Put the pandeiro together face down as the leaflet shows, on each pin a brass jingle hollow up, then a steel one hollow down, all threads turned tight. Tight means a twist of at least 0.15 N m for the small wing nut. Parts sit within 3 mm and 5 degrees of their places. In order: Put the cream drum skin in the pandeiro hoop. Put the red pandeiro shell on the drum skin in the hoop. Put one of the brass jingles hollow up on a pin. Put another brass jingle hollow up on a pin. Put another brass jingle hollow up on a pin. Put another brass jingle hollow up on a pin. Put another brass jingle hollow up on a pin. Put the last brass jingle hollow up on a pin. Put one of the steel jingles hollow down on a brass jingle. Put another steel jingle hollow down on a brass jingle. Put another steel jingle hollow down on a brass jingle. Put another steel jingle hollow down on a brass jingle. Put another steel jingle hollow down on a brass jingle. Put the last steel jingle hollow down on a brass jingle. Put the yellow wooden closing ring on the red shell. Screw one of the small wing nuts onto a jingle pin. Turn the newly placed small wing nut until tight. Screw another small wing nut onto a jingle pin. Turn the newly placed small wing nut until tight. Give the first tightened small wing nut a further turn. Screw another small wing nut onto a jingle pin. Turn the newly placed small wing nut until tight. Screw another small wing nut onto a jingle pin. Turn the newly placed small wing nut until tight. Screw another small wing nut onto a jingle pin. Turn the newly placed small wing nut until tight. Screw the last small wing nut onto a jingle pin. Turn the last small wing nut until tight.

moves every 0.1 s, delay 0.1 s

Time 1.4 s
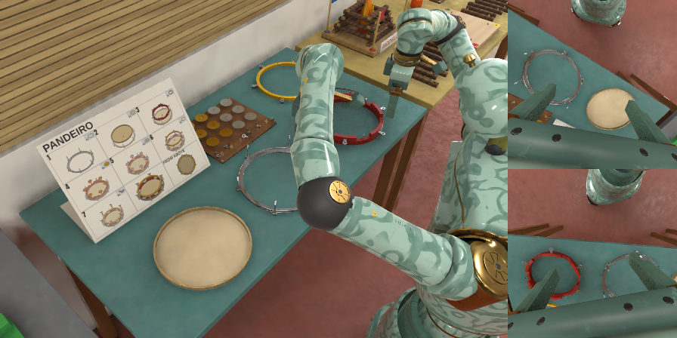C545 R594685492501600501460501408110e637659541 L531676438500600500460500408110e529641368

hold
R501497499 L501496499e504491498
R501490499e505488498 L502489499e512475495
R502481499e507479496 L503481499e517464494
R503475499500500501500e508473495 L503474499e518462496
R502474499e508472495 L502473499e513468498
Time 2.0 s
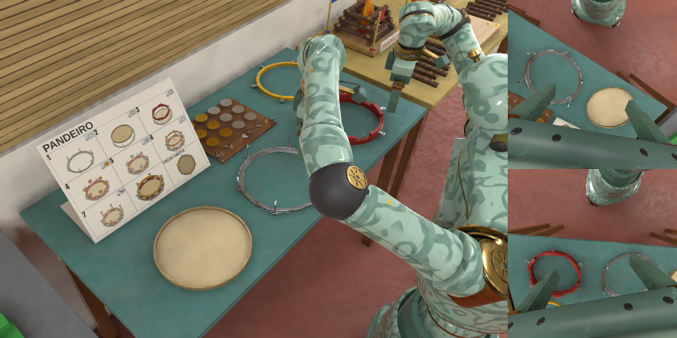C545 R594680491501600500460501408110e638654540 L532670438500600500461500408110e533632367

R500475500e507473495 L500475500e509476500
R499476500e506473496 L499477500500500500500e507478501
R499478500e505474496 L499478500e508476500
R500478500e505475496 L500479500e509474500
R500482500e505477497 L500483500e509474500
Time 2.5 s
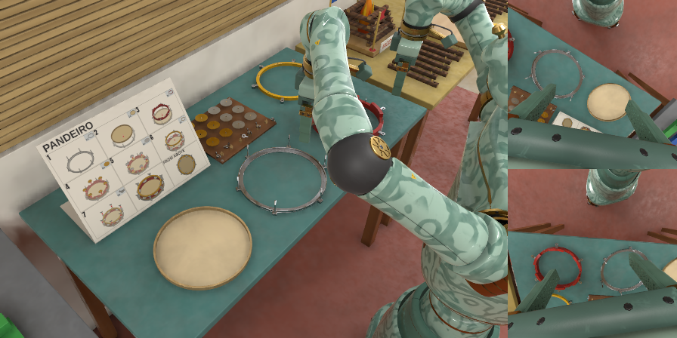C545 R594667491500600500460500408110e642639538 L532657438500600501461500408110e539618366

R499490501e504483498 L499490500e505483500
hold
hold
L500500500
R501498499500500500500 L501498500500500500500
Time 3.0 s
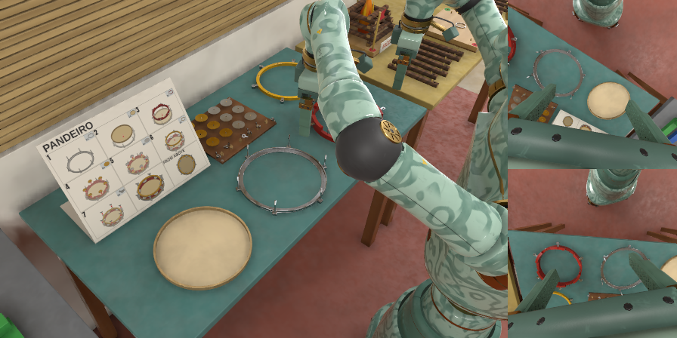C545 R594663492501600500460500408110e643632537 L531654438500600500460500408110e541611366

hold
L500499500
L498502500500503500500
L495506500501507500500
L491511501502512499500
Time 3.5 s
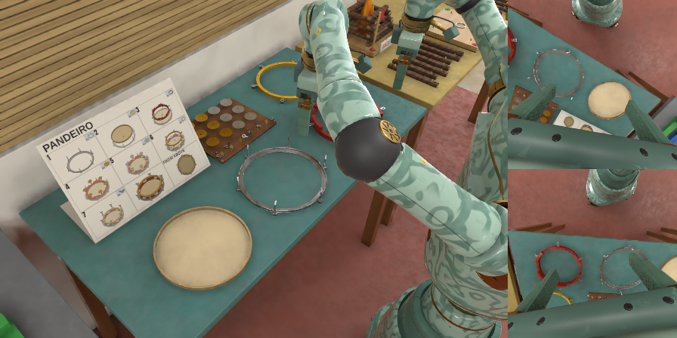C545 R594663492501600500460500408110e643632537 L531654438500600501458500409110e541611367

L486517502502517499500
L482522502503522500500
L479527501503526500500
L476532499504529501500
L473537497504531501500
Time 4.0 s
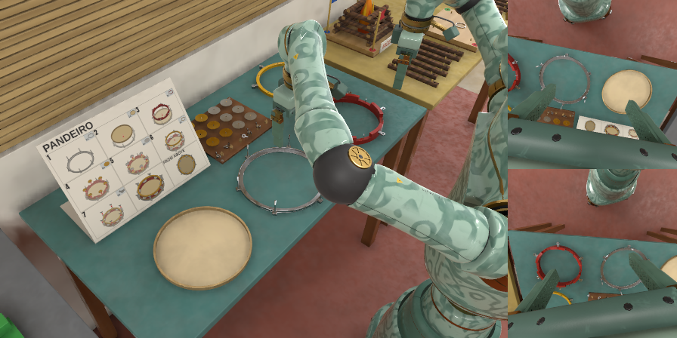C545 R594663492501600500460500408110e643632537 L522666439502600505427505432110e534623366

L471542495504532502500
L470547491504533503500
L470550487504532503500
L471553482503532504500
L472555478501531505500e498552485
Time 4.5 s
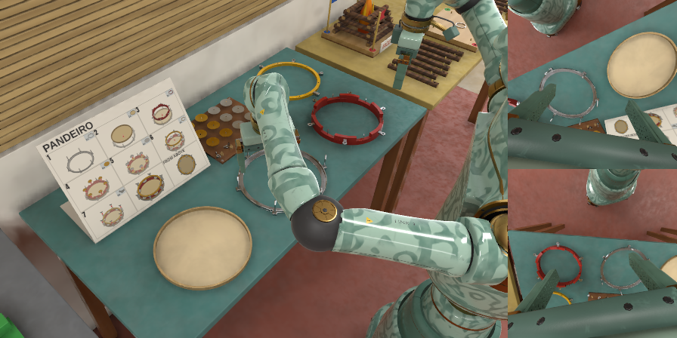C545 R594663492501600500460500408110e643632537 L506690434503599510401505486110e527647362

L475556474500529505500e501551484
L478555470498527504500e504545484
L481552467497525504500e507541483
L485548466496522503500e509537483
L489543468496519503500e509532484
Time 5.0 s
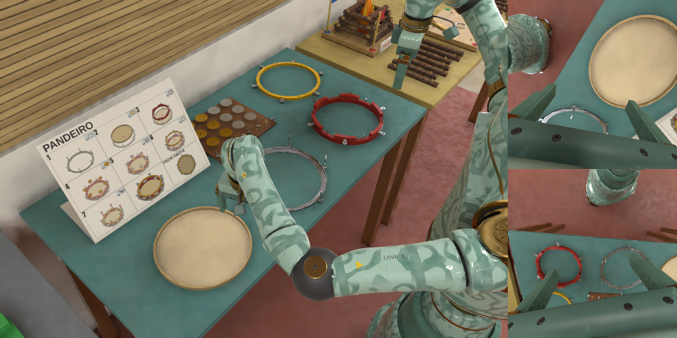C545 R594663492501600500460500408110e643632537 L494719419502600507407499536110e528672353

L492536471496516502500e508525486
L495528476496513501500e508519489
L497519482497509501500e506513492
L499511489498505501500
hold
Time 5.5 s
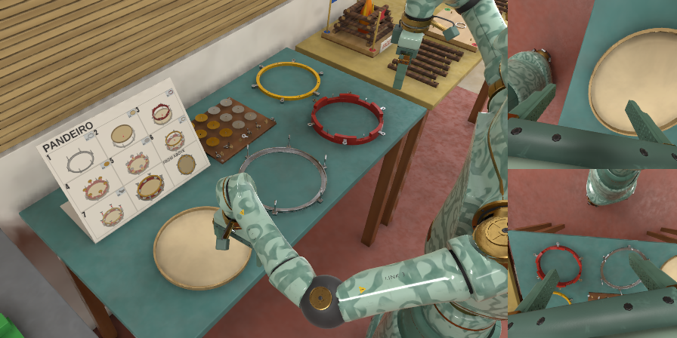C545 R594663491501600500460500408110e643632537 L491735406500600500418500558110e532685347

hold
hold
L500499500
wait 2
R500501498499500500500
R500503495496500499500
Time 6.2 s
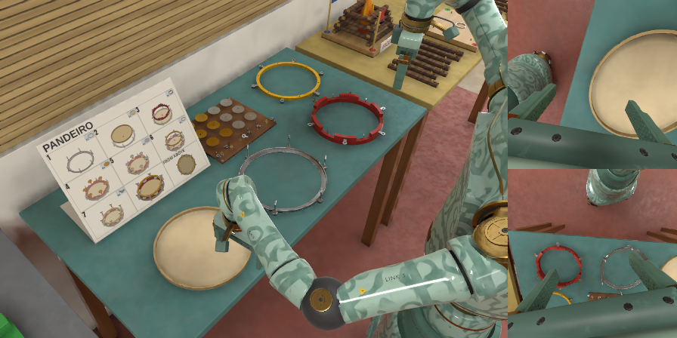C545 R594663491501600500460500408110e643632537 L491736406500600500419500558110e532685347

R500504492494500499500
R499504490492501499500e502505502
R499504487489501499500e503505502
R499505483486502499500e504509503
R499505479484503498500e501511503
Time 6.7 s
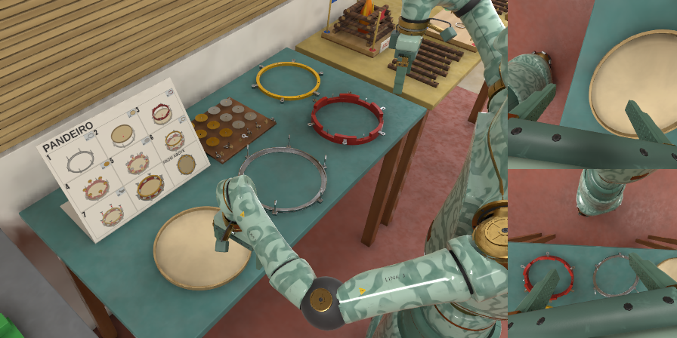C545 R593665486503599485459488410110e643635538 L491735406500600500419500558110e532685347

R499503476482504497500e502511503
R498499473478506497500e505512503
R498496470475508496500e505516504
R496491468472510494500e504516502
R494486468470512492500
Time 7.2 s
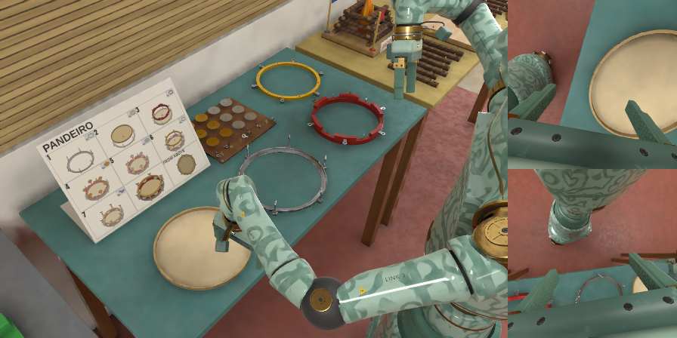C545 R592666472505586449448459425110e644641539 L491735406500600500419500558110e532685347

R491479469467516490500
R486471473465519488500
R482466479463521484500
R476462488461523481500
R468460499460525477500
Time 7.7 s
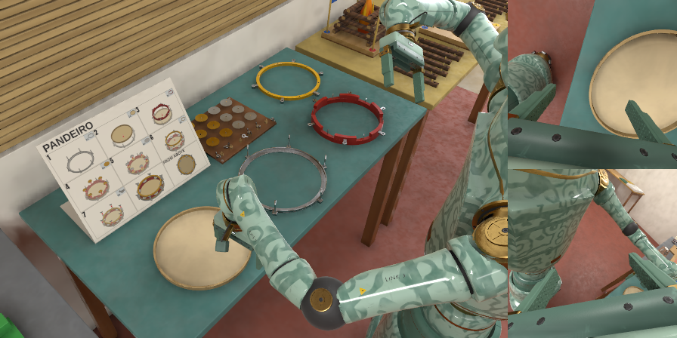C545 R585652458496541409419445479110e647650541 L491735406500600500419500558110e532685347

R461461512458527473500
R455466526457528470500
R450476541457529466500
R447490553456529463500
R448506564456529461500
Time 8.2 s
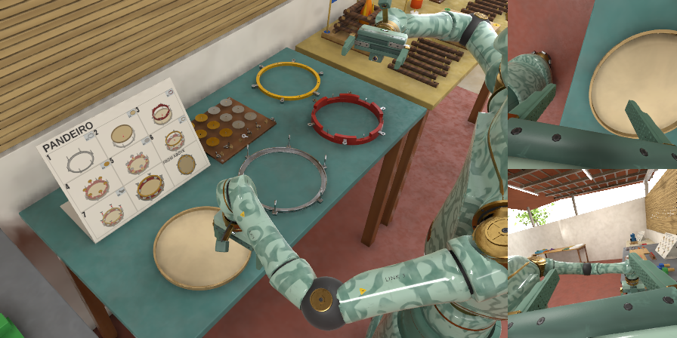C545 R562636470453484413412507547110e654658541 L491735406500600500419500558110e532685347

R452525571456529459500
R460543574456529458500
R471561573457529457500
R484576569458528456500
R499586562459528455500
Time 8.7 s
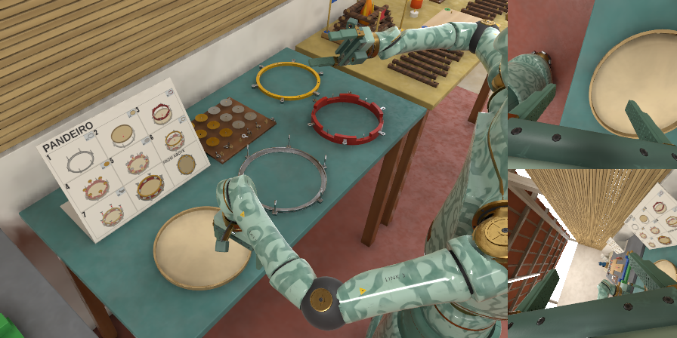C545 R541656506406492466480591536110e662663540 L491736406500600500419500558110e532685347

R515592551461527456500e515503497
R529595539463527456500e513504497
R540590527468525458500e512501498
R547579519474523460500e508501498
R548565513480520464500e505501499
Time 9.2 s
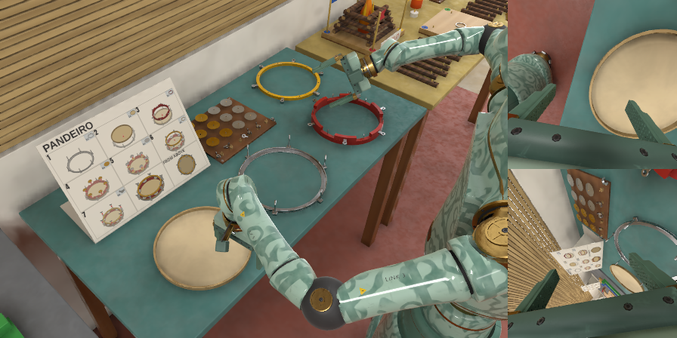C545 R553703528417556496553577465110e669664539 L491736406500600500419500558110e532685347

R547551509486517468500e502502499
R544540508491514470500e500503500
R542532507494512473500e498503500
R539525505495511476500e498504500
R537520504497509478500e499504500
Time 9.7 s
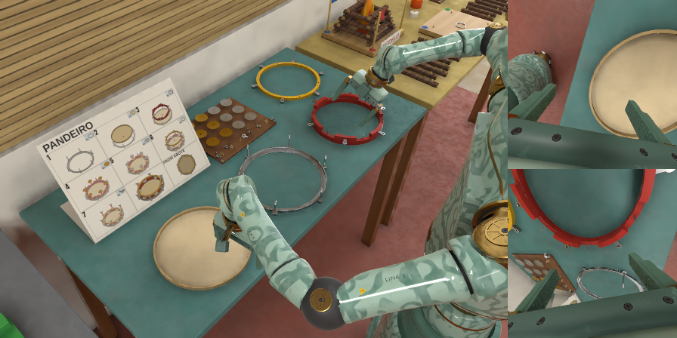C545 R576726533457590500569533435110e671664539 L491736406500600500419500558110e532685347

R535516503498508480500e498503500
R532512503498507482500e499503500
R528508503499505485500e499505499
R524506502499504487500e499502500
R520504502499503489500e499502500
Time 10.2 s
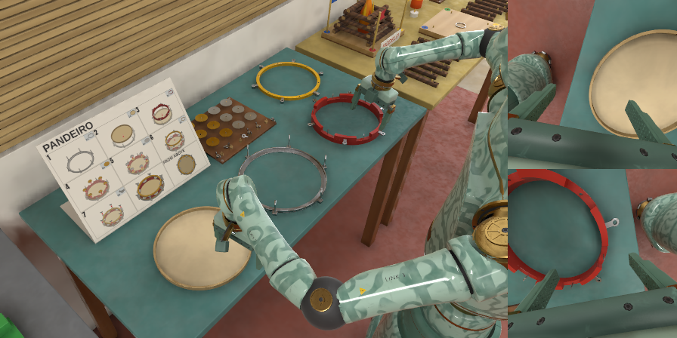C545 R593733535487599500567509426110e671666538 L491735406500600500419500558110e532685347

R516503502500502491500
R512502501500502493500
R508501500500501496500
hold
R502500500500500499500
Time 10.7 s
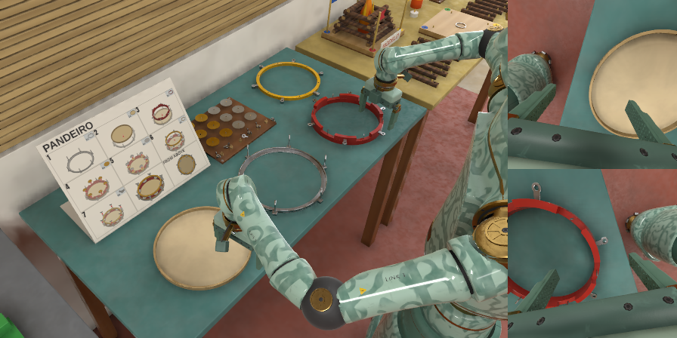C545 R600735536500600500564500423110e670666538 L491735406500600500419500558110e532685347

hold
hold
L501511500500500500460
L502522500500500500460
L502531500501500500460
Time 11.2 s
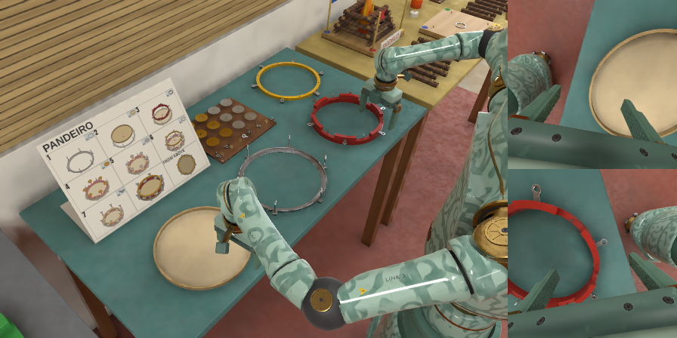C545 R600735536500600500564500423110e670666538 L491739406500600500419500558080e532686347

L501533500501500500460
R500499499 L501529500500500500466
L501521501500500501500
L501511500
hold
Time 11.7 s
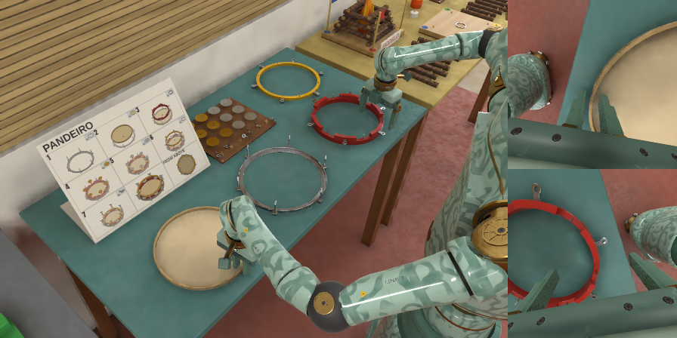C545 R600735536500600500564500423110e670666538 L492753406500600500419500558021e536693349

hold
L500500500500500500479
hold
hold
hold
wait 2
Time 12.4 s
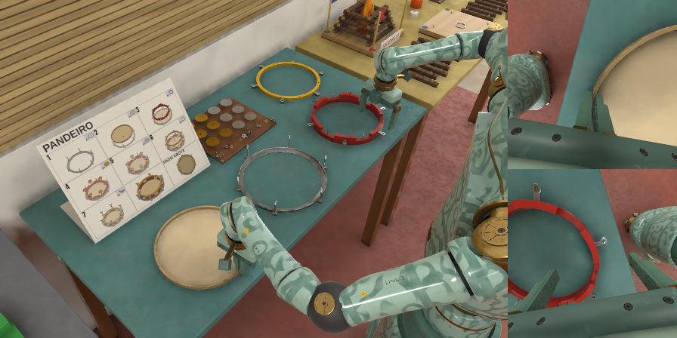C545 R600735536500600500564500423110e670666538 L492753406500600500419500558004e536693349

L500491500
L500480500
L500465500
L503456503500501500500
L513462516500506500500
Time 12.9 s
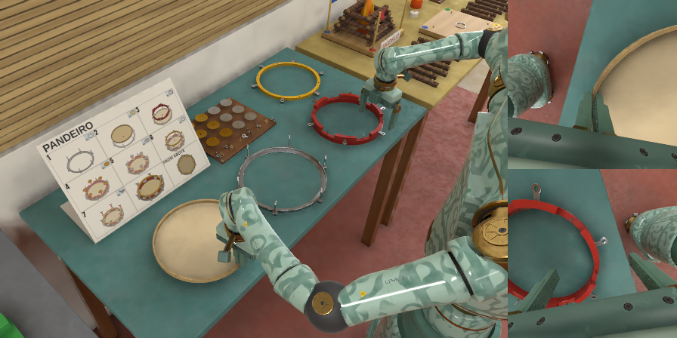C545 R600735536500600500564500423110e670666538 L492743406500600500419500558004e534690347

L524476530500512500500
L531488541500517500500
L533495545500518500500
L535499546500518500500
L535499546501518500500
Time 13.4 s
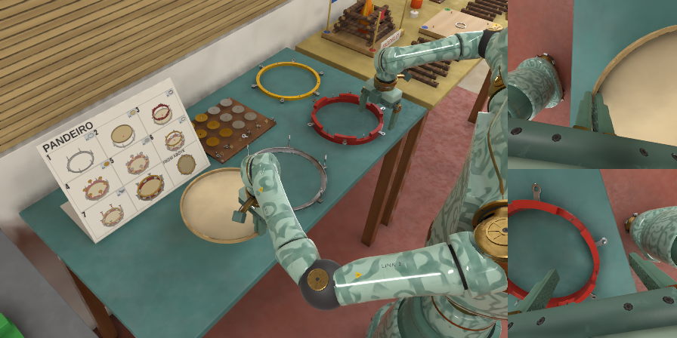C545 R600735536500600500564500423110e670666538 L505734425500600499436501577004e532686356

L535499546501518500500
L535500545501517500500
L535499545501517500500e514504539
L533500542501517500500
L525504532501513501500
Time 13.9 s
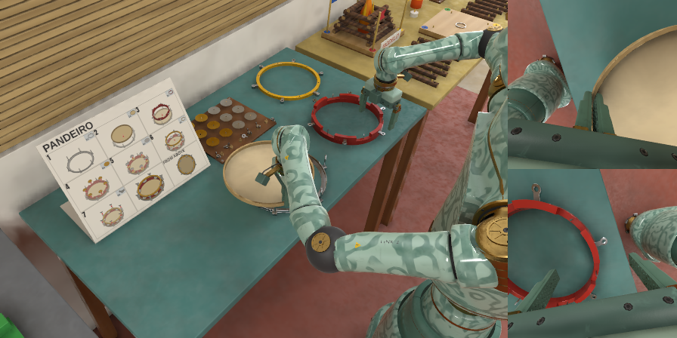C545 R600734536500600500564500423110e670666538 L524734449501600500464501593004e537687376

L515507519501507501500
L506505508501503500500
hold
L500499500
hold
hold
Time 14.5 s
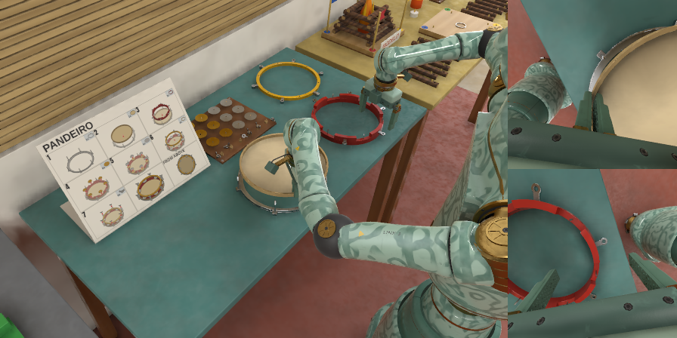C545 R600735536500600500564500423110e670666538 L529736456500600500474500597004e542688385

L500504500
L500510501
L500516501
L500519500
L500517500
L500514500
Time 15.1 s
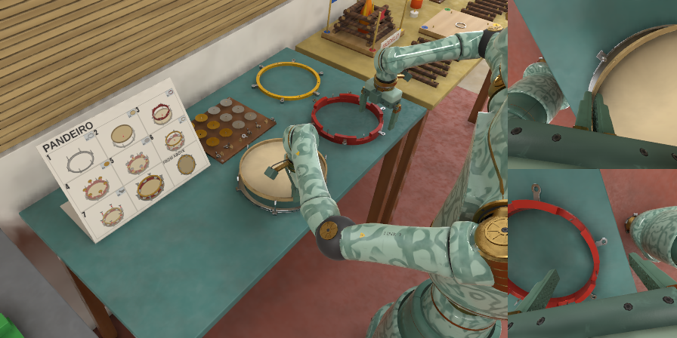C545 R600735536500600500564500423110e670666538 L529743457500600500474500597004e543691386

L501507500
hold
hold
hold
L500500500
hold
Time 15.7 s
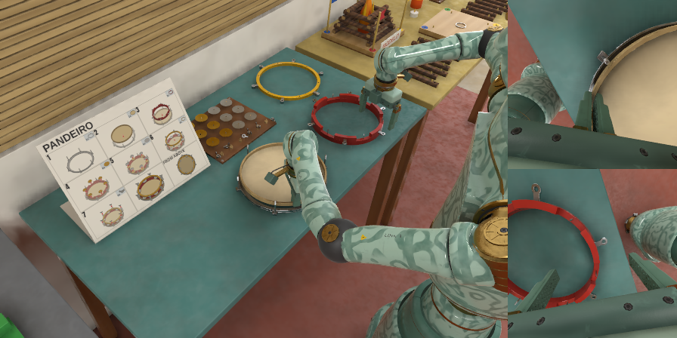C545 R600735536500600500564500423110e670666538 L529747457500600500474500597004e544693386

L500501499500500500500
L499503498499500500500
L499504498
L500504500
L500505501
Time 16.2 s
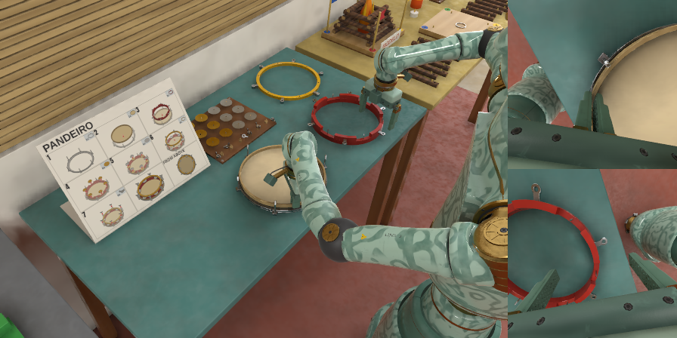C545 R600735536500600500564500423110e670666538 L529748456500600498474502597004e545693386

L500505502
L500504501501500501500
L500504500502500501500
L500505499
L500504499502500500500
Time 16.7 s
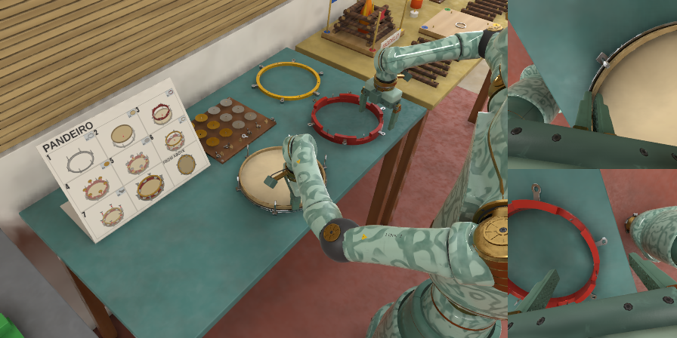C545 R600735536500600500564500423110e670666538 L529751457500600499474501597004e546694387

hold
L500501500
hold
L500499500
hold
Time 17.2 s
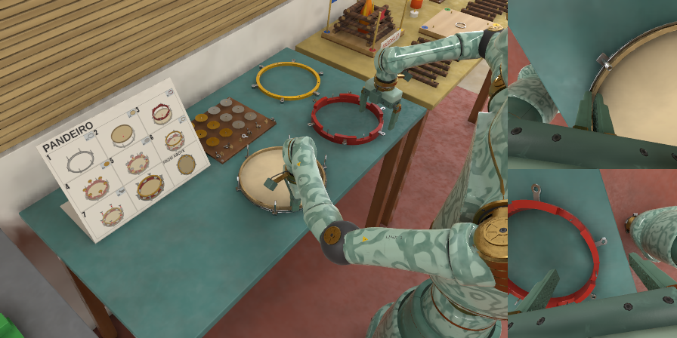C545 R600734536500600500564500423110e670666538 L529752457500600501474499597004e546695386

hold
hold
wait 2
R500507497500500500460 L501500500500500500510
R501514495500499500460 L501498500
R501519495501499500460 L500489499
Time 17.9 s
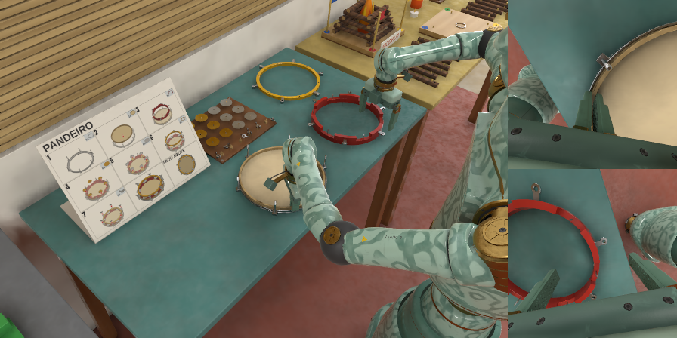C545 R600736536500600500564500423110e670667538 L529752457500600501474499597006e546695386

R500521496501499500460 L500476499
R500521497500500500460 L500462499
R501520499500500500488 L500453496
R501517500 L499459478499498500500
R500514499500500501471 L498472457499496500500
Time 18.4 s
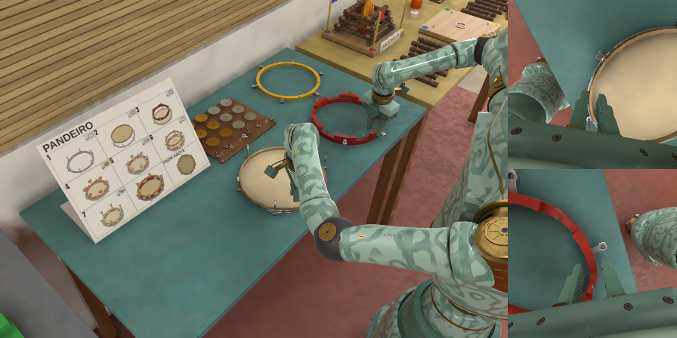C545 R600746534500600500565500424029e669672538 L529737456500600501474499597014e542689384

R500507499 L497484443499494499500
R500504499500500500500 L497491438499493499525
L497494437499494499500
L498495437499494499500
L498494437498494499500e500494440
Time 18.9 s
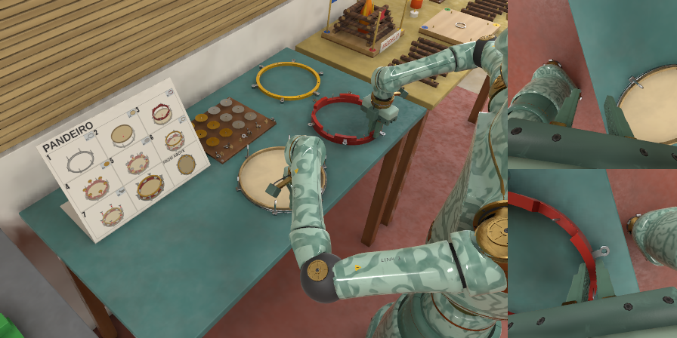C545 R600749534500600500565500424013e668673537 L527728428499600501465498593039e532686357

L497494437498494499500e505493441
L497494437499494499500e510491440
L497494437499493499500e514488440
L498494437499492499500e519485442
L498494437499493499500e525484442
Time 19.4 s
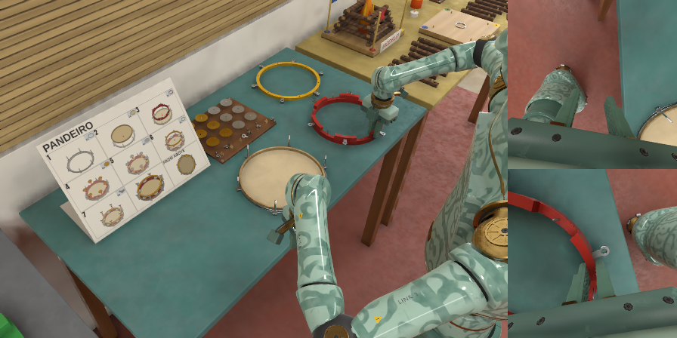C545 R600749534500600500565500424012e668673537 L526725395499600501454499589039e536682324

L498494439499493499500
L497494444499494499500
L498495456499495499500
L499497470
L499499484499498500500
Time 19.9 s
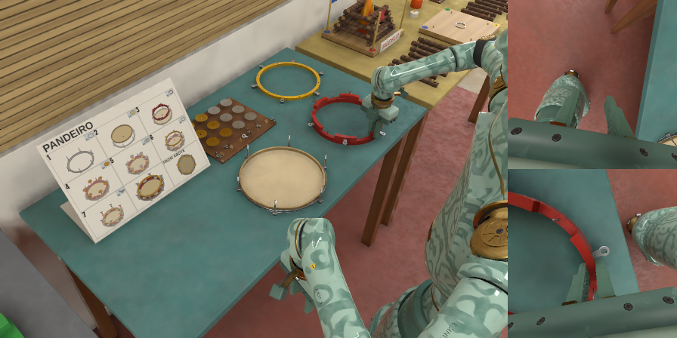C545 R600749534500600500565500424012e668673537 L525722366500600500444500583039e550672298

hold
hold
hold
R500500500
hold
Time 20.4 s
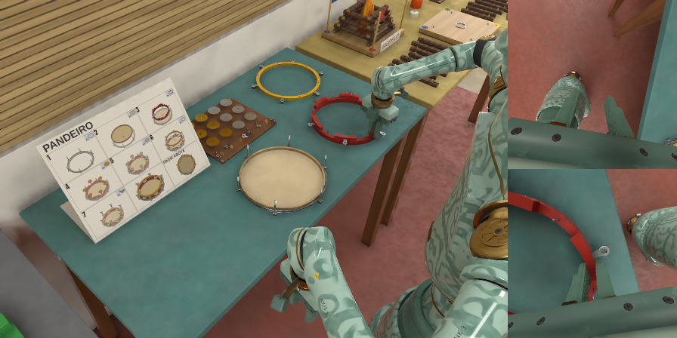C545 R600749534500600500565500424012e668673537 L525721361500600499442500582039e553669295

L500499500
R500500500
R500500500500500500516
hold
hold
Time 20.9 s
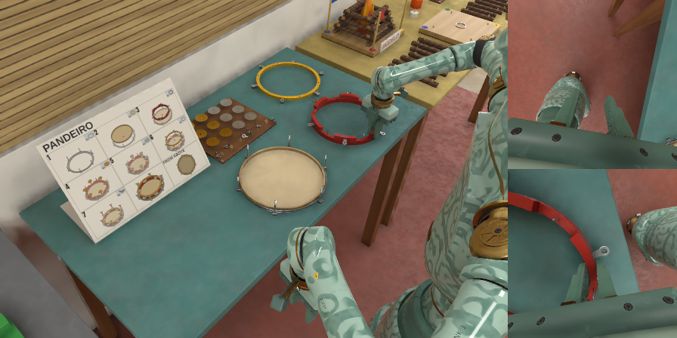C545 R600749534500600500565500424028e668673537 L525721361500600499442500582039e553669295

hold
R500497500
R500492499
R500484499
R500474499
R500470499
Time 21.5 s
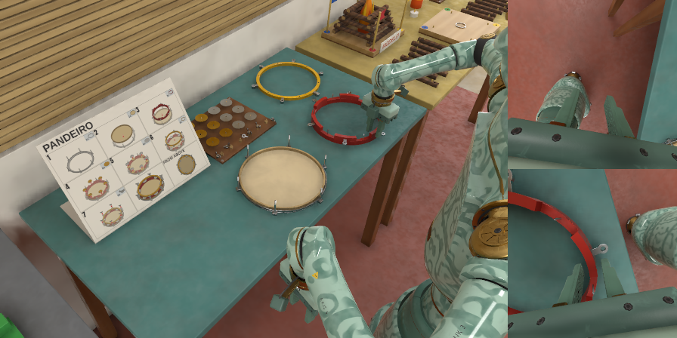C545 R600746534500600500565500424028e669671538 L525721362500600499442500582039e553669295

R500475500
R500484500
R500493500
R500498500
hold
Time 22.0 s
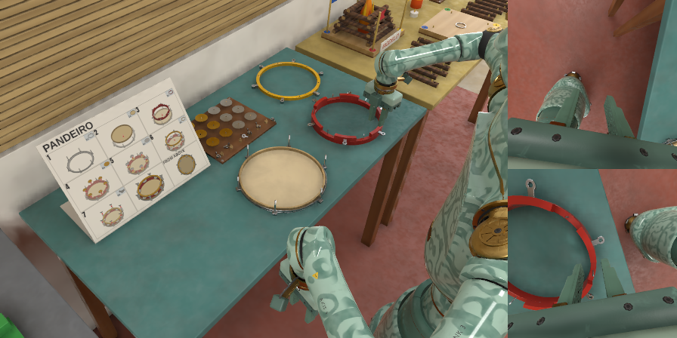C545 R600736534500600500565500424028e670667538 L525721362500600499442500582039e553669295

hold
R501510500
R501520500
R501525500
R501525500500499500500
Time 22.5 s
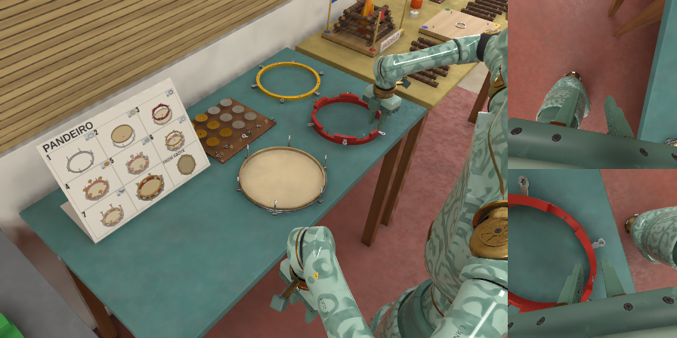C545 R600741534500600500565500424028e670669538 L525721362500600499442500582039e553669295

R501523500
R500519499
R500511499
hold
R500500500
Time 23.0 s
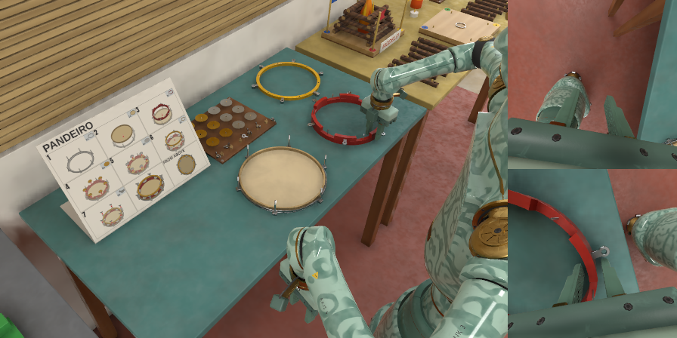C545 R600750534500600500566500425028e668674537 L525721362500600499442500582039e553669295

R500500500500500500472
hold
hold
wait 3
R500491500
R500481500
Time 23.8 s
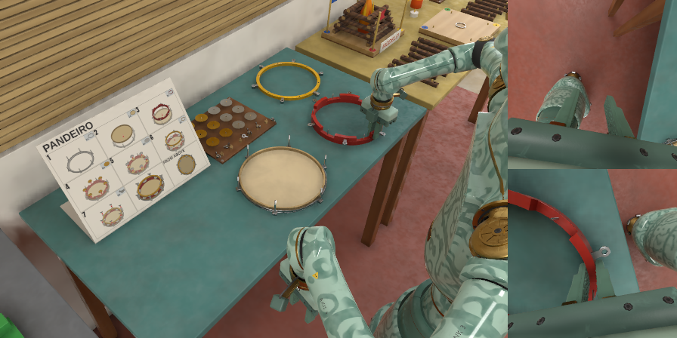C545 R600751534500600500566500425013e668674537 L525721362500600499442500582039e553669295

R500467500
R498459498501500501500
R488462487
R477472474
R469485464
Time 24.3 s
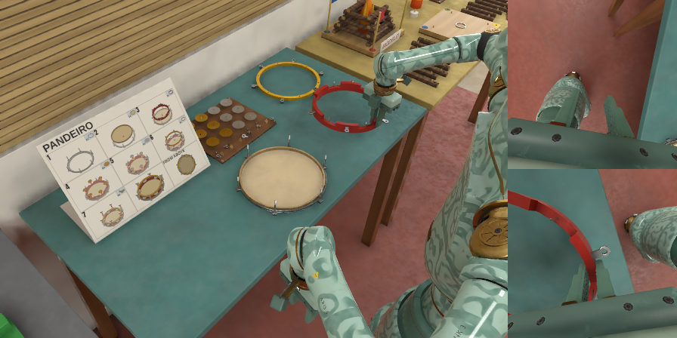C545 R598735532500600500565500424012e669669538 L525721362500600499442500582039e553669295

R465494460
R463498458
R463499458501499501500
R464499459
R464499458501499502500
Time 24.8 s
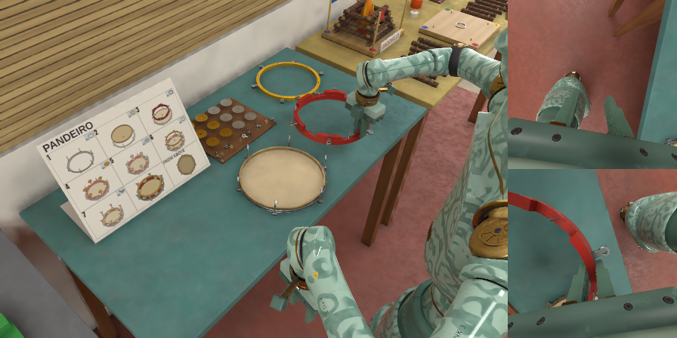C545 R580731511501600500565500424012e647680537 L525721362500600499442501582039e553669295

R465499458
R465498458
R465498459
R464499459e454507474
R465499459501500502500e456506470
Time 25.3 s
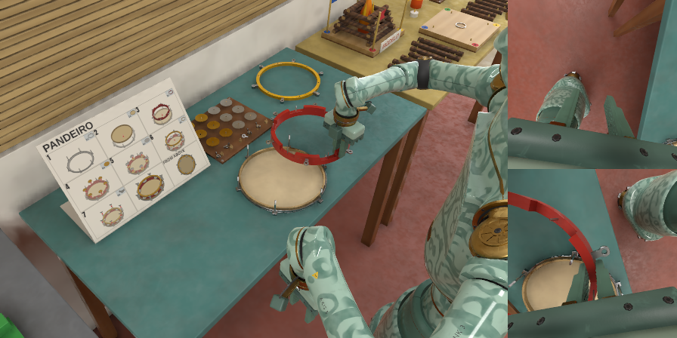C545 R561731490500600501566501424012e621685528 L525721362500600499442501582039e553669295

R465499459e459503468
R466498460e462501467
R469500463e466501467
R480508476e480506476
R491514489e494510486
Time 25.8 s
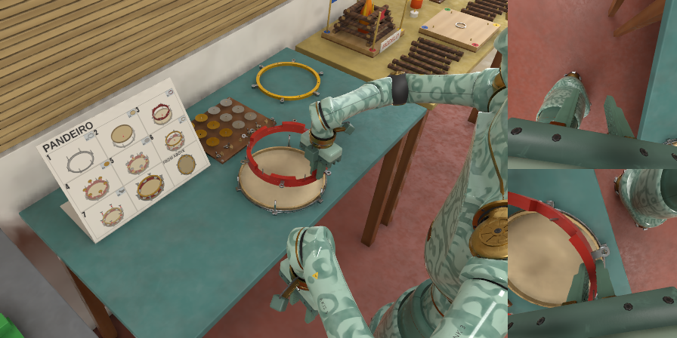C545 R543732468499600502566502424012e600687510 L525721361500600499442501582039e553669295

R498511497
hold
hold
R501499501501500500500
R501499501
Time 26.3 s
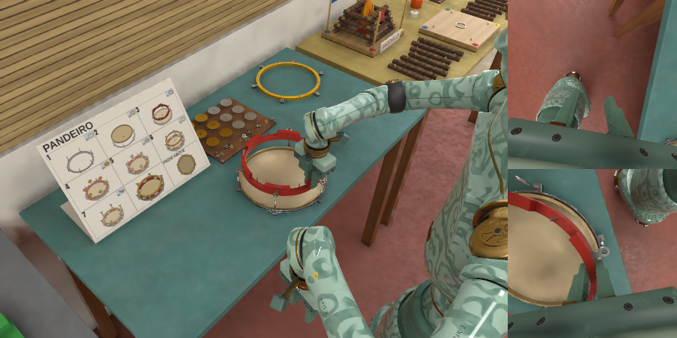C545 R540736465498600501565502424012e598689507 L525721362500600499442500582039e553669295

hold
R500499500501500501500
hold
R500501499
R500504499
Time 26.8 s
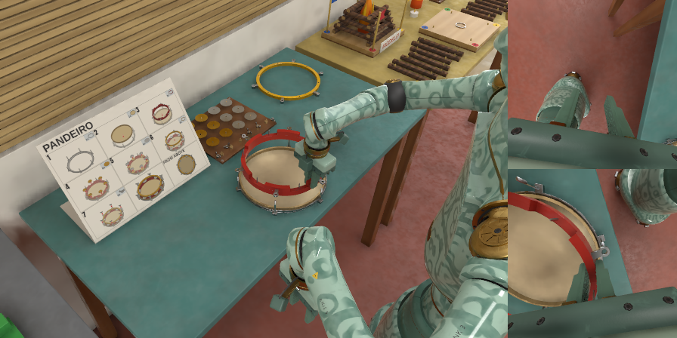C545 R540736465498600502565503424012e598689507 L525721362500600499442500582039e553669295

R500506500501501500500
R500506500
R500504499
R500502499
hold
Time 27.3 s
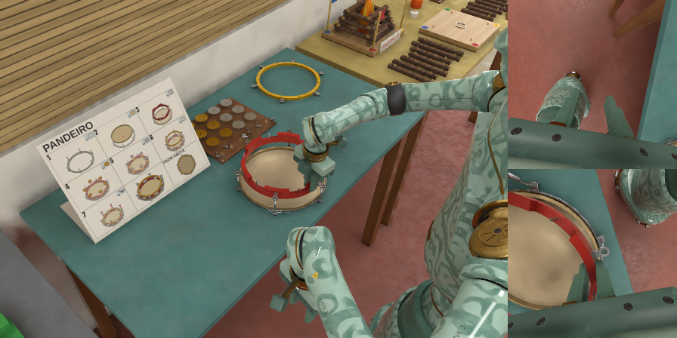C545 R540739465499600502565502424012e598691506 L525721362500600499442500582039e553669295

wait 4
R501498501
hold
hold
hold
R500500500500500500500
R500501500499500500500
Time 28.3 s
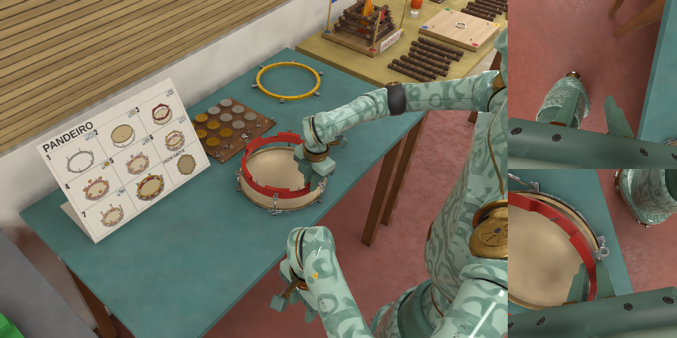C545 R540739465499600502565502424012e598691506 L525721362500600499442500582039e553669295

R501502500
R501503501
R500504500
R500505500
R500504500
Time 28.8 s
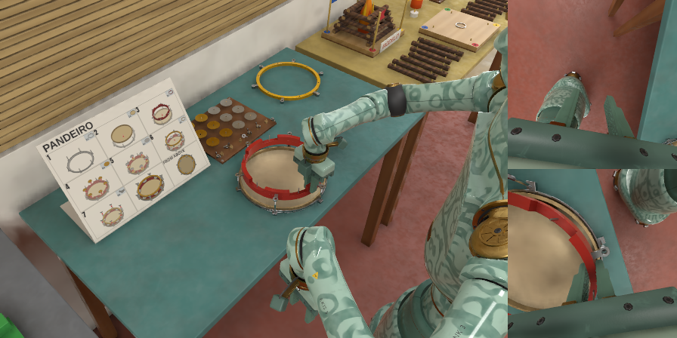C545 R540741465499600501565501424012e599692506 L525721362500600499442500582039e553669295

R501504500
R501504500
R500505500
R500504500
R500504500
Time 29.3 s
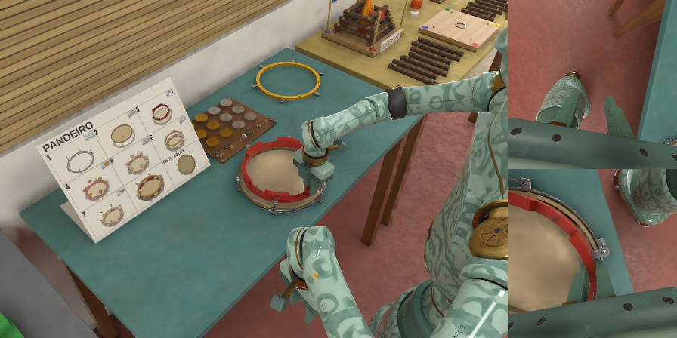C545 R540744465499600501565501424012e600694505 L525721362500600499442500582039e553669295

R500504500
R500504500
R501504501
R501505500
R501505500
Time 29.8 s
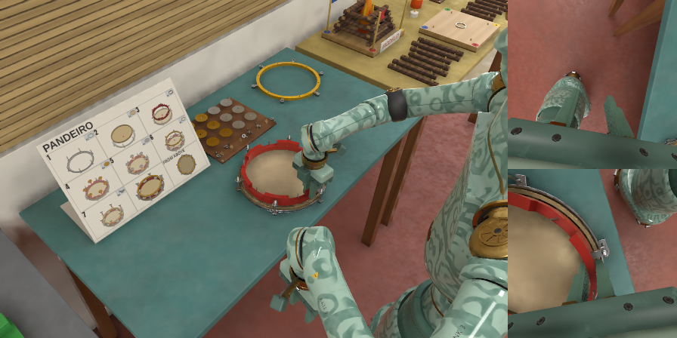C545 R540746465499600501565501424012e600695504 L525721362500600499442500582039e553669295

R500504500
R500504500
R500504500
R500503500
hold
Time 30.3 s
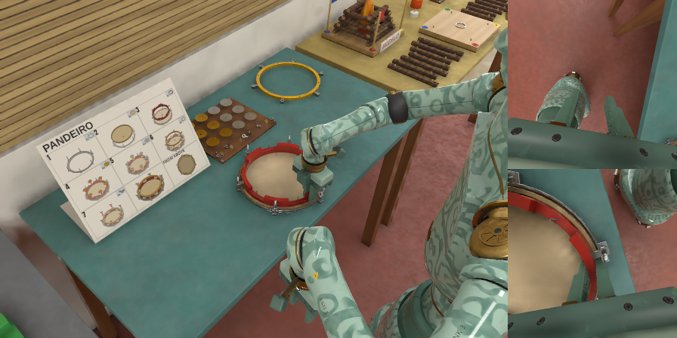C545 R540750465499600501565501424012e601697503 L525721362500600499442500582039e553669295

hold
R501501500500500500510
hold
hold
R500499500
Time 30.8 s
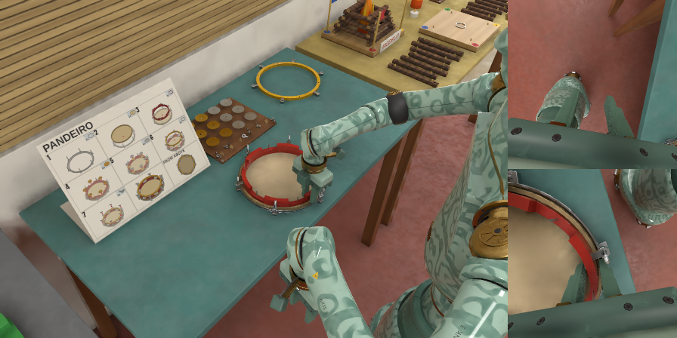C545 R540750465499600501565501424022e601697503 L525721362500600499442500582039e553669295

R500498500
R500491500
R500483500
R500473500
R501467500
R501470500
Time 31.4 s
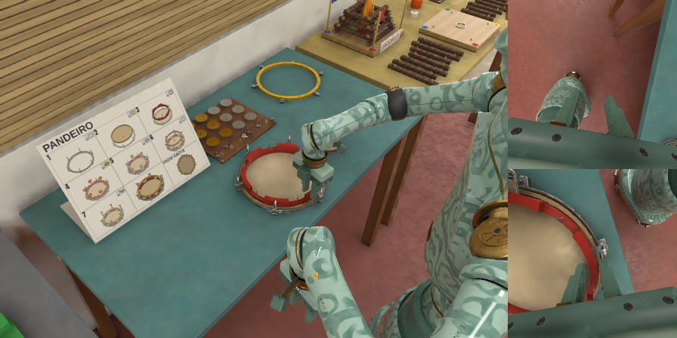C545 R540743465499600501565501424022e599693505 L525721362500600499442500582039e553669295

R500479500e496490503
R500489500
hold
hold
hold
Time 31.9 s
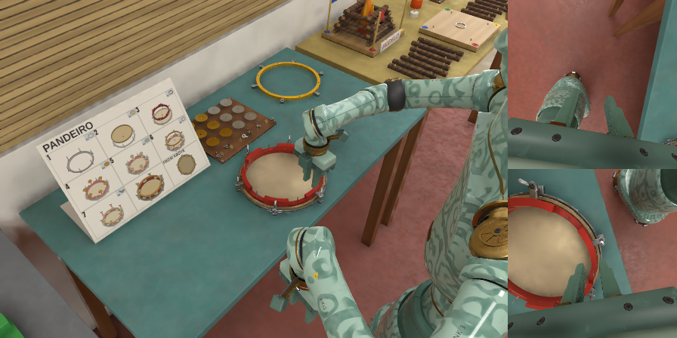C545 R540734465499600501565501424022e598688507 L525721362500600499442500582039e553669295

B501499502
B503494510
B505488521
B509482532
B512476543
B515470553
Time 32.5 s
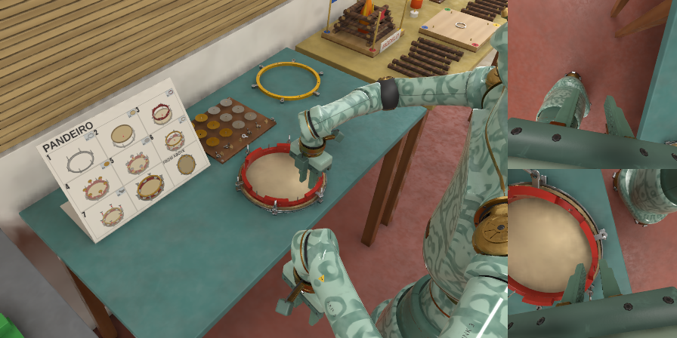C545 R537734464499600501569501428022e591688509 L527721360500600499438500578039e559669295

B517466561
B520462568
B522460573
B523457577
B524456580
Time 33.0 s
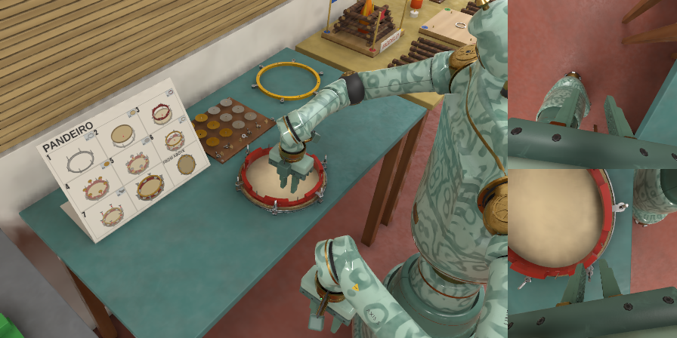C545 R522734459499600501584501445022e566688515 L537721355500600499422500562039e583669299

B524456581
B524456579
B523457577
B521460572
B519463566
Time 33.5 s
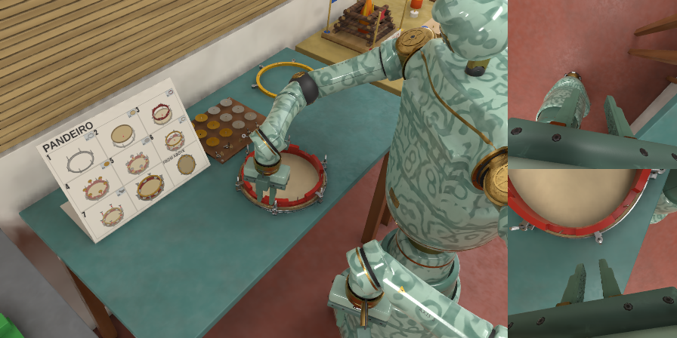C545 R506734448499600501596501472022e532688514 L551721353500600499407500537039e611669312

B517467560
B515471551
B512477541
B508483531
B505489519
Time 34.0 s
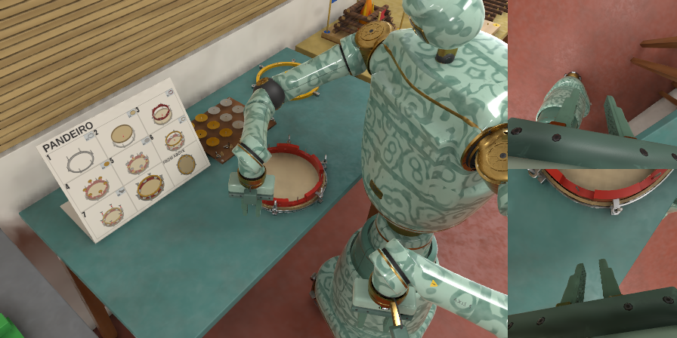C545 R498734437499600500600501492022e509688507 L561721353500600499401500517039e628669326

hold
hold
hold
hold
hold
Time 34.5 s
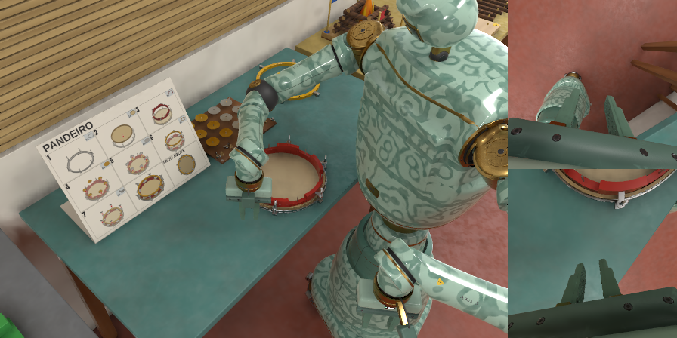C545 R497734435499600500600501496022e505688506 L562721353500600499401500513039e630669329

R498500512500500500532
R496500526
R492501543
R490502555
R489502562e507501558
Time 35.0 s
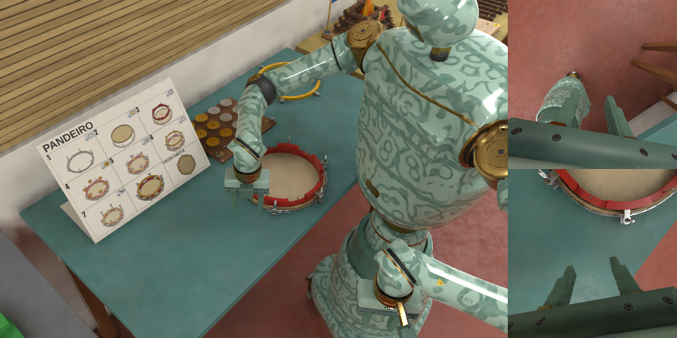C545 R495734445499600500600501496054e504688516 L562721353500600500401500513039e630669329

R489502564500500499500e511500559
R489502565e515496559
R489503566e518493557
R489502565e522490554
R489502565
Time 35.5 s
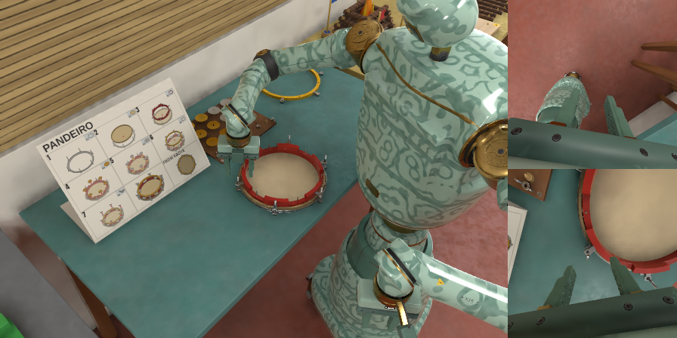C545 R489735479499600500600501496054e511687547 L562721353500600500401500513039e630669329

R488502565
R489502565500501499500
R488502565
R487502564500502500500
R485502563500503500500
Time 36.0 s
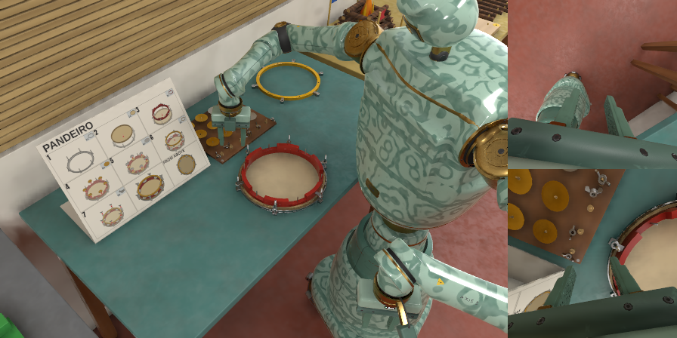C545 R483737513500600500600500495054e524677571 L562721353500600500401500513039e630669329

R482501562500504500500
R473501558
R465501552501503500500
R459501546
R458502541
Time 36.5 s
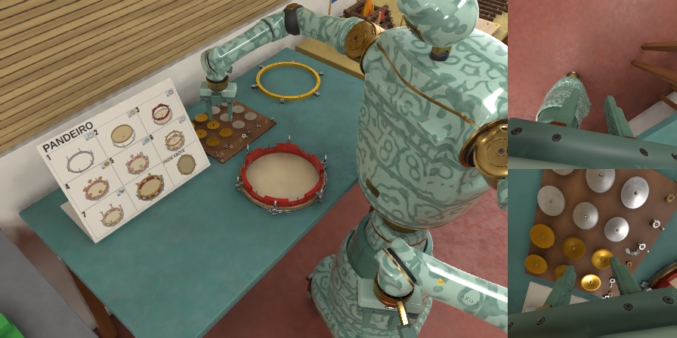C545 R470737544501600500599499490054e531669579 L562721353500600499401500513039e630669329

R466502530500501501500
R476501519
R488500509
hold
hold
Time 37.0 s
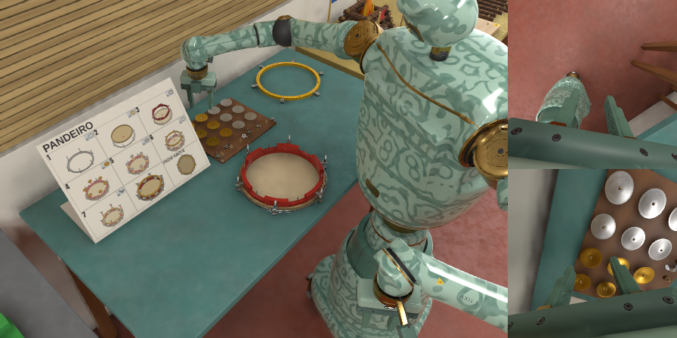C545 R454738559500600499599500488054e524675572 L562721353500600499401500513039e630669329

R500499499
R500501499
R499507498
R499515496
R498519496
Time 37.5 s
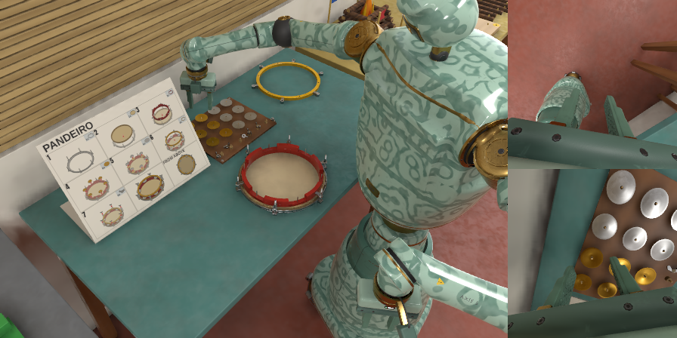C545 R454739559500600500599500488054e524675572 L562721353500600499401500513039e630669329

R499521497
R500519499
R500516500
R500508500
hold
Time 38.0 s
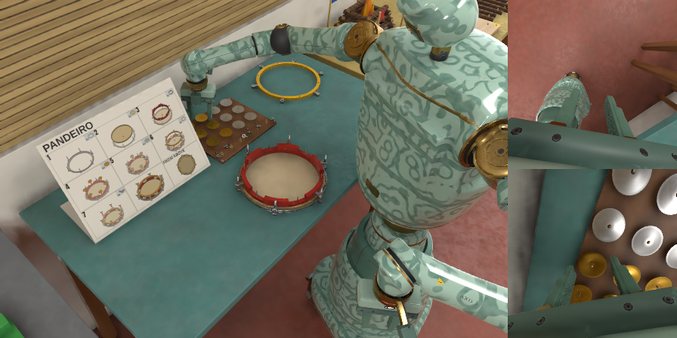C545 R453749557500600500599500488054e523680569 L562721353500600499401500513039e630669329

hold
R500500500500500500485
hold
hold
hold
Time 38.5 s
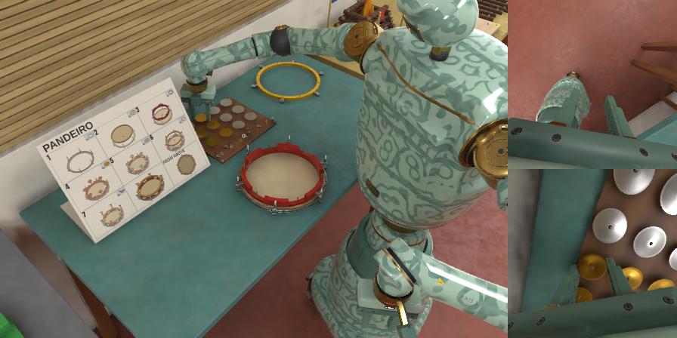C545 R453750557500600500599500488043e523681568 L562721353500600499401500513039e630669329

R501500500500500500496
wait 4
R500500499
hold
hold
hold
R500492500
R501482499
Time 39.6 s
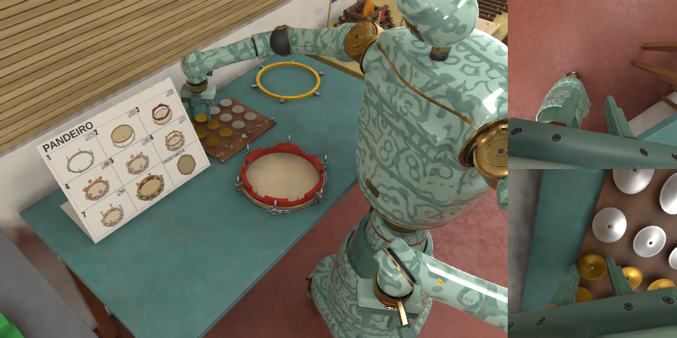C545 R453750557500600500599500488043e523681568 L562721353500600499401500513039e630669329

R507469495500503500500
R515463490500507500500
R530472480500514500500
R544486470499521499500
R552494465499525499500
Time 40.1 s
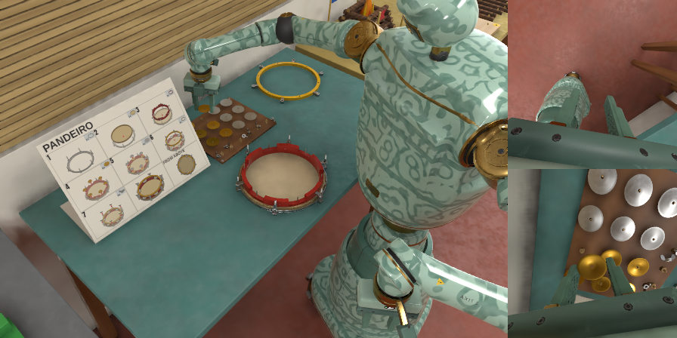C545 R460736552499600501597501477043e528672576 L562721353500600499401500513039e630669329

R553496463499525499500
R553498462499525498500
R553501463499525498500
R553503463500525499500
R553504464500525499500
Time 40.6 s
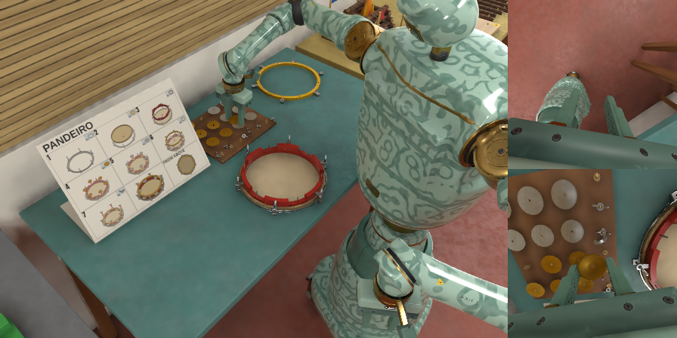C545 R487735533499600500578501437043e535662583 L562721353500600499401501513039e630669329

R549505465499523499500
R543507470499520499500
R528512480500514499500
R515515489
R506511496499502500500
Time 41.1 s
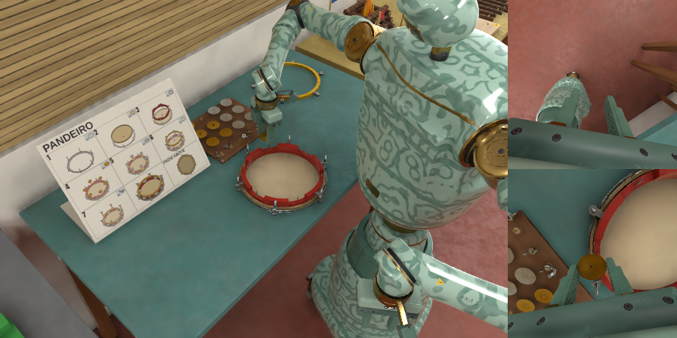C545 R510738517500600500549501413043e535666582 L562721353500600499401500513039e630669329

hold
R500500501500500500500
hold
hold
hold
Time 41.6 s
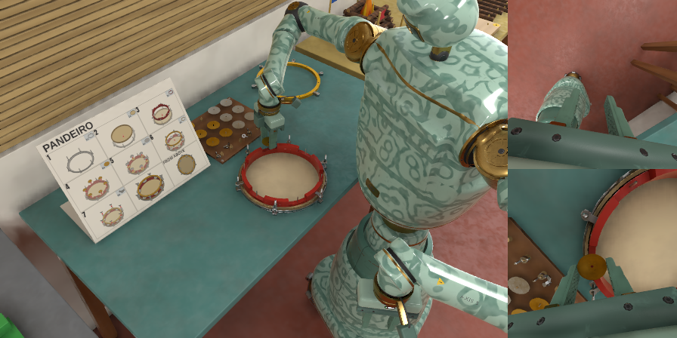C545 R511741516500600500548500412043e535668582 L562721353500600499401500513039e630669329

R501500500
R501503500
R501505500
R501505500
R501505500
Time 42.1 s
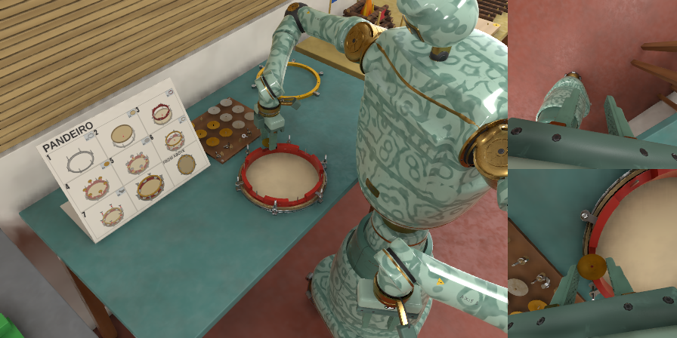C545 R512743516500600500548500412043e534668582 L562721353500600499401500513039e630669329

R501505500
R500505500
R500505500
R500505500
R500504500
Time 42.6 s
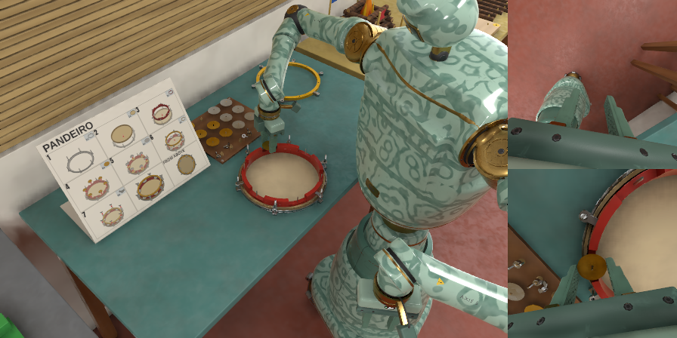C545 R512746516500600500548500412043e534670581 L562721353500600499401500513039e630669329

R500504500
R500505500
R500504500
hold
R501500500
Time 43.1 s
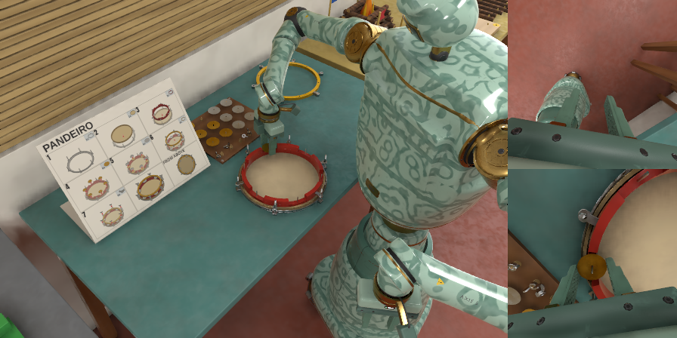C545 R512748516500600500548500412043e534671581 L562721353500600499401500513039e630669329

hold
hold
R500499500500500500510
hold
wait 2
R500495500
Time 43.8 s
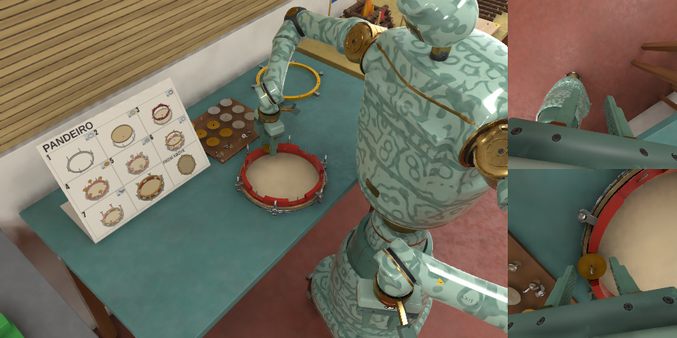C545 R512748516500600500548500412053e534671581 L562721353500600499401500513039e630669329

R500485500
R494476502500501500500
R482470505500502500500
R467474507500504500500
R453485510500505500500
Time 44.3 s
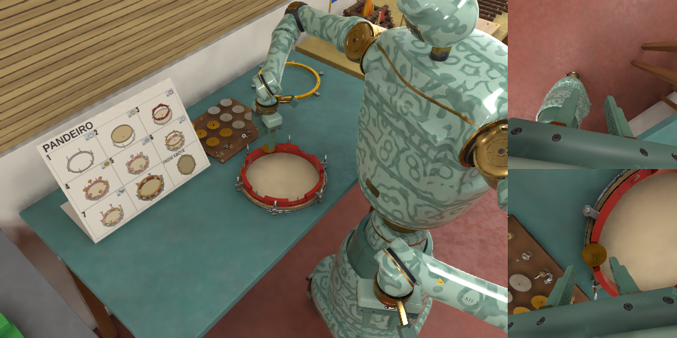C545 R508739517500600500546500411053e534667582 L562721353500600499401500513039e630669329

R446495512500506499500
R445500513500506499500
R445503512500506500500
R448505511500506501500
R456505510500505501500
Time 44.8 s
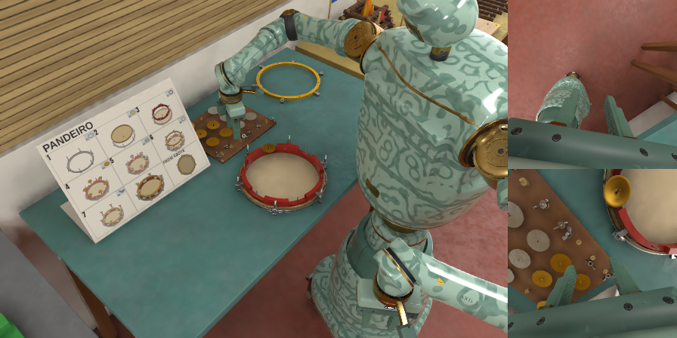C545 R481736523501600500537499407053e528673576 L562721353500600499401500513039e630669329

R468504508501504501500
R481503504
hold
R498501501500500501500
R500500501
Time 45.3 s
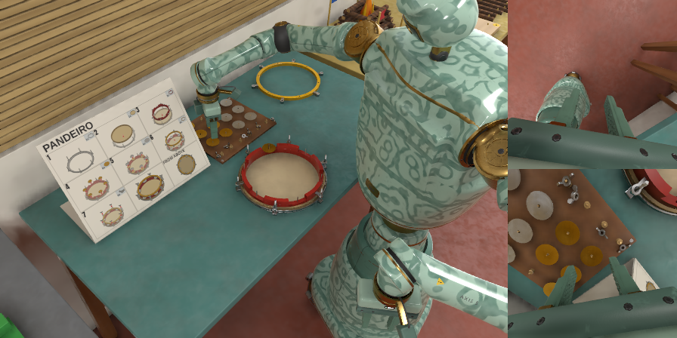C545 R466738526501600500532500405053e523678569 L562721353500600499401500513039e630669329

hold
R501504500
R501512501
R502519502
R502522502
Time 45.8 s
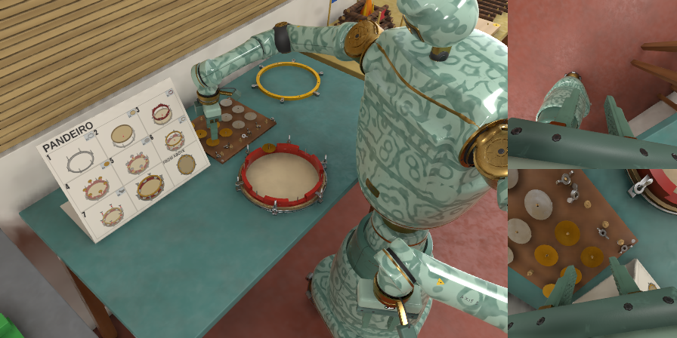C545 R466740526500600500532500405053e523679569 L562721353500600499401500513039e630669329

R501521501
R501518501
R501512500
R501506500
R500501500
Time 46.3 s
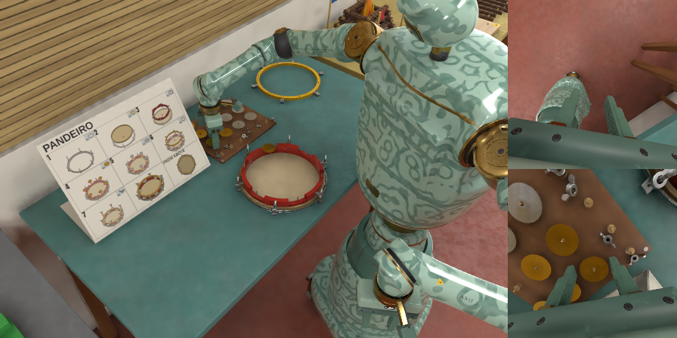C545 R466750527501600500532500405053e524683568 L562721353500600499401500513039e630669329

hold
R500499500500500500487
hold
hold
hold
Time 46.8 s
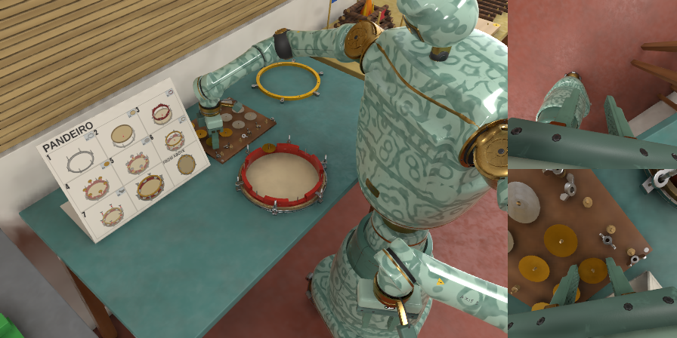C545 R466750527501600500532500405043e524683568 L562721353500600499401500513039e630669329

hold
R500500501500500501496
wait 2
R500491501
R501481500
R504469497
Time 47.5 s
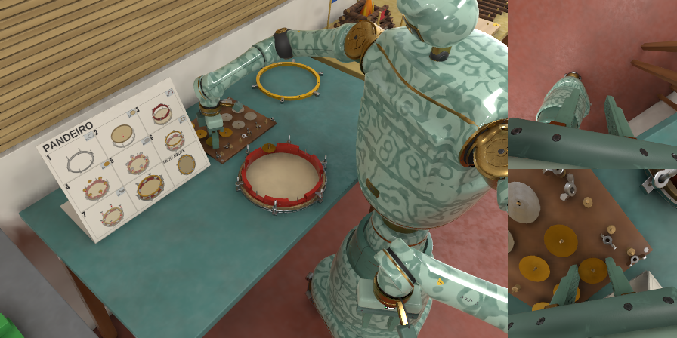C545 R466749527500600500532500405043e524683568 L562721353500600499401500513039e630669329

R510464490
R522472476500500499500
R535486463
R543495456
R544496455500500499500
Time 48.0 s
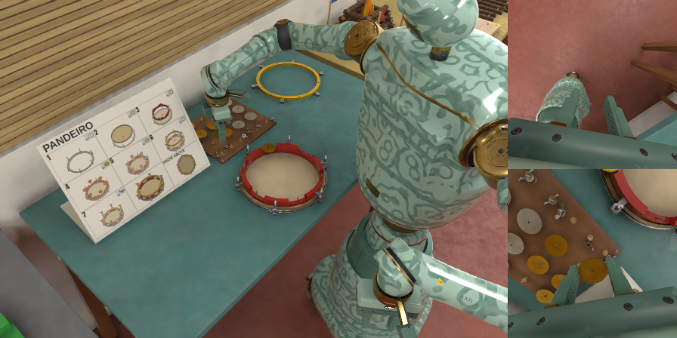C545 R475736518499600500531500405042e524677571 L562721353500600499401501513039e630669329

R544497455
R544498455
R545499455
R545500455
R544501455500500500500
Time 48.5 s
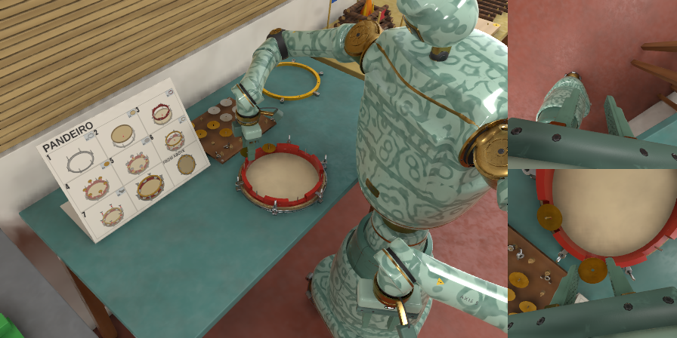C545 R498735494500600500531500405042e519682563 L562721353500600499401501513039e630669329

R544501455
R544502455
R543503457e486516451
R540503460e490515451
R534504466e494512456
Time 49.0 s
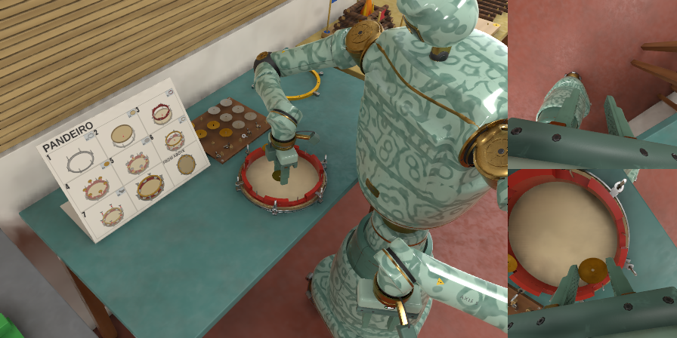C545 R522736471500600501531501405042e510690541 L562721353500600499401501513039e630669329

R523509477
R511514489
R504510497
R501504500500500500500
hold
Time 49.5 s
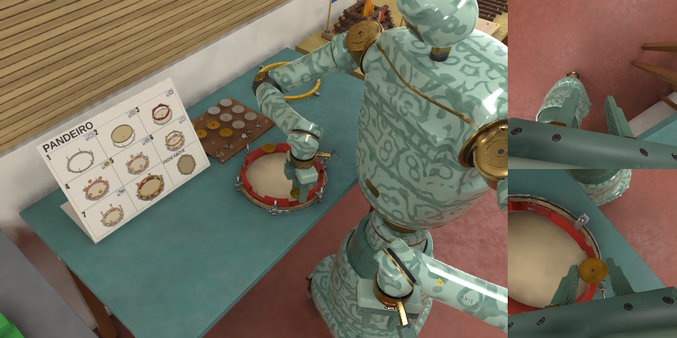C545 R532741461500600500531500405042e510696528 L562721353500600499401500513039e630669329

hold
hold
hold
R500502501
R501504502
R501505501
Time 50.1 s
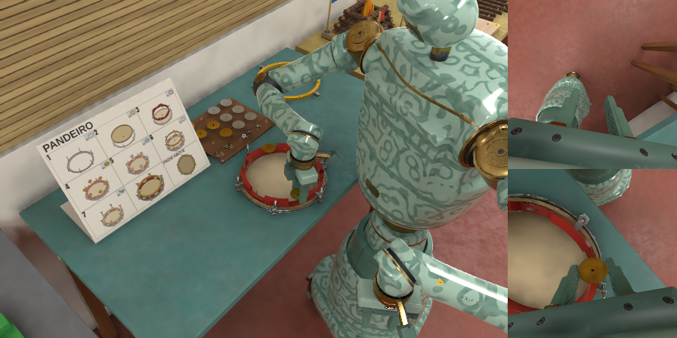C545 R532742461500600501531500405042e510696528 L562721353500600499401500513039e630669329

R500505501
R500505500
R501505500
R501505500
R500506501
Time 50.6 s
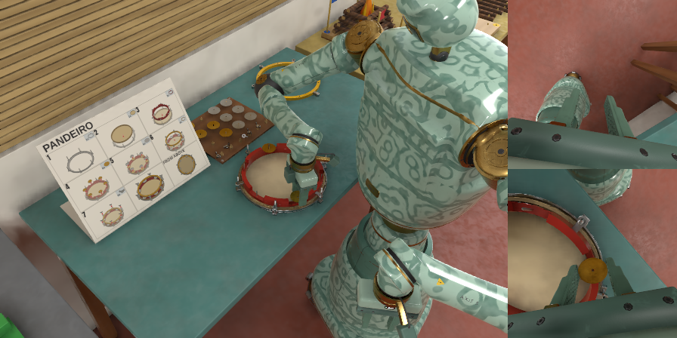C545 R532745461500600501531500405042e511698529 L562721353500600499401500513039e630669329

R500506501
R500505500
R500505500
R500505500
R500504500
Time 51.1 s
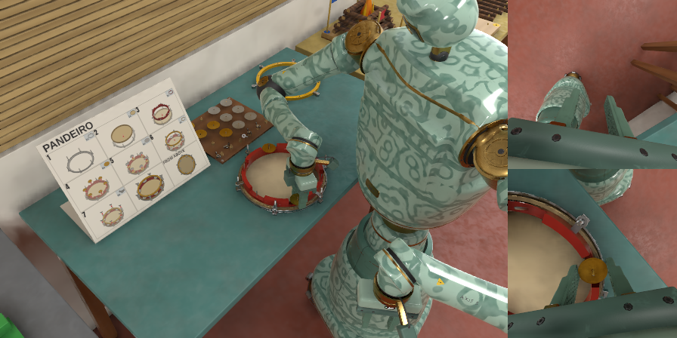C545 R532748461500600501531500405042e513700529 L562721353500600499401500513039e630669329

hold
hold
R501499501500500500511
hold
hold
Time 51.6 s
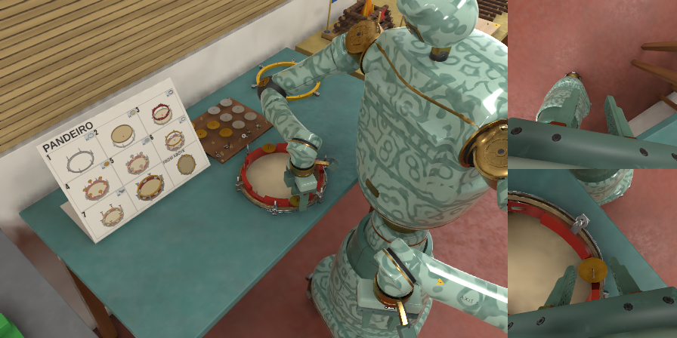C545 R532748461500600500531500405054e513701530 L562721353500600499401500513039e630669329

R500491500
R500480500e492490497
R491473508500498500500e490483507
R479472521500496500500e492478523
R466479533500494500500e499479540
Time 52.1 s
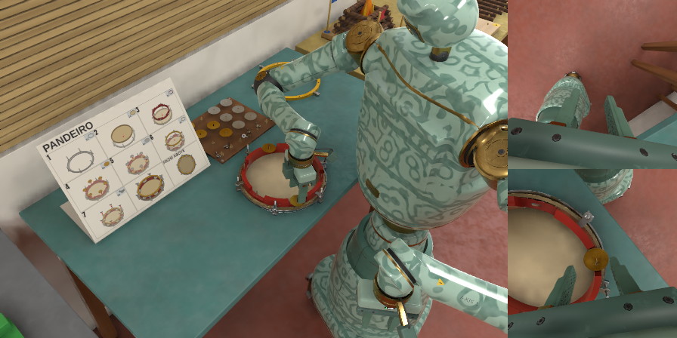C545 R529740463500600500533500406053e510696530 L562721353500600500401500513039e630669329

R458490541500493500500e509484549
R454497545500493500500e516487550
R454499546500492500500
R454499545500492500500
R454499545500492500500
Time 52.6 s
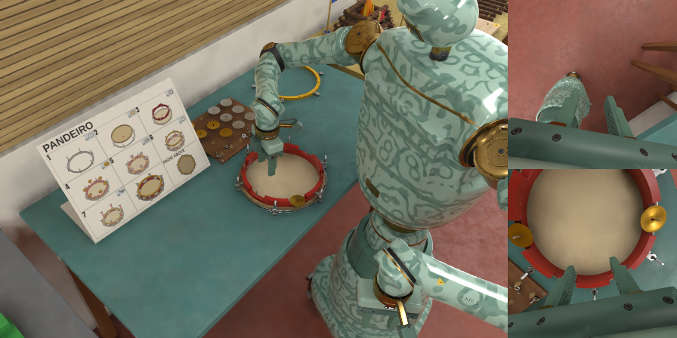C545 R507736485501600500545499411053e515687554 L562721353500600499401500513039e630669329

R454499545500493501500
R454499546500493501500
R454500546500492501500
R454501545500491501500
R454502545501491501500
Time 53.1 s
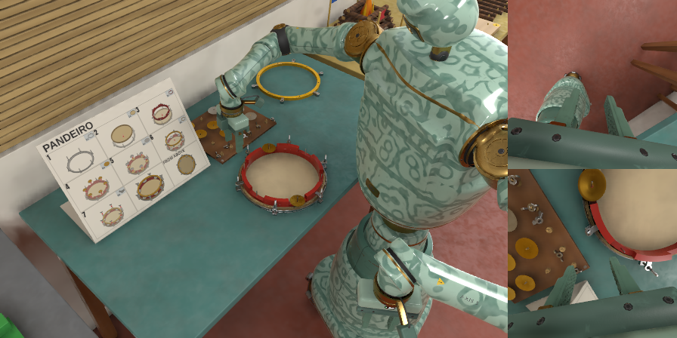C545 R482736509500600499557499418053e522679568 L562721353500600499401500513039e630669329

R454502545501492500500
R455502544500492500500
R455503543500492501500
R455503543500492501500
R457503541500492501500
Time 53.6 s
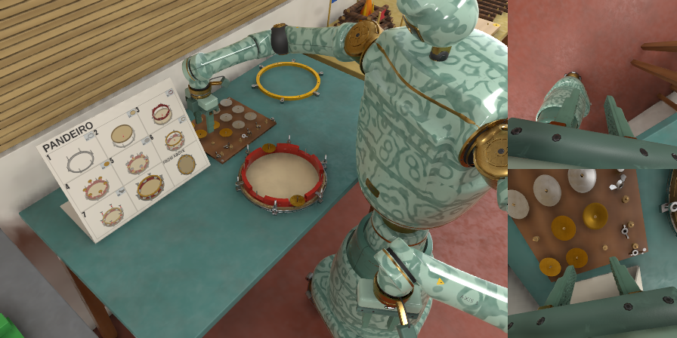C545 R457737533501600499569499427053e521679567 L562721353500600499401500513039e630669329

R465503534501493501500
R475502523501495501500
R486501512
hold
hold
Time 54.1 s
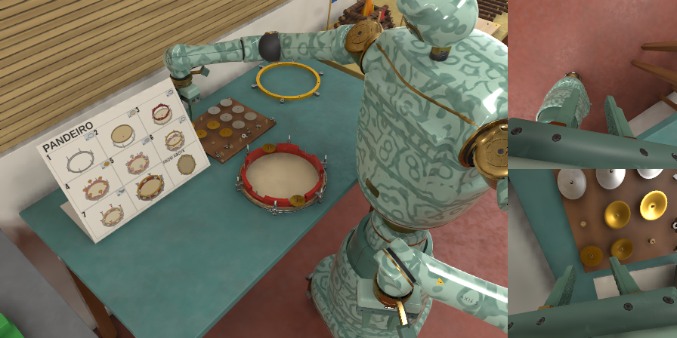C545 R443738547501600499575499434053e514680558 L562721353500600499401500513039e630669329

hold
hold
R500499500
R500502500
R500509500
R500516500
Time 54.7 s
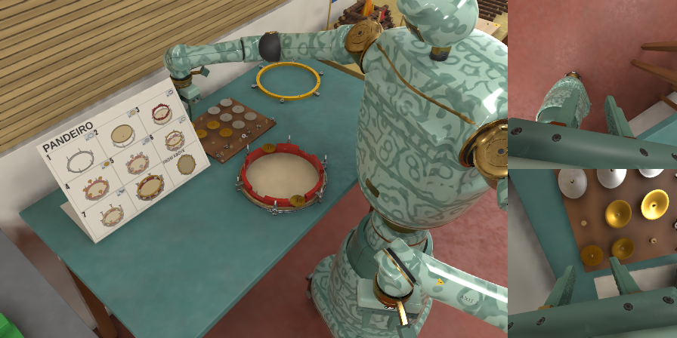C545 R443738546500600500575500434053e514680558 L562721353500600499401500513039e630669329

R500520500
R499521499
R500519499
R500514500
R501507501
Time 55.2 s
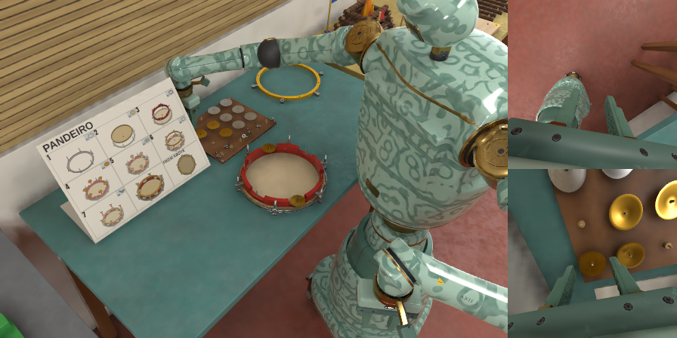C545 R442748546500600500575499434053e513684554 L562721353500600499401500513039e630669329

hold
hold
R500499500500500500486
hold
hold
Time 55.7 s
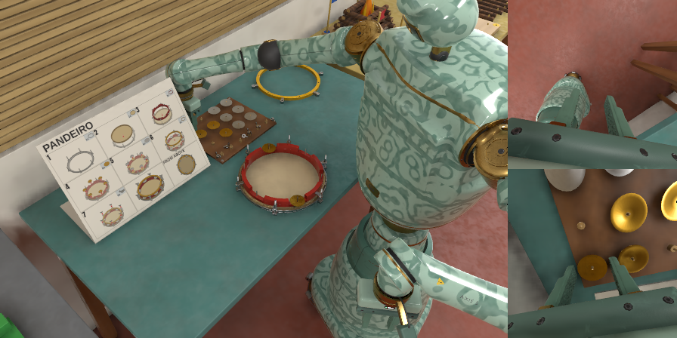C545 R443750546500600500575500434043e513685554 L562721353500600499401500513039e630669329

hold
R500499500500500500495
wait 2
R501491500
R502481499
R507469495500499501500
R515464487500498500500
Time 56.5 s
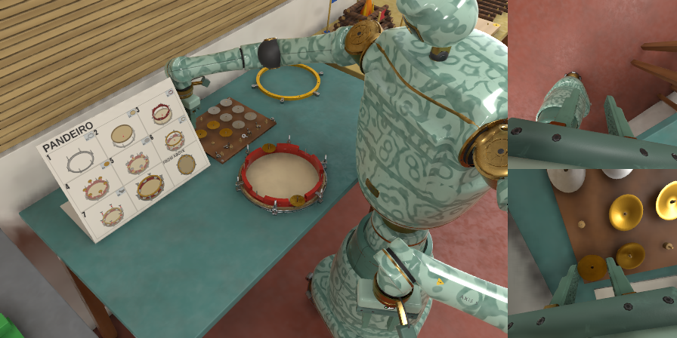C545 R443746546500600500575500434043e514683555 L562721353500600499401501513039e630669329

R529472475500497500500
R542486464500495499500
R549494459500494499500
R551495457499494499500
R551496457499492499500
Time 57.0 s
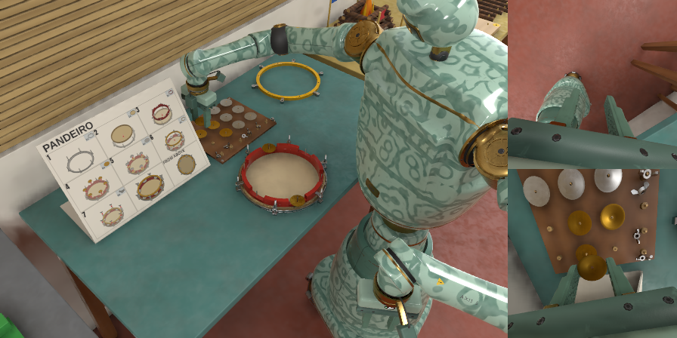C545 R459735532498600501579502439043e522679568 L562721353500600499401501513039e630669329

R551497457499489499500
R549500455499484498500
R544503452500480498500
R534507450500479499500e489523478
R523510452500480500500
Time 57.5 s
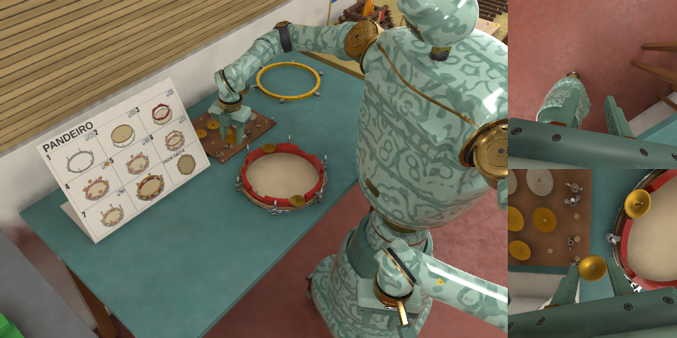C545 R485734509499600501592501460043e523679569 L562721353500600499401501513039e630669329

R513514467500486500500
R506516484499493500500
R503512495
hold
R501499500500500500500
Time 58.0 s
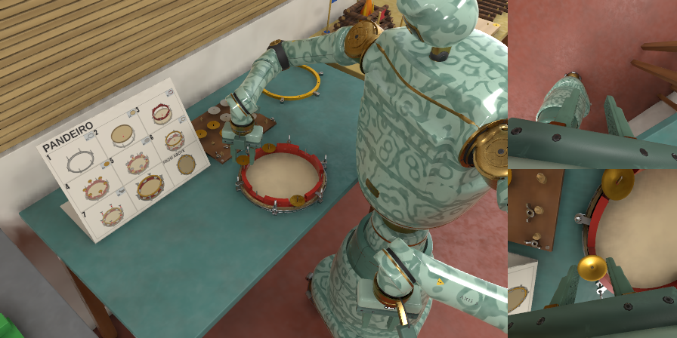C545 R492741494500600500598500480043e520689560 L562721353500600499401500513039e630669329

hold
hold
R500500501
hold
R501502500
R501504500
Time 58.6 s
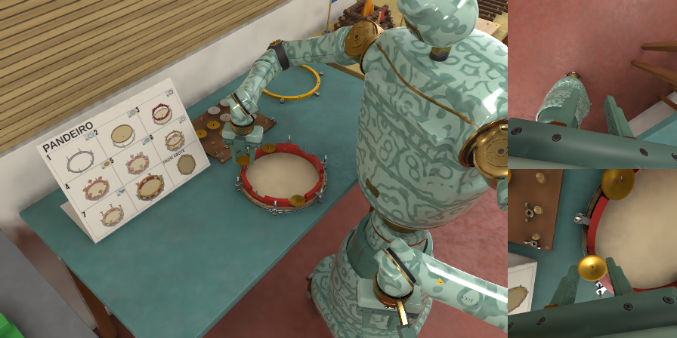C545 R492741494500600500598500480043e520689560 L562721353500600499401500513039e630669329

R501506500
R501506501
R501505501
R500504500
R500505500
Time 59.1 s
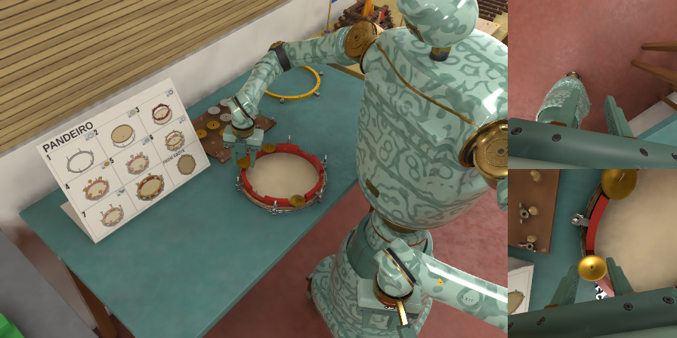C545 R492744494500600500598500480043e521690560 L562721353500600499401500513039e630669329

R500506500
R501505500
R501505500
R500505500
R500505500
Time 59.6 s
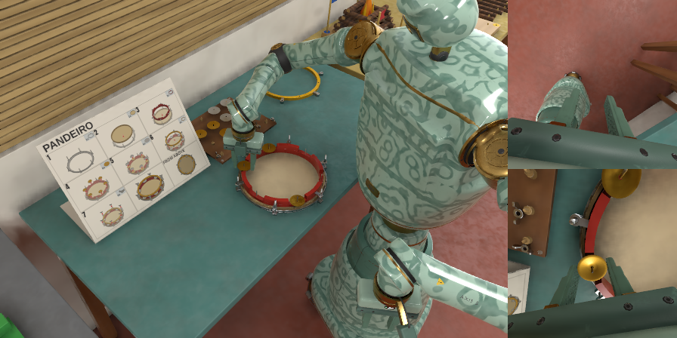C545 R492747494500600500598500480043e522691560 L562721353500600499401500513039e630669329

R500503500
hold
hold
R501500500500500500510
hold
hold
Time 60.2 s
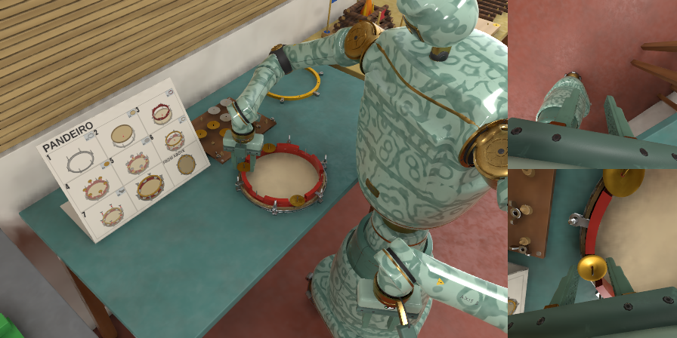C545 R492748494500600500598500480045e522692560 L562721353500600499401500513039e630669329

hold
R500499500
R500491500
R500481501
R495473509500504500500
R488469520500508500500
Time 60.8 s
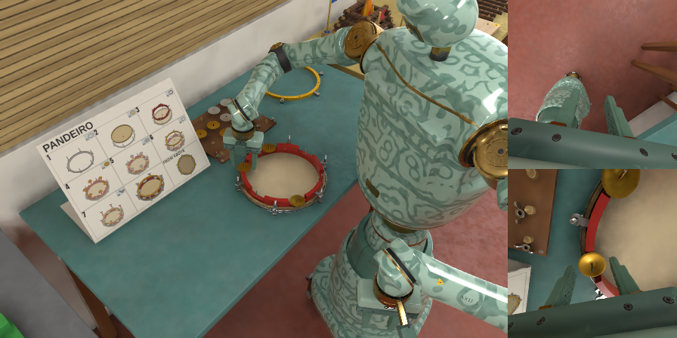C545 R492745494499600500598500480053e521690560 L562721353500600499401500513039e630669329

R479475533500514500500
R473486543500520499500
R470495545500525499500
R469498541500527499500
R466501538500522500500
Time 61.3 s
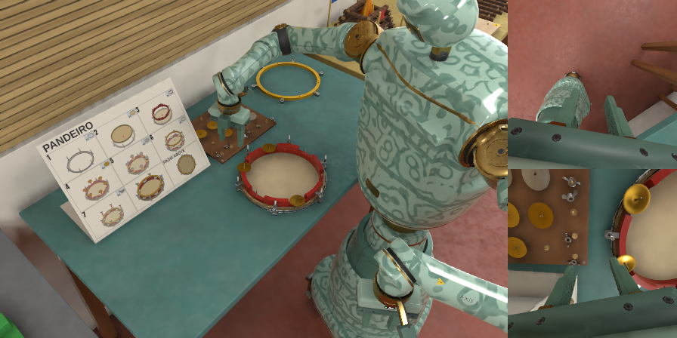C545 R481735512500600500588500452053e523679569 L562721353500600499401500513039e630669329

R460504538500514501500e499503498
R459506537
R461507535501501500500
R469505528
R479504519
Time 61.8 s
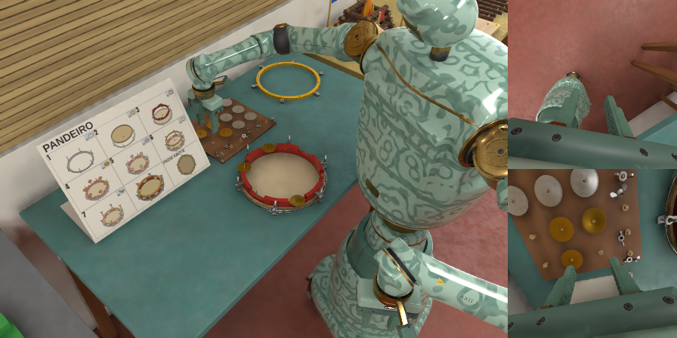C545 R460737531501600500575499434053e522680568 L562721353500600499401500513039e630669329

R488501510
R496500503
hold
hold
R500508499
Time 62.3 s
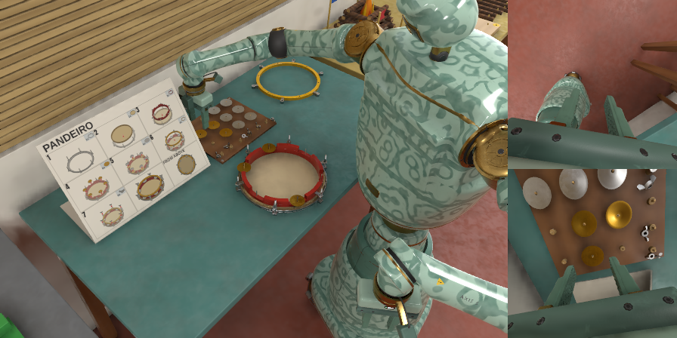C545 R454738537501600500575500434053e520681565 L562721353500600499401500513039e630669329

R499516499
R500521499
R500521499
R501519500
R501515500
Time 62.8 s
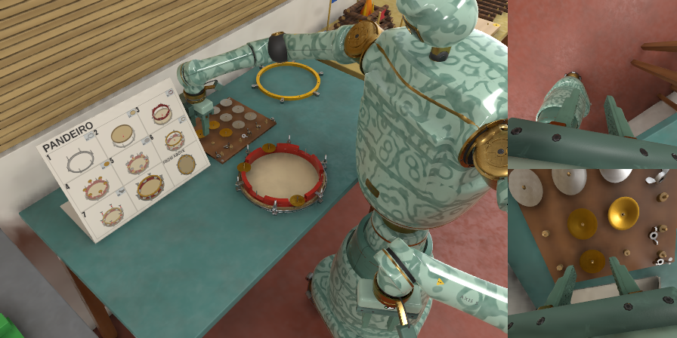C545 R454746536501600500575500434053e520684563 L562721353500600499401500513039e630669329

R500509500
R500503500
hold
R500499500500500500486
hold
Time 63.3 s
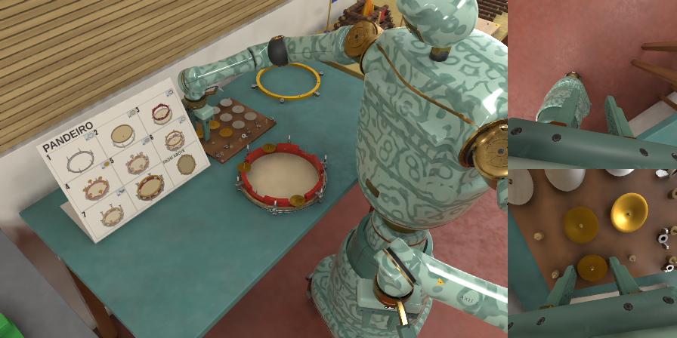C545 R454750536500600500575500434053e520686562 L562721353500600499401500513039e630669329

hold
hold
R501499500500500500495
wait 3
R500491500
R501481500
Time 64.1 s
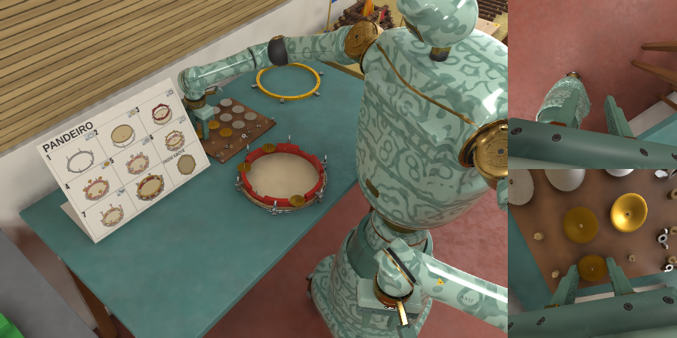C545 R454750536501600500575500434043e520686562 L562721353500600499401500513039e630669329

R507469498500497501500
R517464493499493500500
R534473486499484500500
R550487478500476499500
R559495475500472499500
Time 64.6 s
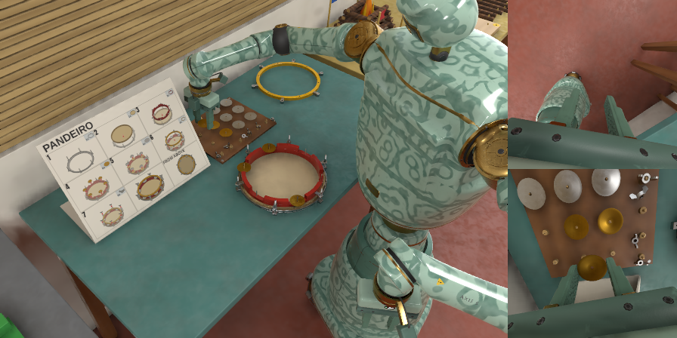C545 R461736533499600500582501443043e524679570 L562721353500600499401500513039e630669329

R560497473500471499500
R558498470499470499500
R555498466499468499500
R548498459499468499500
R541500452500469499500
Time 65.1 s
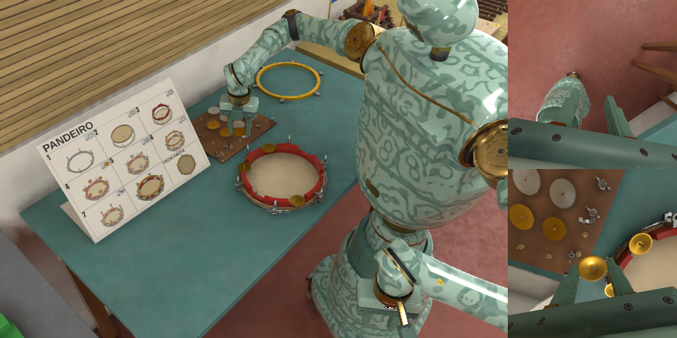C545 R491734518499600500600501493043e531673578 L562721353500600499401501513039e630669329

R529501444500473499500
R517502439500476499500
R505503436500478500500
R498503436500479500500
R495503440499481500500e479522441
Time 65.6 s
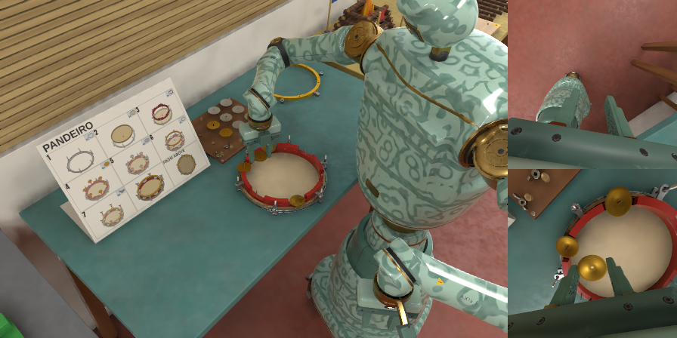C545 R504735489500600500591500541043e519689558 L562721353500600499401501513039e630669329

R495505448499484501500e487519448
R497510466499490501500e497516466
R499514484499495500500
R500511495
R500505500
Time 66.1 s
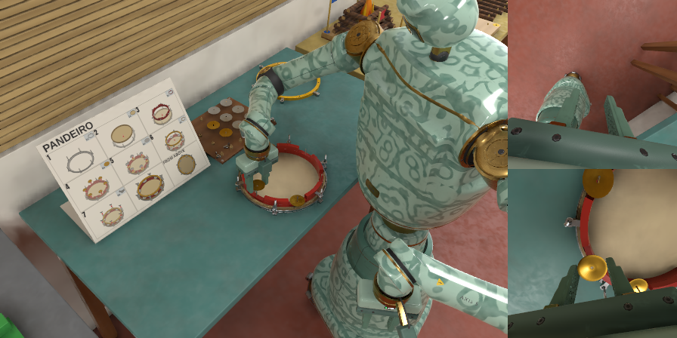C545 R502740466501600500579500562043e513698536 L562721353500600499401500513039e630669329

hold
hold
hold
R500501501
R499503501
R499505501
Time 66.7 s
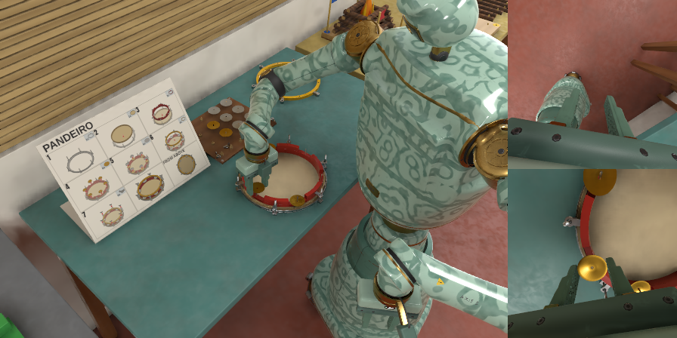C545 R502741466501600499579500562043e514699536 L562721353500600499401500513039e630669329

R500505501
R500505500
R500505500
R500506500
R501506500
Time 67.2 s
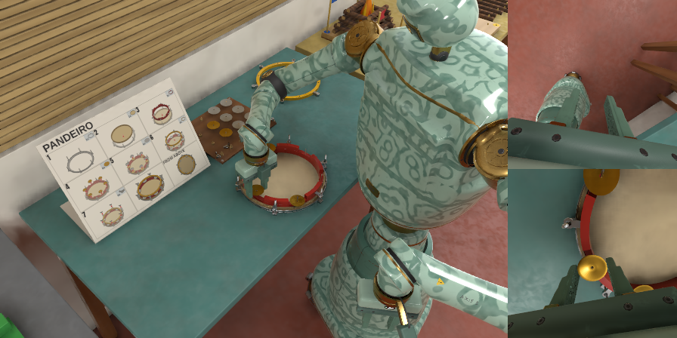C545 R502744466501600499579500562043e515701536 L562721353500600499401500513039e630669329

R501505500
R501505501
R500505501
R500505500
R500505500
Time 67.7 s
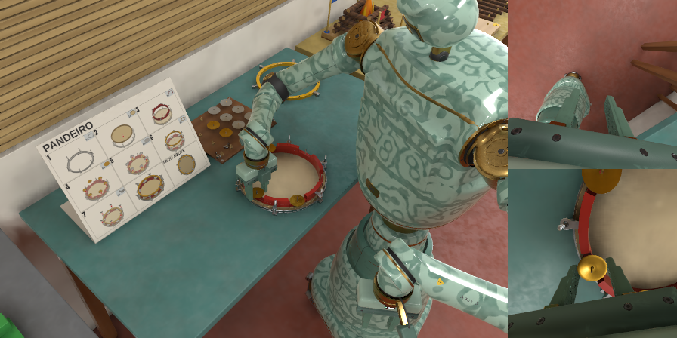C545 R502747466501600499579500562043e517703536 L562721353500600499401500513039e630669329

hold
hold
hold
hold
R501499500500500501510
hold
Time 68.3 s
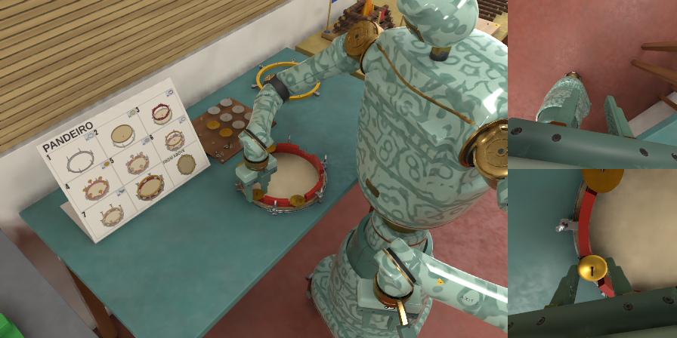C545 R502749466501600499579500562043e517703536 L562721353500600499401500513039e630669329

hold
R500495500
R500487500
R500477500
R500470501
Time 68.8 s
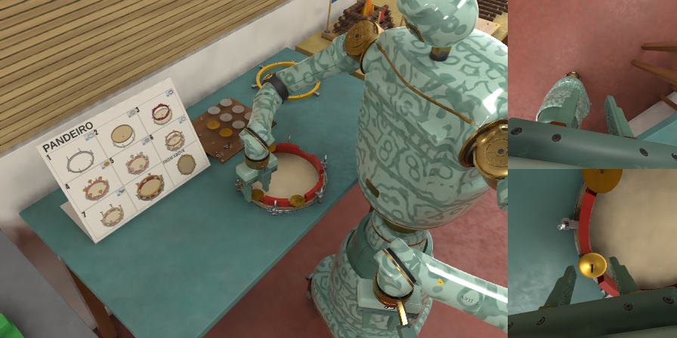C545 R502746466500600499579501562053e516702536 L562721353500600499401500513039e630669329

R500471501e488483499
R500478500e491488498
R500487500
hold
hold
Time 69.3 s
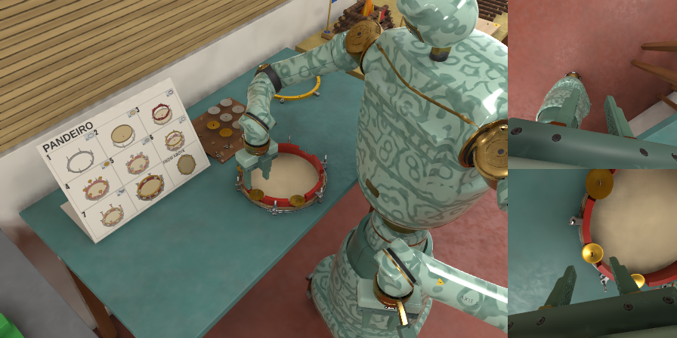C545 R502734466500600499579501562053e511695536 L562721353500600499401500513039e630670329

hold
B498499500
B490495500
B476490499
R502499502500500500500 B463485498
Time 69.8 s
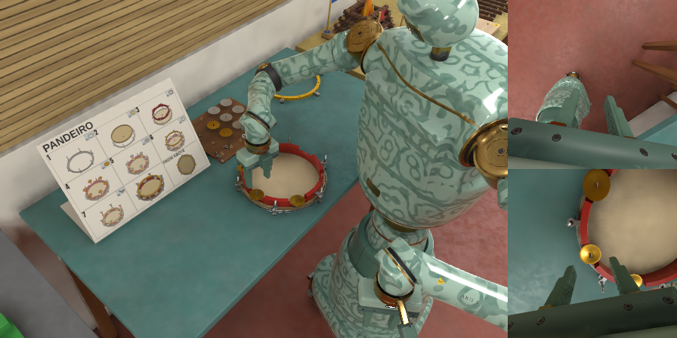C545 R503734468500600500579500562053e512694538 L564722355501600500401501513039e631670330

B456481497
B454480497
B457482497
B466486498
B481492499
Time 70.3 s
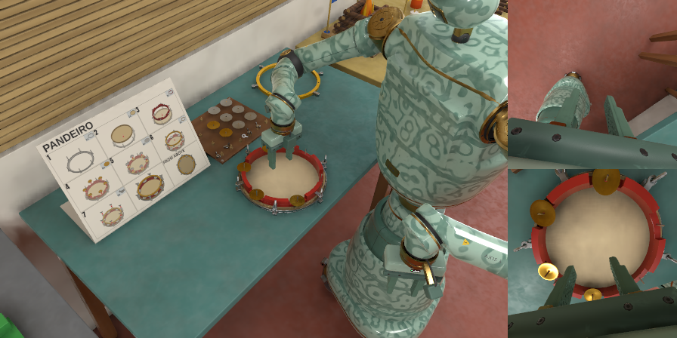C545 R521734488500600500579500561053e529694555 L580721374500600499401500515039e646670347

R499500499
hold
R499500499
hold
hold
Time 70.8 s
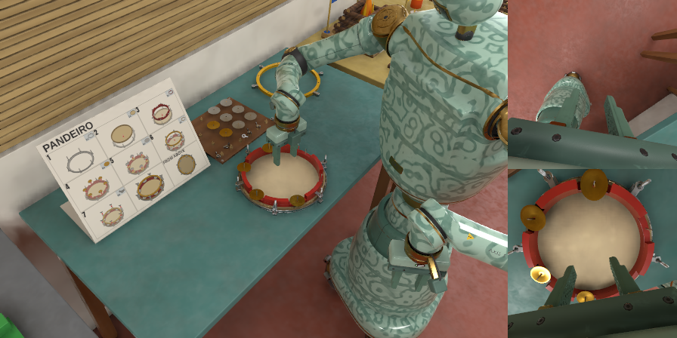C545 R523734490500600500579500561053e532694559 L582721376500600499401500515039e650670351

hold
hold
hold
hold
R493500507500501500500
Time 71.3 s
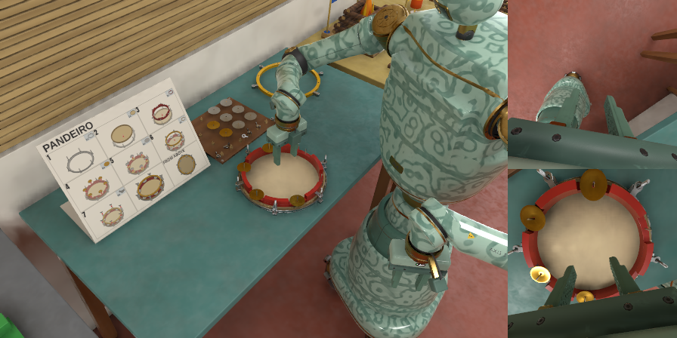C545 R523734490500600500579500561053e532694559 L582721376500600499401500515039e650670351

R485500516500503500500
R475501527500505500500
R466501535500506500500
R461502539500506500500e509497523
R460502541500507500500e509498520
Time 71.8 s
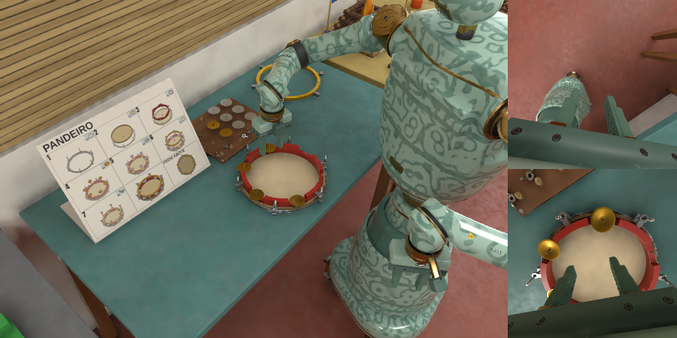C545 R511734502500600500584500555053e534692567 L582721376500600499401500515039e650669351

R459502542500507501500
R459502542500507501500
R459503542500507500500
R460503541500507500500
R459503541501507501500
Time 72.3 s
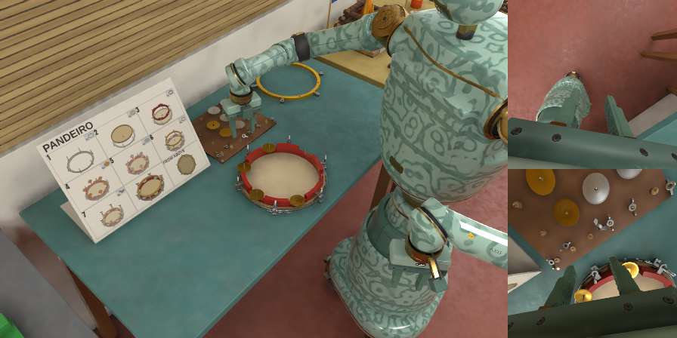C545 R489736524501600499590499544053e537690575 L582721376500600499401500515039e650669351

R459503541501507501500
R461503539500507501500
R464503536500507501500
R473502528501505501500
R482501517501503501500
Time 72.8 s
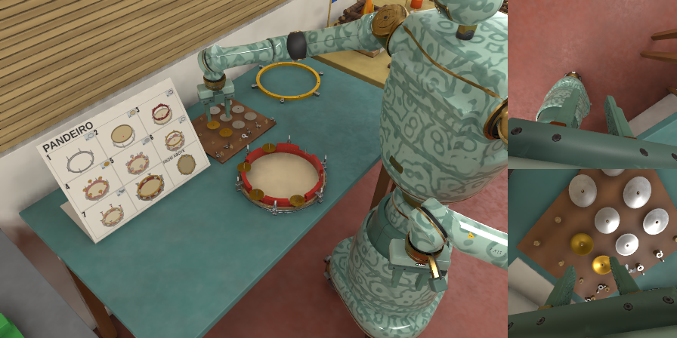C545 R468738545501600500595499532053e534688573 L582721376500600499401500515039e650669351

R490500508
hold
R500499500500500501500
hold
R500501500
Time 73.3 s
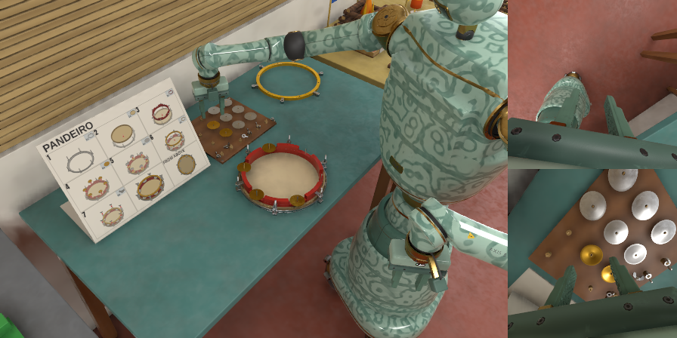C545 R465738548500600500595500530053e533686570 L582721376500600499401500515039e650669351

R500508499
R500515499
R500519500
R500521500
R500519500
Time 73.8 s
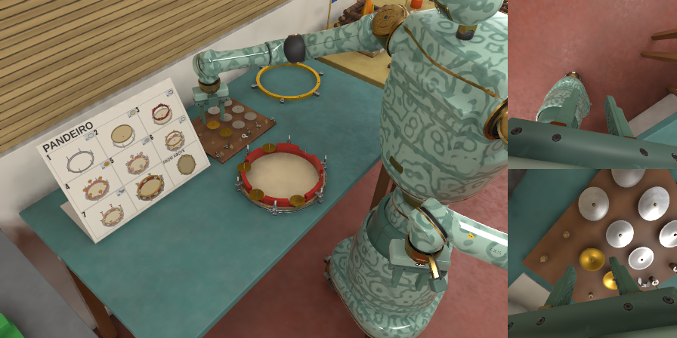C545 R464744548500600500595500530053e533688569 L582721376500600499401500515039e650669351

R500515500
R500508500
hold
R501500500
R501500500500500500486
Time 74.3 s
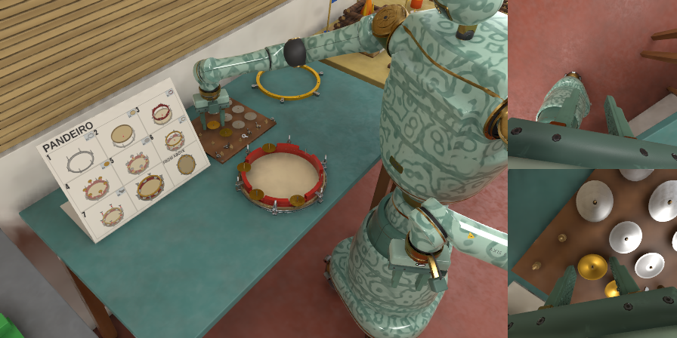C545 R464750548500600500595500531053e533691567 L582721376500600499401500515039e650669351

hold
hold
hold
hold
R500499500500500500496
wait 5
R501499501
hold
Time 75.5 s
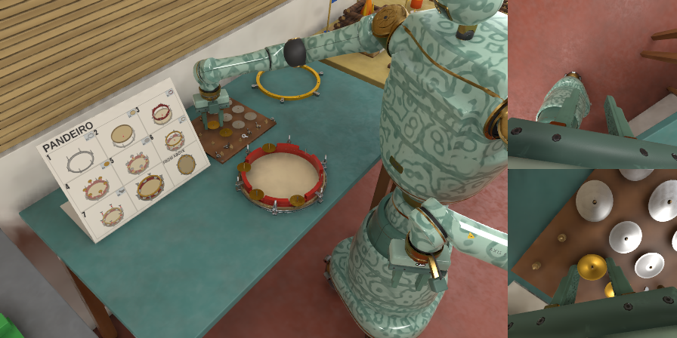C545 R464750548500600500595500531043e533691567 L582721376500600499401500515039e650669351

hold
hold
R500491500
R501481500
R508470497500499500500
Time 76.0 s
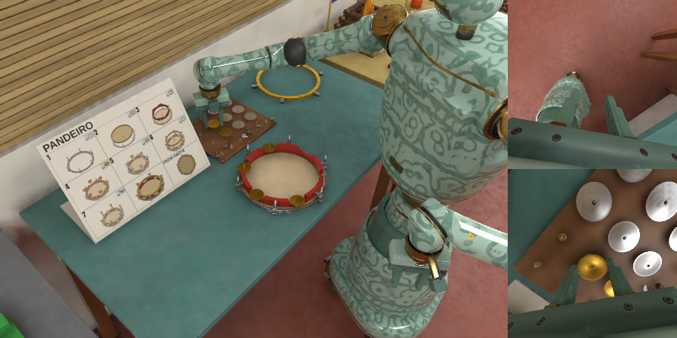C545 R464747548500600500595500530043e533690568 L582721376500600499401501515039e650670351

R517465492500497500500
R533473485500493500500
R549486477499490499500
R557494473499489499500e520502526
R558496472500489498500e517501521
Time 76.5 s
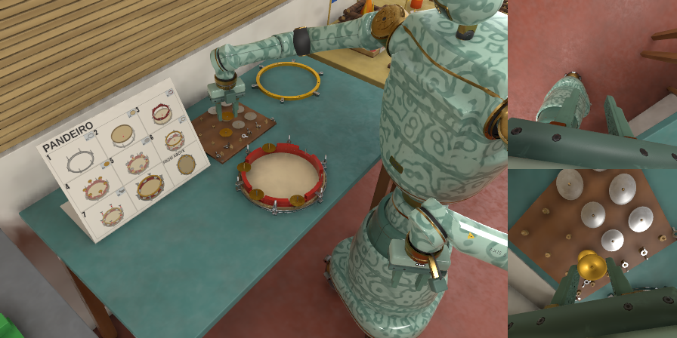C545 R481735540498600500591501541043e539688580 L582721376500600499401501515039e650670351

R558498472500488498500
R559499472500488499500
R559501471500489499500
R559502471500489498500
R558503471499488498500
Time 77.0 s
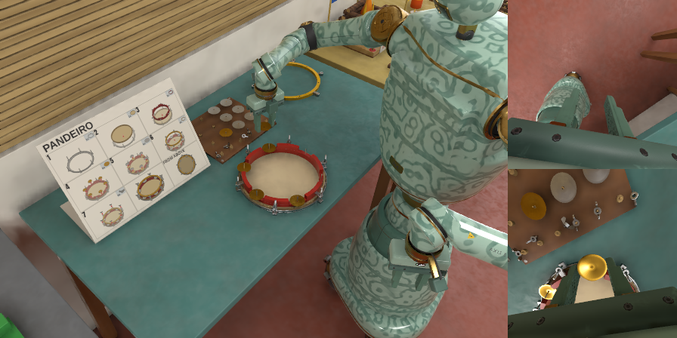C545 R511735525499600500581501559043e545687588 L582721376500600499401500515039e650670351

R558504472499488499500e501512492
R554505474500489499500e499516487
R547507477500491499500
R531511484500494500500
R516515492500497500500
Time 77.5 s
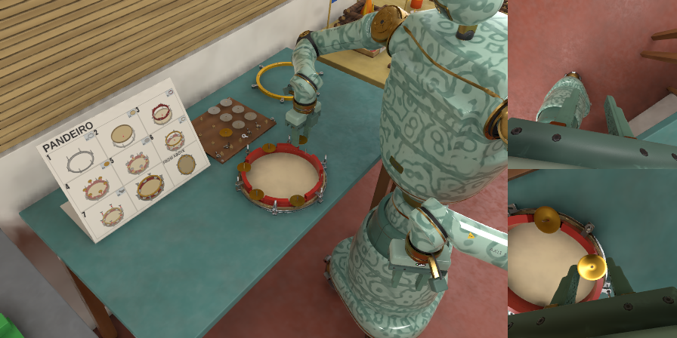C545 R538737512500600500569500573043e546693584 L582721376500600499401500515039e650670351

R507511497
hold
hold
hold
R500500501
R501502501
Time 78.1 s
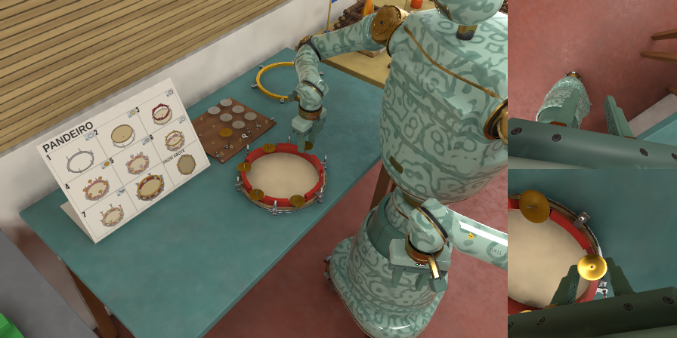C545 R541741511500600500568500574043e547697582 L582721376500600499401500515039e650670351

R501504500
R501505499
R501505500
R501505500
R500505500
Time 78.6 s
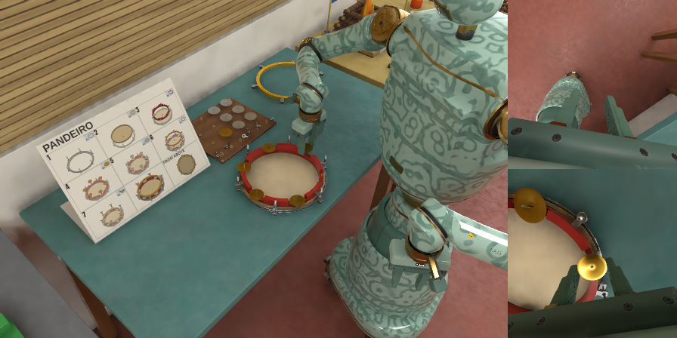C545 R541743511500600500568500574043e548698582 L582721376500600499401500515039e650670351

R500505500
R500505500
R500506500
R501506500
R501505500
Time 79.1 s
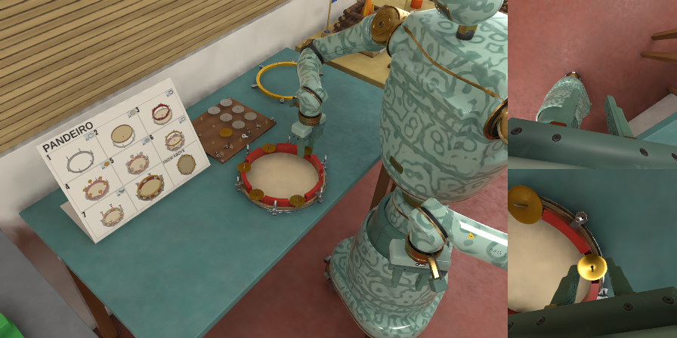C545 R541747511500600500568500574043e549700582 L582721376500600499401500515039e650670350

R500504501
R500503501
hold
hold
hold
R500499500500500500511
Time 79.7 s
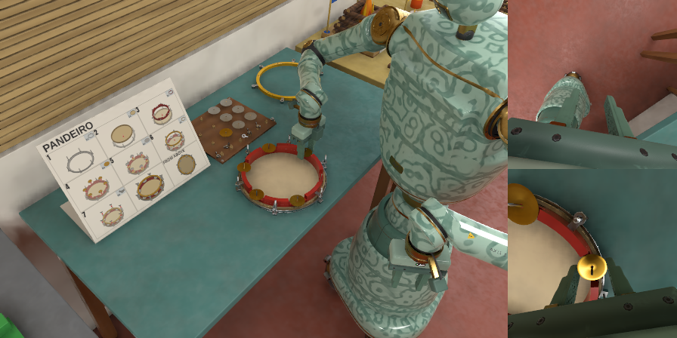C545 R541748511500600500568500574043e550701582 L582721376500600499401500515039e650670351

hold
hold
R501500500
R501495500
R500486500
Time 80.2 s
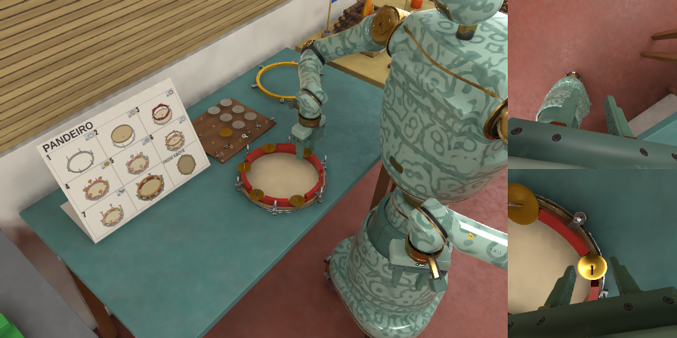C545 R541748511500600500568500574054e550701582 L582721376500600499401500515039e650670351

R495477502500502500500
R484471506500506500500e489482504
R471474513500511499500e491480508
R458484518500516499500e495482510
R450493522500519500500e498486509
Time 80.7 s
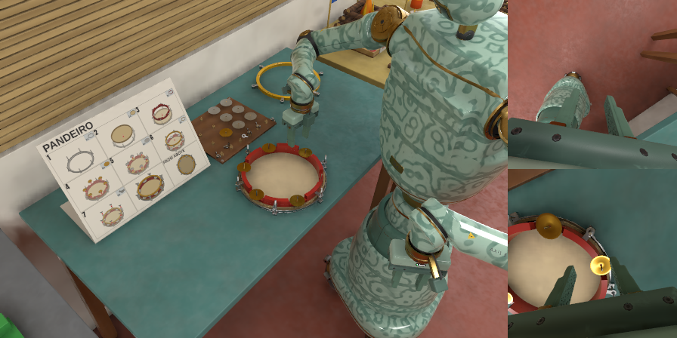C545 R532736515500600500576500565054e546693584 L582721376500600499401500515039e650669351

R447497523500519500500e499490506
R448498522500518500500e497494501
R447500523500519500500
R447502523500520500500
R447503522500521501500
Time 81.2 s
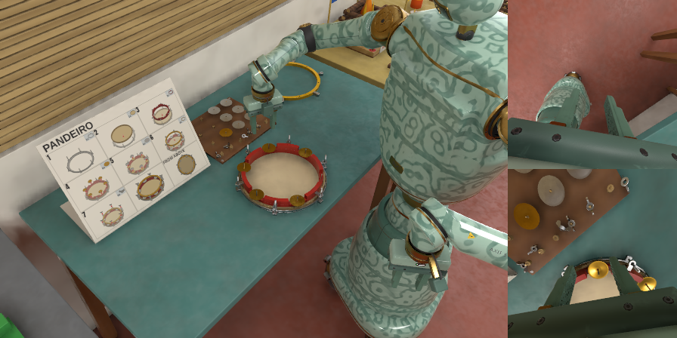C545 R504735526501600500594499535054e544688586 L582721376500600499401500515039e650670350

R449504521501521501500
R451505521501520501500
R457504518501517501500
R469503513501513501500
R482502508500508501500
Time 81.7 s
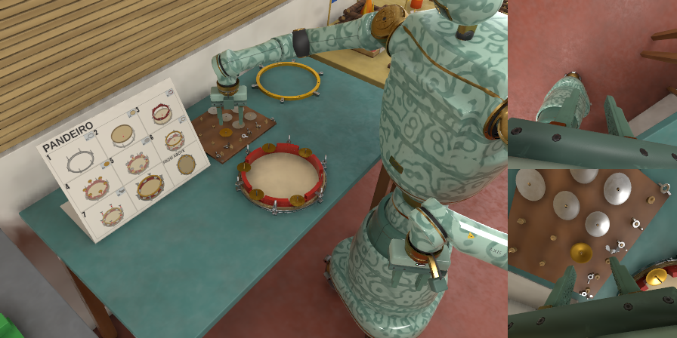C545 R479737537501600500600499501054e538688578 L582721376500600499401500515039e650670350

R492501503
hold
hold
hold
hold
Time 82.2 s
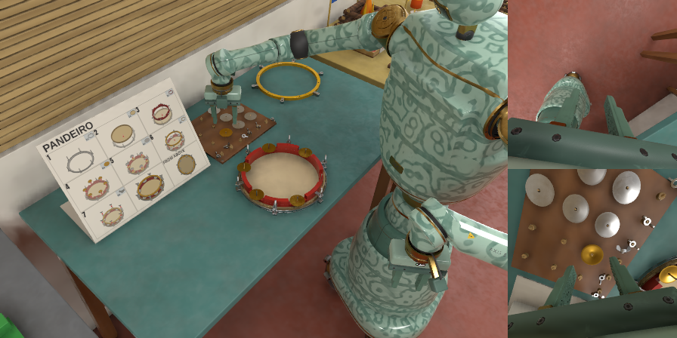C545 R476738538501600499600499496054e536688576 L582721376500600499401500515039e650670351

R500508500
R500516500
R501522500
R501522500
R501520500
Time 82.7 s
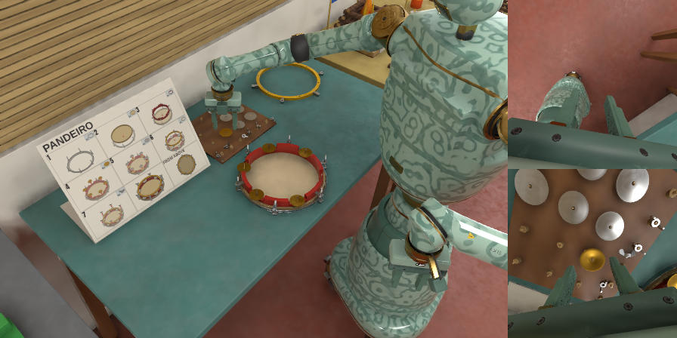C545 R476745538501600500600499496054e537691574 L582721376500600499401500515039e650670351

R500515500
R501509500
hold
hold
R500499500500500500486
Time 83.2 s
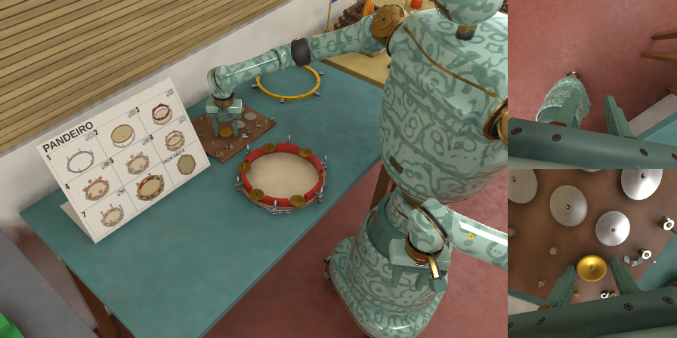C545 R476750538500600500600499496054e538693573 L582721376500600499401500515039e650670351

hold
hold
hold
R500499501500500501495
hold
hold
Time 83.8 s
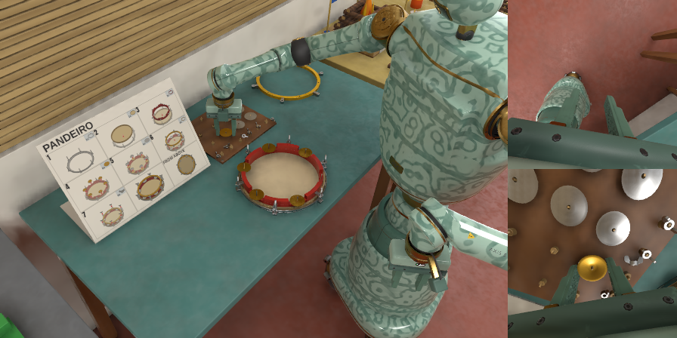C545 R476750538500600500600500496043e538693573 L582721376500600499401500515039e650670350

hold
R500492500
R501482499
R505470497
R512464492500501499500
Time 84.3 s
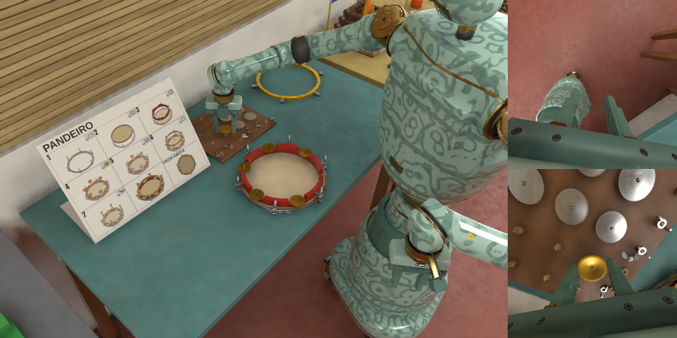C545 R476745538499600500600501496043e538692574 L582721376500600499401501515039e650670351

R526472481501502499500e502493509
R541486470501503499500
R549495464500503499500
R551496463500503499500
R551497463500503499500
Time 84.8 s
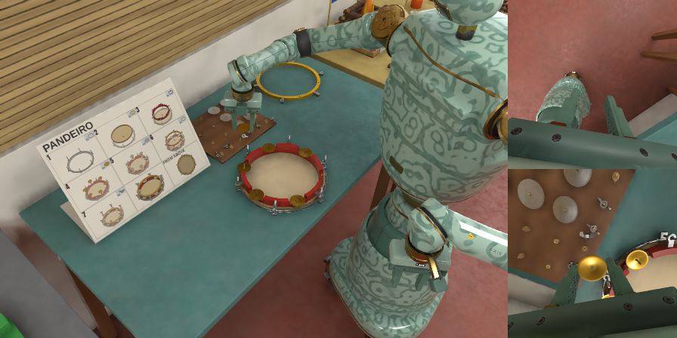C545 R494735524499600501600501492043e539689579 L582721376500600499401501515039e650670351

R551498462500503499500
R551499462500503499500
R551500462500504499500e494509482
R551501462499504499500e493511477
R551501462499503499500e491510473
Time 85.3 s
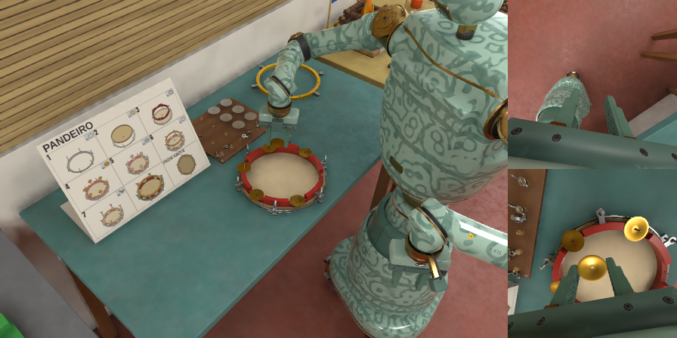C545 R521735505499600501599501485043e537690575 L582721376500600499401501515039e650670351

R551502463500503499500e490509468
R550503464500503499500e490509462
R546503466500503499500e492509461
R540505471500502500500
R526510481
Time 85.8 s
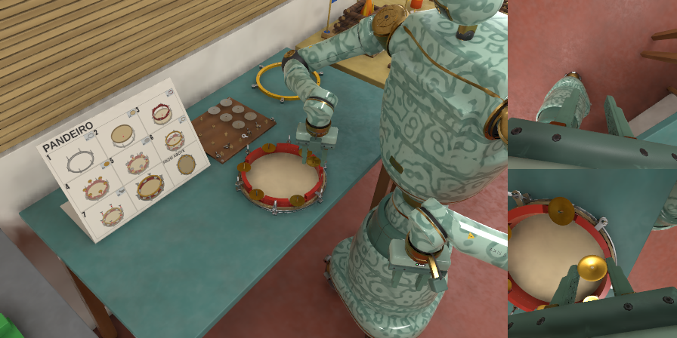C545 R546737486500600501598500480043e532695557 L582721376500600499401501515039e650670351

R513514491499501500500
R505510497
hold
hold
hold
hold
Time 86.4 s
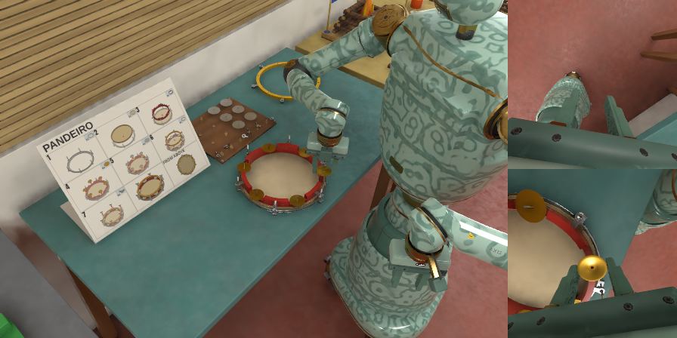C545 R552741483500600500598500478043e534699551 L582721376500600499401500515039e650669351

R499500501
R498502501
R498503501
R498504501
R498505501
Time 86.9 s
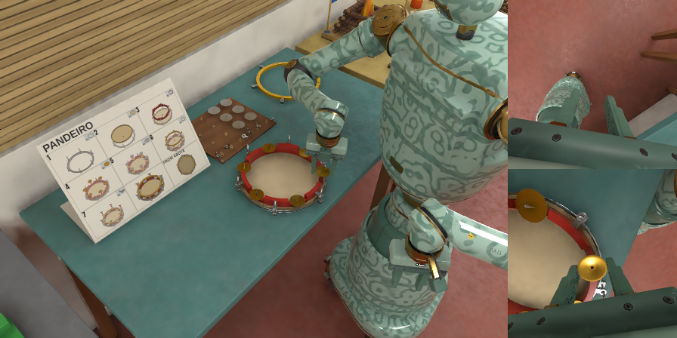C545 R551742483500600500598500479043e534700551 L582721376500600499401500515039e650669351

R499505501
R500505501
R501504500
R501505500
R501505500
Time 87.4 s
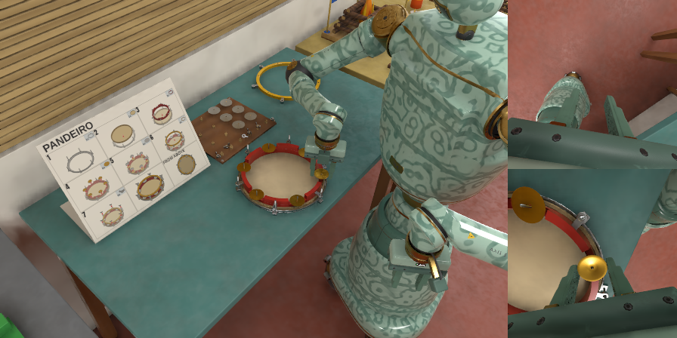C545 R550745483500600500598500478043e536702552 L582721376500600499401500515039e650669351

R500505500
R500504500
R500505500
R500505501
R501504501
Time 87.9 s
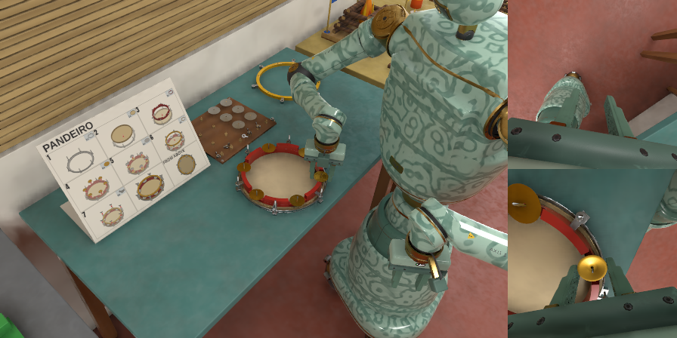C545 R550748483500600500598500478043e537703553 L582721376500600499401500515039e650669351

R501502500
R500501500
hold
hold
R501500500500500500510
hold
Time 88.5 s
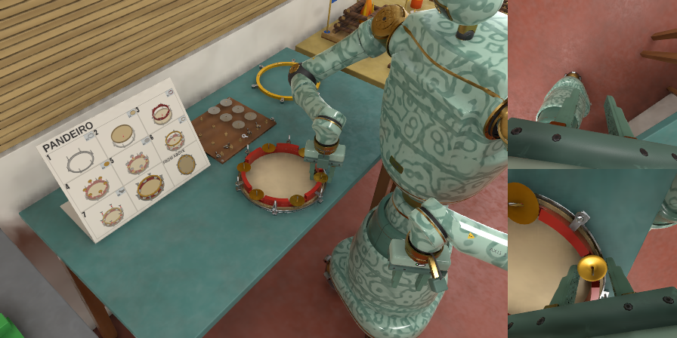C545 R550749483500600500598500479043e538704553 L582721376500600499401500515039e650669351

R500498500
R500489500e496496498
R499478502e490488498
R490472511500499500500e487480509
R477472523e490476524
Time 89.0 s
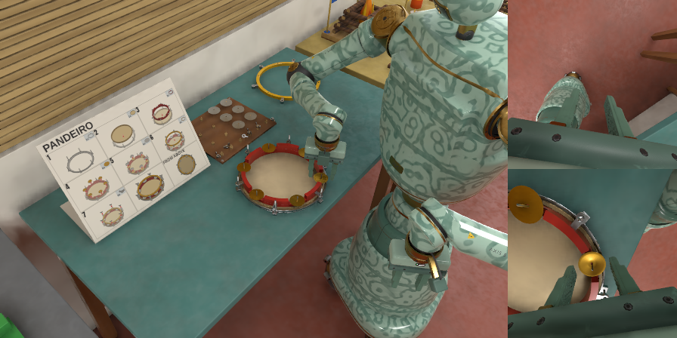C545 R550744483500600500598500478053e536702552 L582721376500600499401500515039e650670351

R465481535500498499500e499480538
R458492542500497499500e509486545
R455498546e514488546
R455498547501498500500e515487541
R455498546501497500500
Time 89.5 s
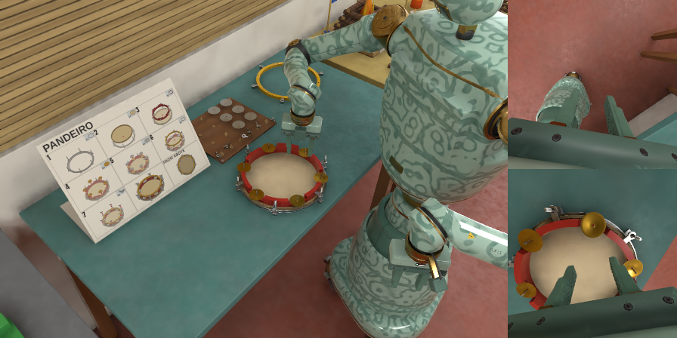C545 R532736501501600500598499482053e537693572 L582721376500600499401500515039e650669351

R455499546500497501500
R455500546500498501500
R455500546500498501500
R455500545500497500500
R456501545500497500500e505496508
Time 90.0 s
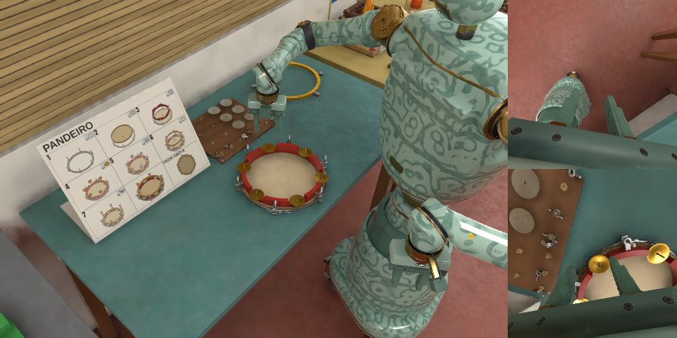C545 R508735525501600500599499487053e543685587 L582721376500600499401500515039e650669351

R455502545500497501500e503500503
R455502546
R456502545501498501500
R456503544501497501500
R456504543500497501500
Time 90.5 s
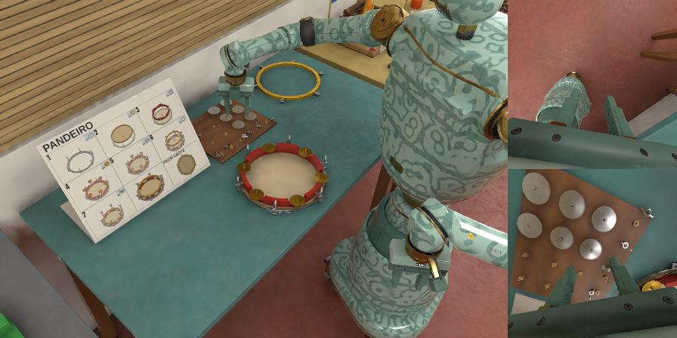C545 R484736550501600500600499492053e544684588 L582721376500600499401500515039e650669351

R458503540500497501500
R467503532
R478502521501498501500
R489501511
hold
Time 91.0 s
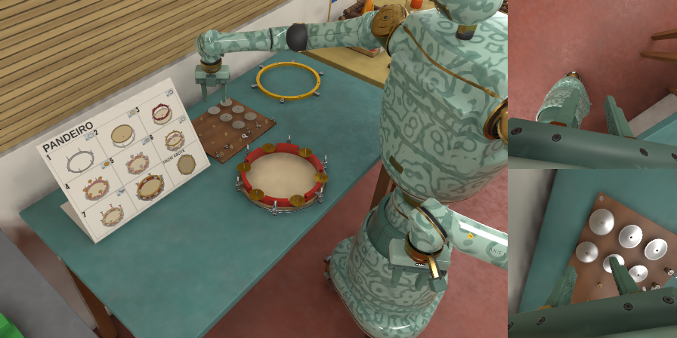C545 R464738569501600499600499496053e535683578 L582721376500600499401500515039e650669351

R499500499
hold
R500500499
R500506499
R500515500
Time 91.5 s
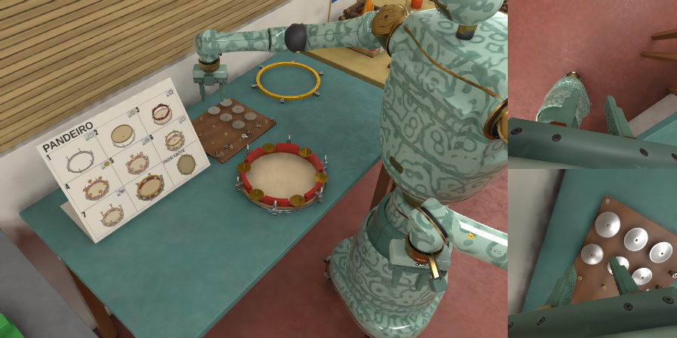C545 R463738569500600500600500497053e535683577 L582721376500600499401500515039e650669351

R500521500
R500522500
R501520499
R501516500
R500509500
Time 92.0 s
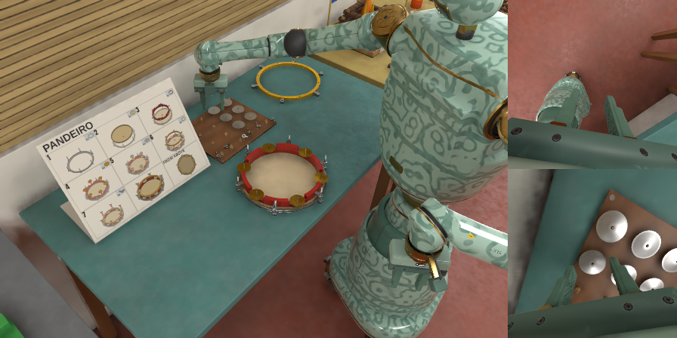C545 R463748569501600500600499497053e534686574 L582721376500600499401500515039e650669351

hold
hold
R501499501500500500487
hold
hold
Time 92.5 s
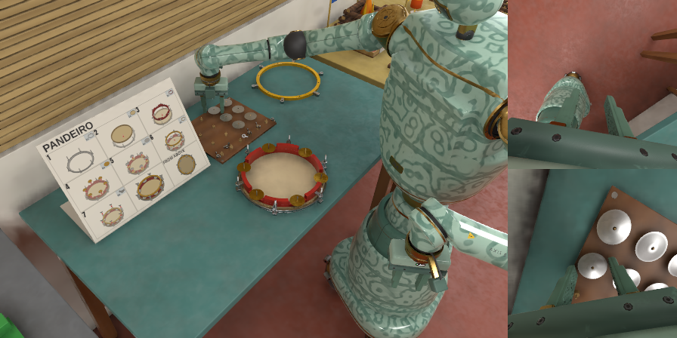C545 R463750569500600500600500497043e534687573 L582721376500600499401500515039e650669351

hold
R500500500500500500495
hold
hold
R500491500
R500481499
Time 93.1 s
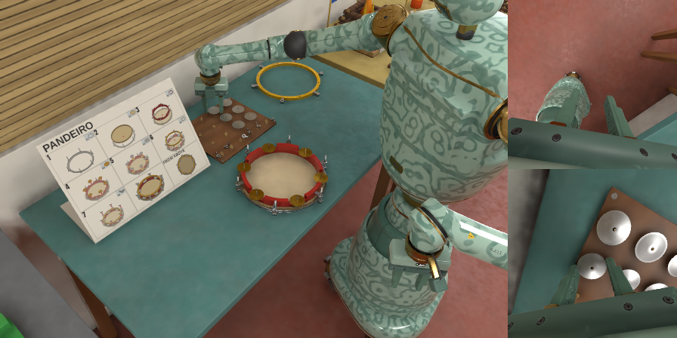C545 R463750569501600500600499497043e534687573 L582721376500600499401500515039e650669351

R502469494500501500500
R506463486
R512471469500502500500
R518485452500504500500
R522494443500504499500
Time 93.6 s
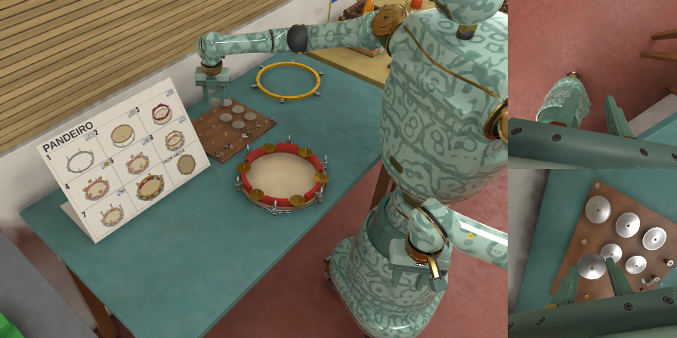C545 R466736560499600501600501494043e536684578 L582721376500600499401500515039e650669351

R523495441500504499500
R523497441499504499500
R523498440499504500500
R523500440499504500500
R523501440500504499500
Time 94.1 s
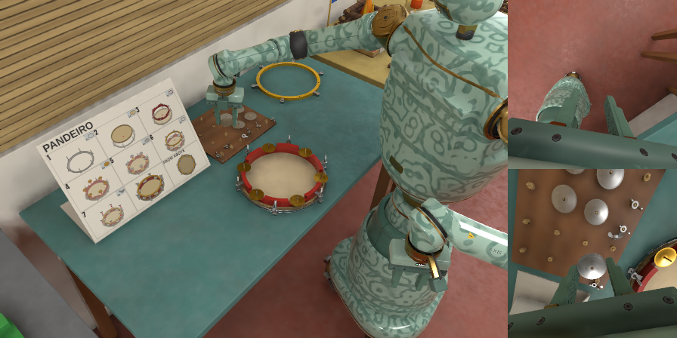C545 R479734529499600501599501486043e535687574 L582721376500600499401501515039e650670351

R523502440500504499500
R522503442500504500500
R520505448499503500500e494510469
R517507456499503500500e497511471
R511512472
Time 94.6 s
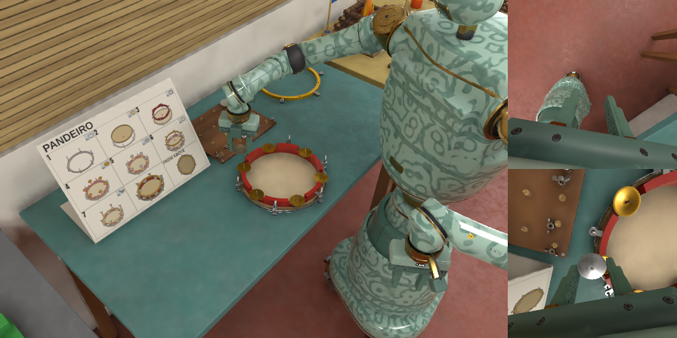C545 R490737499500600500598500480043e530691559 L582721376500600499401501515039e650670351

R505515488
R502511497
hold
hold
hold
hold
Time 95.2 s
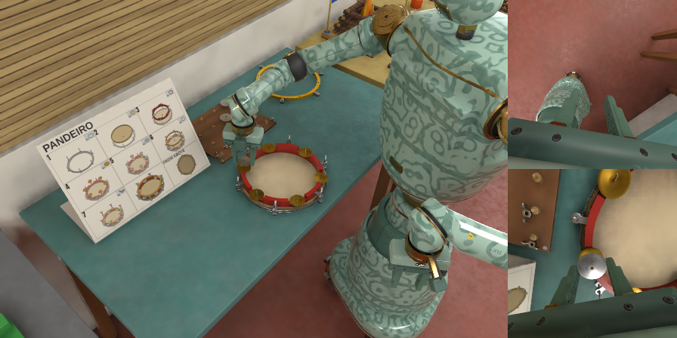C545 R492741494500600500598500478043e531695553 L582721376500600499401500515039e650669351

R500500501
R500502501
R500504500
R500505500
R500505500
R500505500
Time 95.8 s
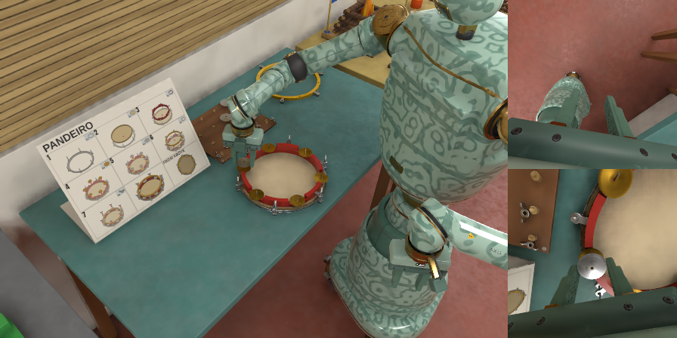C545 R492743494500600500598500478043e532695553 L582721376500600499401500515039e650670351

R500505500
R500505501
R501504501
R501504500
R500504500
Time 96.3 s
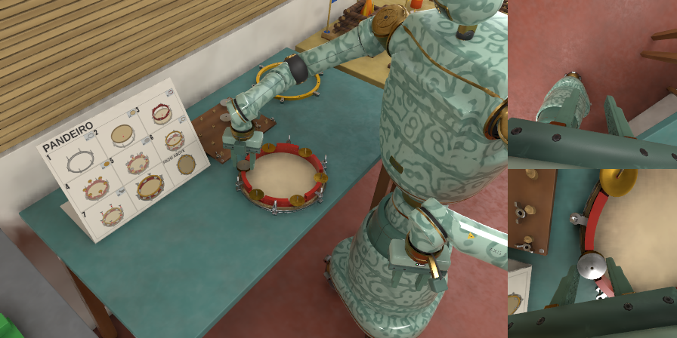C545 R492746494500600500598500478043e532697553 L582721376500600499401500515039e650670351

hold
hold
hold
R501500500500500500510
hold
hold
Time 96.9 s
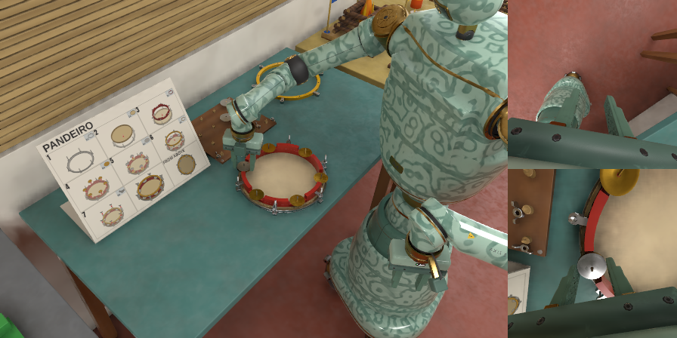C545 R492747494500600500598500478053e533697553 L582721376500600499401500515039e650669351

hold
R500493501
R500483501
R500475511500499500500
R502474529500498500500
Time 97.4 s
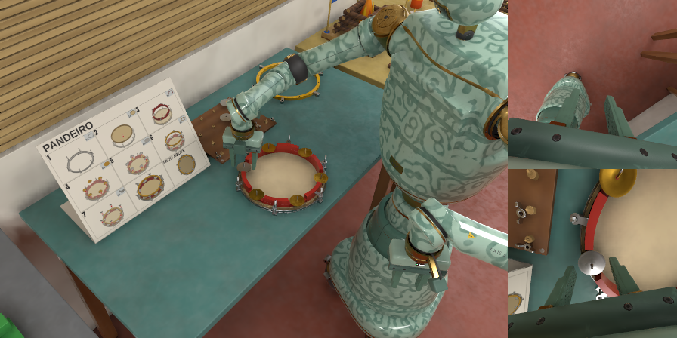C545 R492744494500600500598500478053e532696553 L582721376500600499401500515039e650670351

R503480546500497500500
R504489558500496499500
R504495562500495499500e520492549
R505499563500496499500
R505501564500496500500
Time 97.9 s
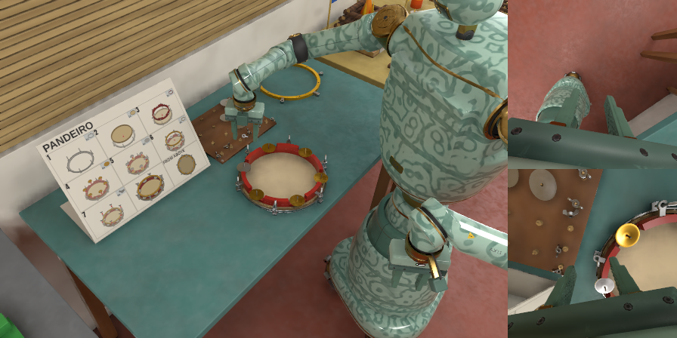C545 R493735518500600500599500485053e536689574 L582721376500600499401500515039e650670351

R505503564500495500500
R505504563501495500500
R504505561501495500500
R503504552500496500500
R503503538
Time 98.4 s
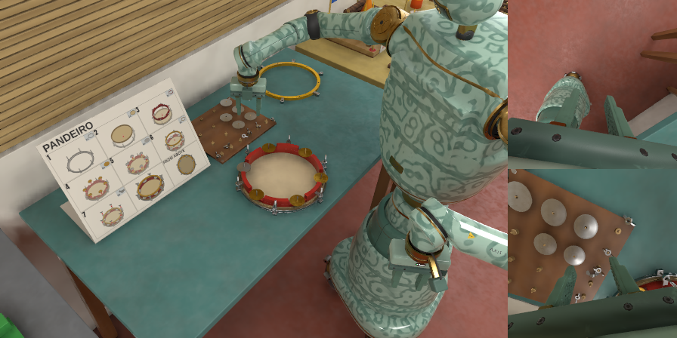C545 R495737550500600500600500494053e551680597 L582721376500600499401500515039e650670351

R502501522500499500500
R501500509
R500500502
hold
hold
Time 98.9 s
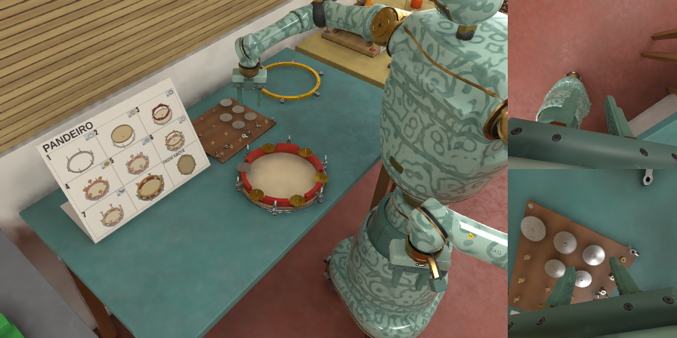C545 R496738561500600500600500496053e555674602 L582721376500600499401500515039e650670350

hold
R502508499
R502517499
R502522499
R501522499
R502520499
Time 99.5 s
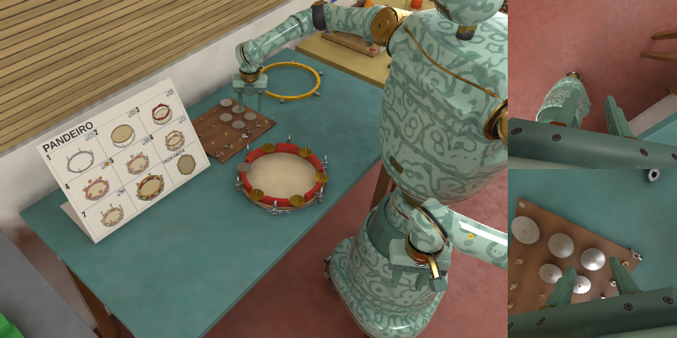C545 R496744561500600500600500496053e555677601 L582721376500600499401500515039e650670351

R501516499
R501509500
R500503500
R500500501501500500500
R500499500501500500487
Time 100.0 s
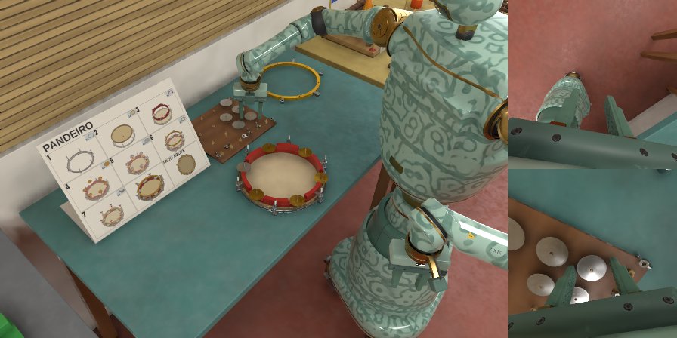C545 R497751561500600500600500496053e555680600 L582721376500600499401500515039e650670351

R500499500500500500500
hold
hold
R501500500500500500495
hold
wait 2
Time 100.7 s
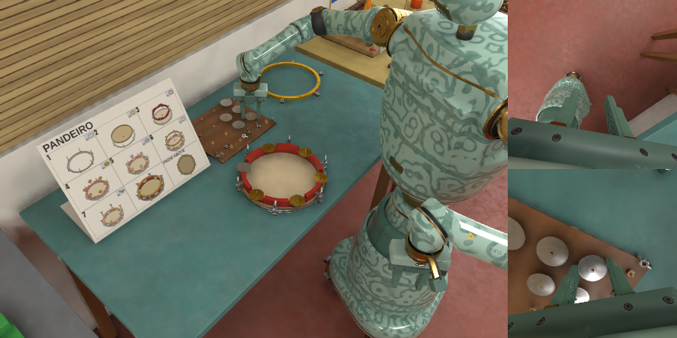C545 R497751561500600500600500496043e555681600 L582721376500600499401500515039e650670350

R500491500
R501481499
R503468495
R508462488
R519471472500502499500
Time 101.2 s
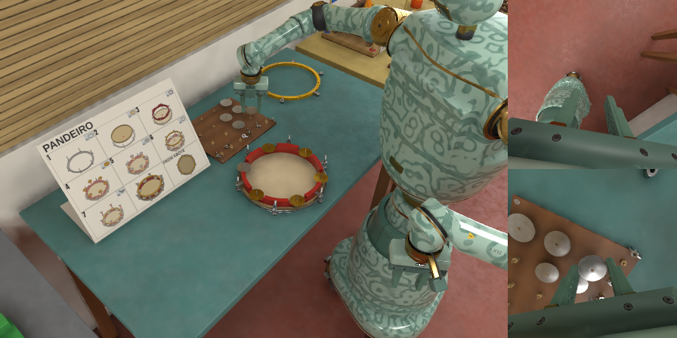C545 R498741559499600501600501496043e555677601 L582721376500600499401500515039e650670351

R530485457500503499500
R535494448500503499500e493516490
R536496447499503500500e490520485
R536497446499503500500e487523480
R537497446500503499500e482524474
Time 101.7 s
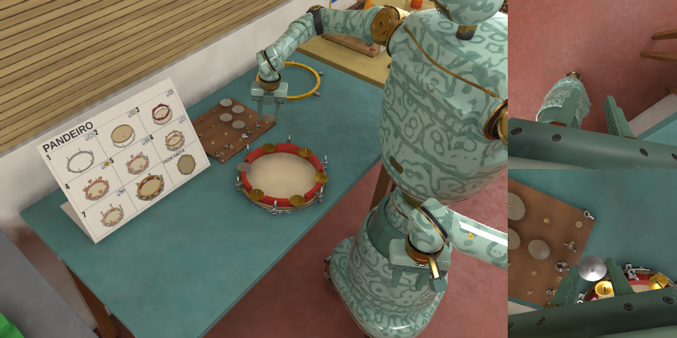C545 R514735536499600500600501491043e552679598 L582721376500600499401501515039e650670350

R537498446500503499500e480524469
R536500447500503499500e479523464
R536501447500503500500e478521459
R536502447500504500500e478519454
R536502448499504500500e480517450
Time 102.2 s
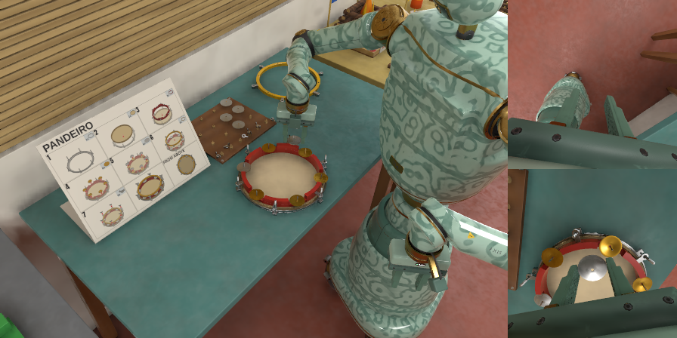C545 R533735508500600501599501485043e542691581 L582721376500600499401501515039e650669351

R536503449499503500500e482515447
R532505454500503500500e487512450
R526507463500503499500e494511457
R517512478
R508516491
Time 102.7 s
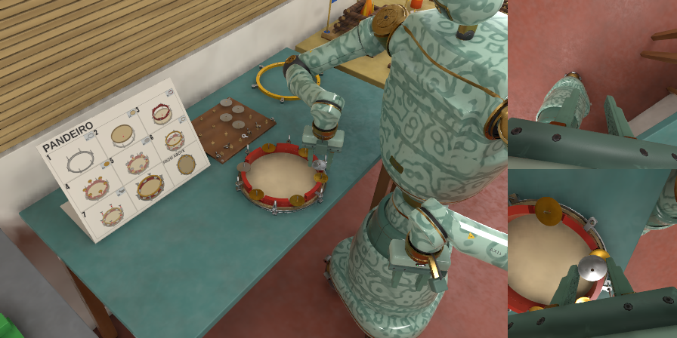C545 R549738485500600501598500479043e534698554 L582721376500600499401501515039e650669351

R502511498499500500500
R500504500
hold
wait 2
R501501500
R501503499
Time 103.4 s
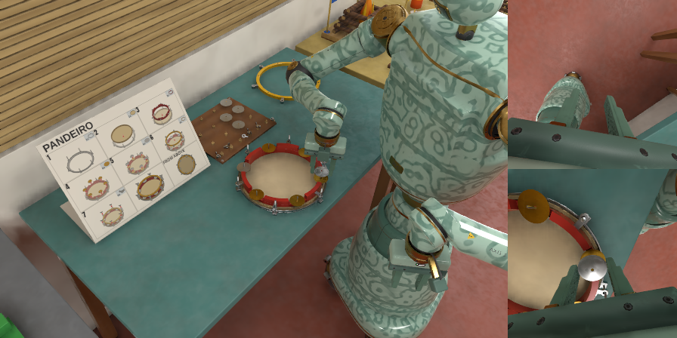C545 R550742484500600500598500479043e536702552 L582721376500600499401500515039e650670350

R501504499
R501504499
R501504500
R500504500
R500505501
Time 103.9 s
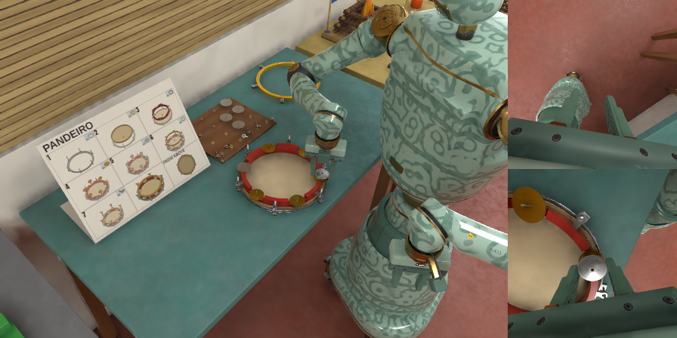C545 R551744483500600500598500479043e537704552 L582721376500600499401500515039e650670350

R500505501
R500504500
R500504500
R501503500
hold
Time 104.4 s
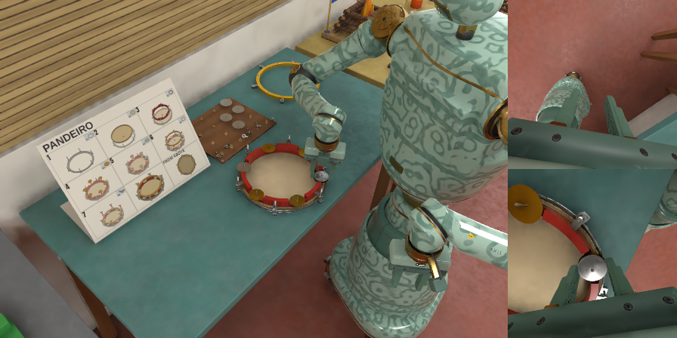C545 R550747483500600500598500479043e539705553 L582721376500600499401500515039e650670351

R500500500
hold
hold
hold
R500500501500500500510
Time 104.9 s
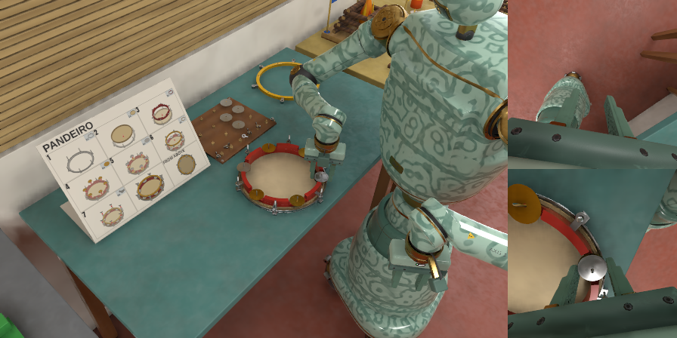C545 R550747483500600500598500479043e539706553 L582721376500600499401500515039e650670351

hold
hold
R501499500
R501493500
R500483500
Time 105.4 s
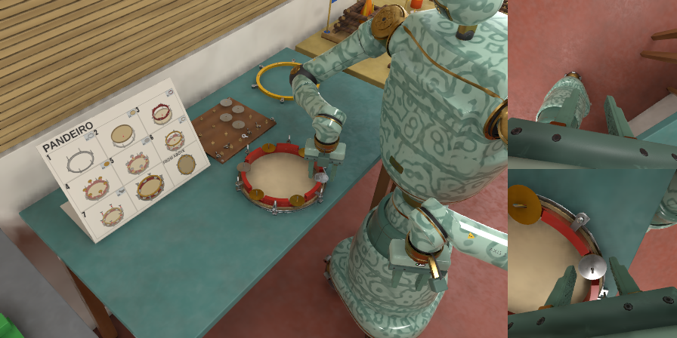C545 R551747483500600500598500479053e539706553 L582721376500600499401500515039e650670351

R493477507
R480476520500499500500e492481521
R468481533500498500500e500484536
R461489541500497500500e507487544
R458496544500497500500e512489545
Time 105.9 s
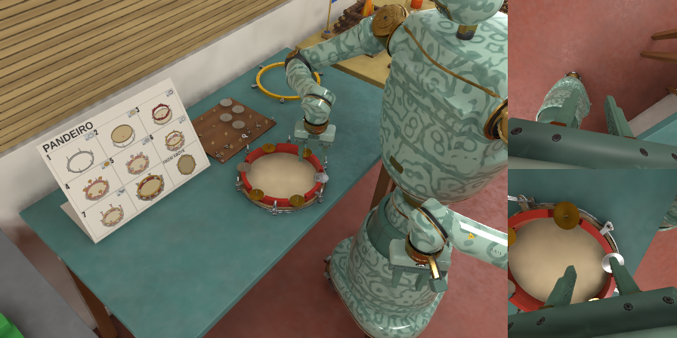C545 R541736493500600499598500481053e535698561 L582721376500600499401500515039e650669351

R456499545500497500500e515489541
R456499545501497500500e515488536
R457499545501498500500e514488530
R457500545500498500500
R457501545500497501500
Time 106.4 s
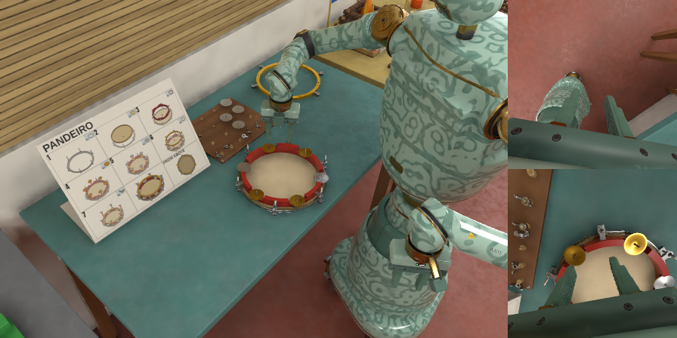C545 R517736516501600500599499486053e542691581 L582721376500600499401500515039e650669351

R457501545500497501500
R457502545500497501500
R457502544500497501500
R457503544500497501500e500501500
R458503543500497501500
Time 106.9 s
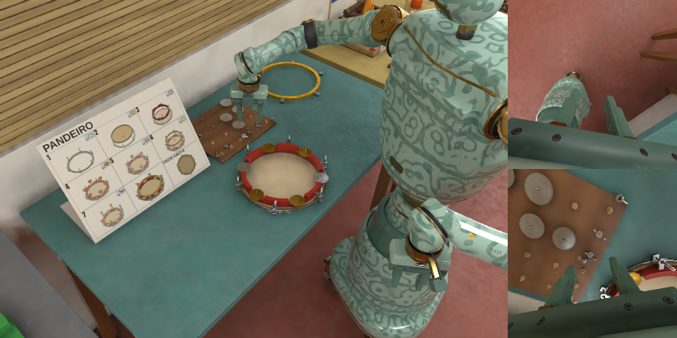C545 R494736540500600499600500492053e546686589 L582721376500600499401500515039e650669351

R460504542501497500500
R465502535501498501500
R475502524501498501500
R485501514
R494501505
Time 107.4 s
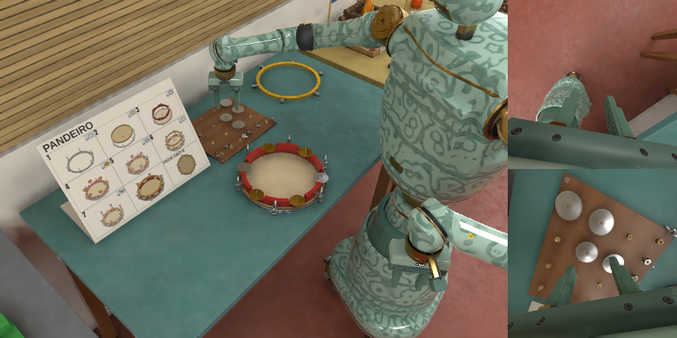C545 R476738558501600500600499496053e543687585 L582721376500600499401500515039e650670350

hold
hold
hold
hold
R499507501
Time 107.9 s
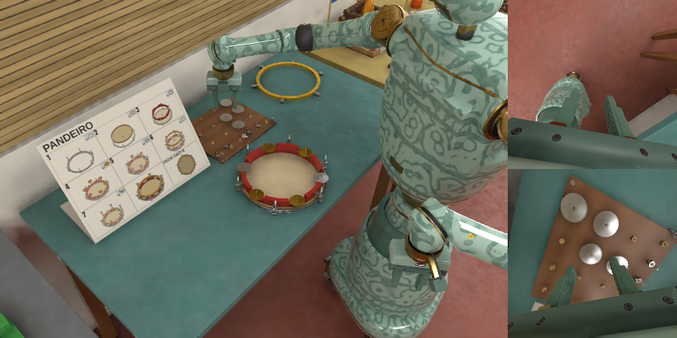C545 R475738559500600500600500496053e542687585 L582721376500600499401500515039e650670350

R499516502
R499521501
R499522501
R500520500
R501515500
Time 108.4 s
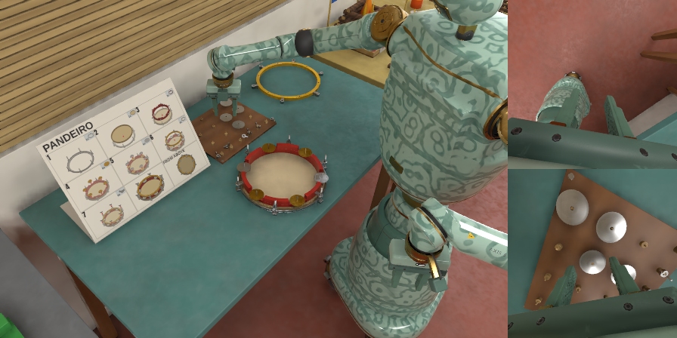C545 R474747560500600500600500496053e542691582 L582721376500600499401500515039e650670350

R501508500
R500503500
R500500500
R500499500500500500487
hold
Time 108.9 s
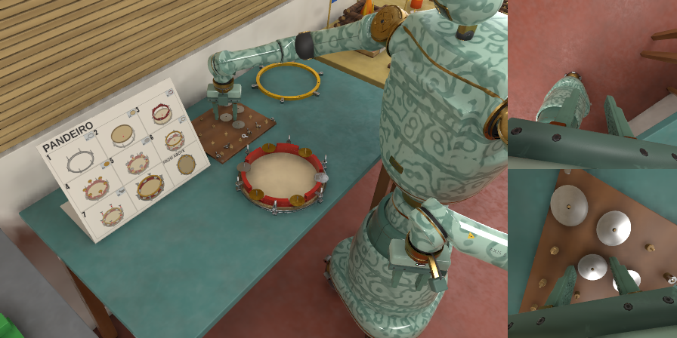C545 R474750559500600500600500496052e543692581 L582721376500600499401500515039e650670350

hold
hold
R501500500500500500495
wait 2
R500491500
R500481499
R502468494500498500500
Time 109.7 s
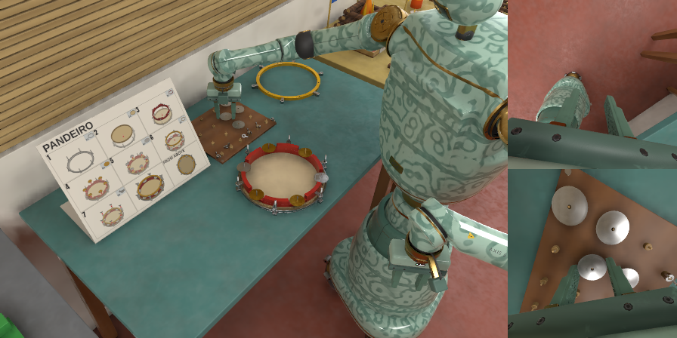C545 R474748559500600501600500496043e543692582 L582721376500600499401501515039e650670350

R505463484499496500500
R510472466500491500500
R515486448500486500500
R517494439500483499500e490510479
R517495438499483499500e489511474
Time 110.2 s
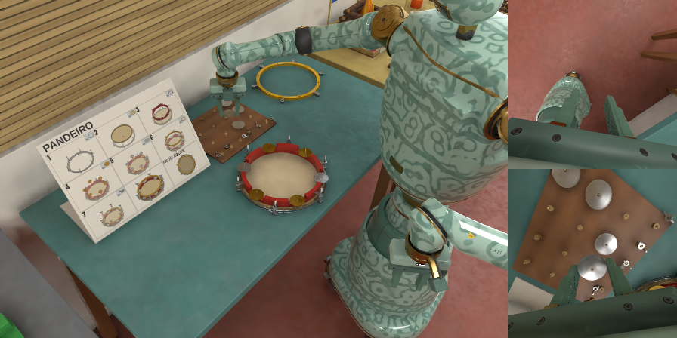C545 R479736542499600501599501512043e541688582 L582721376500600499401501515039e650670351

R518496438499483500500e488510471
R518497438500483500500
R518498438500484500500
R518499438499484500500
R518501438499483500500
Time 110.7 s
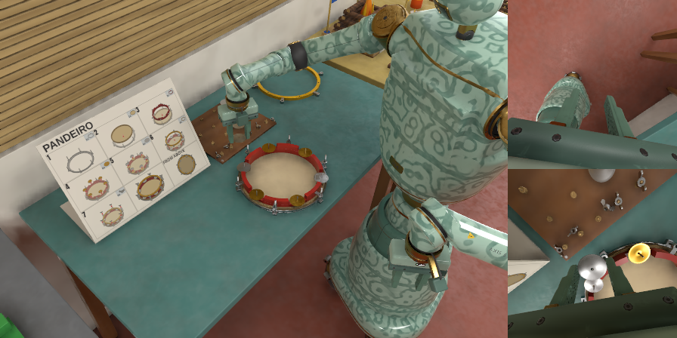C545 R489734510500600500591500541043e534693566 L582721376500600499401501515039e650670351

R519502438500483500500e493509454
R518502439500484500500e496509452
R518503440499484500500e498507452
R517504445499485501500e501505455
R515506452500487501500e504504459
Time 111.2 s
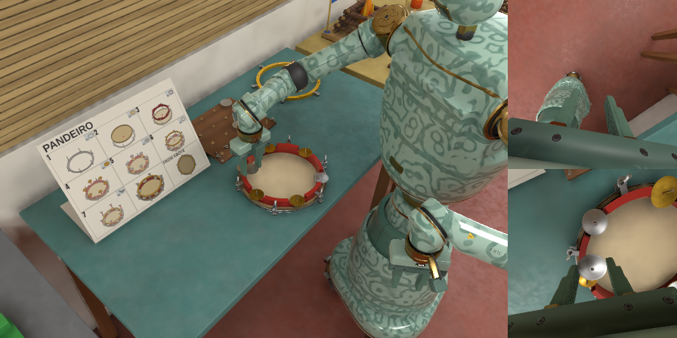C545 R498736477501600500574500567043e531696542 L582721376500600499401501515039e650670351

R509510470500492500500
R505515486499496500500
R501512497
hold
hold
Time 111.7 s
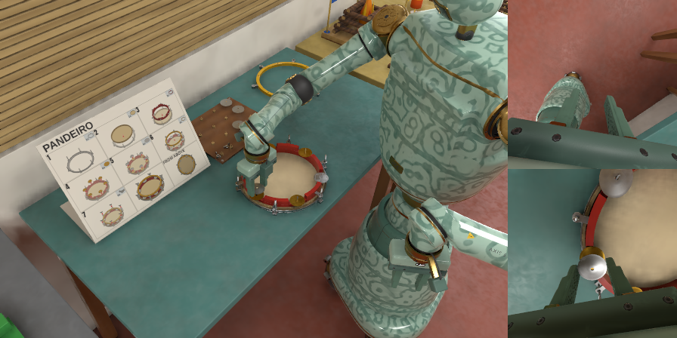C545 R502741466500600500567500574043e533699529 L582721376500600499401501515039e650670351

hold
R500501501
R500503502
R500505501
R500505501
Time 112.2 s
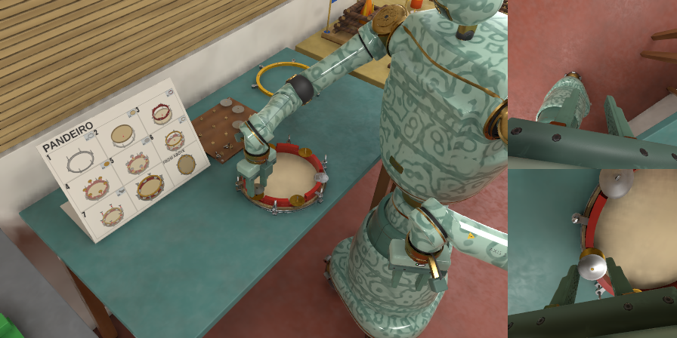C545 R501742466500600499567500574043e533700529 L582721376500600499401500515039e650670350

R500505501
R500504501
R501504500
R501505500
R500505500
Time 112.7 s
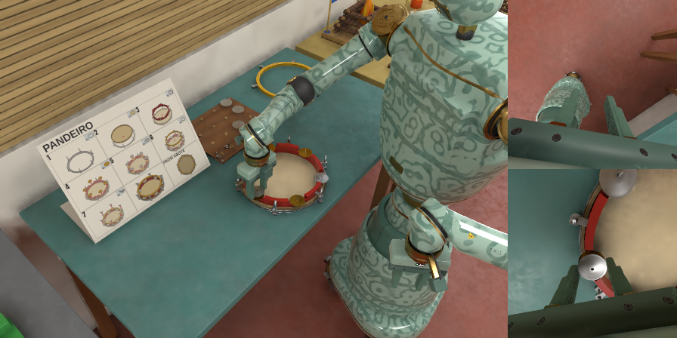C545 R502745466500600499567500574043e534701529 L582721376500600499401500515039e650670350

R500505500
R500504500
hold
hold
R501500501500500500510
hold
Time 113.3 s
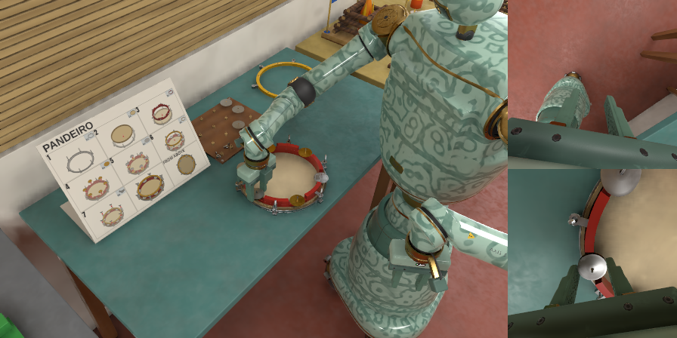C545 R501747466500600499567500574043e535702529 L582721376500600499401500515039e650670351

hold
hold
R500499500
R500491500
R500480501
R498475515
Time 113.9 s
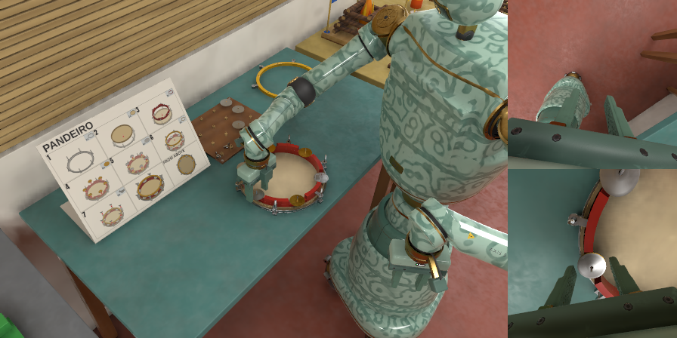C545 R501746466500600499567500574053e535701529 L582721376500600499401500515039e650670351

R495476533
R492484550e496495543
R490492558e502498549
R491497562e506498550
R491498563e509497550
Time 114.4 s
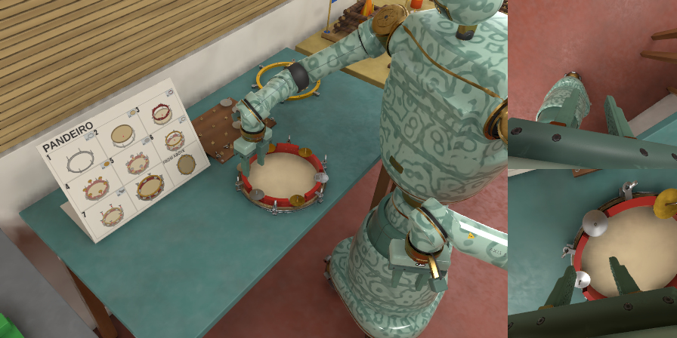C545 R498736485500600499567501574053e532698546 L582721376500600499401500515039e650669351

R491499563e511496548
R491500562e514495545
R490501562501501500500e516493542
R490501562e518492539
R491502562e518492536
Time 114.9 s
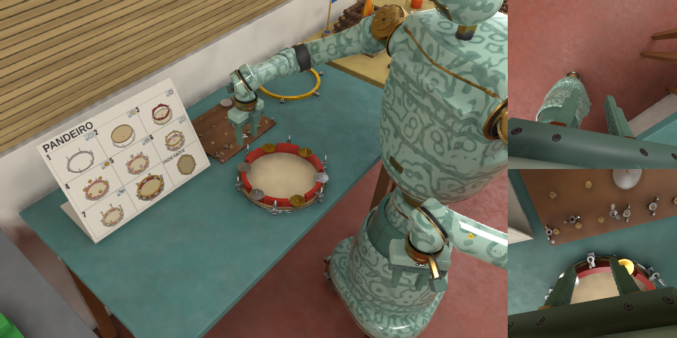C545 R493736517500600500567500574053e539696571 L582721376500600499401500515039e650669351

R491502562e519491533
R491502562e518491529
R491503562500500500500
R492504560
R492503557
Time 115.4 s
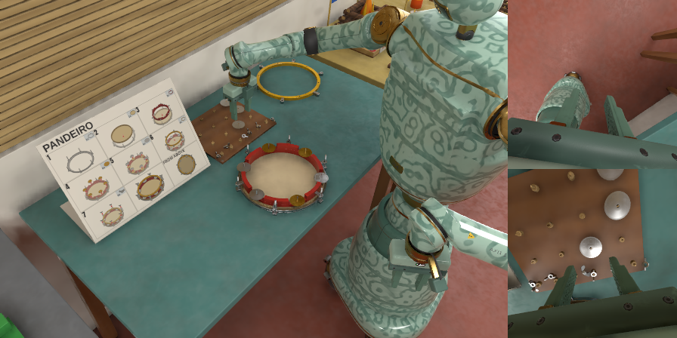C545 R488737550500600500567500574053e548691588 L582721376500600499401500515039e650670351

R494502545
R496501532
R498500517
R499500506
hold
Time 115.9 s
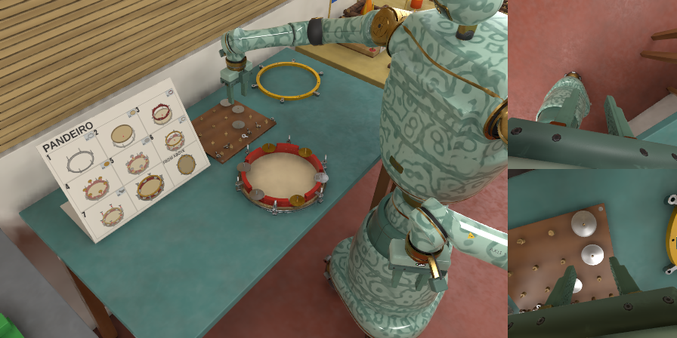C545 R485738571500600500567500574053e553687595 L582721376500600499401500515039e650670350

hold
hold
hold
R501508499
R502516499
R502521499
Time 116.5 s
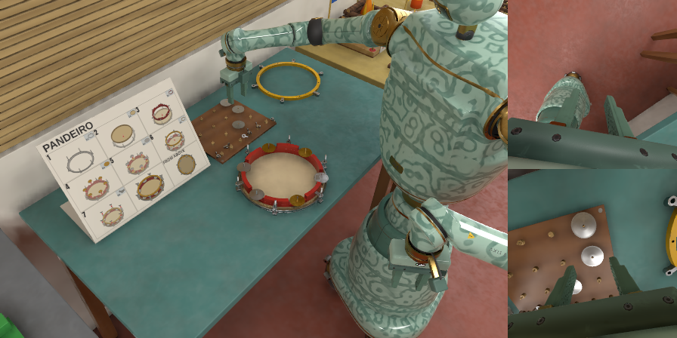C545 R485739571500600500567500574053e553688595 L582721376500600499401500515039e650670351

R501521499e503514493
R501520499
R501515500
R501508500
R500503500
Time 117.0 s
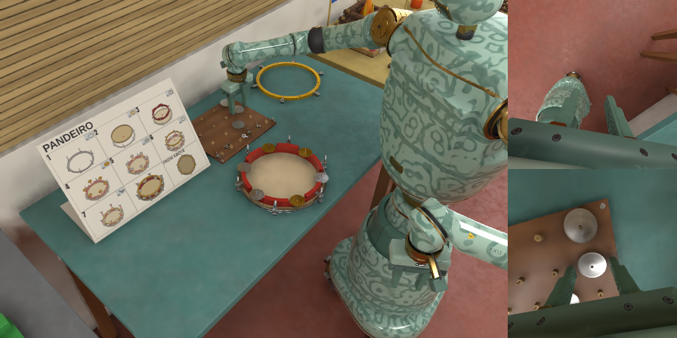C545 R485750571500600500567500574053e554694592 L582721376500600499401500515039e650669351

R500500500
R500499500500500500487
hold
hold
hold
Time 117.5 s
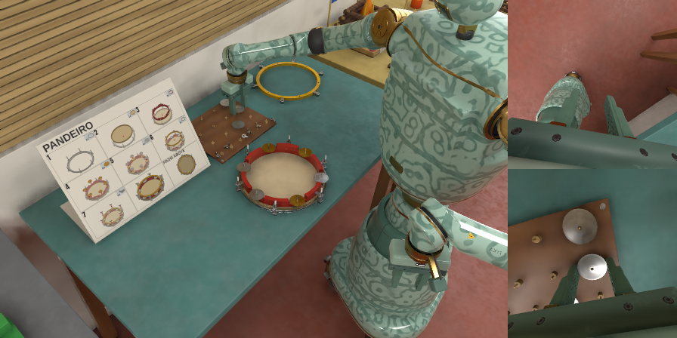C545 R485750571500600500567500574043e554694591 L582721376500600499401500515039e650670351

R501500500500500500495
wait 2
R500491500
R500481499
R504469496
R511464489
R523472475
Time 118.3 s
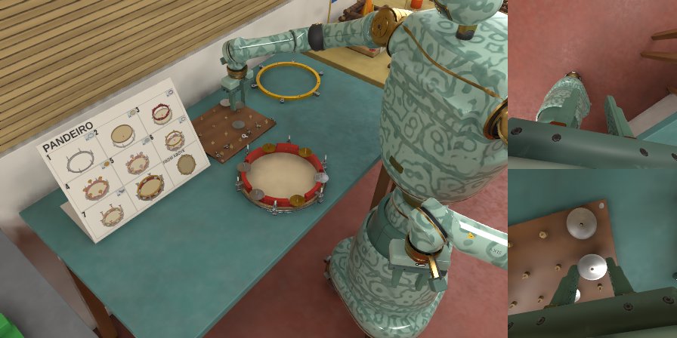C545 R486743570500600501567500574043e554690594 L582721376500600499401501515039e650670351

R535485462
R542493455e507494508
R543495453e504499504
R543497453e500502499
R543499453e496506494
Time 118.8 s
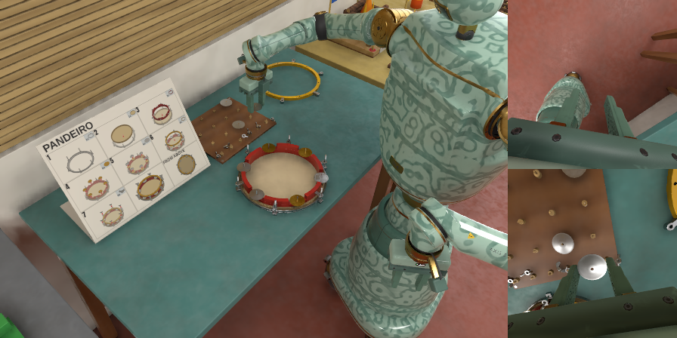C545 R504735551499600501567500574043e557684599 L582721376500600499401501515039e650670350

R543500453e494512489
R543502452e490517484
R543503452e487520478
R542504453e486522473
R538505458e487521471
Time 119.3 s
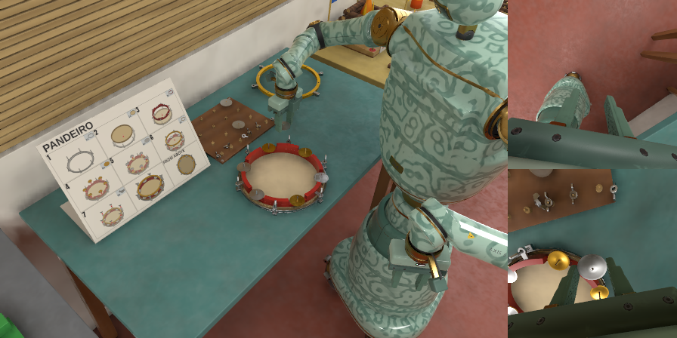C545 R526736526500600500567500574043e553691592 L582721376500600499401501515039e650670351

R532507465e490519473
R520512478500500500500e497517482
R509515490e505515491
R503511498
R501504500
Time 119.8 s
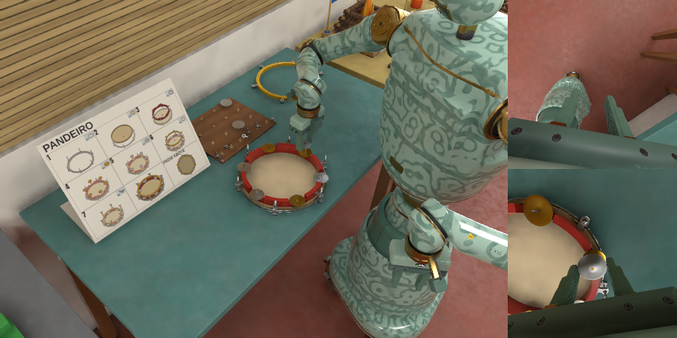C545 R540741511500600500567500574043e549701581 L582721376500600499401501515039e650670351

hold
hold
hold
R501500500
R503502499
R504503499
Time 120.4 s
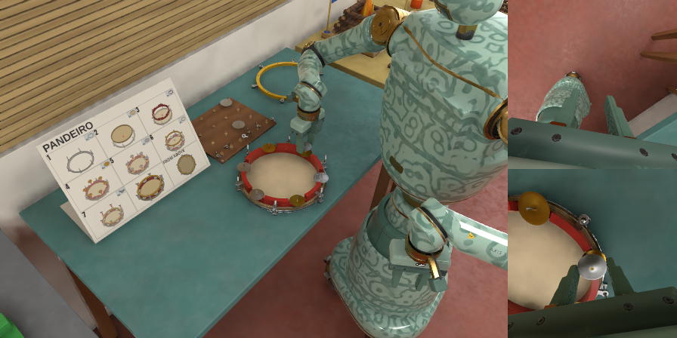C545 R540742511500600500567500574043e550702581 L582721376500600499401500515039e650669351

R502504500
R501505500
R500505500
R500505500
R501504500
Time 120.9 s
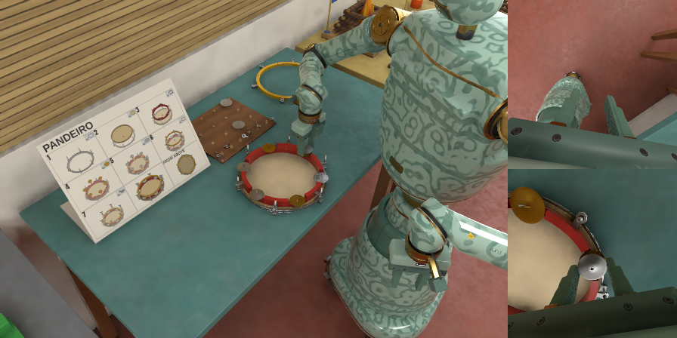C545 R541745511500600500567500574043e552703581 L582721376500600499401500515039e650669351

R501504500
R500505500
R500504501
hold
hold
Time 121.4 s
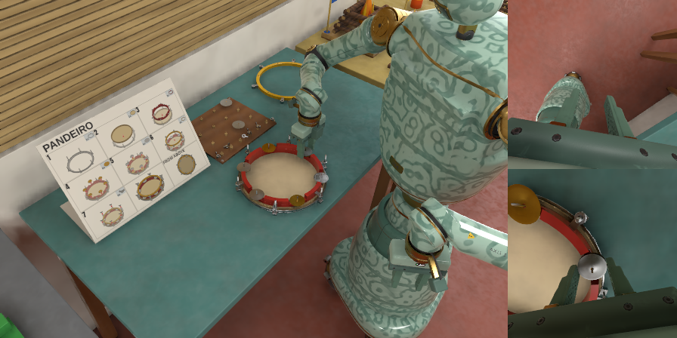C545 R541747511500600500567500574043e553704581 L582721376500600499401500515039e650669351

hold
hold
R500500500500500500510
hold
hold
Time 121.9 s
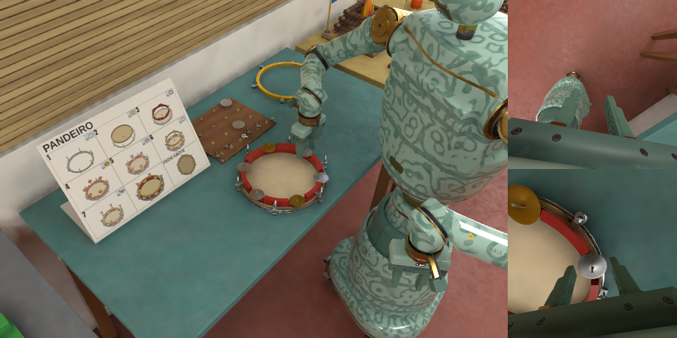C545 R541747511500600500567500574053e553704581 L582721376500600499401500515039e650669351

hold
R501493500
R500483500
R491476506500499500500
R477474516500497500500
R464479526500495500500e499480518
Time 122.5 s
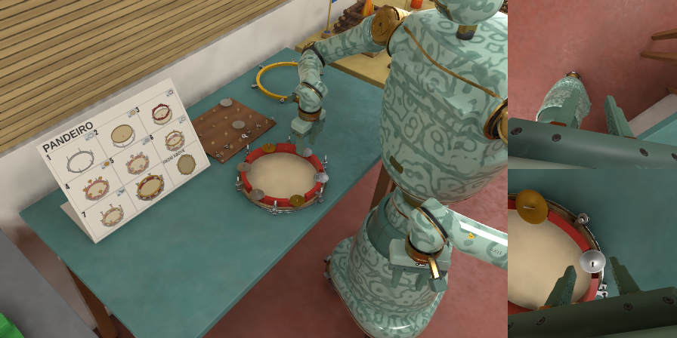C545 R540741512500600500567500574053e550700582 L582721376500600499401500515039e650669351

R455488533500494500500
R451496536500494500500
R450499536500494500500
R450501536500493500500e504498505
R450502536500492501500e501503499
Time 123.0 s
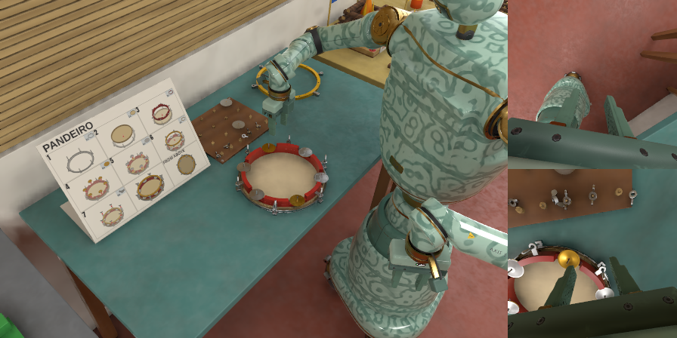C545 R516735528500600500559500581053e551692590 L582721376500600499401500515039e650669351

R451504536500492501500e498506494
R452505535500493501500
R459505529500494501500
R471504521500496501500
R483503512501498501500
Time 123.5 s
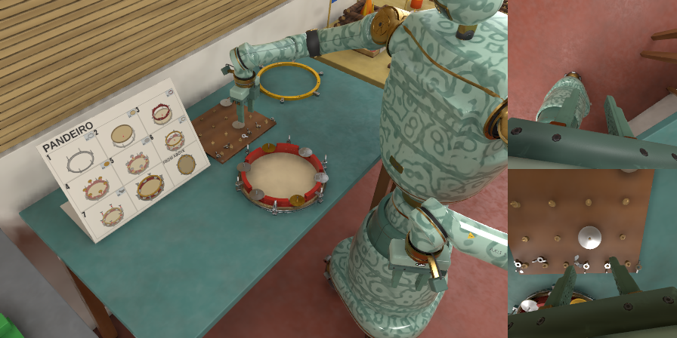C545 R491737546501600499548500588053e549694587 L582721376500600499401500515039e650669351

R493502505501499501500
hold
hold
hold
R500507500
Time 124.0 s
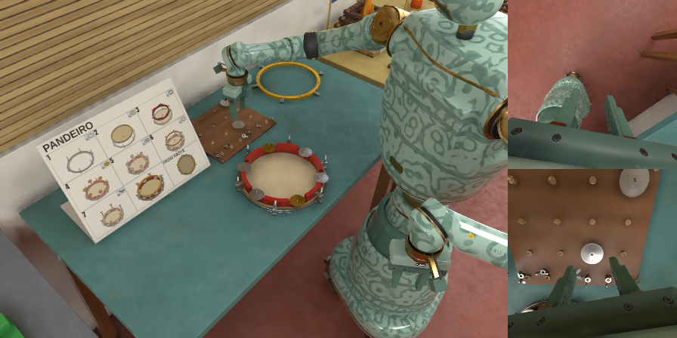C545 R486738549500600500546500589053e548695585 L582721376500600499401500515039e650669351

R499516500
R499521501
R500522501
R500520500e505513493
R500516500
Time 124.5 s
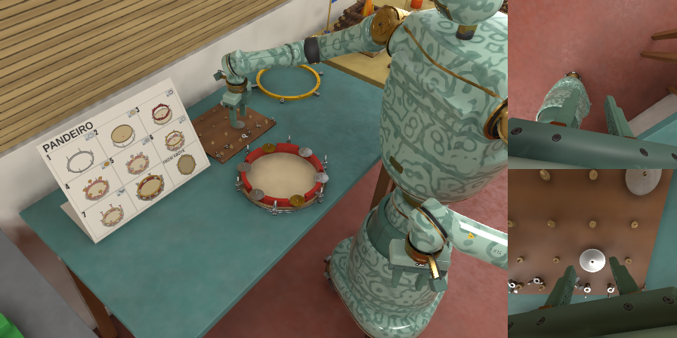C545 R486746549500600500546500589053e549698583 L582721376500600499401500515039e650669351

R501509500
hold
hold
R500499500500500500486
R500500500
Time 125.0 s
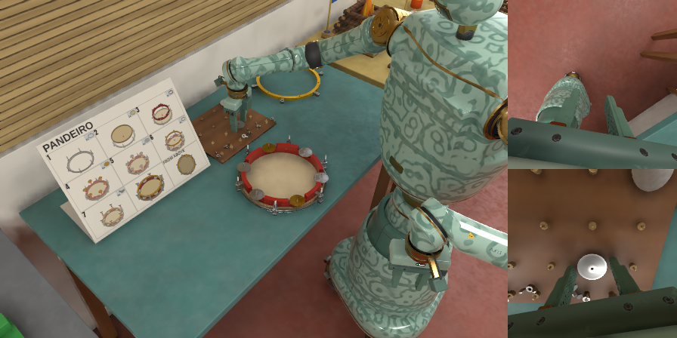C545 R486750549500600500546500589053e550701581 L582721376500600499401500515039e650670350

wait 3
R500500500500500500496
hold
hold
R500491500
R501481499
R504469493500498500500
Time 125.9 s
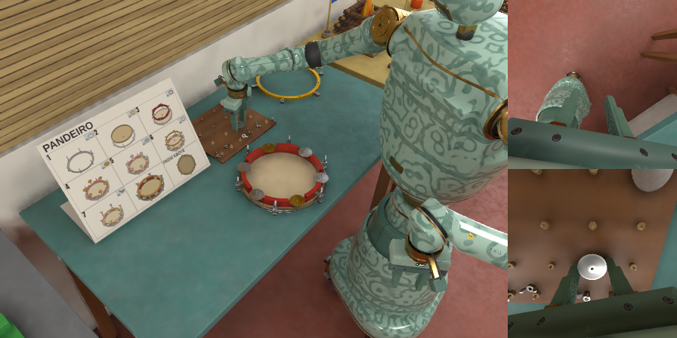C545 R486749549500600500546500589042e550701582 L582721376500600499401500515039e650670351

R508464483500495500500
R517473466500491500500
R525487450500488499500e491501488
R529494443500486499500e490507481
R530496441500485499500e488508477
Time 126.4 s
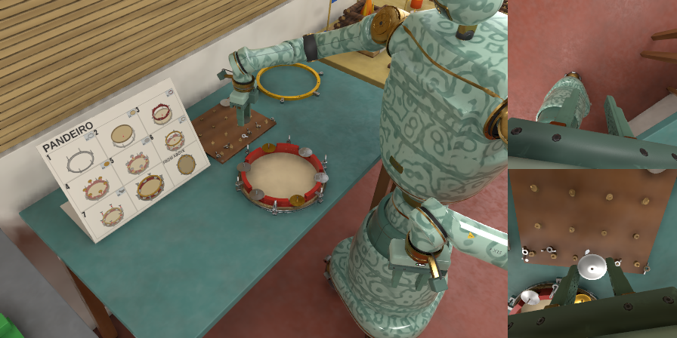C545 R493736536499600500535500594042e546696582 L582721376500600499401500515039e650670351

R530497441500485499500e487508473
R530497441499485500500e486507469
R530498441499485500500e486507465
R530499442500485500500
R529500442500485500500e485500460
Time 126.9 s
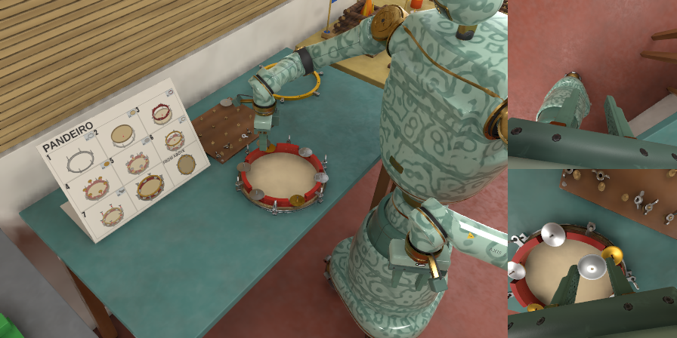C545 R509735505500600500508500600042e539700567 L582721376500600499401501515039e650670351

R530501442499485500500
R530502443499486500500
R530502443499486500500
R528502446499486500500e496499452
R524504454500488500500e501500458
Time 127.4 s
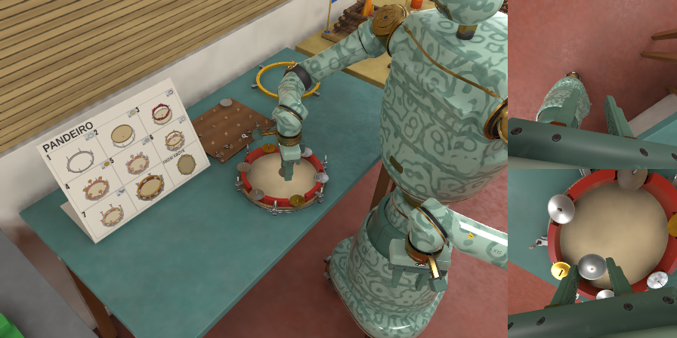C545 R525736474500600501482499598042e534701542 L582721376500600499401501515039e650669351

R516510470500493500500e507507472
R508515486499497500500
R503512496
hold
hold
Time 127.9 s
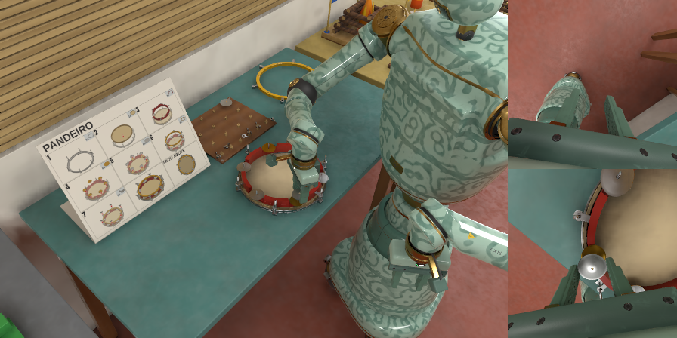C545 R532741460500600500470500595042e536703529 L582721376500600499401501515039e650670350

hold
R499501501
R497502502
R497503502
R498504502
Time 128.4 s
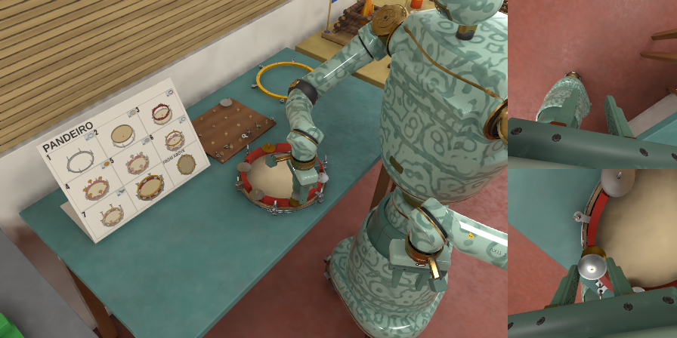C545 R531742460500600500470500595042e536704530 L582721376500600499401500515039e650670351

R499505501
R499506501
R500505500
R500505500
R500505500
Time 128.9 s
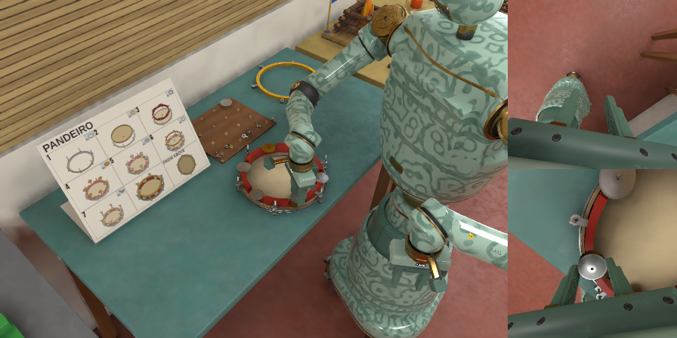C545 R531745461500600500470500595042e538706530 L582721376500600499401500515039e650670351

R500505501
R501505501
hold
R500501500
hold
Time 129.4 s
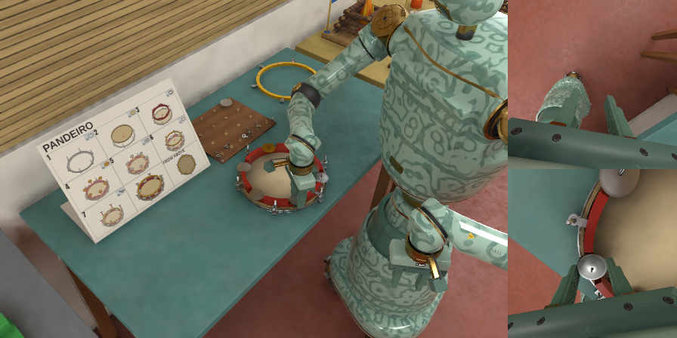C545 R531747461500600500470500595042e539707530 L582721376500600499401500515039e650670351

hold
hold
R500499500500499500511
hold
R500499500500500500500
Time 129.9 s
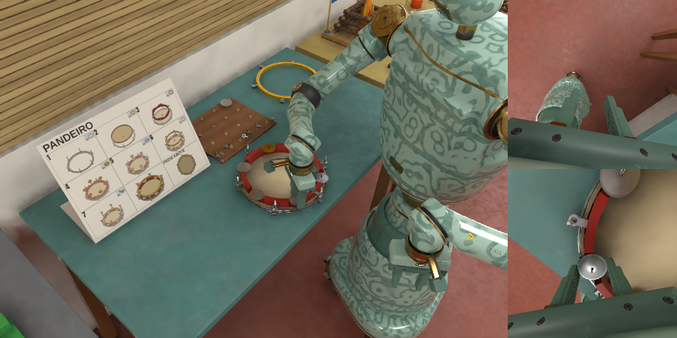C545 R531747461500600500469500595048e539707530 L582721376500600499401500515039e650670351

hold
R501497501
R501488501
R498478504
R491475518e487485516
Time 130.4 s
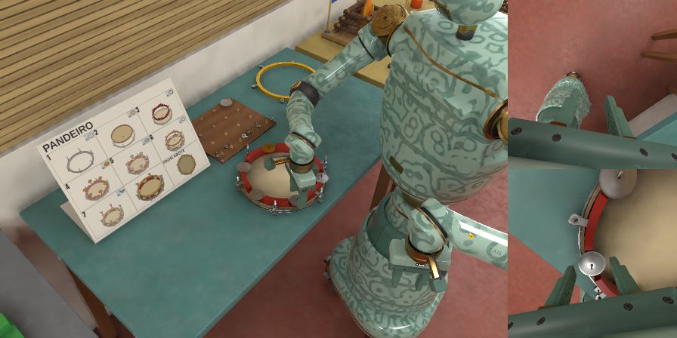C545 R531744461500600500470500595053e538706530 L582721376500600499401500515039e650670351

R484478534e488487531
R478486548e493491544
R475494555500500499500e500495550
R473498557e506496551
R473499557e509496548
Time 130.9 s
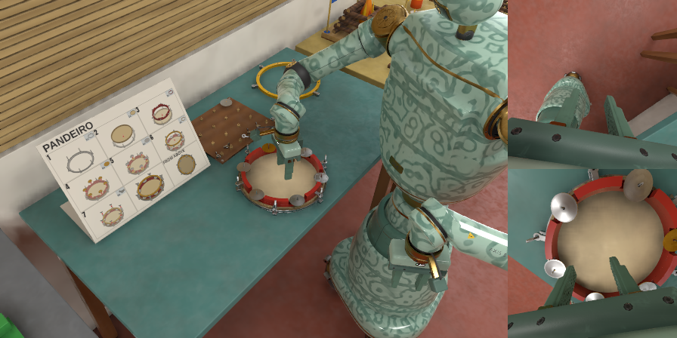C545 R520736482500600500469500595053e534700548 L582721376500600499401500515039e650670351

R474499557
R474500558
R474500557500500500500
R474500557e516495535
R474500557e516495530
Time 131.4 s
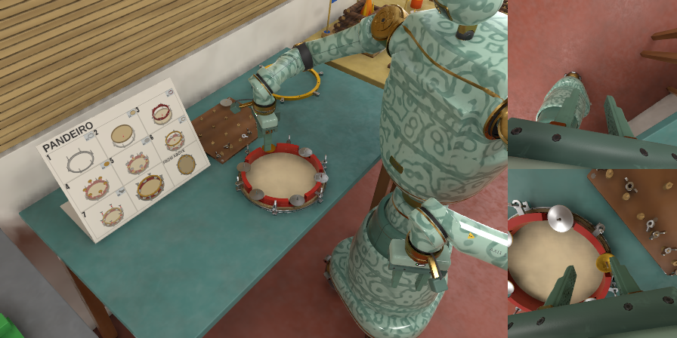C545 R506735512500600499469501595053e540697572 L582721376500600499401500515039e650669351

R474501557e515493527
R474501557e513492523
R474502556e512493519
R474502556e510494515
R475502556e507495511
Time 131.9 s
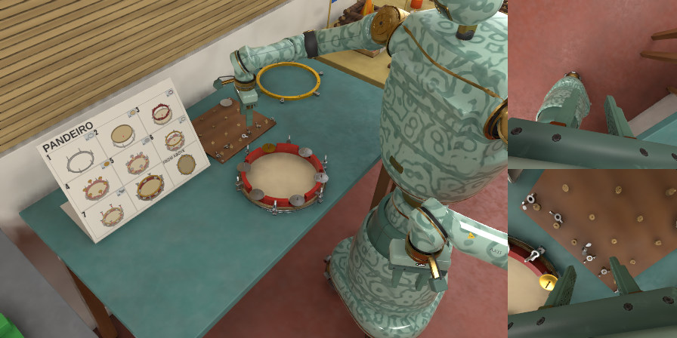C545 R492736542501600500469500595053e547693585 L582721376500600499401500515039e650669351

R475503556e504496507
R475503556e500497502
R475503554500500500500
R477503549
R483502537
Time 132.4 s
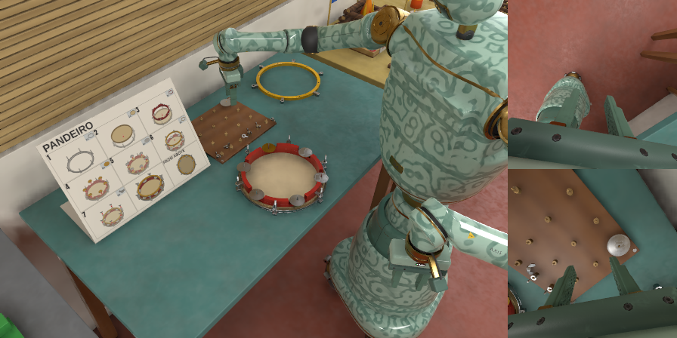C545 R478737572501600499469501595053e548691588 L582721376500600499401500515039e650669351

R489502524
R494501511
hold
hold
hold
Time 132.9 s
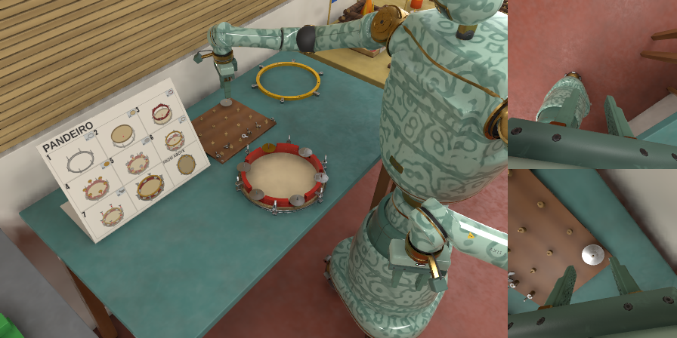C545 R474738581501600500469500595053e545690586 L582721376500600499401500515039e650669351

hold
R501501500
R501507501
R500515501
R500520501
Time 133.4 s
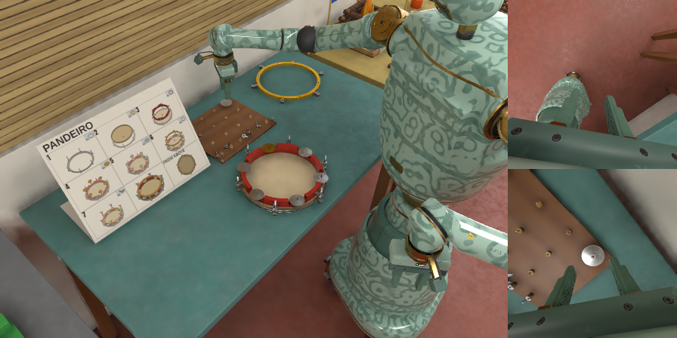C545 R474740581501600500469500595053e545690586 L582721376500600499401500515039e650669351

R501522501
R501519500
R501515500
R500508500
hold
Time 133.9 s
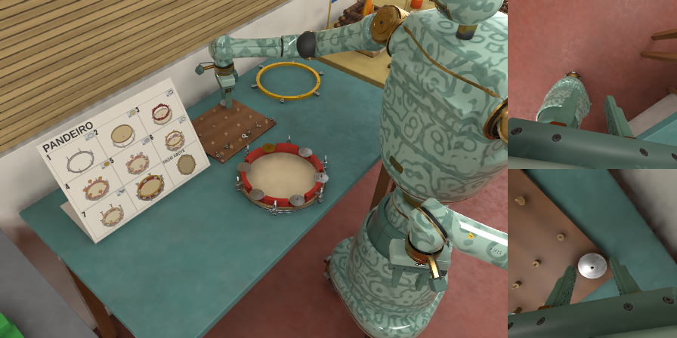C545 R474750581501600500469500595053e546694583 L582721376500600499401500515039e650669351

hold
R501500500500500501486
hold
R500499500500500500500
R500499500
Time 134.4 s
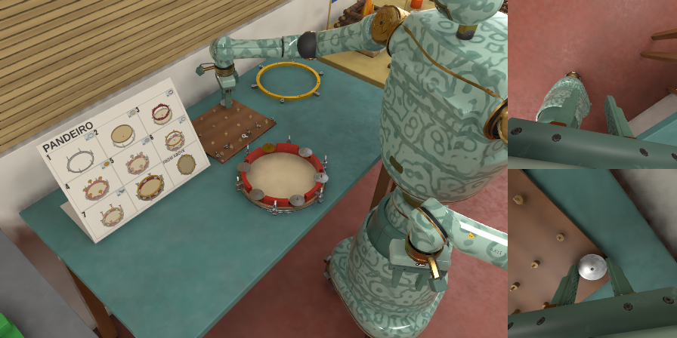C545 R474750581500600500469500595043e546694584 L582721376500600499401500515039e650669351

R500500500500500500496
hold
hold
R500492500
R501483500
R503471497
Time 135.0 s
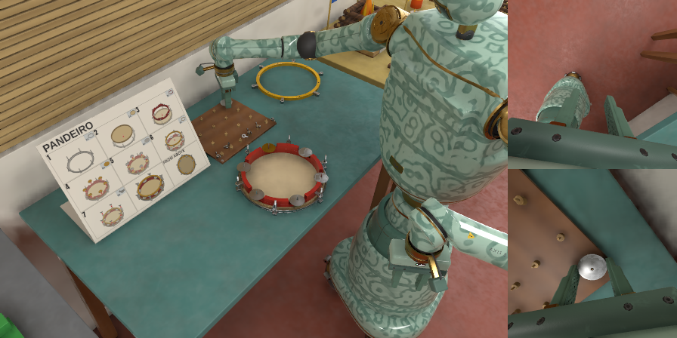C545 R474749581500600500469500595043e546694584 L582721376500600499401500515039e650669351

R506466491
R514474475
R524487459
R529496450
R530499448e507506503
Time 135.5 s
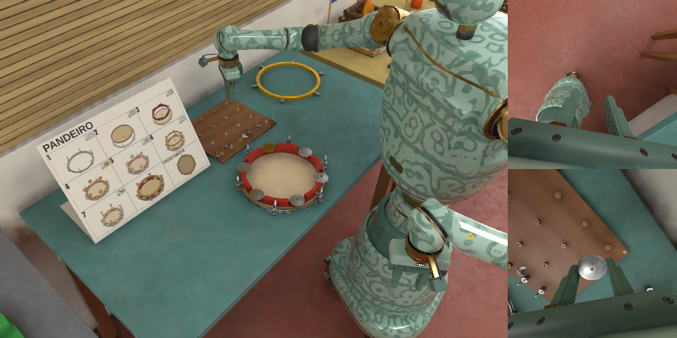C545 R480737571499600501469499595043e549690590 L582721376500600499401501515039e650669351

R530500448499501499500e504507499
R530500448e500506496
R530499449e497505493
R530499448e494506489
R530499447e491507485
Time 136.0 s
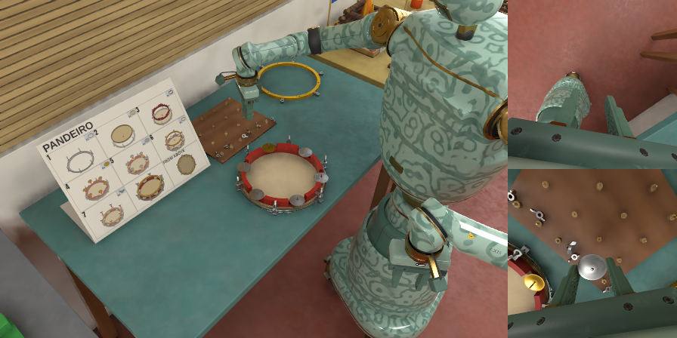C545 R496737544499600500470500595043e551693589 L582721376500600499401501515039e650670350

R530500448e489508482
R527501454e489509480
R521504463e491510481
R513510477e498511486
R506514490
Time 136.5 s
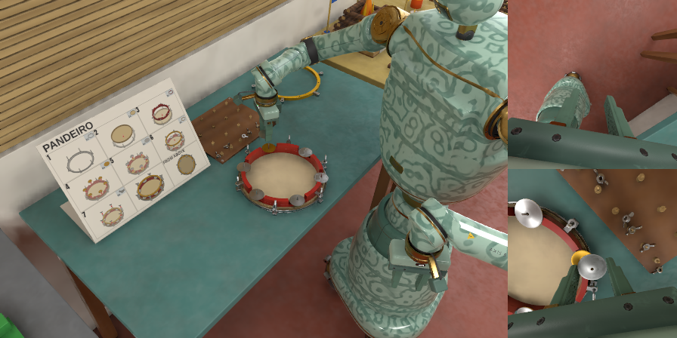C545 R510738520500600500470500595043e546697580 L582721376500600499401501515039e650670350

R503510498500500500500
R501504500
hold
hold
hold
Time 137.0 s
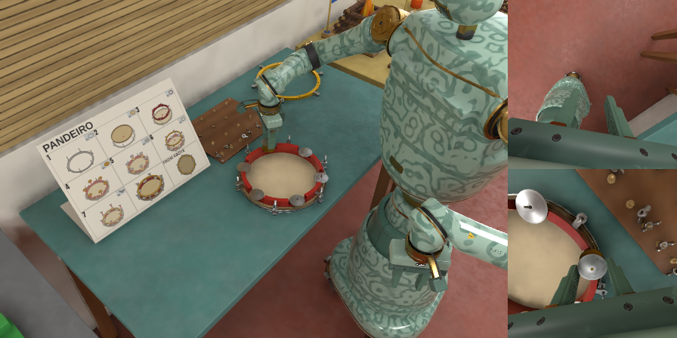C545 R511742517500600500470500595043e547700578 L582721376500600499401500515039e650669351

R501500500
R501502499
R502504499
R501505500
R500505501
R500504501
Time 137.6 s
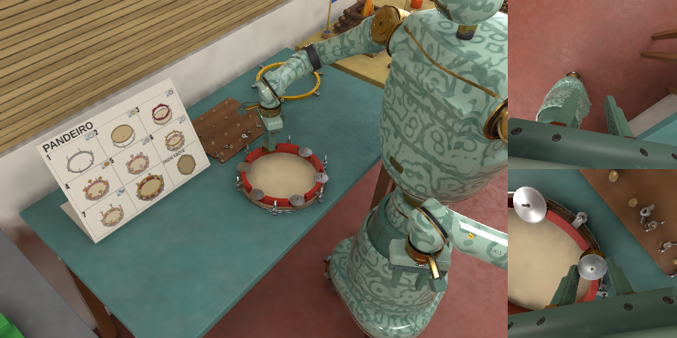C545 R512744517500600500470500595043e548701578 L582721376500600499401500515039e650669351

R501504500
R500504500
R500504500
R500504500
R501504500
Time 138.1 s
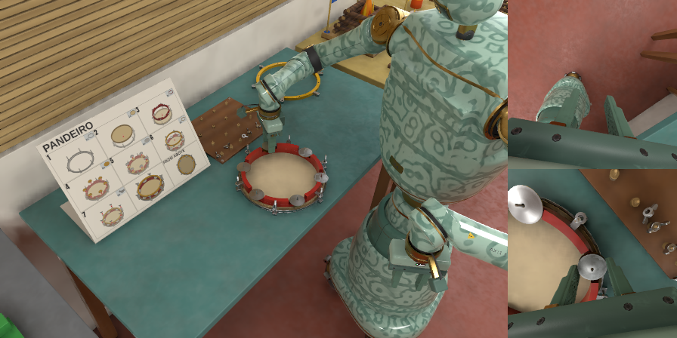C545 R512746517500600500470500595043e549703577 L582721376500600499401500515039e650669351

hold
hold
R500500500500500500511
hold
hold
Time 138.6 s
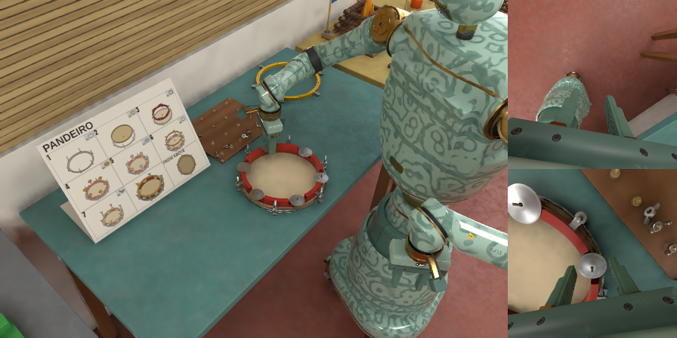C545 R512747517500600500470500595054e549703577 L582721376500600499401500515039e650669351

hold
R501498500
R500489500
R500478502500501500500
R500469511500504500500
R499467522500509500500
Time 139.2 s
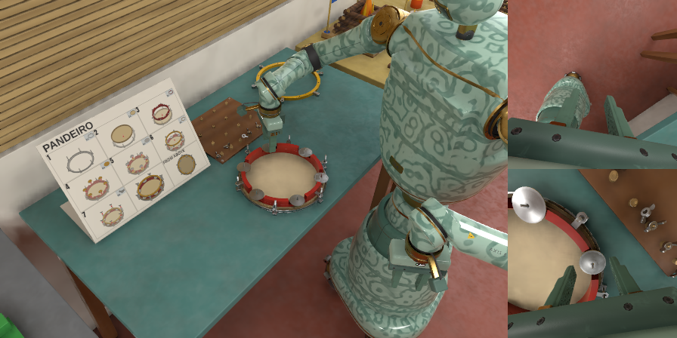C545 R512742517500600500470500595054e547700578 L582721376500600499401500515039e650669351

R499478540500516499500e510475533
R499493555500522499479e524476541
R499501562500524499500e530471543
R498501561500524500500e529464540
R499500553500520500500
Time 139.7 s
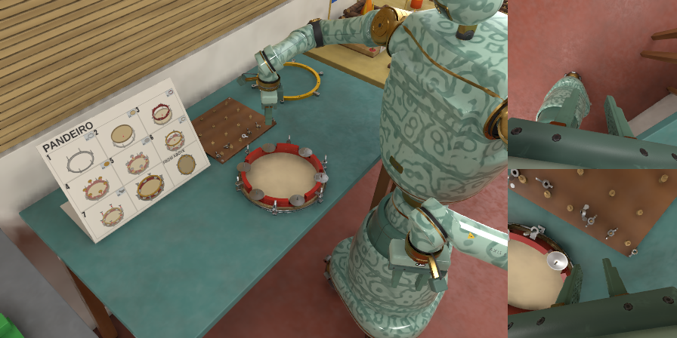C545 R511734539500600499500501600033e554686596 L582721376500600499401500515039e650669351

R499500544501515500500
R499500539501513500500e505433517
R499500536501514500500e493409506
R497499535500515501500e494420497
R497499536500516501500e500449495
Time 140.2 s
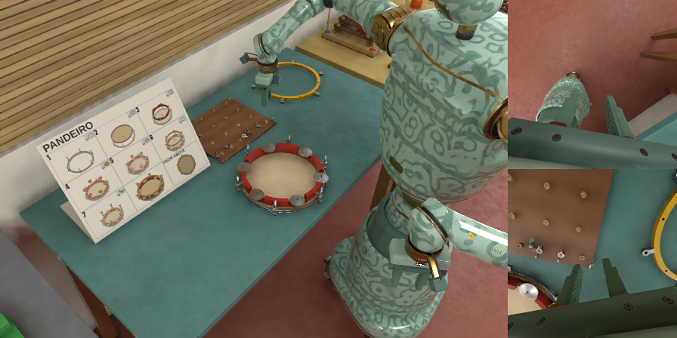C545 R511734562501600500530500595033e560655608 L582721376500600499401500515039e650669351

R498499542500518500500
R499500551500522500500
R499501557500525500500
R499501557500524500500
R499501550500521500500
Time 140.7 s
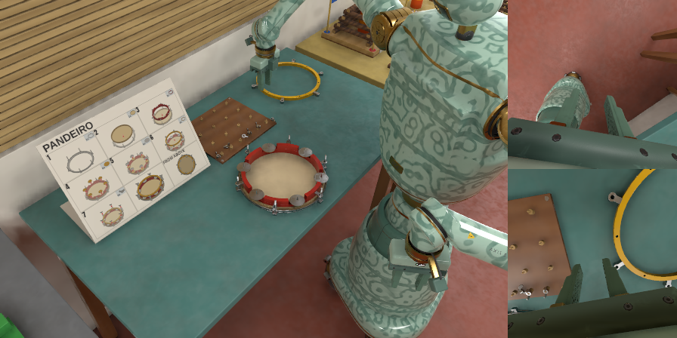C545 R509735586500600500563500578033e563635606 L582721376500600499401500515039e650670350

R499500537500515500500
R500500523500509500500
R501500510501504500500
R501500502501501500500
hold
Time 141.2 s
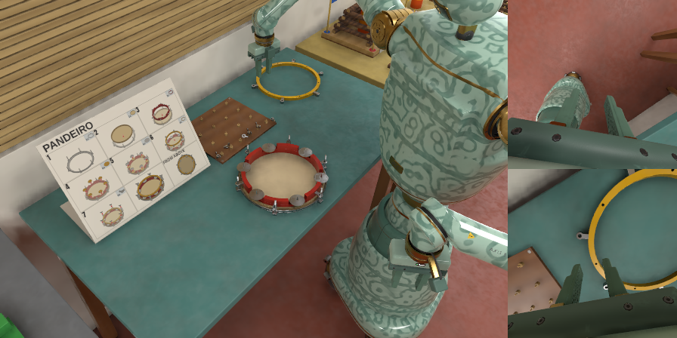C545 R509735604500600500580500560033e565634607 L582721376500600499401500515039e650670350

hold
R500511499500500500496
R500523498500501500500
R501532498
R501533499501501500500
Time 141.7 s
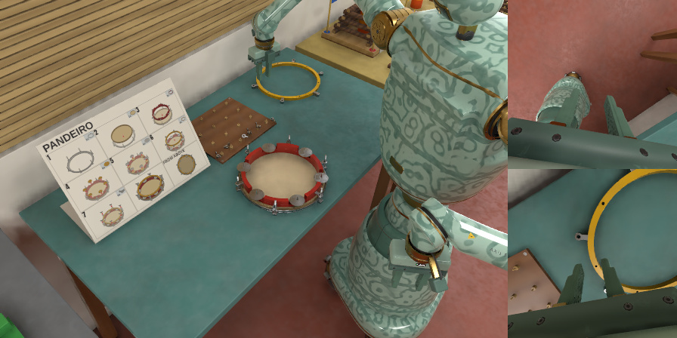C545 R509740603500600500580500560029e563638608 L582721376500600499401500515039e650670350

R501529499
R501522499500501500500
R501512499
hold
hold
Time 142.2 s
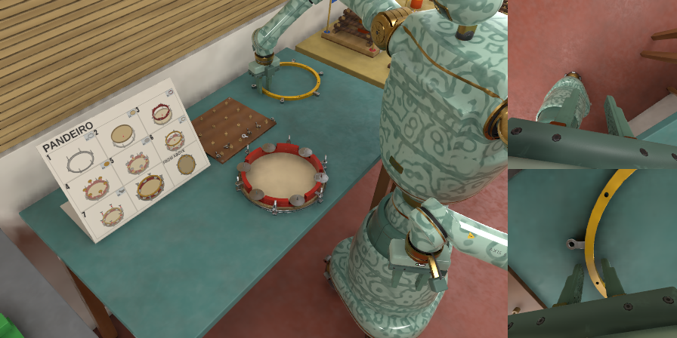C545 R509753602500600500581500558029e562650609 L582721376500600499401500515039e650670350

R500499500500500500472
hold
hold
hold
hold
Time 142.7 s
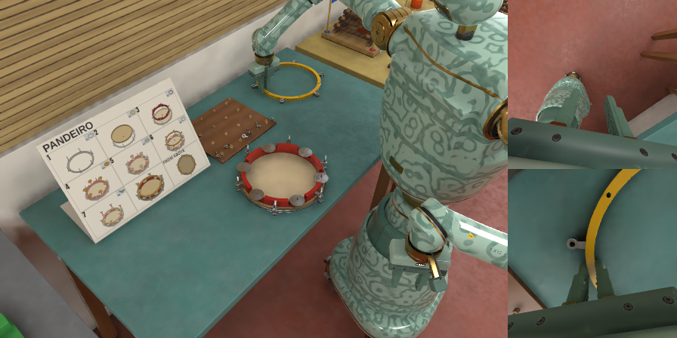C545 R509753602500600500581500559012e562650609 L582721376500600499401500515039e650670350

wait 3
Re503504502 Le500499500
hold
Re504505502 Le500499500
R500495500
R500487499
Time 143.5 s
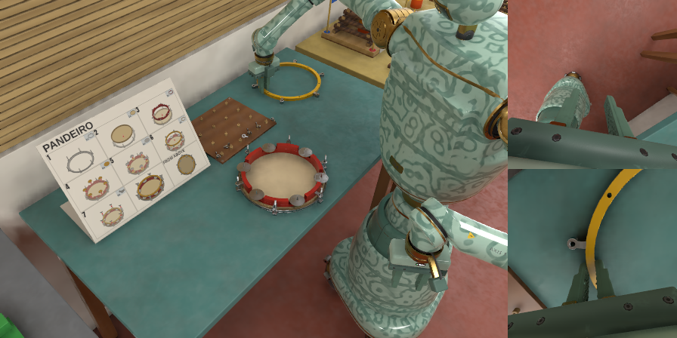C545 R509753603500600500581500558012e563651609 L582721376500600499401500515039e650669350

R501475500
R500461500500499500500
R499459490
R498467471
R496481456
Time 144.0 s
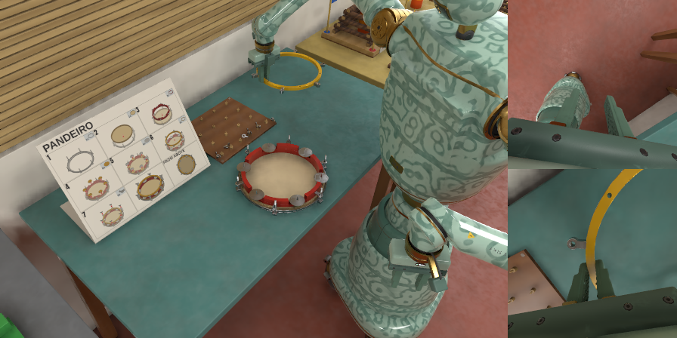C545 R509739601499600500581501559012e566641610 L582721376500600499401500515039e650669350

R495492448
R496498445500499499500
R496500444
R496500444
R496500444
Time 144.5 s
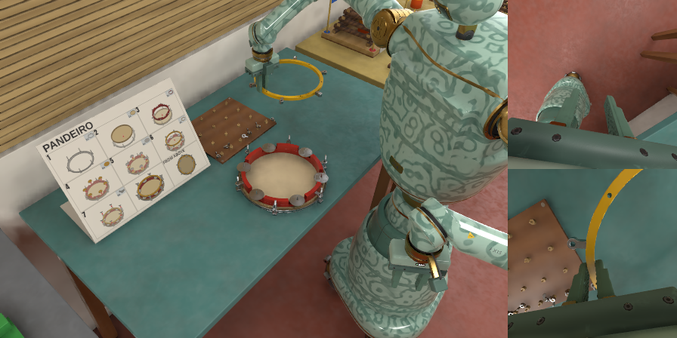C545 R507734574500600501580499560012e562650609 L582721376500600499401501515039e650669350

R496500444500500499500
R495500443
R495499443500499500500
R495499444
R496499444500499500500
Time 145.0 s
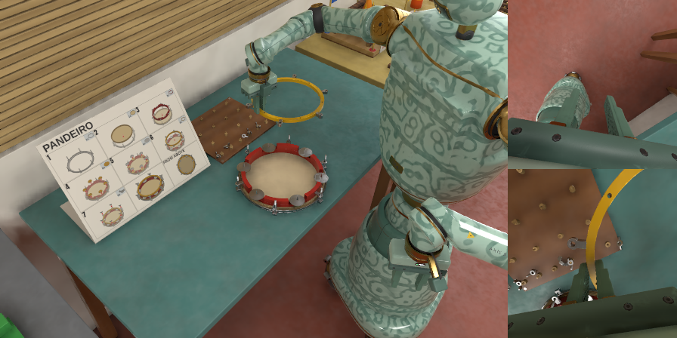C545 R504734544501600501580499560012e552680598 L582721376500600499401501515039e650669350

R496499444
R496499444501499500500
R496499445
R497499445
R497499445
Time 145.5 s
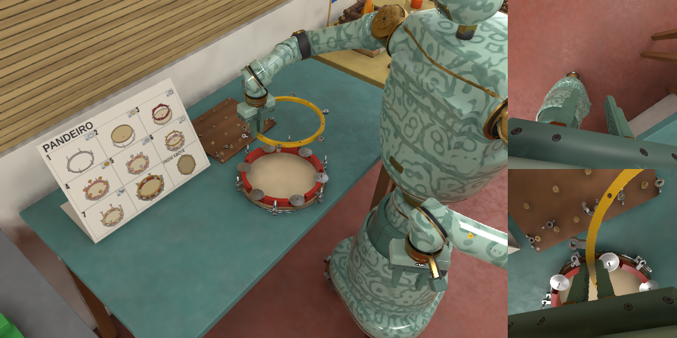C545 R501734515500600502580499560012e537690575 L582721376500600499401501515039e650669350

R496499444500499499500
R496499445e487505448
R497499445
R497499446
R497502456
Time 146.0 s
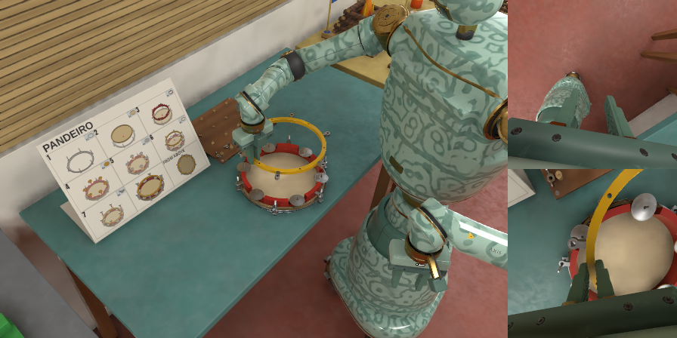C545 R499734485501600502579498561012e529692548 L582721376500600499401501515039e650669350

R499508471
R500510486499499500500
R500506496
hold
hold
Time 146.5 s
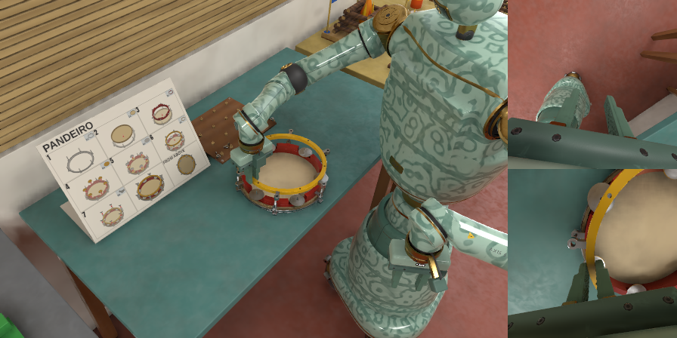C545 R498737471501600501579499562012e529693534 L582721376500600499401500515039e650669350

hold
R500499501501500499500
hold
R500500500
R498501500
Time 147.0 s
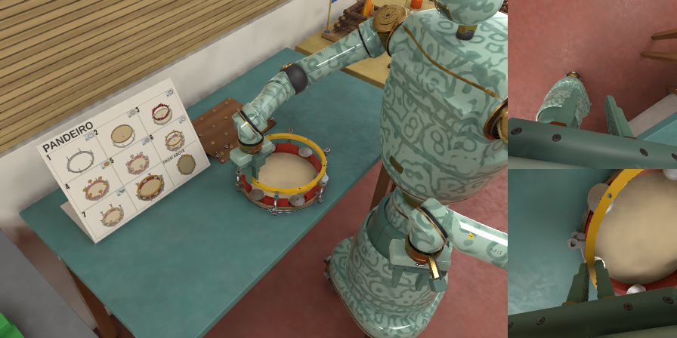C545 R498737471501600501579498562012e529693534 L582721376500600499401500515039e650669350

R497501500
hold
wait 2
R500500501
R500502501500500501500
R500503501
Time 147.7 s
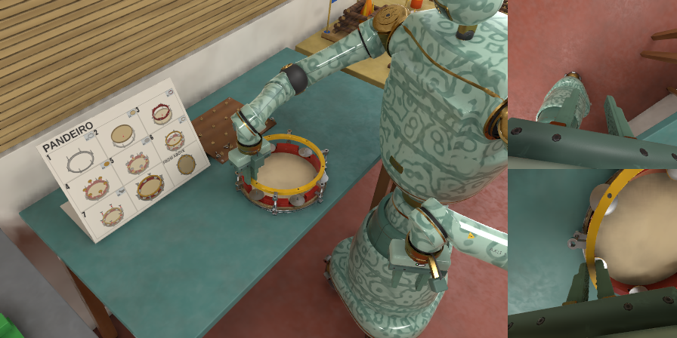C545 R497737471501600501579498562012e529693533 L582721376500600499401500515039e650669350

R501504500
R501505500
R500505500
R500505501
R500505501
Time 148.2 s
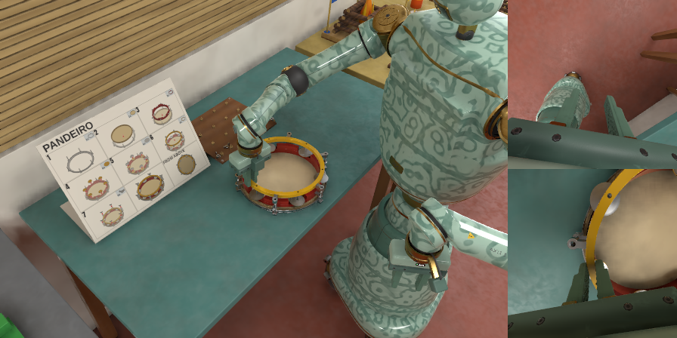C545 R497740471500600501579499562012e530695533 L582721376500600499401500515039e650669350

R500505501
R500505501
R501505500
R500505500
R500503500
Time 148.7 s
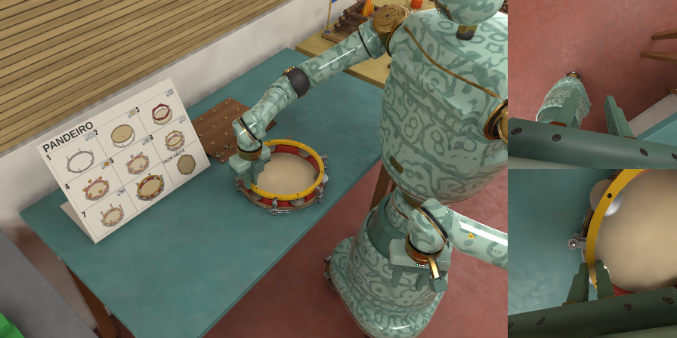C545 R497743471500600501579499562012e531696533 L582721376500600499401500515039e650669350

hold
hold
R501500501500500501510
R501500501500500501509
R501500500500500500500
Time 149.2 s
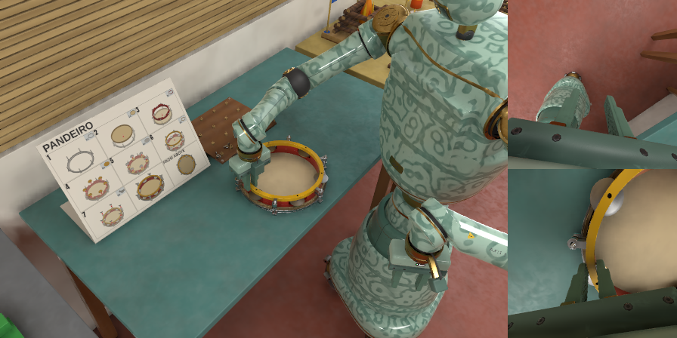C545 R497744471500600501579499562022e531696533 L582721376500600499401500515039e650669350

hold
R500494500
R500484500
R500477500
R500476500
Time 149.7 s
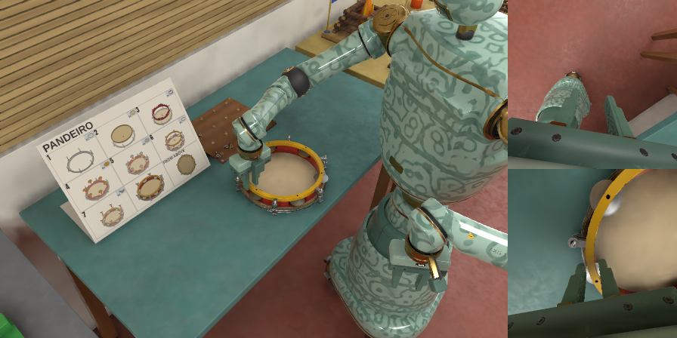C545 R497741471500600501579499562021e530695534 L582721376500600499401500515039e650669350

R500481501
Re499498499
hold
R501500500
hold
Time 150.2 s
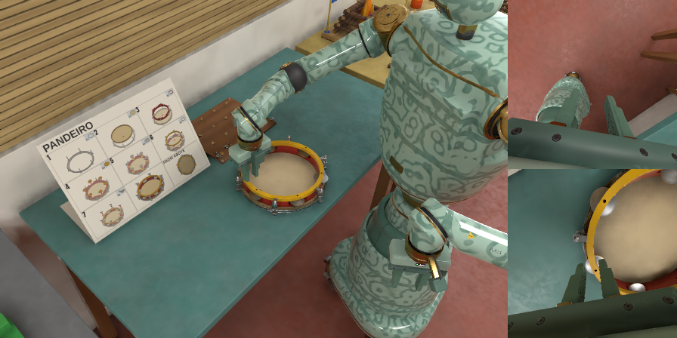C545 R497734471500600501579499562021e528692534 L582721376500600499401500515039e650669350

B496500501
B488501505
B481501508
B482501507
hold
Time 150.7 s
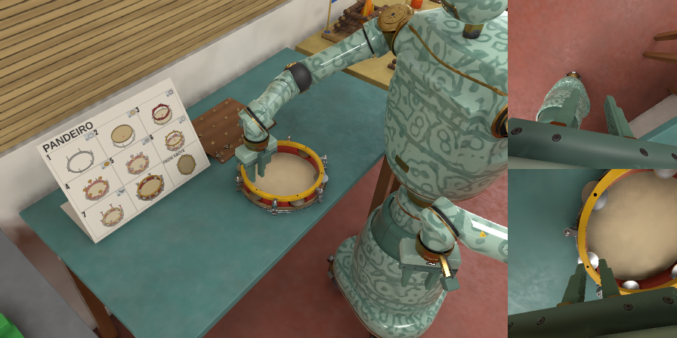C545 R503734471500600501578499563021e532692534 L589721377500600499401500513039e656669352

hold
hold
hold
hold
R501499512
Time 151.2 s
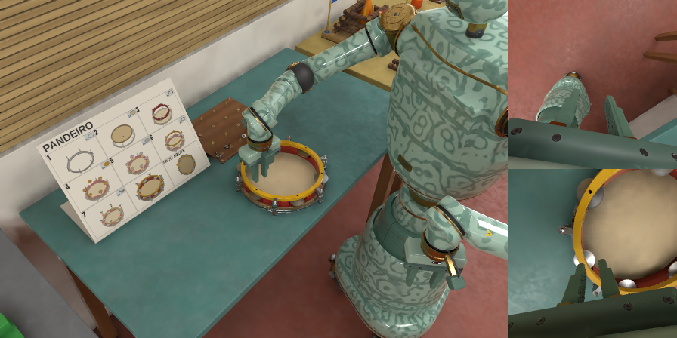C545 R504734471500600501578499563021e534692534 L591721377500600499401500513039e658669353

R499501525500501500500
R499500541499502500500
R501500553499502500500
R501500560499502500500
R500501562500502499500e514500555
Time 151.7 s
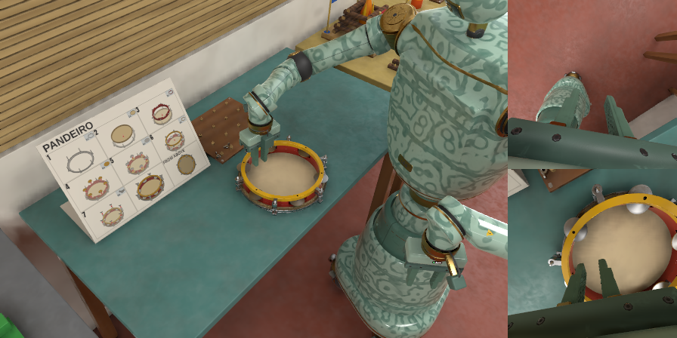C545 R504734490499600500579501561021e535693550 L591721377500600499401500513039e659669353

R500502564500502499500
R500503564500502499500
R501504564500502500500
R501505563500503500500
R500505562
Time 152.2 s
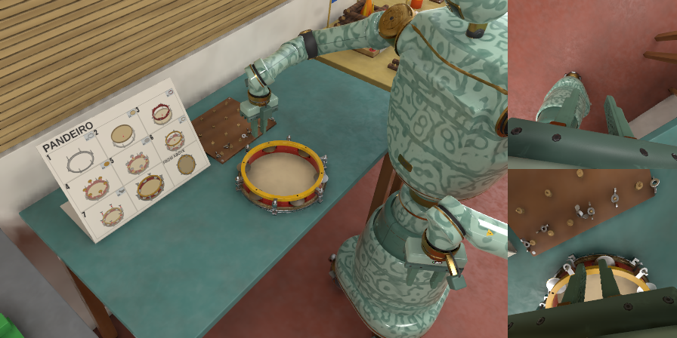C545 R504736523499600499581501558021e544690579 L591721377500600500401500513039e659669353

R500504558500502500500e525485536
R500503545e520487527
R501503531501501500500
R500502516
hold
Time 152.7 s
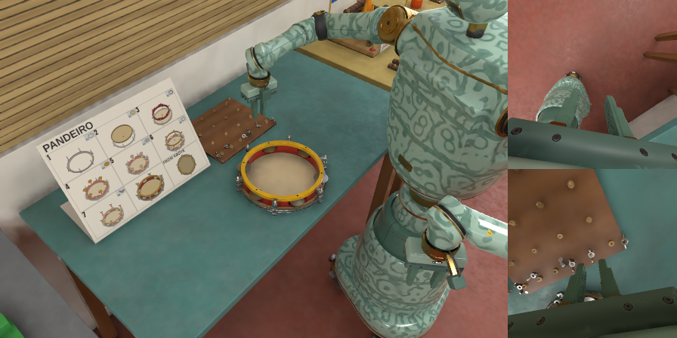C545 R504737547499600500583501556021e555683596 L591721377500600499401500513039e659669353

hold
hold
R500507499500501499500
R500516497
R500521497
R500521498
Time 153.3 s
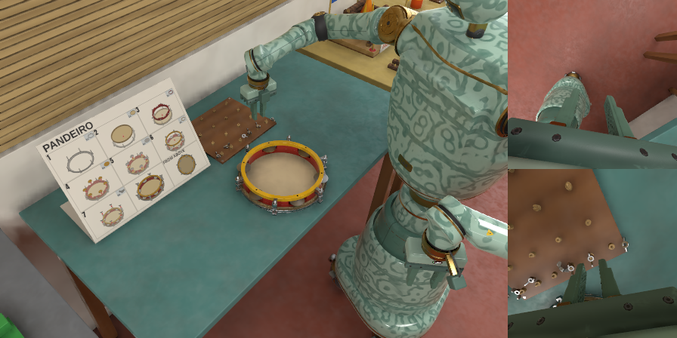C545 R503741547500600500583500555021e556684596 L591721377500600499401500513039e659669353

R500518499500500500500
R500514500
R500508500
hold
hold
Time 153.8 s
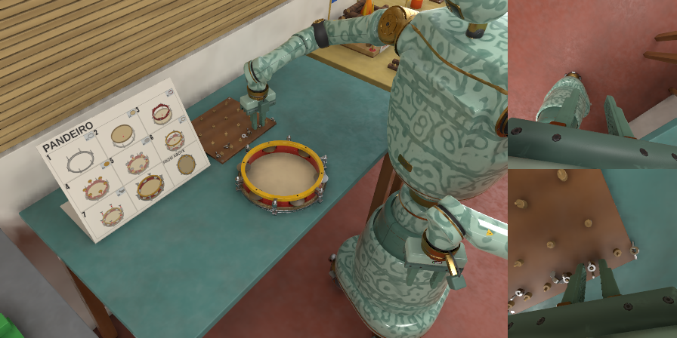C545 R503749546501600500583500555021e556689594 L591721377500600499401500513039e659669353

R500499500500500500488
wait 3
R500499500500500500496
hold
hold
R501491500
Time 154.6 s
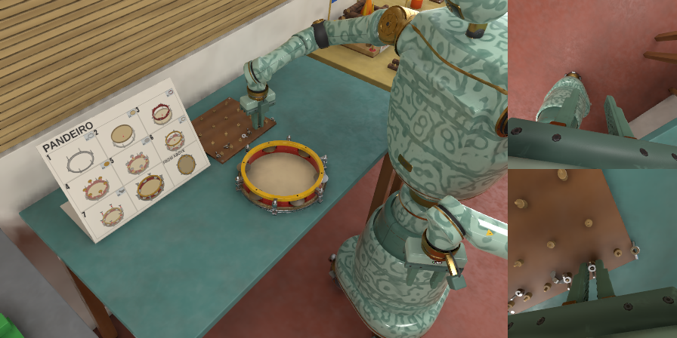C545 R503749546501600500583499555012e556689594 L591721377500600499401500513039e659669353

R501481500
R499468498
R498461494500497500500
R497469488500480500500
R496484483500461500500
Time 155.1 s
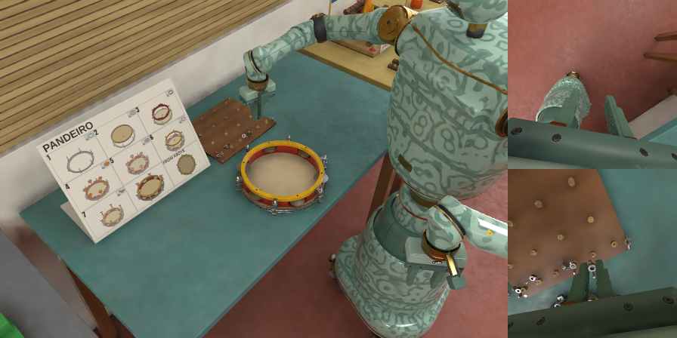C545 R503737545500600500582500557012e554683595 L591721377500600499401500513039e659669353

R494494477499451500500e489516480
R493498474499449500500e489519476
R494500473499449501500e489518475
R493500473500448501500e489516474
R493500473500448501500
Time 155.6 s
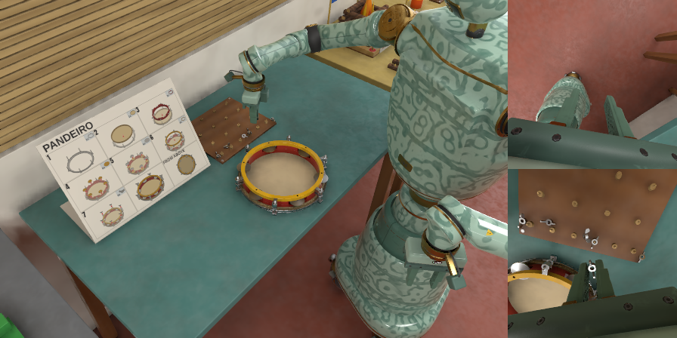C545 R500733533501600500513500599012e548690585 L591721377500600499401500513039e658669353

R493499473499449501500
R494500473499449501500
R494500473500449501500e493513470
R494500476500452500500e494512471
R495501479499456500500e496511474
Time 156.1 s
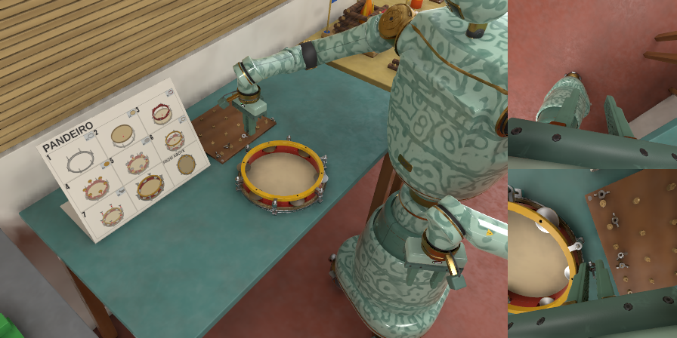C545 R496733519500600500427500568012e543696570 L591721377500600499401500513039e658669353

R497506485499471501500
R499510491500485501500
R500508496
R500503499500499500500
hold
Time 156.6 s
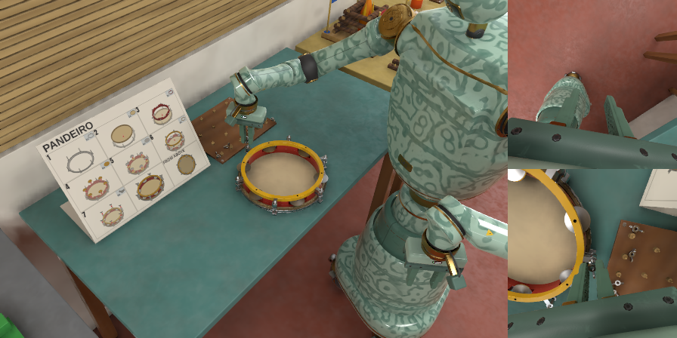C545 R494736512500600500404500529012e543701561 L591721377500600499401500513039e658669353

hold
R501500501
R501503502
R501504502
R501505501
R501505500
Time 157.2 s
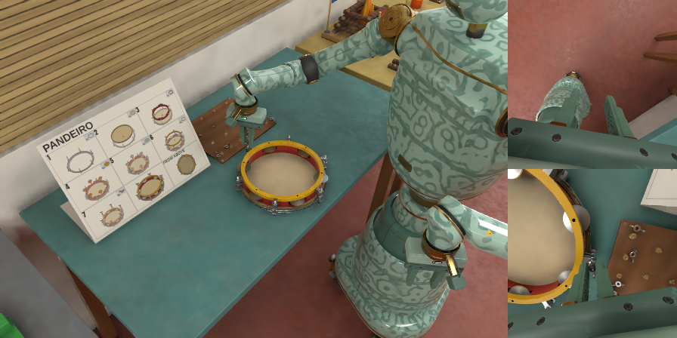C545 R494738512500600500404500529012e543702561 L591721377500600499401500513039e659669353

R500505500
R500504500
R500504500
R501504500
R501504500
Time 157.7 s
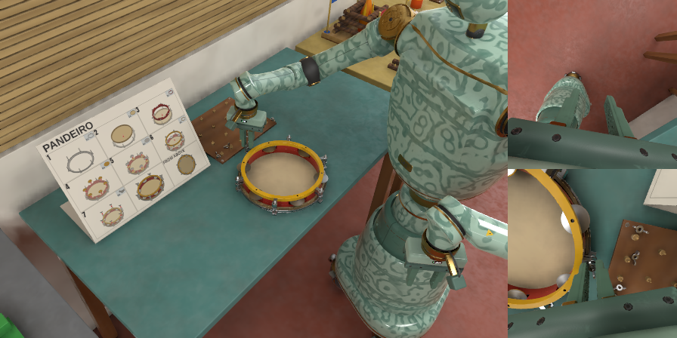C545 R494741512500600500404500529012e544704560 L591721377500600499401500513039e659669353

R500504500
R500500500500500500500
hold
hold
hold
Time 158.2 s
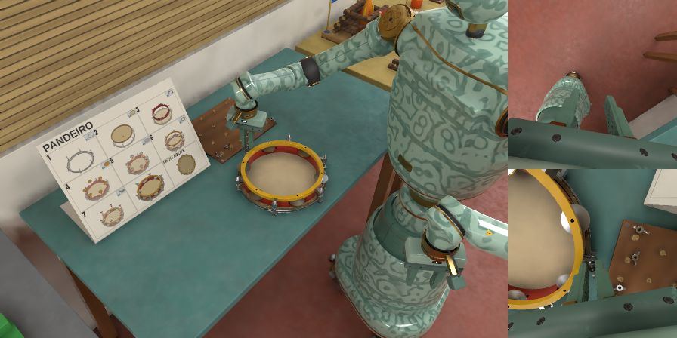C545 R494741512500600500404500529012e544704560 L591721377500600499401500513039e658669353

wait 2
R500500500500517500500
R500500500500536500500
R500500500500550499500
R500500501500557499500e498495504
R500500501501560500500
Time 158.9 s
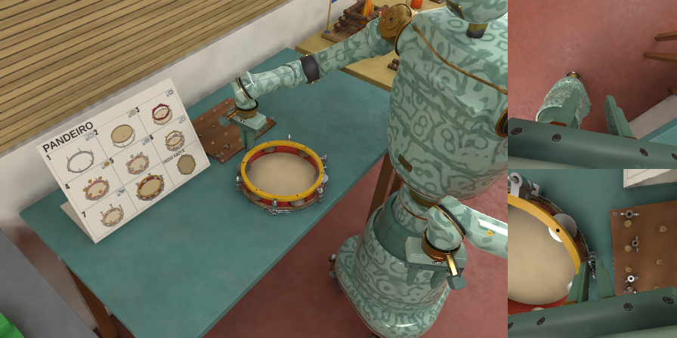C545 R494741512500600500426500567012e544702562 L591721377500600499401500513039e659669353

R500499501501561500500
R499499501501561500500e497495504
R499499501500561500500
R500499501500561500500
R500499501501561499500
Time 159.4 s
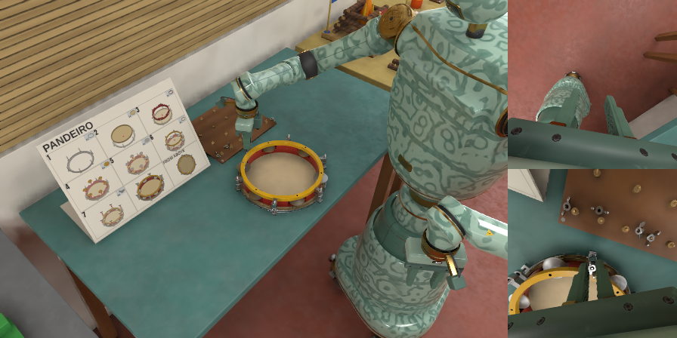C545 R494741512500600499528501596012e542699564 L591721377500600499401500513039e659669353

R500499500501561499500e497495501
R500499501501561500500
R500499501500561500500
R500499501500560500500
R500499500500561500500e498495501
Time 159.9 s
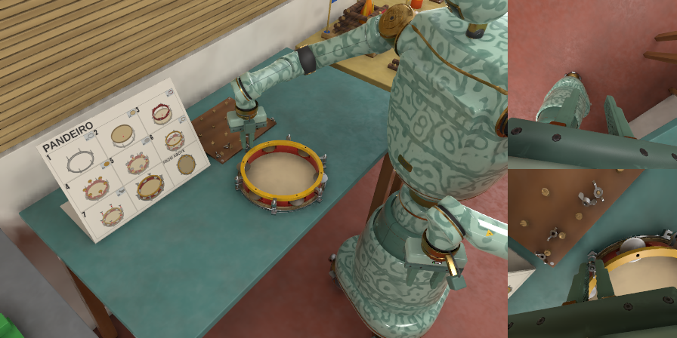C545 R494741512500600500599500516012e541696566 L591721377500600499401500513039e659669353

R500499500500561499500
R501499500500561499500
R501499500501561499500
R501498500500561500500e497496502
R501498500500561500500
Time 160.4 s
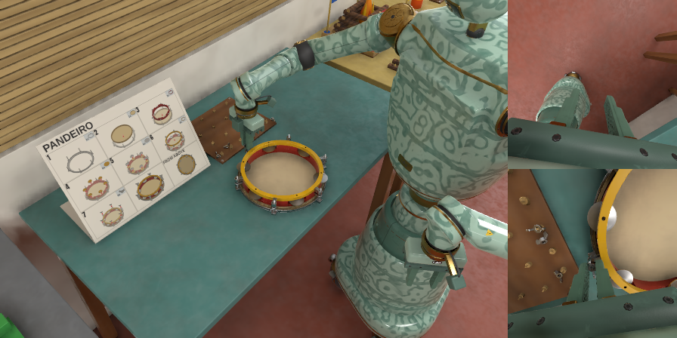C545 R494741512500600500557500418012e539692567 L590721377500600499401501513039e658669353

R500498500500561500500
R500498500500561500500
R501498500500561500500
R501498500500559500500e499496501
R500498500500553500500
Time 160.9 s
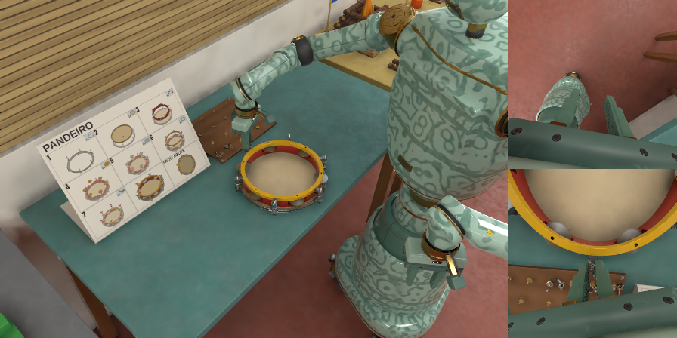C545 R494741512500600500451500413012e538689569 L591721377500600499401500513039e659669353

R500498500500540500524
R501498500500502500500
R501499500500462500500
R501501500500442500500
R500500500500439500500e503508497
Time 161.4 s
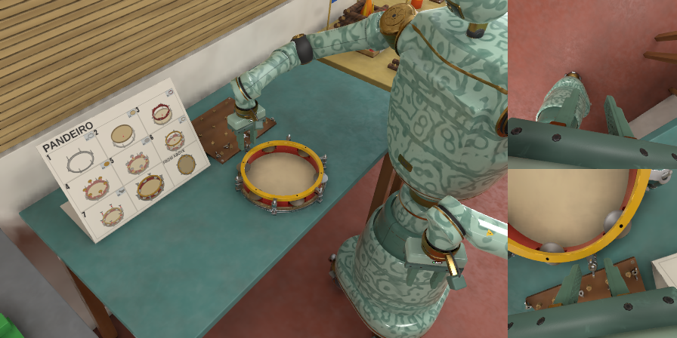C545 R494741512500600500428500430036e538689569 L591721377500600499401500513039e659669353

R500500500500439500500
R501500500500439500500
R501500501500439500500
R501500501500439500500
R500500500499439500500e503508497
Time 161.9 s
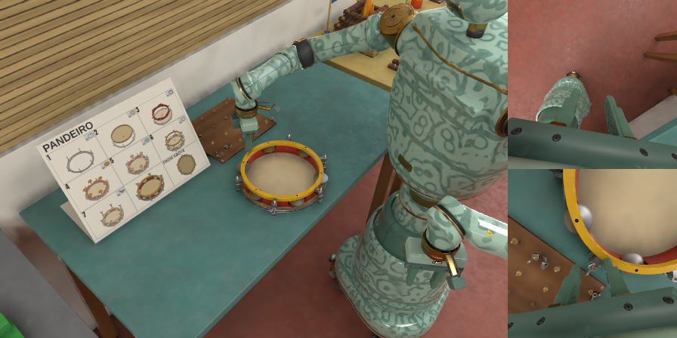C545 R494741512500600500532500405036e539692568 L591721377500600499401500513039e659669353

R500499500499439500500
R500500500500439501500
R500500500500439501500
R501500500500439500500e503507496
R501499500500439500500
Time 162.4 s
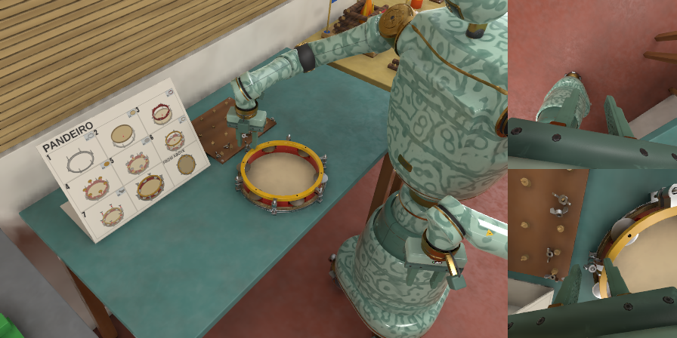C545 R494741512500600500599500488036e540695567 L591721377500600499401500513039e659669353

R501500500500439501500
R500499500499439501500
R500500500499439500500e504507495
R500500500500439500500
R501500500500439501500
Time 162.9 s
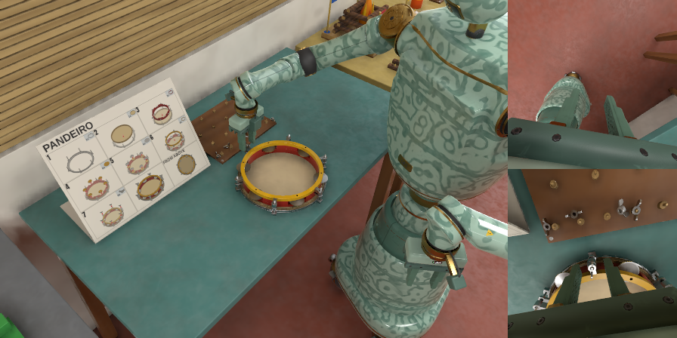C545 R494741512500600499553500585036e542698565 L591721377500600499401500513039e659669353

R501500501499439501500e503507496
R500500501499440500500
R500500500500439500500
R500499499500439501500e503507494
R501500500499439501500
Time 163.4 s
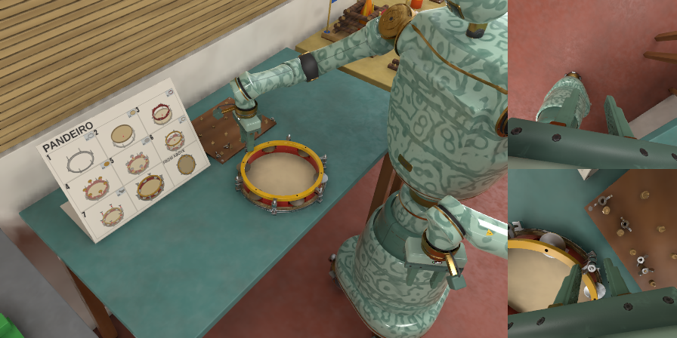C545 R494741512501600500447500585036e543701562 L591721377500600499401500513039e659669353

R501500501499439500500
R500499501500447500473
R500499500500489500500e501502498
R501500500500534500500
R501500500500557500496
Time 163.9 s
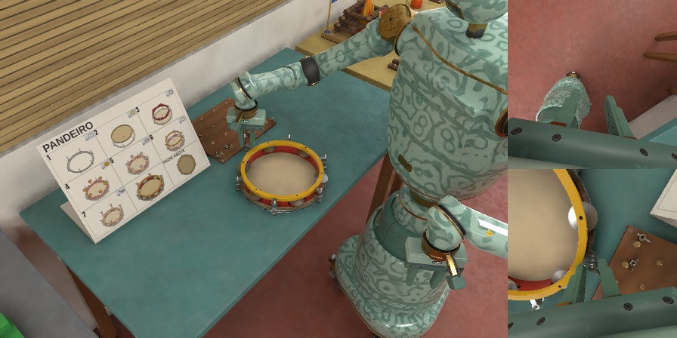C545 R494741512500600500402500518012e544704560 L591721377500600499401500513039e659669353

R500500500501561500500e498495504
R500500500501562499500
R500500500501562500500
R500500500501561500500e498495505
R500499501500561500500
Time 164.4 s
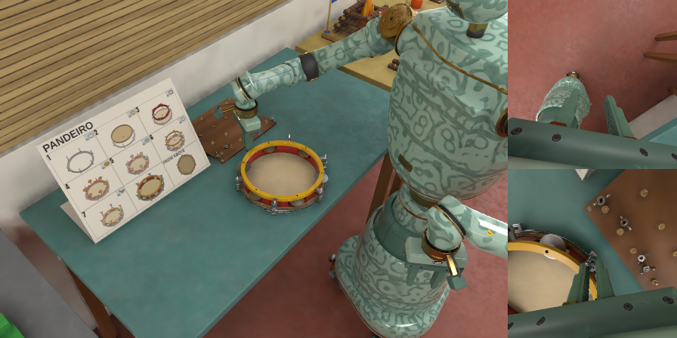C545 R494741512500600500470500596011e543700563 L591721377500600499401500513039e659669353

R500499501500561500500
R500499501501561500500e497495503
R500499501501561499500
R499499501500561499500
R499499501501561500500
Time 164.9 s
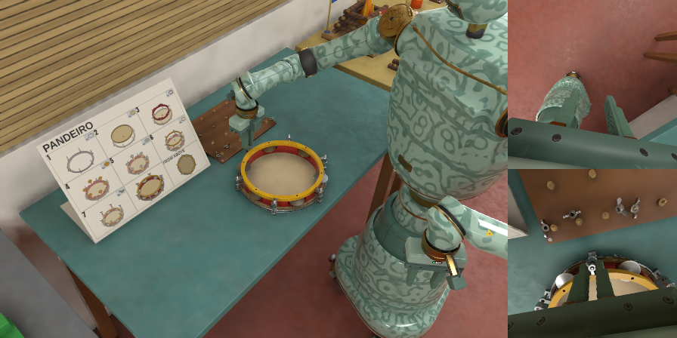C545 R494741512500600500573500568011e542698565 L591721377500600499401500513039e659669353

R500499501501561500500e498495502
R500499500500561500500
R500499500500561500500
R500499500500561499500
R500499500500561499500e498495501
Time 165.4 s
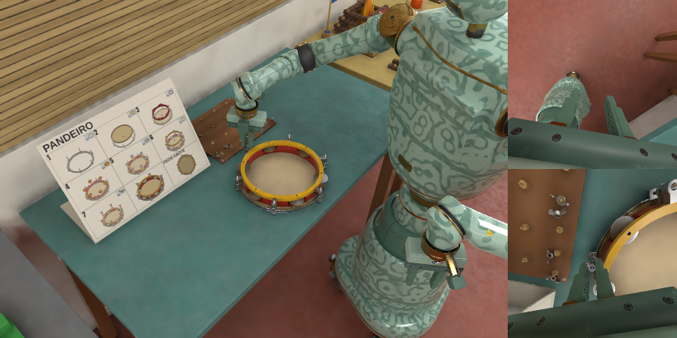C545 R494741512499600500593501463011e540694567 L591721377500600499401500513039e658669353

R500499500500561499500
R501499500500561500500
R501498500501561500500
R501498500500560499500e497496501
R500498500500561499500
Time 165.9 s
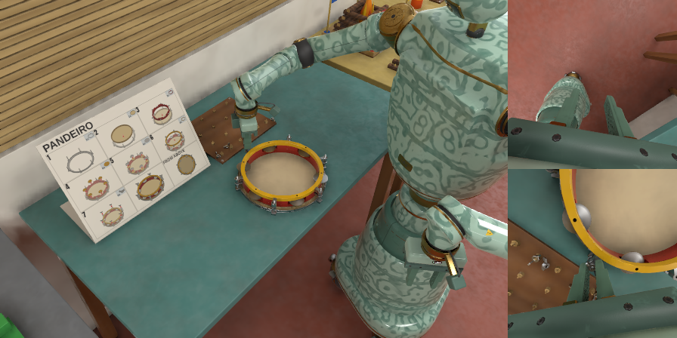C545 R494741512500600501507501400011e539691568 L590721377500600499401501513039e659669353

R500498500500561500500
R500498500500561500500
R501498500500557500500
R501498500500536500500
R501498500500513500500
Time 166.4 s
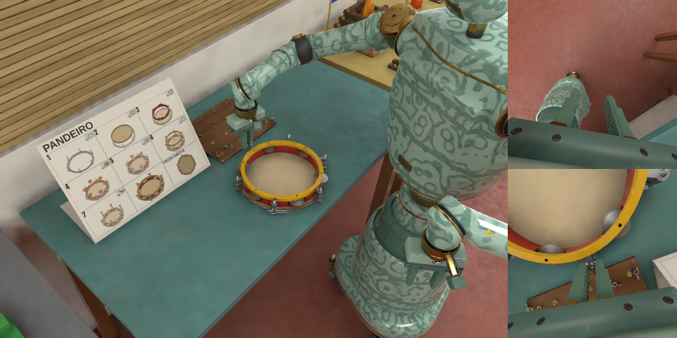C545 R494741512500600500414500448011e537688569 L591721377500600499401500513039e659669353

hold
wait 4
R501497499
hold
hold
hold
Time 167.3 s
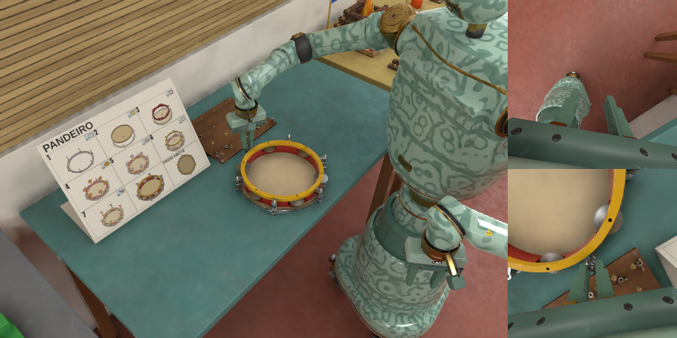C545 R494741512500600500409500458011e537688569 L590721377500600499401501513039e659669353

R500498500500478500525e502505498
R501498500500455500500
R501499501500443500500
R500501501500440500500
R500501501500439500500
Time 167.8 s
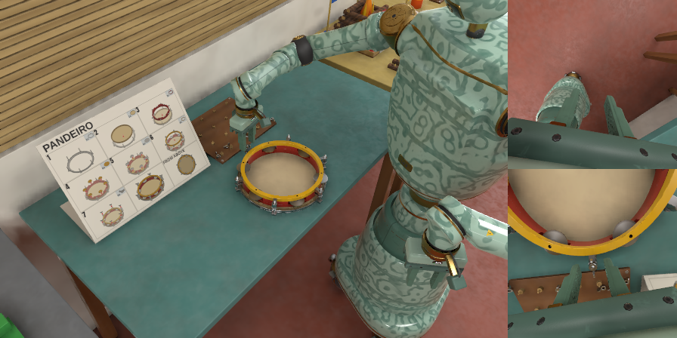C545 R494740512500600500452500412036e538689568 L591721377500600499401500513039e659669353

R501500500500439500500e503507498
R501500500500439500500
R501500500500439500500
R500500501500439500500
R500499500500439500500e503507497
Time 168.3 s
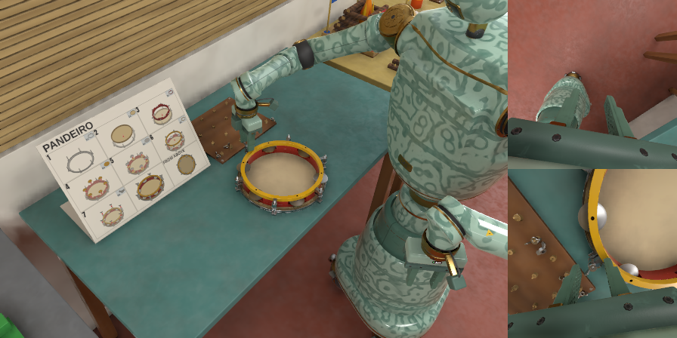C545 R494740512500600500559501419036e539692567 L591721377500600499401500513039e659669353

R500499500499440500500
R501500500500439500500
R501500500500439501500
R501500500500439501500e504508496
R500500500500439500500
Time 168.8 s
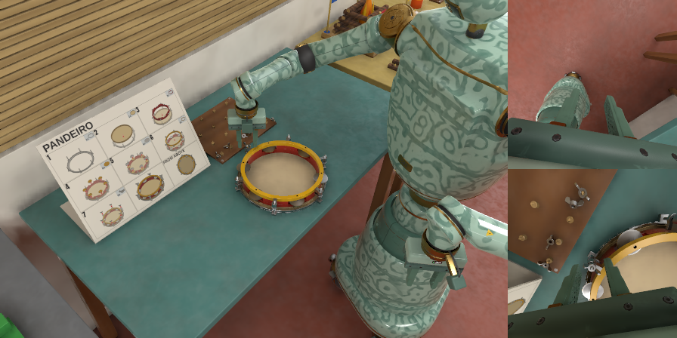C545 R494740512500600500598500518036e540695566 L591721377500600499401500513039e659669353

R500500500500439500500
R500499501499439500500
R501500501499439501500e504508496
R501500500499439501500
R501500500500439501500
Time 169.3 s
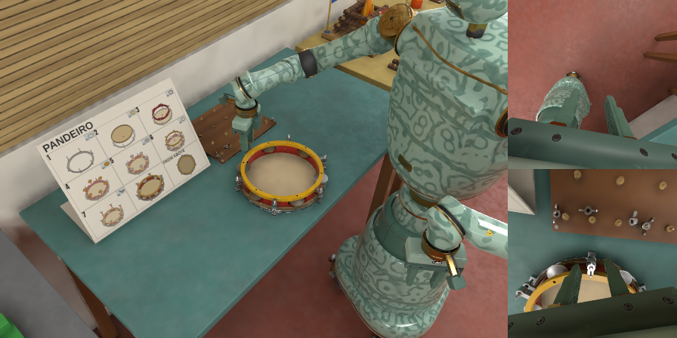C545 R494741512500600499527500596036e542699564 L591721377500600499401500513039e659669353

R500500500500439500500e503506494
R500500500500439500500
R501499500499439500500
R501499501499440501500e503507495
R500500500499442501500
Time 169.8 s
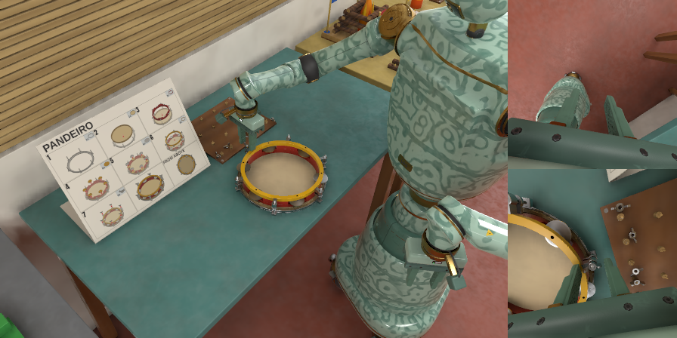C545 R494740512501600500425501566036e543702562 L591721377500600499401500513039e659669353

R500500500500451500472
R500499500500492500500
R501499500500535500500e499498503
R500500500501557500500
R500500500501562500500
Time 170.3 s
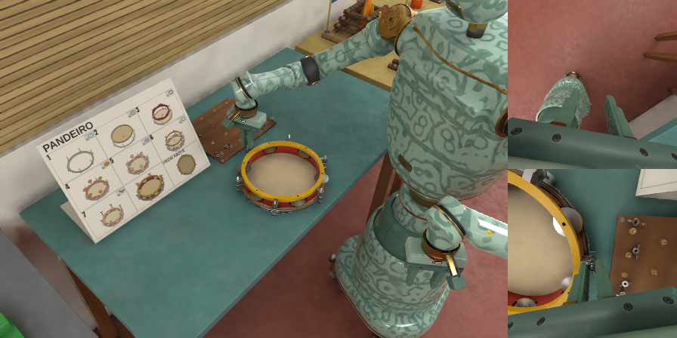C545 R494740512500600500415500553012e544703561 L591721377500600499401500513039e659669353

R500499501501561500497e498494505
R500499501500561500497
R500499501500562500497
R500499501501561500504
R499499501501561499500e497495503
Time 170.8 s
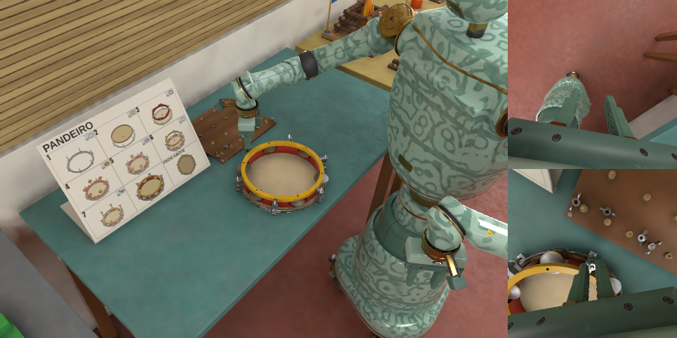C545 R494740512500600499512501599011e543700563 L591721377500600499401500513039e659669353

R499499501501561499500
R500499501501561500500
R500499501501561500500e498494504
R500499501501561500500
R500499500500561500500
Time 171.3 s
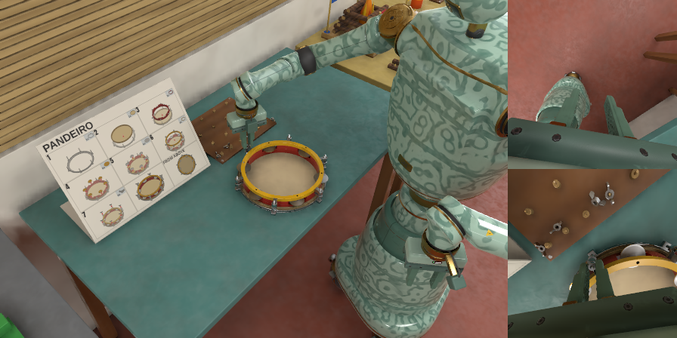C545 R494741512500600500595500532011e541697566 L591721377500600499401500513039e659669353

R500499500500561500500e497495503
R500499500500561499500
R501498500500561499500
R501498500500561499500e498494502
R501498500500561499500
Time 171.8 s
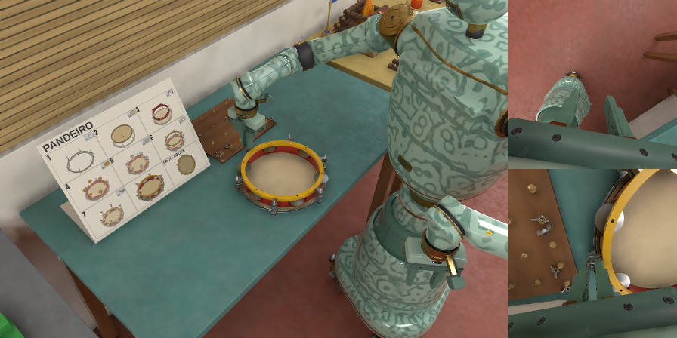C545 R494741512500600500570500429011e540693567 L590721377500600499401500513039e658669353

R501498500500561500500
R500498500500561500500
R500498500500561499500e498495501
R501498500500561499500
R501498500500561500500
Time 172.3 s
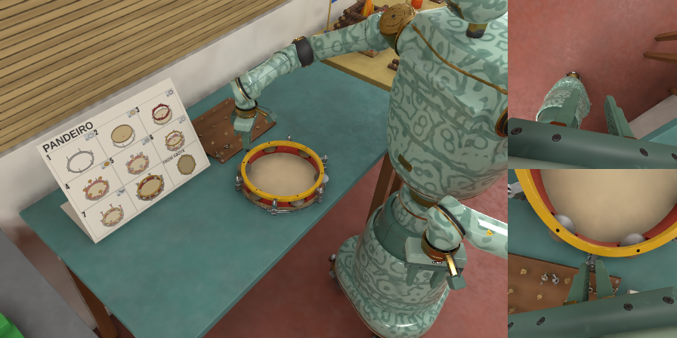C545 R494741512500600500466500406011e538690568 L591721377500600499401500513039e659669353

R501498500500561500500
R500498500500553500525
R500498500500512500500e500501499
R501498500500466500500
R501500500500443500500
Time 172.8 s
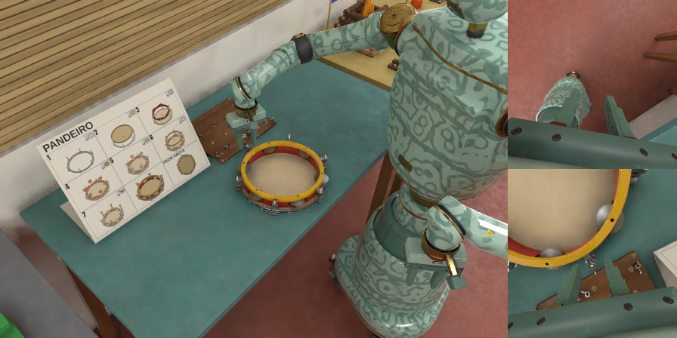C545 R494740512500600500417500445036e538688569 L591721377500600499401500513039e659669353

R500500500500439500500
R500500501500439500500
R501500501500439501500e503508498
R501500500500439501500
R501500500500439500500
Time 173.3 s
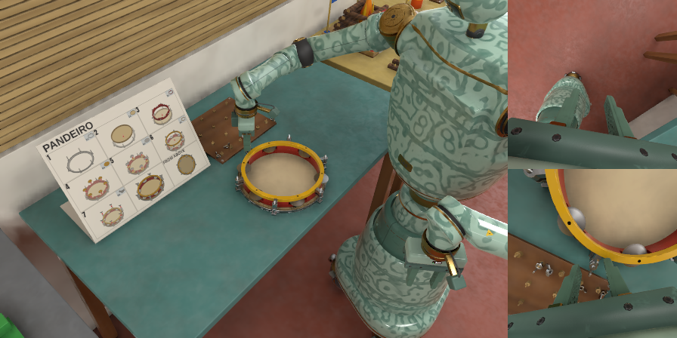C545 R494740512500600500513500401036e539691568 L591721377500600499401500513039e659669353

R500500500500439500500
R500500500500439500500e503507497
R500499500500440500500
R501500500500439500500
R501500500499439500500
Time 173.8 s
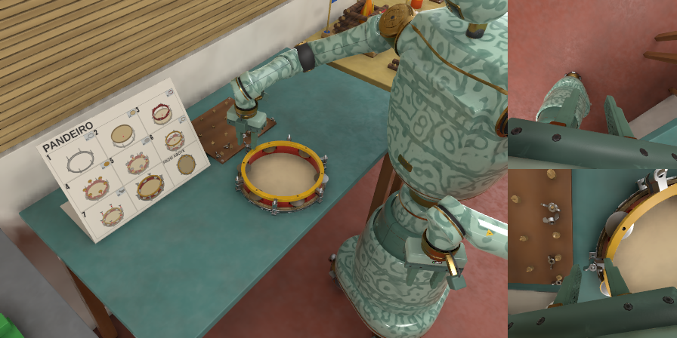C545 R494740512500600500595500468036e540694567 L591721377500600499401500513039e659669353

R500500501499439501500e504508496
R500499501500439501500
R501500500500439501500
R501500499500439500500
R500500500500439500500e503508495
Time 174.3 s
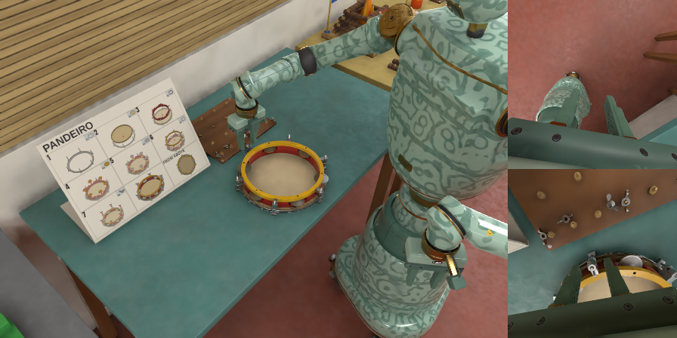C545 R494740512500600500569500572036e541697565 L591721377500600499401500513039e659669353

R500500500499439500500
R501500500499439501500
R500499501499439501500
R501500501500439501500e504507494
R501500500500440500500
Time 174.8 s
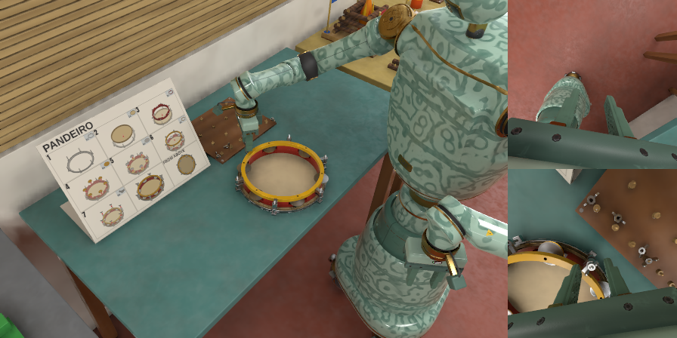C545 R494740512500600500464500593036e543700563 L591721377500600499401500513039e658669353

R501500499500440500500
R500500500499439500500e503507494
R500500500499443500500
R500500501500464500500
R500499500500486501500
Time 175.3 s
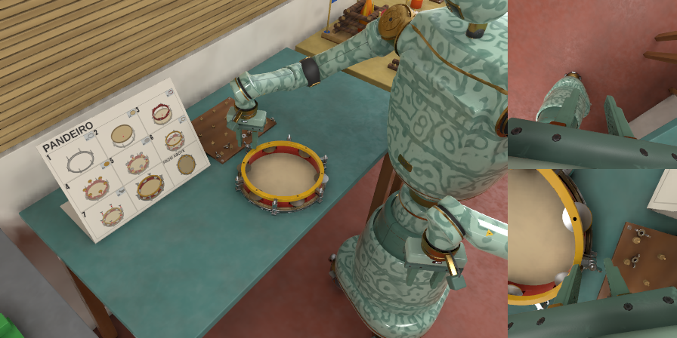C545 R494740512501600500401501515036e544704560 L591721377500600499401500513039e658669353

hold
hold
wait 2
R501500501
R500501501
hold
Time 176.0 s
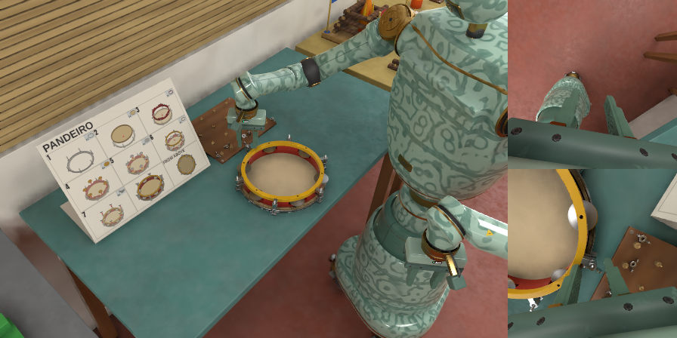C545 R494741512500600500401500510036e545704560 L591721377500600499401500513039e659669353

hold
hold
R501499500500523500472
R501499500500546499500e498496503
R500499500500557499500
R499499500501559500500
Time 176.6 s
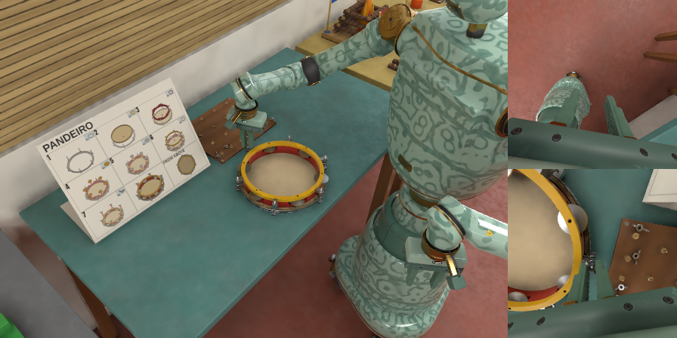C545 R494741512500600500409500542012e544703560 L591721377500600499401500513039e659669353

R500499501501561500500e497495505
R500499501501561500497
R500499501501561500497
R500499501501561500504e498494504
R500499501500561500500
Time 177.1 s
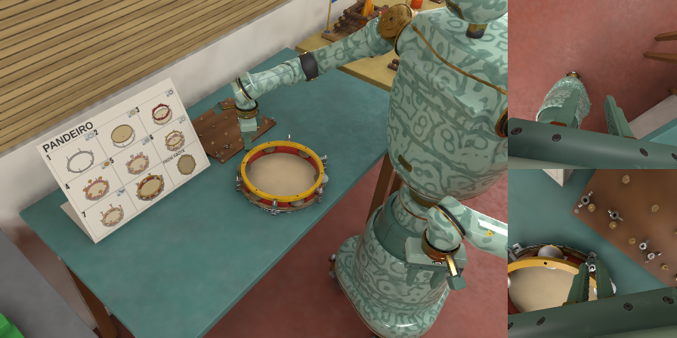C545 R494741512500600500496500600012e543700563 L591721377500600499401500513039e659669353

R500499501500561500500
R500499501501562500500
R500499500501562499500e497495502
R500498501500561499500
R500498501500561500500
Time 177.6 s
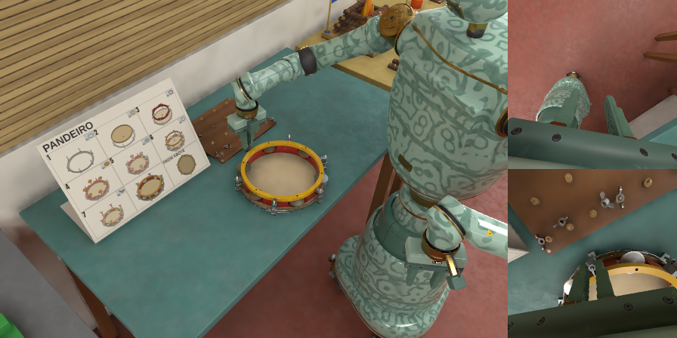C545 R494741512500600500589500546011e541697565 L591721377500600499401500513039e659669353

R500498500501561500500e497494502
R500498500501561499500
R500498500500561499500
R500498500500561500500e498495502
R500498500500561500500
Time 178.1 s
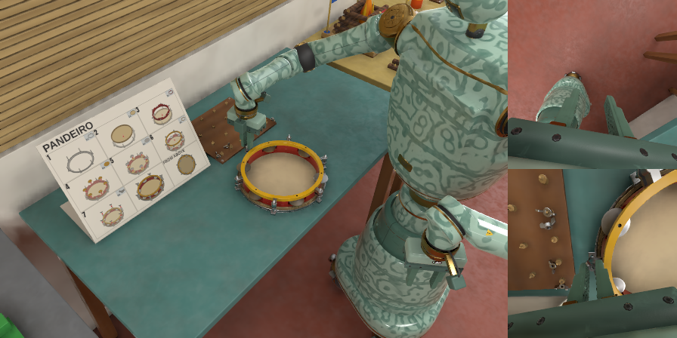C545 R494741512500600500580500440011e540694567 L590721377500600499401500513039e658669353

R501498500500561500500
R501498500500561500500
R501498500500561500500
R501498500500561499500e498496501
R500498500500560499500
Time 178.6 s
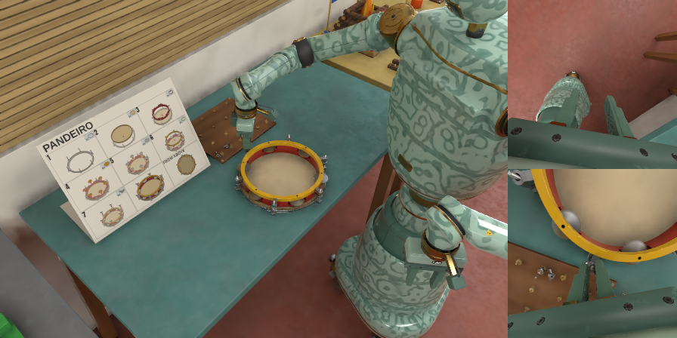C545 R494741512500600501480501402011e539691568 L590721377500600499401501513039e659669353

R500498499500559500500
R501498500500553500500
R501498500500533500500
R501498500500512500500
R500498500500502500500
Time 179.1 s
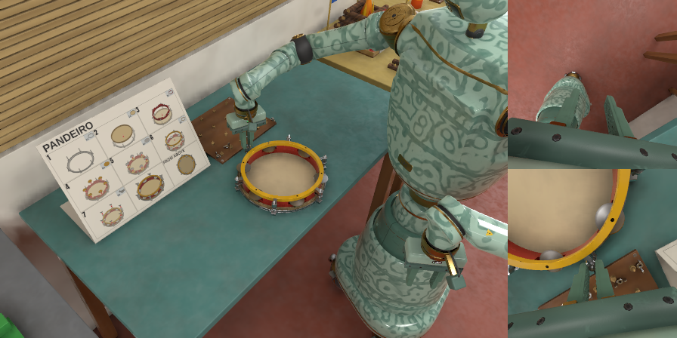C545 R494741512500600500410500457011e538688569 L591721377500600499401500513039e659669353

hold
R501498500500500500513
hold
hold
hold
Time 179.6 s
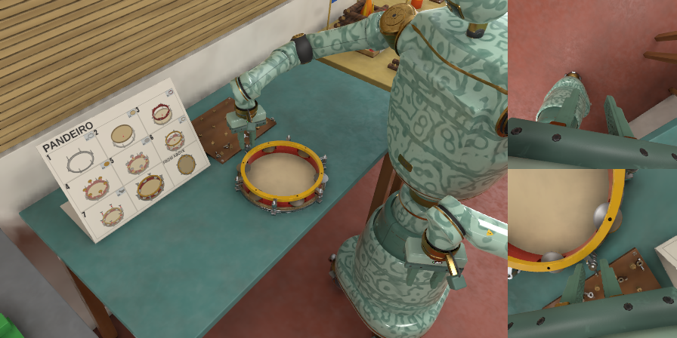C545 R494741512500600500409500459024e538688569 L591721377500600499401500513039e659669353

R500499501
R500491502
R500482504500497500500
R501481508500485500500
R501486515500470500500e504498511
R501492521499460500500
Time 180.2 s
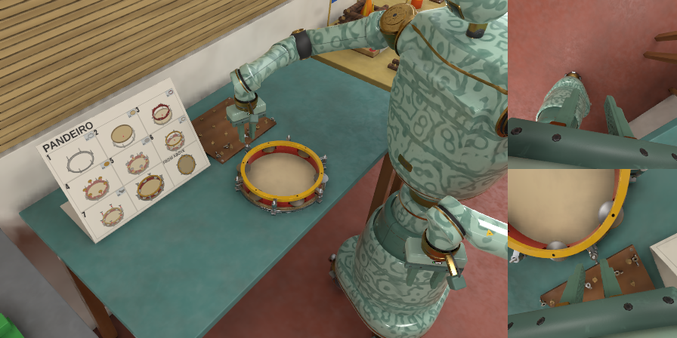C545 R494734515500600500416500446024e537685571 L591721377500600499401500513039e659669353

R502497524499455500514
R502501526500453500500
R501503527500454500500
R501505525500454500500
R501506523500454500500e512506512
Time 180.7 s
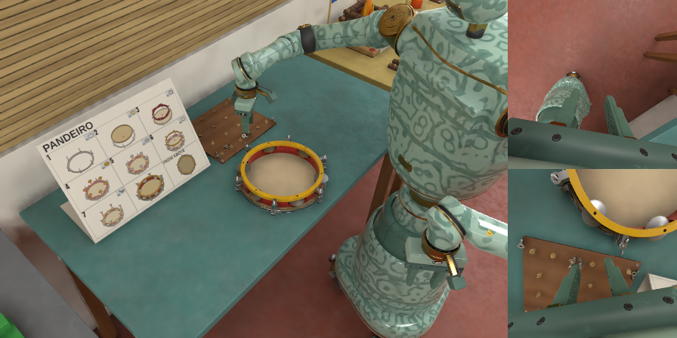C545 R495734528500600500483500401038e542686580 L591721377500600499401500513039e659669353

R501507522500455500500e512507510
R501507521500459500500
R501505517500468501500
R501504511500479501500
R501502505500489500500
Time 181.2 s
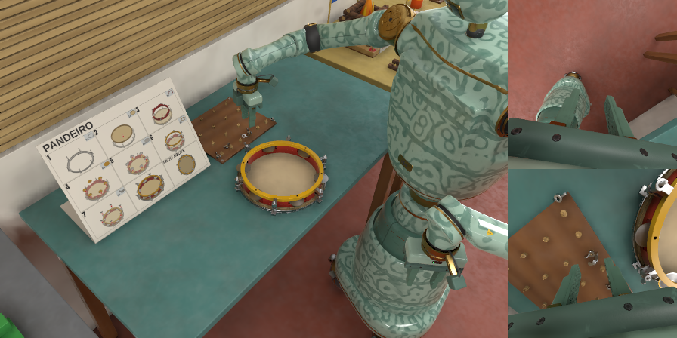C545 R495737538500600500552500414038e548688586 L591721377500600499401500513039e659669353

hold
hold
hold
R501507499
R501514498500501500500
R501519498
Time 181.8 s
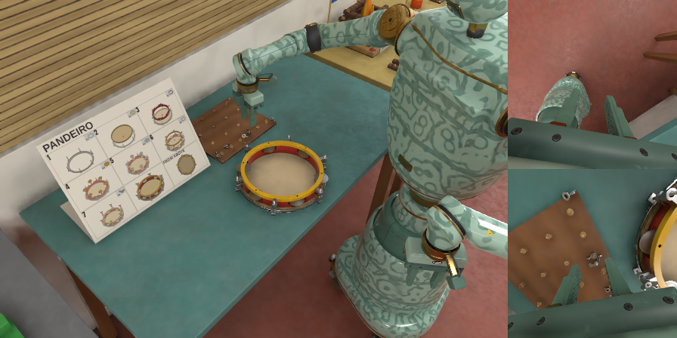C545 R495739539500600500557500418038e549688586 L591721377500600499401500513039e659669353

R501519499501501500500
R501517500
R501514500
R500508500
R500502500
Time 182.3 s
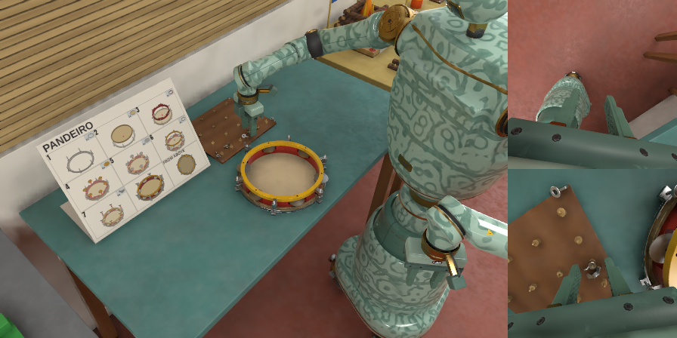C545 R495748538501600501556500417038e550693584 L591721377500600499401500513039e659669353

hold
R500499501500500500486
hold
hold
hold
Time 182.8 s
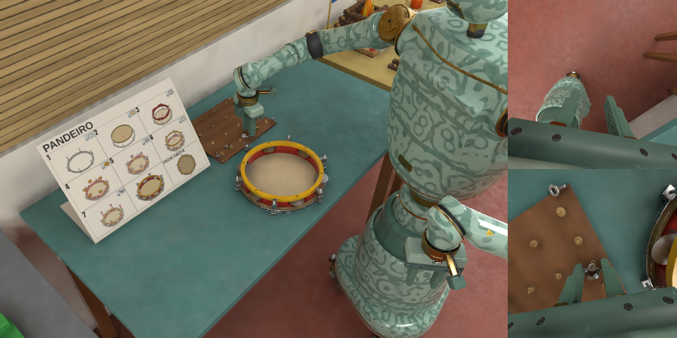C545 R495749538501600501556500417028e550693584 L591721377500600499401500513039e659669353

R500499500500500501495
hold
hold
hold
R500491500
R501480500
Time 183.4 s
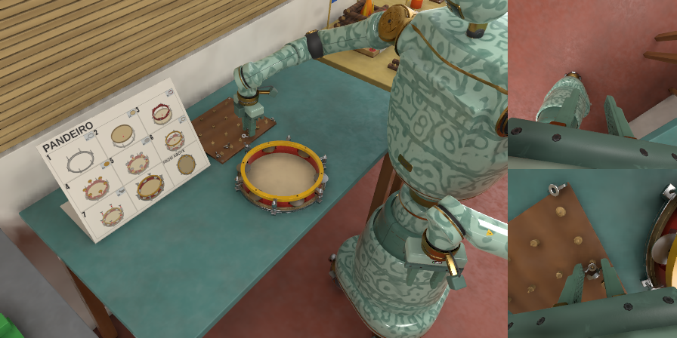C545 R495748538500600501556501417028e550693584 L591721377500600499401500513039e659669353

R502468497500498500500
R505462492500493499500
R512471484500476499500e494495497
R519486475500458499500
R523496469499449500500
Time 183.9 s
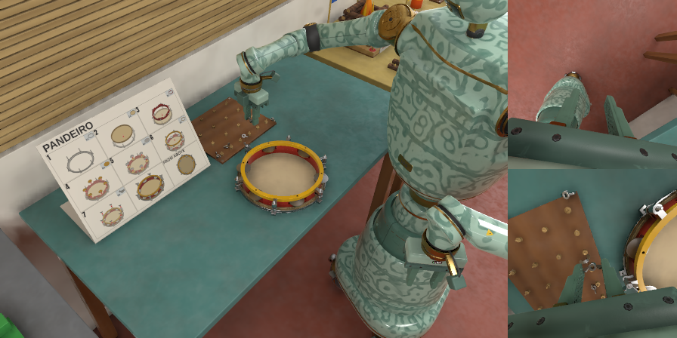C545 R499734533500600501574501433028e547688586 L591721377500600499401501513039e659669353

R524499467499448500500
R525500467500447499500e496514482
R524499467500447500500e496516479
R524500466500447500500e496515478
R525500466500448500500e496514477
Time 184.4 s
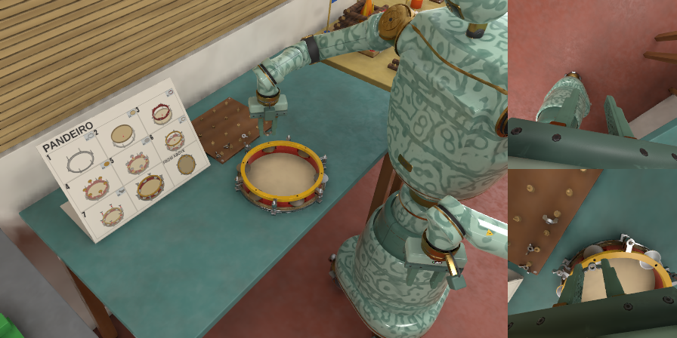C545 R511733516500600500597500524028e546694578 L591721377500600499401501513039e658669353

R525499466500448500500e495511476
R525499466499448500500e493506478
R524500467499448500500e490500479
R524500467499448500500e490500477
R524499467500448500500e491501474
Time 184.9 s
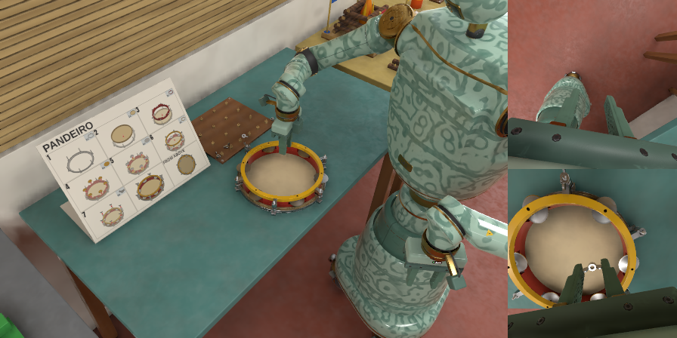C545 R524733498500600501535500594028e542698566 L591721377500600499401501513039e658669353

R525499467500448500500e491499472
R525499466500448500500e491497472
R525499466499448499500e494500469
R525499467499447499500e495500468
R524499468499448500500e497501468
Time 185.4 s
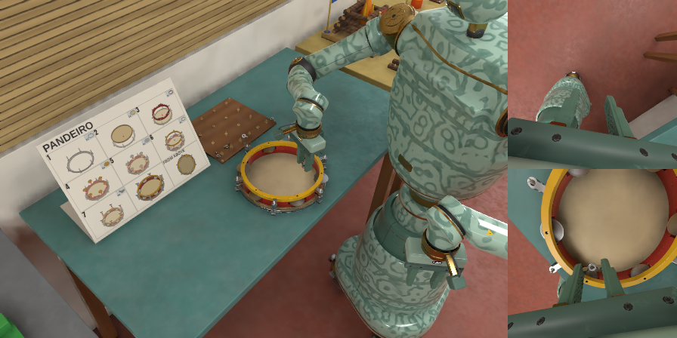C545 R538733480500600501443499582028e538698550 L591721377500600499401501513039e658669353

R523499469499450500500e499500468
R521501471500454500500e500500470
R515505480500468500500e501501480
R508509489499483500500e504505491
R503506496499493500500e504505498
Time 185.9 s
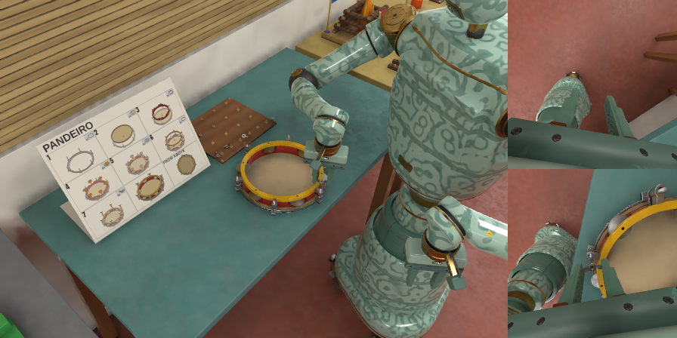C545 R548735466500600501402499520028e537698535 L591721377500600499401500513039e658669353

hold
hold
hold
R500501500
R499503500
R499505500
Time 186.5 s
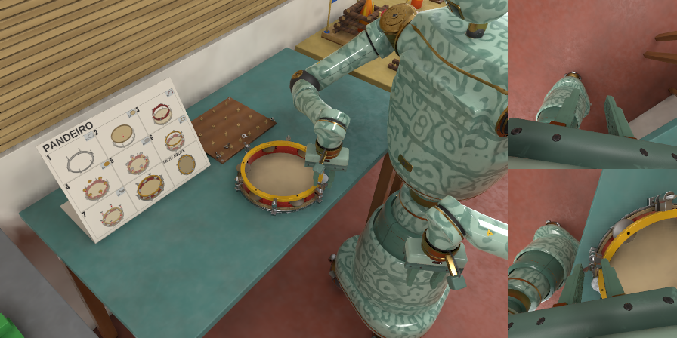C545 R548736466500600500401500516028e538699534 L591721377500600499401500513039e659669353

R499505500
R500504500
R500504500
R500505500
R501506500
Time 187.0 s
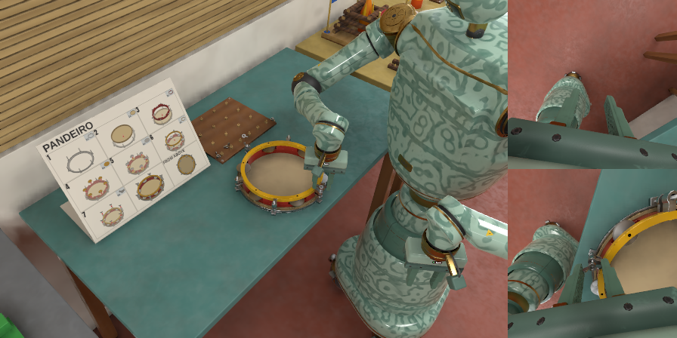C545 R548739465499600500401499516028e539701534 L591721377500600499401500513039e659669353

R501505500
R501504501
R501499500
hold
hold
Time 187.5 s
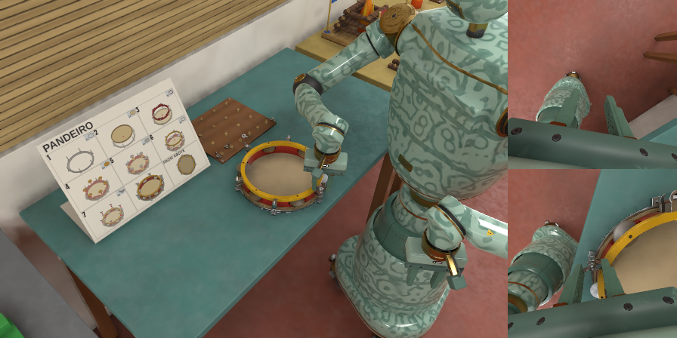C545 R547740465499600500401499516028e540702535 L591721377500600499401500513039e659669353

hold
hold
hold
R501499501500516500500
R501499501500534500500
R500499501500547500500e494492501
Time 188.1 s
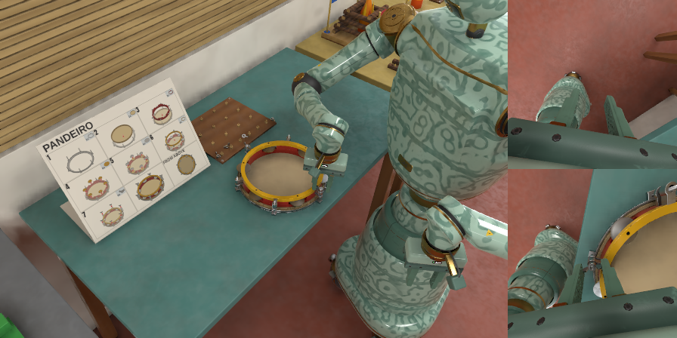C545 R548740465499600500405499532028e540701535 L591721377500600499401500513039e659669353

R500499500500553500500
R500499500500556500500
R500499500500557500500e494490501
R500499501500558500500
R500499501500557500500
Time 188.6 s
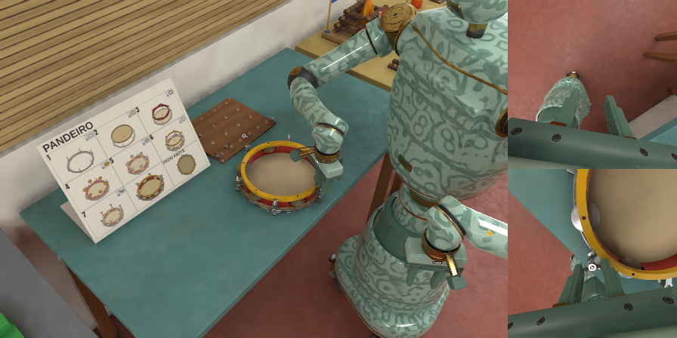C545 R548740465500600501475499597028e536696535 L591721377500600499401500513039e659669353

R500499500500557500500e494491500
R500499500500557500500
R499499500500557501500
R499499500500557501500e495491500
R500499501500558500500
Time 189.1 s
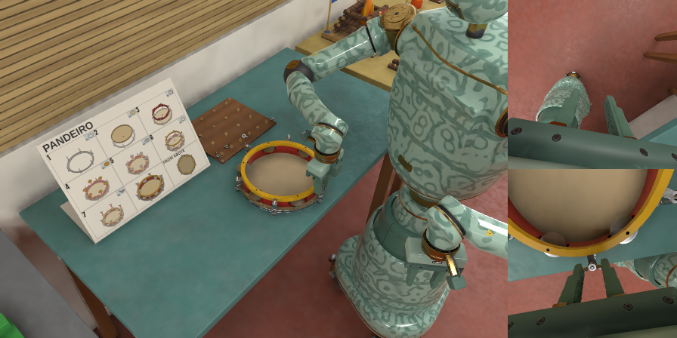C545 R548740465500600500571500570028e533691535 L591721377500600499401500513039e659669353

R500499501500557500500
R500499501500557500500e497491500
R500499500500557500500
R500499500500557500500
R500499500500557500500e496492500
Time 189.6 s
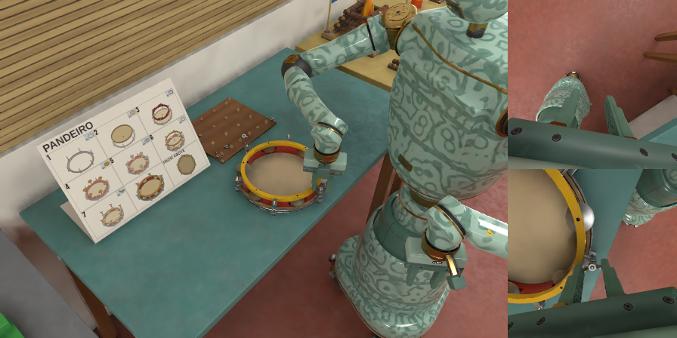C545 R548740465501600500596499472028e531686535 L591721377500600499401500513039e659669353

R500499500500557501500
R500499500500558501500
R500499500499557500500e497492500
R500499500499556500500
R500498500500550500500
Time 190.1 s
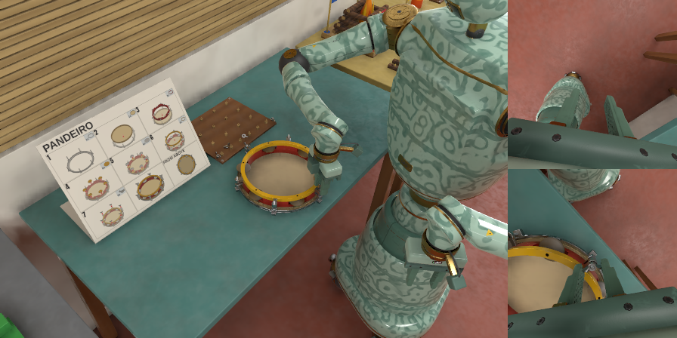C545 R548740465500600500524500403028e529681535 L591721377500600499401500513039e658669353

R500499500500537500510
R501499500500499500508e501502501
R501499501500462500500e503509502
R501500501500443500500
R500500500500439500500
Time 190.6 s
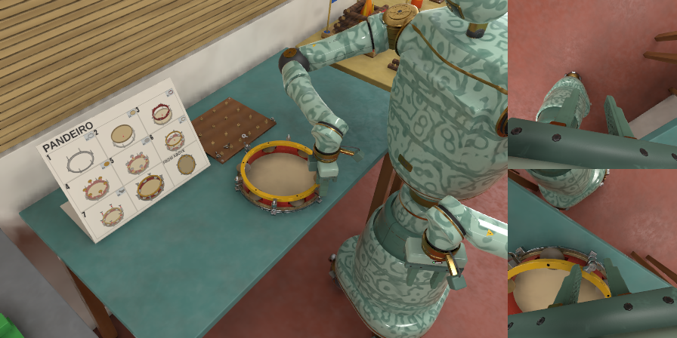C545 R548740466500600500520500402036e529681535 L591721377500600499401500513039e659669353

R500500500500439500500
R501500501500439500500e505511501
R501500501500439500500
R501501500500439500500
R500501500500439500500e504511499
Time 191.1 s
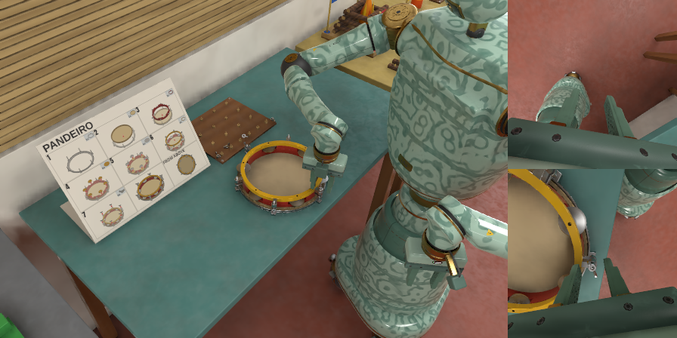C545 R548740466501600500597499476036e531685535 L591721377500600499401500513039e659669353

R500500500500439501500
R501500501500439501500
R500499500500439500500e506510499
R501500500500439500500
R500500500500439500500
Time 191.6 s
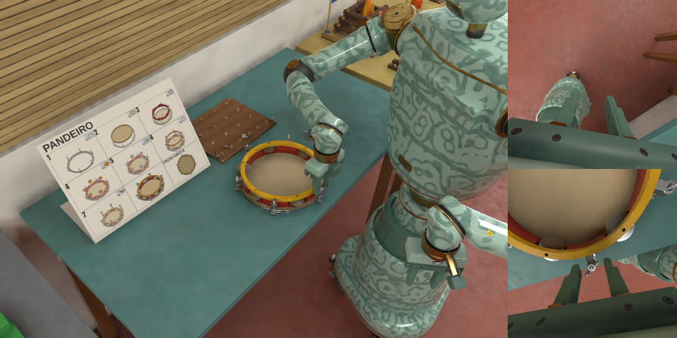C545 R548740465501600500563499577036e533691535 L591721377500600499401500513039e659669353

R500501501500439501500
R500501501500439500500e507512500
R500500500500440500500
R500500500500439500500
R500500500500439501500e507512499
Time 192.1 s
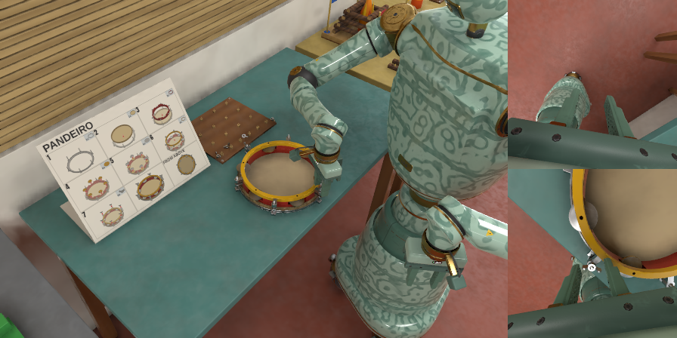C545 R548741465500600501458500591036e536696535 L591721377500600499401500513039e659669353

R501500500500439500500
R501500500500439500500
R500500501500439500500e510512500
R500500501499440500500
R501500500500439500500
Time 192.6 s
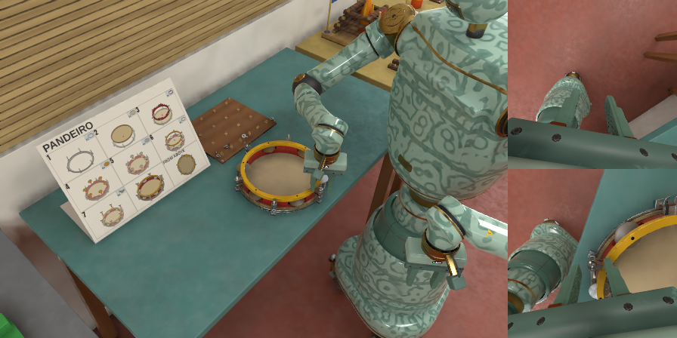C545 R547741466500600500400500501036e540702535 L591721377500600499401500513039e659669353

R501500500500439500500e510512497
R501501500500448500473
R500500500500489500500
R500500500500533500500
R500499500500556500496e491490502
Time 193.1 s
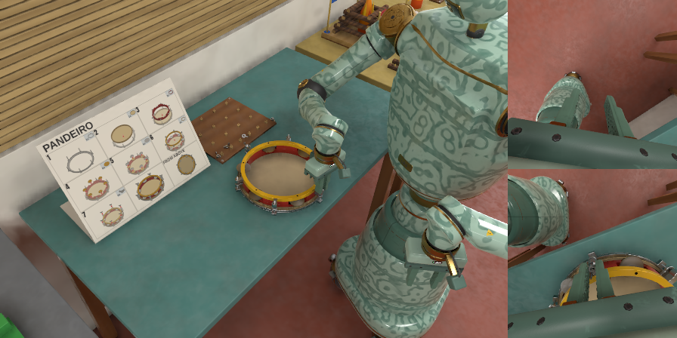C545 R548741465500600500419500441012e544707534 L591721377500600499401500513039e659669353

R500499501500562500500
R500499501500562500500e491489502
R500499501500561500500
R500499500500561500500e492489500
R500499500501561500500
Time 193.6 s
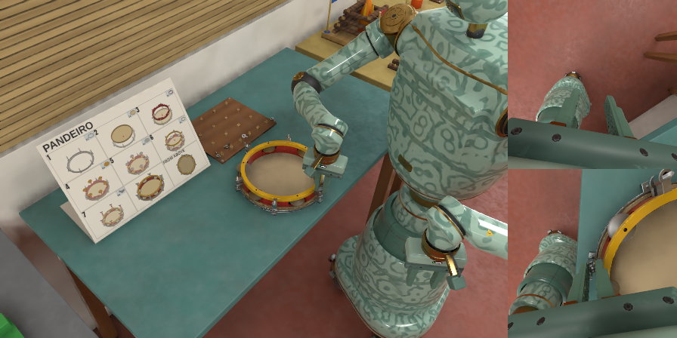C545 R548741465500600500412500547011e539701535 L591721377500600499401500513039e659669353

R500499500501562500500e493489500
R500499500500561500500
R500499500500561501500
R501499500500561500500e494490500
R501499500500561500500
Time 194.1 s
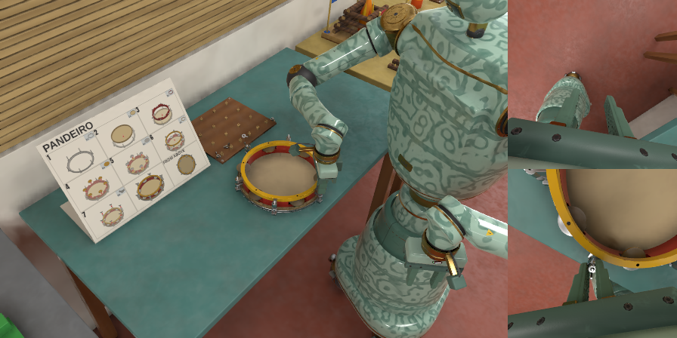C545 R548741466500600500504500600011e535695535 L591721377500600499401500513039e659669353

R501499500500561500500
R500499500500561500500e495491500
R500499500500561500500
R500499500500561500500
R500499500500561500500e496492500
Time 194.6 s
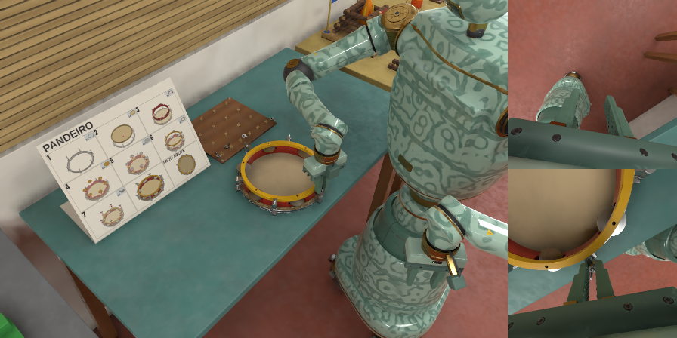C545 R548741466500600500592500539011e533690535 L591721377500600499401500513039e659669353

R500499500500561500500
R500499500500561500500
R500498500500561500500e496491500
R500498500500561500500
R500498500499561500500
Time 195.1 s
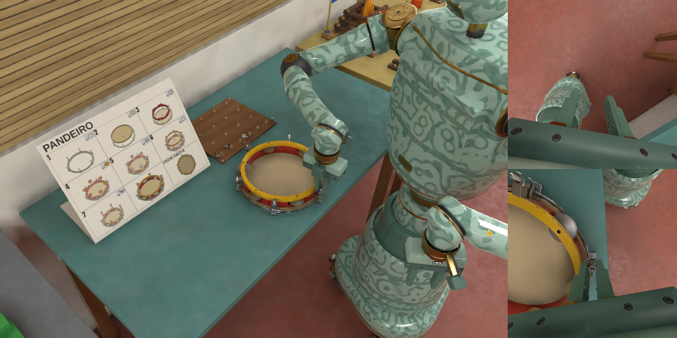C545 R548741465500600500576500434011e530685535 L591721377500600499401500513039e659669353

R500498500499562500500e497492500
R500499501500561500500
R500499501500556500500
R500498500500536500500
hold
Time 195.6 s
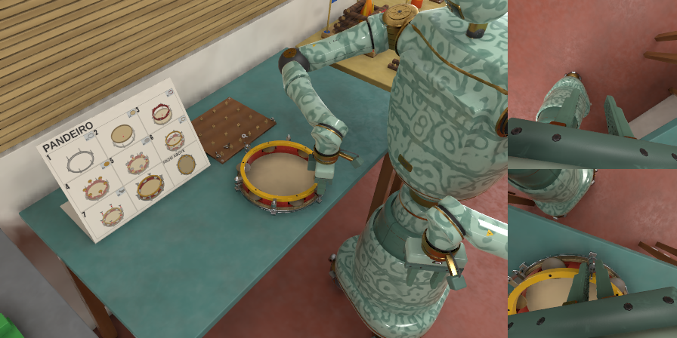C545 R548741465500600500480500402011e529680535 L591721377500600499401500513039e659669353

R500498501500502500500
hold
R500499500500497501525
R500499500500480501500
R501499501500460500500e503508501
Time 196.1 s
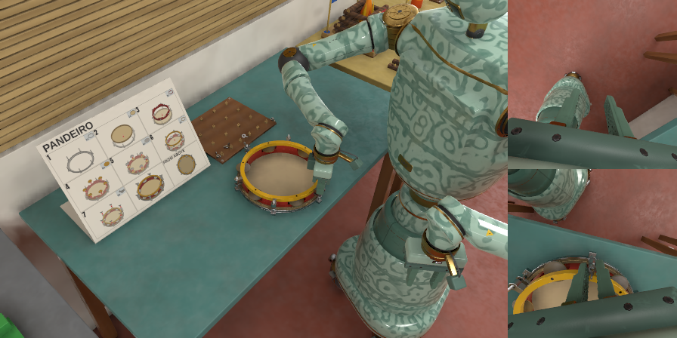C545 R547741465500600500480499402029e528680534 L591721377500600499401500513039e659669353

R501499501500447500500
R501500500500441500500
R500500500501439500500e503509501
R500500500501439500500
R501500500500439500500
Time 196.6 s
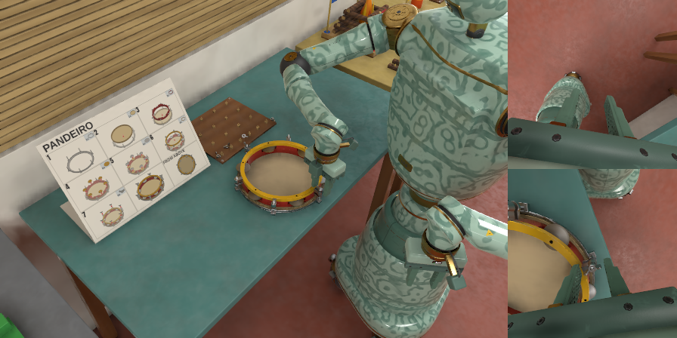C545 R548741465500600500572500431036e530684535 L591721377500600499401500513039e659669353

R501499501500439500500e504510501
R500499501500439500500
R500500500500439500500
R501500500500440500500
R501499500500439500500e506510499
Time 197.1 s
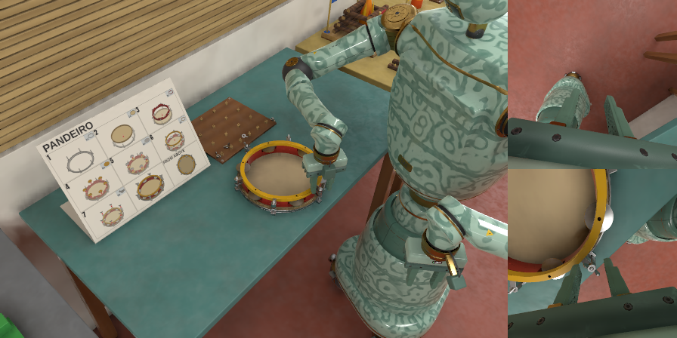C545 R548741465501600500594499535036e532689535 L591721377500600499401500513039e659669353

R501500501500439500500
R500500501500439501500
R500500500500439501500e505510500
R500499500500439500500
R500500500500439500500
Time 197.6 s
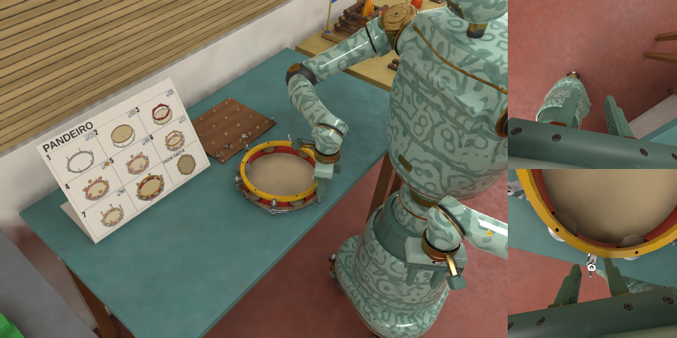C545 R548741466500600501509499600036e535694535 L591721377500600499401500513039e659669353

R500500500500439500500e507512500
R501500500500440500500
R501500500500439500500
R500499500500439500500e508511500
R500499501500439500500
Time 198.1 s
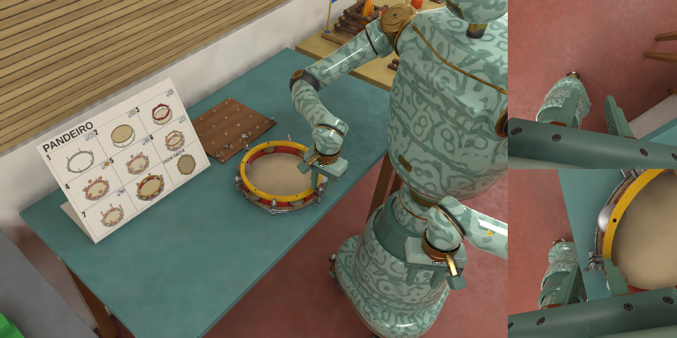C545 R548741465500600501414499551036e538699535 L591721377500600499401500513039e659669353

R500500501499439500500
R501500500499440500500e510513499
R501500500500443500500
R501500500500455500472
R500500500500495500500e501501499
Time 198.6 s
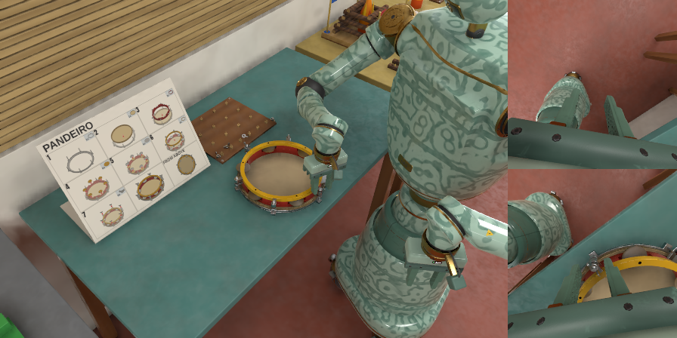C545 R548741465500600500414500449035e543705534 L591721377500600499401500513039e658669353

R500499500500536500500e495494501
R500499501500557500500
R500499501500562500500e490488502
R500499501501562500497
R500499500501561500504e492489500
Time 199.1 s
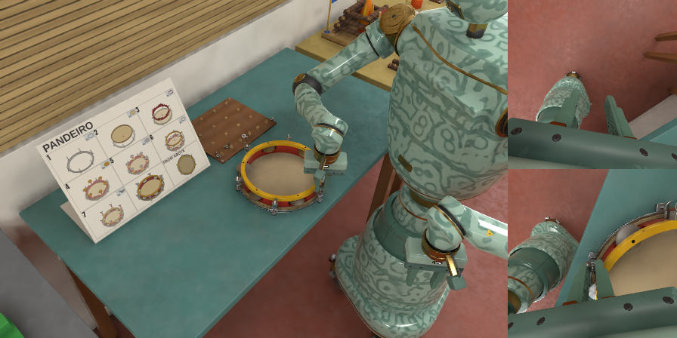C545 R548741465500600500402500519011e540702535 L591721377500600499401500513039e659669353

R500499500500561501500
R500499500500561501500
R500499500500561500500e493489500
R501499500500561500500
R501499500500561500500
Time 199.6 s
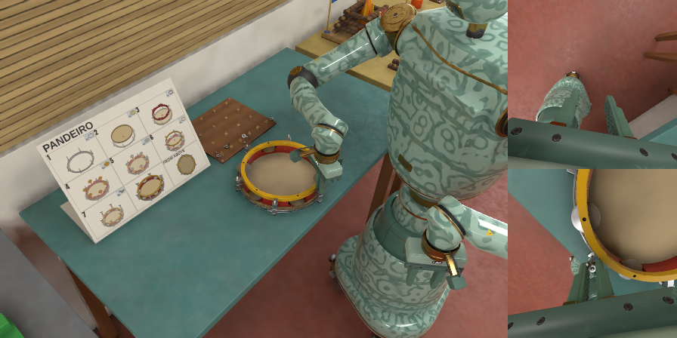C545 R547741466500600500475500597011e536696535 L591721377500600499401500513039e659669353

R501499500500561500500e495491500
R501499500500561500500
R501499500500561500500
R500499500500561500500e495491500
R500499500500561500500
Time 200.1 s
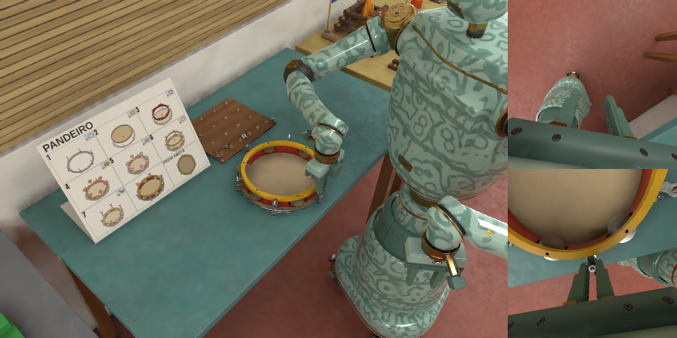C545 R548741466500600501576500564011e533690535 L591721377500600499401500513039e659669353

R500499500499561500500
R500499500499561500500e496492501
R500499500500561500500
R499498500500561500500
R499498500500561500500e497491499
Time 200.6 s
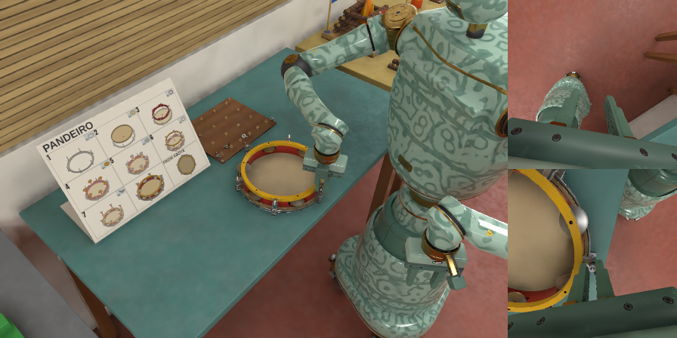C545 R548741466500600500591500459011e531686535 L591721377500600499401500513039e659669353

R500498500500561500500
R500499500500561500500
R500498500500561500500e497491499
R500498500500561501500
R500499501500553501525
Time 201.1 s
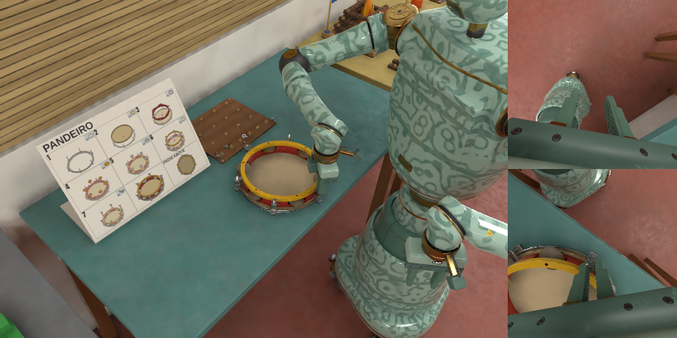C545 R548741465501600500502500400011e529681535 L591721377500600499401500513039e659669353

R500498501500511500500
R501499501500466500500e502507502
R501500500500444500500
R501500500500439500500
R500500500500439500500
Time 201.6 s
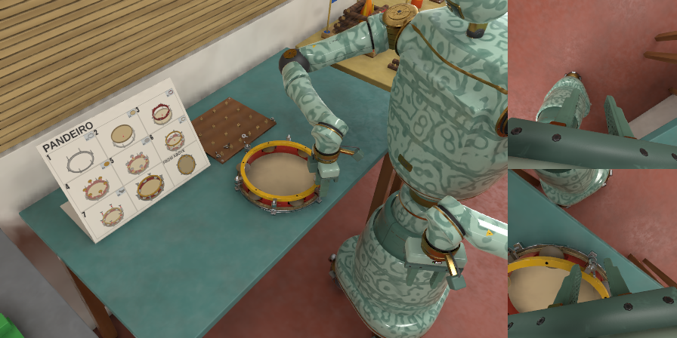C545 R548741465500600500527499404036e529681535 L591721377500600499401500513039e658669353

R500500501500439500500e504511501
R500500501500439500500
R501500500500439500500
R501499500500439500500e504509499
R501500501501439501500
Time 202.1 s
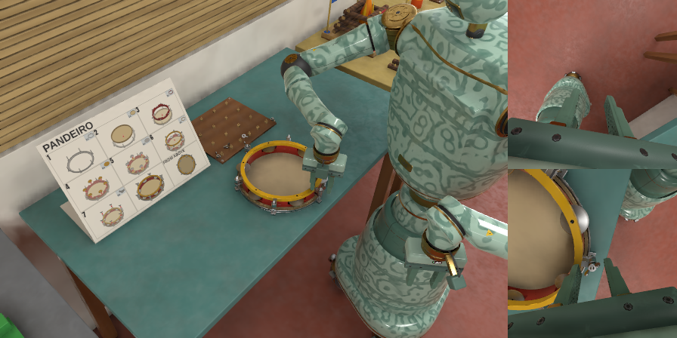C545 R548741465501600500599499483036e531686535 L591721377500600499401500513039e659669353

R500500500500439501500
R500500500500439500500e505510500
R500499500500439500500
R501500501500439500500
R500500501500439500500e506511500
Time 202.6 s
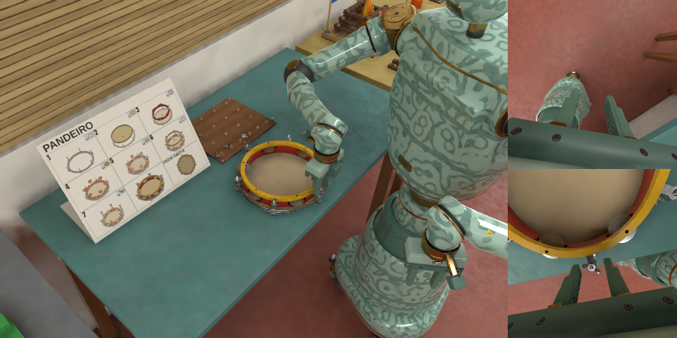C545 R548741465501600500558500582036e533691535 L591721377500600499401500513039e659669353

R500500500500439500500
R500500500500439500500
R501500500500440501500e507511499
R501500500500440501500
R500499500500439500500
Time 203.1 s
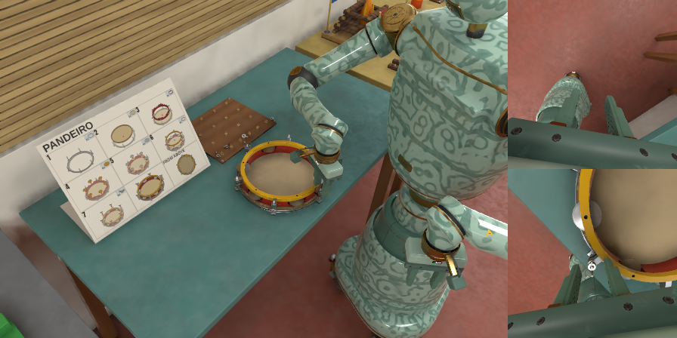C545 R548741465500600501452499588036e536696535 L591721377500600499401500513039e659669353

R500500501500439500500e508512500
R500500501500439500500
R501500500500439500500
R501499500500439500500e510512499
R501500500500439499500
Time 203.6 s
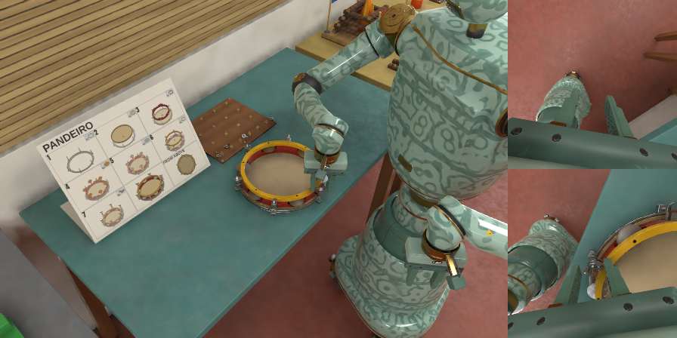C545 R548741465499600500400499494036e540702535 L591721377500600499401500513039e658669353

R500500500500444499500
R500500500500464500500
hold
hold
R500500501500500500500
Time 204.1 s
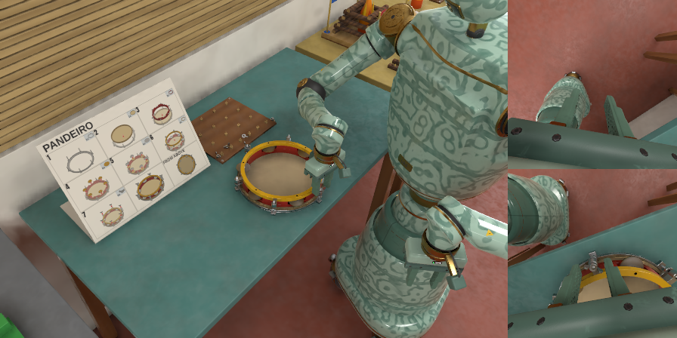C545 R548741465500600500425500434036e543706534 L591721377500600499401500513039e659669353

hold
hold
R501500500500521500472e498499501
R501500500500542500500
R500499500500553501500e492491502
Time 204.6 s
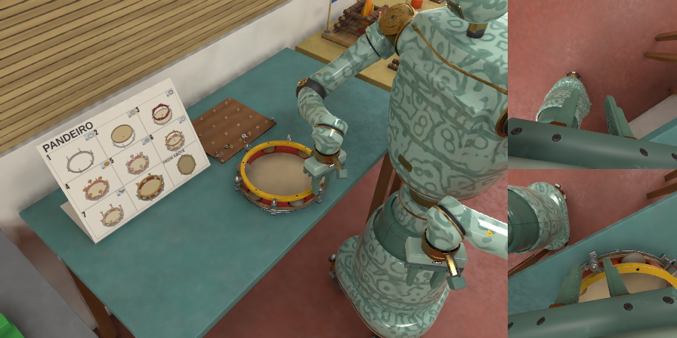C545 R548741465500600500413500451026e543706534 L591721377500600499401500513039e659669353

R500499500500558500500
R500499501500561500500
R500499501500561500497e492489501
R500499500500561500497
R500499500500561500504
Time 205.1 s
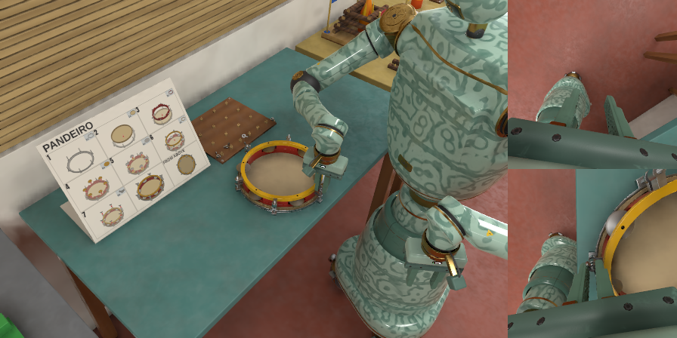C545 R548741465500600500415500553011e539700535 L591721377500600499401500513039e659669353

R500499500500561500500e493489500
R500498500500561500500
R500498501500561500500e494490500
R500498500501561500500
R500499500501561500500e495490499
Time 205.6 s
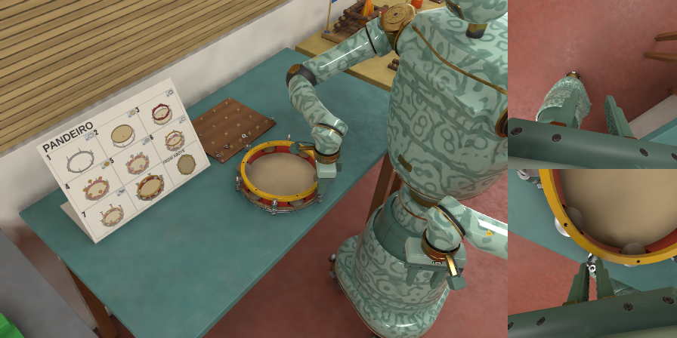C545 R548741466500600500511500599011e535694536 L591721377500600499401500513039e659669353

R500498500500561500500
R501498501500561500500
R500498501500561500500e495491500
R500498500500561500500
R500499500500561500500
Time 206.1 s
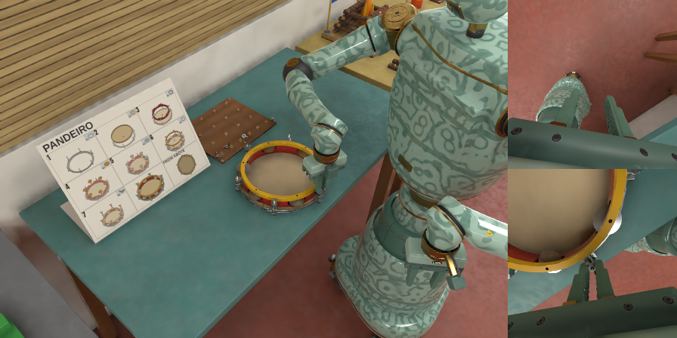C545 R548741466501600500595499533011e532689536 L591721377500600499401501513039e659669353

R500498500500561500500e496490499
R500498500500561500500
R500498500500561500500
R500498500500561500500e496491499
R500498500500561501500
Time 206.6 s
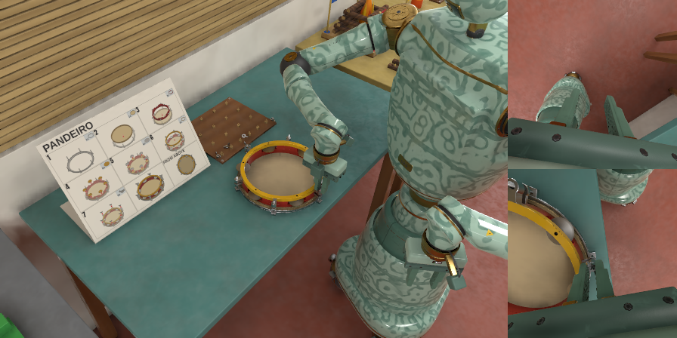C545 R548741465501600499570499429011e530684535 L591721377500600499401500513039e659669353

R501498501500560501500
R500498501500556500500e497492499
R500498501500544500525
R500499500500505500500
R501499500500464500500
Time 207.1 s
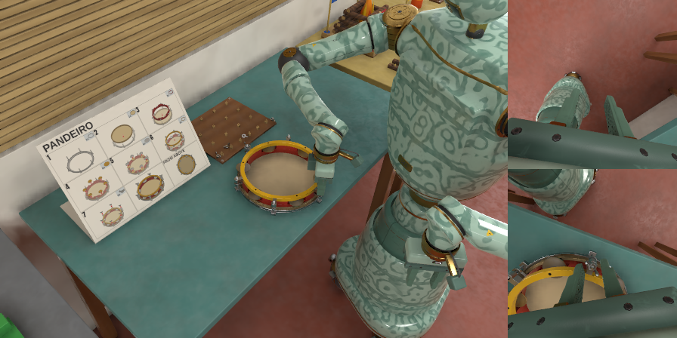C545 R547741465500600500486500401036e528680534 L591721377500600499401500513039e659669353

R501500500500443500500
R501500501500439500500e504511502
R500500501500439500500
R500500501500439500500
R500500500501439500500e505510500
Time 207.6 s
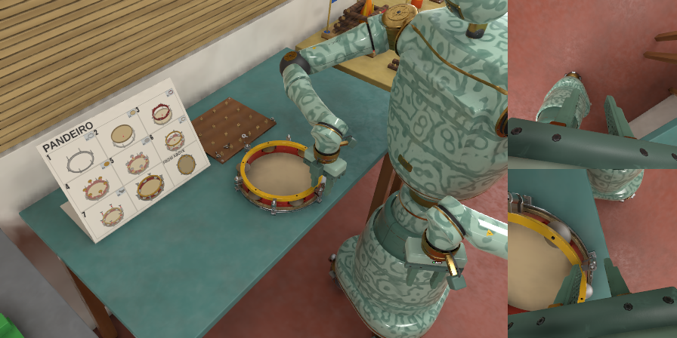C545 R548741465500600499578499437036e530684535 L591721377500600499401500513039e659669353

R501500500501439500500
R501500500500439500500
R500500500500439500500
R500500501500439500500e505511500
R501500500500439500500
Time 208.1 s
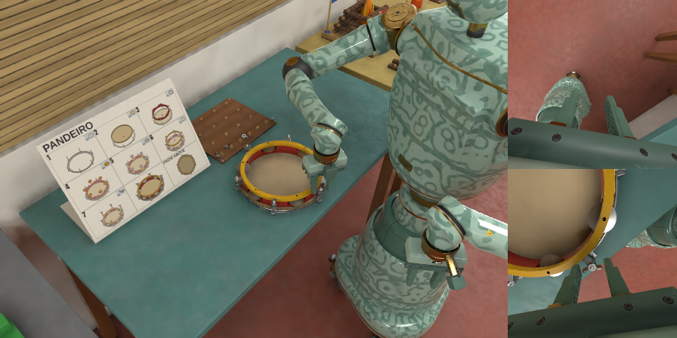C545 R548741465501600500590499543036e532688535 L591721377500600499401500513039e659669353

R501500501500439500500
R500500500500439501500
R500500501500439500500e506512500
R500500500500439500500
R501500500500439500500
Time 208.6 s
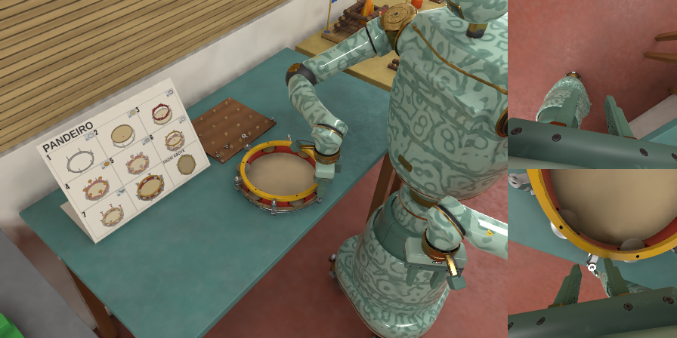C545 R548741466500600501500499600036e535694535 L591721377500600499401500513039e659669353

R501500500499439500500
R501500500499439500500e508512500
R500500501500439500500
R500500500500440500500e509512499
R500500500500439500500
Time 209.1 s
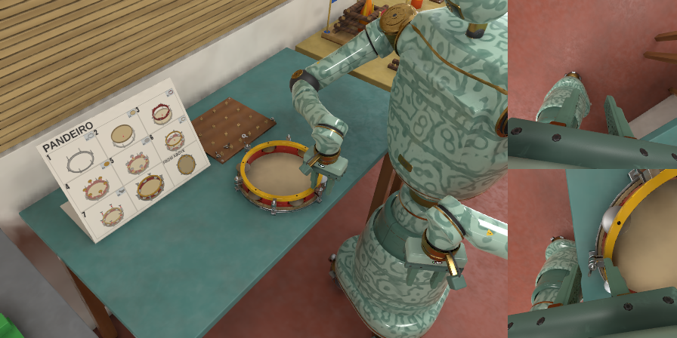C545 R548741466500600500410500543036e538699535 L591721377500600499401500513039e659669353

R500500500500439500500
R500500501500439500500e509512499
R501500500499439500500
R501500500499447500472
R500499500500489501500e502502499
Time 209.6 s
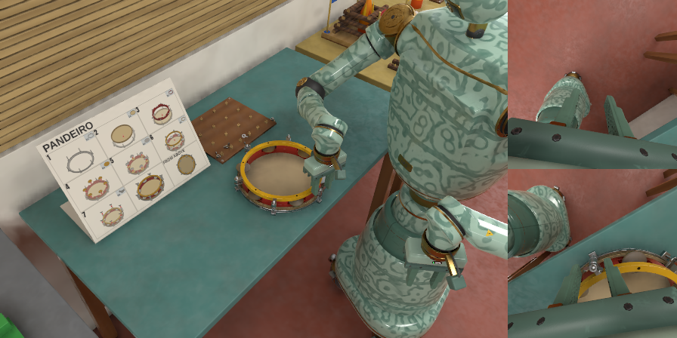C545 R548741465500600499421500438031e543705534 L591721377500600499401500513039e658669353

R500499501500534500500
R500499500500557500500e491489502
R500499500500561500500
R500499501500561500497e491489501
R500499501501561500504
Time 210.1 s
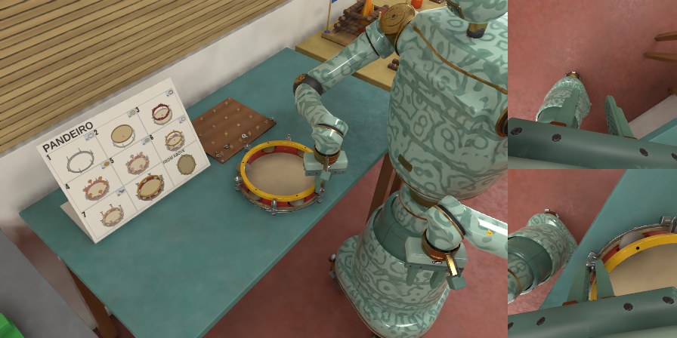C545 R548741465500600500400500503011e541703535 L591721377500600499401500513039e659669353

R500499501501561500500e492489500
R500499501500561500500
R500499500500561500500
R501499500500561500500e493489500
R501499500500561500500
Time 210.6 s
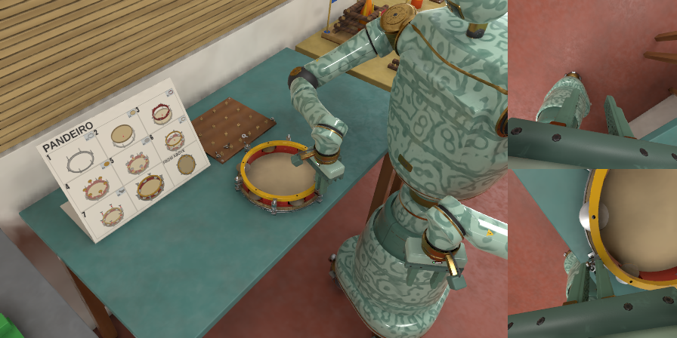C545 R548741465500600500459500591011e536697535 L591721377500600499401500513039e659669353

R501499500500561500500e495491500
R501499500500561500500
R500499500500561500500
R500499500500561500500e495491500
R500499500500561500500
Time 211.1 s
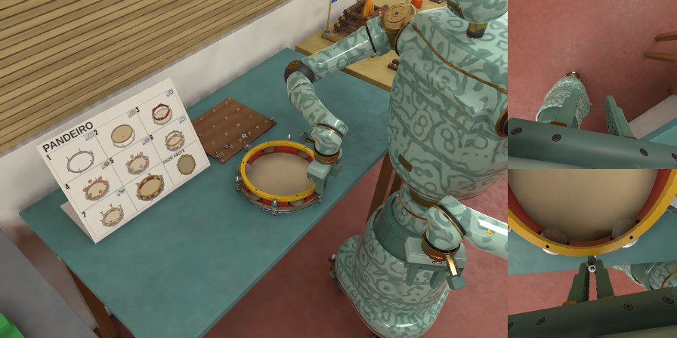C545 R548741466500600500564500576011e533691535 L591721377500600499401500513039e658669353

R500499500500562500500
R500499500500559500500e496492500
R500498500500545500500
R501500500500481500500
hold
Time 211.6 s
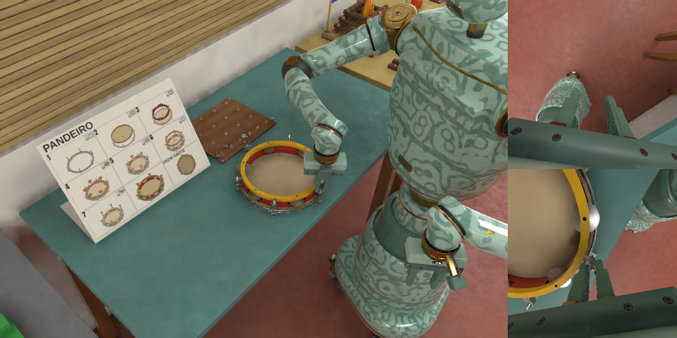C545 R548741465501600500600499498012e531687535 L591721377500600499401500513039e659669353

hold
hold
hold
R501499501500500500512
hold
R500499500
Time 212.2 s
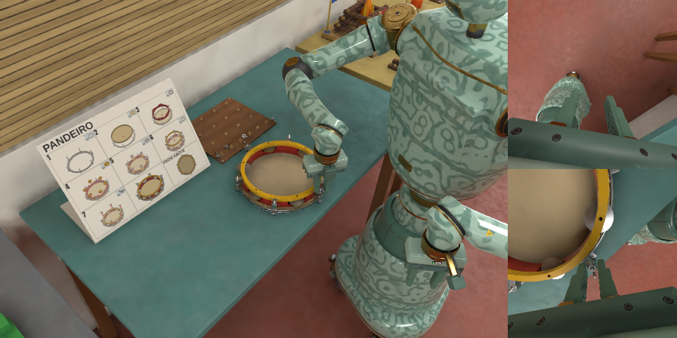C545 R548741466500600500597500526024e532688535 L591721377500600499401500513039e659669353

hold
R499495501
R498485502
R492480507500491500500
R482485516500473500500
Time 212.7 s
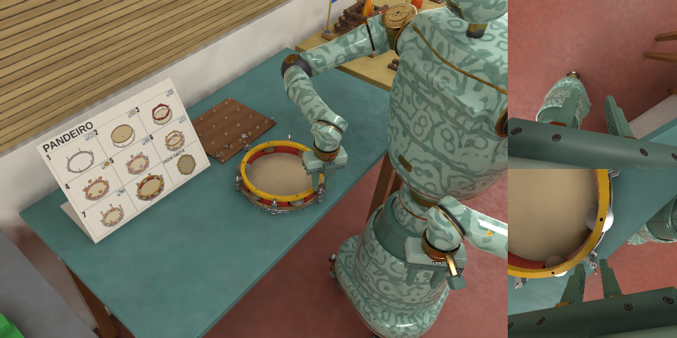C545 R547737466500600500596500528024e531686536 L591721377500600499401500513039e659669353

R474492524500458500500
R469497529500451500500
R465499531500449500512e507509532
R463500533500449500500e509510531
R462501534500449500500
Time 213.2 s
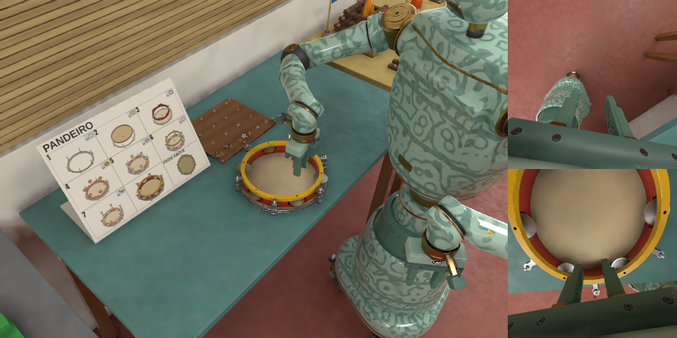C545 R531734480501600500547500588036e531686549 L591721377500600499401500513039e659669353

R461501534500449501500
R463500533500449501500
R467499530500448501500
R469500528500448501500
R469500528500448500500e508508510
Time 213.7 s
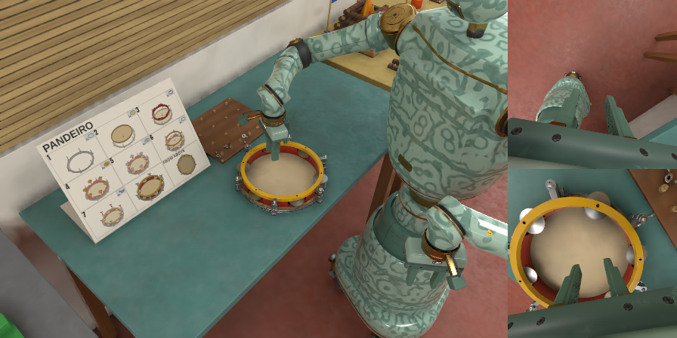C545 R512734496500600500456500590036e535689562 L591721377500600499401500513039e659669353

R468500529500449500500
R469500528499451501500
R472500525499457501500
R479500518500468501500
R488500511500480501500
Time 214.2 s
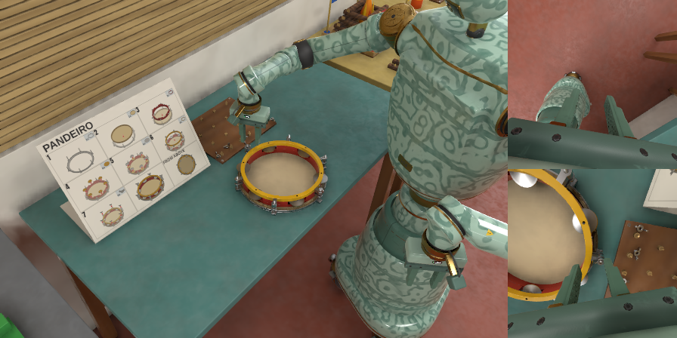C545 R496734511500600500403501526036e539692567 L591721377500600499401500513039e659669353

R495500505500491501500
hold
hold
hold
hold
R502506499
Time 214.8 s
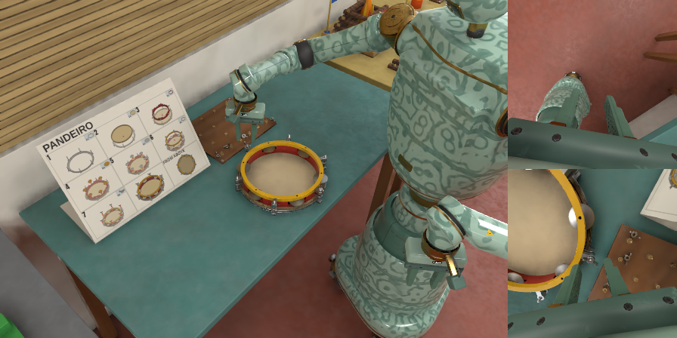C545 R493735512500600500401500514036e539692567 L591721377500600499401500513039e659669353

R503512499
R503515499
R502514500
R501508501
hold
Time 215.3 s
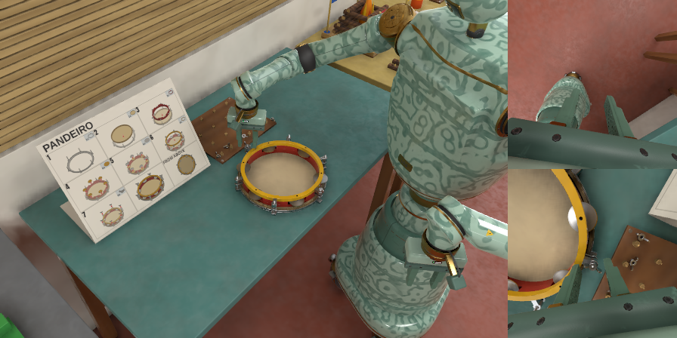C545 R494741512500600500401500514036e541695566 L591721377500600499401500513039e659669353

R500500500
R500500500500500500473
hold
hold
hold
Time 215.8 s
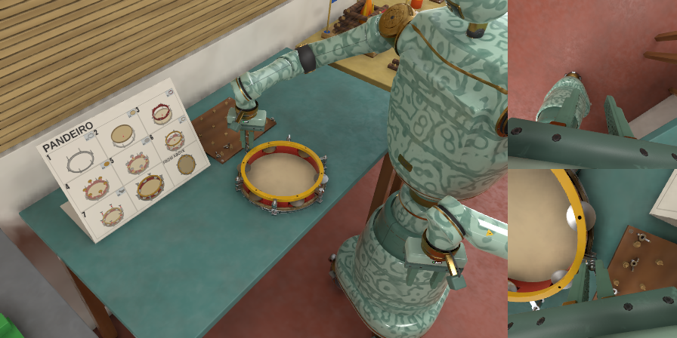C545 R494741512500600500401500514012e541695566 L591721377500600499401500513039e659669353

hold
R500499500501500500497
R500499500501500500497
R500499500500500500497
R500499500500500500497
R500499500500504500497
R500499500500523500497
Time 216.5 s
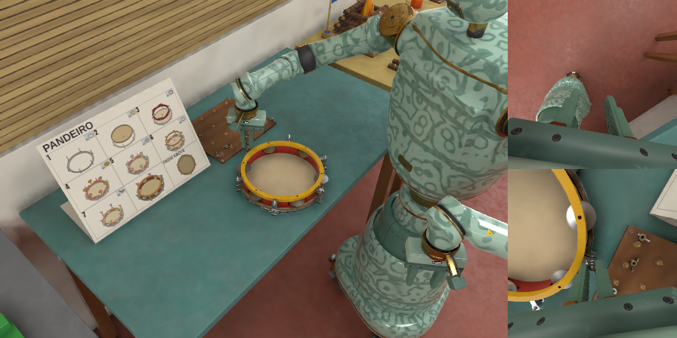C545 R494741512500600501401500514012e540695566 L591721377500600499401500513039e659669353

R500499500500544500504
R500499500500556500500e499497502
R500499500500560500500
R499499501501561500500
R499499501501559500500
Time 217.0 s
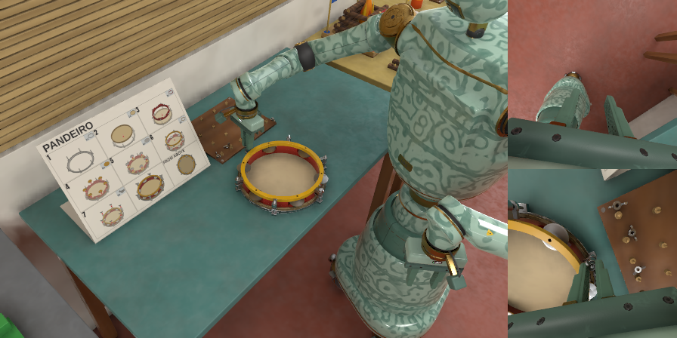C545 R494741512500600500447501585012e540694567 L591721377500600499401500513039e659669353

R500499501501545500500
R500500500500481500500
hold
hold
hold
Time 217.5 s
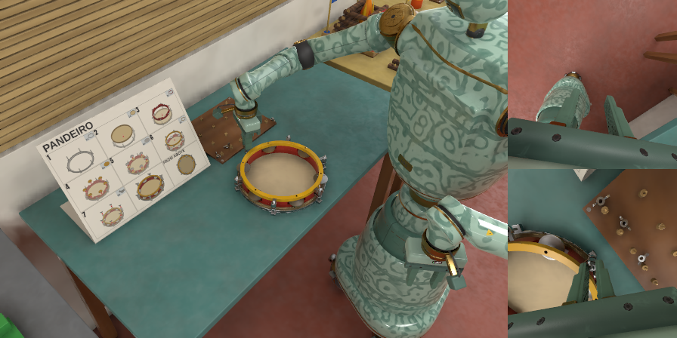C545 R494741512501600500461500592012e539692567 L591721377500600499401500513039e659669353

hold
R501500500500500500512
hold
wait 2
R500495500
R499487500
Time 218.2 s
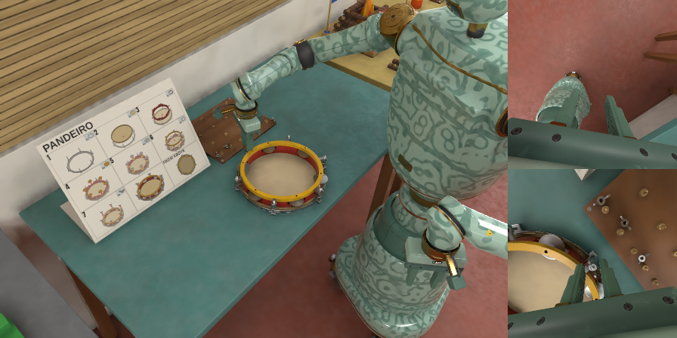C545 R494741512501600500461500592024e539692567 L591721377500600499401500513039e659669353

R490481500500497500500
R474481500500492500500
R461488499499487500500
R456501499499485501500
R461510499500486501514
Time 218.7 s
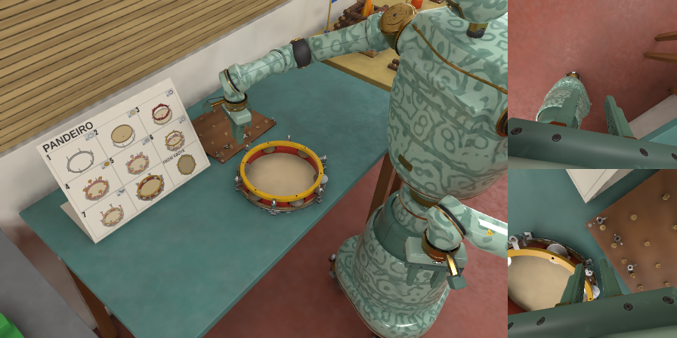C545 R484734512501600500451501587024e535688562 L591721377500600499401500513039e659669353

R472511500500490501500
R483507500500494501500
R493504500
hold
hold
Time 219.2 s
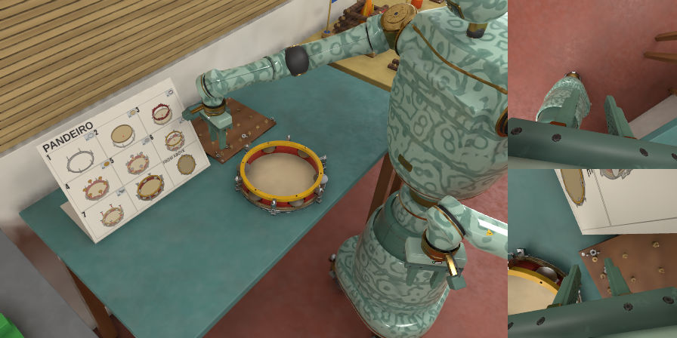C545 R471738512501600499438501579038e532687549 L591721377500600499401500513039e659669353

hold
R499508501
R498516501500500501500
R499521500
R499522500501501501500
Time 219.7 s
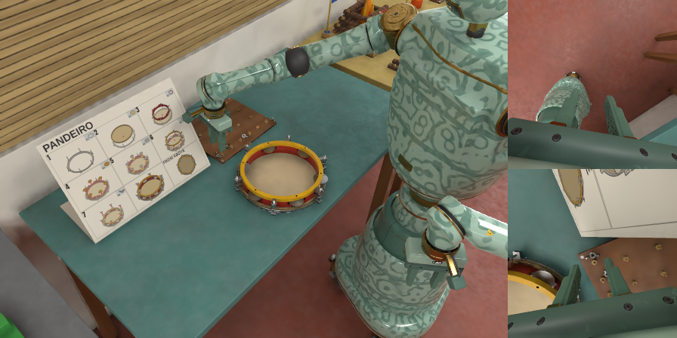C545 R470742512500600500438500578038e532688549 L591721377500600499401500513039e659669353

R500520500
R500515500
R500508501
hold
hold
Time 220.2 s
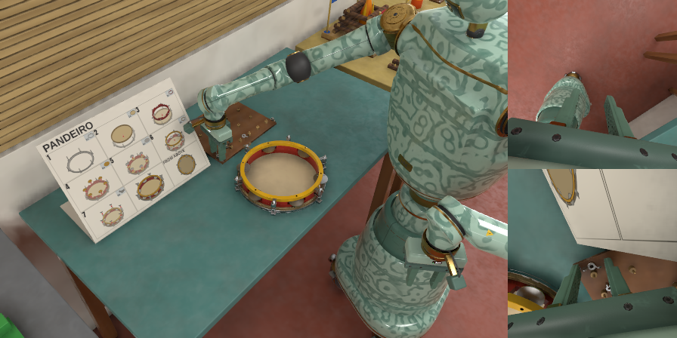C545 R470751512499600501439499579038e533691546 L591721377500600499401500513039e659669353

hold
R501500500500500500487
hold
hold
R500499500
R500499500500500500495
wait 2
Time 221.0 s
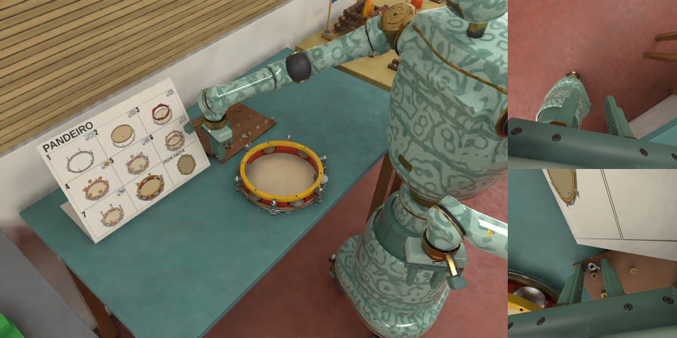C545 R470751512499600501439499579028e533691546 L591721377500600499401500513039e659669353

R500491500
R500482500
R500469500
R502462497500499500500
R511467481499493499500
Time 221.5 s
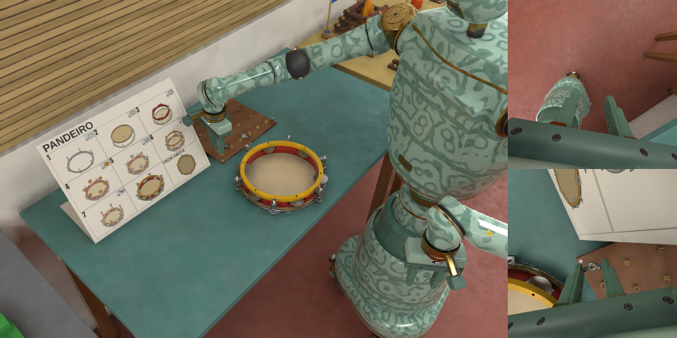C545 R470741512499600501439499579028e532689548 L591721377500600499401500513039e659669353

R519477463499488499500
R524488452500484499500
R527496448500483499500
R527499449500483499500
R524500453500484500500
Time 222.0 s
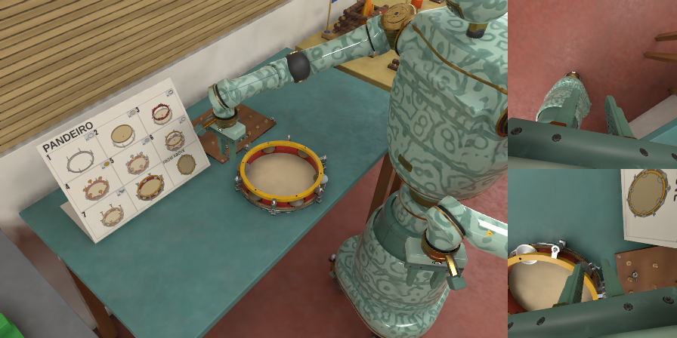C545 R481733490500600500421500562028e531688542 L591721377500600499401501513039e659669353

R517504467500489500500
R510508481499494500500
R505507492
R502502498500499500500
hold
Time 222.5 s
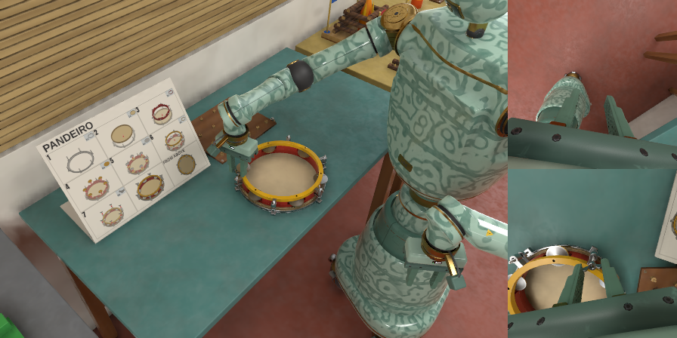C545 R488736478500600499413500550028e533690533 L591721377500600499401500513039e658669353

hold
hold
hold
R499501501
R498503501
R498504500
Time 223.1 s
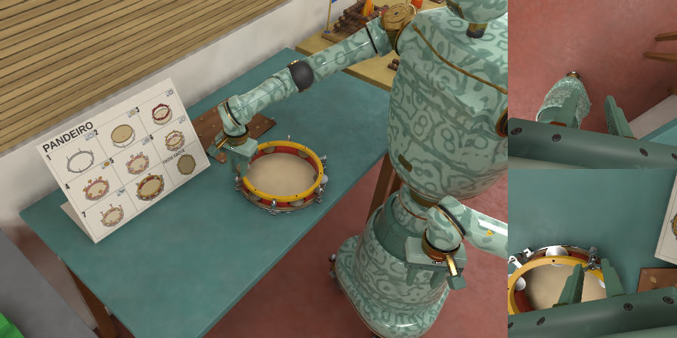C545 R487736478500600500413500549028e533690533 L591721377500600499401500513039e659669353

R499505500
R500505501
R500505501
R500505500
R500506500
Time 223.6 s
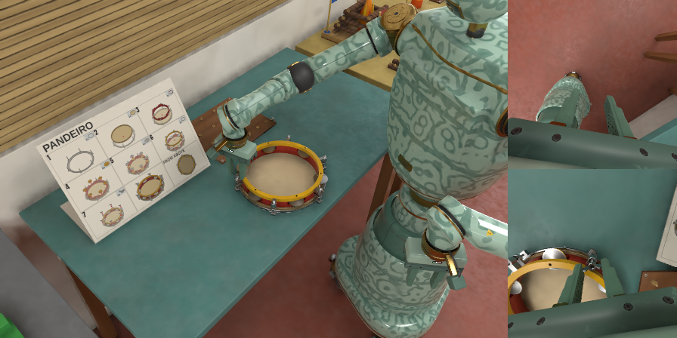C545 R487739478500600500413500549028e533690532 L591721377500600499401500513039e659669353

R500505500
R500499500
hold
hold
hold
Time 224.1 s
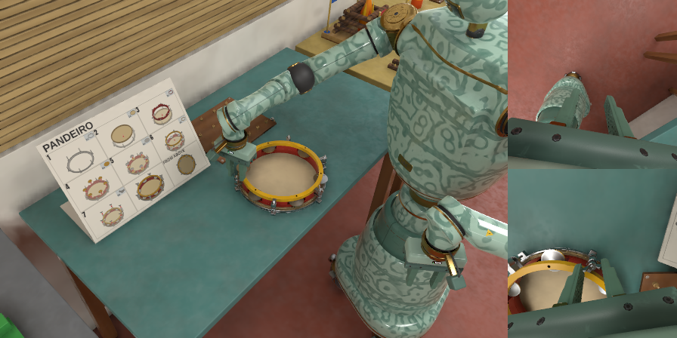C545 R487740477500600500413500549028e534691531 L591721377500600499401500513039e659669353

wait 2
R501499501500503500500
R501499501500517500500
R501499501500534500500
R500499500500547500500
R500499500500555500500
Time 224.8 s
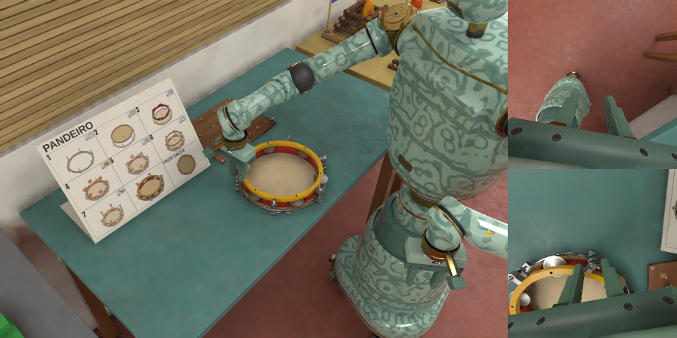C545 R487740478500600500428500569028e533691532 L591721377500600499401500513039e659669353

R500499500501559500500
R500499501501560500500
R500499501501560500500
R500499501501559500500
R500499501501559500500
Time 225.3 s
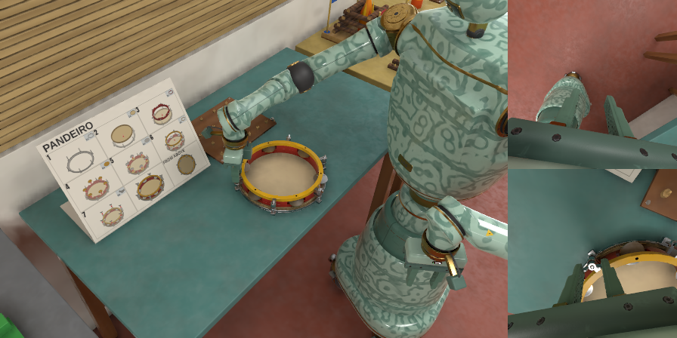C545 R487740478500600500525500597028e533690532 L591721377500600499401500513039e659669353

R500499501501560500500
R501499500500560500500
R501499500500560500500
R501499500500559499500
R501499500500559499500
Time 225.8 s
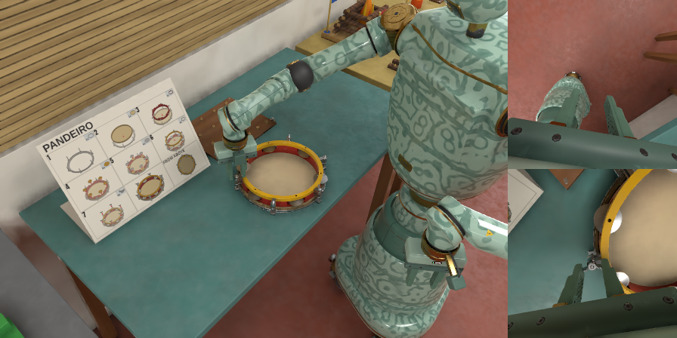C545 R486740478499600500598501521028e533690533 L590721377500600499401501513039e659669353

R501499500501560499500
R501499500501560499500
R501499500500559500500
R501499500500559500500
R501499501500560500500
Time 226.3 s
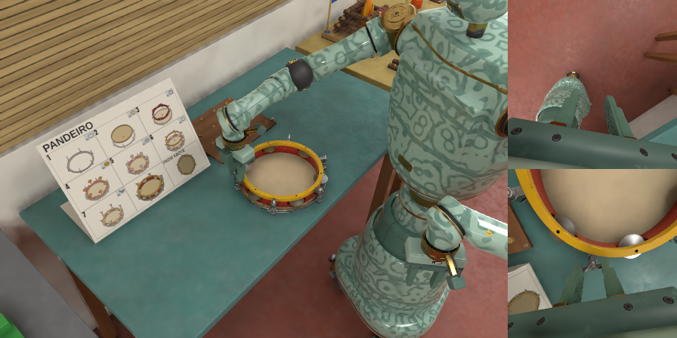C545 R486740478500600501564500423028e532688533 L590721377500600499401501513039e658669353

R501499500500560500500
R501499500500560500500e501501500
R501499500500559500500
R501499500500559500500
R501499500500558500500
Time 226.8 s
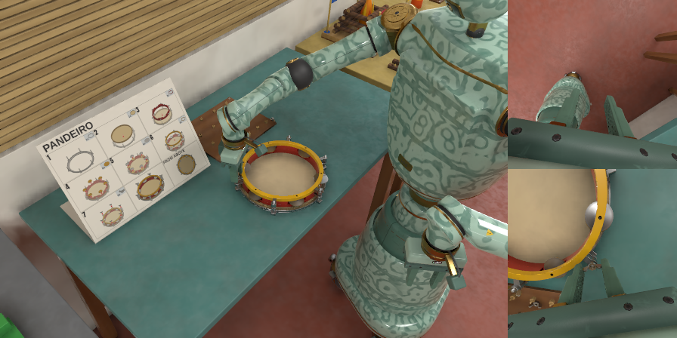C545 R487740478500600500461500408028e532688533 L591721377500600499401500513039e659669353

R501499500500553499500
R501499500500539499510
R500499500500500500508
R500499500500462500500
R501500501500443500500
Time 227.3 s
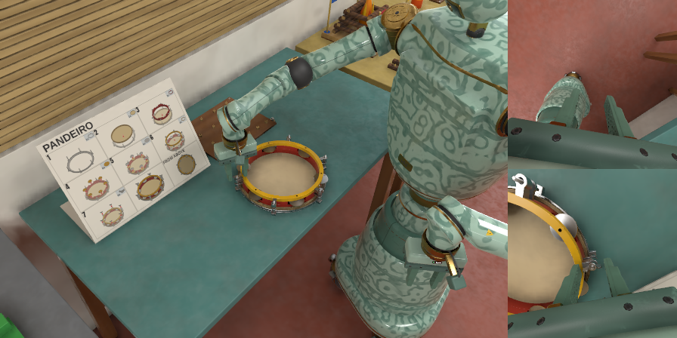C545 R487740478500600499412500453036e532688534 L591721377500600499401500513039e659669353

R501500501500439500500
R500500501500439500500
R500500500500439500500
R500500500499439500500
R501500500499439500500
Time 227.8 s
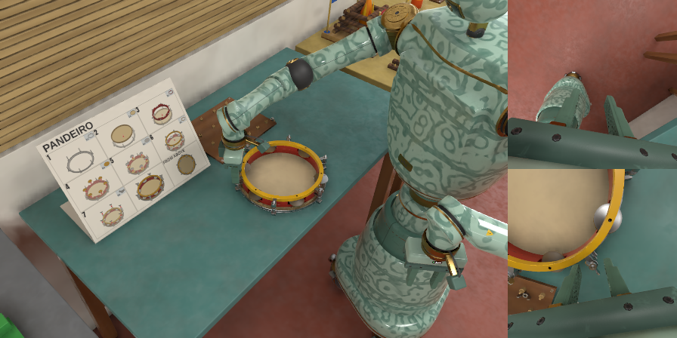C545 R487740478500600500500500400036e532688533 L591721377500600499401500513039e659669353

R501500500500439501500
R500500500500439501500
R500500500500439500500
R500500500500438500500
R500500500500439500500
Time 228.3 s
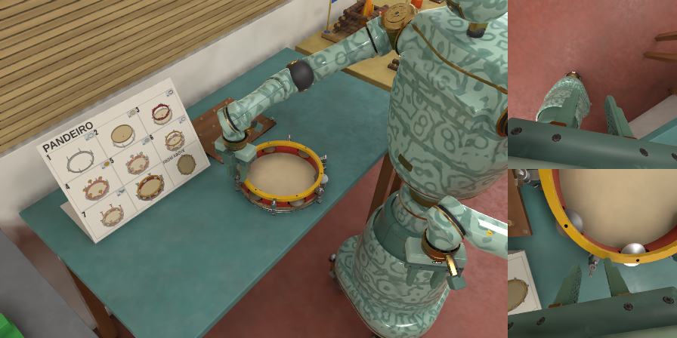C545 R487740478500600500590500457036e533689532 L591721377500600499401500513039e659669353

R501500501499439500500
R501500501499439500500
R500499500499439501500
R500499499500439501500
R500500500500439500500
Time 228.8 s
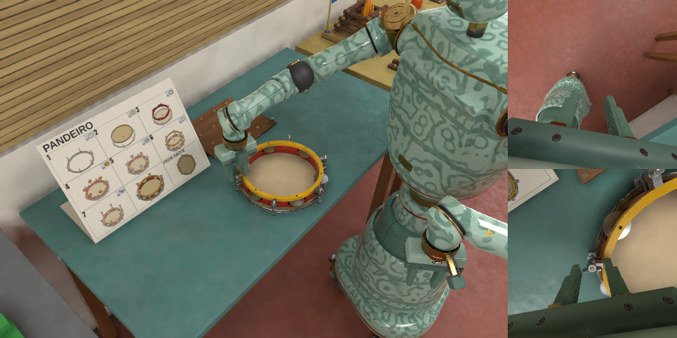C545 R487740478500600500578500563036e533690533 L591721377500600499401500513039e659669353

R500500501500439500500
R500500501499439500500
R501500501499439500500
R501500500499439501500
R500500500499439501500
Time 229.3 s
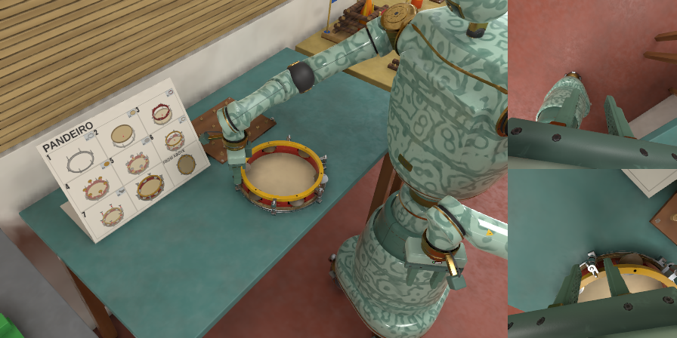C545 R487741478500600500477500597036e533690532 L591721377500600499401500513039e659669353

R500500500500439500500
R501500500500439500500
R501500500499448500473
R500500501500489500500
R500499501500534500500
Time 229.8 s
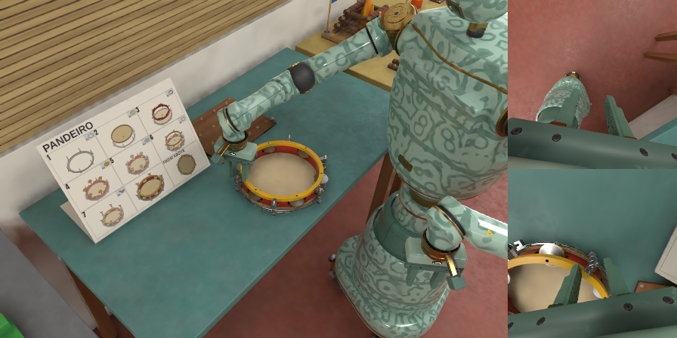C545 R487741478500600500403500525027e534691532 L591721377500600499401500513039e659669353

R500499500500557500497
R500499500500561500500
R500499500501561500497
R500499500501561500497
R500499500501562500497
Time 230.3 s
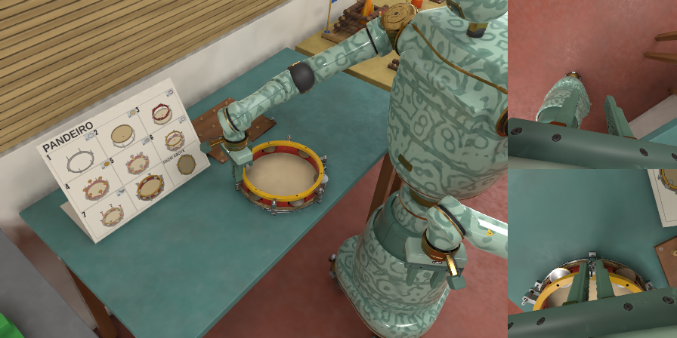C545 R487741478500600500458500591012e533691532 L591721377500600499401500513039e659669353

R500499500500561500497
R500499500500561500497
R500499501501561500497
R500499501501561500497
R500499500501561500504
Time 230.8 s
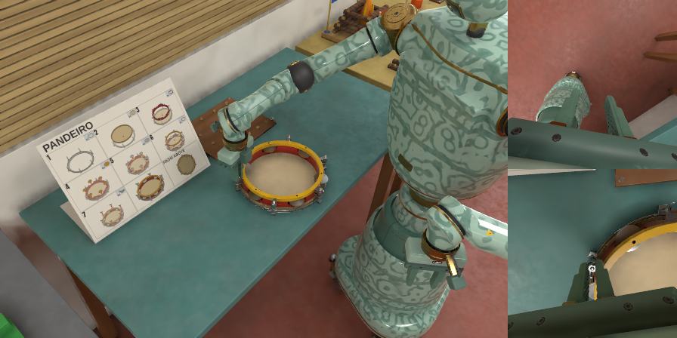C545 R487741478500600500564500577011e533690532 L591721377500600499401500513039e659669353

R500499500500561500500
R500499500500561500500
R500499500500561500500
R500499500501562500500
R500499500501562500500
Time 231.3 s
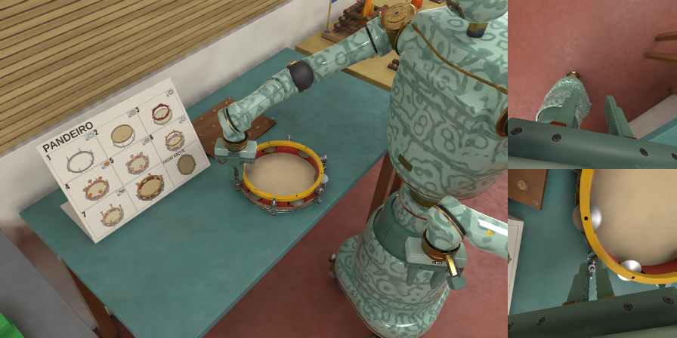C545 R487741478500600500597500476011e533690533 L591721377500600499401500513039e659669353

R500499500500561500500
R500499500500560500500e500502500
R500499500500561500500
R500499500500561500500
R500499500500561500500
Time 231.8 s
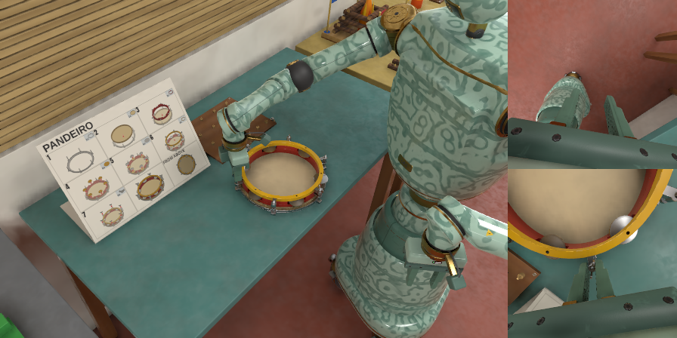C545 R487741478500600501520501402011e533689532 L591721377500600499401501513039e658669353

R501499500500561500500
R500498500500561500500
R500498500500561500500
R500498500501557500500
R501498500501537500500
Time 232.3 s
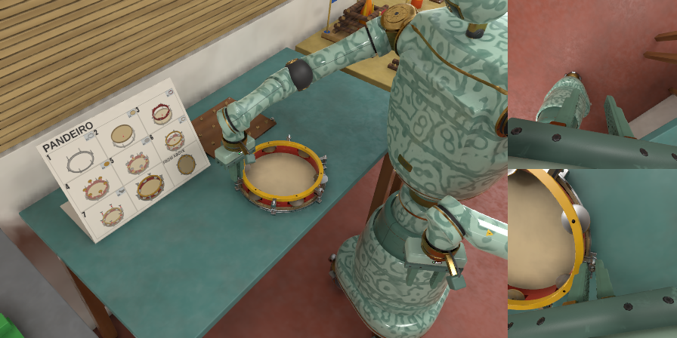C545 R487741478501600500421500439011e532689533 L591721377500600499401500513039e659669353

hold
hold
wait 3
R501497501
hold
hold
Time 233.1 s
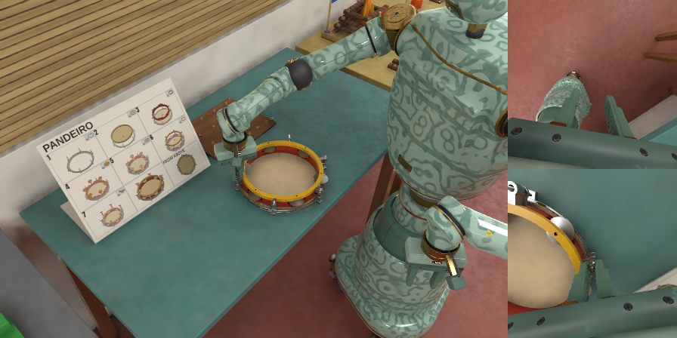C545 R487741478500600500405500468011e532688533 L590721377500600499401501513039e659669353

hold
R501498500500476500525
R501498500499451500500
R501499501499440500500
R500500501500439500500
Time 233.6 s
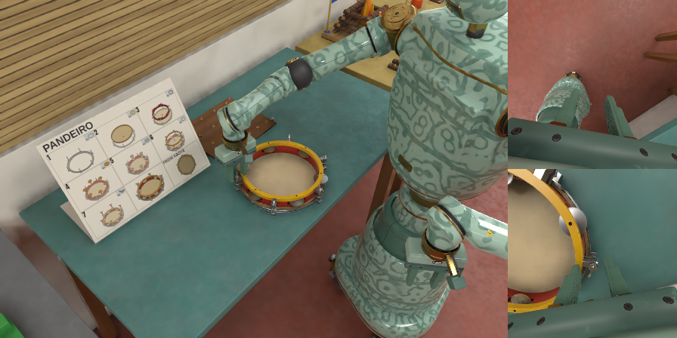C545 R487740478500600500429500429036e532688533 L591721377500600499401500513039e659669353

R500500501500439500500
R501500500500439500500
R501500500500439500500
R501500500500439500500
R500500500499439500500
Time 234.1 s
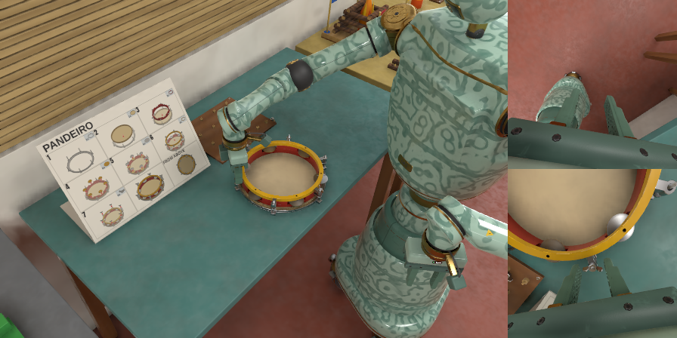C545 R487740478500600500533500406036e532689533 L591721377500600499401500513039e659669353

R500500500499439500500
R500500500500439501500
R501500500500439501500
R501499500500439500500
R500499501500439500500
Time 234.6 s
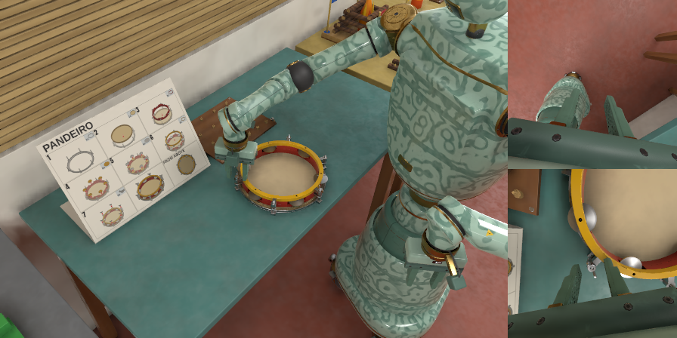C545 R487741478500600500599500489036e533690533 L591721377500600499401500513039e659669353

R500499500499439500500
R500500500499439500500
R500500500500439500500
R501500500500439501500
R501499500499439501500
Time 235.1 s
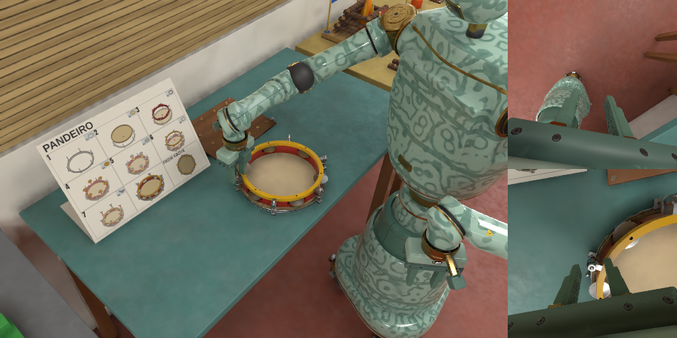C545 R487741478500600500553500585036e533691532 L591721377500600499401500513039e659669353

R500500501499439500500
R500500501500439500500
R500500500500439500500
R500499500499438500500
R500499500499439500500
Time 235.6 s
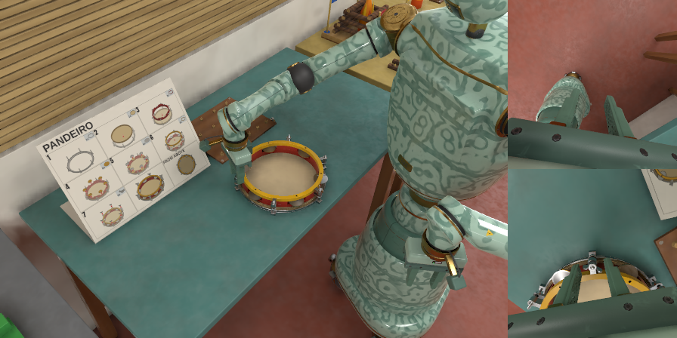C545 R487741478500600500446500584036e533691532 L591721377500600499401500513039e659669353

R501500501499439501500
R501500501500447501472
R500499501500489500500
R500499500500534500500
R500500500500557500500
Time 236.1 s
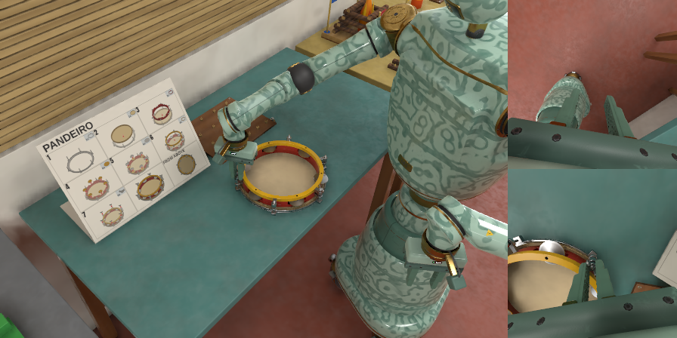C545 R487741478500600500407500536012e534691532 L591721377500600499401500513039e659669353

R500500500500562500500
R500500500500562500497
R500500500501561500497
R500500500501561500504
R500499501500561500500
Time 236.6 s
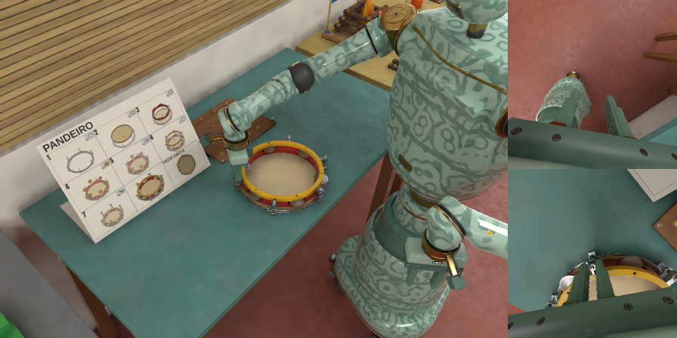C545 R487741478500600500491500600011e533691533 L591721377500600499401500513039e659669353

R500499501500561500500
R500499500500561500500
R500499500501561500500
R500499500501561499500
R500499500500561499500
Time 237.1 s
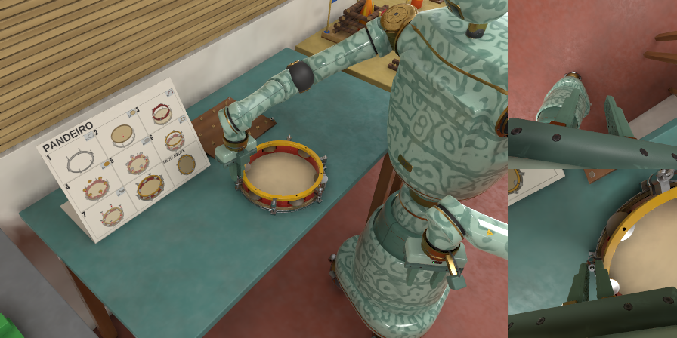C545 R487741478499600500586500551011e533690533 L591721377500600499401500513039e658669353

R500499500500561500500e501501498
R501499500500561500500
R501499500501561500500
R501499500501561500500
R501499500500561500500
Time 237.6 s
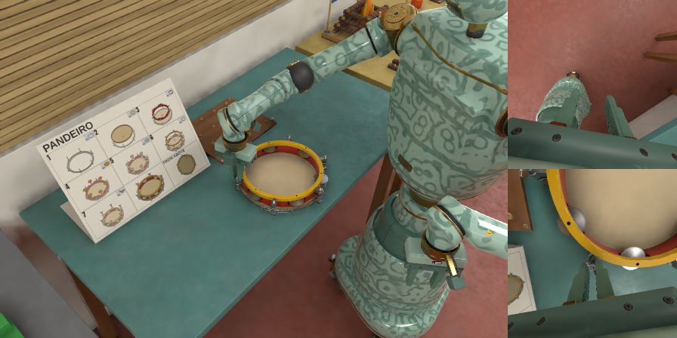C545 R487741478500600501583501445011e533690532 L590721377500600499401501513039e659669353

R501499500500561500500
R501499500500561500500
R501499500500561500500
R501499500500561500500
R501499500500561500500
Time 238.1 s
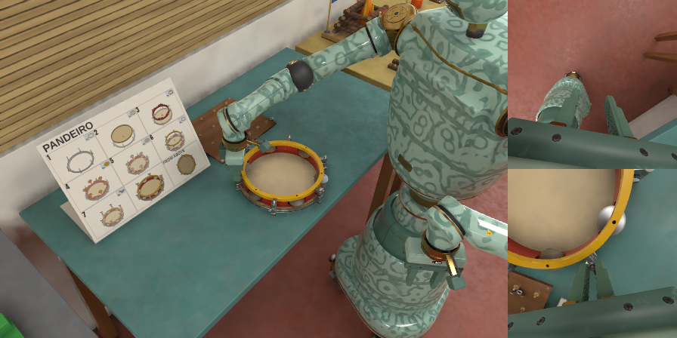C545 R487741478500600501486501401011e533689533 L591721377500600499401501513039e659669353

R501499500500561500500
R501499500500561500500
R500499500500553500525
R500499500500511500500
R500499501500467500500
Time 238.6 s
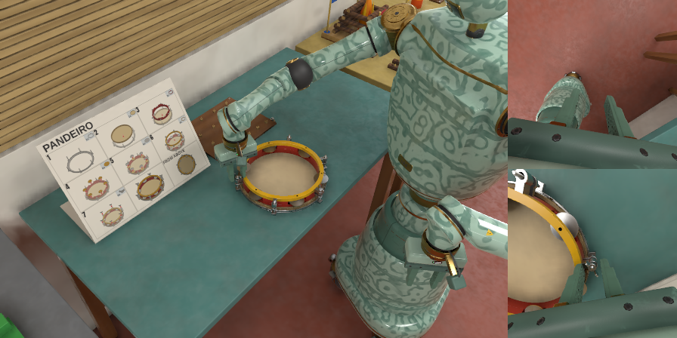C545 R487741478500600500409500458036e532689533 L591721377500600499401500513039e659669353

R501499501500444500500
R501500501500439500500
R500500500499439500500
R500500500499439500500
R500500500500439500500
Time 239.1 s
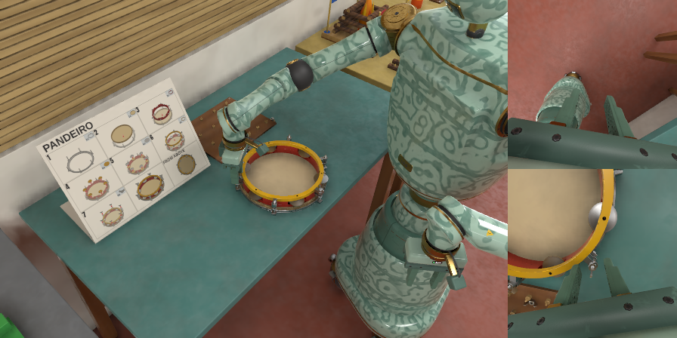C545 R487741478500600500489500401036e532689533 L591721377500600499401500513039e659669353

R501499500500439500500
R500499500500439500500
R500500501499439500500
R500500501499439500500
R501499500500439501500
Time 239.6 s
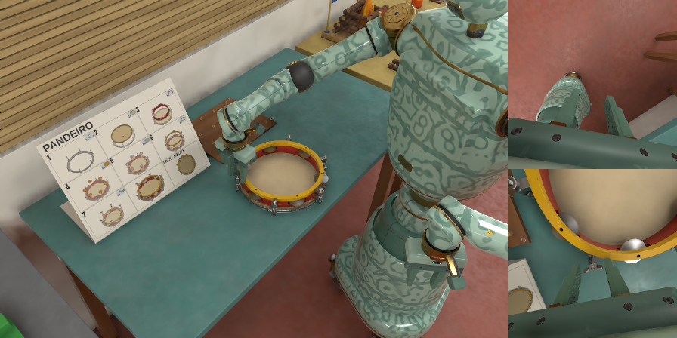C545 R487741478501600500585500447036e533690532 L591721377500600499401500513039e659669353

R501499500500439501500
R500499500500439500500
R500500500499439500500
R500500500499439500500
R500500501499439500500
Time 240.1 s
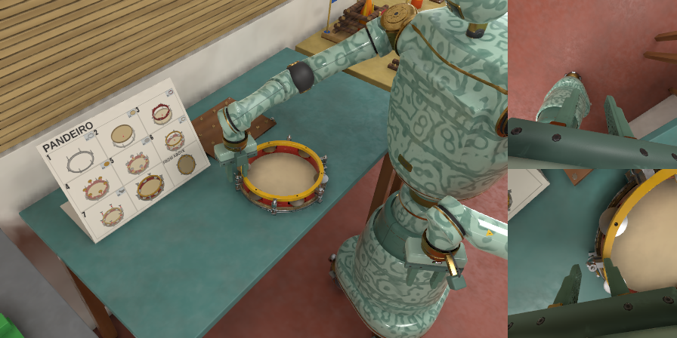C545 R487741478500600500584500554036e533690532 L591721377500600499401500513039e659669353

R501499500500439501500
R501499500500439501500
R500500500500439500500
R500500500499439500500
R500499500499439500500
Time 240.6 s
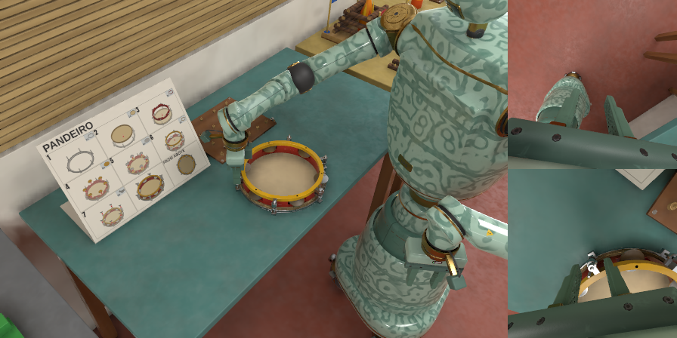C545 R487741478500600500488500599036e533691532 L591721377500600499401500513039e659669353

R501499501499439500500
R501499500499439500500
R500500501499440501500
R500500500500444501500
R500500500500464500500
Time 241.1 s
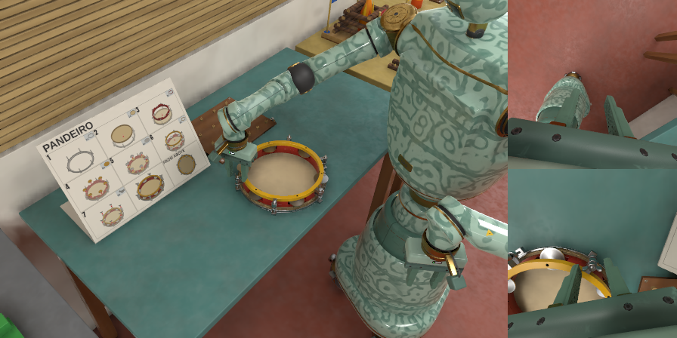C545 R487741478500600499406500533036e534691532 L591721377500600499401500513039e659669353

hold
R500499501500498500500
hold
R501499500500504500472
R501500500500525500500
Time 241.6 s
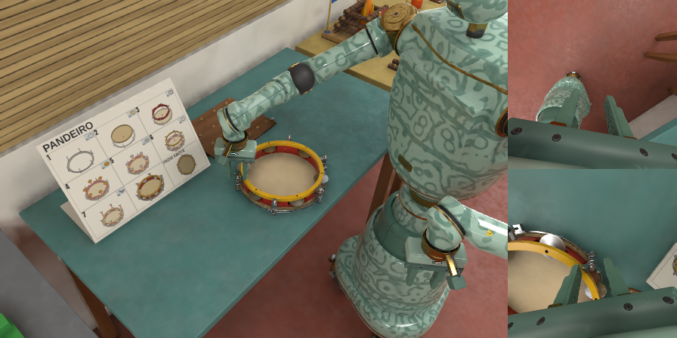C545 R487741478500600500401500512036e534691532 L591721377500600499401500513039e659669353

R500500500500548500500
R500500501500559500500
R500500501501561500500
R499500501501561500497
R499499501501562500497
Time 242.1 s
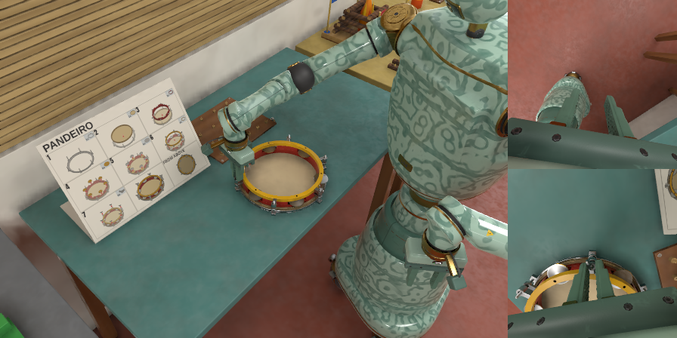C545 R487741478500600500449500586011e533691532 L591721377500600499401500513039e659669353

R500499501500561500497
R500499500500561500504
R500499500501561500500
R500499500501561500500
R501499500501561500500
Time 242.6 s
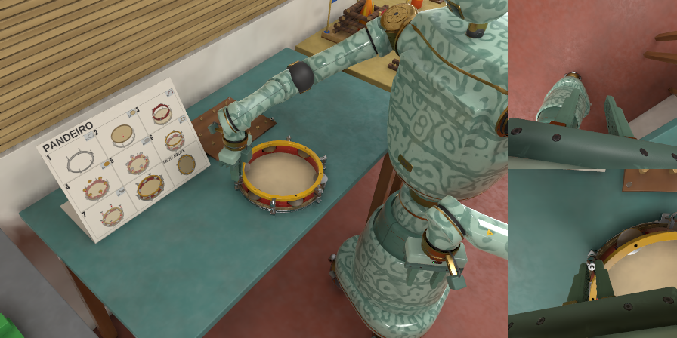C545 R487741478500600500555500583011e533690533 L591721377500600499401500513039e659669353

R501499500500561500500
R501499501500561500500e501501498
R501499501500561499500
R501499500500561499500
R501499500501561499500
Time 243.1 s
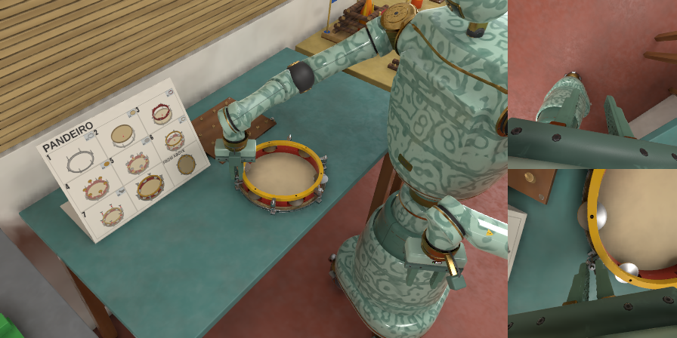C545 R487741478499600500599501486011e533690533 L591721377500600499401500513039e659669353

R501499500501561499500
R501499500500561500500
R501499500500562500500
R501499500500561500500
R501499500500561500500
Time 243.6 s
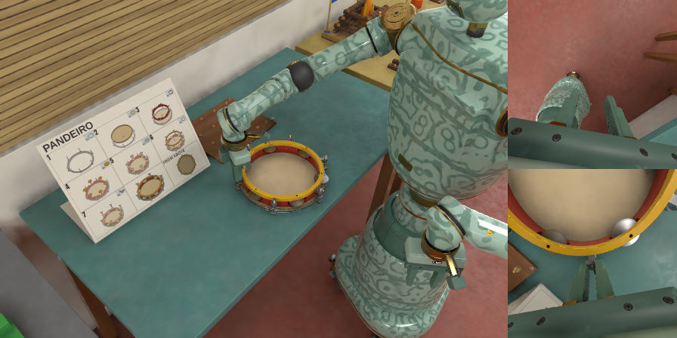C545 R487741478500600500530500405011e533690532 L591721377500600499401500513039e659669353

R501499500500561500500
R501499500500561500500
R501499499500561500500
R501499499500561500500
R500499500500553500525
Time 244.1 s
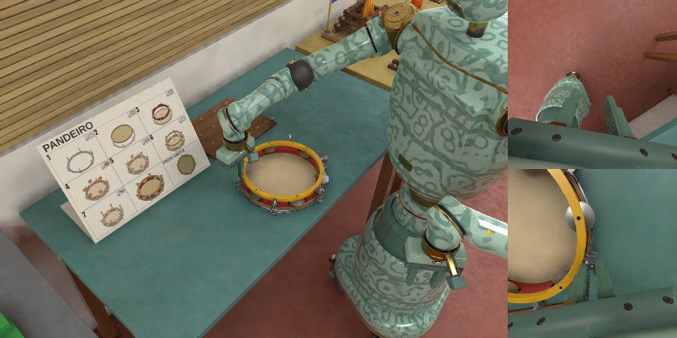C545 R487741478500600500427500431011e533689533 L591721377500600499401500513039e659669353

R500499501500511500500
R500499501500466500500
R500500500500444500500
R500500500500440500500
R501500500499439500500
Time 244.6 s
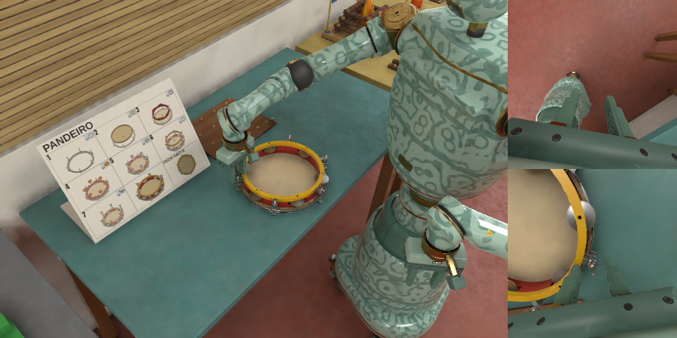C545 R487741478500600500447500415036e533689533 L591721377500600499401500513039e659669353

R501500500499439500500
R500499501500439500500
R500499500500439500500
R500499500500439500500
R501500500500439500500
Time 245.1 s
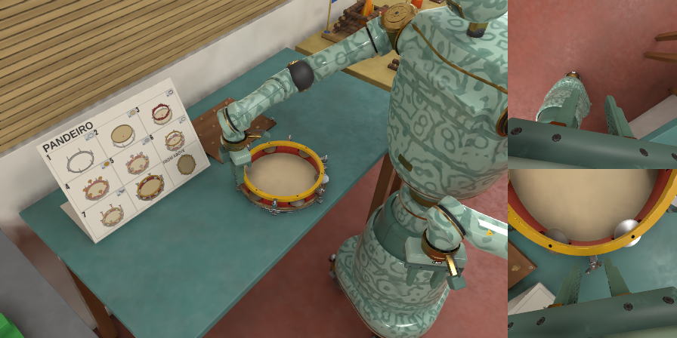C545 R487741478500600500553500415036e533689532 L591721377500600499401500513039e659669353

R501500501499439500500
R500500501499439500500
R500500501500439501500
R500500500500439501500
R500499500500439500500
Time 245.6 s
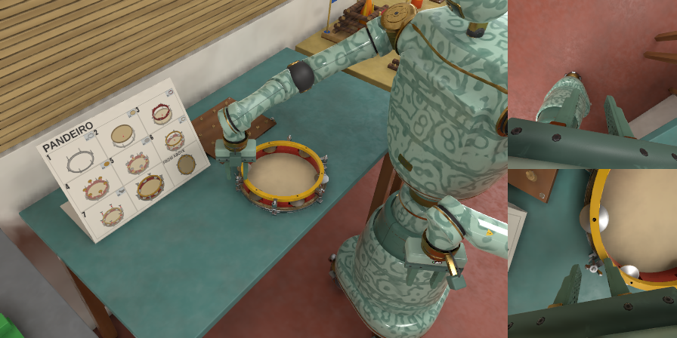C545 R487741478500600500599500511036e533690532 L591721377500600499401500513039e659669353

R501499500499439500500
R501500500499439500500
R500500500500439500500
R500500500500439501500
R500499500499439501500
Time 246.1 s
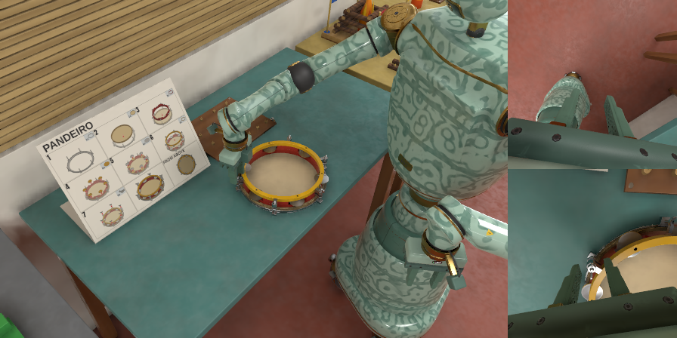C545 R487741478500600500532500595036e533690532 L591721377500600499401500513039e659669353

R501500501499439500500
R500499500500439500500
R500500500500439500500
R500499500499439500500
R501500500499439500500
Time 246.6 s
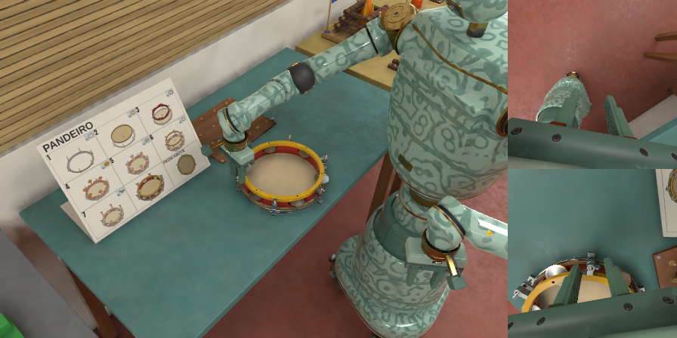C545 R487741478500600500429500570036e534691532 L591721377500600499401500513039e659669353

R501500501499448500472
R500500500500489500500
R499499501500534500500
R500499500500557500500
R500499500501562500500
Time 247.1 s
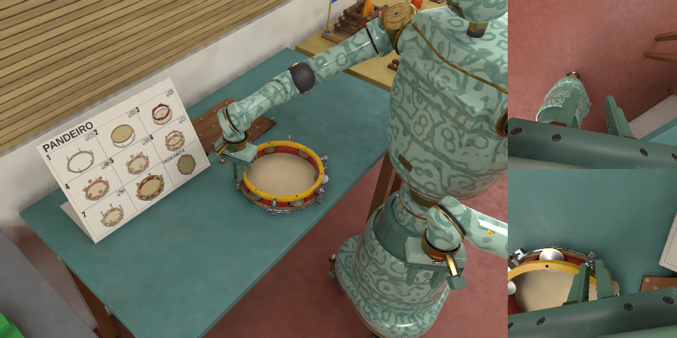C545 R487741478500600499416501555011e534691532 L591721377500600499401500513039e659669353

R500499500501562500497
R500499500501561500504
R500499500501560500500
R500499500501561500500
R500499501501561501500
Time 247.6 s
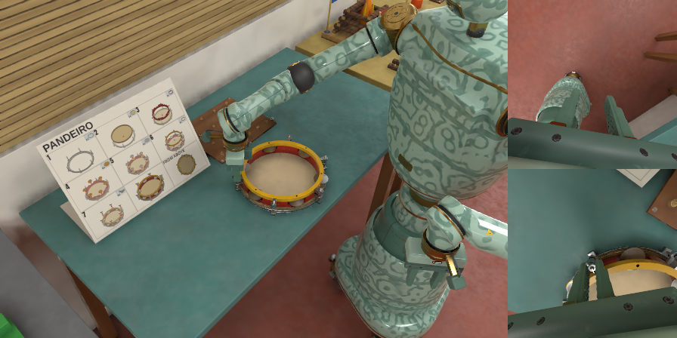C545 R487741478500600500513500599011e534691532 L591721377500600499401500513039e659669353

R500499501501561500500
R500498500500561500500
R500498500500562500500
R500498500501562500500
R501498500501561500500e500502498
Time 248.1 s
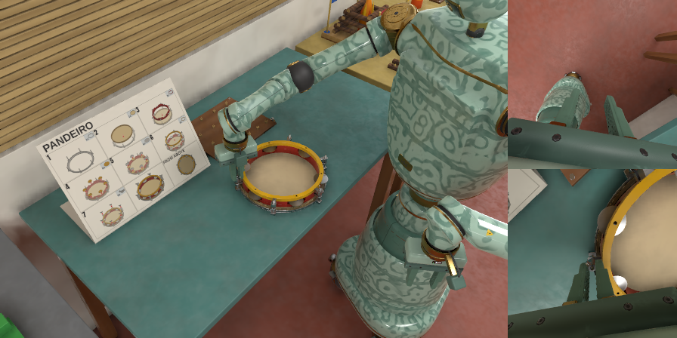C545 R487741478500600500595500530011e533690533 L591721377500600499401501513039e659669353

R501498500500561500500
R501499500500559500500
R500499500500477500500
hold
R501499500500470500504
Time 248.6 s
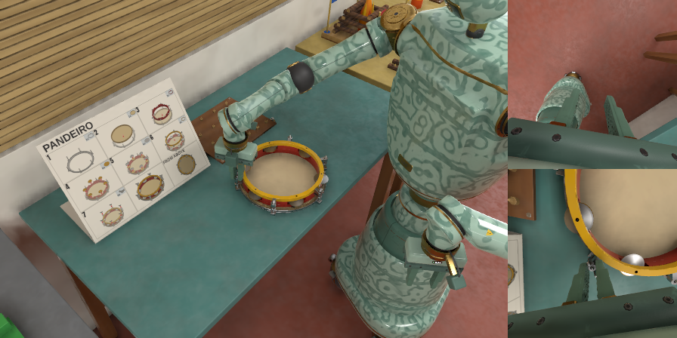C545 R487741478500600500599501484013e533691532 L591721377500600499401500513039e659669353

hold
hold
R500499501500500500512
hold
hold
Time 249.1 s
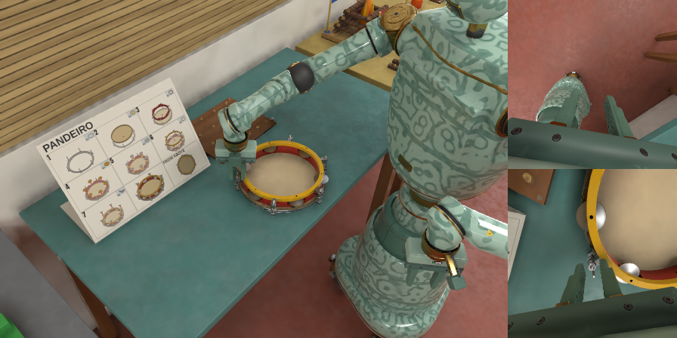C545 R487741478499600500600501496024e533691532 L591721377500600499401500513039e659669353

hold
R500494501
R500483504
R497479518500491500500
R492484539500476500500
R488492555500466499500
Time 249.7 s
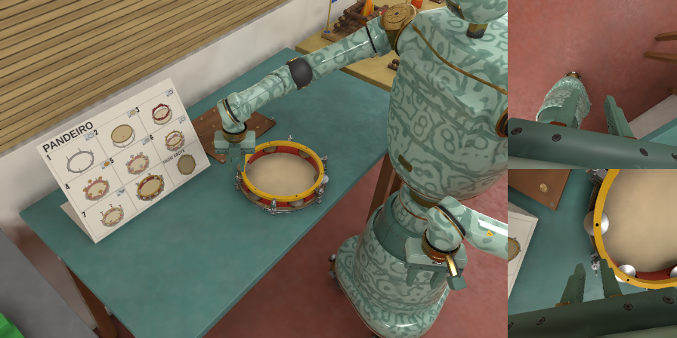C545 R486735483499600500600501506024e532689536 L591721377500600500401500513039e659669353

R486497563499463499500
R486501563499462499513
R487503561500462500500
R489504553500466500500
R492503539500475500500
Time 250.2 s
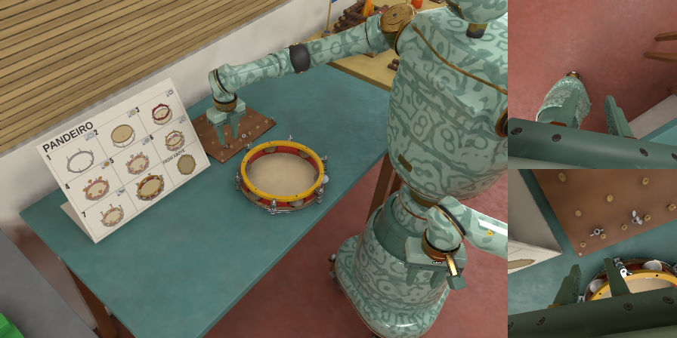C545 R478735515500600500574500567037e534689557 L591721377500600499401500513039e659669353

R495502523500485500500
R498500509
hold
hold
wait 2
R500501500
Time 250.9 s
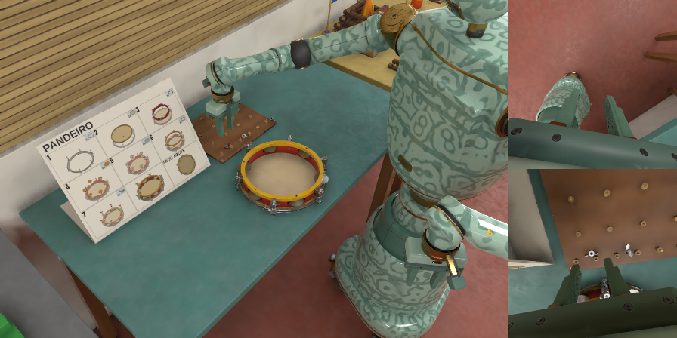C545 R477735523500600500560500580037e536689563 L591721377500600499401500513039e659669353

hold
hold
hold
R501510499
R501520499500500501500
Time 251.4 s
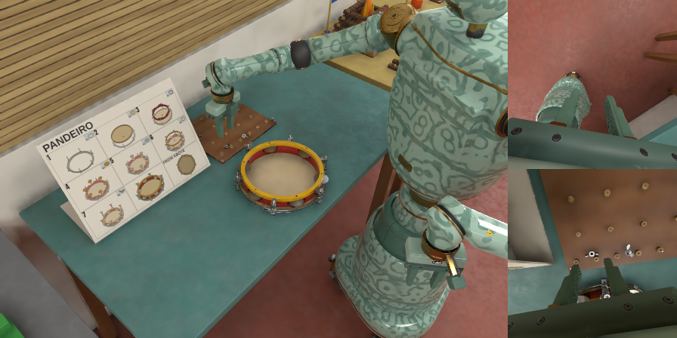C545 R476736523500600500560500580037e536690563 L591721377500600499401500513039e659669353

R502526499
R502526499
R501524499
R501518500
R501510500
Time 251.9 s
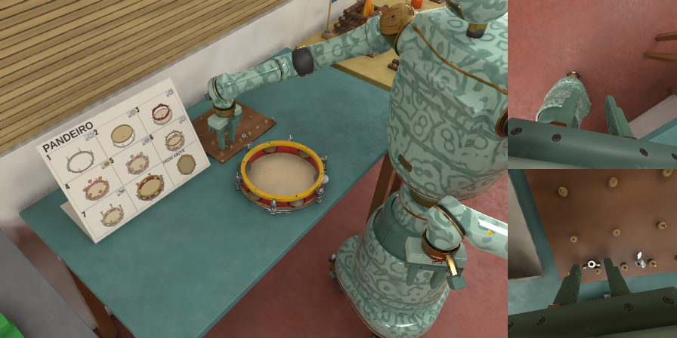C545 R477749523500600500560500580037e538695561 L591721377500600499401500513039e659669353

hold
hold
R500499500500500500487
hold
hold
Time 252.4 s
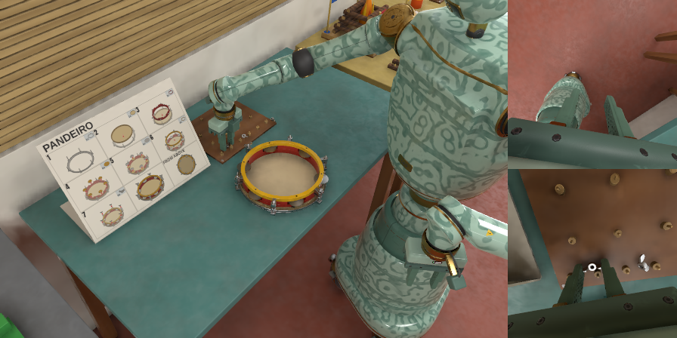C545 R477751523500600500560500580028e539696560 L591721377500600499401500513039e659669353

hold
R500499500500500500495
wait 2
R501491500
R501480500
R501467500
R506460499500497500500
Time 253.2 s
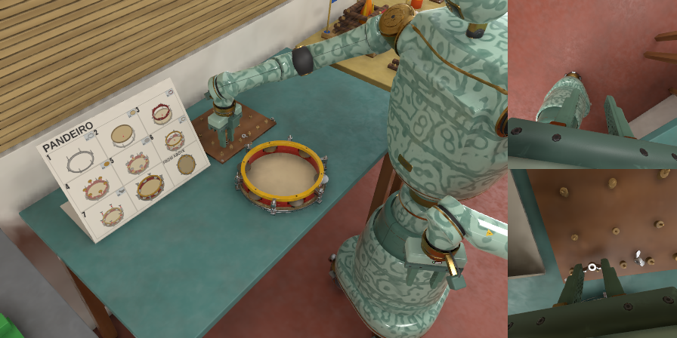C545 R477745522499600500560501580028e538694561 L591721377500600499401500513039e659669353

R523467494500483500500
R542480488500467500500
R554492485500458499500
R559497484501455499500e514508518
R561500483501454499500e513509513
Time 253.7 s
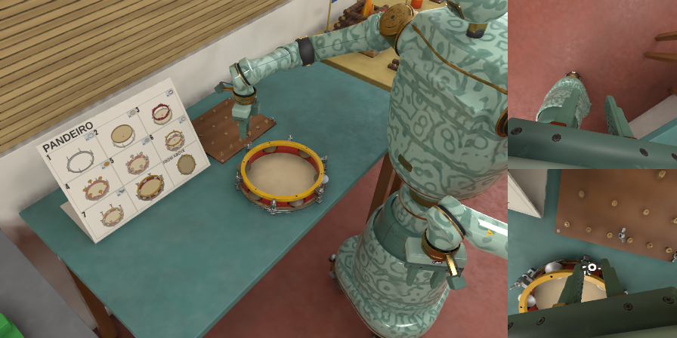C545 R495733517498600500516500599028e540691571 L591721377500600499401500513039e659669353

R562501483500453498500e512508510
R561501483500454498500e509508506
R561500483500454499500e507509502
R562500483500454499500e505510497
R561500482500454499500e504511492
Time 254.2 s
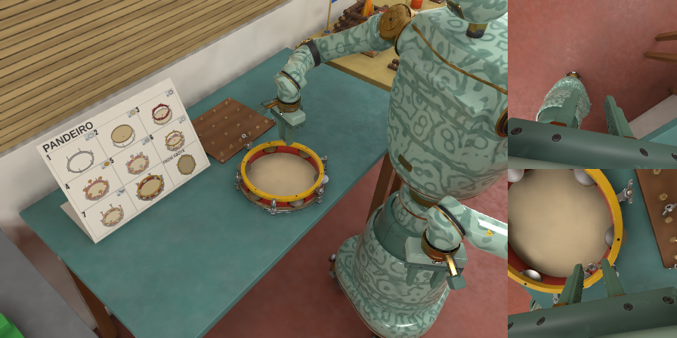C545 R527733509498600500437499577028e546696576 L591721377500600499401501513039e658669353

R559501483500455499500e500508488
R554501484500459499500e495504486
R539505489500471499500
R523508494500483499500
R511506497500492499500
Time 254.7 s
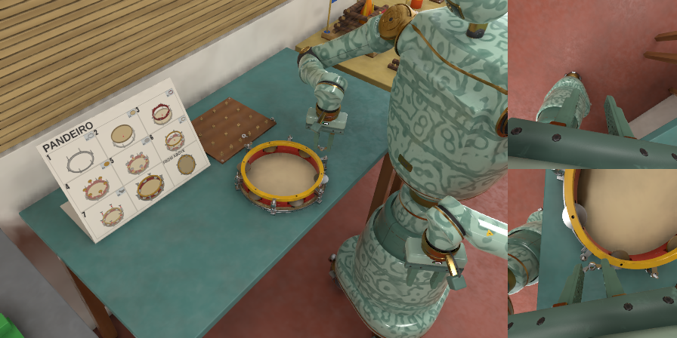C545 R553735501500600500402500521028e546700570 L591721377500600499401501513039e658669353

hold
hold
hold
R501501500
R502503498
R502504497
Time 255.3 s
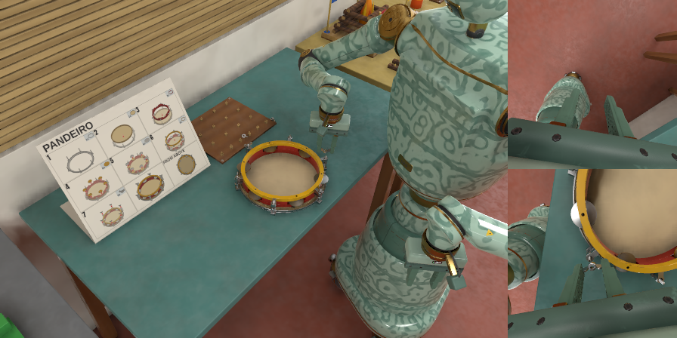C545 R555736501500600500402500517028e547702569 L591721377500600499401500513039e659669353

R502504497
R501505498e500500499
R501505500e499498501
R500505501e501499502
R500505500
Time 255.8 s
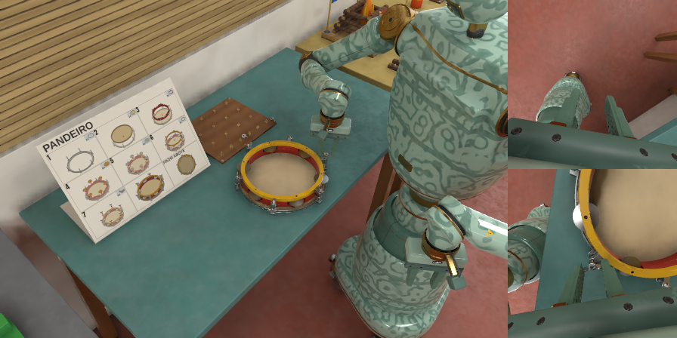C545 R555738500500600500402500517028e547703568 L591721377500600499401500513039e659669353

R500505500
R501505500
R500500500
hold
hold
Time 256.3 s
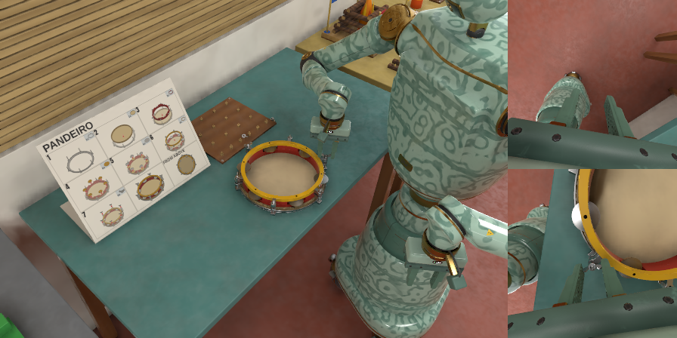C545 R555740500500600499401500517028e548704569 L591721377500600499401500513039e659669353

hold
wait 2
R500499500500516500500
R500499500500534500500
R500499500500547500500e494493501
R500499500500553500500
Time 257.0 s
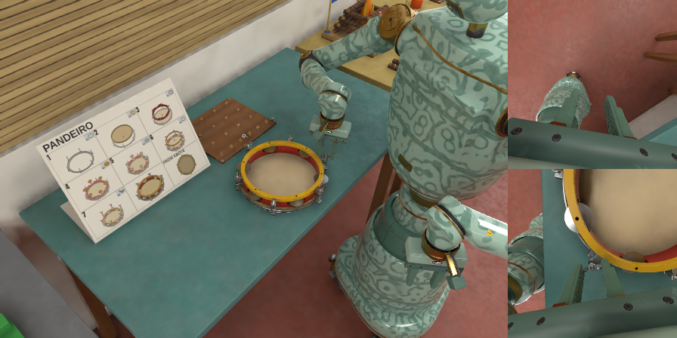C545 R555740500500600499408500540028e547702569 L591721377500600499401500513039e659669353

R500499500500556500500
R500499501500556500500e494492500
R500499501500557500500
R500499500500557500500e495493499
R500499500500557500500
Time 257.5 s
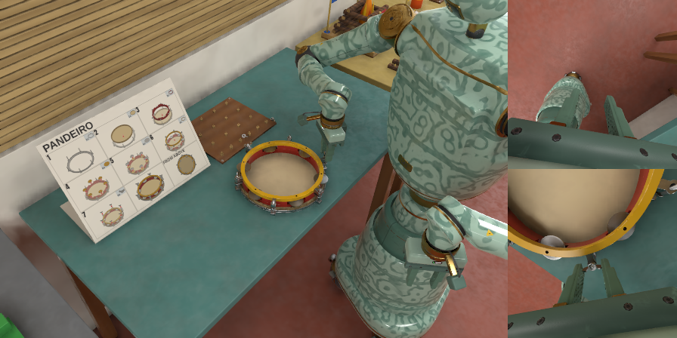C545 R555740500500600500486500599028e544698569 L591721377500600499401500513039e659669353

R500499500500557500500
R500499500500557500500e496494500
R500499500500557500500
R500499501500557500500
R500499501500557500500e496494500
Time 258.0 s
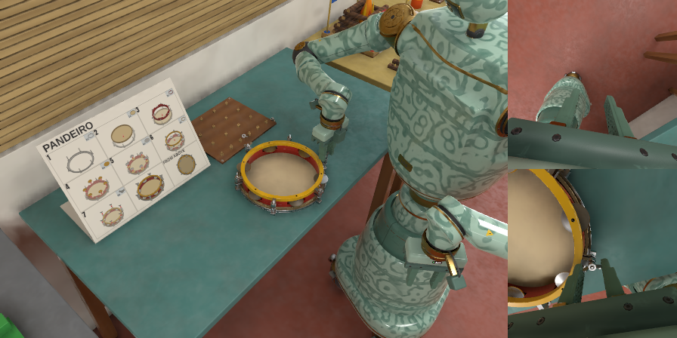C545 R555740499500600500579500562028e541694569 L591721377500600499401500513039e659669353

R501499500500557500500
R501499500500557500500
R501499500499557500500e497495501
R501499500499557500500
R501499500500557500500
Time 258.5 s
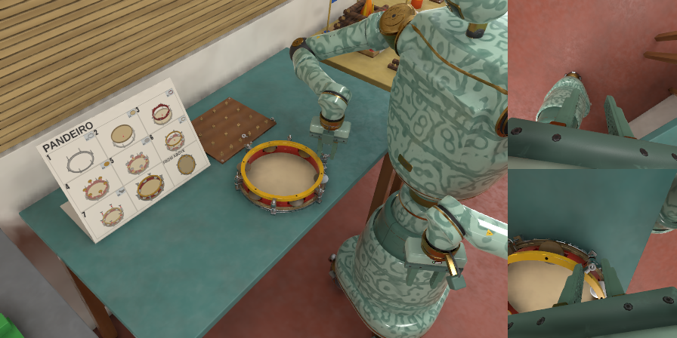C545 R555740500500600500593500462028e539691569 L591721377500600499401500513039e658669353

R501499500500557500500e498495500
R501499500500557500500
R500499500499556500500
R500499500499550500500
R500499500500537500510
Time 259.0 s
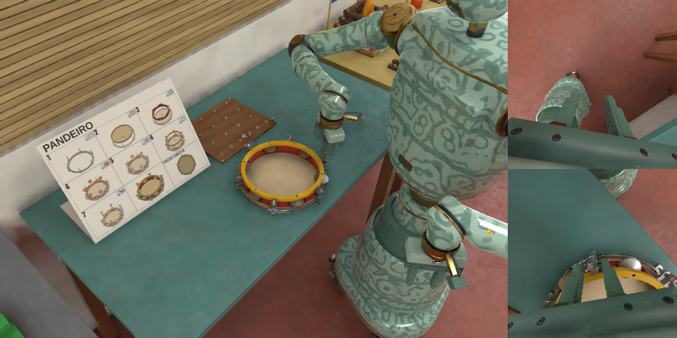C545 R555740500500600500514500401028e538688569 L591721377500600499401500513039e659669353

R500499500500499500508e501502501
R501499500500461500500e504507501
R501500501500442500500
R500500500500439500500
R500500500500439500500
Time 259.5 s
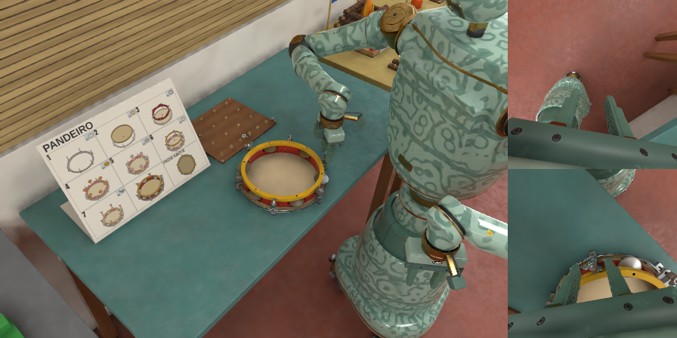C545 R555740500500600500532500405038e538689569 L591721377500600499401500513039e659669353

R501500500500439500500e503507500
R501500501500439500500
R500500501501439500500
R499500500501439500500e504507499
R500501500500440500500
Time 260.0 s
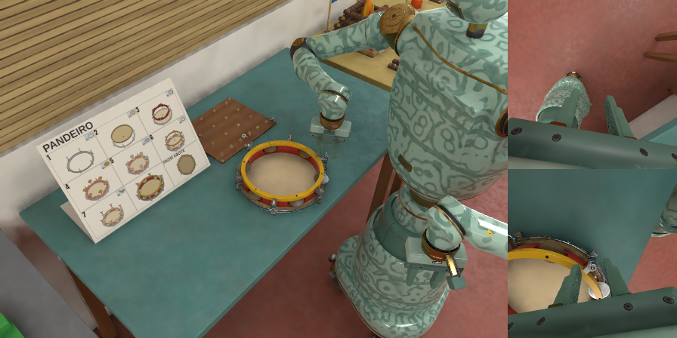C545 R555740500500600500599500488036e540692569 L591721377500600499401500513039e659669353

R501501500500440500500
R501500500500439500500
R500500500500439500500e505508500
R500500500500439500500
R501500501500439500500
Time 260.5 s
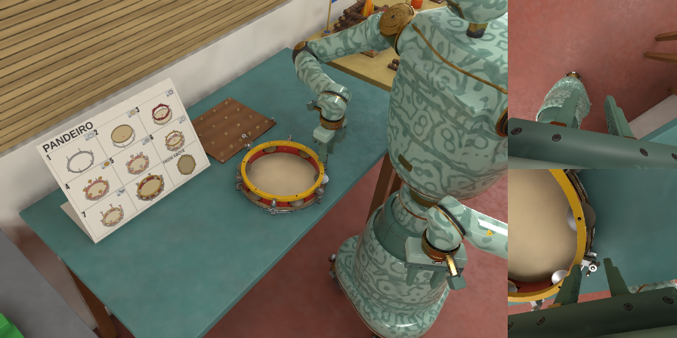C545 R555740500500600500554500584036e542695569 L591721377500600499401500513039e659669353

R500500500500439501500e506508501
R500500500499439500500
R501500500500439500500
R500500501500439500500e507509500
R500500500500439500500
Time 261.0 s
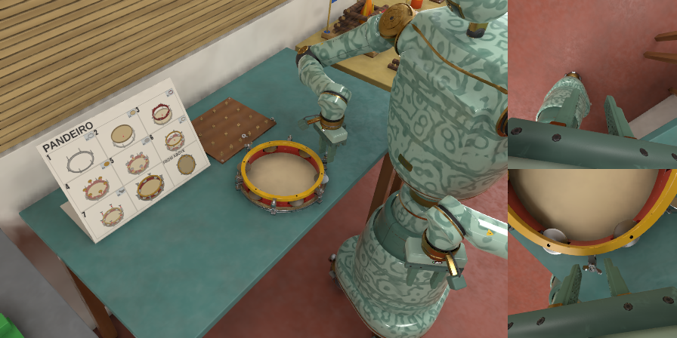C545 R555741500500600500447500585036e545699569 L591721377500600499401500513039e659669353

R500500500500440500500
R500500500499440500500e508510499
R501501500499439500500
R501500500500439500500e509511498
R500500500500439501500
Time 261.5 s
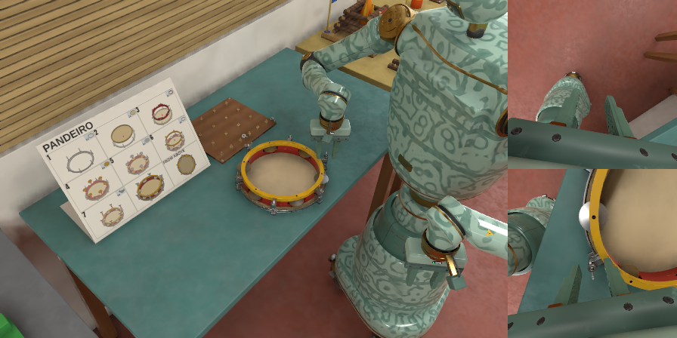C545 R555741499500600499401500489036e549704569 L591721377500600499401500513039e659669353

R500500500500447500473
R501500501500489500500
R500500501500534500500e496496501
R500500501500557500497
R500500501500561500500
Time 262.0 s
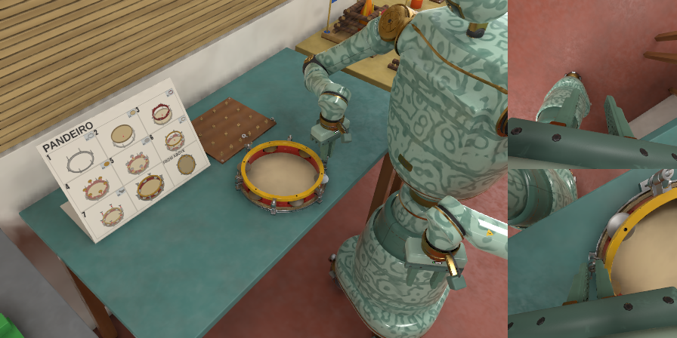C545 R555741499500600500414500450012e551706568 L591721377500600499401500513039e659669353

R500500500500562500497e493491501
R500500500501561500497
R500500500500561500497e493492500
R500500500500561500504
R500500500500561500500e495493500
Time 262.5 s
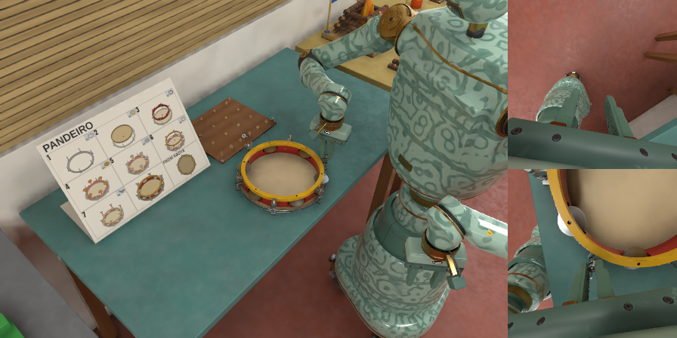C545 R555741500500600500417500556011e546701569 L591721377500600499401500513039e659669353

R500500500500561500500
R500500500500562500500
R500499500500562500500e495493500
R500499500500561500500
R500499500500560500500
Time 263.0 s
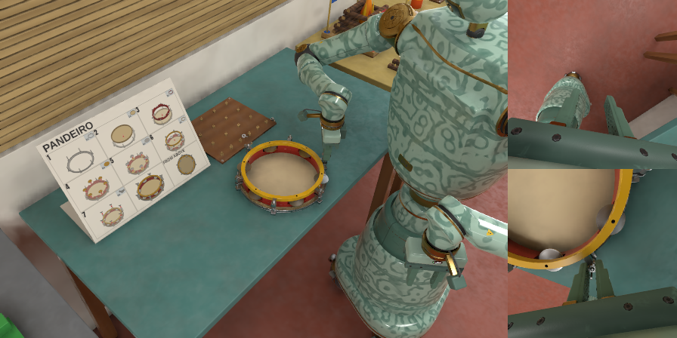C545 R555741500500600500515500599011e543697570 L591721377500600499401500513039e659669353

R500499500500560500500e495494499
R500499500500561500500
R500499500500561500500
R500499500500561500500e497495500
R500499500500561500500
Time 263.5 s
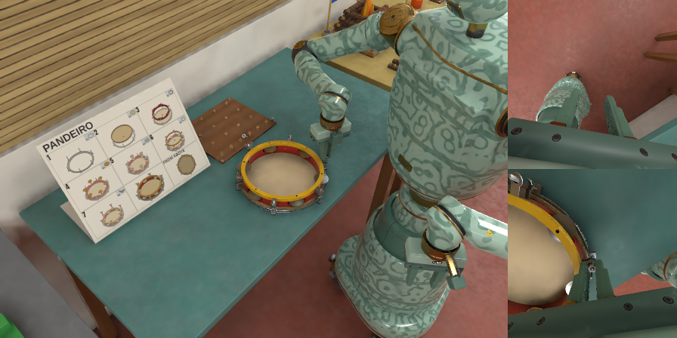C545 R555741500500600500596500530011e541693569 L591721377500600499401500513039e659669353

R500499500500561500500
R500499500500561500500e497495501
R500499500500561500500
R500499500500561500500
R500499500500561500500
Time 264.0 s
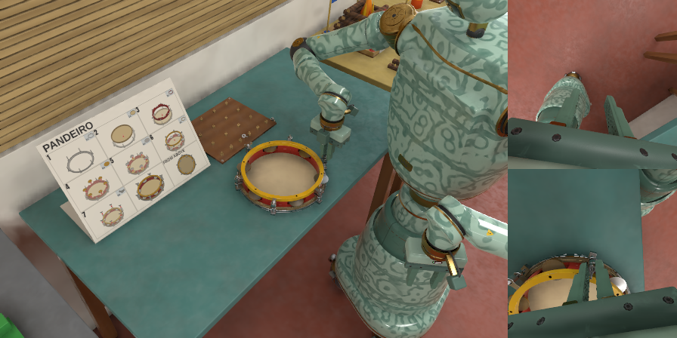C545 R555741500500600500568500426011e539691569 L591721377500600499401500513039e659669353

R500499500499561500500e499497501
R500499500499556500500
R500499500500536500500
hold
hold
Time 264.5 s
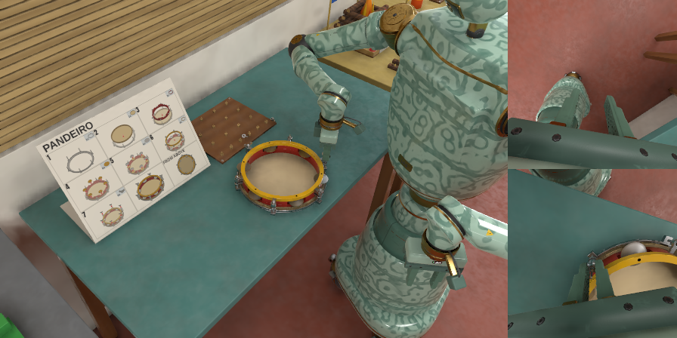C545 R555741500501600500477500403011e538689569 L591721377500600499401500513039e659669353

hold
R500499500500478500525
R500499500500455500500
R500499501500443500500e503506501
R501500501500441500500
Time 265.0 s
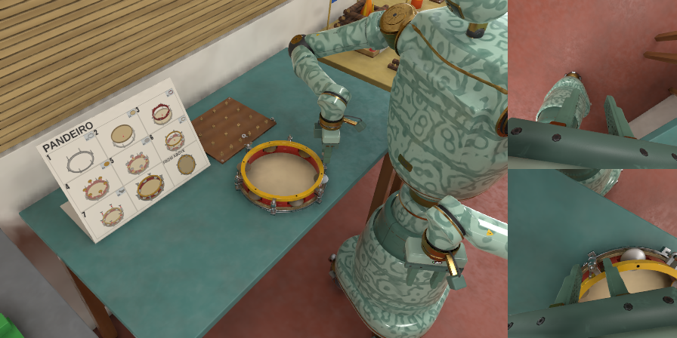C545 R555741499501600500507500400036e538689569 L591721377500600499401500513039e659669353

R501500500500439500500
R500500500500439500500
R500500500500439500500e504506500
R500500500500439500500
R501500500500440500500
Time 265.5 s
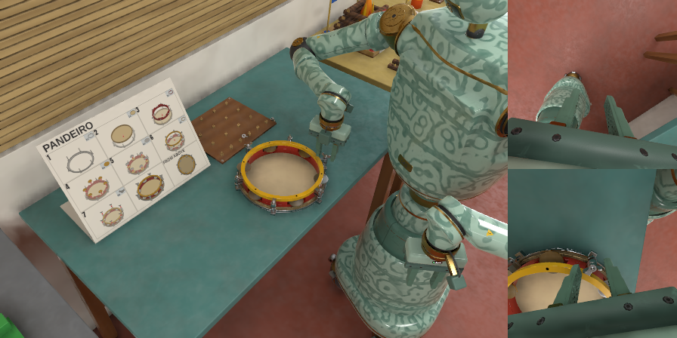C545 R555741500500600500592500462036e540692569 L591721377500600499401500513039e659669353

R500500501500439501500e505507500
R500499501500439501500
R501499500500439500500
R500500500500439500500e504507499
R500500500500440500500
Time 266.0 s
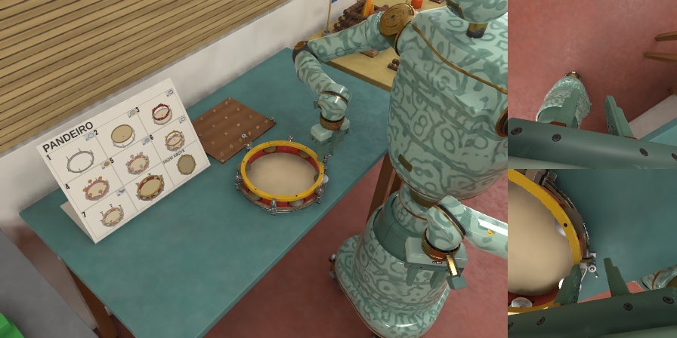C545 R555741500500600500574500567036e542695569 L591721377500600499401500513039e659669353

R500500500500439500500
R501500500500439500500e506508500
R501500501500439501500
R500499500500439501500
R500499500500439500500e507508500
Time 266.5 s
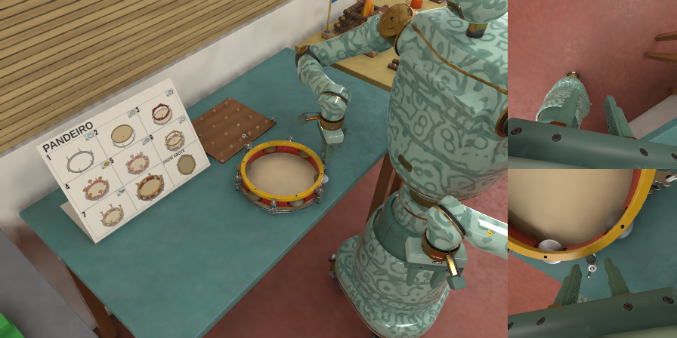C545 R555741500500600500472500596036e544699569 L591721377500600499401500513039e659669353

R500500500500439500500
R501500500500439500500
R501500500500439500500e507510499
R500500500500439500500
R500500500500440500500
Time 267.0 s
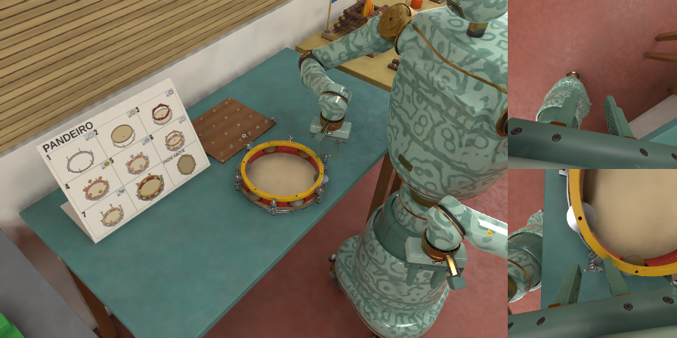C545 R555741500500600500401500516036e548703569 L591721377500600499401500513039e659669353

R500500501500442500500e508509499
R501500501500452500472
R501500500500493500500
R500500500500536500500e495495501
R500500500500557500500
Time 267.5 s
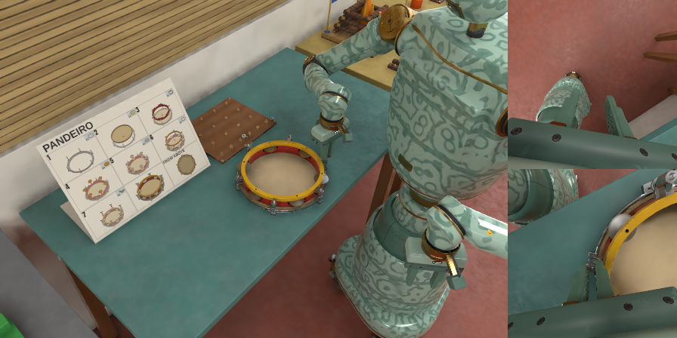C545 R555741500500600500419500442011e550706568 L591721377500600499401500513039e659669353

R500499500500561500500e493491502
R500499500500561500497
R500499500500561500497
R500499500500561500504e493492501
R500499500500561500500
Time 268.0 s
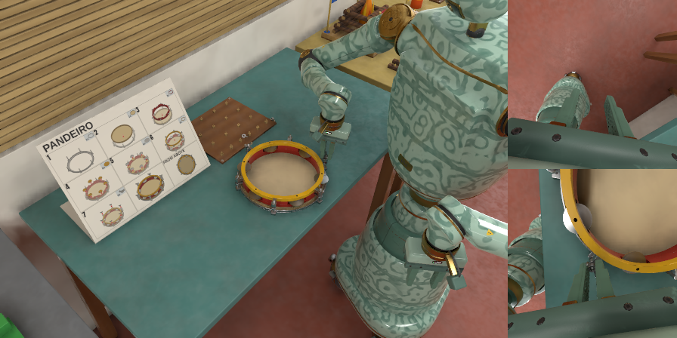C545 R555741500500600500411500545011e547701569 L591721377500600499401500513039e659669353

R500499500500561500500e495493500
R500499500500561500500
R500499500500561500500
R500499500500561500500e494494499
R500499500500561500500
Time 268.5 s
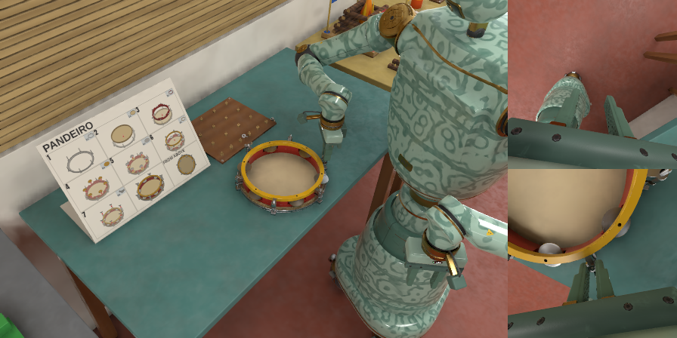C545 R555741500500600500502500600011e544697570 L591721377500600499401500513039e659669353

R500499500500561500500
R500499500500561500500e496494499
R499499500500561500500
R499499500500561500500
R500499500500561500500e497494500
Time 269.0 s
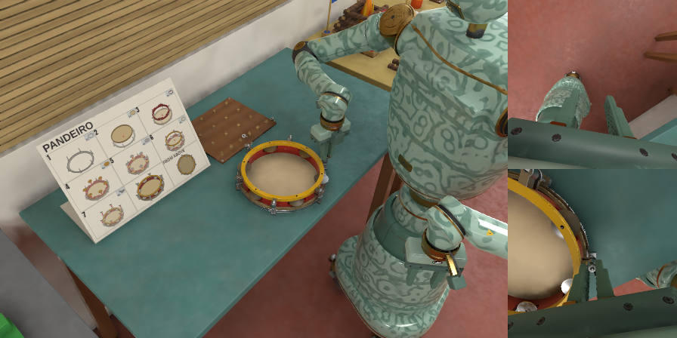C545 R555741500500600500591500541011e541694569 L591721377500600499401500513039e659669353

R500499500500561500500
R500499500500561500500
R500499500500561500500e497495501
R500499500500561500500
R500499500500561500500
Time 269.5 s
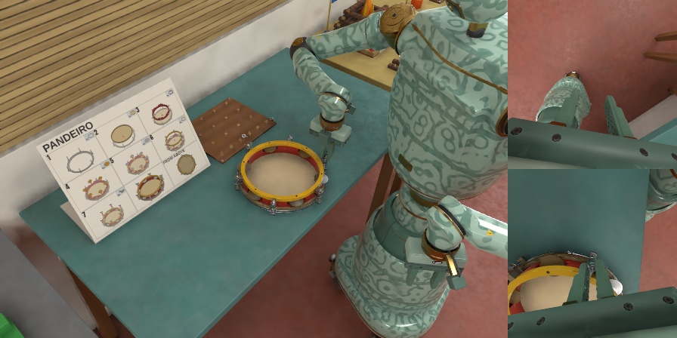C545 R555741500500600500576500436011e539691569 L591721377500600499401500513039e659669353

R500499500499561500500e498496501
R500499500499561500500
R500499501500553500525
R500499501500511500500
R500499500500466500500e502504500
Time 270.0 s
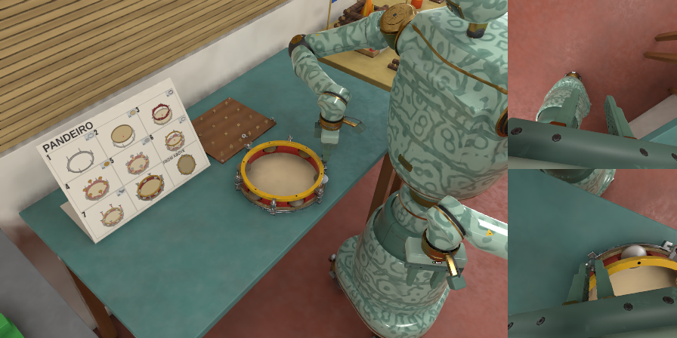C545 R555741500501600500479500402017e538688569 L591721377500600499401500513039e659669353

R500499500500444500500
R501500500500439500500
R501500500500438500500
R501500500500439500500e504507500
R500499500500439500500
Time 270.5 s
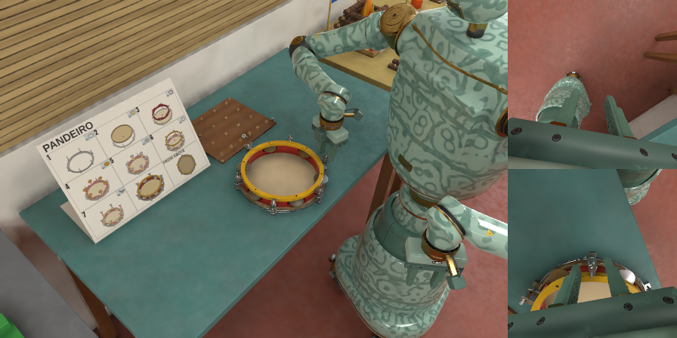C545 R555741500500600500562500422036e539690569 L591721377500600499401500513039e659669353

R500500501500439500500
R500500501500439500500e504506500
R501500500500439500500
R501500500500439501500
R500500500500439501500e504507499
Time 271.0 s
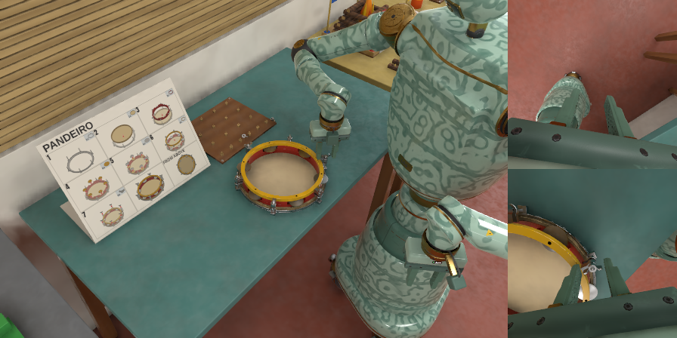C545 R555741500501600500597499523036e541693569 L591721377500600499401500513039e659669353

R500499500500439500500
R500500500500439500500
R500500501500440500500e506507500
R500500501500439500500
R501500500500439500500
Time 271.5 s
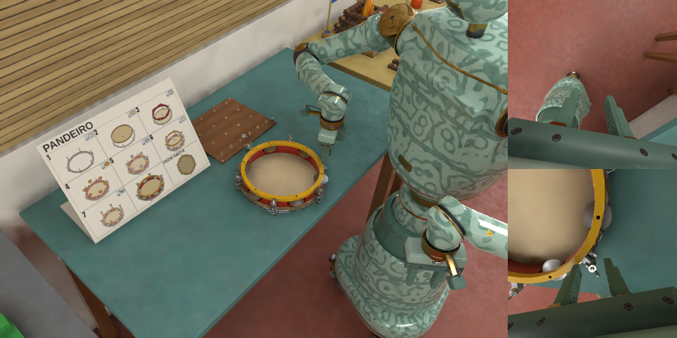C545 R555741500500600500522500598036e543697569 L591721377500600499401500513039e659669353

R501500500500439501500e506508499
R500499500500439501500
R500499500500439500500e507509500
R500500500500439500500
R501500500500439500500
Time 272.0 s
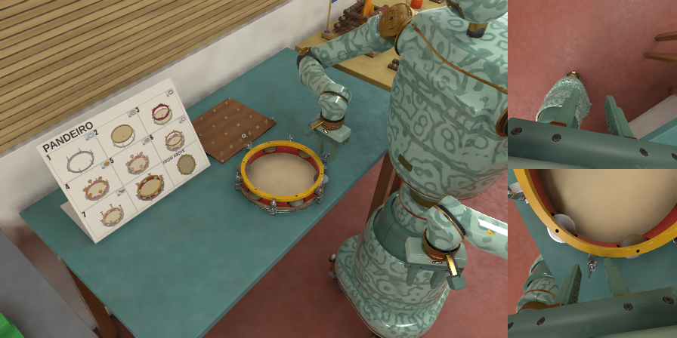C545 R555741500500600500421500562036e546701569 L591721377500600499401500513039e659669353

R501500500500440500500e507509499
R501500500500439500500
R500500501500439500500e509511499
R500499501500444500500
R500500500500464500500
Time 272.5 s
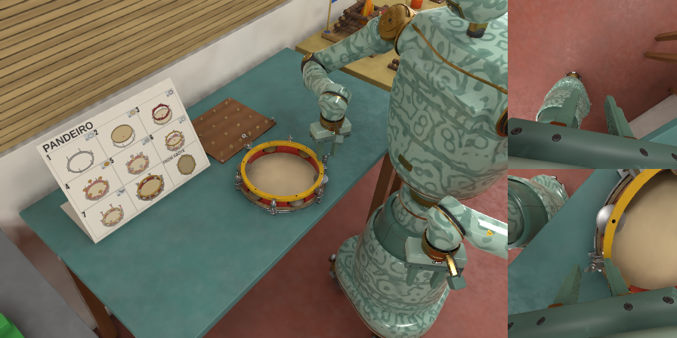C545 R555741500500600500410500456036e550705569 L591721377500600499401500513039e659669353

R500500500500486500500
hold
hold
R500500500500523500472
R500500500500545500500e494494501
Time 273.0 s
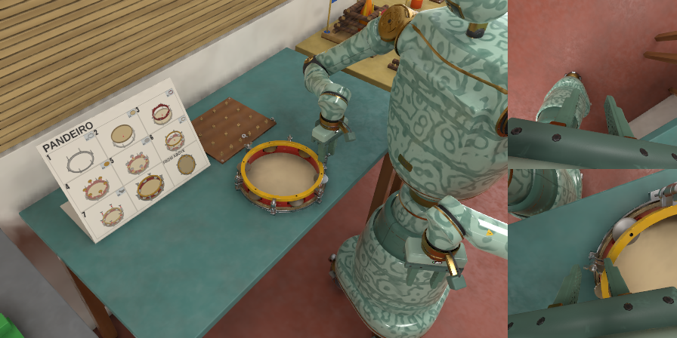C545 R555741500500600500429500429036e551707568 L591721377500600499401500513039e659669353

R500499500500556500500
R500499500500559500500e493492501
R500499500500561500500
R500499500500561500497
R499499500500561501504e494492501
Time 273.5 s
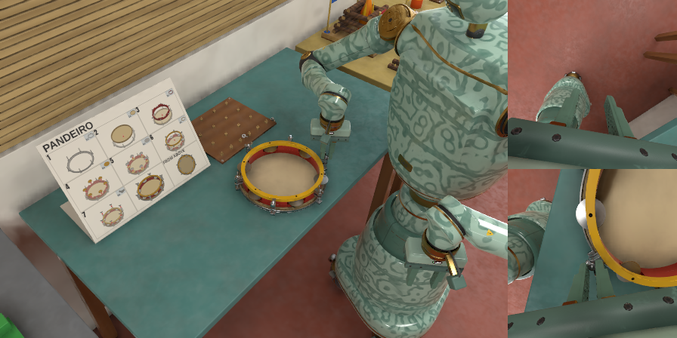C545 R556741500500600500402500519012e547703569 L591721377500600499401500513039e659669353

R499499500500561500500
R499499500500561500500
R500499501500561500500e495493500
R500499501500561500500
R500499500500561500500
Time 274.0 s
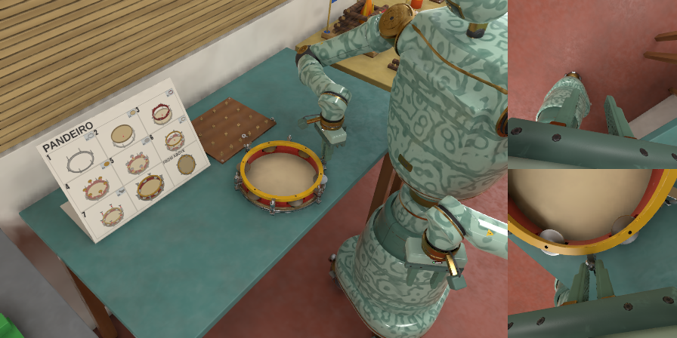C545 R555741500500600500475500597011e544698570 L591721377500600499401500513039e659669353

R500499500501561500500e494493498
R500499500500561500500
R500499500500561500500
R501499501500561500500e496494499
R501499501500561500500
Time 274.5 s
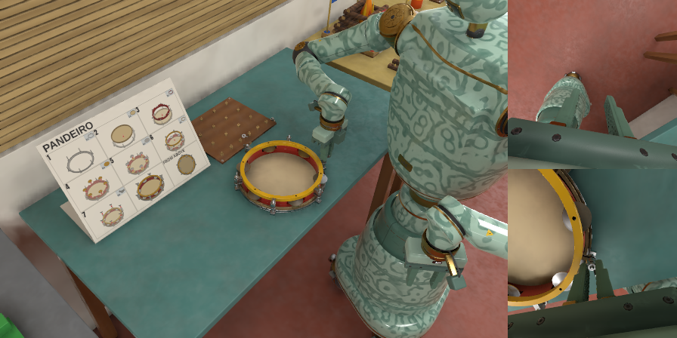C545 R555741499500600500576500565011e542695569 L591721377500600499401500513039e659669353

R501499501500561500500
R501499500500561499500
R501499500500561499500e497496500
R501499500500561500500
R501498500499561500500
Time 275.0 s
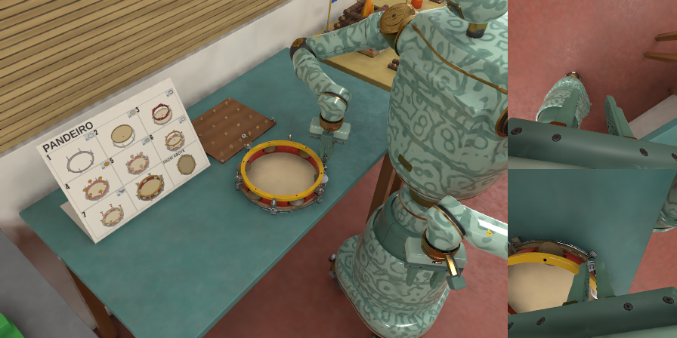C545 R555741500500600501591500459011e540691569 L591721377500600499401501513039e659669353

R501498500499561500500e498495501
R501498500499560500500
R501499500500558500500
R500498500500548500525
R500498500500508500500e501501501
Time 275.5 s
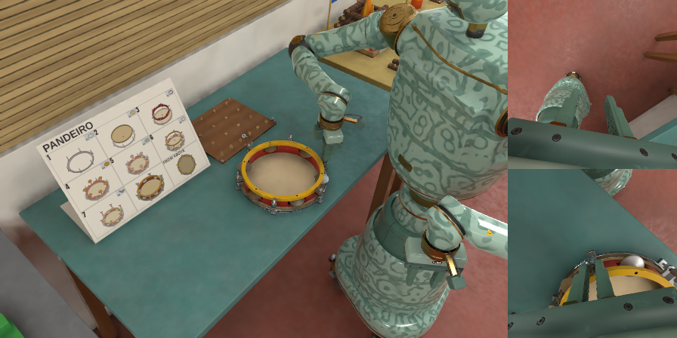C545 R555741500500600500505500400011e538689569 L591721377500600499401500513039e659669353

R500499500500465500500
R501500500500443500500
R500500500500439500500
R500500500500439500500
R500500501500439500500e504507501
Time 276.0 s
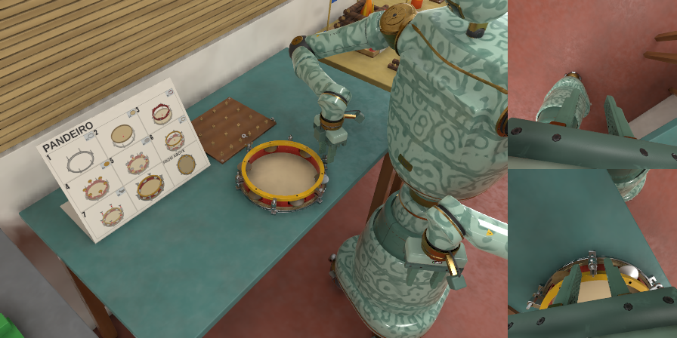C545 R555741499500600500553500415036e539690569 L591721377500600499401500513039e659669353

R501500501500439500500
R501500500500439500500
R500499500500438500500e504506499
R500500500501439500500
R500500501501440500500
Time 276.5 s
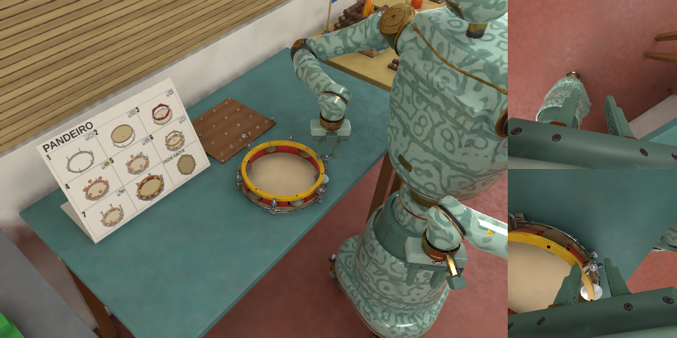C545 R555741500500600500599500511036e541693569 L591721377500600499401500513039e659669353

R500500500500439500500
R500500500500439500500e506508501
R501500500500439500500
R501500501500439500500
R500499500499439500500e506508501
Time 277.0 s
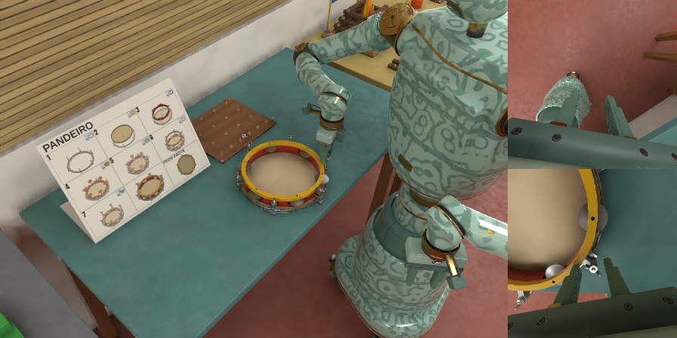C545 R555741500500600501533499594036e543696569 L591721377500600499401500513039e659669353

R500499500499439500500
R501500500500439500500
R500500500500439501500e506508499
R500500500500439500500
R501500501500440500500
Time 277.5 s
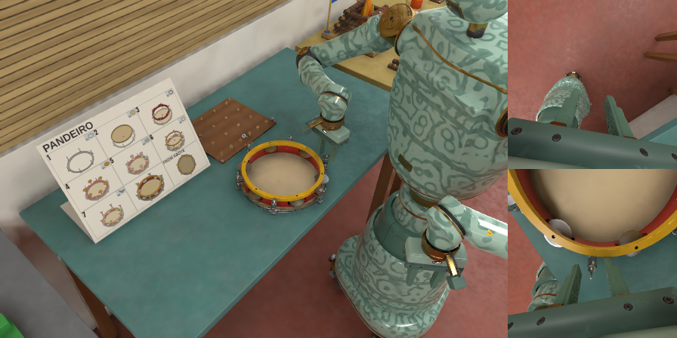C545 R555741499500600500429500570036e545700569 L591721377500600499401500513039e659669353

R501500501500440500500e508509500
R500499500499439500500
R500500500500439500500
R501500500500439500500e508510498
R500500500500447500472
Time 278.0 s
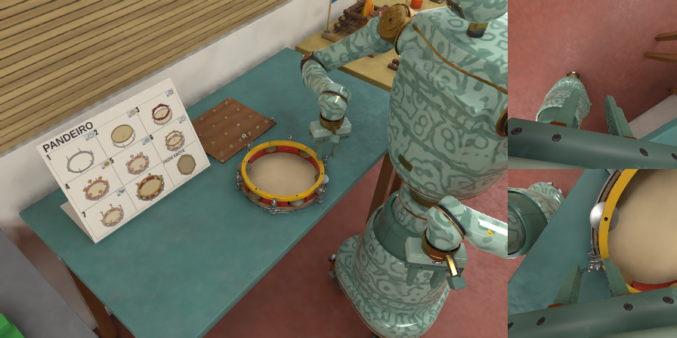C545 R555741500500600500406500467036e549704569 L591721377500600499401500513039e659669353

R500500500500489500500
R500500500500534500500e495495501
R500499500500557500500
R499499500500562500500e492491502
R499499500500562500497
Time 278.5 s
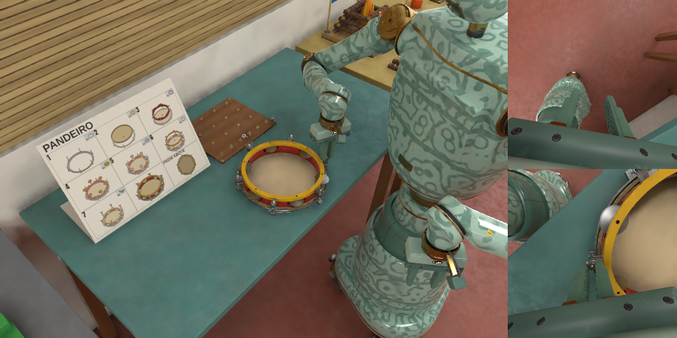C545 R556741500500600500405500468012e549704569 L591721377500600499401500513039e659669353

R500499500500562500497e494492501
R499499500500562501497
R500499501500561500504
R499499501500561500500e494492500
R499499501501561500500
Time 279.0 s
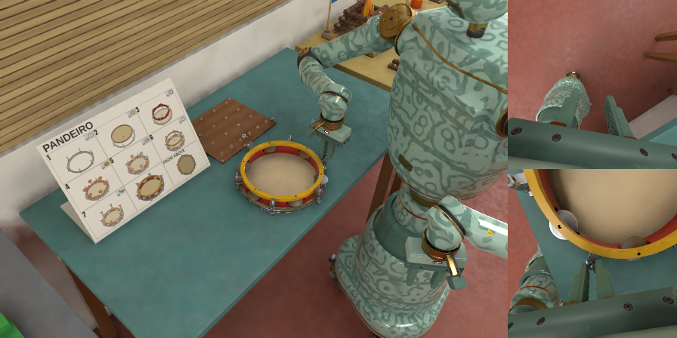C545 R555741499500600499431500573011e545700570 L591721377500600499401500513039e659669353

R500499500501561500500
R500499500500561500500e495493499
R500499500500561500500
R500499501500561500500
R500499501500561500500e496494500
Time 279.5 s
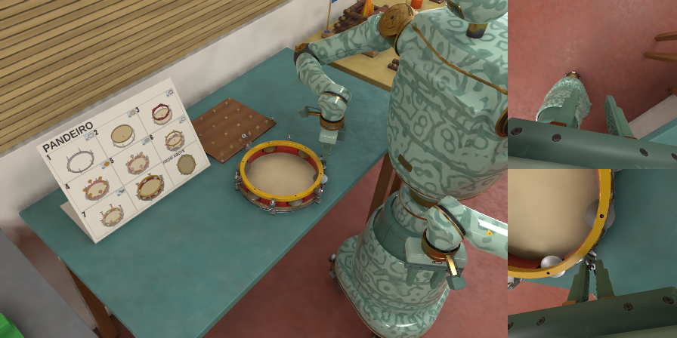C545 R555741499500600500536500593011e542696569 L591721377500600499401500513039e659669353

R501499501500561500500
R501499500500561500500
R501499500500559500500e497495499
R501499500500545499500
R501500500500478500500
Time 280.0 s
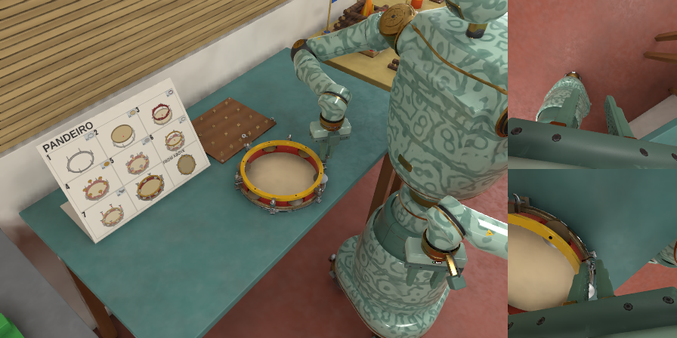C545 R555741499499600500599501510012e540693569 L591721377500600499401500513039e659669353

R500500501
R500499501500484500504
hold
hold
R500499500500500500512
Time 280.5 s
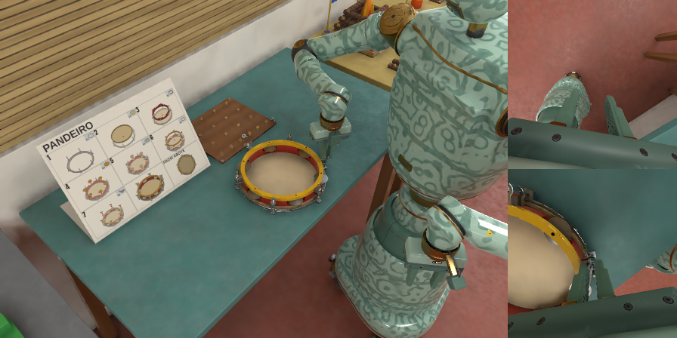C545 R555741500500600500596500529012e541693570 L591721377500600499401500513039e659669353

hold
R500500500
hold
R500494501
R498483502
R485478509500504501500
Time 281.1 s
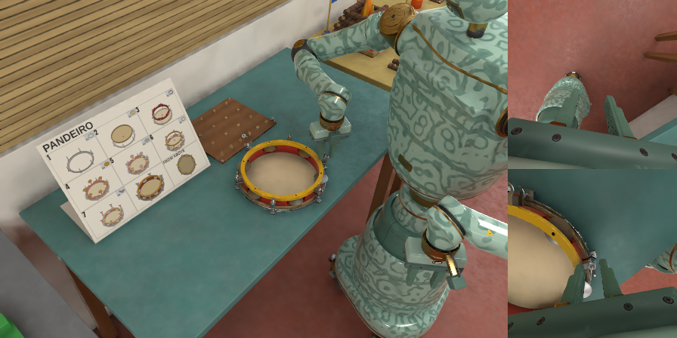C545 R555740500500600500596500529024e540693570 L591721377500600499401500513039e659669353

R466483519500511500500
R452491528500516499500
R445496532500518500500
R445499533500517500514
R445502533500516500500
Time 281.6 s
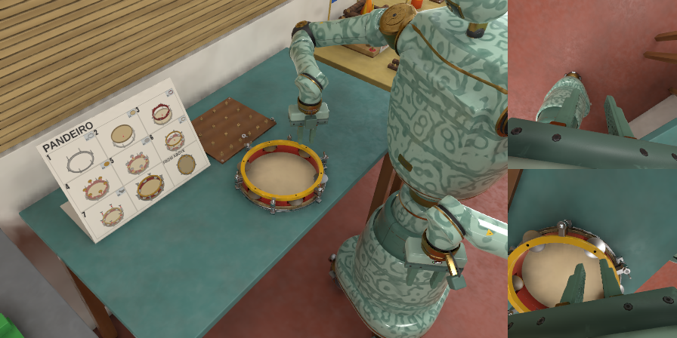C545 R537733510500600500600500509024e542682581 L591721377500600499401500513039e659669353

R444504533500517500500
R444505533500519501500
R446506532500520501500
R447507531500519501500
R455507526500515501500
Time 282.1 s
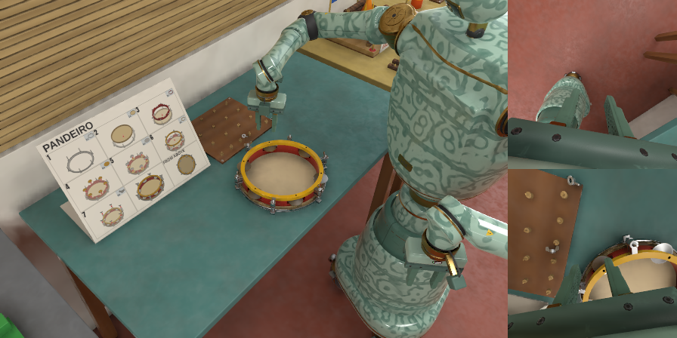C545 R507735527500600500597500476038e545678588 L591721377500600499401500513039e659669353

R467505519500511501500
R480503512501507501500
hold
hold
hold
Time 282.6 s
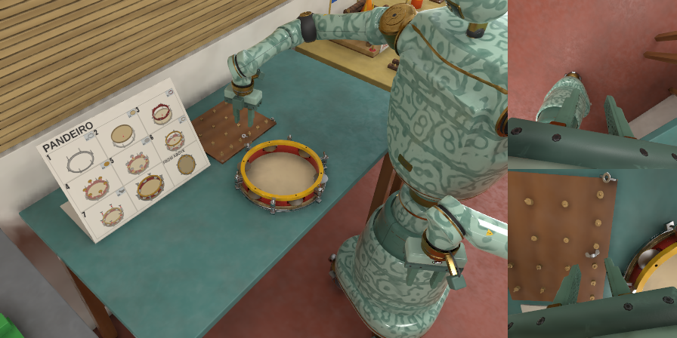C545 R491738536500600500591500459038e543678586 L591721377500600499401500513039e659669353

R500500500500500500500
R500500500
hold
R501501499496500502497
R501504499489500505500
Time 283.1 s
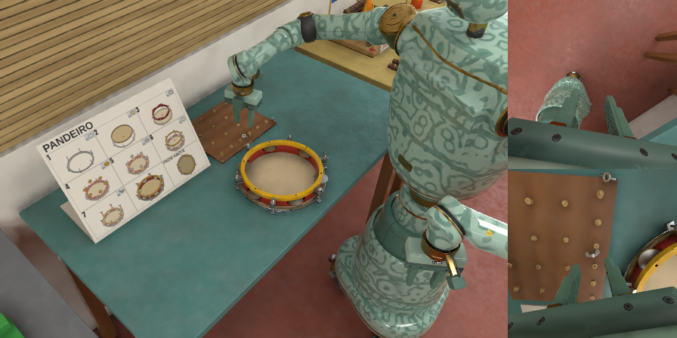C545 R491738536500600500591500459038e543678586 L591721377500600499401500513039e659669353

R501509499481500508500
R500515499473500512500
R499516499472500513500
R498515500478500511500
R498515500486500507500
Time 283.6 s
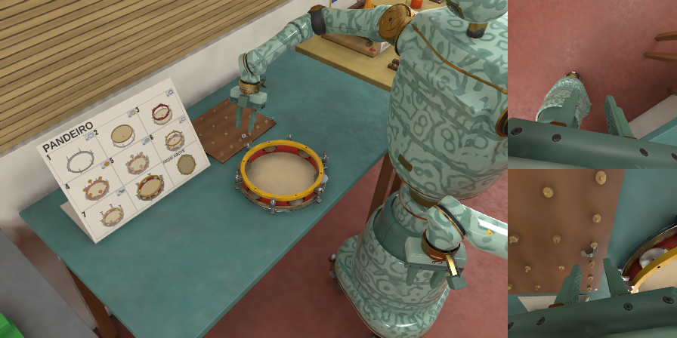C545 R492743535485593466591499459035e554678598 L591721377500600499401500513039e659669353

R499516500
R500513500498501501500
hold
hold
R501500500
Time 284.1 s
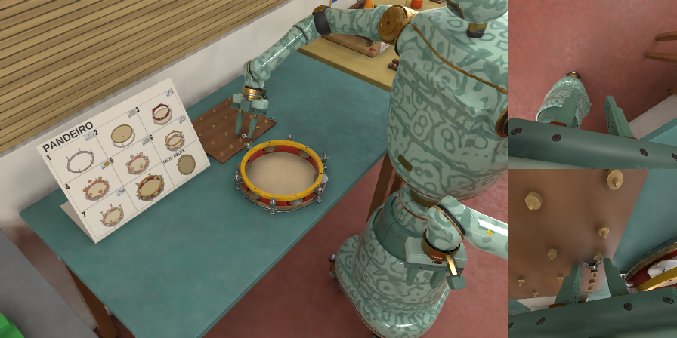C545 R491750535480587454591500459035e558679600 L591721377500600499401500513039e659669353

hold
hold
R500502500
R500503500
R500504501
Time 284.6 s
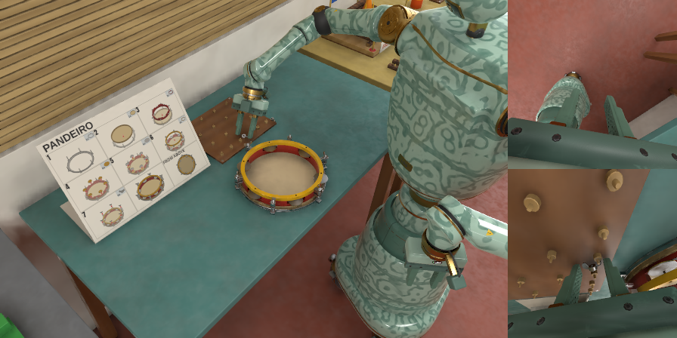C545 R491750535479587454591500459035e558680599 L591721377500600499401500513039e659669353

R500500500
hold
hold
hold
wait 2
R500500500500500500490
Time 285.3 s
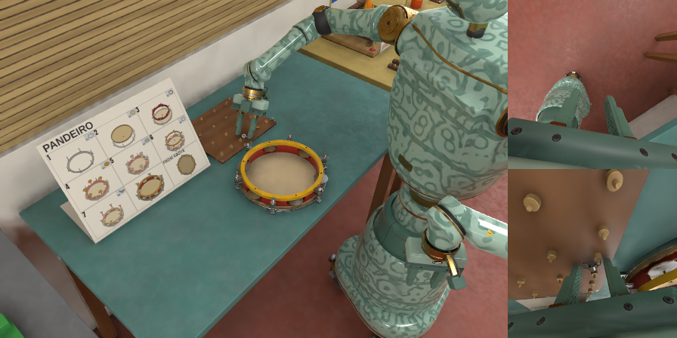C545 R491750535479587455591500459035e558680599 L591721377500600499401500513039e659669353

hold
hold
hold
R501500500500499500495
hold
R500500501500500500500
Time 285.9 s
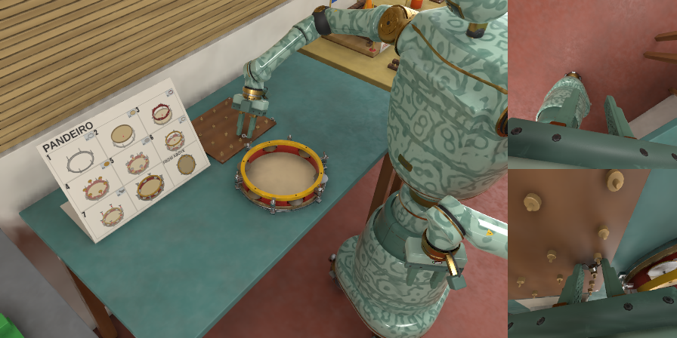C545 R491750535480587454591500459028e558680599 L591721377500600499401500513039e659669353

hold
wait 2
R500491500
R502482500501499500500
R508479500504493501500
R516483502509485501500
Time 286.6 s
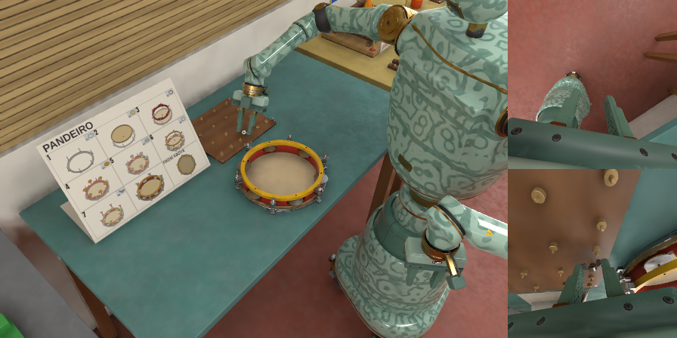C545 R492746535480587455592501461028e558678600 L591721377500600499401501513039e659669353

R523490503515478500500
R527497504518473500500
R529501504520470500500
R529502505520470501500
R528502506520470501500
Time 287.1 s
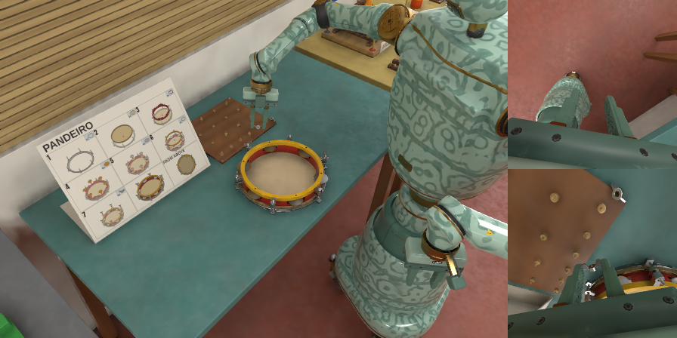C545 R505743537494597477600508506028e557674601 L591721377500600499401501513039e659669353

R527502506520471501500
R525502506521472504500
R522503505521474508500
R519503506521477514500
R516503505520479520500
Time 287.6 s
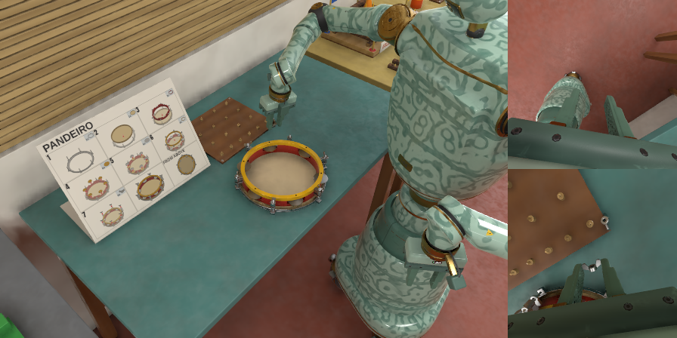C545 R517744540488599510583505555028e555676598 L591721377500600499401501513039e658669353

R514502504520480523500
R513501503519480524500
R513501502519480524500
R514501502518481524500
R514500501518481524500
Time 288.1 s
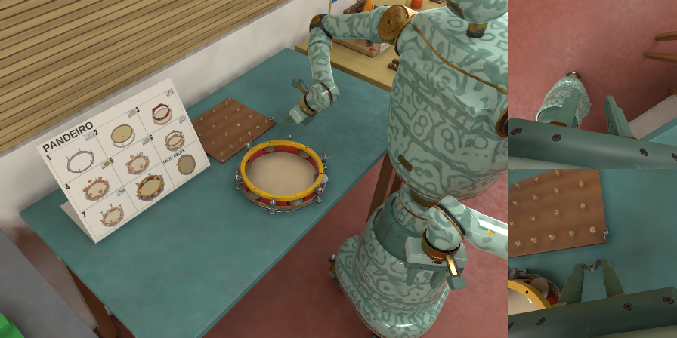C545 R525745542442577528553510584028e557685597 L591721377500600499401500513039e659669353

R514500500518481522500
R512503499515485518500
R508508499510489513500
R505513500505494507500
R502515501502498502500
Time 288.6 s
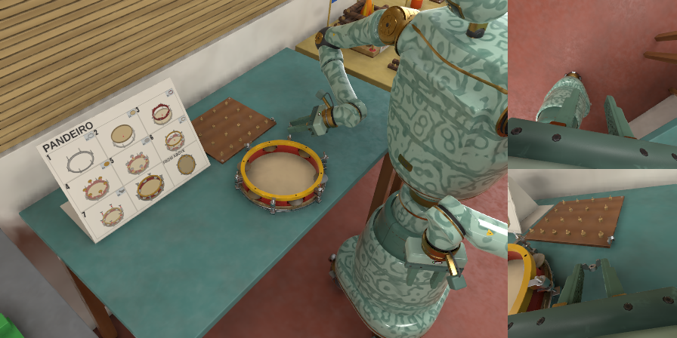C545 R530747541415546524527501596028e563695594 L591721377500600499401500513039e659669353

R501511500
hold
hold
hold
R500501501
R500503501
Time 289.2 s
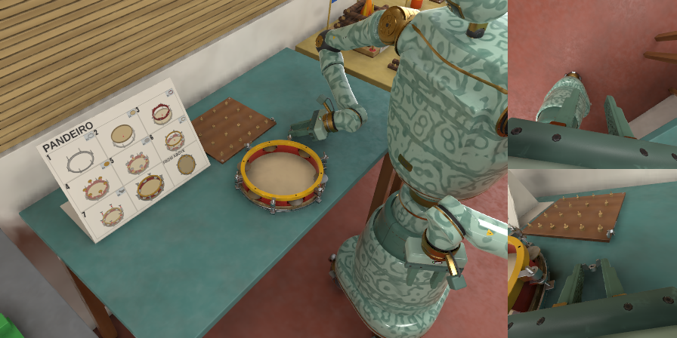C545 R531750542414546523526500596028e563697593 L591721377500600499401500513039e659669353

R500504500
R500505500
R500505500
R500500500
hold
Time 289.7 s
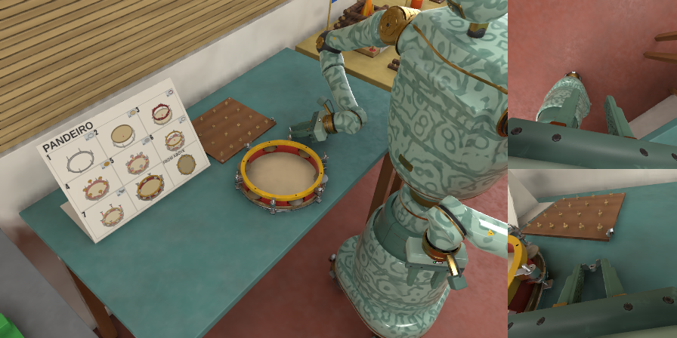C545 R530751542414544524526500596028e563698593 L591721377500600499401500513039e659669353

hold
hold
hold
hold
R501500500500500500510
R501500500500500500509
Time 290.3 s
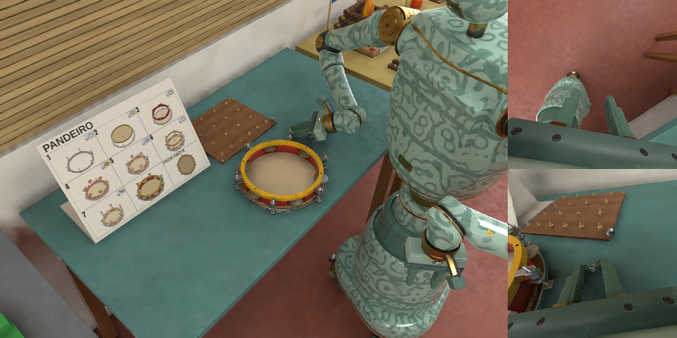C545 R530751542414546524526500596028e563697593 L591721377500600499401500513039e659669353

hold
hold
R500494501
R499484501
R500481502496507496500
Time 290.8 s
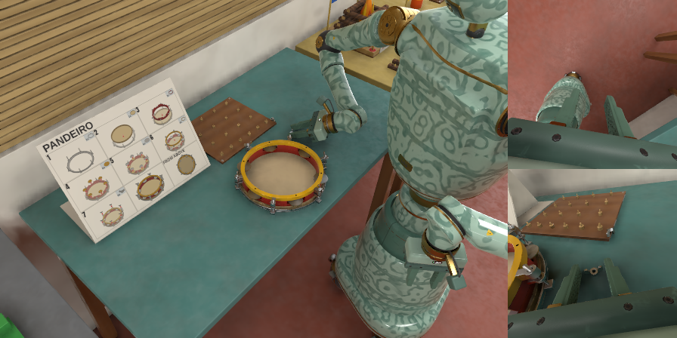C545 R531750542414546524526500596037e563697593 L591721377500600499401500513039e659669353

R501488503490518488500
R502495504485526481500e503505497
R503497503484530479500e501508495
R503497502483531479500
R504498501483530479500e490494497
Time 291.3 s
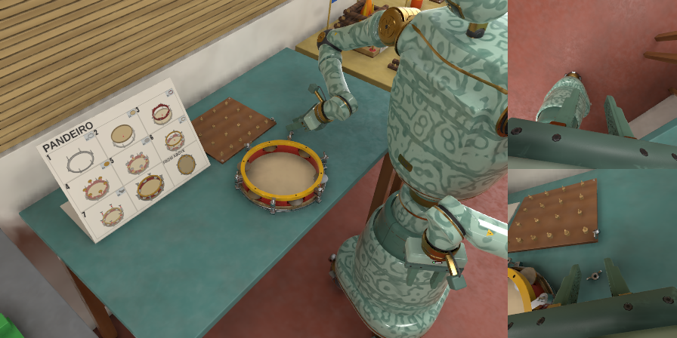C545 R531745543438569538557506582037e564698594 L591721377500600499401500513039e659669353

R503496501482531481500e482480502
R502495500481532485500
R502495498480533489500
R501494497479534494500
R500494497479535496500
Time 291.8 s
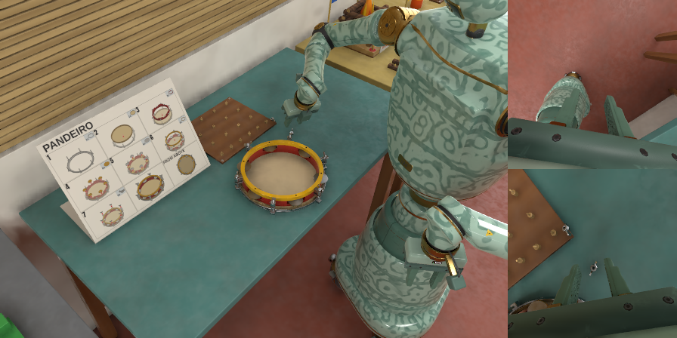C545 R532743543485594532594504535037e560690595 L590721377500600499401500513039e659669353

R498494497479535497500
R497494498482530498500
R498495499487523499500e510481514
R499497499492514499500
hold
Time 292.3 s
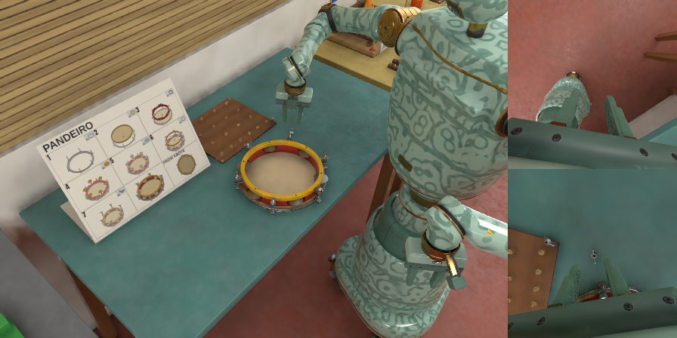C545 R532740542500600503598501478037e564679604 L591721377500600499401500513039e659669353

hold
hold
hold
R501509500500499501485
R501518500
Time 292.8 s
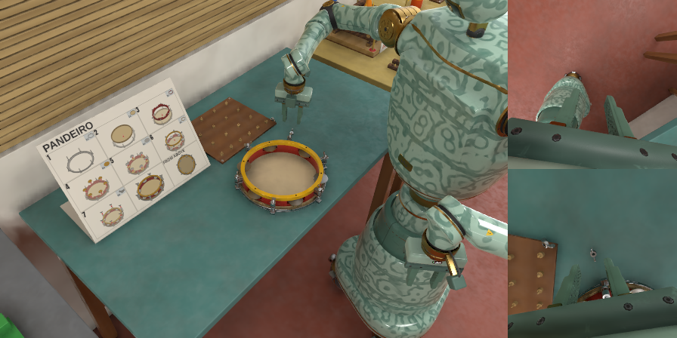C545 R531740541500600500596500473037e565678605 L591721377500600499401500513039e659669353

R502524500500498500500
R502524499500498500500
R502522499
R501517500
R500509501
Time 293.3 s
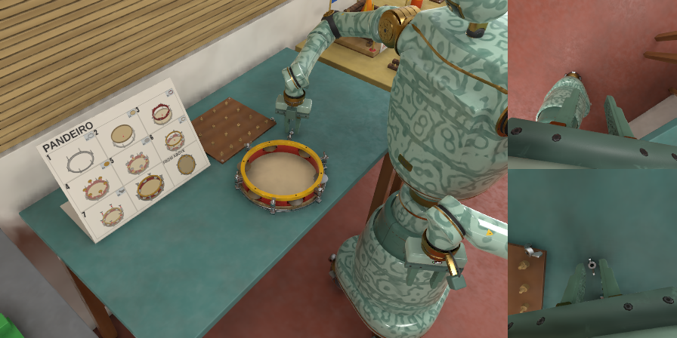C545 R532752541500600500597500476022e567685603 L591721377500600499401500513039e659669353

hold
R500500500
hold
R500500500500500500487
hold
hold
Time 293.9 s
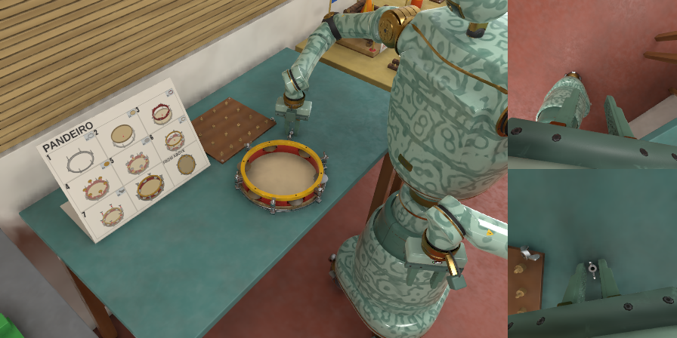C545 R532753541500600500597500476012e568686603 L591721377500600499401500513039e659669353

hold
hold
R500500500500500500496
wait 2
R500491500
R500481500
R500467500
R500459499500498500500
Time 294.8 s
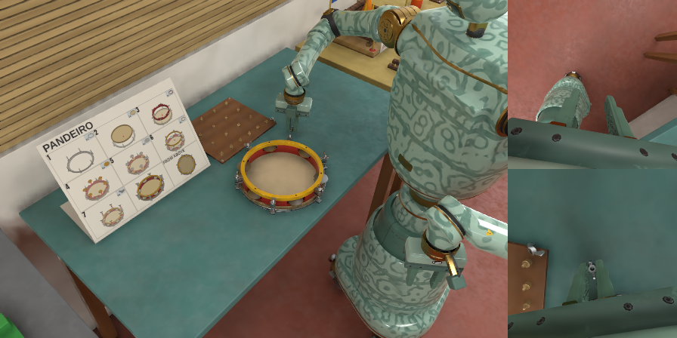C545 R532748541500600500597500476012e567684603 L591721377500600499401500513039e659669353

R500462496500487500500
R499472493500474500500e494497498
R499484492500461499500e496508496
R499493492500453499500e497512495
R499497492500449500500e497514493
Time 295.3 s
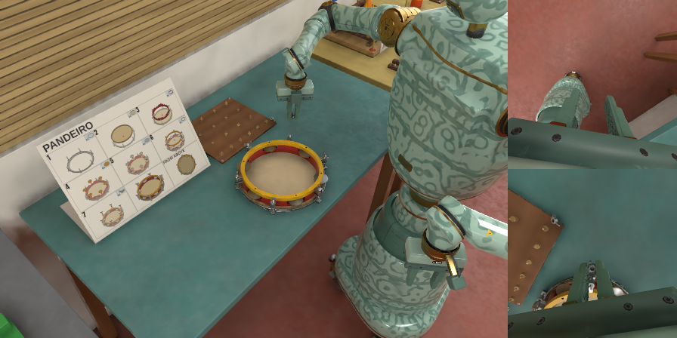C545 R532733538500600500598500519012e563678604 L591721377500600499401500513039e659669353

R498499491500449501500e497516491
R498500491500449501500e497517490
R499500490500449500500e497517490
R499499490499449500500e497516489
R499499490499449500500e497516489
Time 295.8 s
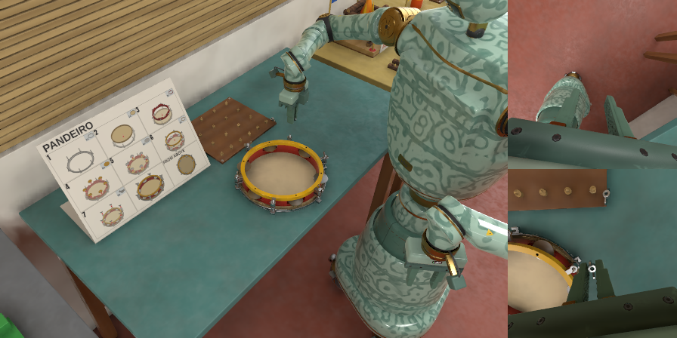C545 R531733534500600500542500591012e561686599 L591721377500600499401500513039e659669353

R499500491500449501500e497516488
R499500491500449501500e497515488
R499500491500449500500e498515487
R498500491500449500500e498515486
R499500490499449500500e498515486
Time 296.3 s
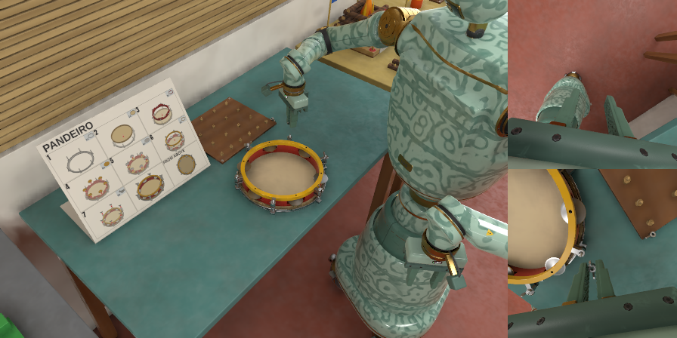C545 R530733529501600500451500587012e560694593 L591721377500600499401500513039e659669353

R499500491499449501500e497510489
R499500493500451501500e496505492
R499501494500456501500e495500495
R499505494500470500500e498502495
R500509495500484500500e502507495
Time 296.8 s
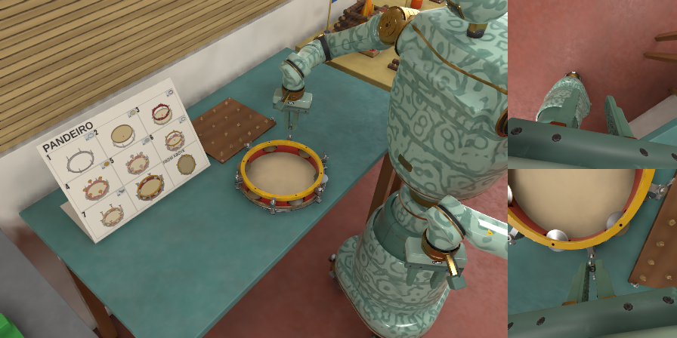C545 R529734525500600500402500520012e558699588 L591721377500600499401500513039e659669353

R500507498500494500500
hold
hold
R501499500
hold
hold
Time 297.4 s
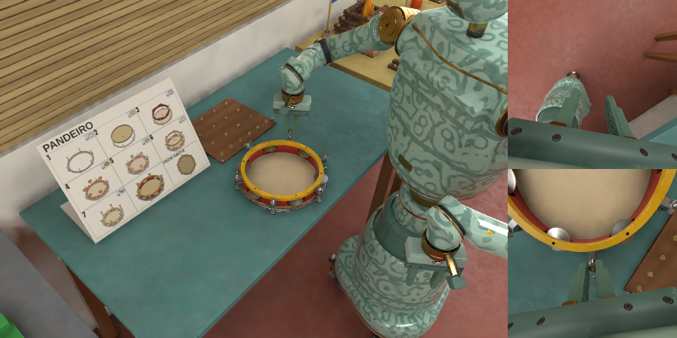C545 R529736524500600500401500511012e558700586 L591721377500600499401500513039e659669353

R500500500
R500502501500499500500
R500504501
R500505501
R500505501
R501505501
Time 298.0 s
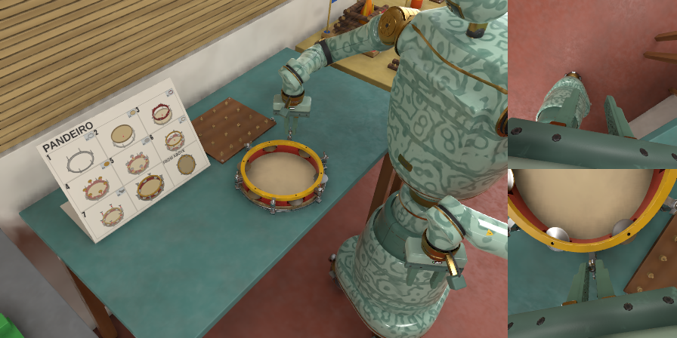C545 R529737524500600500401500510012e559702586 L591721377500600499401500513039e659669353

R501505500
R500505500
R500506500
R501505500
R501505500
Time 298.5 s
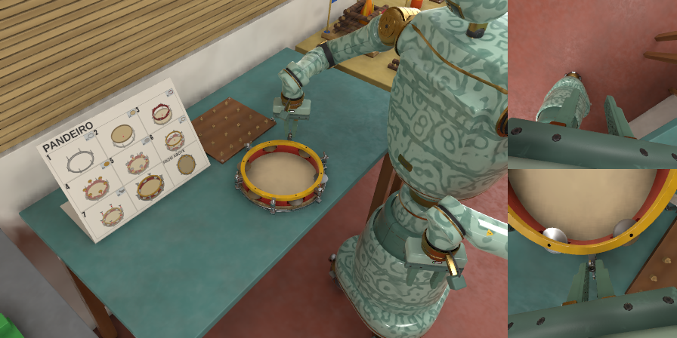C545 R529740524500600500401500510012e561704585 L591721377500600499401500513039e659669353

hold
R500500500
hold
hold
R501499500
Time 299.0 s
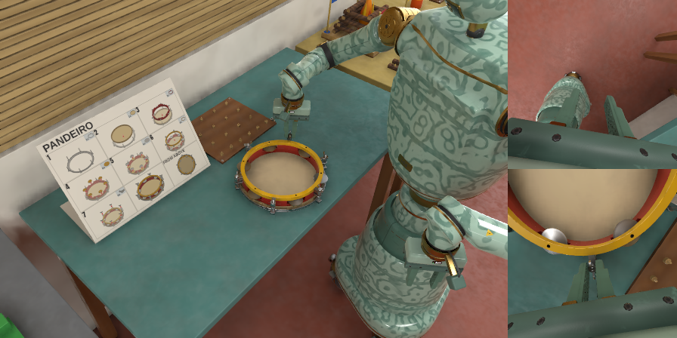C545 R529741524500600500401500510012e561704585 L591721377500600499401501513039e658669353

hold
hold
R501499500500517500500
R501499500500536500500
R500499500500549500500e496492505
R500499500500555499500
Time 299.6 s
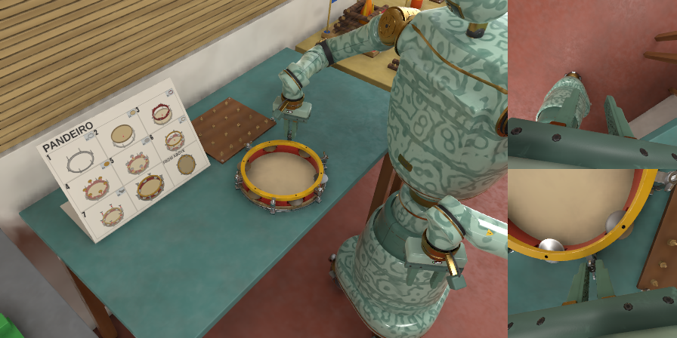C545 R529741524500600500410500543012e560702586 L591721377500600499401500513039e659669353

R500499500500559500500e496491505
R500499501500559500500
R500499501500559500500e496491504
R500499501501560500500
R500499500500560499500e495492503
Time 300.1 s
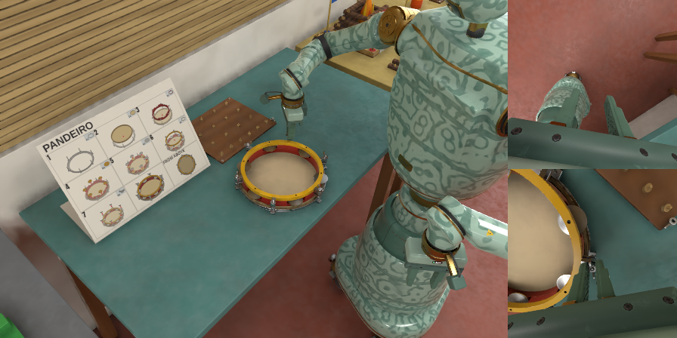C545 R529741524500600500495500600012e558697589 L591721377500600499401500513039e659669353

R500499500500559499500
R500499500500559500500e497493502
R500499501501560500500
R500499501501560500500e497494501
R500499501500559500500
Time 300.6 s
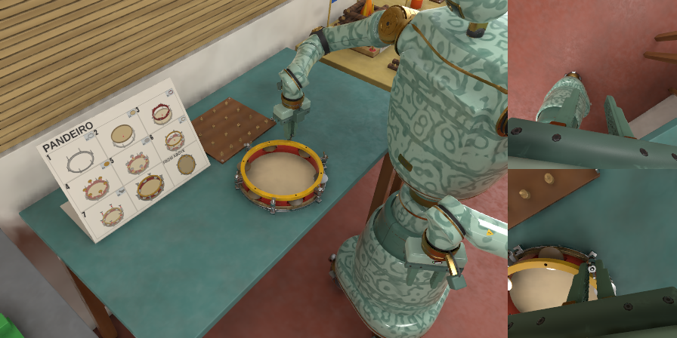C545 R529741524500600500587500550012e556693590 L591721377500600499401500513039e659669353

R500499500500559500500
R500499500500560499500e496495501
R500498500500560499500
R500498500500559500500
R501499500500559500500e498496501
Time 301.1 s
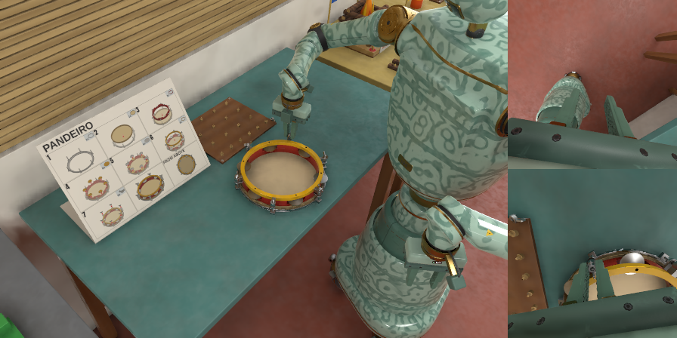C545 R529741524500600500584500445012e554690591 L591721377500600499401501513039e659669353

R501499500500559500500
R501498500500559500500
R500498500500560500500
R500498500500560500500e499497501
R500498500500559500500
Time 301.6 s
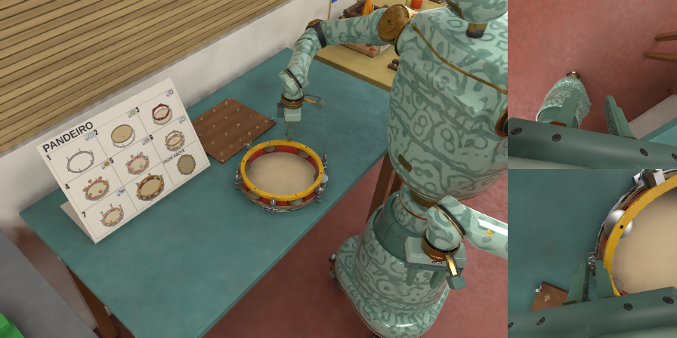C545 R529741524500600501490501401012e553687591 L591721377500600499401500513039e659669353

R500499500500552500500
R500499500500539500524
R501498500499500500500
R501498500499462500500
R501499500500443500500e503506499
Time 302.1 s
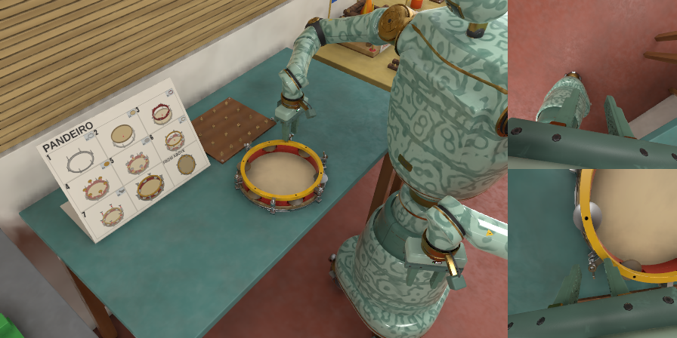C545 R529741524500600500444500417036e552686592 L591721377500600499401500513039e659669353

R500500500500439500500
R500500500500439500500
R500500500500439500500
R501500500500439501500e503507499
R501500501500439501500
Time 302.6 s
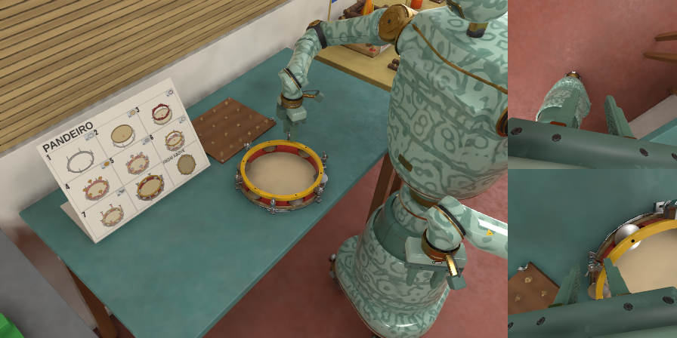C545 R529740524500600500550500413036e553688591 L591721377500600499401500513039e659669353

R501500501500439500500
R500499500500439500500e503506498
R500499500500439500500
R501500500500439500500
R500500500500439501500
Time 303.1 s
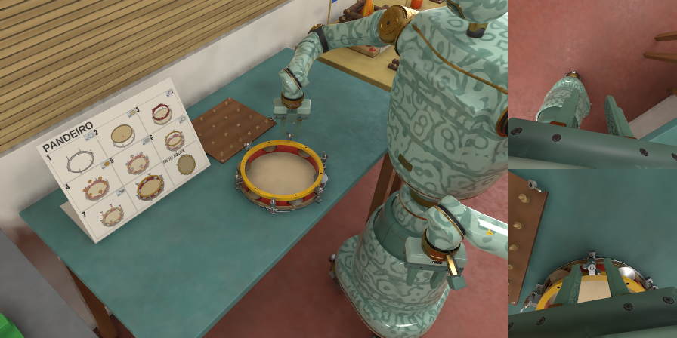C545 R529740524500600500600500508036e555691591 L591721377500600499401500513039e659669353

R500500500500439501500e504508498
R500500500500439500500
R501500500500439500500e504509497
R501499501499439500500
R501499500499439500500
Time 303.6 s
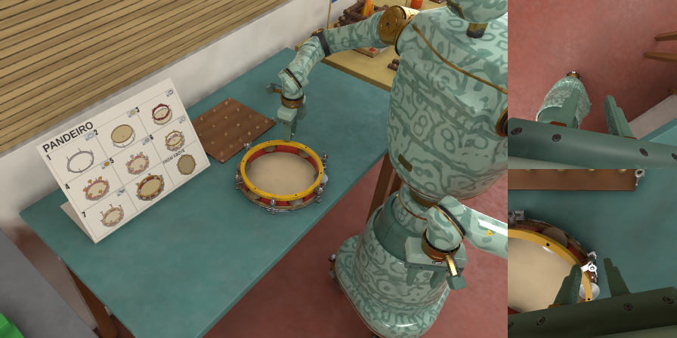C545 R529741524501600500536500593036e557695589 L591721377500600499401500513039e659669353

R500500500500439501500e505509496
R500500500500439501500
R500500500500439500500e505511495
R500500501500439500500
R501500500499439500500e506511495
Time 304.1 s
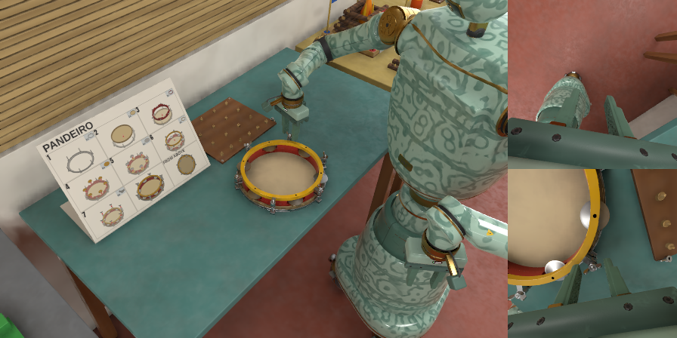C545 R529740524501600500431500573036e559699588 L591721377500600499401500513039e659669353

R501499500499439501500
R501499500500440501500e506512493
R500500501500448500473
R500500500500489500500
R500500500500534500500e496494504
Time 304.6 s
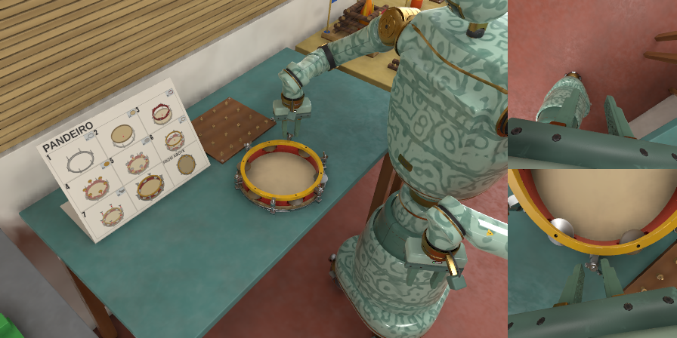C545 R529740524500600500402500482014e562705585 L591721377500600499401500513039e659669353

R500500500500556500500
R500499500500561499500e494489506
R500499500501562499496
R500499500501562500500e495490504
R500499500501561500500
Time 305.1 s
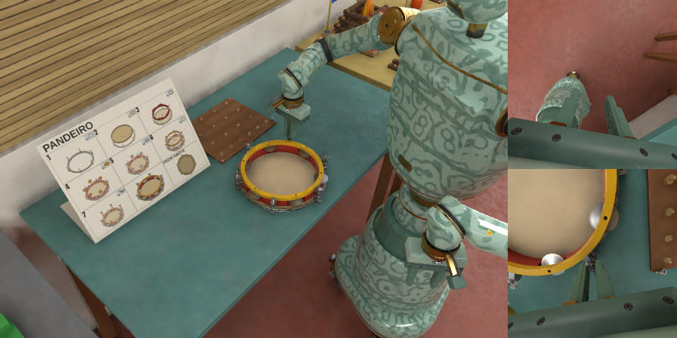C545 R529740524501600500434500575011e559700587 L591721377500600499401500513039e659669353

R500499500500561500500
R500499500500561500500e496492504
R500499500500561500500
R500499500500561500500
R500499500501561499500e496493502
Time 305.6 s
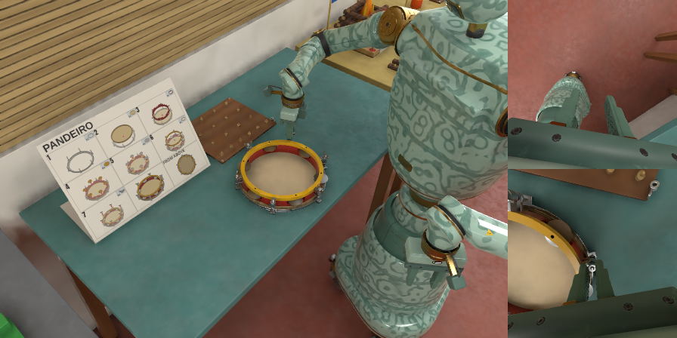C545 R529741524500600499538501592011e557695590 L591721377500600499401500513039e659669353

R500499500500561499500
R500499500500561500500
R500499500500561500500e497494501
R500499500500561499500
R500499500500561499500
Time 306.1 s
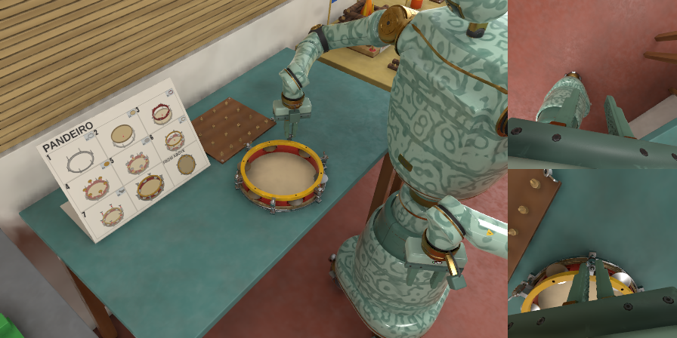C545 R529741524499600500600501505011e555692591 L591721377500600499401500513039e659669353

R500499500500561499500e497495501
R500499500500561500500
R500499500500561500500
R500498500500561500500e497496500
R500498500500561499500
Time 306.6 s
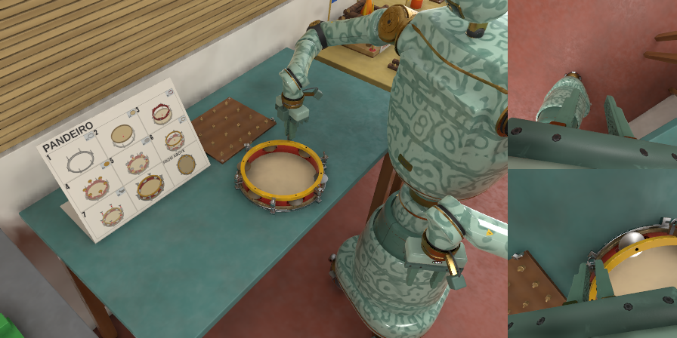C545 R529741524499600500548500412011e554688591 L591721377500600499401500513039e659669353

R500498500500561499500
R500499500500561500500
R501499500500561500500e499497500
R501498500500557500500
R501498500500536500500
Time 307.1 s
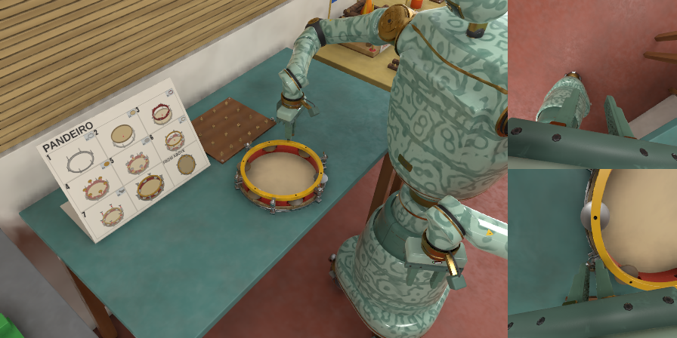C545 R529741524500600500442500418011e552686592 L591721377500600499401500513039e659669353

R500498500500514500500
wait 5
R501498500
hold
hold
R500498501500478500525
R500498501500455500500
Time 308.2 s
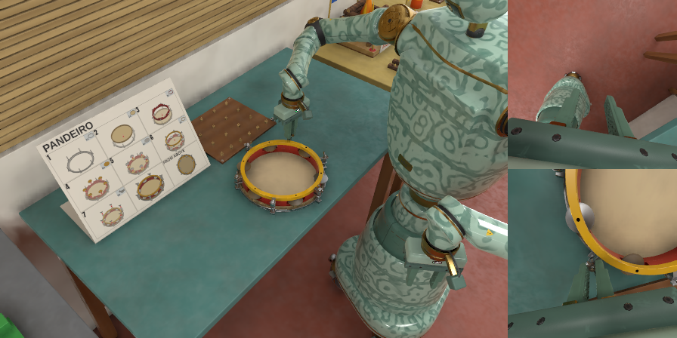C545 R529741524500600501426500433011e552686592 L591721377500600499401500513039e659669353

R501499500500443500500
R501500500500440500500e503507499
R500500500500439500500
R501500500500439500500
R500499500500440500500
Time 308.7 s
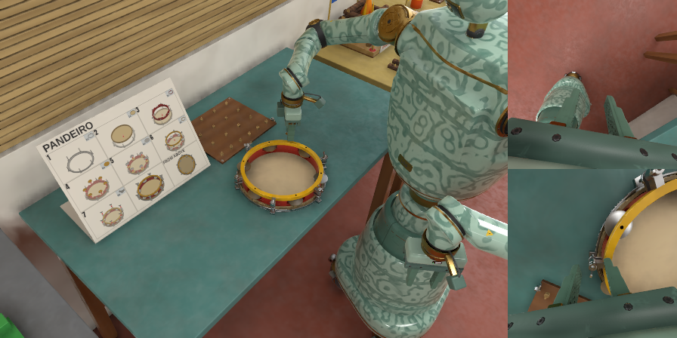C545 R529740524500600500515500401036e553688591 L591721377500600499401500513039e659669353

R500500501500439500500e503506499
R501500501500439500500
R501500500500439500500
R500499500500439501500e503506498
R500500500500439501500
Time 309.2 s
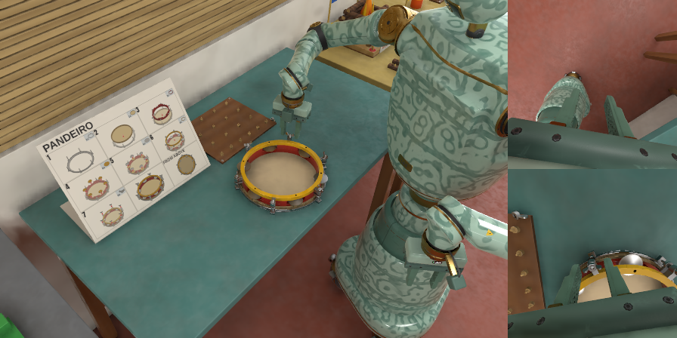C545 R529740524500600500595500470036e554690591 L591721377500600499401500513039e659669353

R501500500500439500500
R500500500500439500500e504508497
R500500500500440500500
R501500501500439500500
R501499501500439501500e504508498
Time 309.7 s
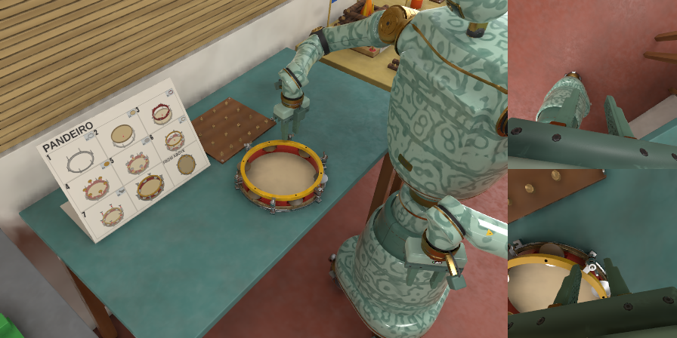C545 R529740524500600500568500573036e556694590 L591721377500600499401500513039e659669353

R501500500499439501500
R500500500499439500500e505510496
R500500500500439500500
R500500500500439501500e504510495
R500500500500439501500
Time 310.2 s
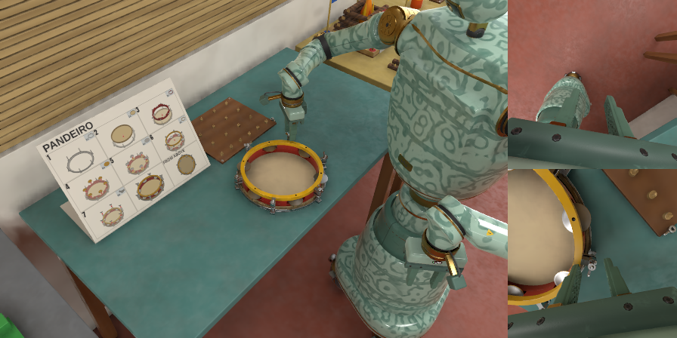C545 R529740524501600500464500593036e558698588 L591721377500600499401500513039e659669353

R501500500500439500500e506511494
R501499501500440500500
R500500501499442500500e507512494
R500500500500452500472
R501500500500492500500
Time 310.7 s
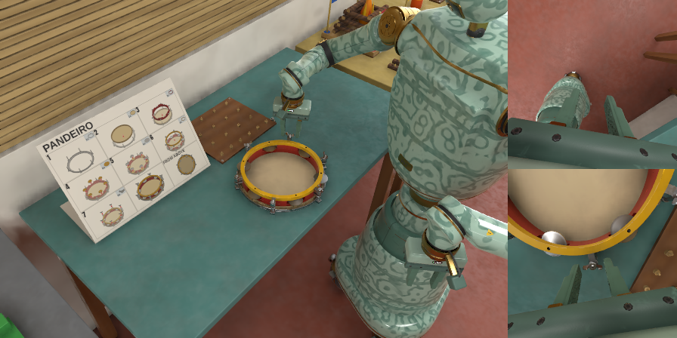C545 R529740524500600500400500509036e561703586 L591721377500600499401500513039e659669353

R500499500500535500500e497493504
R500499500501557500500
R500499500501562500500e494489506
R500499500500562500497
R499499500500561500497e495490505
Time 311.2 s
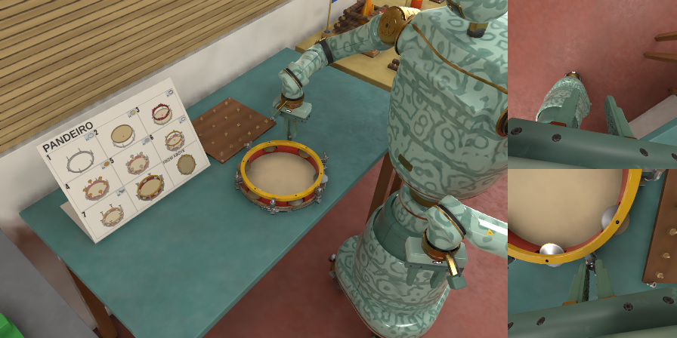C545 R529740524500600500418500557011e560701587 L591721377500600499401500513039e659669353

R500499501500561500504
R500499501501561500500e495491504
R500499501501561499500
R500498500500561499500e495492503
R500498501500562500500
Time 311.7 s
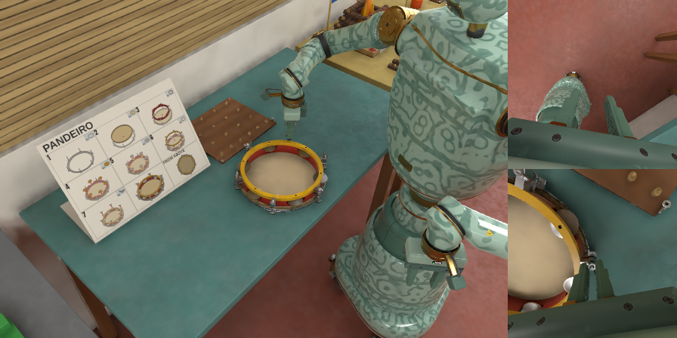C545 R529740524500600500515500599011e557696589 L591721377500600499401500513039e659669353

R500498500501561500500
R500498501501560500500e497493501
R500498500500561500500
R501499500500562500500
R501499500500561499500e497494502
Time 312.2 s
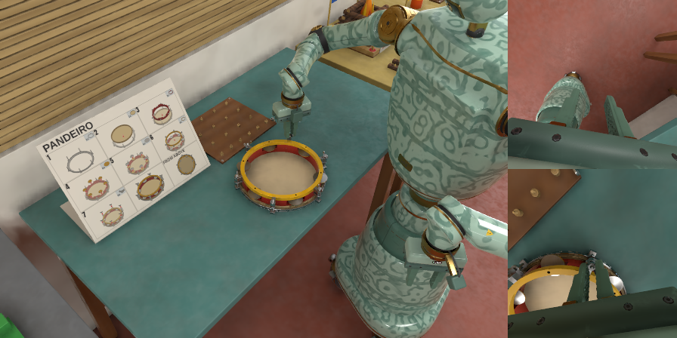C545 R529740524499600500596501529011e555692591 L591721377500600499401500513039e659669353

R500498500500561499500
R500498500500561499500
R500498500500561500500e497496501
R501498500500561500500
R501498500500561500500
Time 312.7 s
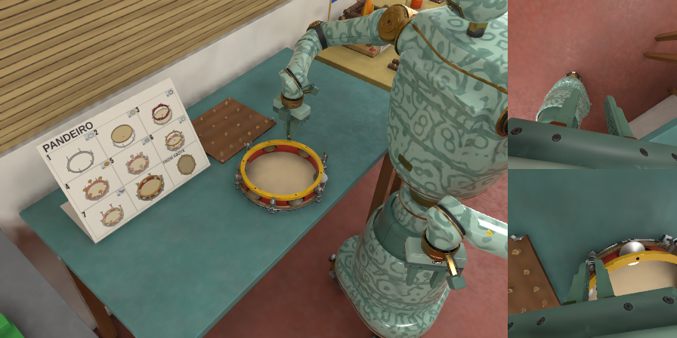C545 R529740524500600500567500426011e554689591 L591721377500600499401501513039e659669353

R500498500500561500500
R500499500500561500500e499497501
R500498500500561500500
R501498500500561500500
R501498500500553500525
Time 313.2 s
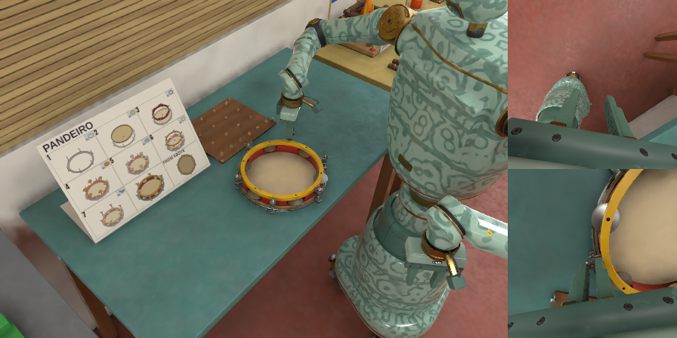C545 R529740524500600501463501407011e552686591 L591721377500600499401500513039e659669353

R500498499499511500500
R501499500499466500500e503505500
R500500501500444500500
R501501500500439500500
R500500500500439500500
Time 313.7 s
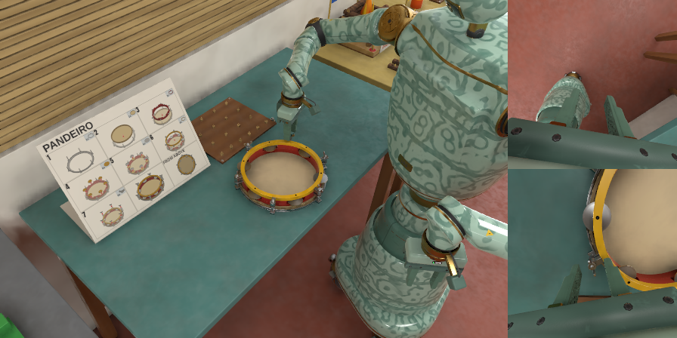C545 R529740524500600500465500406036e553687592 L591721377500600499401500513039e659669353

R500500500500439500500
R500500500500439501500e503506499
R501500500500439501500
R501500501500439500500
R500499500500439500500e503506499
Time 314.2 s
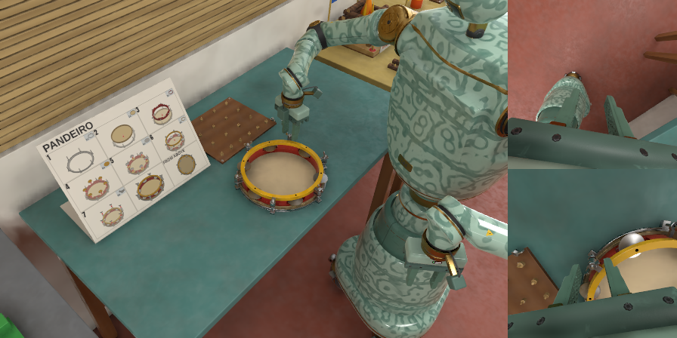C545 R529740524499600500569500428036e554689591 L591721377500600499401500513039e659669353

R500500500500439500500
R501500500500439500500
R501500501500439500500e504507498
R500499501500439501500
R500500500499439501500
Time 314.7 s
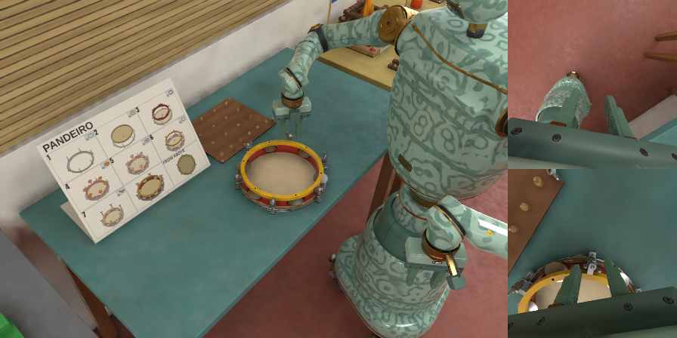C545 R529740524500600500595500531036e555692591 L591721377500600499401500513039e659669353

R500500500500439500500e503508497
R500500500500439500500
R501500500500439500500
R501499500499439501500e505509497
R501499500499439501500
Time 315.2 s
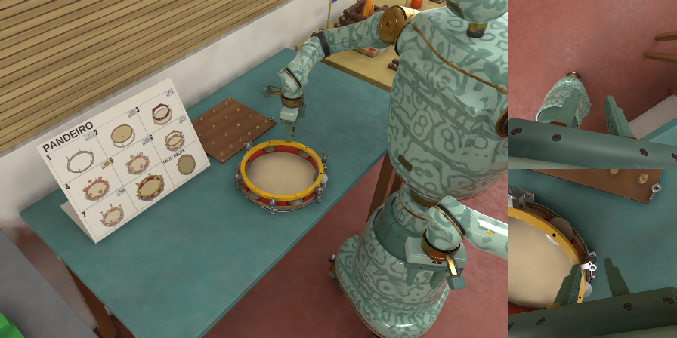C545 R529740524501600500513500599036e557695589 L591721377500600499401500513039e659669353

R500500501500439501500
R500500500500439500500e505510495
R501500500500439500500
R500500500500439500500e506512494
R500500501500439500500
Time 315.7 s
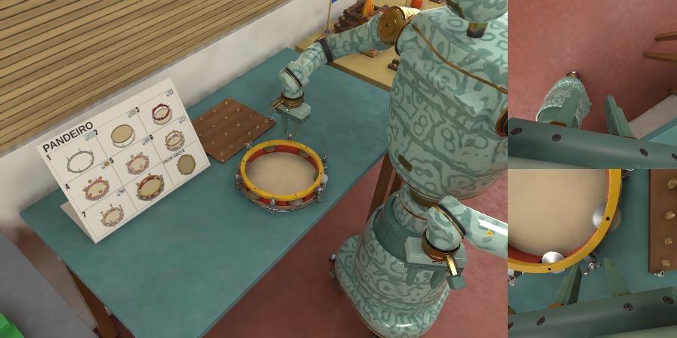C545 R529740524501600500416500554036e560700587 L591721377500600499401500513039e659669353

R501500500499444500500e506512494
R500500500499464500500
R500500500
R500499500
R501499500500500500500
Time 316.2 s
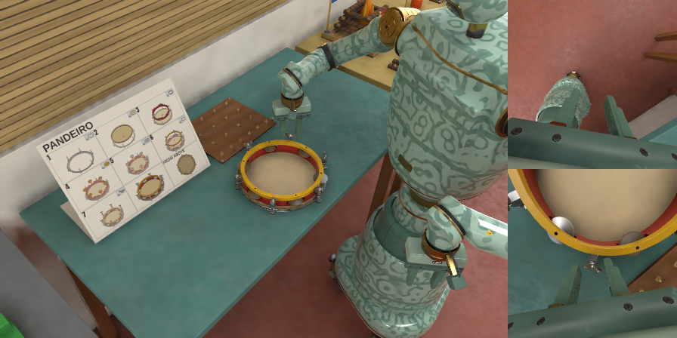C545 R529740524501600500402501481036e562705585 L591721377500600499401500513039e659669353

hold
R500500500500504500472
R500500500500522500500
R500500500501541500500e496492504
R500499500501554500500
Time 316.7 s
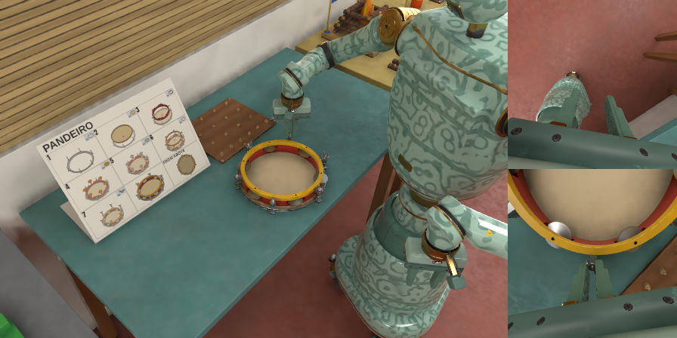C545 R529740524501600500400501502011e561704585 L591721377500600499401500513039e659669353

R500499500501559500500e495490506
R500499500500560500497
R500499500500561500504e495490505
R500499500500561500500
R500499500501561500500e495491504
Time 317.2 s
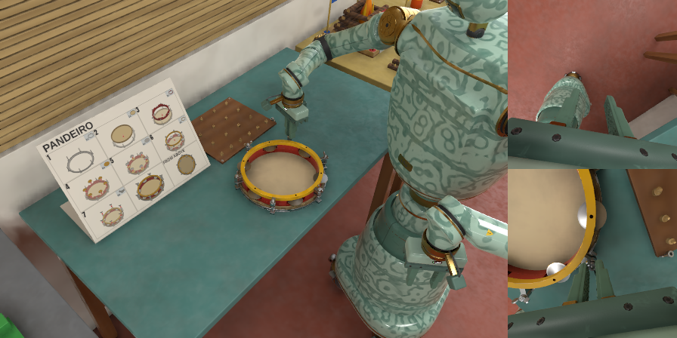C545 R529740524500600500455500589011e559699588 L591721377500600499401500513039e659669353

R500499500501561499500
R500499500500561499500e496492503
R500499500500561500500
R500499500500561500500e497493502
R500499500500561500500
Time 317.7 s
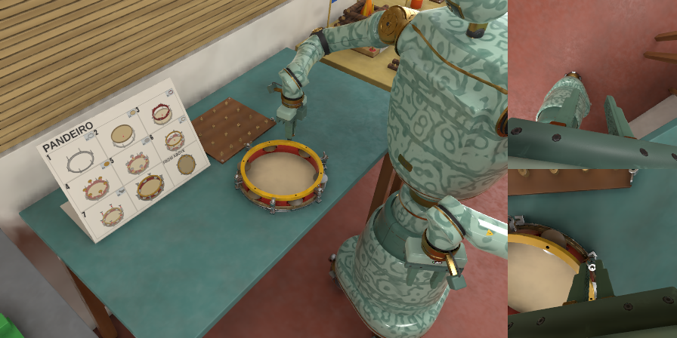C545 R529740524500600500561500579011e556694590 L591721377500600499401500513039e659669353

R500499500500561500500
R500499500500561500500e497495501
R500499500500561499500
R500499500500561499500
R500499500500561499500
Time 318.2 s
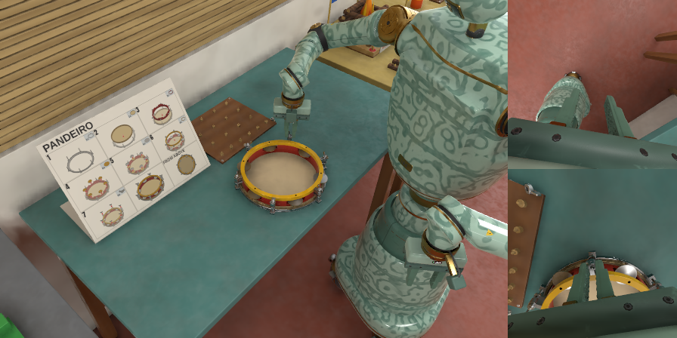C545 R529740524500600500598500479011e555691591 L591721377500600499401500513039e659669353

R500498500500561500500e498496500
R500498500500561500500
R500499500500561500500
R500499500500561500500
R500498500500561499500e498497500
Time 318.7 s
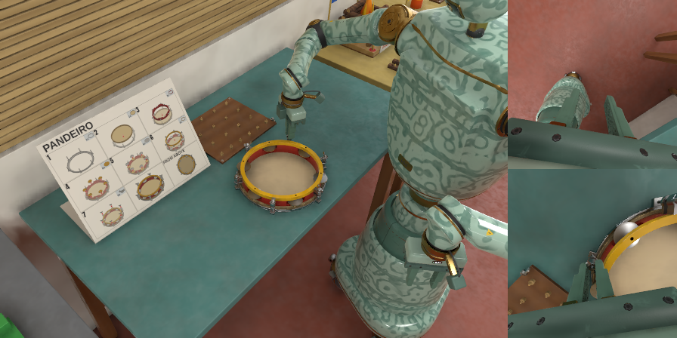C545 R529740524499600500524500403011e553688591 L591721377500600499401500513039e659669353

R500498500500560499500
R501499500500557500500
R501498500500548500525
R501498500500514500500
R500500501500478500500
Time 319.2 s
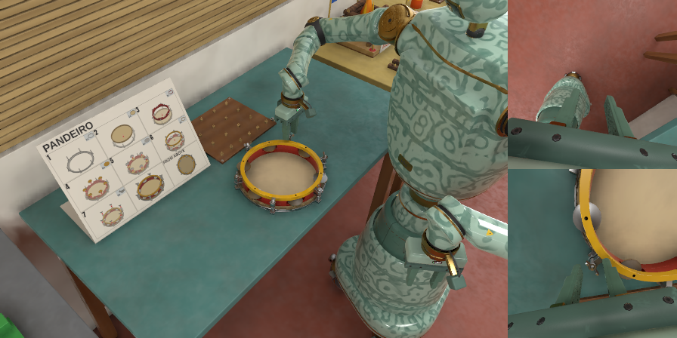C545 R529740524500600500434500425036e552685592 L591721377500600499401500513039e659669353

R501501501500454500500e503506499
R501500500500444500500
R501500500500440500500
R500500500500440500500
R500501500500440500500
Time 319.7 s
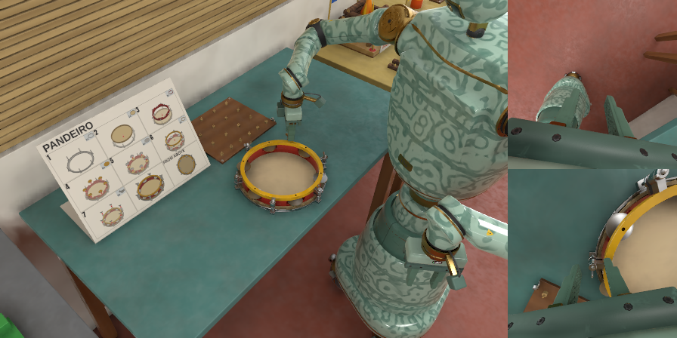C545 R529740524500600500518500402036e553687592 L591721377500600499401500513039e659669353

R500501500500440500500e503507499
R500500500500440501500
R501500500500439501500
R501500500500439500500e503506499
R500500501500441500500
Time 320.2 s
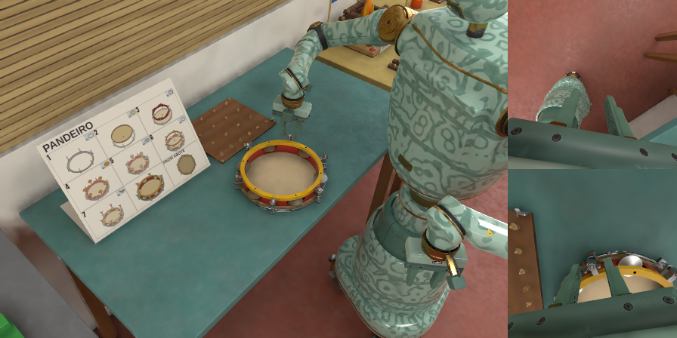C545 R529740524499600500596500473036e554689591 L591721377500600499401500513039e659669353

R500500501500448500500
R500500500500459500472
R500500500500491500500e502503499
R500500500500525500500
R500500500500547500500
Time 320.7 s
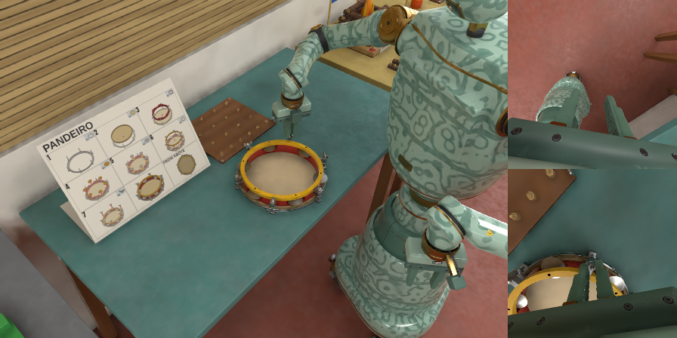C545 R529741524500600500596500529011e555692591 L591721377500600499401500513039e659669353

R500500500500556500500
R500500500500560500497e498497501
R500500501500561500497
R501500500500561500504
R501500500500560499500
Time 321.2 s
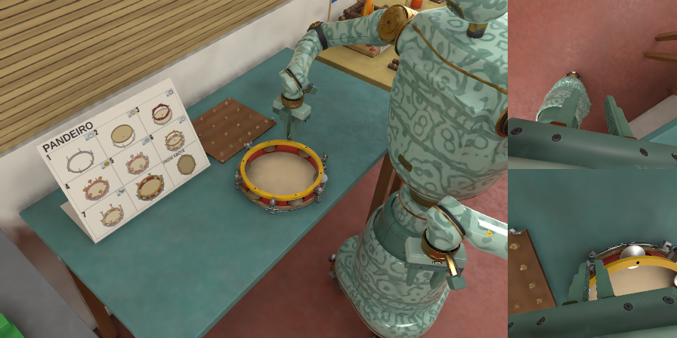C545 R529741524499600500573500432011e554689591 L591721377500600499401500513039e659669353

R501499500500560499500e498497500
R500499500500558499500
R500500500500500500500
hold
hold
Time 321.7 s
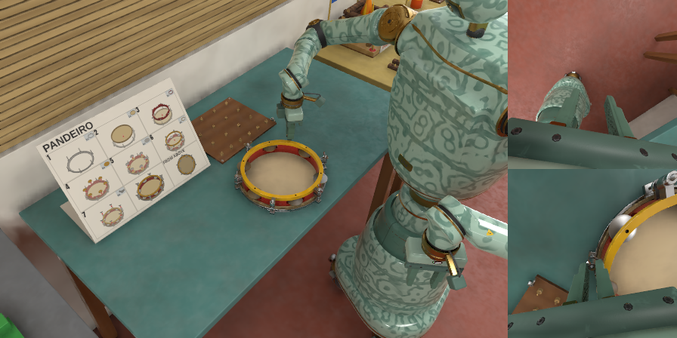C545 R529741524500600500525500403012e553687591 L591721377500600499401500513039e659669353

hold
hold
R501499500500500500512
hold
hold
R500494501
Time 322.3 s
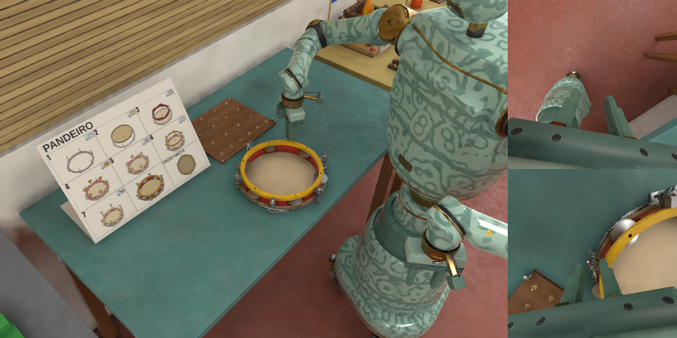C545 R529741524500600500527500404024e553688591 L591721377500600499401500513039e659669353

R499486502
R495482513500507500500
R490484529500519500500
R485492542500528500500
R483501549500532500495
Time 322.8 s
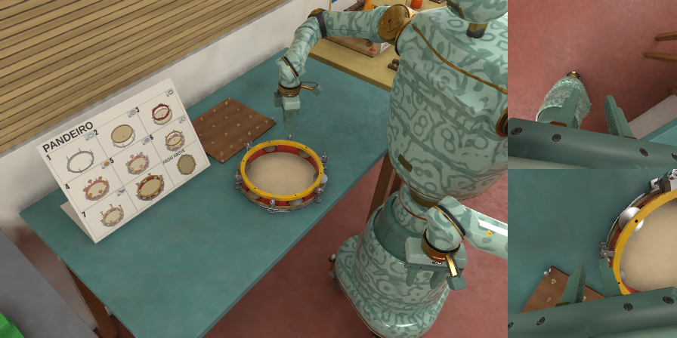C545 R526734532500600500509500400024e554681596 L591721377500600499401500513039e659669353

R482507550500532500500
R483510547500531500500
R486510538500526500500
R490508527500519500500
R495504515500511500500
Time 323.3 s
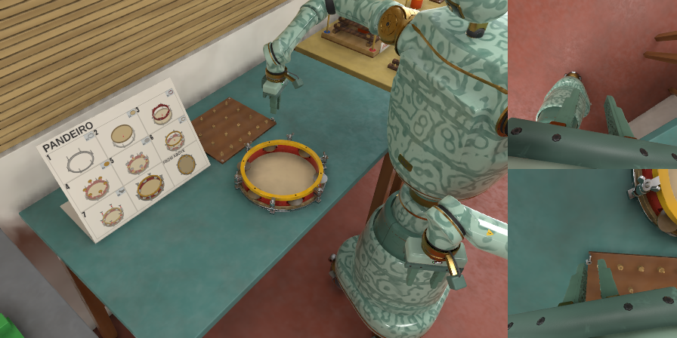C545 R517738555500600500457500410019e562665607 L591721377500600499401500513039e659669353

R498501506
hold
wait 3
R501500500
R501501500
hold
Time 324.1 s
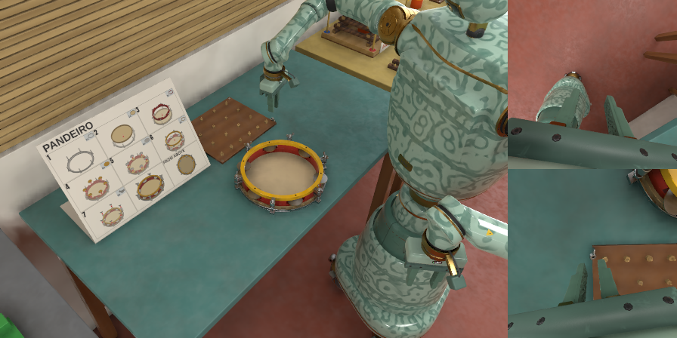C545 R516739557500600500452500412019e563663608 L591721377500600499401500513039e659669353

hold
R500502500
R500509499
R501517499
R501520499
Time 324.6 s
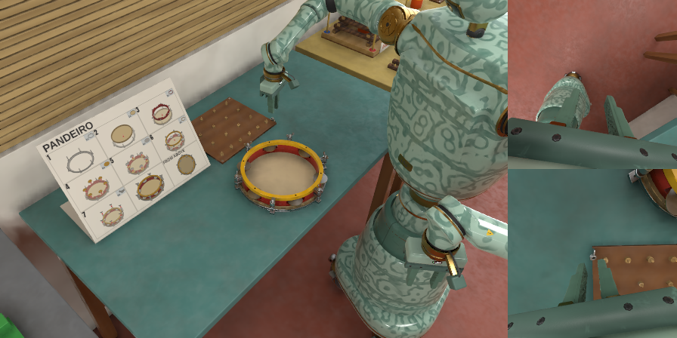C545 R516741557500600500452500412019e563664607 L591721377500600499401500513039e659669353

R500520500500500501500
R500518500
R501515500
R501508500
hold
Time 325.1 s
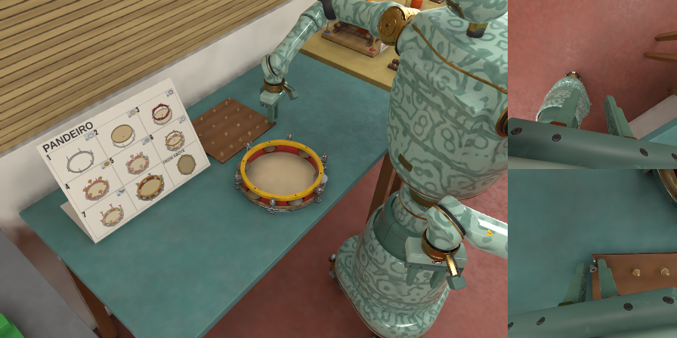C545 R516751557500600500452500412019e562670606 L591721377500600499401500513039e659669353

R500500500
R500500500500500500497
hold
R500500500500500500497
hold
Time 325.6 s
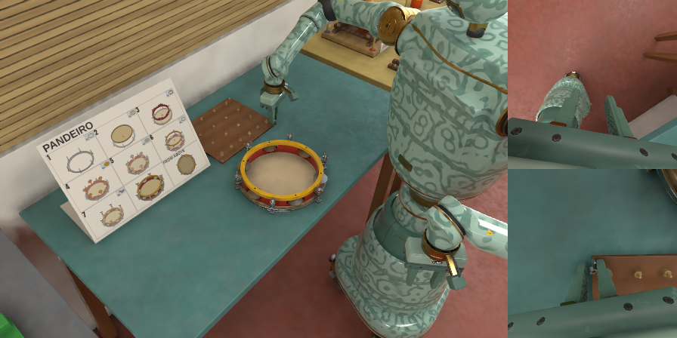C545 R517752557500600500452500412013e562670606 L591721377500600499401500513039e659669353

R500500500500500500497
hold
R500500499499500500497
hold
hold
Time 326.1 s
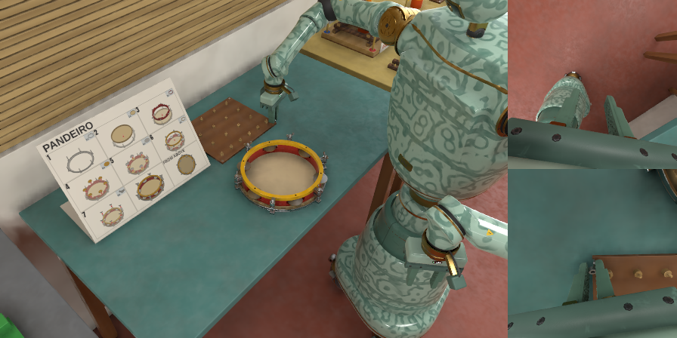C545 R517752557500600500452500412012e562670606 L591721377500600499401500513039e659669353

R500491499
R501483499500499500500
R504478497500492501500
R509479493500484500500
R513486490500475500500
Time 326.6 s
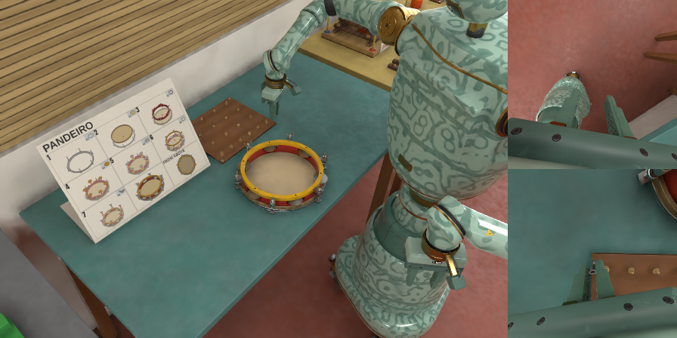C545 R518745556499600500459500409012e563666607 L591721377500600499401500513039e659669353

R516495488500469500500
R517500487501466500500
R517502486501466502500
R515503488504468508500
R512504490507470514500
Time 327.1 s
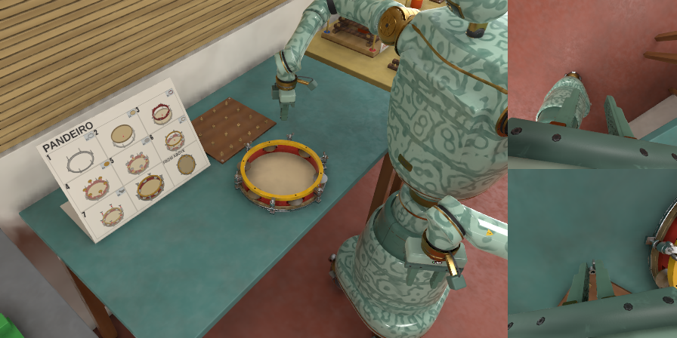C545 R526743549497600501515501401012e563665607 L591721377500600499401501513039e659669353

R511506490508471517500
R509506490508473518500
R507507491507477516500
R505508493505483512500
R504512496502490506500
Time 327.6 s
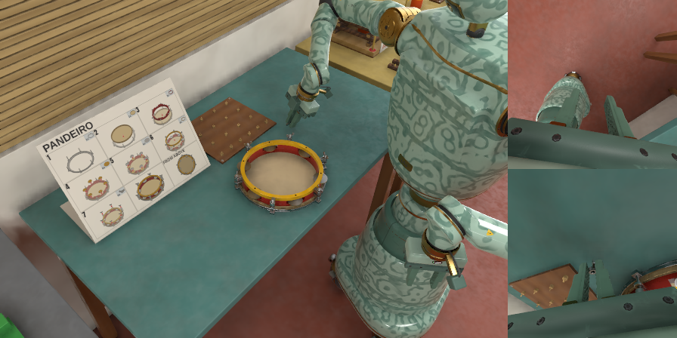C545 R531746544467594505556524421012e565669607 L591721377500600499401500513039e659669353

R503514499
R501510500
hold
hold
hold
R500501500
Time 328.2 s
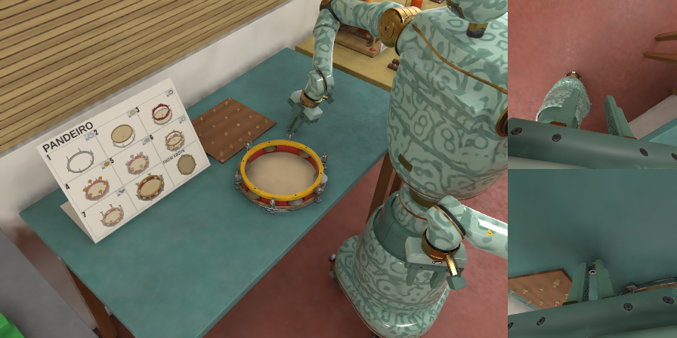C545 R532751544463593504560527424012e565673607 L591721377500600499401500513039e659669353

R500503500
R500504500
R500504500
R500500500
hold
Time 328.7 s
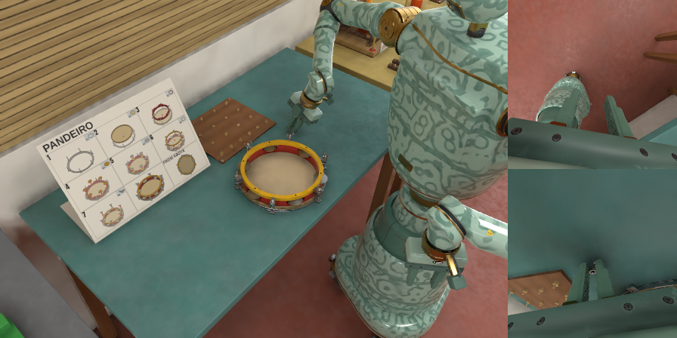C545 R532752543463593504560527424012e566674607 L591721377500600499401500513039e659669353

hold
hold
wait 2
R500499500500500501524
R500498500
hold
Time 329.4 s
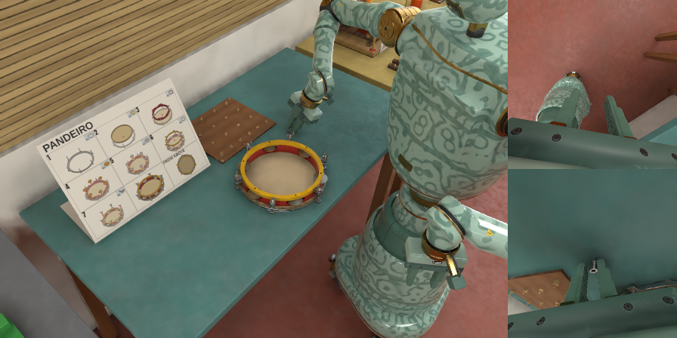C545 R531751544462592504559528424031e565674607 L591721377500600499401500513039e659669353

R502500499
R501493499500500499500
R500485499501498499500
R499483499502488496500
R500487498503476492500
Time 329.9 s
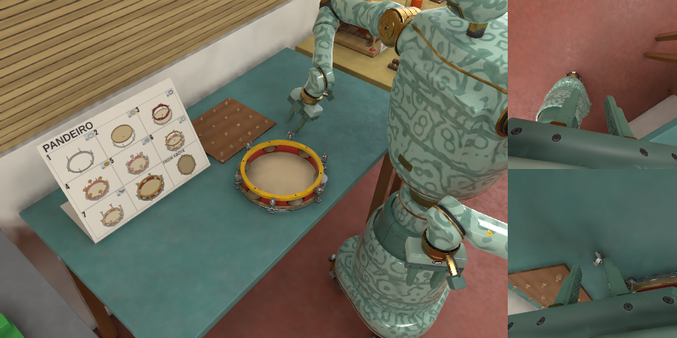C545 R532747543464593504562527427036e565671607 L591721377500600499401500513039e659669353

R500490498504469490500
R500492499505466489500
R500492499505465488500
R500492498505465488500
R500493499505465489500
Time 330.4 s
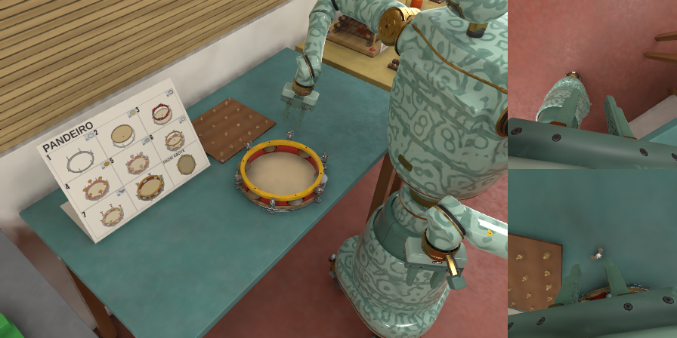C545 R532742543483599496596515476036e565663608 L591721377500600499401500513039e659669353

R500494500505467490500
R501495500504474492500
R501496500503482494500
R500497500502491497500
R500499500
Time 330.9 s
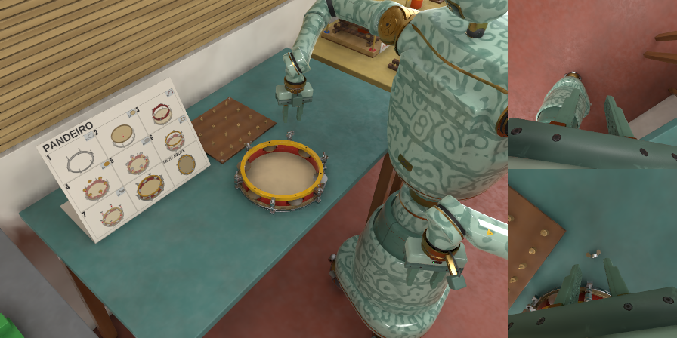C545 R532740543499600499597501523036e562667606 L591721377500600499401500513039e659669353

hold
R500500501500500500500
hold
R500500500
R501500500499500500503
R502503500493499498500
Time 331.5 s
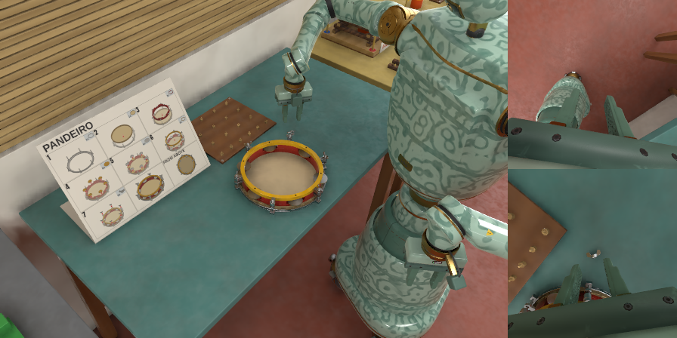C545 R531740543500600500597500524036e562668606 L591721377500600499401500513039e659669353

R502506499485498496500
R502511498475497493500
R502514498469496491500
R499515499473498494500
R498515499481500497500
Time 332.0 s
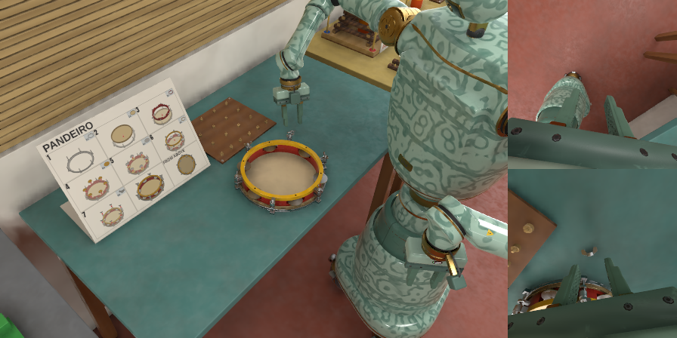C545 R533744542511594468596498529039e565658609 L591721377500600499401500513039e659669353

R500515500490500498500
R501515500
R501510500499500500500
hold
R500500500
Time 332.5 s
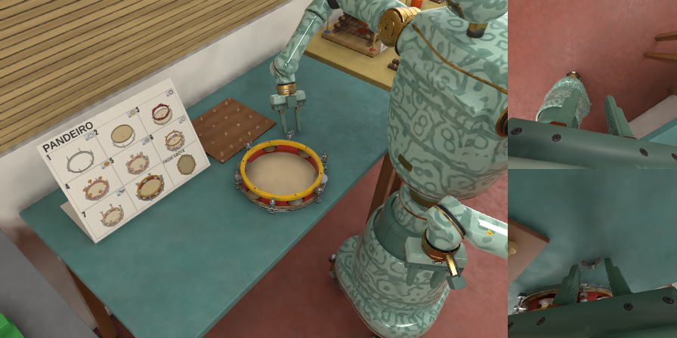C545 R533752542515587452596500529039e566662609 L591721377500600499401500513039e659669353

hold
R500500500
R500501500
R500503500
R500504500
R500500500
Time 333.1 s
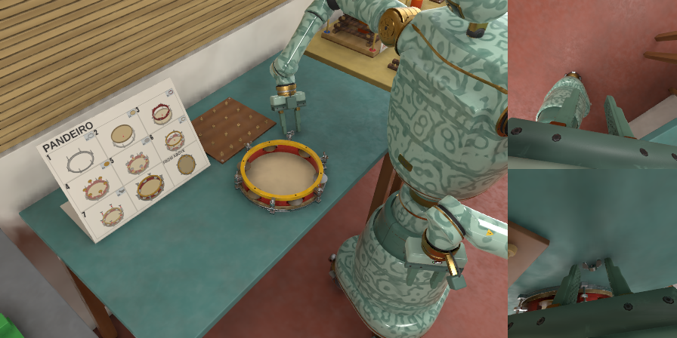C545 R532752542515587452596500529039e566662609 L591721377500600499401500513039e659669353

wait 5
R501500500
hold
hold
hold
R501500499500500500486
hold
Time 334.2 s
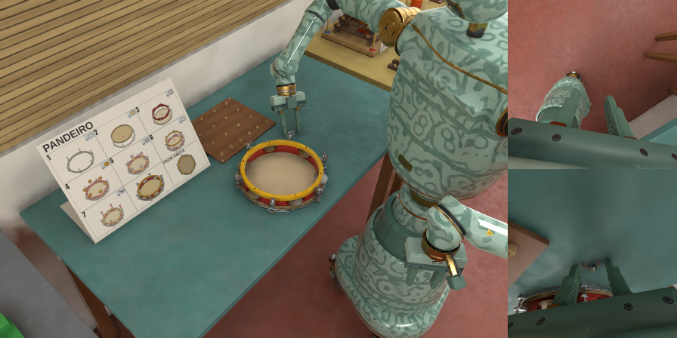C545 R533752541515587452596500529038e566662609 L591721377500600499401500513039e659669353

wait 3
R500500501500500500495
hold
hold
R500500500
R500498500
R500491500
R500483500501500501500
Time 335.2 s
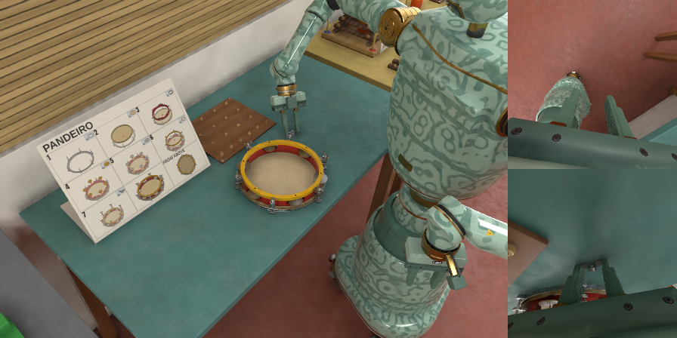C545 R533752541515587452596500529028e566662609 L591721377500600499401500513039e659669353

R502478502505497503500
R504478504510494505500
R506486507518489508500
R507495509525486510500
R506501510528484512500
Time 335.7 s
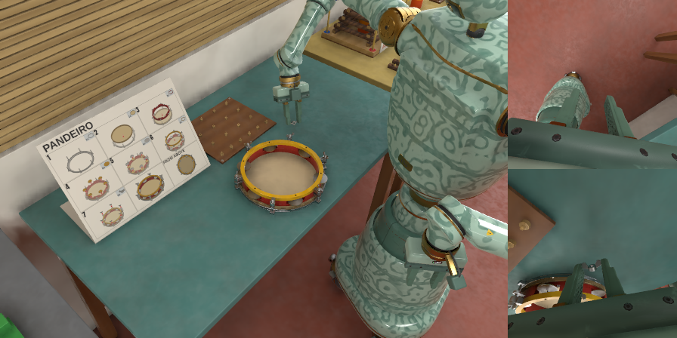C545 R534743543511594467592502538028e566654610 L591721377500600499401500513039e659669353

R505503511528485514500
R503504511528487517500
R501503510527490520500
R499502508527491522500
R499502507527492523500
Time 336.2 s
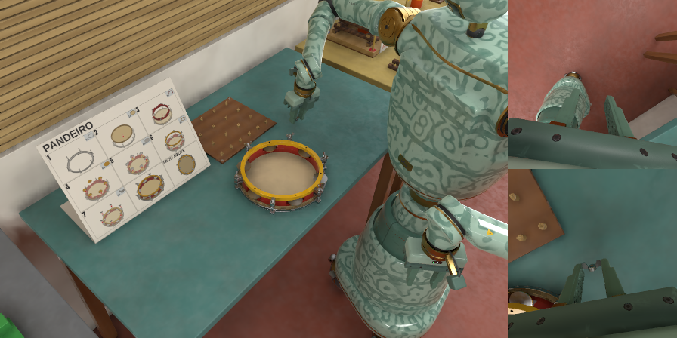C545 R536744549486598516580502560028e564670606 L591721377500600499401500513039e659669353

R499502507527492523500
R499501506525493522500
R500501503519494517500
R499502496512494512500e529542487
R501502499510496509500e551546490
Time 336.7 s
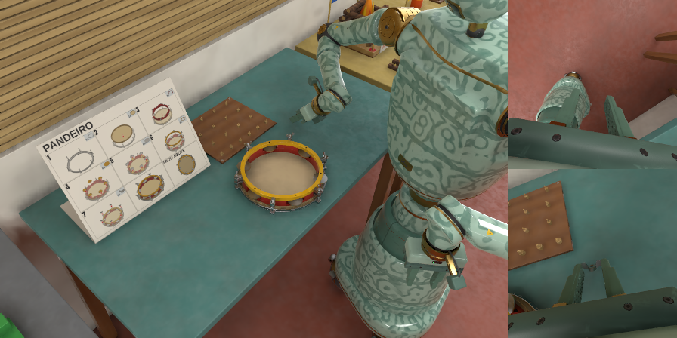C545 R535744552448571548570503571028e565694597 L591721377500600499401500513039e659669353

R503500506510498508500e548536492
R503499506510498508500e529520494
R501502503510497508500e514512494
R501506502510497508500
R502510501508498506500e505506495
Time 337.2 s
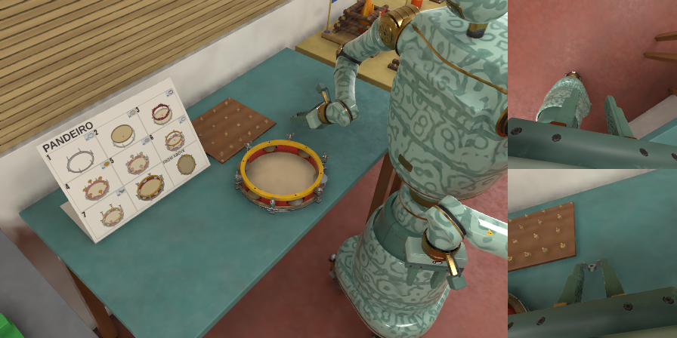C545 R535745552435553555566501576028e582709593 L591721377500600499401500513039e659669353

R502514501e504504496
R501513500e502502498
R500507500
hold
hold
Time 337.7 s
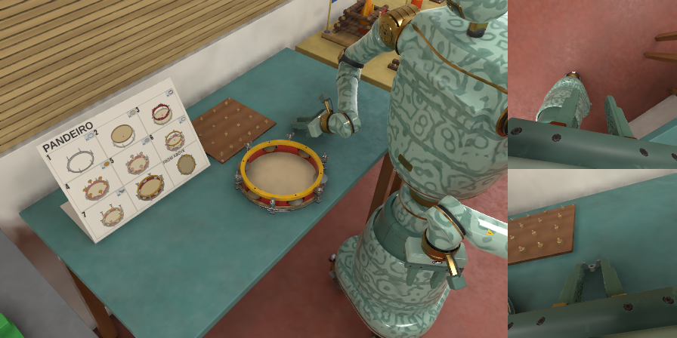C545 R535750553432545557564500577028e584711591 L591721377500600499401500513039e659669353

hold
R500501500
R500503500
R500504500e502502500
R500505500e504502500
R500500500e499499500
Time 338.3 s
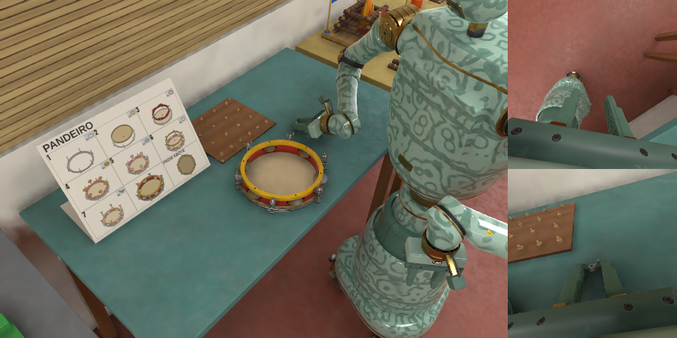C545 R535751553432545557564500577028e584712591 L591721377500600499401500513039e659669353

hold
hold
R501500500
hold
hold
R500500501500500500510
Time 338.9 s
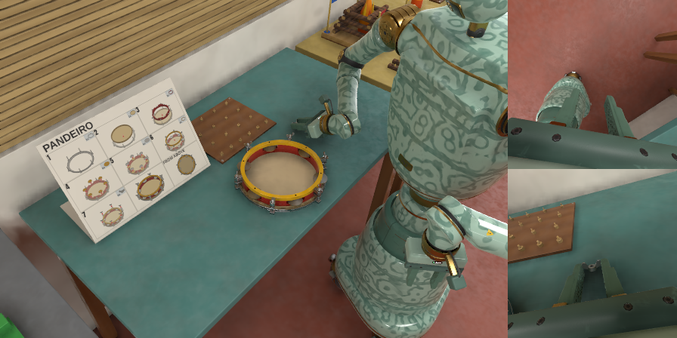C545 R535751553432545557564500577028e584712591 L591721377500600499401500513039e659669353

hold
hold
R500500500
R500498500
R500488501
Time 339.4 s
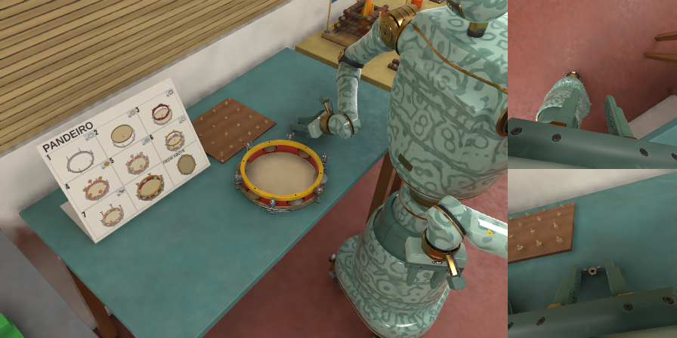C545 R535751553432545557564500577038e584711591 L591721377500600499401500513039e659669353

R500480501497500497500e510499505
R500485502488500486500e509491513
R500493502478501475500e497477522
R500495500473500469500e478456531
R501494499471500468500e469436536
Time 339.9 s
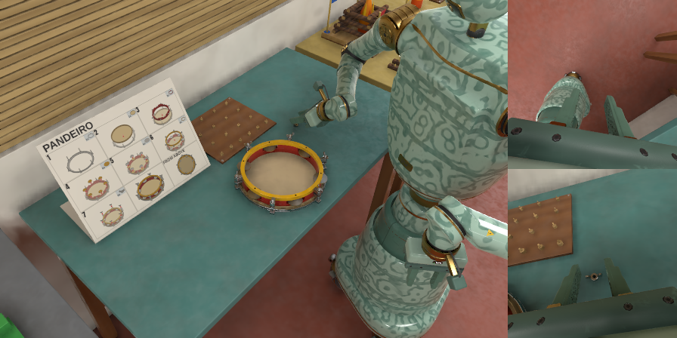C545 R535745553443566548564500576038e586707596 L591721377500600499401500513039e659669353

R502492500471501467500e475426535
R502489499472501468500e487434526
R500487497477501475500e499462515
R499489497483500483500
R499494500491500491500
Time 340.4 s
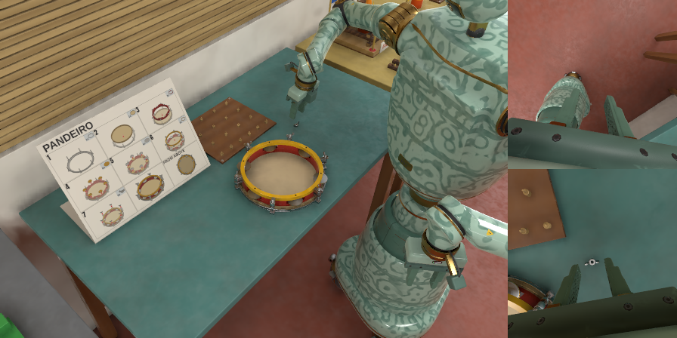C545 R536741552491599507564500577038e577677611 L591721377500600499401500513039e659669353

hold
R500500501500501499500
hold
R500500500500500500500
hold
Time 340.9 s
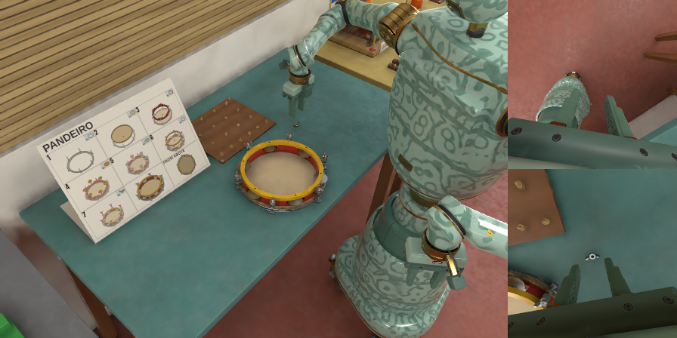C545 R536739552500600500564501576038e578677611 L591721377500600499401500513039e659669353

R501500500500502500484
R501502500500511500500
R501505500500522500500
R501508499500536500500
R501509499500547499500e496499499
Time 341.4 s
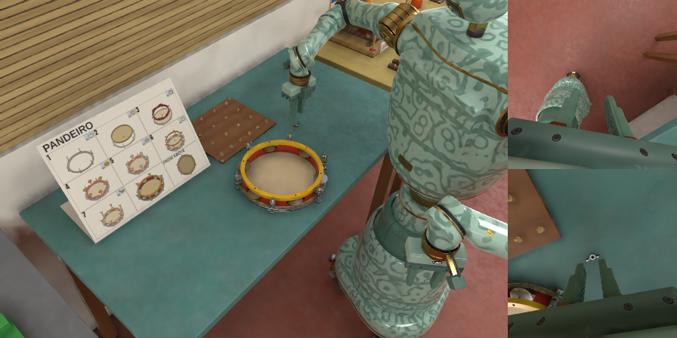C545 R536741552499600500580501560022e578677611 L591721377500600499401500513039e659669353

R501509499500552499500e496500498
R502510499500553499500e498503498
R501510499501553500500e499505498
R501511498500552500500e500507498
R501510498500544500500e501507498
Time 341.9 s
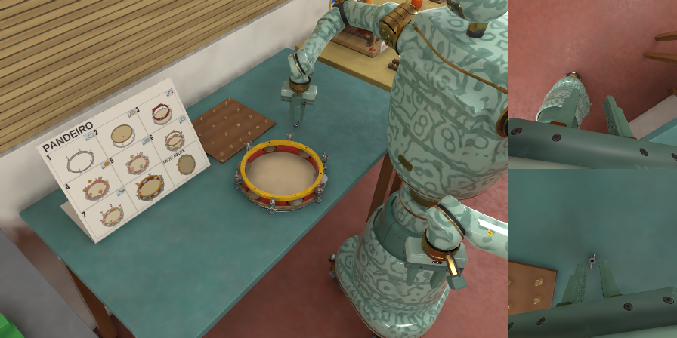C545 R537746552500600500595500469022e576677611 L591721377500600499401500513039e659669353

R502510499500533500500e503509498
R501513500500518500500
R501516499
R500511499500501500500
R500504500500500500487
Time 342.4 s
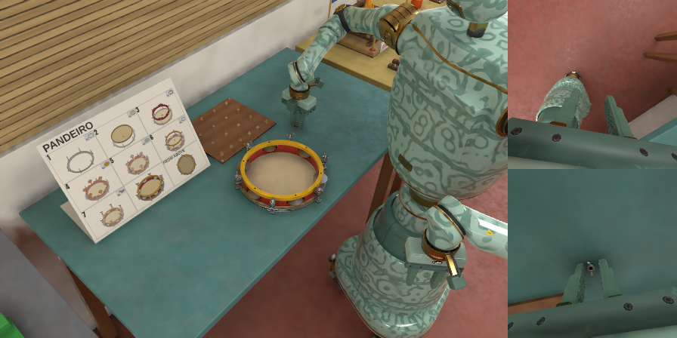C545 R537753551500600500575500434022e577683609 L591721377500600499401500513039e659669353

hold
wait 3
R500502500500500500496
hold
hold
R500493500
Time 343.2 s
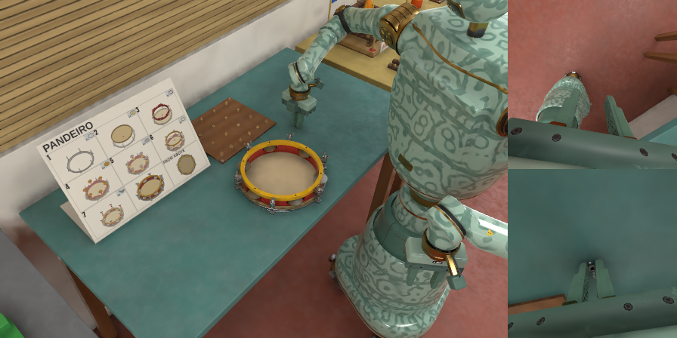C545 R537753551500600500575500434012e578683609 L591721377500600499401500513039e659669353

R500483500
R500468501e493473507
R500460500
R498466492500497499500
R496478484500494499500e477479496
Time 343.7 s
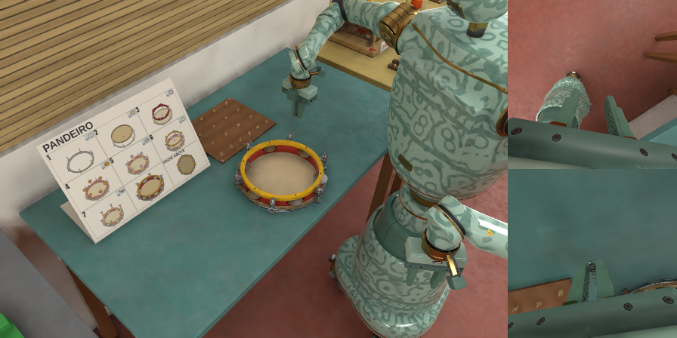C545 R537740550500600500575500434012e575674611 L591721377500600499401500513039e659669353

R495484480500493500500e479494492
R495486479499493500500
R494491471499491500500
R492497460499488500500
R488499452500485500500
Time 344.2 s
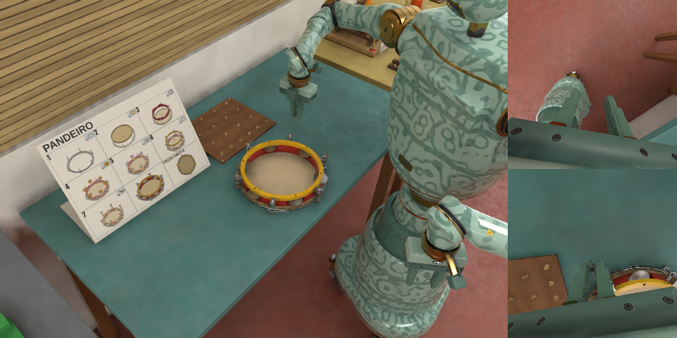C545 R534734539501600500584499445012e565677606 L591721378500600499401500513039e658669353

R486499445500483500500
R486498442500486501500e466532444
R487498445500498501500e470521447
R488498450499514501500e474510453
R490499457499532501500e478502462
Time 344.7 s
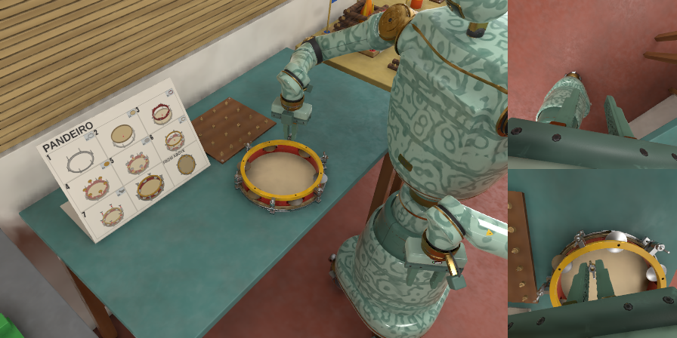C545 R527734510501600501591500459012e548696579 L591721377500600499401501513039e658669353

R491499461499545500500e480497466
R491499461499551500500e482495467
R491499460499552500500e484494465
R491499460499552500500e486494464
R490499460499552501500e488493463
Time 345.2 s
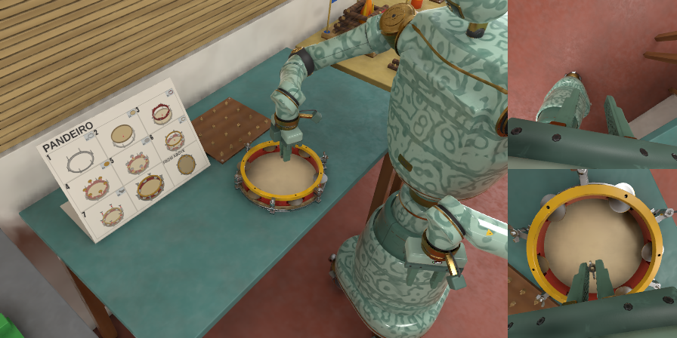C545 R522733489500600500531500405012e537694559 L591721377500600499401500513039e659669353

R490499458499552500500e490492461
R490499458499551500500e493492461
R490500458499552500500e495492460
R491500462499548501500e496490464
R494500471499536501500e492479477
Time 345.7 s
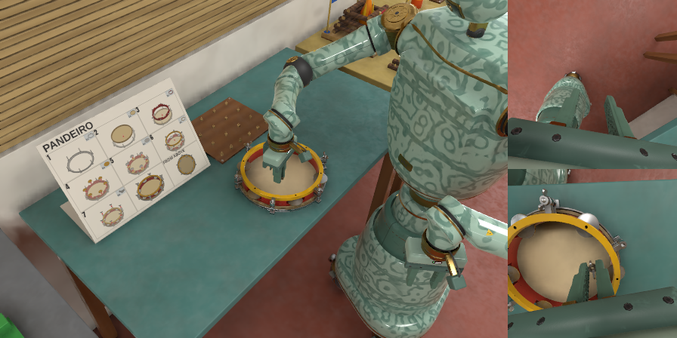C545 R517733467500600501443501418012e532689537 L591721377500600499401501513039e659669353

R497500480499524501500e483452488
R498500486498519500500e481429489
R496499488498518500500e488424483
R493502490498516500500e497443480
R494508492498511500500e501476485
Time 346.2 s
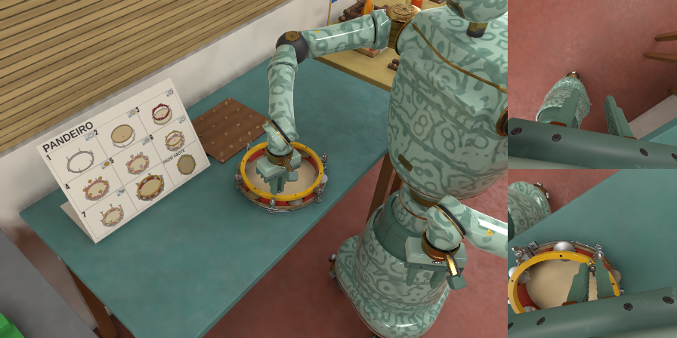C545 R515734457499600501415500448012e526663526 L591721377500600499401501513039e659669353

R497510495498506500500e502495491
R499507498499503500500e501501496
hold
hold
hold
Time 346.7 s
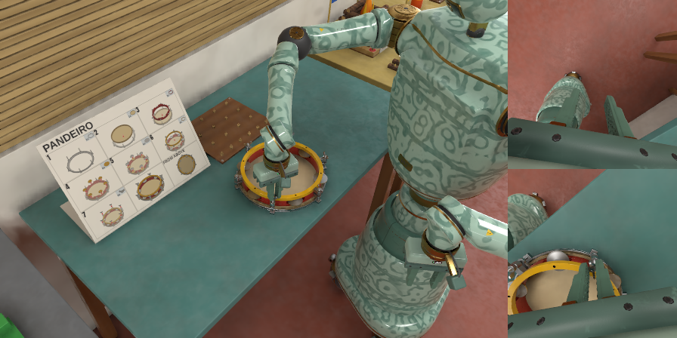C545 R514737455499600500411499455012e527657521 L591721377500600499401500513039e658669353

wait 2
R500501501
R499504501
R498505502
R499505501
R499505501
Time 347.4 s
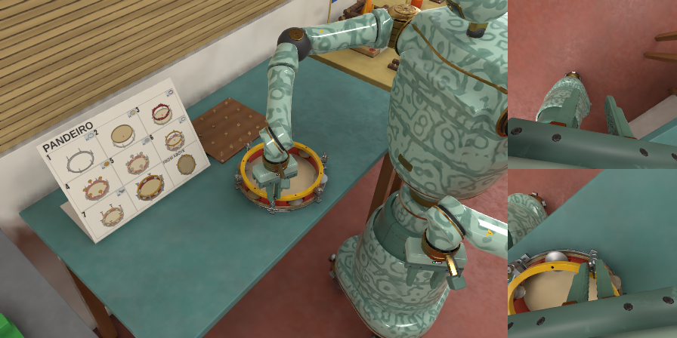C545 R513739455500600500411499455012e527658521 L591721377500600499401500513039e659669353

R500505500
R500505500
R501505501
R501505501
R500505501
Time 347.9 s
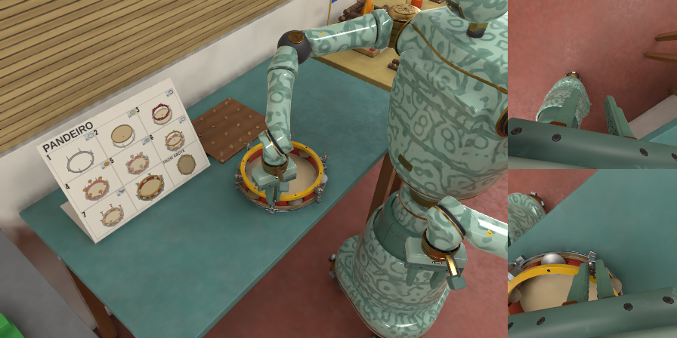C545 R513742455499600500411499455012e527659521 L591721377500600499401500513039e659669353

R500499500
hold
hold
R501499501
hold
hold
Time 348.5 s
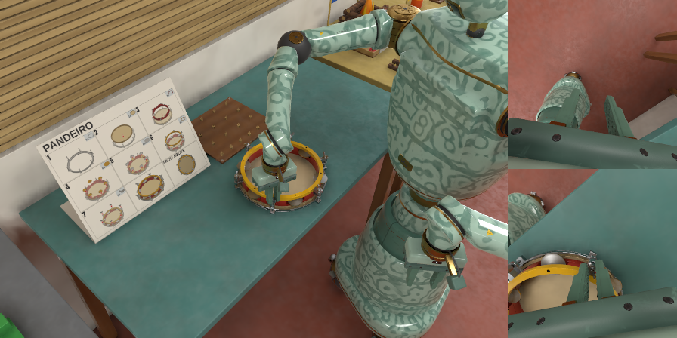C545 R513742455499600500411499455012e527659521 L591721377500600499401500513039e659669353

R500499501500475500524
R500500501501450500500
R501500500501440500500
R501500500500439500500
R500500501500438500500
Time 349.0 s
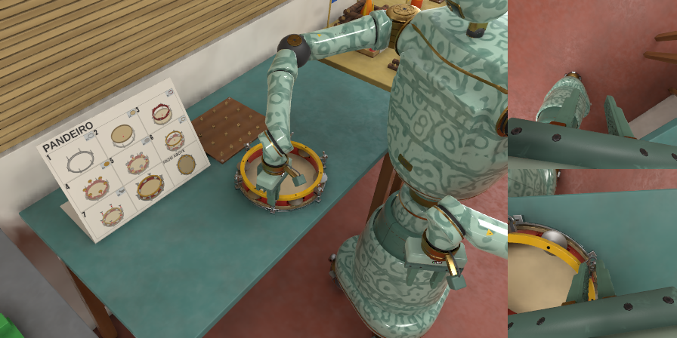C545 R513742455500600500459500409014e527663522 L591721377500600499401500513039e659669353

R500500501500438500500
R501500500500438500500
R501500500500439500500
R501500500501439500500
R500499501500439500500e501506500
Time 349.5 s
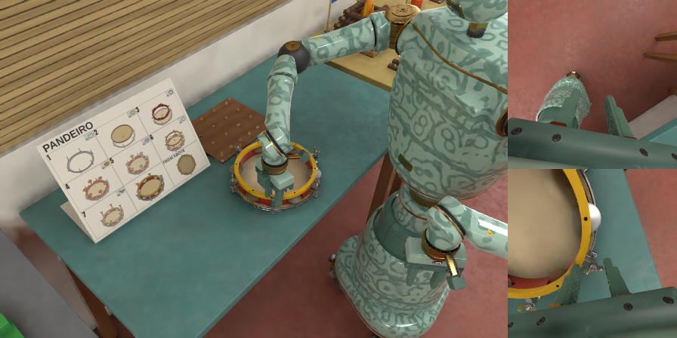C545 R513742455501600499565499424036e527669524 L591721377500600499401500513039e659669353

R500500500500439500500
R500500500500440501500
R501500500500439501500
R501499501500439500500
R501500501500439500500
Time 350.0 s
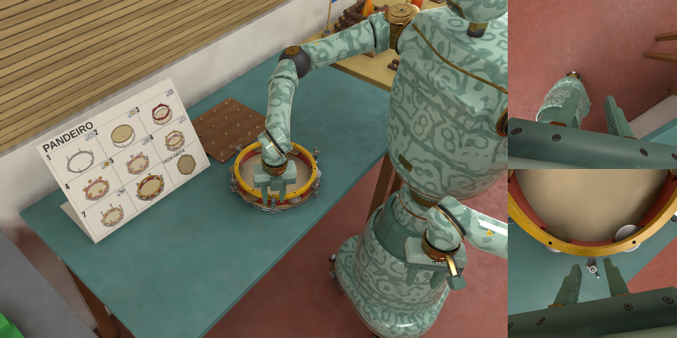C545 R513742455500600500597500526036e528673524 L591721377500600499401500513039e659669353

R500500501500439500500
R500500500500439500500
R500500500500439501500
R501500500500439501500
R501499500500439500500
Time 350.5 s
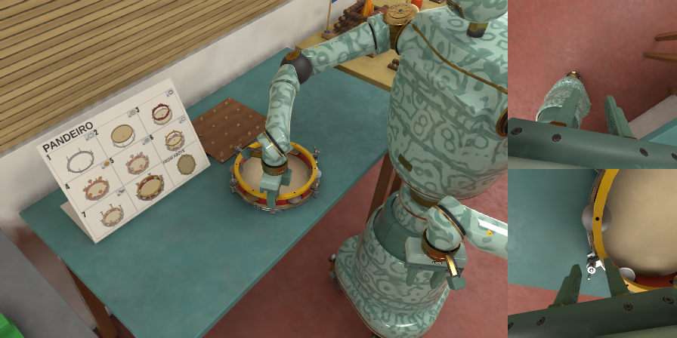C545 R513742455500600500519500598036e529678525 L591721377500600499401500513039e659669353

R500499500500439500500e501504500
R500500501500439500500
R500500501500439500500
R501500500500439500500
R501500500499439500500
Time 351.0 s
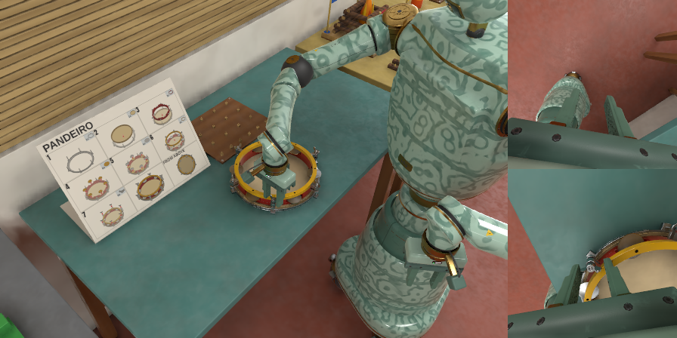C545 R513742456500600501419500559036e530681525 L591721377500600499401500513039e659669353

R500500500499447500473
R500499500500487500500
R501500500500531500500
R500499500500554500496
R500499500500560500500
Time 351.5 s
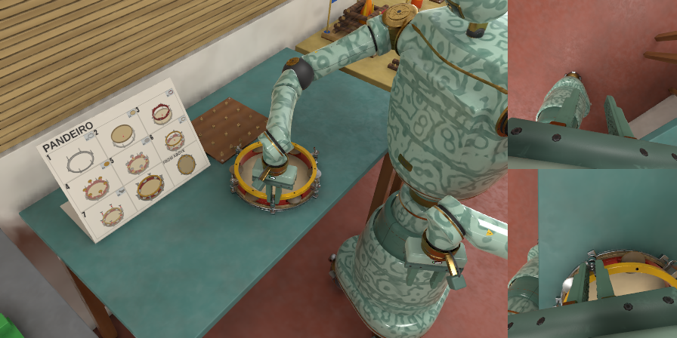C545 R513742455500600500408500539012e531683525 L591721377500600499401500513039e659669353

R500499500500561500500
R500499501500561500500
R500499501500562500500e496489498
R500499501501561500500
R500499501501561500500
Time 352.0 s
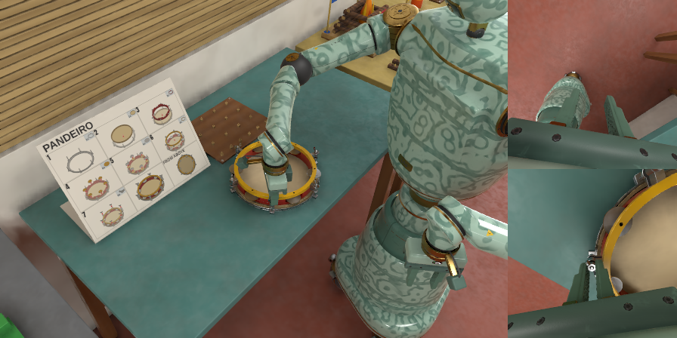C545 R513742455500600500496500600011e530679525 L591721377500600499401500513039e659669353

R500499501500561500500
R500499501500561500500
R500499501500561500500
R500499501500561500500
R501499501500561500500
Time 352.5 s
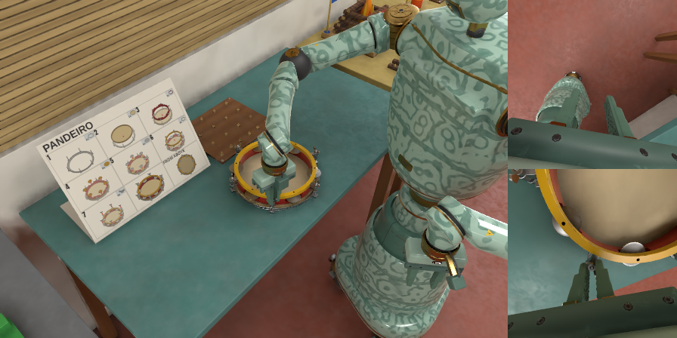C545 R513742455500600500588500547011e529675524 L591721377500600499401500513039e659669353

R501499501500561500500
R501498500500561499500
R501498500500561499500
R500498500500561500500
R501498500499561500500
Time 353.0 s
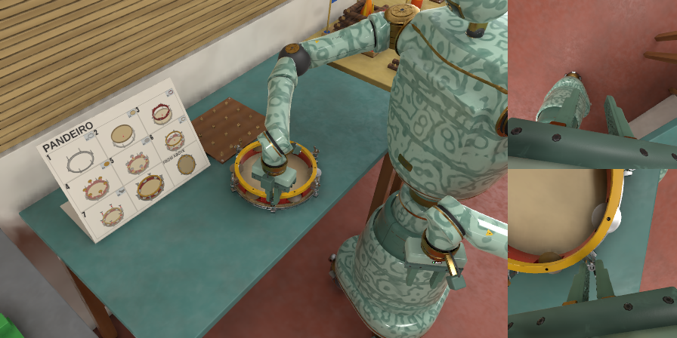C545 R513742456500600500581500441011e528671524 L590721377500600499401501513039e658669353

R501498499499561500500e498487498
R500498499499561500500
R500498499499561500500
R500498500499561500500
R500498500500561500500
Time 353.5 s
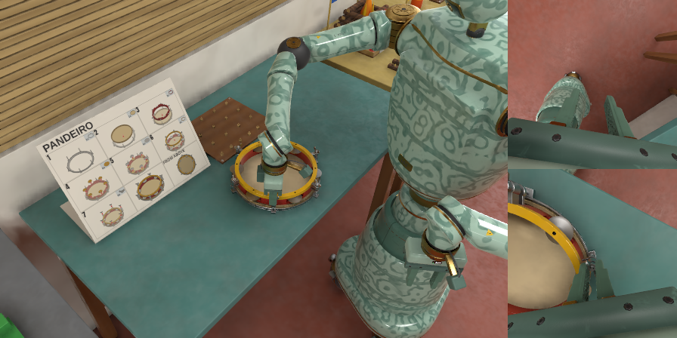C545 R513742455500600500482500402011e527665523 L591721377500600499401500513039e659669353

R500498500500559500500
R500498500499549500525
R500498500499509500500
R501499501500465500500
R501500501501443500500
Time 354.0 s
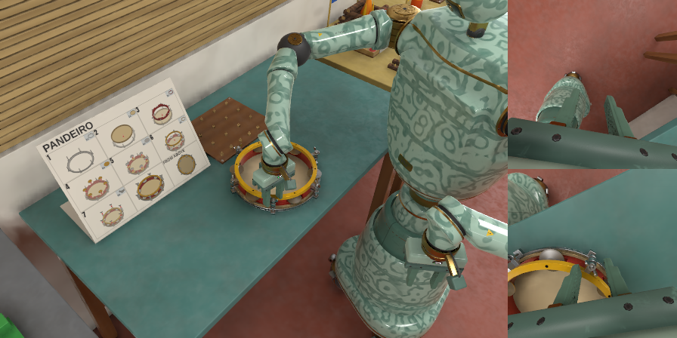C545 R513742455500600499429500430036e527661522 L591721377500600499401500513039e659669353

R500500500500439501500
R500500500500439500500
R501500501500439500500e501507503
R501500501500439500500
R501500501500439500500
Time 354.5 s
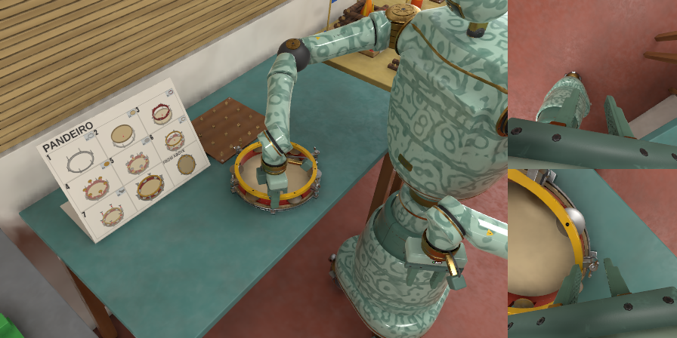C545 R513742455500600499532499405036e527667523 L591721377500600499401500513039e659669353

R501500500501439500500
R500500500500439501500
R500500500500439501500
R501500501500439500500
R501499501500439500500
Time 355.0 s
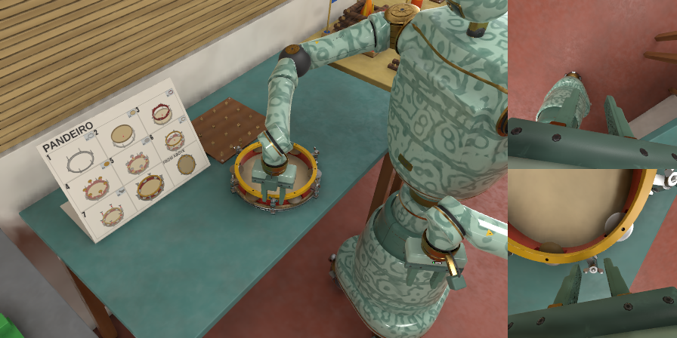C545 R513742455500600500599500488036e528672524 L591721377500600499401500513039e659669353

R500500500500439500500
R500500500500440501500
R501500500500439501500
R501499501500439500500
R500499500500439500500e501504500
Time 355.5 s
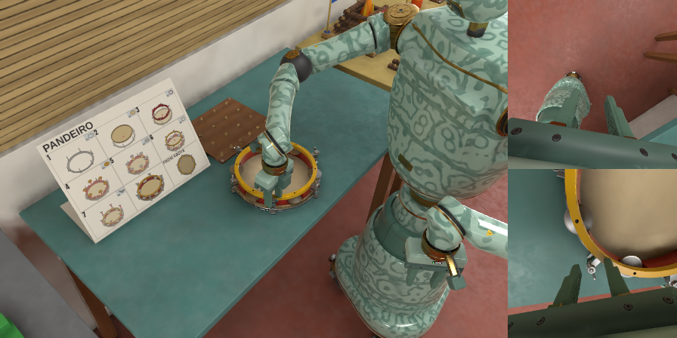C545 R513742455500600500554500584036e529677525 L591721377500600499401500513039e659669353

R500500500500439500500
R500500500500440501500
R500500500500440501500
R501500501500439500500
R501499501500439500500
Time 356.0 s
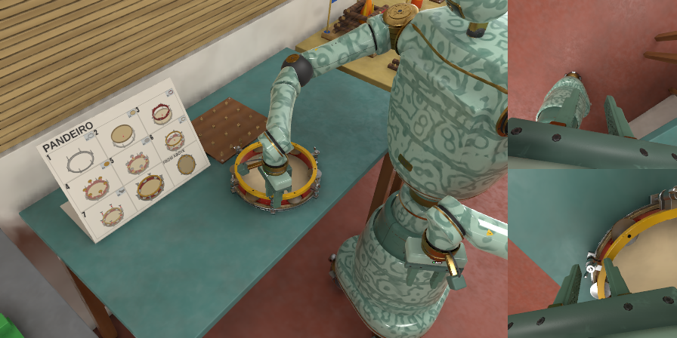C545 R513742455500600500448499585036e530680525 L591721377500600499401500513039e659669353

R500500500500438500500
R500500500500439500500
R501500500500444500500
R501500501500464500500
R500499500
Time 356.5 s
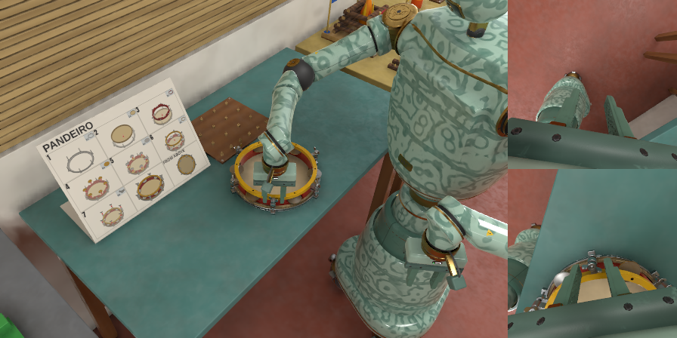C545 R513742455499600500400499496036e532684525 L591721377500600499401500513039e659669353

R500499500500498500500
hold
hold
R500499500500521500472
R500499500500543500500
R500499500500555500500
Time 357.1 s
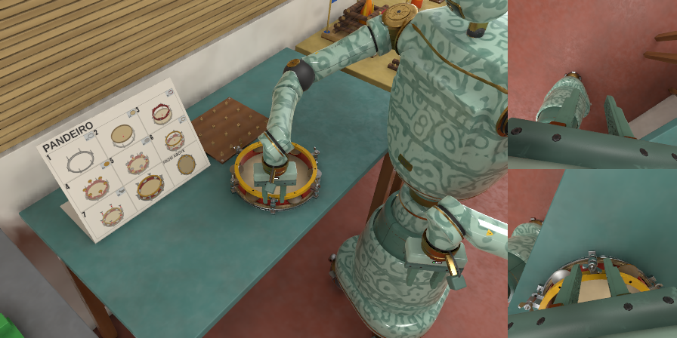C545 R513742455500600500400500502026e532684525 L591721377500600499401500513039e659669353

R500499501500559500500
R500499501500561501500
R500499501500561501497e496490500
R500499501500561500504
R500499501500561500500
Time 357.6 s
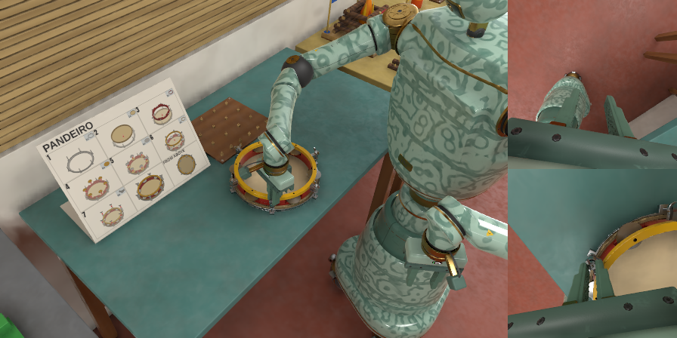C545 R513742455500600500453500588012e530680525 L591721377500600499401500513039e659669353

R500499501500561500500
R500499501500561500500
R500499501500561500500
R501499501500561500500
R501499500500561500500
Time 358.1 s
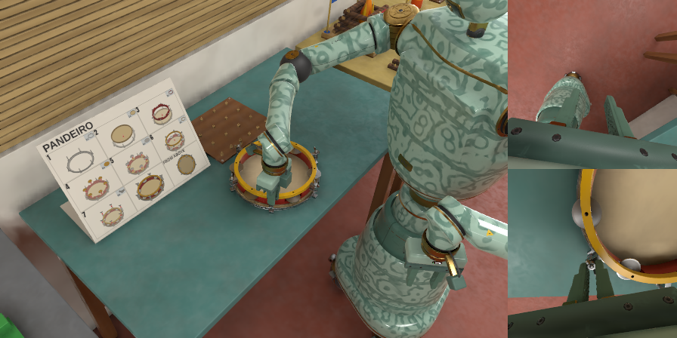C545 R513742455500600500559500580011e529676525 L591721377500600499401500513039e659669353

R501499500500561499500
R501499500500561499500
R501499500500561500500
R501499500500561500500e498489499
R501498500499561500500
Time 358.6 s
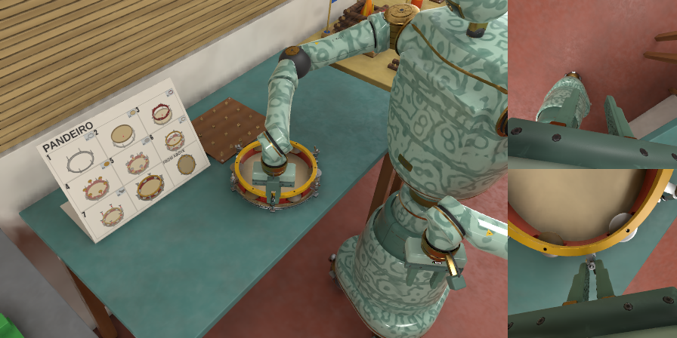C545 R513742455500600500598500481011e528673524 L591721377500600499401500513039e659669353

R501498500499561500500
R500498500499561500500
R500498500499561500500
R500498499499561500500
R501498499499561500500
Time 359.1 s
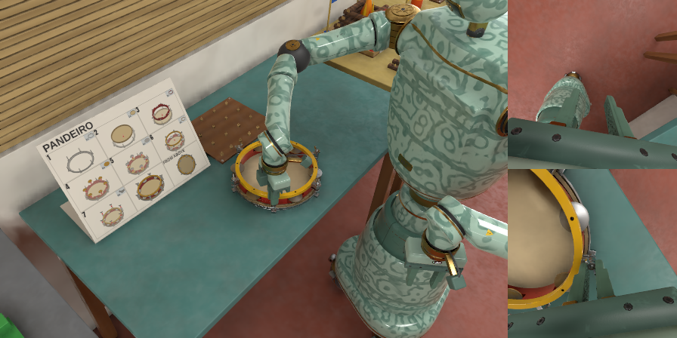C545 R513742456500600500525500403011e527667524 L591721377500600499401500513039e659669353

R501498499499561500500e499486496
R500498500499557500500
R500498500500546500525
R500498500500506500500
R500498500500464500500
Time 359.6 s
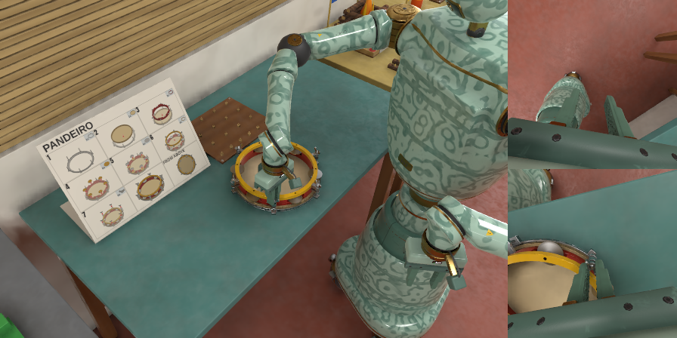C545 R513742455500600500430500428020e527662522 L591721377500600499401500513039e659669353

R500500501500443500500
R500501501500439500500
R501500501500439500500
R501500501500439500500
R501500501500439500500
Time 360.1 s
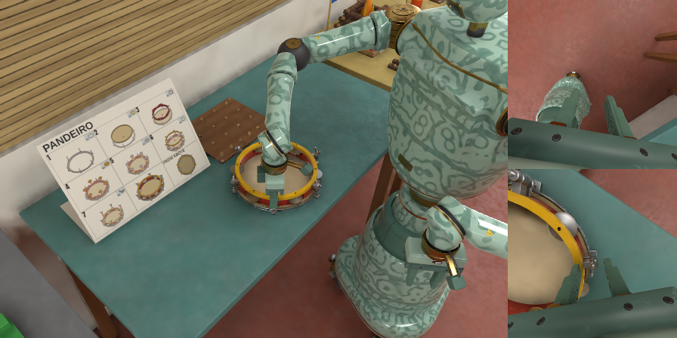C545 R513742455500600499513499401036e527667523 L591721377500600499401500513039e659669353

R500500500500439501500
R500500500500439501500
R500500500501439500500e501505500
R501500501501439500500
R501499501500439500500
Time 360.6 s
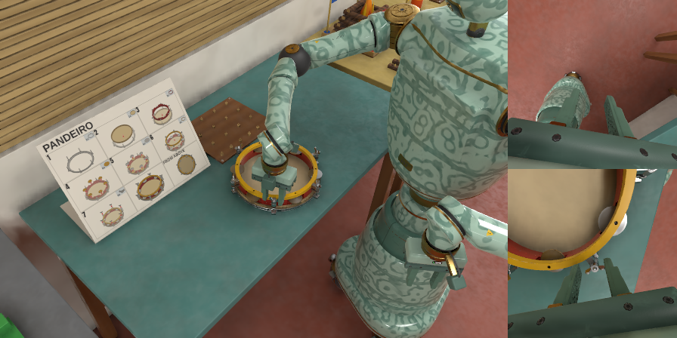C545 R513742455501600500595499469036e528672524 L591721377500600499401500513039e659669353

R500499500500439500500
R500500500500439501500
R501500500500439500500
R501500501500439500500
R500500501500439500500
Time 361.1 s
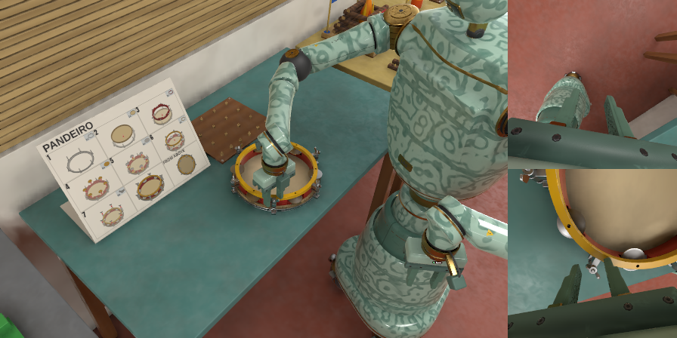C545 R513742455501600500569499572036e529676524 L591721377500600499401500513039e659669353

R500500500500439500500
R501500500500439500500
R500500500499439501500e501503501
R500500501499439500500
R500499500500439500500
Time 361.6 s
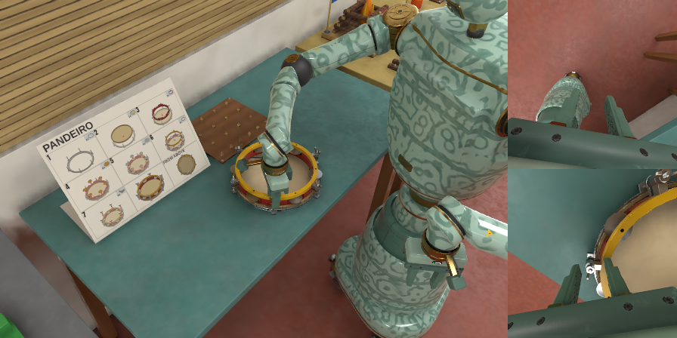C545 R513742455500600501465499594036e530680525 L591721377500600499401500513039e659669353

R501500500500439500500
R501500500500439500500
R500500501500439500500
R500499500499447500472
R501499500500489500500
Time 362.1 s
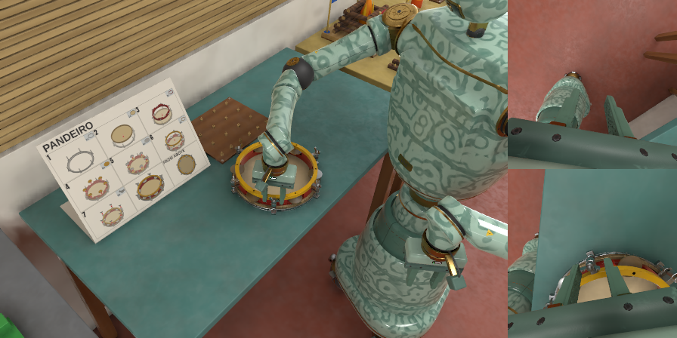C545 R513742455500600500400500509036e531683525 L591721377500600499401500513039e659669353

R500499500500534500500
R500499500500557500500
R500499501500562500500
R500499501500561501497
R500499501500561501497
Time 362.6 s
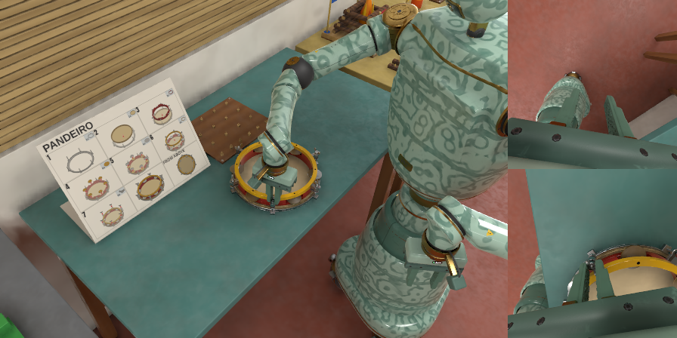C545 R513742455500600500416500554012e531682525 L591721377500600499401500513039e659669353

R500499501500561500504
R500499500500561500500
R500499501500561500500
R500499501500561500500
R500499501500561500500
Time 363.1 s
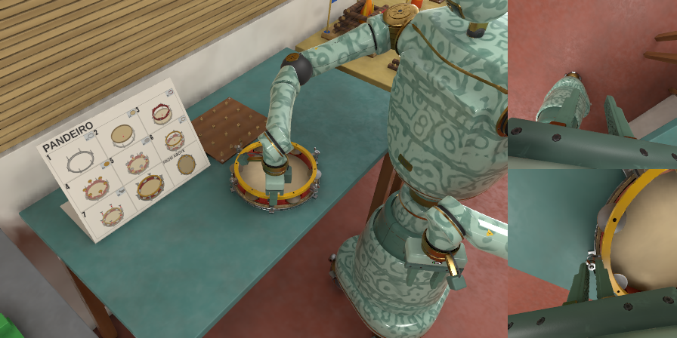C545 R513742455500600500512500599011e530679525 L591721377500600499401500513039e659669353

R501499500500561499500e497489498
R501499501500561499500
R501499501500561499500
R501499501500561500500
R501498500500561500500
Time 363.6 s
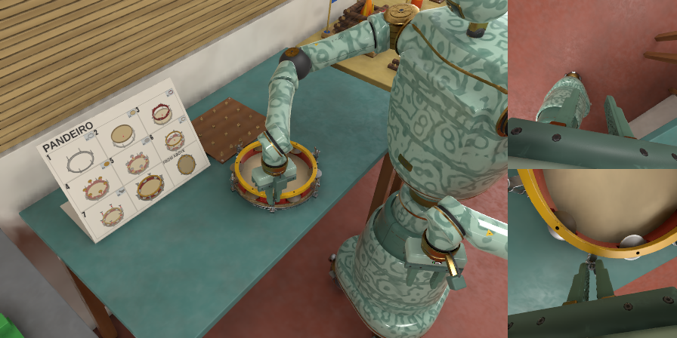C545 R513742455500600500595500532011e528674524 L591721377500600499401500513039e659669353

R501498500500561500500
R500498500500561500500
R500498500499561500500
R500498500499561500500
R501498499499561500500
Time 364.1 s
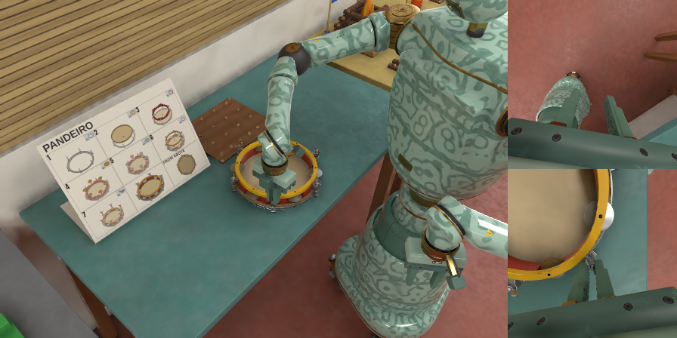C545 R513742456500600500570500429011e527670524 L591721377500600499401500513039e659669353

R501498499499561500500
R500498499499561500500e498487497
R500498500499561500500
R500498500499560500500
R500498500499556500500
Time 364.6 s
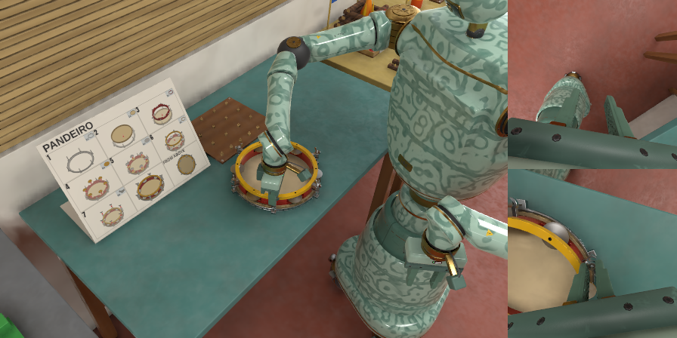C545 R513742456500600500466500406011e527664522 L591721377500600499401501513039e659669353

R500498500499536500500
R500498500500514500500
hold
hold
hold
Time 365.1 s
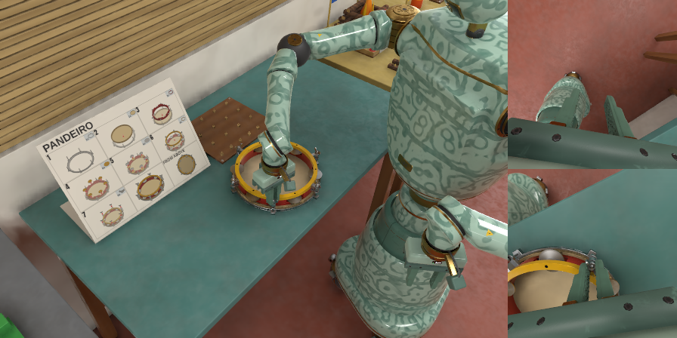C545 R513742456500600500422500437011e527662522 L591721377500600499401500513039e659669353

hold
R501497500
R501496500
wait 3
R501498500500479500525
R501498500500457500500
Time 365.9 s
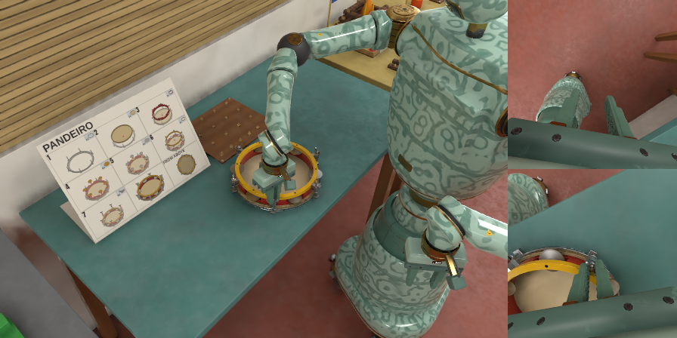C545 R513742455500600500422500437011e527661522 L591721377500600499401500513039e659669353

R501499500500445500500
R501501501500441500500
R501501500500439500500
R501500500500439501500
R501500500500439501500e501506501
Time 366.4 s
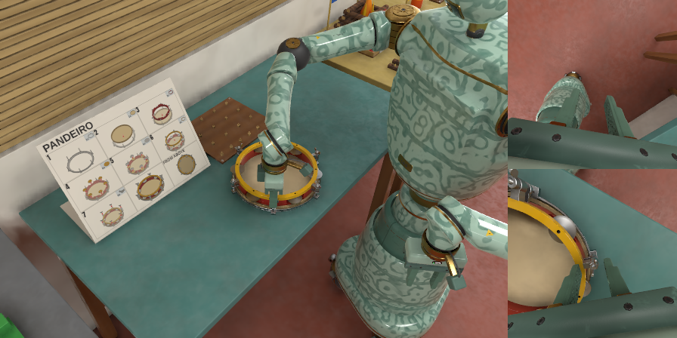C545 R513741455501600499507499400036e527667523 L591721377500600499401500513039e659669353

R501500501501439500500
R500499500501439500500
R501500500500439500500
R501500500500440500500
R501500501500440500500
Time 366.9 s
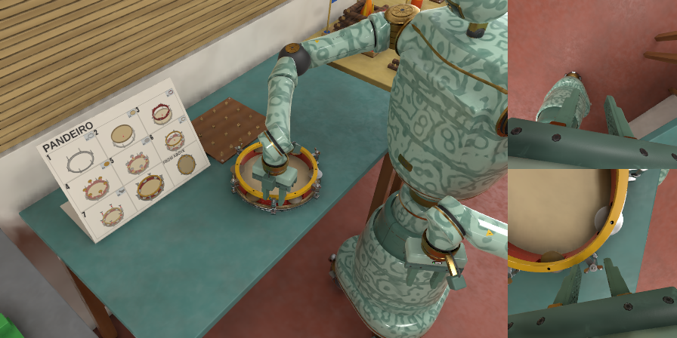C545 R514741455501600500593499464036e528671524 L591721377500600499401500513039e659669353

R500500501500439500500
R500500501500439500500
R500499500500439501500
R501499500500439501500
R501500500500439500500
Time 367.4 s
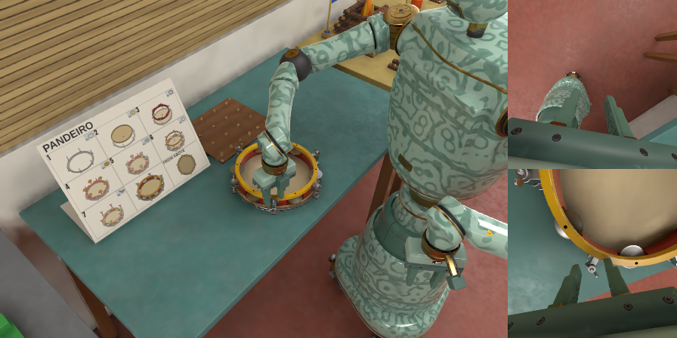C545 R513741455501600500573499568036e529676524 L591721377500600499401500513039e659669353

R500500500500439500500
R500500500500439500500
R500500500500439500500e502504501
R501500501500439500500
R501499501500439500500
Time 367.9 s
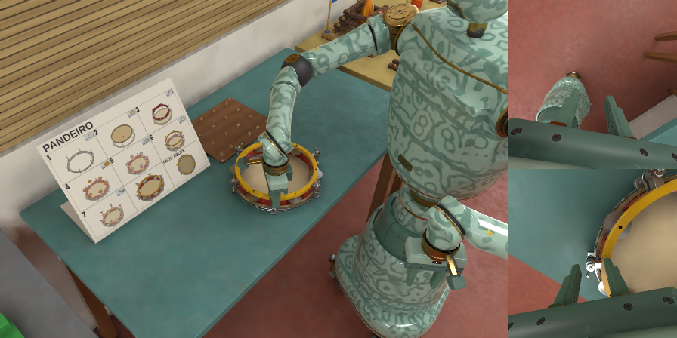C545 R513741455500600501470499596036e530680524 L591721377500600499401500513039e659669353

R500500500499439500500
R500500500499440500500
R500500500500443500500
R501499500500454500472
R501500500500494500500
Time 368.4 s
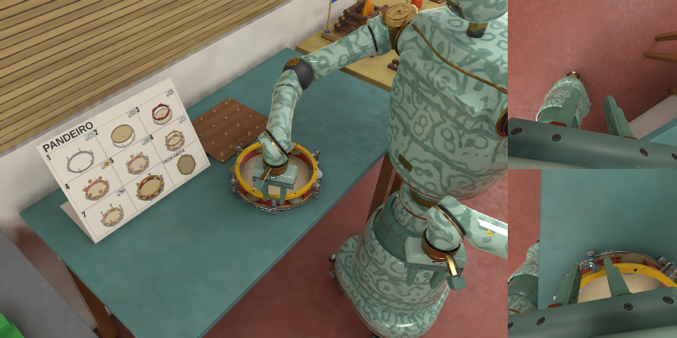C545 R513741455500600500401500517036e531683524 L591721377500600499401500513039e659669353

R500499501500536500500
R500499501500557501500
R499499501500562501500
R500499501500561500497
R500499501500561500497
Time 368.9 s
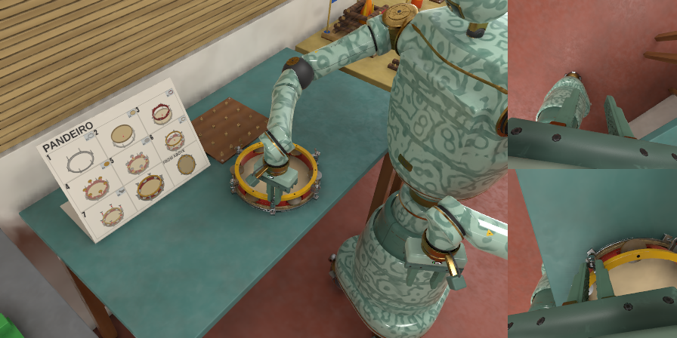C545 R514741455499600500423500564012e531682525 L591721377500600499401500513039e659669353

R500499501500561500504
R500499500500561500500
R500499500500561500500e497489499
R501499501500561500500
R501499501500561500500
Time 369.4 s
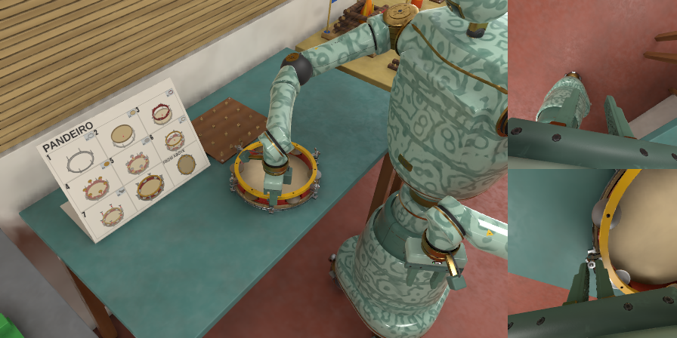C545 R513741455500600500524500597011e530678524 L591721377500600499401500513039e659669353

R501498501500561499500
R500498501500561499500
R500498501500561500500
R500498500500562500500
R501498500500561500500
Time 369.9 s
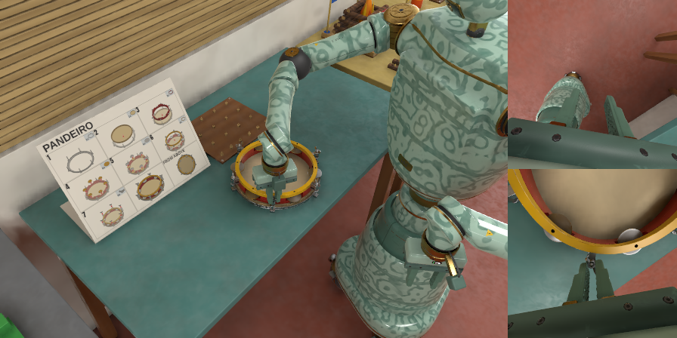C545 R513741455500600500598500520011e528674524 L590721377500600499401501513039e659669353

R501498500500561500500
R501498500500561500500
R500498500499561500500
R500498499499561500500e498487498
R500498499499561500500
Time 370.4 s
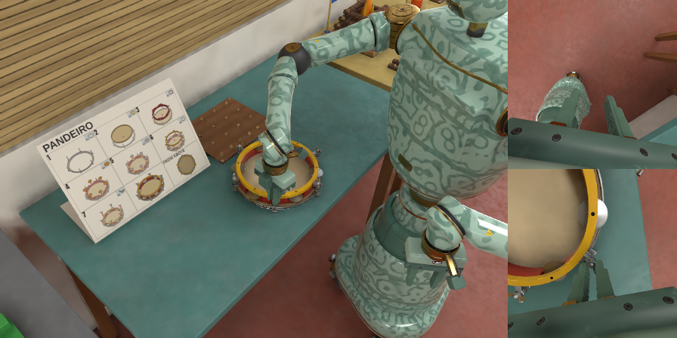C545 R513742455500600500560500420011e528670524 L591721377500600499401500513039e659669353

R501498499499561500500
R501498500499561500500
R500498500499561500500
R500498500499561500500
R500497500499554500525
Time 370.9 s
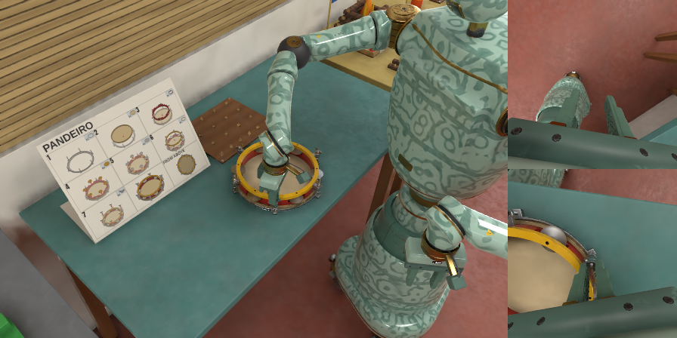C545 R513742455500600500454500411011e527664522 L591721377500600499401501513039e659669353

R500498500499519500500
R500499500500479500500
R501500501501454500500
R500500501500444500500
R501500501500441500500
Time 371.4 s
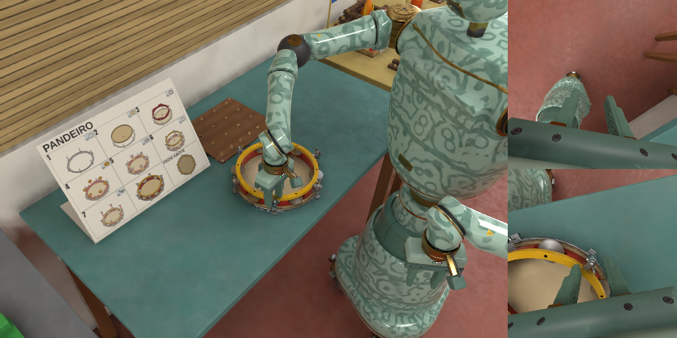C545 R513741455500600500445500416036e527663522 L591721377500600499401500513039e659669353

R501500500500439500500
R501500500500439500500e501507501
R500500500500440500500
R500500500500440501500
R501500501500440501500
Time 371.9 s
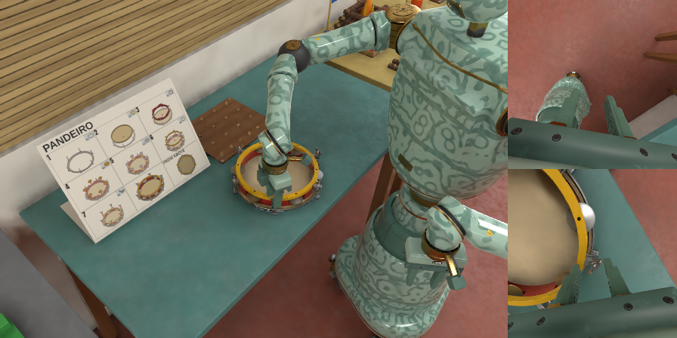C545 R514741455501600499550499414036e527668524 L591721377500600499401500513039e659669353

R501500501501440500500
R500500501501441500500
R500500501500447500500
R500499501500460500472
R501499500500492500500
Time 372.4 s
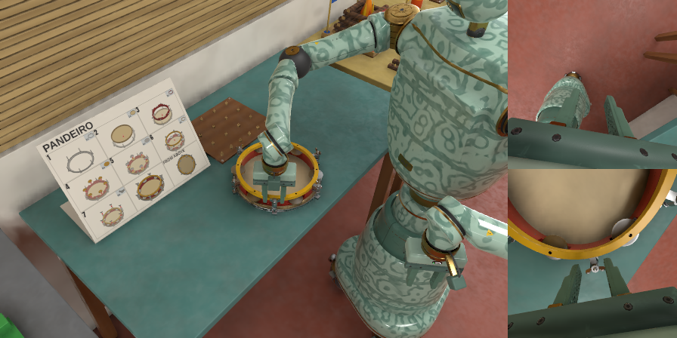C545 R513741455501600500600499502036e528673524 L591721377500600499401500513039e659669353

R500499500500525501500
R500499500500546501500
R500499500500556500500
R500499500500560500500
R499499500500560500500e498488499
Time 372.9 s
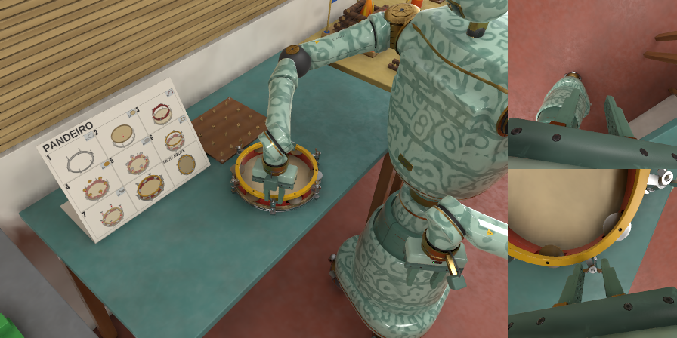C545 R514741455501600500592500460027e528672524 L591721377500600499401500513039e659669353

R499499500500560500500
R500499500500561500500
R500499501499561500500
R500499501499558500500
R501499501500544500500
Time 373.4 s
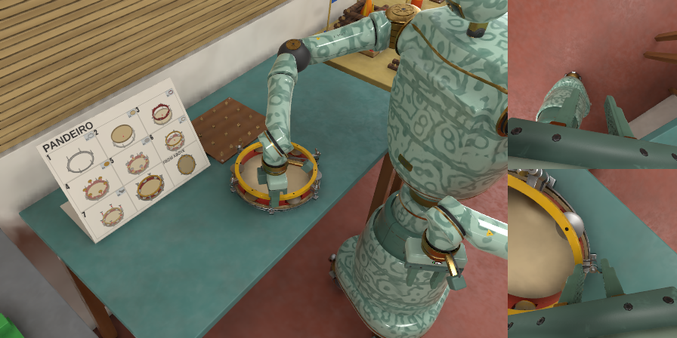C545 R513741455500600500505500400027e527666523 L591721377500600499401500513039e659669353

R501499500500482500500
R501499500500466500500
hold
hold
hold
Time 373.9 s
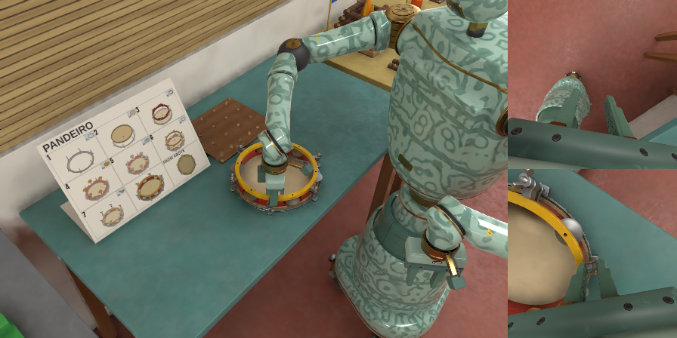C545 R513741455500600499501499400018e527667523 L591721377500600499401500513039e659669353

R500499500501500500518
hold
hold
hold
R500500501500493500500
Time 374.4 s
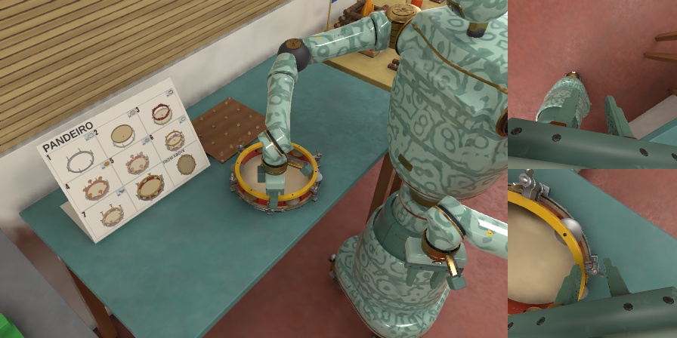C545 R513741455500600500502500400036e527667523 L591721377500600499401500513039e659669353

R498500500500477500500
R497500500500464500500
R497500499500460500500
R497499499500459500500
R497500499500459500500
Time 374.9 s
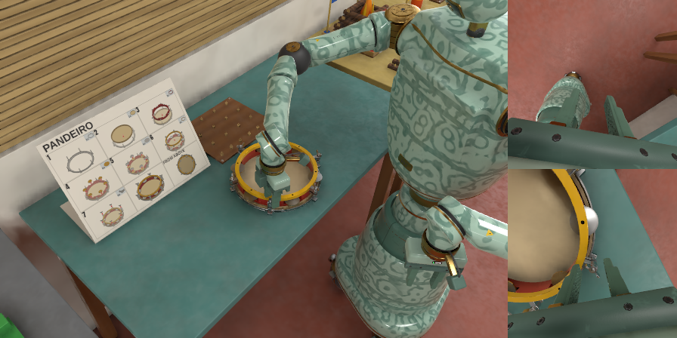C545 R512741455501600500551499414036e528669523 L591721377500600499401500513039e659669353

R497500500500467501500
R499500500500483501500
R500499500500495500473
R501499500
hold
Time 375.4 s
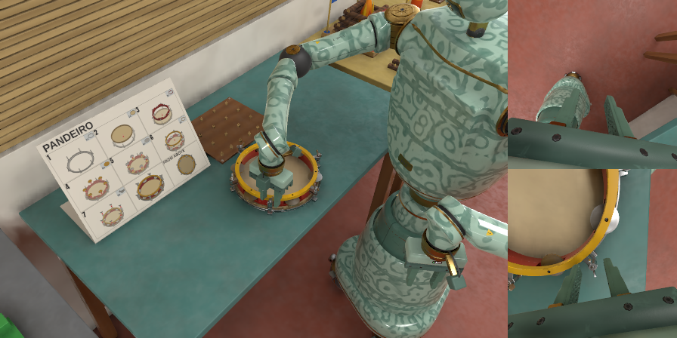C545 R511741454500600500580499440021e528671523 L591721377500600499401500513039e659669353

hold
hold
R500500501500500500496
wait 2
R500500501500508500500
R500500501500516500500
R500500500500519500500
R500500500500519500500
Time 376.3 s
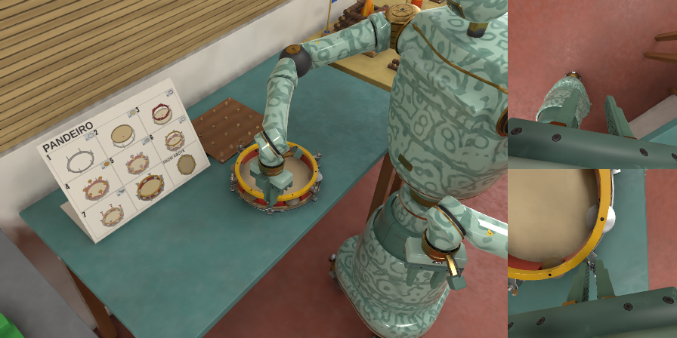C545 R511741454500600500572499431012e528671523 L591721377500600499401500513039e659669353

R500500500500519500500
R500500500500519500500
R500499500500519500500
R500500500500497500500
hold
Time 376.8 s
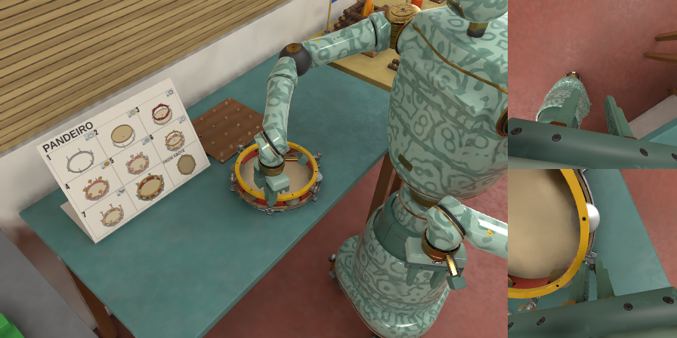C545 R511741454500600500545500411012e528670522 L591721377500600499401500513039e659669353

hold
hold
hold
R501500500500500500519
hold
hold
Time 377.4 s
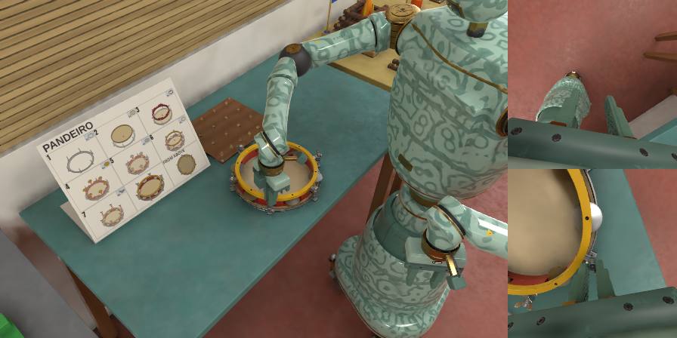C545 R511741454500600500553500415026e528670522 L591721377500600499401500513039e659669353

R500499501
R500497501
R500488501
R501478503
R503472518500502500500
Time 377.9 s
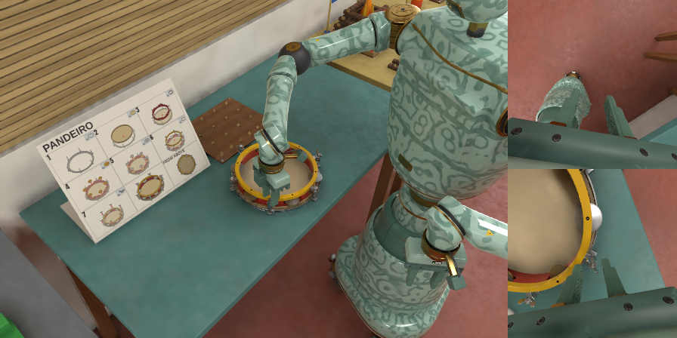C545 R511738455500600500553500415030e528669523 L591721377500600499401500513039e659669353

R506472536500505500500
R508477551500507500500
R509483558500508500510
R509487560501508499500
R510488561501508499500
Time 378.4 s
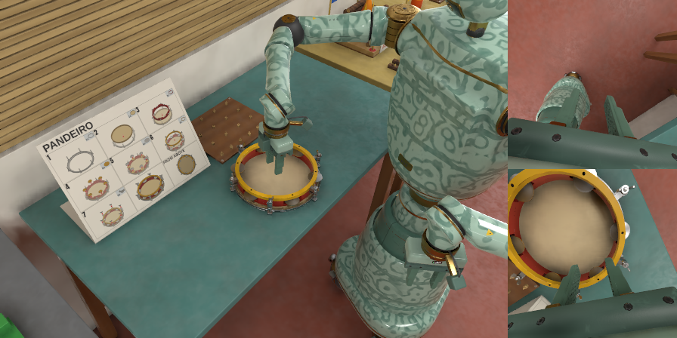C545 R515726477499600499544499410040e524660544 L591721377500600499401500513039e659669353

R510488561501509499500
R510488561501509499500
R510488562501509499500
R510488561501509499500
R510488560501509499500
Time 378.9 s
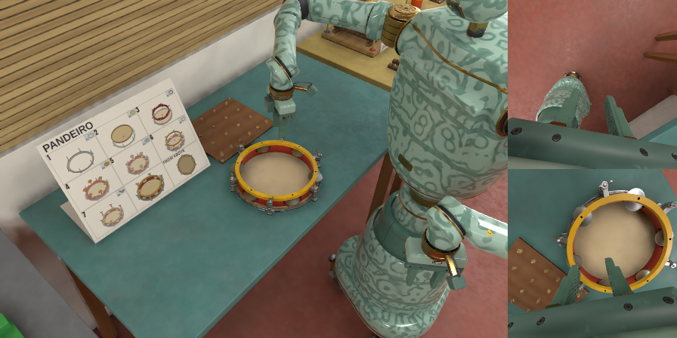C545 R520720509499600499529499404040e533655576 L591721377500600500401500513039e659669353

R509489555501509499500
R507491544501507500500
R505494530501504500500
R503497515
R501499505
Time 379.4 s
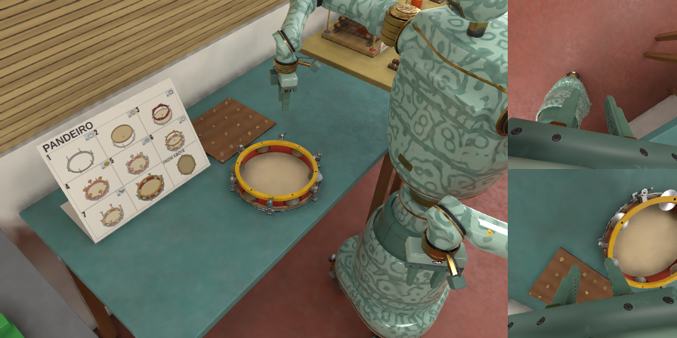C545 R523715531499600500518500402040e549654597 L591721377500600499401500513039e659669353

hold
hold
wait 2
R500501500
hold
R500501501
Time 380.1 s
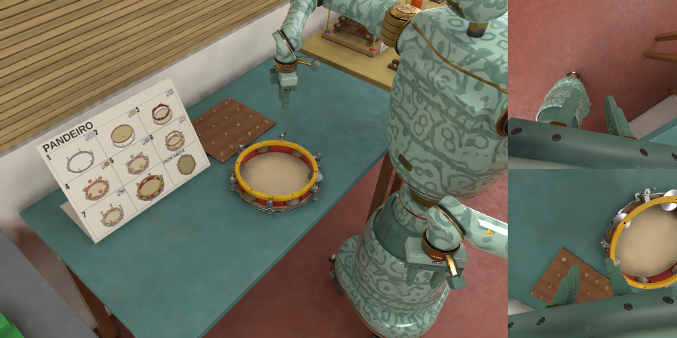C545 R523715531500600500518500402040e549654598 L591721377500600499401500513039e659669353

hold
hold
hold
hold
hold
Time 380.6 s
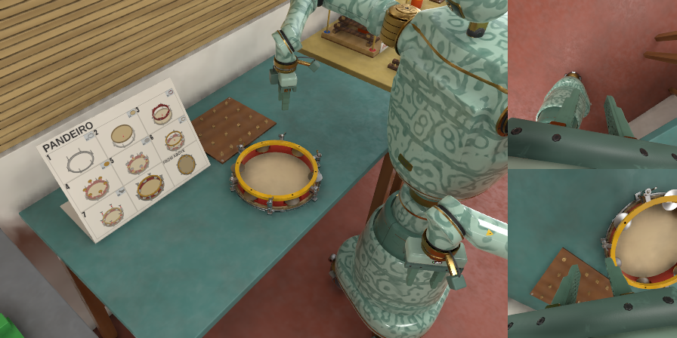C545 R523715532500600500518500402040e549654598 L591721377500600499401500513039e659669353

hold
hold
hold
hold
hold
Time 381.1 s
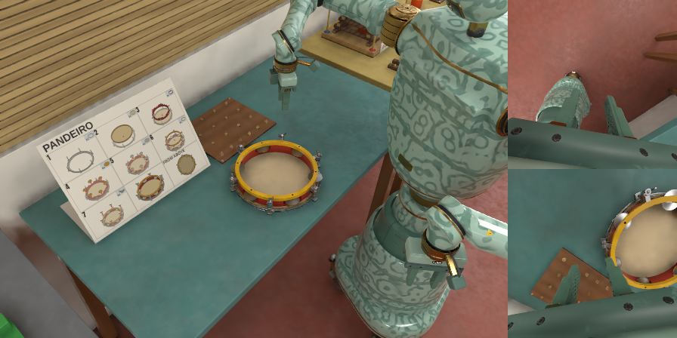C545 R523715532500600500518500402040e549654598 L591721377500600499401500513039e659669353

done
